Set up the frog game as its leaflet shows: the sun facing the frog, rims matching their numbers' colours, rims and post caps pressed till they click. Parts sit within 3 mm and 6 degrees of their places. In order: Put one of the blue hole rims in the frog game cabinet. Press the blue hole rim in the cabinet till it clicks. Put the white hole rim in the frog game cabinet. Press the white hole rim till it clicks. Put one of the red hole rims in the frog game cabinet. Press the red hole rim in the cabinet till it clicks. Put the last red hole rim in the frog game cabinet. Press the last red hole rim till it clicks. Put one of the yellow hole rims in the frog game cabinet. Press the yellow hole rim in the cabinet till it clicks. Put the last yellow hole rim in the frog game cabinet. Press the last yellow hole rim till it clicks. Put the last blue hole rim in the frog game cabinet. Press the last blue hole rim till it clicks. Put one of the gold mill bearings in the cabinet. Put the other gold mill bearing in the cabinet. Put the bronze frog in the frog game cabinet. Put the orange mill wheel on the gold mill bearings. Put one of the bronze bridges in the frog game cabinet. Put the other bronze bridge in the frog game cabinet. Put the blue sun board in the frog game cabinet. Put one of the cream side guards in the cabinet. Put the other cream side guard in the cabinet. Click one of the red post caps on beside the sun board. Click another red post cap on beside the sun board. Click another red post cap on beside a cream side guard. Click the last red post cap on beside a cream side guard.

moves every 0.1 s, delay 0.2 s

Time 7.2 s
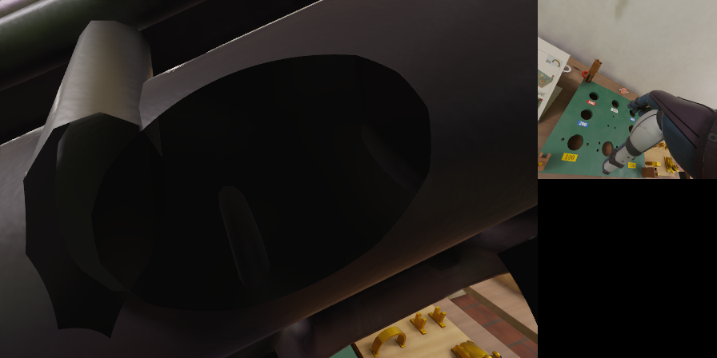C520 R477562280500600500510500599081t513490603i518589604m503590605r489590602l476588586e540498263 E506520

hold
R499498500
R499492500e500492500
R500485500e500484500
R500478500e500478500
R499473500e501477499
R499472500e501477499
R499475500e501478500
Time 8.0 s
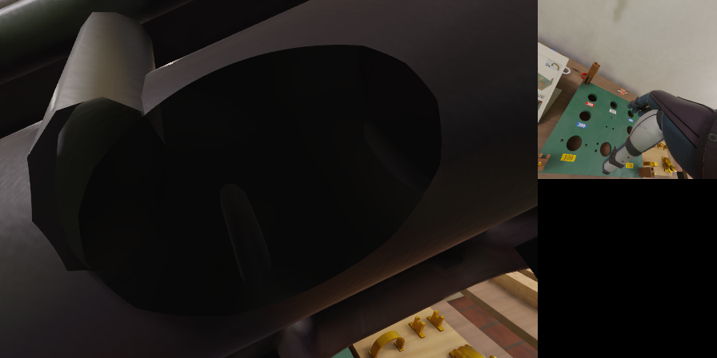C520 R477561280500600500511500599081t513490603i518589604m503590605r489590602l476588586e540497263 E506520

R500478500e500478500
R499479500e500478500
R499479500e499478500
R499479500e499478500
R500479500e500478500
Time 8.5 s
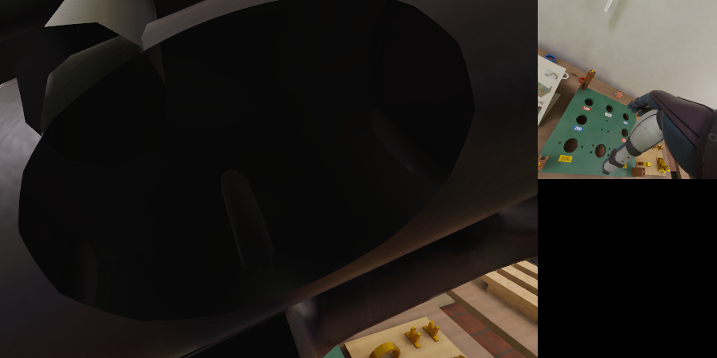C520 R477560280500600500511500599081t513490603i518589604m503590605r489590602l476588586e540497263 E506520

R500479500e500478500
R500481500e499478501
R499486500e498480501
R499493500
hold
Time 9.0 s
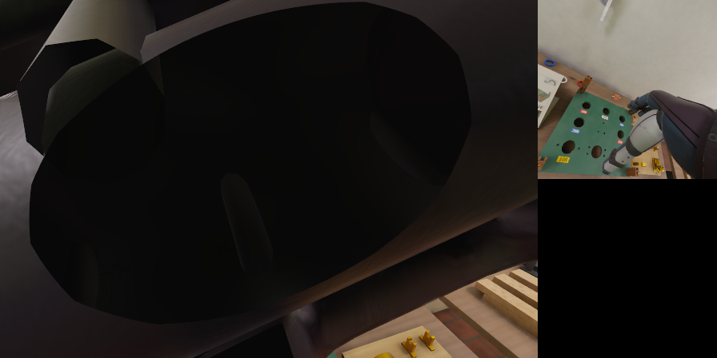C520 R477561280500600500511500599081t513490603i518589604m503590605r489590602l476588586e540497263 E506520

hold
hold
hold
hold
R499499502500499500500
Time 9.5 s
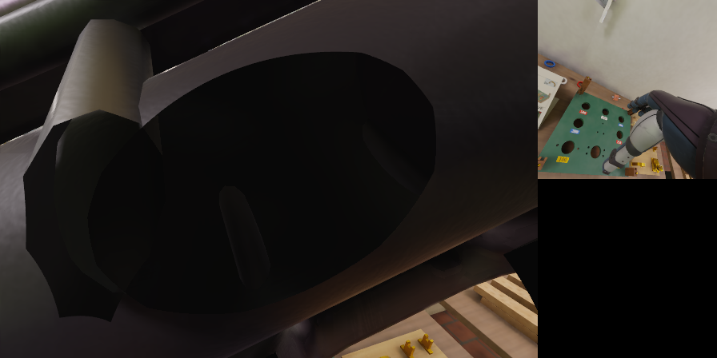C520 R477562280500600500511500599081t513490603i518589604m503590605r489590602l476588586e540498263 E506520

R498499508499496501500
R497498516498493502500e511510520
R497498526497489504500e517517530
R499500536497486505500e523524537
R502504546497484505500e528532541
R506509553499484505500e531541543
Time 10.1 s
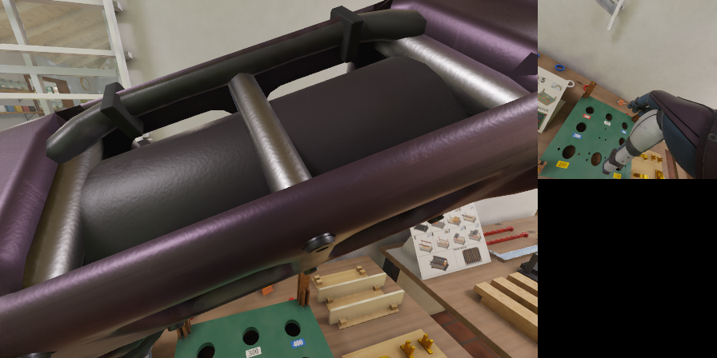C520 R476561289496600496496504600081t513490603i518589604m503590605r489590602l476588586e546504273 E506520

R511516559501485505500e533549542
R517525563502486504500e534556539
R523535563503488502500e534560533
R528544559504490500500e532563526
R532549552504492497500e530561518
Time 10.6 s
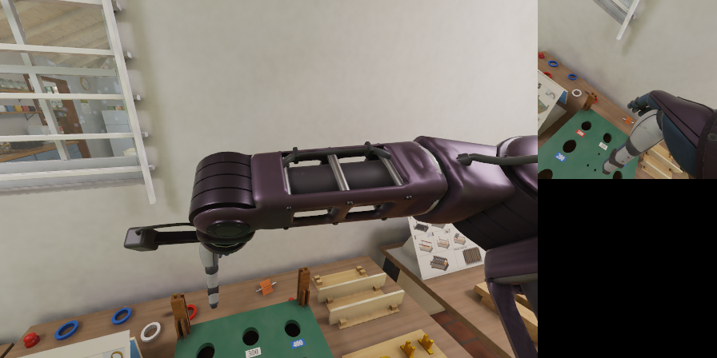C520 R484573321490599495469502595081t513490603i518589604m503590605r489590602l476588586e562529293 E506520

R533551544504493496500e526556511
R530548534504495495500e522548505
R526542524503496495500e516539502
R519531514502498495500e512529500
R510518507501499497500e508516499
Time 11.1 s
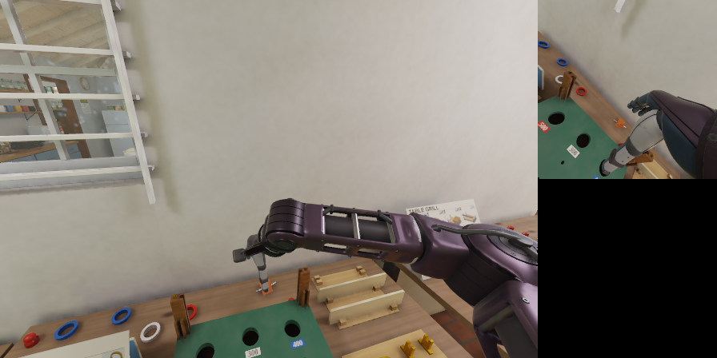C520 R498595339497600499460500592081t513490603i518589604m503590605r489590602l476588586e574555298 E506520

R503507502
hold
hold
hold
hold
R498499498
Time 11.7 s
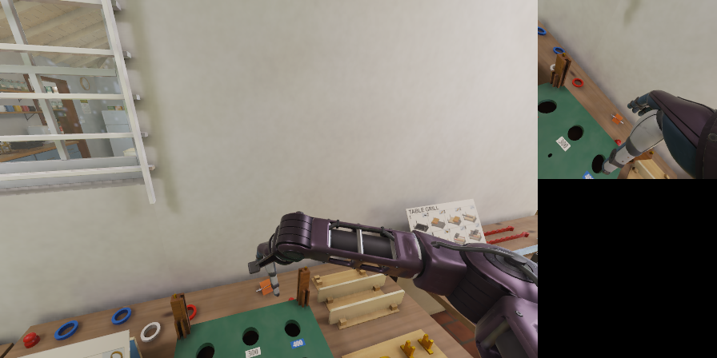C520 R502599341500600500460500591081t513490603i518589604m503590605r489590602l476588586e576559298 E506520

R497499498
hold
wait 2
E500503
E499521
E497551
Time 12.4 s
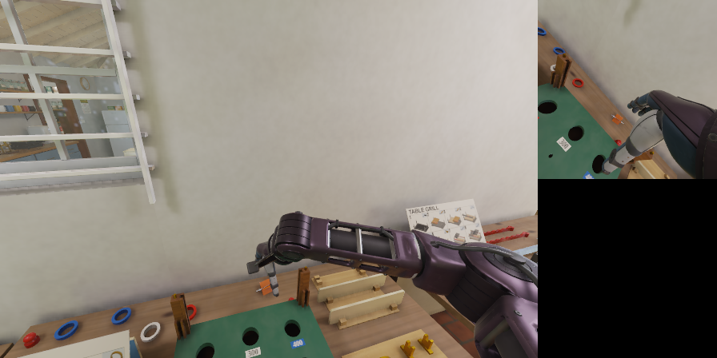C520 R501599341500600500460500591081t513490603i518589604m503590605r489590602l476588586e575559298 E506520

E495580
E494596
E494590
E496564
hold
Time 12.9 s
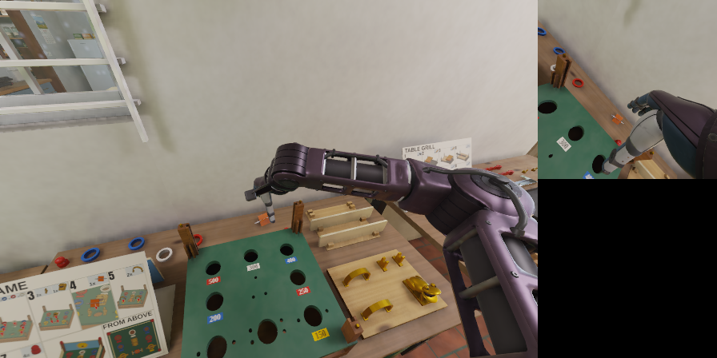C542 R499591342500600500458500591081t513490603i518589604m503590605r489590602l476588586e574550300 E505542

hold
hold
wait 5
Ri501500500r500489501l500497502
Rm501500500r500467495l501480506
Ri502500500m502500500r501448473l505453495
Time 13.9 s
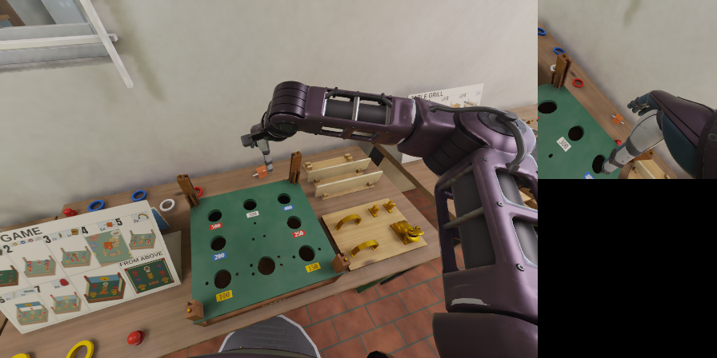C549 R498588342500600500457500590081t513490603i518589604m503590605r489590602l476588586e573548302 E504549

Rr502457459l506449471
Rr502479460l504467461
Rr501496478l501491470
Rl500500489
R499499499t500502501i500498501m500498500r500500497l500501495
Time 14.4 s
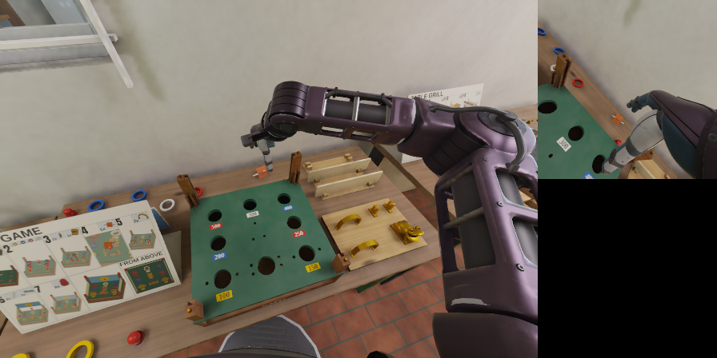C549 R498588342500600500457500590081t513490603i520589604m505590605r491534560l482531558e573548302 E504549

R499490499t500505501i500493501m500495500e501488498
R499478499m500495500e498472496
R498477498t500505501m500495500e498470495
R498486498t500508501i500499500e498479496
Rt500502500m500499500e499491498
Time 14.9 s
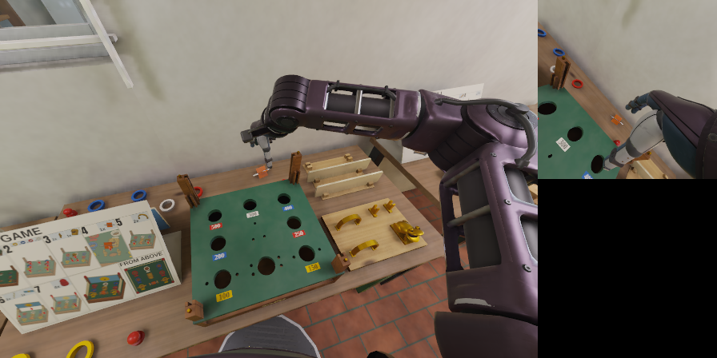C549 R498583342500600500457500590077t513494604i520582605m505585605r492534555l482533550e573540300 E504549

Rm500499500
hold
hold
hold
R499497499e500497500
R499490499e500490500
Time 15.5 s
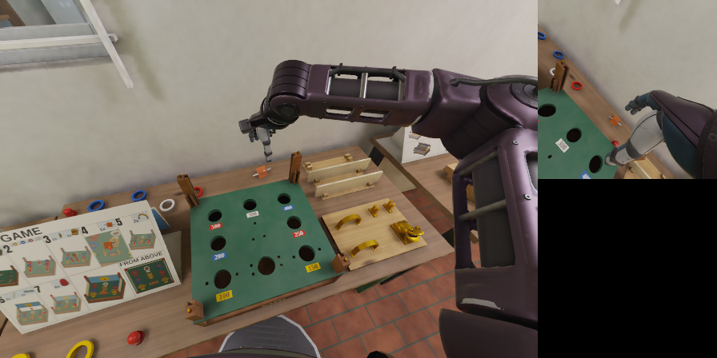C549 R498581342500600500457500590073t513497604i520582606m505582605r492534555l482533550e573538300 E504549

R499481499e500481500
R499474499e500475500
R498470499e500473499
R498472499e500475499
R498477499e500479500
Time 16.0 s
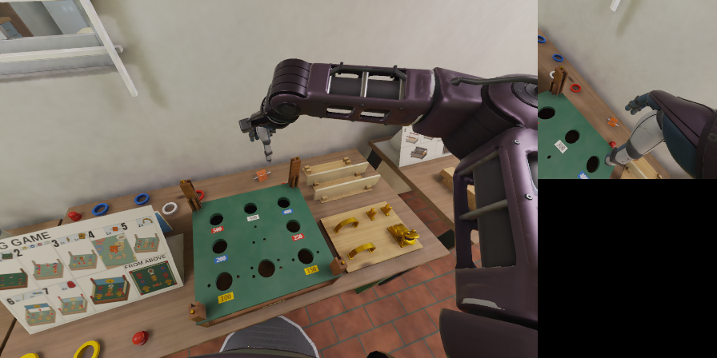C549 R498580342500600500457500590073t513497604i520582606m505582605r492534555l482533550e573537300 E504549

R499479499e500479500
R499481499e501480500
R499487499e501484501
hold
hold
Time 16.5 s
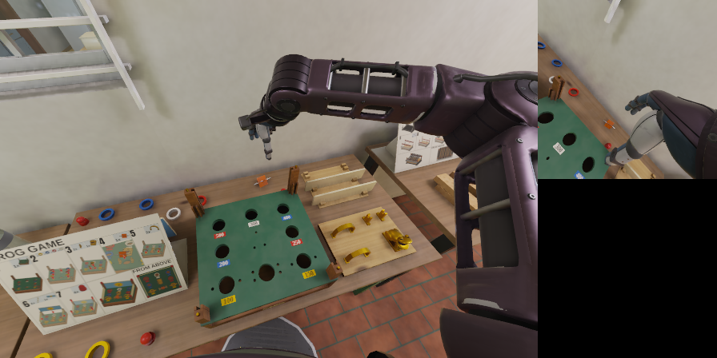C549 R498581342500600500457500590073t513497604i520582606m505582605r492534555l482533550e573537300 E504549

hold
hold
hold
hold
B501501504
B503504512
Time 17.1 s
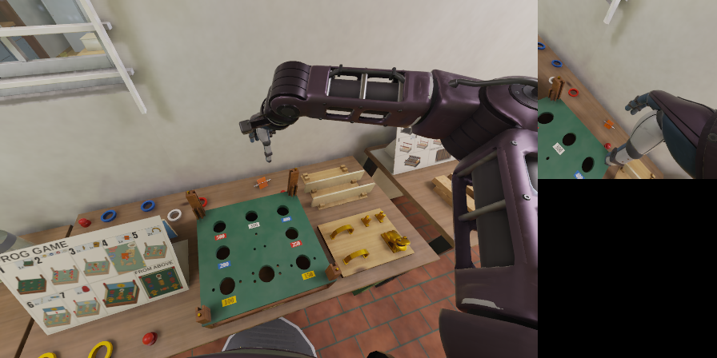C549 R498582343500600500457500590073t513497604i520582606m505582605r492534555l482533550e573538300 E504549

B505508521
B507511529
B508513537
R498500499 B510516545
B511518552
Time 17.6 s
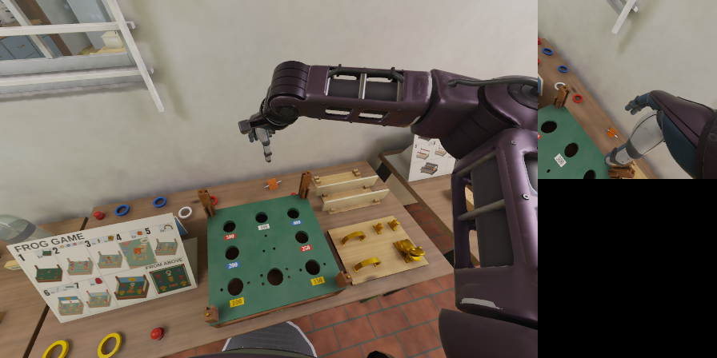C549 R498582343500600500457500590073t513497604i520582606m505582605r492534555l482533550e572538300 E504549

B513520558
B514523563
B515525570
B516526573
B517528577
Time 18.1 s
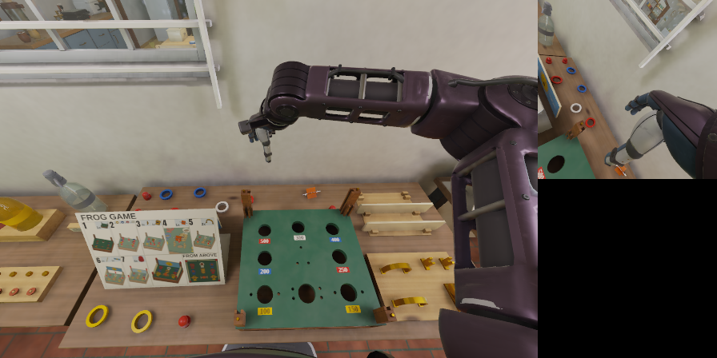C549 R498582342500600499457500590073t513497604i520582606m505582605r492534555l482533550e572538300 E504549

B517529579
B517530582
B517529582
B517529581
B517529581
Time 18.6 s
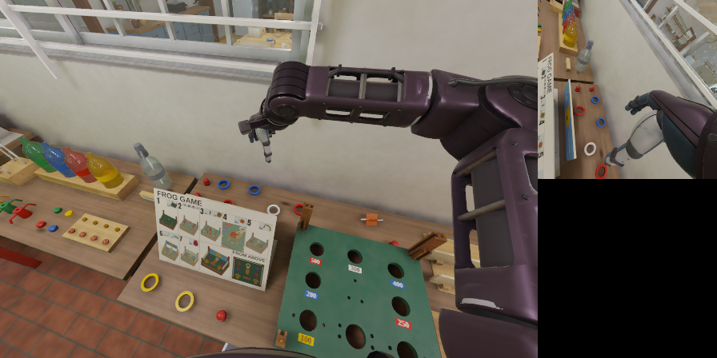C549 R498582342500600499457501590073t513497604i520582606m505582605r492534555l482533550e573538300 E504549

B517528578
B516527575
B516527573
B515524568
B513522562
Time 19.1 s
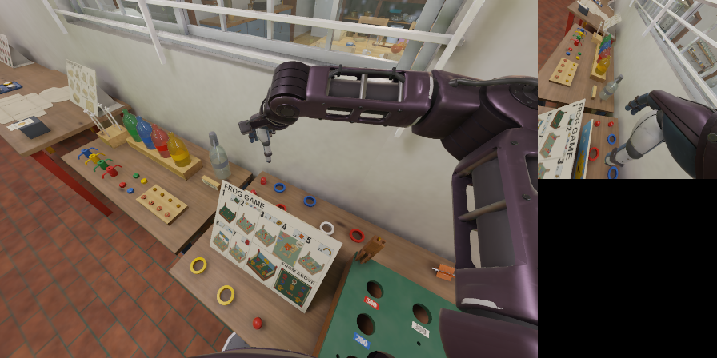C549 R498582342500600499457500590073t513497604i520582606m505582605r492534555l482533550e573538300 E504549

B512520556
B511518550
B510515542
B508512534
B506509526
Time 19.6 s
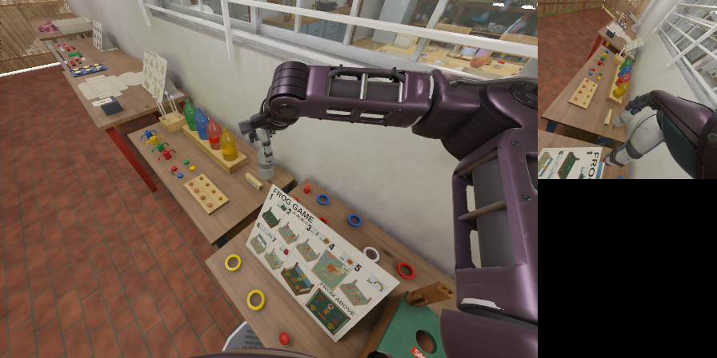C549 R498582342500600499457500590073t513497604i520582606m505582605r492534555l482533550e573538300 E504549

B504506518
B502503510
hold
hold
hold
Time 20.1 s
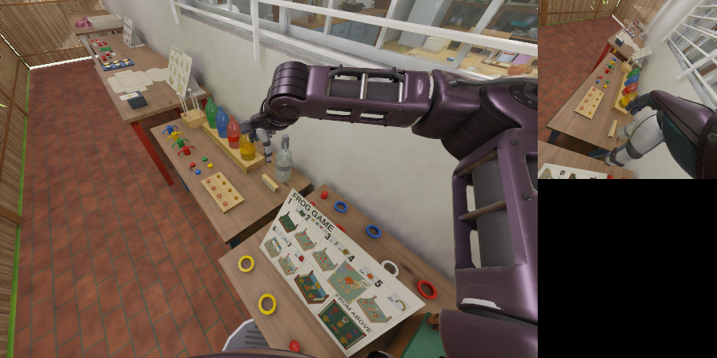C549 R498582342500600500457500590073t513497604i520582606m505582605r492534555l482533550e573538300 E504549

hold
hold
R520495499500504500500
R542491498500508500500
R556492497500510500500
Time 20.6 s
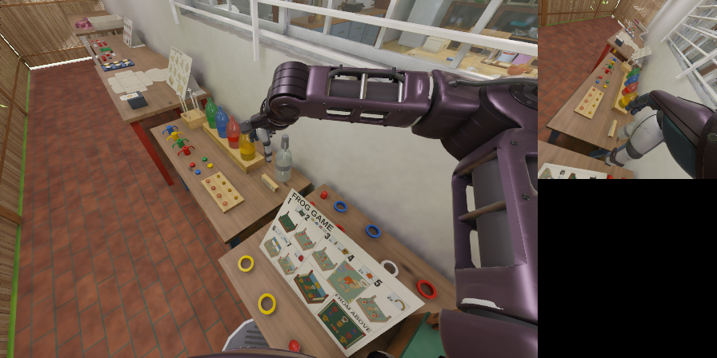C549 R501581342500600499459500591073t513497604i520582606m505582605r492534555l482533550e576538299 E504549

R558497497500510500500
R557500497500510499500e538503472
R556502498500510499500e536503470
R555502498500510499500
R556502498500510500500
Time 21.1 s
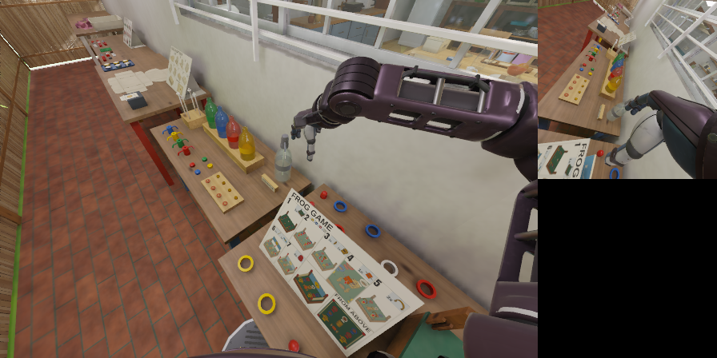C549 R529580342500600500475500597073t513497604i520582606m505582605r492534555l482533550e595539286 E504549

R557501498500510500500
R557502498500510499500
R556505498500510499500
R555510498500510499500e520508468
R553518498500510500500
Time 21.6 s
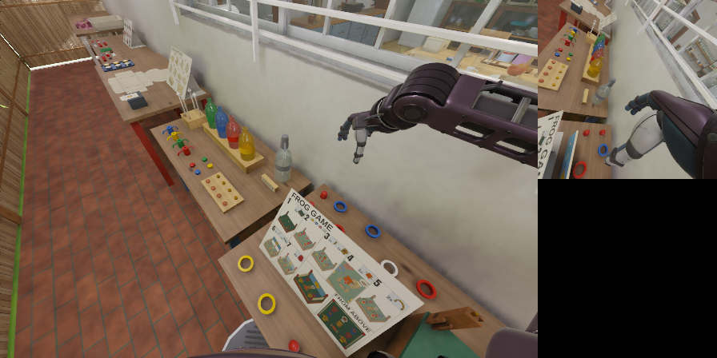C549 R558581341500600500492500600073t513497604i520582606m505582605r492534555l482533550e608545270 E504549

R549527499500510500500
R542537499500510499500
R534544499500510499500
R527550499500510499500
R522553499500510500500
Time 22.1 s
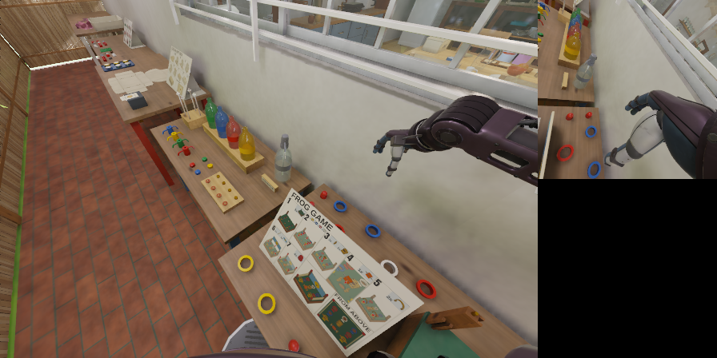C549 R581596340500600500509500600073t513497604i520582606m505582605r492534555l482533550e614551259 E504549

R519554499500510500500
R518555499500510500500
R517554500501510499500e498516504
R517554500501510499500e496515508
R518555499501510500500e495517509
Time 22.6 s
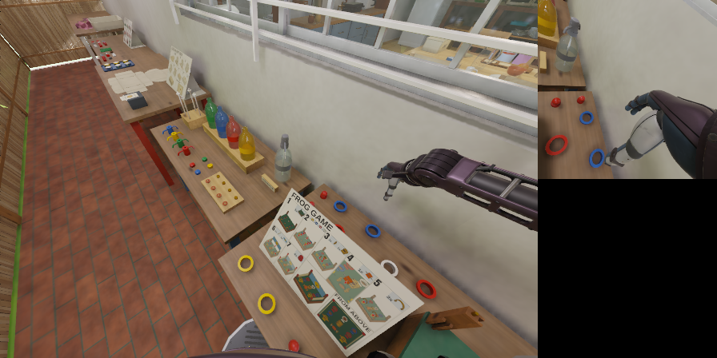C549 R592623340500600500526500597073t513497604i520582606m505582605r492534555l482533550e614560259 E504549

R518554499500510500500
R518555499500510500500
R518555500501510499500
R518555500501511499500
R518554500501511500500
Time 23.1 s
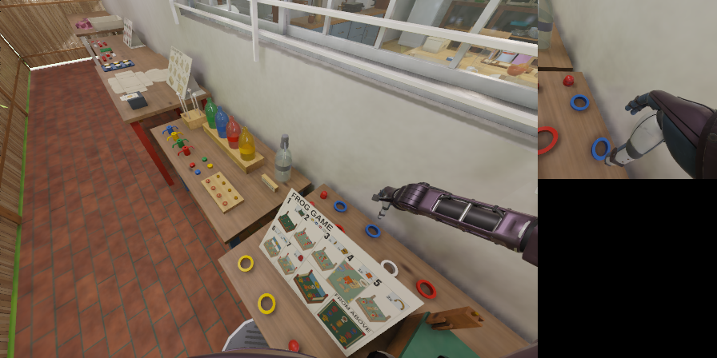C549 R602651340500600500542500591073t513497604i520582606m505582605r492534555l482533550e611571264 E504549

R517553499500510500500e481531516
R516553499500510500500e477533516
R513547500501509499500e475533515
R509538500501507499500
R504521500
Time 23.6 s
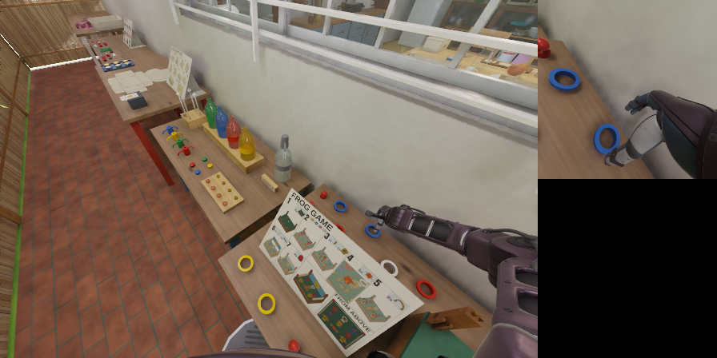C549 R611678339500600500557501582073t513497604i520582606m505582605r492534555l482533550e601587272 E504549

R501507500
hold
R499499500500501500500
hold
hold
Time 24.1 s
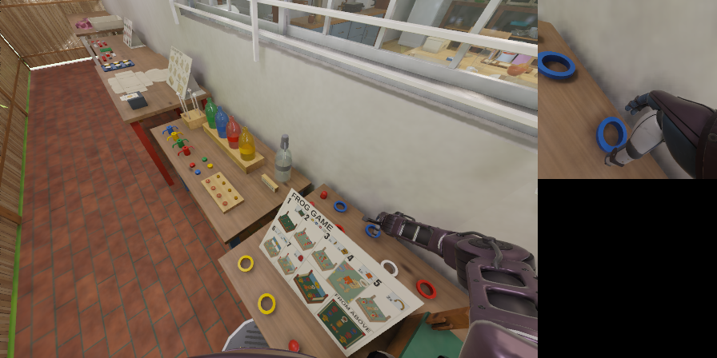C549 R612684339500600500560500580073t513497604i520582606m505582605r492534555l482533550e597591273 E504549

hold
hold
R499499500
R499499501
hold
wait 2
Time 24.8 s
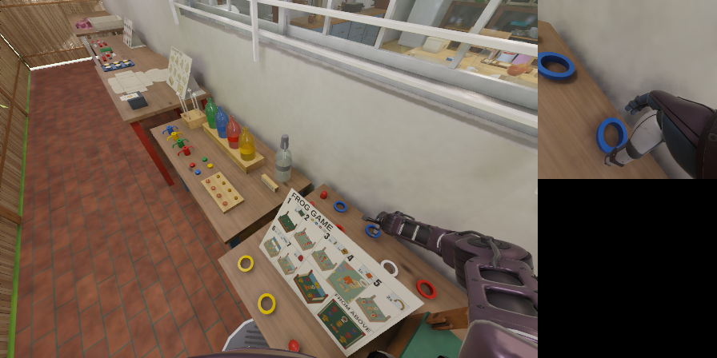C549 R612684340500600500560500580073t513497604i520582606m505582605r492534555l482533550e597592274 E504549

R500512498
R501524497t500503500i500497500m500496500
R500524497t500506501i500498500m500497500
R499515499t500503500i500498500m500497500
Rt500508500i500497500m500496500
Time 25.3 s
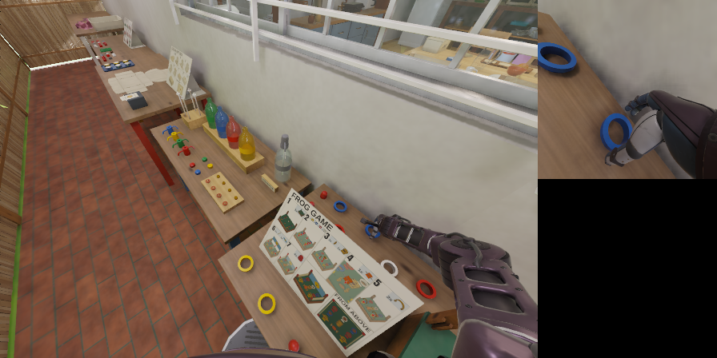C549 R612691339500600500560500580068t513499605i520579606m505580605r492534555l482533550e591597275 E504549

Rt500499500i500501500m500499500
Ri501500500
Rt500504500i500496500m500495500
Rt500503500i500496500
Ri500496500
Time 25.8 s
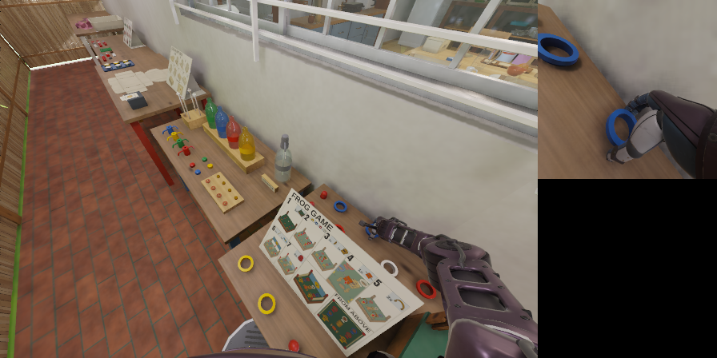C549 R612692339500600500560500580063t513502605i520578606m505577605r492534555l482533550e589599276 E504549

Rt500503500i500496500m500495500
Rm500495500
Ri500496500m500495500
Rt500498500i500501500m500501500
Rt500507500i500498500m500497500
Rt500516499i499494500m500494499r500500498l501500498
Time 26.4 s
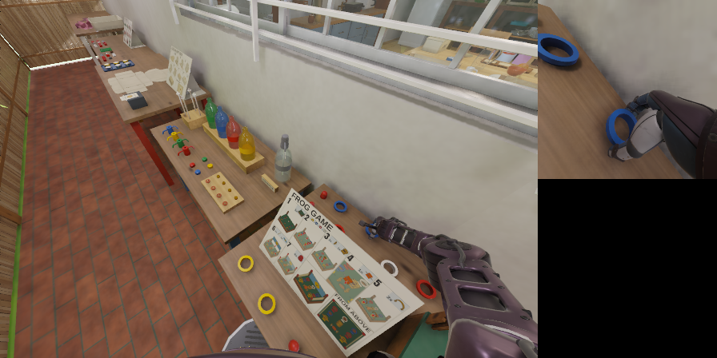C549 R612692339500600500560500580054t513505605i520572606m505570605r492534555l482533550e589599276 E504549

Rt501523497i499490499m500490498
Rt501520498m500489498r500500498
R499496499t501520497i499486499m500487498r500500498l501500498
R499491499t501520496m500486497r500500498
R500485499t501519496i499484498m500491499r500500498l501500498
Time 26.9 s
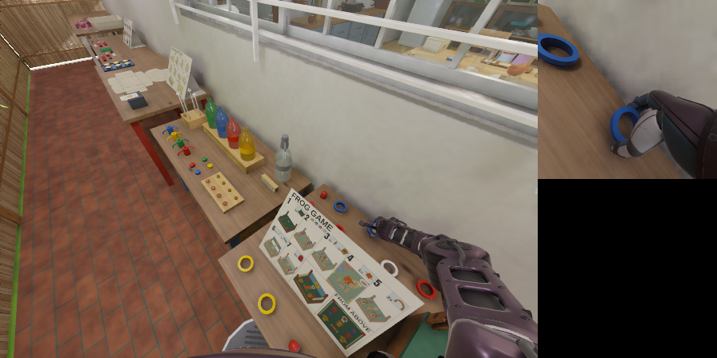C549 R612692339500600500560500580039t513514605i520568605m505562604r492534553l482533548e590599275 E504549

R500483499t500511498i500491499r500500498l500500498
R499487499m500493499r500500498
Rt499504499i500498500m500493499r500500498l500500498
Rt499505499i500497500m500493499r500500498l500501498
Rt500507499i500497500r500501498
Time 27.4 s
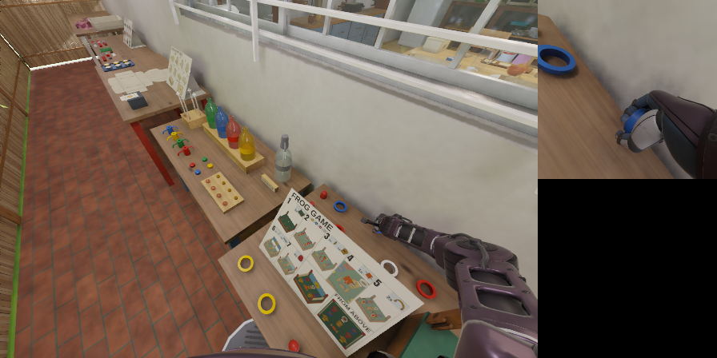C549 R612687339500600500560500580015t514527603i519554604m505554603r492534550l482533545e595594274 E504549

Rt500508498i500497500m500495500
R499502500t500510498l500501499
R499509500i500497499m499494499r499501499
R499514499t500510497m499493498
R499514499
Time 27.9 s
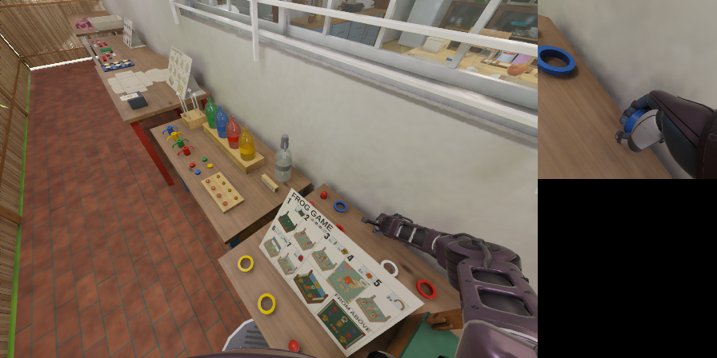C549 R612687339500600500560500580011t514527603i519550604m506552604r492534548l482534543e594595274 E504549

R499511499
R499508499
R499505500
R499507499t499510497i500499500r500501500l500501500
Rt499512497i500498500m500492498
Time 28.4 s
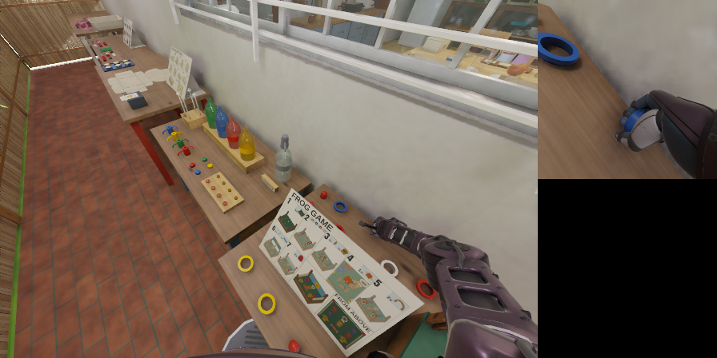C549 R613693340500600500560500580009t514528603i519548603m505551604r492535547l482534543e588600276 E504549

R499508499t500513496i499497500
Rt500514495i499498499m499491497
R499507500500499499500t501516495i500498499
hold
hold
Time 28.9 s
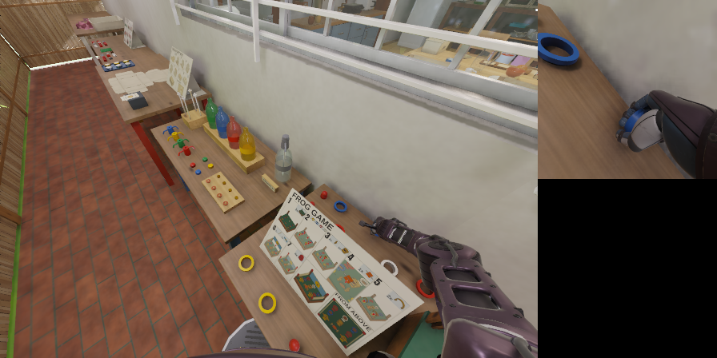C549 R613693340500600500560500580006t514529602i518545602m505550603r492536547l482535543e588601277 E504549

hold
R499503500
R499500500t500512496m500494498
R500499501t500503499m500498499
Rt500498500i500501500m500501500
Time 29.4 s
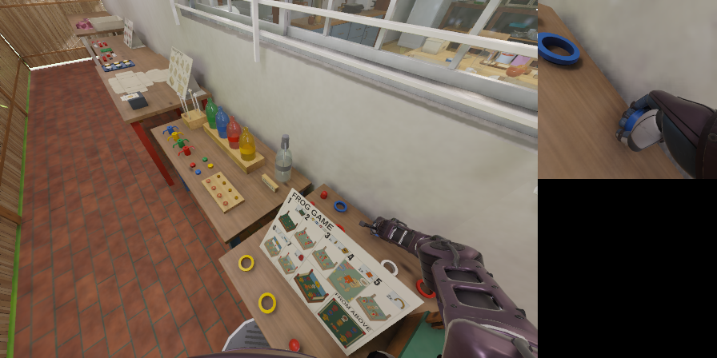C549 R613693340500600500559500580005t515529603i519544602m505550603r492536546l482535543e589600276 E504549

Rt500497500i500504500m500503500
R498499499t500495500i500506501m500504500
Rt499481501i501520503m500518501r500500503l500499503
Rt498464500i501532503m500534500r500499504l500499502
Rt498469501i501529503m500530501r500498506l501498505
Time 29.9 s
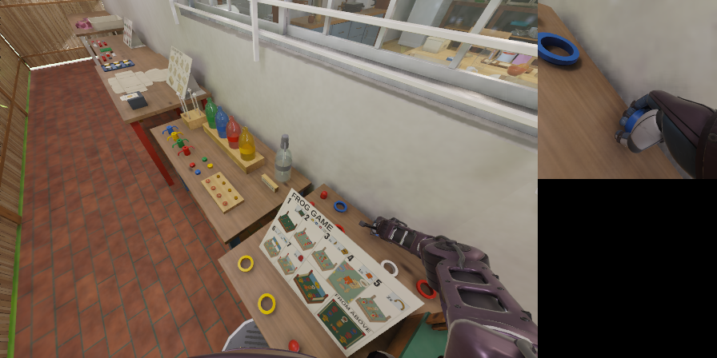C549 R613693339500600500559500580015t515525603i519549603m505555603r492536547l482535543e589600275 E504549

Rt498473496m500516500r500499503l500499502
Rt499492499i500511499l501498503
Rt500502500i499507498r500500502l500499502
Rt500506502i499506498r500499502
Ri500501500r500499502
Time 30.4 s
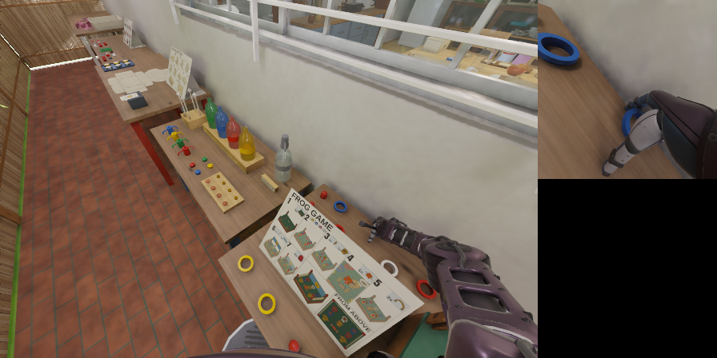C549 R613693339500600500560499580081t512488602i520584606m505586605r492534552l482533548e589600275 E504549

Rt500502501i500501500r500500502l500500501
Ri501500500m500499501
hold
Rt500505501i500498500m500496500
Rt500512502i500495501m500493500r500500498l501501498
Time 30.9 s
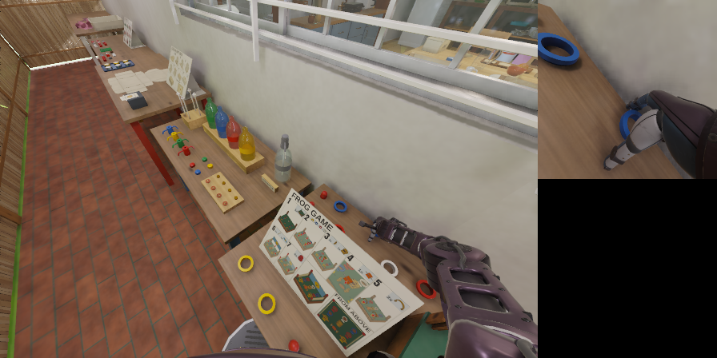C549 R613693339501600500560499580080t512493604i520585606m505586605r492534555l482532550e589600275 E504549

R499501499t500499500i500502499m500499500r499500500l501500501
R498502498t500495499i500507498m500502500r500500501
R498504498t500492498m500504500r500500501
R498506498t501495498i500508497m500504500
R498506498i500501500m500504501
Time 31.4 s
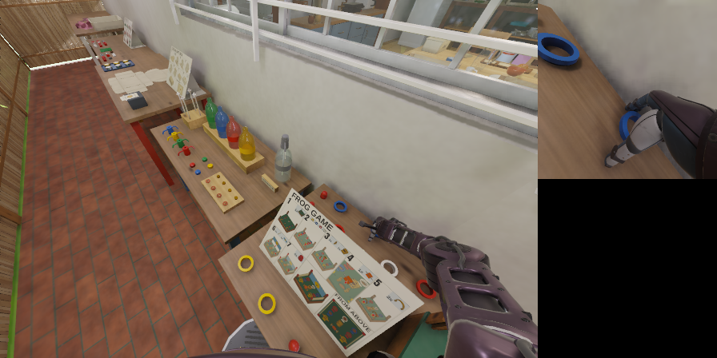C549 R613693340501600501560499580078t512494605i520586605m505583605r492534556l483532550e589600276 E504549

Ri500498500
Rm501505501
hold
hold
R498497498t500501500m500506501
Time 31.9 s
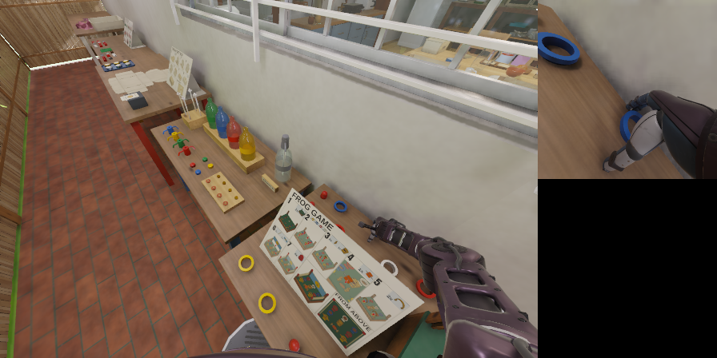C549 R613693340502600502559498580081t513491603i520585605m505584604r492534556l483532550e589601276 E504549

R498488498t500505501i500497500m500501501e518483498
R499480499t499505502m500498501
R498477498499498500500m500495500
R498480498498493498500
R499485499497488497500t500501500
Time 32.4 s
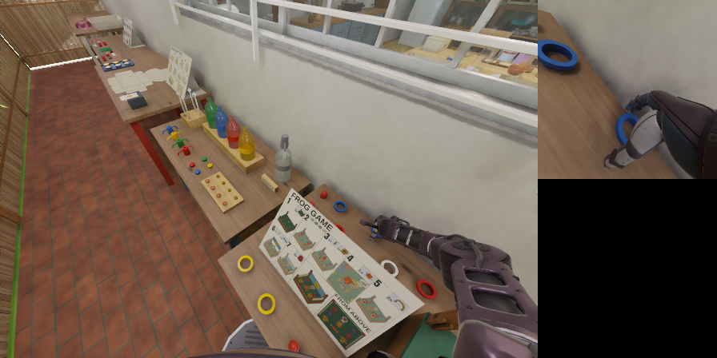C549 R612687339501600500559499581076t512495605i520582605m505584606r492534556l483532550e595594273 E504549

R502490500497486496500m500499500
R504493500497485495500
R506494500497486494500
R506494500498486494500
R506495500498485495500
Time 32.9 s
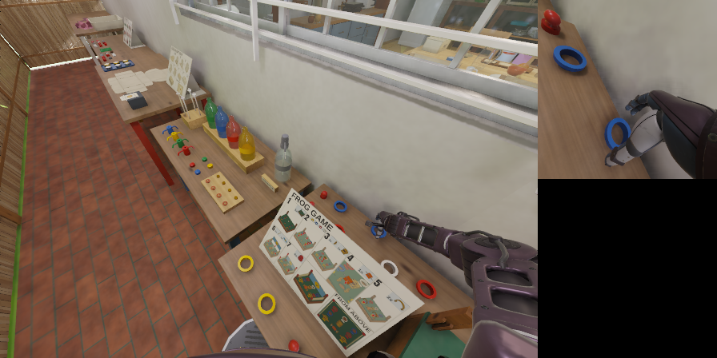C549 R614682339509600496539500592074t512496605i520582605m505583606r492534556l483532550e599589273 E504549

R506497499498485495500
R505501499499486494500
R503505499499487494500
R500505499500491496500
R499502500500496499500
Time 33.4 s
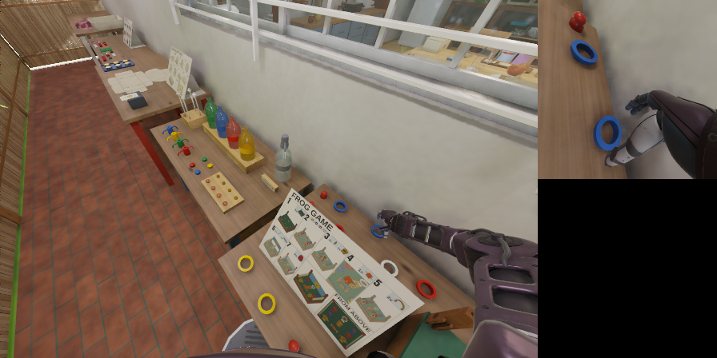C549 R617682339519598497515500599074t512496605i520582605m505582606r492534556l483532550e599589273 E504549

R499500499
hold
hold
R500512499
R500524499500501499500t500504500i500496501m500496500
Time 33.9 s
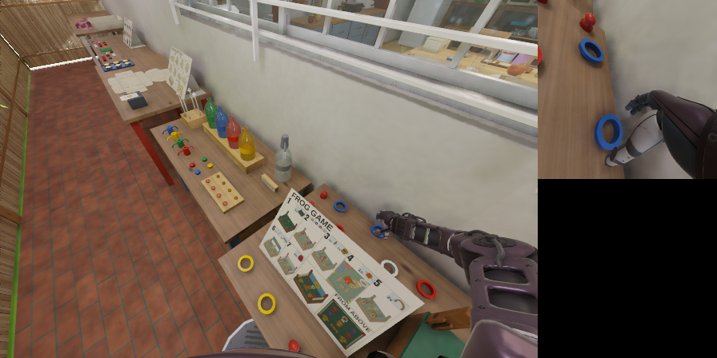C549 R617683339520598498512500599074t512496605i520582605m505582606r492534556l483532550e599589273 E504549

R499524499t500504501m500498500l500501499
R498514499t500503500i500497500m500497500
R499506499t500505501i500497500m500498500r500500499
Rt500500499i500500499m500499500r499500500
Rt500504500i500498500m500496499r500500499
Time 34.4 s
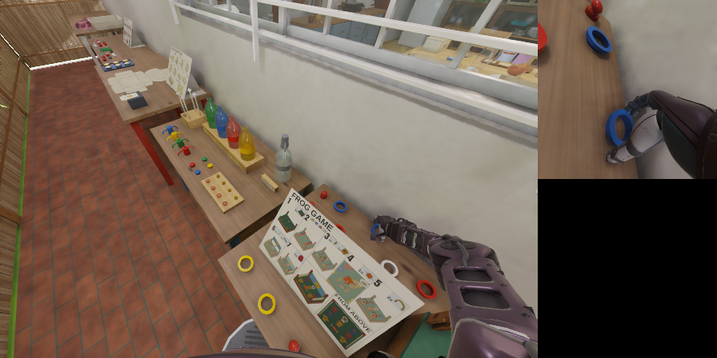C549 R617691338521598497512500599065t512501605i520578605m505579606r492534555l482533549e591598275 E504549

Rt500499499i500496500m500496500r500500501l500500501
Rt500502499i500494500m500495500
Rt500502499m500495500
Rt500504500i500495500m500495500
Rt500506500i500495500m500495500r500500499
Rt500501500i500499500m500495500
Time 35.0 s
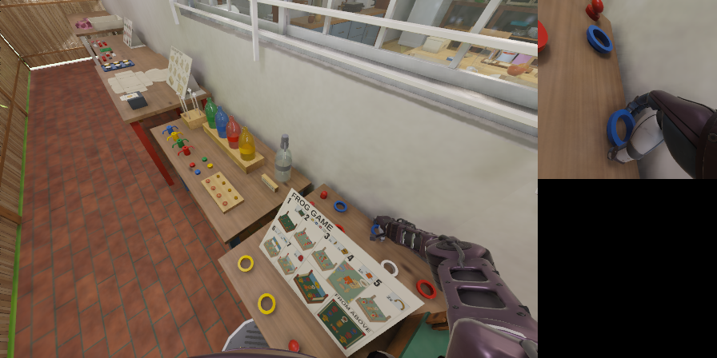C549 R618691338521598497512500599056t512504604i520572605m505572605r492534556l482533550e590598275 E504549

Rt500504500i500499500m500499500
Rt501513500i500495500m500496499r500500498l500500498
Rt501522498i499491499m500492498r500500497
Rt501523498i499489499m500490498l501500498
R499498499t501523497i499487499m500489498r500500498l501500498
R499495499m500488498r500500498
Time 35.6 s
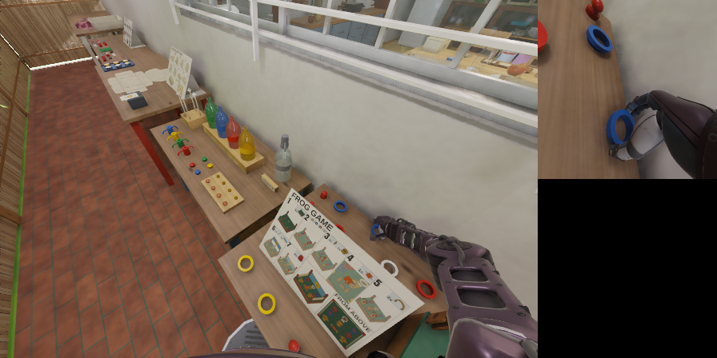C549 R618691338521598497512500599051t513507604i520570605m505570605r492534553l482533548e590598275 E504549

R499491499r500500498l500500498
R499485499m500489498r500500498l500500498
R499482499
R499487499r500500498l500501498
hold
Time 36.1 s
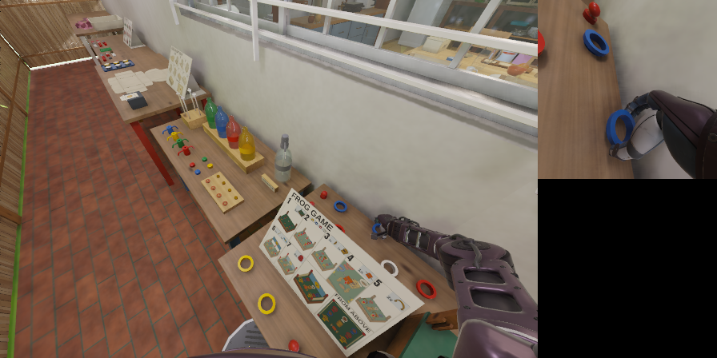C549 R618687338521598498513500599050t512507605i520570605m505569605r492534550l482533546e596593273 E504549

hold
Rr500501499l500501498
hold
R497488499500498500500
R495467499500493500500
R494450498500490500500t502523497r500501499e529453491
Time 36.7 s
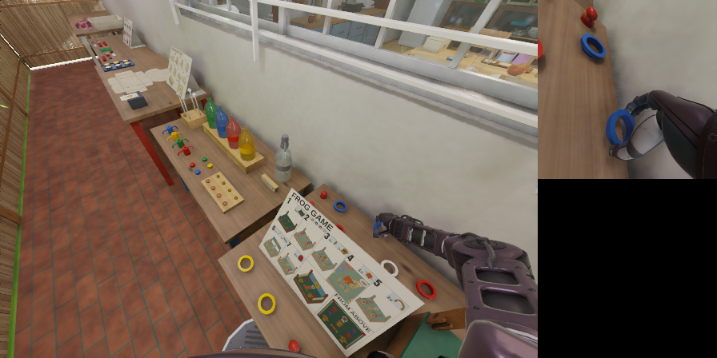C549 R617684338521598498512500599050t512507605i520570605m505569605r492534548l482535543e598591273 E504549

R493445496500489500500e526448491
R492445495500488500500
R491445495500488501500e518454487
R491445495499488501500e515457484
R491445496499489500500e513462481
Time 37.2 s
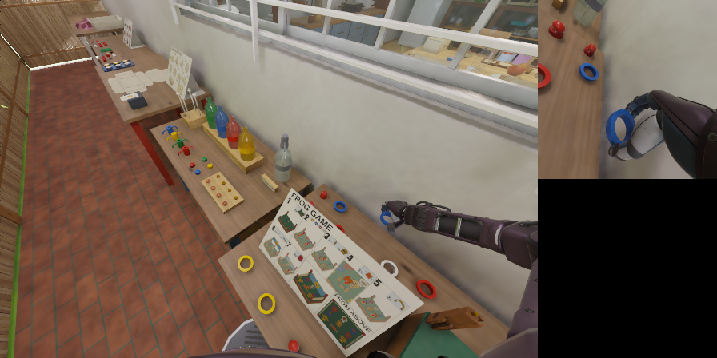C549 R614659338521598502493499600050t513507605i520570605m505569605r492535547l482535543e610568267 E504549

R490445496500489500500
R489445495500488500500e509472478
R484447495500488500500e510484472
R478450493499488501500e510496469
R469458490499488501500e508502474
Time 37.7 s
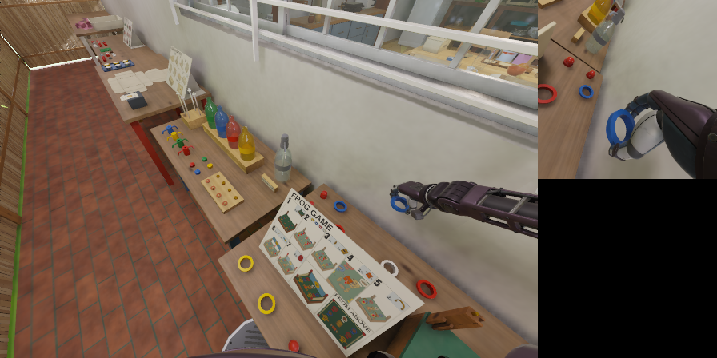C549 R608629336520598507472499596050t513507605i520570605m505569605r492535547l482535543e616553256 E504549

R458473487499487500500e505505483
R456490487500489500500e502505493
R462503489500491500500e501506499
R474508493500494500500e500505502
R487506496500496500500
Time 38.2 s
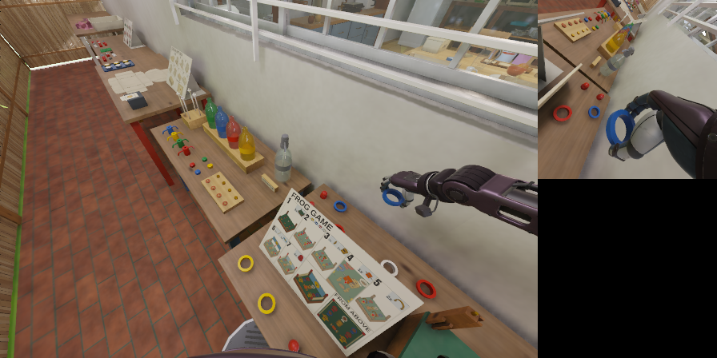C549 R591621331519598510455499589050t513507605i520570605m505569605r492535547l482535543e618555248 E504549

hold
hold
hold
B499500500
B495495500
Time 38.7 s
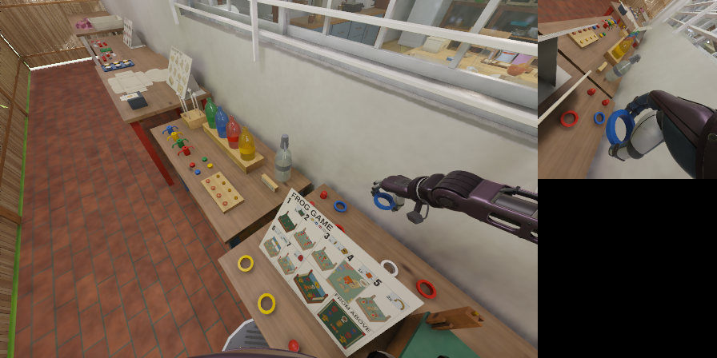C549 R589623330518598511453499588050t513507605i520570605m505569605r492535547l482535543e618555249 E504549

B486487501
B476479501
B468472501
B461465501
B457461501
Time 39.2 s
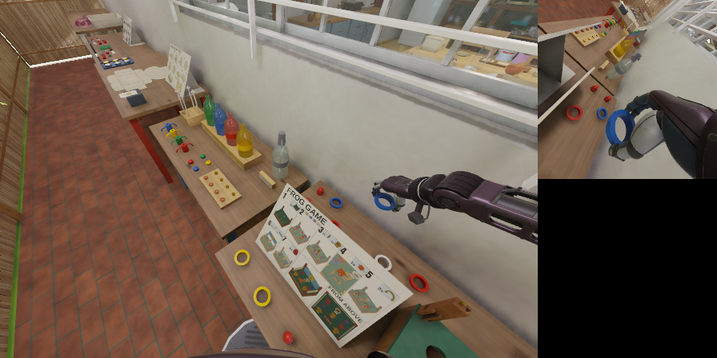C549 R589623329518598510453499588050t513507605i520570605m505569605r492535547l482535543e619555247 E504549

B454459501
B454459502
B457461502
B462465501
B468471501
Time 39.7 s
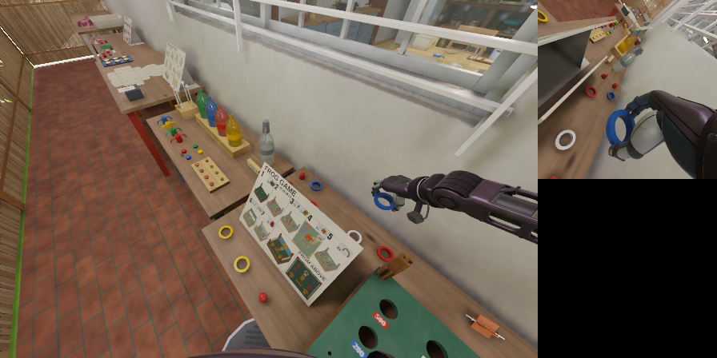C549 R589622330518598511453499588050t513507605i520570605m505569605r492535547l482535543e617555249 E504549

B476479501
B485487500
hold
hold
B500500500
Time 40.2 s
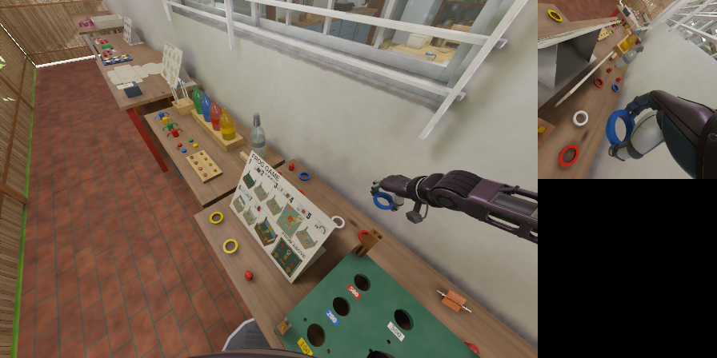C549 R588622331518598511453499588050t513507605i520570605m505569605r492535547l482535543e617555251 E504549

hold
hold
hold
hold
hold
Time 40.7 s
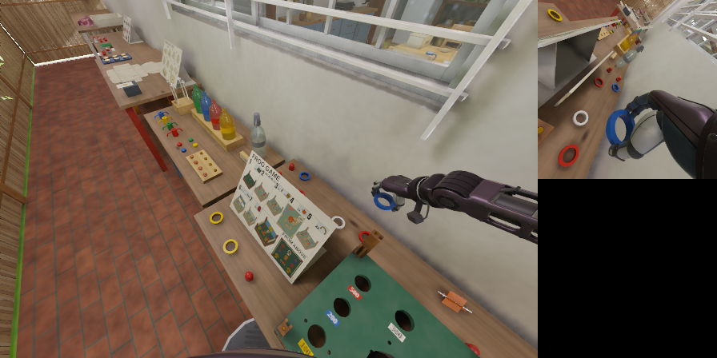C549 R589623330518598511453499588050t513507605i520570605m505569605r492535547l482535543e617555249 E504549

hold
hold
hold
hold
hold
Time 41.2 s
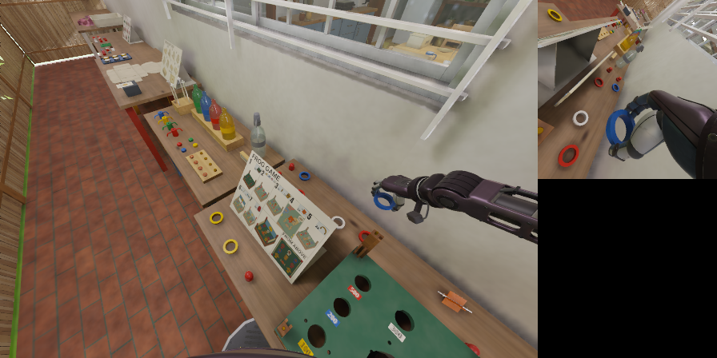C549 R589622330518598511453499588050t513507605i520570605m505569605r492535547l482535543e618555249 E504549

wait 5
Rt500523497r499501499
hold
hold
hold
R493490488500492500500
R487481477500485500500
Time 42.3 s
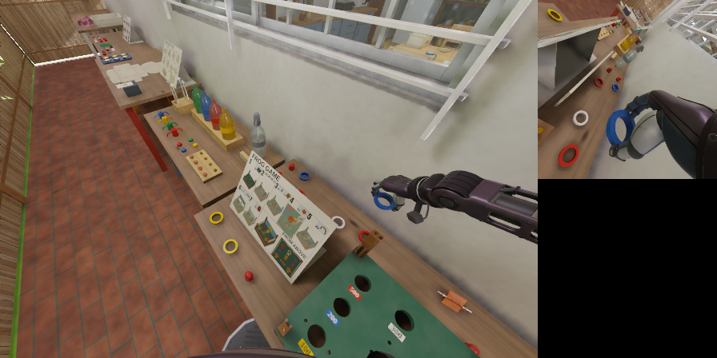C549 R589622330518598511453499588050t512507605i520570605m505569605r491536547l482535542e618555249 E504549

R482480468500481500500
R480486464500480500500
R479491462500479500500t502523497i498488499
R478493462500479500500
R478495462499479500500
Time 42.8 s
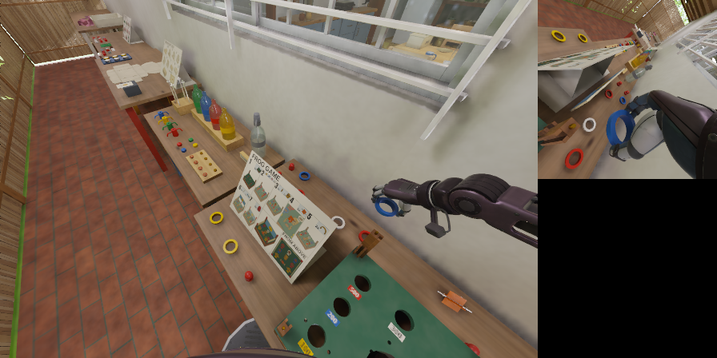C549 R582616318515598515432499573050t512507605i520570605m505569605r491536547l482535542e620557236 E504549

R478496462499480500500
R478496462499480500500
R478498462499480500500
R480503465499480500500
R483507470499482500500e498508484
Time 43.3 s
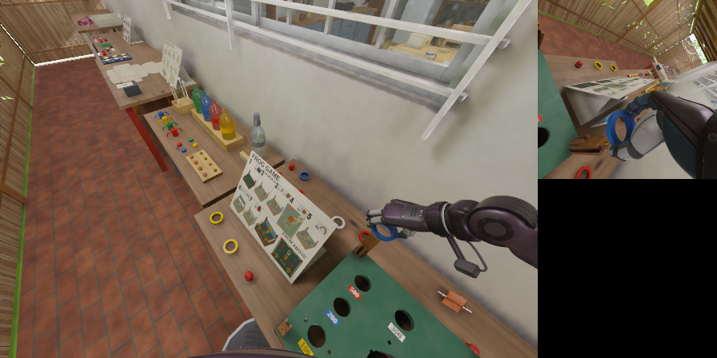C549 R572613299509598520411500545050t512507605i519570605m505569605r491536547l482535542e619561224 E504549

R489506482499489500500
R494502493
hold
hold
hold
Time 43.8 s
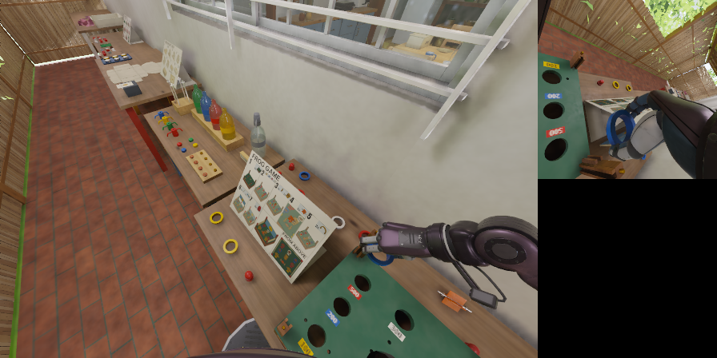C549 R566615289506598520404500527050t512507605i519570605m505569605r491536547l482535542e619563220 E504549

hold
hold
R499501501
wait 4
R499504500e500505498
R499512500e500513498
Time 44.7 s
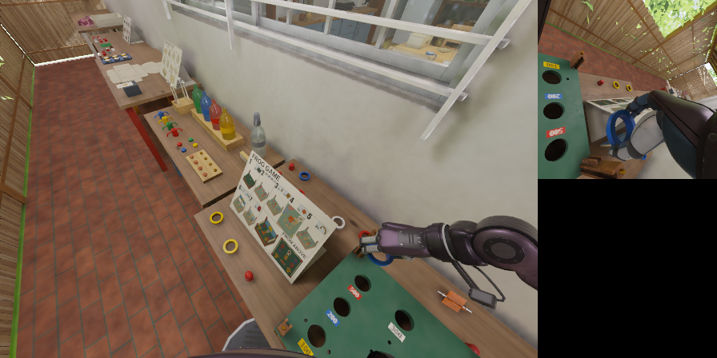C549 R566615289506598520404500527050t512507605i519570605m505569605r491536547l482535542e619562220 E504549

R499521500e500521499
R499527501e500525499
R499527501e500523500
R498523500e500519500
R498519500e501517498
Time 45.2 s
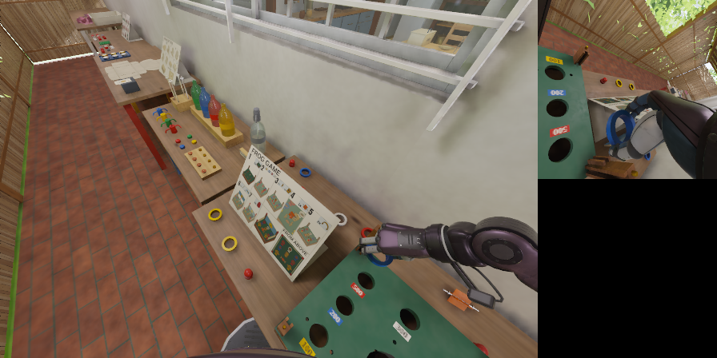C549 R566617290505598520404500527050t512507605i519570605m505569605r491536547l482535542e619563221 E504549

R498519500e500519499
R499518500e500520498
R499515500e500521497
Re500515497
hold
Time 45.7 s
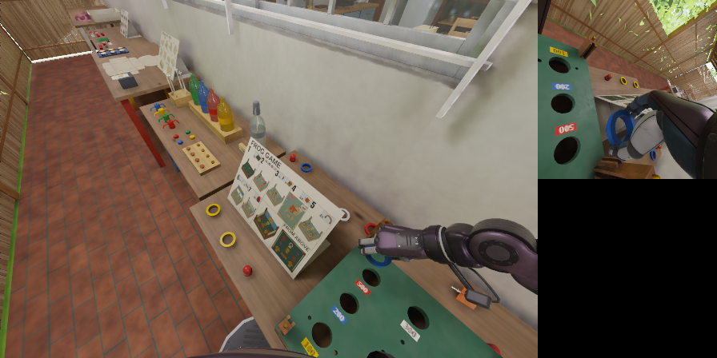C549 R566617289506598520404500527050t512507605i519570605m505569605r491536547l482535542e619563220 E504549

hold
hold
R499501501
hold
R506497492500496500500t503523497
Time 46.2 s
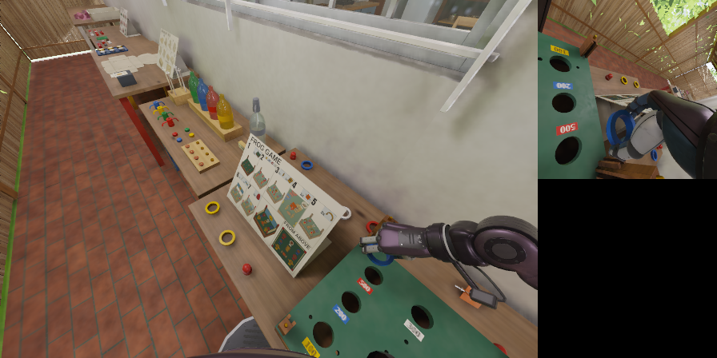C549 R566615289506598520404500527050t512507605i519570605m505569605r491536547l482535542e619562220 E504549

R519492476500488500500
R521493460500482500500
R511501451500479500500e485515455
R494516457500479500500e489509470
R477531472500479500500e499500499
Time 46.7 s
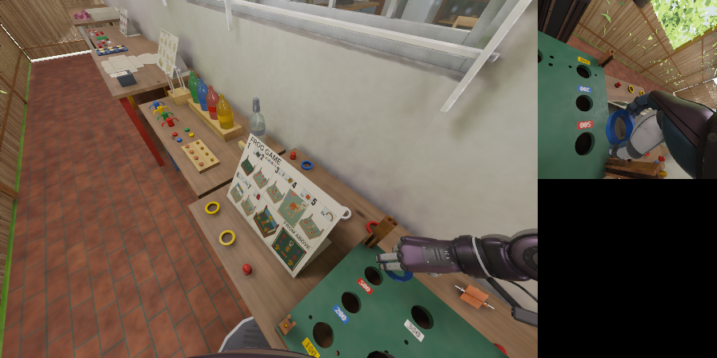C549 R572614276501598521400500507050t514507605i519570605m505569605r491536547l482535542e614567206 E504549

R467543489499479499500t500523497e513486534
R466548500499479499500e519479563
R470547504499481500500e515483575
R475542504500483500500e507493571
R482531502500488500500e500501550
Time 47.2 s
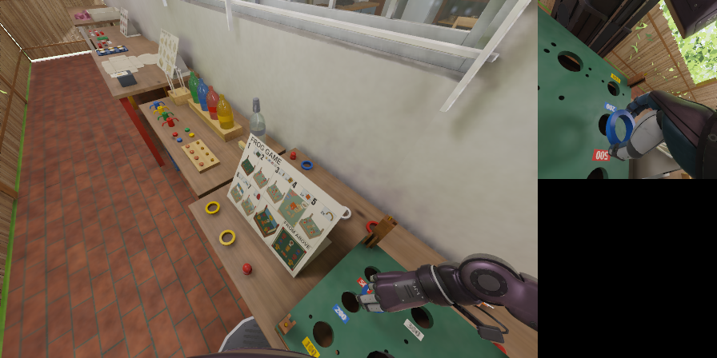C549 R559634269494598520404500472050t513507605i519570605m505569605r491536547l482535542e619562223 E504549

R491515501500494500500e499503523
Re500502504
R499500500
hold
R499500500
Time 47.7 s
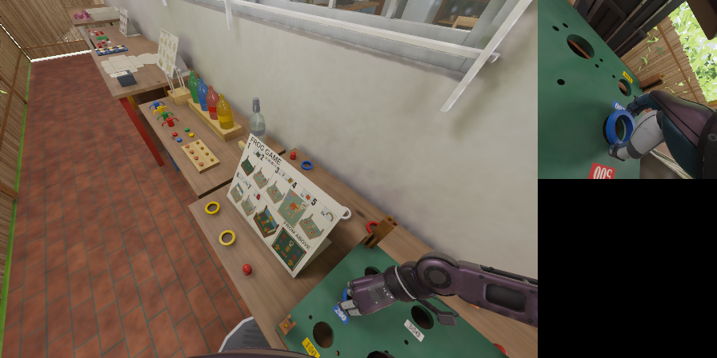C549 R555642270492598519408500462050t513507605i519570605m505569605r491536547l482535542e619562237 E504549

R498503500
R497507499499500499500
R497508500t499523497m500490499
R498507500499500499500
R499505500
hold
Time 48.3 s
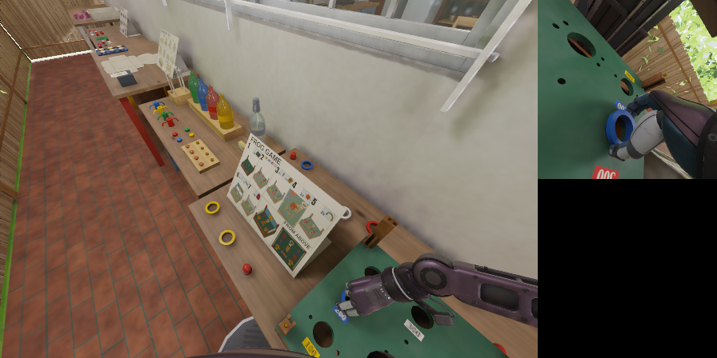C549 R554644270493598518408500462050t512507605i519570605m505570606r491536547l482535542e619563239 E504549

hold
R499500500501500500500
R499498500t503523497i500489499m500490498
R498501499501500500500e500502495
R499504500e500503498
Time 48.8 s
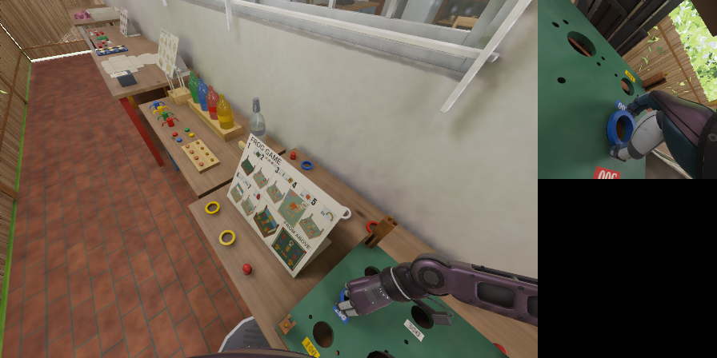C549 R554644270492598518408500462050t511507605i519570605m505570606r491536547l482535542e619563239 E504549

R499504500e500503499
R499504500
hold
hold
R499501500501500500500
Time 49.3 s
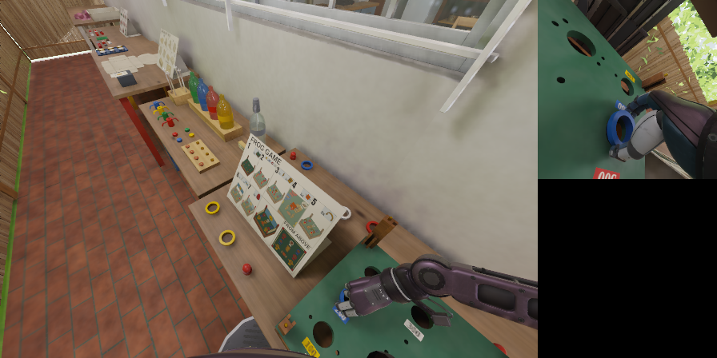C549 R554644270491598518408499462051t511506604i519569605m505569606r491536547l482535542e619564238 E504549

R498498500502500500500
R498501500
R498504500
R498505500
hold
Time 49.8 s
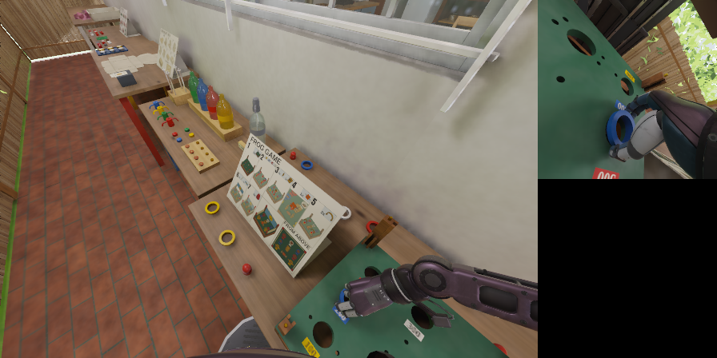C549 R554644270491598520408499461051t512506604i520569605m505569606r491536547l482535542e619564238 E504549

hold
R499501500501500500500
R500498500502500500500
R500501500
R500504499
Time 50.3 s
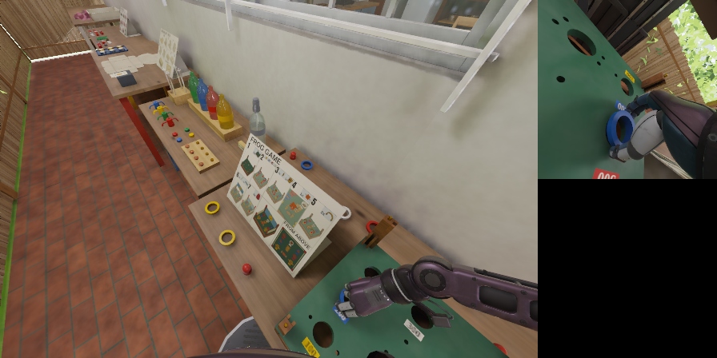C549 R554644270490597521408498461051t512506604i520569605m505568606r491536547l482535542e619564237 E504549

R500505499
hold
Rt504524497
hold
hold
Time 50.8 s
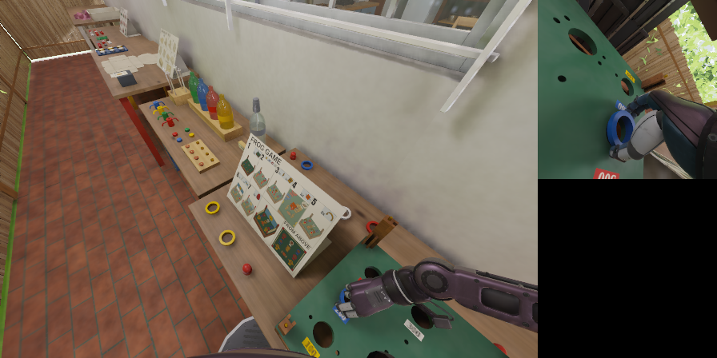C549 R554644270489597521408498461051t511506604i519569605m505568606r491536547l482535542e619564237 E504549

R499501500501500500500
R499499501502500500500
R498501501502500500500
R498505501
hold
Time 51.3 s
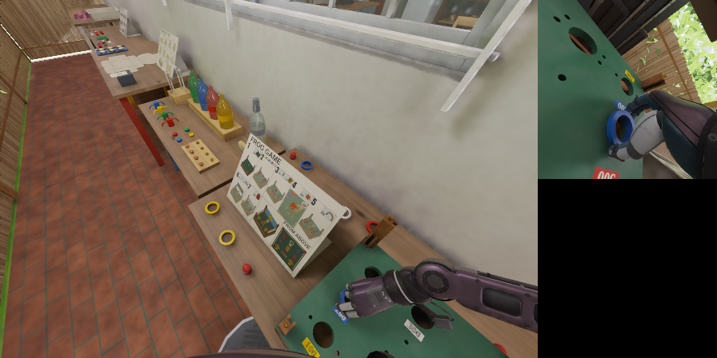C549 R554644270488597523408498461050t514506604i520569605m505568606r491536547l482535542e619563236 E504549

R499505501t501524497
hold
R499505501
hold
R499503501
R499499500502500500500
R498500500
R498503499t500524497
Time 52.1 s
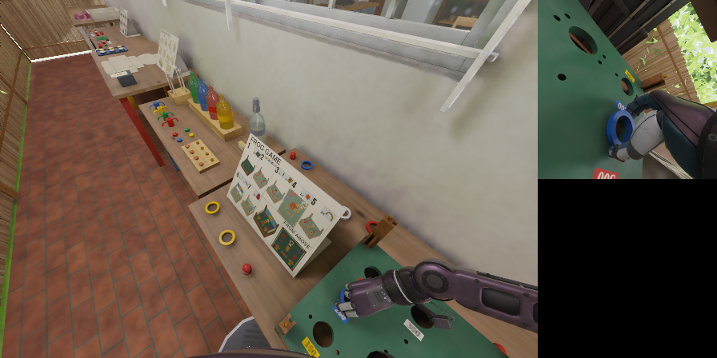C549 R554644270488596523408498461050t513505604i520569605m505568606r491536547l482535542e619563236 E504549

R497505499
hold
R498505500
hold
hold
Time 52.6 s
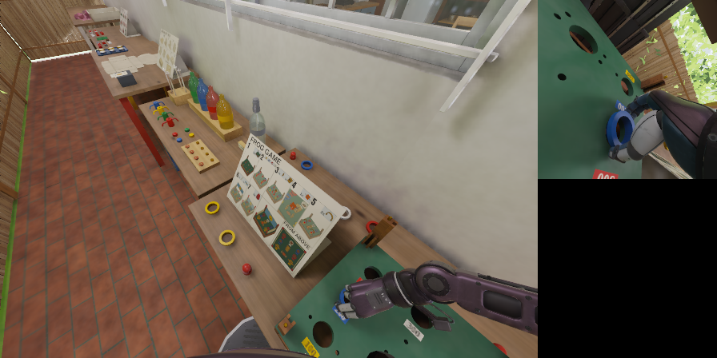C549 R553644270487596524408497461050t512504604i519568605m505567605r491536547l482535542e619564236 E504549

R498501501501500499500
R498499501502500500500
R498501501
R498505501
hold
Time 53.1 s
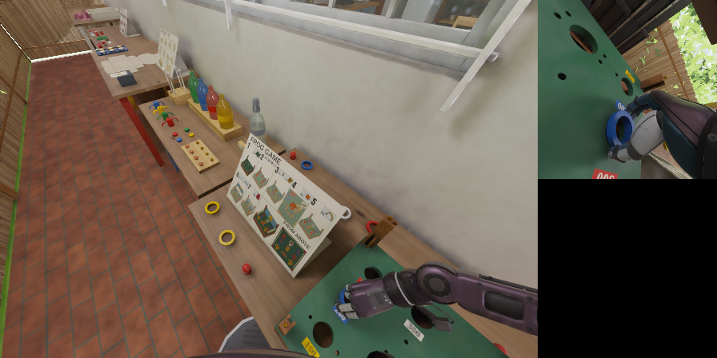C549 R553644270487596525408497461050t512505604i520568605m505567606r491536547l482535542e619563235 E504549

R498505502501500499500
hold
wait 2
R498501501501500499500
R499498500502500500500
R499501499
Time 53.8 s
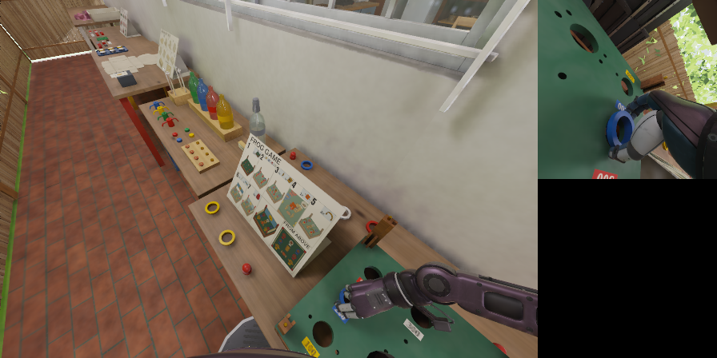C549 R553644270486596526408497461050t512504604i519568605m505567605r491536547l482535542e619563236 E504549

R499504499t502525497m500491497
R499505499
hold
hold
R500501500
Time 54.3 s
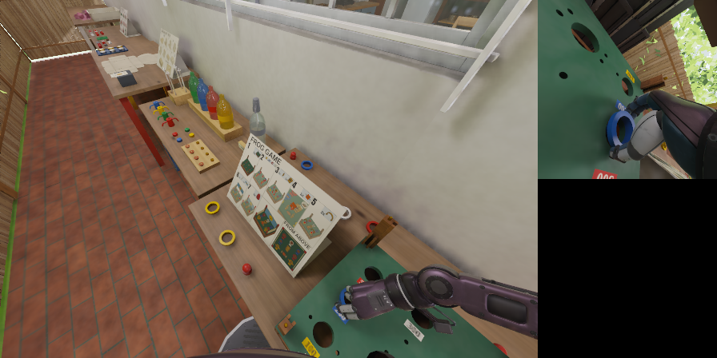C549 R553644270485595527408497460050t511505604i519568605m505567605r491536547l482535542e619563234 E504549

R500499501
R499501501
R499505501
hold
hold
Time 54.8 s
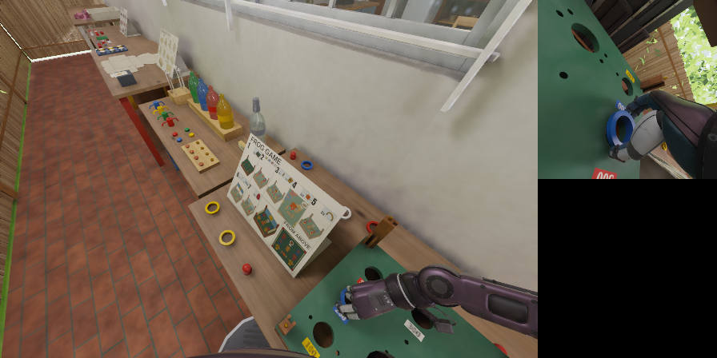C549 R554644270486595527408497460050t512505604i520568605m505568605r491536547l482535542e619563234 E504549

R499501501499500498500
R499499500
R498501500
R498505499
R498505499
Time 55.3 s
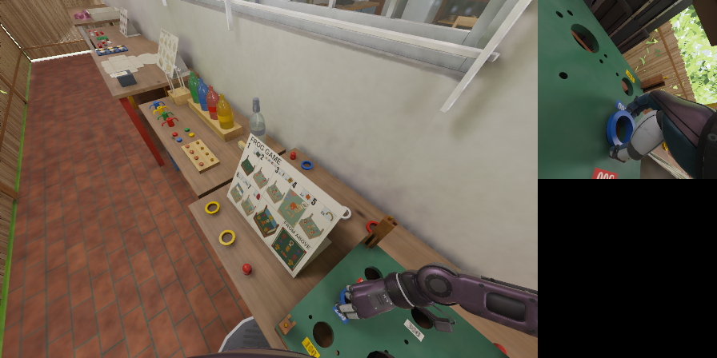C549 R554644269486596526408498460050t512505604i520568605m505568605r491536547l482535542e619563234 E504549

hold
R498505500
hold
hold
R499501500498500497500
R499498501496500496500t505525497m500492499
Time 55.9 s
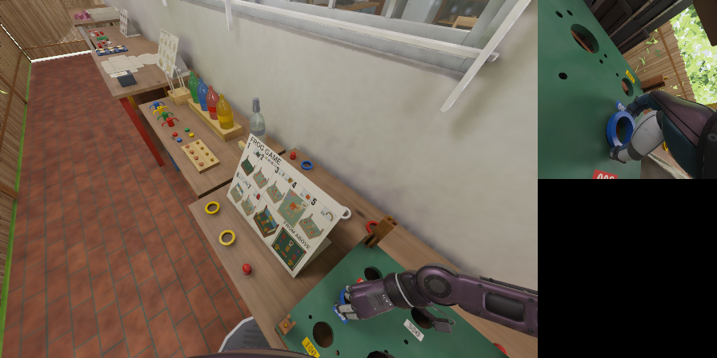C549 R553644270486596526408497460050t511504604i519567605m505567605r491536547l482535542e619563235 E504549

R501497501496500496500
R502498501
R502501501499501498500
R501504501t500523498i499488499m500490498
hold
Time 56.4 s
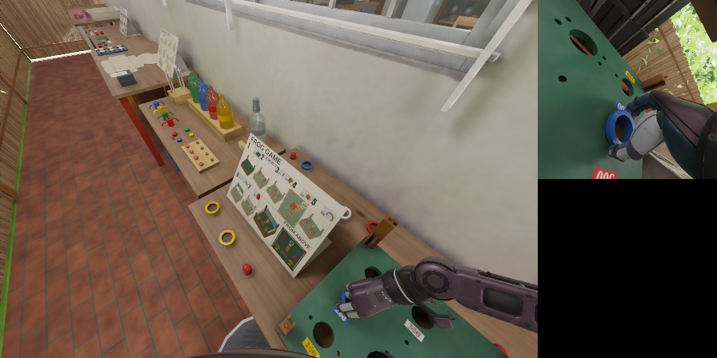C549 R554644270490597522408499460050t514506604i520569605m505568605r491536547l482535542e619563236 E504549

R499503500
hold
hold
Rt500524497i500490499m500491498
hold
R499502501
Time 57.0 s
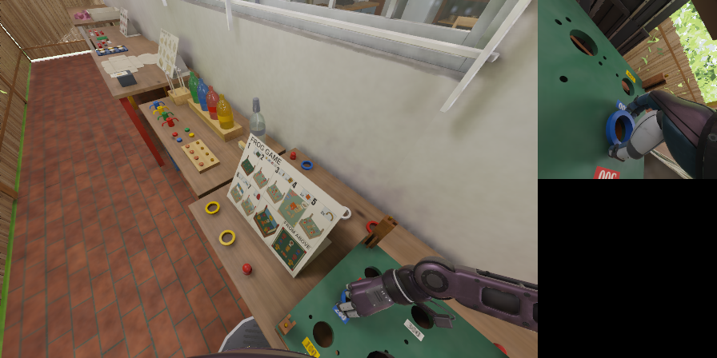C549 R554644270490597521408499461050t513505605i519569605m505568605r491536547l482535542e619564237 E504549

R499501501t500512499i500495499m500495499
Rt501500500i499500500m500499500
R499501500t501498500i499502500m500502500
R499501500t501496500i499504500m500504500
R499501500500500500500t500494500i500510500m500510500r500500501l500500501
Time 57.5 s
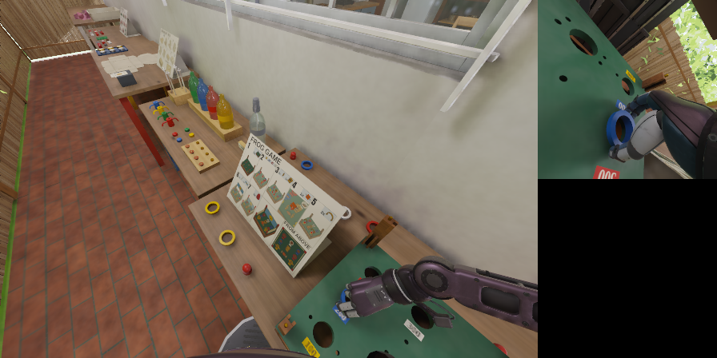C549 R554644270491597521408500461053t512504604i520569605m505569605r491536547l482535542e619564237 E504549

Ri501511500r500498505l500498504
Rt500499500i501510500r500499504l500499503
Rt500502500i501506500r500499506l501498505
Ri501503500
Ri501501500r500499504l501499503
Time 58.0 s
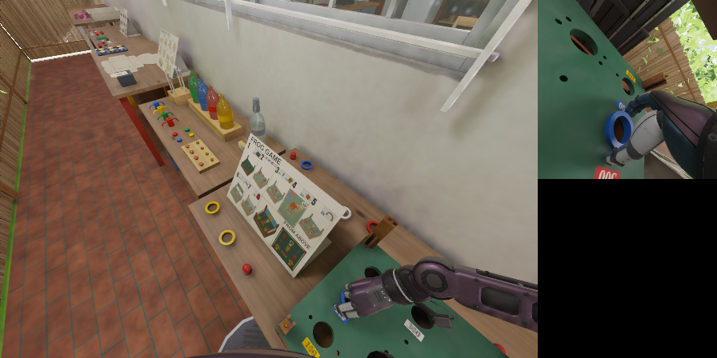C549 R554644270490597521408499461069t513498604i520581605m505578605r491535551l481534546e619564237 E504549

Ri501499500r500500502
Ri501498500l500500501
Ri500497500r500500501
R499500500499500499500i500496501
R500497501494500497500
R500493502489499495500i500496501
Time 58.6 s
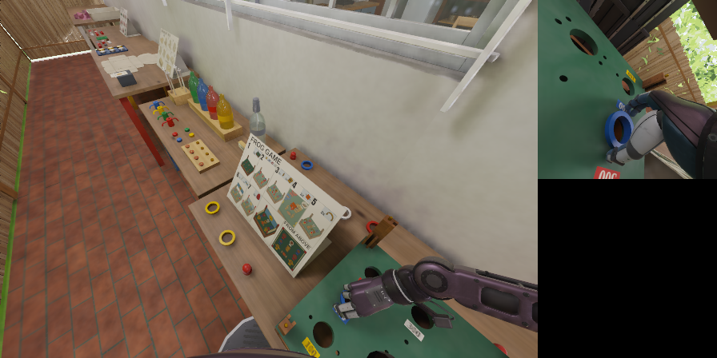C549 R554644270491597520408499461067t513500604i520581605m505579605r491534556l482532550e619564237 E504549

R500491503486499493500i500498500
R499491502486500493500
R499494501491500495500i500501500m501500500
R499498500496500498500
hold
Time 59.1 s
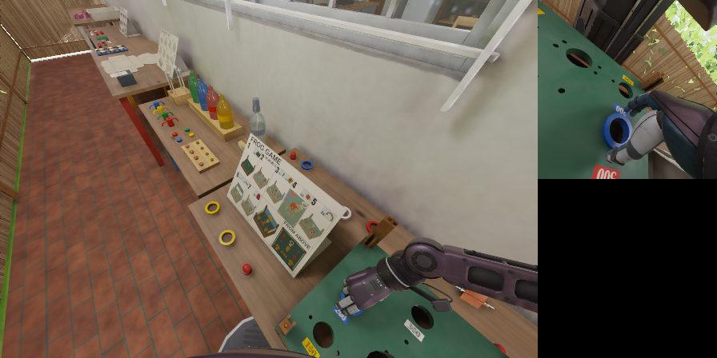C549 R555641269500600501408500460066t513500604i520578606m505579605r491534556l482533550e618564244 E504549

R499500500t500506500i499495500m500494500
Rt500512500i499490500m500488500
Rt500512500i500490500m500488500
Rt500504500i500491500m500495500
Rt500504500i500496500m500496500
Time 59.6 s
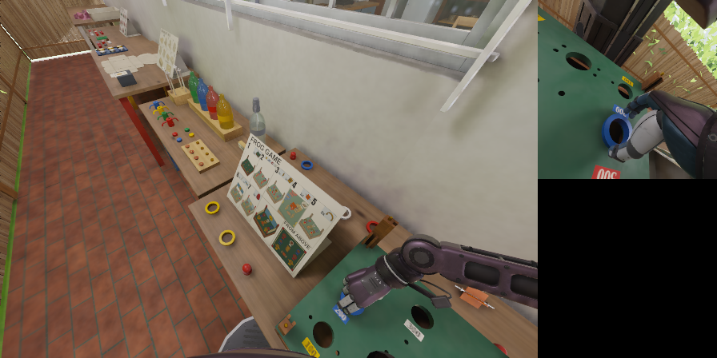C549 R555641270500600500408500460047t513510605i520570606m506569605r491534556l482533550e618564244 E504549

Rt500501500i500500499m500498500
Rt500508499i500497499m500494499r500500499
Rt500502500m500498500r501500500
R499501500t501510499i500493500m500495499r500500498l501501499
R499505500t500498500i500500501m500502500r500500501l500500501
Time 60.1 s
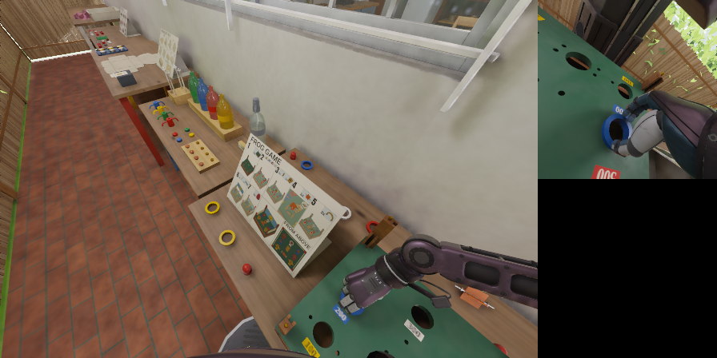C549 R555641270500600500408500460035t513516604i520564605m506563605r492534555l482533550e618564244 E504549

R499510500i500502500l500500501
R499513500i500503500r500500501
R500515500e498501509
R500515500t499496501i500505501m500503501e498502508
hold
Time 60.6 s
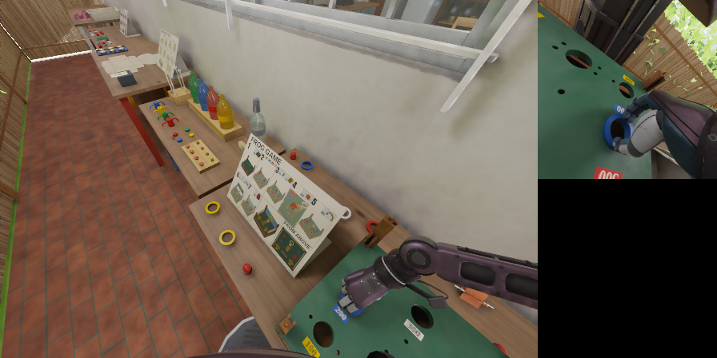C549 R555643270500600500408500460033t513516603i520560604m505562604r492534556l482533550e618565247 E504549

Ri500507502m500505502
Rt500497502i501508502m500506502
Rt500496502i501509502
R502509501t500493502i501512502m500509502
R501500501i501513501m500510502
R502486505500503501500t500480500i501524500m500520501
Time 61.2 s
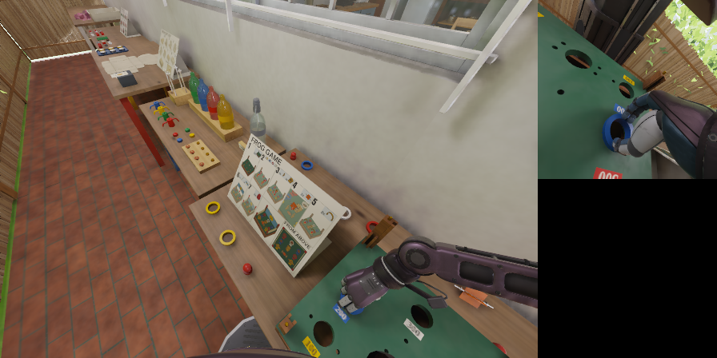C549 R555643270501600501408501460033t513516604i520561604m505562604r492534556l482533550e619565247 E504549

R502469511500508501500t500472497i500530496m500526498
R504455518500513500500t500485499i500512499m500513499
R505450525500516500500t500496499i499499500m500502499
R507450531500517500500t500504501i500492502m500495501
R509451535500518500500
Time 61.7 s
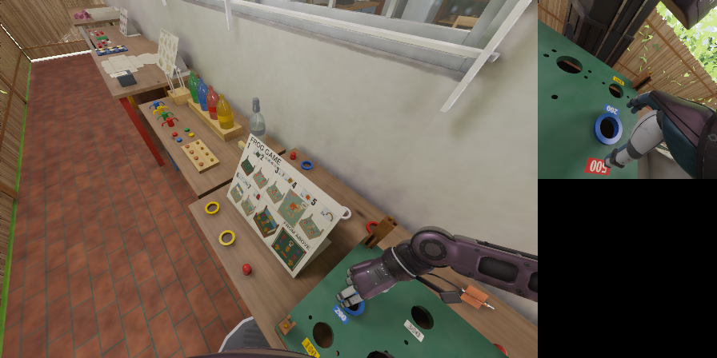C549 R557630275500600500404500472081t513492604i520589604m505587605r492534556l482533550e619560239 E504549

R510455539500519500500m500498500
R511460542500519500500
R512467547500518500500
R513475552500518500500
R514485556500519500500
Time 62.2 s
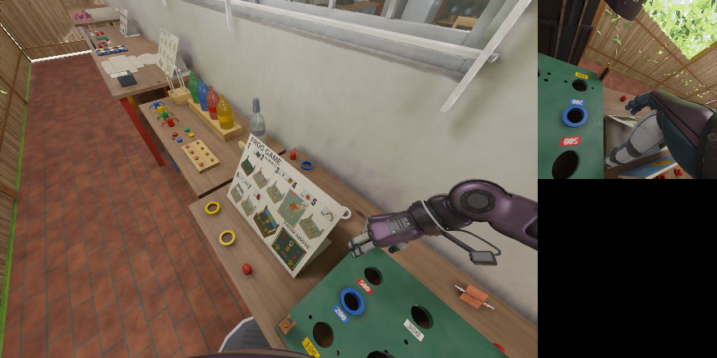C549 R562608293500600500400500503074t513496605i520582605m505582605r492534556l482533550e619557241 E504549

R515494557500519500500
R516500557500518500500
R516503558501518500500
R515506557501518499500
R515509557501519499500
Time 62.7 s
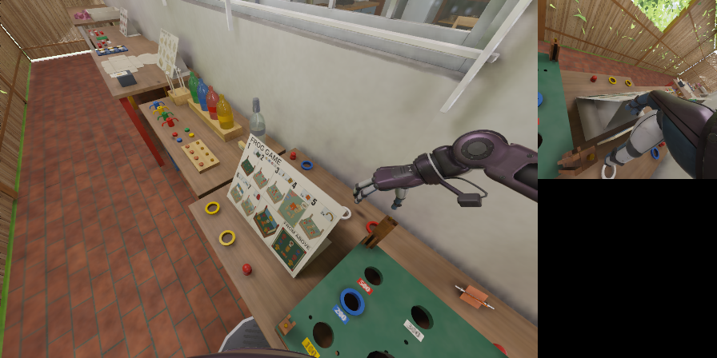C549 R570603321499600499406500534074t513496605i520582605m505582605r492534556l482533550e616556256 E504549

R513513551501518499500
R511516542501515499500
R507515527501510499500
R503509513
R500503502501502499500
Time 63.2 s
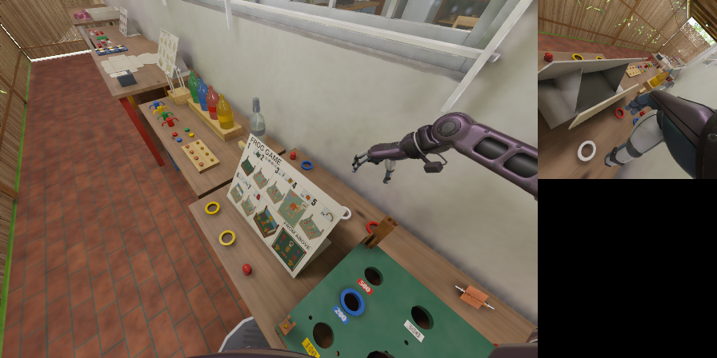C549 R577608346500600499419500559074t513496605i520582605m505582605r492534556l482533550e609558270 E504549

hold
hold
hold
hold
hold
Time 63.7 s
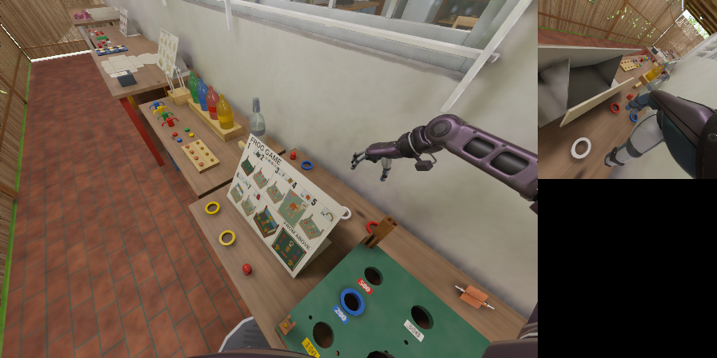C549 R578610347500600500421500561074t513496605i520582605m505582605r492534556l482533550e609559271 E504549

hold
R499499498
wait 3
R499500500
R499504500e500505500
R499512499e500513500
R499520499e501520499
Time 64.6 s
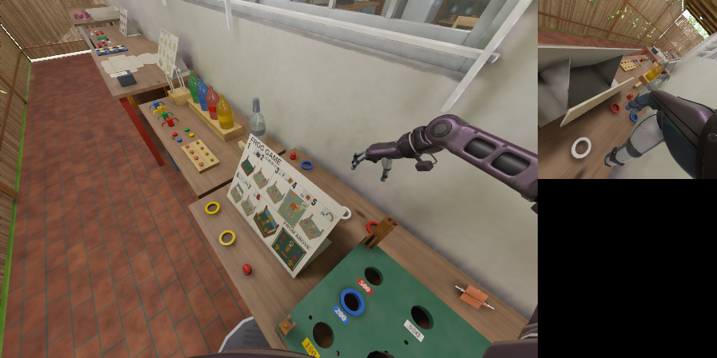C549 R578610347500600500421500561074t513496605i520582605m505582605r492534556l482533550e609559271 E504549

R499526499e500525500
R499528499e500526500
R499525500e500524500
R499522499e501523499
R499521499e501523499
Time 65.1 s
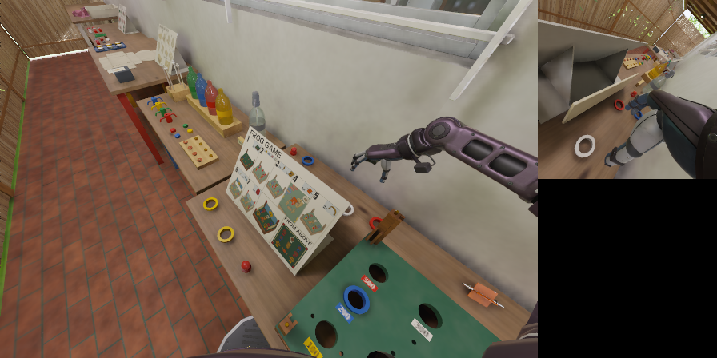C549 R578612347500600500421500561074t513496605i520582605m505582605r492534556l482533550e609561270 E504549

R499518499e501523499
R499511500e500516500
hold
hold
hold
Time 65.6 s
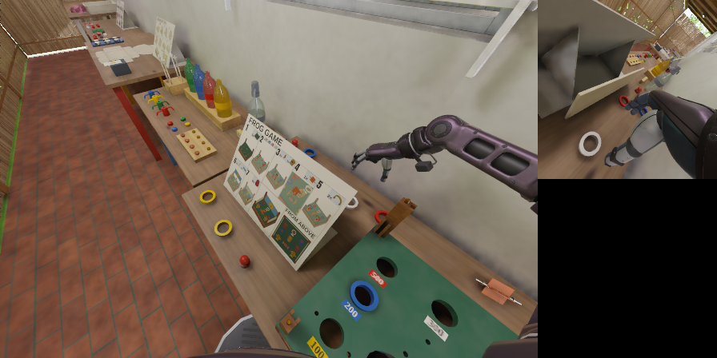C549 R578610347500600500421500561074t513496605i520582605m505582605r492534556l482533550e609558270 E504549

hold
R499502499
R499511501
R498523502
R498536503
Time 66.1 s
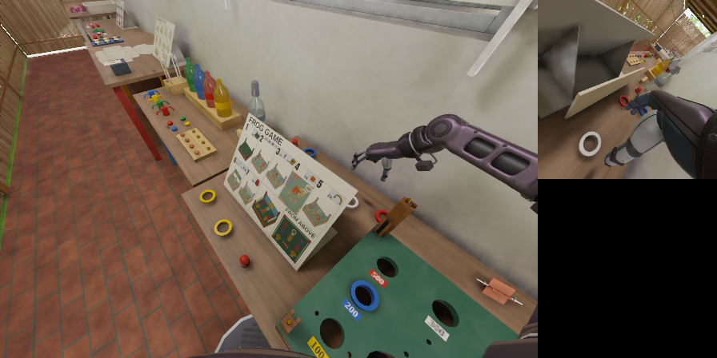C549 R578610347500600500421500561074t513496605i520582605m505582605r492534556l482533550e609559271 E504549

R498544502
R499549501
R499549500500500500500e491522508
R499542499e492518506
R499534499
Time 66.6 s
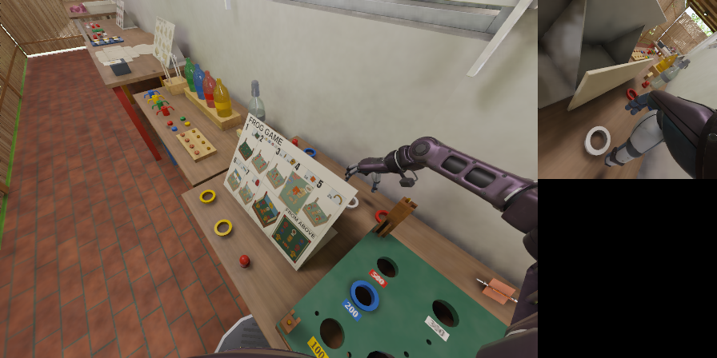C549 R578631349500600500421500561074t513496605i520582605m505582605r492534556l482533550e606569274 E504549

R499520499
hold
hold
hold
hold
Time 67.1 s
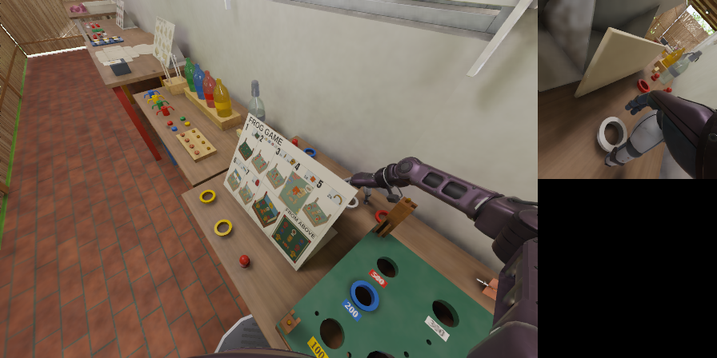C549 R578642349500600500421500561074t513496605i520582605m505582605r492534556l482533550e604574276 E504549

R500512500
R500523500501499500500t500504500i500496500m500496500
R500524500t500505501i500497501r500500499l500500499
R499515500t500503500i500497500l501500500
R499506500t500506500i500497500m500497500l501500499
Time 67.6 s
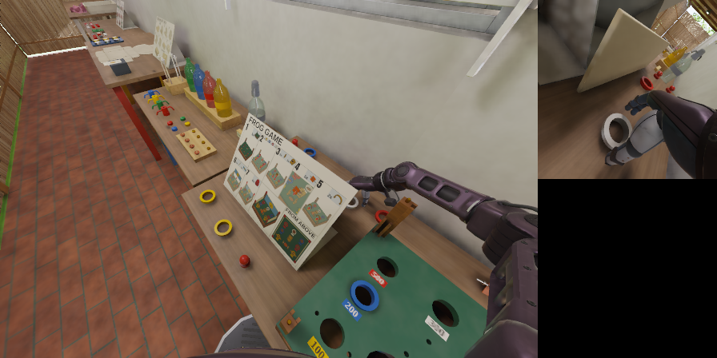C549 R578649349500600500420500560068t513499605i520580606m505579605r492534556l482533550e601578277 E504549

R499502499500500500500t500500499i500499499m500500501l501500500
Rt500505500i500498500m500496500
R499499499t500503500i500496500m500495500r500500501
Rt500504500i500495500
Rt500503500i500496500m500495500
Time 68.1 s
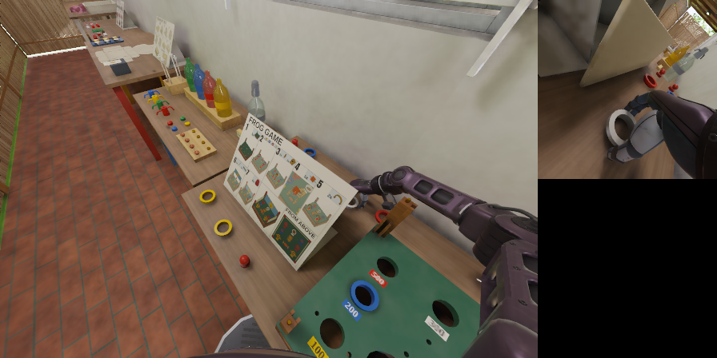C549 R578651349500600500420500560058t513505605i520576606m505575605r492534555l483533550e601579277 E504549

Rt500503500i500496500m500495500
Rt500498500i500495500m501500500
Rt500499500i499500500m501500500
Rt500508500i499498500m500496500r500500499
Rt501518499i499495500m499492499r500500497l500500498
Rt501523497i500491499m499489498
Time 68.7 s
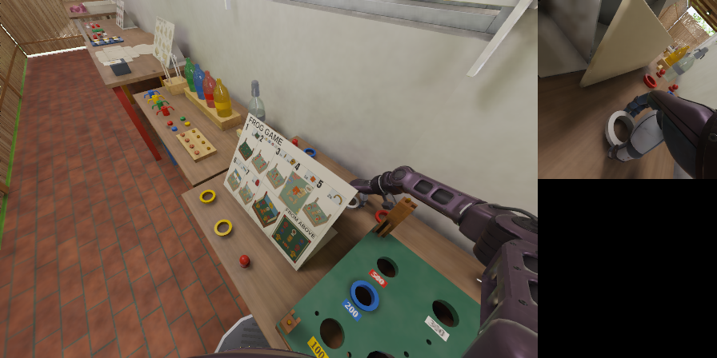C549 R578651349500600500420500561054t513505605i520572605m506572605r492534556l483533550e601579277 E504549

R499495500i500490499
R499491500t501521497i500488499m500488498r500500498l501500498
R499485499i499488499r500500498
R499483499t500521497r500500498l500500498
R500487499r500500498l500500498
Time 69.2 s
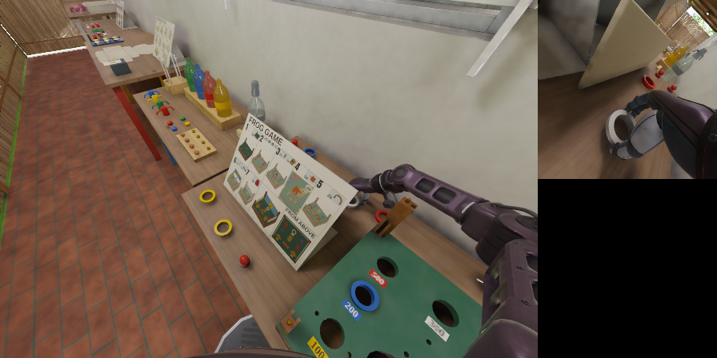C549 R578648349500600500420500561051t513508605i520571605m505571605r492534552l483533547e602577276 E504549

hold
Rr500500498l500501498
hold
hold
R499480499r500501498l500501499
R499460499e510477495
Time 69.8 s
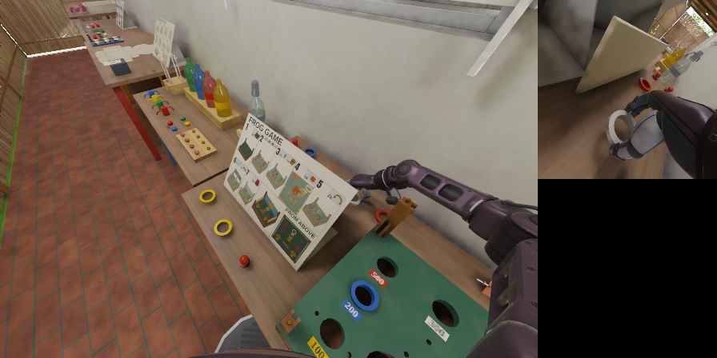C549 R578645349500600500420500561051t512508605i520571605m505571605r492534549l482534544e603576276 E504549

R499448499e511472495
R498449499e509474493
R498449499r499501499e507478495
R499452499e506480494
R499464499e503485498
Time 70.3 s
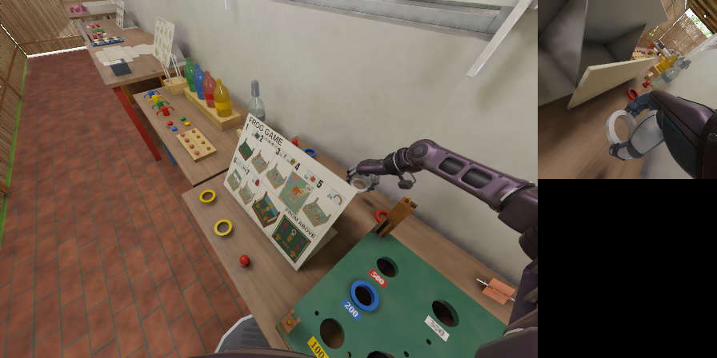C549 R578622349500600500421500561051t512508605i520571605m505571605r492535547l482535543e607564273 E504549

R499478499
R499489500
hold
hold
R499500499
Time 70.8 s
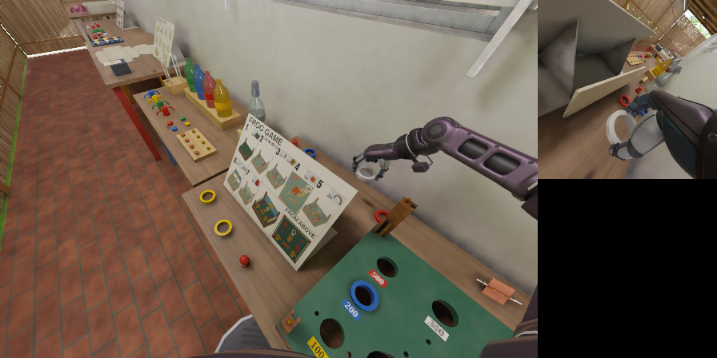C549 R578612349500600500420500561051t512508605i520571605m505571605r491535547l482535543e608560272 E504549

hold
R499497499
R499491499e500492500
R499482499e500483500
R499475499e500474500
R498471499e500472500
R498468499e500472499
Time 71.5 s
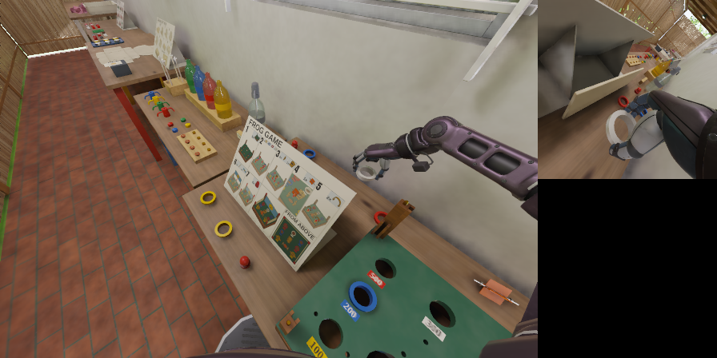C549 R578612349500600500420500561051t512508605i520571605m505571605r491535547l482535543e608559272 E504549

R499471499e500474499
R500475499e500476500
R499481499e500479500
R499489499e500487500
hold
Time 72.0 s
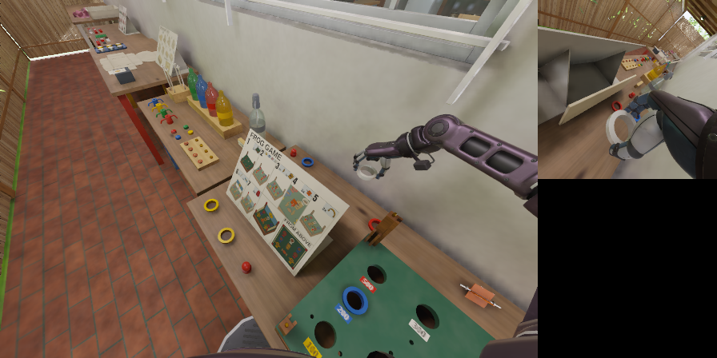C549 R578611349500600500420500561051t512508605i520571605m505571605r491535547l482535543e608558272 E504549

hold
R499499500
hold
hold
B500500497
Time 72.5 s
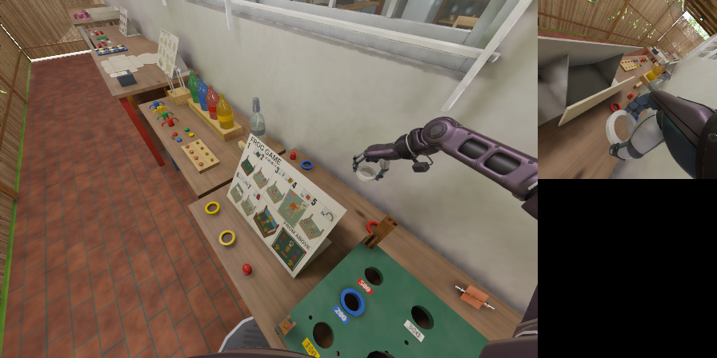C549 R578612349500600500420500561051t512508605i520571605m505571605r491535547l482535543e608560272 E504549

B500500487
B500500472
B500500456
B500500445
B500500436
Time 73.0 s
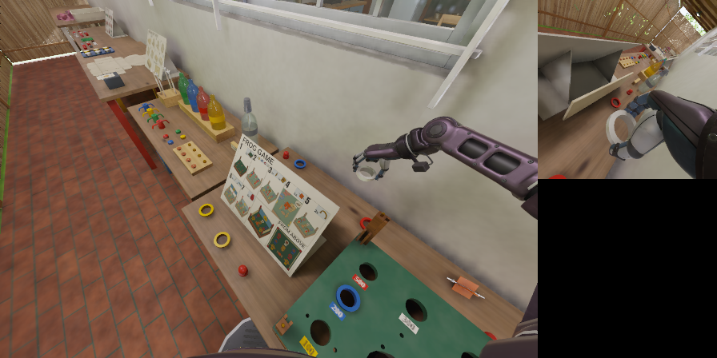C549 R578612349500600500420500561051t512508605i520571605m505571605r491535547l482535543e608560272 E504549

B500500432
R498499499 B500500433
B500500439
B500500449
B500500463
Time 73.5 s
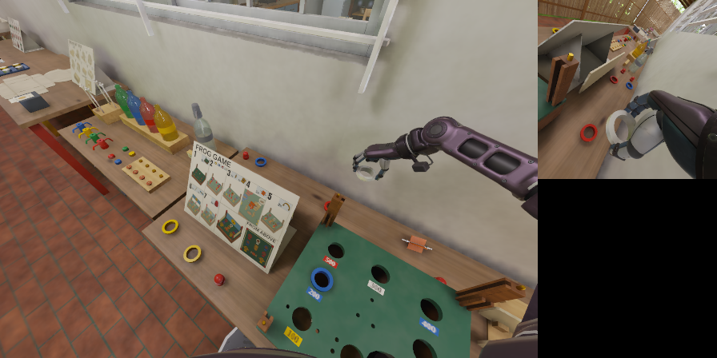C549 R578612349500600500420500561051t512508605i520571605m505571605r491535547l482535543e608560272 E504549

B500500479
hold
hold
hold
hold
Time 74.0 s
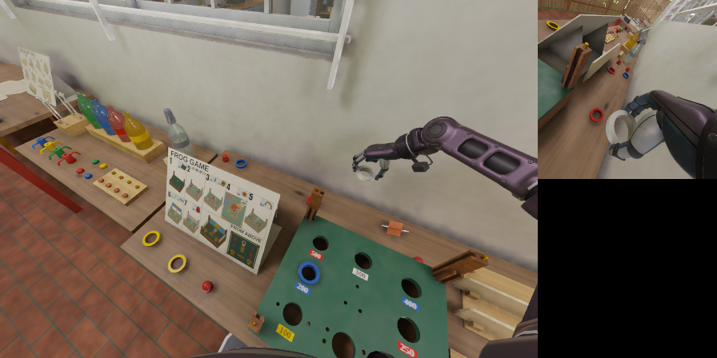C549 R578612349500600500420500561051t512508605i520571605m505571605r491535547l482535543e608560272 E504549

hold
R497495480500497500500
R494492461500493500500i498489499m501488497r500501500l500501500
R494494448500492500500
R493499446500491500500
R493505447500491500500
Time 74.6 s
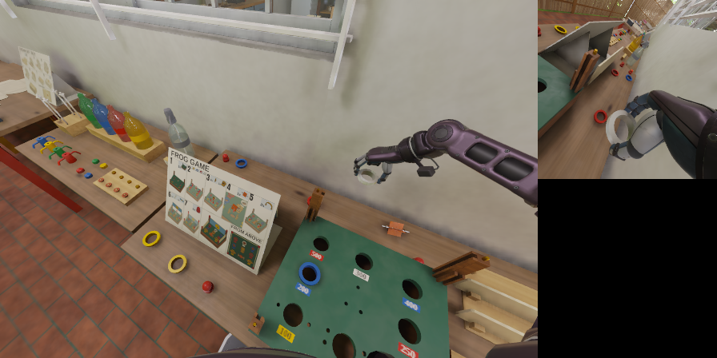C549 R577611339500600500417500556051t512507605i519571605m506571605r491536547l482535543e613559262 E504549

R493509449499491500500
R493515450499491500500
R493522452499491500500
R494530457500491500500
R495535463500492500500
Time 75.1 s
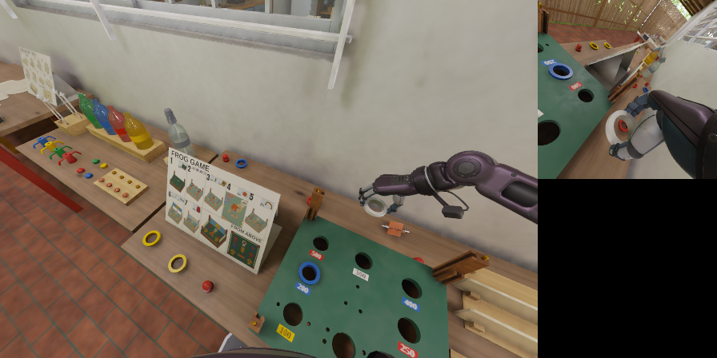C549 R574615315500600501410500543051t512507605i519571605m506570605r491536547l482536543e619560244 E504549

R495540468499492500500
R496542472499492500500
R497540478499492500500
R497533485500494500500
R498519492
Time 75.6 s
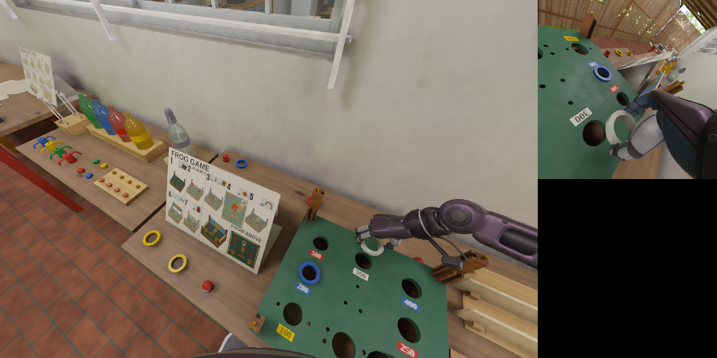C549 R572634298500600500405500530051t512507605i519571605m506570605r491536547l482536543e619563239 E504549

R498507497500499500500
hold
R499499500
hold
R499501500
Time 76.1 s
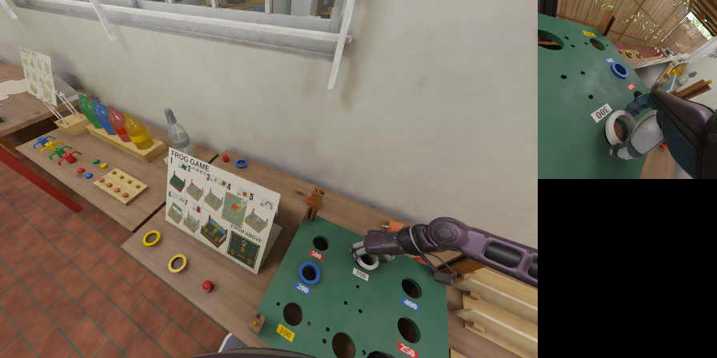C549 R571641295500600500403500526051t512507605i519571605m506570605r491536547l482536543e619564240 E504549

R498503501
R498506501
R498509501e500499506
R499508500e499500505
hold
hold
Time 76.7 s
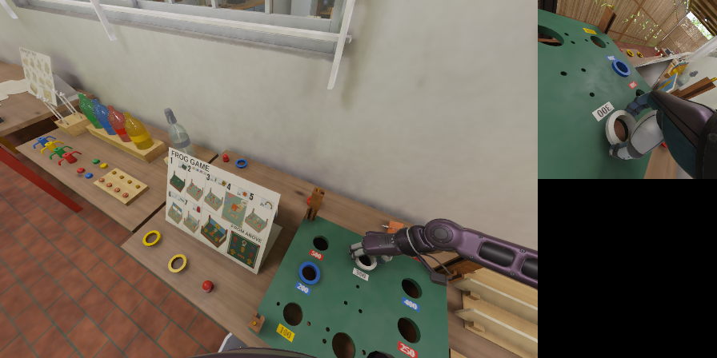C549 R571644295500600500403500526051t512507605i519571605m506570605r491536547l482536543e619565242 E504549

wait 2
Rt501517499i500492500m500491499
Rt500506500i500497500m500497500
Rt500499500i500501500m500501500
Rt500497500i499503500m500503500
Rt500496500i499505500m500505500
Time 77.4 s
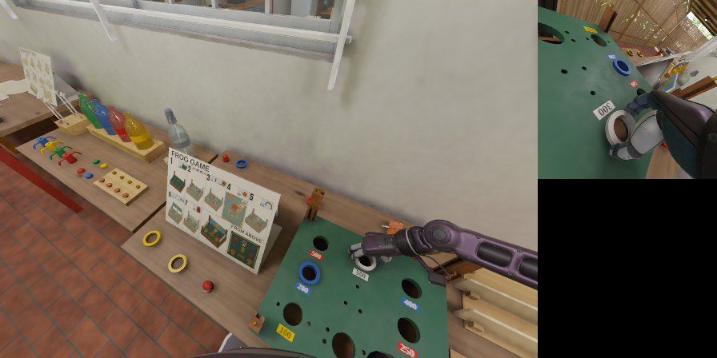C549 R571645295500600500403500526053t512506605i520571605m506571605r491536547l482536543e618565242 E504549

Rt500495500i500506500m500506500r500498502l500499503
Rt500497500i501504500m500504500r500498505
Rt500499500r500499504l500499503
R499499500
R499493500r500500502l501498503
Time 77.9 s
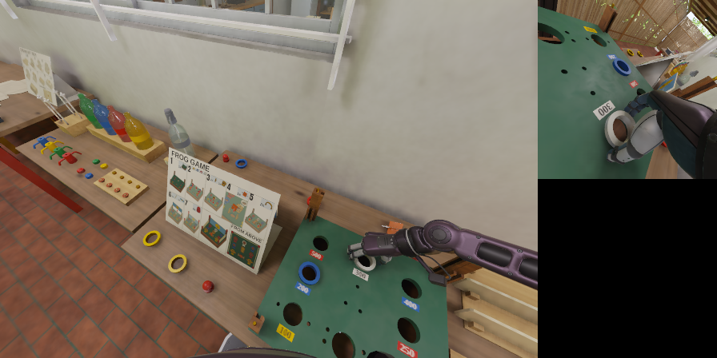C549 R571645295500600500403500526064t512501605i520578605m506577605r491534551l481534546e618565242 E504549

R499487499t500505500i500494500m499494500r500499504l501498504
R499489499t500511500i500488500m499488500l501499503
Ri500488500m500488500
R499499500t500509500i500495500m500495500
Rt500503500i500497500m500497500
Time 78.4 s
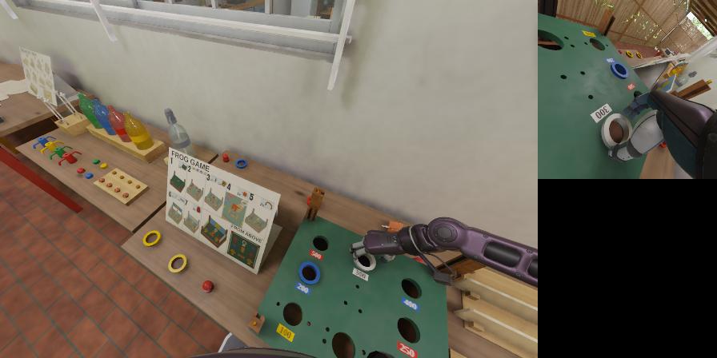C549 R571641295500600500403500526045t512510605i520567605m505567605r491533555l482533550e619564241 E504549

Rt500499500i500499500m500499500
Rt501504499i500496499m500496499
Rt500500499i500499500m500499500
R499500500t501508499i500496500m500496499r500501499l500500499
R499505500t500499500i500501500m500501500r500501500l500500501
R499510500l500500501
R499512500r500500501
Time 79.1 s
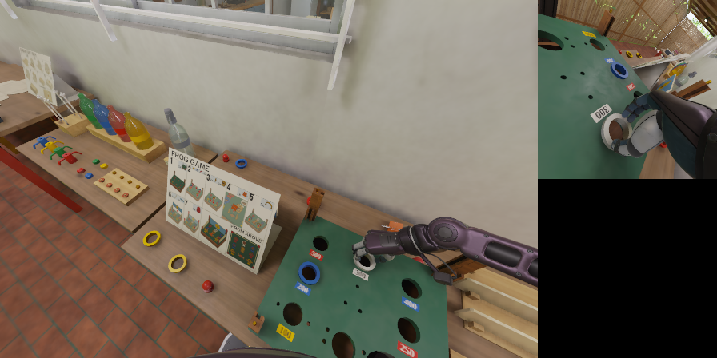C549 R571641295500600500403500526034t513516604i520562605m505562605r491534555l482533550e619564241 E504549

R500514500i500503501m500502501
R500514500m500503501l500500499
Rt499498501i500504501m500503501
Ri500505501
R501514500m500504502
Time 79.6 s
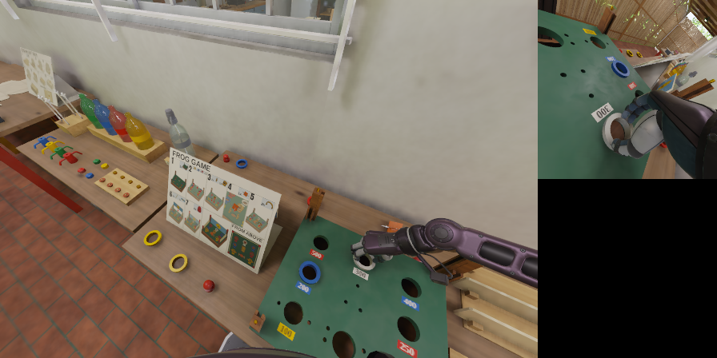C549 R572643296500600500403500526035t513515604i520562604m505563604r491534556l482533550e619565243 E504549

Rt499498502i500506502m500504502
R500509500t499495502i500509502m500507502
R500501500i500510501m500508501
R498493506500501500500t499483500i500521499m501518500
R494485517500503500500t500473498i499528497m501525499
R488483531500506500500t500484499i500514499m500516499
R485490543500509500500t501495499i500501500m500503499
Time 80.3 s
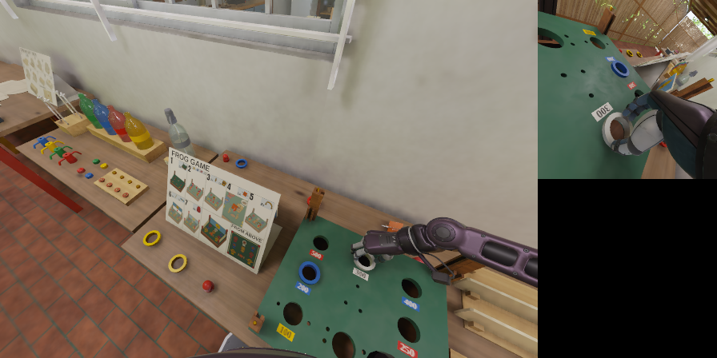C549 R571641296500600500404500527058t512506605i520577605m505576606r491534556l482533550e618564242 E504549

R483498550500510500500i501494501m500496500e489505542
R482502553500510500500t500503500m500496500
R483503553501511500500t500501500i500498500
R482505551501511500500
R483508551501511500500
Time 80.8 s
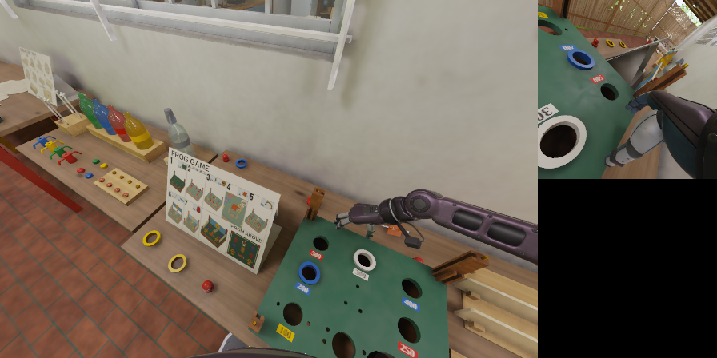C549 R564638319500600499409500541074t513496604i520583605m506583605r491534556l482533550e613567261 E504549

R483512550501510500500e474509541
R484517549501510500500e471512539
R484522547501510499500
R485528544501511499500
R487534540501511499500
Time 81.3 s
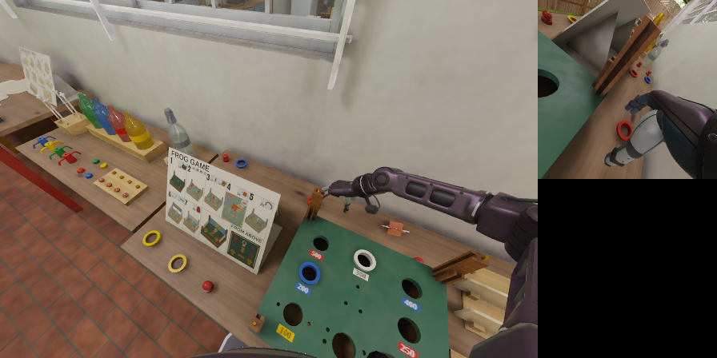C549 R556644344499600499417500556073t513496604i520582605m506583605r491534556l482533550e600573281 E504549

R489535533501510500500
R491534525501509500500
R495525516501506499500
R498514507501503499500
hold
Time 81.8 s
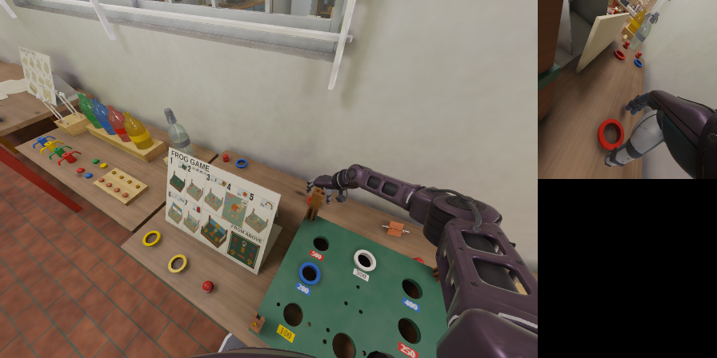C549 R551660361499600499428500569073t513496604i520582605m506583605r491534556l482533550e583586291 E504549

hold
hold
hold
R499512498
R500524497500500499500t500502500i500499500m500499500
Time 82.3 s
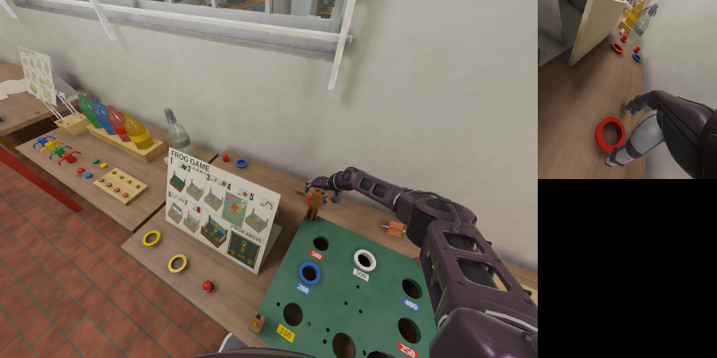C549 R551662362500600500429500570073t513496604i520582605m506583605r491534556l482533550e581587291 E504549

R500524497t500506501i500496501m500496501r500500499
R499515499t500503500i500497500m500496500r500499500
R499506499t500507501i500495501m500495501r500500499
R499502499t500498500i500501500m499500500r500500501
Rt500499500i500501500m499500500
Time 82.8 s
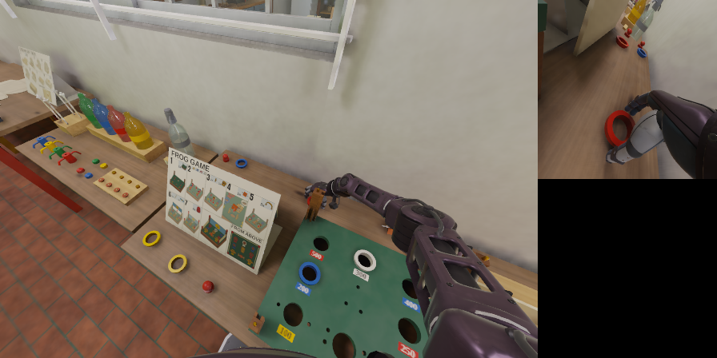C549 R551671362500600500429501570066t513501605i520578605m506579605r492533555l482533550e576593291 E504549

Rt500501499i500498499m500495499
Rt500501500m500495500
Rt500502500i500496500m500495500
Rt500503499i500494500m500495500
Rt500502499i500494500m500495500
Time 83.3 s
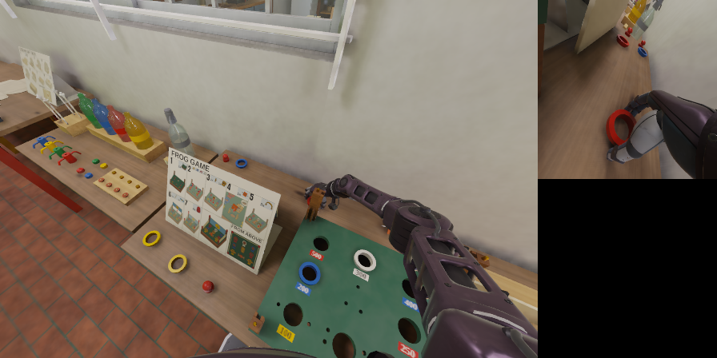C549 R551671362500600500429500570060t513502605i520576605m505574605r492534556l482533550e576593291 E504549

Rt500503500i500495500m500495500
Rt499500500i500499500m500495500
Rt500506500i500498500m500499500r500500499
Rt500515500i500495500m500496499r500500498l501500499
Rt501523498i499490499m500492498r500500497l501500498
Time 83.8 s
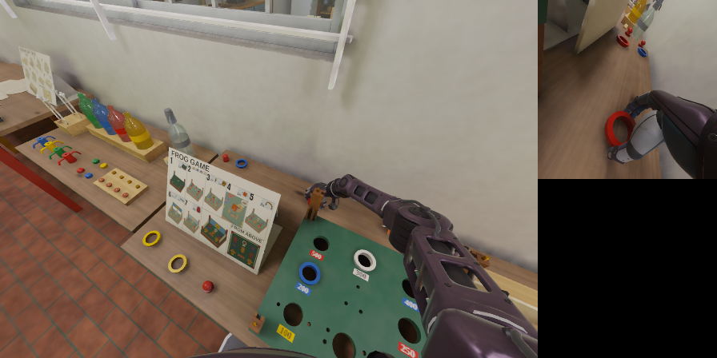C549 R551671362500600500429500570054t513503604i520570605m505569605r492534556l482533550e576593291 E504549

R499498499t501523498i499489499m500490498
R499495499t502523497i499487499m500488498r500500498l501500498
R499491499r500500498l501500498
R500486499r500500498
R500483499r500500498l500500498e512484501
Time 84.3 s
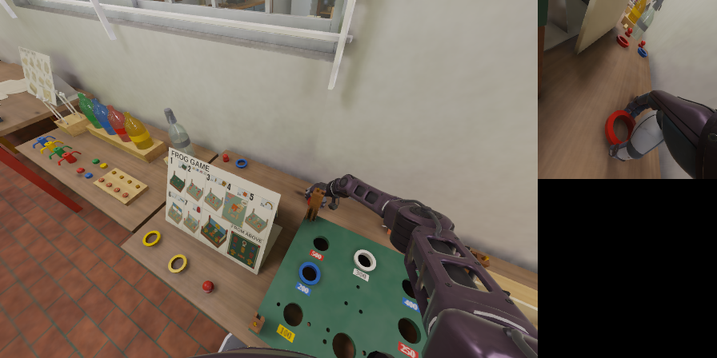C549 R551670362500600500429500570051t513506605i520570605m505569605r492534553l483533547e577592291 E504549

R499487499
Rr500500498l500500498
hold
Rr500500498l500501499
hold
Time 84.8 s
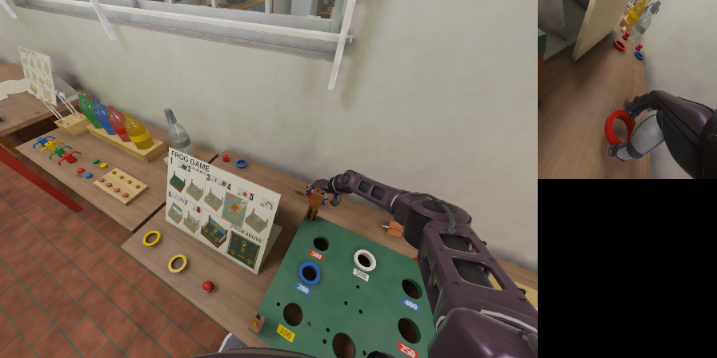C549 R551665362501600500429500570050t513506605i520570605m505569605r492533550l482533544e580588291 E504549

R502487496500499500500
R508467490500497500500
R514452483500496500500r500501499l500501499
R516446478500496500500
R517447475500495500500e538463476
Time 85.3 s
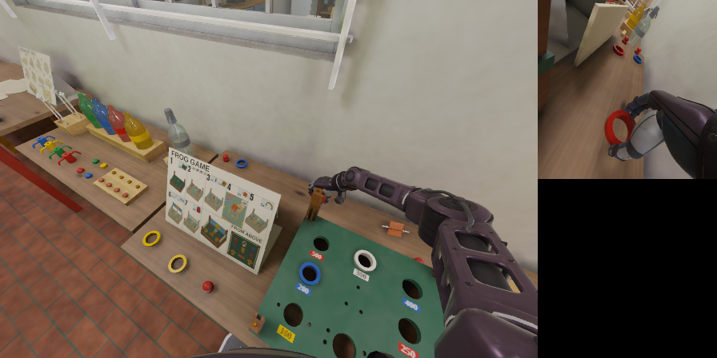C549 R554655358501600500427500568050t513506605i520570605m505569605r492534548l482534544e589580288 E504549

R516449472500495500500e534466474
R514453467499495501500r500501499e532471469
R511459459499495500500e530475465
R505469452499494500500e528481461
R498482445500494500500e524489460
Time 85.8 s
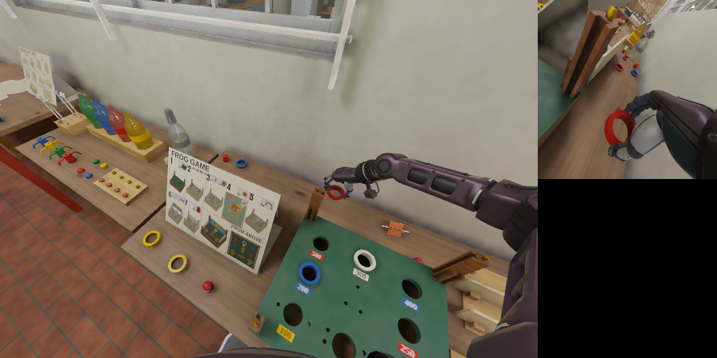C549 R561631344500600501422500562050t513506605i520570605m505569605r492535547l482535543e606564274 E504549

R489496444499495501500e519494464
R481506446499495501500
R472516452499495500500
R465524459499495500500
R464528469499495500500
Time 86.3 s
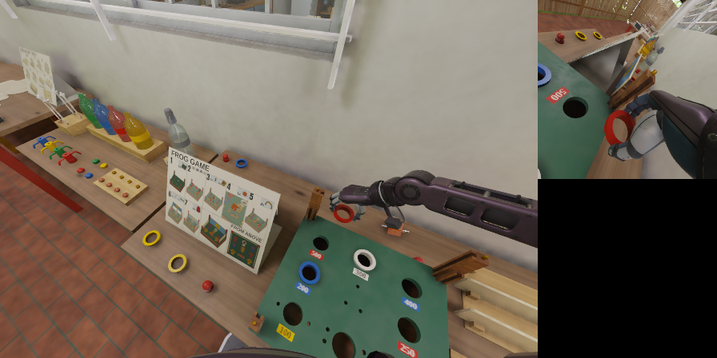C549 R555629318500600501416500555050t513506605i520570605m505569605r492535547l482535543e614561260 E504549

R468529478500496501500
R479522486500497501500
R490512493
hold
R498500499
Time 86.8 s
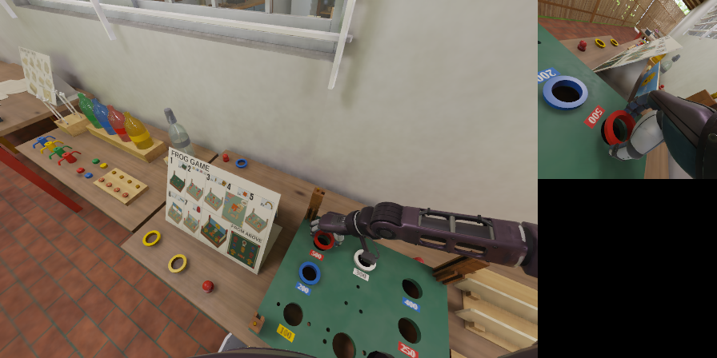C549 R543641308499600500413499550050t513506605i520570605m505569605r492535547l482535543e612567263 E504549

hold
hold
R499502501499500499500
R499505501
R499508501
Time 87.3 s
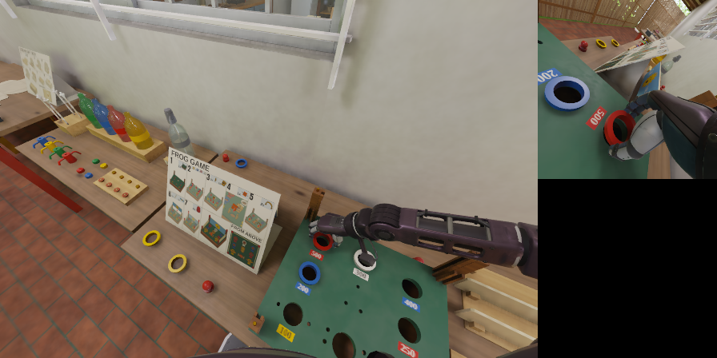C549 R543641308500600500413500550050t513506605i520570605m505569605r492535547l482535543e612568264 E504549

R499509500
R500506500
hold
hold
hold
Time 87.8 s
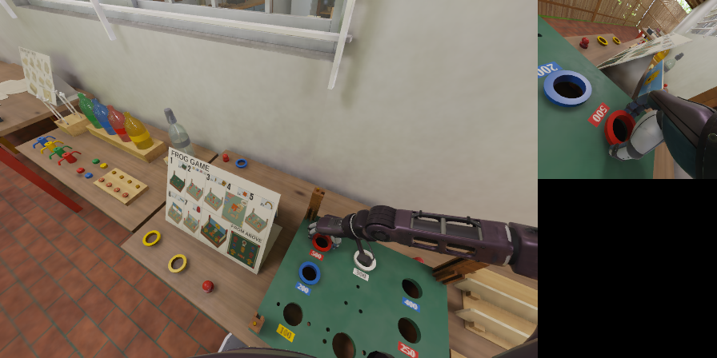C549 R543644309500600499413500550050t513506605i520570605m505569605r492535547l482535543e611569265 E504549

Rt500517498i499491499m500492498r500501500
Rt500506500i500497500m500497500
Rt500499500i500501500m500501500r500499500
Rt500497500i500503500m500503500r500499500
Rt500495500i500505500m500505500
Rt500495500i500507500m500508500r500500503l500500502
Rt500498500i500504500m500505500r500499503l500499503
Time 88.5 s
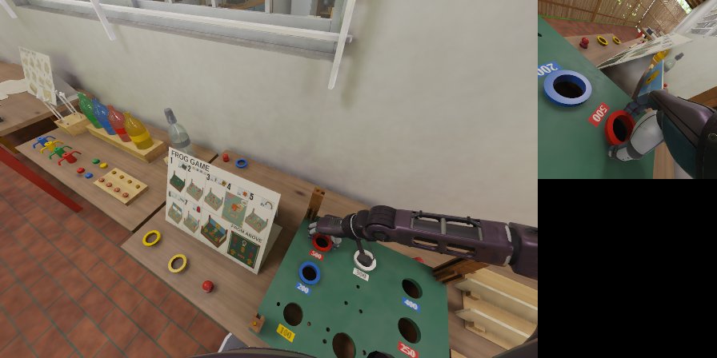C549 R543644309500600500413500550056t513504605i520572605m505572606r492535547l482535543e611569265 E504549

Rr500499506l500498505
Rl500499503
R499493499l500500503
R499487498t499506500i500495500m500494500r499500503l501500503
R499489498t499512500i500488500m500488500
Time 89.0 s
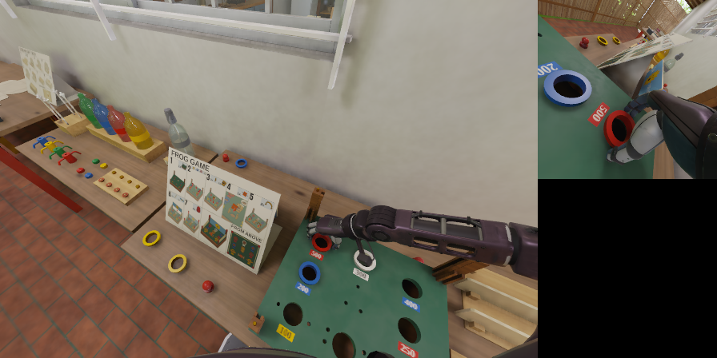C549 R543644308500600499413500550064t513501605i520577605m505577606r492534553l482533548e611569264 E504549

Rt500512500m500488500
Rt500504500i499499500m500499499
Rt501510499i499496500m500496499r500501498l500500498
Rt500500499i500498500m500498500r501500500l500500499
Rt500508499i500493499m500493499r500500499l500500499
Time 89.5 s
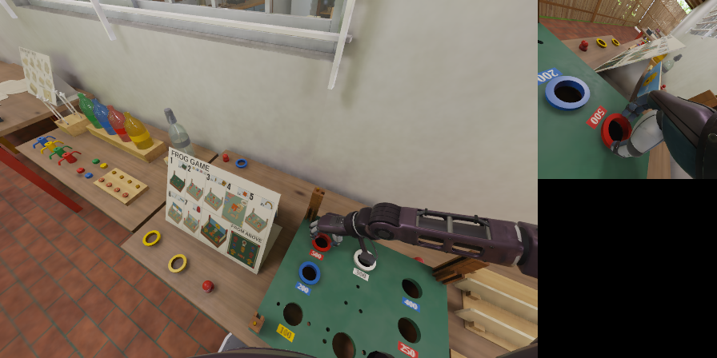C549 R543641308500600500413500550044t513512605i520568606m505568605r491534556l482533550e612567264 E504549

Rt500498500i500499499m500499500r500500501l500500501
R499500499
R499505499i500502501
R499510499i500501501
R499512500
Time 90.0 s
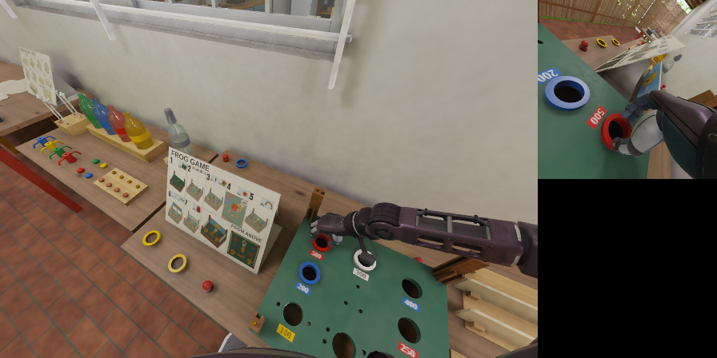C549 R543641308500600500413500550036t513515604i520564605m505564605r492534555l482533550e612568264 E504549

R500514500
R500514500m501502501
R501514499t500502501
Rt500503501i501503501
Rt500504500i501504501m501504501
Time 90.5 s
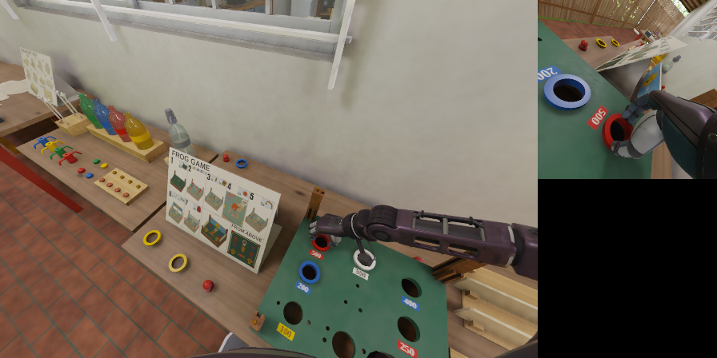C549 R542643309498600501413498550038t512511604i519562605m505562604r492534556l482533550e612569265 E504549

Rt500504500i501505501
R502509499t500502500i501507501m500507502
R501500499i501508501m500507502
R506489502498499498500t500489500i501519500m500519501
R515476507499498498500t500480500i500525498m500526499
R528472512500497499500t500484500i499513499m500516499
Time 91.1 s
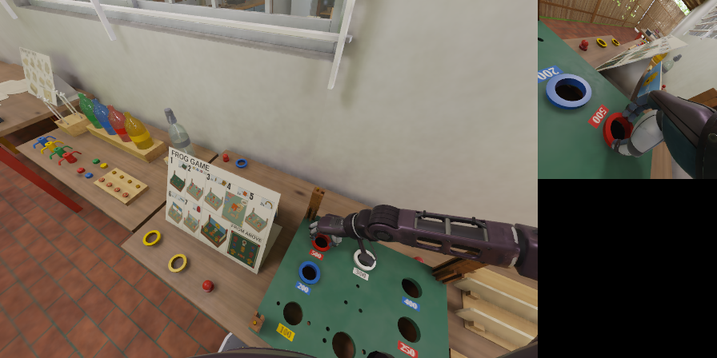C549 R544641308500600499413500550047t512512605i521572606m505571606r492534556l482533550e612568263 E504549

R540478516500496500500i499502500m500503499
R548485519500496500500i500496501m500495500
R551489522500496500500i500497501e505493488
R551492522500496500500e502495495
R551494522501496500500
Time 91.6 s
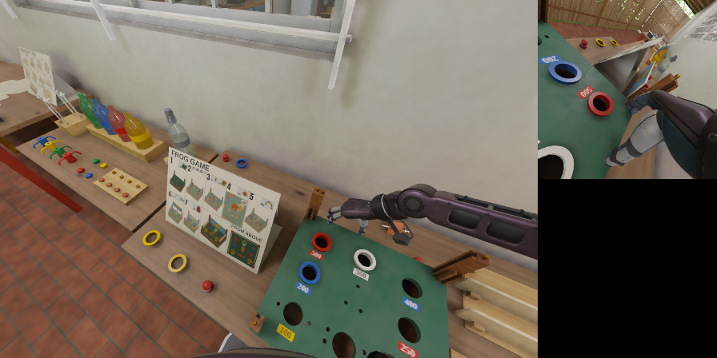C549 R564631316500600499411500545075t512496605i520583605m505583605r492534556l482533550e615562256 E504549

R547498519501496499500
R539504516500497499500
R527506511500498499500
hold
R502501501
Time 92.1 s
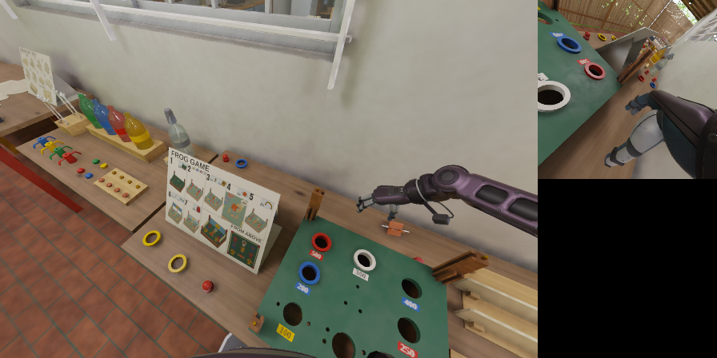C549 R585632325500600500408500540074t512496605i520583605m505582605r492534556l482533550e615563258 E504549

hold
hold
B502502502
B506509508
B513518517
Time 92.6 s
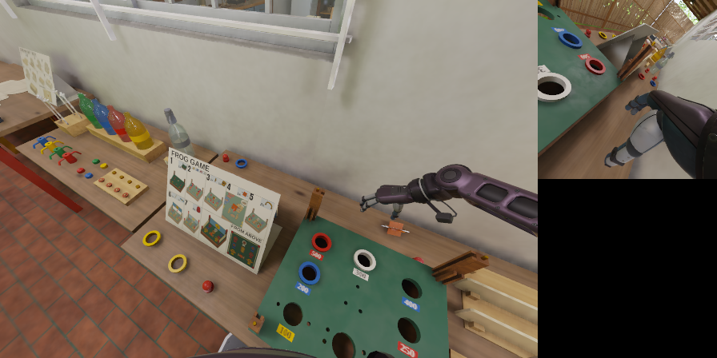C549 R586632326500600500408500539074t512496605i520583605m505582605r492534556l482533550e614563259 E504549

B520528526
B526536533
B529543539
B533549545
B535552548
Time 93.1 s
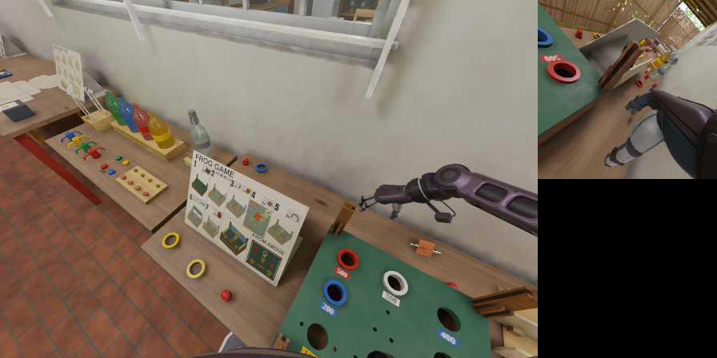C549 R585632326501600500408501539074t512496605i520583605m505582605r492534556l482533550e617563254 E504549

B536553549
B536553549
B535551547
B532547544
R500499498 B528542539
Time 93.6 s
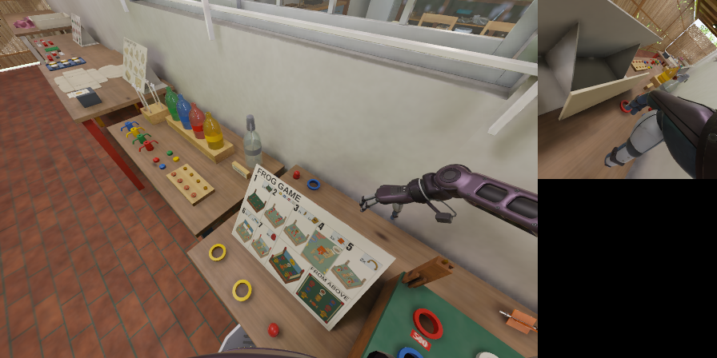C549 R586632325501600500408501539074t512496605i520583605m505582605r492534556l482533550e615563258 E504549

B524535532
B518526524
B512516515
B505507507
hold
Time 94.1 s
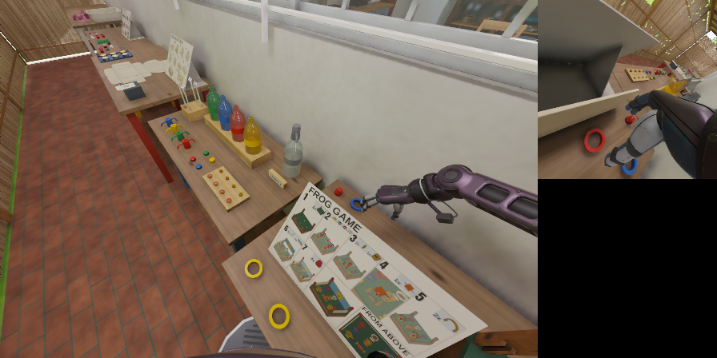C549 R587632325501600500408501539074t512496605i520583605m505582605r492534556l482533550e616563257 E504549

hold
hold
R497500501500499500500
hold
hold
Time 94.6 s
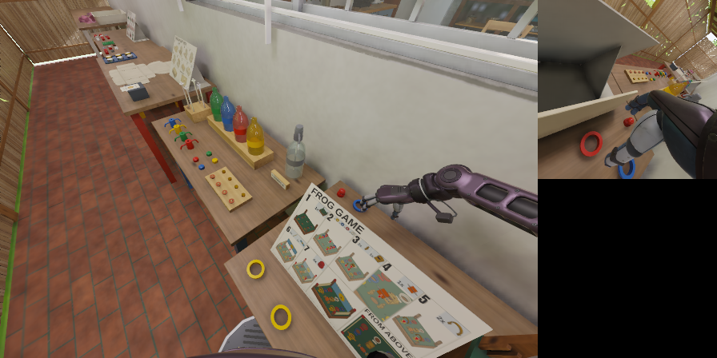C549 R586632326500600500408500539074t512496605i520583605m505582605r492534556l482533550e614563258 E504549

hold
R500510500
R500522502
R499534502
R499541501
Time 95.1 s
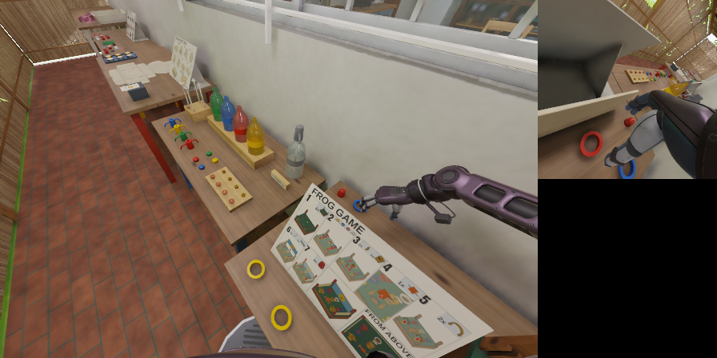C549 R586636326500600500408500539074t512496605i520583605m505582605r492534556l482533550e614565260 E504549

R500545500
R500545500
R499539500e489521512
R498531500e490517509
R499518499e494510505
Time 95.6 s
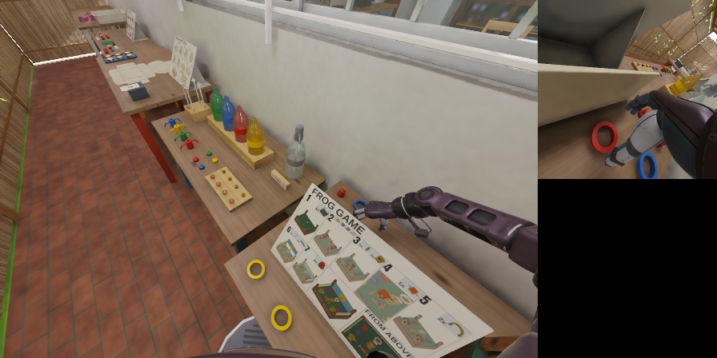C549 R587657326500600500408500539074t512496605i520583605m505582605r492534556l482533550e609576266 E504549

hold
hold
hold
R499499500
R498506500500501501500
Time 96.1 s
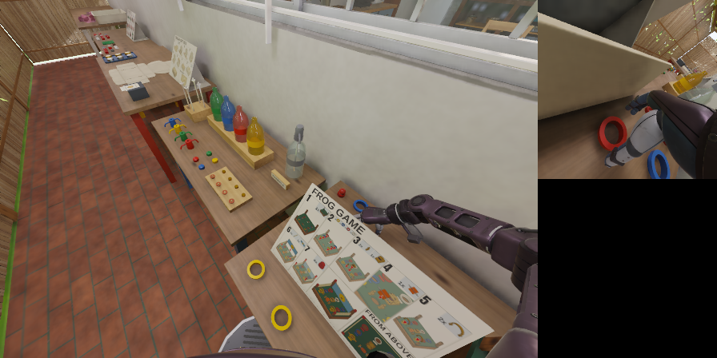C549 R587662326500600500408500539074t512496605i520583605m505582605r492534556l482533550e607579267 E504549

R498519501
R498524501t500501500i500499500m500498500
R498519501t500508501i500496500m500495500r500500499l500500499
R499510500t500501500i500499500m500498500r500499500l501500500
Rt500509501i500495501m500495501r500500499l500500499
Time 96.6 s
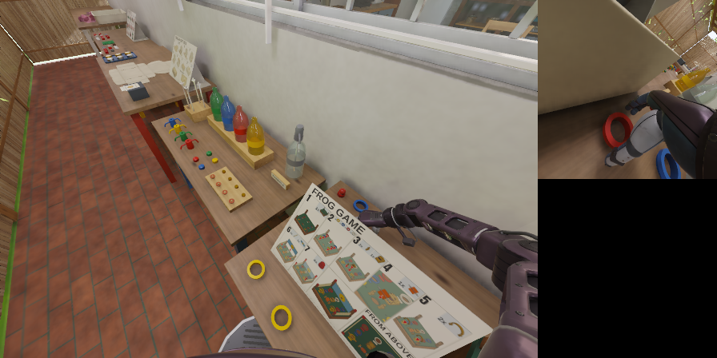C549 R586670327499600500408499539070t512498605i520581605m505580605r492534555l482533550e604584269 E504549

Rt500500499i500499500m500499500r500500501l500500501
Rt500505500i500496500m500496500r500500499l500500499
Rt500499499i500499499m500496500r500500501l500500501
Rt500502499i500497499m500495500
Rt500502500i500496500m500495500
Rt500504500i500494500m500495500
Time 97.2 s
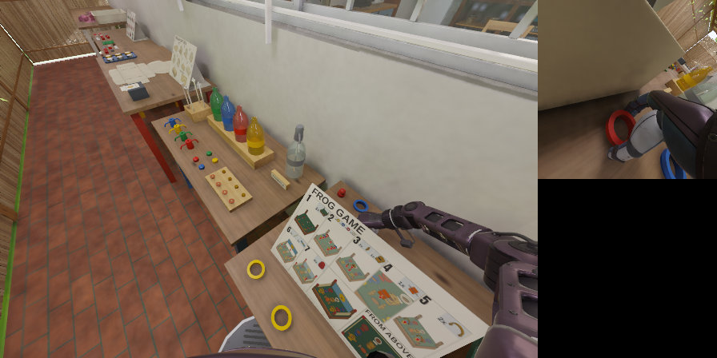C549 R586671327499600500408499539060t513503605i520576605m505575605r492534555l482533550e603585269 E504549

Rt500505500i500494500m500495500
Rt500499500i500495500m500501500
Rt500505500i500498500m500498499r500500499
Rt501514500i500495500m500494499r500500498l501500498
Rt501523498i499492500m500490498r500500497
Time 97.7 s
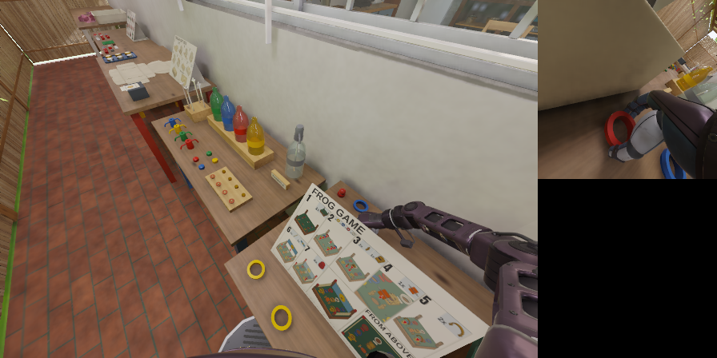C549 R586671327499600500408499539054t512504605i520571605m505571605r492534556l482533550e603585269 E504549

Rt501522497i499490499m500490498
R499497499t501522497i499489499m500489498r500500498l501500498
R499494499i499488499m500488498r500500498
R499489499r500500498l500500498
R499484500r500500498l500500498
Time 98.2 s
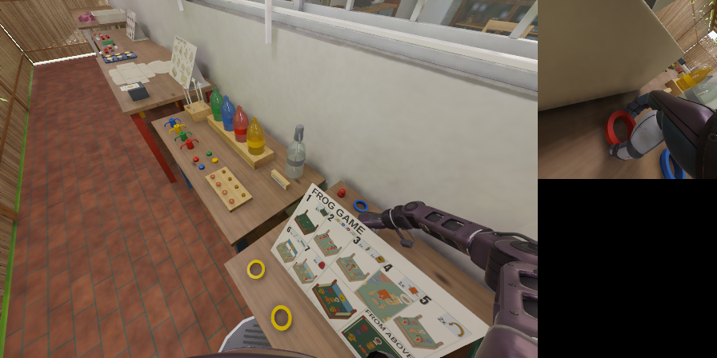C549 R586670327499600500408499539051t513507605i520571605m505570605r492534552l483533547e604585269 E504549

R499484500
R499490500i499489499r500500498l500500498
hold
hold
Rr500501498l500501499
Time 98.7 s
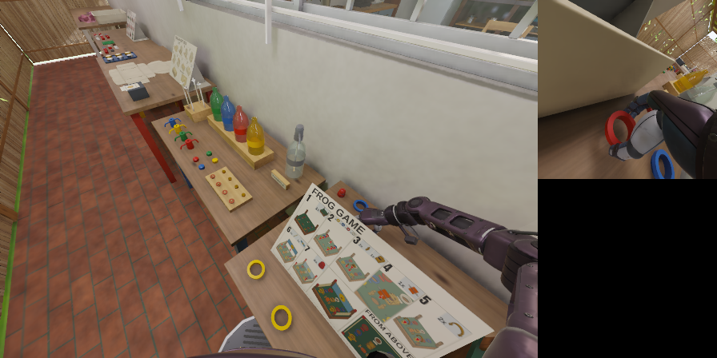C549 R586665327499600500408500539051t513507605i520570605m505570605r492533549l482533545e606581268 E504549

R499495499
R500476499500503500500
R502455499500506500500e517468486
R504442499500508500500
R504439499500508500500r500501499l500501499
R504440499499507500500
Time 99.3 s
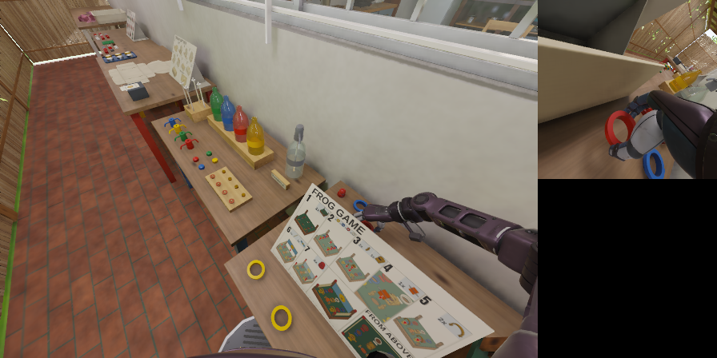C549 R587653327500600500410500544051t513507605i520570605m505570605r492534548l482534544e611571263 E504549

R504440499499507500500
R504440499500508500500
R504440500500508500500
R504440500500508500500
R505441500499507500500
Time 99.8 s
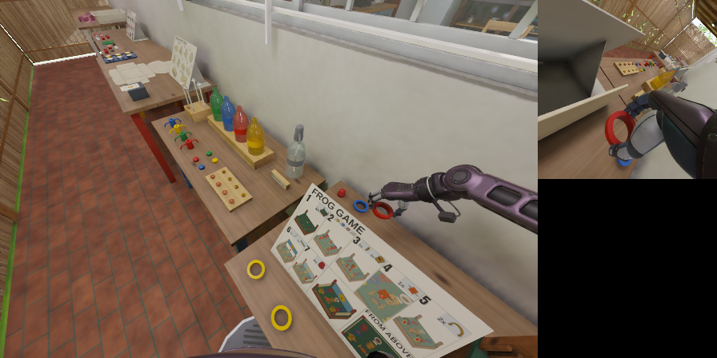C549 R590623327500600500417500556051t513507605i520570605m505570605r492535547l482535543e617560252 E504549

R507440499500507500500
R511442499500508500500
R521449499500508500500e500487493
R531458499499507500500e500489497
R535477499500506500500e500493498
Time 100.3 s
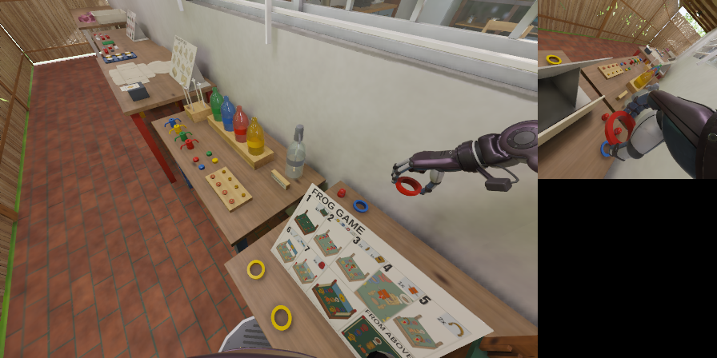C549 R594594327500600500426500567051t513507605i520570605m505570605r492535547l482535543e618553247 E504549

R532495499500505500500
R521503499500504500500
hold
hold
hold
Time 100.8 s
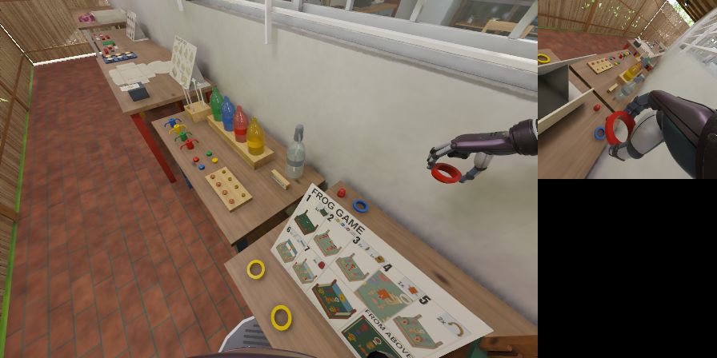C549 R608587326499600500432499573051t513507605i520570605m505570605r492535547l482535543e618552246 E504549

hold
hold
B498502494
B495504485
B492507474
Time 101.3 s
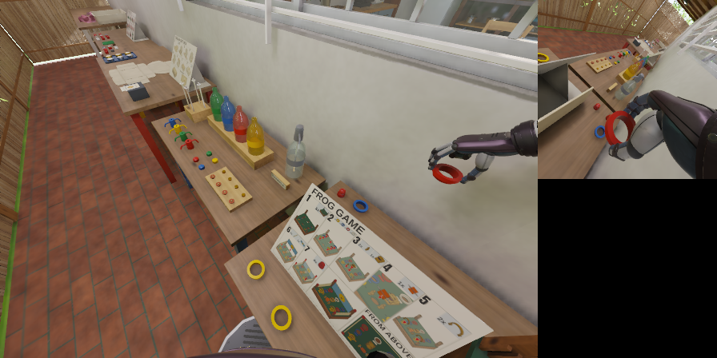C549 R608587326500600500432500573051t513507605i520570605m505570605r492535547l482535543e618552245 E504549

B489511463
B487514453
B484516444
B482518437
B480520432
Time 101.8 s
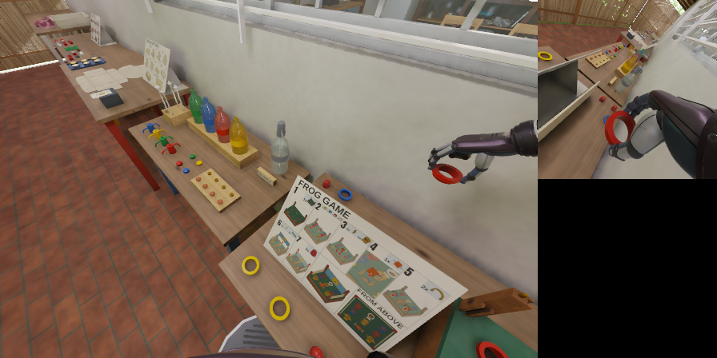C549 R608587326500600500432500573051t513507605i520570605m505570605r492535547l482535543e618552245 E504549

B479522426
B479523423
B478524422
B478523423
B479522424
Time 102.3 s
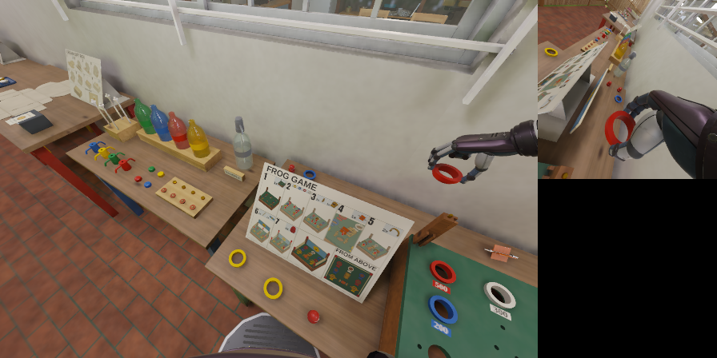C549 R608587326500600500432500573051t513507605i520570605m505570605r492535547l482535543e618552246 E504549

B479522426
B480520431
R498499500 B483518439
B485516446
B487513455
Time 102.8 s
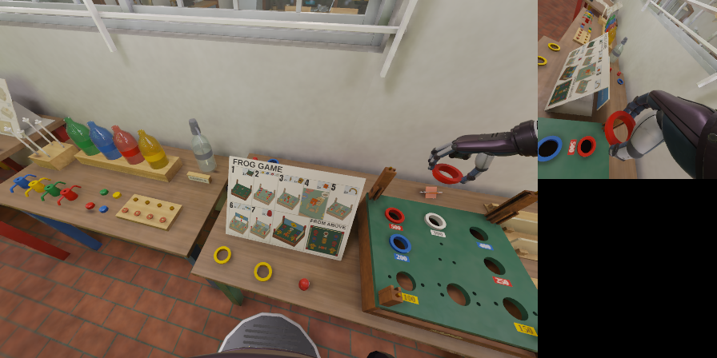C549 R609587326500600500432499573051t513507605i520570605m505570605r492535547l482535543e618552247 E504549

B490510465
B493507476
B496504486
hold
hold
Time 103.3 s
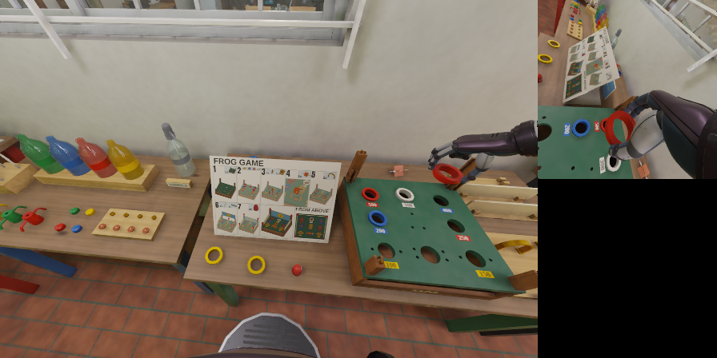C549 R609587326500600500432499573051t513507605i520570605m505570605r492535547l482535543e618552246 E504549

hold
hold
hold
R518495498500506500500
R539493497500512500500
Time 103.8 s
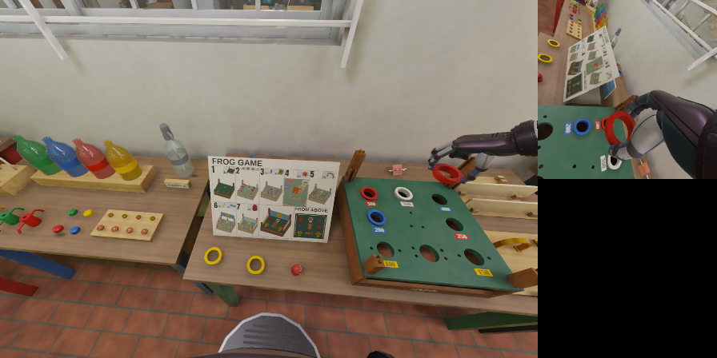C549 R609587326500600500432500573051t513507605i520570605m505570605r492535547l482535543e618552246 E504549

R552497497500516500500
R553504496500516500500
R550515497500516499500
R545525497500516499500
R538536498500516499500
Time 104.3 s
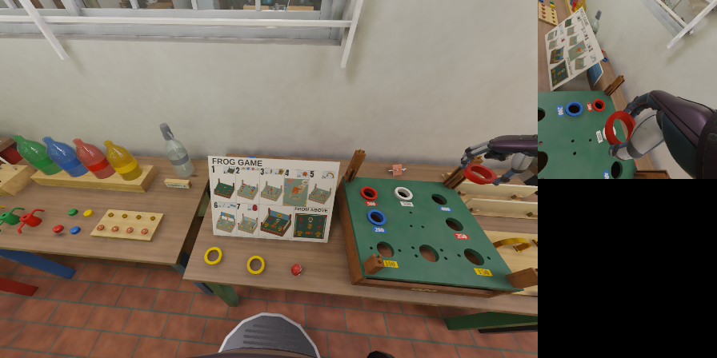C549 R631588325499600500451499587051t513507605i520570605m505570605r492535547l482535543e618553246 E504549

R530543498500516499500
R523548498500516499500
R518550499500516499500
R515552499500516499500
R513554499500516499500e498513508
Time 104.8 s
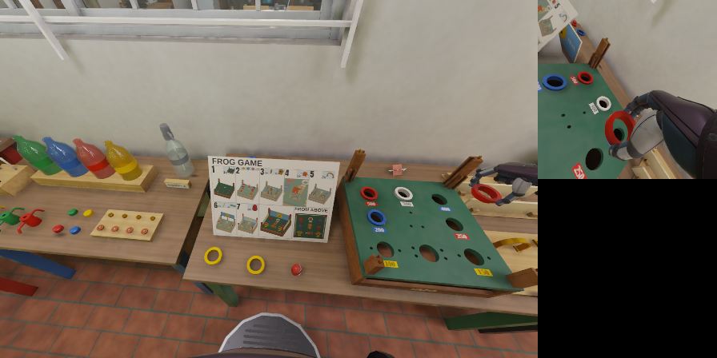C549 R647609324499600500477500597051t513507605i520570605m505570605r492535547l482535543e618558247 E504549

R512554499500517499500e496514510
R512552499500516499500e495518516
R509546499500514500500
R506538499500511499500
R503522499501507499500
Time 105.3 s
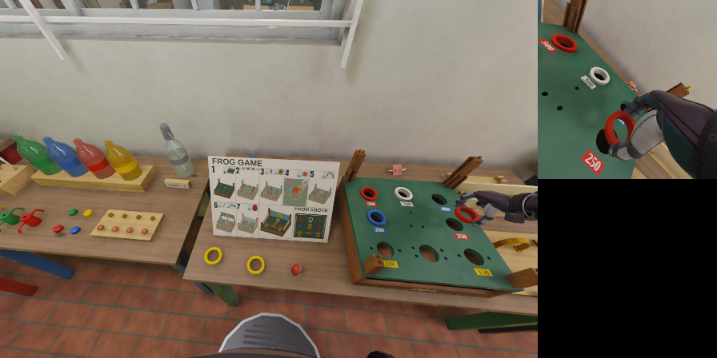C549 R654635323499600499503501600051t513507605i520570605m505570605r492535547l482535543e616566253 E504549

hold
R499500499
hold
hold
R498499500
hold
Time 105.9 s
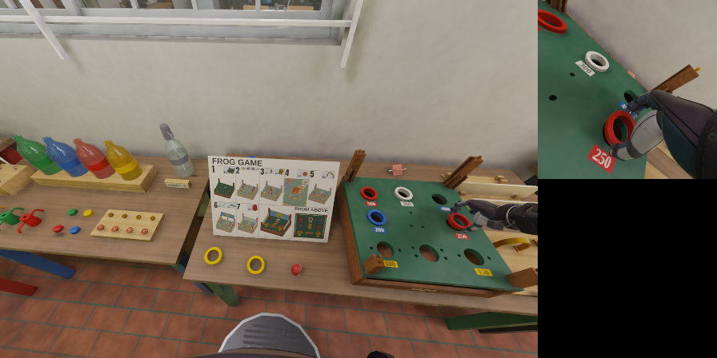C549 R655641323500600500509500600051t513507605i520570605m505570605r492535547l482535543e615569254 E504549

R497498500
hold
R498498500
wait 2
R499502500
R499505499500500501500
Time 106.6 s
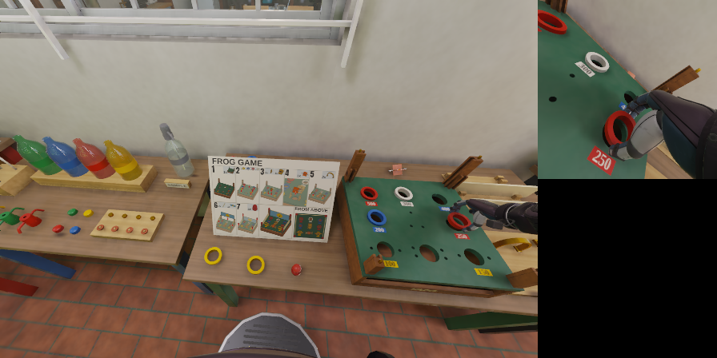C549 R654641323500600500509500600051t513507605i520570605m505570605r492535547l482535543e615569254 E504549

R499507499
R499508499
hold
R498502499
hold
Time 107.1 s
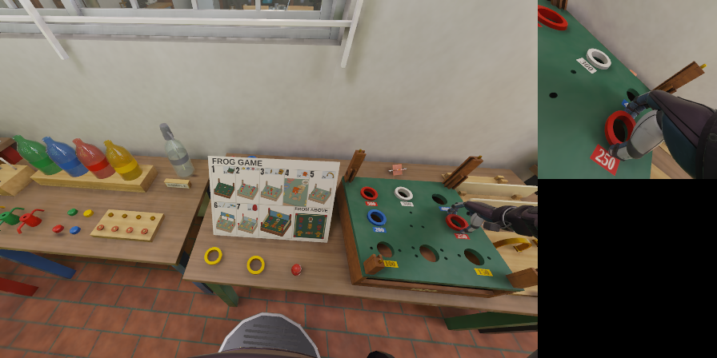C549 R655644323499600500509500600051t513507605i520570605m505570605r492535547l482535543e614572256 E504549

Rt502522497m500489498r499501500
hold
hold
hold
R499498499
hold
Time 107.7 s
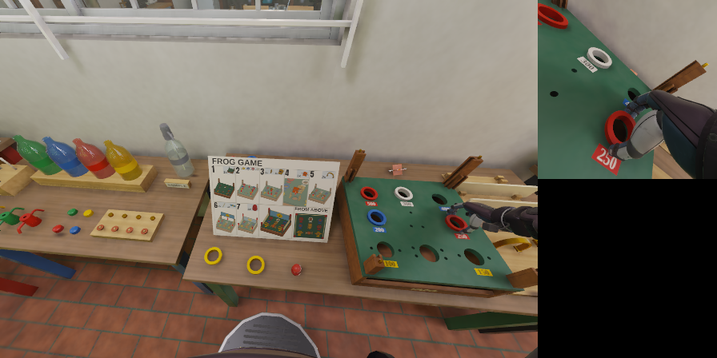C549 R655644323499600500509500600051t513507605i520570605m505570605r491536547l482535543e614572256 E504549

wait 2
Re499505499
Rt501516499i499492500m500492499
R499500499t500506500i500497500m500497500
Rt500499500i500501500m500501500
R498499500t500497500i500503500m500503500
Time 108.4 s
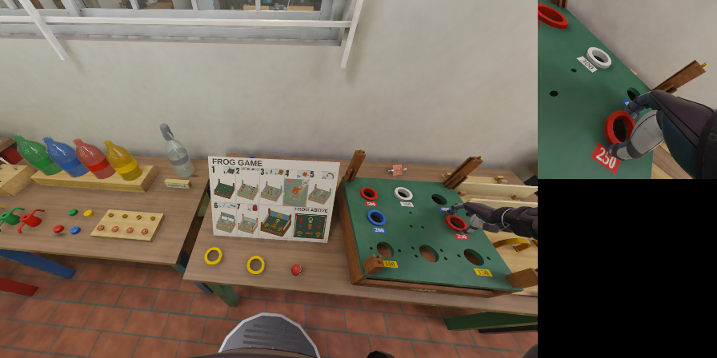C549 R655645323499600500509500600052t513506605i520571605m505570605r491536547l482535543e614573256 E504549

Rt500495500i500505500m500505500
Rt500495500i500506500m500507500r500500503l500499503
Rt499498500i500504500m500505500r500499503
Ri500501500m500502500r500498506l501498505
R498498499l500500503
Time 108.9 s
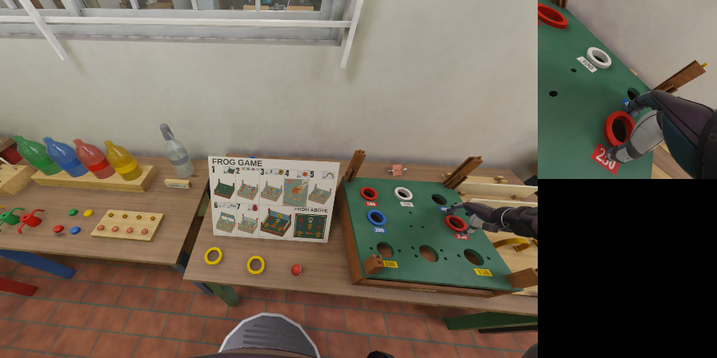C549 R655645323499600500509500600064t513501605i520577605m506577605r491535549l481534545e614573256 E504549

R498492499r500500503
R498487499r500500502l500500501
R498488499r500500502
hold
Rl501500501
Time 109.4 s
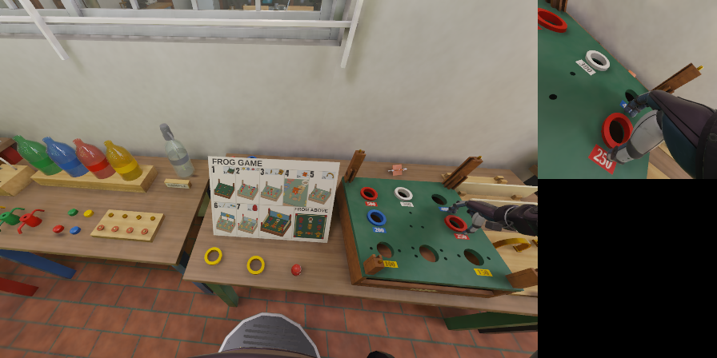C549 R655642323499600500509500600064t513501605i520577605m506577605r491534554l481533548e615571254 E504549

Rt500505500i500495500m500494500l501499502
Rt500511500i500489500m500488500
Rt500511500i500489500m500489500l500500501
Rt500508500i500496500m500495500
Rt500503500i500497500m500497500
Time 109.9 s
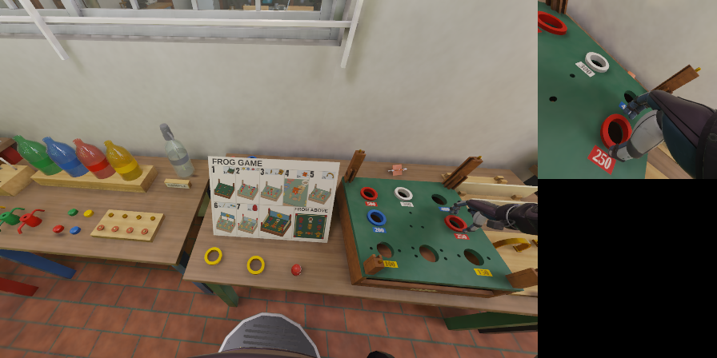C549 R655641323499600500509500600043t513511605i520567606m505566605r491534555l482533550e615570254 E504549

Rt500499500
Rt500506499i499494499m500495499r500500499l500500499
Rt500503499i500498499m500498499r501500500
R499500500t500501500i500501500m500501500l501500500
R498504500r500500501
R498509500
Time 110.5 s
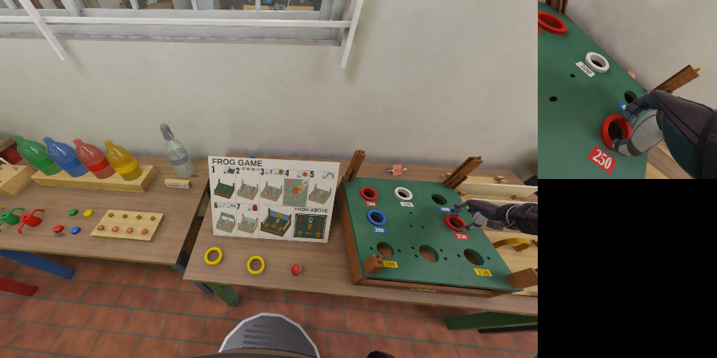C549 R655641323499600500509500600034t513516604i520563605m505563605r492534555l482533550e615571254 E504549

R499511500
R499514499
R499514499i500499500
R499514500
hold
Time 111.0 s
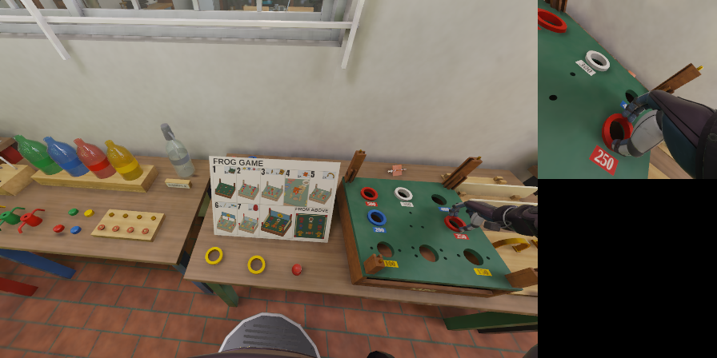C549 R656643324499600501510499600038t513514604i520566605m506565605r492534556l483533550e615573257 E504549

hold
R499504500t500498501i499500500m499503501
R496495500t500492501i500506500m499508501
R484486498500495500500t500478500i500518500m499521501
R468480495501490500500i500516500m500522500
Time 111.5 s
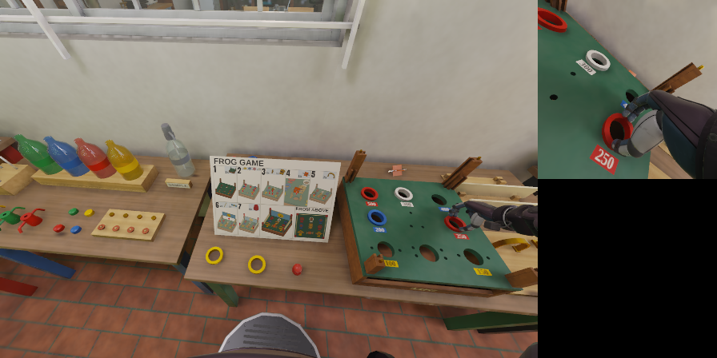C549 R655643324499600500509500600039t513514604i520566605m505565605r492534556l483533550e615572255 E504549

R452483492501485499500t500490499m500510499
R444491491500483500500i500502499m501500499
R440498491500482500500t500502500
R440500491500481501500
R439501491500481501500m500499500
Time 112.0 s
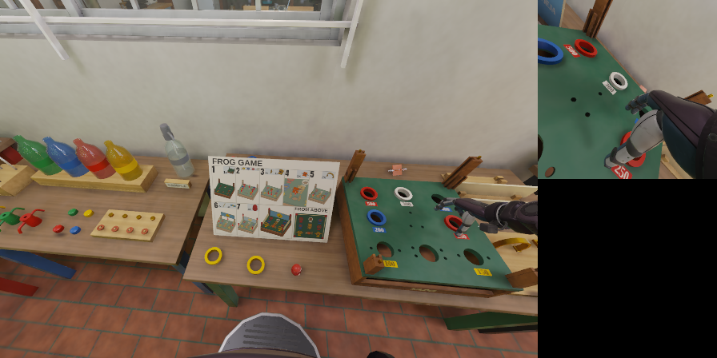C549 R636637321500600500489500599075t513496605i520582605m505584605r492534556l483533550e619564242 E504549

R439500491500481501500
R439501491500482500500
R439501491500481500500
R439501491499481501500
R440501491499481501500
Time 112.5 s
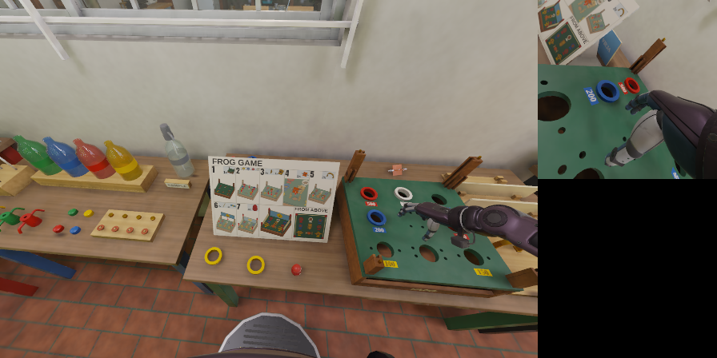C549 R606638317500600500458500591074t513496605i520583605m505582605r492534556l483533550e619563238 E504549

R440501491500481500500
R440501491500482500500e498503516
R440501491500482500500
R440501492500482501500
R440502491499482501500
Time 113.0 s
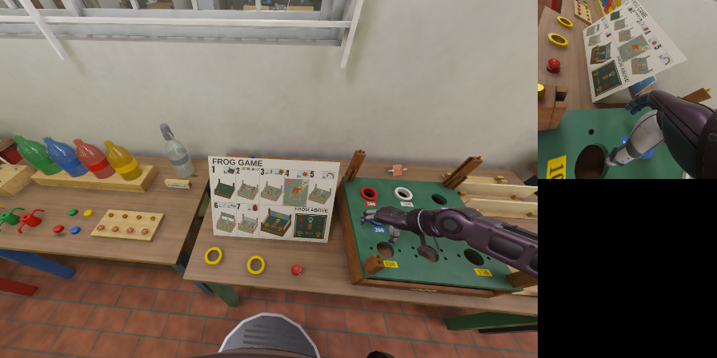C549 R577638312500600500432500573074t513496605i520583605m505582605r492534556l483533550e618564245 E504549

R440503491500481500500
R440505491500481500500
R440508492500482500500
R441511491500482500500e479515541
R442513491500482500500
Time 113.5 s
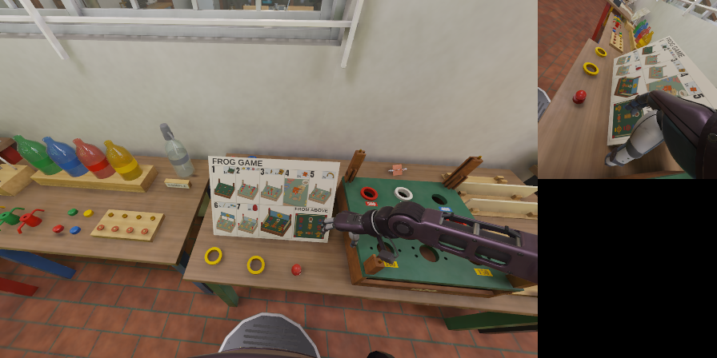C549 R548640308500600500412500547074t513496605i520583605m505582605r492534556l483533550e613571260 E504549

R443515491500482501500
R444518491500482501500
R444519492500482500500
R444521492500481500500
R445522492500481500500
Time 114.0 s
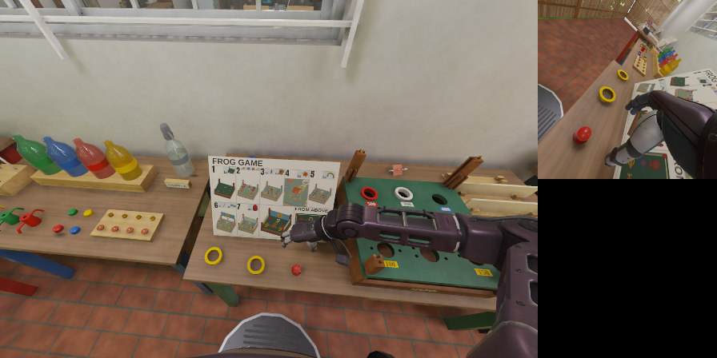C549 R520648304500600499402500518074t513496605i520583605m505582605r492534556l483533550e597581280 E504549

R447524491500482500500e451518529
R456523492501485500500
R466521494501488501500
R481513496501493501500
R492505498
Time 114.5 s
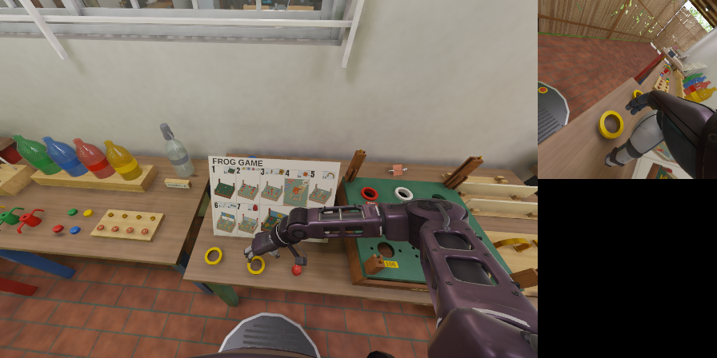C549 R495659300500600499401500488074t513496605i520583605m505582605r492534556l483533550e576590293 E504549

R498501500500499500500
R500500500
hold
hold
hold
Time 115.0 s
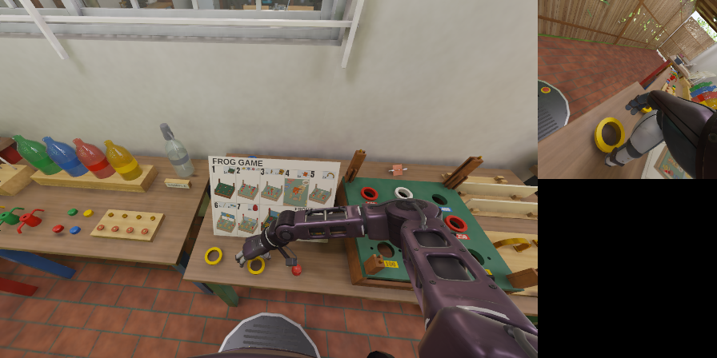C549 R492662300500600499401500483074t513496605i520583605m505582605r492534556l483533550e573591294 E504549

hold
R500501500
hold
hold
R499500499
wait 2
R499513499
R499526498501500499500t500504500i500496500m500496500
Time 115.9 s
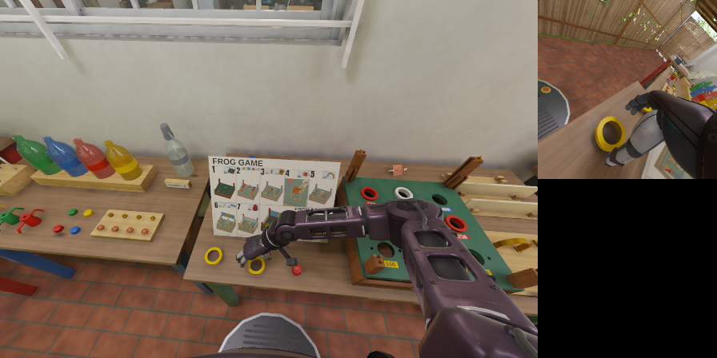C549 R492662300500600499401500483074t513496605i520583605m505582605r492534556l483533550e574591294 E504549

R499526497t500506501i500496501m500497500r500500499
R499515499t500503500i500497500m500497500
R499507500t500507500i500495500m500496500l500500499
Rt500498499i500501500m500499500l499500500
R499500499t500498499i500501500l500499500
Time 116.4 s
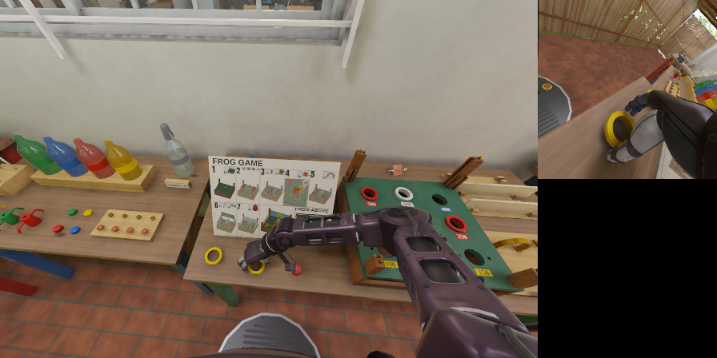C549 R492671300500600500401500483065t513501605i520579605m505579605r492534555l483533550e571596292 E504549

Rt500503500i500495500m500495500l500500501
Ri500495500m500495500r500500501
Rt500506500i500495500m500495500
Rt500504500i500495500m500495500
Rt500504500m500495500
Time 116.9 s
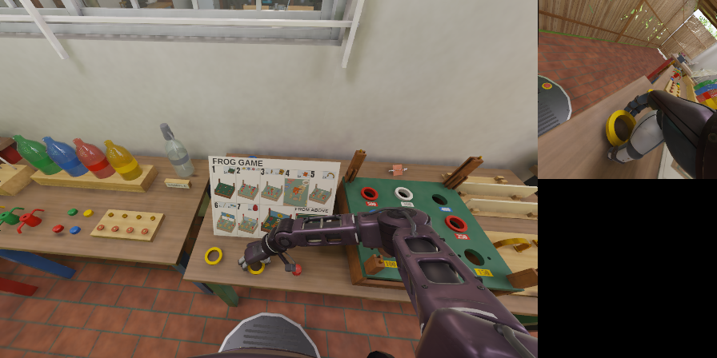C549 R492671300500600500401500483056t513505605i520574605m505573605r492534555l482533550e571596292 E504549

Rt500501500i499500500m500499500
Rt500509500i500498500m500498500r500500499l500500499
Rt501518499i500494500m500494499r500500497l501500498
Rt501523497i500490499m500490498
R499496500i499489499l501500498
R499492499t501521497i499488499m500488498r500500498l501500498
R499486499r500500498
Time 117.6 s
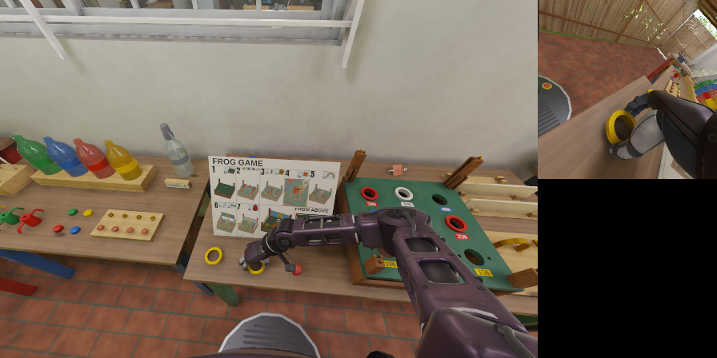C549 R492671300500600500401500483051t513509605i520572605m505572605r492534553l483533549e571595292 E504549

R499483500r500500498l500500498
R499487500r500500498l500500498
hold
Rr500500498l500500498
hold
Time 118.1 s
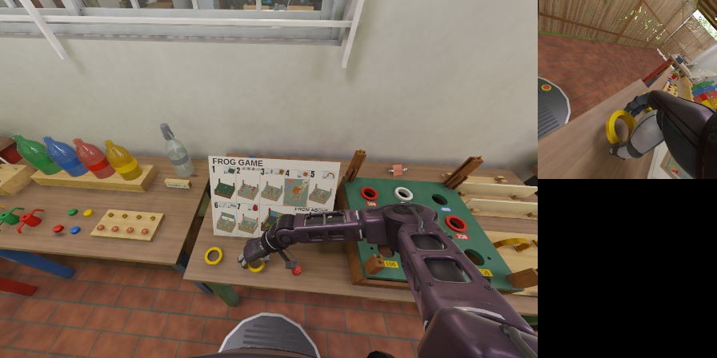C549 R492665300500600500401500483050t513508605i521571605m505571605r492534551l482533546e573593293 E504549

hold
R513483504500507500500r500501498l500501499
R526466509500513500500
R536459513500516500500e542472489
R539461513500517500500e542472484
R540462514500517500500r499501499l500501499e541472480
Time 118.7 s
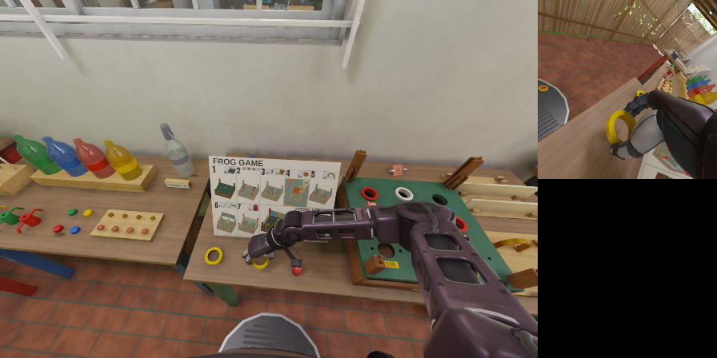C549 R499656302500600500400500495050t513508605i521571605m505571605r492534548l482534544e584586290 E504549

R540462514500517500500
R542464514499517500500
R544466513499517500500
R546470512500516500500
R548474510500516499500
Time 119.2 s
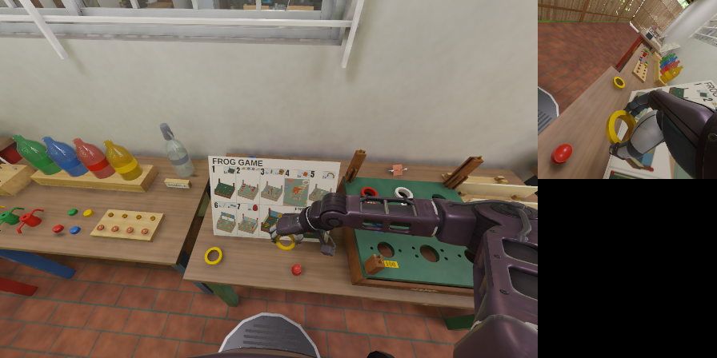C549 R520638309500600500403500524050t513508605i521571605m505571605r491535547l482535543e602573278 E504549

R552480507500517499500
R554485505500517500500
R556490503500517500500
R557494502500517500500
R556498500499517499500
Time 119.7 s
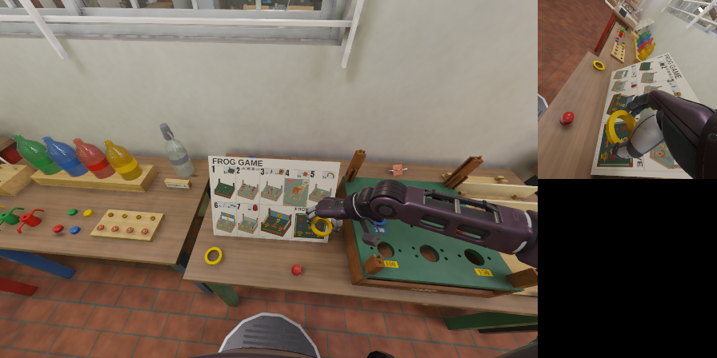C549 R546627313500600500414499551050t513508605i521571605m505571605r491535547l482535543e615565258 E504549

R556499499499517499500
R556499499500516500500
R557500499500516500500
R557500499500517499500
R557500499500517499500
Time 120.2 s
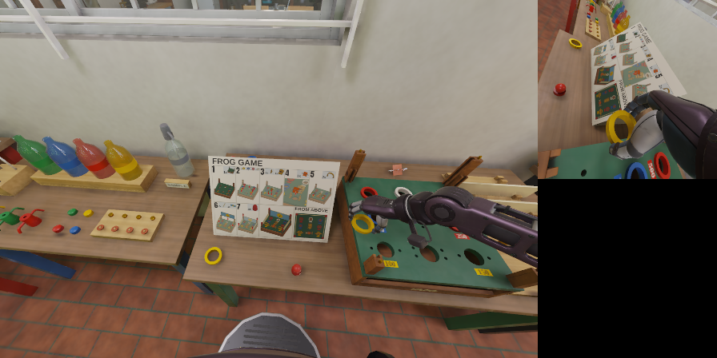C549 R575626313499600500432500574050t513508605i521571605m505571605r491535547l482535543e619561240 E504549

R557501498500517499500
R556502496500517500500t502522496i498489499r500501500
R556504494500517500500
R556506491500517499500
R555508489500517499500
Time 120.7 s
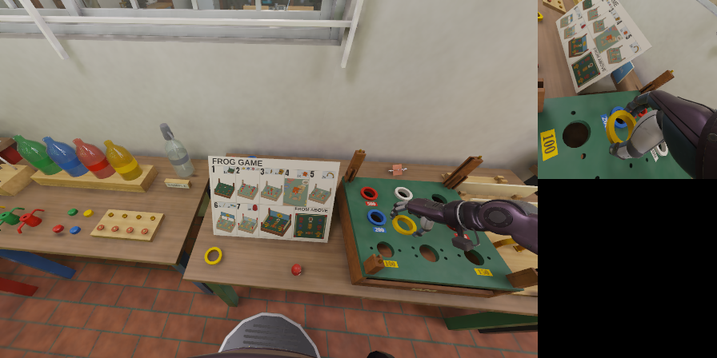C549 R603627312499600500457500590050t513508605i520571605m505571605r491536547l482535543e620558230 E504549

R554510486500517499500
R552512484500517499500
R551514482500517499500
R551515480500517500500
R549517481500516500500
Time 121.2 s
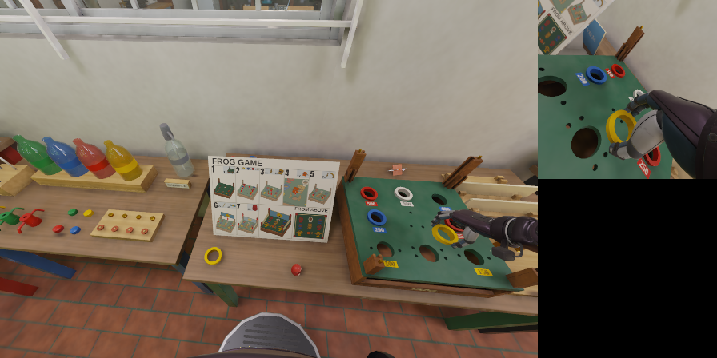C549 R631632305500600500484500599050t514508604i520571605m505571605r491536547l482535543e619558226 E504549

R541518484500514499500
R531518488500512499500
R516511494500507499500
hold
R499500500
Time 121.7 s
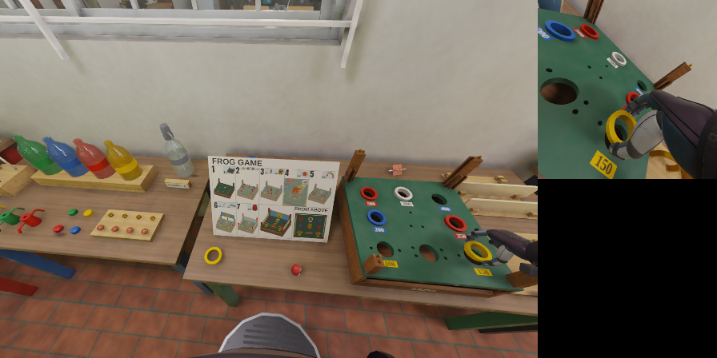C549 R652641297499600500509500600050t514508604i520571605m505571605r491536547l482535543e619560229 E504549

hold
Rt500521497
R498500500
R497503500
R496506500
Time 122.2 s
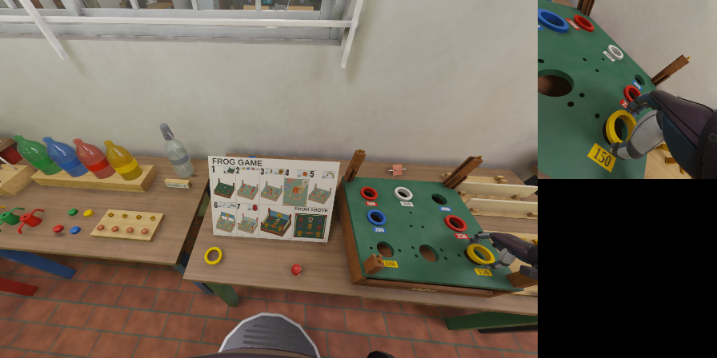C549 R652641297500600500510500600050t513508604i520571605m505571605r491536547l482535543e619560229 E504549

R497508500500500499500
R498506500
R499503500
hold
hold
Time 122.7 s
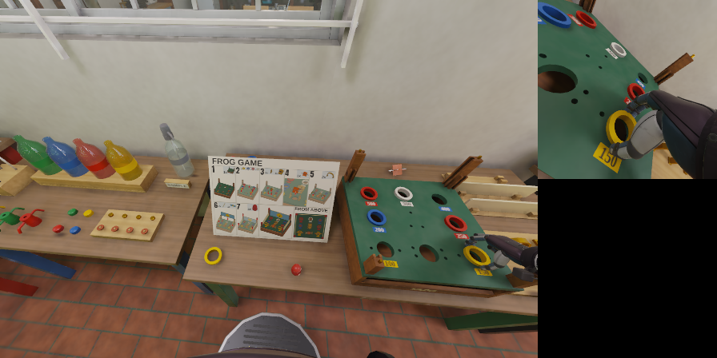C549 R652645297501600500510500600050t513508604i520571605m505571605r491536547l482535543e619561231 E504549

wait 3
R498498500
hold
hold
R498499501
hold
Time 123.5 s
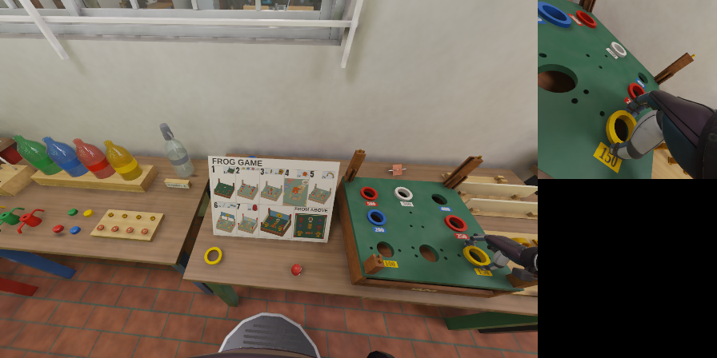C549 R652645297501600500510500600050t513508604i520571605m505571605r491536547l482535543e619561231 E504549

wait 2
Rt501516498i499491499m500491498
Rt500506500i500497500m500497500
Rt500499500i500501500m500501500
Rt500497500i500504500m500504500
Rt500496500i500505500m500505500
Rt500493500i500507500m500507500r500499504l500499503
Rt500496500i500503500m500503500r500499503
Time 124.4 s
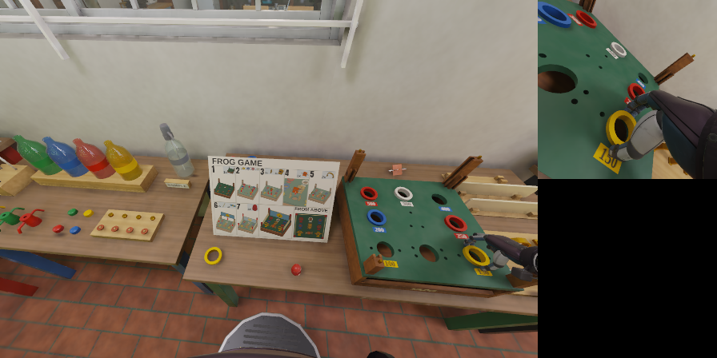C549 R652645297501600500510500600057t513505604i520575605m505575605r491536547l482535543e619561231 E504549

Rr500498506l501498505
R499498500i500499500m500499500r500500503l500500503
R499492501m500499500r500500503
R499486502r500500502l500500501
R499488502t500501500l500500501
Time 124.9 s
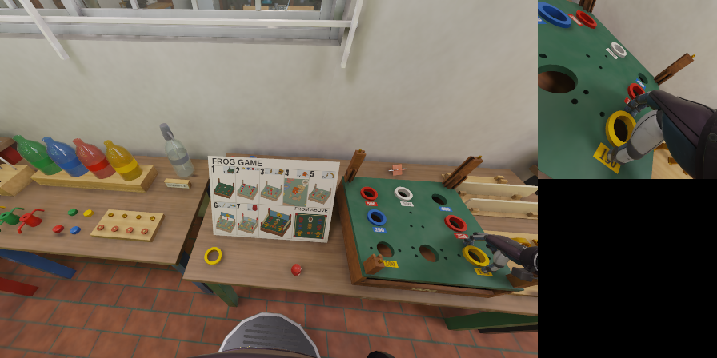C549 R652644297501600500510500600064t512501604i520578605m505578605r491535553l481534548e619561230 E504549

R498494501
Rr500500501l501500501
Rt500506500i500494500m500494500l501499501
Rt500512500i500487500m500488500l501499501
Rt500508500i500492500m500491500
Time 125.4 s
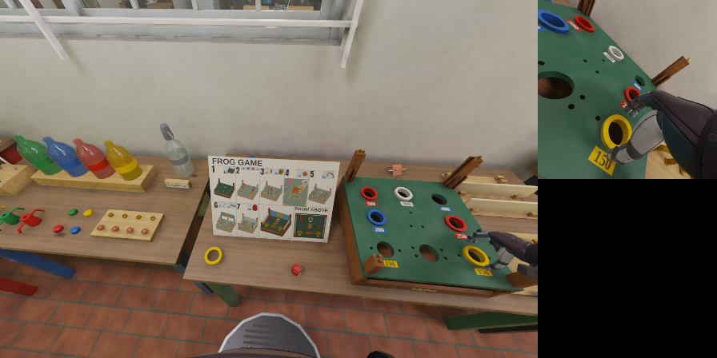C549 R652641297501600500510500600061t513503604i520576605m505576605r492534555l482533549e619560229 E504549

Rt500506500i500498500m500498500
Rt500503500i500497500m500497500
Rt500505500
Rt501512498i499492499m500492498r500500498l500500498
Rt500503500i500498500m500498500r500499500l500501500
R499500500t500498500i500501500r500500501l500500501
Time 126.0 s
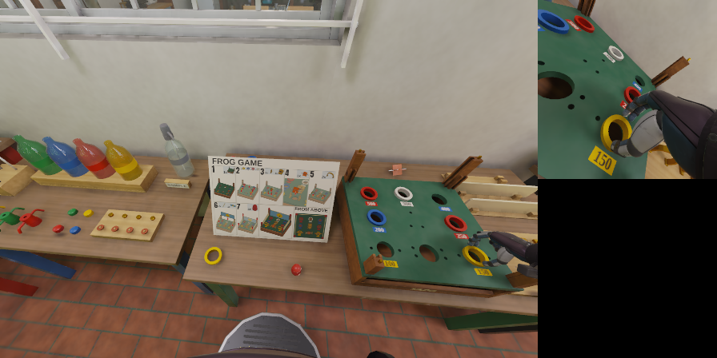C549 R652641297501600500510500600039t513514605i520565605m505565605r492534555l482533550e619560229 E504549

R499504500m500502501
R498509500i500501500
R498512500m500501500
R499513499499500500500
R499514499
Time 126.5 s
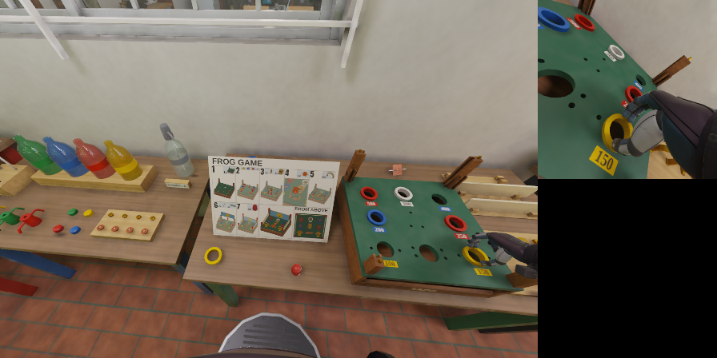C549 R652642298501600500510499600037t512514604i520565605m505563605r492534556l482533550e620561231 E504549

Rt500499501m500501501
hold
hold
R498503500t500496501i500501500m500503501
R496494501t500490501i500507500m500509501
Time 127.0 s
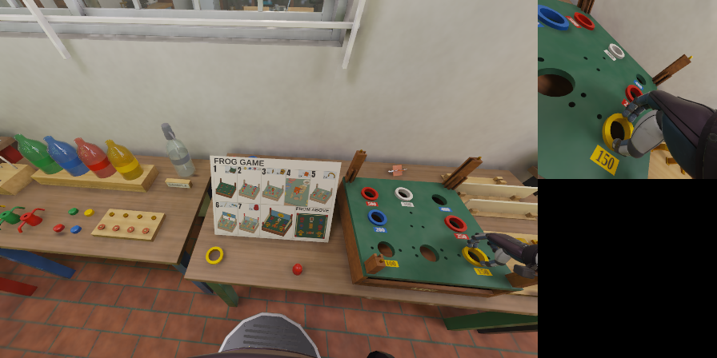C549 R654643298501600500510500599037t513515604i520565605m505565604r492534556l482533550e621562232 E504549

R483486506500496500500t500476500i500519500m500522501
R468479511501492500500i500516500m500523500
R452482516501489500500t500490499i500509499m500510499
R445490518500488500500t500500499i500501500m500499500
R443497520500487500500t500503500m500496500
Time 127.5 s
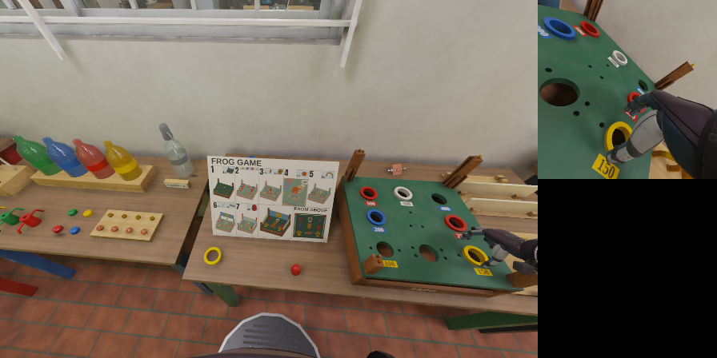C549 R644638300501600500503500600078t512494604i520582605m505586606r492534556l482533550e619558227 E504549

R443500520500487500500m500497500
R442500519500487501500
R441499517500487501500
R441500515500487500500
R440501513500487500500
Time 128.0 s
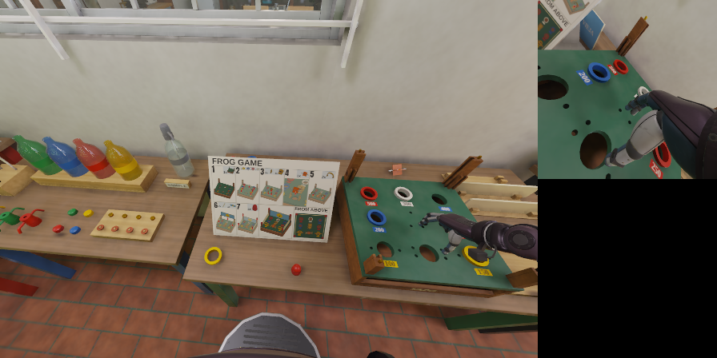C549 R616636310501600500481500598073t512496604i520582606m505582605r492534556l482533550e619560231 E504549

R440501511500487500500
R440501508500487501500
R440501506500487501500
R439502504500487500500e496508526
R440502503500487500500e494510528
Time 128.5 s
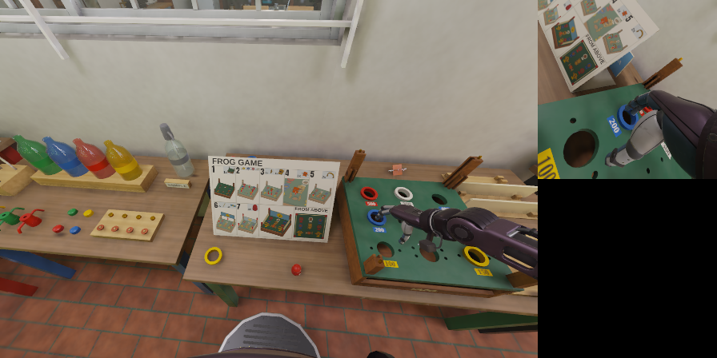C549 R587637316500600500459500591073t512496604i520582606m505582605r492534556l482533550e619565240 E504549

R440501503500487500500e492512530
R439502502500487500500e489515533
R439501502500487500500
R440501502500487501500
R439502502500487501500
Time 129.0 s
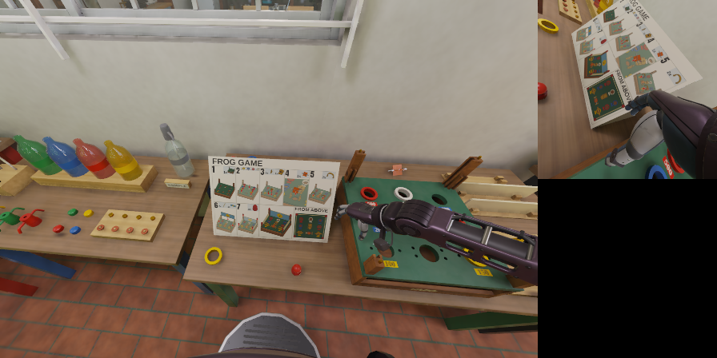C549 R558638317501600500440500580073t512496604i520582606m505582605r492534556l482533550e614571256 E504549

R440502502500487500500
R440502502500487500500
R440502502500487500500
R440503501500487500500e465513538
R440506498500487500500e462512536
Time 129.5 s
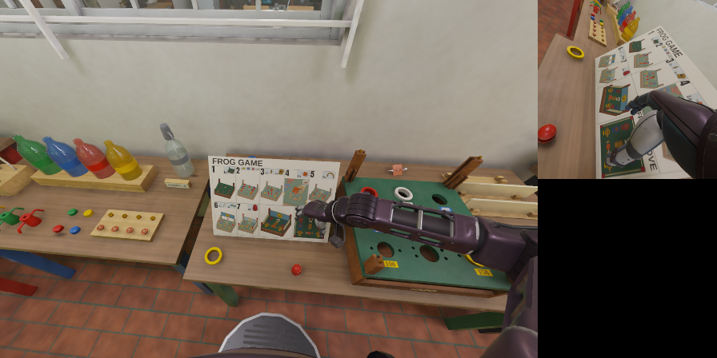C549 R528639319500600500424501565073t512496604i520582606m505582605r492534556l482533550e601580276 E504549

R441508496500487500500
R442511494500487501500
R442513492501487501500
R443516489501487501500
R443518487500487500500
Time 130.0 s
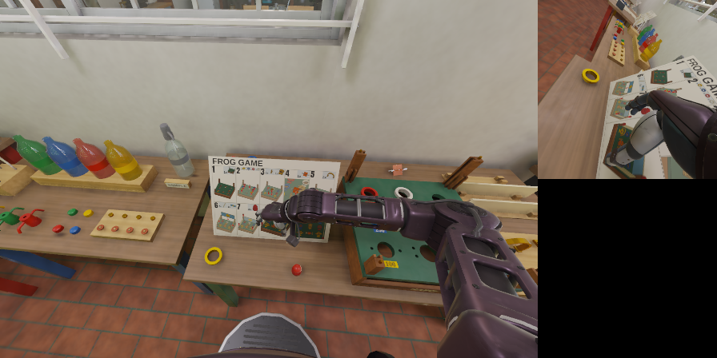C549 R499643318500600499411501546073t512496604i520582606m505582605r492534556l482533550e581587291 E504549

R444520486500487500500
R445521486500487500500e449511511
R447521486501487500500e449509508
R449522486501487500500
R457522488500489501500
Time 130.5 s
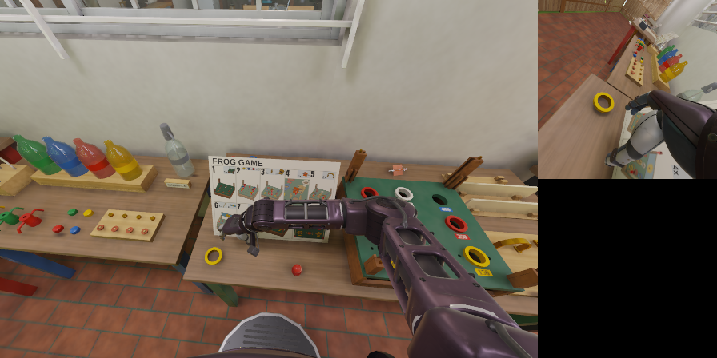C549 R471653312501600499403501524073t512496604i520582606m505582605r492534556l482533550e555594298 E504549

R467521491500491501500
R482513495
hold
hold
R500500500
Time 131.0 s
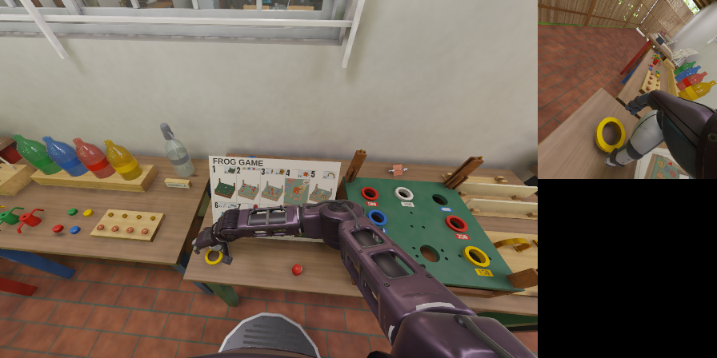C549 R455662307500600500400500509073t512496604i520582606m505582605r492534556l482533550e541597297 E504549

hold
hold
R501513499
R502525499t500504500i500496500m500497500
R502525499t500507501i500498500r500500499l500500499
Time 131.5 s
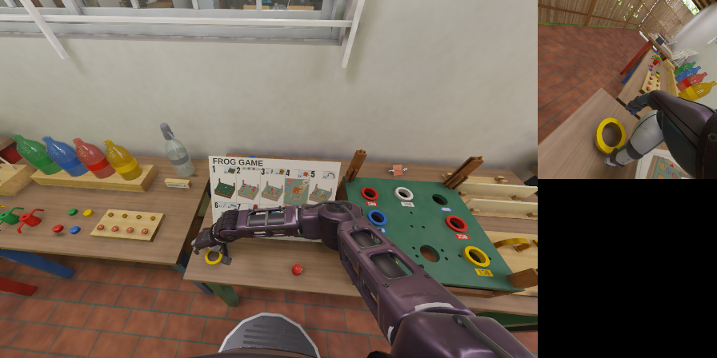C549 R455663308500600500400500510073t512496604i520582606m505582605r492534556l482533550e541598297 E504549

R501516500t500503500i500497499m500497500r500499500l501500500
R500507500t500508501i500498500m500496500r500500499l500500499
Rt500499500i500499500m500499500r500500501l500500501
Rl500500501
Rt500501499i500496500m500495500l500500501
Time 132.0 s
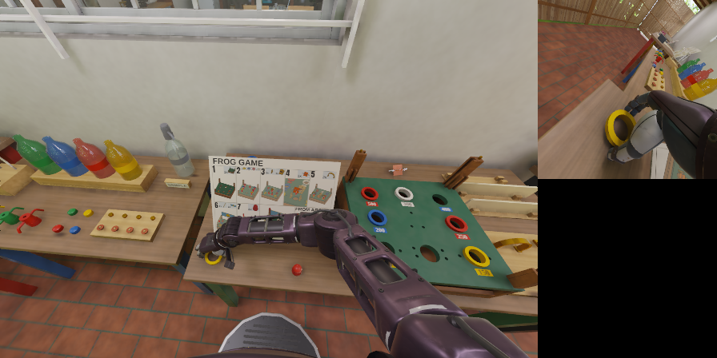C549 R456671307500600500400500510061t513504605i520578605m505577605r492534555l482533550e539601294 E504549

Rm500495500
Ri500496500m500495500r500500499l500500499
Rt500505500i500496500m500495500
Rt500506500i500496500m500495500
Rt500501500i500496500m501500500
Rt500504500i500499500m500499500
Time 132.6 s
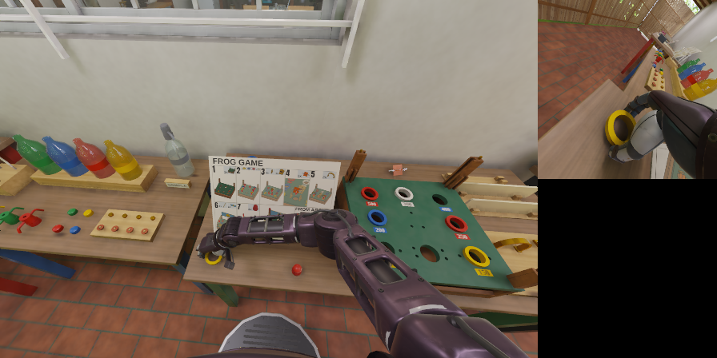C549 R456671307500600500400500510054t513506604i520572605m505572605r492534555l482533550e539601294 E504549

Rt500512500i500496500m500494499r500500499l501500499
Rt501521498i499492499m499490498r500500497l501500498
Rt502523497i499490499m500489498
Rt502523497i499489499m500488498l501500498
R500496499r500500498l501500498
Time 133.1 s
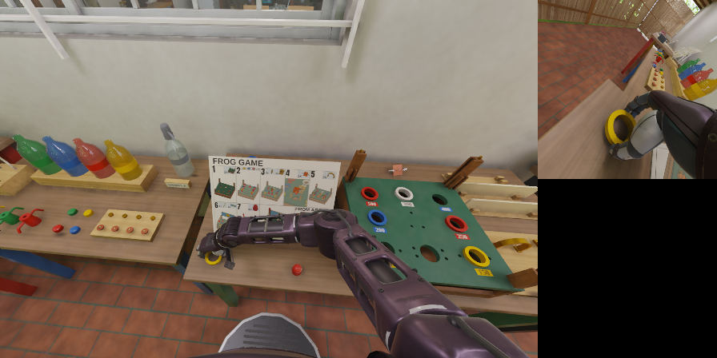C549 R456671307500600500400500510051t513508604i520572605m505571605r492534553l482533548e539601294 E504549

R500492499t501522497m500488498r500500498
R499486500r500500498l500500498
R499484500
R499487500r500500498l500500498
hold
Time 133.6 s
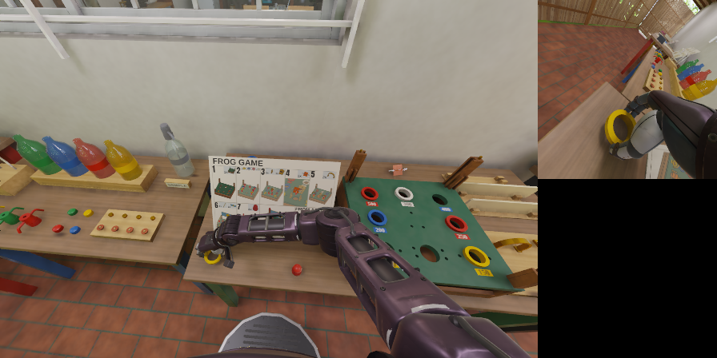C549 R456666307500600500400500510051t513508605i520571605m505571605r492533550l483533545e540600296 E504549

R500499499
Rr500501498l500501499
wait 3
R500500499
Ri499489499r499501499l500501499
hold
R500500499
hold
hold
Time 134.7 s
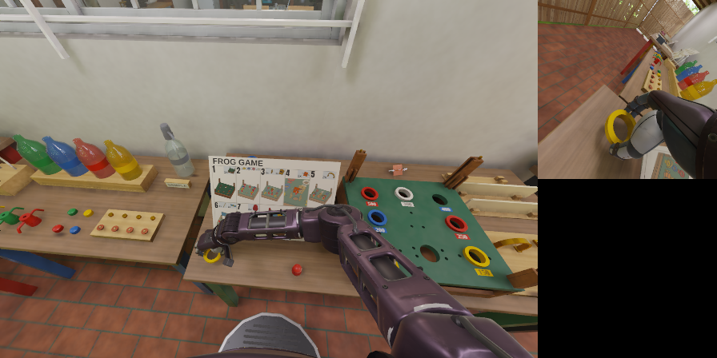C549 R456665307500600500400500510050t513508605i520571605m505571605r491535547l482535543e541599296 E504549

R515485506
R531471513500502500500e534478512
R543465518500503500500
R546468518500503500500
R547471517500503500500
R549473517500503499500
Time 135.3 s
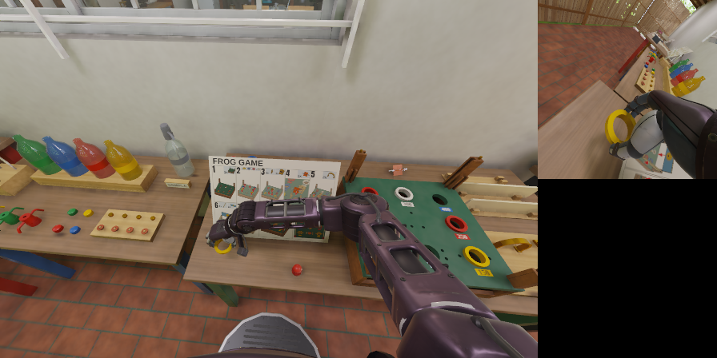C549 R470653313500600500401500513050t513508605i520571605m505571605r491535547l482535543e556591300 E504549

R551476514500503499500
R553480512500503500500
R555484508500503500500
R555488505499503500500e544481481
R557491502499503499500
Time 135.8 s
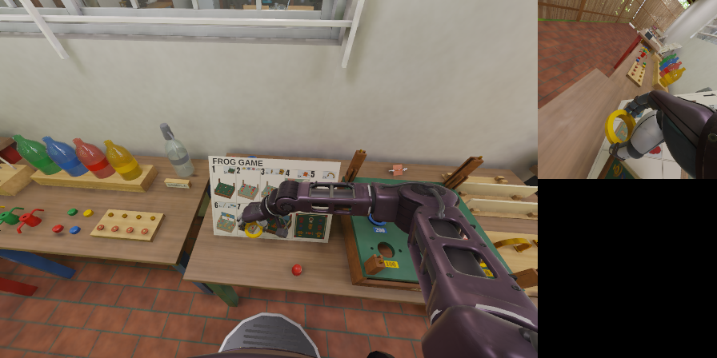C549 R496642320500600501402499518050t513508605i520571605m505571605r491535547l482535543e579580295 E504549

R557494501500503499500
R557496499500503499500
R556497498500503500500
R557497498
R557497498500503500500
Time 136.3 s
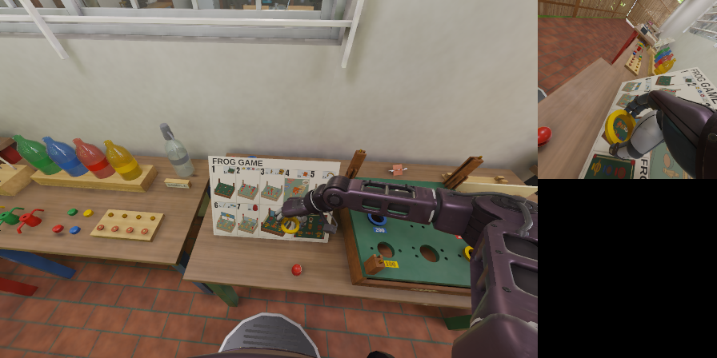C549 R525639320500600500403500523050t513508605i520571605m505571605r491535547l482535543e599574281 E504549

R557498496e525490466
R557498493499503499500e522490466
R556498490499503499500e520491465
R555498487500503499500e518491464
R554499484500503500500
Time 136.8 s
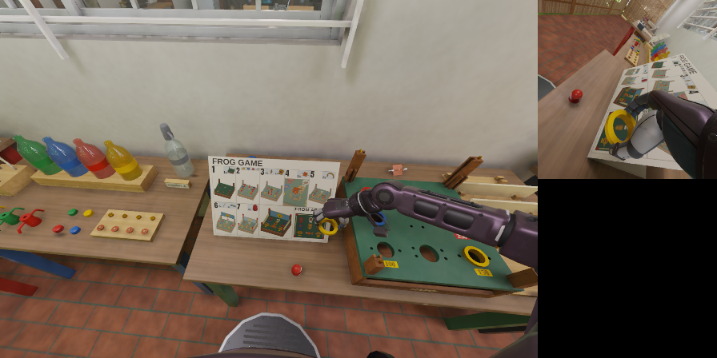C549 R554638318500600500404500528050t513508605i520571605m505571605r491535547l482535543e612570263 E504549

R554499481500503500500
R553500478500503500500
R551502476500503499500
R543506479
R533509483500502499500
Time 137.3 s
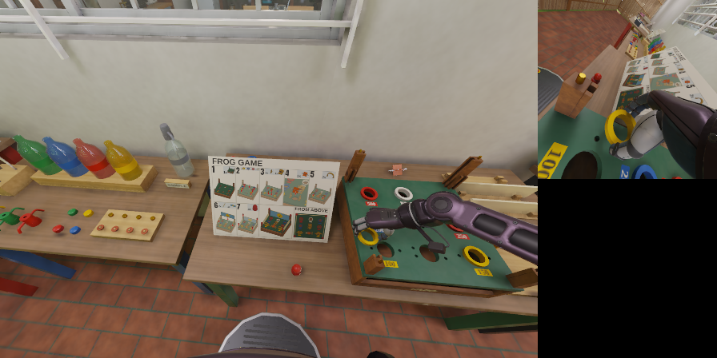C549 R581638308500600501406499533050t513508605i520571605m505571605r491535547l482535543e618566245 E504549

R518507491
R507503497
R500500500499500500500
Rt500522496r500501500
hold
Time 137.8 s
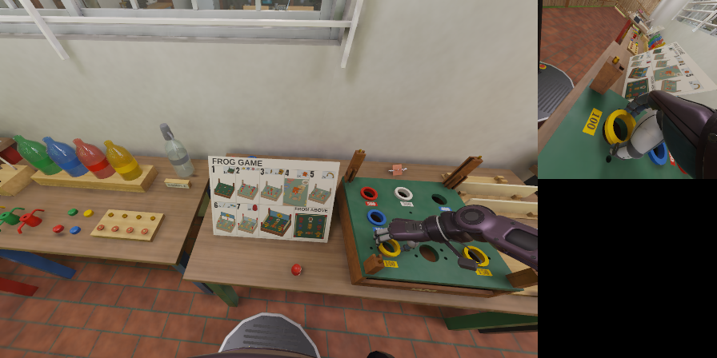C549 R590641303500600501406500535050t513508605i520571605m505571605r491535547l482535543e619565241 E504549

R498501500
R498504499500500499500
R498507499
R498508500
R499507500
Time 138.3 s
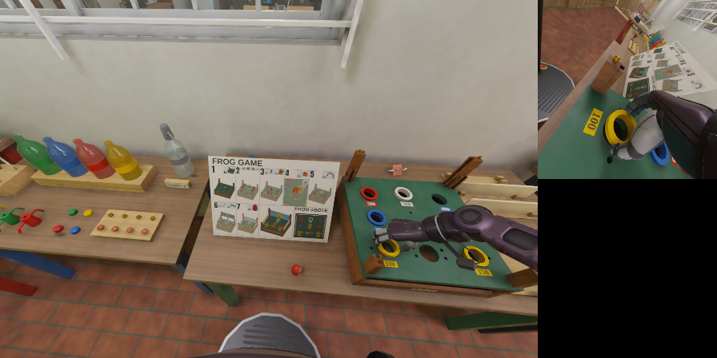C549 R590643303501600500406501535050t512508604i520571605m505571605r491536547l482535543e619565241 E504549

R499504500
hold
hold
hold
hold
R498499500
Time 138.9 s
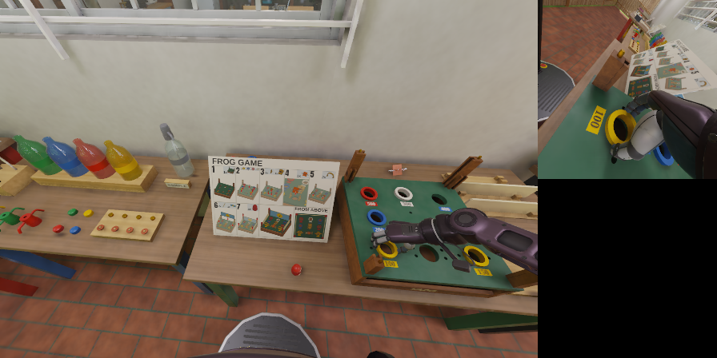C549 R590645303501600500406501535050t512508604i520571605m505570605r491536547l482535543e618566242 E504549

R498499501
hold
R498499501
hold
Rt502523497
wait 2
Rt502517498i499492500m500492499
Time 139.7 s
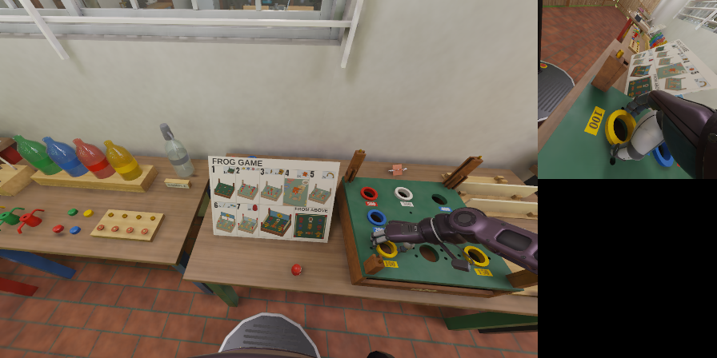C549 R590645304501600500406501535050t512508604i520571605m505570605r491536547l482535543e618566242 E504549

Rt500506500i500497500m500497500
Rt500499500i500501500m500501500
Rt499497500i500503500m500503500
Rt500496500i500505500m500505500
Rt500493500i500507500m500507500r500500503l500500502
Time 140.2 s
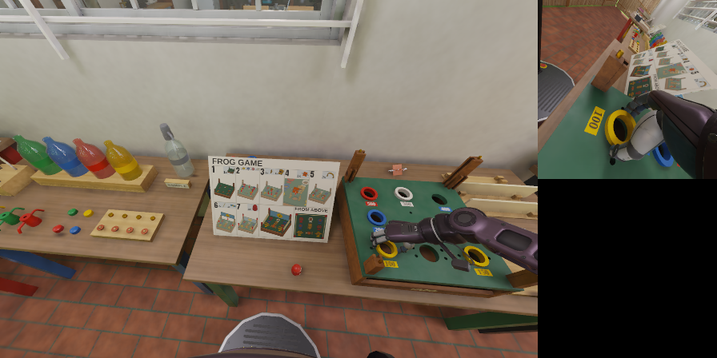C549 R590645304501600500406501535055t512505604i520573605m505572605r491536547l482535543e618566242 E504549

Rt500496500i500503500m500504500r500499503l500499503
Rt500499500r500498506l501498505
R499498500r500499504l500499503
R499493499r500500503
R499487499r500500502l500500501
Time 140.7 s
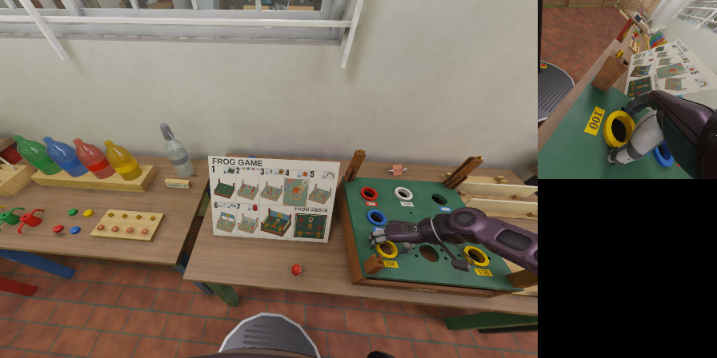C549 R590644304501600500406501535064t512501604i520577605m505578605r491534552l482533547e618566242 E504549

R499489499
Rr500500502l501500501
Rl500500501
Rt501507500i500493500m500494500r500500501l500500502
Rt501513500i500487500m500488500
Rm500488500
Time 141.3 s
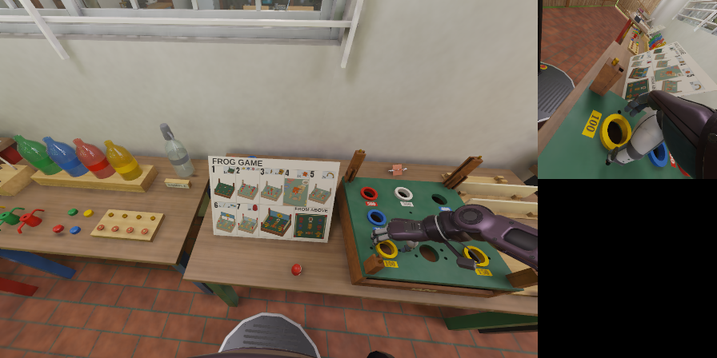C549 R590641303501600500406501535064t512501604i520577605m505577605r491534555l482533549e619565241 E504549

Rt500506500i499497500m500498499
Rt500503500i500498500m500497500
Rt500504500i500497500m500497500
Rt500512498i499492499m500492499r500500498l501500498
Rt500503500i500498500m500498500r500499500l501500500
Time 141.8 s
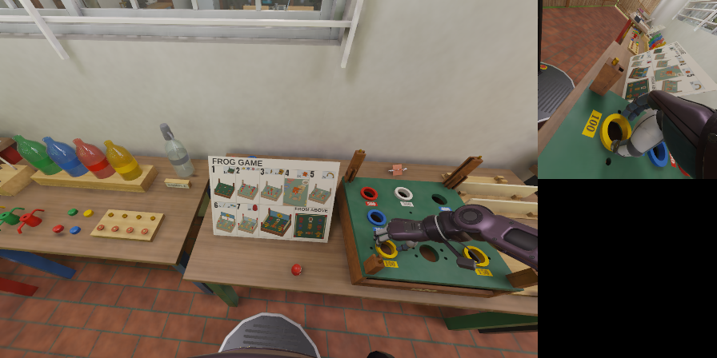C549 R590641303501600500406501535040t513513604i520566605m505567605r492534555l482533550e619565241 E504549

Rt500497500i500502500m500501500r500500501
R499504500r500500501
R499509500
R499513500
R499514500
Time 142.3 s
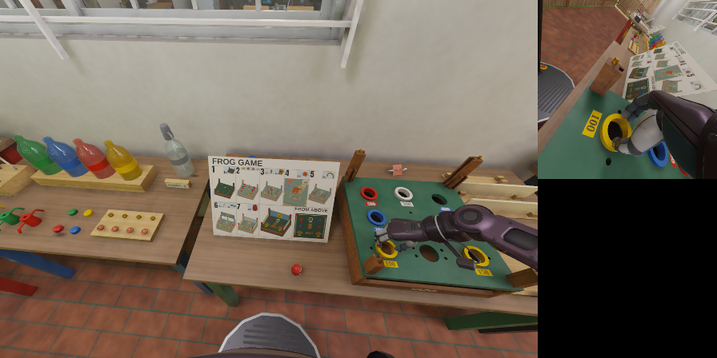C549 R590642303501600500406501535037t513515604i520564605m505564605r492534556l482533550e619565241 E504549

R500514500m500502501
Rt500501501i500503501
Rm500503501
hold
Rt499501501i500504502m500504502
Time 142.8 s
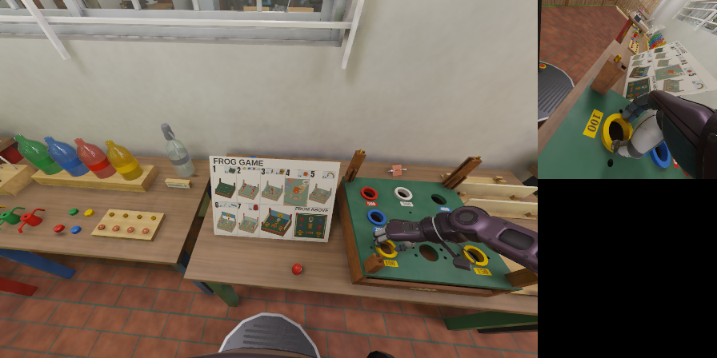C549 R590643304501600501406501535037t513513604i520563605m505563605r492534555l482533550e619566243 E504549

R500509500t499499501i500506502m500506502
R500501500i500507501m500507501
R500488500499501500500t499487500i500519500m500518500
R499472502500505500500t499478499i500527498m501525499
R498457503500509500500t500484499i500515499m500515499
R498450504500512500500t501493499i500502499m500503499
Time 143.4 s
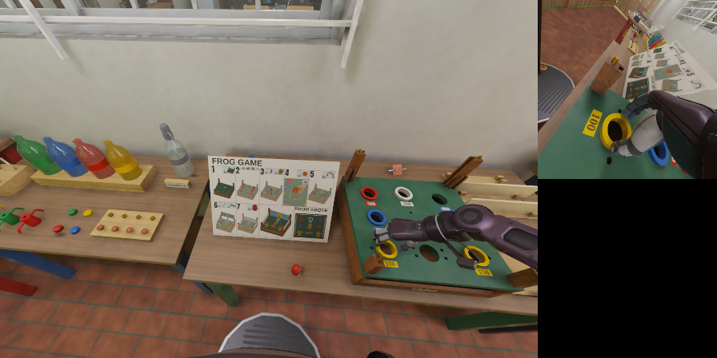C549 R590638303500600500407500537065t512503605i520581606m505580606r492534555l482533550e619564239 E504549

R499447505500514500500m500496500
R500447507500514500500i500497500
R501446508500515500500
R500447510500515500500
R501450515500515500500
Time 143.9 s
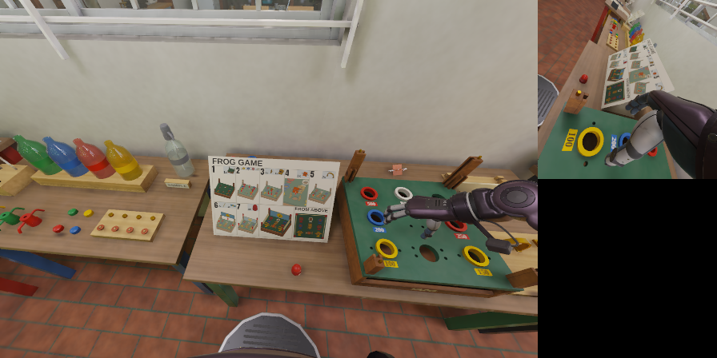C549 R590612307501600500418501557074t513496604i520583605m506583605r492534555l482533550e620557231 E504549

R501454522500514500500
R502468528500513500500
R502487531500512500500
R502501525500508500500
R500503512500504500500
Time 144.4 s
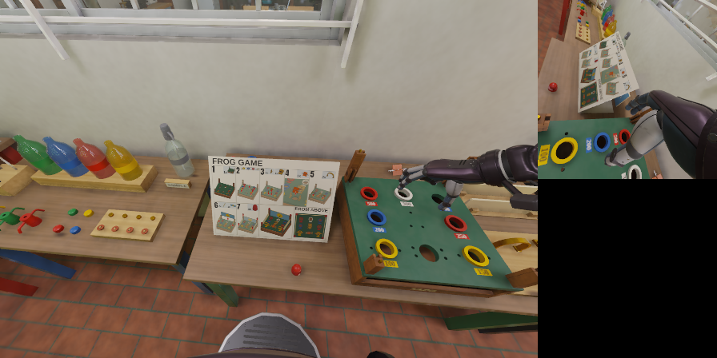C549 R592594318501600500434501575074t513496604i520582605m506582605r492534555l482533550e619557237 E504549

hold
hold
R499500499
hold
B502499506
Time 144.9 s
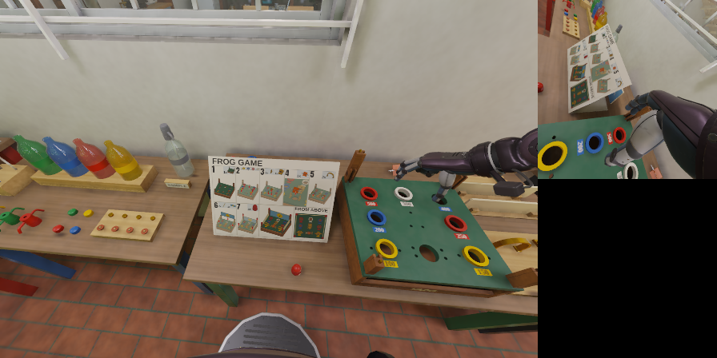C549 R592595321501600500437501578074t513496604i520582605m506582605r492534555l482533550e619557240 E504549

B505496515
B508493526
B511490537
B515488547
B518486555
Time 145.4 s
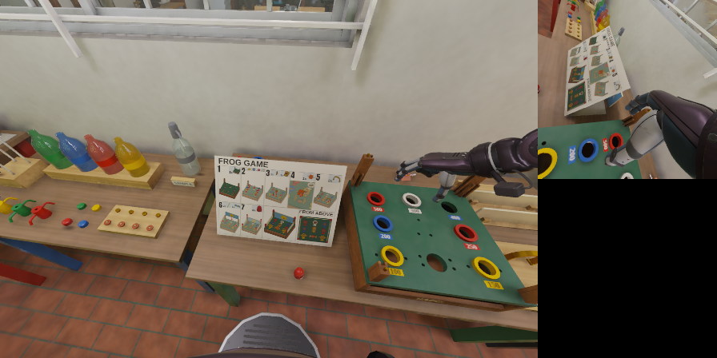C549 R592595321501600500437500578074t513496604i520582605m506582605r492534555l482533550e619557240 E504549

B520484562
B522482570
B524482573
B525481576
B525480579
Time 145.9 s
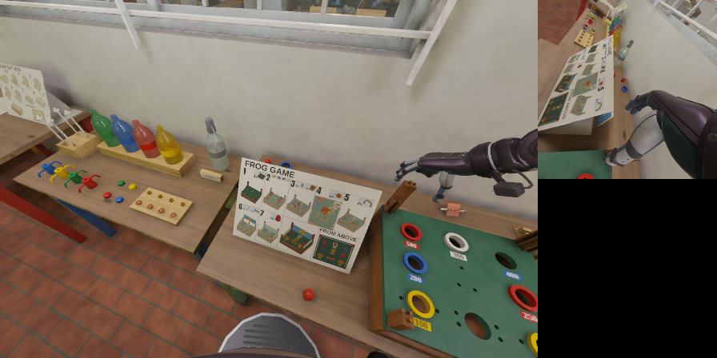C549 R592595321500600500437501578074t513496604i520582605m506582605r492534555l482533550e619557240 E504549

B525481578
B525481577
B524482573
B522483567
B520484562
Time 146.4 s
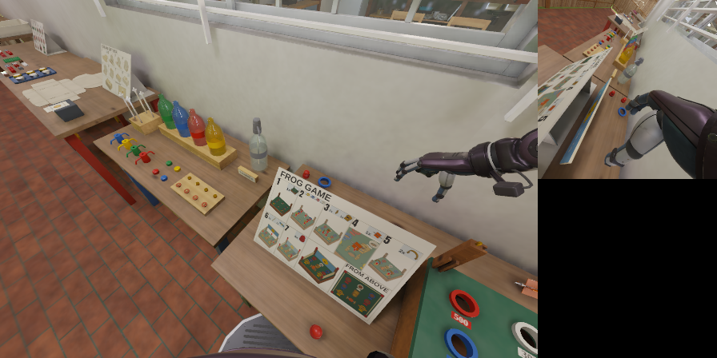C549 R592595321500600499437501578074t513496604i520582605m506582605r492534555l482533550e619557239 E504549

B517486555
B514488546
B511491536
B508494526
B505496515
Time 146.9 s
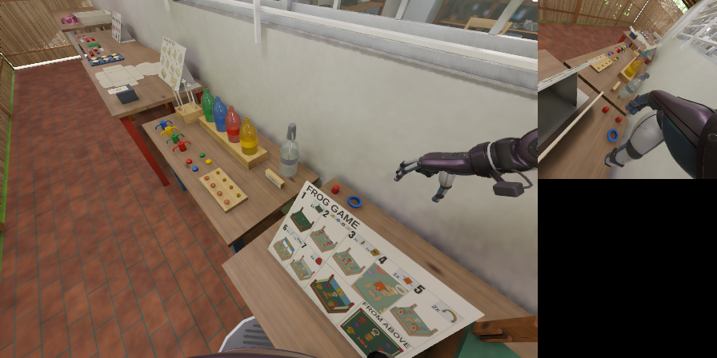C549 R592595321501600499437501578074t513496604i520582605m506582605r492534555l482533550e619557239 E504549

hold
hold
hold
hold
hold
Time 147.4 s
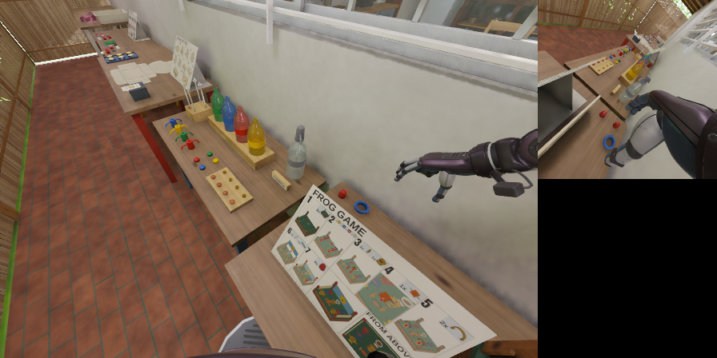C549 R592595321501600500437501578074t513496604i520582605m506582605r492534555l482533550e619557240 E504549

R503497521500504500500
R506495541500508500500
R508504553500511500500
R507518552500511500500
R506534542500511499500
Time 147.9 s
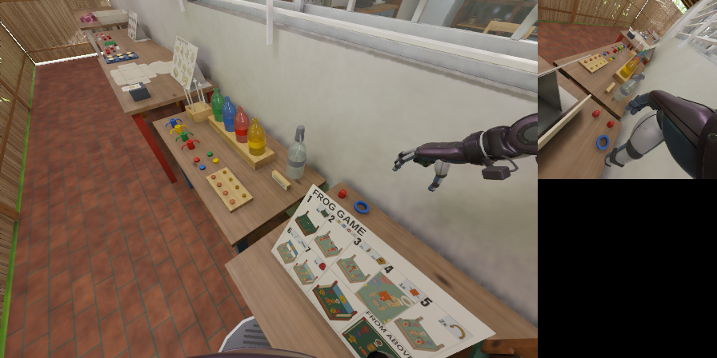C549 R594594333500600499444501583074t513496604i520582605m506582605r492534555l482533550e617559251 E504549

R505545531501511499500
R503553521501511499500
R502556515501511500500e493518511
R501557511501511500500e493518509
R501558509501511499500e492519509
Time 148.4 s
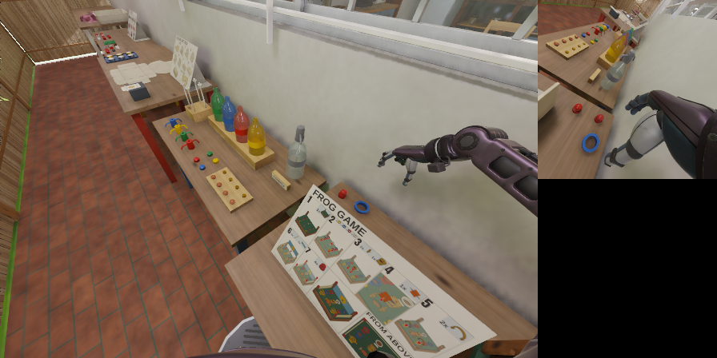C549 R597616348500600499460501592074t513496604i520582605m506582605r492534555l482533550e612567263 E504549

R501559509501511499500
R501558509501511499500
R501558508501511500500
R501557507501511500500
R501551506500510499500
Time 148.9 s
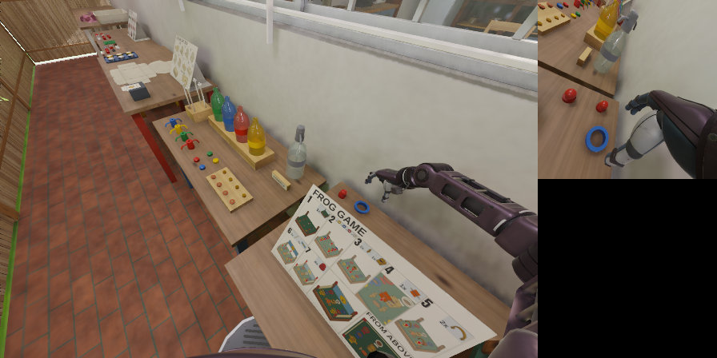C549 R598645353500600499477500597074t513496604i520582605m506582605r492534555l482533550e606579269 E504549

R500541504500508499500
R499525502
R499510500501502499500
hold
hold
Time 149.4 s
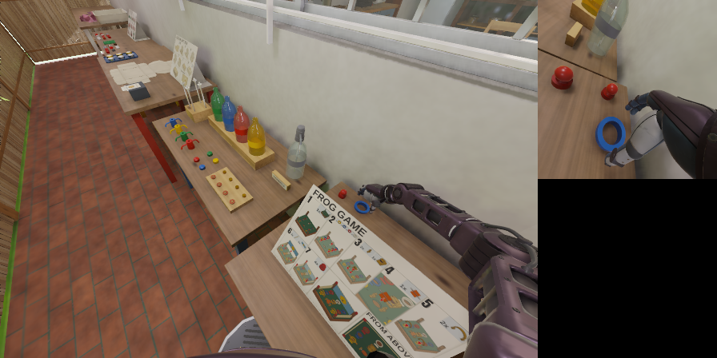C549 R598662355500600499488501599074t513496604i520582605m506582605r492534555l482533550e599588273 E504549

hold
hold
R499512499
R498524499500500501500t500502500i500498500
R497524499t500507501i500496501m500497500
R498514499t500503500i500497500m500496500
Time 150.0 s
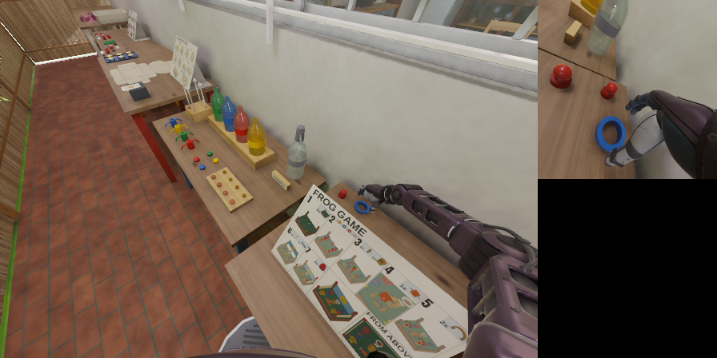C549 R598665355500600500488500599074t513496604i520582605m506582605r492534555l482533550e596591275 E504549

R499506499t500508501i500496501m500495500r500500499
Rt500499500i500501500m500499500r500499500
Ri500500499r500500501
Rt500502499i500498499m500495500r500500501
Rt500502499i500496499m500495500
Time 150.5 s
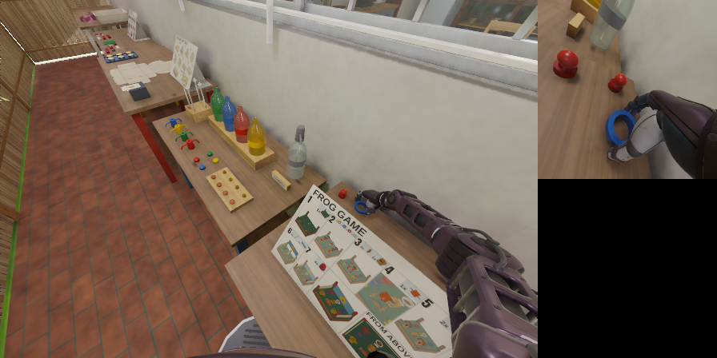C549 R598671355499600500488500599064t513502605i520579606m505578605r492533555l482533550e594594276 E504549

Rt500503499i500494500m500495500
Rt500505500i500493500m500495500
Rt500506500i500494500m500495500
Rt500502500i500494500m500495500
Rt500505500i500498500m500499499r500500499
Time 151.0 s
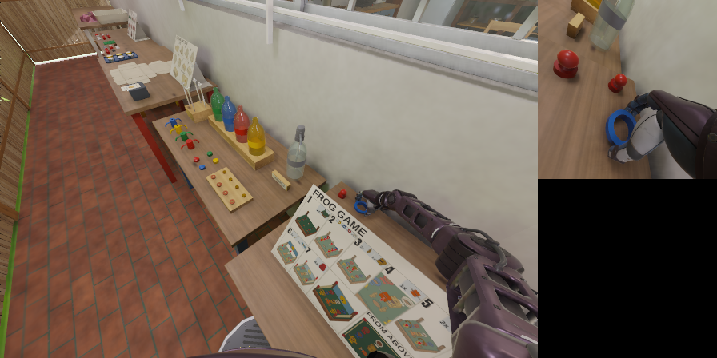C549 R598671355499600500488500599054t513505604i520572605m505572605r492534556l482533550e594594276 E504549

Rt500514500i500495500m500496499r500500498l500500499
Rt501523498i499492500m500492499r500500497l500500498
Rt501524497i499489499m500490498
R499498499i499487499m500488498r500500497l501500498
R499495499l501500498
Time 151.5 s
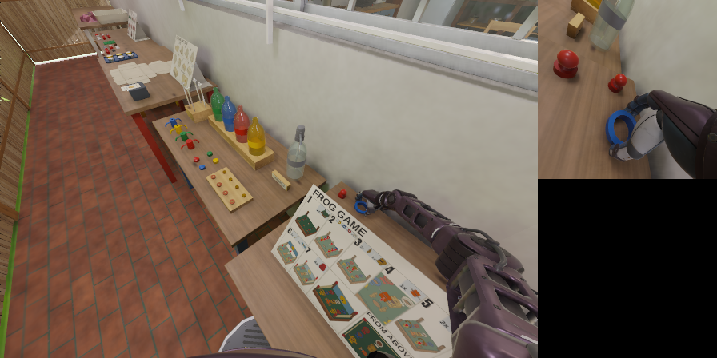C549 R598671355499600500488500599051t513508605i520571605m505571605r492534554l482533549e594594276 E504549

R499491499t502522497r500500498
R499485499r500500498l500500498
R499482499e511486497
R499487499r500500498l500500498
R499494499
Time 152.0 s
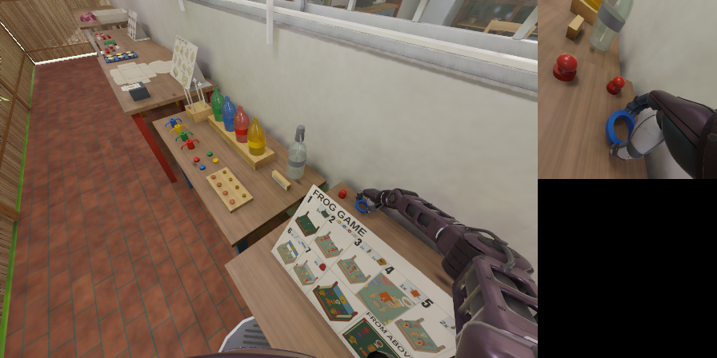C549 R598667355500600500488500599051t513507605i520570605m506571605r492533551l482533546e597590274 E504549

hold
Rr500501499l500501499
hold
hold
hold
R499498499i498488499r500501499l500501499
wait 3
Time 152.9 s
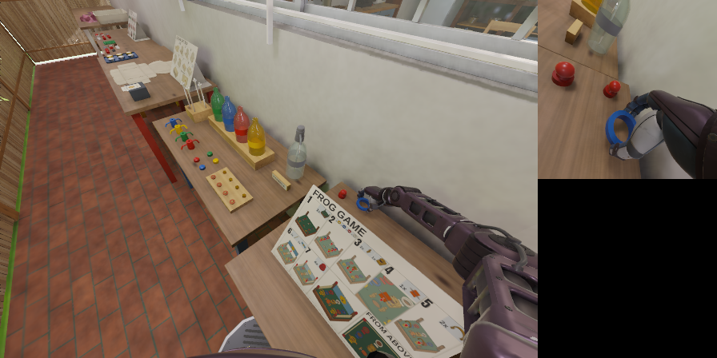C549 R598665355499600500488500599051t513507605i520570605m506570605r492535548l482535543e598589274 E504549

R497477499500499500500t502523497r499501499
R495455500500498500500
R493441500500497499500
R492441500500497500500
R492441500500498500500
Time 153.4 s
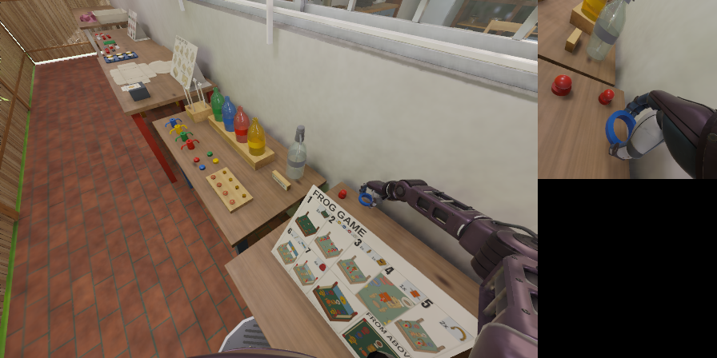C549 R597651356500600500486500599051t513507605i520570605m506570605r491536547l482535543e603582271 E504549

R492442501500498500500e512472493
R491442501500497500500
R491442501
R490442501500497500500
R489443501500497500500
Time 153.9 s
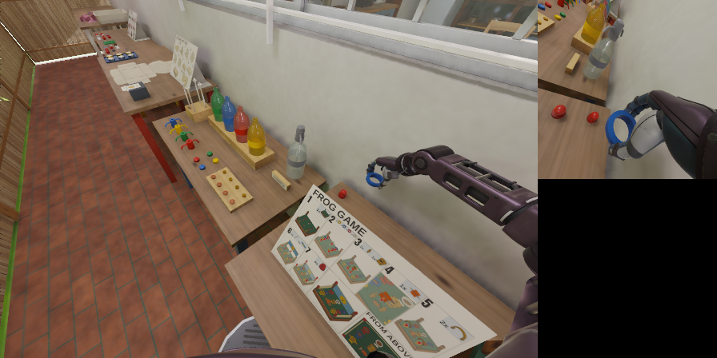C549 R593623356500600500482500598051t513507605i520570605m506570605r491536547l482535543e609569268 E504549

R484444502500497500500
R478447504499497500500
R467458506499497500500
R458470509500498500500e489487518
R458488509500498500500
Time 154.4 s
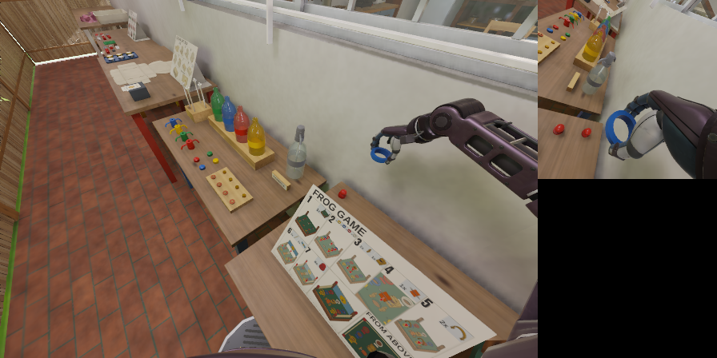C549 R584597358500600500477500597051t513507605i520570605m506570605r491536547l482535543e608560272 E504549

R464500507500498500500
R478505504
R491502501
hold
hold
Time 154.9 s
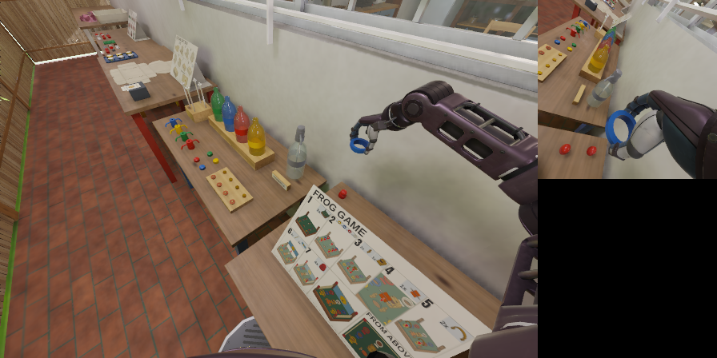C549 R571595361500600500475500597051t513507605i520570605m506570605r491536547l482535543e604559278 E504549

B499499500
B496497499
B492493497
B487489495
B483485493
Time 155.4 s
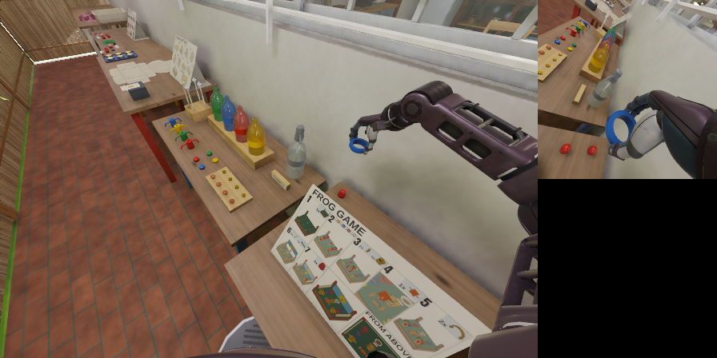C549 R571595361500600500475500597051t513507605i520570605m506570605r491536547l482535543e604559277 E504549

B479482492
B474479490
B470476489
B467472487
B463469486
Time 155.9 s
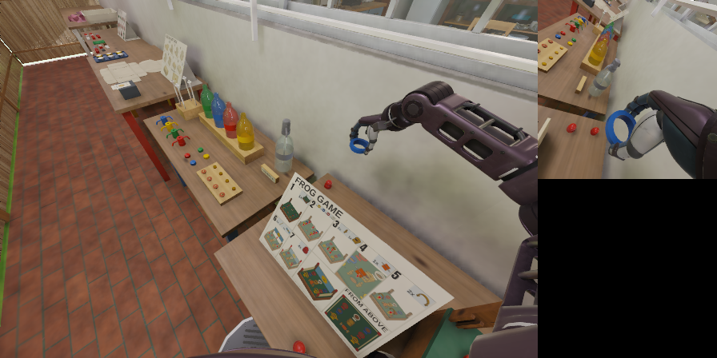C549 R571595361500600500475500597051t513507605i520570605m506570605r491536547l482535543e604559278 E504549

B460467485
B457465484
B454463483
B451460481
B449458480
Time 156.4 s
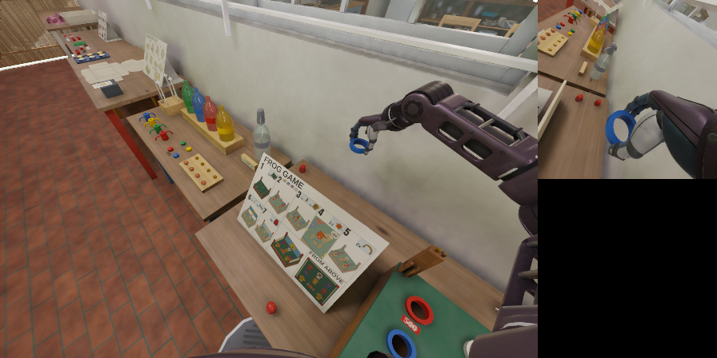C549 R571595361500600500475500597051t513507605i520570605m506570605r491536547l482535543e604559278 E504549

B447457480
B446456480
B444454479
Rt500523497m500490499 B444454479
B443454478
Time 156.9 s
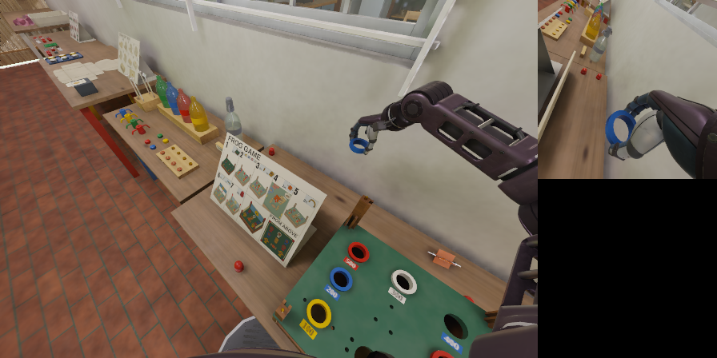C549 R571595361500600500475500597051t513507605i520570605m506570605r491536547l482535543e604559278 E504549

B442453478
B444454479
B443454479
B444455479
B446456480
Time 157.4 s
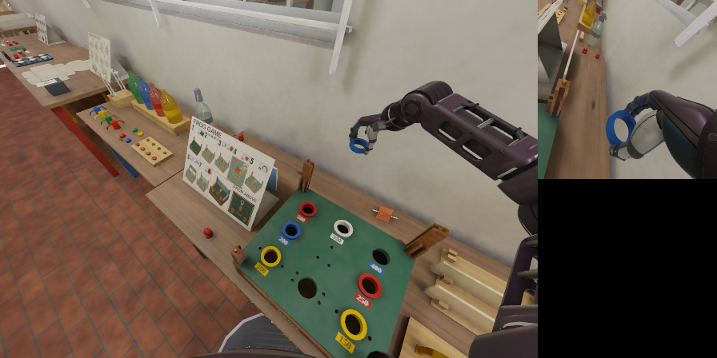C549 R570595361500600500475500597051t512508605i520570605m506571606r491536547l482535543e604559278 E504549

Rt503522497 B449458481
B450459481
B452461482
B455463483
B458466484
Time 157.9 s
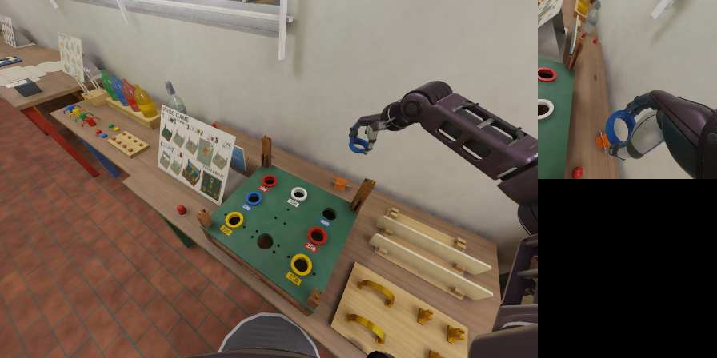C549 R570595361500600500475500597051t513507605i520570605m506570606r491536547l482535543e603559278 E504549

B461468485
B464470486
B468473488
B472476489
B476480491
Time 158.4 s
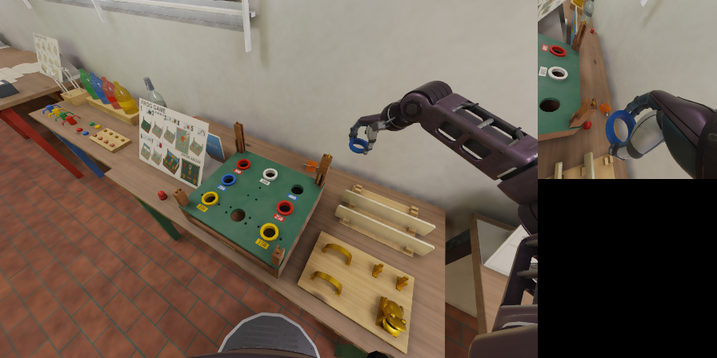C549 R570595362500600500475500597051t513507605i520570605m506570606r491536547l482535543e603559279 E504549

B479483492
B483486494
B488490496
B493494497
hold
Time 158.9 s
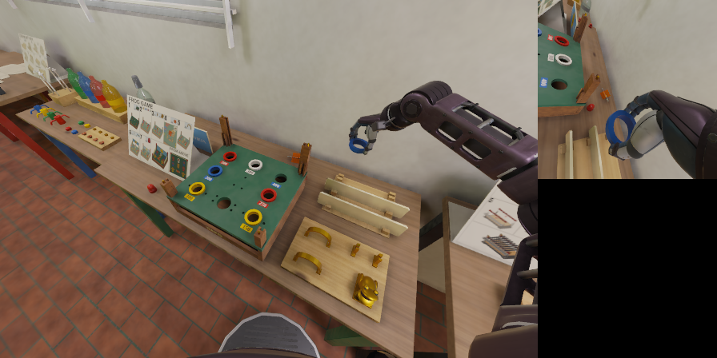C549 R570595362500600500475500597051t513507605i520570605m506570606r491536547l482535543e603559279 E504549

hold
hold
hold
hold
R483493488t500523497i499488499
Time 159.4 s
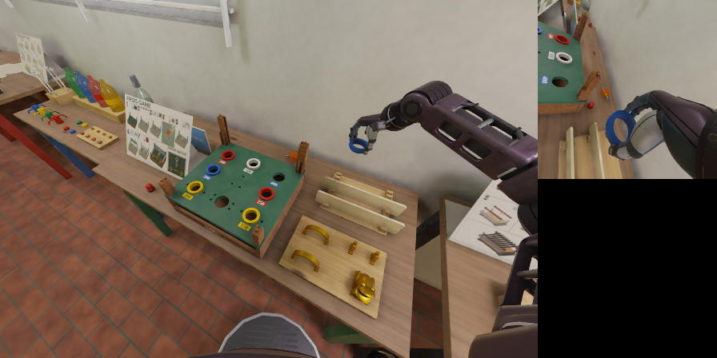C549 R571595361500600500475500597051t513507605i520570605m506570606r491536547l482535543e604559278 E504549

R464489479
R451490476
R446496481
R444502490500499500500
R444505500
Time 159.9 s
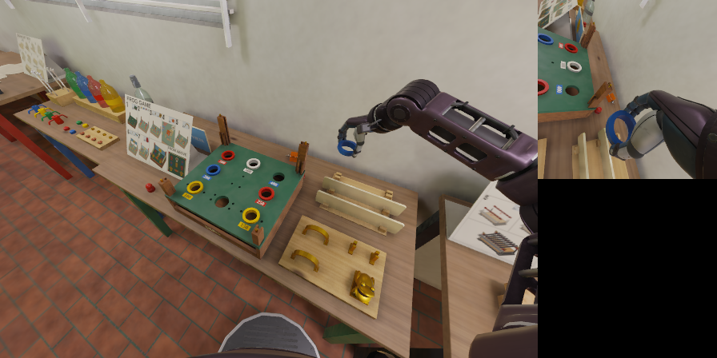C549 R554592354500600500475500597051t512508605i520570605m506571606r491536547l482535543e602558280 E504549

R445509508e471500529
R448514513t502522497e467502529
R454523517
R461533519
R470542520500499501500
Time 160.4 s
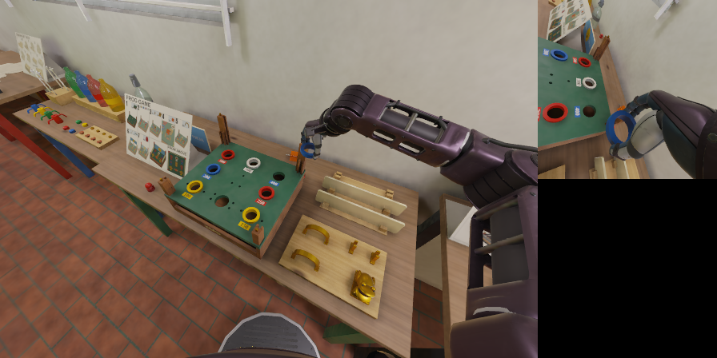C549 R529598358500600500474500597051t512507605i520570605m506571606r491536547l482535543e588560294 E504549

R478546521
R483549521
R486551520
R487551520
R488550519t503522497m499489498e470523505
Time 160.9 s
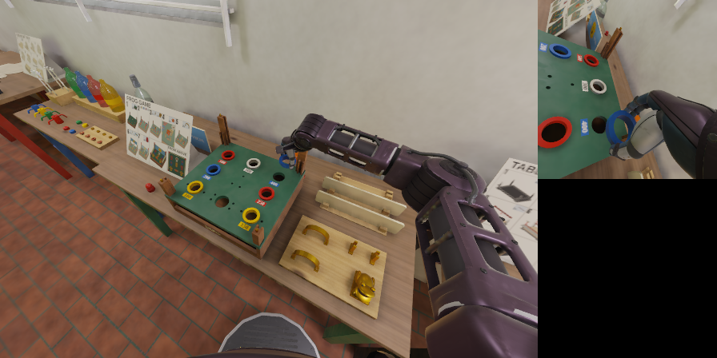C549 R517621369500600499473501596051t512507605i520570605m506571606r491536547l482535543e573573300 E504549

R491545515
R494537511
R497522506
R499509502
hold
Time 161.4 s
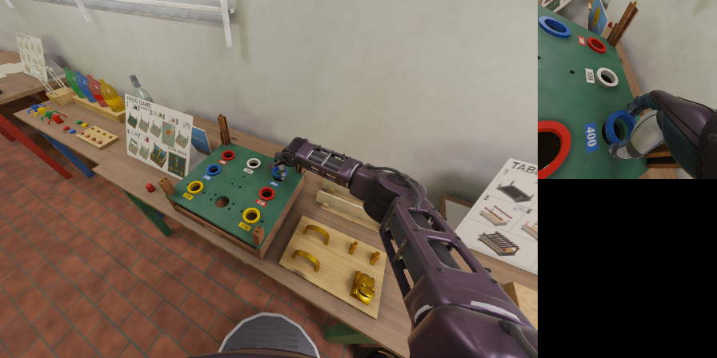C549 R513641376500600499473501596051t514507605i520570605m505570606r491536547l482535543e561582302 E504549

hold
hold
R499502500500500499500t500523497m501490498
R499505500
R498507500500500499500
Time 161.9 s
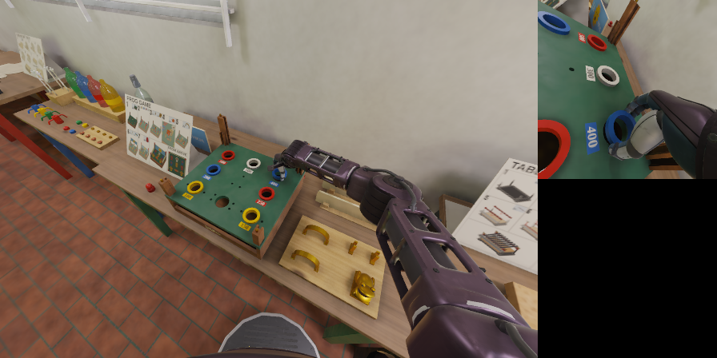C549 R514641376500600500473500596051t514507605i520570605m505570606r491536547l482535543e561582302 E504549

R499508500
R499506499
hold
hold
hold
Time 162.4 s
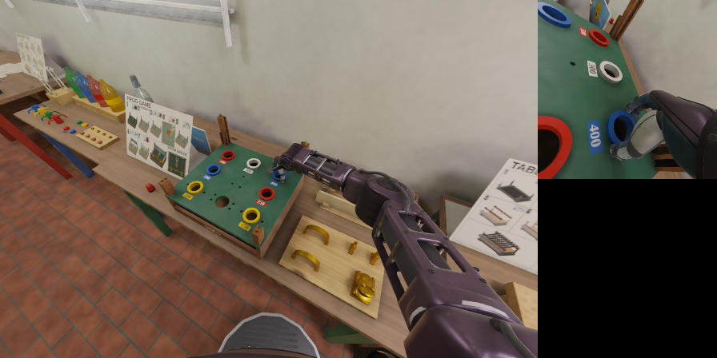C549 R513645376501600500473500596051t513507605i520570605m506570606r491536547l482535543e559584302 E504549

hold
Rt501517498i499491499m500492498
Rt500506500i500497500m500497500
Rt500499500i500501500m500501500
Rt500497500i500503500m500503500
Rt500496500i500505500m500505500
Rt500495500i500506500m500507500r500500503l500499503
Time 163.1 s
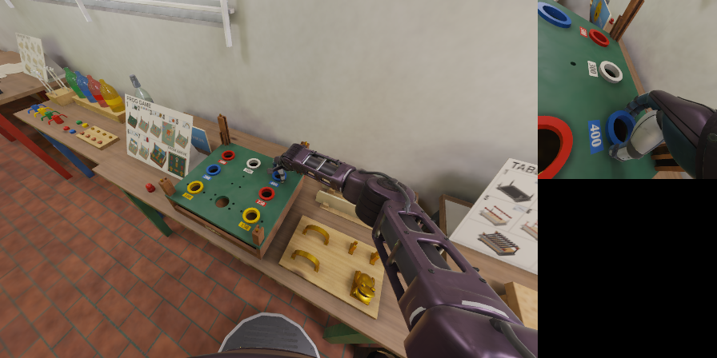C549 R513645376501600500473500596055t513505605i520572605m506572606r491536547l482535543e559584302 E504549

Rt500497500m500504500r500499503
Ri500502500m500503500r500498506l501498505
R499498500m500500499r500500503l500500503
R499492499r500500503
R498487499m500499500r500500502l500500501
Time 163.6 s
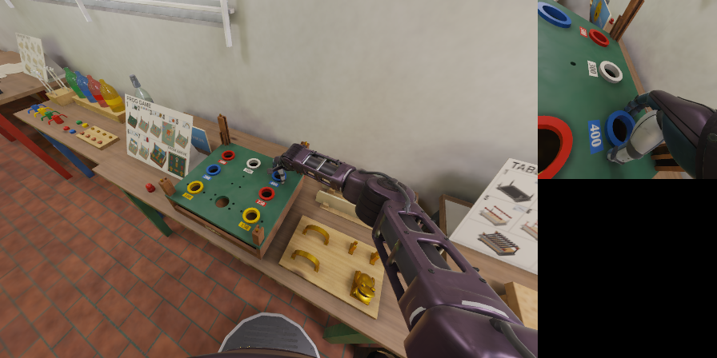C549 R514645376501600500473500596064t513501605i520578605m506578605r491534552l482533547e559584302 E504549

R499489499r500500502l500500501
hold
Rr500500501l501500501
Rt500505500i500494500m500494500r500499501l501499501
Rt500511500i500488500m500488500l501499501
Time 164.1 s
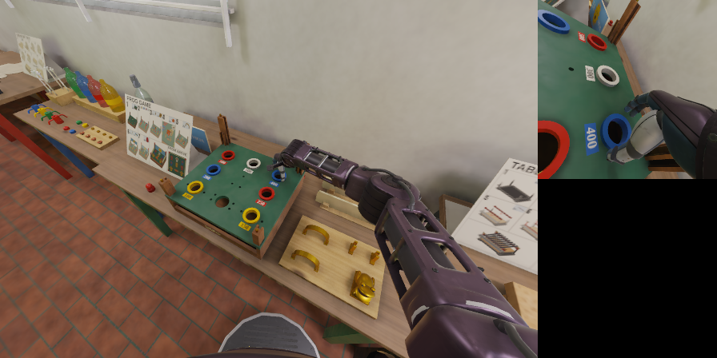C549 R513641376501600500473500596064t513501605i520578605m506577605r491535555l482534549e560582302 E504549

Rt500511500i500488500
Rt500509500i500495500m500495500
Rt500503500i500497500m500498500
Rt500499500m500498500
Rt500506499i499494500m500495499r500500499l500500499
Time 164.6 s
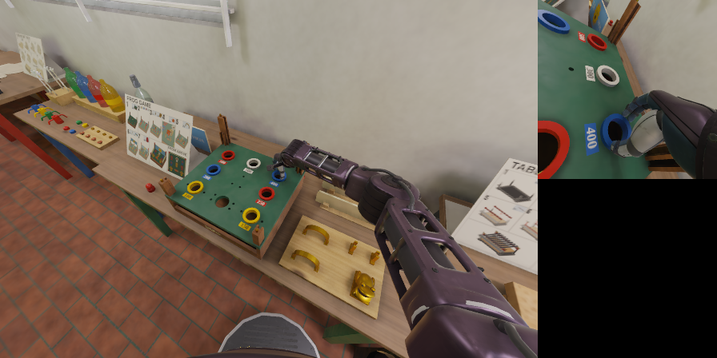C549 R513641376501600500473500596040t513513605i520566605m506566605r491534555l482533550e560582302 E504549

Rt500504499i499498499m500498499r501500500l500500501
R499500499t500501500i500501500m500501500r500500501
R499504499r500500501l500500501
R499509499
R499512499
R499514499
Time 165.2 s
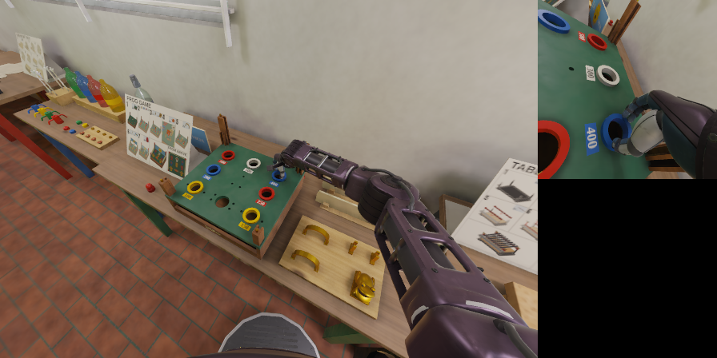C549 R513642376501600500473500596037t513515604i520564605m506564605r492534556l482533551e560583302 E504549

R499515499
hold
R500514499
Rm500501501
hold
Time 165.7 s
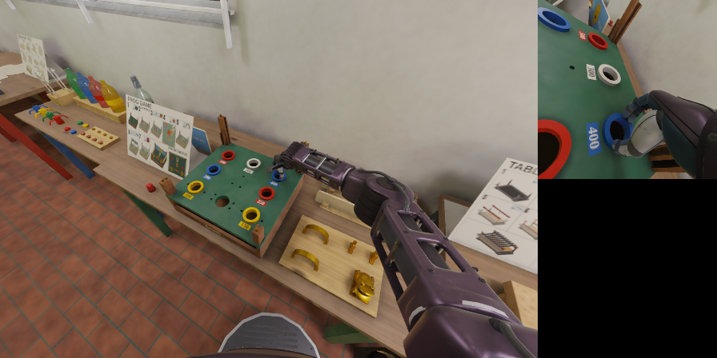C549 R513643378500600501473500596038t512514604i520564605m505564605r492534556l482533551e558584303 E504549

R500509499t501498501i500504501m500504501
R500500499t501497501
R505492494499498499500t501504500i500496500m500496500
R513484486500494499500t500505500i500495500e531490494
R523482474501491500500e546487489
R533489464500488500500t500504500
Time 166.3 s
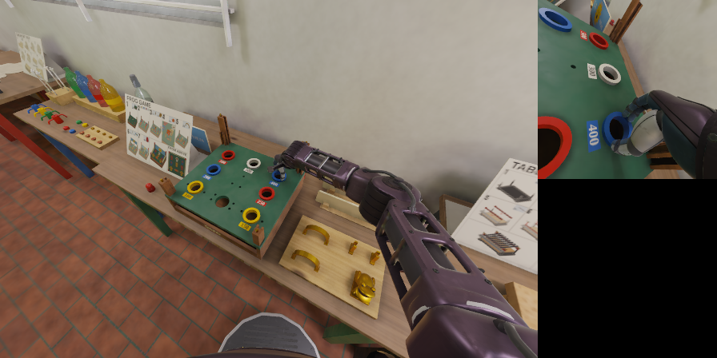C549 R516640374501600500470501595034t513516605i520562606m505562605r492534556l482533551e565582301 E504549

R538497459499486500500t501511498i500494499m500495499r500500498l500500498
R539501459499485500500t500504499i500497499m500498499r500500499l500500499
R538502459500485500500t501511497i500493498m500494498r500500498l500500498
R539503458500486500500t499495501i500502501m500501501r500500501l501500501
R539503458499486500500
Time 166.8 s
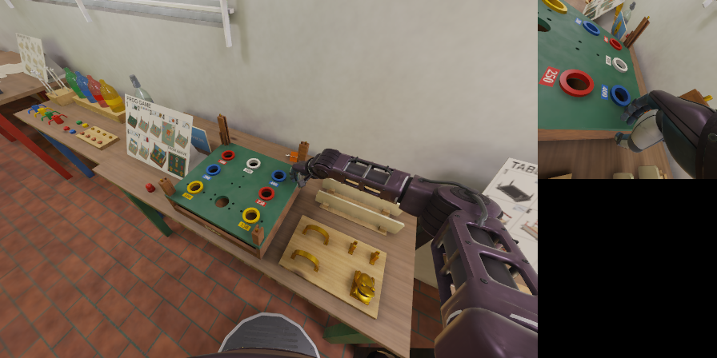C549 R533638356501600501449500586019t513525603i520556604m505557604r492534554l482533549e590579288 E504549

R539503458499486500500i500504501
R539505458499485500500
R539508458499485500500
R539510459499485500500
R537513460499486500500
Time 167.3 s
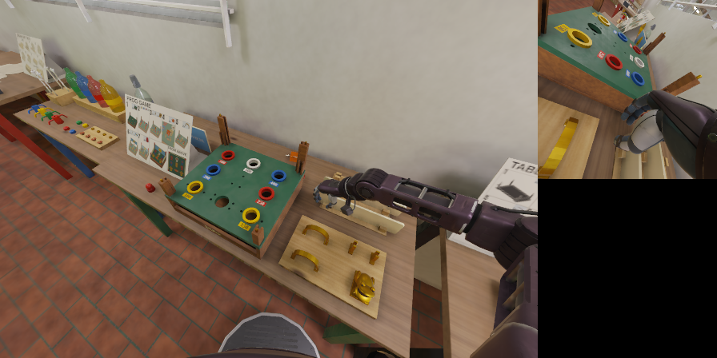C549 R553640335501600501430500571026t512520605i520559605m505559605r492534555l483533550e607574270 E504549

R537517461500486500500
R536520462500486500500
R532522467500487500500
R524523474499488500500
R516519483499491500500
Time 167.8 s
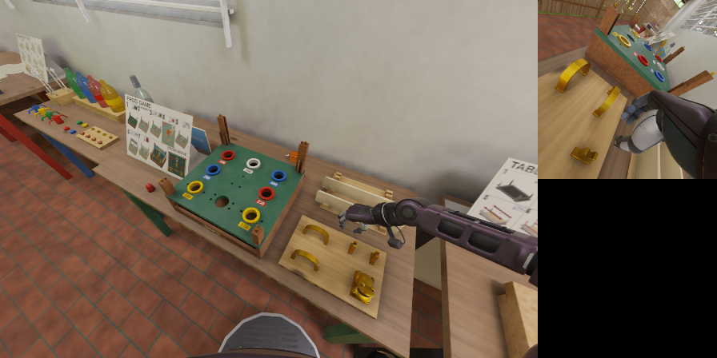C549 R570649317501600501415500553026t512520605i520559605m505559605r492534555l483533550e615573254 E504549

R507510492
hold
hold
hold
hold
R499500501
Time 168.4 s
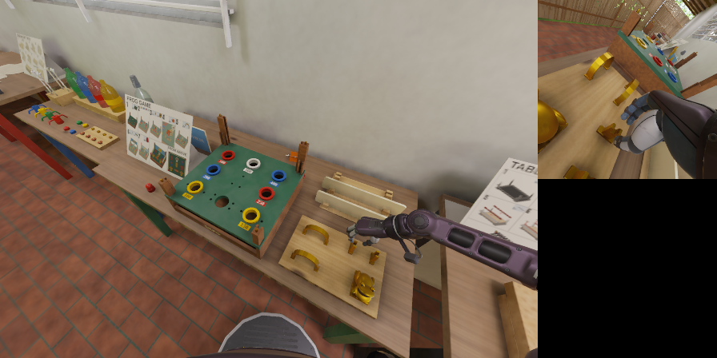C549 R575654312500600500411500546026t512520605i520559605m505559605r492534555l483533550e615574251 E504549

hold
hold
R499500500
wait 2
R498513498500502500500
R497525498500504500500t500504500i500496500m500496500e496509505
R497525498t501507498i500497499m500497499l500500499e495510506
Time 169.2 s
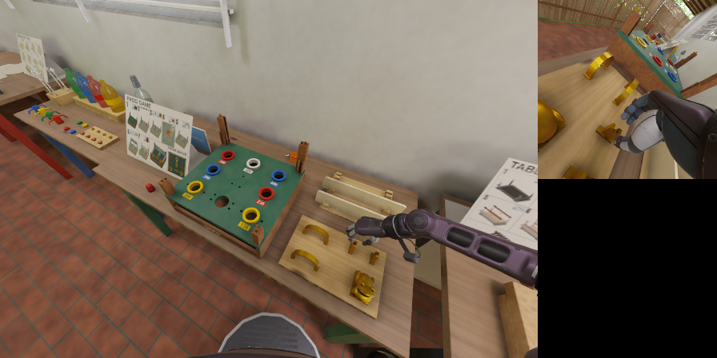C549 R575656313500600500412500547026t512520605i520559605m505559605r492534555l483533550e615575252 E504549

R498515499t500504500i500497500m500497500l499500500e497506503
R499507499t501507498i500497499m500497499l500500499
Rt500499501i500499501m500499501l500500501
Rt500505499i500498500m500497499r500500499l501500500
Rt500501501i500497500m500496500r499500500
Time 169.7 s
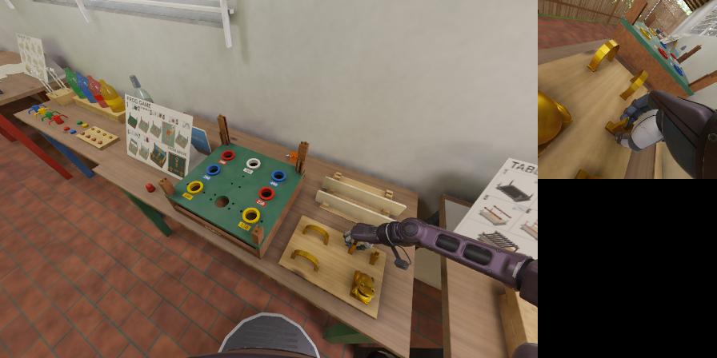C549 R574663312500600500413500549015t513527604i520554605m505554605r492534555l482533550e613579254 E504549

Rt500503501i500495500m500495500r500500501
Rt500502501r500500501
Rt500504500i500496500m500496500
Rt500506500i500495500m500500499
Rt500504498i500498499m500498499
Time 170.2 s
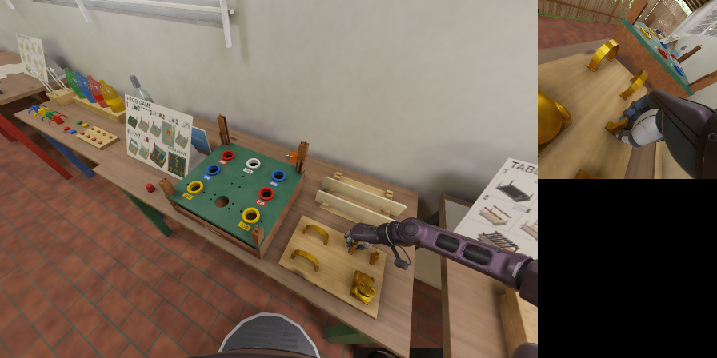C549 R574663312500600500413500549008t513529605i520550606m505550605r492534556l482533550e613579254 E504549

Rt501512496i499495498m500495498r500500498l500500499
Rt502519492i498491496m499491496l500500498
Rt502521491i498490496m499490495r500500497
R499495500i498489496m499490495l501500498
R499490500r500500498l501500498
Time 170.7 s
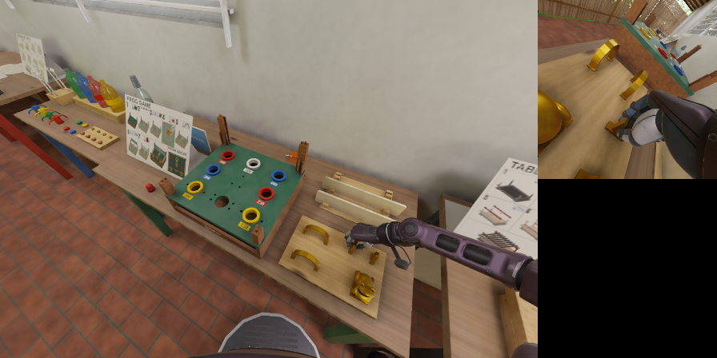C549 R574663312500600500413500549005t513531604i520549605m505549605r492534554l482533548e613579254 E504549

R499484500r500500498
R499481499r500500498l500500498
R499486499
Rr500500498l500500498
hold
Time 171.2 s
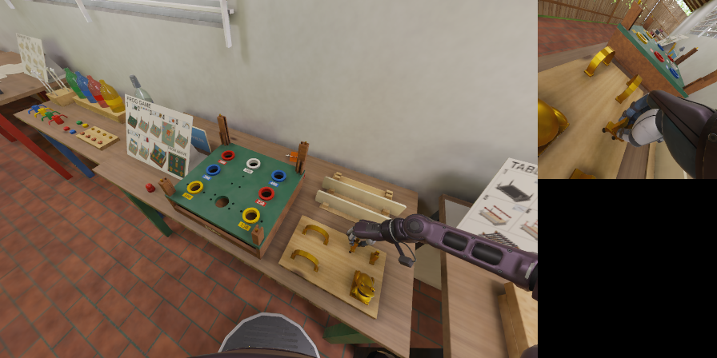C549 R574657312501600500413500549005t513532604i520549605m505549605r492533551l482533546e614575252 E504549

R499499500
Rr500501498l500501499
R492490502
R479473506
R468461510
R461458512
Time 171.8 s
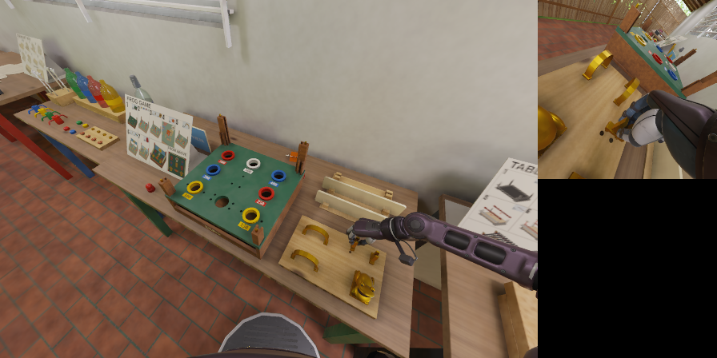C549 R571653313500600500413500549005t513532604i520549605m505549605r492534548l482534544e615574253 E504549

R459460513
R458461513500500501500e494491521
R457462513e492491524
R455464513e488493529
R453469514e484495533
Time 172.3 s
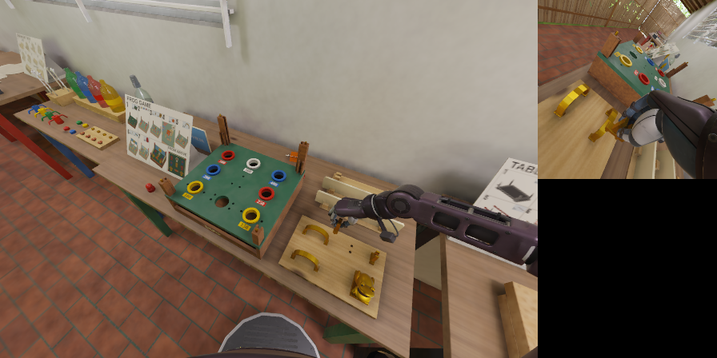C549 R552633320500600500413500549005t513532604i520549605m505549605r492534548l482534544e613569261 E504549

R451474515
R448479516
R446484517
R445489517
R445494517
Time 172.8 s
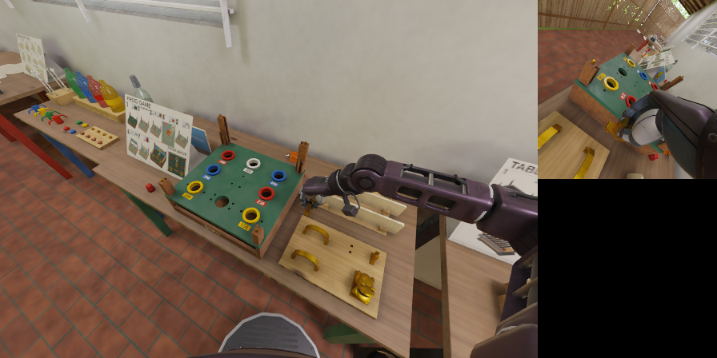C549 R527621328500600500413500549005t513532604i520549605m505549605r492534548l482534544e602568280 E504549

R445497516
R445500516e456501533
R445502517
R445504517
R445506516
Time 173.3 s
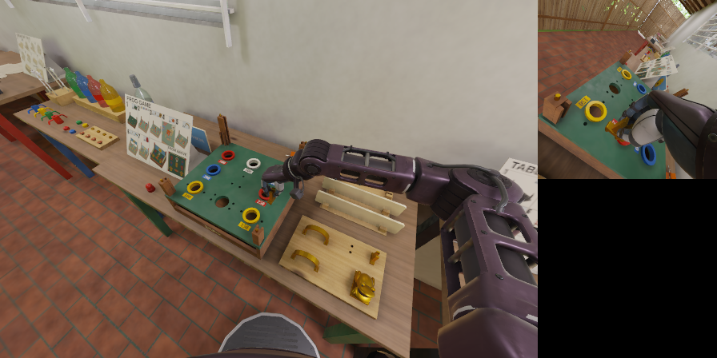C549 R500620337500600500413500549005t513532604i520549605m505549605r492534548l482534544e581569297 E504549

R445508516t502519492i498488495m500490496r500501499l500501499
R445510516
R446513516
R447516516
R448518516r499501500e438509501
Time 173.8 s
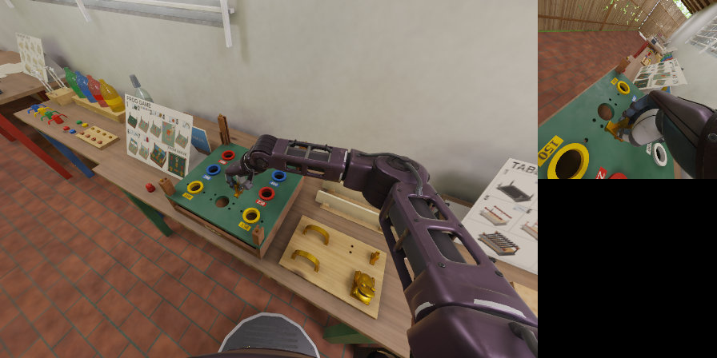C549 R471625346500600499413500549005t513532604i520549605m505549605r492535547l482535543e554573306 E504549

R454519515e442508496
R463520512
R475517507
R489509503
hold
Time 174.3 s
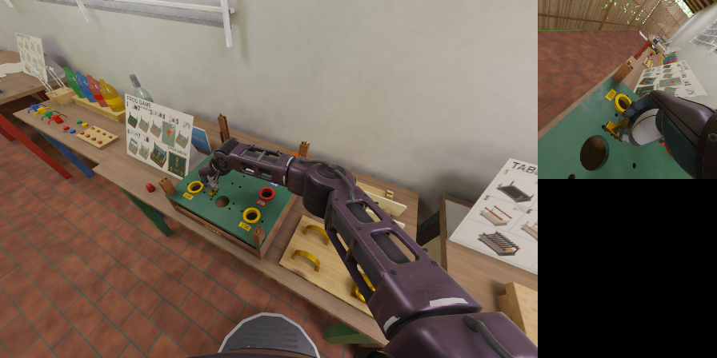C549 R453633352500600499413500549005t513532604i520549605m505549605r491536547l482535543e528578304 E504549

hold
hold
hold
R500499499
hold
R501499499
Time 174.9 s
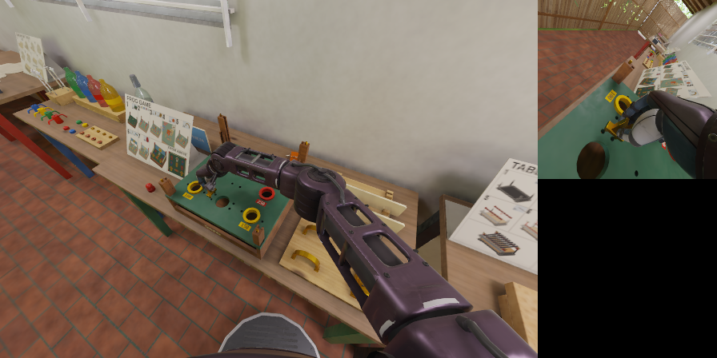C549 R452634352500600500413500549005t513532604i520549605m505549605r491536547l482535543e526579304 E504549

hold
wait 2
R499503498
R499508498500499500500
R499510498
R499508498
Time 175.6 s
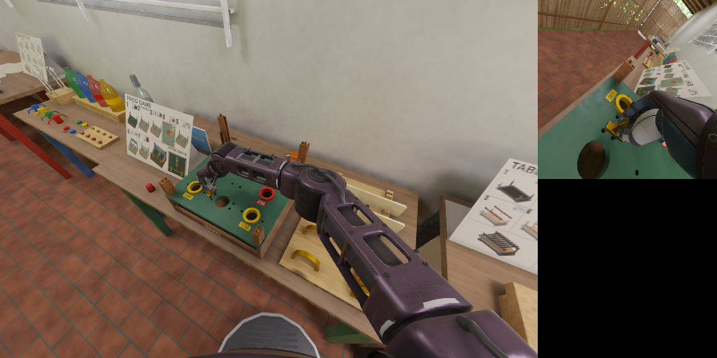C549 R453636352500600500413500549005t513532604i520549605m505549605r491536547l482535543e526579303 E504549

R500504499
hold
hold
hold
R500503499
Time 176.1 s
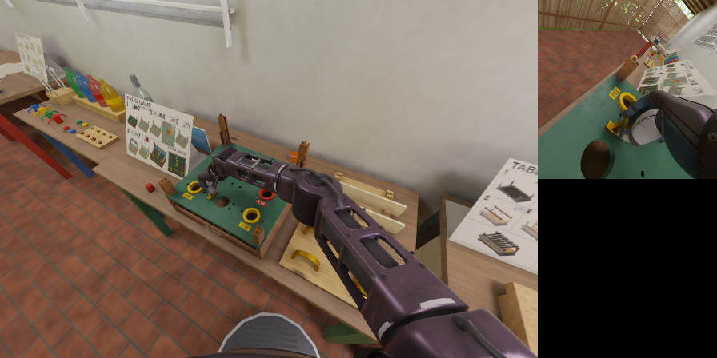C549 R452638352500600500413500549005t513531604i520549605m505549605r491536547l482535543e525581303 E504549

R500507499t502514495i498491497m499492497
Rt501505499i499497499m500497499
Rt500499500i500501500m500501500
Rt500497500i500503500m500504500
Rt500496500i500505500m500505500
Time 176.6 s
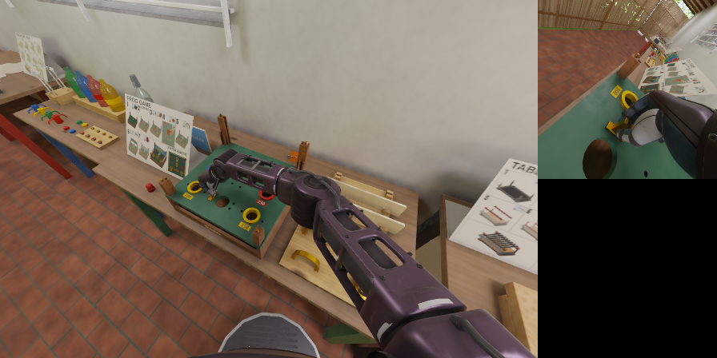C549 R453640352500600500413500549007t513530605i520549605m505549606r491536547l482535543e525582302 E504549

Rt500491500i500509500m500509500r500500501l500500502
Rt500493500i500506500m500506500r500498505l500499503
R500500499r500499504l501498505
Rl500499503
Rr500500502l500500503
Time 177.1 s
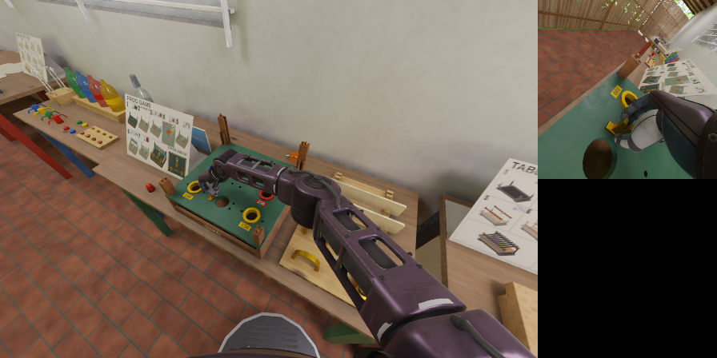C549 R453640352500600500413500549024t513521605i520558605m505558605r491534551l482534546e525582302 E504549

Rl500500501
Rr500500502l500500501
Rr500500502l501500501
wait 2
R499490499r500500501l500500501
R501481498t500499500i500501500m500501500
R508475496
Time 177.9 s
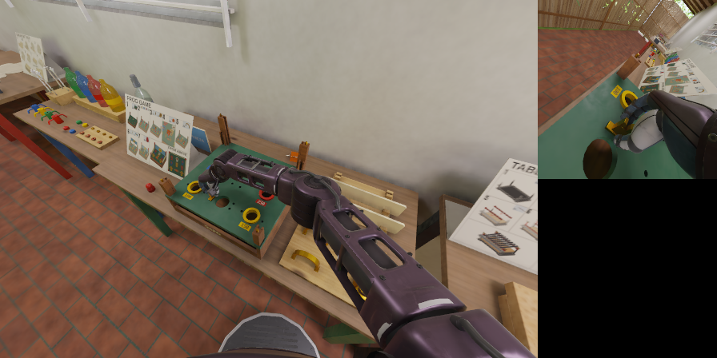C549 R452639352500600500413500548024t513521605i520558605m505558605r491534555l482533549e525582302 E504549

R517476493
R533483488e546488509
R546491484
R555497480
R556500479
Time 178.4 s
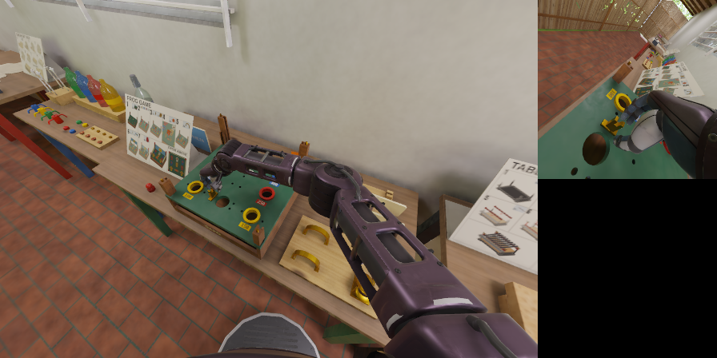C549 R462630349500600501413500549026t513520605i520559605m505559605r491534555l482533550e543576306 E504549

R555501479
R555502479e556497486
R554502480
R555502480
R555502480
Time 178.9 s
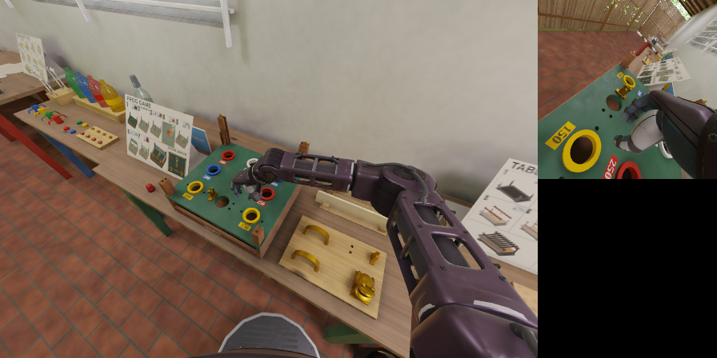C549 R489630339499600501413499549026t513520605i520559605m505559605r491534555l482533550e572575300 E504549

R554502480
R554502480499501499500
R554503480e543491465
R554503479e540489463
R554503480
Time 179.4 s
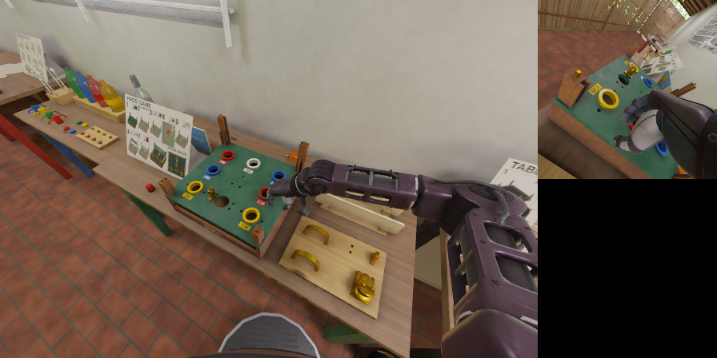C549 R516631330500600500413499550026t513520605i520559605m505559605r491534555l482533550e596573285 E504549

R554504480
R554506481
R553509481
R552512481
R552515481
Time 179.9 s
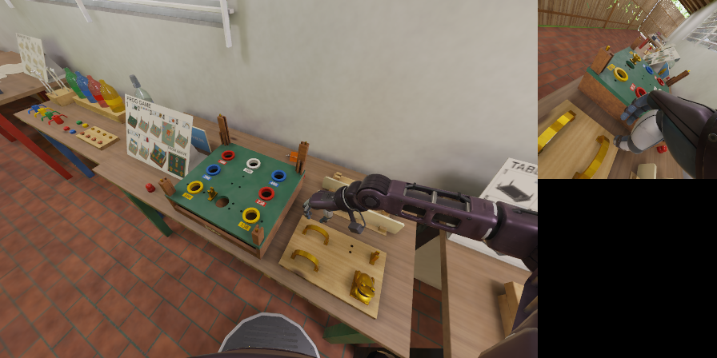C549 R543633320500600500413500550026t513520605i520559605m505559605r491534555l482533550e611569264 E504549

R551518481
R550520482
R550522482
R549523483
R547524483
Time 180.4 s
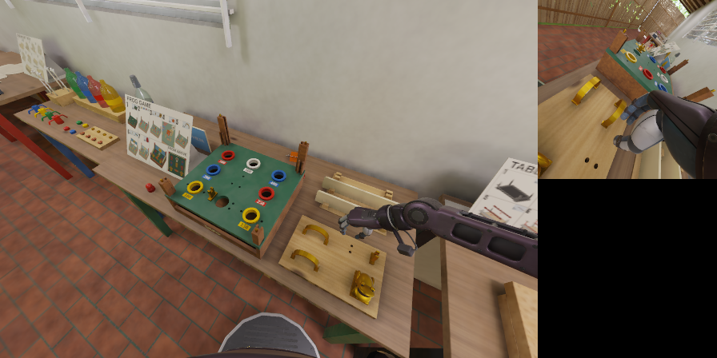C549 R569642310500600500413500550026t513520605i520559605m505559605r491534555l482533550e617568247 E504549

R540524486500501500500
R529522490
R516514495500500499500
hold
hold
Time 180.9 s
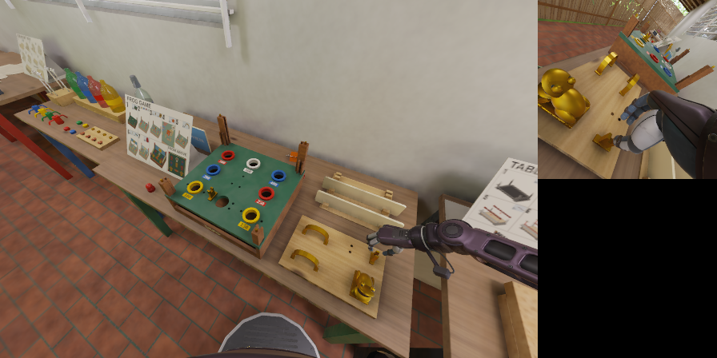C549 R589653303499600500414499551026t513520605i520559605m505559605r491534555l482533550e618569243 E504549

hold
hold
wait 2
R498500500
hold
hold
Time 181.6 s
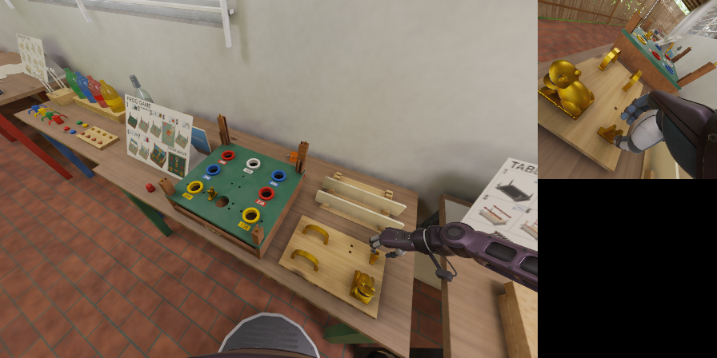C549 R590654303500600500414500550026t513520605i520559605m505559605r491534555l482533550e618569243 E504549

hold
R499513501
R499526501501499500500t500504500i500496500m500496500e495513514
R499526501t500507499i500497500m500497499
R499515501t500503500i500497500m500496500
R499506499t500508498i500496499m500496499
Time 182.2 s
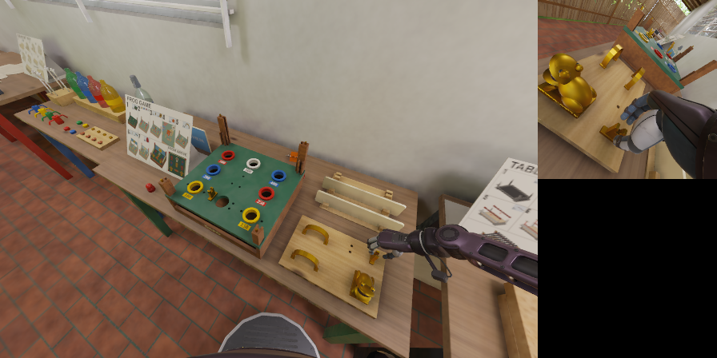C549 R589661304500600500413500549023t513522605i520557605m505557606r491534555l482533550e616573246 E504549

R499501499t500499500i500499500m500499500
hold
Rt500501501i500496501m500496501
Ri500495500m500496500
Rt500504500i500494500m500495500
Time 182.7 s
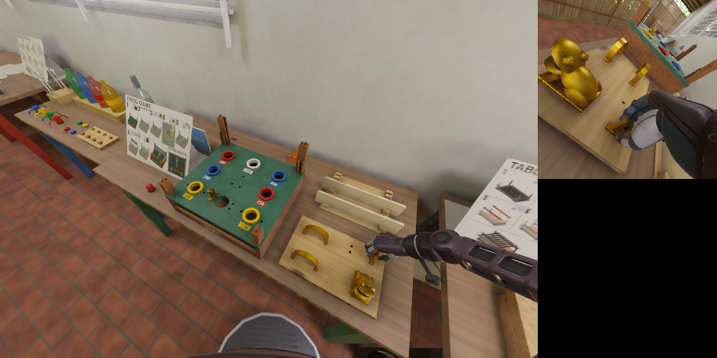C549 R589664304500600500413500549016t513525604i520554605m505554605r491534555l482533550e616574247 E504549

Rt500505500i500493500m500494500
R499500500t500505500i500495500
Rt500501499i500497499m500499499
Rt501510496i499495497m500497497r500500499l501500499
Rt502517493i498491496m499493496r500500498l500500498
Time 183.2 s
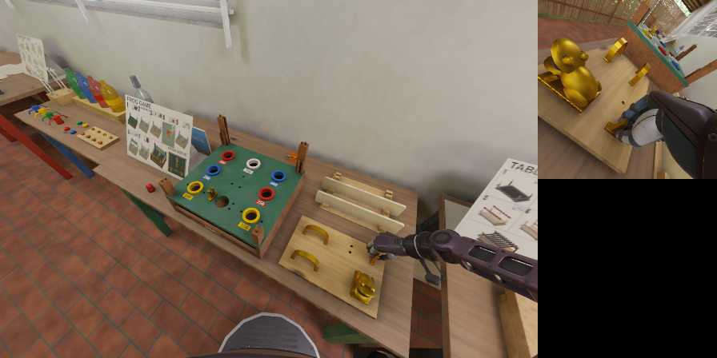C549 R589663304500600501413500549007t513528605i521548606m505548606r491534555l482533550e616574247 E504549

R499499500t502522491i497489495m499491495l501500498
R499495500t502520492m499491496r500500498l501500498
R499490500r500500498l501500498
R499484500r500500498
R499481500r500500498l500500498
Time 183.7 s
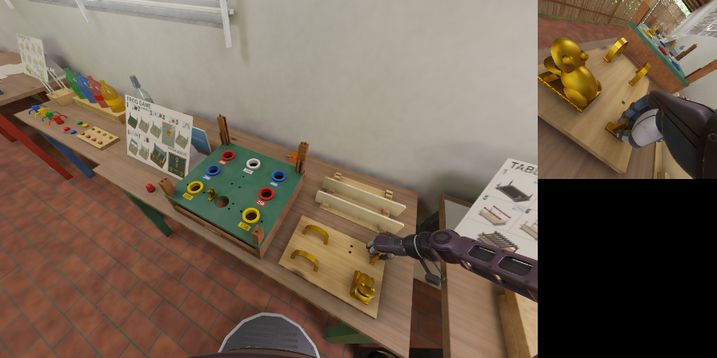C549 R589663303500600500413500549005t512530604i520547605m505548605r491534553l483533548e616573246 E504549

R499486500
R499493500r500500498l500500498
hold
hold
Rr500501498l500501499
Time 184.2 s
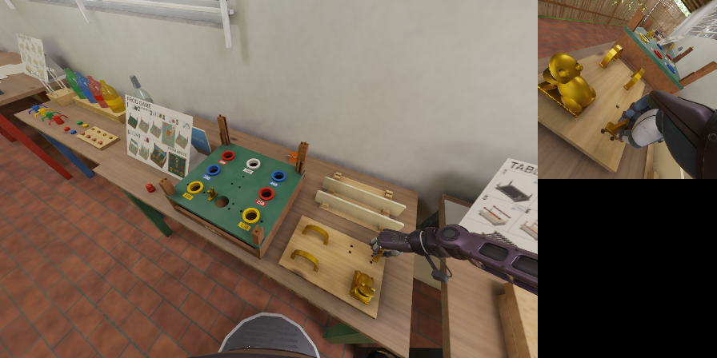C549 R589657304500600501413500549005t512530604i520547605m505548605r492534550l482533545e617571244 E504549

R491491502
R476476507
R464464511
R457462513r500501499l500501499
R454464514
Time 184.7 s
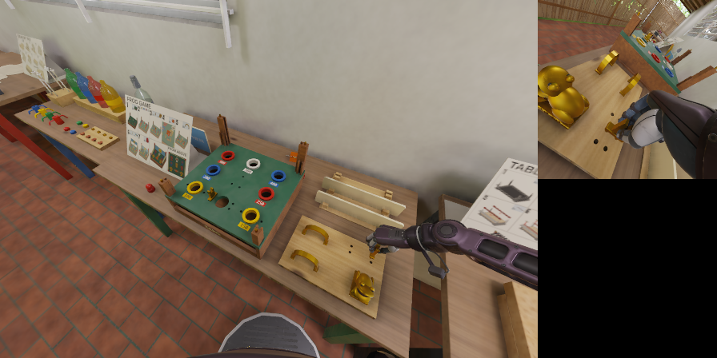C549 R582649306500600501413500549005t512530604i520547605m505548605r492535548l482534544e618568244 E504549

R452467514
R451470515
R449473515e492497530
R447477516
R446482516
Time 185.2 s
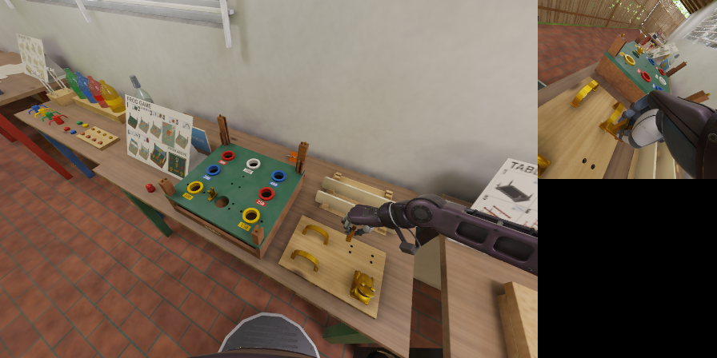C549 R559633314500600501413500549005t512530604i520547605m505548605r492536547l482535543e616566254 E504549

R444487517
R444492517
R444495517
R444498517
R443499517
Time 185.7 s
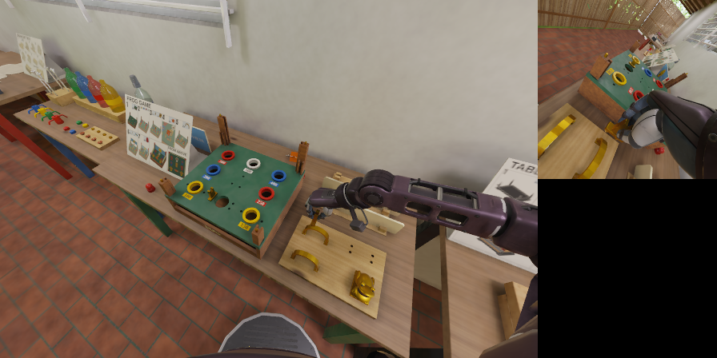C549 R532628322500600500413500549005t512530604i520547605m505548605r492536547l482535543e605569275 E504549

R443501516500500500500e459506540
R443501516
R443502517
R444503517
R444505517
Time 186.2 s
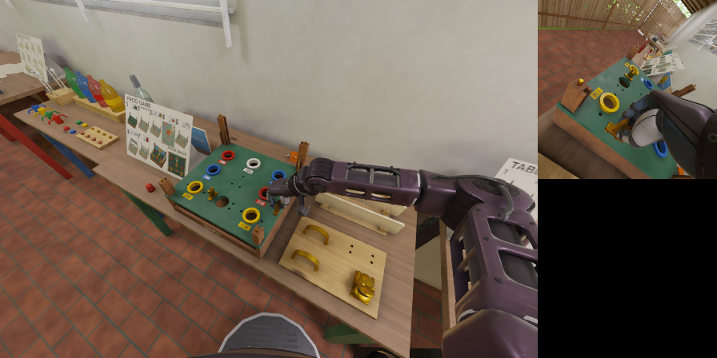C549 R504628331500600500413501549005t512530604i520547605m505548605r492536547l482535543e585573294 E504549

R444506516
R445508516
R449510514e449507512
R459513512e455506508
R472512508
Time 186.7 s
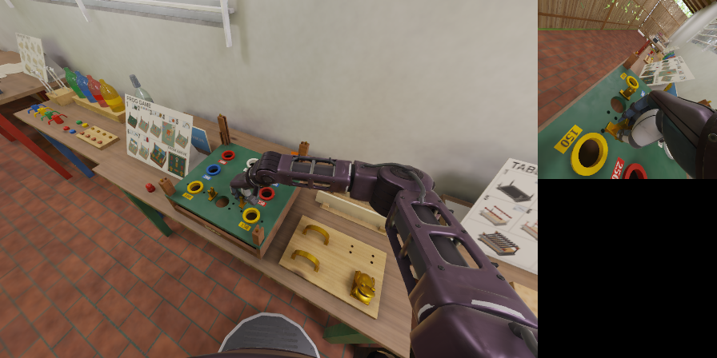C549 R477632340500600499413501549005t512530604i520547605m505548605r492536547l482535543e559577304 E504549

hold
hold
R501500499
hold
hold
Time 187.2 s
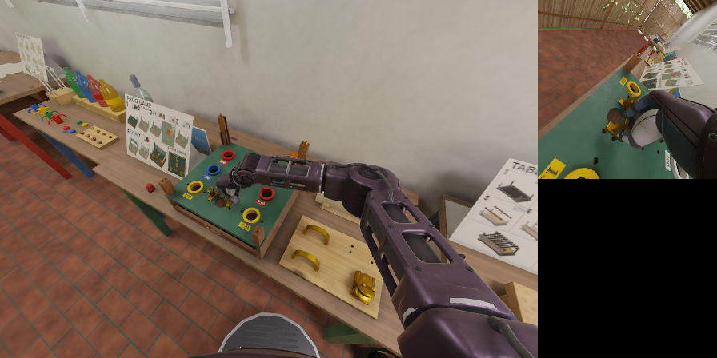C549 R470635342500600500413500549005t512530604i520547605m505548605r492536547l482535543e551579305 E504549

R499499499
hold
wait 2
R499502499499499499500
R499506499498499498500
R499508499
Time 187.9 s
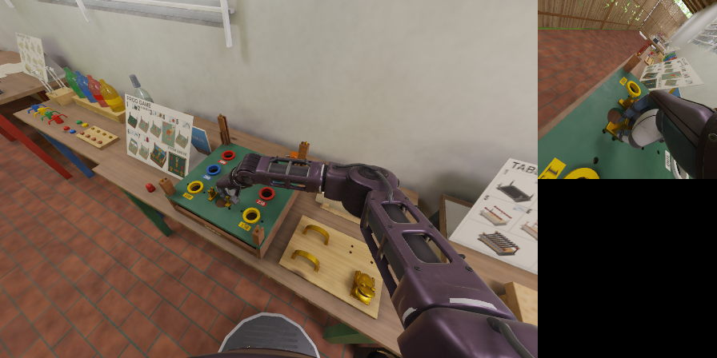C549 R470635342500600500413501549005t512530604i520547605m505548605r492536547l482535543e550579305 E504549

R499507499
hold
hold
R500499499
R500496499
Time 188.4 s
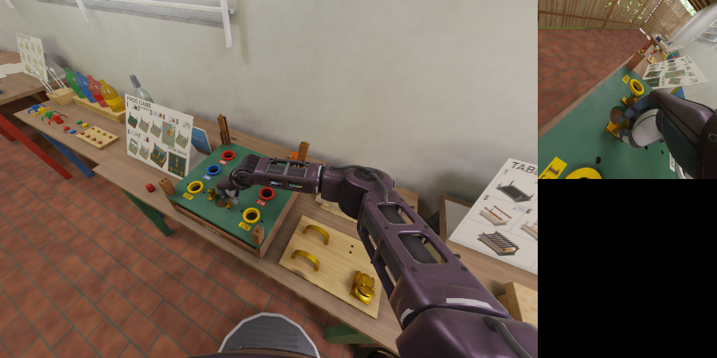C549 R470638342502600499413502549005t512530604i520547605m505548605r492536547l482535543e549580305 E504549

hold
R499497499
hold
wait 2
R499500500499503500500
R498501500499506499500
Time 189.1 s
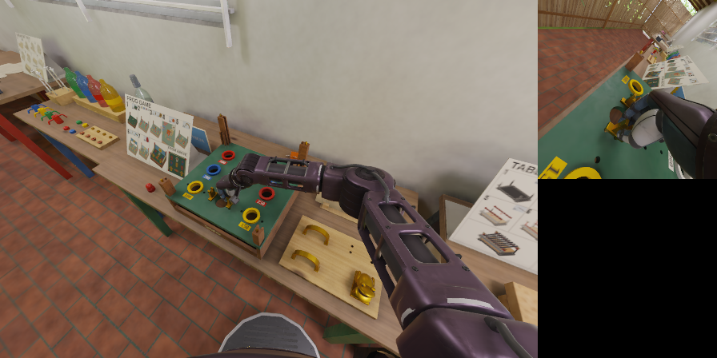C549 R470637342502600498413502549005t512530604i520547605m505548605r492536547l482535543e549579305 E504549

R498504500499505499500
R499506499
hold
hold
hold
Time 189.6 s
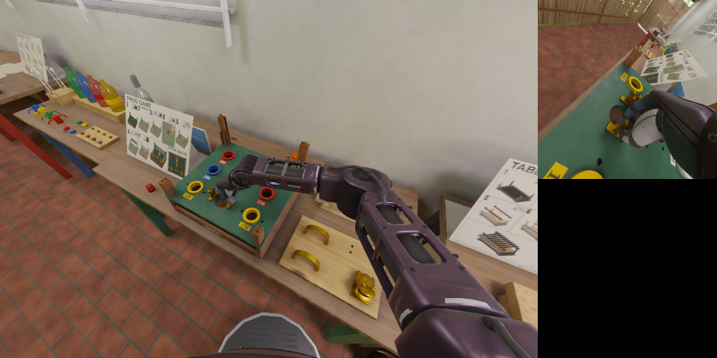C549 R470639342502600497416504554005t512530604i520547605m505548605r492536547l482535543e548580305 E504549

R499503499
R499507499t502515494i499492497m500493497
Rt501505498i500497499m500498499
Rt500499500i500501500m500501500
Rt500497500i500503500m500503500
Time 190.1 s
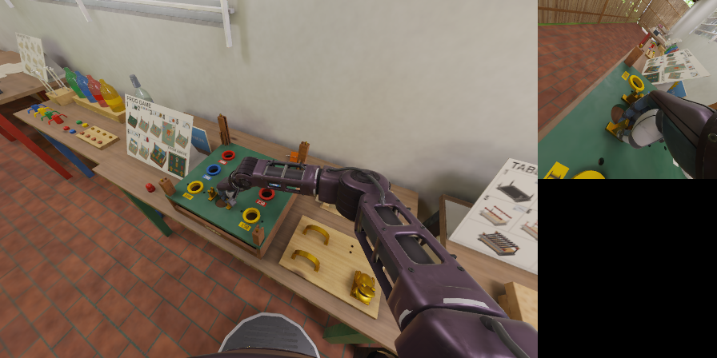C549 R470640342502600497416504553005t512530604i520547605m505548605r492536547l482535543e548581304 E504549

Rt500496500i500505500m500505500
Rt500492500i500510500m500509500r500500501l501498502
Ri500508500m500507500r500498505l500499502
Rt501496500r500499504l500498505
Rl500499503
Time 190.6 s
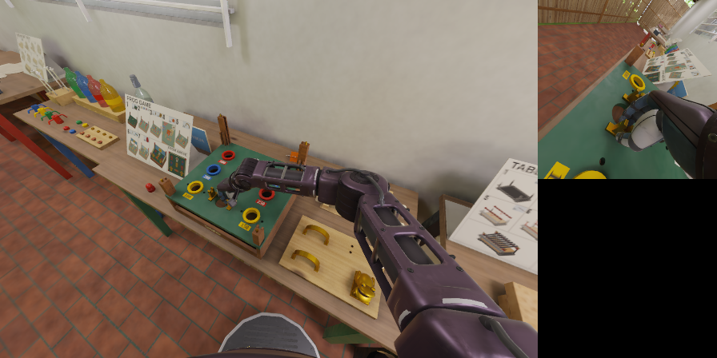C549 R470641342502600497416504553020t512523604i520555605m505555605r492536548l482534544e548581304 E504549

Rr500500502
Rl500500501
Rr500500502l500500501
Rr500500502l500500501
Rl501500501
Rr500500502l501500501
Rl500500501
R500495499l500500501
R500487499l500500501
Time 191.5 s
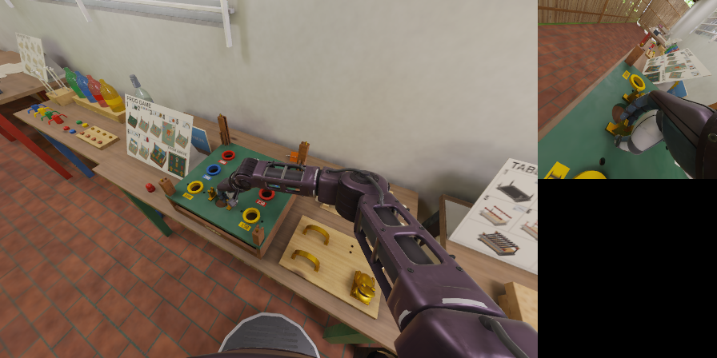C549 R470641342502600497416504553025t513520604i520558605m505558605r492534555l482533549e548581304 E504549

R502478498t500488500i500513500m500513500
R506472495t500479500i500522500m500522500
R516471489e524481502
R531475482t500488500
R541478476500499500500
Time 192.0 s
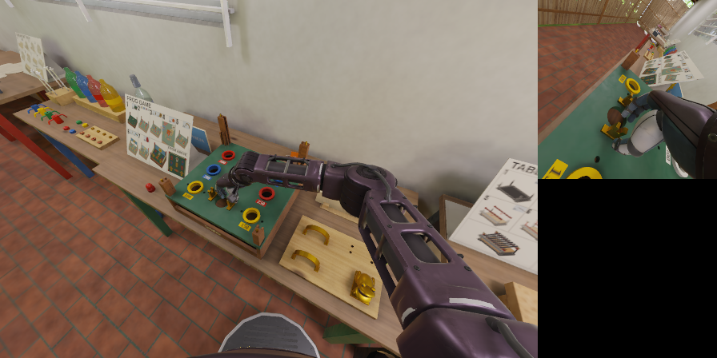C549 R472632341502600497416504554054t513507605i520574606m505573605r492534555l482533550e553576306 E504549

R546480473
R547483472500499500500
R547486473
R547488472e550488476
R548491472500499500500
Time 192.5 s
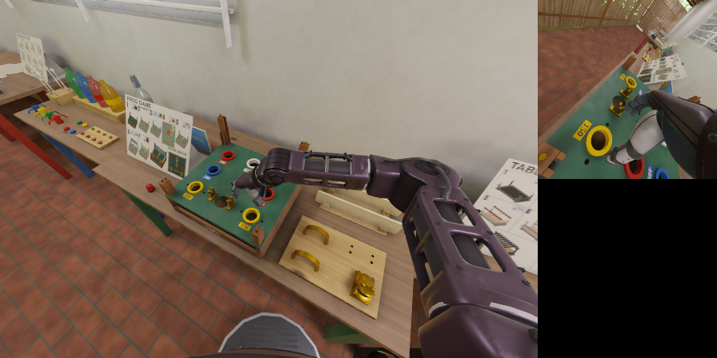C549 R492622330502600498415503553068t513499605i520580605m505579605r492534555l482533550e578570299 E504549

R548494471
R548496471
R548498472499499500500
R548500472
R548503472
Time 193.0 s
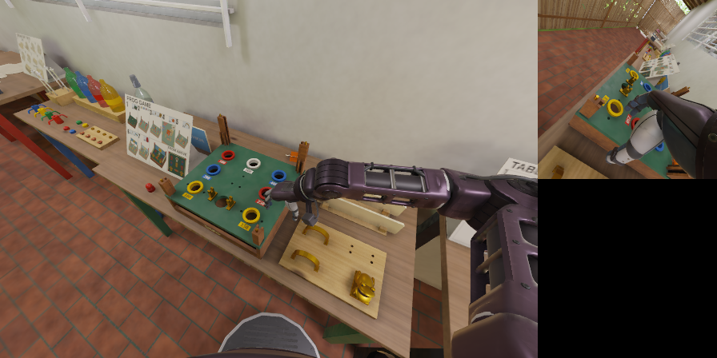C549 R516618316501600499415502552068t513499605i520580605m505579605r492534555l482533550e601566282 E504549

R547506472500499500500
R546511472
R546515473
R545520474
R543525475500499500500
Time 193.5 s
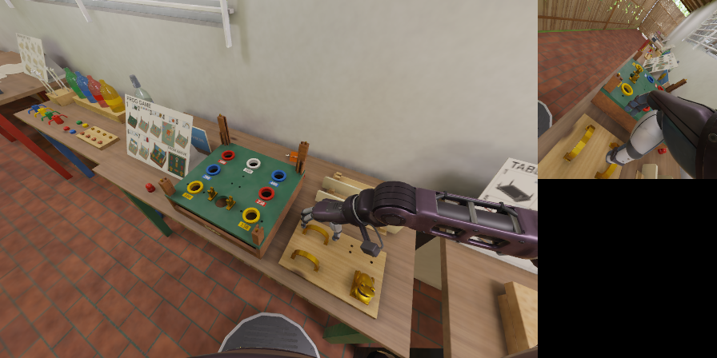C549 R540621302500600499414501551068t513499605i520580605m505579605r492534555l482533550e616564254 E504549

R540528477
R539532478
R537534479
R537535479500499500500
R533534481
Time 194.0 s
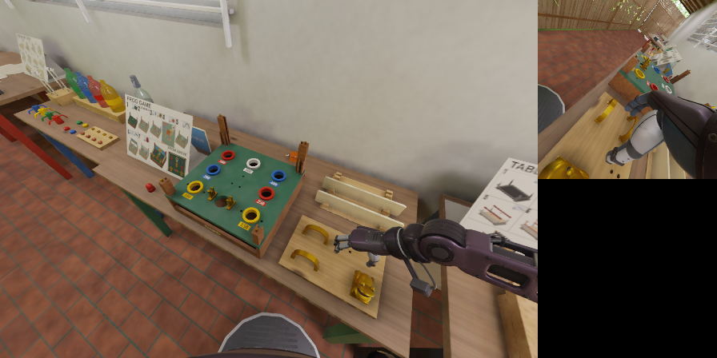C549 R561634291500600499414500550068t513499605i520580605m505579605r492534555l482533550e619562234 E504549

R526531485
R516523491
R507512496
hold
hold
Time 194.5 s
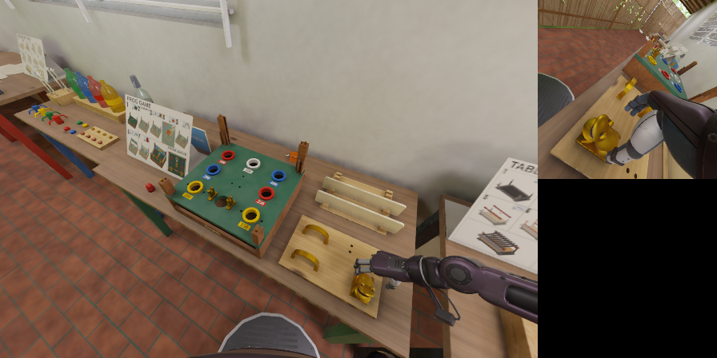C549 R574649283499600499413500550068t513499605i520580605m505579605r492534555l482533550e619562230 E504549

hold
hold
R498499501
R497499502
hold
hold
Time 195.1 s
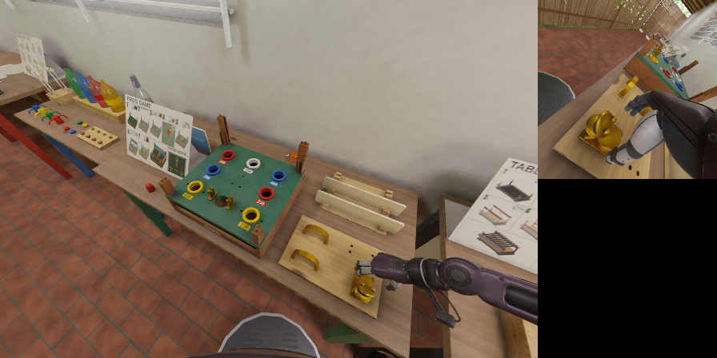C549 R574649283500600499413500549068t513499605i520580605m505579605r492534555l482533550e619562231 E504549

hold
R499514500
R499528501501500500500
R500536501
R500534501t500504500i500496500m500496500
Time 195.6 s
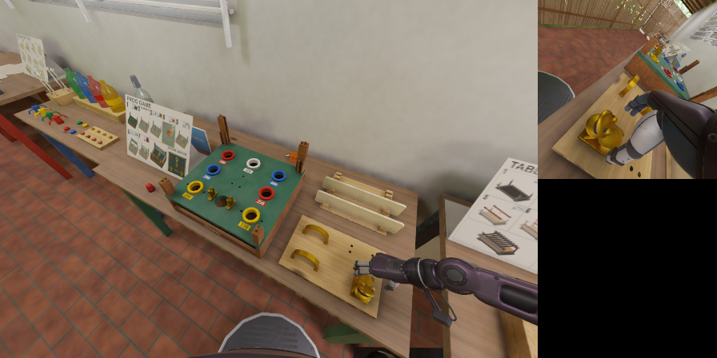C549 R574654283500600500413500549068t513499605i520580605m505579605r492534555l482533550e619564234 E504549

R499526500500499499500t500508500e497512517
R499515500t500503500
R499506501t500510500i500495500m500494500r500500499l500500499
R499502500t500499500i500499500m501500500r500499500l501500500
Rm500501500
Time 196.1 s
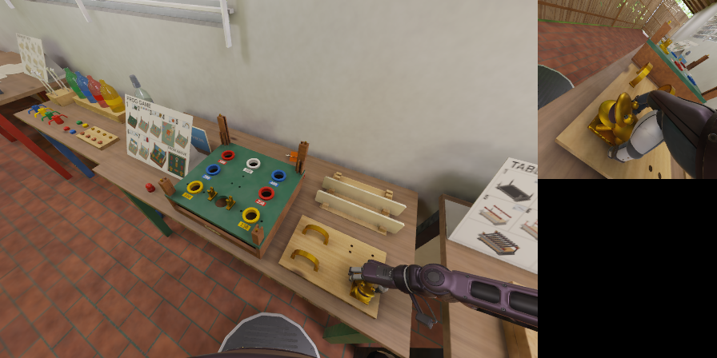C549 R574665283500600500413500548057t513505605i520575605m505575605r492534555l482533550e618569240 E504549

Rt500503500i500495500m500495500l500500501
Rt500504500i500495500m500495500
Rm500495500
Rt500504500i500495500m500501500
Rt500504500i500495500m500501500
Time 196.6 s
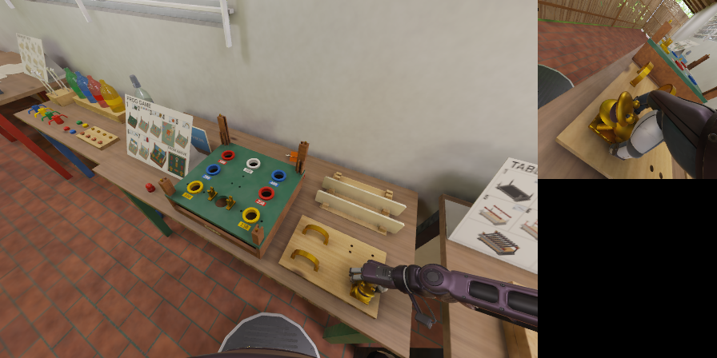C549 R574665284500600500413500549049t513509605i520570605m505571605r492533555l482533550e618570241 E504549

Ri500495500
Rt499500500i500499500m500499500
Rt500511498i499494499m500494499r500501499l500500499
Rt501522495i499488498m500488498r500500498l501500498
Rt502530492i498484497m500485497r500500497
Rt502528493i499483497l501500498
R499495500t502529492i499481496m499484497r500500498l500500498
R499490500r500500498l500500498
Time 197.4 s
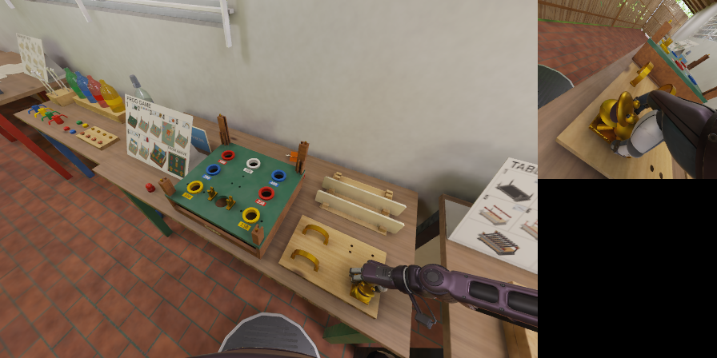C549 R574666283500600500413500549043t513513604i520567605m506571605r492534553l483533548e618570241 E504549

R499483500r500500498l500500498
R498480501t502529492i498489498m500483496r500500498
R499483500r500500498l500501498
hold
Rt502529491r500501498l500501498
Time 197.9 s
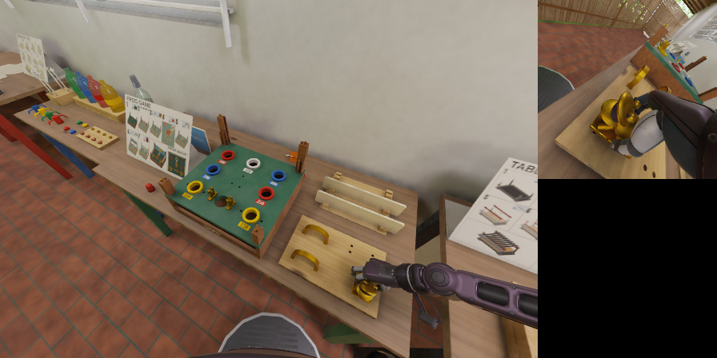C549 R574660284500600500413500549039t513514604i521562605m505570605r492533550l482533546e619566237 E504549

hold
hold
R494479502
R489460503i498488497r499501499l500501499
R485450504
R481451504
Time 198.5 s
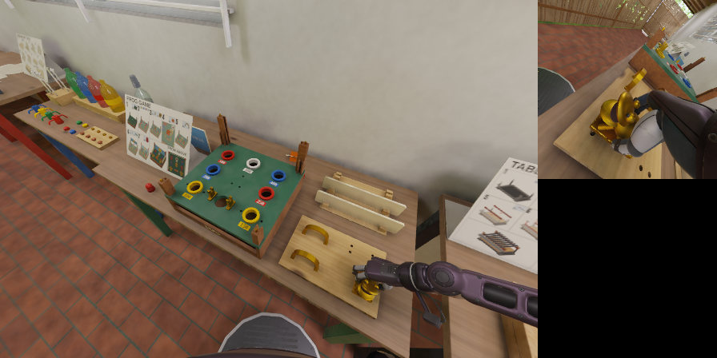C549 R573654284500600500413500548039t513514604i521562605m505571605r492534548l482534543e619563233 E504549

R475456507
R469462510
R461471512500501501500
R458482513
R460494512
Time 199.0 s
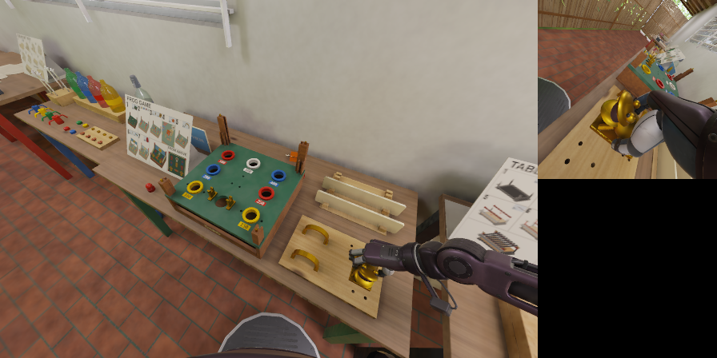C549 R562633288501600500413500549039t513514604i520562605m505570605r491535547l482535543e619561233 E504549

R469502510
R481504505
hold
hold
hold
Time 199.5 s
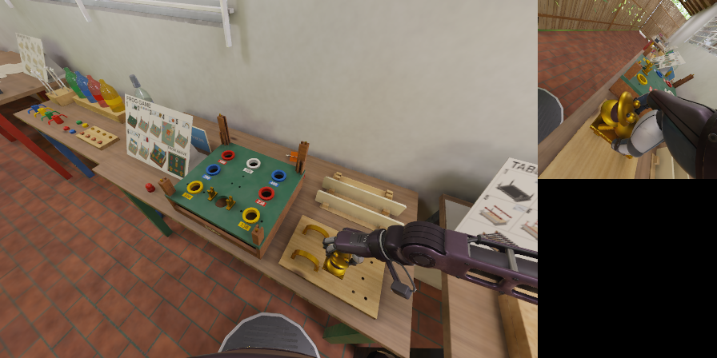C549 R548632292500600500413500549039t513515604i520562605m505570605r491535547l482535543e618565245 E504549

R498498499
hold
B506502500
B517506500
B529511500
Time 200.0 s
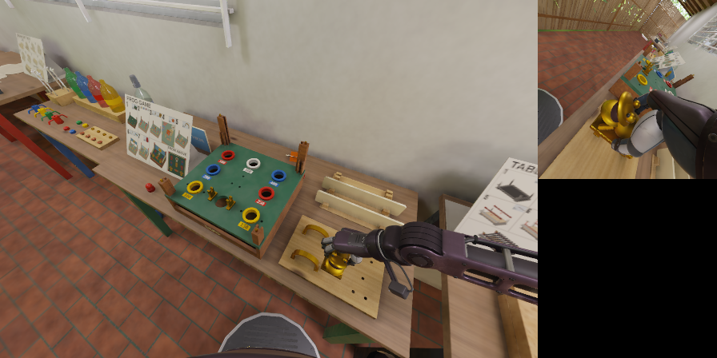C549 R547632292500600501413499549039t513515604i520562605m505570605r491535547l482535543e618565246 E504549

B539515501
B548518501
B555520501
B558521501
B559522501
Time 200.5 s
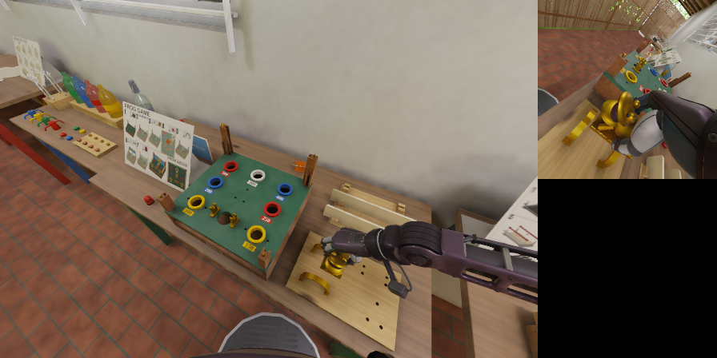C549 R547632292500600500413499549039t513515604i520562605m505570605r491535547l482535543e618565245 E504549

B557522501
B554520501
B548517501
B539514501
B528511500
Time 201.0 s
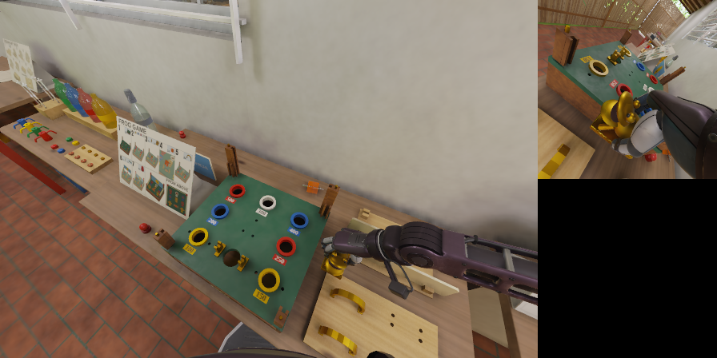C549 R548632292500600500413500549039t513515604i520562605m505570605r491535547l482535543e619565244 E504549

B517507500
hold
hold
hold
Rt501528491r500501499
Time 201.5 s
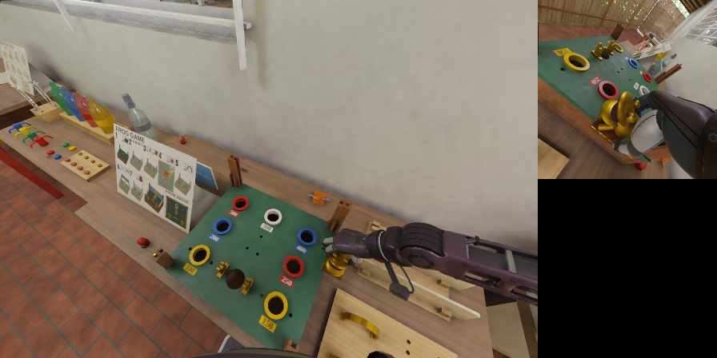C549 R548632292500600500413499549039t513515604i520562605m505570605r491535547l482535543e618565244 E504549

hold
hold
hold
hold
R481494505
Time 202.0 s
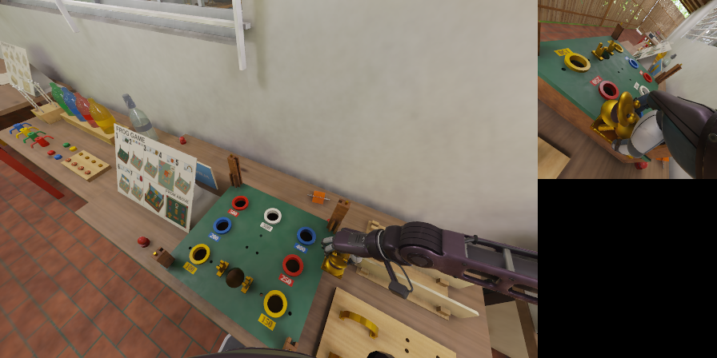C549 R547632292500600500413500549039t512514604i520562605m505570605r491536547l482535543e618565245 E504549

R462491511
R450493515
R449498516
R449501515
R449501514
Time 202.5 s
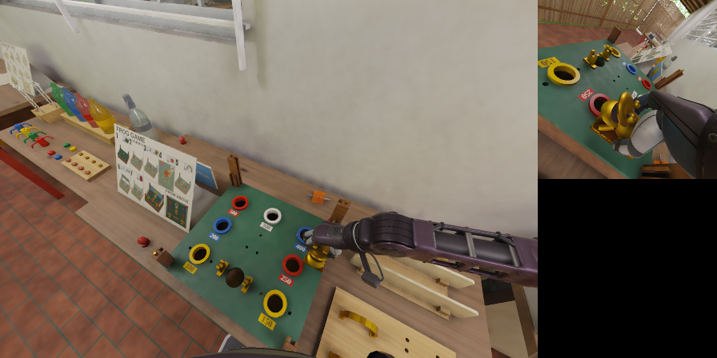C549 R529631298500600500413500549039t512514604i520562605m505570605r491536547l482535543e612571262 E504549

R449502514
R450502514e460517541
R449503514500500500500e457514539
R451504514e457513533
R459508512e463514523
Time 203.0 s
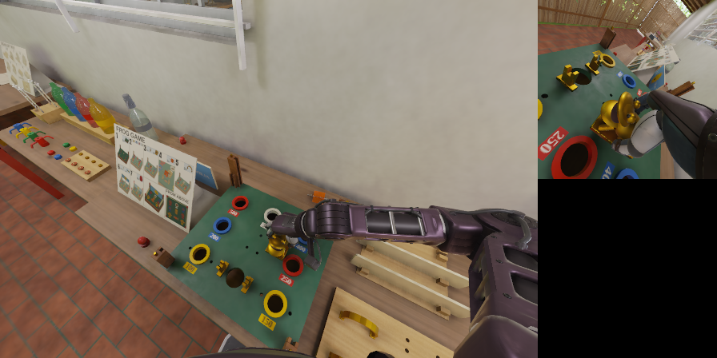C549 R506633305500600500413500549039t512514604i520562605m505570605r491536547l482535543e593581285 E504549

R470511508e472513514
R484508503e485508506
Re494503502
R499499499
hold
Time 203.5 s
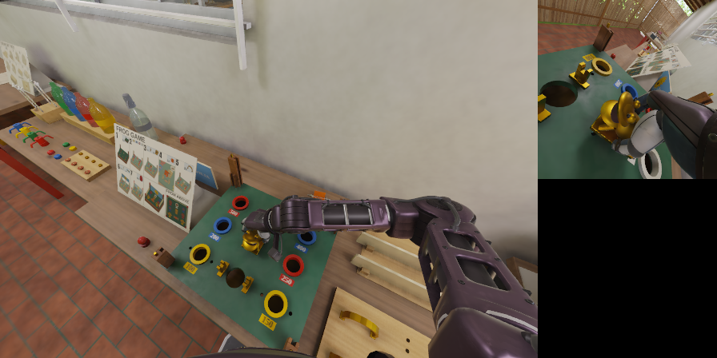C549 R494637309500600500413500549039t512514604i520562605m505570605r491536547l482535543e581586291 E504549

hold
hold
Rt503528492m501483495
R500498498
hold
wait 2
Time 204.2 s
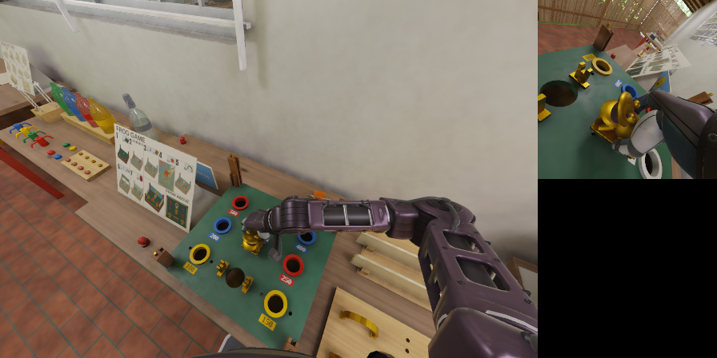C549 R494637309500600500413500549039t512514604i520562605m506570605r491536547l482535543e581587291 E504549

R499502499498500501500
R499506499497500502500
R499508499
R499506499499500501500
hold
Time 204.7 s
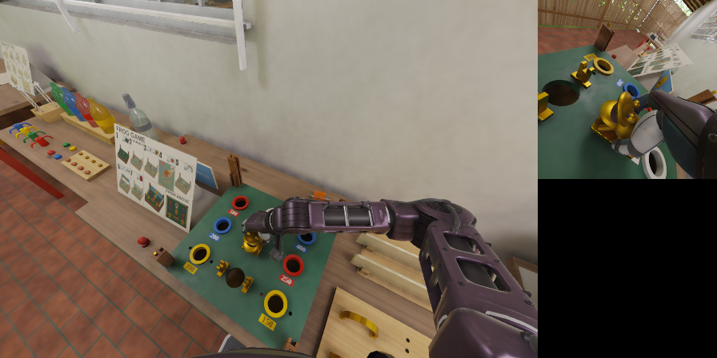C549 R494639309498600497413500549039t512514604i520562605m506570605r491536547l482535543e582588290 E504549

R499501499
R499499499
hold
Rt504528492
R499500499
R499503499
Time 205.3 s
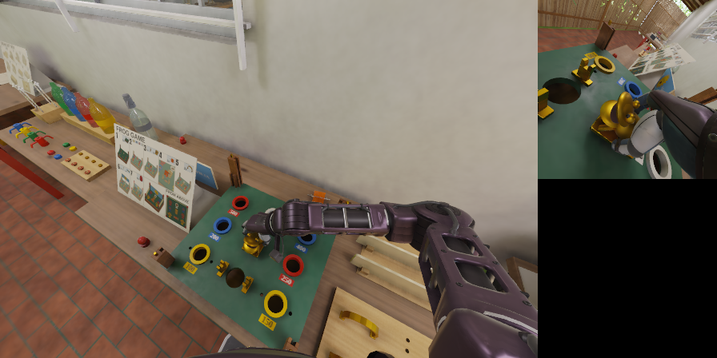C549 R494641308498600497413500549039t513514604i520562605m506570605r491536547l482535543e582588290 E504549

R499506499t501515497i499494499m499492498
Rt499500500i500499500m500500501
Rt499498500i500502500m500502500
R500500499500500499500t499496500i500504500m501504500
Rt500489499i500512500m500510499r500500501l500500501
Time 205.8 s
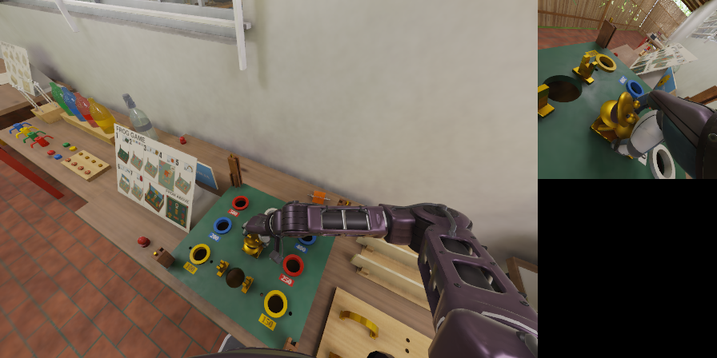C549 R494643309498600497413499549041t513513604i520562605m506571606r491536547l482535543e581590290 E504549

Rt500486500i500517500m500513500r500498505l501497503
R499500500t500491500i499517499m499507500r500499504l500499504
Rt500497500i499506499m499498500r500498504l501498503
Ri500499500m499494500r500500504l500500504
Rr500500504
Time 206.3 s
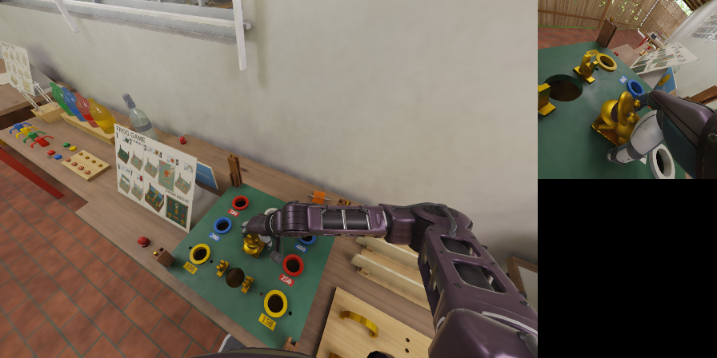C549 R494643309498600497413500549069t513500604i520581605m506583605r492534551l482533546e581589290 E504549

Ri500498501
Rl500500501
Ri500499500r500500501
R499497499
R499485499
R499472500t500504500i500496500m500496500l501500501
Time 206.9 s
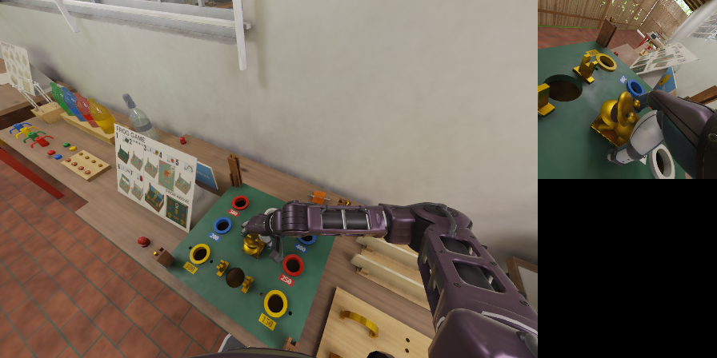C549 R494643309498600497413500549064t513501604i520578605m505578605r492534555l482533549e581589290 E504549

R499463500t500509501l501500500
R498462503499501500500t500504500e501475510
R496464519498507501500t500512500i500494500m500495499r500500499l500500499e497475512
R494470536496512502500t500498500i500499500m500499500r500499500l500500501
R493475548495516503500i500501500m500501500l500500501
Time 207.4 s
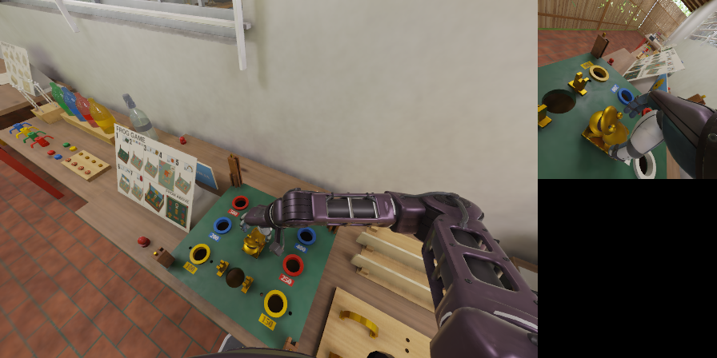C549 R494628310498600496414500551054t513507605i520574605m505574605r492534555l482533550e581580294 E504549

R493479552495516504500r500500501
R497482554496517504500
R502485554497516504500
R511487554497517505500
R519490551497517505500e499493502
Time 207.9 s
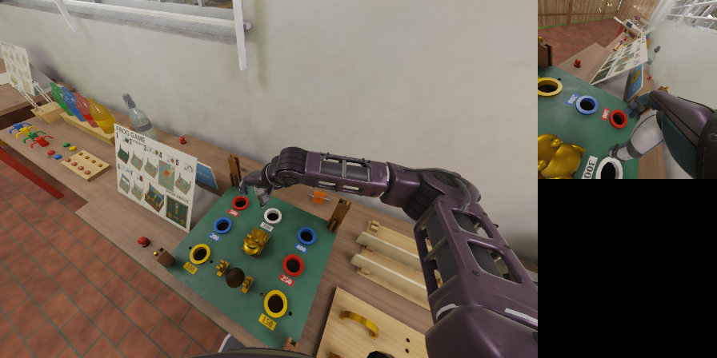C549 R492616334490599490430501572056t513505605i520573605m505574605r492534556l482533550e575574299 E504549

R528494547497517505500
R534496544498516505500
R539500540498516505500
R542505536498517505500
R545513530499517505500
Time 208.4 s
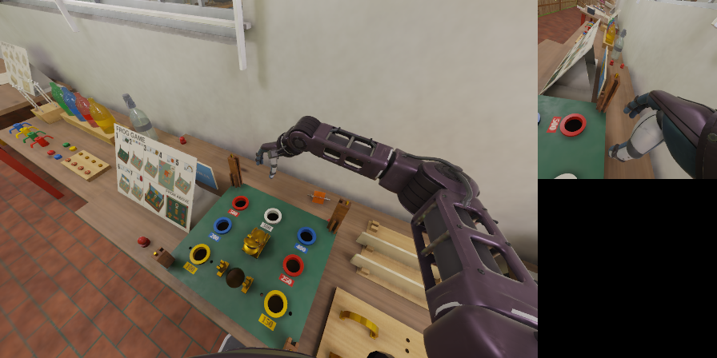C549 R504613359478597488453500588056t513505605i520573605m505574605r492534556l482533550e576572299 E504549

R545520523499517505500
R545527514499517505500
R543534507499516505500e517515485
R541539500500516505500
R539541495500517505500
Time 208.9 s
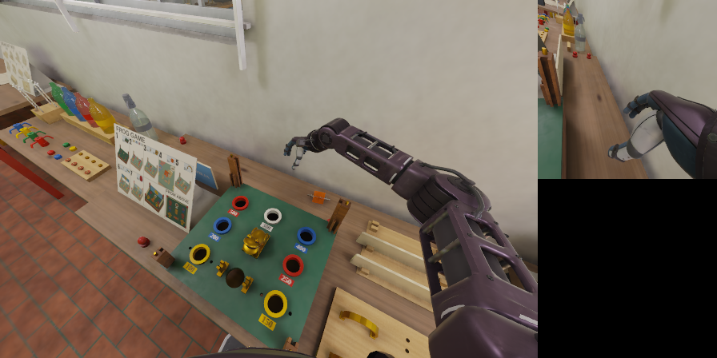C549 R526622371466594493480500598056t513505605i520573605m505574605r492534556l482533550e583578294 E504549

R537542492500517506500
R535543491500516506500
R535544491501516506500
R533544492501516505500
R529541493501515504500
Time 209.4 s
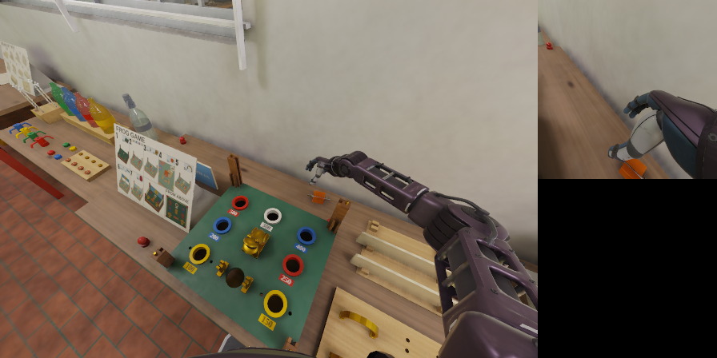C549 R545643369456590503508500600056t513505605i520573605m505574605r492534556l482533550e590589283 E504549

R521534494501512504500
R511521496501507502500
hold
hold
hold
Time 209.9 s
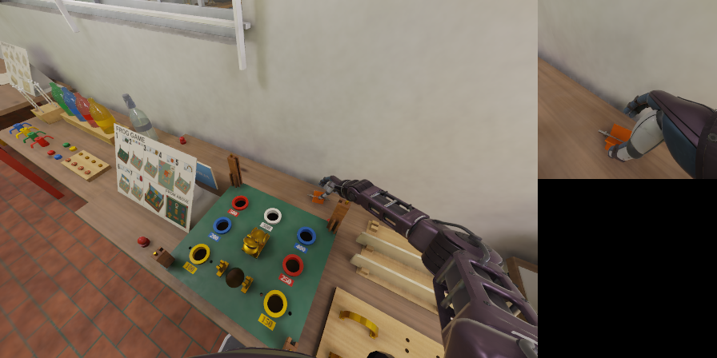C549 R556659367452587514527500596056t513505605i520573605m505574605r492534556l482533550e589596278 E504549

hold
hold
hold
R499499500
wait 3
R499507499500501500500
R498516499t500504500i500495500m500495500
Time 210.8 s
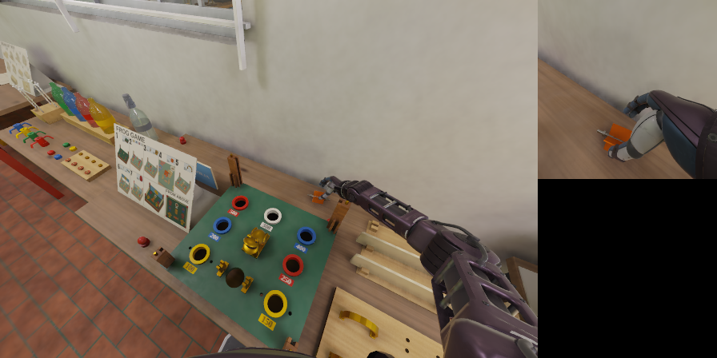C549 R556659367452587514527500596056t513505605i520573605m505574605r492534556l482533550e589596279 E504549

R498521498e490505505
R498521498500500501500m500495500e489504506
R499516499t500500499i500499500m500499500
R499512500t500506500i500497500m500497500r500500499l500500499
R499506500t500502500i500499500m500499500
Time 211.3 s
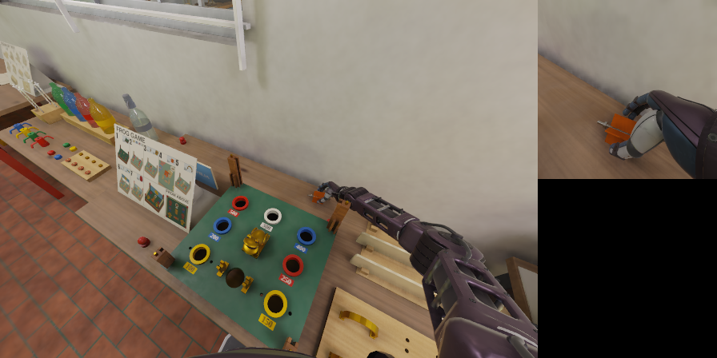C549 R556668367451586514528500596048t513508605i520569605m505569605r492534556l482533550e585599280 E504549

Rt500508500i500496500m500496500
Rt500499500i500501500m500501500
Rt500504500i500495500m500495500
Rt500504500i500495500m500495500
hold
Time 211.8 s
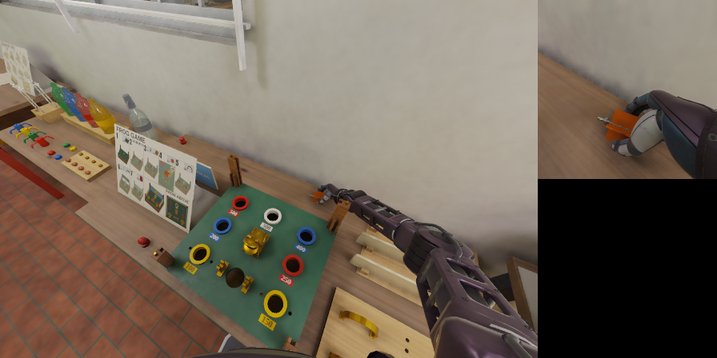C549 R556670367452586514528500596041t513513605i520566605m505566605r492534555l482533550e583600281 E504549

Rt500504500i500495500m500495500
Rt500504500i500495500m500495500
Rt500504500i500495500m500495500
Rt500504500i500495500m500495500
Rt500505500i500495500m500495500
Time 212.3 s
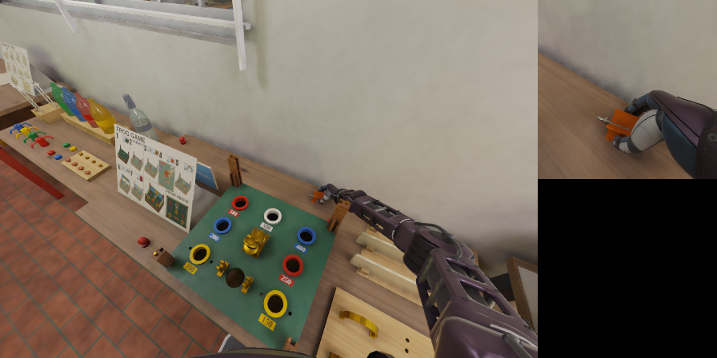C549 R556670367452586514528500596025t513520605i520557605m505557605r492534555l482533550e583600281 E504549

Rt500505500i500495500m500495500
Rt499500500i500499500m500495500
Rt500505499i500497499m500498499
Rt501513496i499493498m500495497r500500498l500500499
Rt502521493i498490497m499493496l501500498
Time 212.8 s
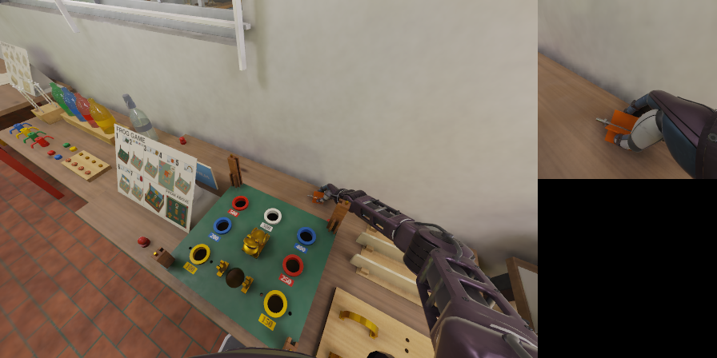C549 R556670367452586514528500596019t512522605i520554606m505552606r492534555l482533550e583600281 E504549

Ri498489496m499492496r500500497
Rt502517494i498489496m499491496l501500498
R500495499r500500498l500500498
R500491499i499490497r500500498l500500498
R499485499r500500498l500500498
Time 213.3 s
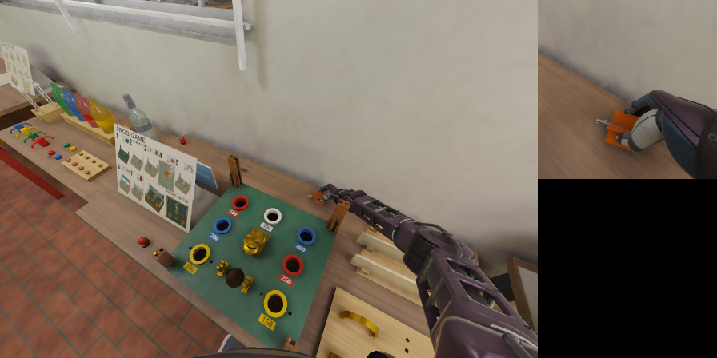C549 R556669367452586514528500596012t513527603i519552604m505551604r492534552l483533547e584600281 E504549

R498482499
R499486499m500492497r500500498l500501498
R499493499
hold
Rr500501499l500501499
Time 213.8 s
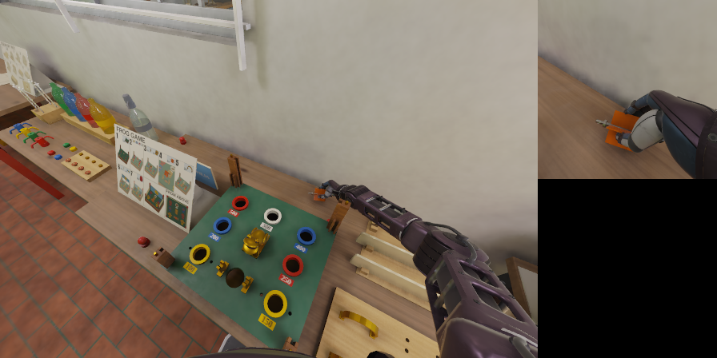C549 R556664367452586514528500596012t513527603i519552605m505551604r492533549l482534544e587598279 E504549

hold
R497487497500498500500
R493466494500495500500
R489449490500492500500r500501499
R487443487500490500500
R485442486500490500500e523471495
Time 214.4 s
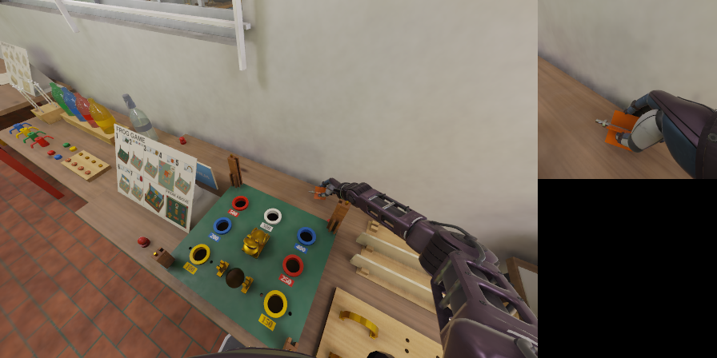C549 R555656365451586512524500597012t513527603i520552605m505551604r492534548l482535543e593593277 E504549

R483443485500490500500
R480446482500490500500
R476449478500490500500
R471456472500490500500
R465465467499490500500
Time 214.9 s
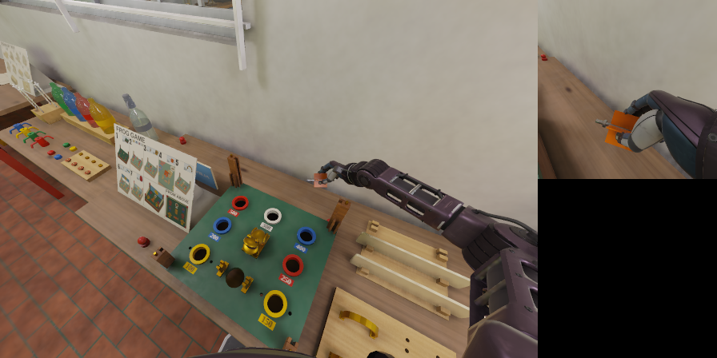C549 R547628358450587505508499600012t513527603i520552605m505550604r492535547l482535543e601581275 E504549

R460477462499490500500
R457487460499490500500
R460496462500491500500
R465503468500492500500e497505502
R476506478499494501500
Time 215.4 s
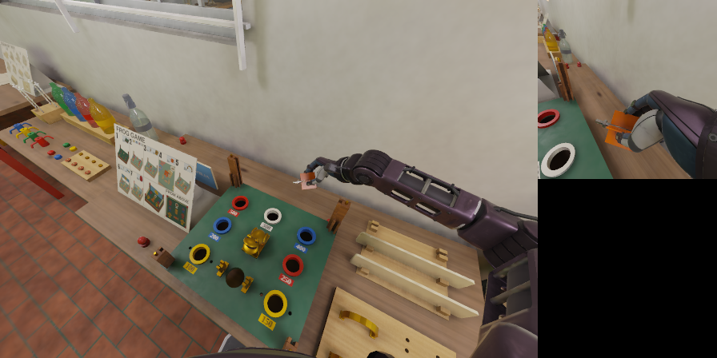C549 R529615341450587497492500600012t513527603i520552605m505550604r492535547l482535543e603580274 E504549

R487504489
hold
R499500499500499500500
hold
hold
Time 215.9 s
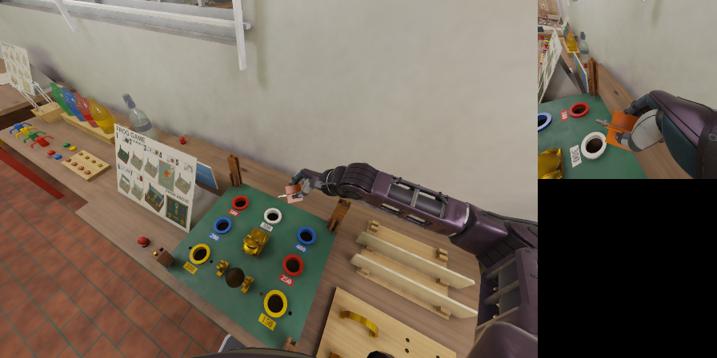C549 R521617334450586493486500599012t513527603i520552605m505550604r492535547l482535543e602581275 E504549

hold
hold
R499500499
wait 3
B499502498
B496507490
Rt501516495m499491496r499501500 B493515480
R497499498 B489523469
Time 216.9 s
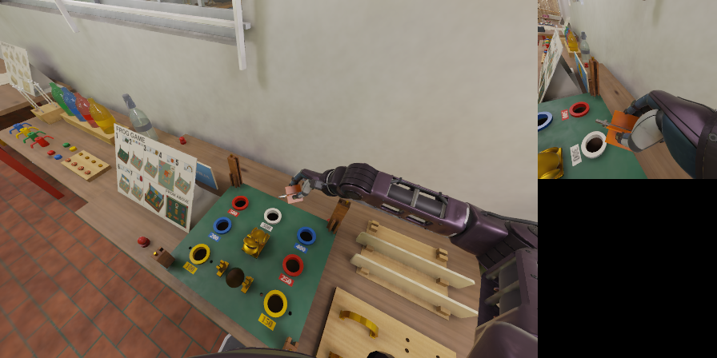C549 R521617334450586492485500599012t513527603i520552605m505550604r492535547l482535543e601581273 E504549

B485531459
B483538450
B480545442
B478549436
B477553430
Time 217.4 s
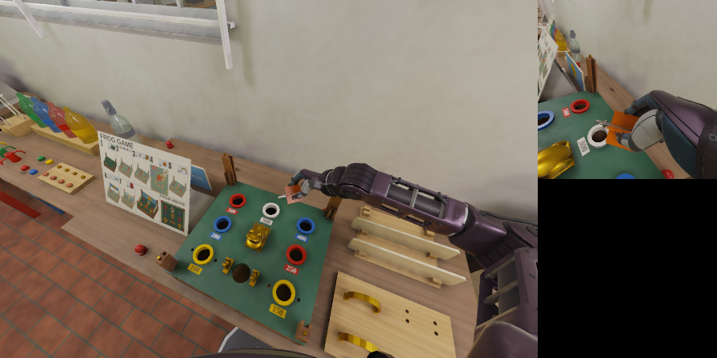C549 R521617334450586492485500599012t512526603i519552605m505550604r491536547l482535543e600581271 E504549

B476557425
B475560423
B475560423
B475560422
B475559423
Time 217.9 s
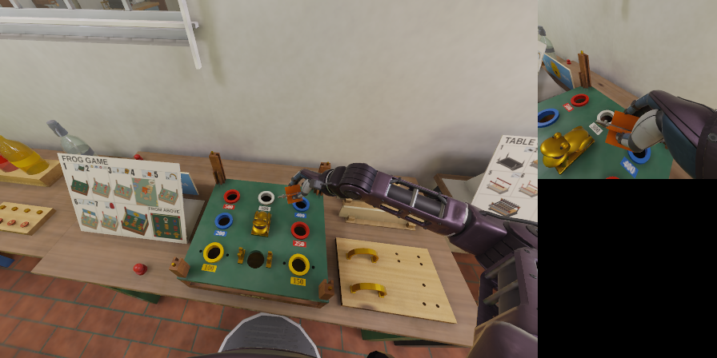C549 R521617334450586493485500599012t512526603i519552605m505550604r491536547l482535543e600581271 E504549

B476556427
B477553431
B479548438
B481542445
B484536452
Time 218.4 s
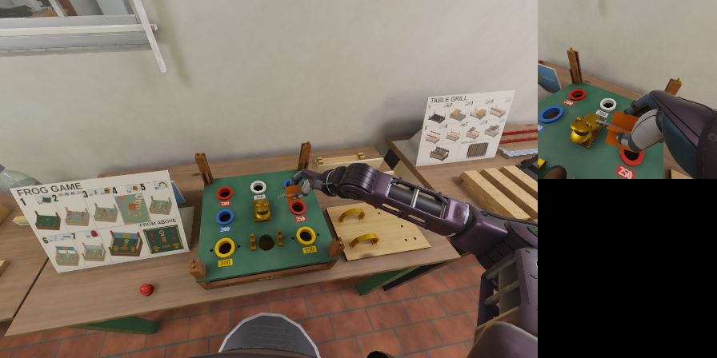C549 R521617334450586493485500599012t512526603i519552605m505550604r491536547l482535543e601581272 E504549

B487528462
B490520473
B494513483
B498506493
hold
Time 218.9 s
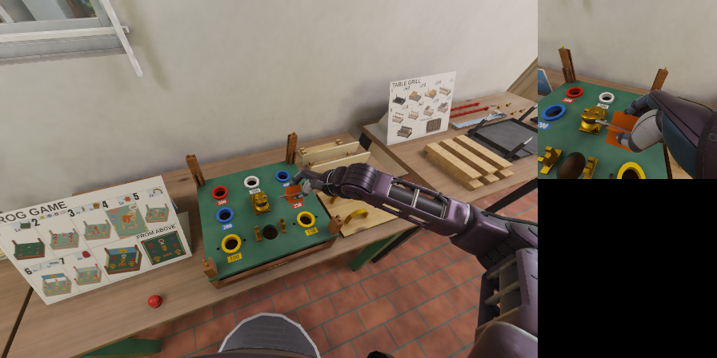C549 R522617334450586493485500599012t512526603i519552605m505550604r491536547l482535543e603581274 E504549

hold
hold
hold
hold
R487497489500497500500
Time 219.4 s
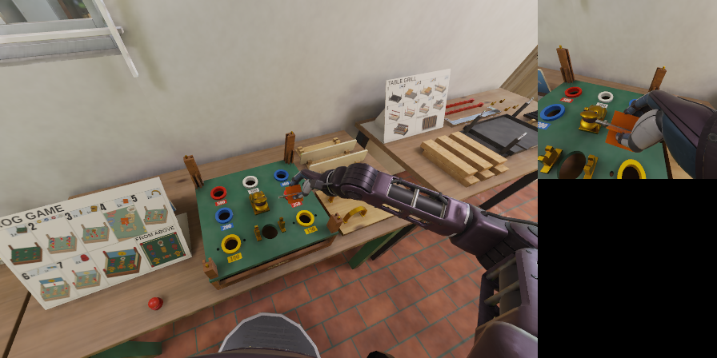C549 R521618334450586492485500599012t512526603i519552605m505550604r491536547l482535543e602581275 E504549

R476496479500494500500
R468502472500492500500
R468511473500492499500
R472523476500492500500
R477530481500492500500
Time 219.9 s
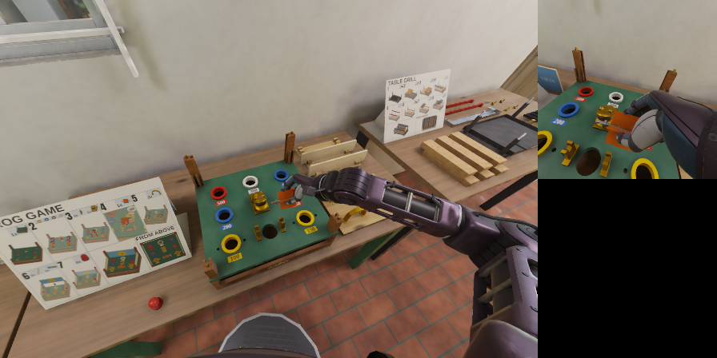C549 R512618326451586489477500597012t512526603i519552605m505550604r491536547l482535543e598584277 E504549

R484532486500493500500
R490528492500494500500
R495517496
hold
hold
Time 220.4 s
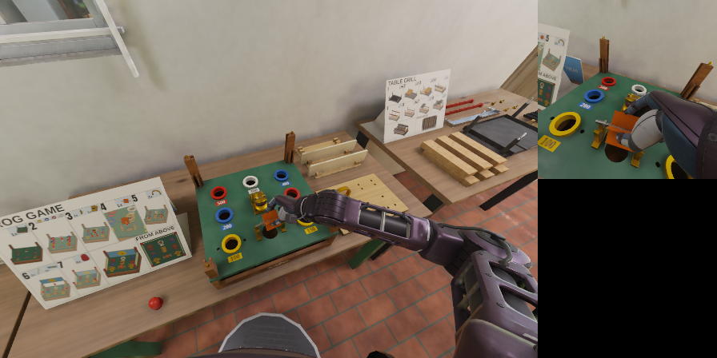C549 R504631319453586483466500594012t512526603i519552605m505550604r491536547l482535543e594592276 E504549

hold
R499503500505504505500
R499507500508507510500
R500510499507505508500
R500509499503502504500
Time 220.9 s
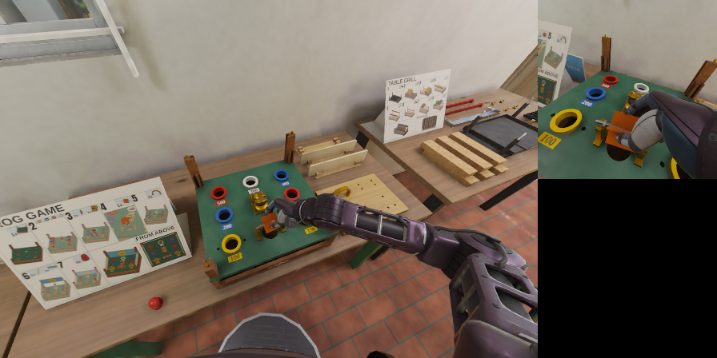C549 R504633319449585488469495595012t512526603i519552605m505550604r491536547l482535543e595596272 E504549

R499507500501501501500
hold
hold
hold
R499502500
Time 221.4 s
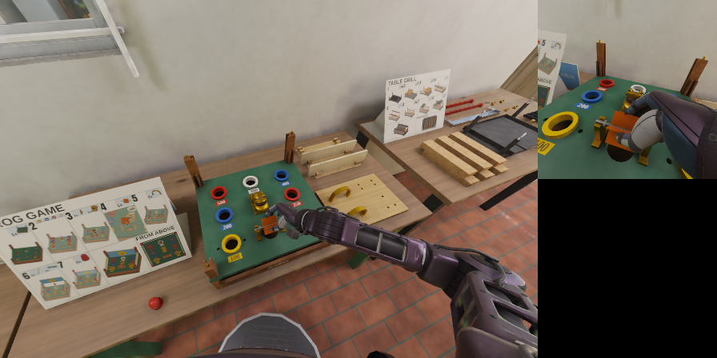C549 R504636319444582493473489596012t513526603i519552605m505550604r491536547l482535543e595599269 E504549

R499505500t501512497i499492498m500493497
Rt500504499i500497499m500498499
R499502500t500499500i500501500m500501500
Rt500497500i500503500m500504500
Rt500495500i500505500m500506500
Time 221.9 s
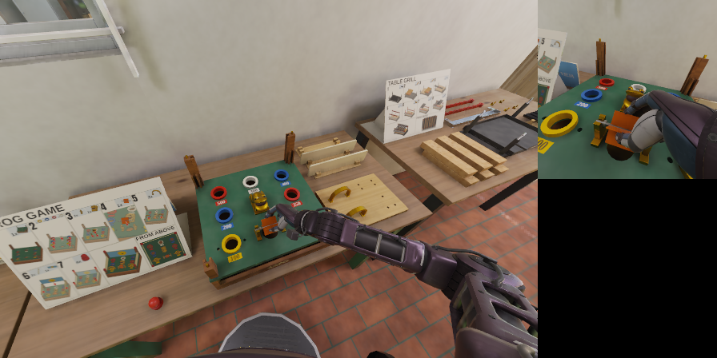C549 R504638319444582493473489596014t513525604i520553605m505550604r491536547l482535543e595600269 E504549

Rt500482500i500518500m500519501r500499502l500500501
Rt500481500i500518500m500518501r500498506l500498504
Rt500488501i500512500r500499504l500499503
Ri500503500r500499504
Rr501500504l501499502
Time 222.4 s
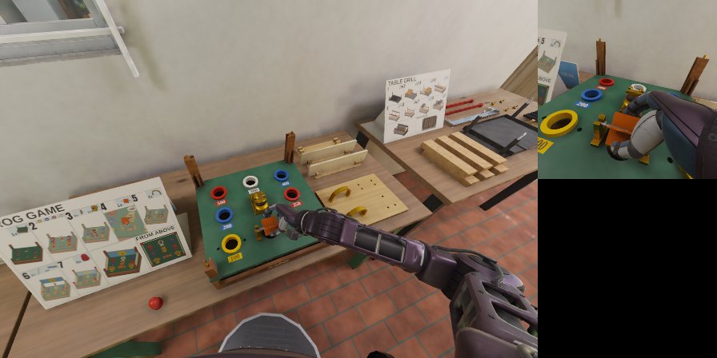C549 R504638319444582493473489596052t513507604i520572605m505570605r491534551l482533546e595600269 E504549

Rr501500504l501499503
Rr500500505
Rr500500505
Rl500500501
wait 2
R498492500e502494504
R499482500t500505500i500495500m500495500r499500499e505488506
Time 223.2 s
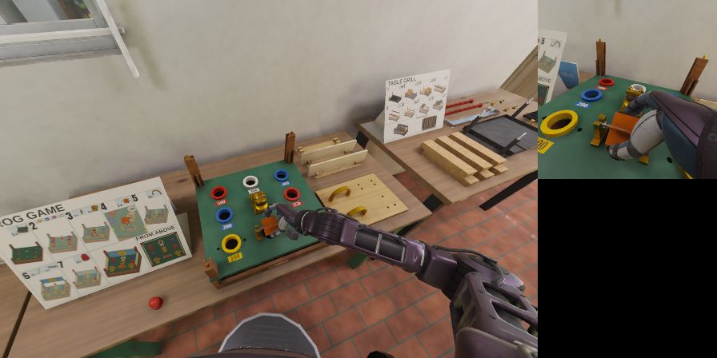C549 R504637319444582494473489596052t513507605i520572605m505571605r492533558l482533550e595600269 E504549

R505472502500500499500t500510500r500500497
R513469503500500496500i500495500m500495500r500500497
R526469507501499493500t500504500i500495500m500495500
R538471511501499492500t500502500i500495500m500495500
R545475514501500491500t500502499i500499500m500499500
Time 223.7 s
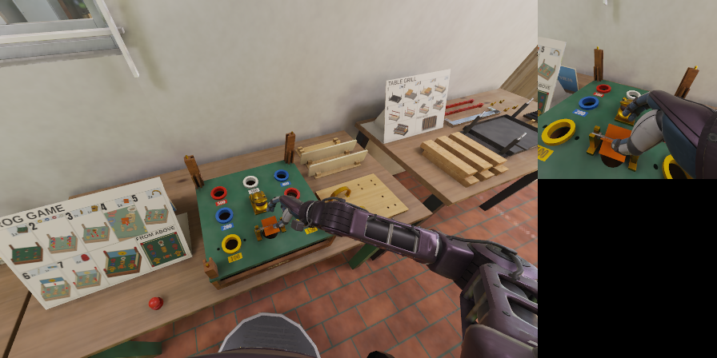C549 R509625320448585494472490596037t513516605i520566605m505565605r492534556l482533550e600590272 E504549

R548479514501500491500t501510498i500496499m500497499r500500498l500500499
R549484515501499490500t500504499i500498500m500498500r500500499l500501500
R550488515501499490500t501510498i500494499m500494499r500500498l500501499
R551493515501500490500t499495501i500500501m500500501r500500501l500500501
R551497515501500491500
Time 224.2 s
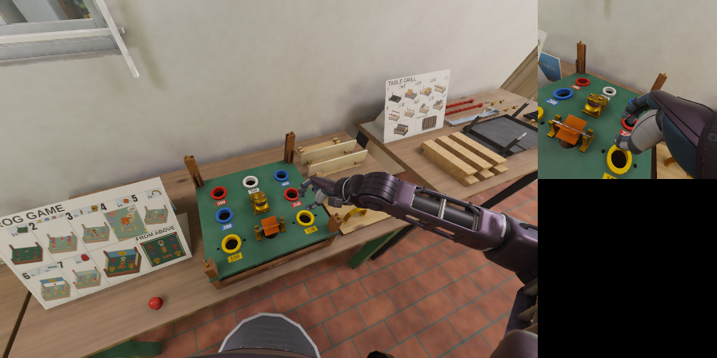C549 R534616328462592495470493595025t513523603i520560605m505560605r492534555l482533549e610574265 E504549

R551503516502500490500
R549509516502499490500i500501500
R548518515502499490500
R545525513502499490500
R542532512501500490500e500502499
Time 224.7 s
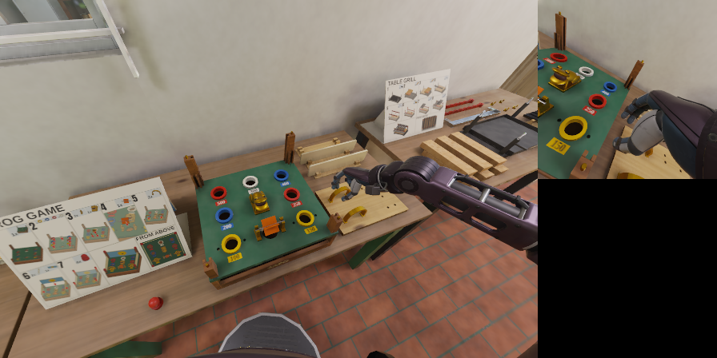C549 R560619336477597497468495595032t512517604i520561606m505561605r492534556l482533550e613570259 E504549

R538536512501500490500
R535539511502499490500
R532541510502499490500
R525538507502499491500
R518532505502500492500
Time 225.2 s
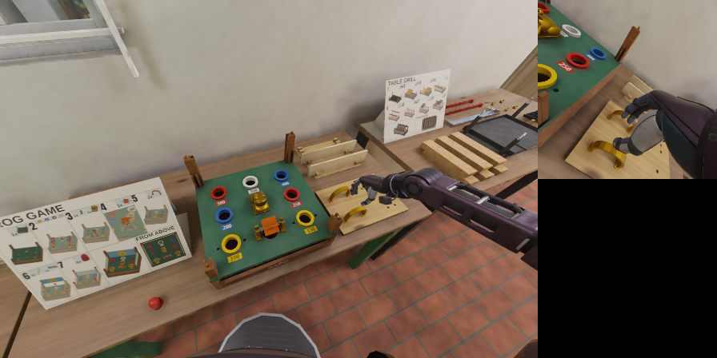C549 R580637341493600499467499594032t512517604i520561606m505561605r492534556l482533550e612573260 E504549

R509519503
R503507501
hold
hold
hold
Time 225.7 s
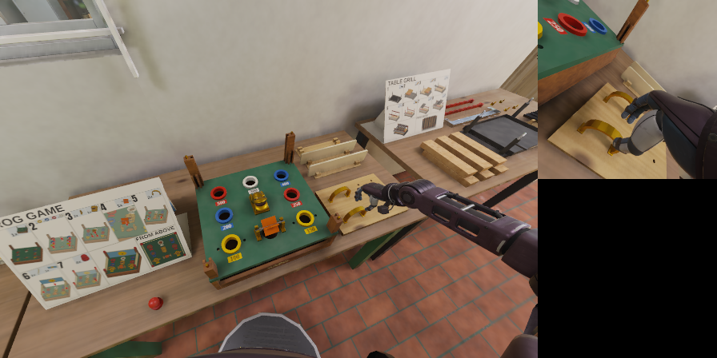C549 R586646343500600501466499594032t512517604i520561606m505561605r492534556l482533550e610577262 E504549

hold
R498509499500499500500
R497518498499499500500t501501500i500499500m500499500
R498519498t501507499i500496499m500497499r500500499l500500499
R499513499t500503500i500497500m500497500r499500500l501500500
R499507499t500507499i500496499m500496499r500500499l500500499
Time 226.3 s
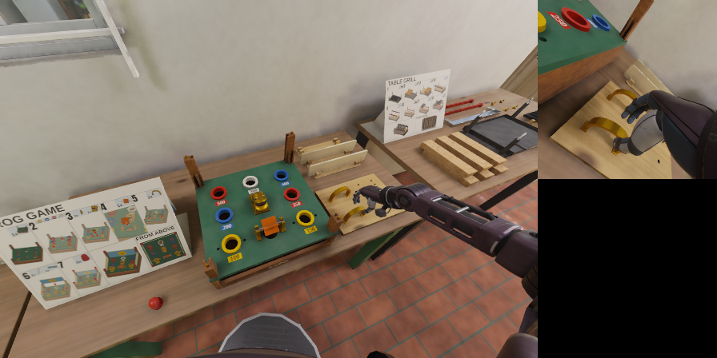C549 R585652342500600500466500594029t513519604i520560605m505560605r492534556l482533550e609579263 E504549

Rt500499500i500501500m501500500r500500501l501500500
Ri501500500m501500500
Rt500502501i500497501m500496501l500500501
hold
Rt500504500i500495500m500495500r500500499
Rt500505500i500494500m500494500
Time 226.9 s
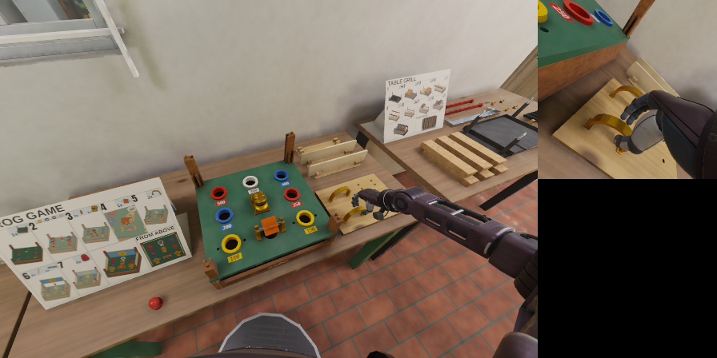C549 R585654342500600500466500594022t513522605i520557606m505556605r492534556l482533550e609580263 E504549

Rt500505500i500494500m500494500
Rt500502500i500494500m500499500
Rt500505498i499497498m500497498l500500499
Rt501514495i499494497m500494496r500501498l500500498
Rt502521492i498491496m499491496r500500497l501500498
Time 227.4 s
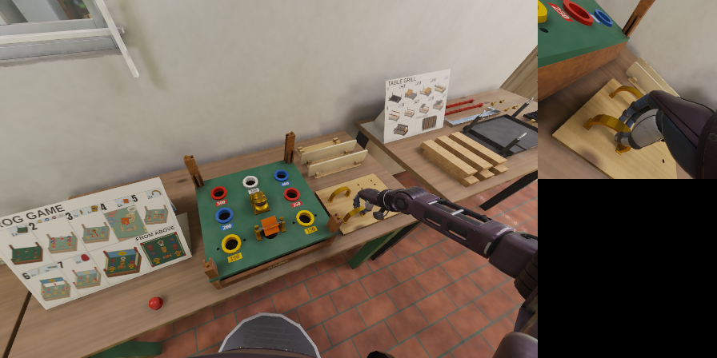C549 R585653342500600500466500594014t513525605i520551606m505551606r492533555l482533550e609580263 E504549

Rt502522492m499491496l501500498
R499498500i498490497m499490496r500500498l501501498
R499494500t502520492r500500498l501500498
R499489500i498489496r500500498l500500498
R499483499r500500498l500500498
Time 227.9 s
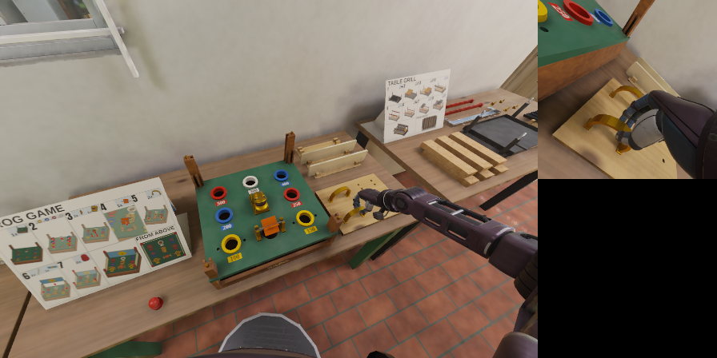C549 R585653342500600500466500594011t513527604i520551606m505551605r492534552l483533547e609580263 E504549

R498481499
R499486499r500500498l500500498
hold
hold
Rr500501499l500501499
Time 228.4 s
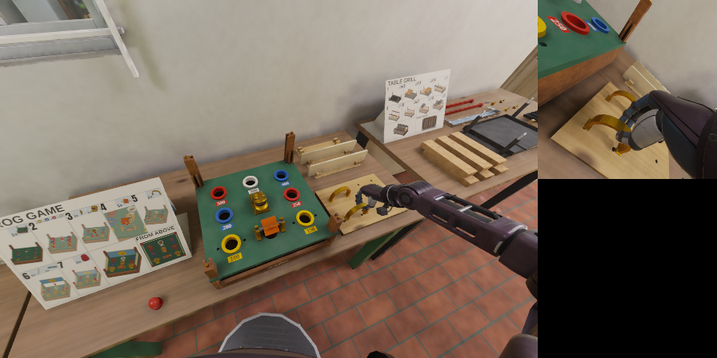C549 R585647343500600500466500594011t513527604i520551605m505551605r492534549l482533545e610577262 E504549

hold
R494488498
R486470496
R479456494r499501499l500501499
R474452492e507480495
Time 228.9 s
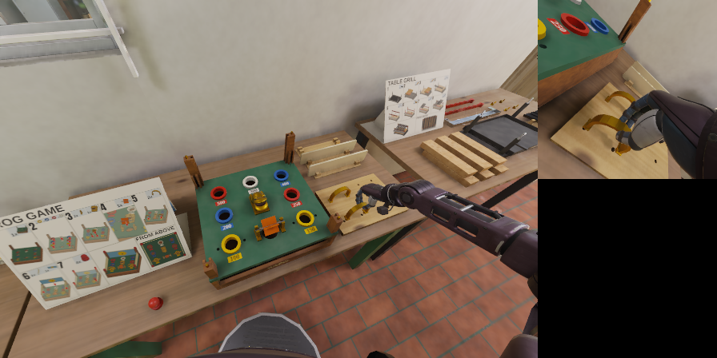C549 R584644342500600500466500594011t513527604i520551605m505551605r492534548l482534543e611575261 E504549

R470454491
R466458490
R460465489
R455475488
R450486487
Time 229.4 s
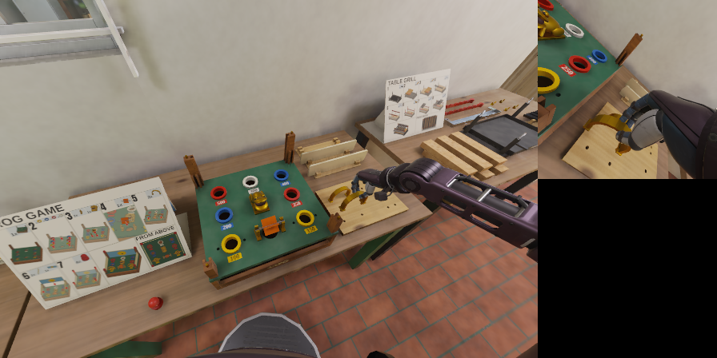C549 R570622339500600500466500594011t513527604i520551605m505551605r491535547l482535543e613568261 E504549

R448495486
R447503486
R448508486
R454513488
R463517490e484514518
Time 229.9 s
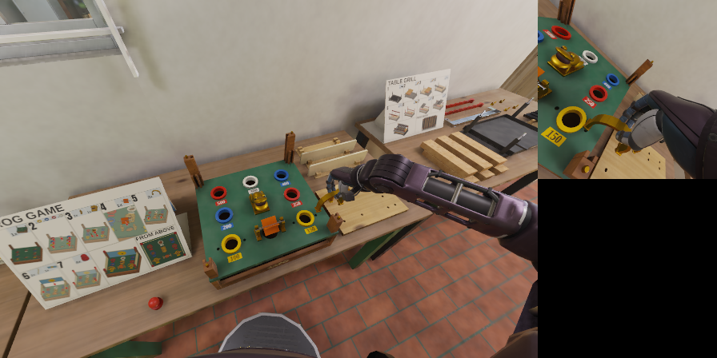C549 R546618332500600500466500594011t513527604i520551605m505551605r491535547l482535543e607573271 E504549

R476515493
R488508496
hold
hold
hold
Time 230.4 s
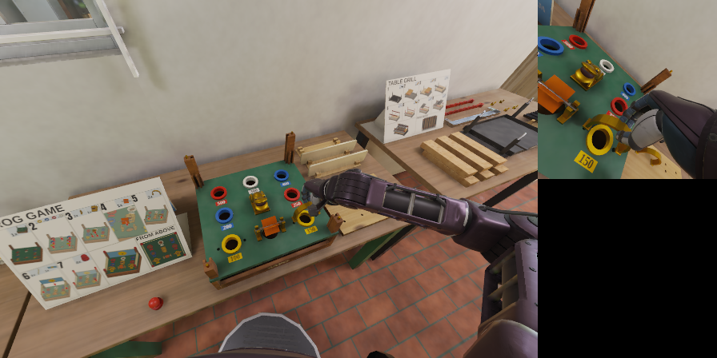C549 R533625329500600500466500594011t513527604i520551605m505551605r491535547l482535543e602577277 E504549

R500503499501499501500
R501507499502499502500
R501509499
R500508499
hold
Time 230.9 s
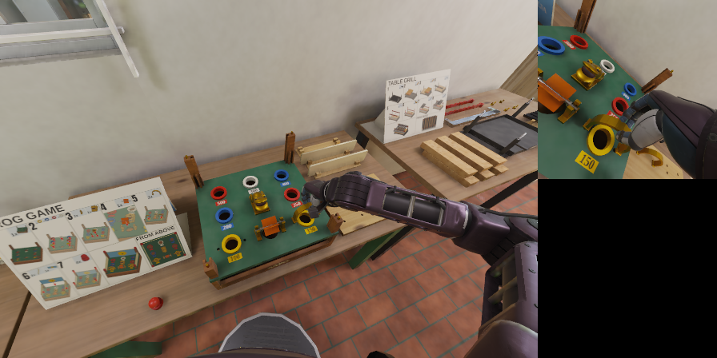C549 R533627329498600501465498594011t513527604i520551605m505551605r491535547l482535543e602579275 E504549

hold
hold
R499503500
R499507500t501515495i499492497m500492496r500501500
R499506499t500505499i500497499m500497499
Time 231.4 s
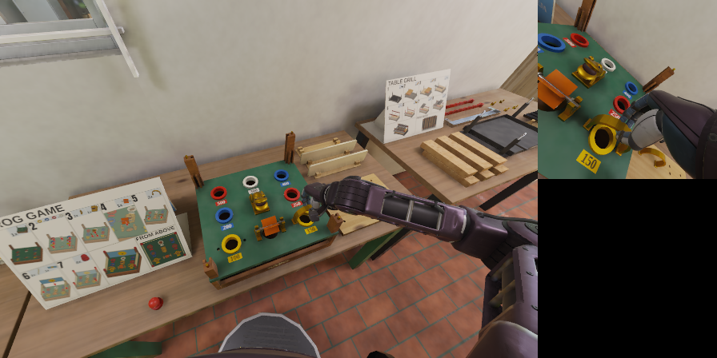C549 R533629329498600501465498594011t513527604i520551605m505551605r491535547l482535543e602580275 E504549

R499502499t500499500i500501500m500501500r500499500
Rt500497500i500503500m500503500r500499500
Rt500496500i500505500m500505500
Rt500492500i500509500m500509500r500499503l500499503
Rt500494500i500506500m500506500
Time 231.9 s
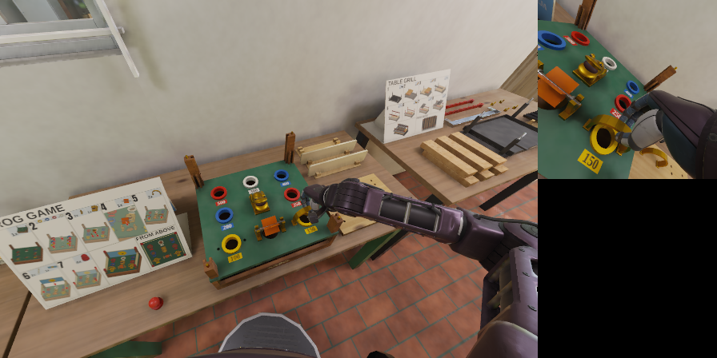C549 R533631329498600501465498594016t513525604i520553606m505553606r491535547l482535542e602580275 E504549

Rt500497500r500499506l501498505
Rl500499502
hold
Rr500500502l500500501
Rr500500502
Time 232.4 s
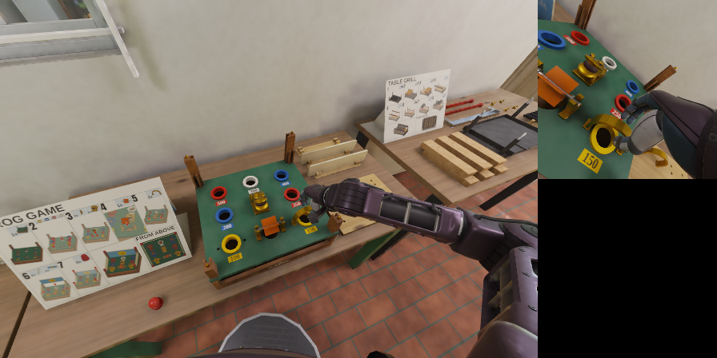C549 R533631329498600501465498594028t512519604i520560606m505560606r492534553l481533547e602580275 E504549

hold
Rl501500501
Rl501500501
Rl500500501
R499494500t500498500i500502500m500502500l500500502
R500484500
R508477507
R521476519
R532480529
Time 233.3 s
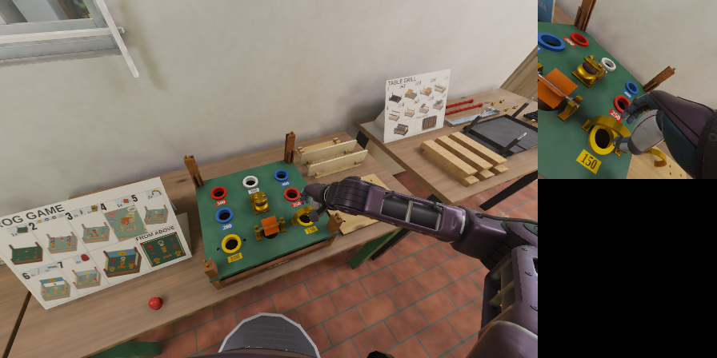C549 R534627329498600501465498594031t512518604i520561606m505561606r492534555l482533550e603578275 E504549

R538486533
R539491534500500499500
R539495534
R538502534
R537511533
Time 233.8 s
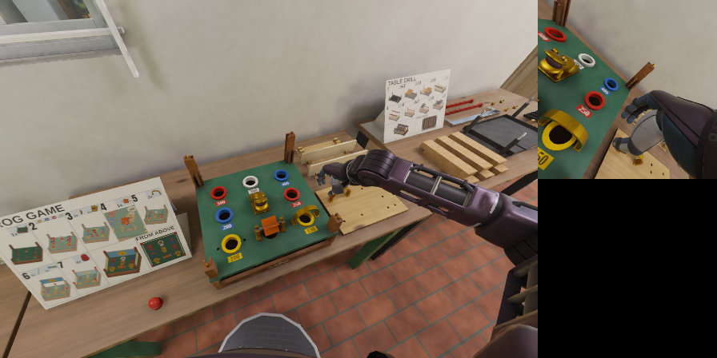C549 R551619344499600501465499594032t512517604i520562606m505562606r492534555l482533550e606571273 E504549

R534521530500501499500e493504509
R530531526e491508509
R527537523
R524542521
R519542517
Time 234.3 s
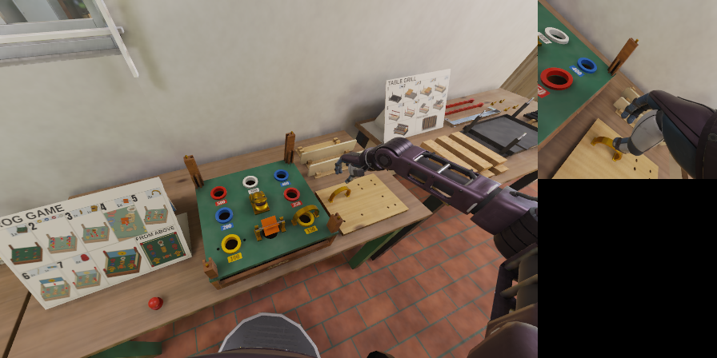C549 R569629359499600500465500594032t512517604i520562606m505562606r492534555l482533550e602574278 E504549

R513538512
R508527507
R503514502
hold
hold
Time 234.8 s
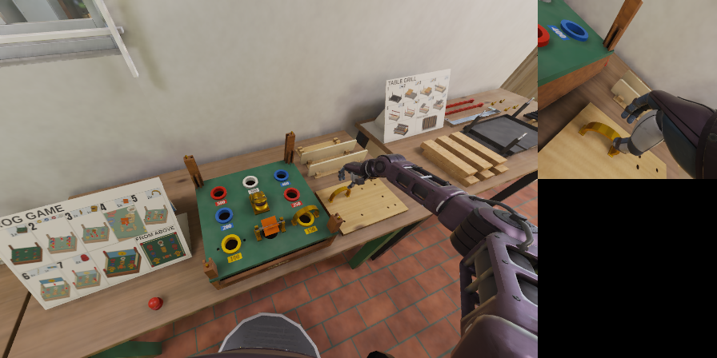C549 R577646366499600500465499594032t512517604i520562606m505562606r492534555l482533550e595582282 E504549

R499499499
R499501499
R498509499
R498517498499501499500t500501500i500499500m500499500
R499517498t501507499i500496499m500496499l500500499
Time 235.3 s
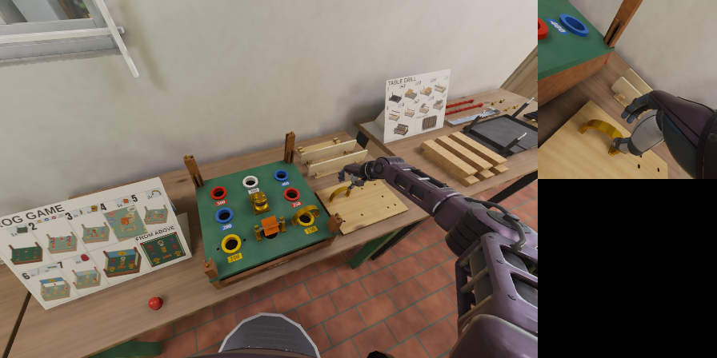C549 R577648366500600501465499594032t512517604i520562606m505562606r492534555l482533550e594583282 E504549

R499512498t500503500i500497500m500497500
R499506498t501507499i500496499m500496499
R499502499t500499500i500501500m499500500
Ri500500501m499500500l500500501
Rt499502501i500497501m500496501
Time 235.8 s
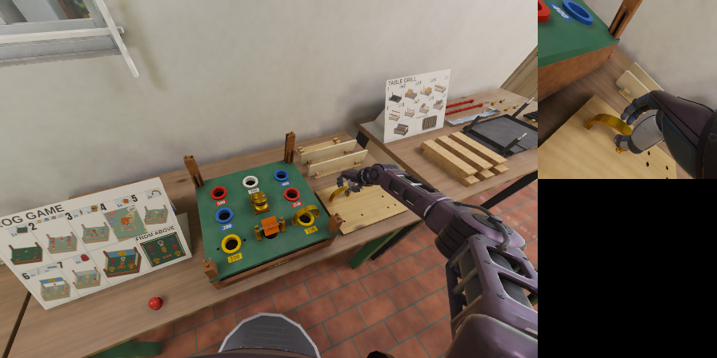C549 R577653366500600500466501594022t513523604i520558605m505558605r492534555l482533550e592586283 E504549

Rm501496500
Rt500504500i500493499m501495500
Rt500505500i500493500m500494500
Rt500505500i500494500
Rt500501500i500499500m500494500
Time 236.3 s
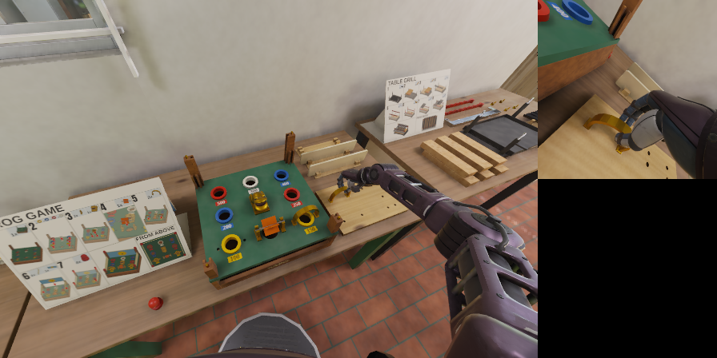C549 R577653366500600500466501594015t513525605i520552606m506553606r492534555l482533550e592586283 E504549

Rt501508497i499496498m500497498l501500499
Rt502516494i498493497m499494496r500500498l501500498
R499499499t503523491i498490496m499492495
R499494499t502521492m499491495r500500497l501500498
R499489499i499489496m500490495l501500498
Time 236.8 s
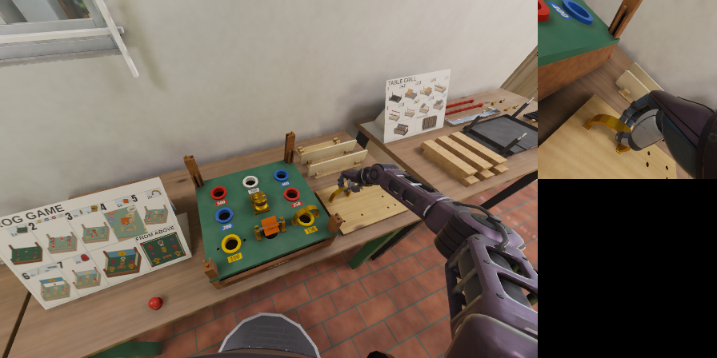C549 R577654366500600500466501594011t513527604i520551605m505551605r492533554l482533549e592586283 E504549

R499483499m500490496r500500498
R499481499r500500498l500500498
R499485499
Rr500500498l500500498
hold
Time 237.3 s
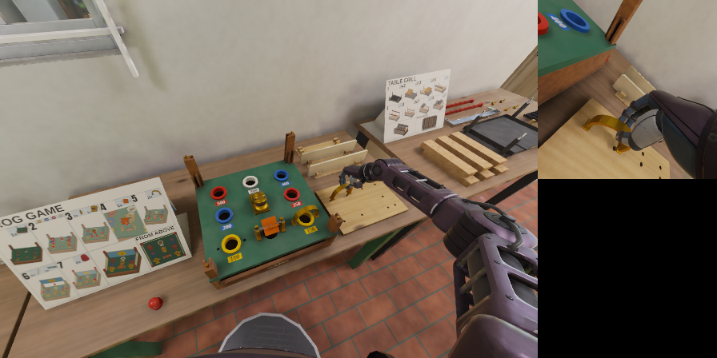C549 R577647366501600500466500594011t512527604i521550605m506551605r492533551l482533546e595583282 E504549

Rm499490495r500500498l500501498
hold
R497488497
R494467493e515481492
R492450489r500501499l500501499e520473490
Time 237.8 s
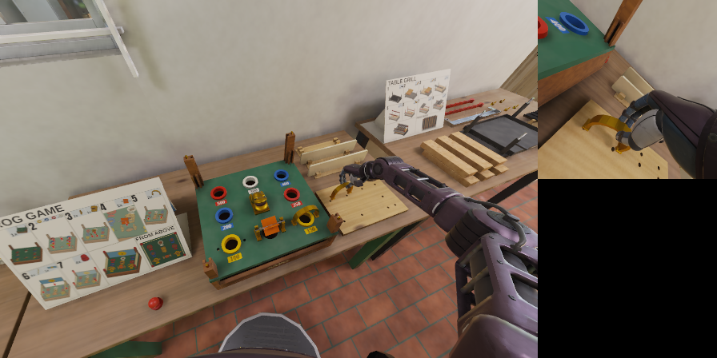C549 R576646365500600499466501594011t512527604i521550605m506551605r492533549l482534544e595582281 E504549

R490445486500499500500e519472489
R489445485
R488446484
R485448481t503520492r500501499
R482450477
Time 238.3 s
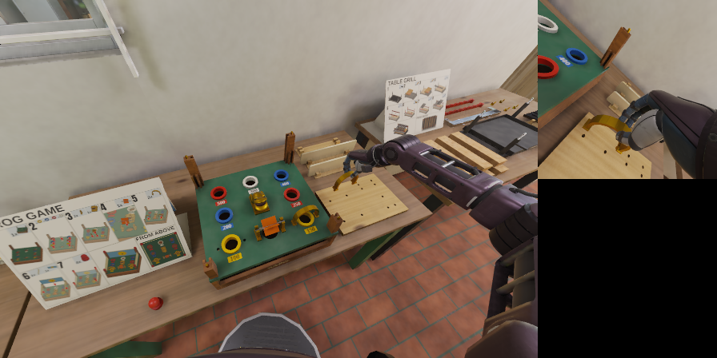C549 R572621360501600500466500594011t512527604i521550605m506551605r492534548l482535543e604570276 E504549

R477457471
R472465465
R468475460r499501500
R467485457e508491488
R469495459
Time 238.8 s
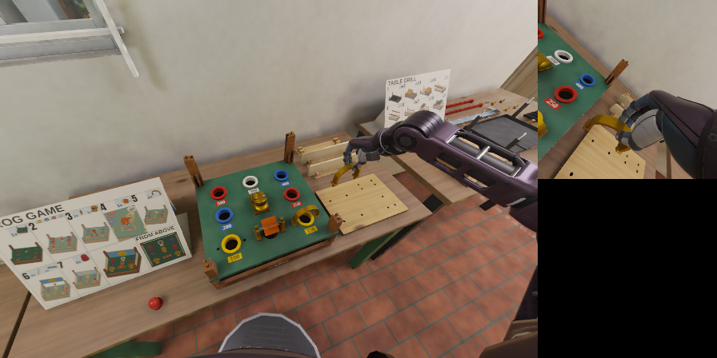C549 R561602345501600500466500594011t513527604i521550605m506551605r492535547l482535543e609563270 E504549

R472503464
R480505475
R489503488
hold
R498500499500499501500
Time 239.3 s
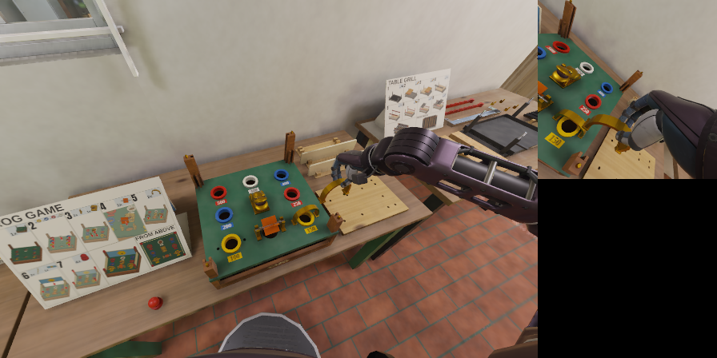C549 R550601331500600500466500594011t513527604i521550605m506551605r491536547l482535543e611561267 E504549

hold
R499499499
hold
B499507500
B497518500
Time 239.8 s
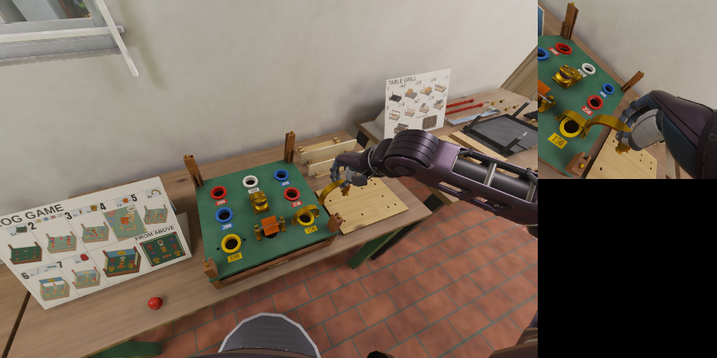C549 R550602331500600500465500594011t513527604i521550605m506551605r491536547l482535543e611562267 E504549

B494531499
R494498499500500499500 B492543499
B491552500
B490557500
B490560499
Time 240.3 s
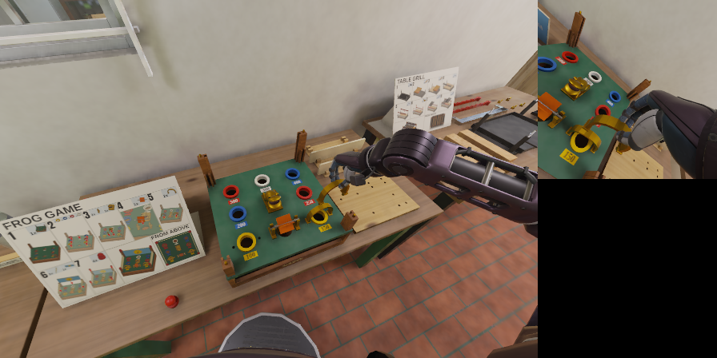C549 R549602331500600500465500594011t513527604i521550605m506551605r491536547l482535543e610562268 E504549

B489561499
B490559499
B491554499
B492546499
B493535500
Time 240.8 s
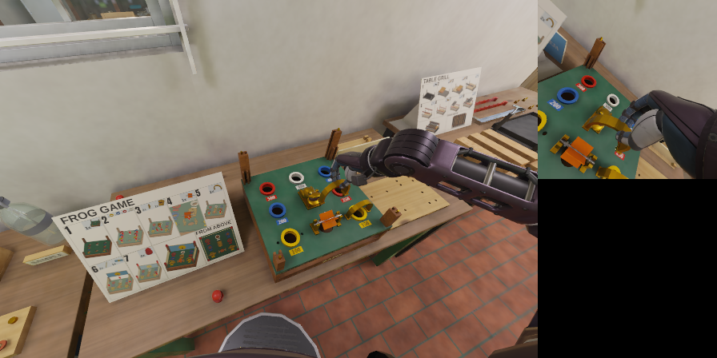C549 R550601331500600500465500594011t513527604i521550605m506551605r491536547l482535543e612562267 E504549

B496524500
B498511500
hold
hold
hold
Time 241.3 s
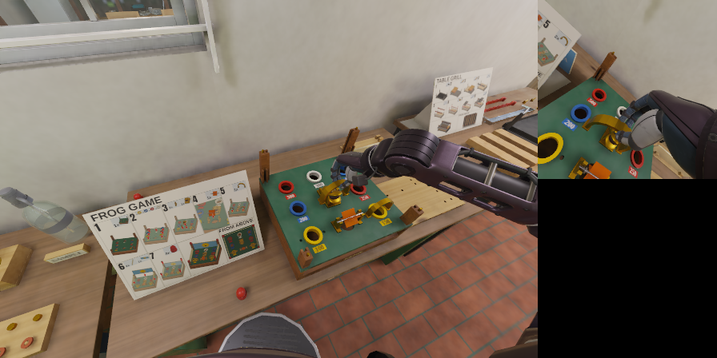C549 R550602331500600500465500594011t513527604i521550605m506551605r491536547l482535543e611562267 E504549

hold
hold
hold
hold
R488497485
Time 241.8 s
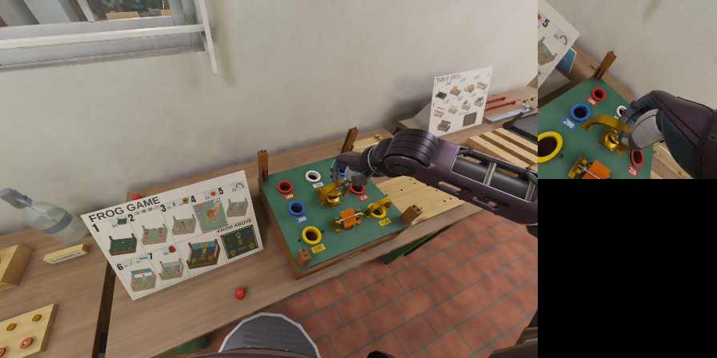C549 R550602331500600500465500594011t513527604i521550605m506551605r491536547l482535543e611562267 E504549

R476498471
R471509465
R475525469
R481538476
R486545483
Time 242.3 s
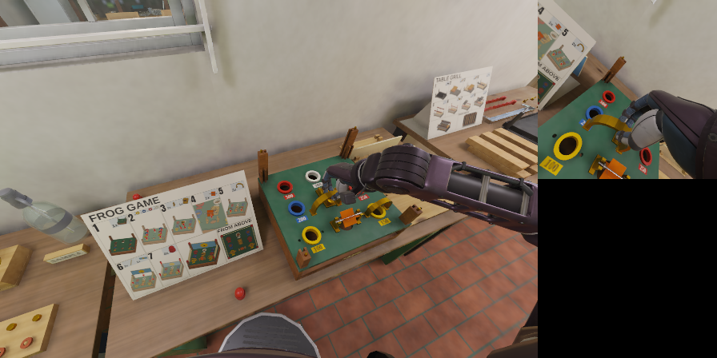C549 R541606320500600500465500594011t513527604i521550605m506551605r491536547l482535543e610564268 E504549

R490542489
R493535492
R496520495
R498508498t504520493i497489496
hold
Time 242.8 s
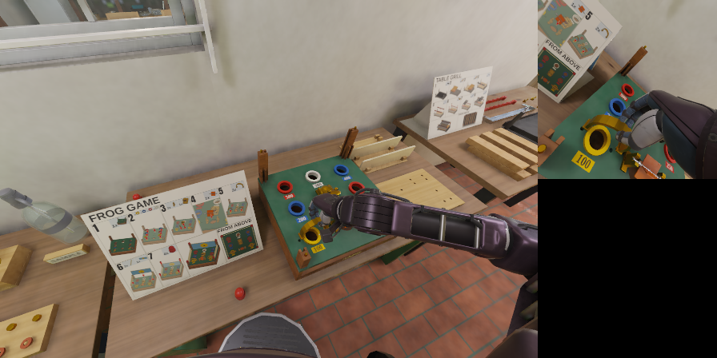C549 R536624314500600500465500594011t513527604i521550605m506551605r491536547l482535543e608575268 E504549

hold
hold
R499502500500499501500
R500506500499498502500
R500509500499498502500t501520492e502500496
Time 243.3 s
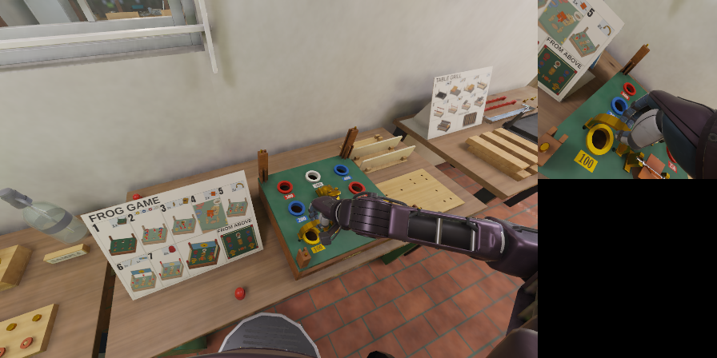C549 R536625314499600500464500593011t514527604i519551605m506550605r491536547l482535543e608575268 E504549

R499508499e501500498
Re501500499
hold
hold
hold
R499498499
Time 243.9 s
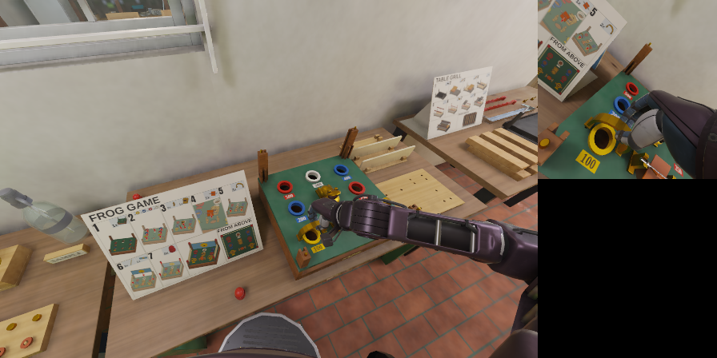C549 R536627314497600499463499593011t514527604i519551605m506550605r491536547l482535543e608575267 E504549

R499495499
R499495500
Rt500520492m499492496
hold
hold
R499500499499498502500
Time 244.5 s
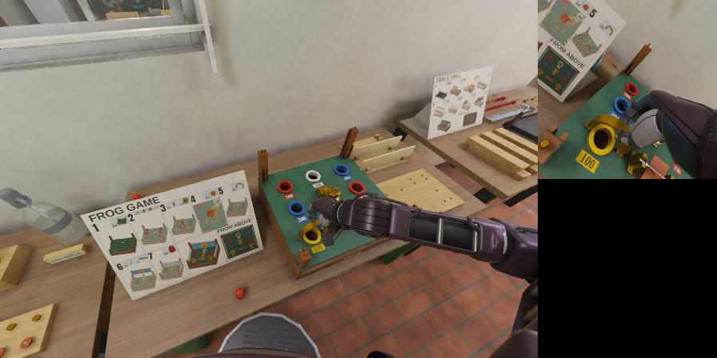C549 R536626314498600499463500593011t513527604i519551605m505550605r491536547l482535543e609574267 E504549

R500501499499496503500
R500504500
R499505500500499501500
R498504499
R499503499
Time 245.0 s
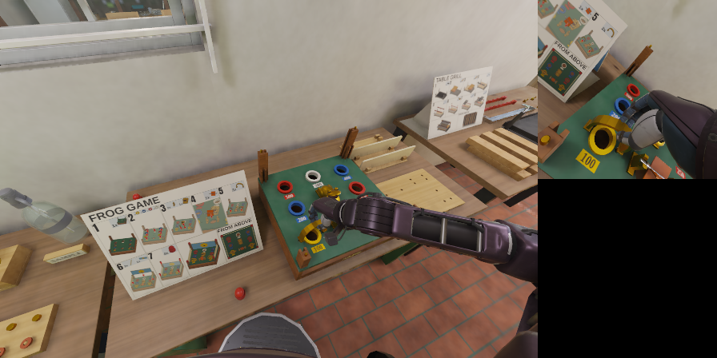C549 R536627314495600498460500592011t512527604i519551605m505551605r491536547l482535543e609574266 E504549

hold
hold
R499499499
R499496499
R499496500
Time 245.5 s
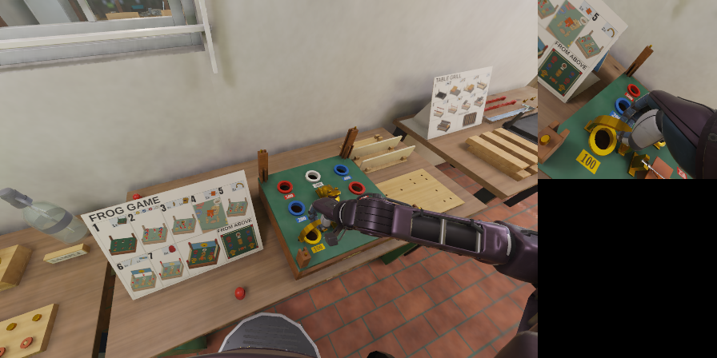C549 R536627314494600498460499592011t512527604i519550605m505551605r491536547l482535543e610574266 E504549

R499496500
hold
hold
hold
R498500500501504500500
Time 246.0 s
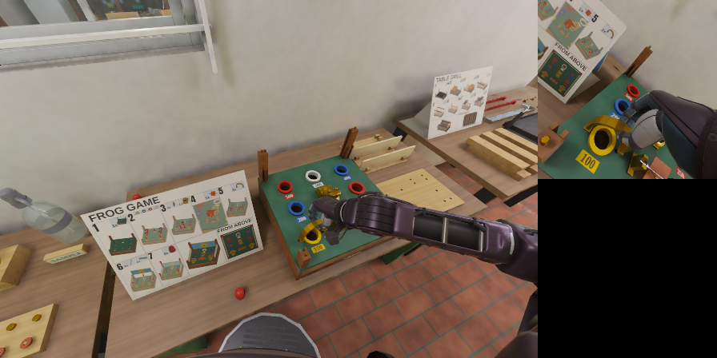C549 R536626314494600498460500592011t512527604i519550605m505551605r491536547l482535543e610574266 E504549

R497502501501508500500
R497505500
R498507500500503500500
hold
hold
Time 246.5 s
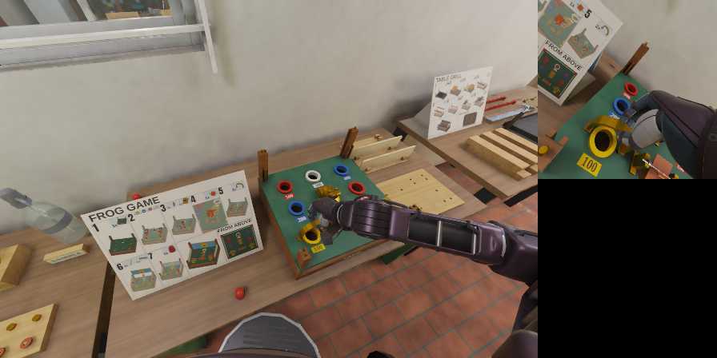C549 R536627314494600499467499594011t512528604i519550605m505551605r491536547l482535543e609576267 E504549

hold
R499499500
R499495499
R499495499
Rt503519493i499489496m499490496
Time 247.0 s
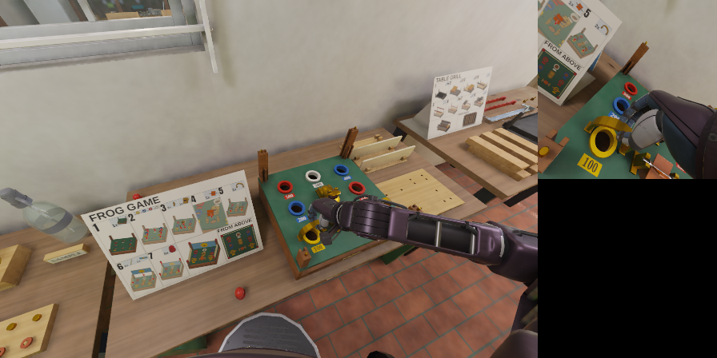C549 R536627314494600499467499594011t512527604i519550605m505551605r491536547l482535543e609576267 E504549

hold
hold
R499499499500501499500
R499500499500503499500
R499501499
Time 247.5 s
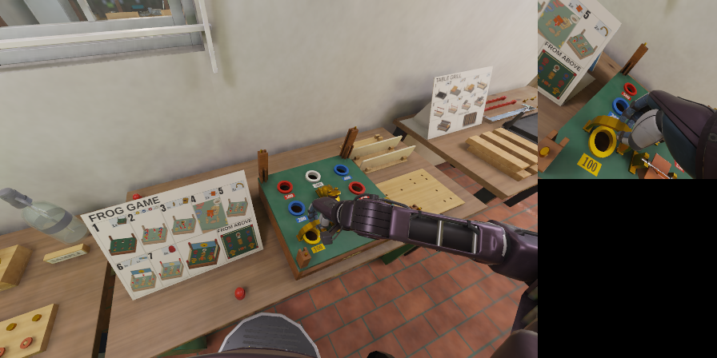C549 R536626314494600499467499595011t512527604i520550605m505551605r491536547l482535543e609576267 E504549

R499503499
R499504499
R499505499
hold
hold
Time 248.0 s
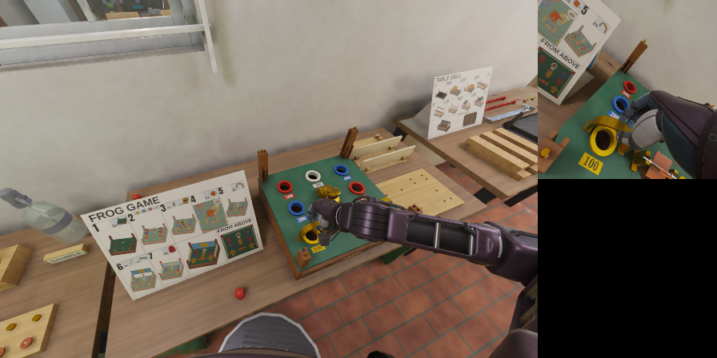C549 R536628314495600499470499595011t512527604i520550605m504551605r491536547l482535543e608577267 E504549

hold
R499503500
R499507500t503515495i498492497m500493497
R499506500t501505499i499497499m500497499
Rt500499500i500501500m500501500
R499500499t500497500i501503500m500503500
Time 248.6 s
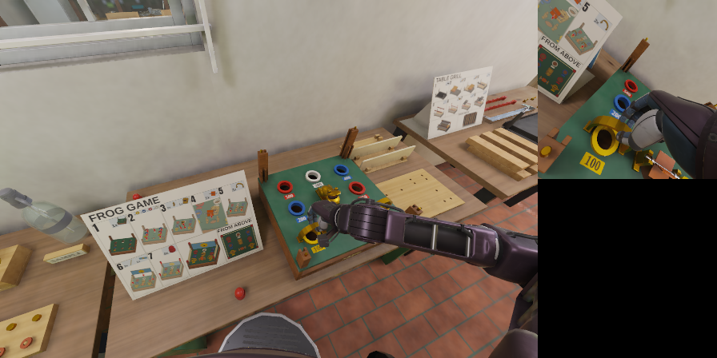C549 R536630314495600499469499595011t512527604i520550605m505551605r491536547l482535543e608578267 E504549

Rt500496500i500505500m500505500
Rt500493500i500509500m500508500r500500503l500500501
Rt501495500i500507500m500506500r500499503l500498505
Ri500504500r500498506l500499503
Rr500500503l501498503
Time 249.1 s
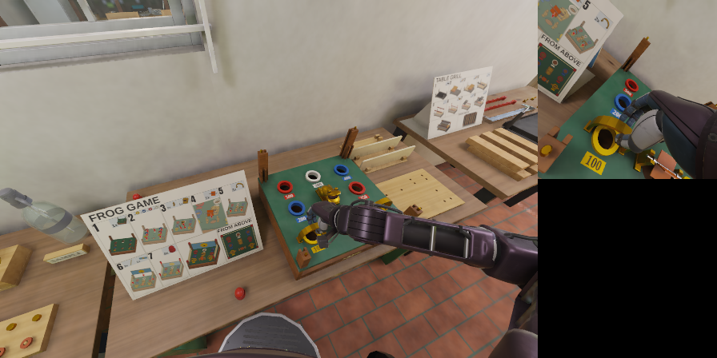C549 R536630314495600499469499595025t512521604i520558605m505558605r491535548l482535544e608578267 E504549

Rm501500500r500500503l501499502
Rl501499502
Rr500500502
Rl500500501
Rr500500501l500500501
hold
Rr500499501l500500501
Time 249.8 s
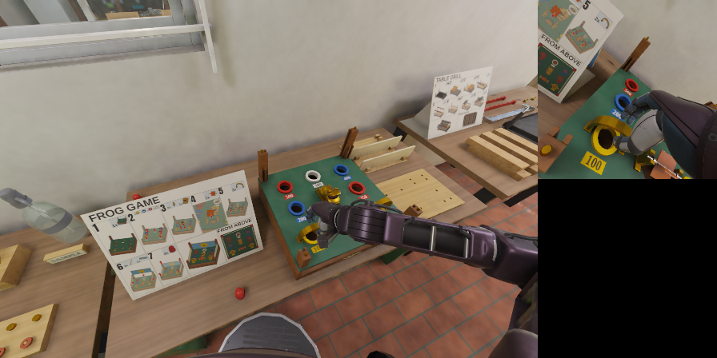C549 R536630314495600499469499595028t513519604i520560605m506560605r491534555l482532549e608578267 E504549

R499492500
R499478500e503486502
R499474500
R499484499
hold
hold
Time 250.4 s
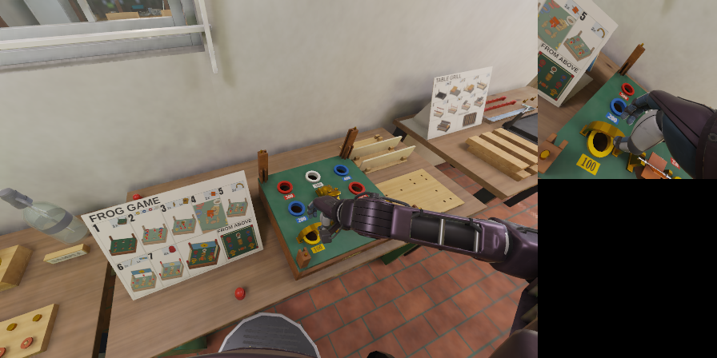C549 R536623314495600499469499595028t513519604i520560605m506560605r491534555l482532550e609574268 E504549

hold
Rt500499500i500501500
Rt500493501i499509502m500505501r500499504l501500501
Rt500483502i499517502m499515502r500501521l501498512
Rt500475500i498524499m498523501r498523542l499509532
Rt500478497i498520497m498523499r498546542l495536539
Rt500486497m499516498r497554524l493554523
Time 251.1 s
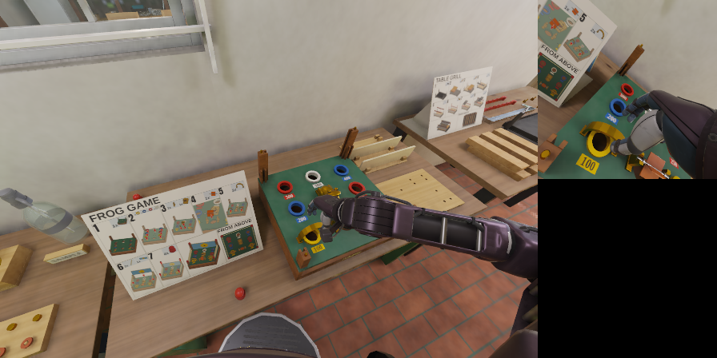C549 R536623314495600499470499595059t513503606i519577607m505573607r491535578l483530564e609574268 E504549

Rr500533506l495544505
Rr500515498l499523495
Rr501507499
R495490504499501499500t500512501i500488501m500488500r500490499l501488504
R489474510497504499500r500489500l500494503
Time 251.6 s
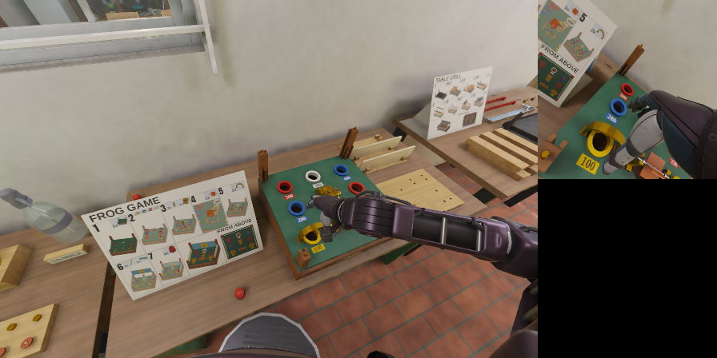C549 R536623314495600499469499595081t513489603i518589604m504589605r489587602l477585587e609574268 E504549

R482462518496506498500t500515501i500488500m500488500l500494503e483473535
R478460523495507498500t500512500i500490500m500488500r500489500l500492501e476461541
R474464527495506497500t500513500i500489500m500488500r500489500l500488501e471452542
R471471530495506498500t500511500i500489500m500488500r500489500l500492500
R469478534496507498500t500506500i500498500m499500500r500495500l500497500e459454535
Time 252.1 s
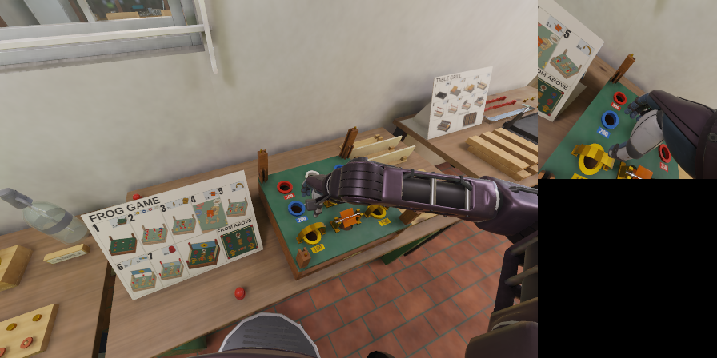C549 R528607323497600493478507597048t513509605i518569606m504570605r489570603l477570592e600560283 E504549

R466485536495507498500t500502500i500497500m500497500r500496500l500498500e456453531
R466489537496507498500t500503499i500496499e451457527
R465494537496507498500t501511498i500491499m500494499e451477524
R468498534496506499500t500503500i500498500m500499500e456491520
R474504528497505499500t500498501i500502501m500499500e464503516
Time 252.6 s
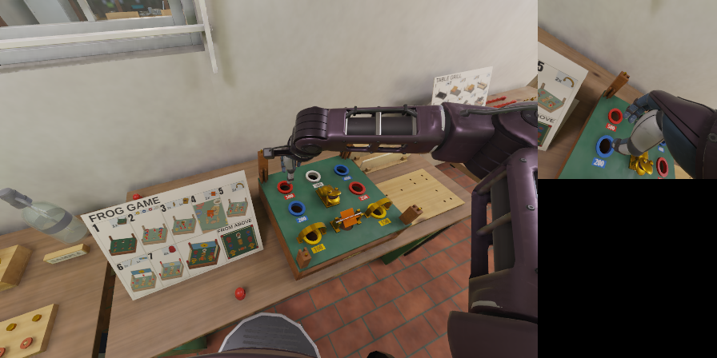C549 R512600341499599484491516598031t513518604i518561605m504563605r489563603l477565592e577541299 E504549

R482507518498503500500i500504500m500501500
R491505508i500502500
hold
hold
hold
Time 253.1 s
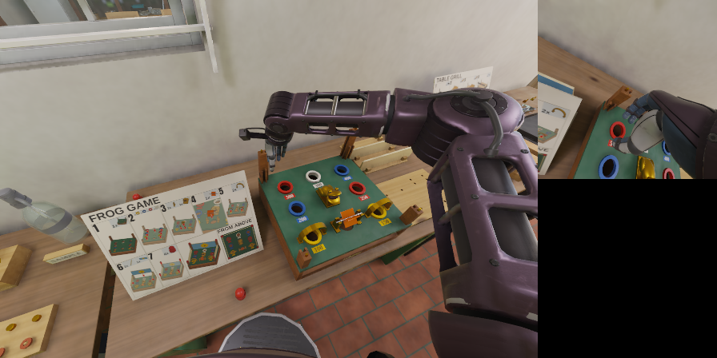C549 R505602349499598480495520598034t513517605i518563605m504563605r489563603l477565592e567543303 E504549

B500500501
B500500508
B500500522
B500500538
B500500552
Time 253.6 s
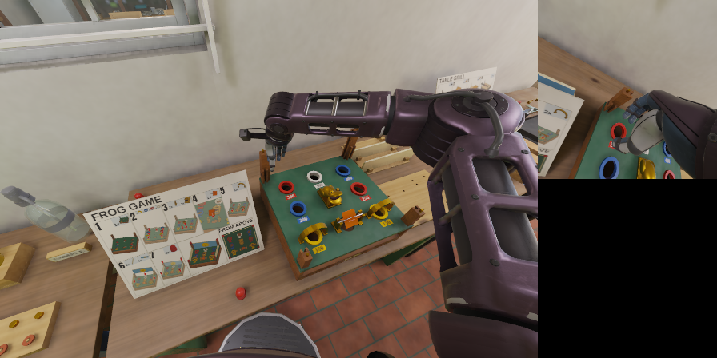C549 R505602349499598481495519598034t513517605i518563605m504563605r489563603l477565592e567543304 E504549

B500500562
B500500567
B500500568
B500500568
B500500562
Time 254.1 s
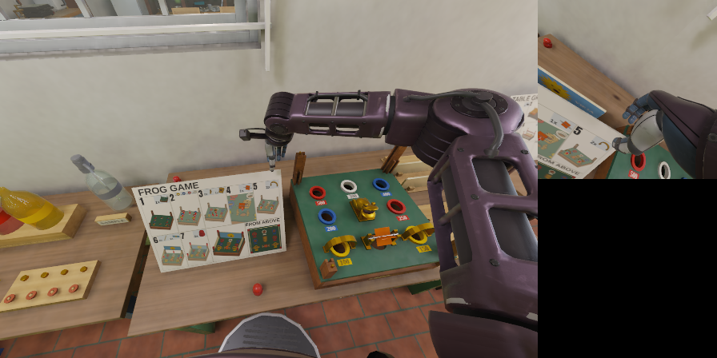C549 R505602349499598481495519598034t513517605i518563605m504563605r489563603l477565592e567543303 E504549

B500500553
B500500540
B500500525
hold
hold
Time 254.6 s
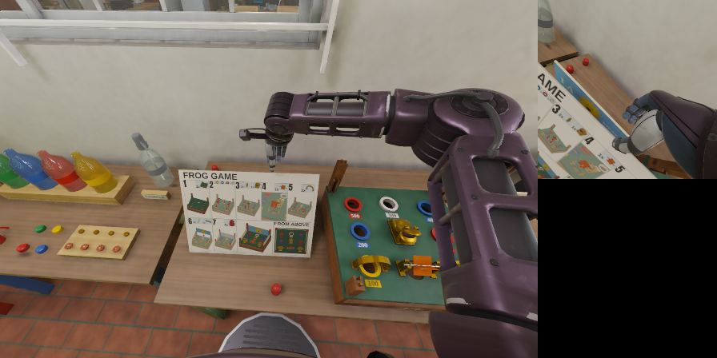C549 R505602349499598481495519598034t513517605i518563605m504563605r489563603l477565592e567543303 E504549

R497499501 B500500500
R486496514499502500500
R474496528498503499500
R466505536497504499500
R467518535497504499500
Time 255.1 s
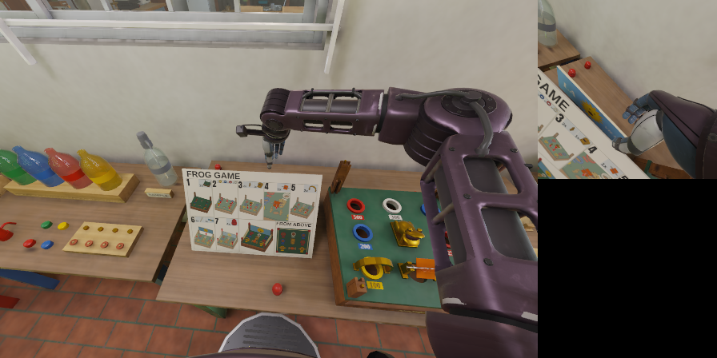C549 R500600355499598479497521598034t513517605i518563605m504563605r489563603l477565592e559543306 E504549

R475533526497504500500
R485545516498504500500
R493552507498504499500
R497553502498504499500e484543497
R499549500498504500500
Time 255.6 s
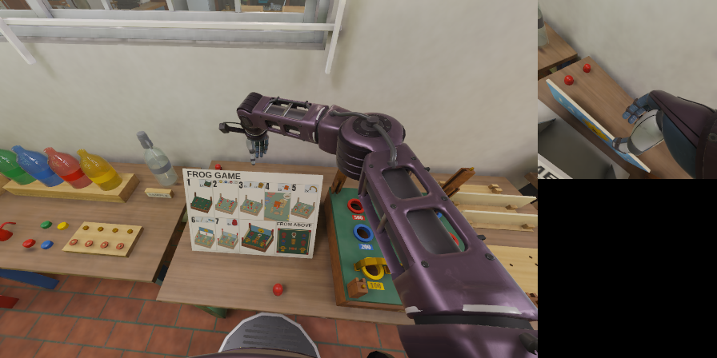C549 R490617366498596473504527596034t513517605i518563605m504563605r489563603l477565592e539557309 E504549

R500540499499503500500
R500523499500502500500
R500509499
hold
hold
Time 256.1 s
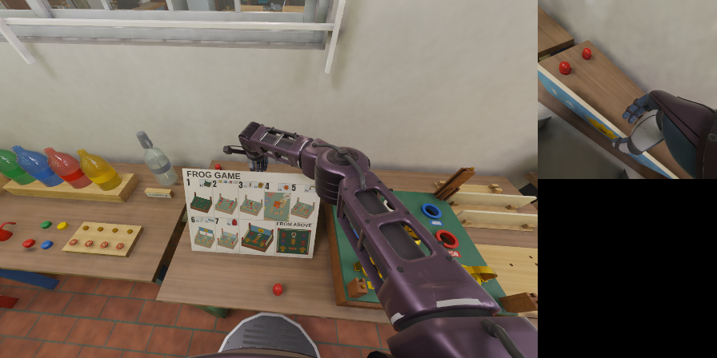C549 R490633366497596471509529595034t513517605i518563605m504563605r489563603l477565592e535570307 E504549

R499507497500500499500t500502500i500499500m500499500r500497500l500497500
R498515496t500507499i500497500
R498521496t500502500m500497500e494518496
R498521498t500506499i500497500m500499500r500497500l500496500e493520494
R499518499t500501500i500497500m500496500
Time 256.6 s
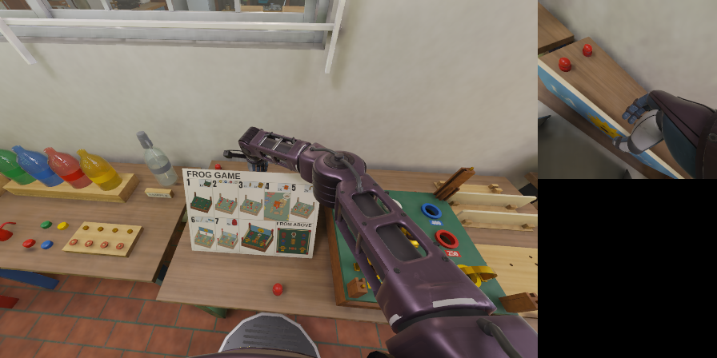C549 R490638365498596471509529595028t513521604i518560605m504562605r489560603l477562592e534573306 E504549

R500512499t500504499m500499500
R500506499t501509498i500495499m500498500
Rt500501500i500498500
Rt500506499i500496499m500498500
Rt499500501i500497500m500496500r500494500l500495500
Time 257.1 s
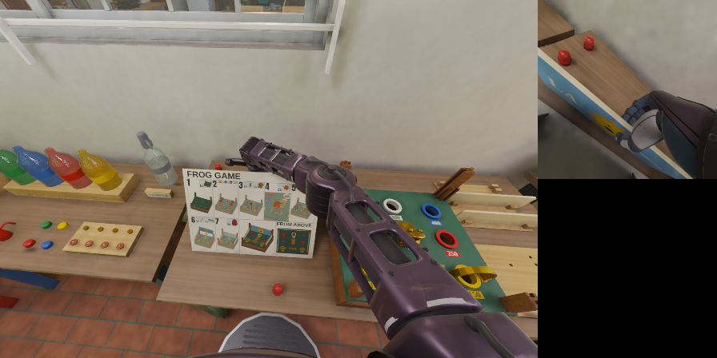C549 R490644365498596471509529595017t513527603i518555605m504559605r489558602l476559592e532578305 E504549

Ri500496500m500496500
Rt500500501m500496500r500494500l500495500
Rt500502500i500497500m500495500r500494500l501495500
Rt500503500i500496500r500494500l501495500
Rt500503500i500496500m500495500r500494499l500495500
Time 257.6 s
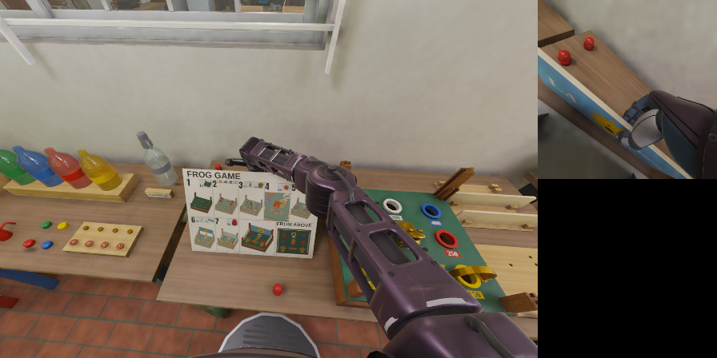C549 R490644365498596471509529595012t513528604i518551605m504553605r489551603l476553592e532578305 E504549

Rt500503500i500496500m500495500r500493499l500495500
Rt500499500i500495500m500495500r500499499l500495500
Ri500501500m500495500l500495500
Rt500503500i500499500m499500500r501498499
Rt501511497i500497499m500500499r501499500
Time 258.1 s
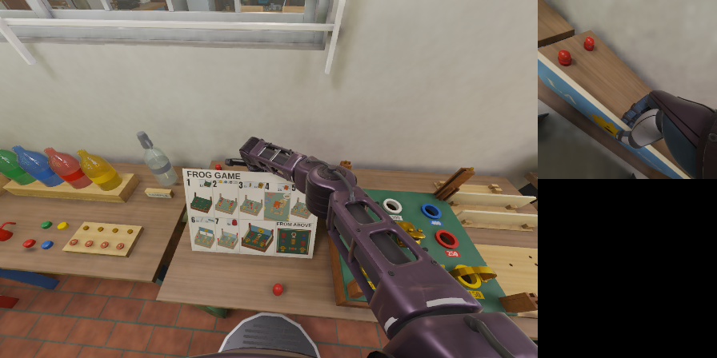C549 R490644365498596471509529595008t513527605i518547606m504547606r489546602l477545592e532578305 E504549

Rt501517494i499493497m500498498
R499499499t502519493i499491496m501496498r500498499
R499496500t501516494m500495498r500497499
R500493501l501499500
R500490505502500500500
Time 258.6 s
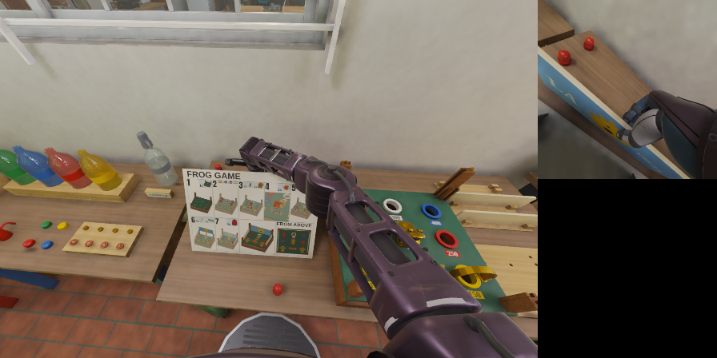C549 R490644365498596471509529595004t513531604i517547605m504547605r489546602l476544592e532578305 E504549

R500490509505500500500i500489496r500498499
R500488512509500499500
R501488514511500499500
R501487515512500499500
R501487515512500499500e504500501
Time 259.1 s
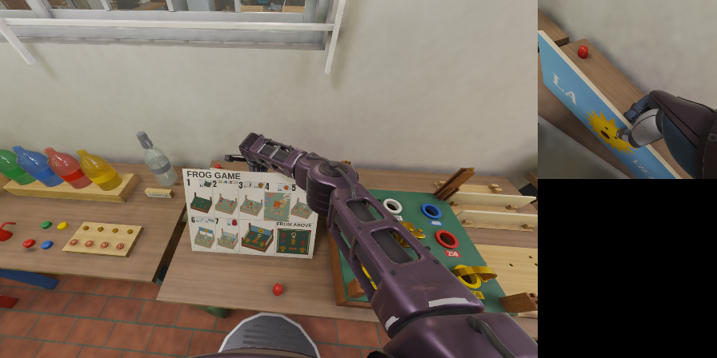C549 R490639370499598481509519598004t513531604i518547606m503547605r489545602l477543592e532576305 E504549

R501487516512500499500
R501488514511500499500
R501491509508500499500
hold
hold
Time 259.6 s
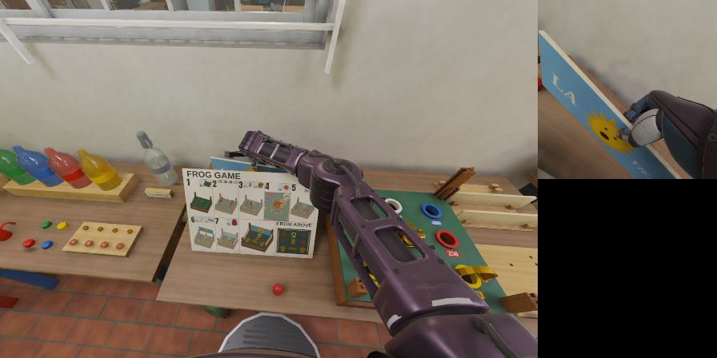C549 R491634378500600499509501600003t513531604i518547605m503546605r489545602l477543592e534575306 E504549

R499499499
Rt499514495
hold
R504488500
R513468503500499500500
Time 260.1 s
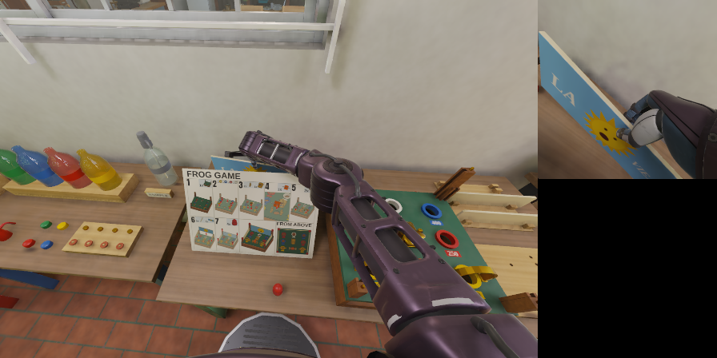C549 R491634379501600500509500600003t513531604i518547605m503546605r489545602l477543592e534575306 E504549

R522452505
R527447506499498500500
R529447506
R529448507499499500500e524471501
R528449507499499500500e520470500
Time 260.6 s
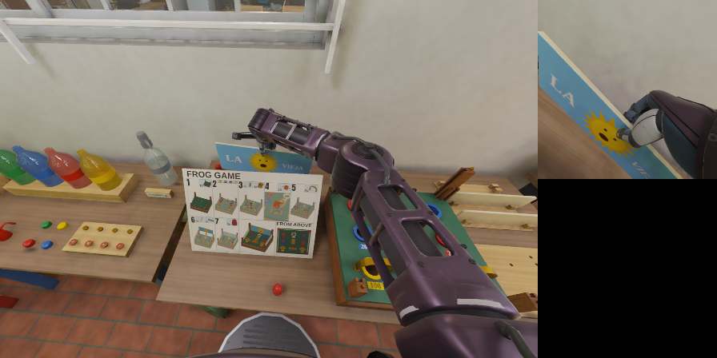C549 R501613381501600499507501600003t513531604i518547605m503546605r489545602l477543592e546564308 E504549

R528448507499498500500
R530450506
R533451505
R538455503500499500500
R542461501499498500500
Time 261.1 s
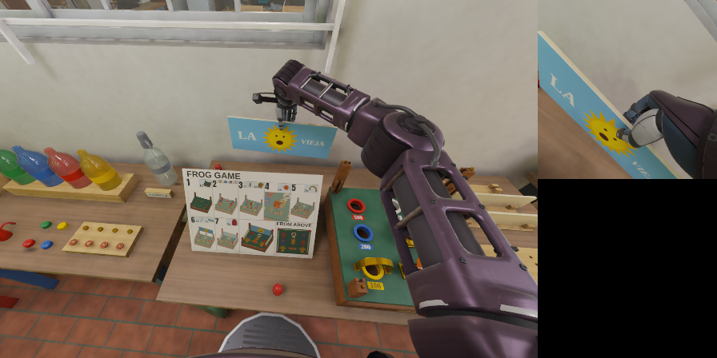C549 R517589385500600498505502600003t513531604i518547605m503546605r489545602l477543592e555551307 E504549

R548468498e528480490
R552475495499499500500e532481488
R554482492500499500500
R555490489500499500500
R556494488499498499500
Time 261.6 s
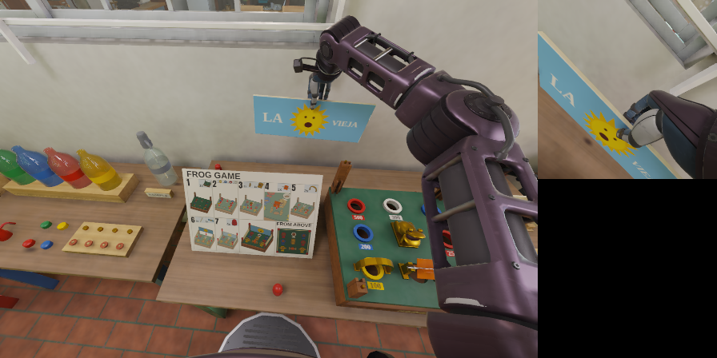C549 R541575384500600497503503600003t513531604i518547605m503546605r489545602l477543592e570543302 E504549

R556496488
R555496488
R556496486500499500500e530500481
R555496483499498500500t498514495r501498499
R555496480
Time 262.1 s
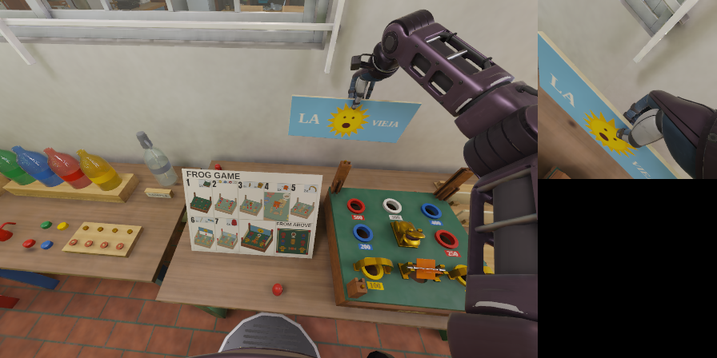C549 R569573378501600496500504600003t513531604i518547605m503546605r489545602l477543592e587544293 E504549

R552497477
R550497473499499500500
R548498469
R547499466499498499500
R542502467
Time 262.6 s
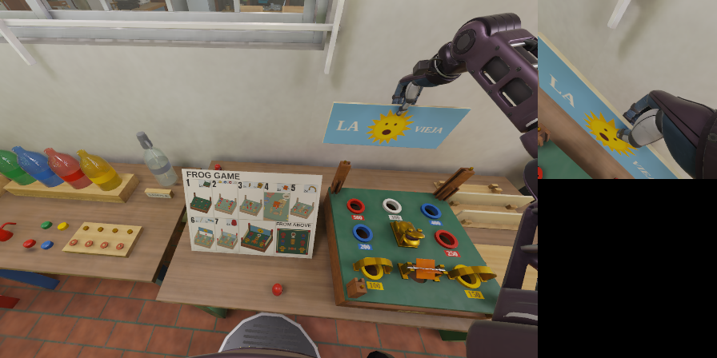C549 R596572367500600495498505600004t513530604i518547605m503546605r490545602l477543592e600546282 E504549

R534507472
R522507481e512504483
R510504491e506500491
hold
hold
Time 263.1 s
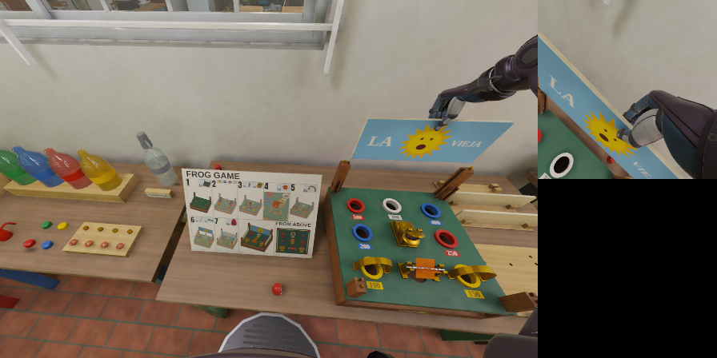C549 R611575355501600494497506600004t512530604i518547605m503546605r490545602l477543592e608549271 E504549

hold
hold
hold
R498497498
hold
hold
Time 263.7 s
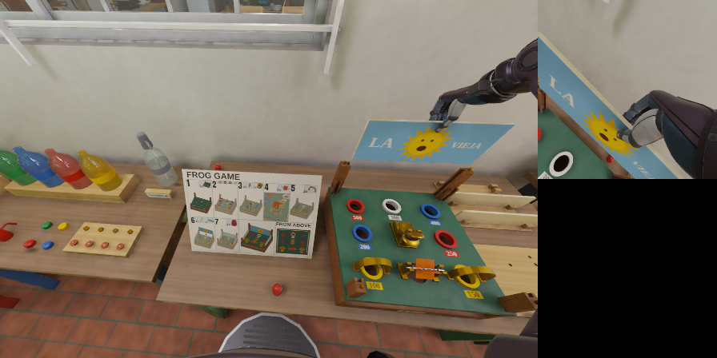C549 R611576355501600494497506600004t512530604i518547605m503546605r490545602l477543592e608549271 E504549

hold
R498504499500501501500
R498510499500502502500
R499513499
R499510498500501502500
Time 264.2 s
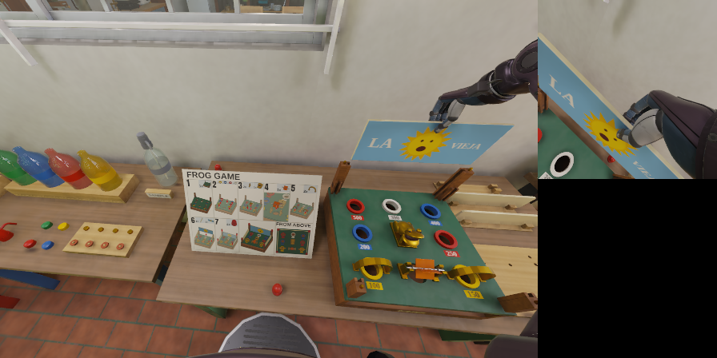C549 R611578355500600494498506600004t512530604i518547605m503546605r490545602l477543592e608550271 E504549

R500507498
R500504498
R500503499
R500502499500500499500
R498504499500500498500t500514495r500499500
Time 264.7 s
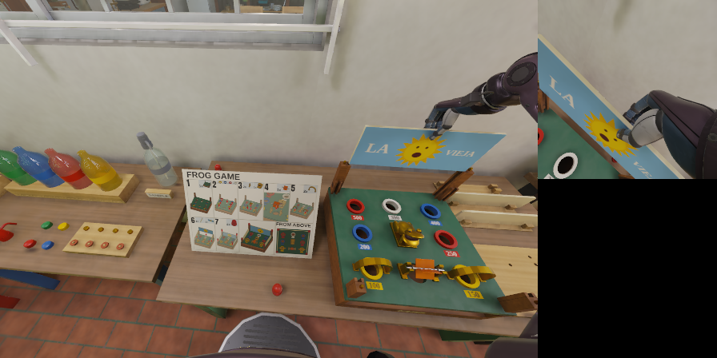C549 R611582355498600494499506600004t512530604i518547605m503546605r490545601l477543592e609552270 E504549

R496505499500500497500
hold
hold
hold
R498499499
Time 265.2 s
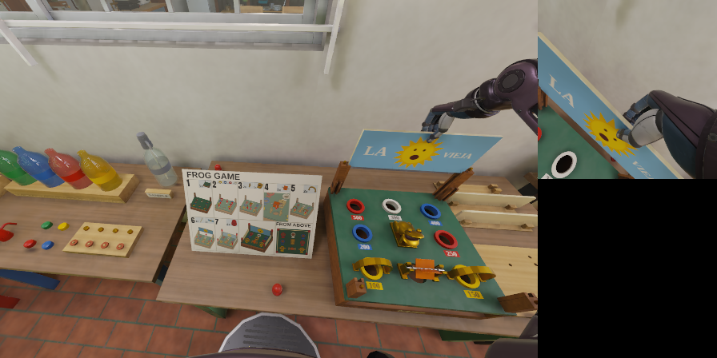C549 R611584355501600494499506600004t513530604i518547605m503546605r490545602l477543592e609553270 E504549

R497499499
R497504499
R498509499
R499519498
R499526499
R499530499
R498528499
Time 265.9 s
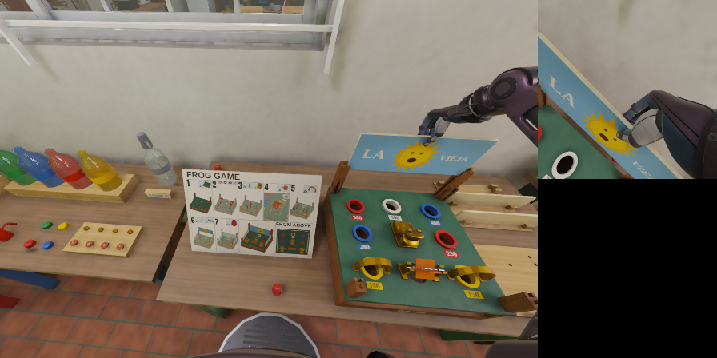C549 R611592355501600494499506600004t513530604i518547605m503546605r490545602l477543592e610556269 E504549

R498518498
hold
R499499499
hold
hold
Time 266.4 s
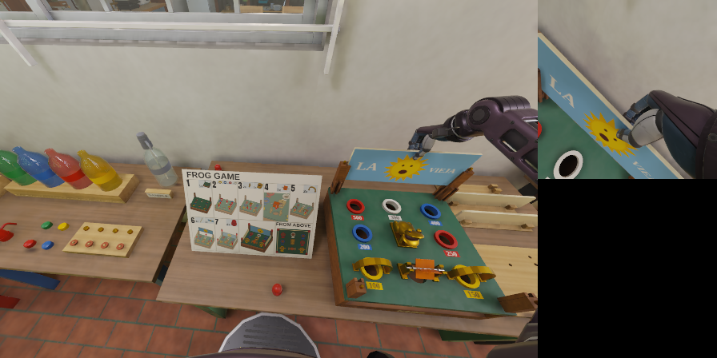C549 R610600355501600494499506600004t513530604i518547605m503546605r490545602l477543592e610559268 E504549

R499509499
R498519499
R498525498e501505499
R498524499e500505499
R499522499
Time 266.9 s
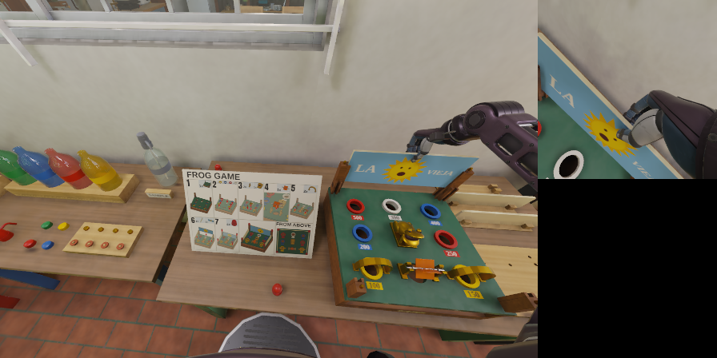C549 R610605355501600494499506600004t513530604i518547605m503546605r490545602l477543592e610560268 E504549

R499519499
R499515499
R499510499
R498505498
hold
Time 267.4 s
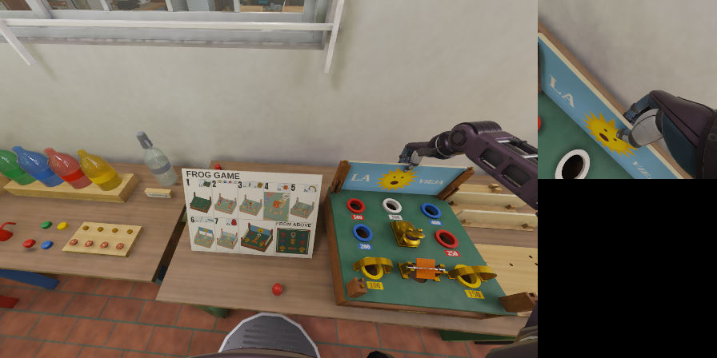C549 R611615355501600494499506600004t513530604i518547605m503546605r490545602l477543592e610563269 E504549

hold
R499498499t501514495i499489496m501498499r500498499
hold
R499499499t500507498i499495498m500499500r500499499
Rt499500500i499500500m499500500r500501500
Rt500498500i500503500m499502500r500503500l500502500
Rt500496500i501504500m500504500r500505500l500505500
Rt500490500i501511500m500511500r500509500l500513500
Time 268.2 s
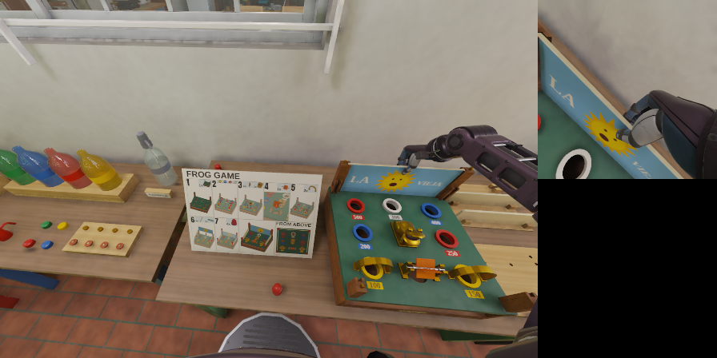C549 R611616355501600494499506600006t513528605i518548606m503547605r490546602l477543592e610563268 E504549

Ri500510500m500511500r500510500l500516500
Rt500494500r500509501l500511500
Rt500499500l500507500
hold
Rr500501500
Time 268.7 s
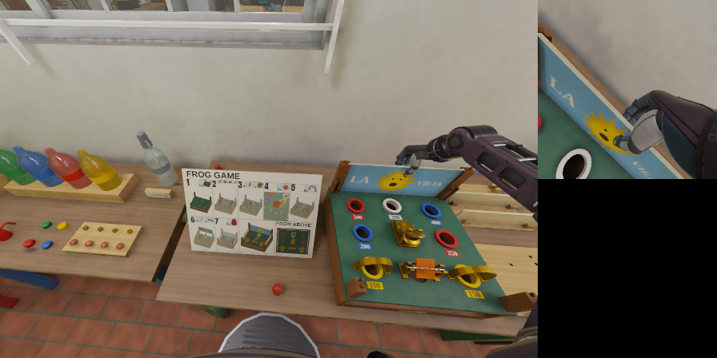C549 R611616355501600494499506600027t513520605i518559606m503559605r490558602l477560592e610563268 E504549

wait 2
R499491500
R499482499t500498500i500502500m501502501r500502500l500502500
R498475498
R499473494m500501500
R500474480501501500500
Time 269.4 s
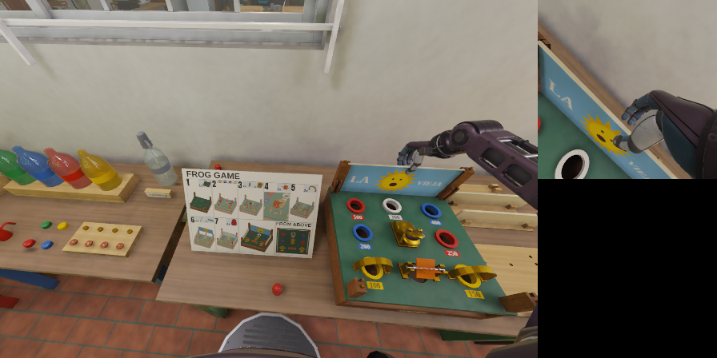C549 R611610355501600494499506600029t513519605i518560606m504560606r490560602l477562592e610561268 E504549

R501478464502502500500
R502483452503503500500
R502488447502503501500
R501493446502503501500
R501496448501503501500
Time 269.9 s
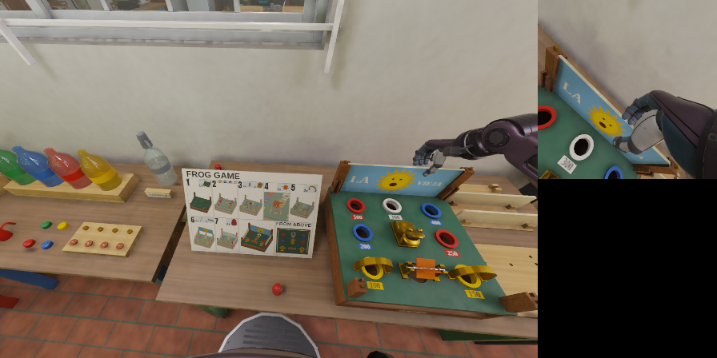C549 R612601339501600498502502600030t513518605i518561606m503560605r490561602l477563592e617558250 E504549

R501501456501503501500
R500506466501502501500
R500506480
R499503492500501500500
hold
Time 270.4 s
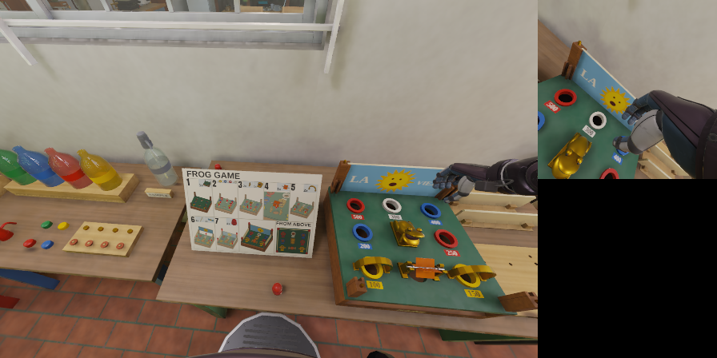C549 R612601319500600501507499600030t513518605i518561606m503560605r490561602l477563592e620556230 E504549

hold
hold
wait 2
R500500501
hold
hold
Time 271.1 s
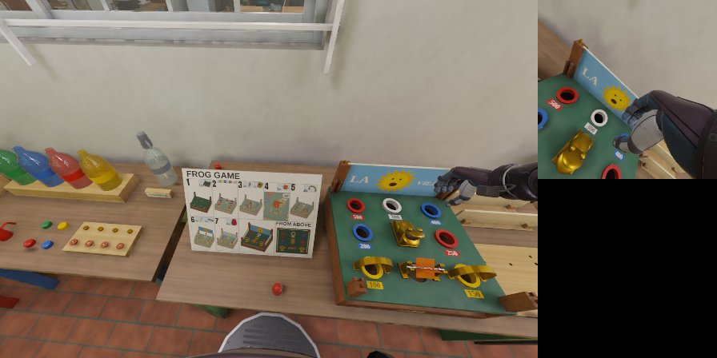C549 R612602319500600500507500600030t513518605i518561606m503560605r490561602l477563592e620556229 E504549

hold
hold
B501496500
B503490500
B505483500
B507477500
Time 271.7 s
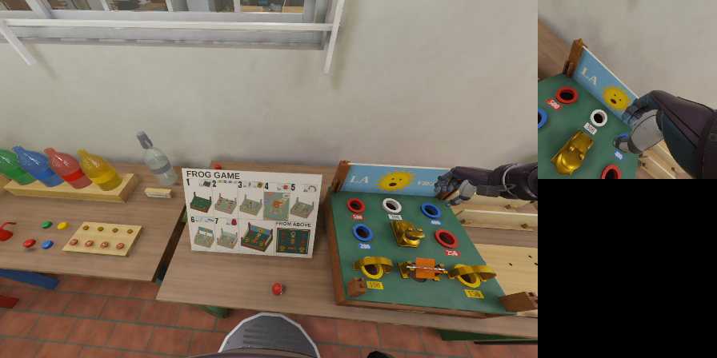C549 R613601319500600500507500600030t513518605i518561606m503560605r490561602l477563592e621556230 E504549

B508470500
B510464499
B512459499
B513454499
B514450500
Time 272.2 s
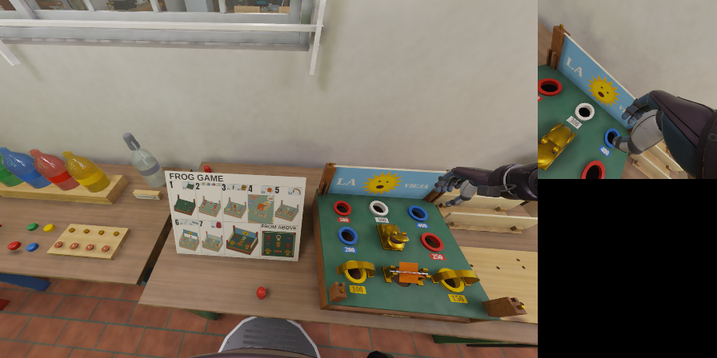C549 R613601319500600500507500600030t513518605i518561606m503560605r490561602l477563592e623556230 E504549

B515447500
B516445499
B516443499
B517442499
B517443499
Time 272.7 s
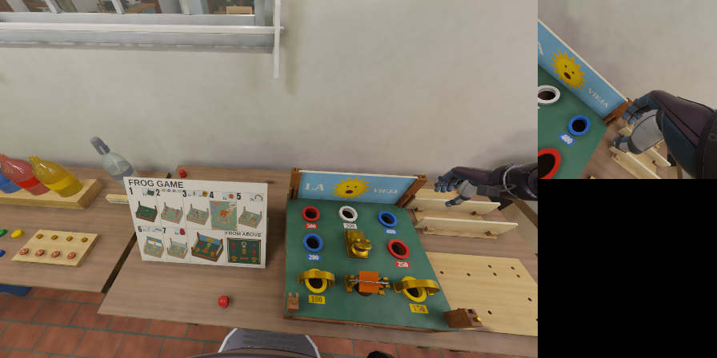C549 R613602319500600500507500600030t513518605i518561606m503560605r490561602l477563592e623556230 E504549

B516444500
B515445500
B515448499
B514452499
B513455500
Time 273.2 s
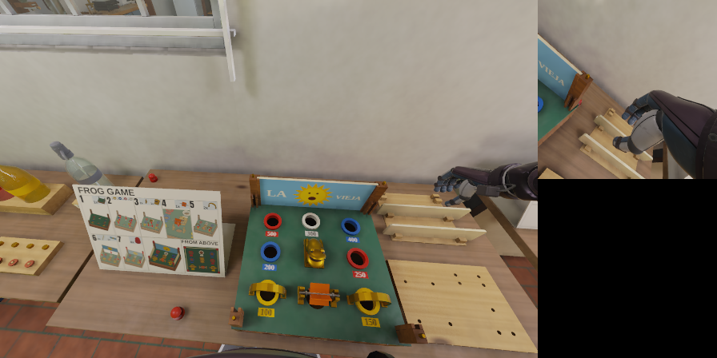C549 R612602319500600500507500600030t513518605i518561606m503560605r490561602l477563592e622556230 E504549

B511460500
B509466499
B508472499
B507478500
B504486500
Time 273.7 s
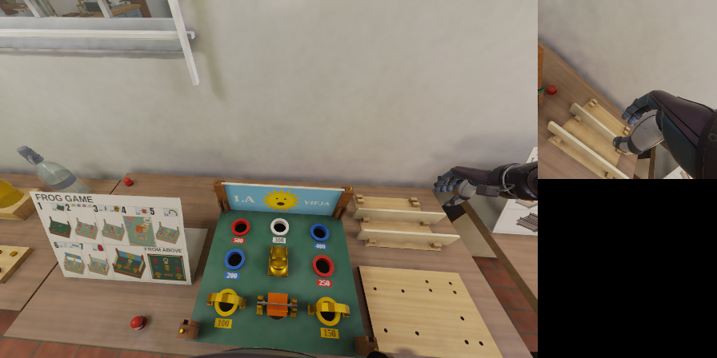C549 R612602319500600500507500600030t513518605i518561606m503560605r490561602l477563592e619556230 E504549

B502493500
hold
hold
hold
hold
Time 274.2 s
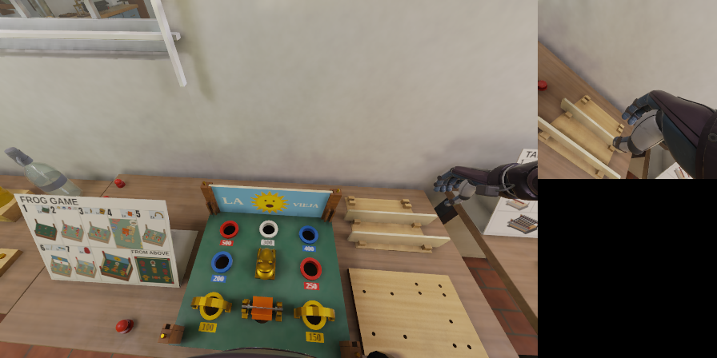C549 R612602319500600500507500600030t513518605i518561606m503560605r490561602l477563592e619556230 E504549

hold
hold
hold
R500513500
R501529500
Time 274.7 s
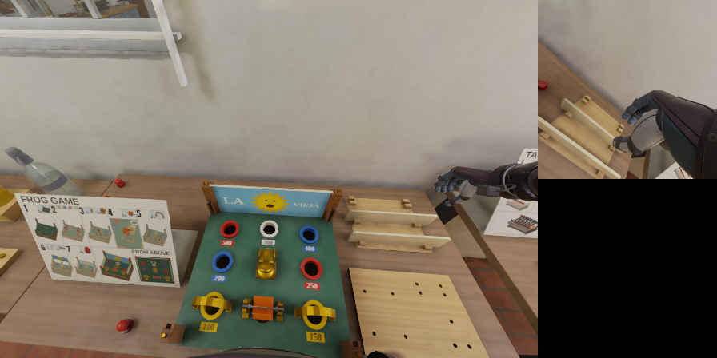C549 R613602319500600500507500600030t513518605i518561606m503560605r490561602l477563592e620556229 E504549

R501544500
R501551500
R500555500
R499556500
R499556500
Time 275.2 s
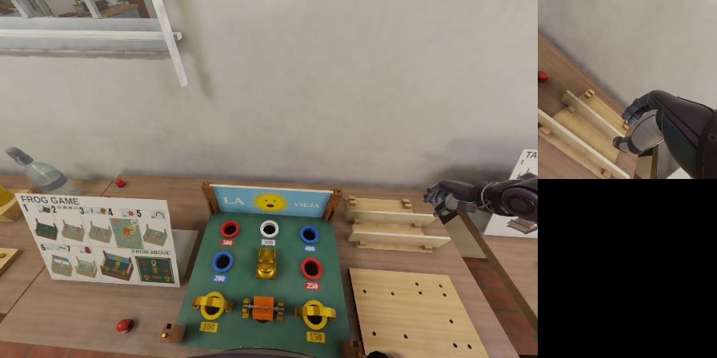C549 R613620319500600500507500600030t513518605i518561606m503560605r490561602l477563592e620559232 E504549

R499555499
R499548499
R499540499
R499523500
hold
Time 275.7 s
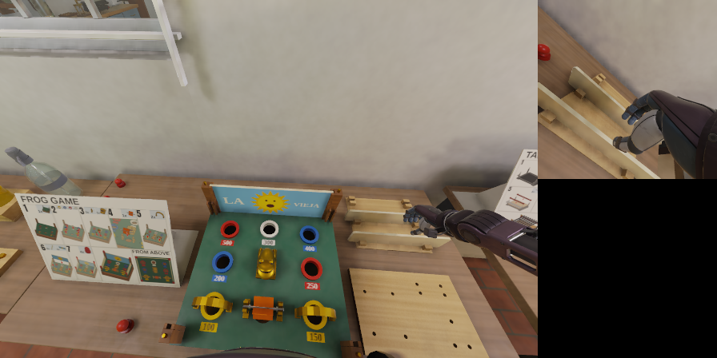C549 R613646319500600500507500600030t513518605i518561606m503560605r490561602l477563592e618566241 E504549

R499500500
hold
hold
R499506497500501499500
R498513495t500506500i499494500m500495500r500495500l500497500
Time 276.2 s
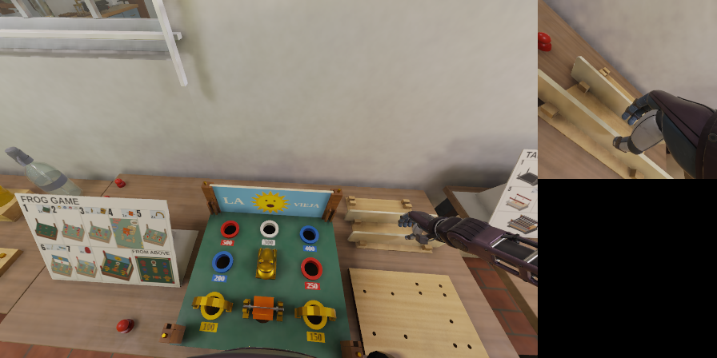C549 R614650319500600500507500600030t513518605i518561606m503560605r490561602l477563592e618567242 E504549

R498519495
R499520498t500503500i500497500m500498500r500495500l500496500
R499517499t500506499i500497499m500499500l500496500
R498512500t500501500i500499500m500499500
R499506500i500499500
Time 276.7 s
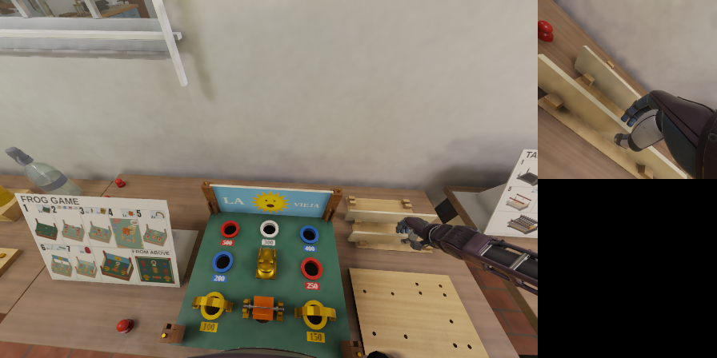C549 R613658318500600500508500600020t513524605i518556605m503556605r490555602l477559592e617571244 E504549

R499502500
Rt500499500
Rt500505500i500494500m500495500r500495500l500494500
hold
Rt500506500i500494500m500495500r500494500l500494500
Rt500505500i500494500m500495500r500494500l500494499
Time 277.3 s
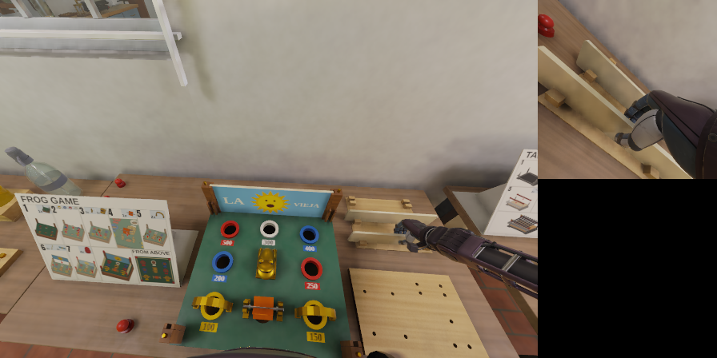C549 R613660318500600500508500600014t513526605i518552606m503553605r490553602l477554592e617572244 E504549

Rt500505500i500494500m500495500r500494500l500494500
Rt500501500i500499500m500495500r500496500l500494500
Rt500503499i500498499m500498500r500498499l500495500
Rt501510497i500495498m500499499r500498499l500496500
Rt501517494i499492497m501498498r500498499l500499500
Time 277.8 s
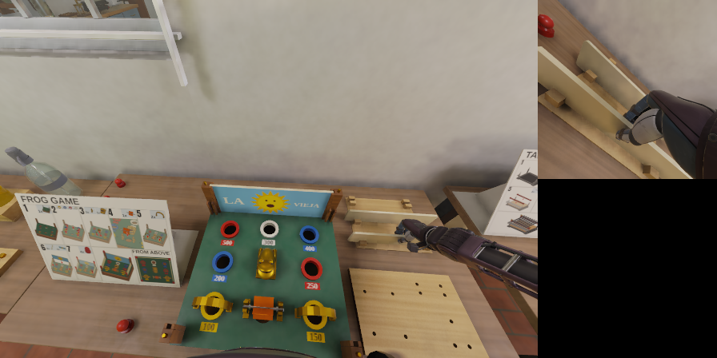C549 R613660318501600500508500600006t513528606i518547606m503547606r489546603l477545592e617572244 E504549

Rt502521492i499491497m501497498l501498499
R499499500t502520493
R499497500t502518493
R499493500r501497499
R499487500
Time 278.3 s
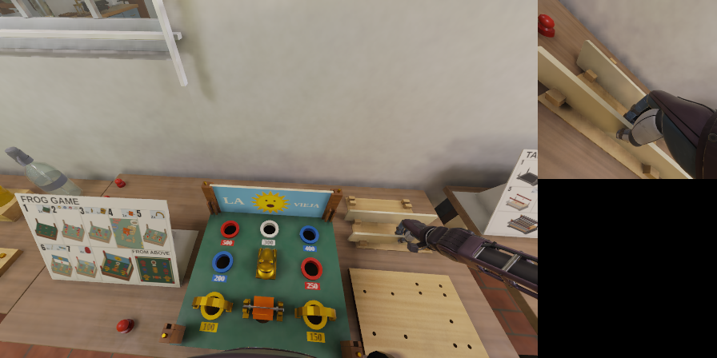C549 R613660318501600500508500600004t513530605i517545606m504546605r489546603l476544592e617572244 E504549

R499482500
R499479500
R499477500
R499484499
Rt500517494i500489496r500499500
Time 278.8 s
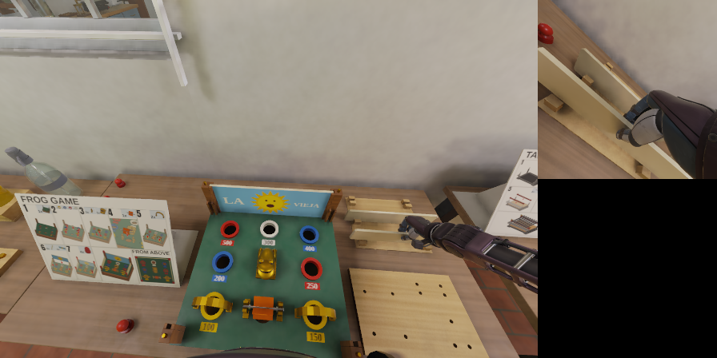C549 R613653318501600500508500600003t513531605i517547606m504546605r490545602l477543592e618568241 E504549

hold
hold
R497479495500493500500
R494458490500485500500
R492446485500481500500
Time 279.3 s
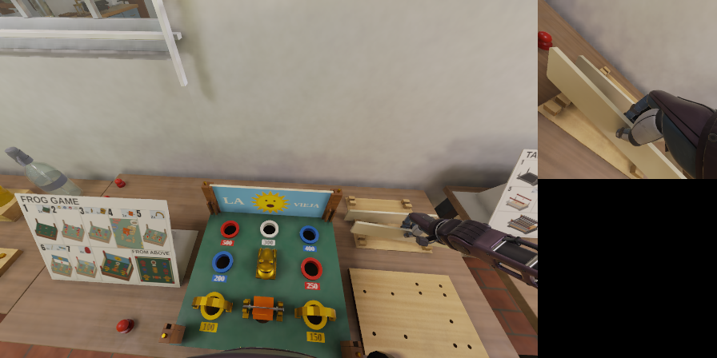C549 R613650317500600500507500600003t514531605i519547606m504546605r490545603l477543592e619566239 E504549

R491447483500480501500
R491447483500480501500
R490446484500479501500e499489473
R490446484500479501500e499493477
R490446483500479501500e499496480
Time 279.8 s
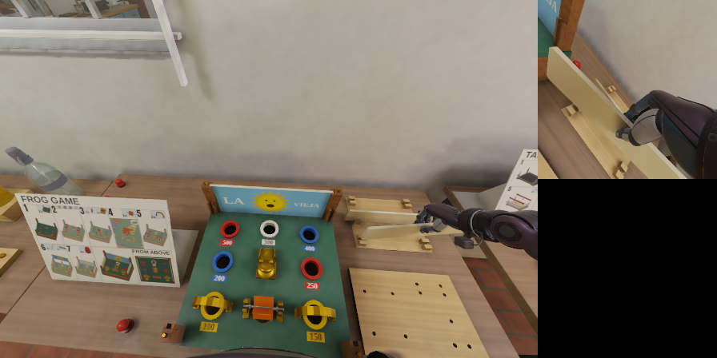C549 R610624310500600500476500597003t514531605i519547606m504546605r490545603l477543592e619556225 E504549

R491447483500480501500
R489447482499480501500t499517493r500498499l502499500
R486449481499480501500
R481452480499480501500
R473458477499480501500
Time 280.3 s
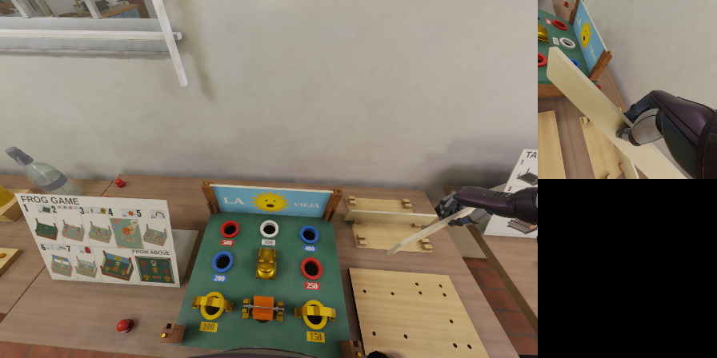C549 R606598302499600500445499583003t514531605i519547606m504546605r490544602l478543592e618554218 E504549

R466465475500480501500
R459477474499480501500
R453488475499480501500
R449499478499480501500
R448507481499480501500t499517494i498488495m500498499l499499499
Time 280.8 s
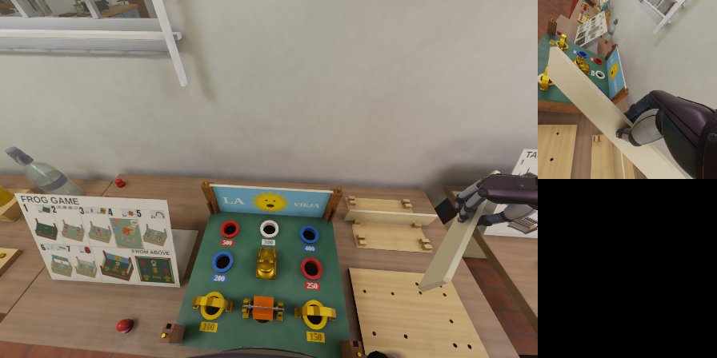C549 R590582290498600500420498560003t514531605i519547606m504546605r490544602l478543592e618554215 E504549

R449516486499480501500
R451523491499480501500
R454531497499480501500
R457536503499480501500
R460540506499480501500
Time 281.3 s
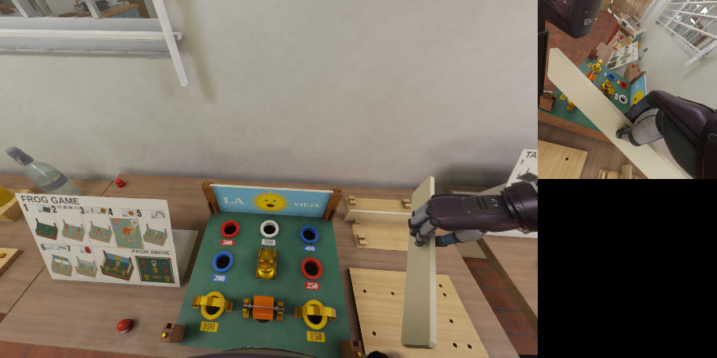C549 R566588283498600498405498530003t513531605i518547606m504546605r490544602l477542591e619554223 E504549

R464541508500481501500
R471538506500483501500
R479531504500486501500e497509531
R488518502t499517494l501500500e497504517
hold
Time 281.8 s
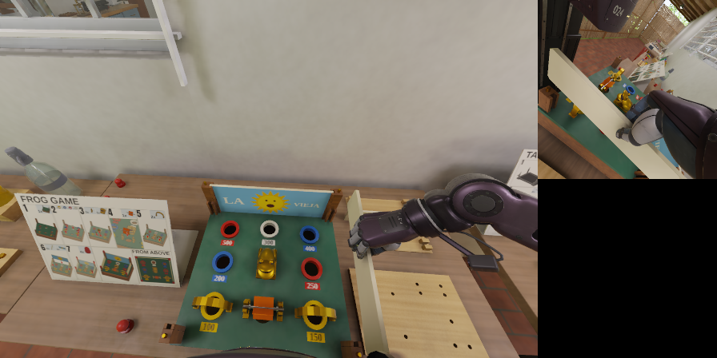C549 R550608285497600496400497498003t513531605i518547606m504546605r490544602l477542591e619560244 E504549

hold
hold
R499504502501500498500
R499509504501501497500
R499511505
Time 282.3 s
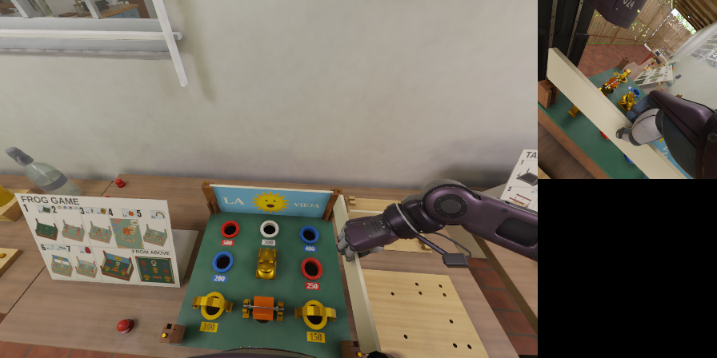C549 R548611286497600496400497494003t513531605i518546606m504546605r490544602l478543591e618561246 E504549

R499510503
R499506501
R499502500
hold
hold
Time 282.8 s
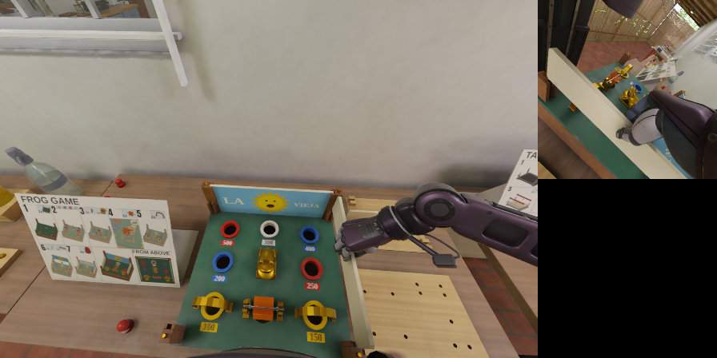C549 R548615287499600497400499495003t513531605i518546606m504546605r490544602l478543591e618562247 E504549

R498502502500501499500
R498506503
R499509502
R499508501
R499505500
hold
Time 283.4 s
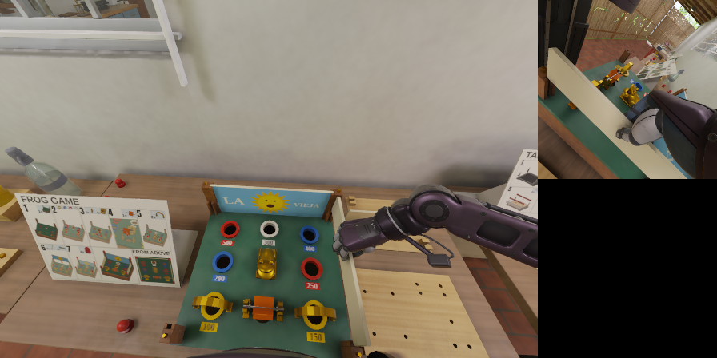C549 R548618288500600497400500496003t513531605i518546606m504546605r490544602l478543591e618563249 E504549

Rt498517494m499499500
hold
hold
R499505500
R499512500
R499520500
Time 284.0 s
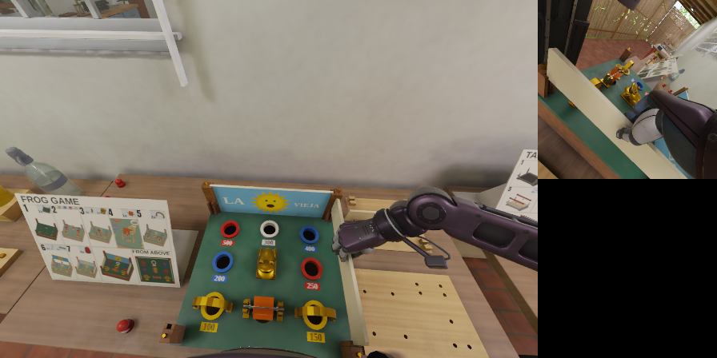C549 R548620288500600497400500496003t513531605i518547606m503546605r490544602l478543591e617563249 E504549

R499524500t499517493l499500500
R499524500
R499522500
R499518500
R499513501
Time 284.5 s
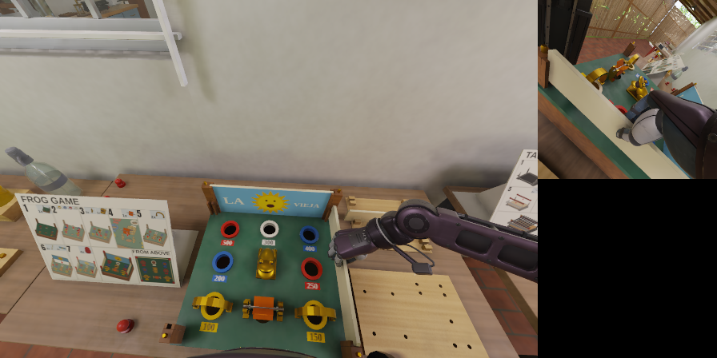C549 R548631288500600497400500496003t513531605i518547606m503546605r490544602l477543592e617567251 E504549

R499507501
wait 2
Rt498513496i499491497r500499500l501499500
Rt499504499i500497499m500499500
Rt500499500i500501500m500501500r500501500l500501500
Rt500497500i500503500m500503500r500503500l499504500
Rt500496500i500505500m500506500r500505500l499506500
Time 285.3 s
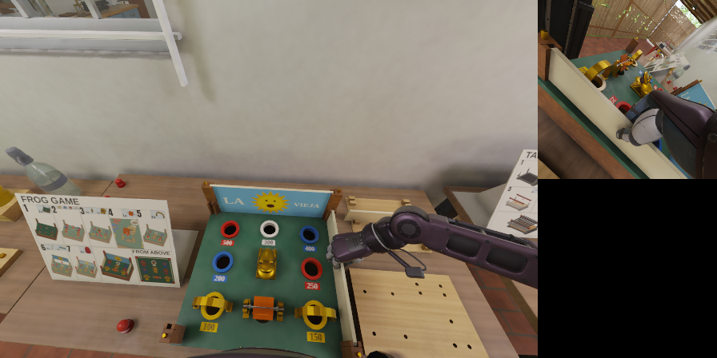C549 R548634288500600497400500496006t513529605i518548606m503547606r489545603l477543592e616569251 E504549

Rt500488499i500514499m500512500r500514500l500515500
Rt500491499i500510499m500509500l500513500
Rt500495499i500506499
Rm501502500l501505500
hold
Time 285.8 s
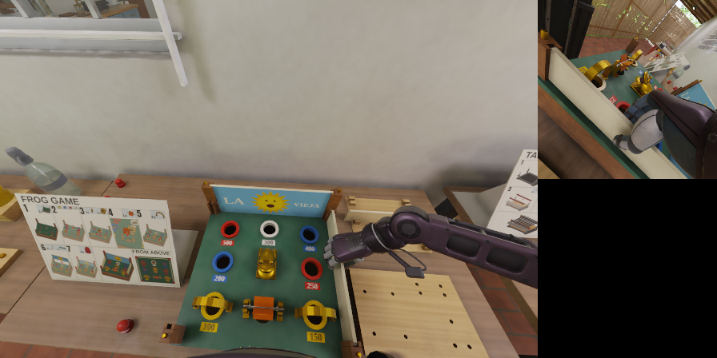C549 R548634288500600497400500496027t513519604i518559605m503558606r489559603l476558592e616569251 E504549

hold
hold
R499491500
R499481500t500498500i500501500m500502499r500502499l500502500
R499473499500502499500
R500471500500506499500i500501500m500502500r500501500
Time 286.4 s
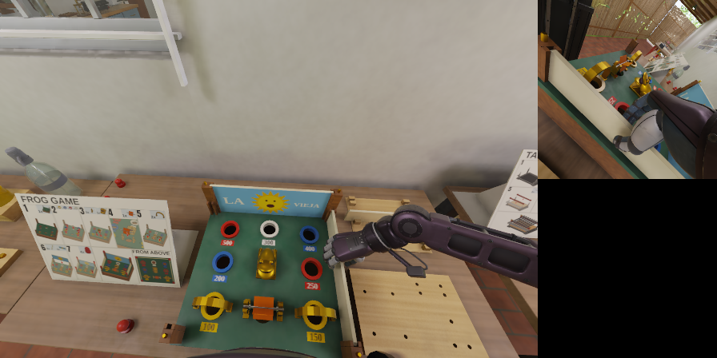C549 R548631289500600497400500496027t513520604i518559605m504559605r489560602l477561592e617567250 E504549

R507472506500511500500
R516477513500516500500
R525485519500519500500
R530493523501520500500
R533497526501520500500
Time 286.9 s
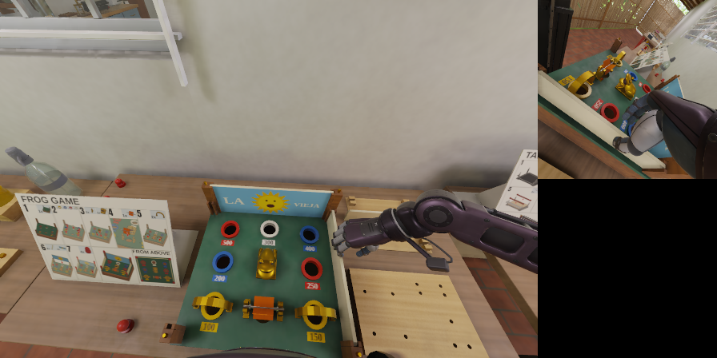C549 R554619293500600497401501517030t513518604i518560605m504561605r489561602l477563592e619562244 E504549

R533499527501520500500
R533499527500520500500
R533499526500521500500
R534500526501520499500
R533500526501520499500
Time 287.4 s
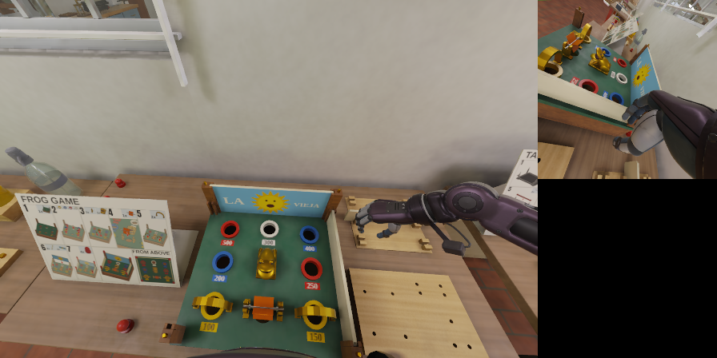C549 R571618306499600498413500550030t513518604i518560605m504561605r489561602l477563592e619560239 E504549

R533501526501520499500
R532503526501520499500
R532507526501520499500
R531510525500520499500
R530514524500520499500
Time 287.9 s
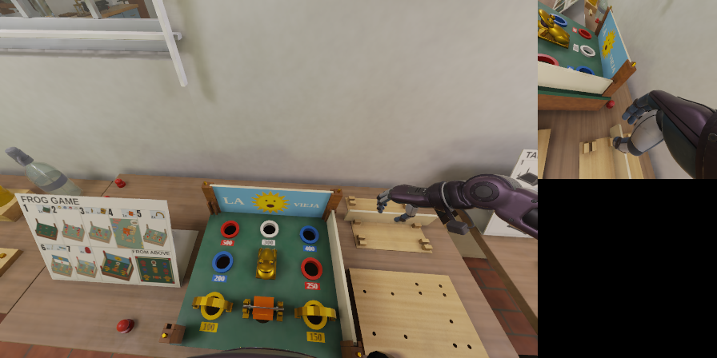C549 R588619319499600499435500576030t513518604i518560605m504561605r489561602l477563592e619561240 E504549

R530518523501520499500
R528522522501520499500e498503514
R526526521501520499500e496506517
R524528520501520499500e495509517
R522531517500520499500e494513517
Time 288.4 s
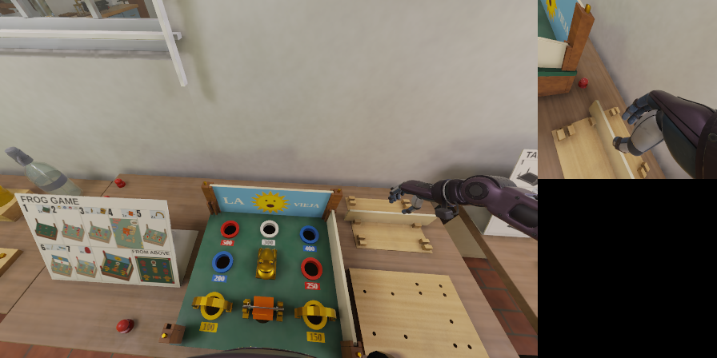C549 R603629330499600500465500594030t513518604i518560605m504561605r489561602l477563592e618563247 E504549

R521533517500520499500e493513519
R519533516501519499500e492514520
R516532514501518499500e491514520
R513530511500516499500
R507519506500510499500
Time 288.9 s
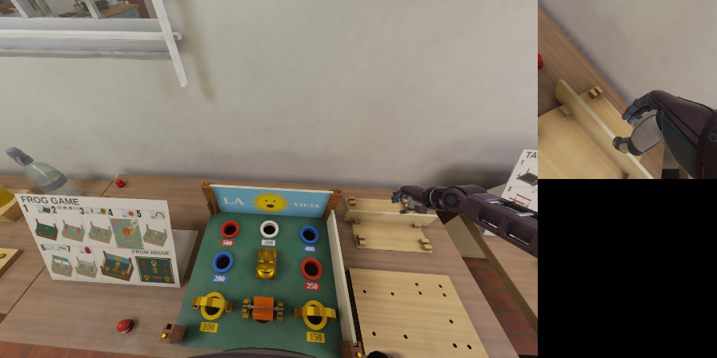C549 R615647339499600500501500600030t513518604i518560605m504561605r489561602l477563592e614570256 E504549

hold
R499501499501501499500
hold
hold
hold
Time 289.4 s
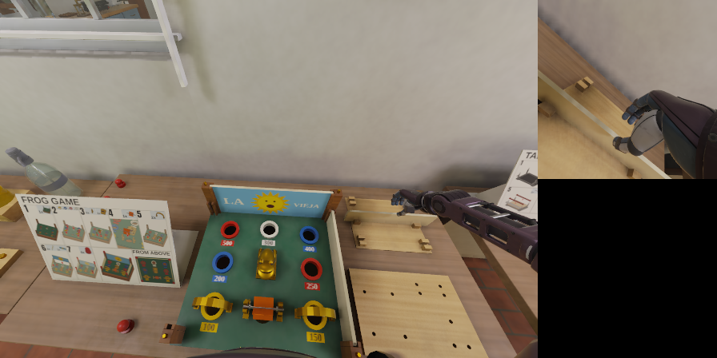C549 R616650340500600501507499600030t513518604i518560605m504561605r489561602l477563592e613573259 E504549

R496506497499501500500
R494513495t500504500i500496500m500495500r500494500l500496500
R494519495
R497521497t500504500i500496500m500495500l500496500
R499519499t500501500i500499500m500499500l500497500
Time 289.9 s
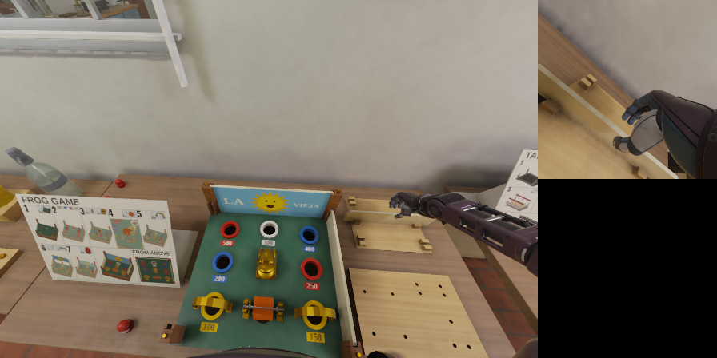C549 R615655339500600500508500600025t513520604i518557605m504558605r489557602l477560592e612575260 E504549

R499513500t500504500i500498500m500499500
R499506500t500502500m500499500
Rt500503499i500498499m500498499
Rt500499500i500501500m500499500
Rt500504500i500498500m500499500r500495500l500495500
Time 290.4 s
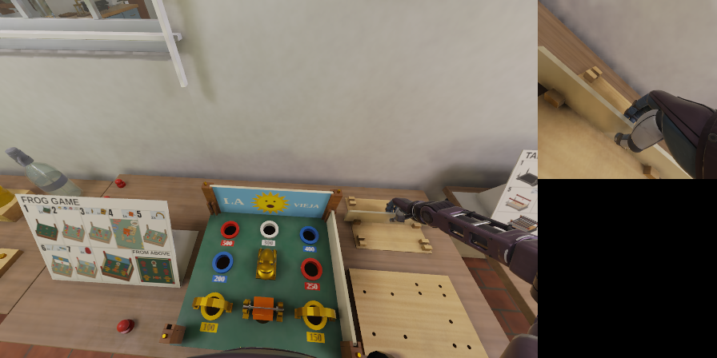C549 R615661339500600500508500600017t513525604i518554605m504555605r489555602l477557592e610578262 E504549

Rt499502501m500496501
Rt499503500i500496500m500495500r500494500l500495500
Rt500504500i500496500m500495500r500494500l500495500
Rt500504500i500496500m500494499r500494500l500495500
Rt500504500i500496500m500495500r500494500l500495500
Rt500499500i500496500m500495500r500499499l500495500
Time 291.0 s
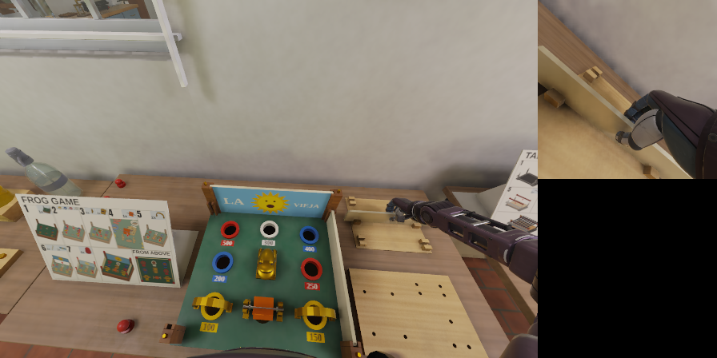C549 R615661339500600500508500600009t513528604i518551605m504550605r489548603l477550592e610578262 E504549

Ri500496500m500497500
Ri500495500m500501499
Ri500495500
Rt500506498i500499499m500498499l500497500
Rt501512497i499497498m500495499r500499500
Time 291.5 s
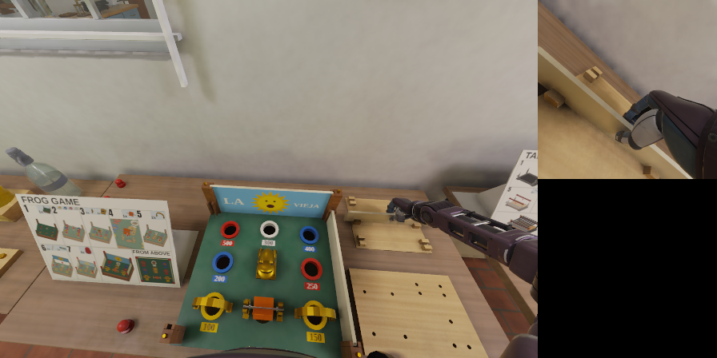C549 R615661339500600500508500600007t513526605i518545606m504546605r489546602l477544592e610578262 E504549

Rt502517495i499494497m500494499
Ri499493497l501498499
R498499499r501498499
R498496499
R499493499
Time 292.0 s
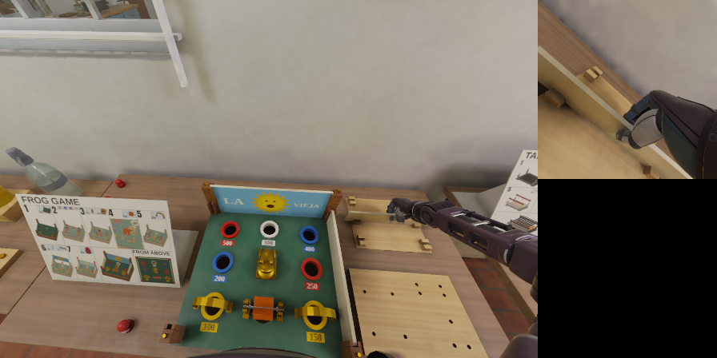C549 R615661339500600500508500600004t513528605i517545605m503545605r489545602l476543592e610578262 E504549

R499487500t501516494m500495497r500499500
R499482499
R499477499
R499477500
R499484500
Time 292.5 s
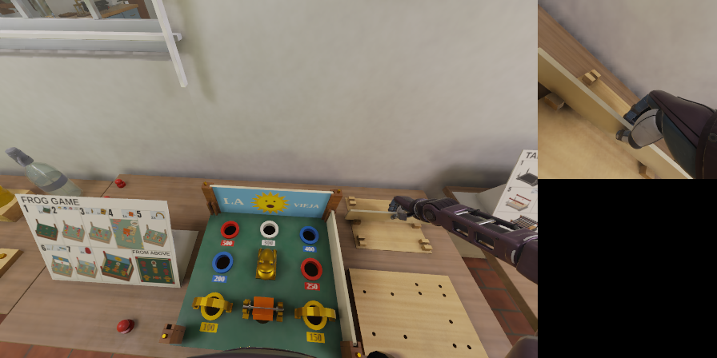C549 R615656339500600500508500600003t513528604i517544605m503544605r490545602l477543592e612575259 E504549

Rt500514496i500491497r500499500
hold
hold
hold
R498477499500495500500
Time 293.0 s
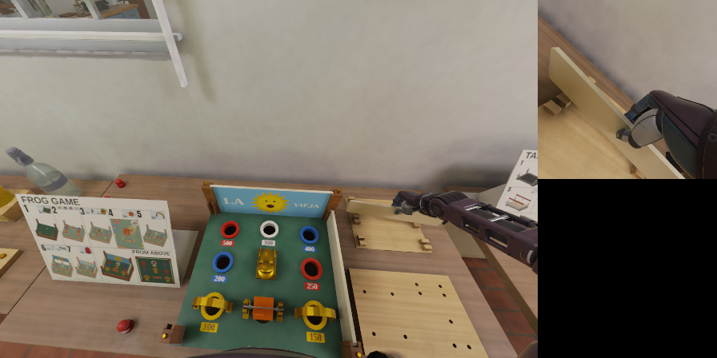C549 R615651339500600500508500600003t513529605i517546606m503544605r490544602l477542592e613573258 E504549

R498454499500491500500
R499440499500488500500
R499439499500488501500
R498440500500488501500
R498440500500487501500t499514494r500499499
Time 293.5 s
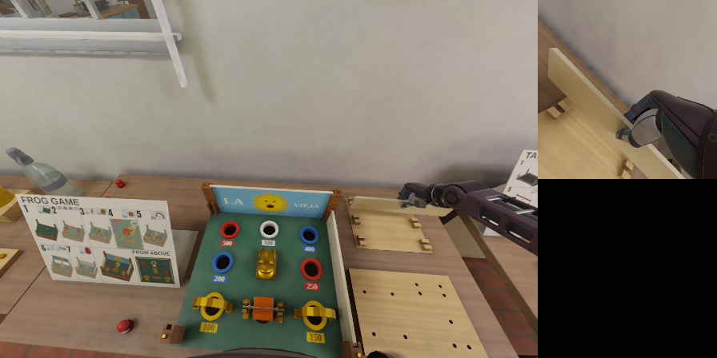C549 R615634339500600500496500600003t513529605i517546606m503544605r490544602l477541592e616566253 E504549

R497440499500487500500
R494441498500488500500
R486443496500488500500
R477448493500488501500
R465458489500488501500
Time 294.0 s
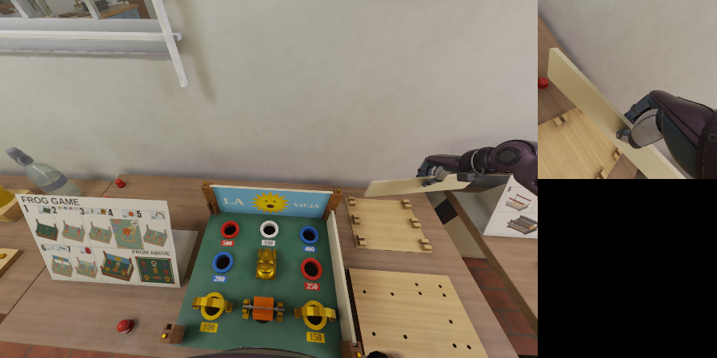C549 R614605339500600500476500597003t513529604i517546606m503544605r490543601l477541592e617559250 E504549

R455469487499488500500
R447482485499487500500
R444492484499488500500t498514495i500491496m501494497r500501500
R443497483500488501500
R442498483500488501500
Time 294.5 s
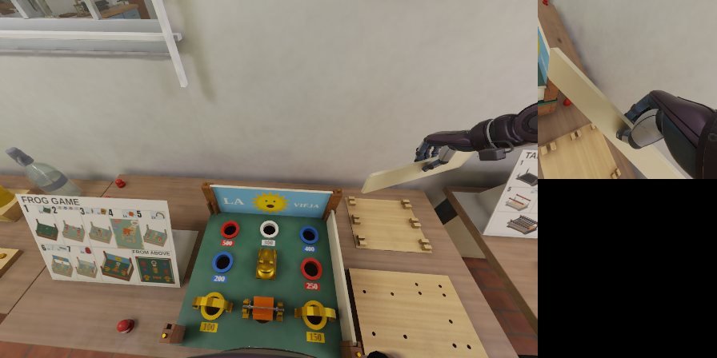C549 R594589333500600500456500590003t513529604i517546606m503544605r490543601l477541592e618557249 E504549

R441499483500487501500
R441500483499487501500
R442500483499488501500
R442500483499488501500
R442499483500488501500
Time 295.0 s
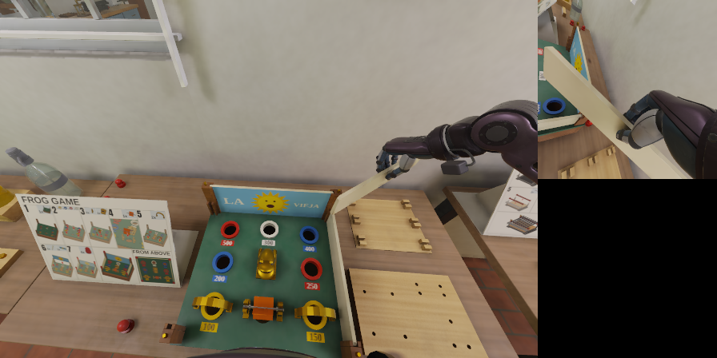C549 R567589325499600499438500579003t513529604i518545605m503544605r490544601l477542592e616557254 E504549

R442499483500488501500
R443499484500488500500
R443500484500488500500
R444500483499488501500
R444500483499488501500
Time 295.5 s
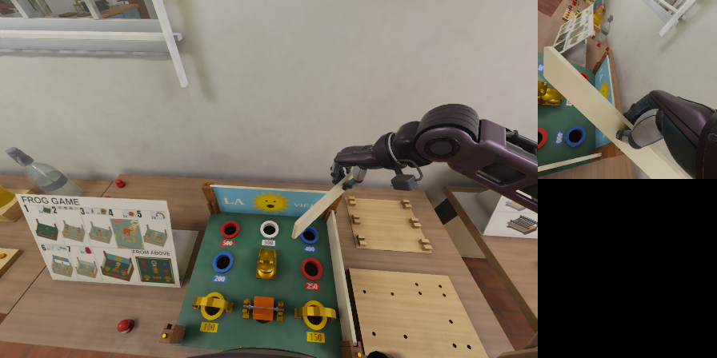C549 R538589317499600499423500564003t513529604i518545605m503544605r490544601l477542592e610558269 E504549

R444499483500488501500
R443499483500488501500
R442499483500488500500
R443499483500488500500
R443499483500488501500
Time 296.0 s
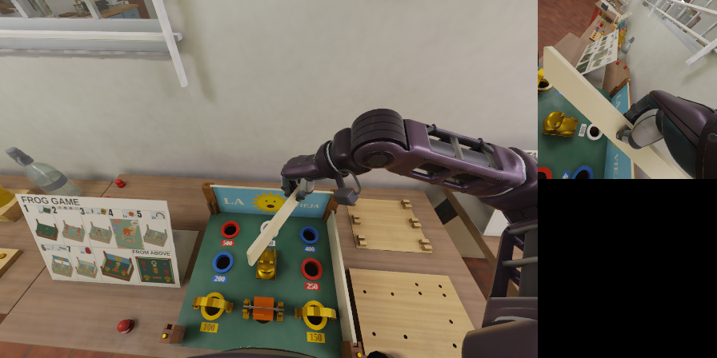C549 R511589309499600498412500547003t513529604i518545605m503544605r490544601l477542592e594559289 E504549

R443499482500488501500
R443499483500488501500e453462523
R443500483500488500500
R445500483500489500500
R444502482500488501500
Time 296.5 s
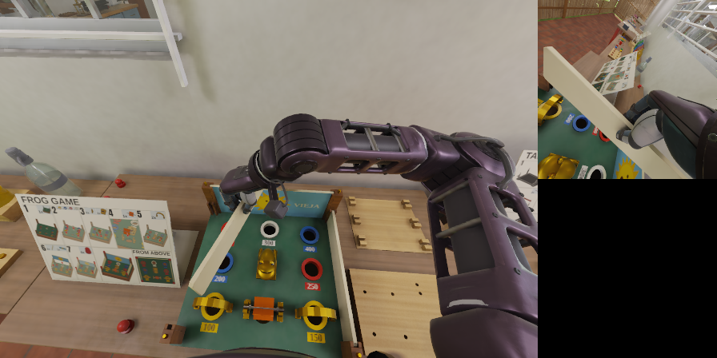C549 R483588301499600498404500528003t513529604i518545605m503544605r490544601l477542592e569549303 E504549

R445509484500488501500
R450517486500488501500
R464532489500488501500
R479543493500489501500
R492545498500490501500e494528500
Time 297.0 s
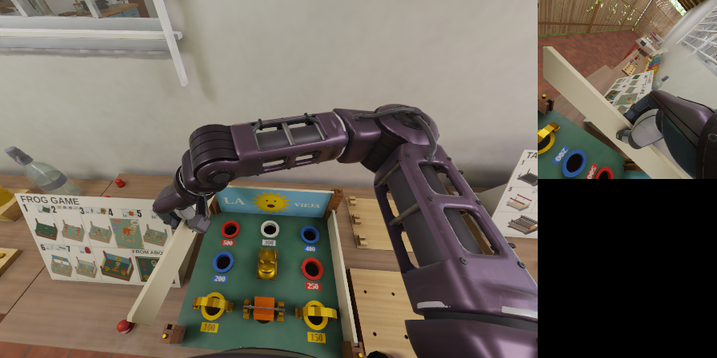C549 R457593294500600497400500507003t513529604i518545605m503544605r490544601l477542592e544554309 E504549

R499538500500492501500
R500522500
R500509499
hold
hold
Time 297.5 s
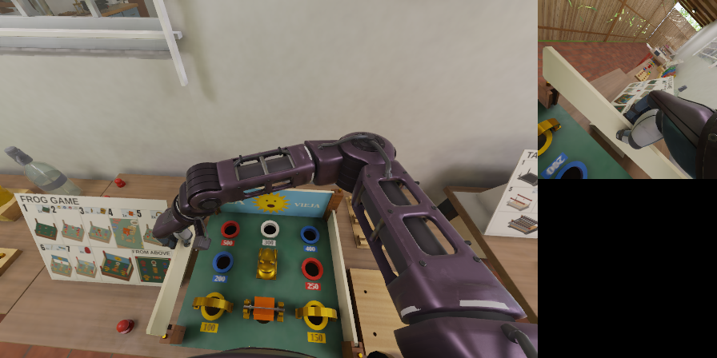C549 R453610293499600497400499494003t513529604i518545605m503544605r490544601l477542592e542563308 E504549

hold
R500504503501502498500
R499508506502505496500
R499511506
R499511503
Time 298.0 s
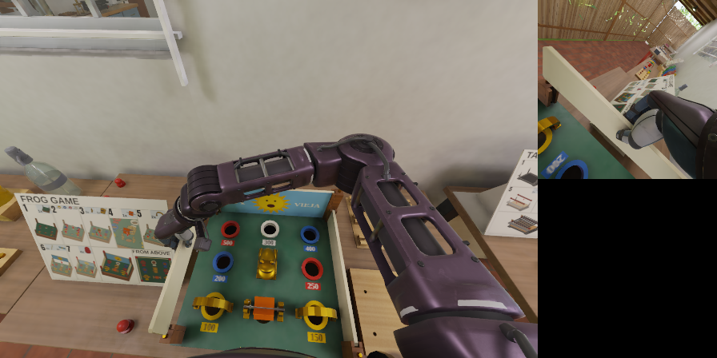C549 R453612294502600498400502497003t513529604i518545605m503544605r490544601l477542592e541563308 E504549

R500507501
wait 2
R499500499
Rt498514496i499493497m501493497l501499499
R499501500500501499500
R500504501
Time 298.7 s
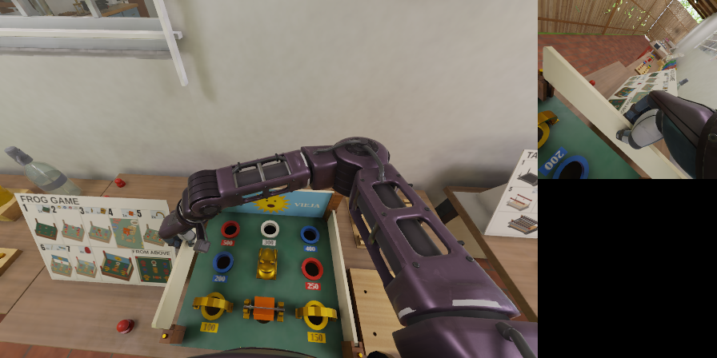C549 R453615295503600498400503499003t513529604i518545605m503544605r490544601l477542592e541565308 E504549

R500508501
R500509501m500494496l500501500
R499507500
hold
R499501499t499514495m500494497l499501501
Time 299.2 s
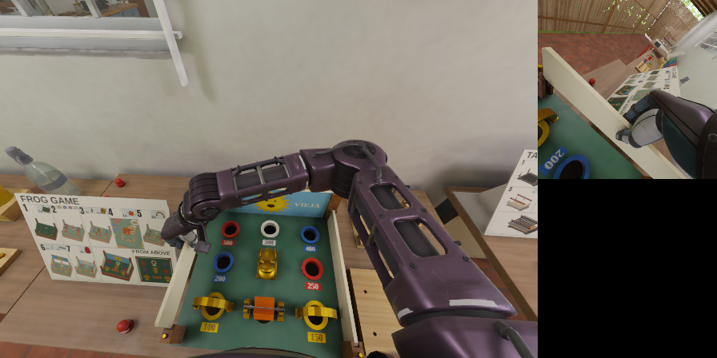C549 R453618296503600498400503500003t512528605i518545605m504544605r490544601l478542591e541567308 E504549

hold
R500500499
hold
hold
hold
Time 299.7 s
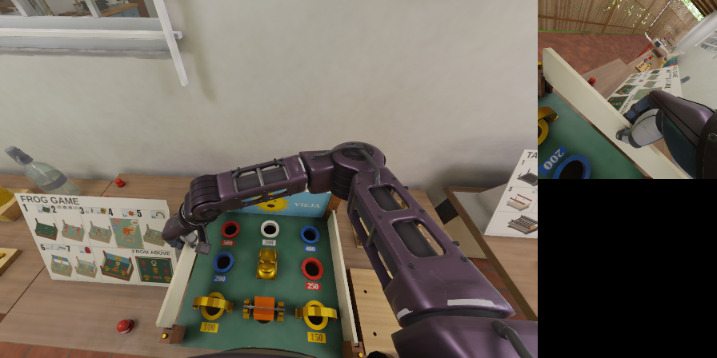C549 R453619296503600498400503500003t512529605i518545605m504544605r490544601l477543592e541567308 E504549

R500500499
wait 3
R500505499
R500511499499501499500
R499519499
R499524499
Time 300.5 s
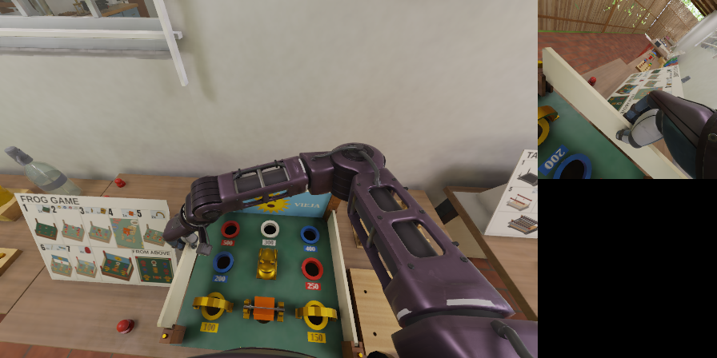C549 R454621296504600498400504500003t512529605i518545605m504544605r490544601l477543592e541569308 E504549

R500526499
R500523499
R500518499
R500513499
hold
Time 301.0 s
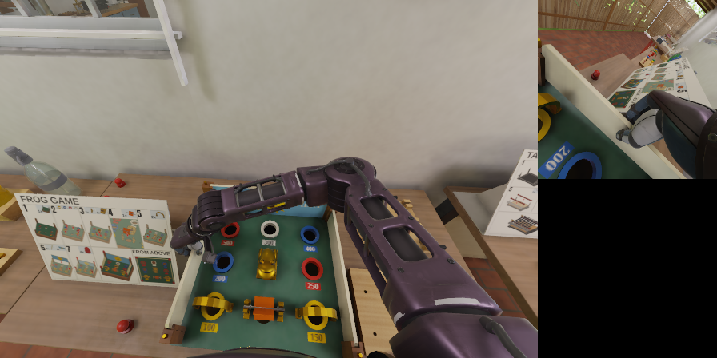C549 R454633296504600497400504500003t512529605i518545605m504544605r490544601l477543592e540576306 E504549

R500502499
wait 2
Rt500507498i499497499m500496498
Rt501500500i500499500m500499500
Rt500498500i500502500m500502500r500502500l500502500
Rt500496500i501504500m500504500r500505500l500505500
Rt500490499i500511499m500514500r500509500l500514500
Ri500512500m500513500r500510500l500513500
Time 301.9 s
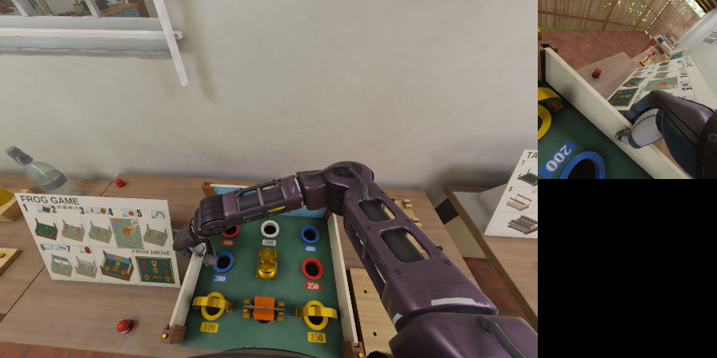C549 R454634295504600497400504500007t513527605i518547605m504546605r490545601l477544592e540577306 E504549

Rt500495500m500509500r500510501l500509500
Ri500504500l500506500
Rt500501500i500501500
hold
Rt500501500
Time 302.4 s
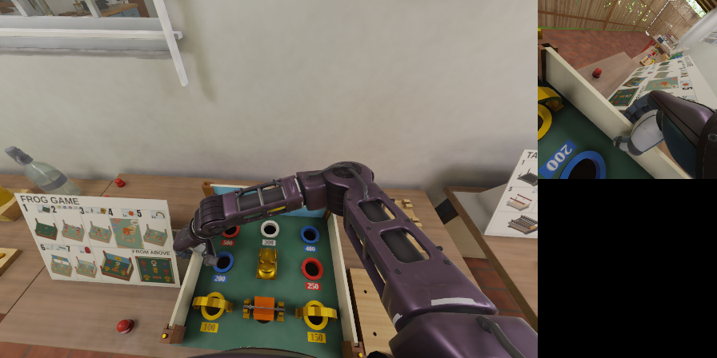C549 R454634295504600497400504500027t513519605i518559605m504559605r490559602l477559592e540577306 E504549

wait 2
R499492499
R499483499
R499479499e500483504
R500480500
R500487500
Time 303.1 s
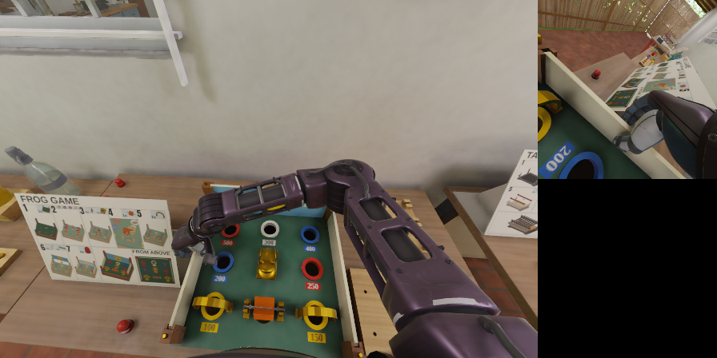C549 R454630295504600497400504500026t513520605i518559605m504559605r490559602l477560592e540573307 E504549

R500494499
hold
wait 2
Rt500497500i500504501m500502500r500499500
Rt500488501i501514502m500510501r500489494l501496499
Rt500477501i501522501m501520502r501478480l504480490
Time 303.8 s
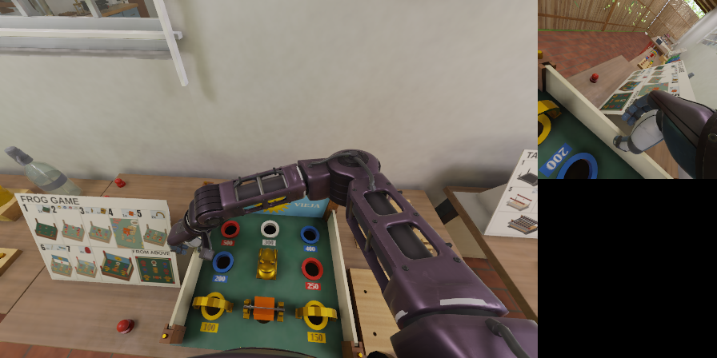C549 R454626295504600497400504500027t513520605i518559605m504559605r490559602l477560592e540571307 E504549

Rt500474499i502522499m502526500r502476463l506472474
Rt500481497i501516497m502521498r501486464l503480465
Ri501509497m501512498r500496477l501493471
Ri500504499r500500491l500499485
Rr501500498l501500496
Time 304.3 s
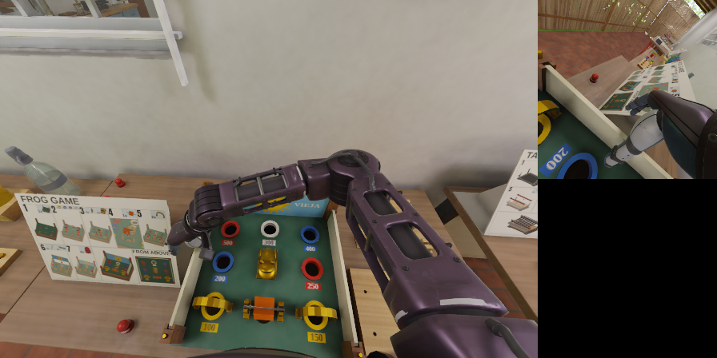C549 R454626295504600497400504500081t513492604i520586605m505587605r491533563l482532561e540571307 E504549

Rr501500498l501500498
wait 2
Rr500500499l500500498
hold
R501498500t500507501i500496501m500495500r500501499
R513486507500501500500t500517501i500488501m500488500r500501499
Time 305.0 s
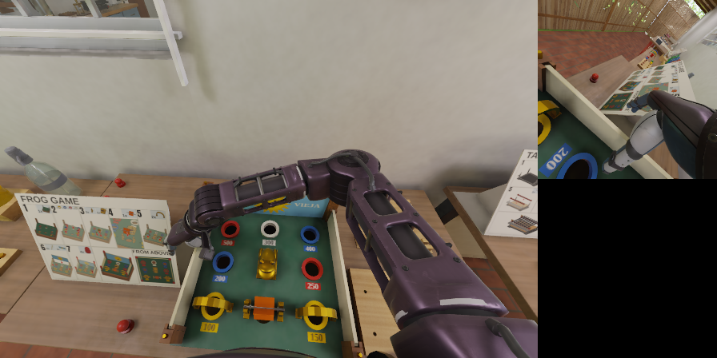C549 R454626295504600497400504500081t512490603i520589604m505589605r492533557l482533551e540571307 E504549

R527472515500503500500t500516501i500487500m500488500
R538466520500503500500t500513500i500489499m500488500
R543467522500503500500i500490500m500489500
R546471524500503500500t500506500i500498500m500498500
R547475525500504500500t500511499i500496500m500497499r500500498l500500499
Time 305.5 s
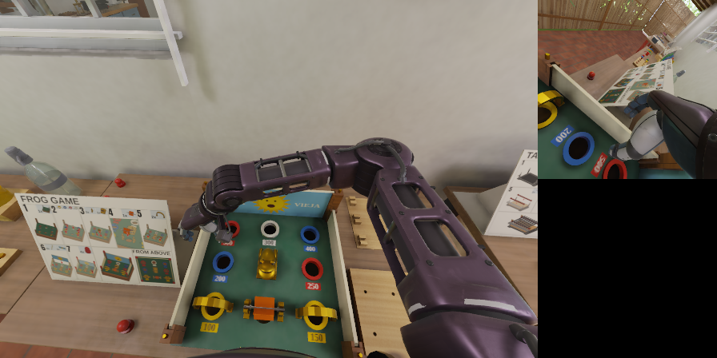C549 R467614303504600497400504504052t513508604i520572605m505573605r492534556l482533550e555563308 E504549

R548480526501504500500t500502500i500499500m500499500r499500500l500500499
R550484526501504500500t500505500i500496500m500495500r500500499
R551489527500503500500t500496500i500498500m500497500r500500501l500500501e543493481
R551493527500503500500t500497500m500498500
R551496528500503500500
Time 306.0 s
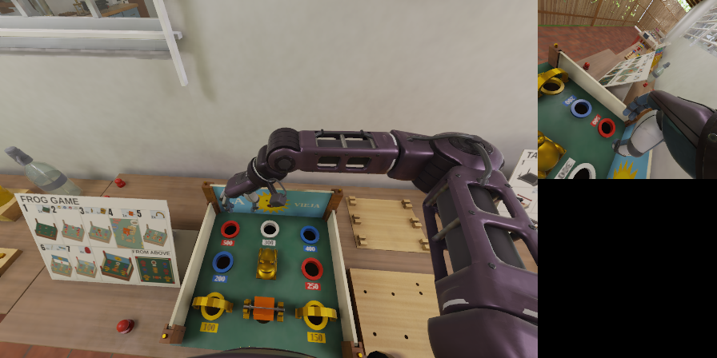C549 R492604316502600498401503511040t513515604i520568605m505568605r492534555l482533549e578558300 E504549

R550498528500504500500
R551499528500504500500
R551500527500504499500
R552500528501503499500e519502483
R551500528501503500500e517500484
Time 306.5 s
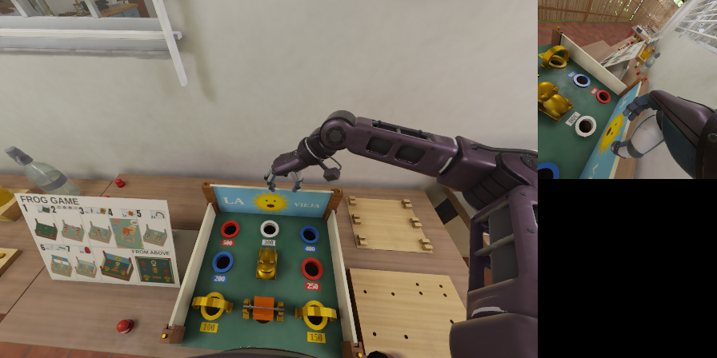C549 R518603330502600498401502517043t512512604i520567605m505568605r492534556l482533550e593559290 E504549

R550505527501504500500
R548511526500504500500
R544522524500504500500
R537534520501503500500
R525546513501504499500
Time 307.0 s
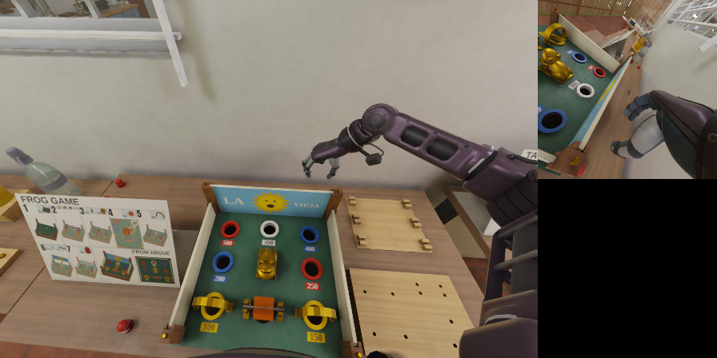C549 R543608344500600498403501523043t512512604i520567605m505568605r492534556l482533550e599563284 E504549

R514554508501504499500e496522500
R505558503501504499500
R501559500501503500500
R499559499501504500500
R499558499501504500500
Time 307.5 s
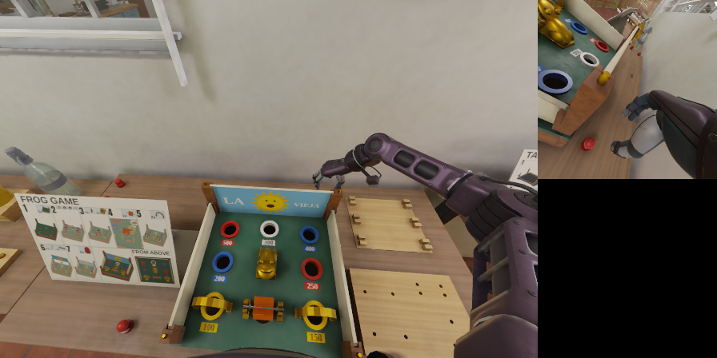C549 R551634348500600499404501529043t512512604i520567605m505568605r492534556l482533550e596575284 E504549

R499551499501503500500
R499542499501503500500e487521501
R499525499
R499510499
hold
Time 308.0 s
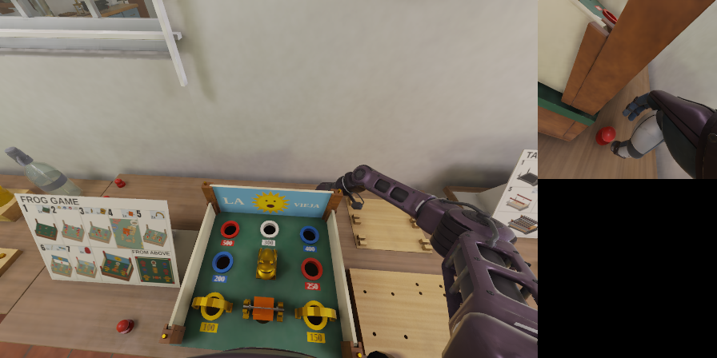C549 R551658348500600500406500534043t512512604i520567605m505568605r492534556l482533550e590587284 E504549

hold
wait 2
R499498500
hold
R498498500
hold
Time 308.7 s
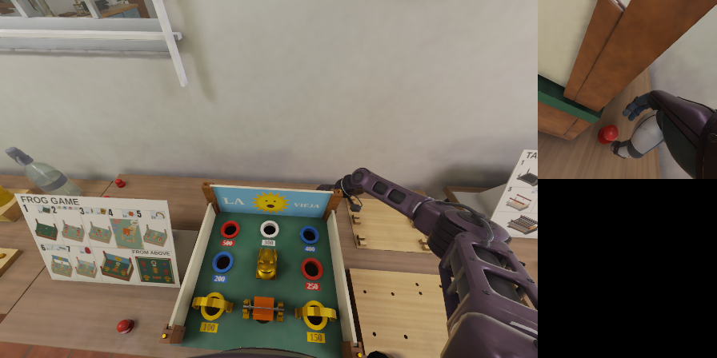C549 R551658348500600500406500534043t512512604i520567605m505568605r492534556l482533550e590587284 E504549

hold
hold
R499508498
R500517498t500505500i500495500m500495500
R500522498
R499521499i500495500
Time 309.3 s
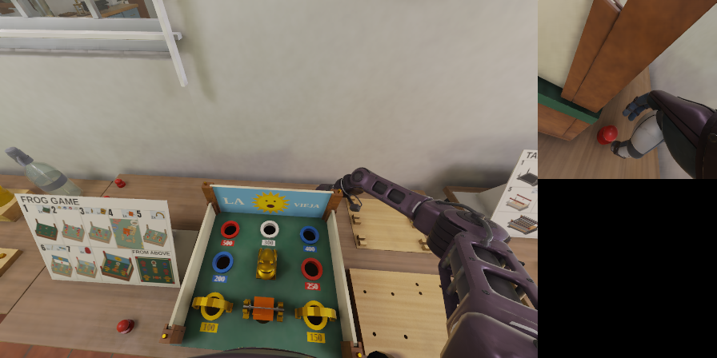C549 R551660348500600500406500534043t512512604i520567605m505567605r492534556l482533550e588589285 E504549

R499517499t500503500i500499500m500499500
R499511499t501509499i500496499m500496499r500500498l500500498
R500505499t500502500i500499500m500499500r500500499l500500499
R499502499t501509498i500494499m500495499r500500498l500500499
Rt499496501i500501501m500501501r500500501l500500501
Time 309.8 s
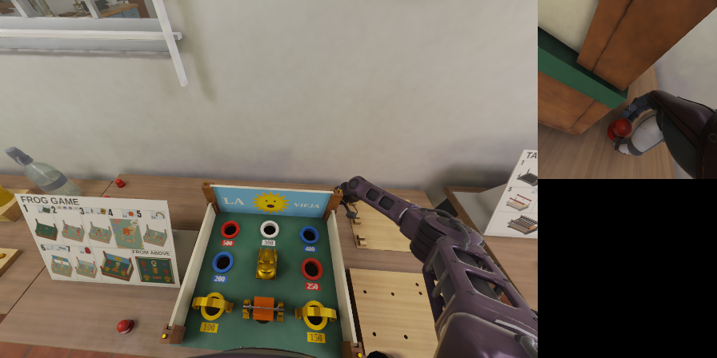C549 R551668347500600500406500534028t513520604i520561605m505561604r492534555l482533549e584594285 E504549

Rt500501501i500497501m500496501
Rt499501501i500497501
Ri500495500m500495500
Rt500504500i500493500m500494500
Rt500499500i500493500
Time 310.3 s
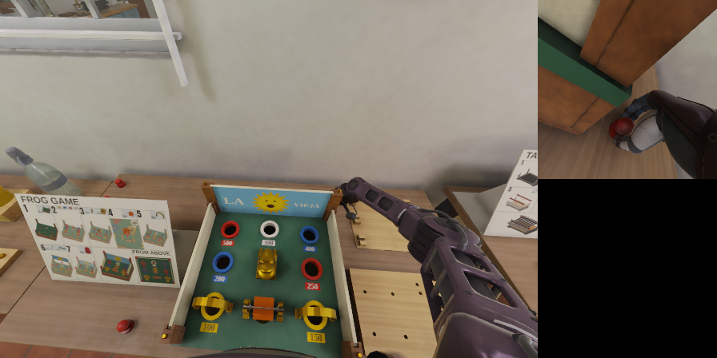C549 R551669347500600500406500534022t513522604i520557606m505557605r492534555l482533550e584594285 E504549

Rt500501500i500498500m500499500
Rt501510497i500497498m500498498r500500499l501500499
Rt502519494i499495497m500495497r500500497l501500498
Rt502522492i499491496m499491496
R499496499t502519494i498490497l501500498
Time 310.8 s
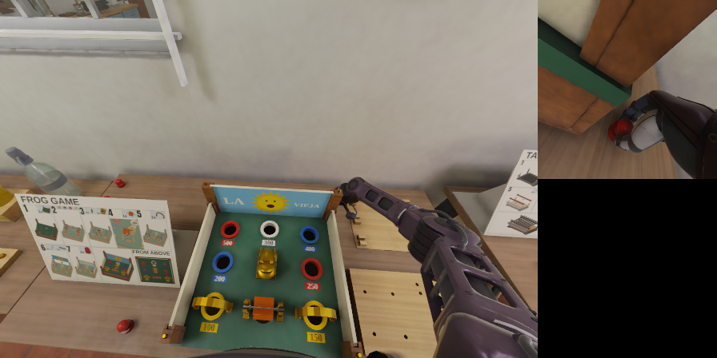C549 R551669347500600500406500534018t512524604i520553605m505554605r492534555l482533550e584594285 E504549

R499491499500499500500i498489496r500500498l500500498
R500486499r500500498
R500484499r500500498l500500498
R499488500
Rr500500498l500501498
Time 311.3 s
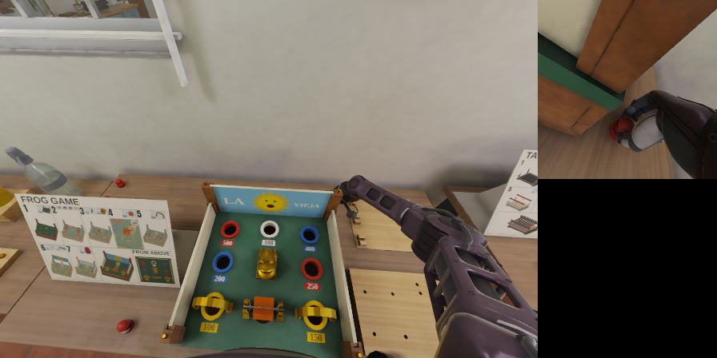C549 R551665347500600500406500533015t512526604i520554605m504553605r492533551l482533547e587591284 E504549

R499499499
hold
Rr500501498l500501499
hold
R499496499
R499478498e513484498
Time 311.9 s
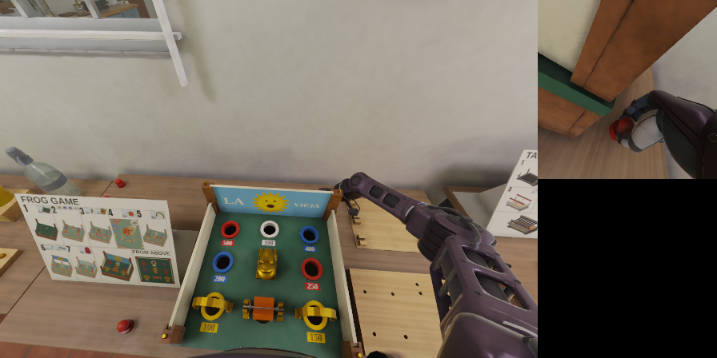C549 R551663347500600500406500533015t512526604i520554605m504553605r492534548l482534544e587591284 E504549

R500457497501500501500r499501499l500501499
R500445495
R500442494501500501500
R499443494
R499442494501500501500e517470493
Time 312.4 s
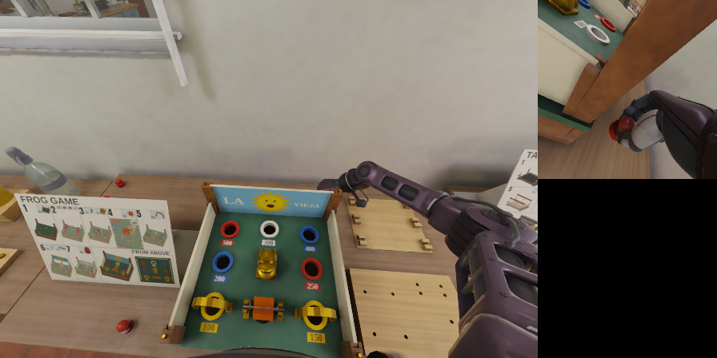C549 R551644346499600501406499533015t512526604i520554605m504553605r491535547l482536543e596580282 E504549

R499443494e515471492
R499443493500500501500e513473491
R499444492500500501500e510476493
R500445490501500502500e511476490
R501450482e513480485
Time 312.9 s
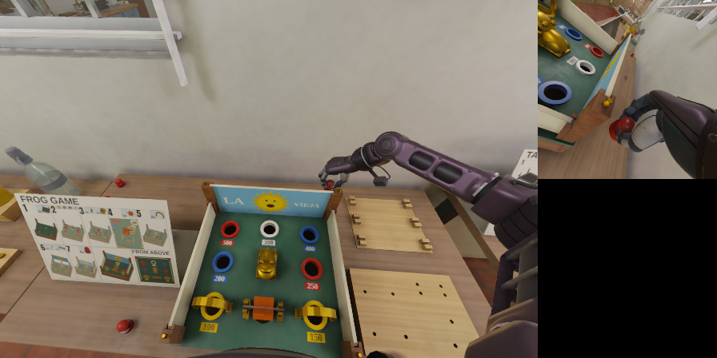C549 R551616343498600503406497533015t512526604i520554605m504553605r491535547l482536543e604566278 E504549

R501458473
R501479469500500501500
R501499472
R500506482
R499503493500500500500
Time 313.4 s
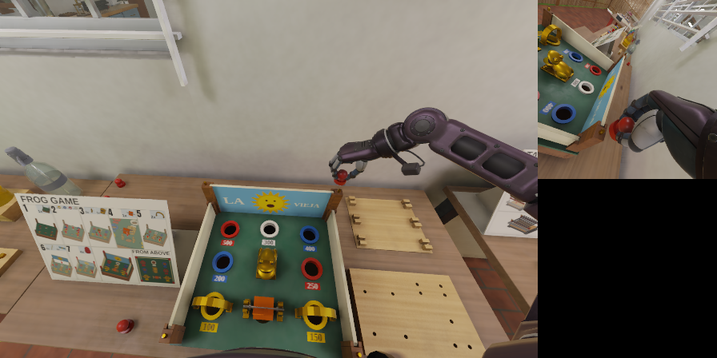C549 R552600332496600504406495534015t512526604i520554605m504553605r491535547l482536543e610560268 E504549

hold
hold
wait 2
R499500499
R499501499
hold
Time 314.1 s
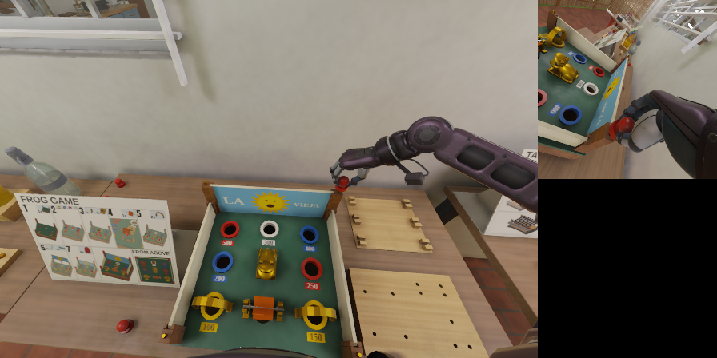C549 R552601330496600504406495534015t512526604i520554605m504553605r491535547l482536543e611560267 E504549

hold
hold
R499503500501500501500
R499506500502500501500
R499508500
R499507499
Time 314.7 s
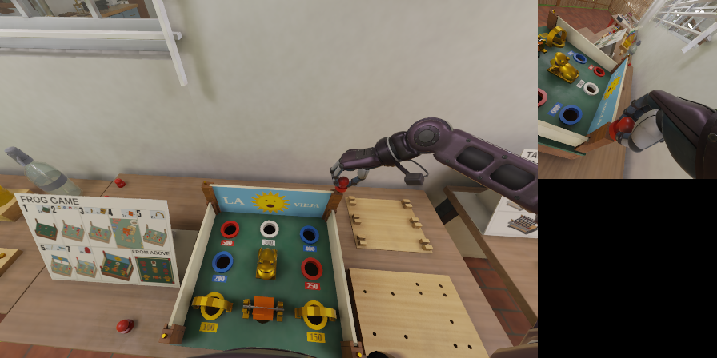C549 R552602330495600505406493534015t512526604i520554605m504553605r491535547l482536543e611561266 E504549

R499505499500500501500t501517494i498488496r500501500
hold
hold
hold
R499504500
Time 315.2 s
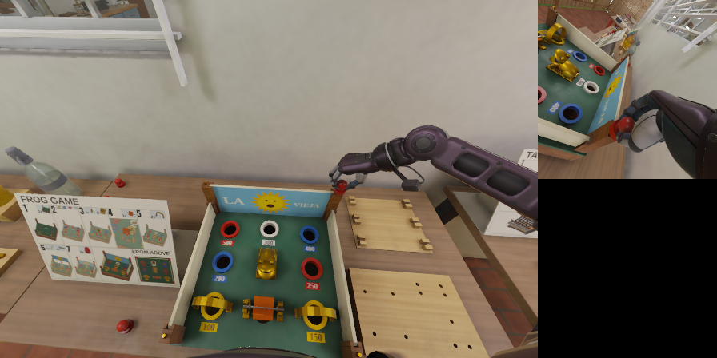C549 R552605330494600506406492533015t512526604i520554605m504553605r491536547l482536543e611562266 E504549

R499508500
R499510500
R499508500
R499502500
R499496500
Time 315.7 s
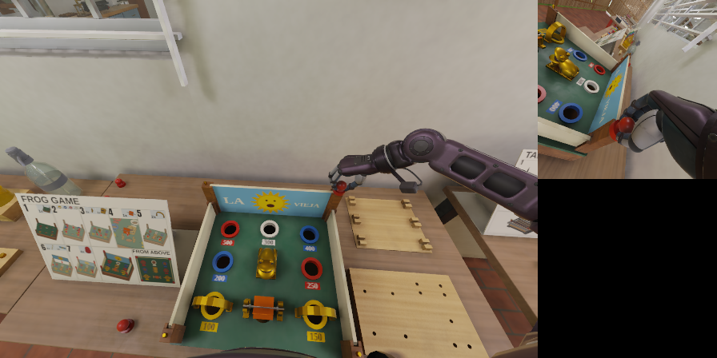C549 R552607331494600507406492534014t512526603i520553605m504553604r491536547l482536543e612563267 E504549

R499495500
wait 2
R499497500t500509497i499494498m501496498
R499498500t500501500i500499500m500499500
Rt500498500i500502500m500502500
Rt500496500i500504500m499504500
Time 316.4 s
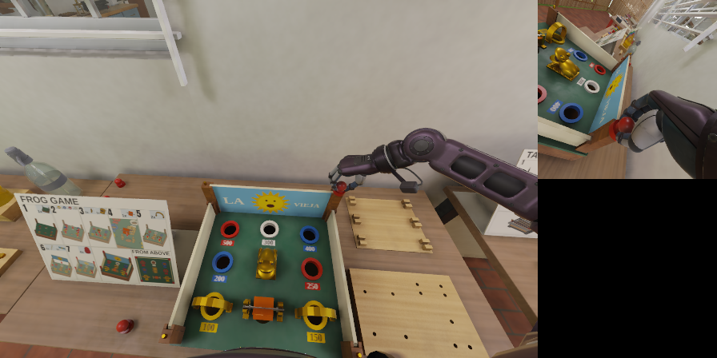C549 R552606330494600506406492533016t512525604i520554605m505554605r491536547l482536543e611562266 E504549

Rt500493500i500507500m500508500r500500501l500500501
Rt500492501i500508500m500508500r500497503l500498504
Ri500505500m501505500r500498505l500499503
Rt500497500i500501500r500499503l501498504
Rr500500502l500500502
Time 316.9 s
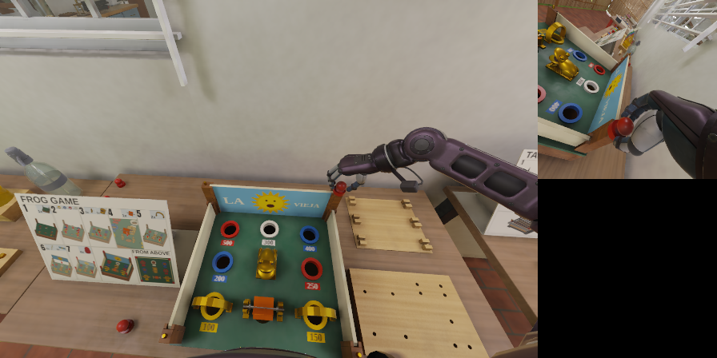C549 R552606330494600506406492533034t512517605i520563605m505563605r491534550l481534546e611562266 E504549

R499496499r500500502
R499488499l500500501
R499480499500501499500t500495500i500505500m500505500r500500502
R499476500500503499500r500500502l501500501
R501477504500508500500e502487498
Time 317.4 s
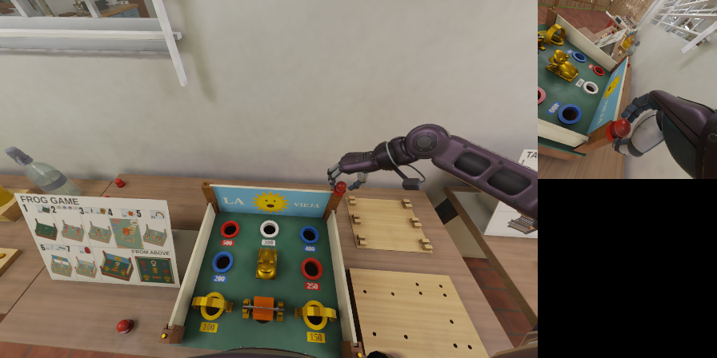C549 R552602330494600506406492534036t512515604i520563605m505564605r491534553l481534548e611561266 E504549

R506482509499513500500r500500502l500500501e501489498
R510485514499517500500
R512488517499518499500
R512490519500518499500
R512492520500518499500
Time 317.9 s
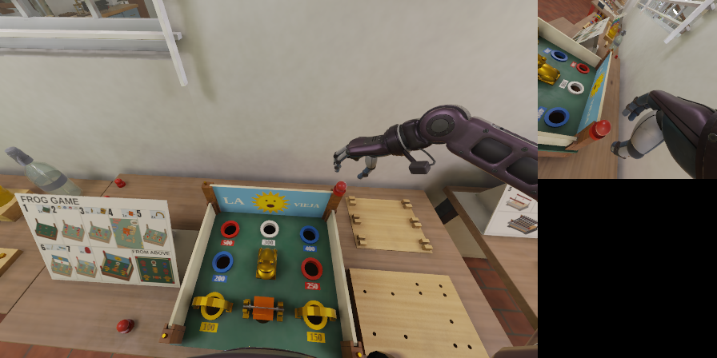C549 R556593335496600506416494554044t512511604i520567605m505568605r492534556l482534549e612556266 E504549

R511497518500517499500
R510505515499517500500
R507508510499514500500
R503506504500508500500
hold
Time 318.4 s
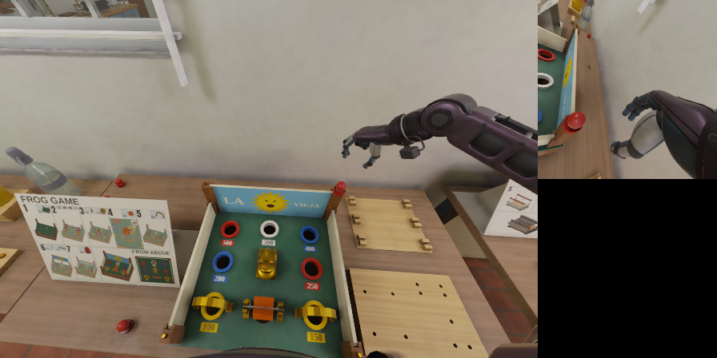C549 R562593344498600505435495576044t512511604i520567605m505568605r492534556l482534549e611556267 E504549

hold
hold
hold
B500501501
B502507509
B504519523
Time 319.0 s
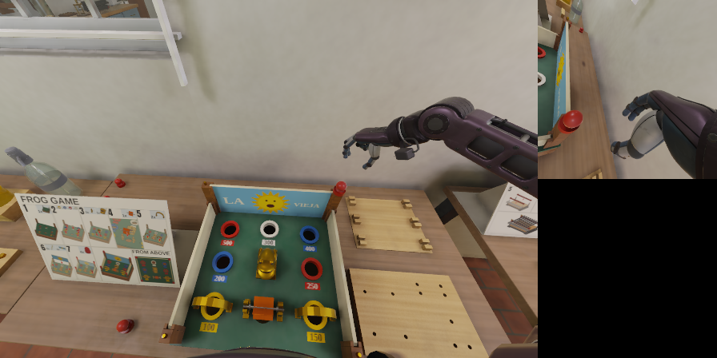C549 R562594344498600506437495577044t512511604i520567605m505568605r492534556l482534549e611556267 E504549

B506533539
B507545552
B509554562
B509558567
B509558568
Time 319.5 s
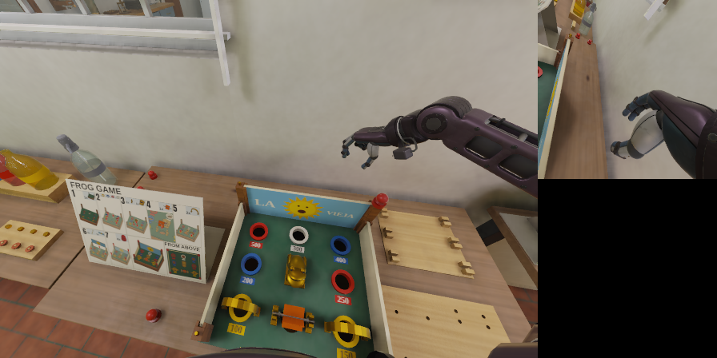C549 R561594344498600506436495577044t512511604i520567605m505568605r492534556l482534549e610556267 E504549

B509557566
B508550559
B507540547
B505528533
B503515518
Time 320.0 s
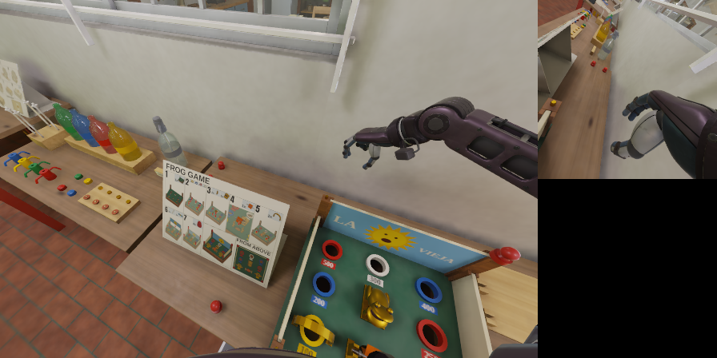C549 R563594343499600505436495577044t512511604i520567605m505568605r492534556l482534549e613556266 E504549

B503507510
B508511516
B515522531
B523533546
B528541558
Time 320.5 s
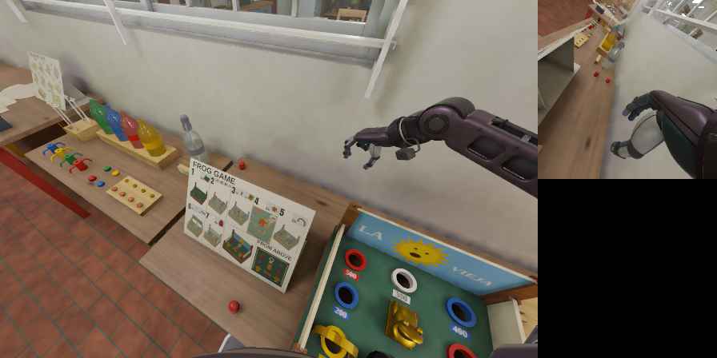C548 R561594344498600506437494577044t512511604i520567605m505568605r492534556l482534549e608556269 E504549

B531548566
B532550569
B532550569
B529545563
B525538554
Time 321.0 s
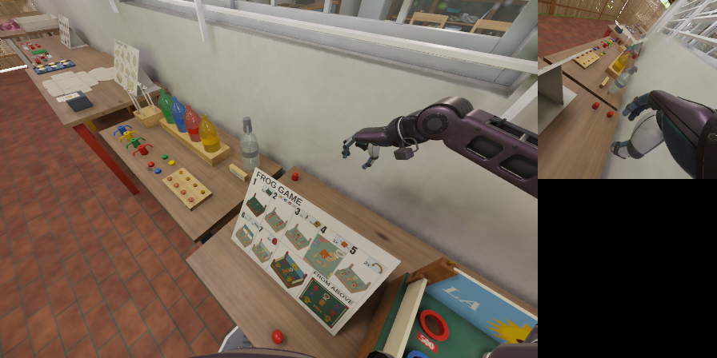C549 R562594344498600505436495577044t512511604i520567605m505568605r492534556l482534549e611556267 E504549

B520529542
B513518526
B506508511
hold
hold
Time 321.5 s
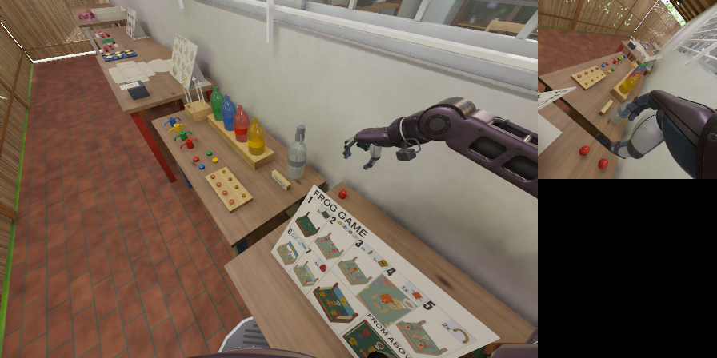C549 R563594343499600505437495577044t512511604i520567605m505568605r492534556l482534549e613556265 E504549

hold
hold
hold
hold
hold
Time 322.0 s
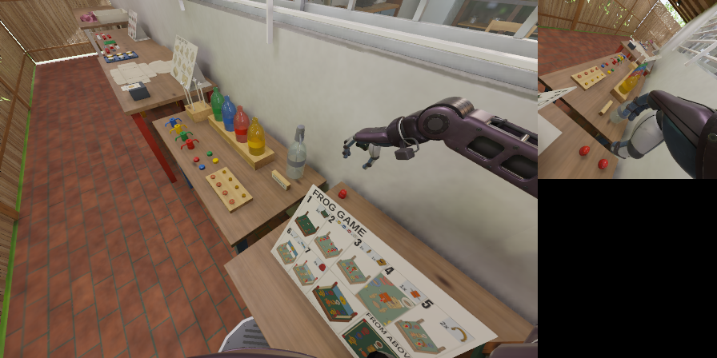C549 R562594344498600505437495577044t512511604i520567605m505568605r492534556l482534549e611556267 E504549

R511496515500506500500
R522495531499512500500
R528503540499515500500
R528517539499516499500
R524532532499516499500
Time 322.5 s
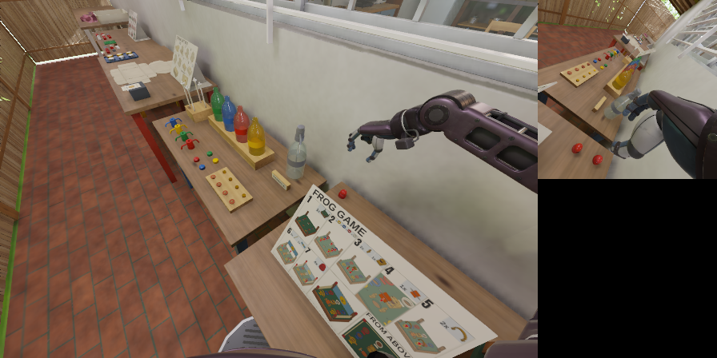C549 R569593354499600505447495584044t512511604i520567605m505568605r492534556l482534549e608556272 E504549

R519542524499516499500
R513550517500516499500e492516510
R509554512500516499500e492518508
R506554509500516500500e491518509
R505554507500516500500e490521508
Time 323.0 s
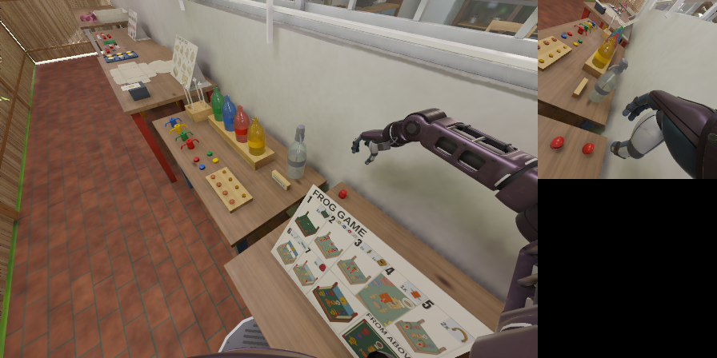C549 R579614365500600502471498596044t512511604i520567605m505568605r492534556l482534549e603563279 E504549

R504556506499516500500
R504555506499516500500
R504556506499516500500
R504554506500516499500
R503549505500514499500
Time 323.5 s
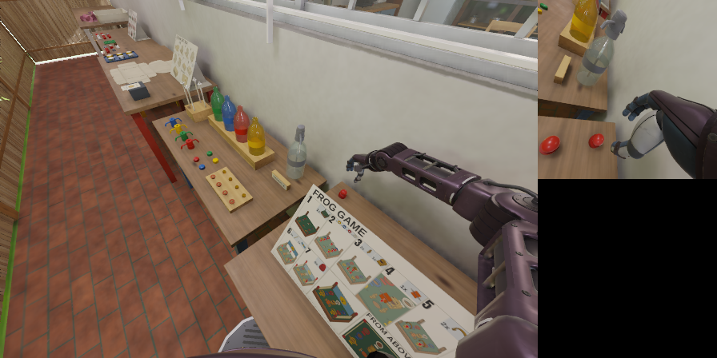C549 R581641369499600500498500600044t512511604i520567605m505568605r492534556l482534549e596575284 E504549

R502539503500511500500
R501523501500507500500
hold
hold
hold
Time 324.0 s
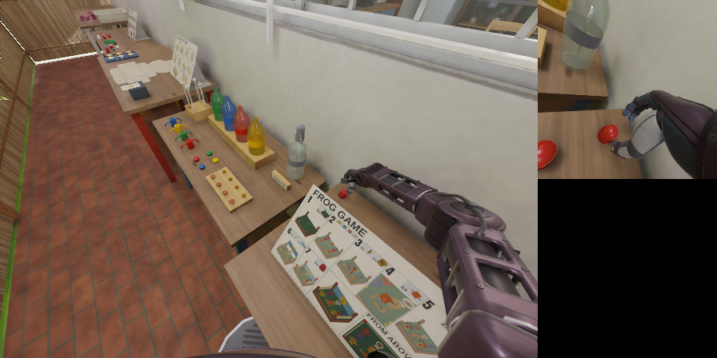C549 R583658371500600500514500599044t512511604i520567605m505568605r492534556l482534549e588584288 E504549

R499508499
R499517500t500505500i500495500m500495500l501499501
R499521500
R499520500501500499500t500505500i500495500m500495500
R499516499t501504500i500498500m500499500r500500499
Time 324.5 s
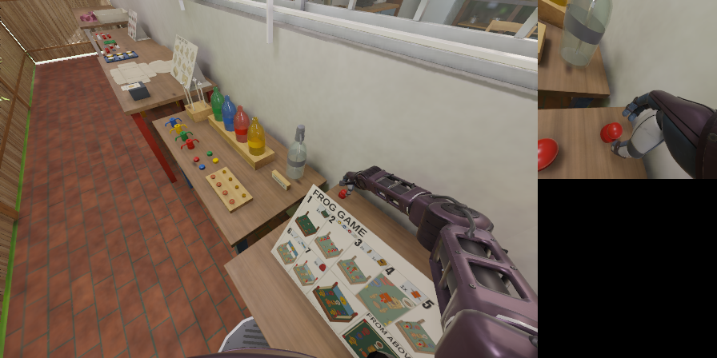C549 R583663371500600500514500599037t512514604i520564605m505564605r492534556l482533550e584588289 E504549

R499511499t501510499i499495499m500496499r500500498l500500498
R499506499t500502500i500498500m500498500r500500499l500500499
Rt500498500i500501500m500499500r500500501l500500501
R499499499m500501501r500500501l500500501
Rt500503500i500495500m500496500
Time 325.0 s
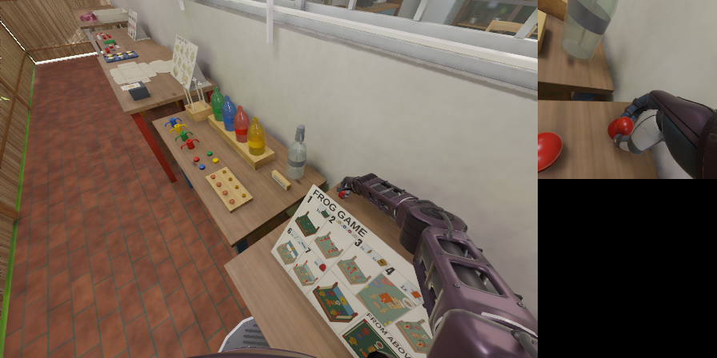C549 R583669371500600500514500599028t513520604i520560605m505561605r492533555l482533549e580591290 E504549

Rt500504500i500495500
Ri500495500m500495500
Rt500503500i500495500m500495500
Rt500503500i500495500m500495500
Rt500498500i500495500m500495500
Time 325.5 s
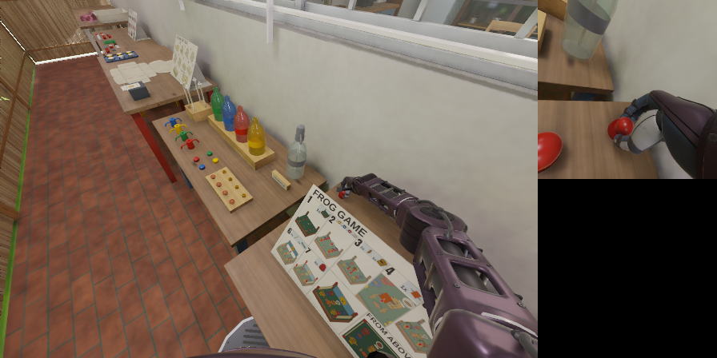C549 R583668371500600500514499599022t513521604i520556605m505556605r492533556l482533550e580591289 E504549

Rt500503499i500498499m500498499
Rt501512497i499496498m500496498r500501498l500500498
Rt502521494i499493498m500494497r500500497l501500498
Rt502520494i498491497m500493497
R499498499i498488496m500491496r500500498l501501498
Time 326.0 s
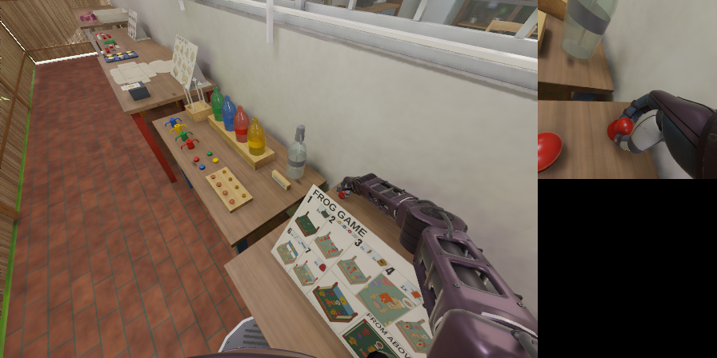C549 R583668371500600500514499599016t513524604i520554605m505552605r492534554l482533549e580591289 E504549

R499495499i498487496r500500498
R499491499t502514496i498488496m499493497r500500498l500500498
R499487499t502511497i499490497m499495498r500500498l500500498e509489500
R499484499r500500498
R499488499t502512497r500500498l500500498
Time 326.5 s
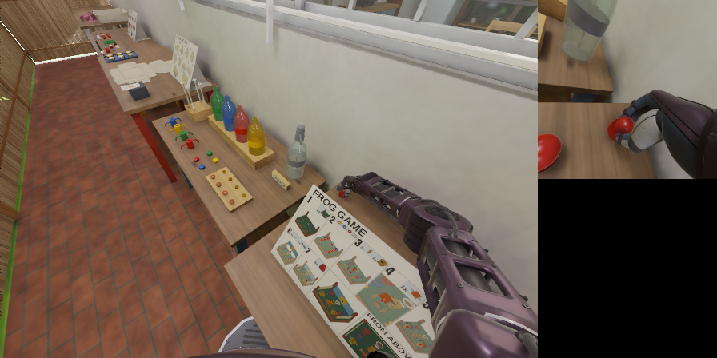C549 R583666371500600501514499599015t512525604i520554605m505551604r492534551l482533546e582589289 E504549

Rr500500498
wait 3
Rr500501499l500501499
R498498499
hold
hold
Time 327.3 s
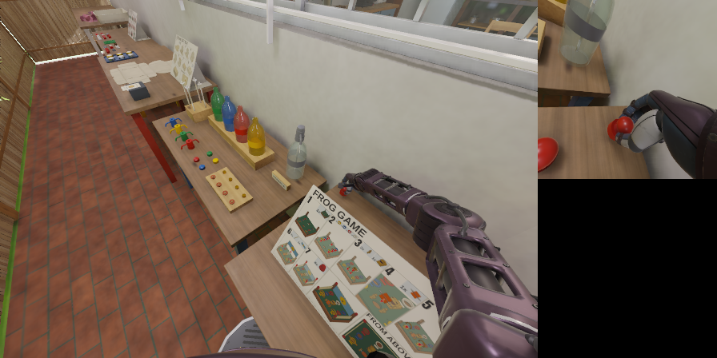C549 R583663371500600500514499599015t513525604i521554605m505551604r492534548l482534543e584587289 E504549

hold
R498478497500497500500r500501499l500501500
R497457496500494500500
R497444495501493499500t503513496i497490497
R496444494501493500500t503515495i497488496m500494498r499501500
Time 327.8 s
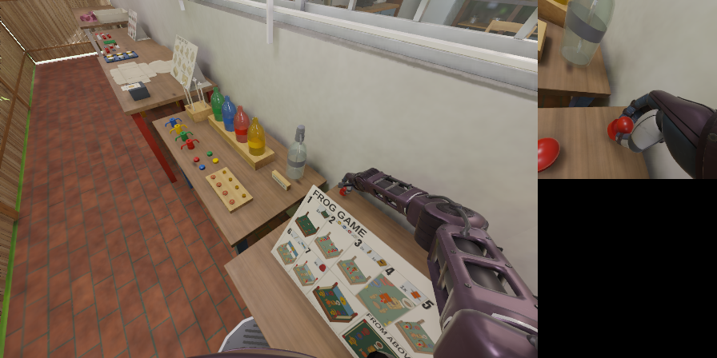C549 R583658371500600501512499599015t513525604i521554605m505551604r492535547l482535543e589583287 E504549

R495444494500492500500t503517495i497487496e522469490
R495445495500492500500t503518494m500493497e518470491
R495444495500492500500t502518494i498486495e515472491
R495444494500492500500e513476490
R495444493500492500500e511476491
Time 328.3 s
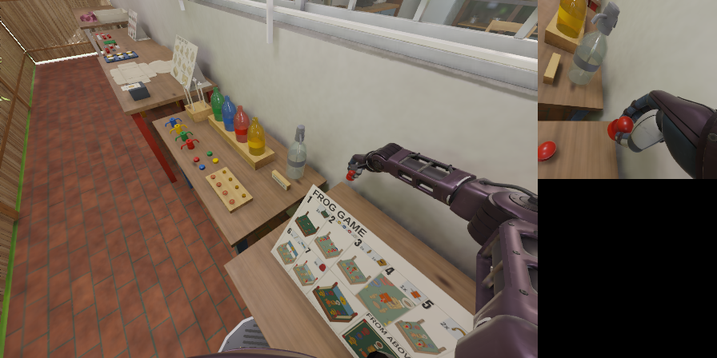C549 R581631369501600502499498600014t514525604i520554606m505550604r491536547l482535543e600568282 E504549

R494445493500492500500e509477492
R492445491500493500500e508477492
R489448488501493500500e508481491
R484455480501492499500e509483488
R478465473500492500500e510485485
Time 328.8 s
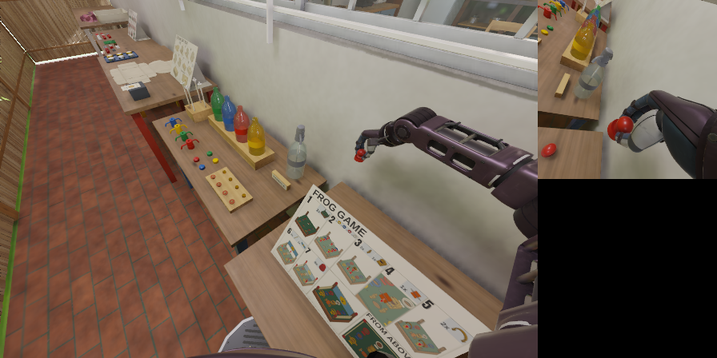C549 R578604366501600503487497599014t513525604i520554606m505550604r491536547l482535543e604557278 E504549

R477483471500494500500e510494485
R480498475500495500500e508501488
R487504484e505501492
hold
Rt502512497i498489497m500497499
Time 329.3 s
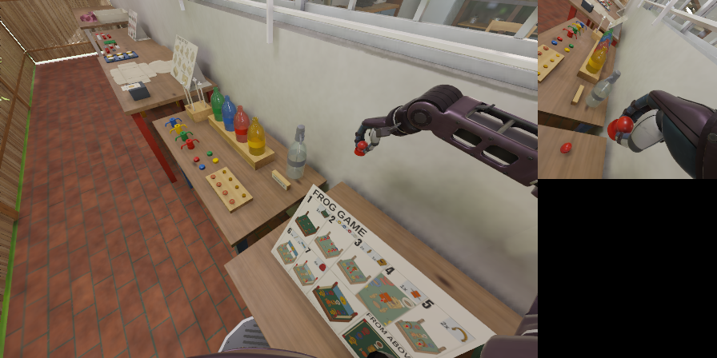C549 R569594354501600504476496597014t513525604i520554606m505550604r491536547l482535543e608554272 E504549

hold
hold
B500500498
B499500490
B497501479
B496502469
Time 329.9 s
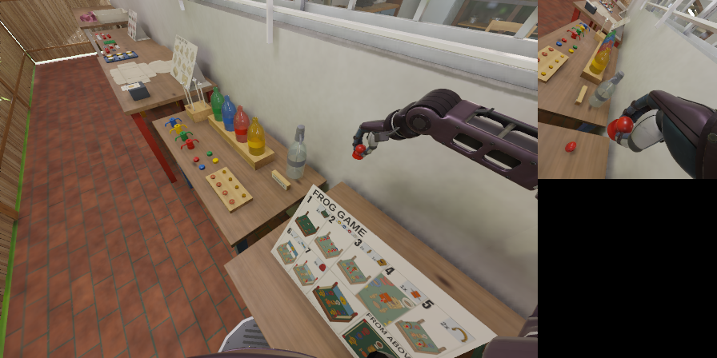C549 R569594353501600504475496597015t513525604i520554606m505550605r491536547l482535543e609554271 E504549

B495502459
B494503450
B492504441
B492504434
B491504429
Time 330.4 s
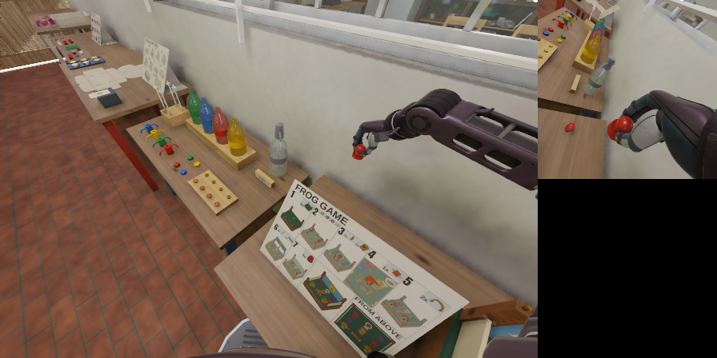C549 R568594353501600504475496597015t513525604i520554606m505550605r491536547l482535543e609554268 E504549

B491504425
B490504423
B490504421
B491505422
B491505424
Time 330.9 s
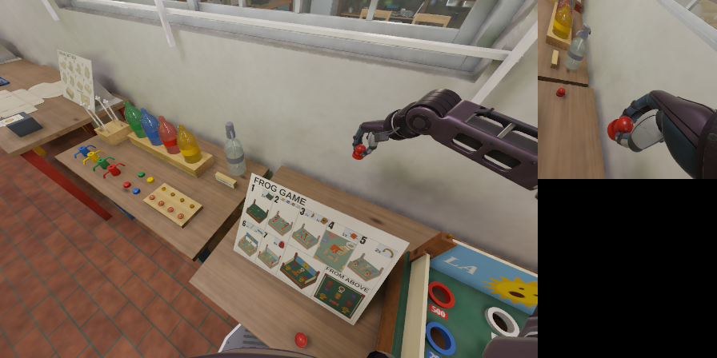C549 R568594353501600504475496597015t513525604i520554606m505550605r491536547l482535543e610554267 E504549

B491504427
B492503433
B493503440
B493503447
B494503456
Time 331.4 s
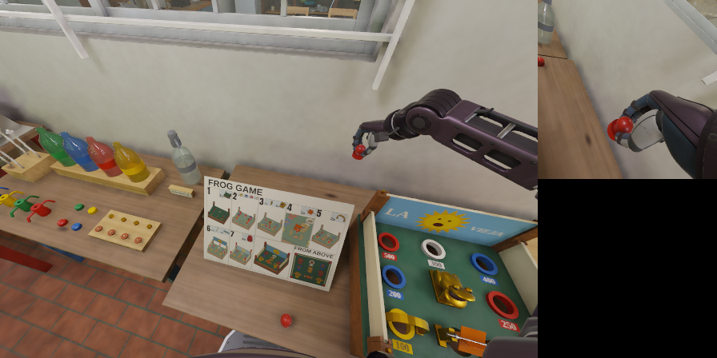C549 R568594354501600504475496597015t513525604i520554606m505550605r491536547l482535543e608554272 E504549

B495502465
B497501476
B499501487
hold
Rt501512496i498489496m500498499
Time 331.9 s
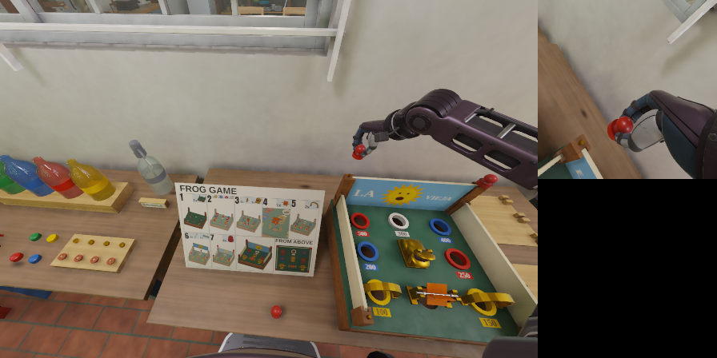C549 R568594354501600504475496597015t513525604i520554606m505550605r491536547l482535543e608554272 E504549

hold
hold
hold
hold
R488502487501493500500
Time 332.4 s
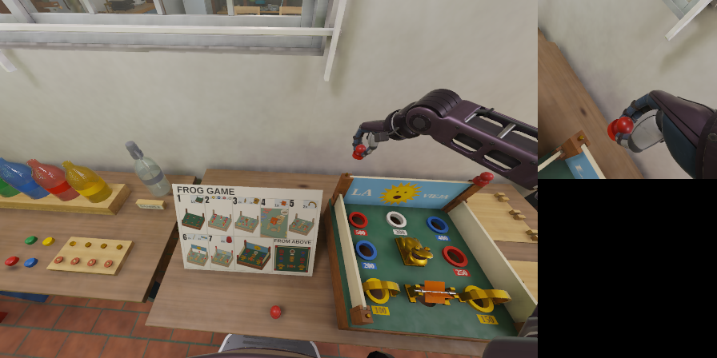C549 R569594354501600504475496597015t513525604i520553606m505550604r491536547l482535543e608554272 E504549

R479506476501487500500
R480515476501486500500
R486521484501488500500t502514496i498488496m500497499
R493518492t502515496m500496499
R497508497500497500500t502515495
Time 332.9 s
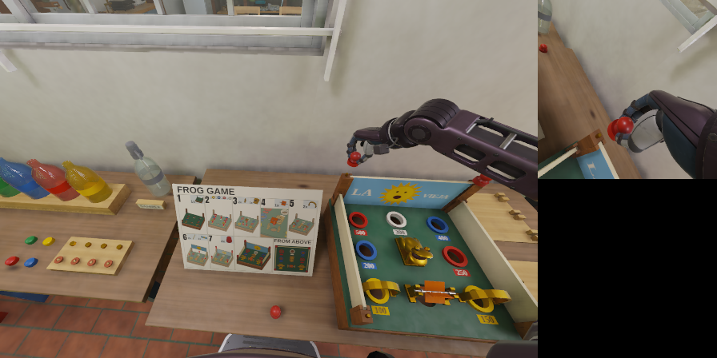C549 R562598347500600506461495592015t512525604i520553606m505550604r491536547l482535543e611556268 E504549

hold
hold
R499502501501500501500
R499506501
R500508501
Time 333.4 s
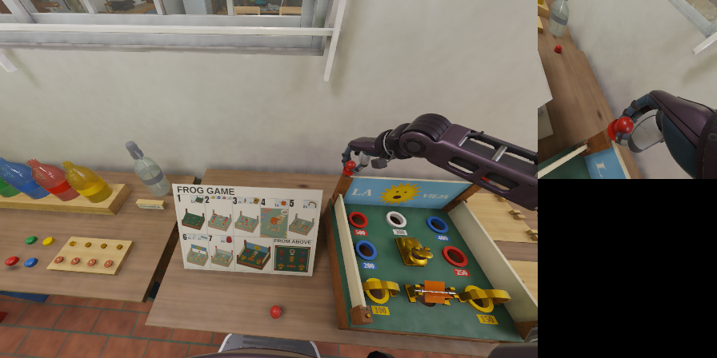C549 R561602345500600506457494590014t513525604i520553606m505550605r491536547l482535543e611557268 E504549

R500508500
hold
hold
hold
R498504499
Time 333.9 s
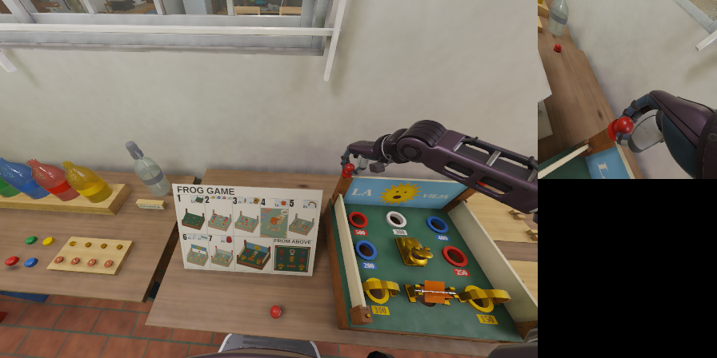C549 R562605346499600507457494590014t513525604i520553606m505550605r491536547l482535543e611559268 E504549

R498509499
R499510500
R499507500
R499502500t503517495i498487495
R499496500t503518494i498486495m500495498
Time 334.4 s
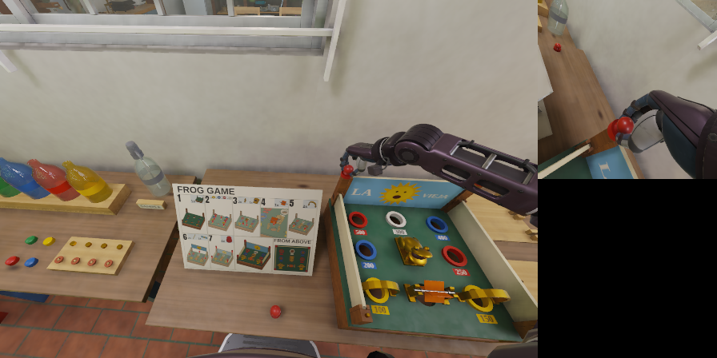C549 R562607346499600507457493590014t512525604i520553605m505550605r491536547l482535543e611560268 E504549

R499495500
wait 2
R498496499t501510498i498493498m500498499
R498498499t500500499i499500500m500500499
Rt500498500i500502500m500502500
Rt500496500i500504500m500504500
Rt500492500i500510499m500511500r500500501l500500501
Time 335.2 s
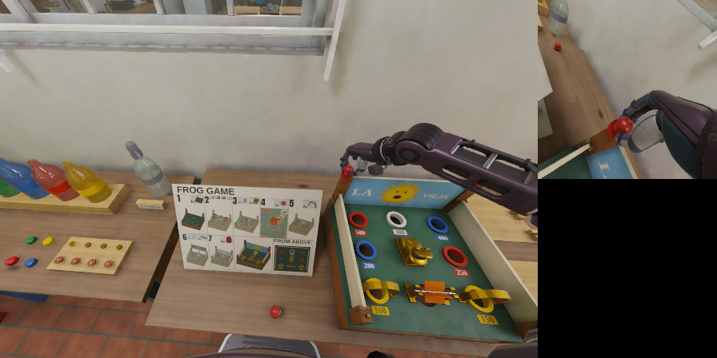C549 R561606346499600507457494590017t513523604i520554606m505551605r491536547l482535543e611559267 E504549

Rt500492501m500512500r500499504l501498504
R499500499t500494500i500505500m500508500r500499503l500499503
Rt500500501r500499505l501498504
Rt500502500r500499504l500499503
Rm500499500r500499504
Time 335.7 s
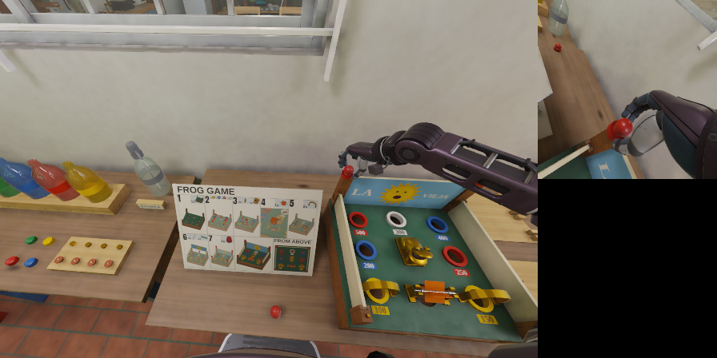C549 R562606346499600507457494590037t512514604i520563605m505563605r491535550l482534546e611559268 E504549

R499498499r500500502
R499491499l501500501
R499483499t500495500i500505500m500505500r500500501
R502476498500502500500
R508473497500505500500
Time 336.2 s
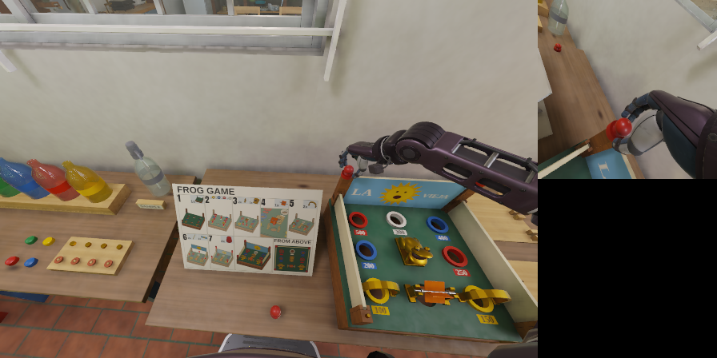C549 R562604346499600507457494590034t512516605i520563605m505563605r491534555l482533549e611558267 E504549

R523478493499509500500e507489484
R538485489499513500500
R547490486498516500500
R549492486498517500500
R548494487498516500500
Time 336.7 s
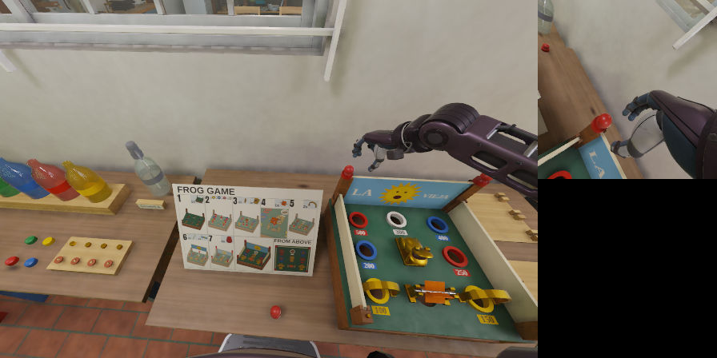C549 R573594343500600506470495595044t512511605i520568605m505568605r491534555l482533550e615554259 E504549

R546496488498515500500
R540501489499514500500
R530506491499512499500
R517506495499507499500
R506502498
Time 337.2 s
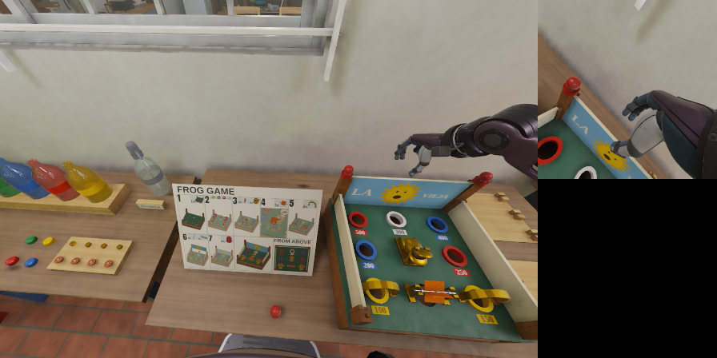C549 R595593337500600503496497600044t512511605i520568605m505568605r491534555l482533550e618555248 E504549

hold
hold
hold
hold
B500500502
B500500508
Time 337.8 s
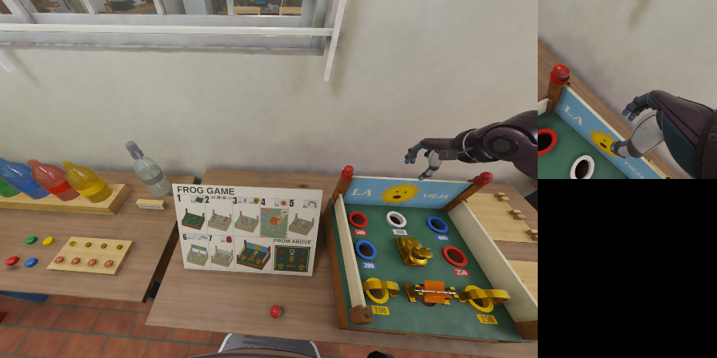C549 R599594336501600502500498600044t512511605i520568605m505568605r491534555l482533550e618555247 E504549

B501500516
B501499524
B501499533
B501499541
B502499548
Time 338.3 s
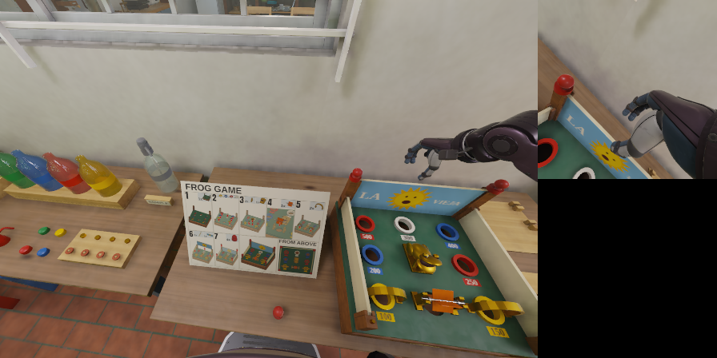C549 R598594336501600502500498600044t512511605i520568605m505568605r491534555l482533550e618555247 E504549

B502499555
B502499561
B503499566
B503499571
B503499575
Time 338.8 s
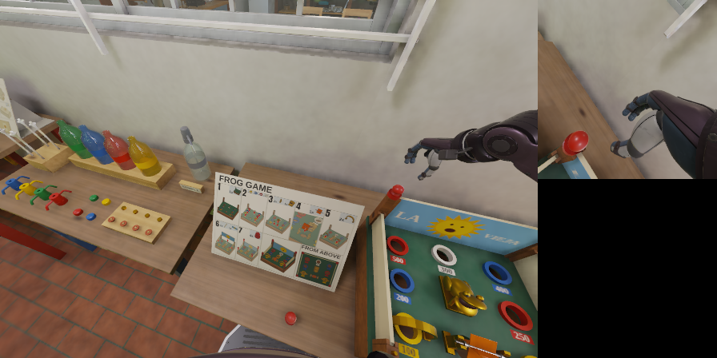C549 R598594336501600502500498600044t512511605i520568605m505568605r491534555l482533550e618555248 E504549

B503498578
B503498581
B502499582
B503499581
B503498582
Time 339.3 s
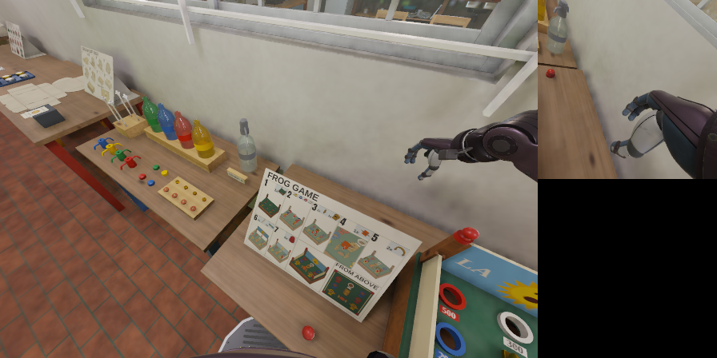C549 R598594336501600502500498600044t512511605i520568605m505568605r491534555l482533550e618555247 E504549

B503498581
B503499577
B503499574
B502499569
B502499565
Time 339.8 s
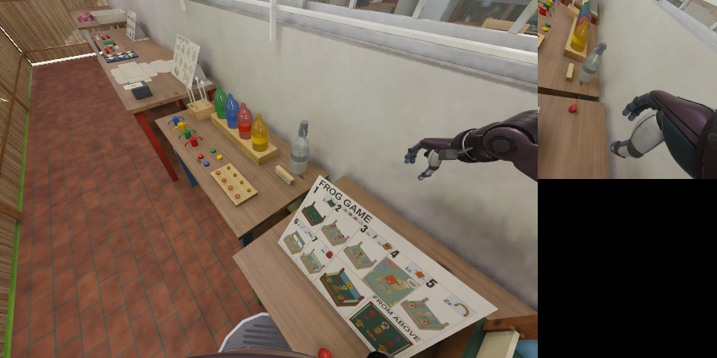C549 R598594336501600502500498600044t512511605i520568605m505568605r491534555l482533550e618555247 E504549

B502499559
B502499553
B502499545
B501499538
B501499531
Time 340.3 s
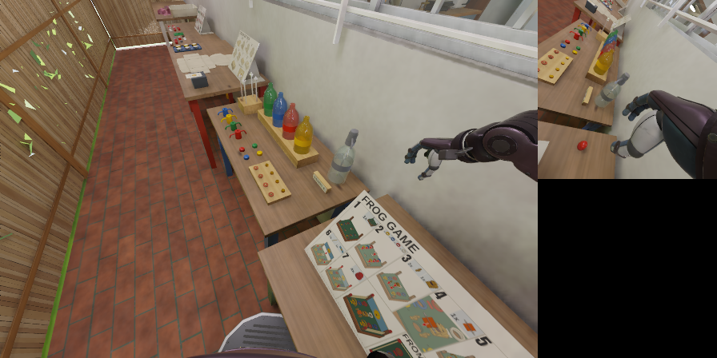C549 R598594336501600502500498600044t512511605i520568605m505568605r491534555l482533550e618555247 E504549

B501499522
B501500514
hold
hold
hold
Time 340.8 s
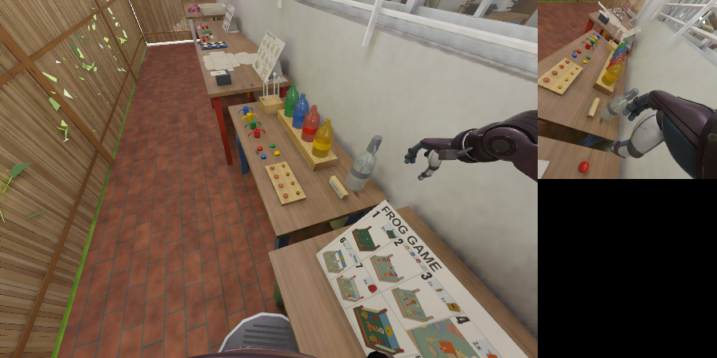C549 R598594336501600502500498600044t512511605i520568605m505568605r491534555l482533550e618555247 E504549

hold
hold
hold
R516502495500502500500
R531507492500503500500
R532523491500504500500
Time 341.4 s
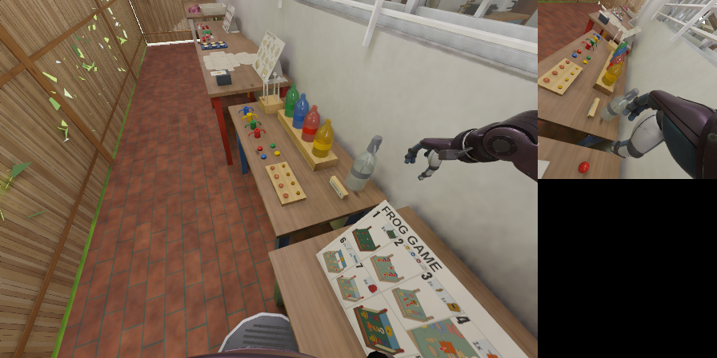C549 R601594335501600502501498600044t512511605i520568605m505568605r491534555l482533550e618555246 E504549

R522540494499505500500
R513552496499505500500
R507555498500505500500
R505555498500504500500
R504556498500505500500
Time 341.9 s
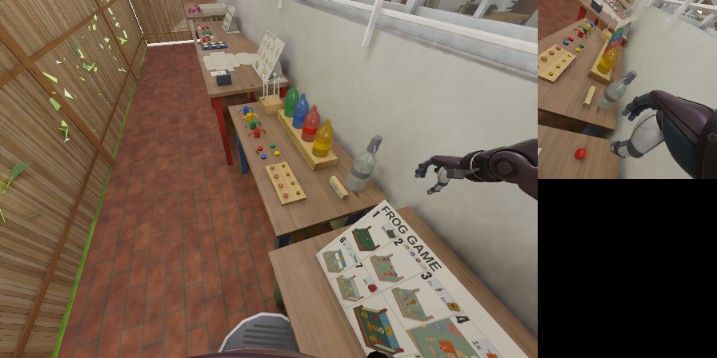C549 R611611332500600501508499600044t512511605i520568605m505568605r491534555l482533550e619559243 E504549

R504556498500505500500
R503555499500505500500
R503555499500504500500e494516518
R503554499500504499500
R502548499500504499500
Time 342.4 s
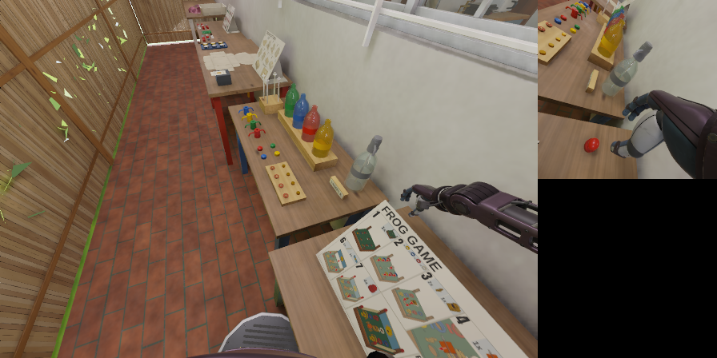C549 R614639332500600500516500599044t512511605i520568605m505568605r491534555l482533550e617566250 E504549

R501539498499504500500
R501522499
R500508499
hold
R499499499
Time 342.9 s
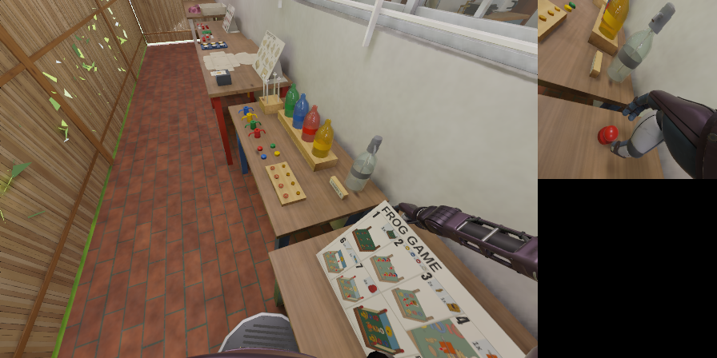C549 R615658331500600499521501598044t512511605i520568605m505568605r491534555l482533550e614574255 E504549

hold
hold
hold
R499499501
hold
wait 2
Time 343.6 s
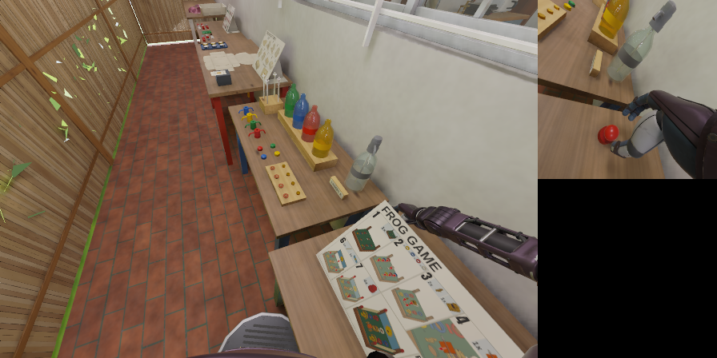C549 R615658332500600500521501598044t512511605i520568605m505568605r491534555l482533550e614574255 E504549

R500508499
R500516499501500500500t500506500i500495500m500495500
R499521499
R499520499i500495500m500495500
R499516499t500504500m500499500
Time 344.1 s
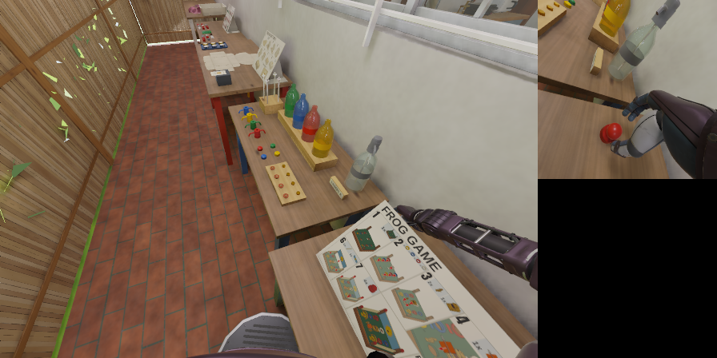C549 R615663332500600500521500598037t512515605i520564605m505564605r491534555l482533550e612577257 E504549

R498511499t501510498i499495499m500496499r500500498l500500499
R499506499t501500500i500499500m500499500r501500500l500500501
Rt500498500
Rr500500501l500500501
Rt499503500i500495500m500496500
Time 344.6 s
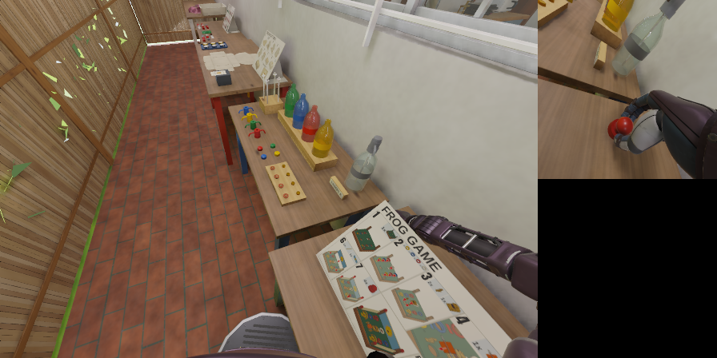C549 R615669331500600500521500598029t513519604i520561605m505561605r492534555l482533550e611581258 E504549

hold
Ri500494500m500496500
Rt500504500i500495500m500496500
Ri500494500m500496500
Rt500499500i500499499m500496500
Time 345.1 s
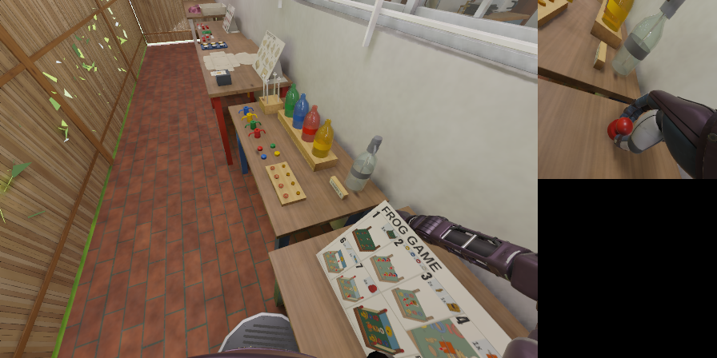C549 R615669331500600500521500598021t512522604i520555606m505556605r492534555l482533550e611581258 E504549

Ri499500499m500496500
Rm500496500
Rm500495500
Rt501505499i500499500m500499499
Rt501513497i500496499m500497498r500500498l500500498
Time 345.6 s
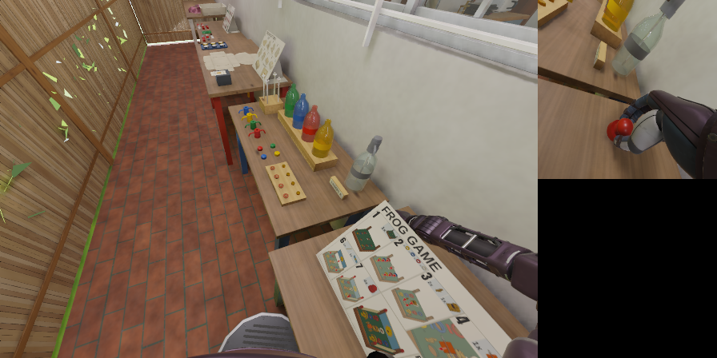C549 R615669331500600500521500598020t512520604i520554605m505551605r492534555l482533550e611581258 E504549

Rt501514497i500495499l501500498
Ri499495499m500495498r500500497
R498496500t501512497i499494498m500493497l501500498
R498492500i499493498r500500498
R499486499t501513497i499492498m499492497r500500498l500500498
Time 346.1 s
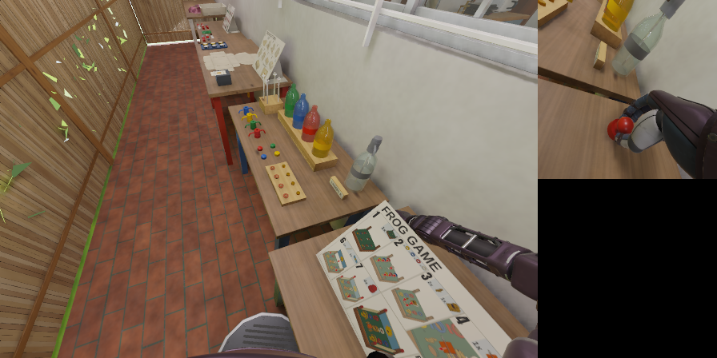C549 R615668331500600500521500598016t513524604i520554605m505551605r492534553l483533548e611580258 E504549

R499484499m499493497r500500498l500500498
R499488499
Rt501513496m500494498r500500498l500500498
hold
hold
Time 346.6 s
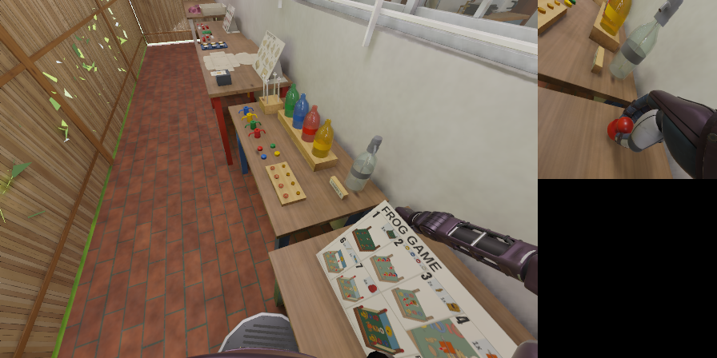C549 R615663331500600500521500598015t513524604i520554605m505550605r492533550l482533545e613577256 E504549

R500477501501497499500r500501498l500501499
R500454501501493499500
R500442501501492499500t501514496i498492497m500494497l500501499
R499442501500492500500t501516495i498491497m500493497r500501499l500501499
R499443501500492500500t501518494i498490496m500492496
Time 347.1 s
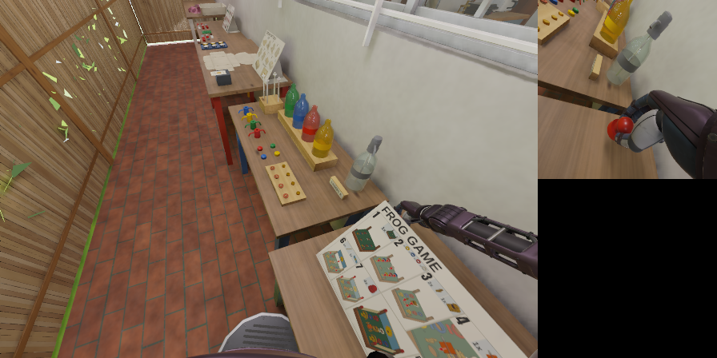C549 R616649332501600502514498599015t513524604i520553605m505550605r492534548l482534544e616569252 E504549

R499442502500491500500t501519493i498489496
R499441502500491500500i498488496m499491496r499501500
R500441502501491500500
R500442502501491500500
R501442503500492499500
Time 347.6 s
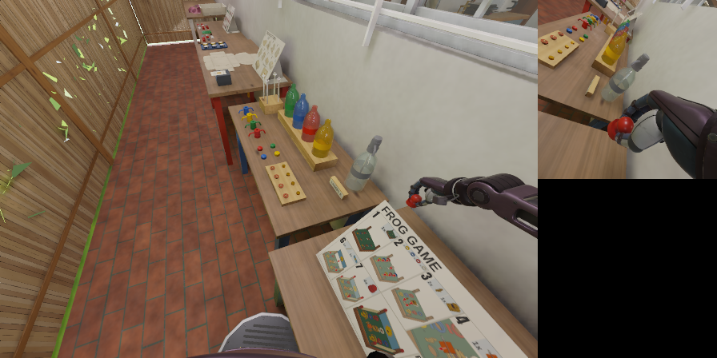C549 R616620333501600503500497600014t512525604i519554605m505550605r491536547l482535543e618560244 E504549

R502443506500492499500
R504447510501492500500
R508465516501493500500t501515495i499489496m501493497
R510484520500494500500t500512497i499491497m501494498
R507497514t500513496i499490497
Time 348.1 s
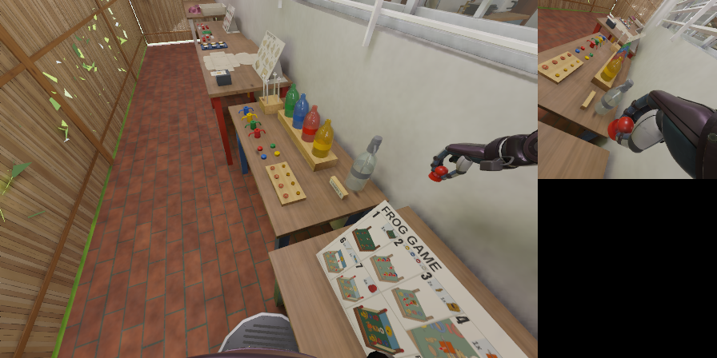C549 R618595337501600504486496599014t512525604i520554605m505550604r491536547l482535543e618556247 E504549

R503500506t501516495i498490497m500493497
R500500500t501517495i498489497
R499499499501500499500
hold
hold
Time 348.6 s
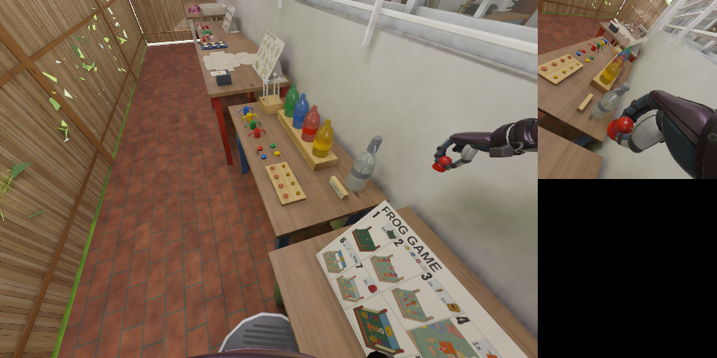C549 R620594341501600504483496598014t512525604i520553605m506550605r491536547l482535543e617556251 E504549

B500500499
B499501494
B498502487
B497503481
B497503474
B496504467
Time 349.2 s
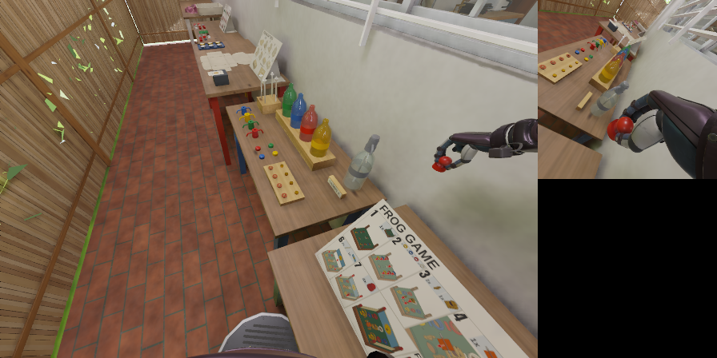C549 R621594341502600504483496598014t512525604i520553605m506550605r491536547l482535543e617556251 E504549

B495505462
B494506456
B493507450
B492508444
B492508440
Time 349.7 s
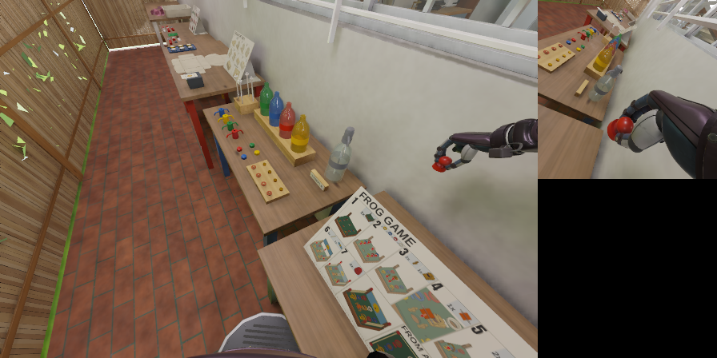C549 R620594341502600504483496598014t512525604i520553605m506550605r491536547l482535543e617556248 E504549

B492509435
B491510431
B490510428
B490510424
B490511421
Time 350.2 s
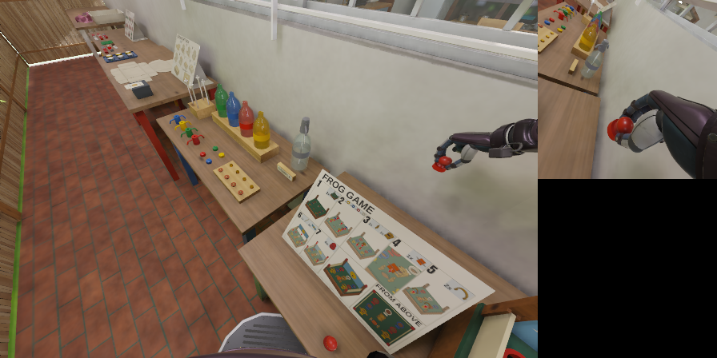C549 R620594341502600504483496598014t512525604i520553605m506550605r491536547l482535543e617556247 E504549

B490511420
B490512419
B489512416
B489512416
B489512415
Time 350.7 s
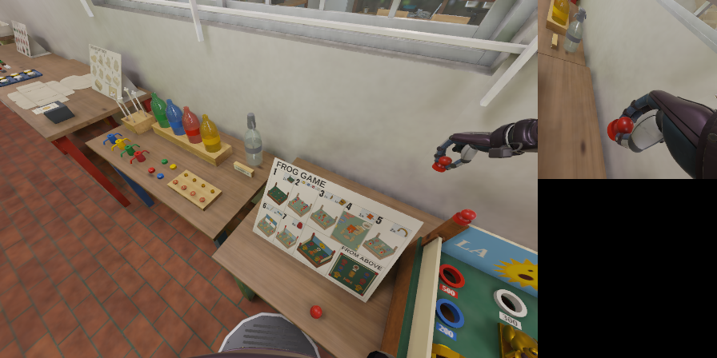C549 R620594341502600504483496598014t512525604i520553605m506550605r491536547l482535543e617556246 E504549

B489512415
B489511418
B490511419
B490511421
Rt502517495i498488496 B490511424
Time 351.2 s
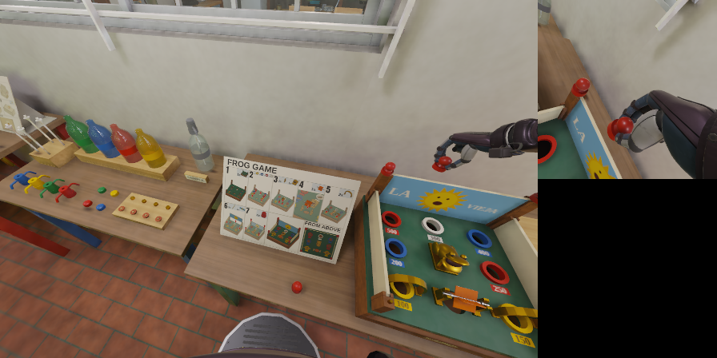C549 R620594341502600504483496598014t512525604i520553605m506550605r491536547l482535543e617556247 E504549

B490511425
B491510430
Rt502513496i498491496m499495498 B491509434
B492508438
B493508443
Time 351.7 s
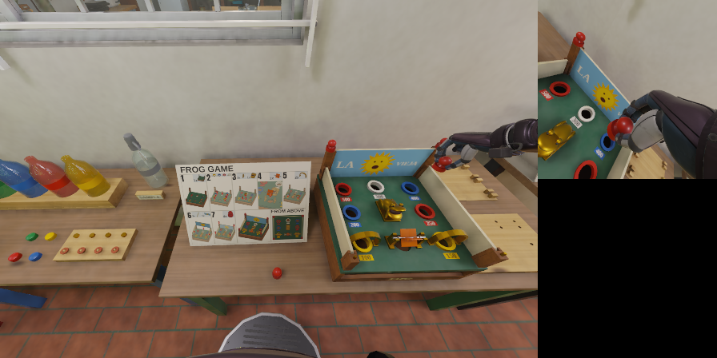C549 R620594341502600505483496598014t512524604i521553605m506550605r491536547l482535543e617556248 E504549

Ri498490497 B493507448
B494506454
B495505460
R499500500 B495505465
B496504472
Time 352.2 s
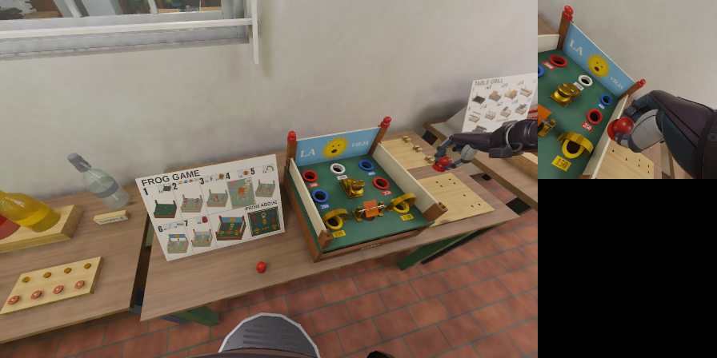C549 R621594341502600505483496598015t513524604i520553605m505550605r491536547l482535543e617556249 E504549

B497503477
B498502484
B499501492
hold
hold
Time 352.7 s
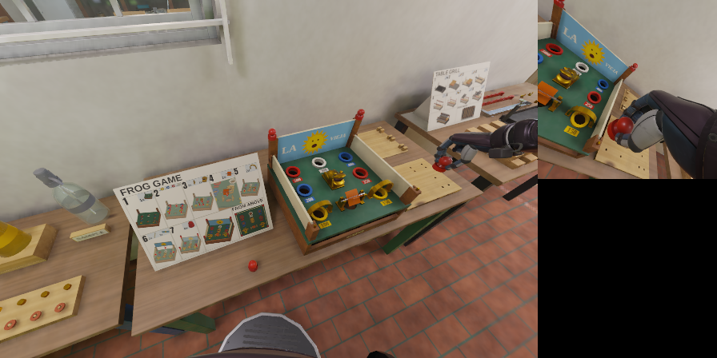C549 R621594341502600505483496598015t513524604i520553605m505550605r491536547l482535543e617556251 E504549

R503511508500496500500
R507523514501492500500
R506539514501490500500t501514496i498489496
R504548508501491500500t501516495i498488496m500494498
R502548503501492500500t502518494i498487495m500493497
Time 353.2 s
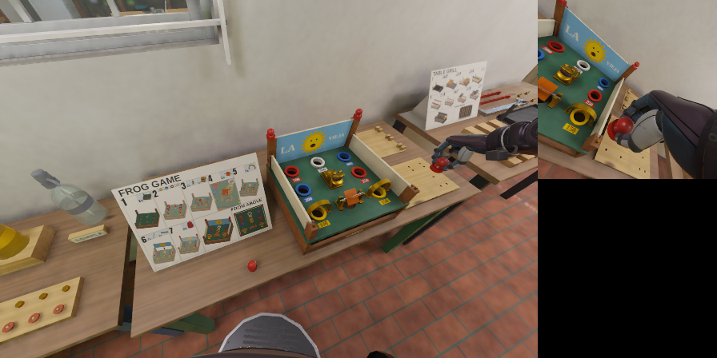C549 R623600344501600505476495597015t513524604i520553605m505550605r491536547l482535543e616559256 E504549

R501540501501493499500t502519494
R499524500
hold
R498500499500500500500t501513497i498490497m500496499r500501499
hold
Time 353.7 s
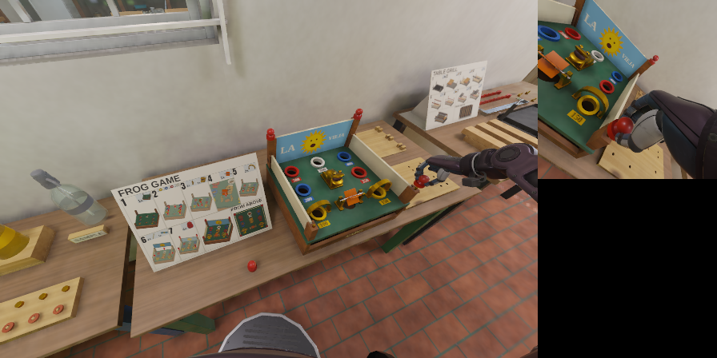C549 R624619346501600506465495594014t513525604i520553605m505550605r491536547l482535543e613566260 E504549

hold
R499499500t500513496i499489496
hold
R500502499
R501506499500500499500
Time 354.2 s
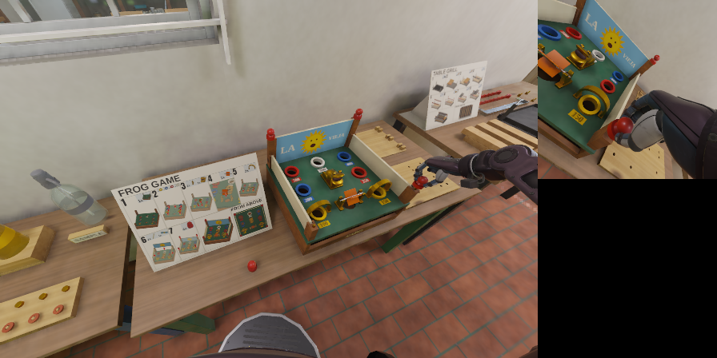C549 R623619346501600506465495594015t512524604i520553605m505550605r491536547l482535543e613566260 E504549

R501508499
R500507500
hold
hold
hold
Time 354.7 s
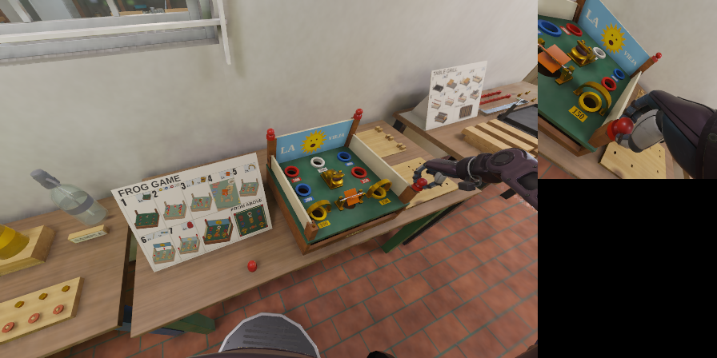C549 R624622346501600506465495594015t512524604i520553605m505550605r491536547l482535543e613567261 E504549

hold
R499500499
hold
Rt502513496
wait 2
R499504499
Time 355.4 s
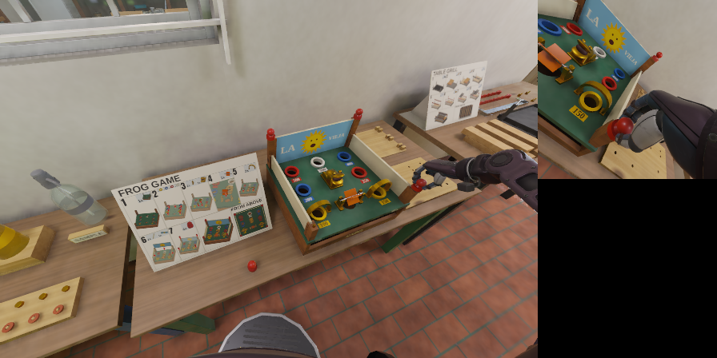C549 R624622346501600506465495594015t512524604i520553605m505550605r491536547l482535543e613568261 E504549

R499509499
R499510499
R499507499t502514496
R500502499t502516496i498488496m500495498
R500497499t502518494i497487495m500493497
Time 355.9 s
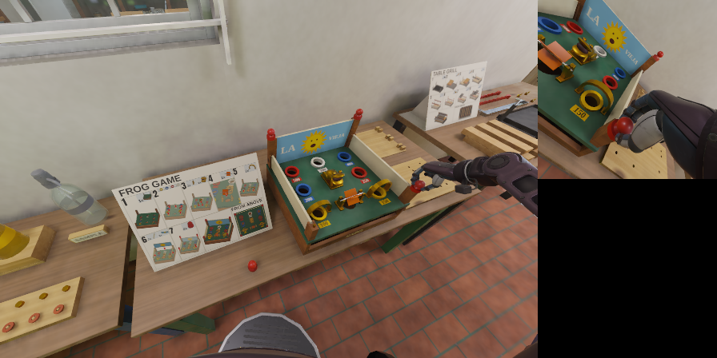C549 R625624346502600507465494594014t512524604i520553605m505550605r491536547l482535543e613569262 E504549

R500495499t502519494
Ri497486495
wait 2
R499497499t501509498i499493498m500496499
R499498499t500499500i500499500m500499500
Rt500498500i500502500m500502500
Rt500496500i500504500m500504500
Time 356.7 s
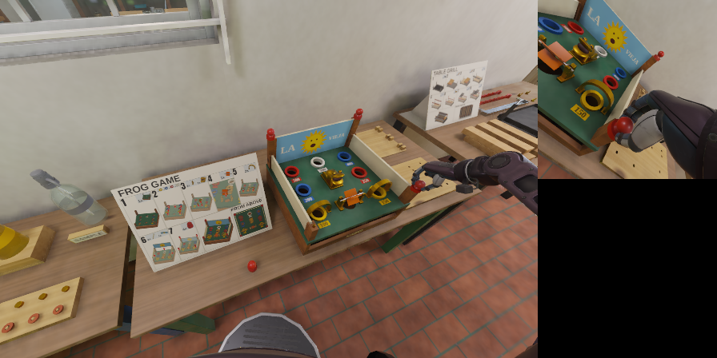C549 R624624346501600506465495594015t513524604i520554605m505550605r491536547l482535543e613568261 E504549

Rt500492500i500509500m500512500r500500501l500500501
Rt500492500i500509500m500513500r500497503l501498502
Rt500496500i500505500r500499504l500499504
Ri500501500m500503500r500498506l500499503
Ri500499500m500499500
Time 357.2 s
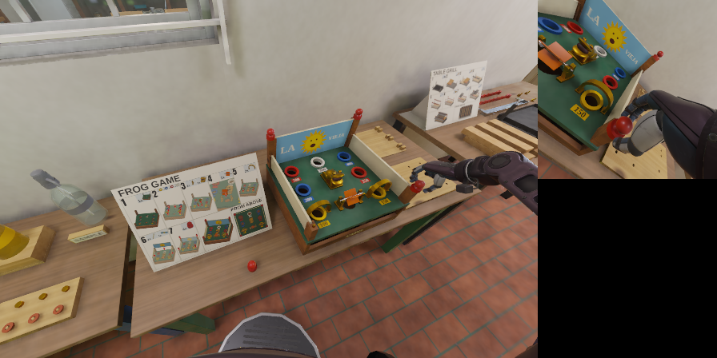C549 R624624346501600506465495594036t512516604i520564606m505564605r491534549l482533545e613568261 E504549

R499495500r500499504l500500501
R499486500l501500501
R494477497500499500500t500495500i500504500m500505500l501500501
R485473494500498500500m500505500r500500501l500500501e506485487
R471475489500497500500l500500501
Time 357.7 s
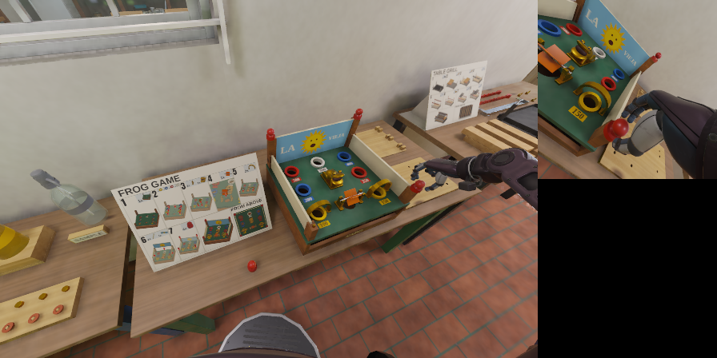C549 R624619346501600506465495593036t512515604i520564606m505564605r491534555l482533547e613566260 E504549

R457482484499496500500l500500501
R448489481499495500500l500500501
R445492480499495500500l500500501
R444494480499494501500
R443495480499494501500l501500501
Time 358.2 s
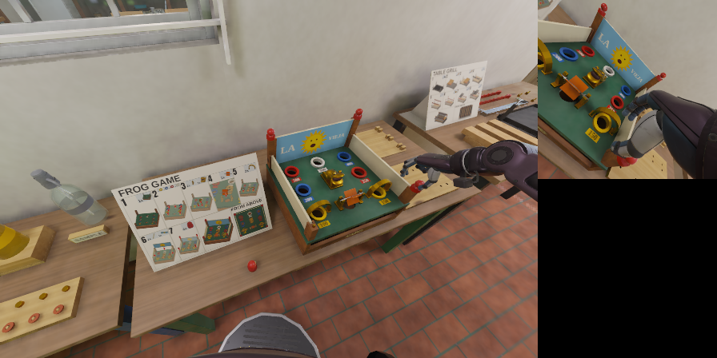C549 R604611339502600505459496591044t512511604i520567606m505568605r491534555l482533549e617561250 E504549

R444496481499494501500
R443497480499494500500
R443497480499494500500
R443498480499495501500
R444499481499495501500e497499513
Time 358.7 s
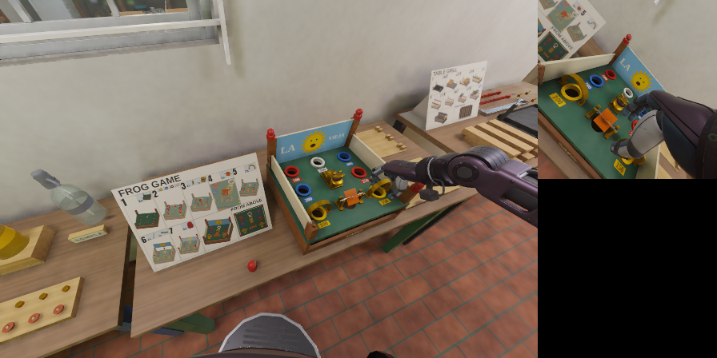C549 R576609329501600505450497587044t512511604i520567606m505568605r491534556l482533550e618561249 E504549

R445500481499494501500
R445500481499494500500
R444502480499495500500
R444505480499495500500
R446510481499495501500
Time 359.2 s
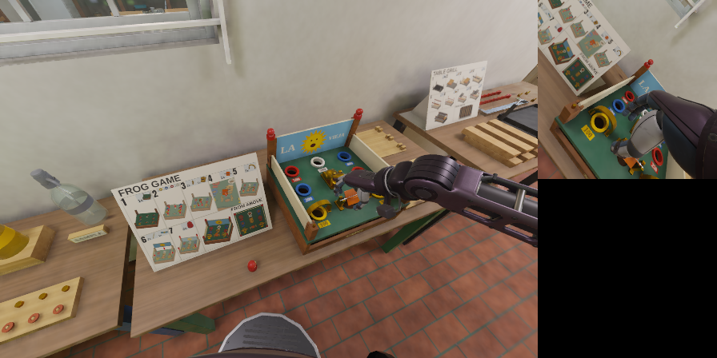C549 R549609320501600503442498582044t512511604i520567606m505568605r491534556l482533550e615562258 E504549

R447516482499494501500
R449522482499494500500
R452528483500494500500e473524533
R455534484500495500500
R458538485499495500500
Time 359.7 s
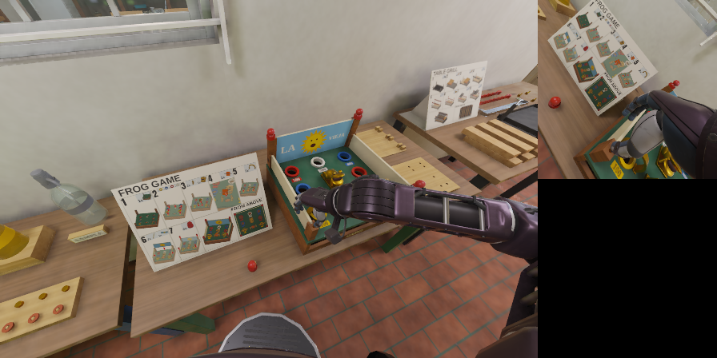C549 R524618311500600502435499576044t512511604i520567606m505568605r491534556l482533550e604571276 E504549

R461541486499495500500
R462542487500494500500
R462542486500495500500
R462543486500495500500
R463543487500495500500e467532504
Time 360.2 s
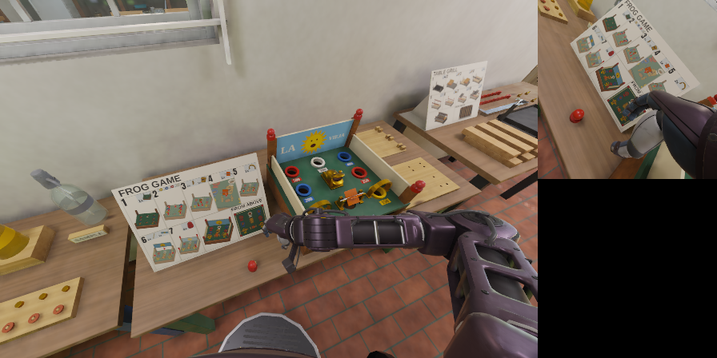C549 R504638304500600501428500570044t512511604i520567606m505568605r491534556l482533550e588589285 E504549

R468541488500495500500
R474536491500495500500
R484526494
R492513497
hold
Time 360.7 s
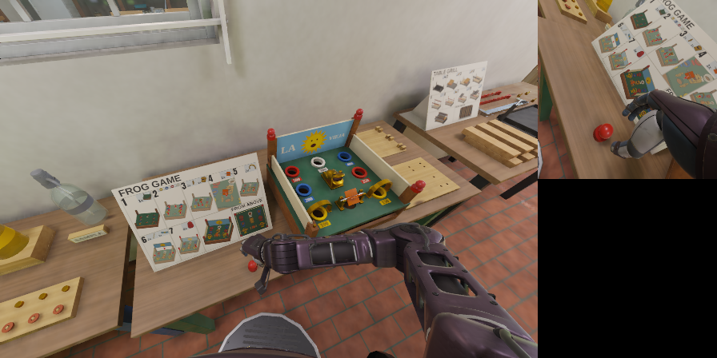C549 R490657299500600500423500564044t512511604i520567606m505568605r491534556l482533550e575602285 E504549

hold
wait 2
R500508500
R500516500499500500500t500505500i500495500m500495500
R500521500
R499520500t500505500m500495500
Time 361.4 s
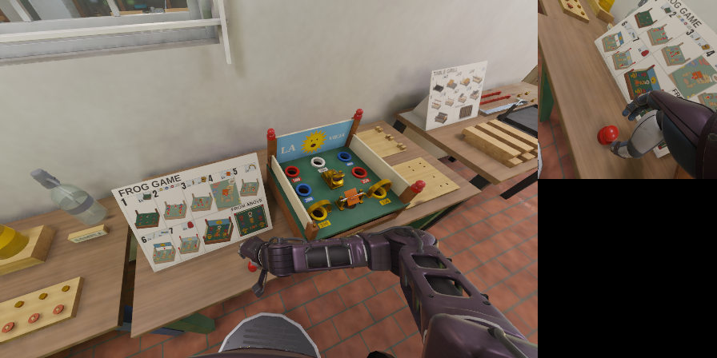C549 R489660299500600500423500564044t512511604i520567606m505568605r491534556l482533550e574604284 E504549

R499517499t500504500i500498500m500499500
R499512499t501510499i499494499m500496499r500501498l500500499
R499507499t500503500i500497500m500498500r500501500l500499500
Rt500498500i500501500m500499500l500500501
Rr500500501l500500501
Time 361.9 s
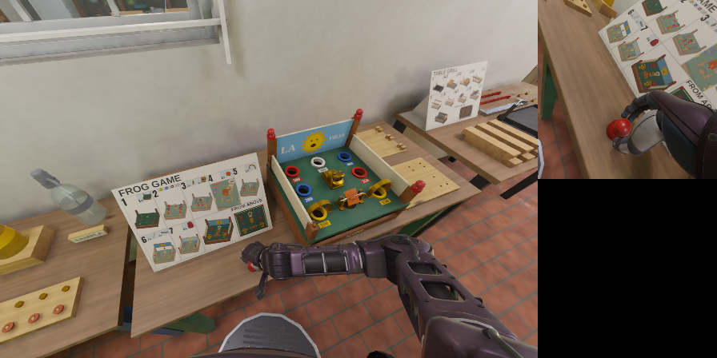C549 R490668299500600500423500564027t513521604i520559605m505561605r492534555l482533549e573607281 E504549

Rt500503500i500495500m500496500
Rt500504500i500494500
Rt500505500i500494500m500495500
Rt500504500i500494500m500495500
Rt500504500i500494500
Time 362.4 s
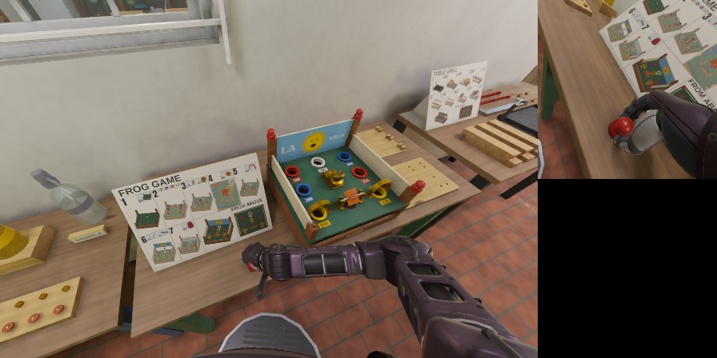C549 R489668299500600500423500564023t513521604i520556606m505557605r492534556l482533550e573608281 E504549

Rt500499500i500499499m500495500
Rt500501500i499497499m500499500
Rt501510497i499494498m500497498r500500499l500500499
Rt502519495i499490498m500495498r500500497l500500498
Rt502523492i498488496m500492496l501500498
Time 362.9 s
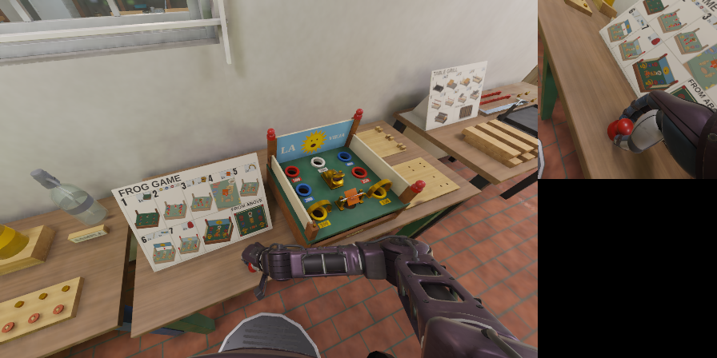C549 R489668299500600500423500564019t512521605i520553605m505553605r492534556l482533550e573608281 E504549

R499499500t502520493l501500498
R499496500t502520493i497486495m499491496r500500498l501500498
R499492500t503519494r500500498
R499488500r500500498l500500498e502492506
R499485500
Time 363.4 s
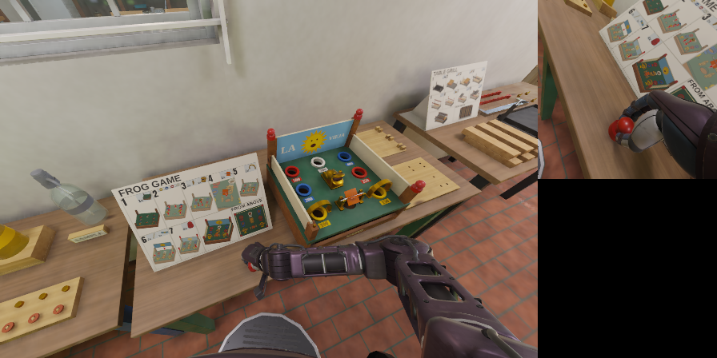C549 R490667299500600500423500564015t512525604i520553606m505552604r492534552l483533547e573607282 E504549

R500489500m500492497r500500498l500500498
hold
hold
Rr500501498l500501499
hold
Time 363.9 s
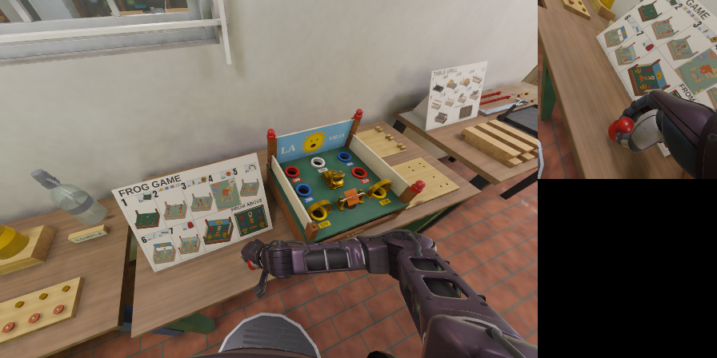C549 R490663299500600500423500564015t513525604i520553606m505552605r492534549l482533545e574605283 E504549

hold
hold
R498500500
Rt502519493r500501499l500501499
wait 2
R505479501500497501500
R511457503501495501500
R515445504501495501500
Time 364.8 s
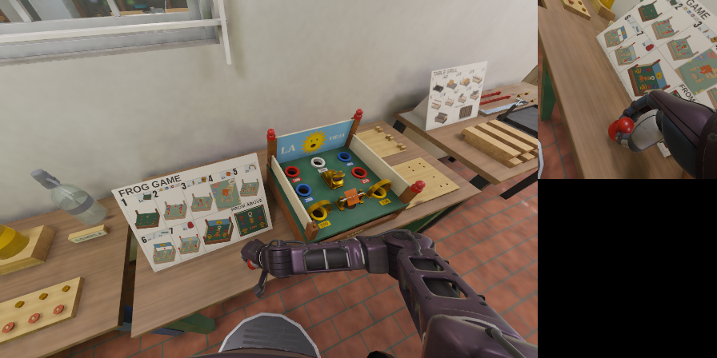C549 R490663299500600499423500564015t513525604i520553606m505552605r492536547l482535543e575603284 E504549

R516446504501495500500e522461513
R518446505501494500500e523456511
R522447507501494500500
R527450508501494500500
R534455510501494500500
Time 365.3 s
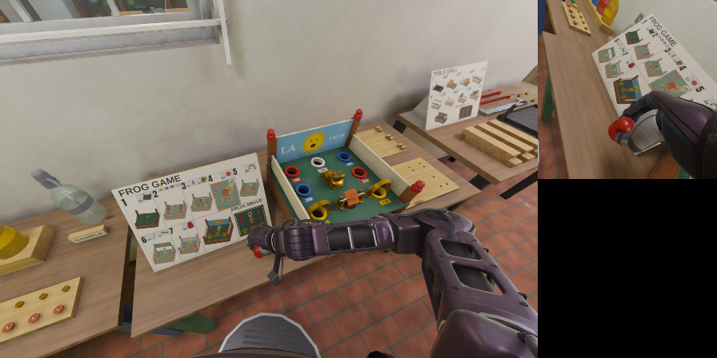C549 R498637302498600502417498556015t513525604i520553606m505552605r492536547l482535543e587584289 E504549

R541464512501494501500
R546474513501494501500
R550484515501494501500
R551492516501495501500
R545501514501496500500
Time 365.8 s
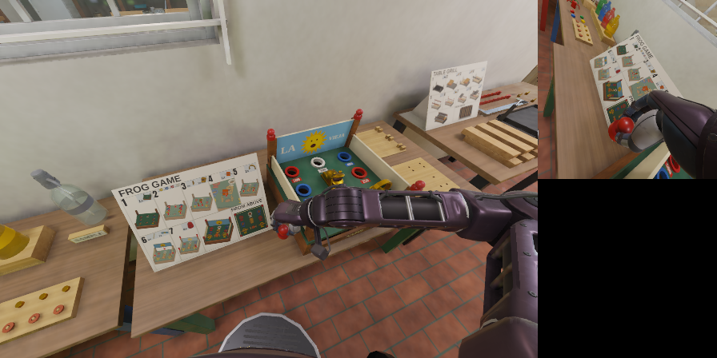C549 R517619307497600504412495547015t513525604i520553606m505552605r492536547l482535543e605566276 E504549

R535506511501496500500
R520506506
hold
R500500500
R499500500
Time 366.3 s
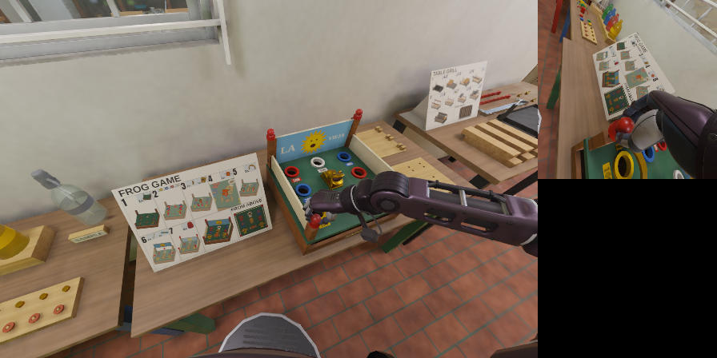C549 R535619313495600505409494542015t513525604i520553606m505552605r492536547l482535543e611563266 E504549

hold
Rt501519494
R499502499499500500500
R498505500499500502500
R498507500499500502500
R498508500
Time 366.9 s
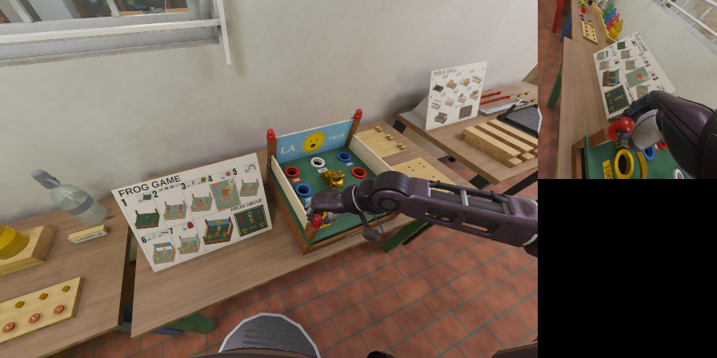C549 R535620313495600504409494542015t512525604i520553606m505552605r492536547l482535543e611563266 E504549

R499506499
hold
R499501500
hold
hold
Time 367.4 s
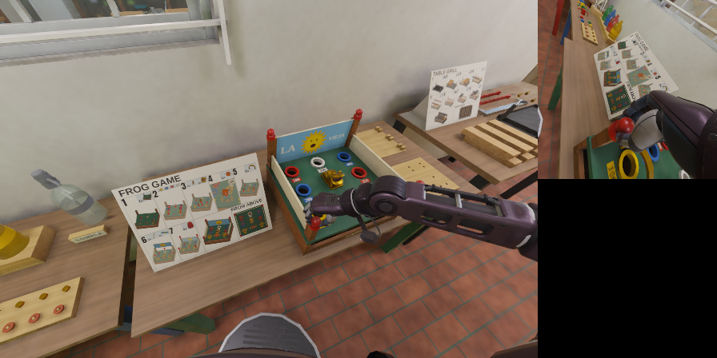C549 R535623313494600504409493542015t512525604i520553606m505552605r492536547l482535543e611564266 E504549

R499504500
R499509500e499500502
R499510500
R499509500
R499503500
R499498500
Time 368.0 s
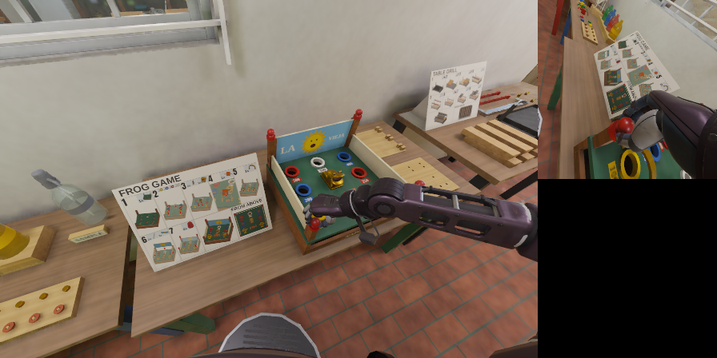C549 R535624313493600504409492542015t512525604i520553606m505552605r492536547l482535543e611564267 E504549

R499497500
R499497500
hold
R499497500
hold
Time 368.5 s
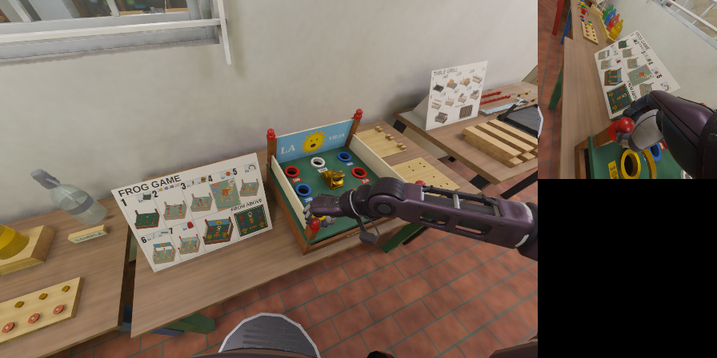C549 R535624313494600503409493542016t512525604i520553606m505552605r492536547l482535543e611564266 E504549

Rt501510497i499493498m500496498
R499499500t499500500i499500500m500499500
Rt500498500i500502500m500502500
Rt500496500i500504500m500504500
R499500500t500491500i500510499m500510499r500500501l500500501
Rt500491500i500510499m500510500r500497503l501498502
Rt500495500i500506499m500506500r500499505l500499503
Rt500499500i500501500r500499503l501498504
Rr500500502l500499505
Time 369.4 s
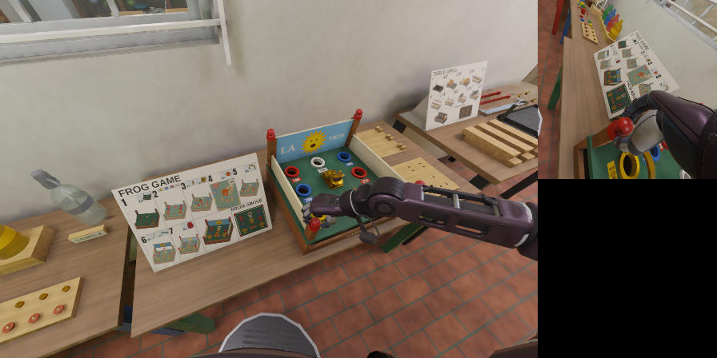C549 R535624313494600504409493542036t512515604i520564605m505563605r492534550l482534545e611564266 E504549

Ri500499500r500500502
Ri500499500
R499495499r500500502
R499487499
R500477500t500493500i500508500m500507500r500500502
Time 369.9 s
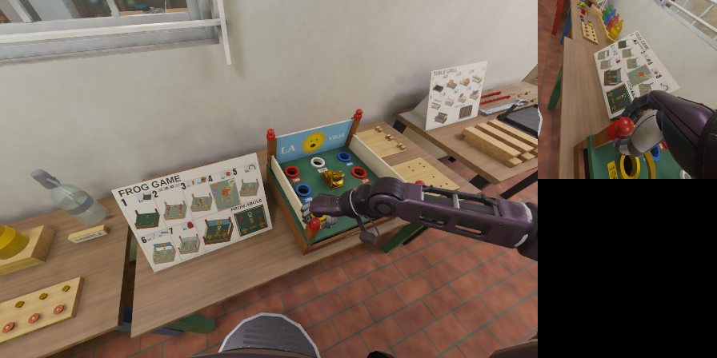C549 R535623313494600504409493542035t512515604i520563605m505563605r492534553l482533550e611564266 E504549

R502469500
R507461499m500506500
R514456498
R522455497
R530458497
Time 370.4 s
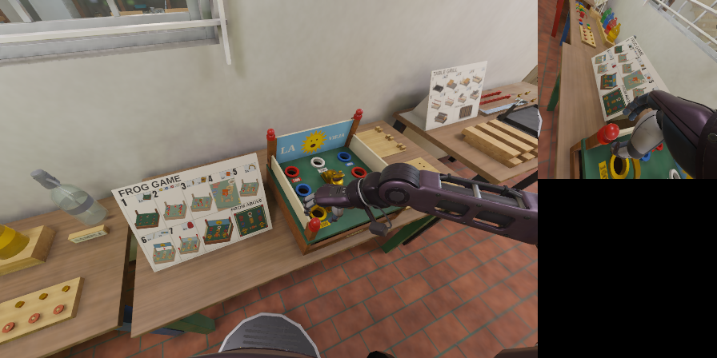C549 R537610313494600504409493542049t512509604i520570605m505570605r492534555l482533550e614558262 E504549

R538466497
R545477497
R545490497
R540501497
R527505498
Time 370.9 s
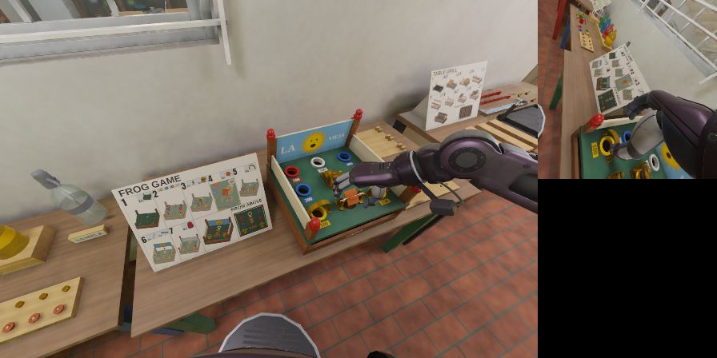C549 R555593312493600504409492542049t512509604i520571605m505570605r492534555l482533550e618555247 E504549

R512504499
hold
hold
hold
hold
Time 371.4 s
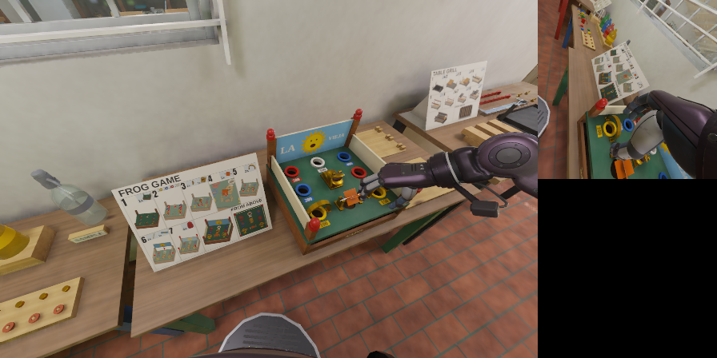C549 R565594311493600504409493542049t512509604i520571605m505570605r492534555l482533550e619556243 E504549

hold
hold
hold
hold
hold
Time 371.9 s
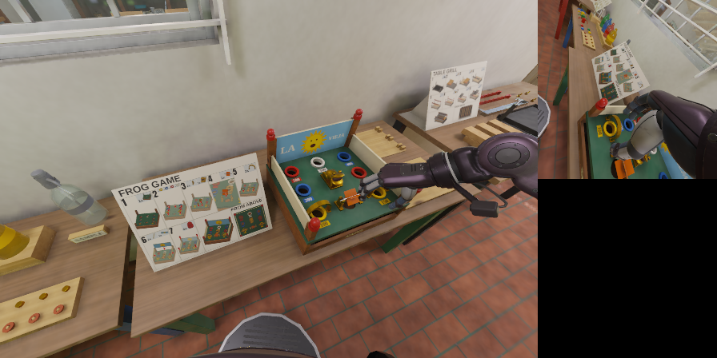C549 R565594311494600504409493542049t512509604i520571605m505570605r492534555l482533550e619556243 E504549

hold
hold
hold
hold
hold
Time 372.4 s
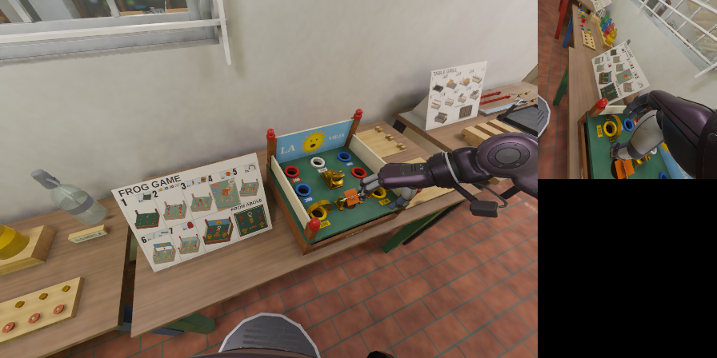C549 R565594311494600504409493542049t512509604i520571605m505570605r492534555l482533550e619556243 E504549

done
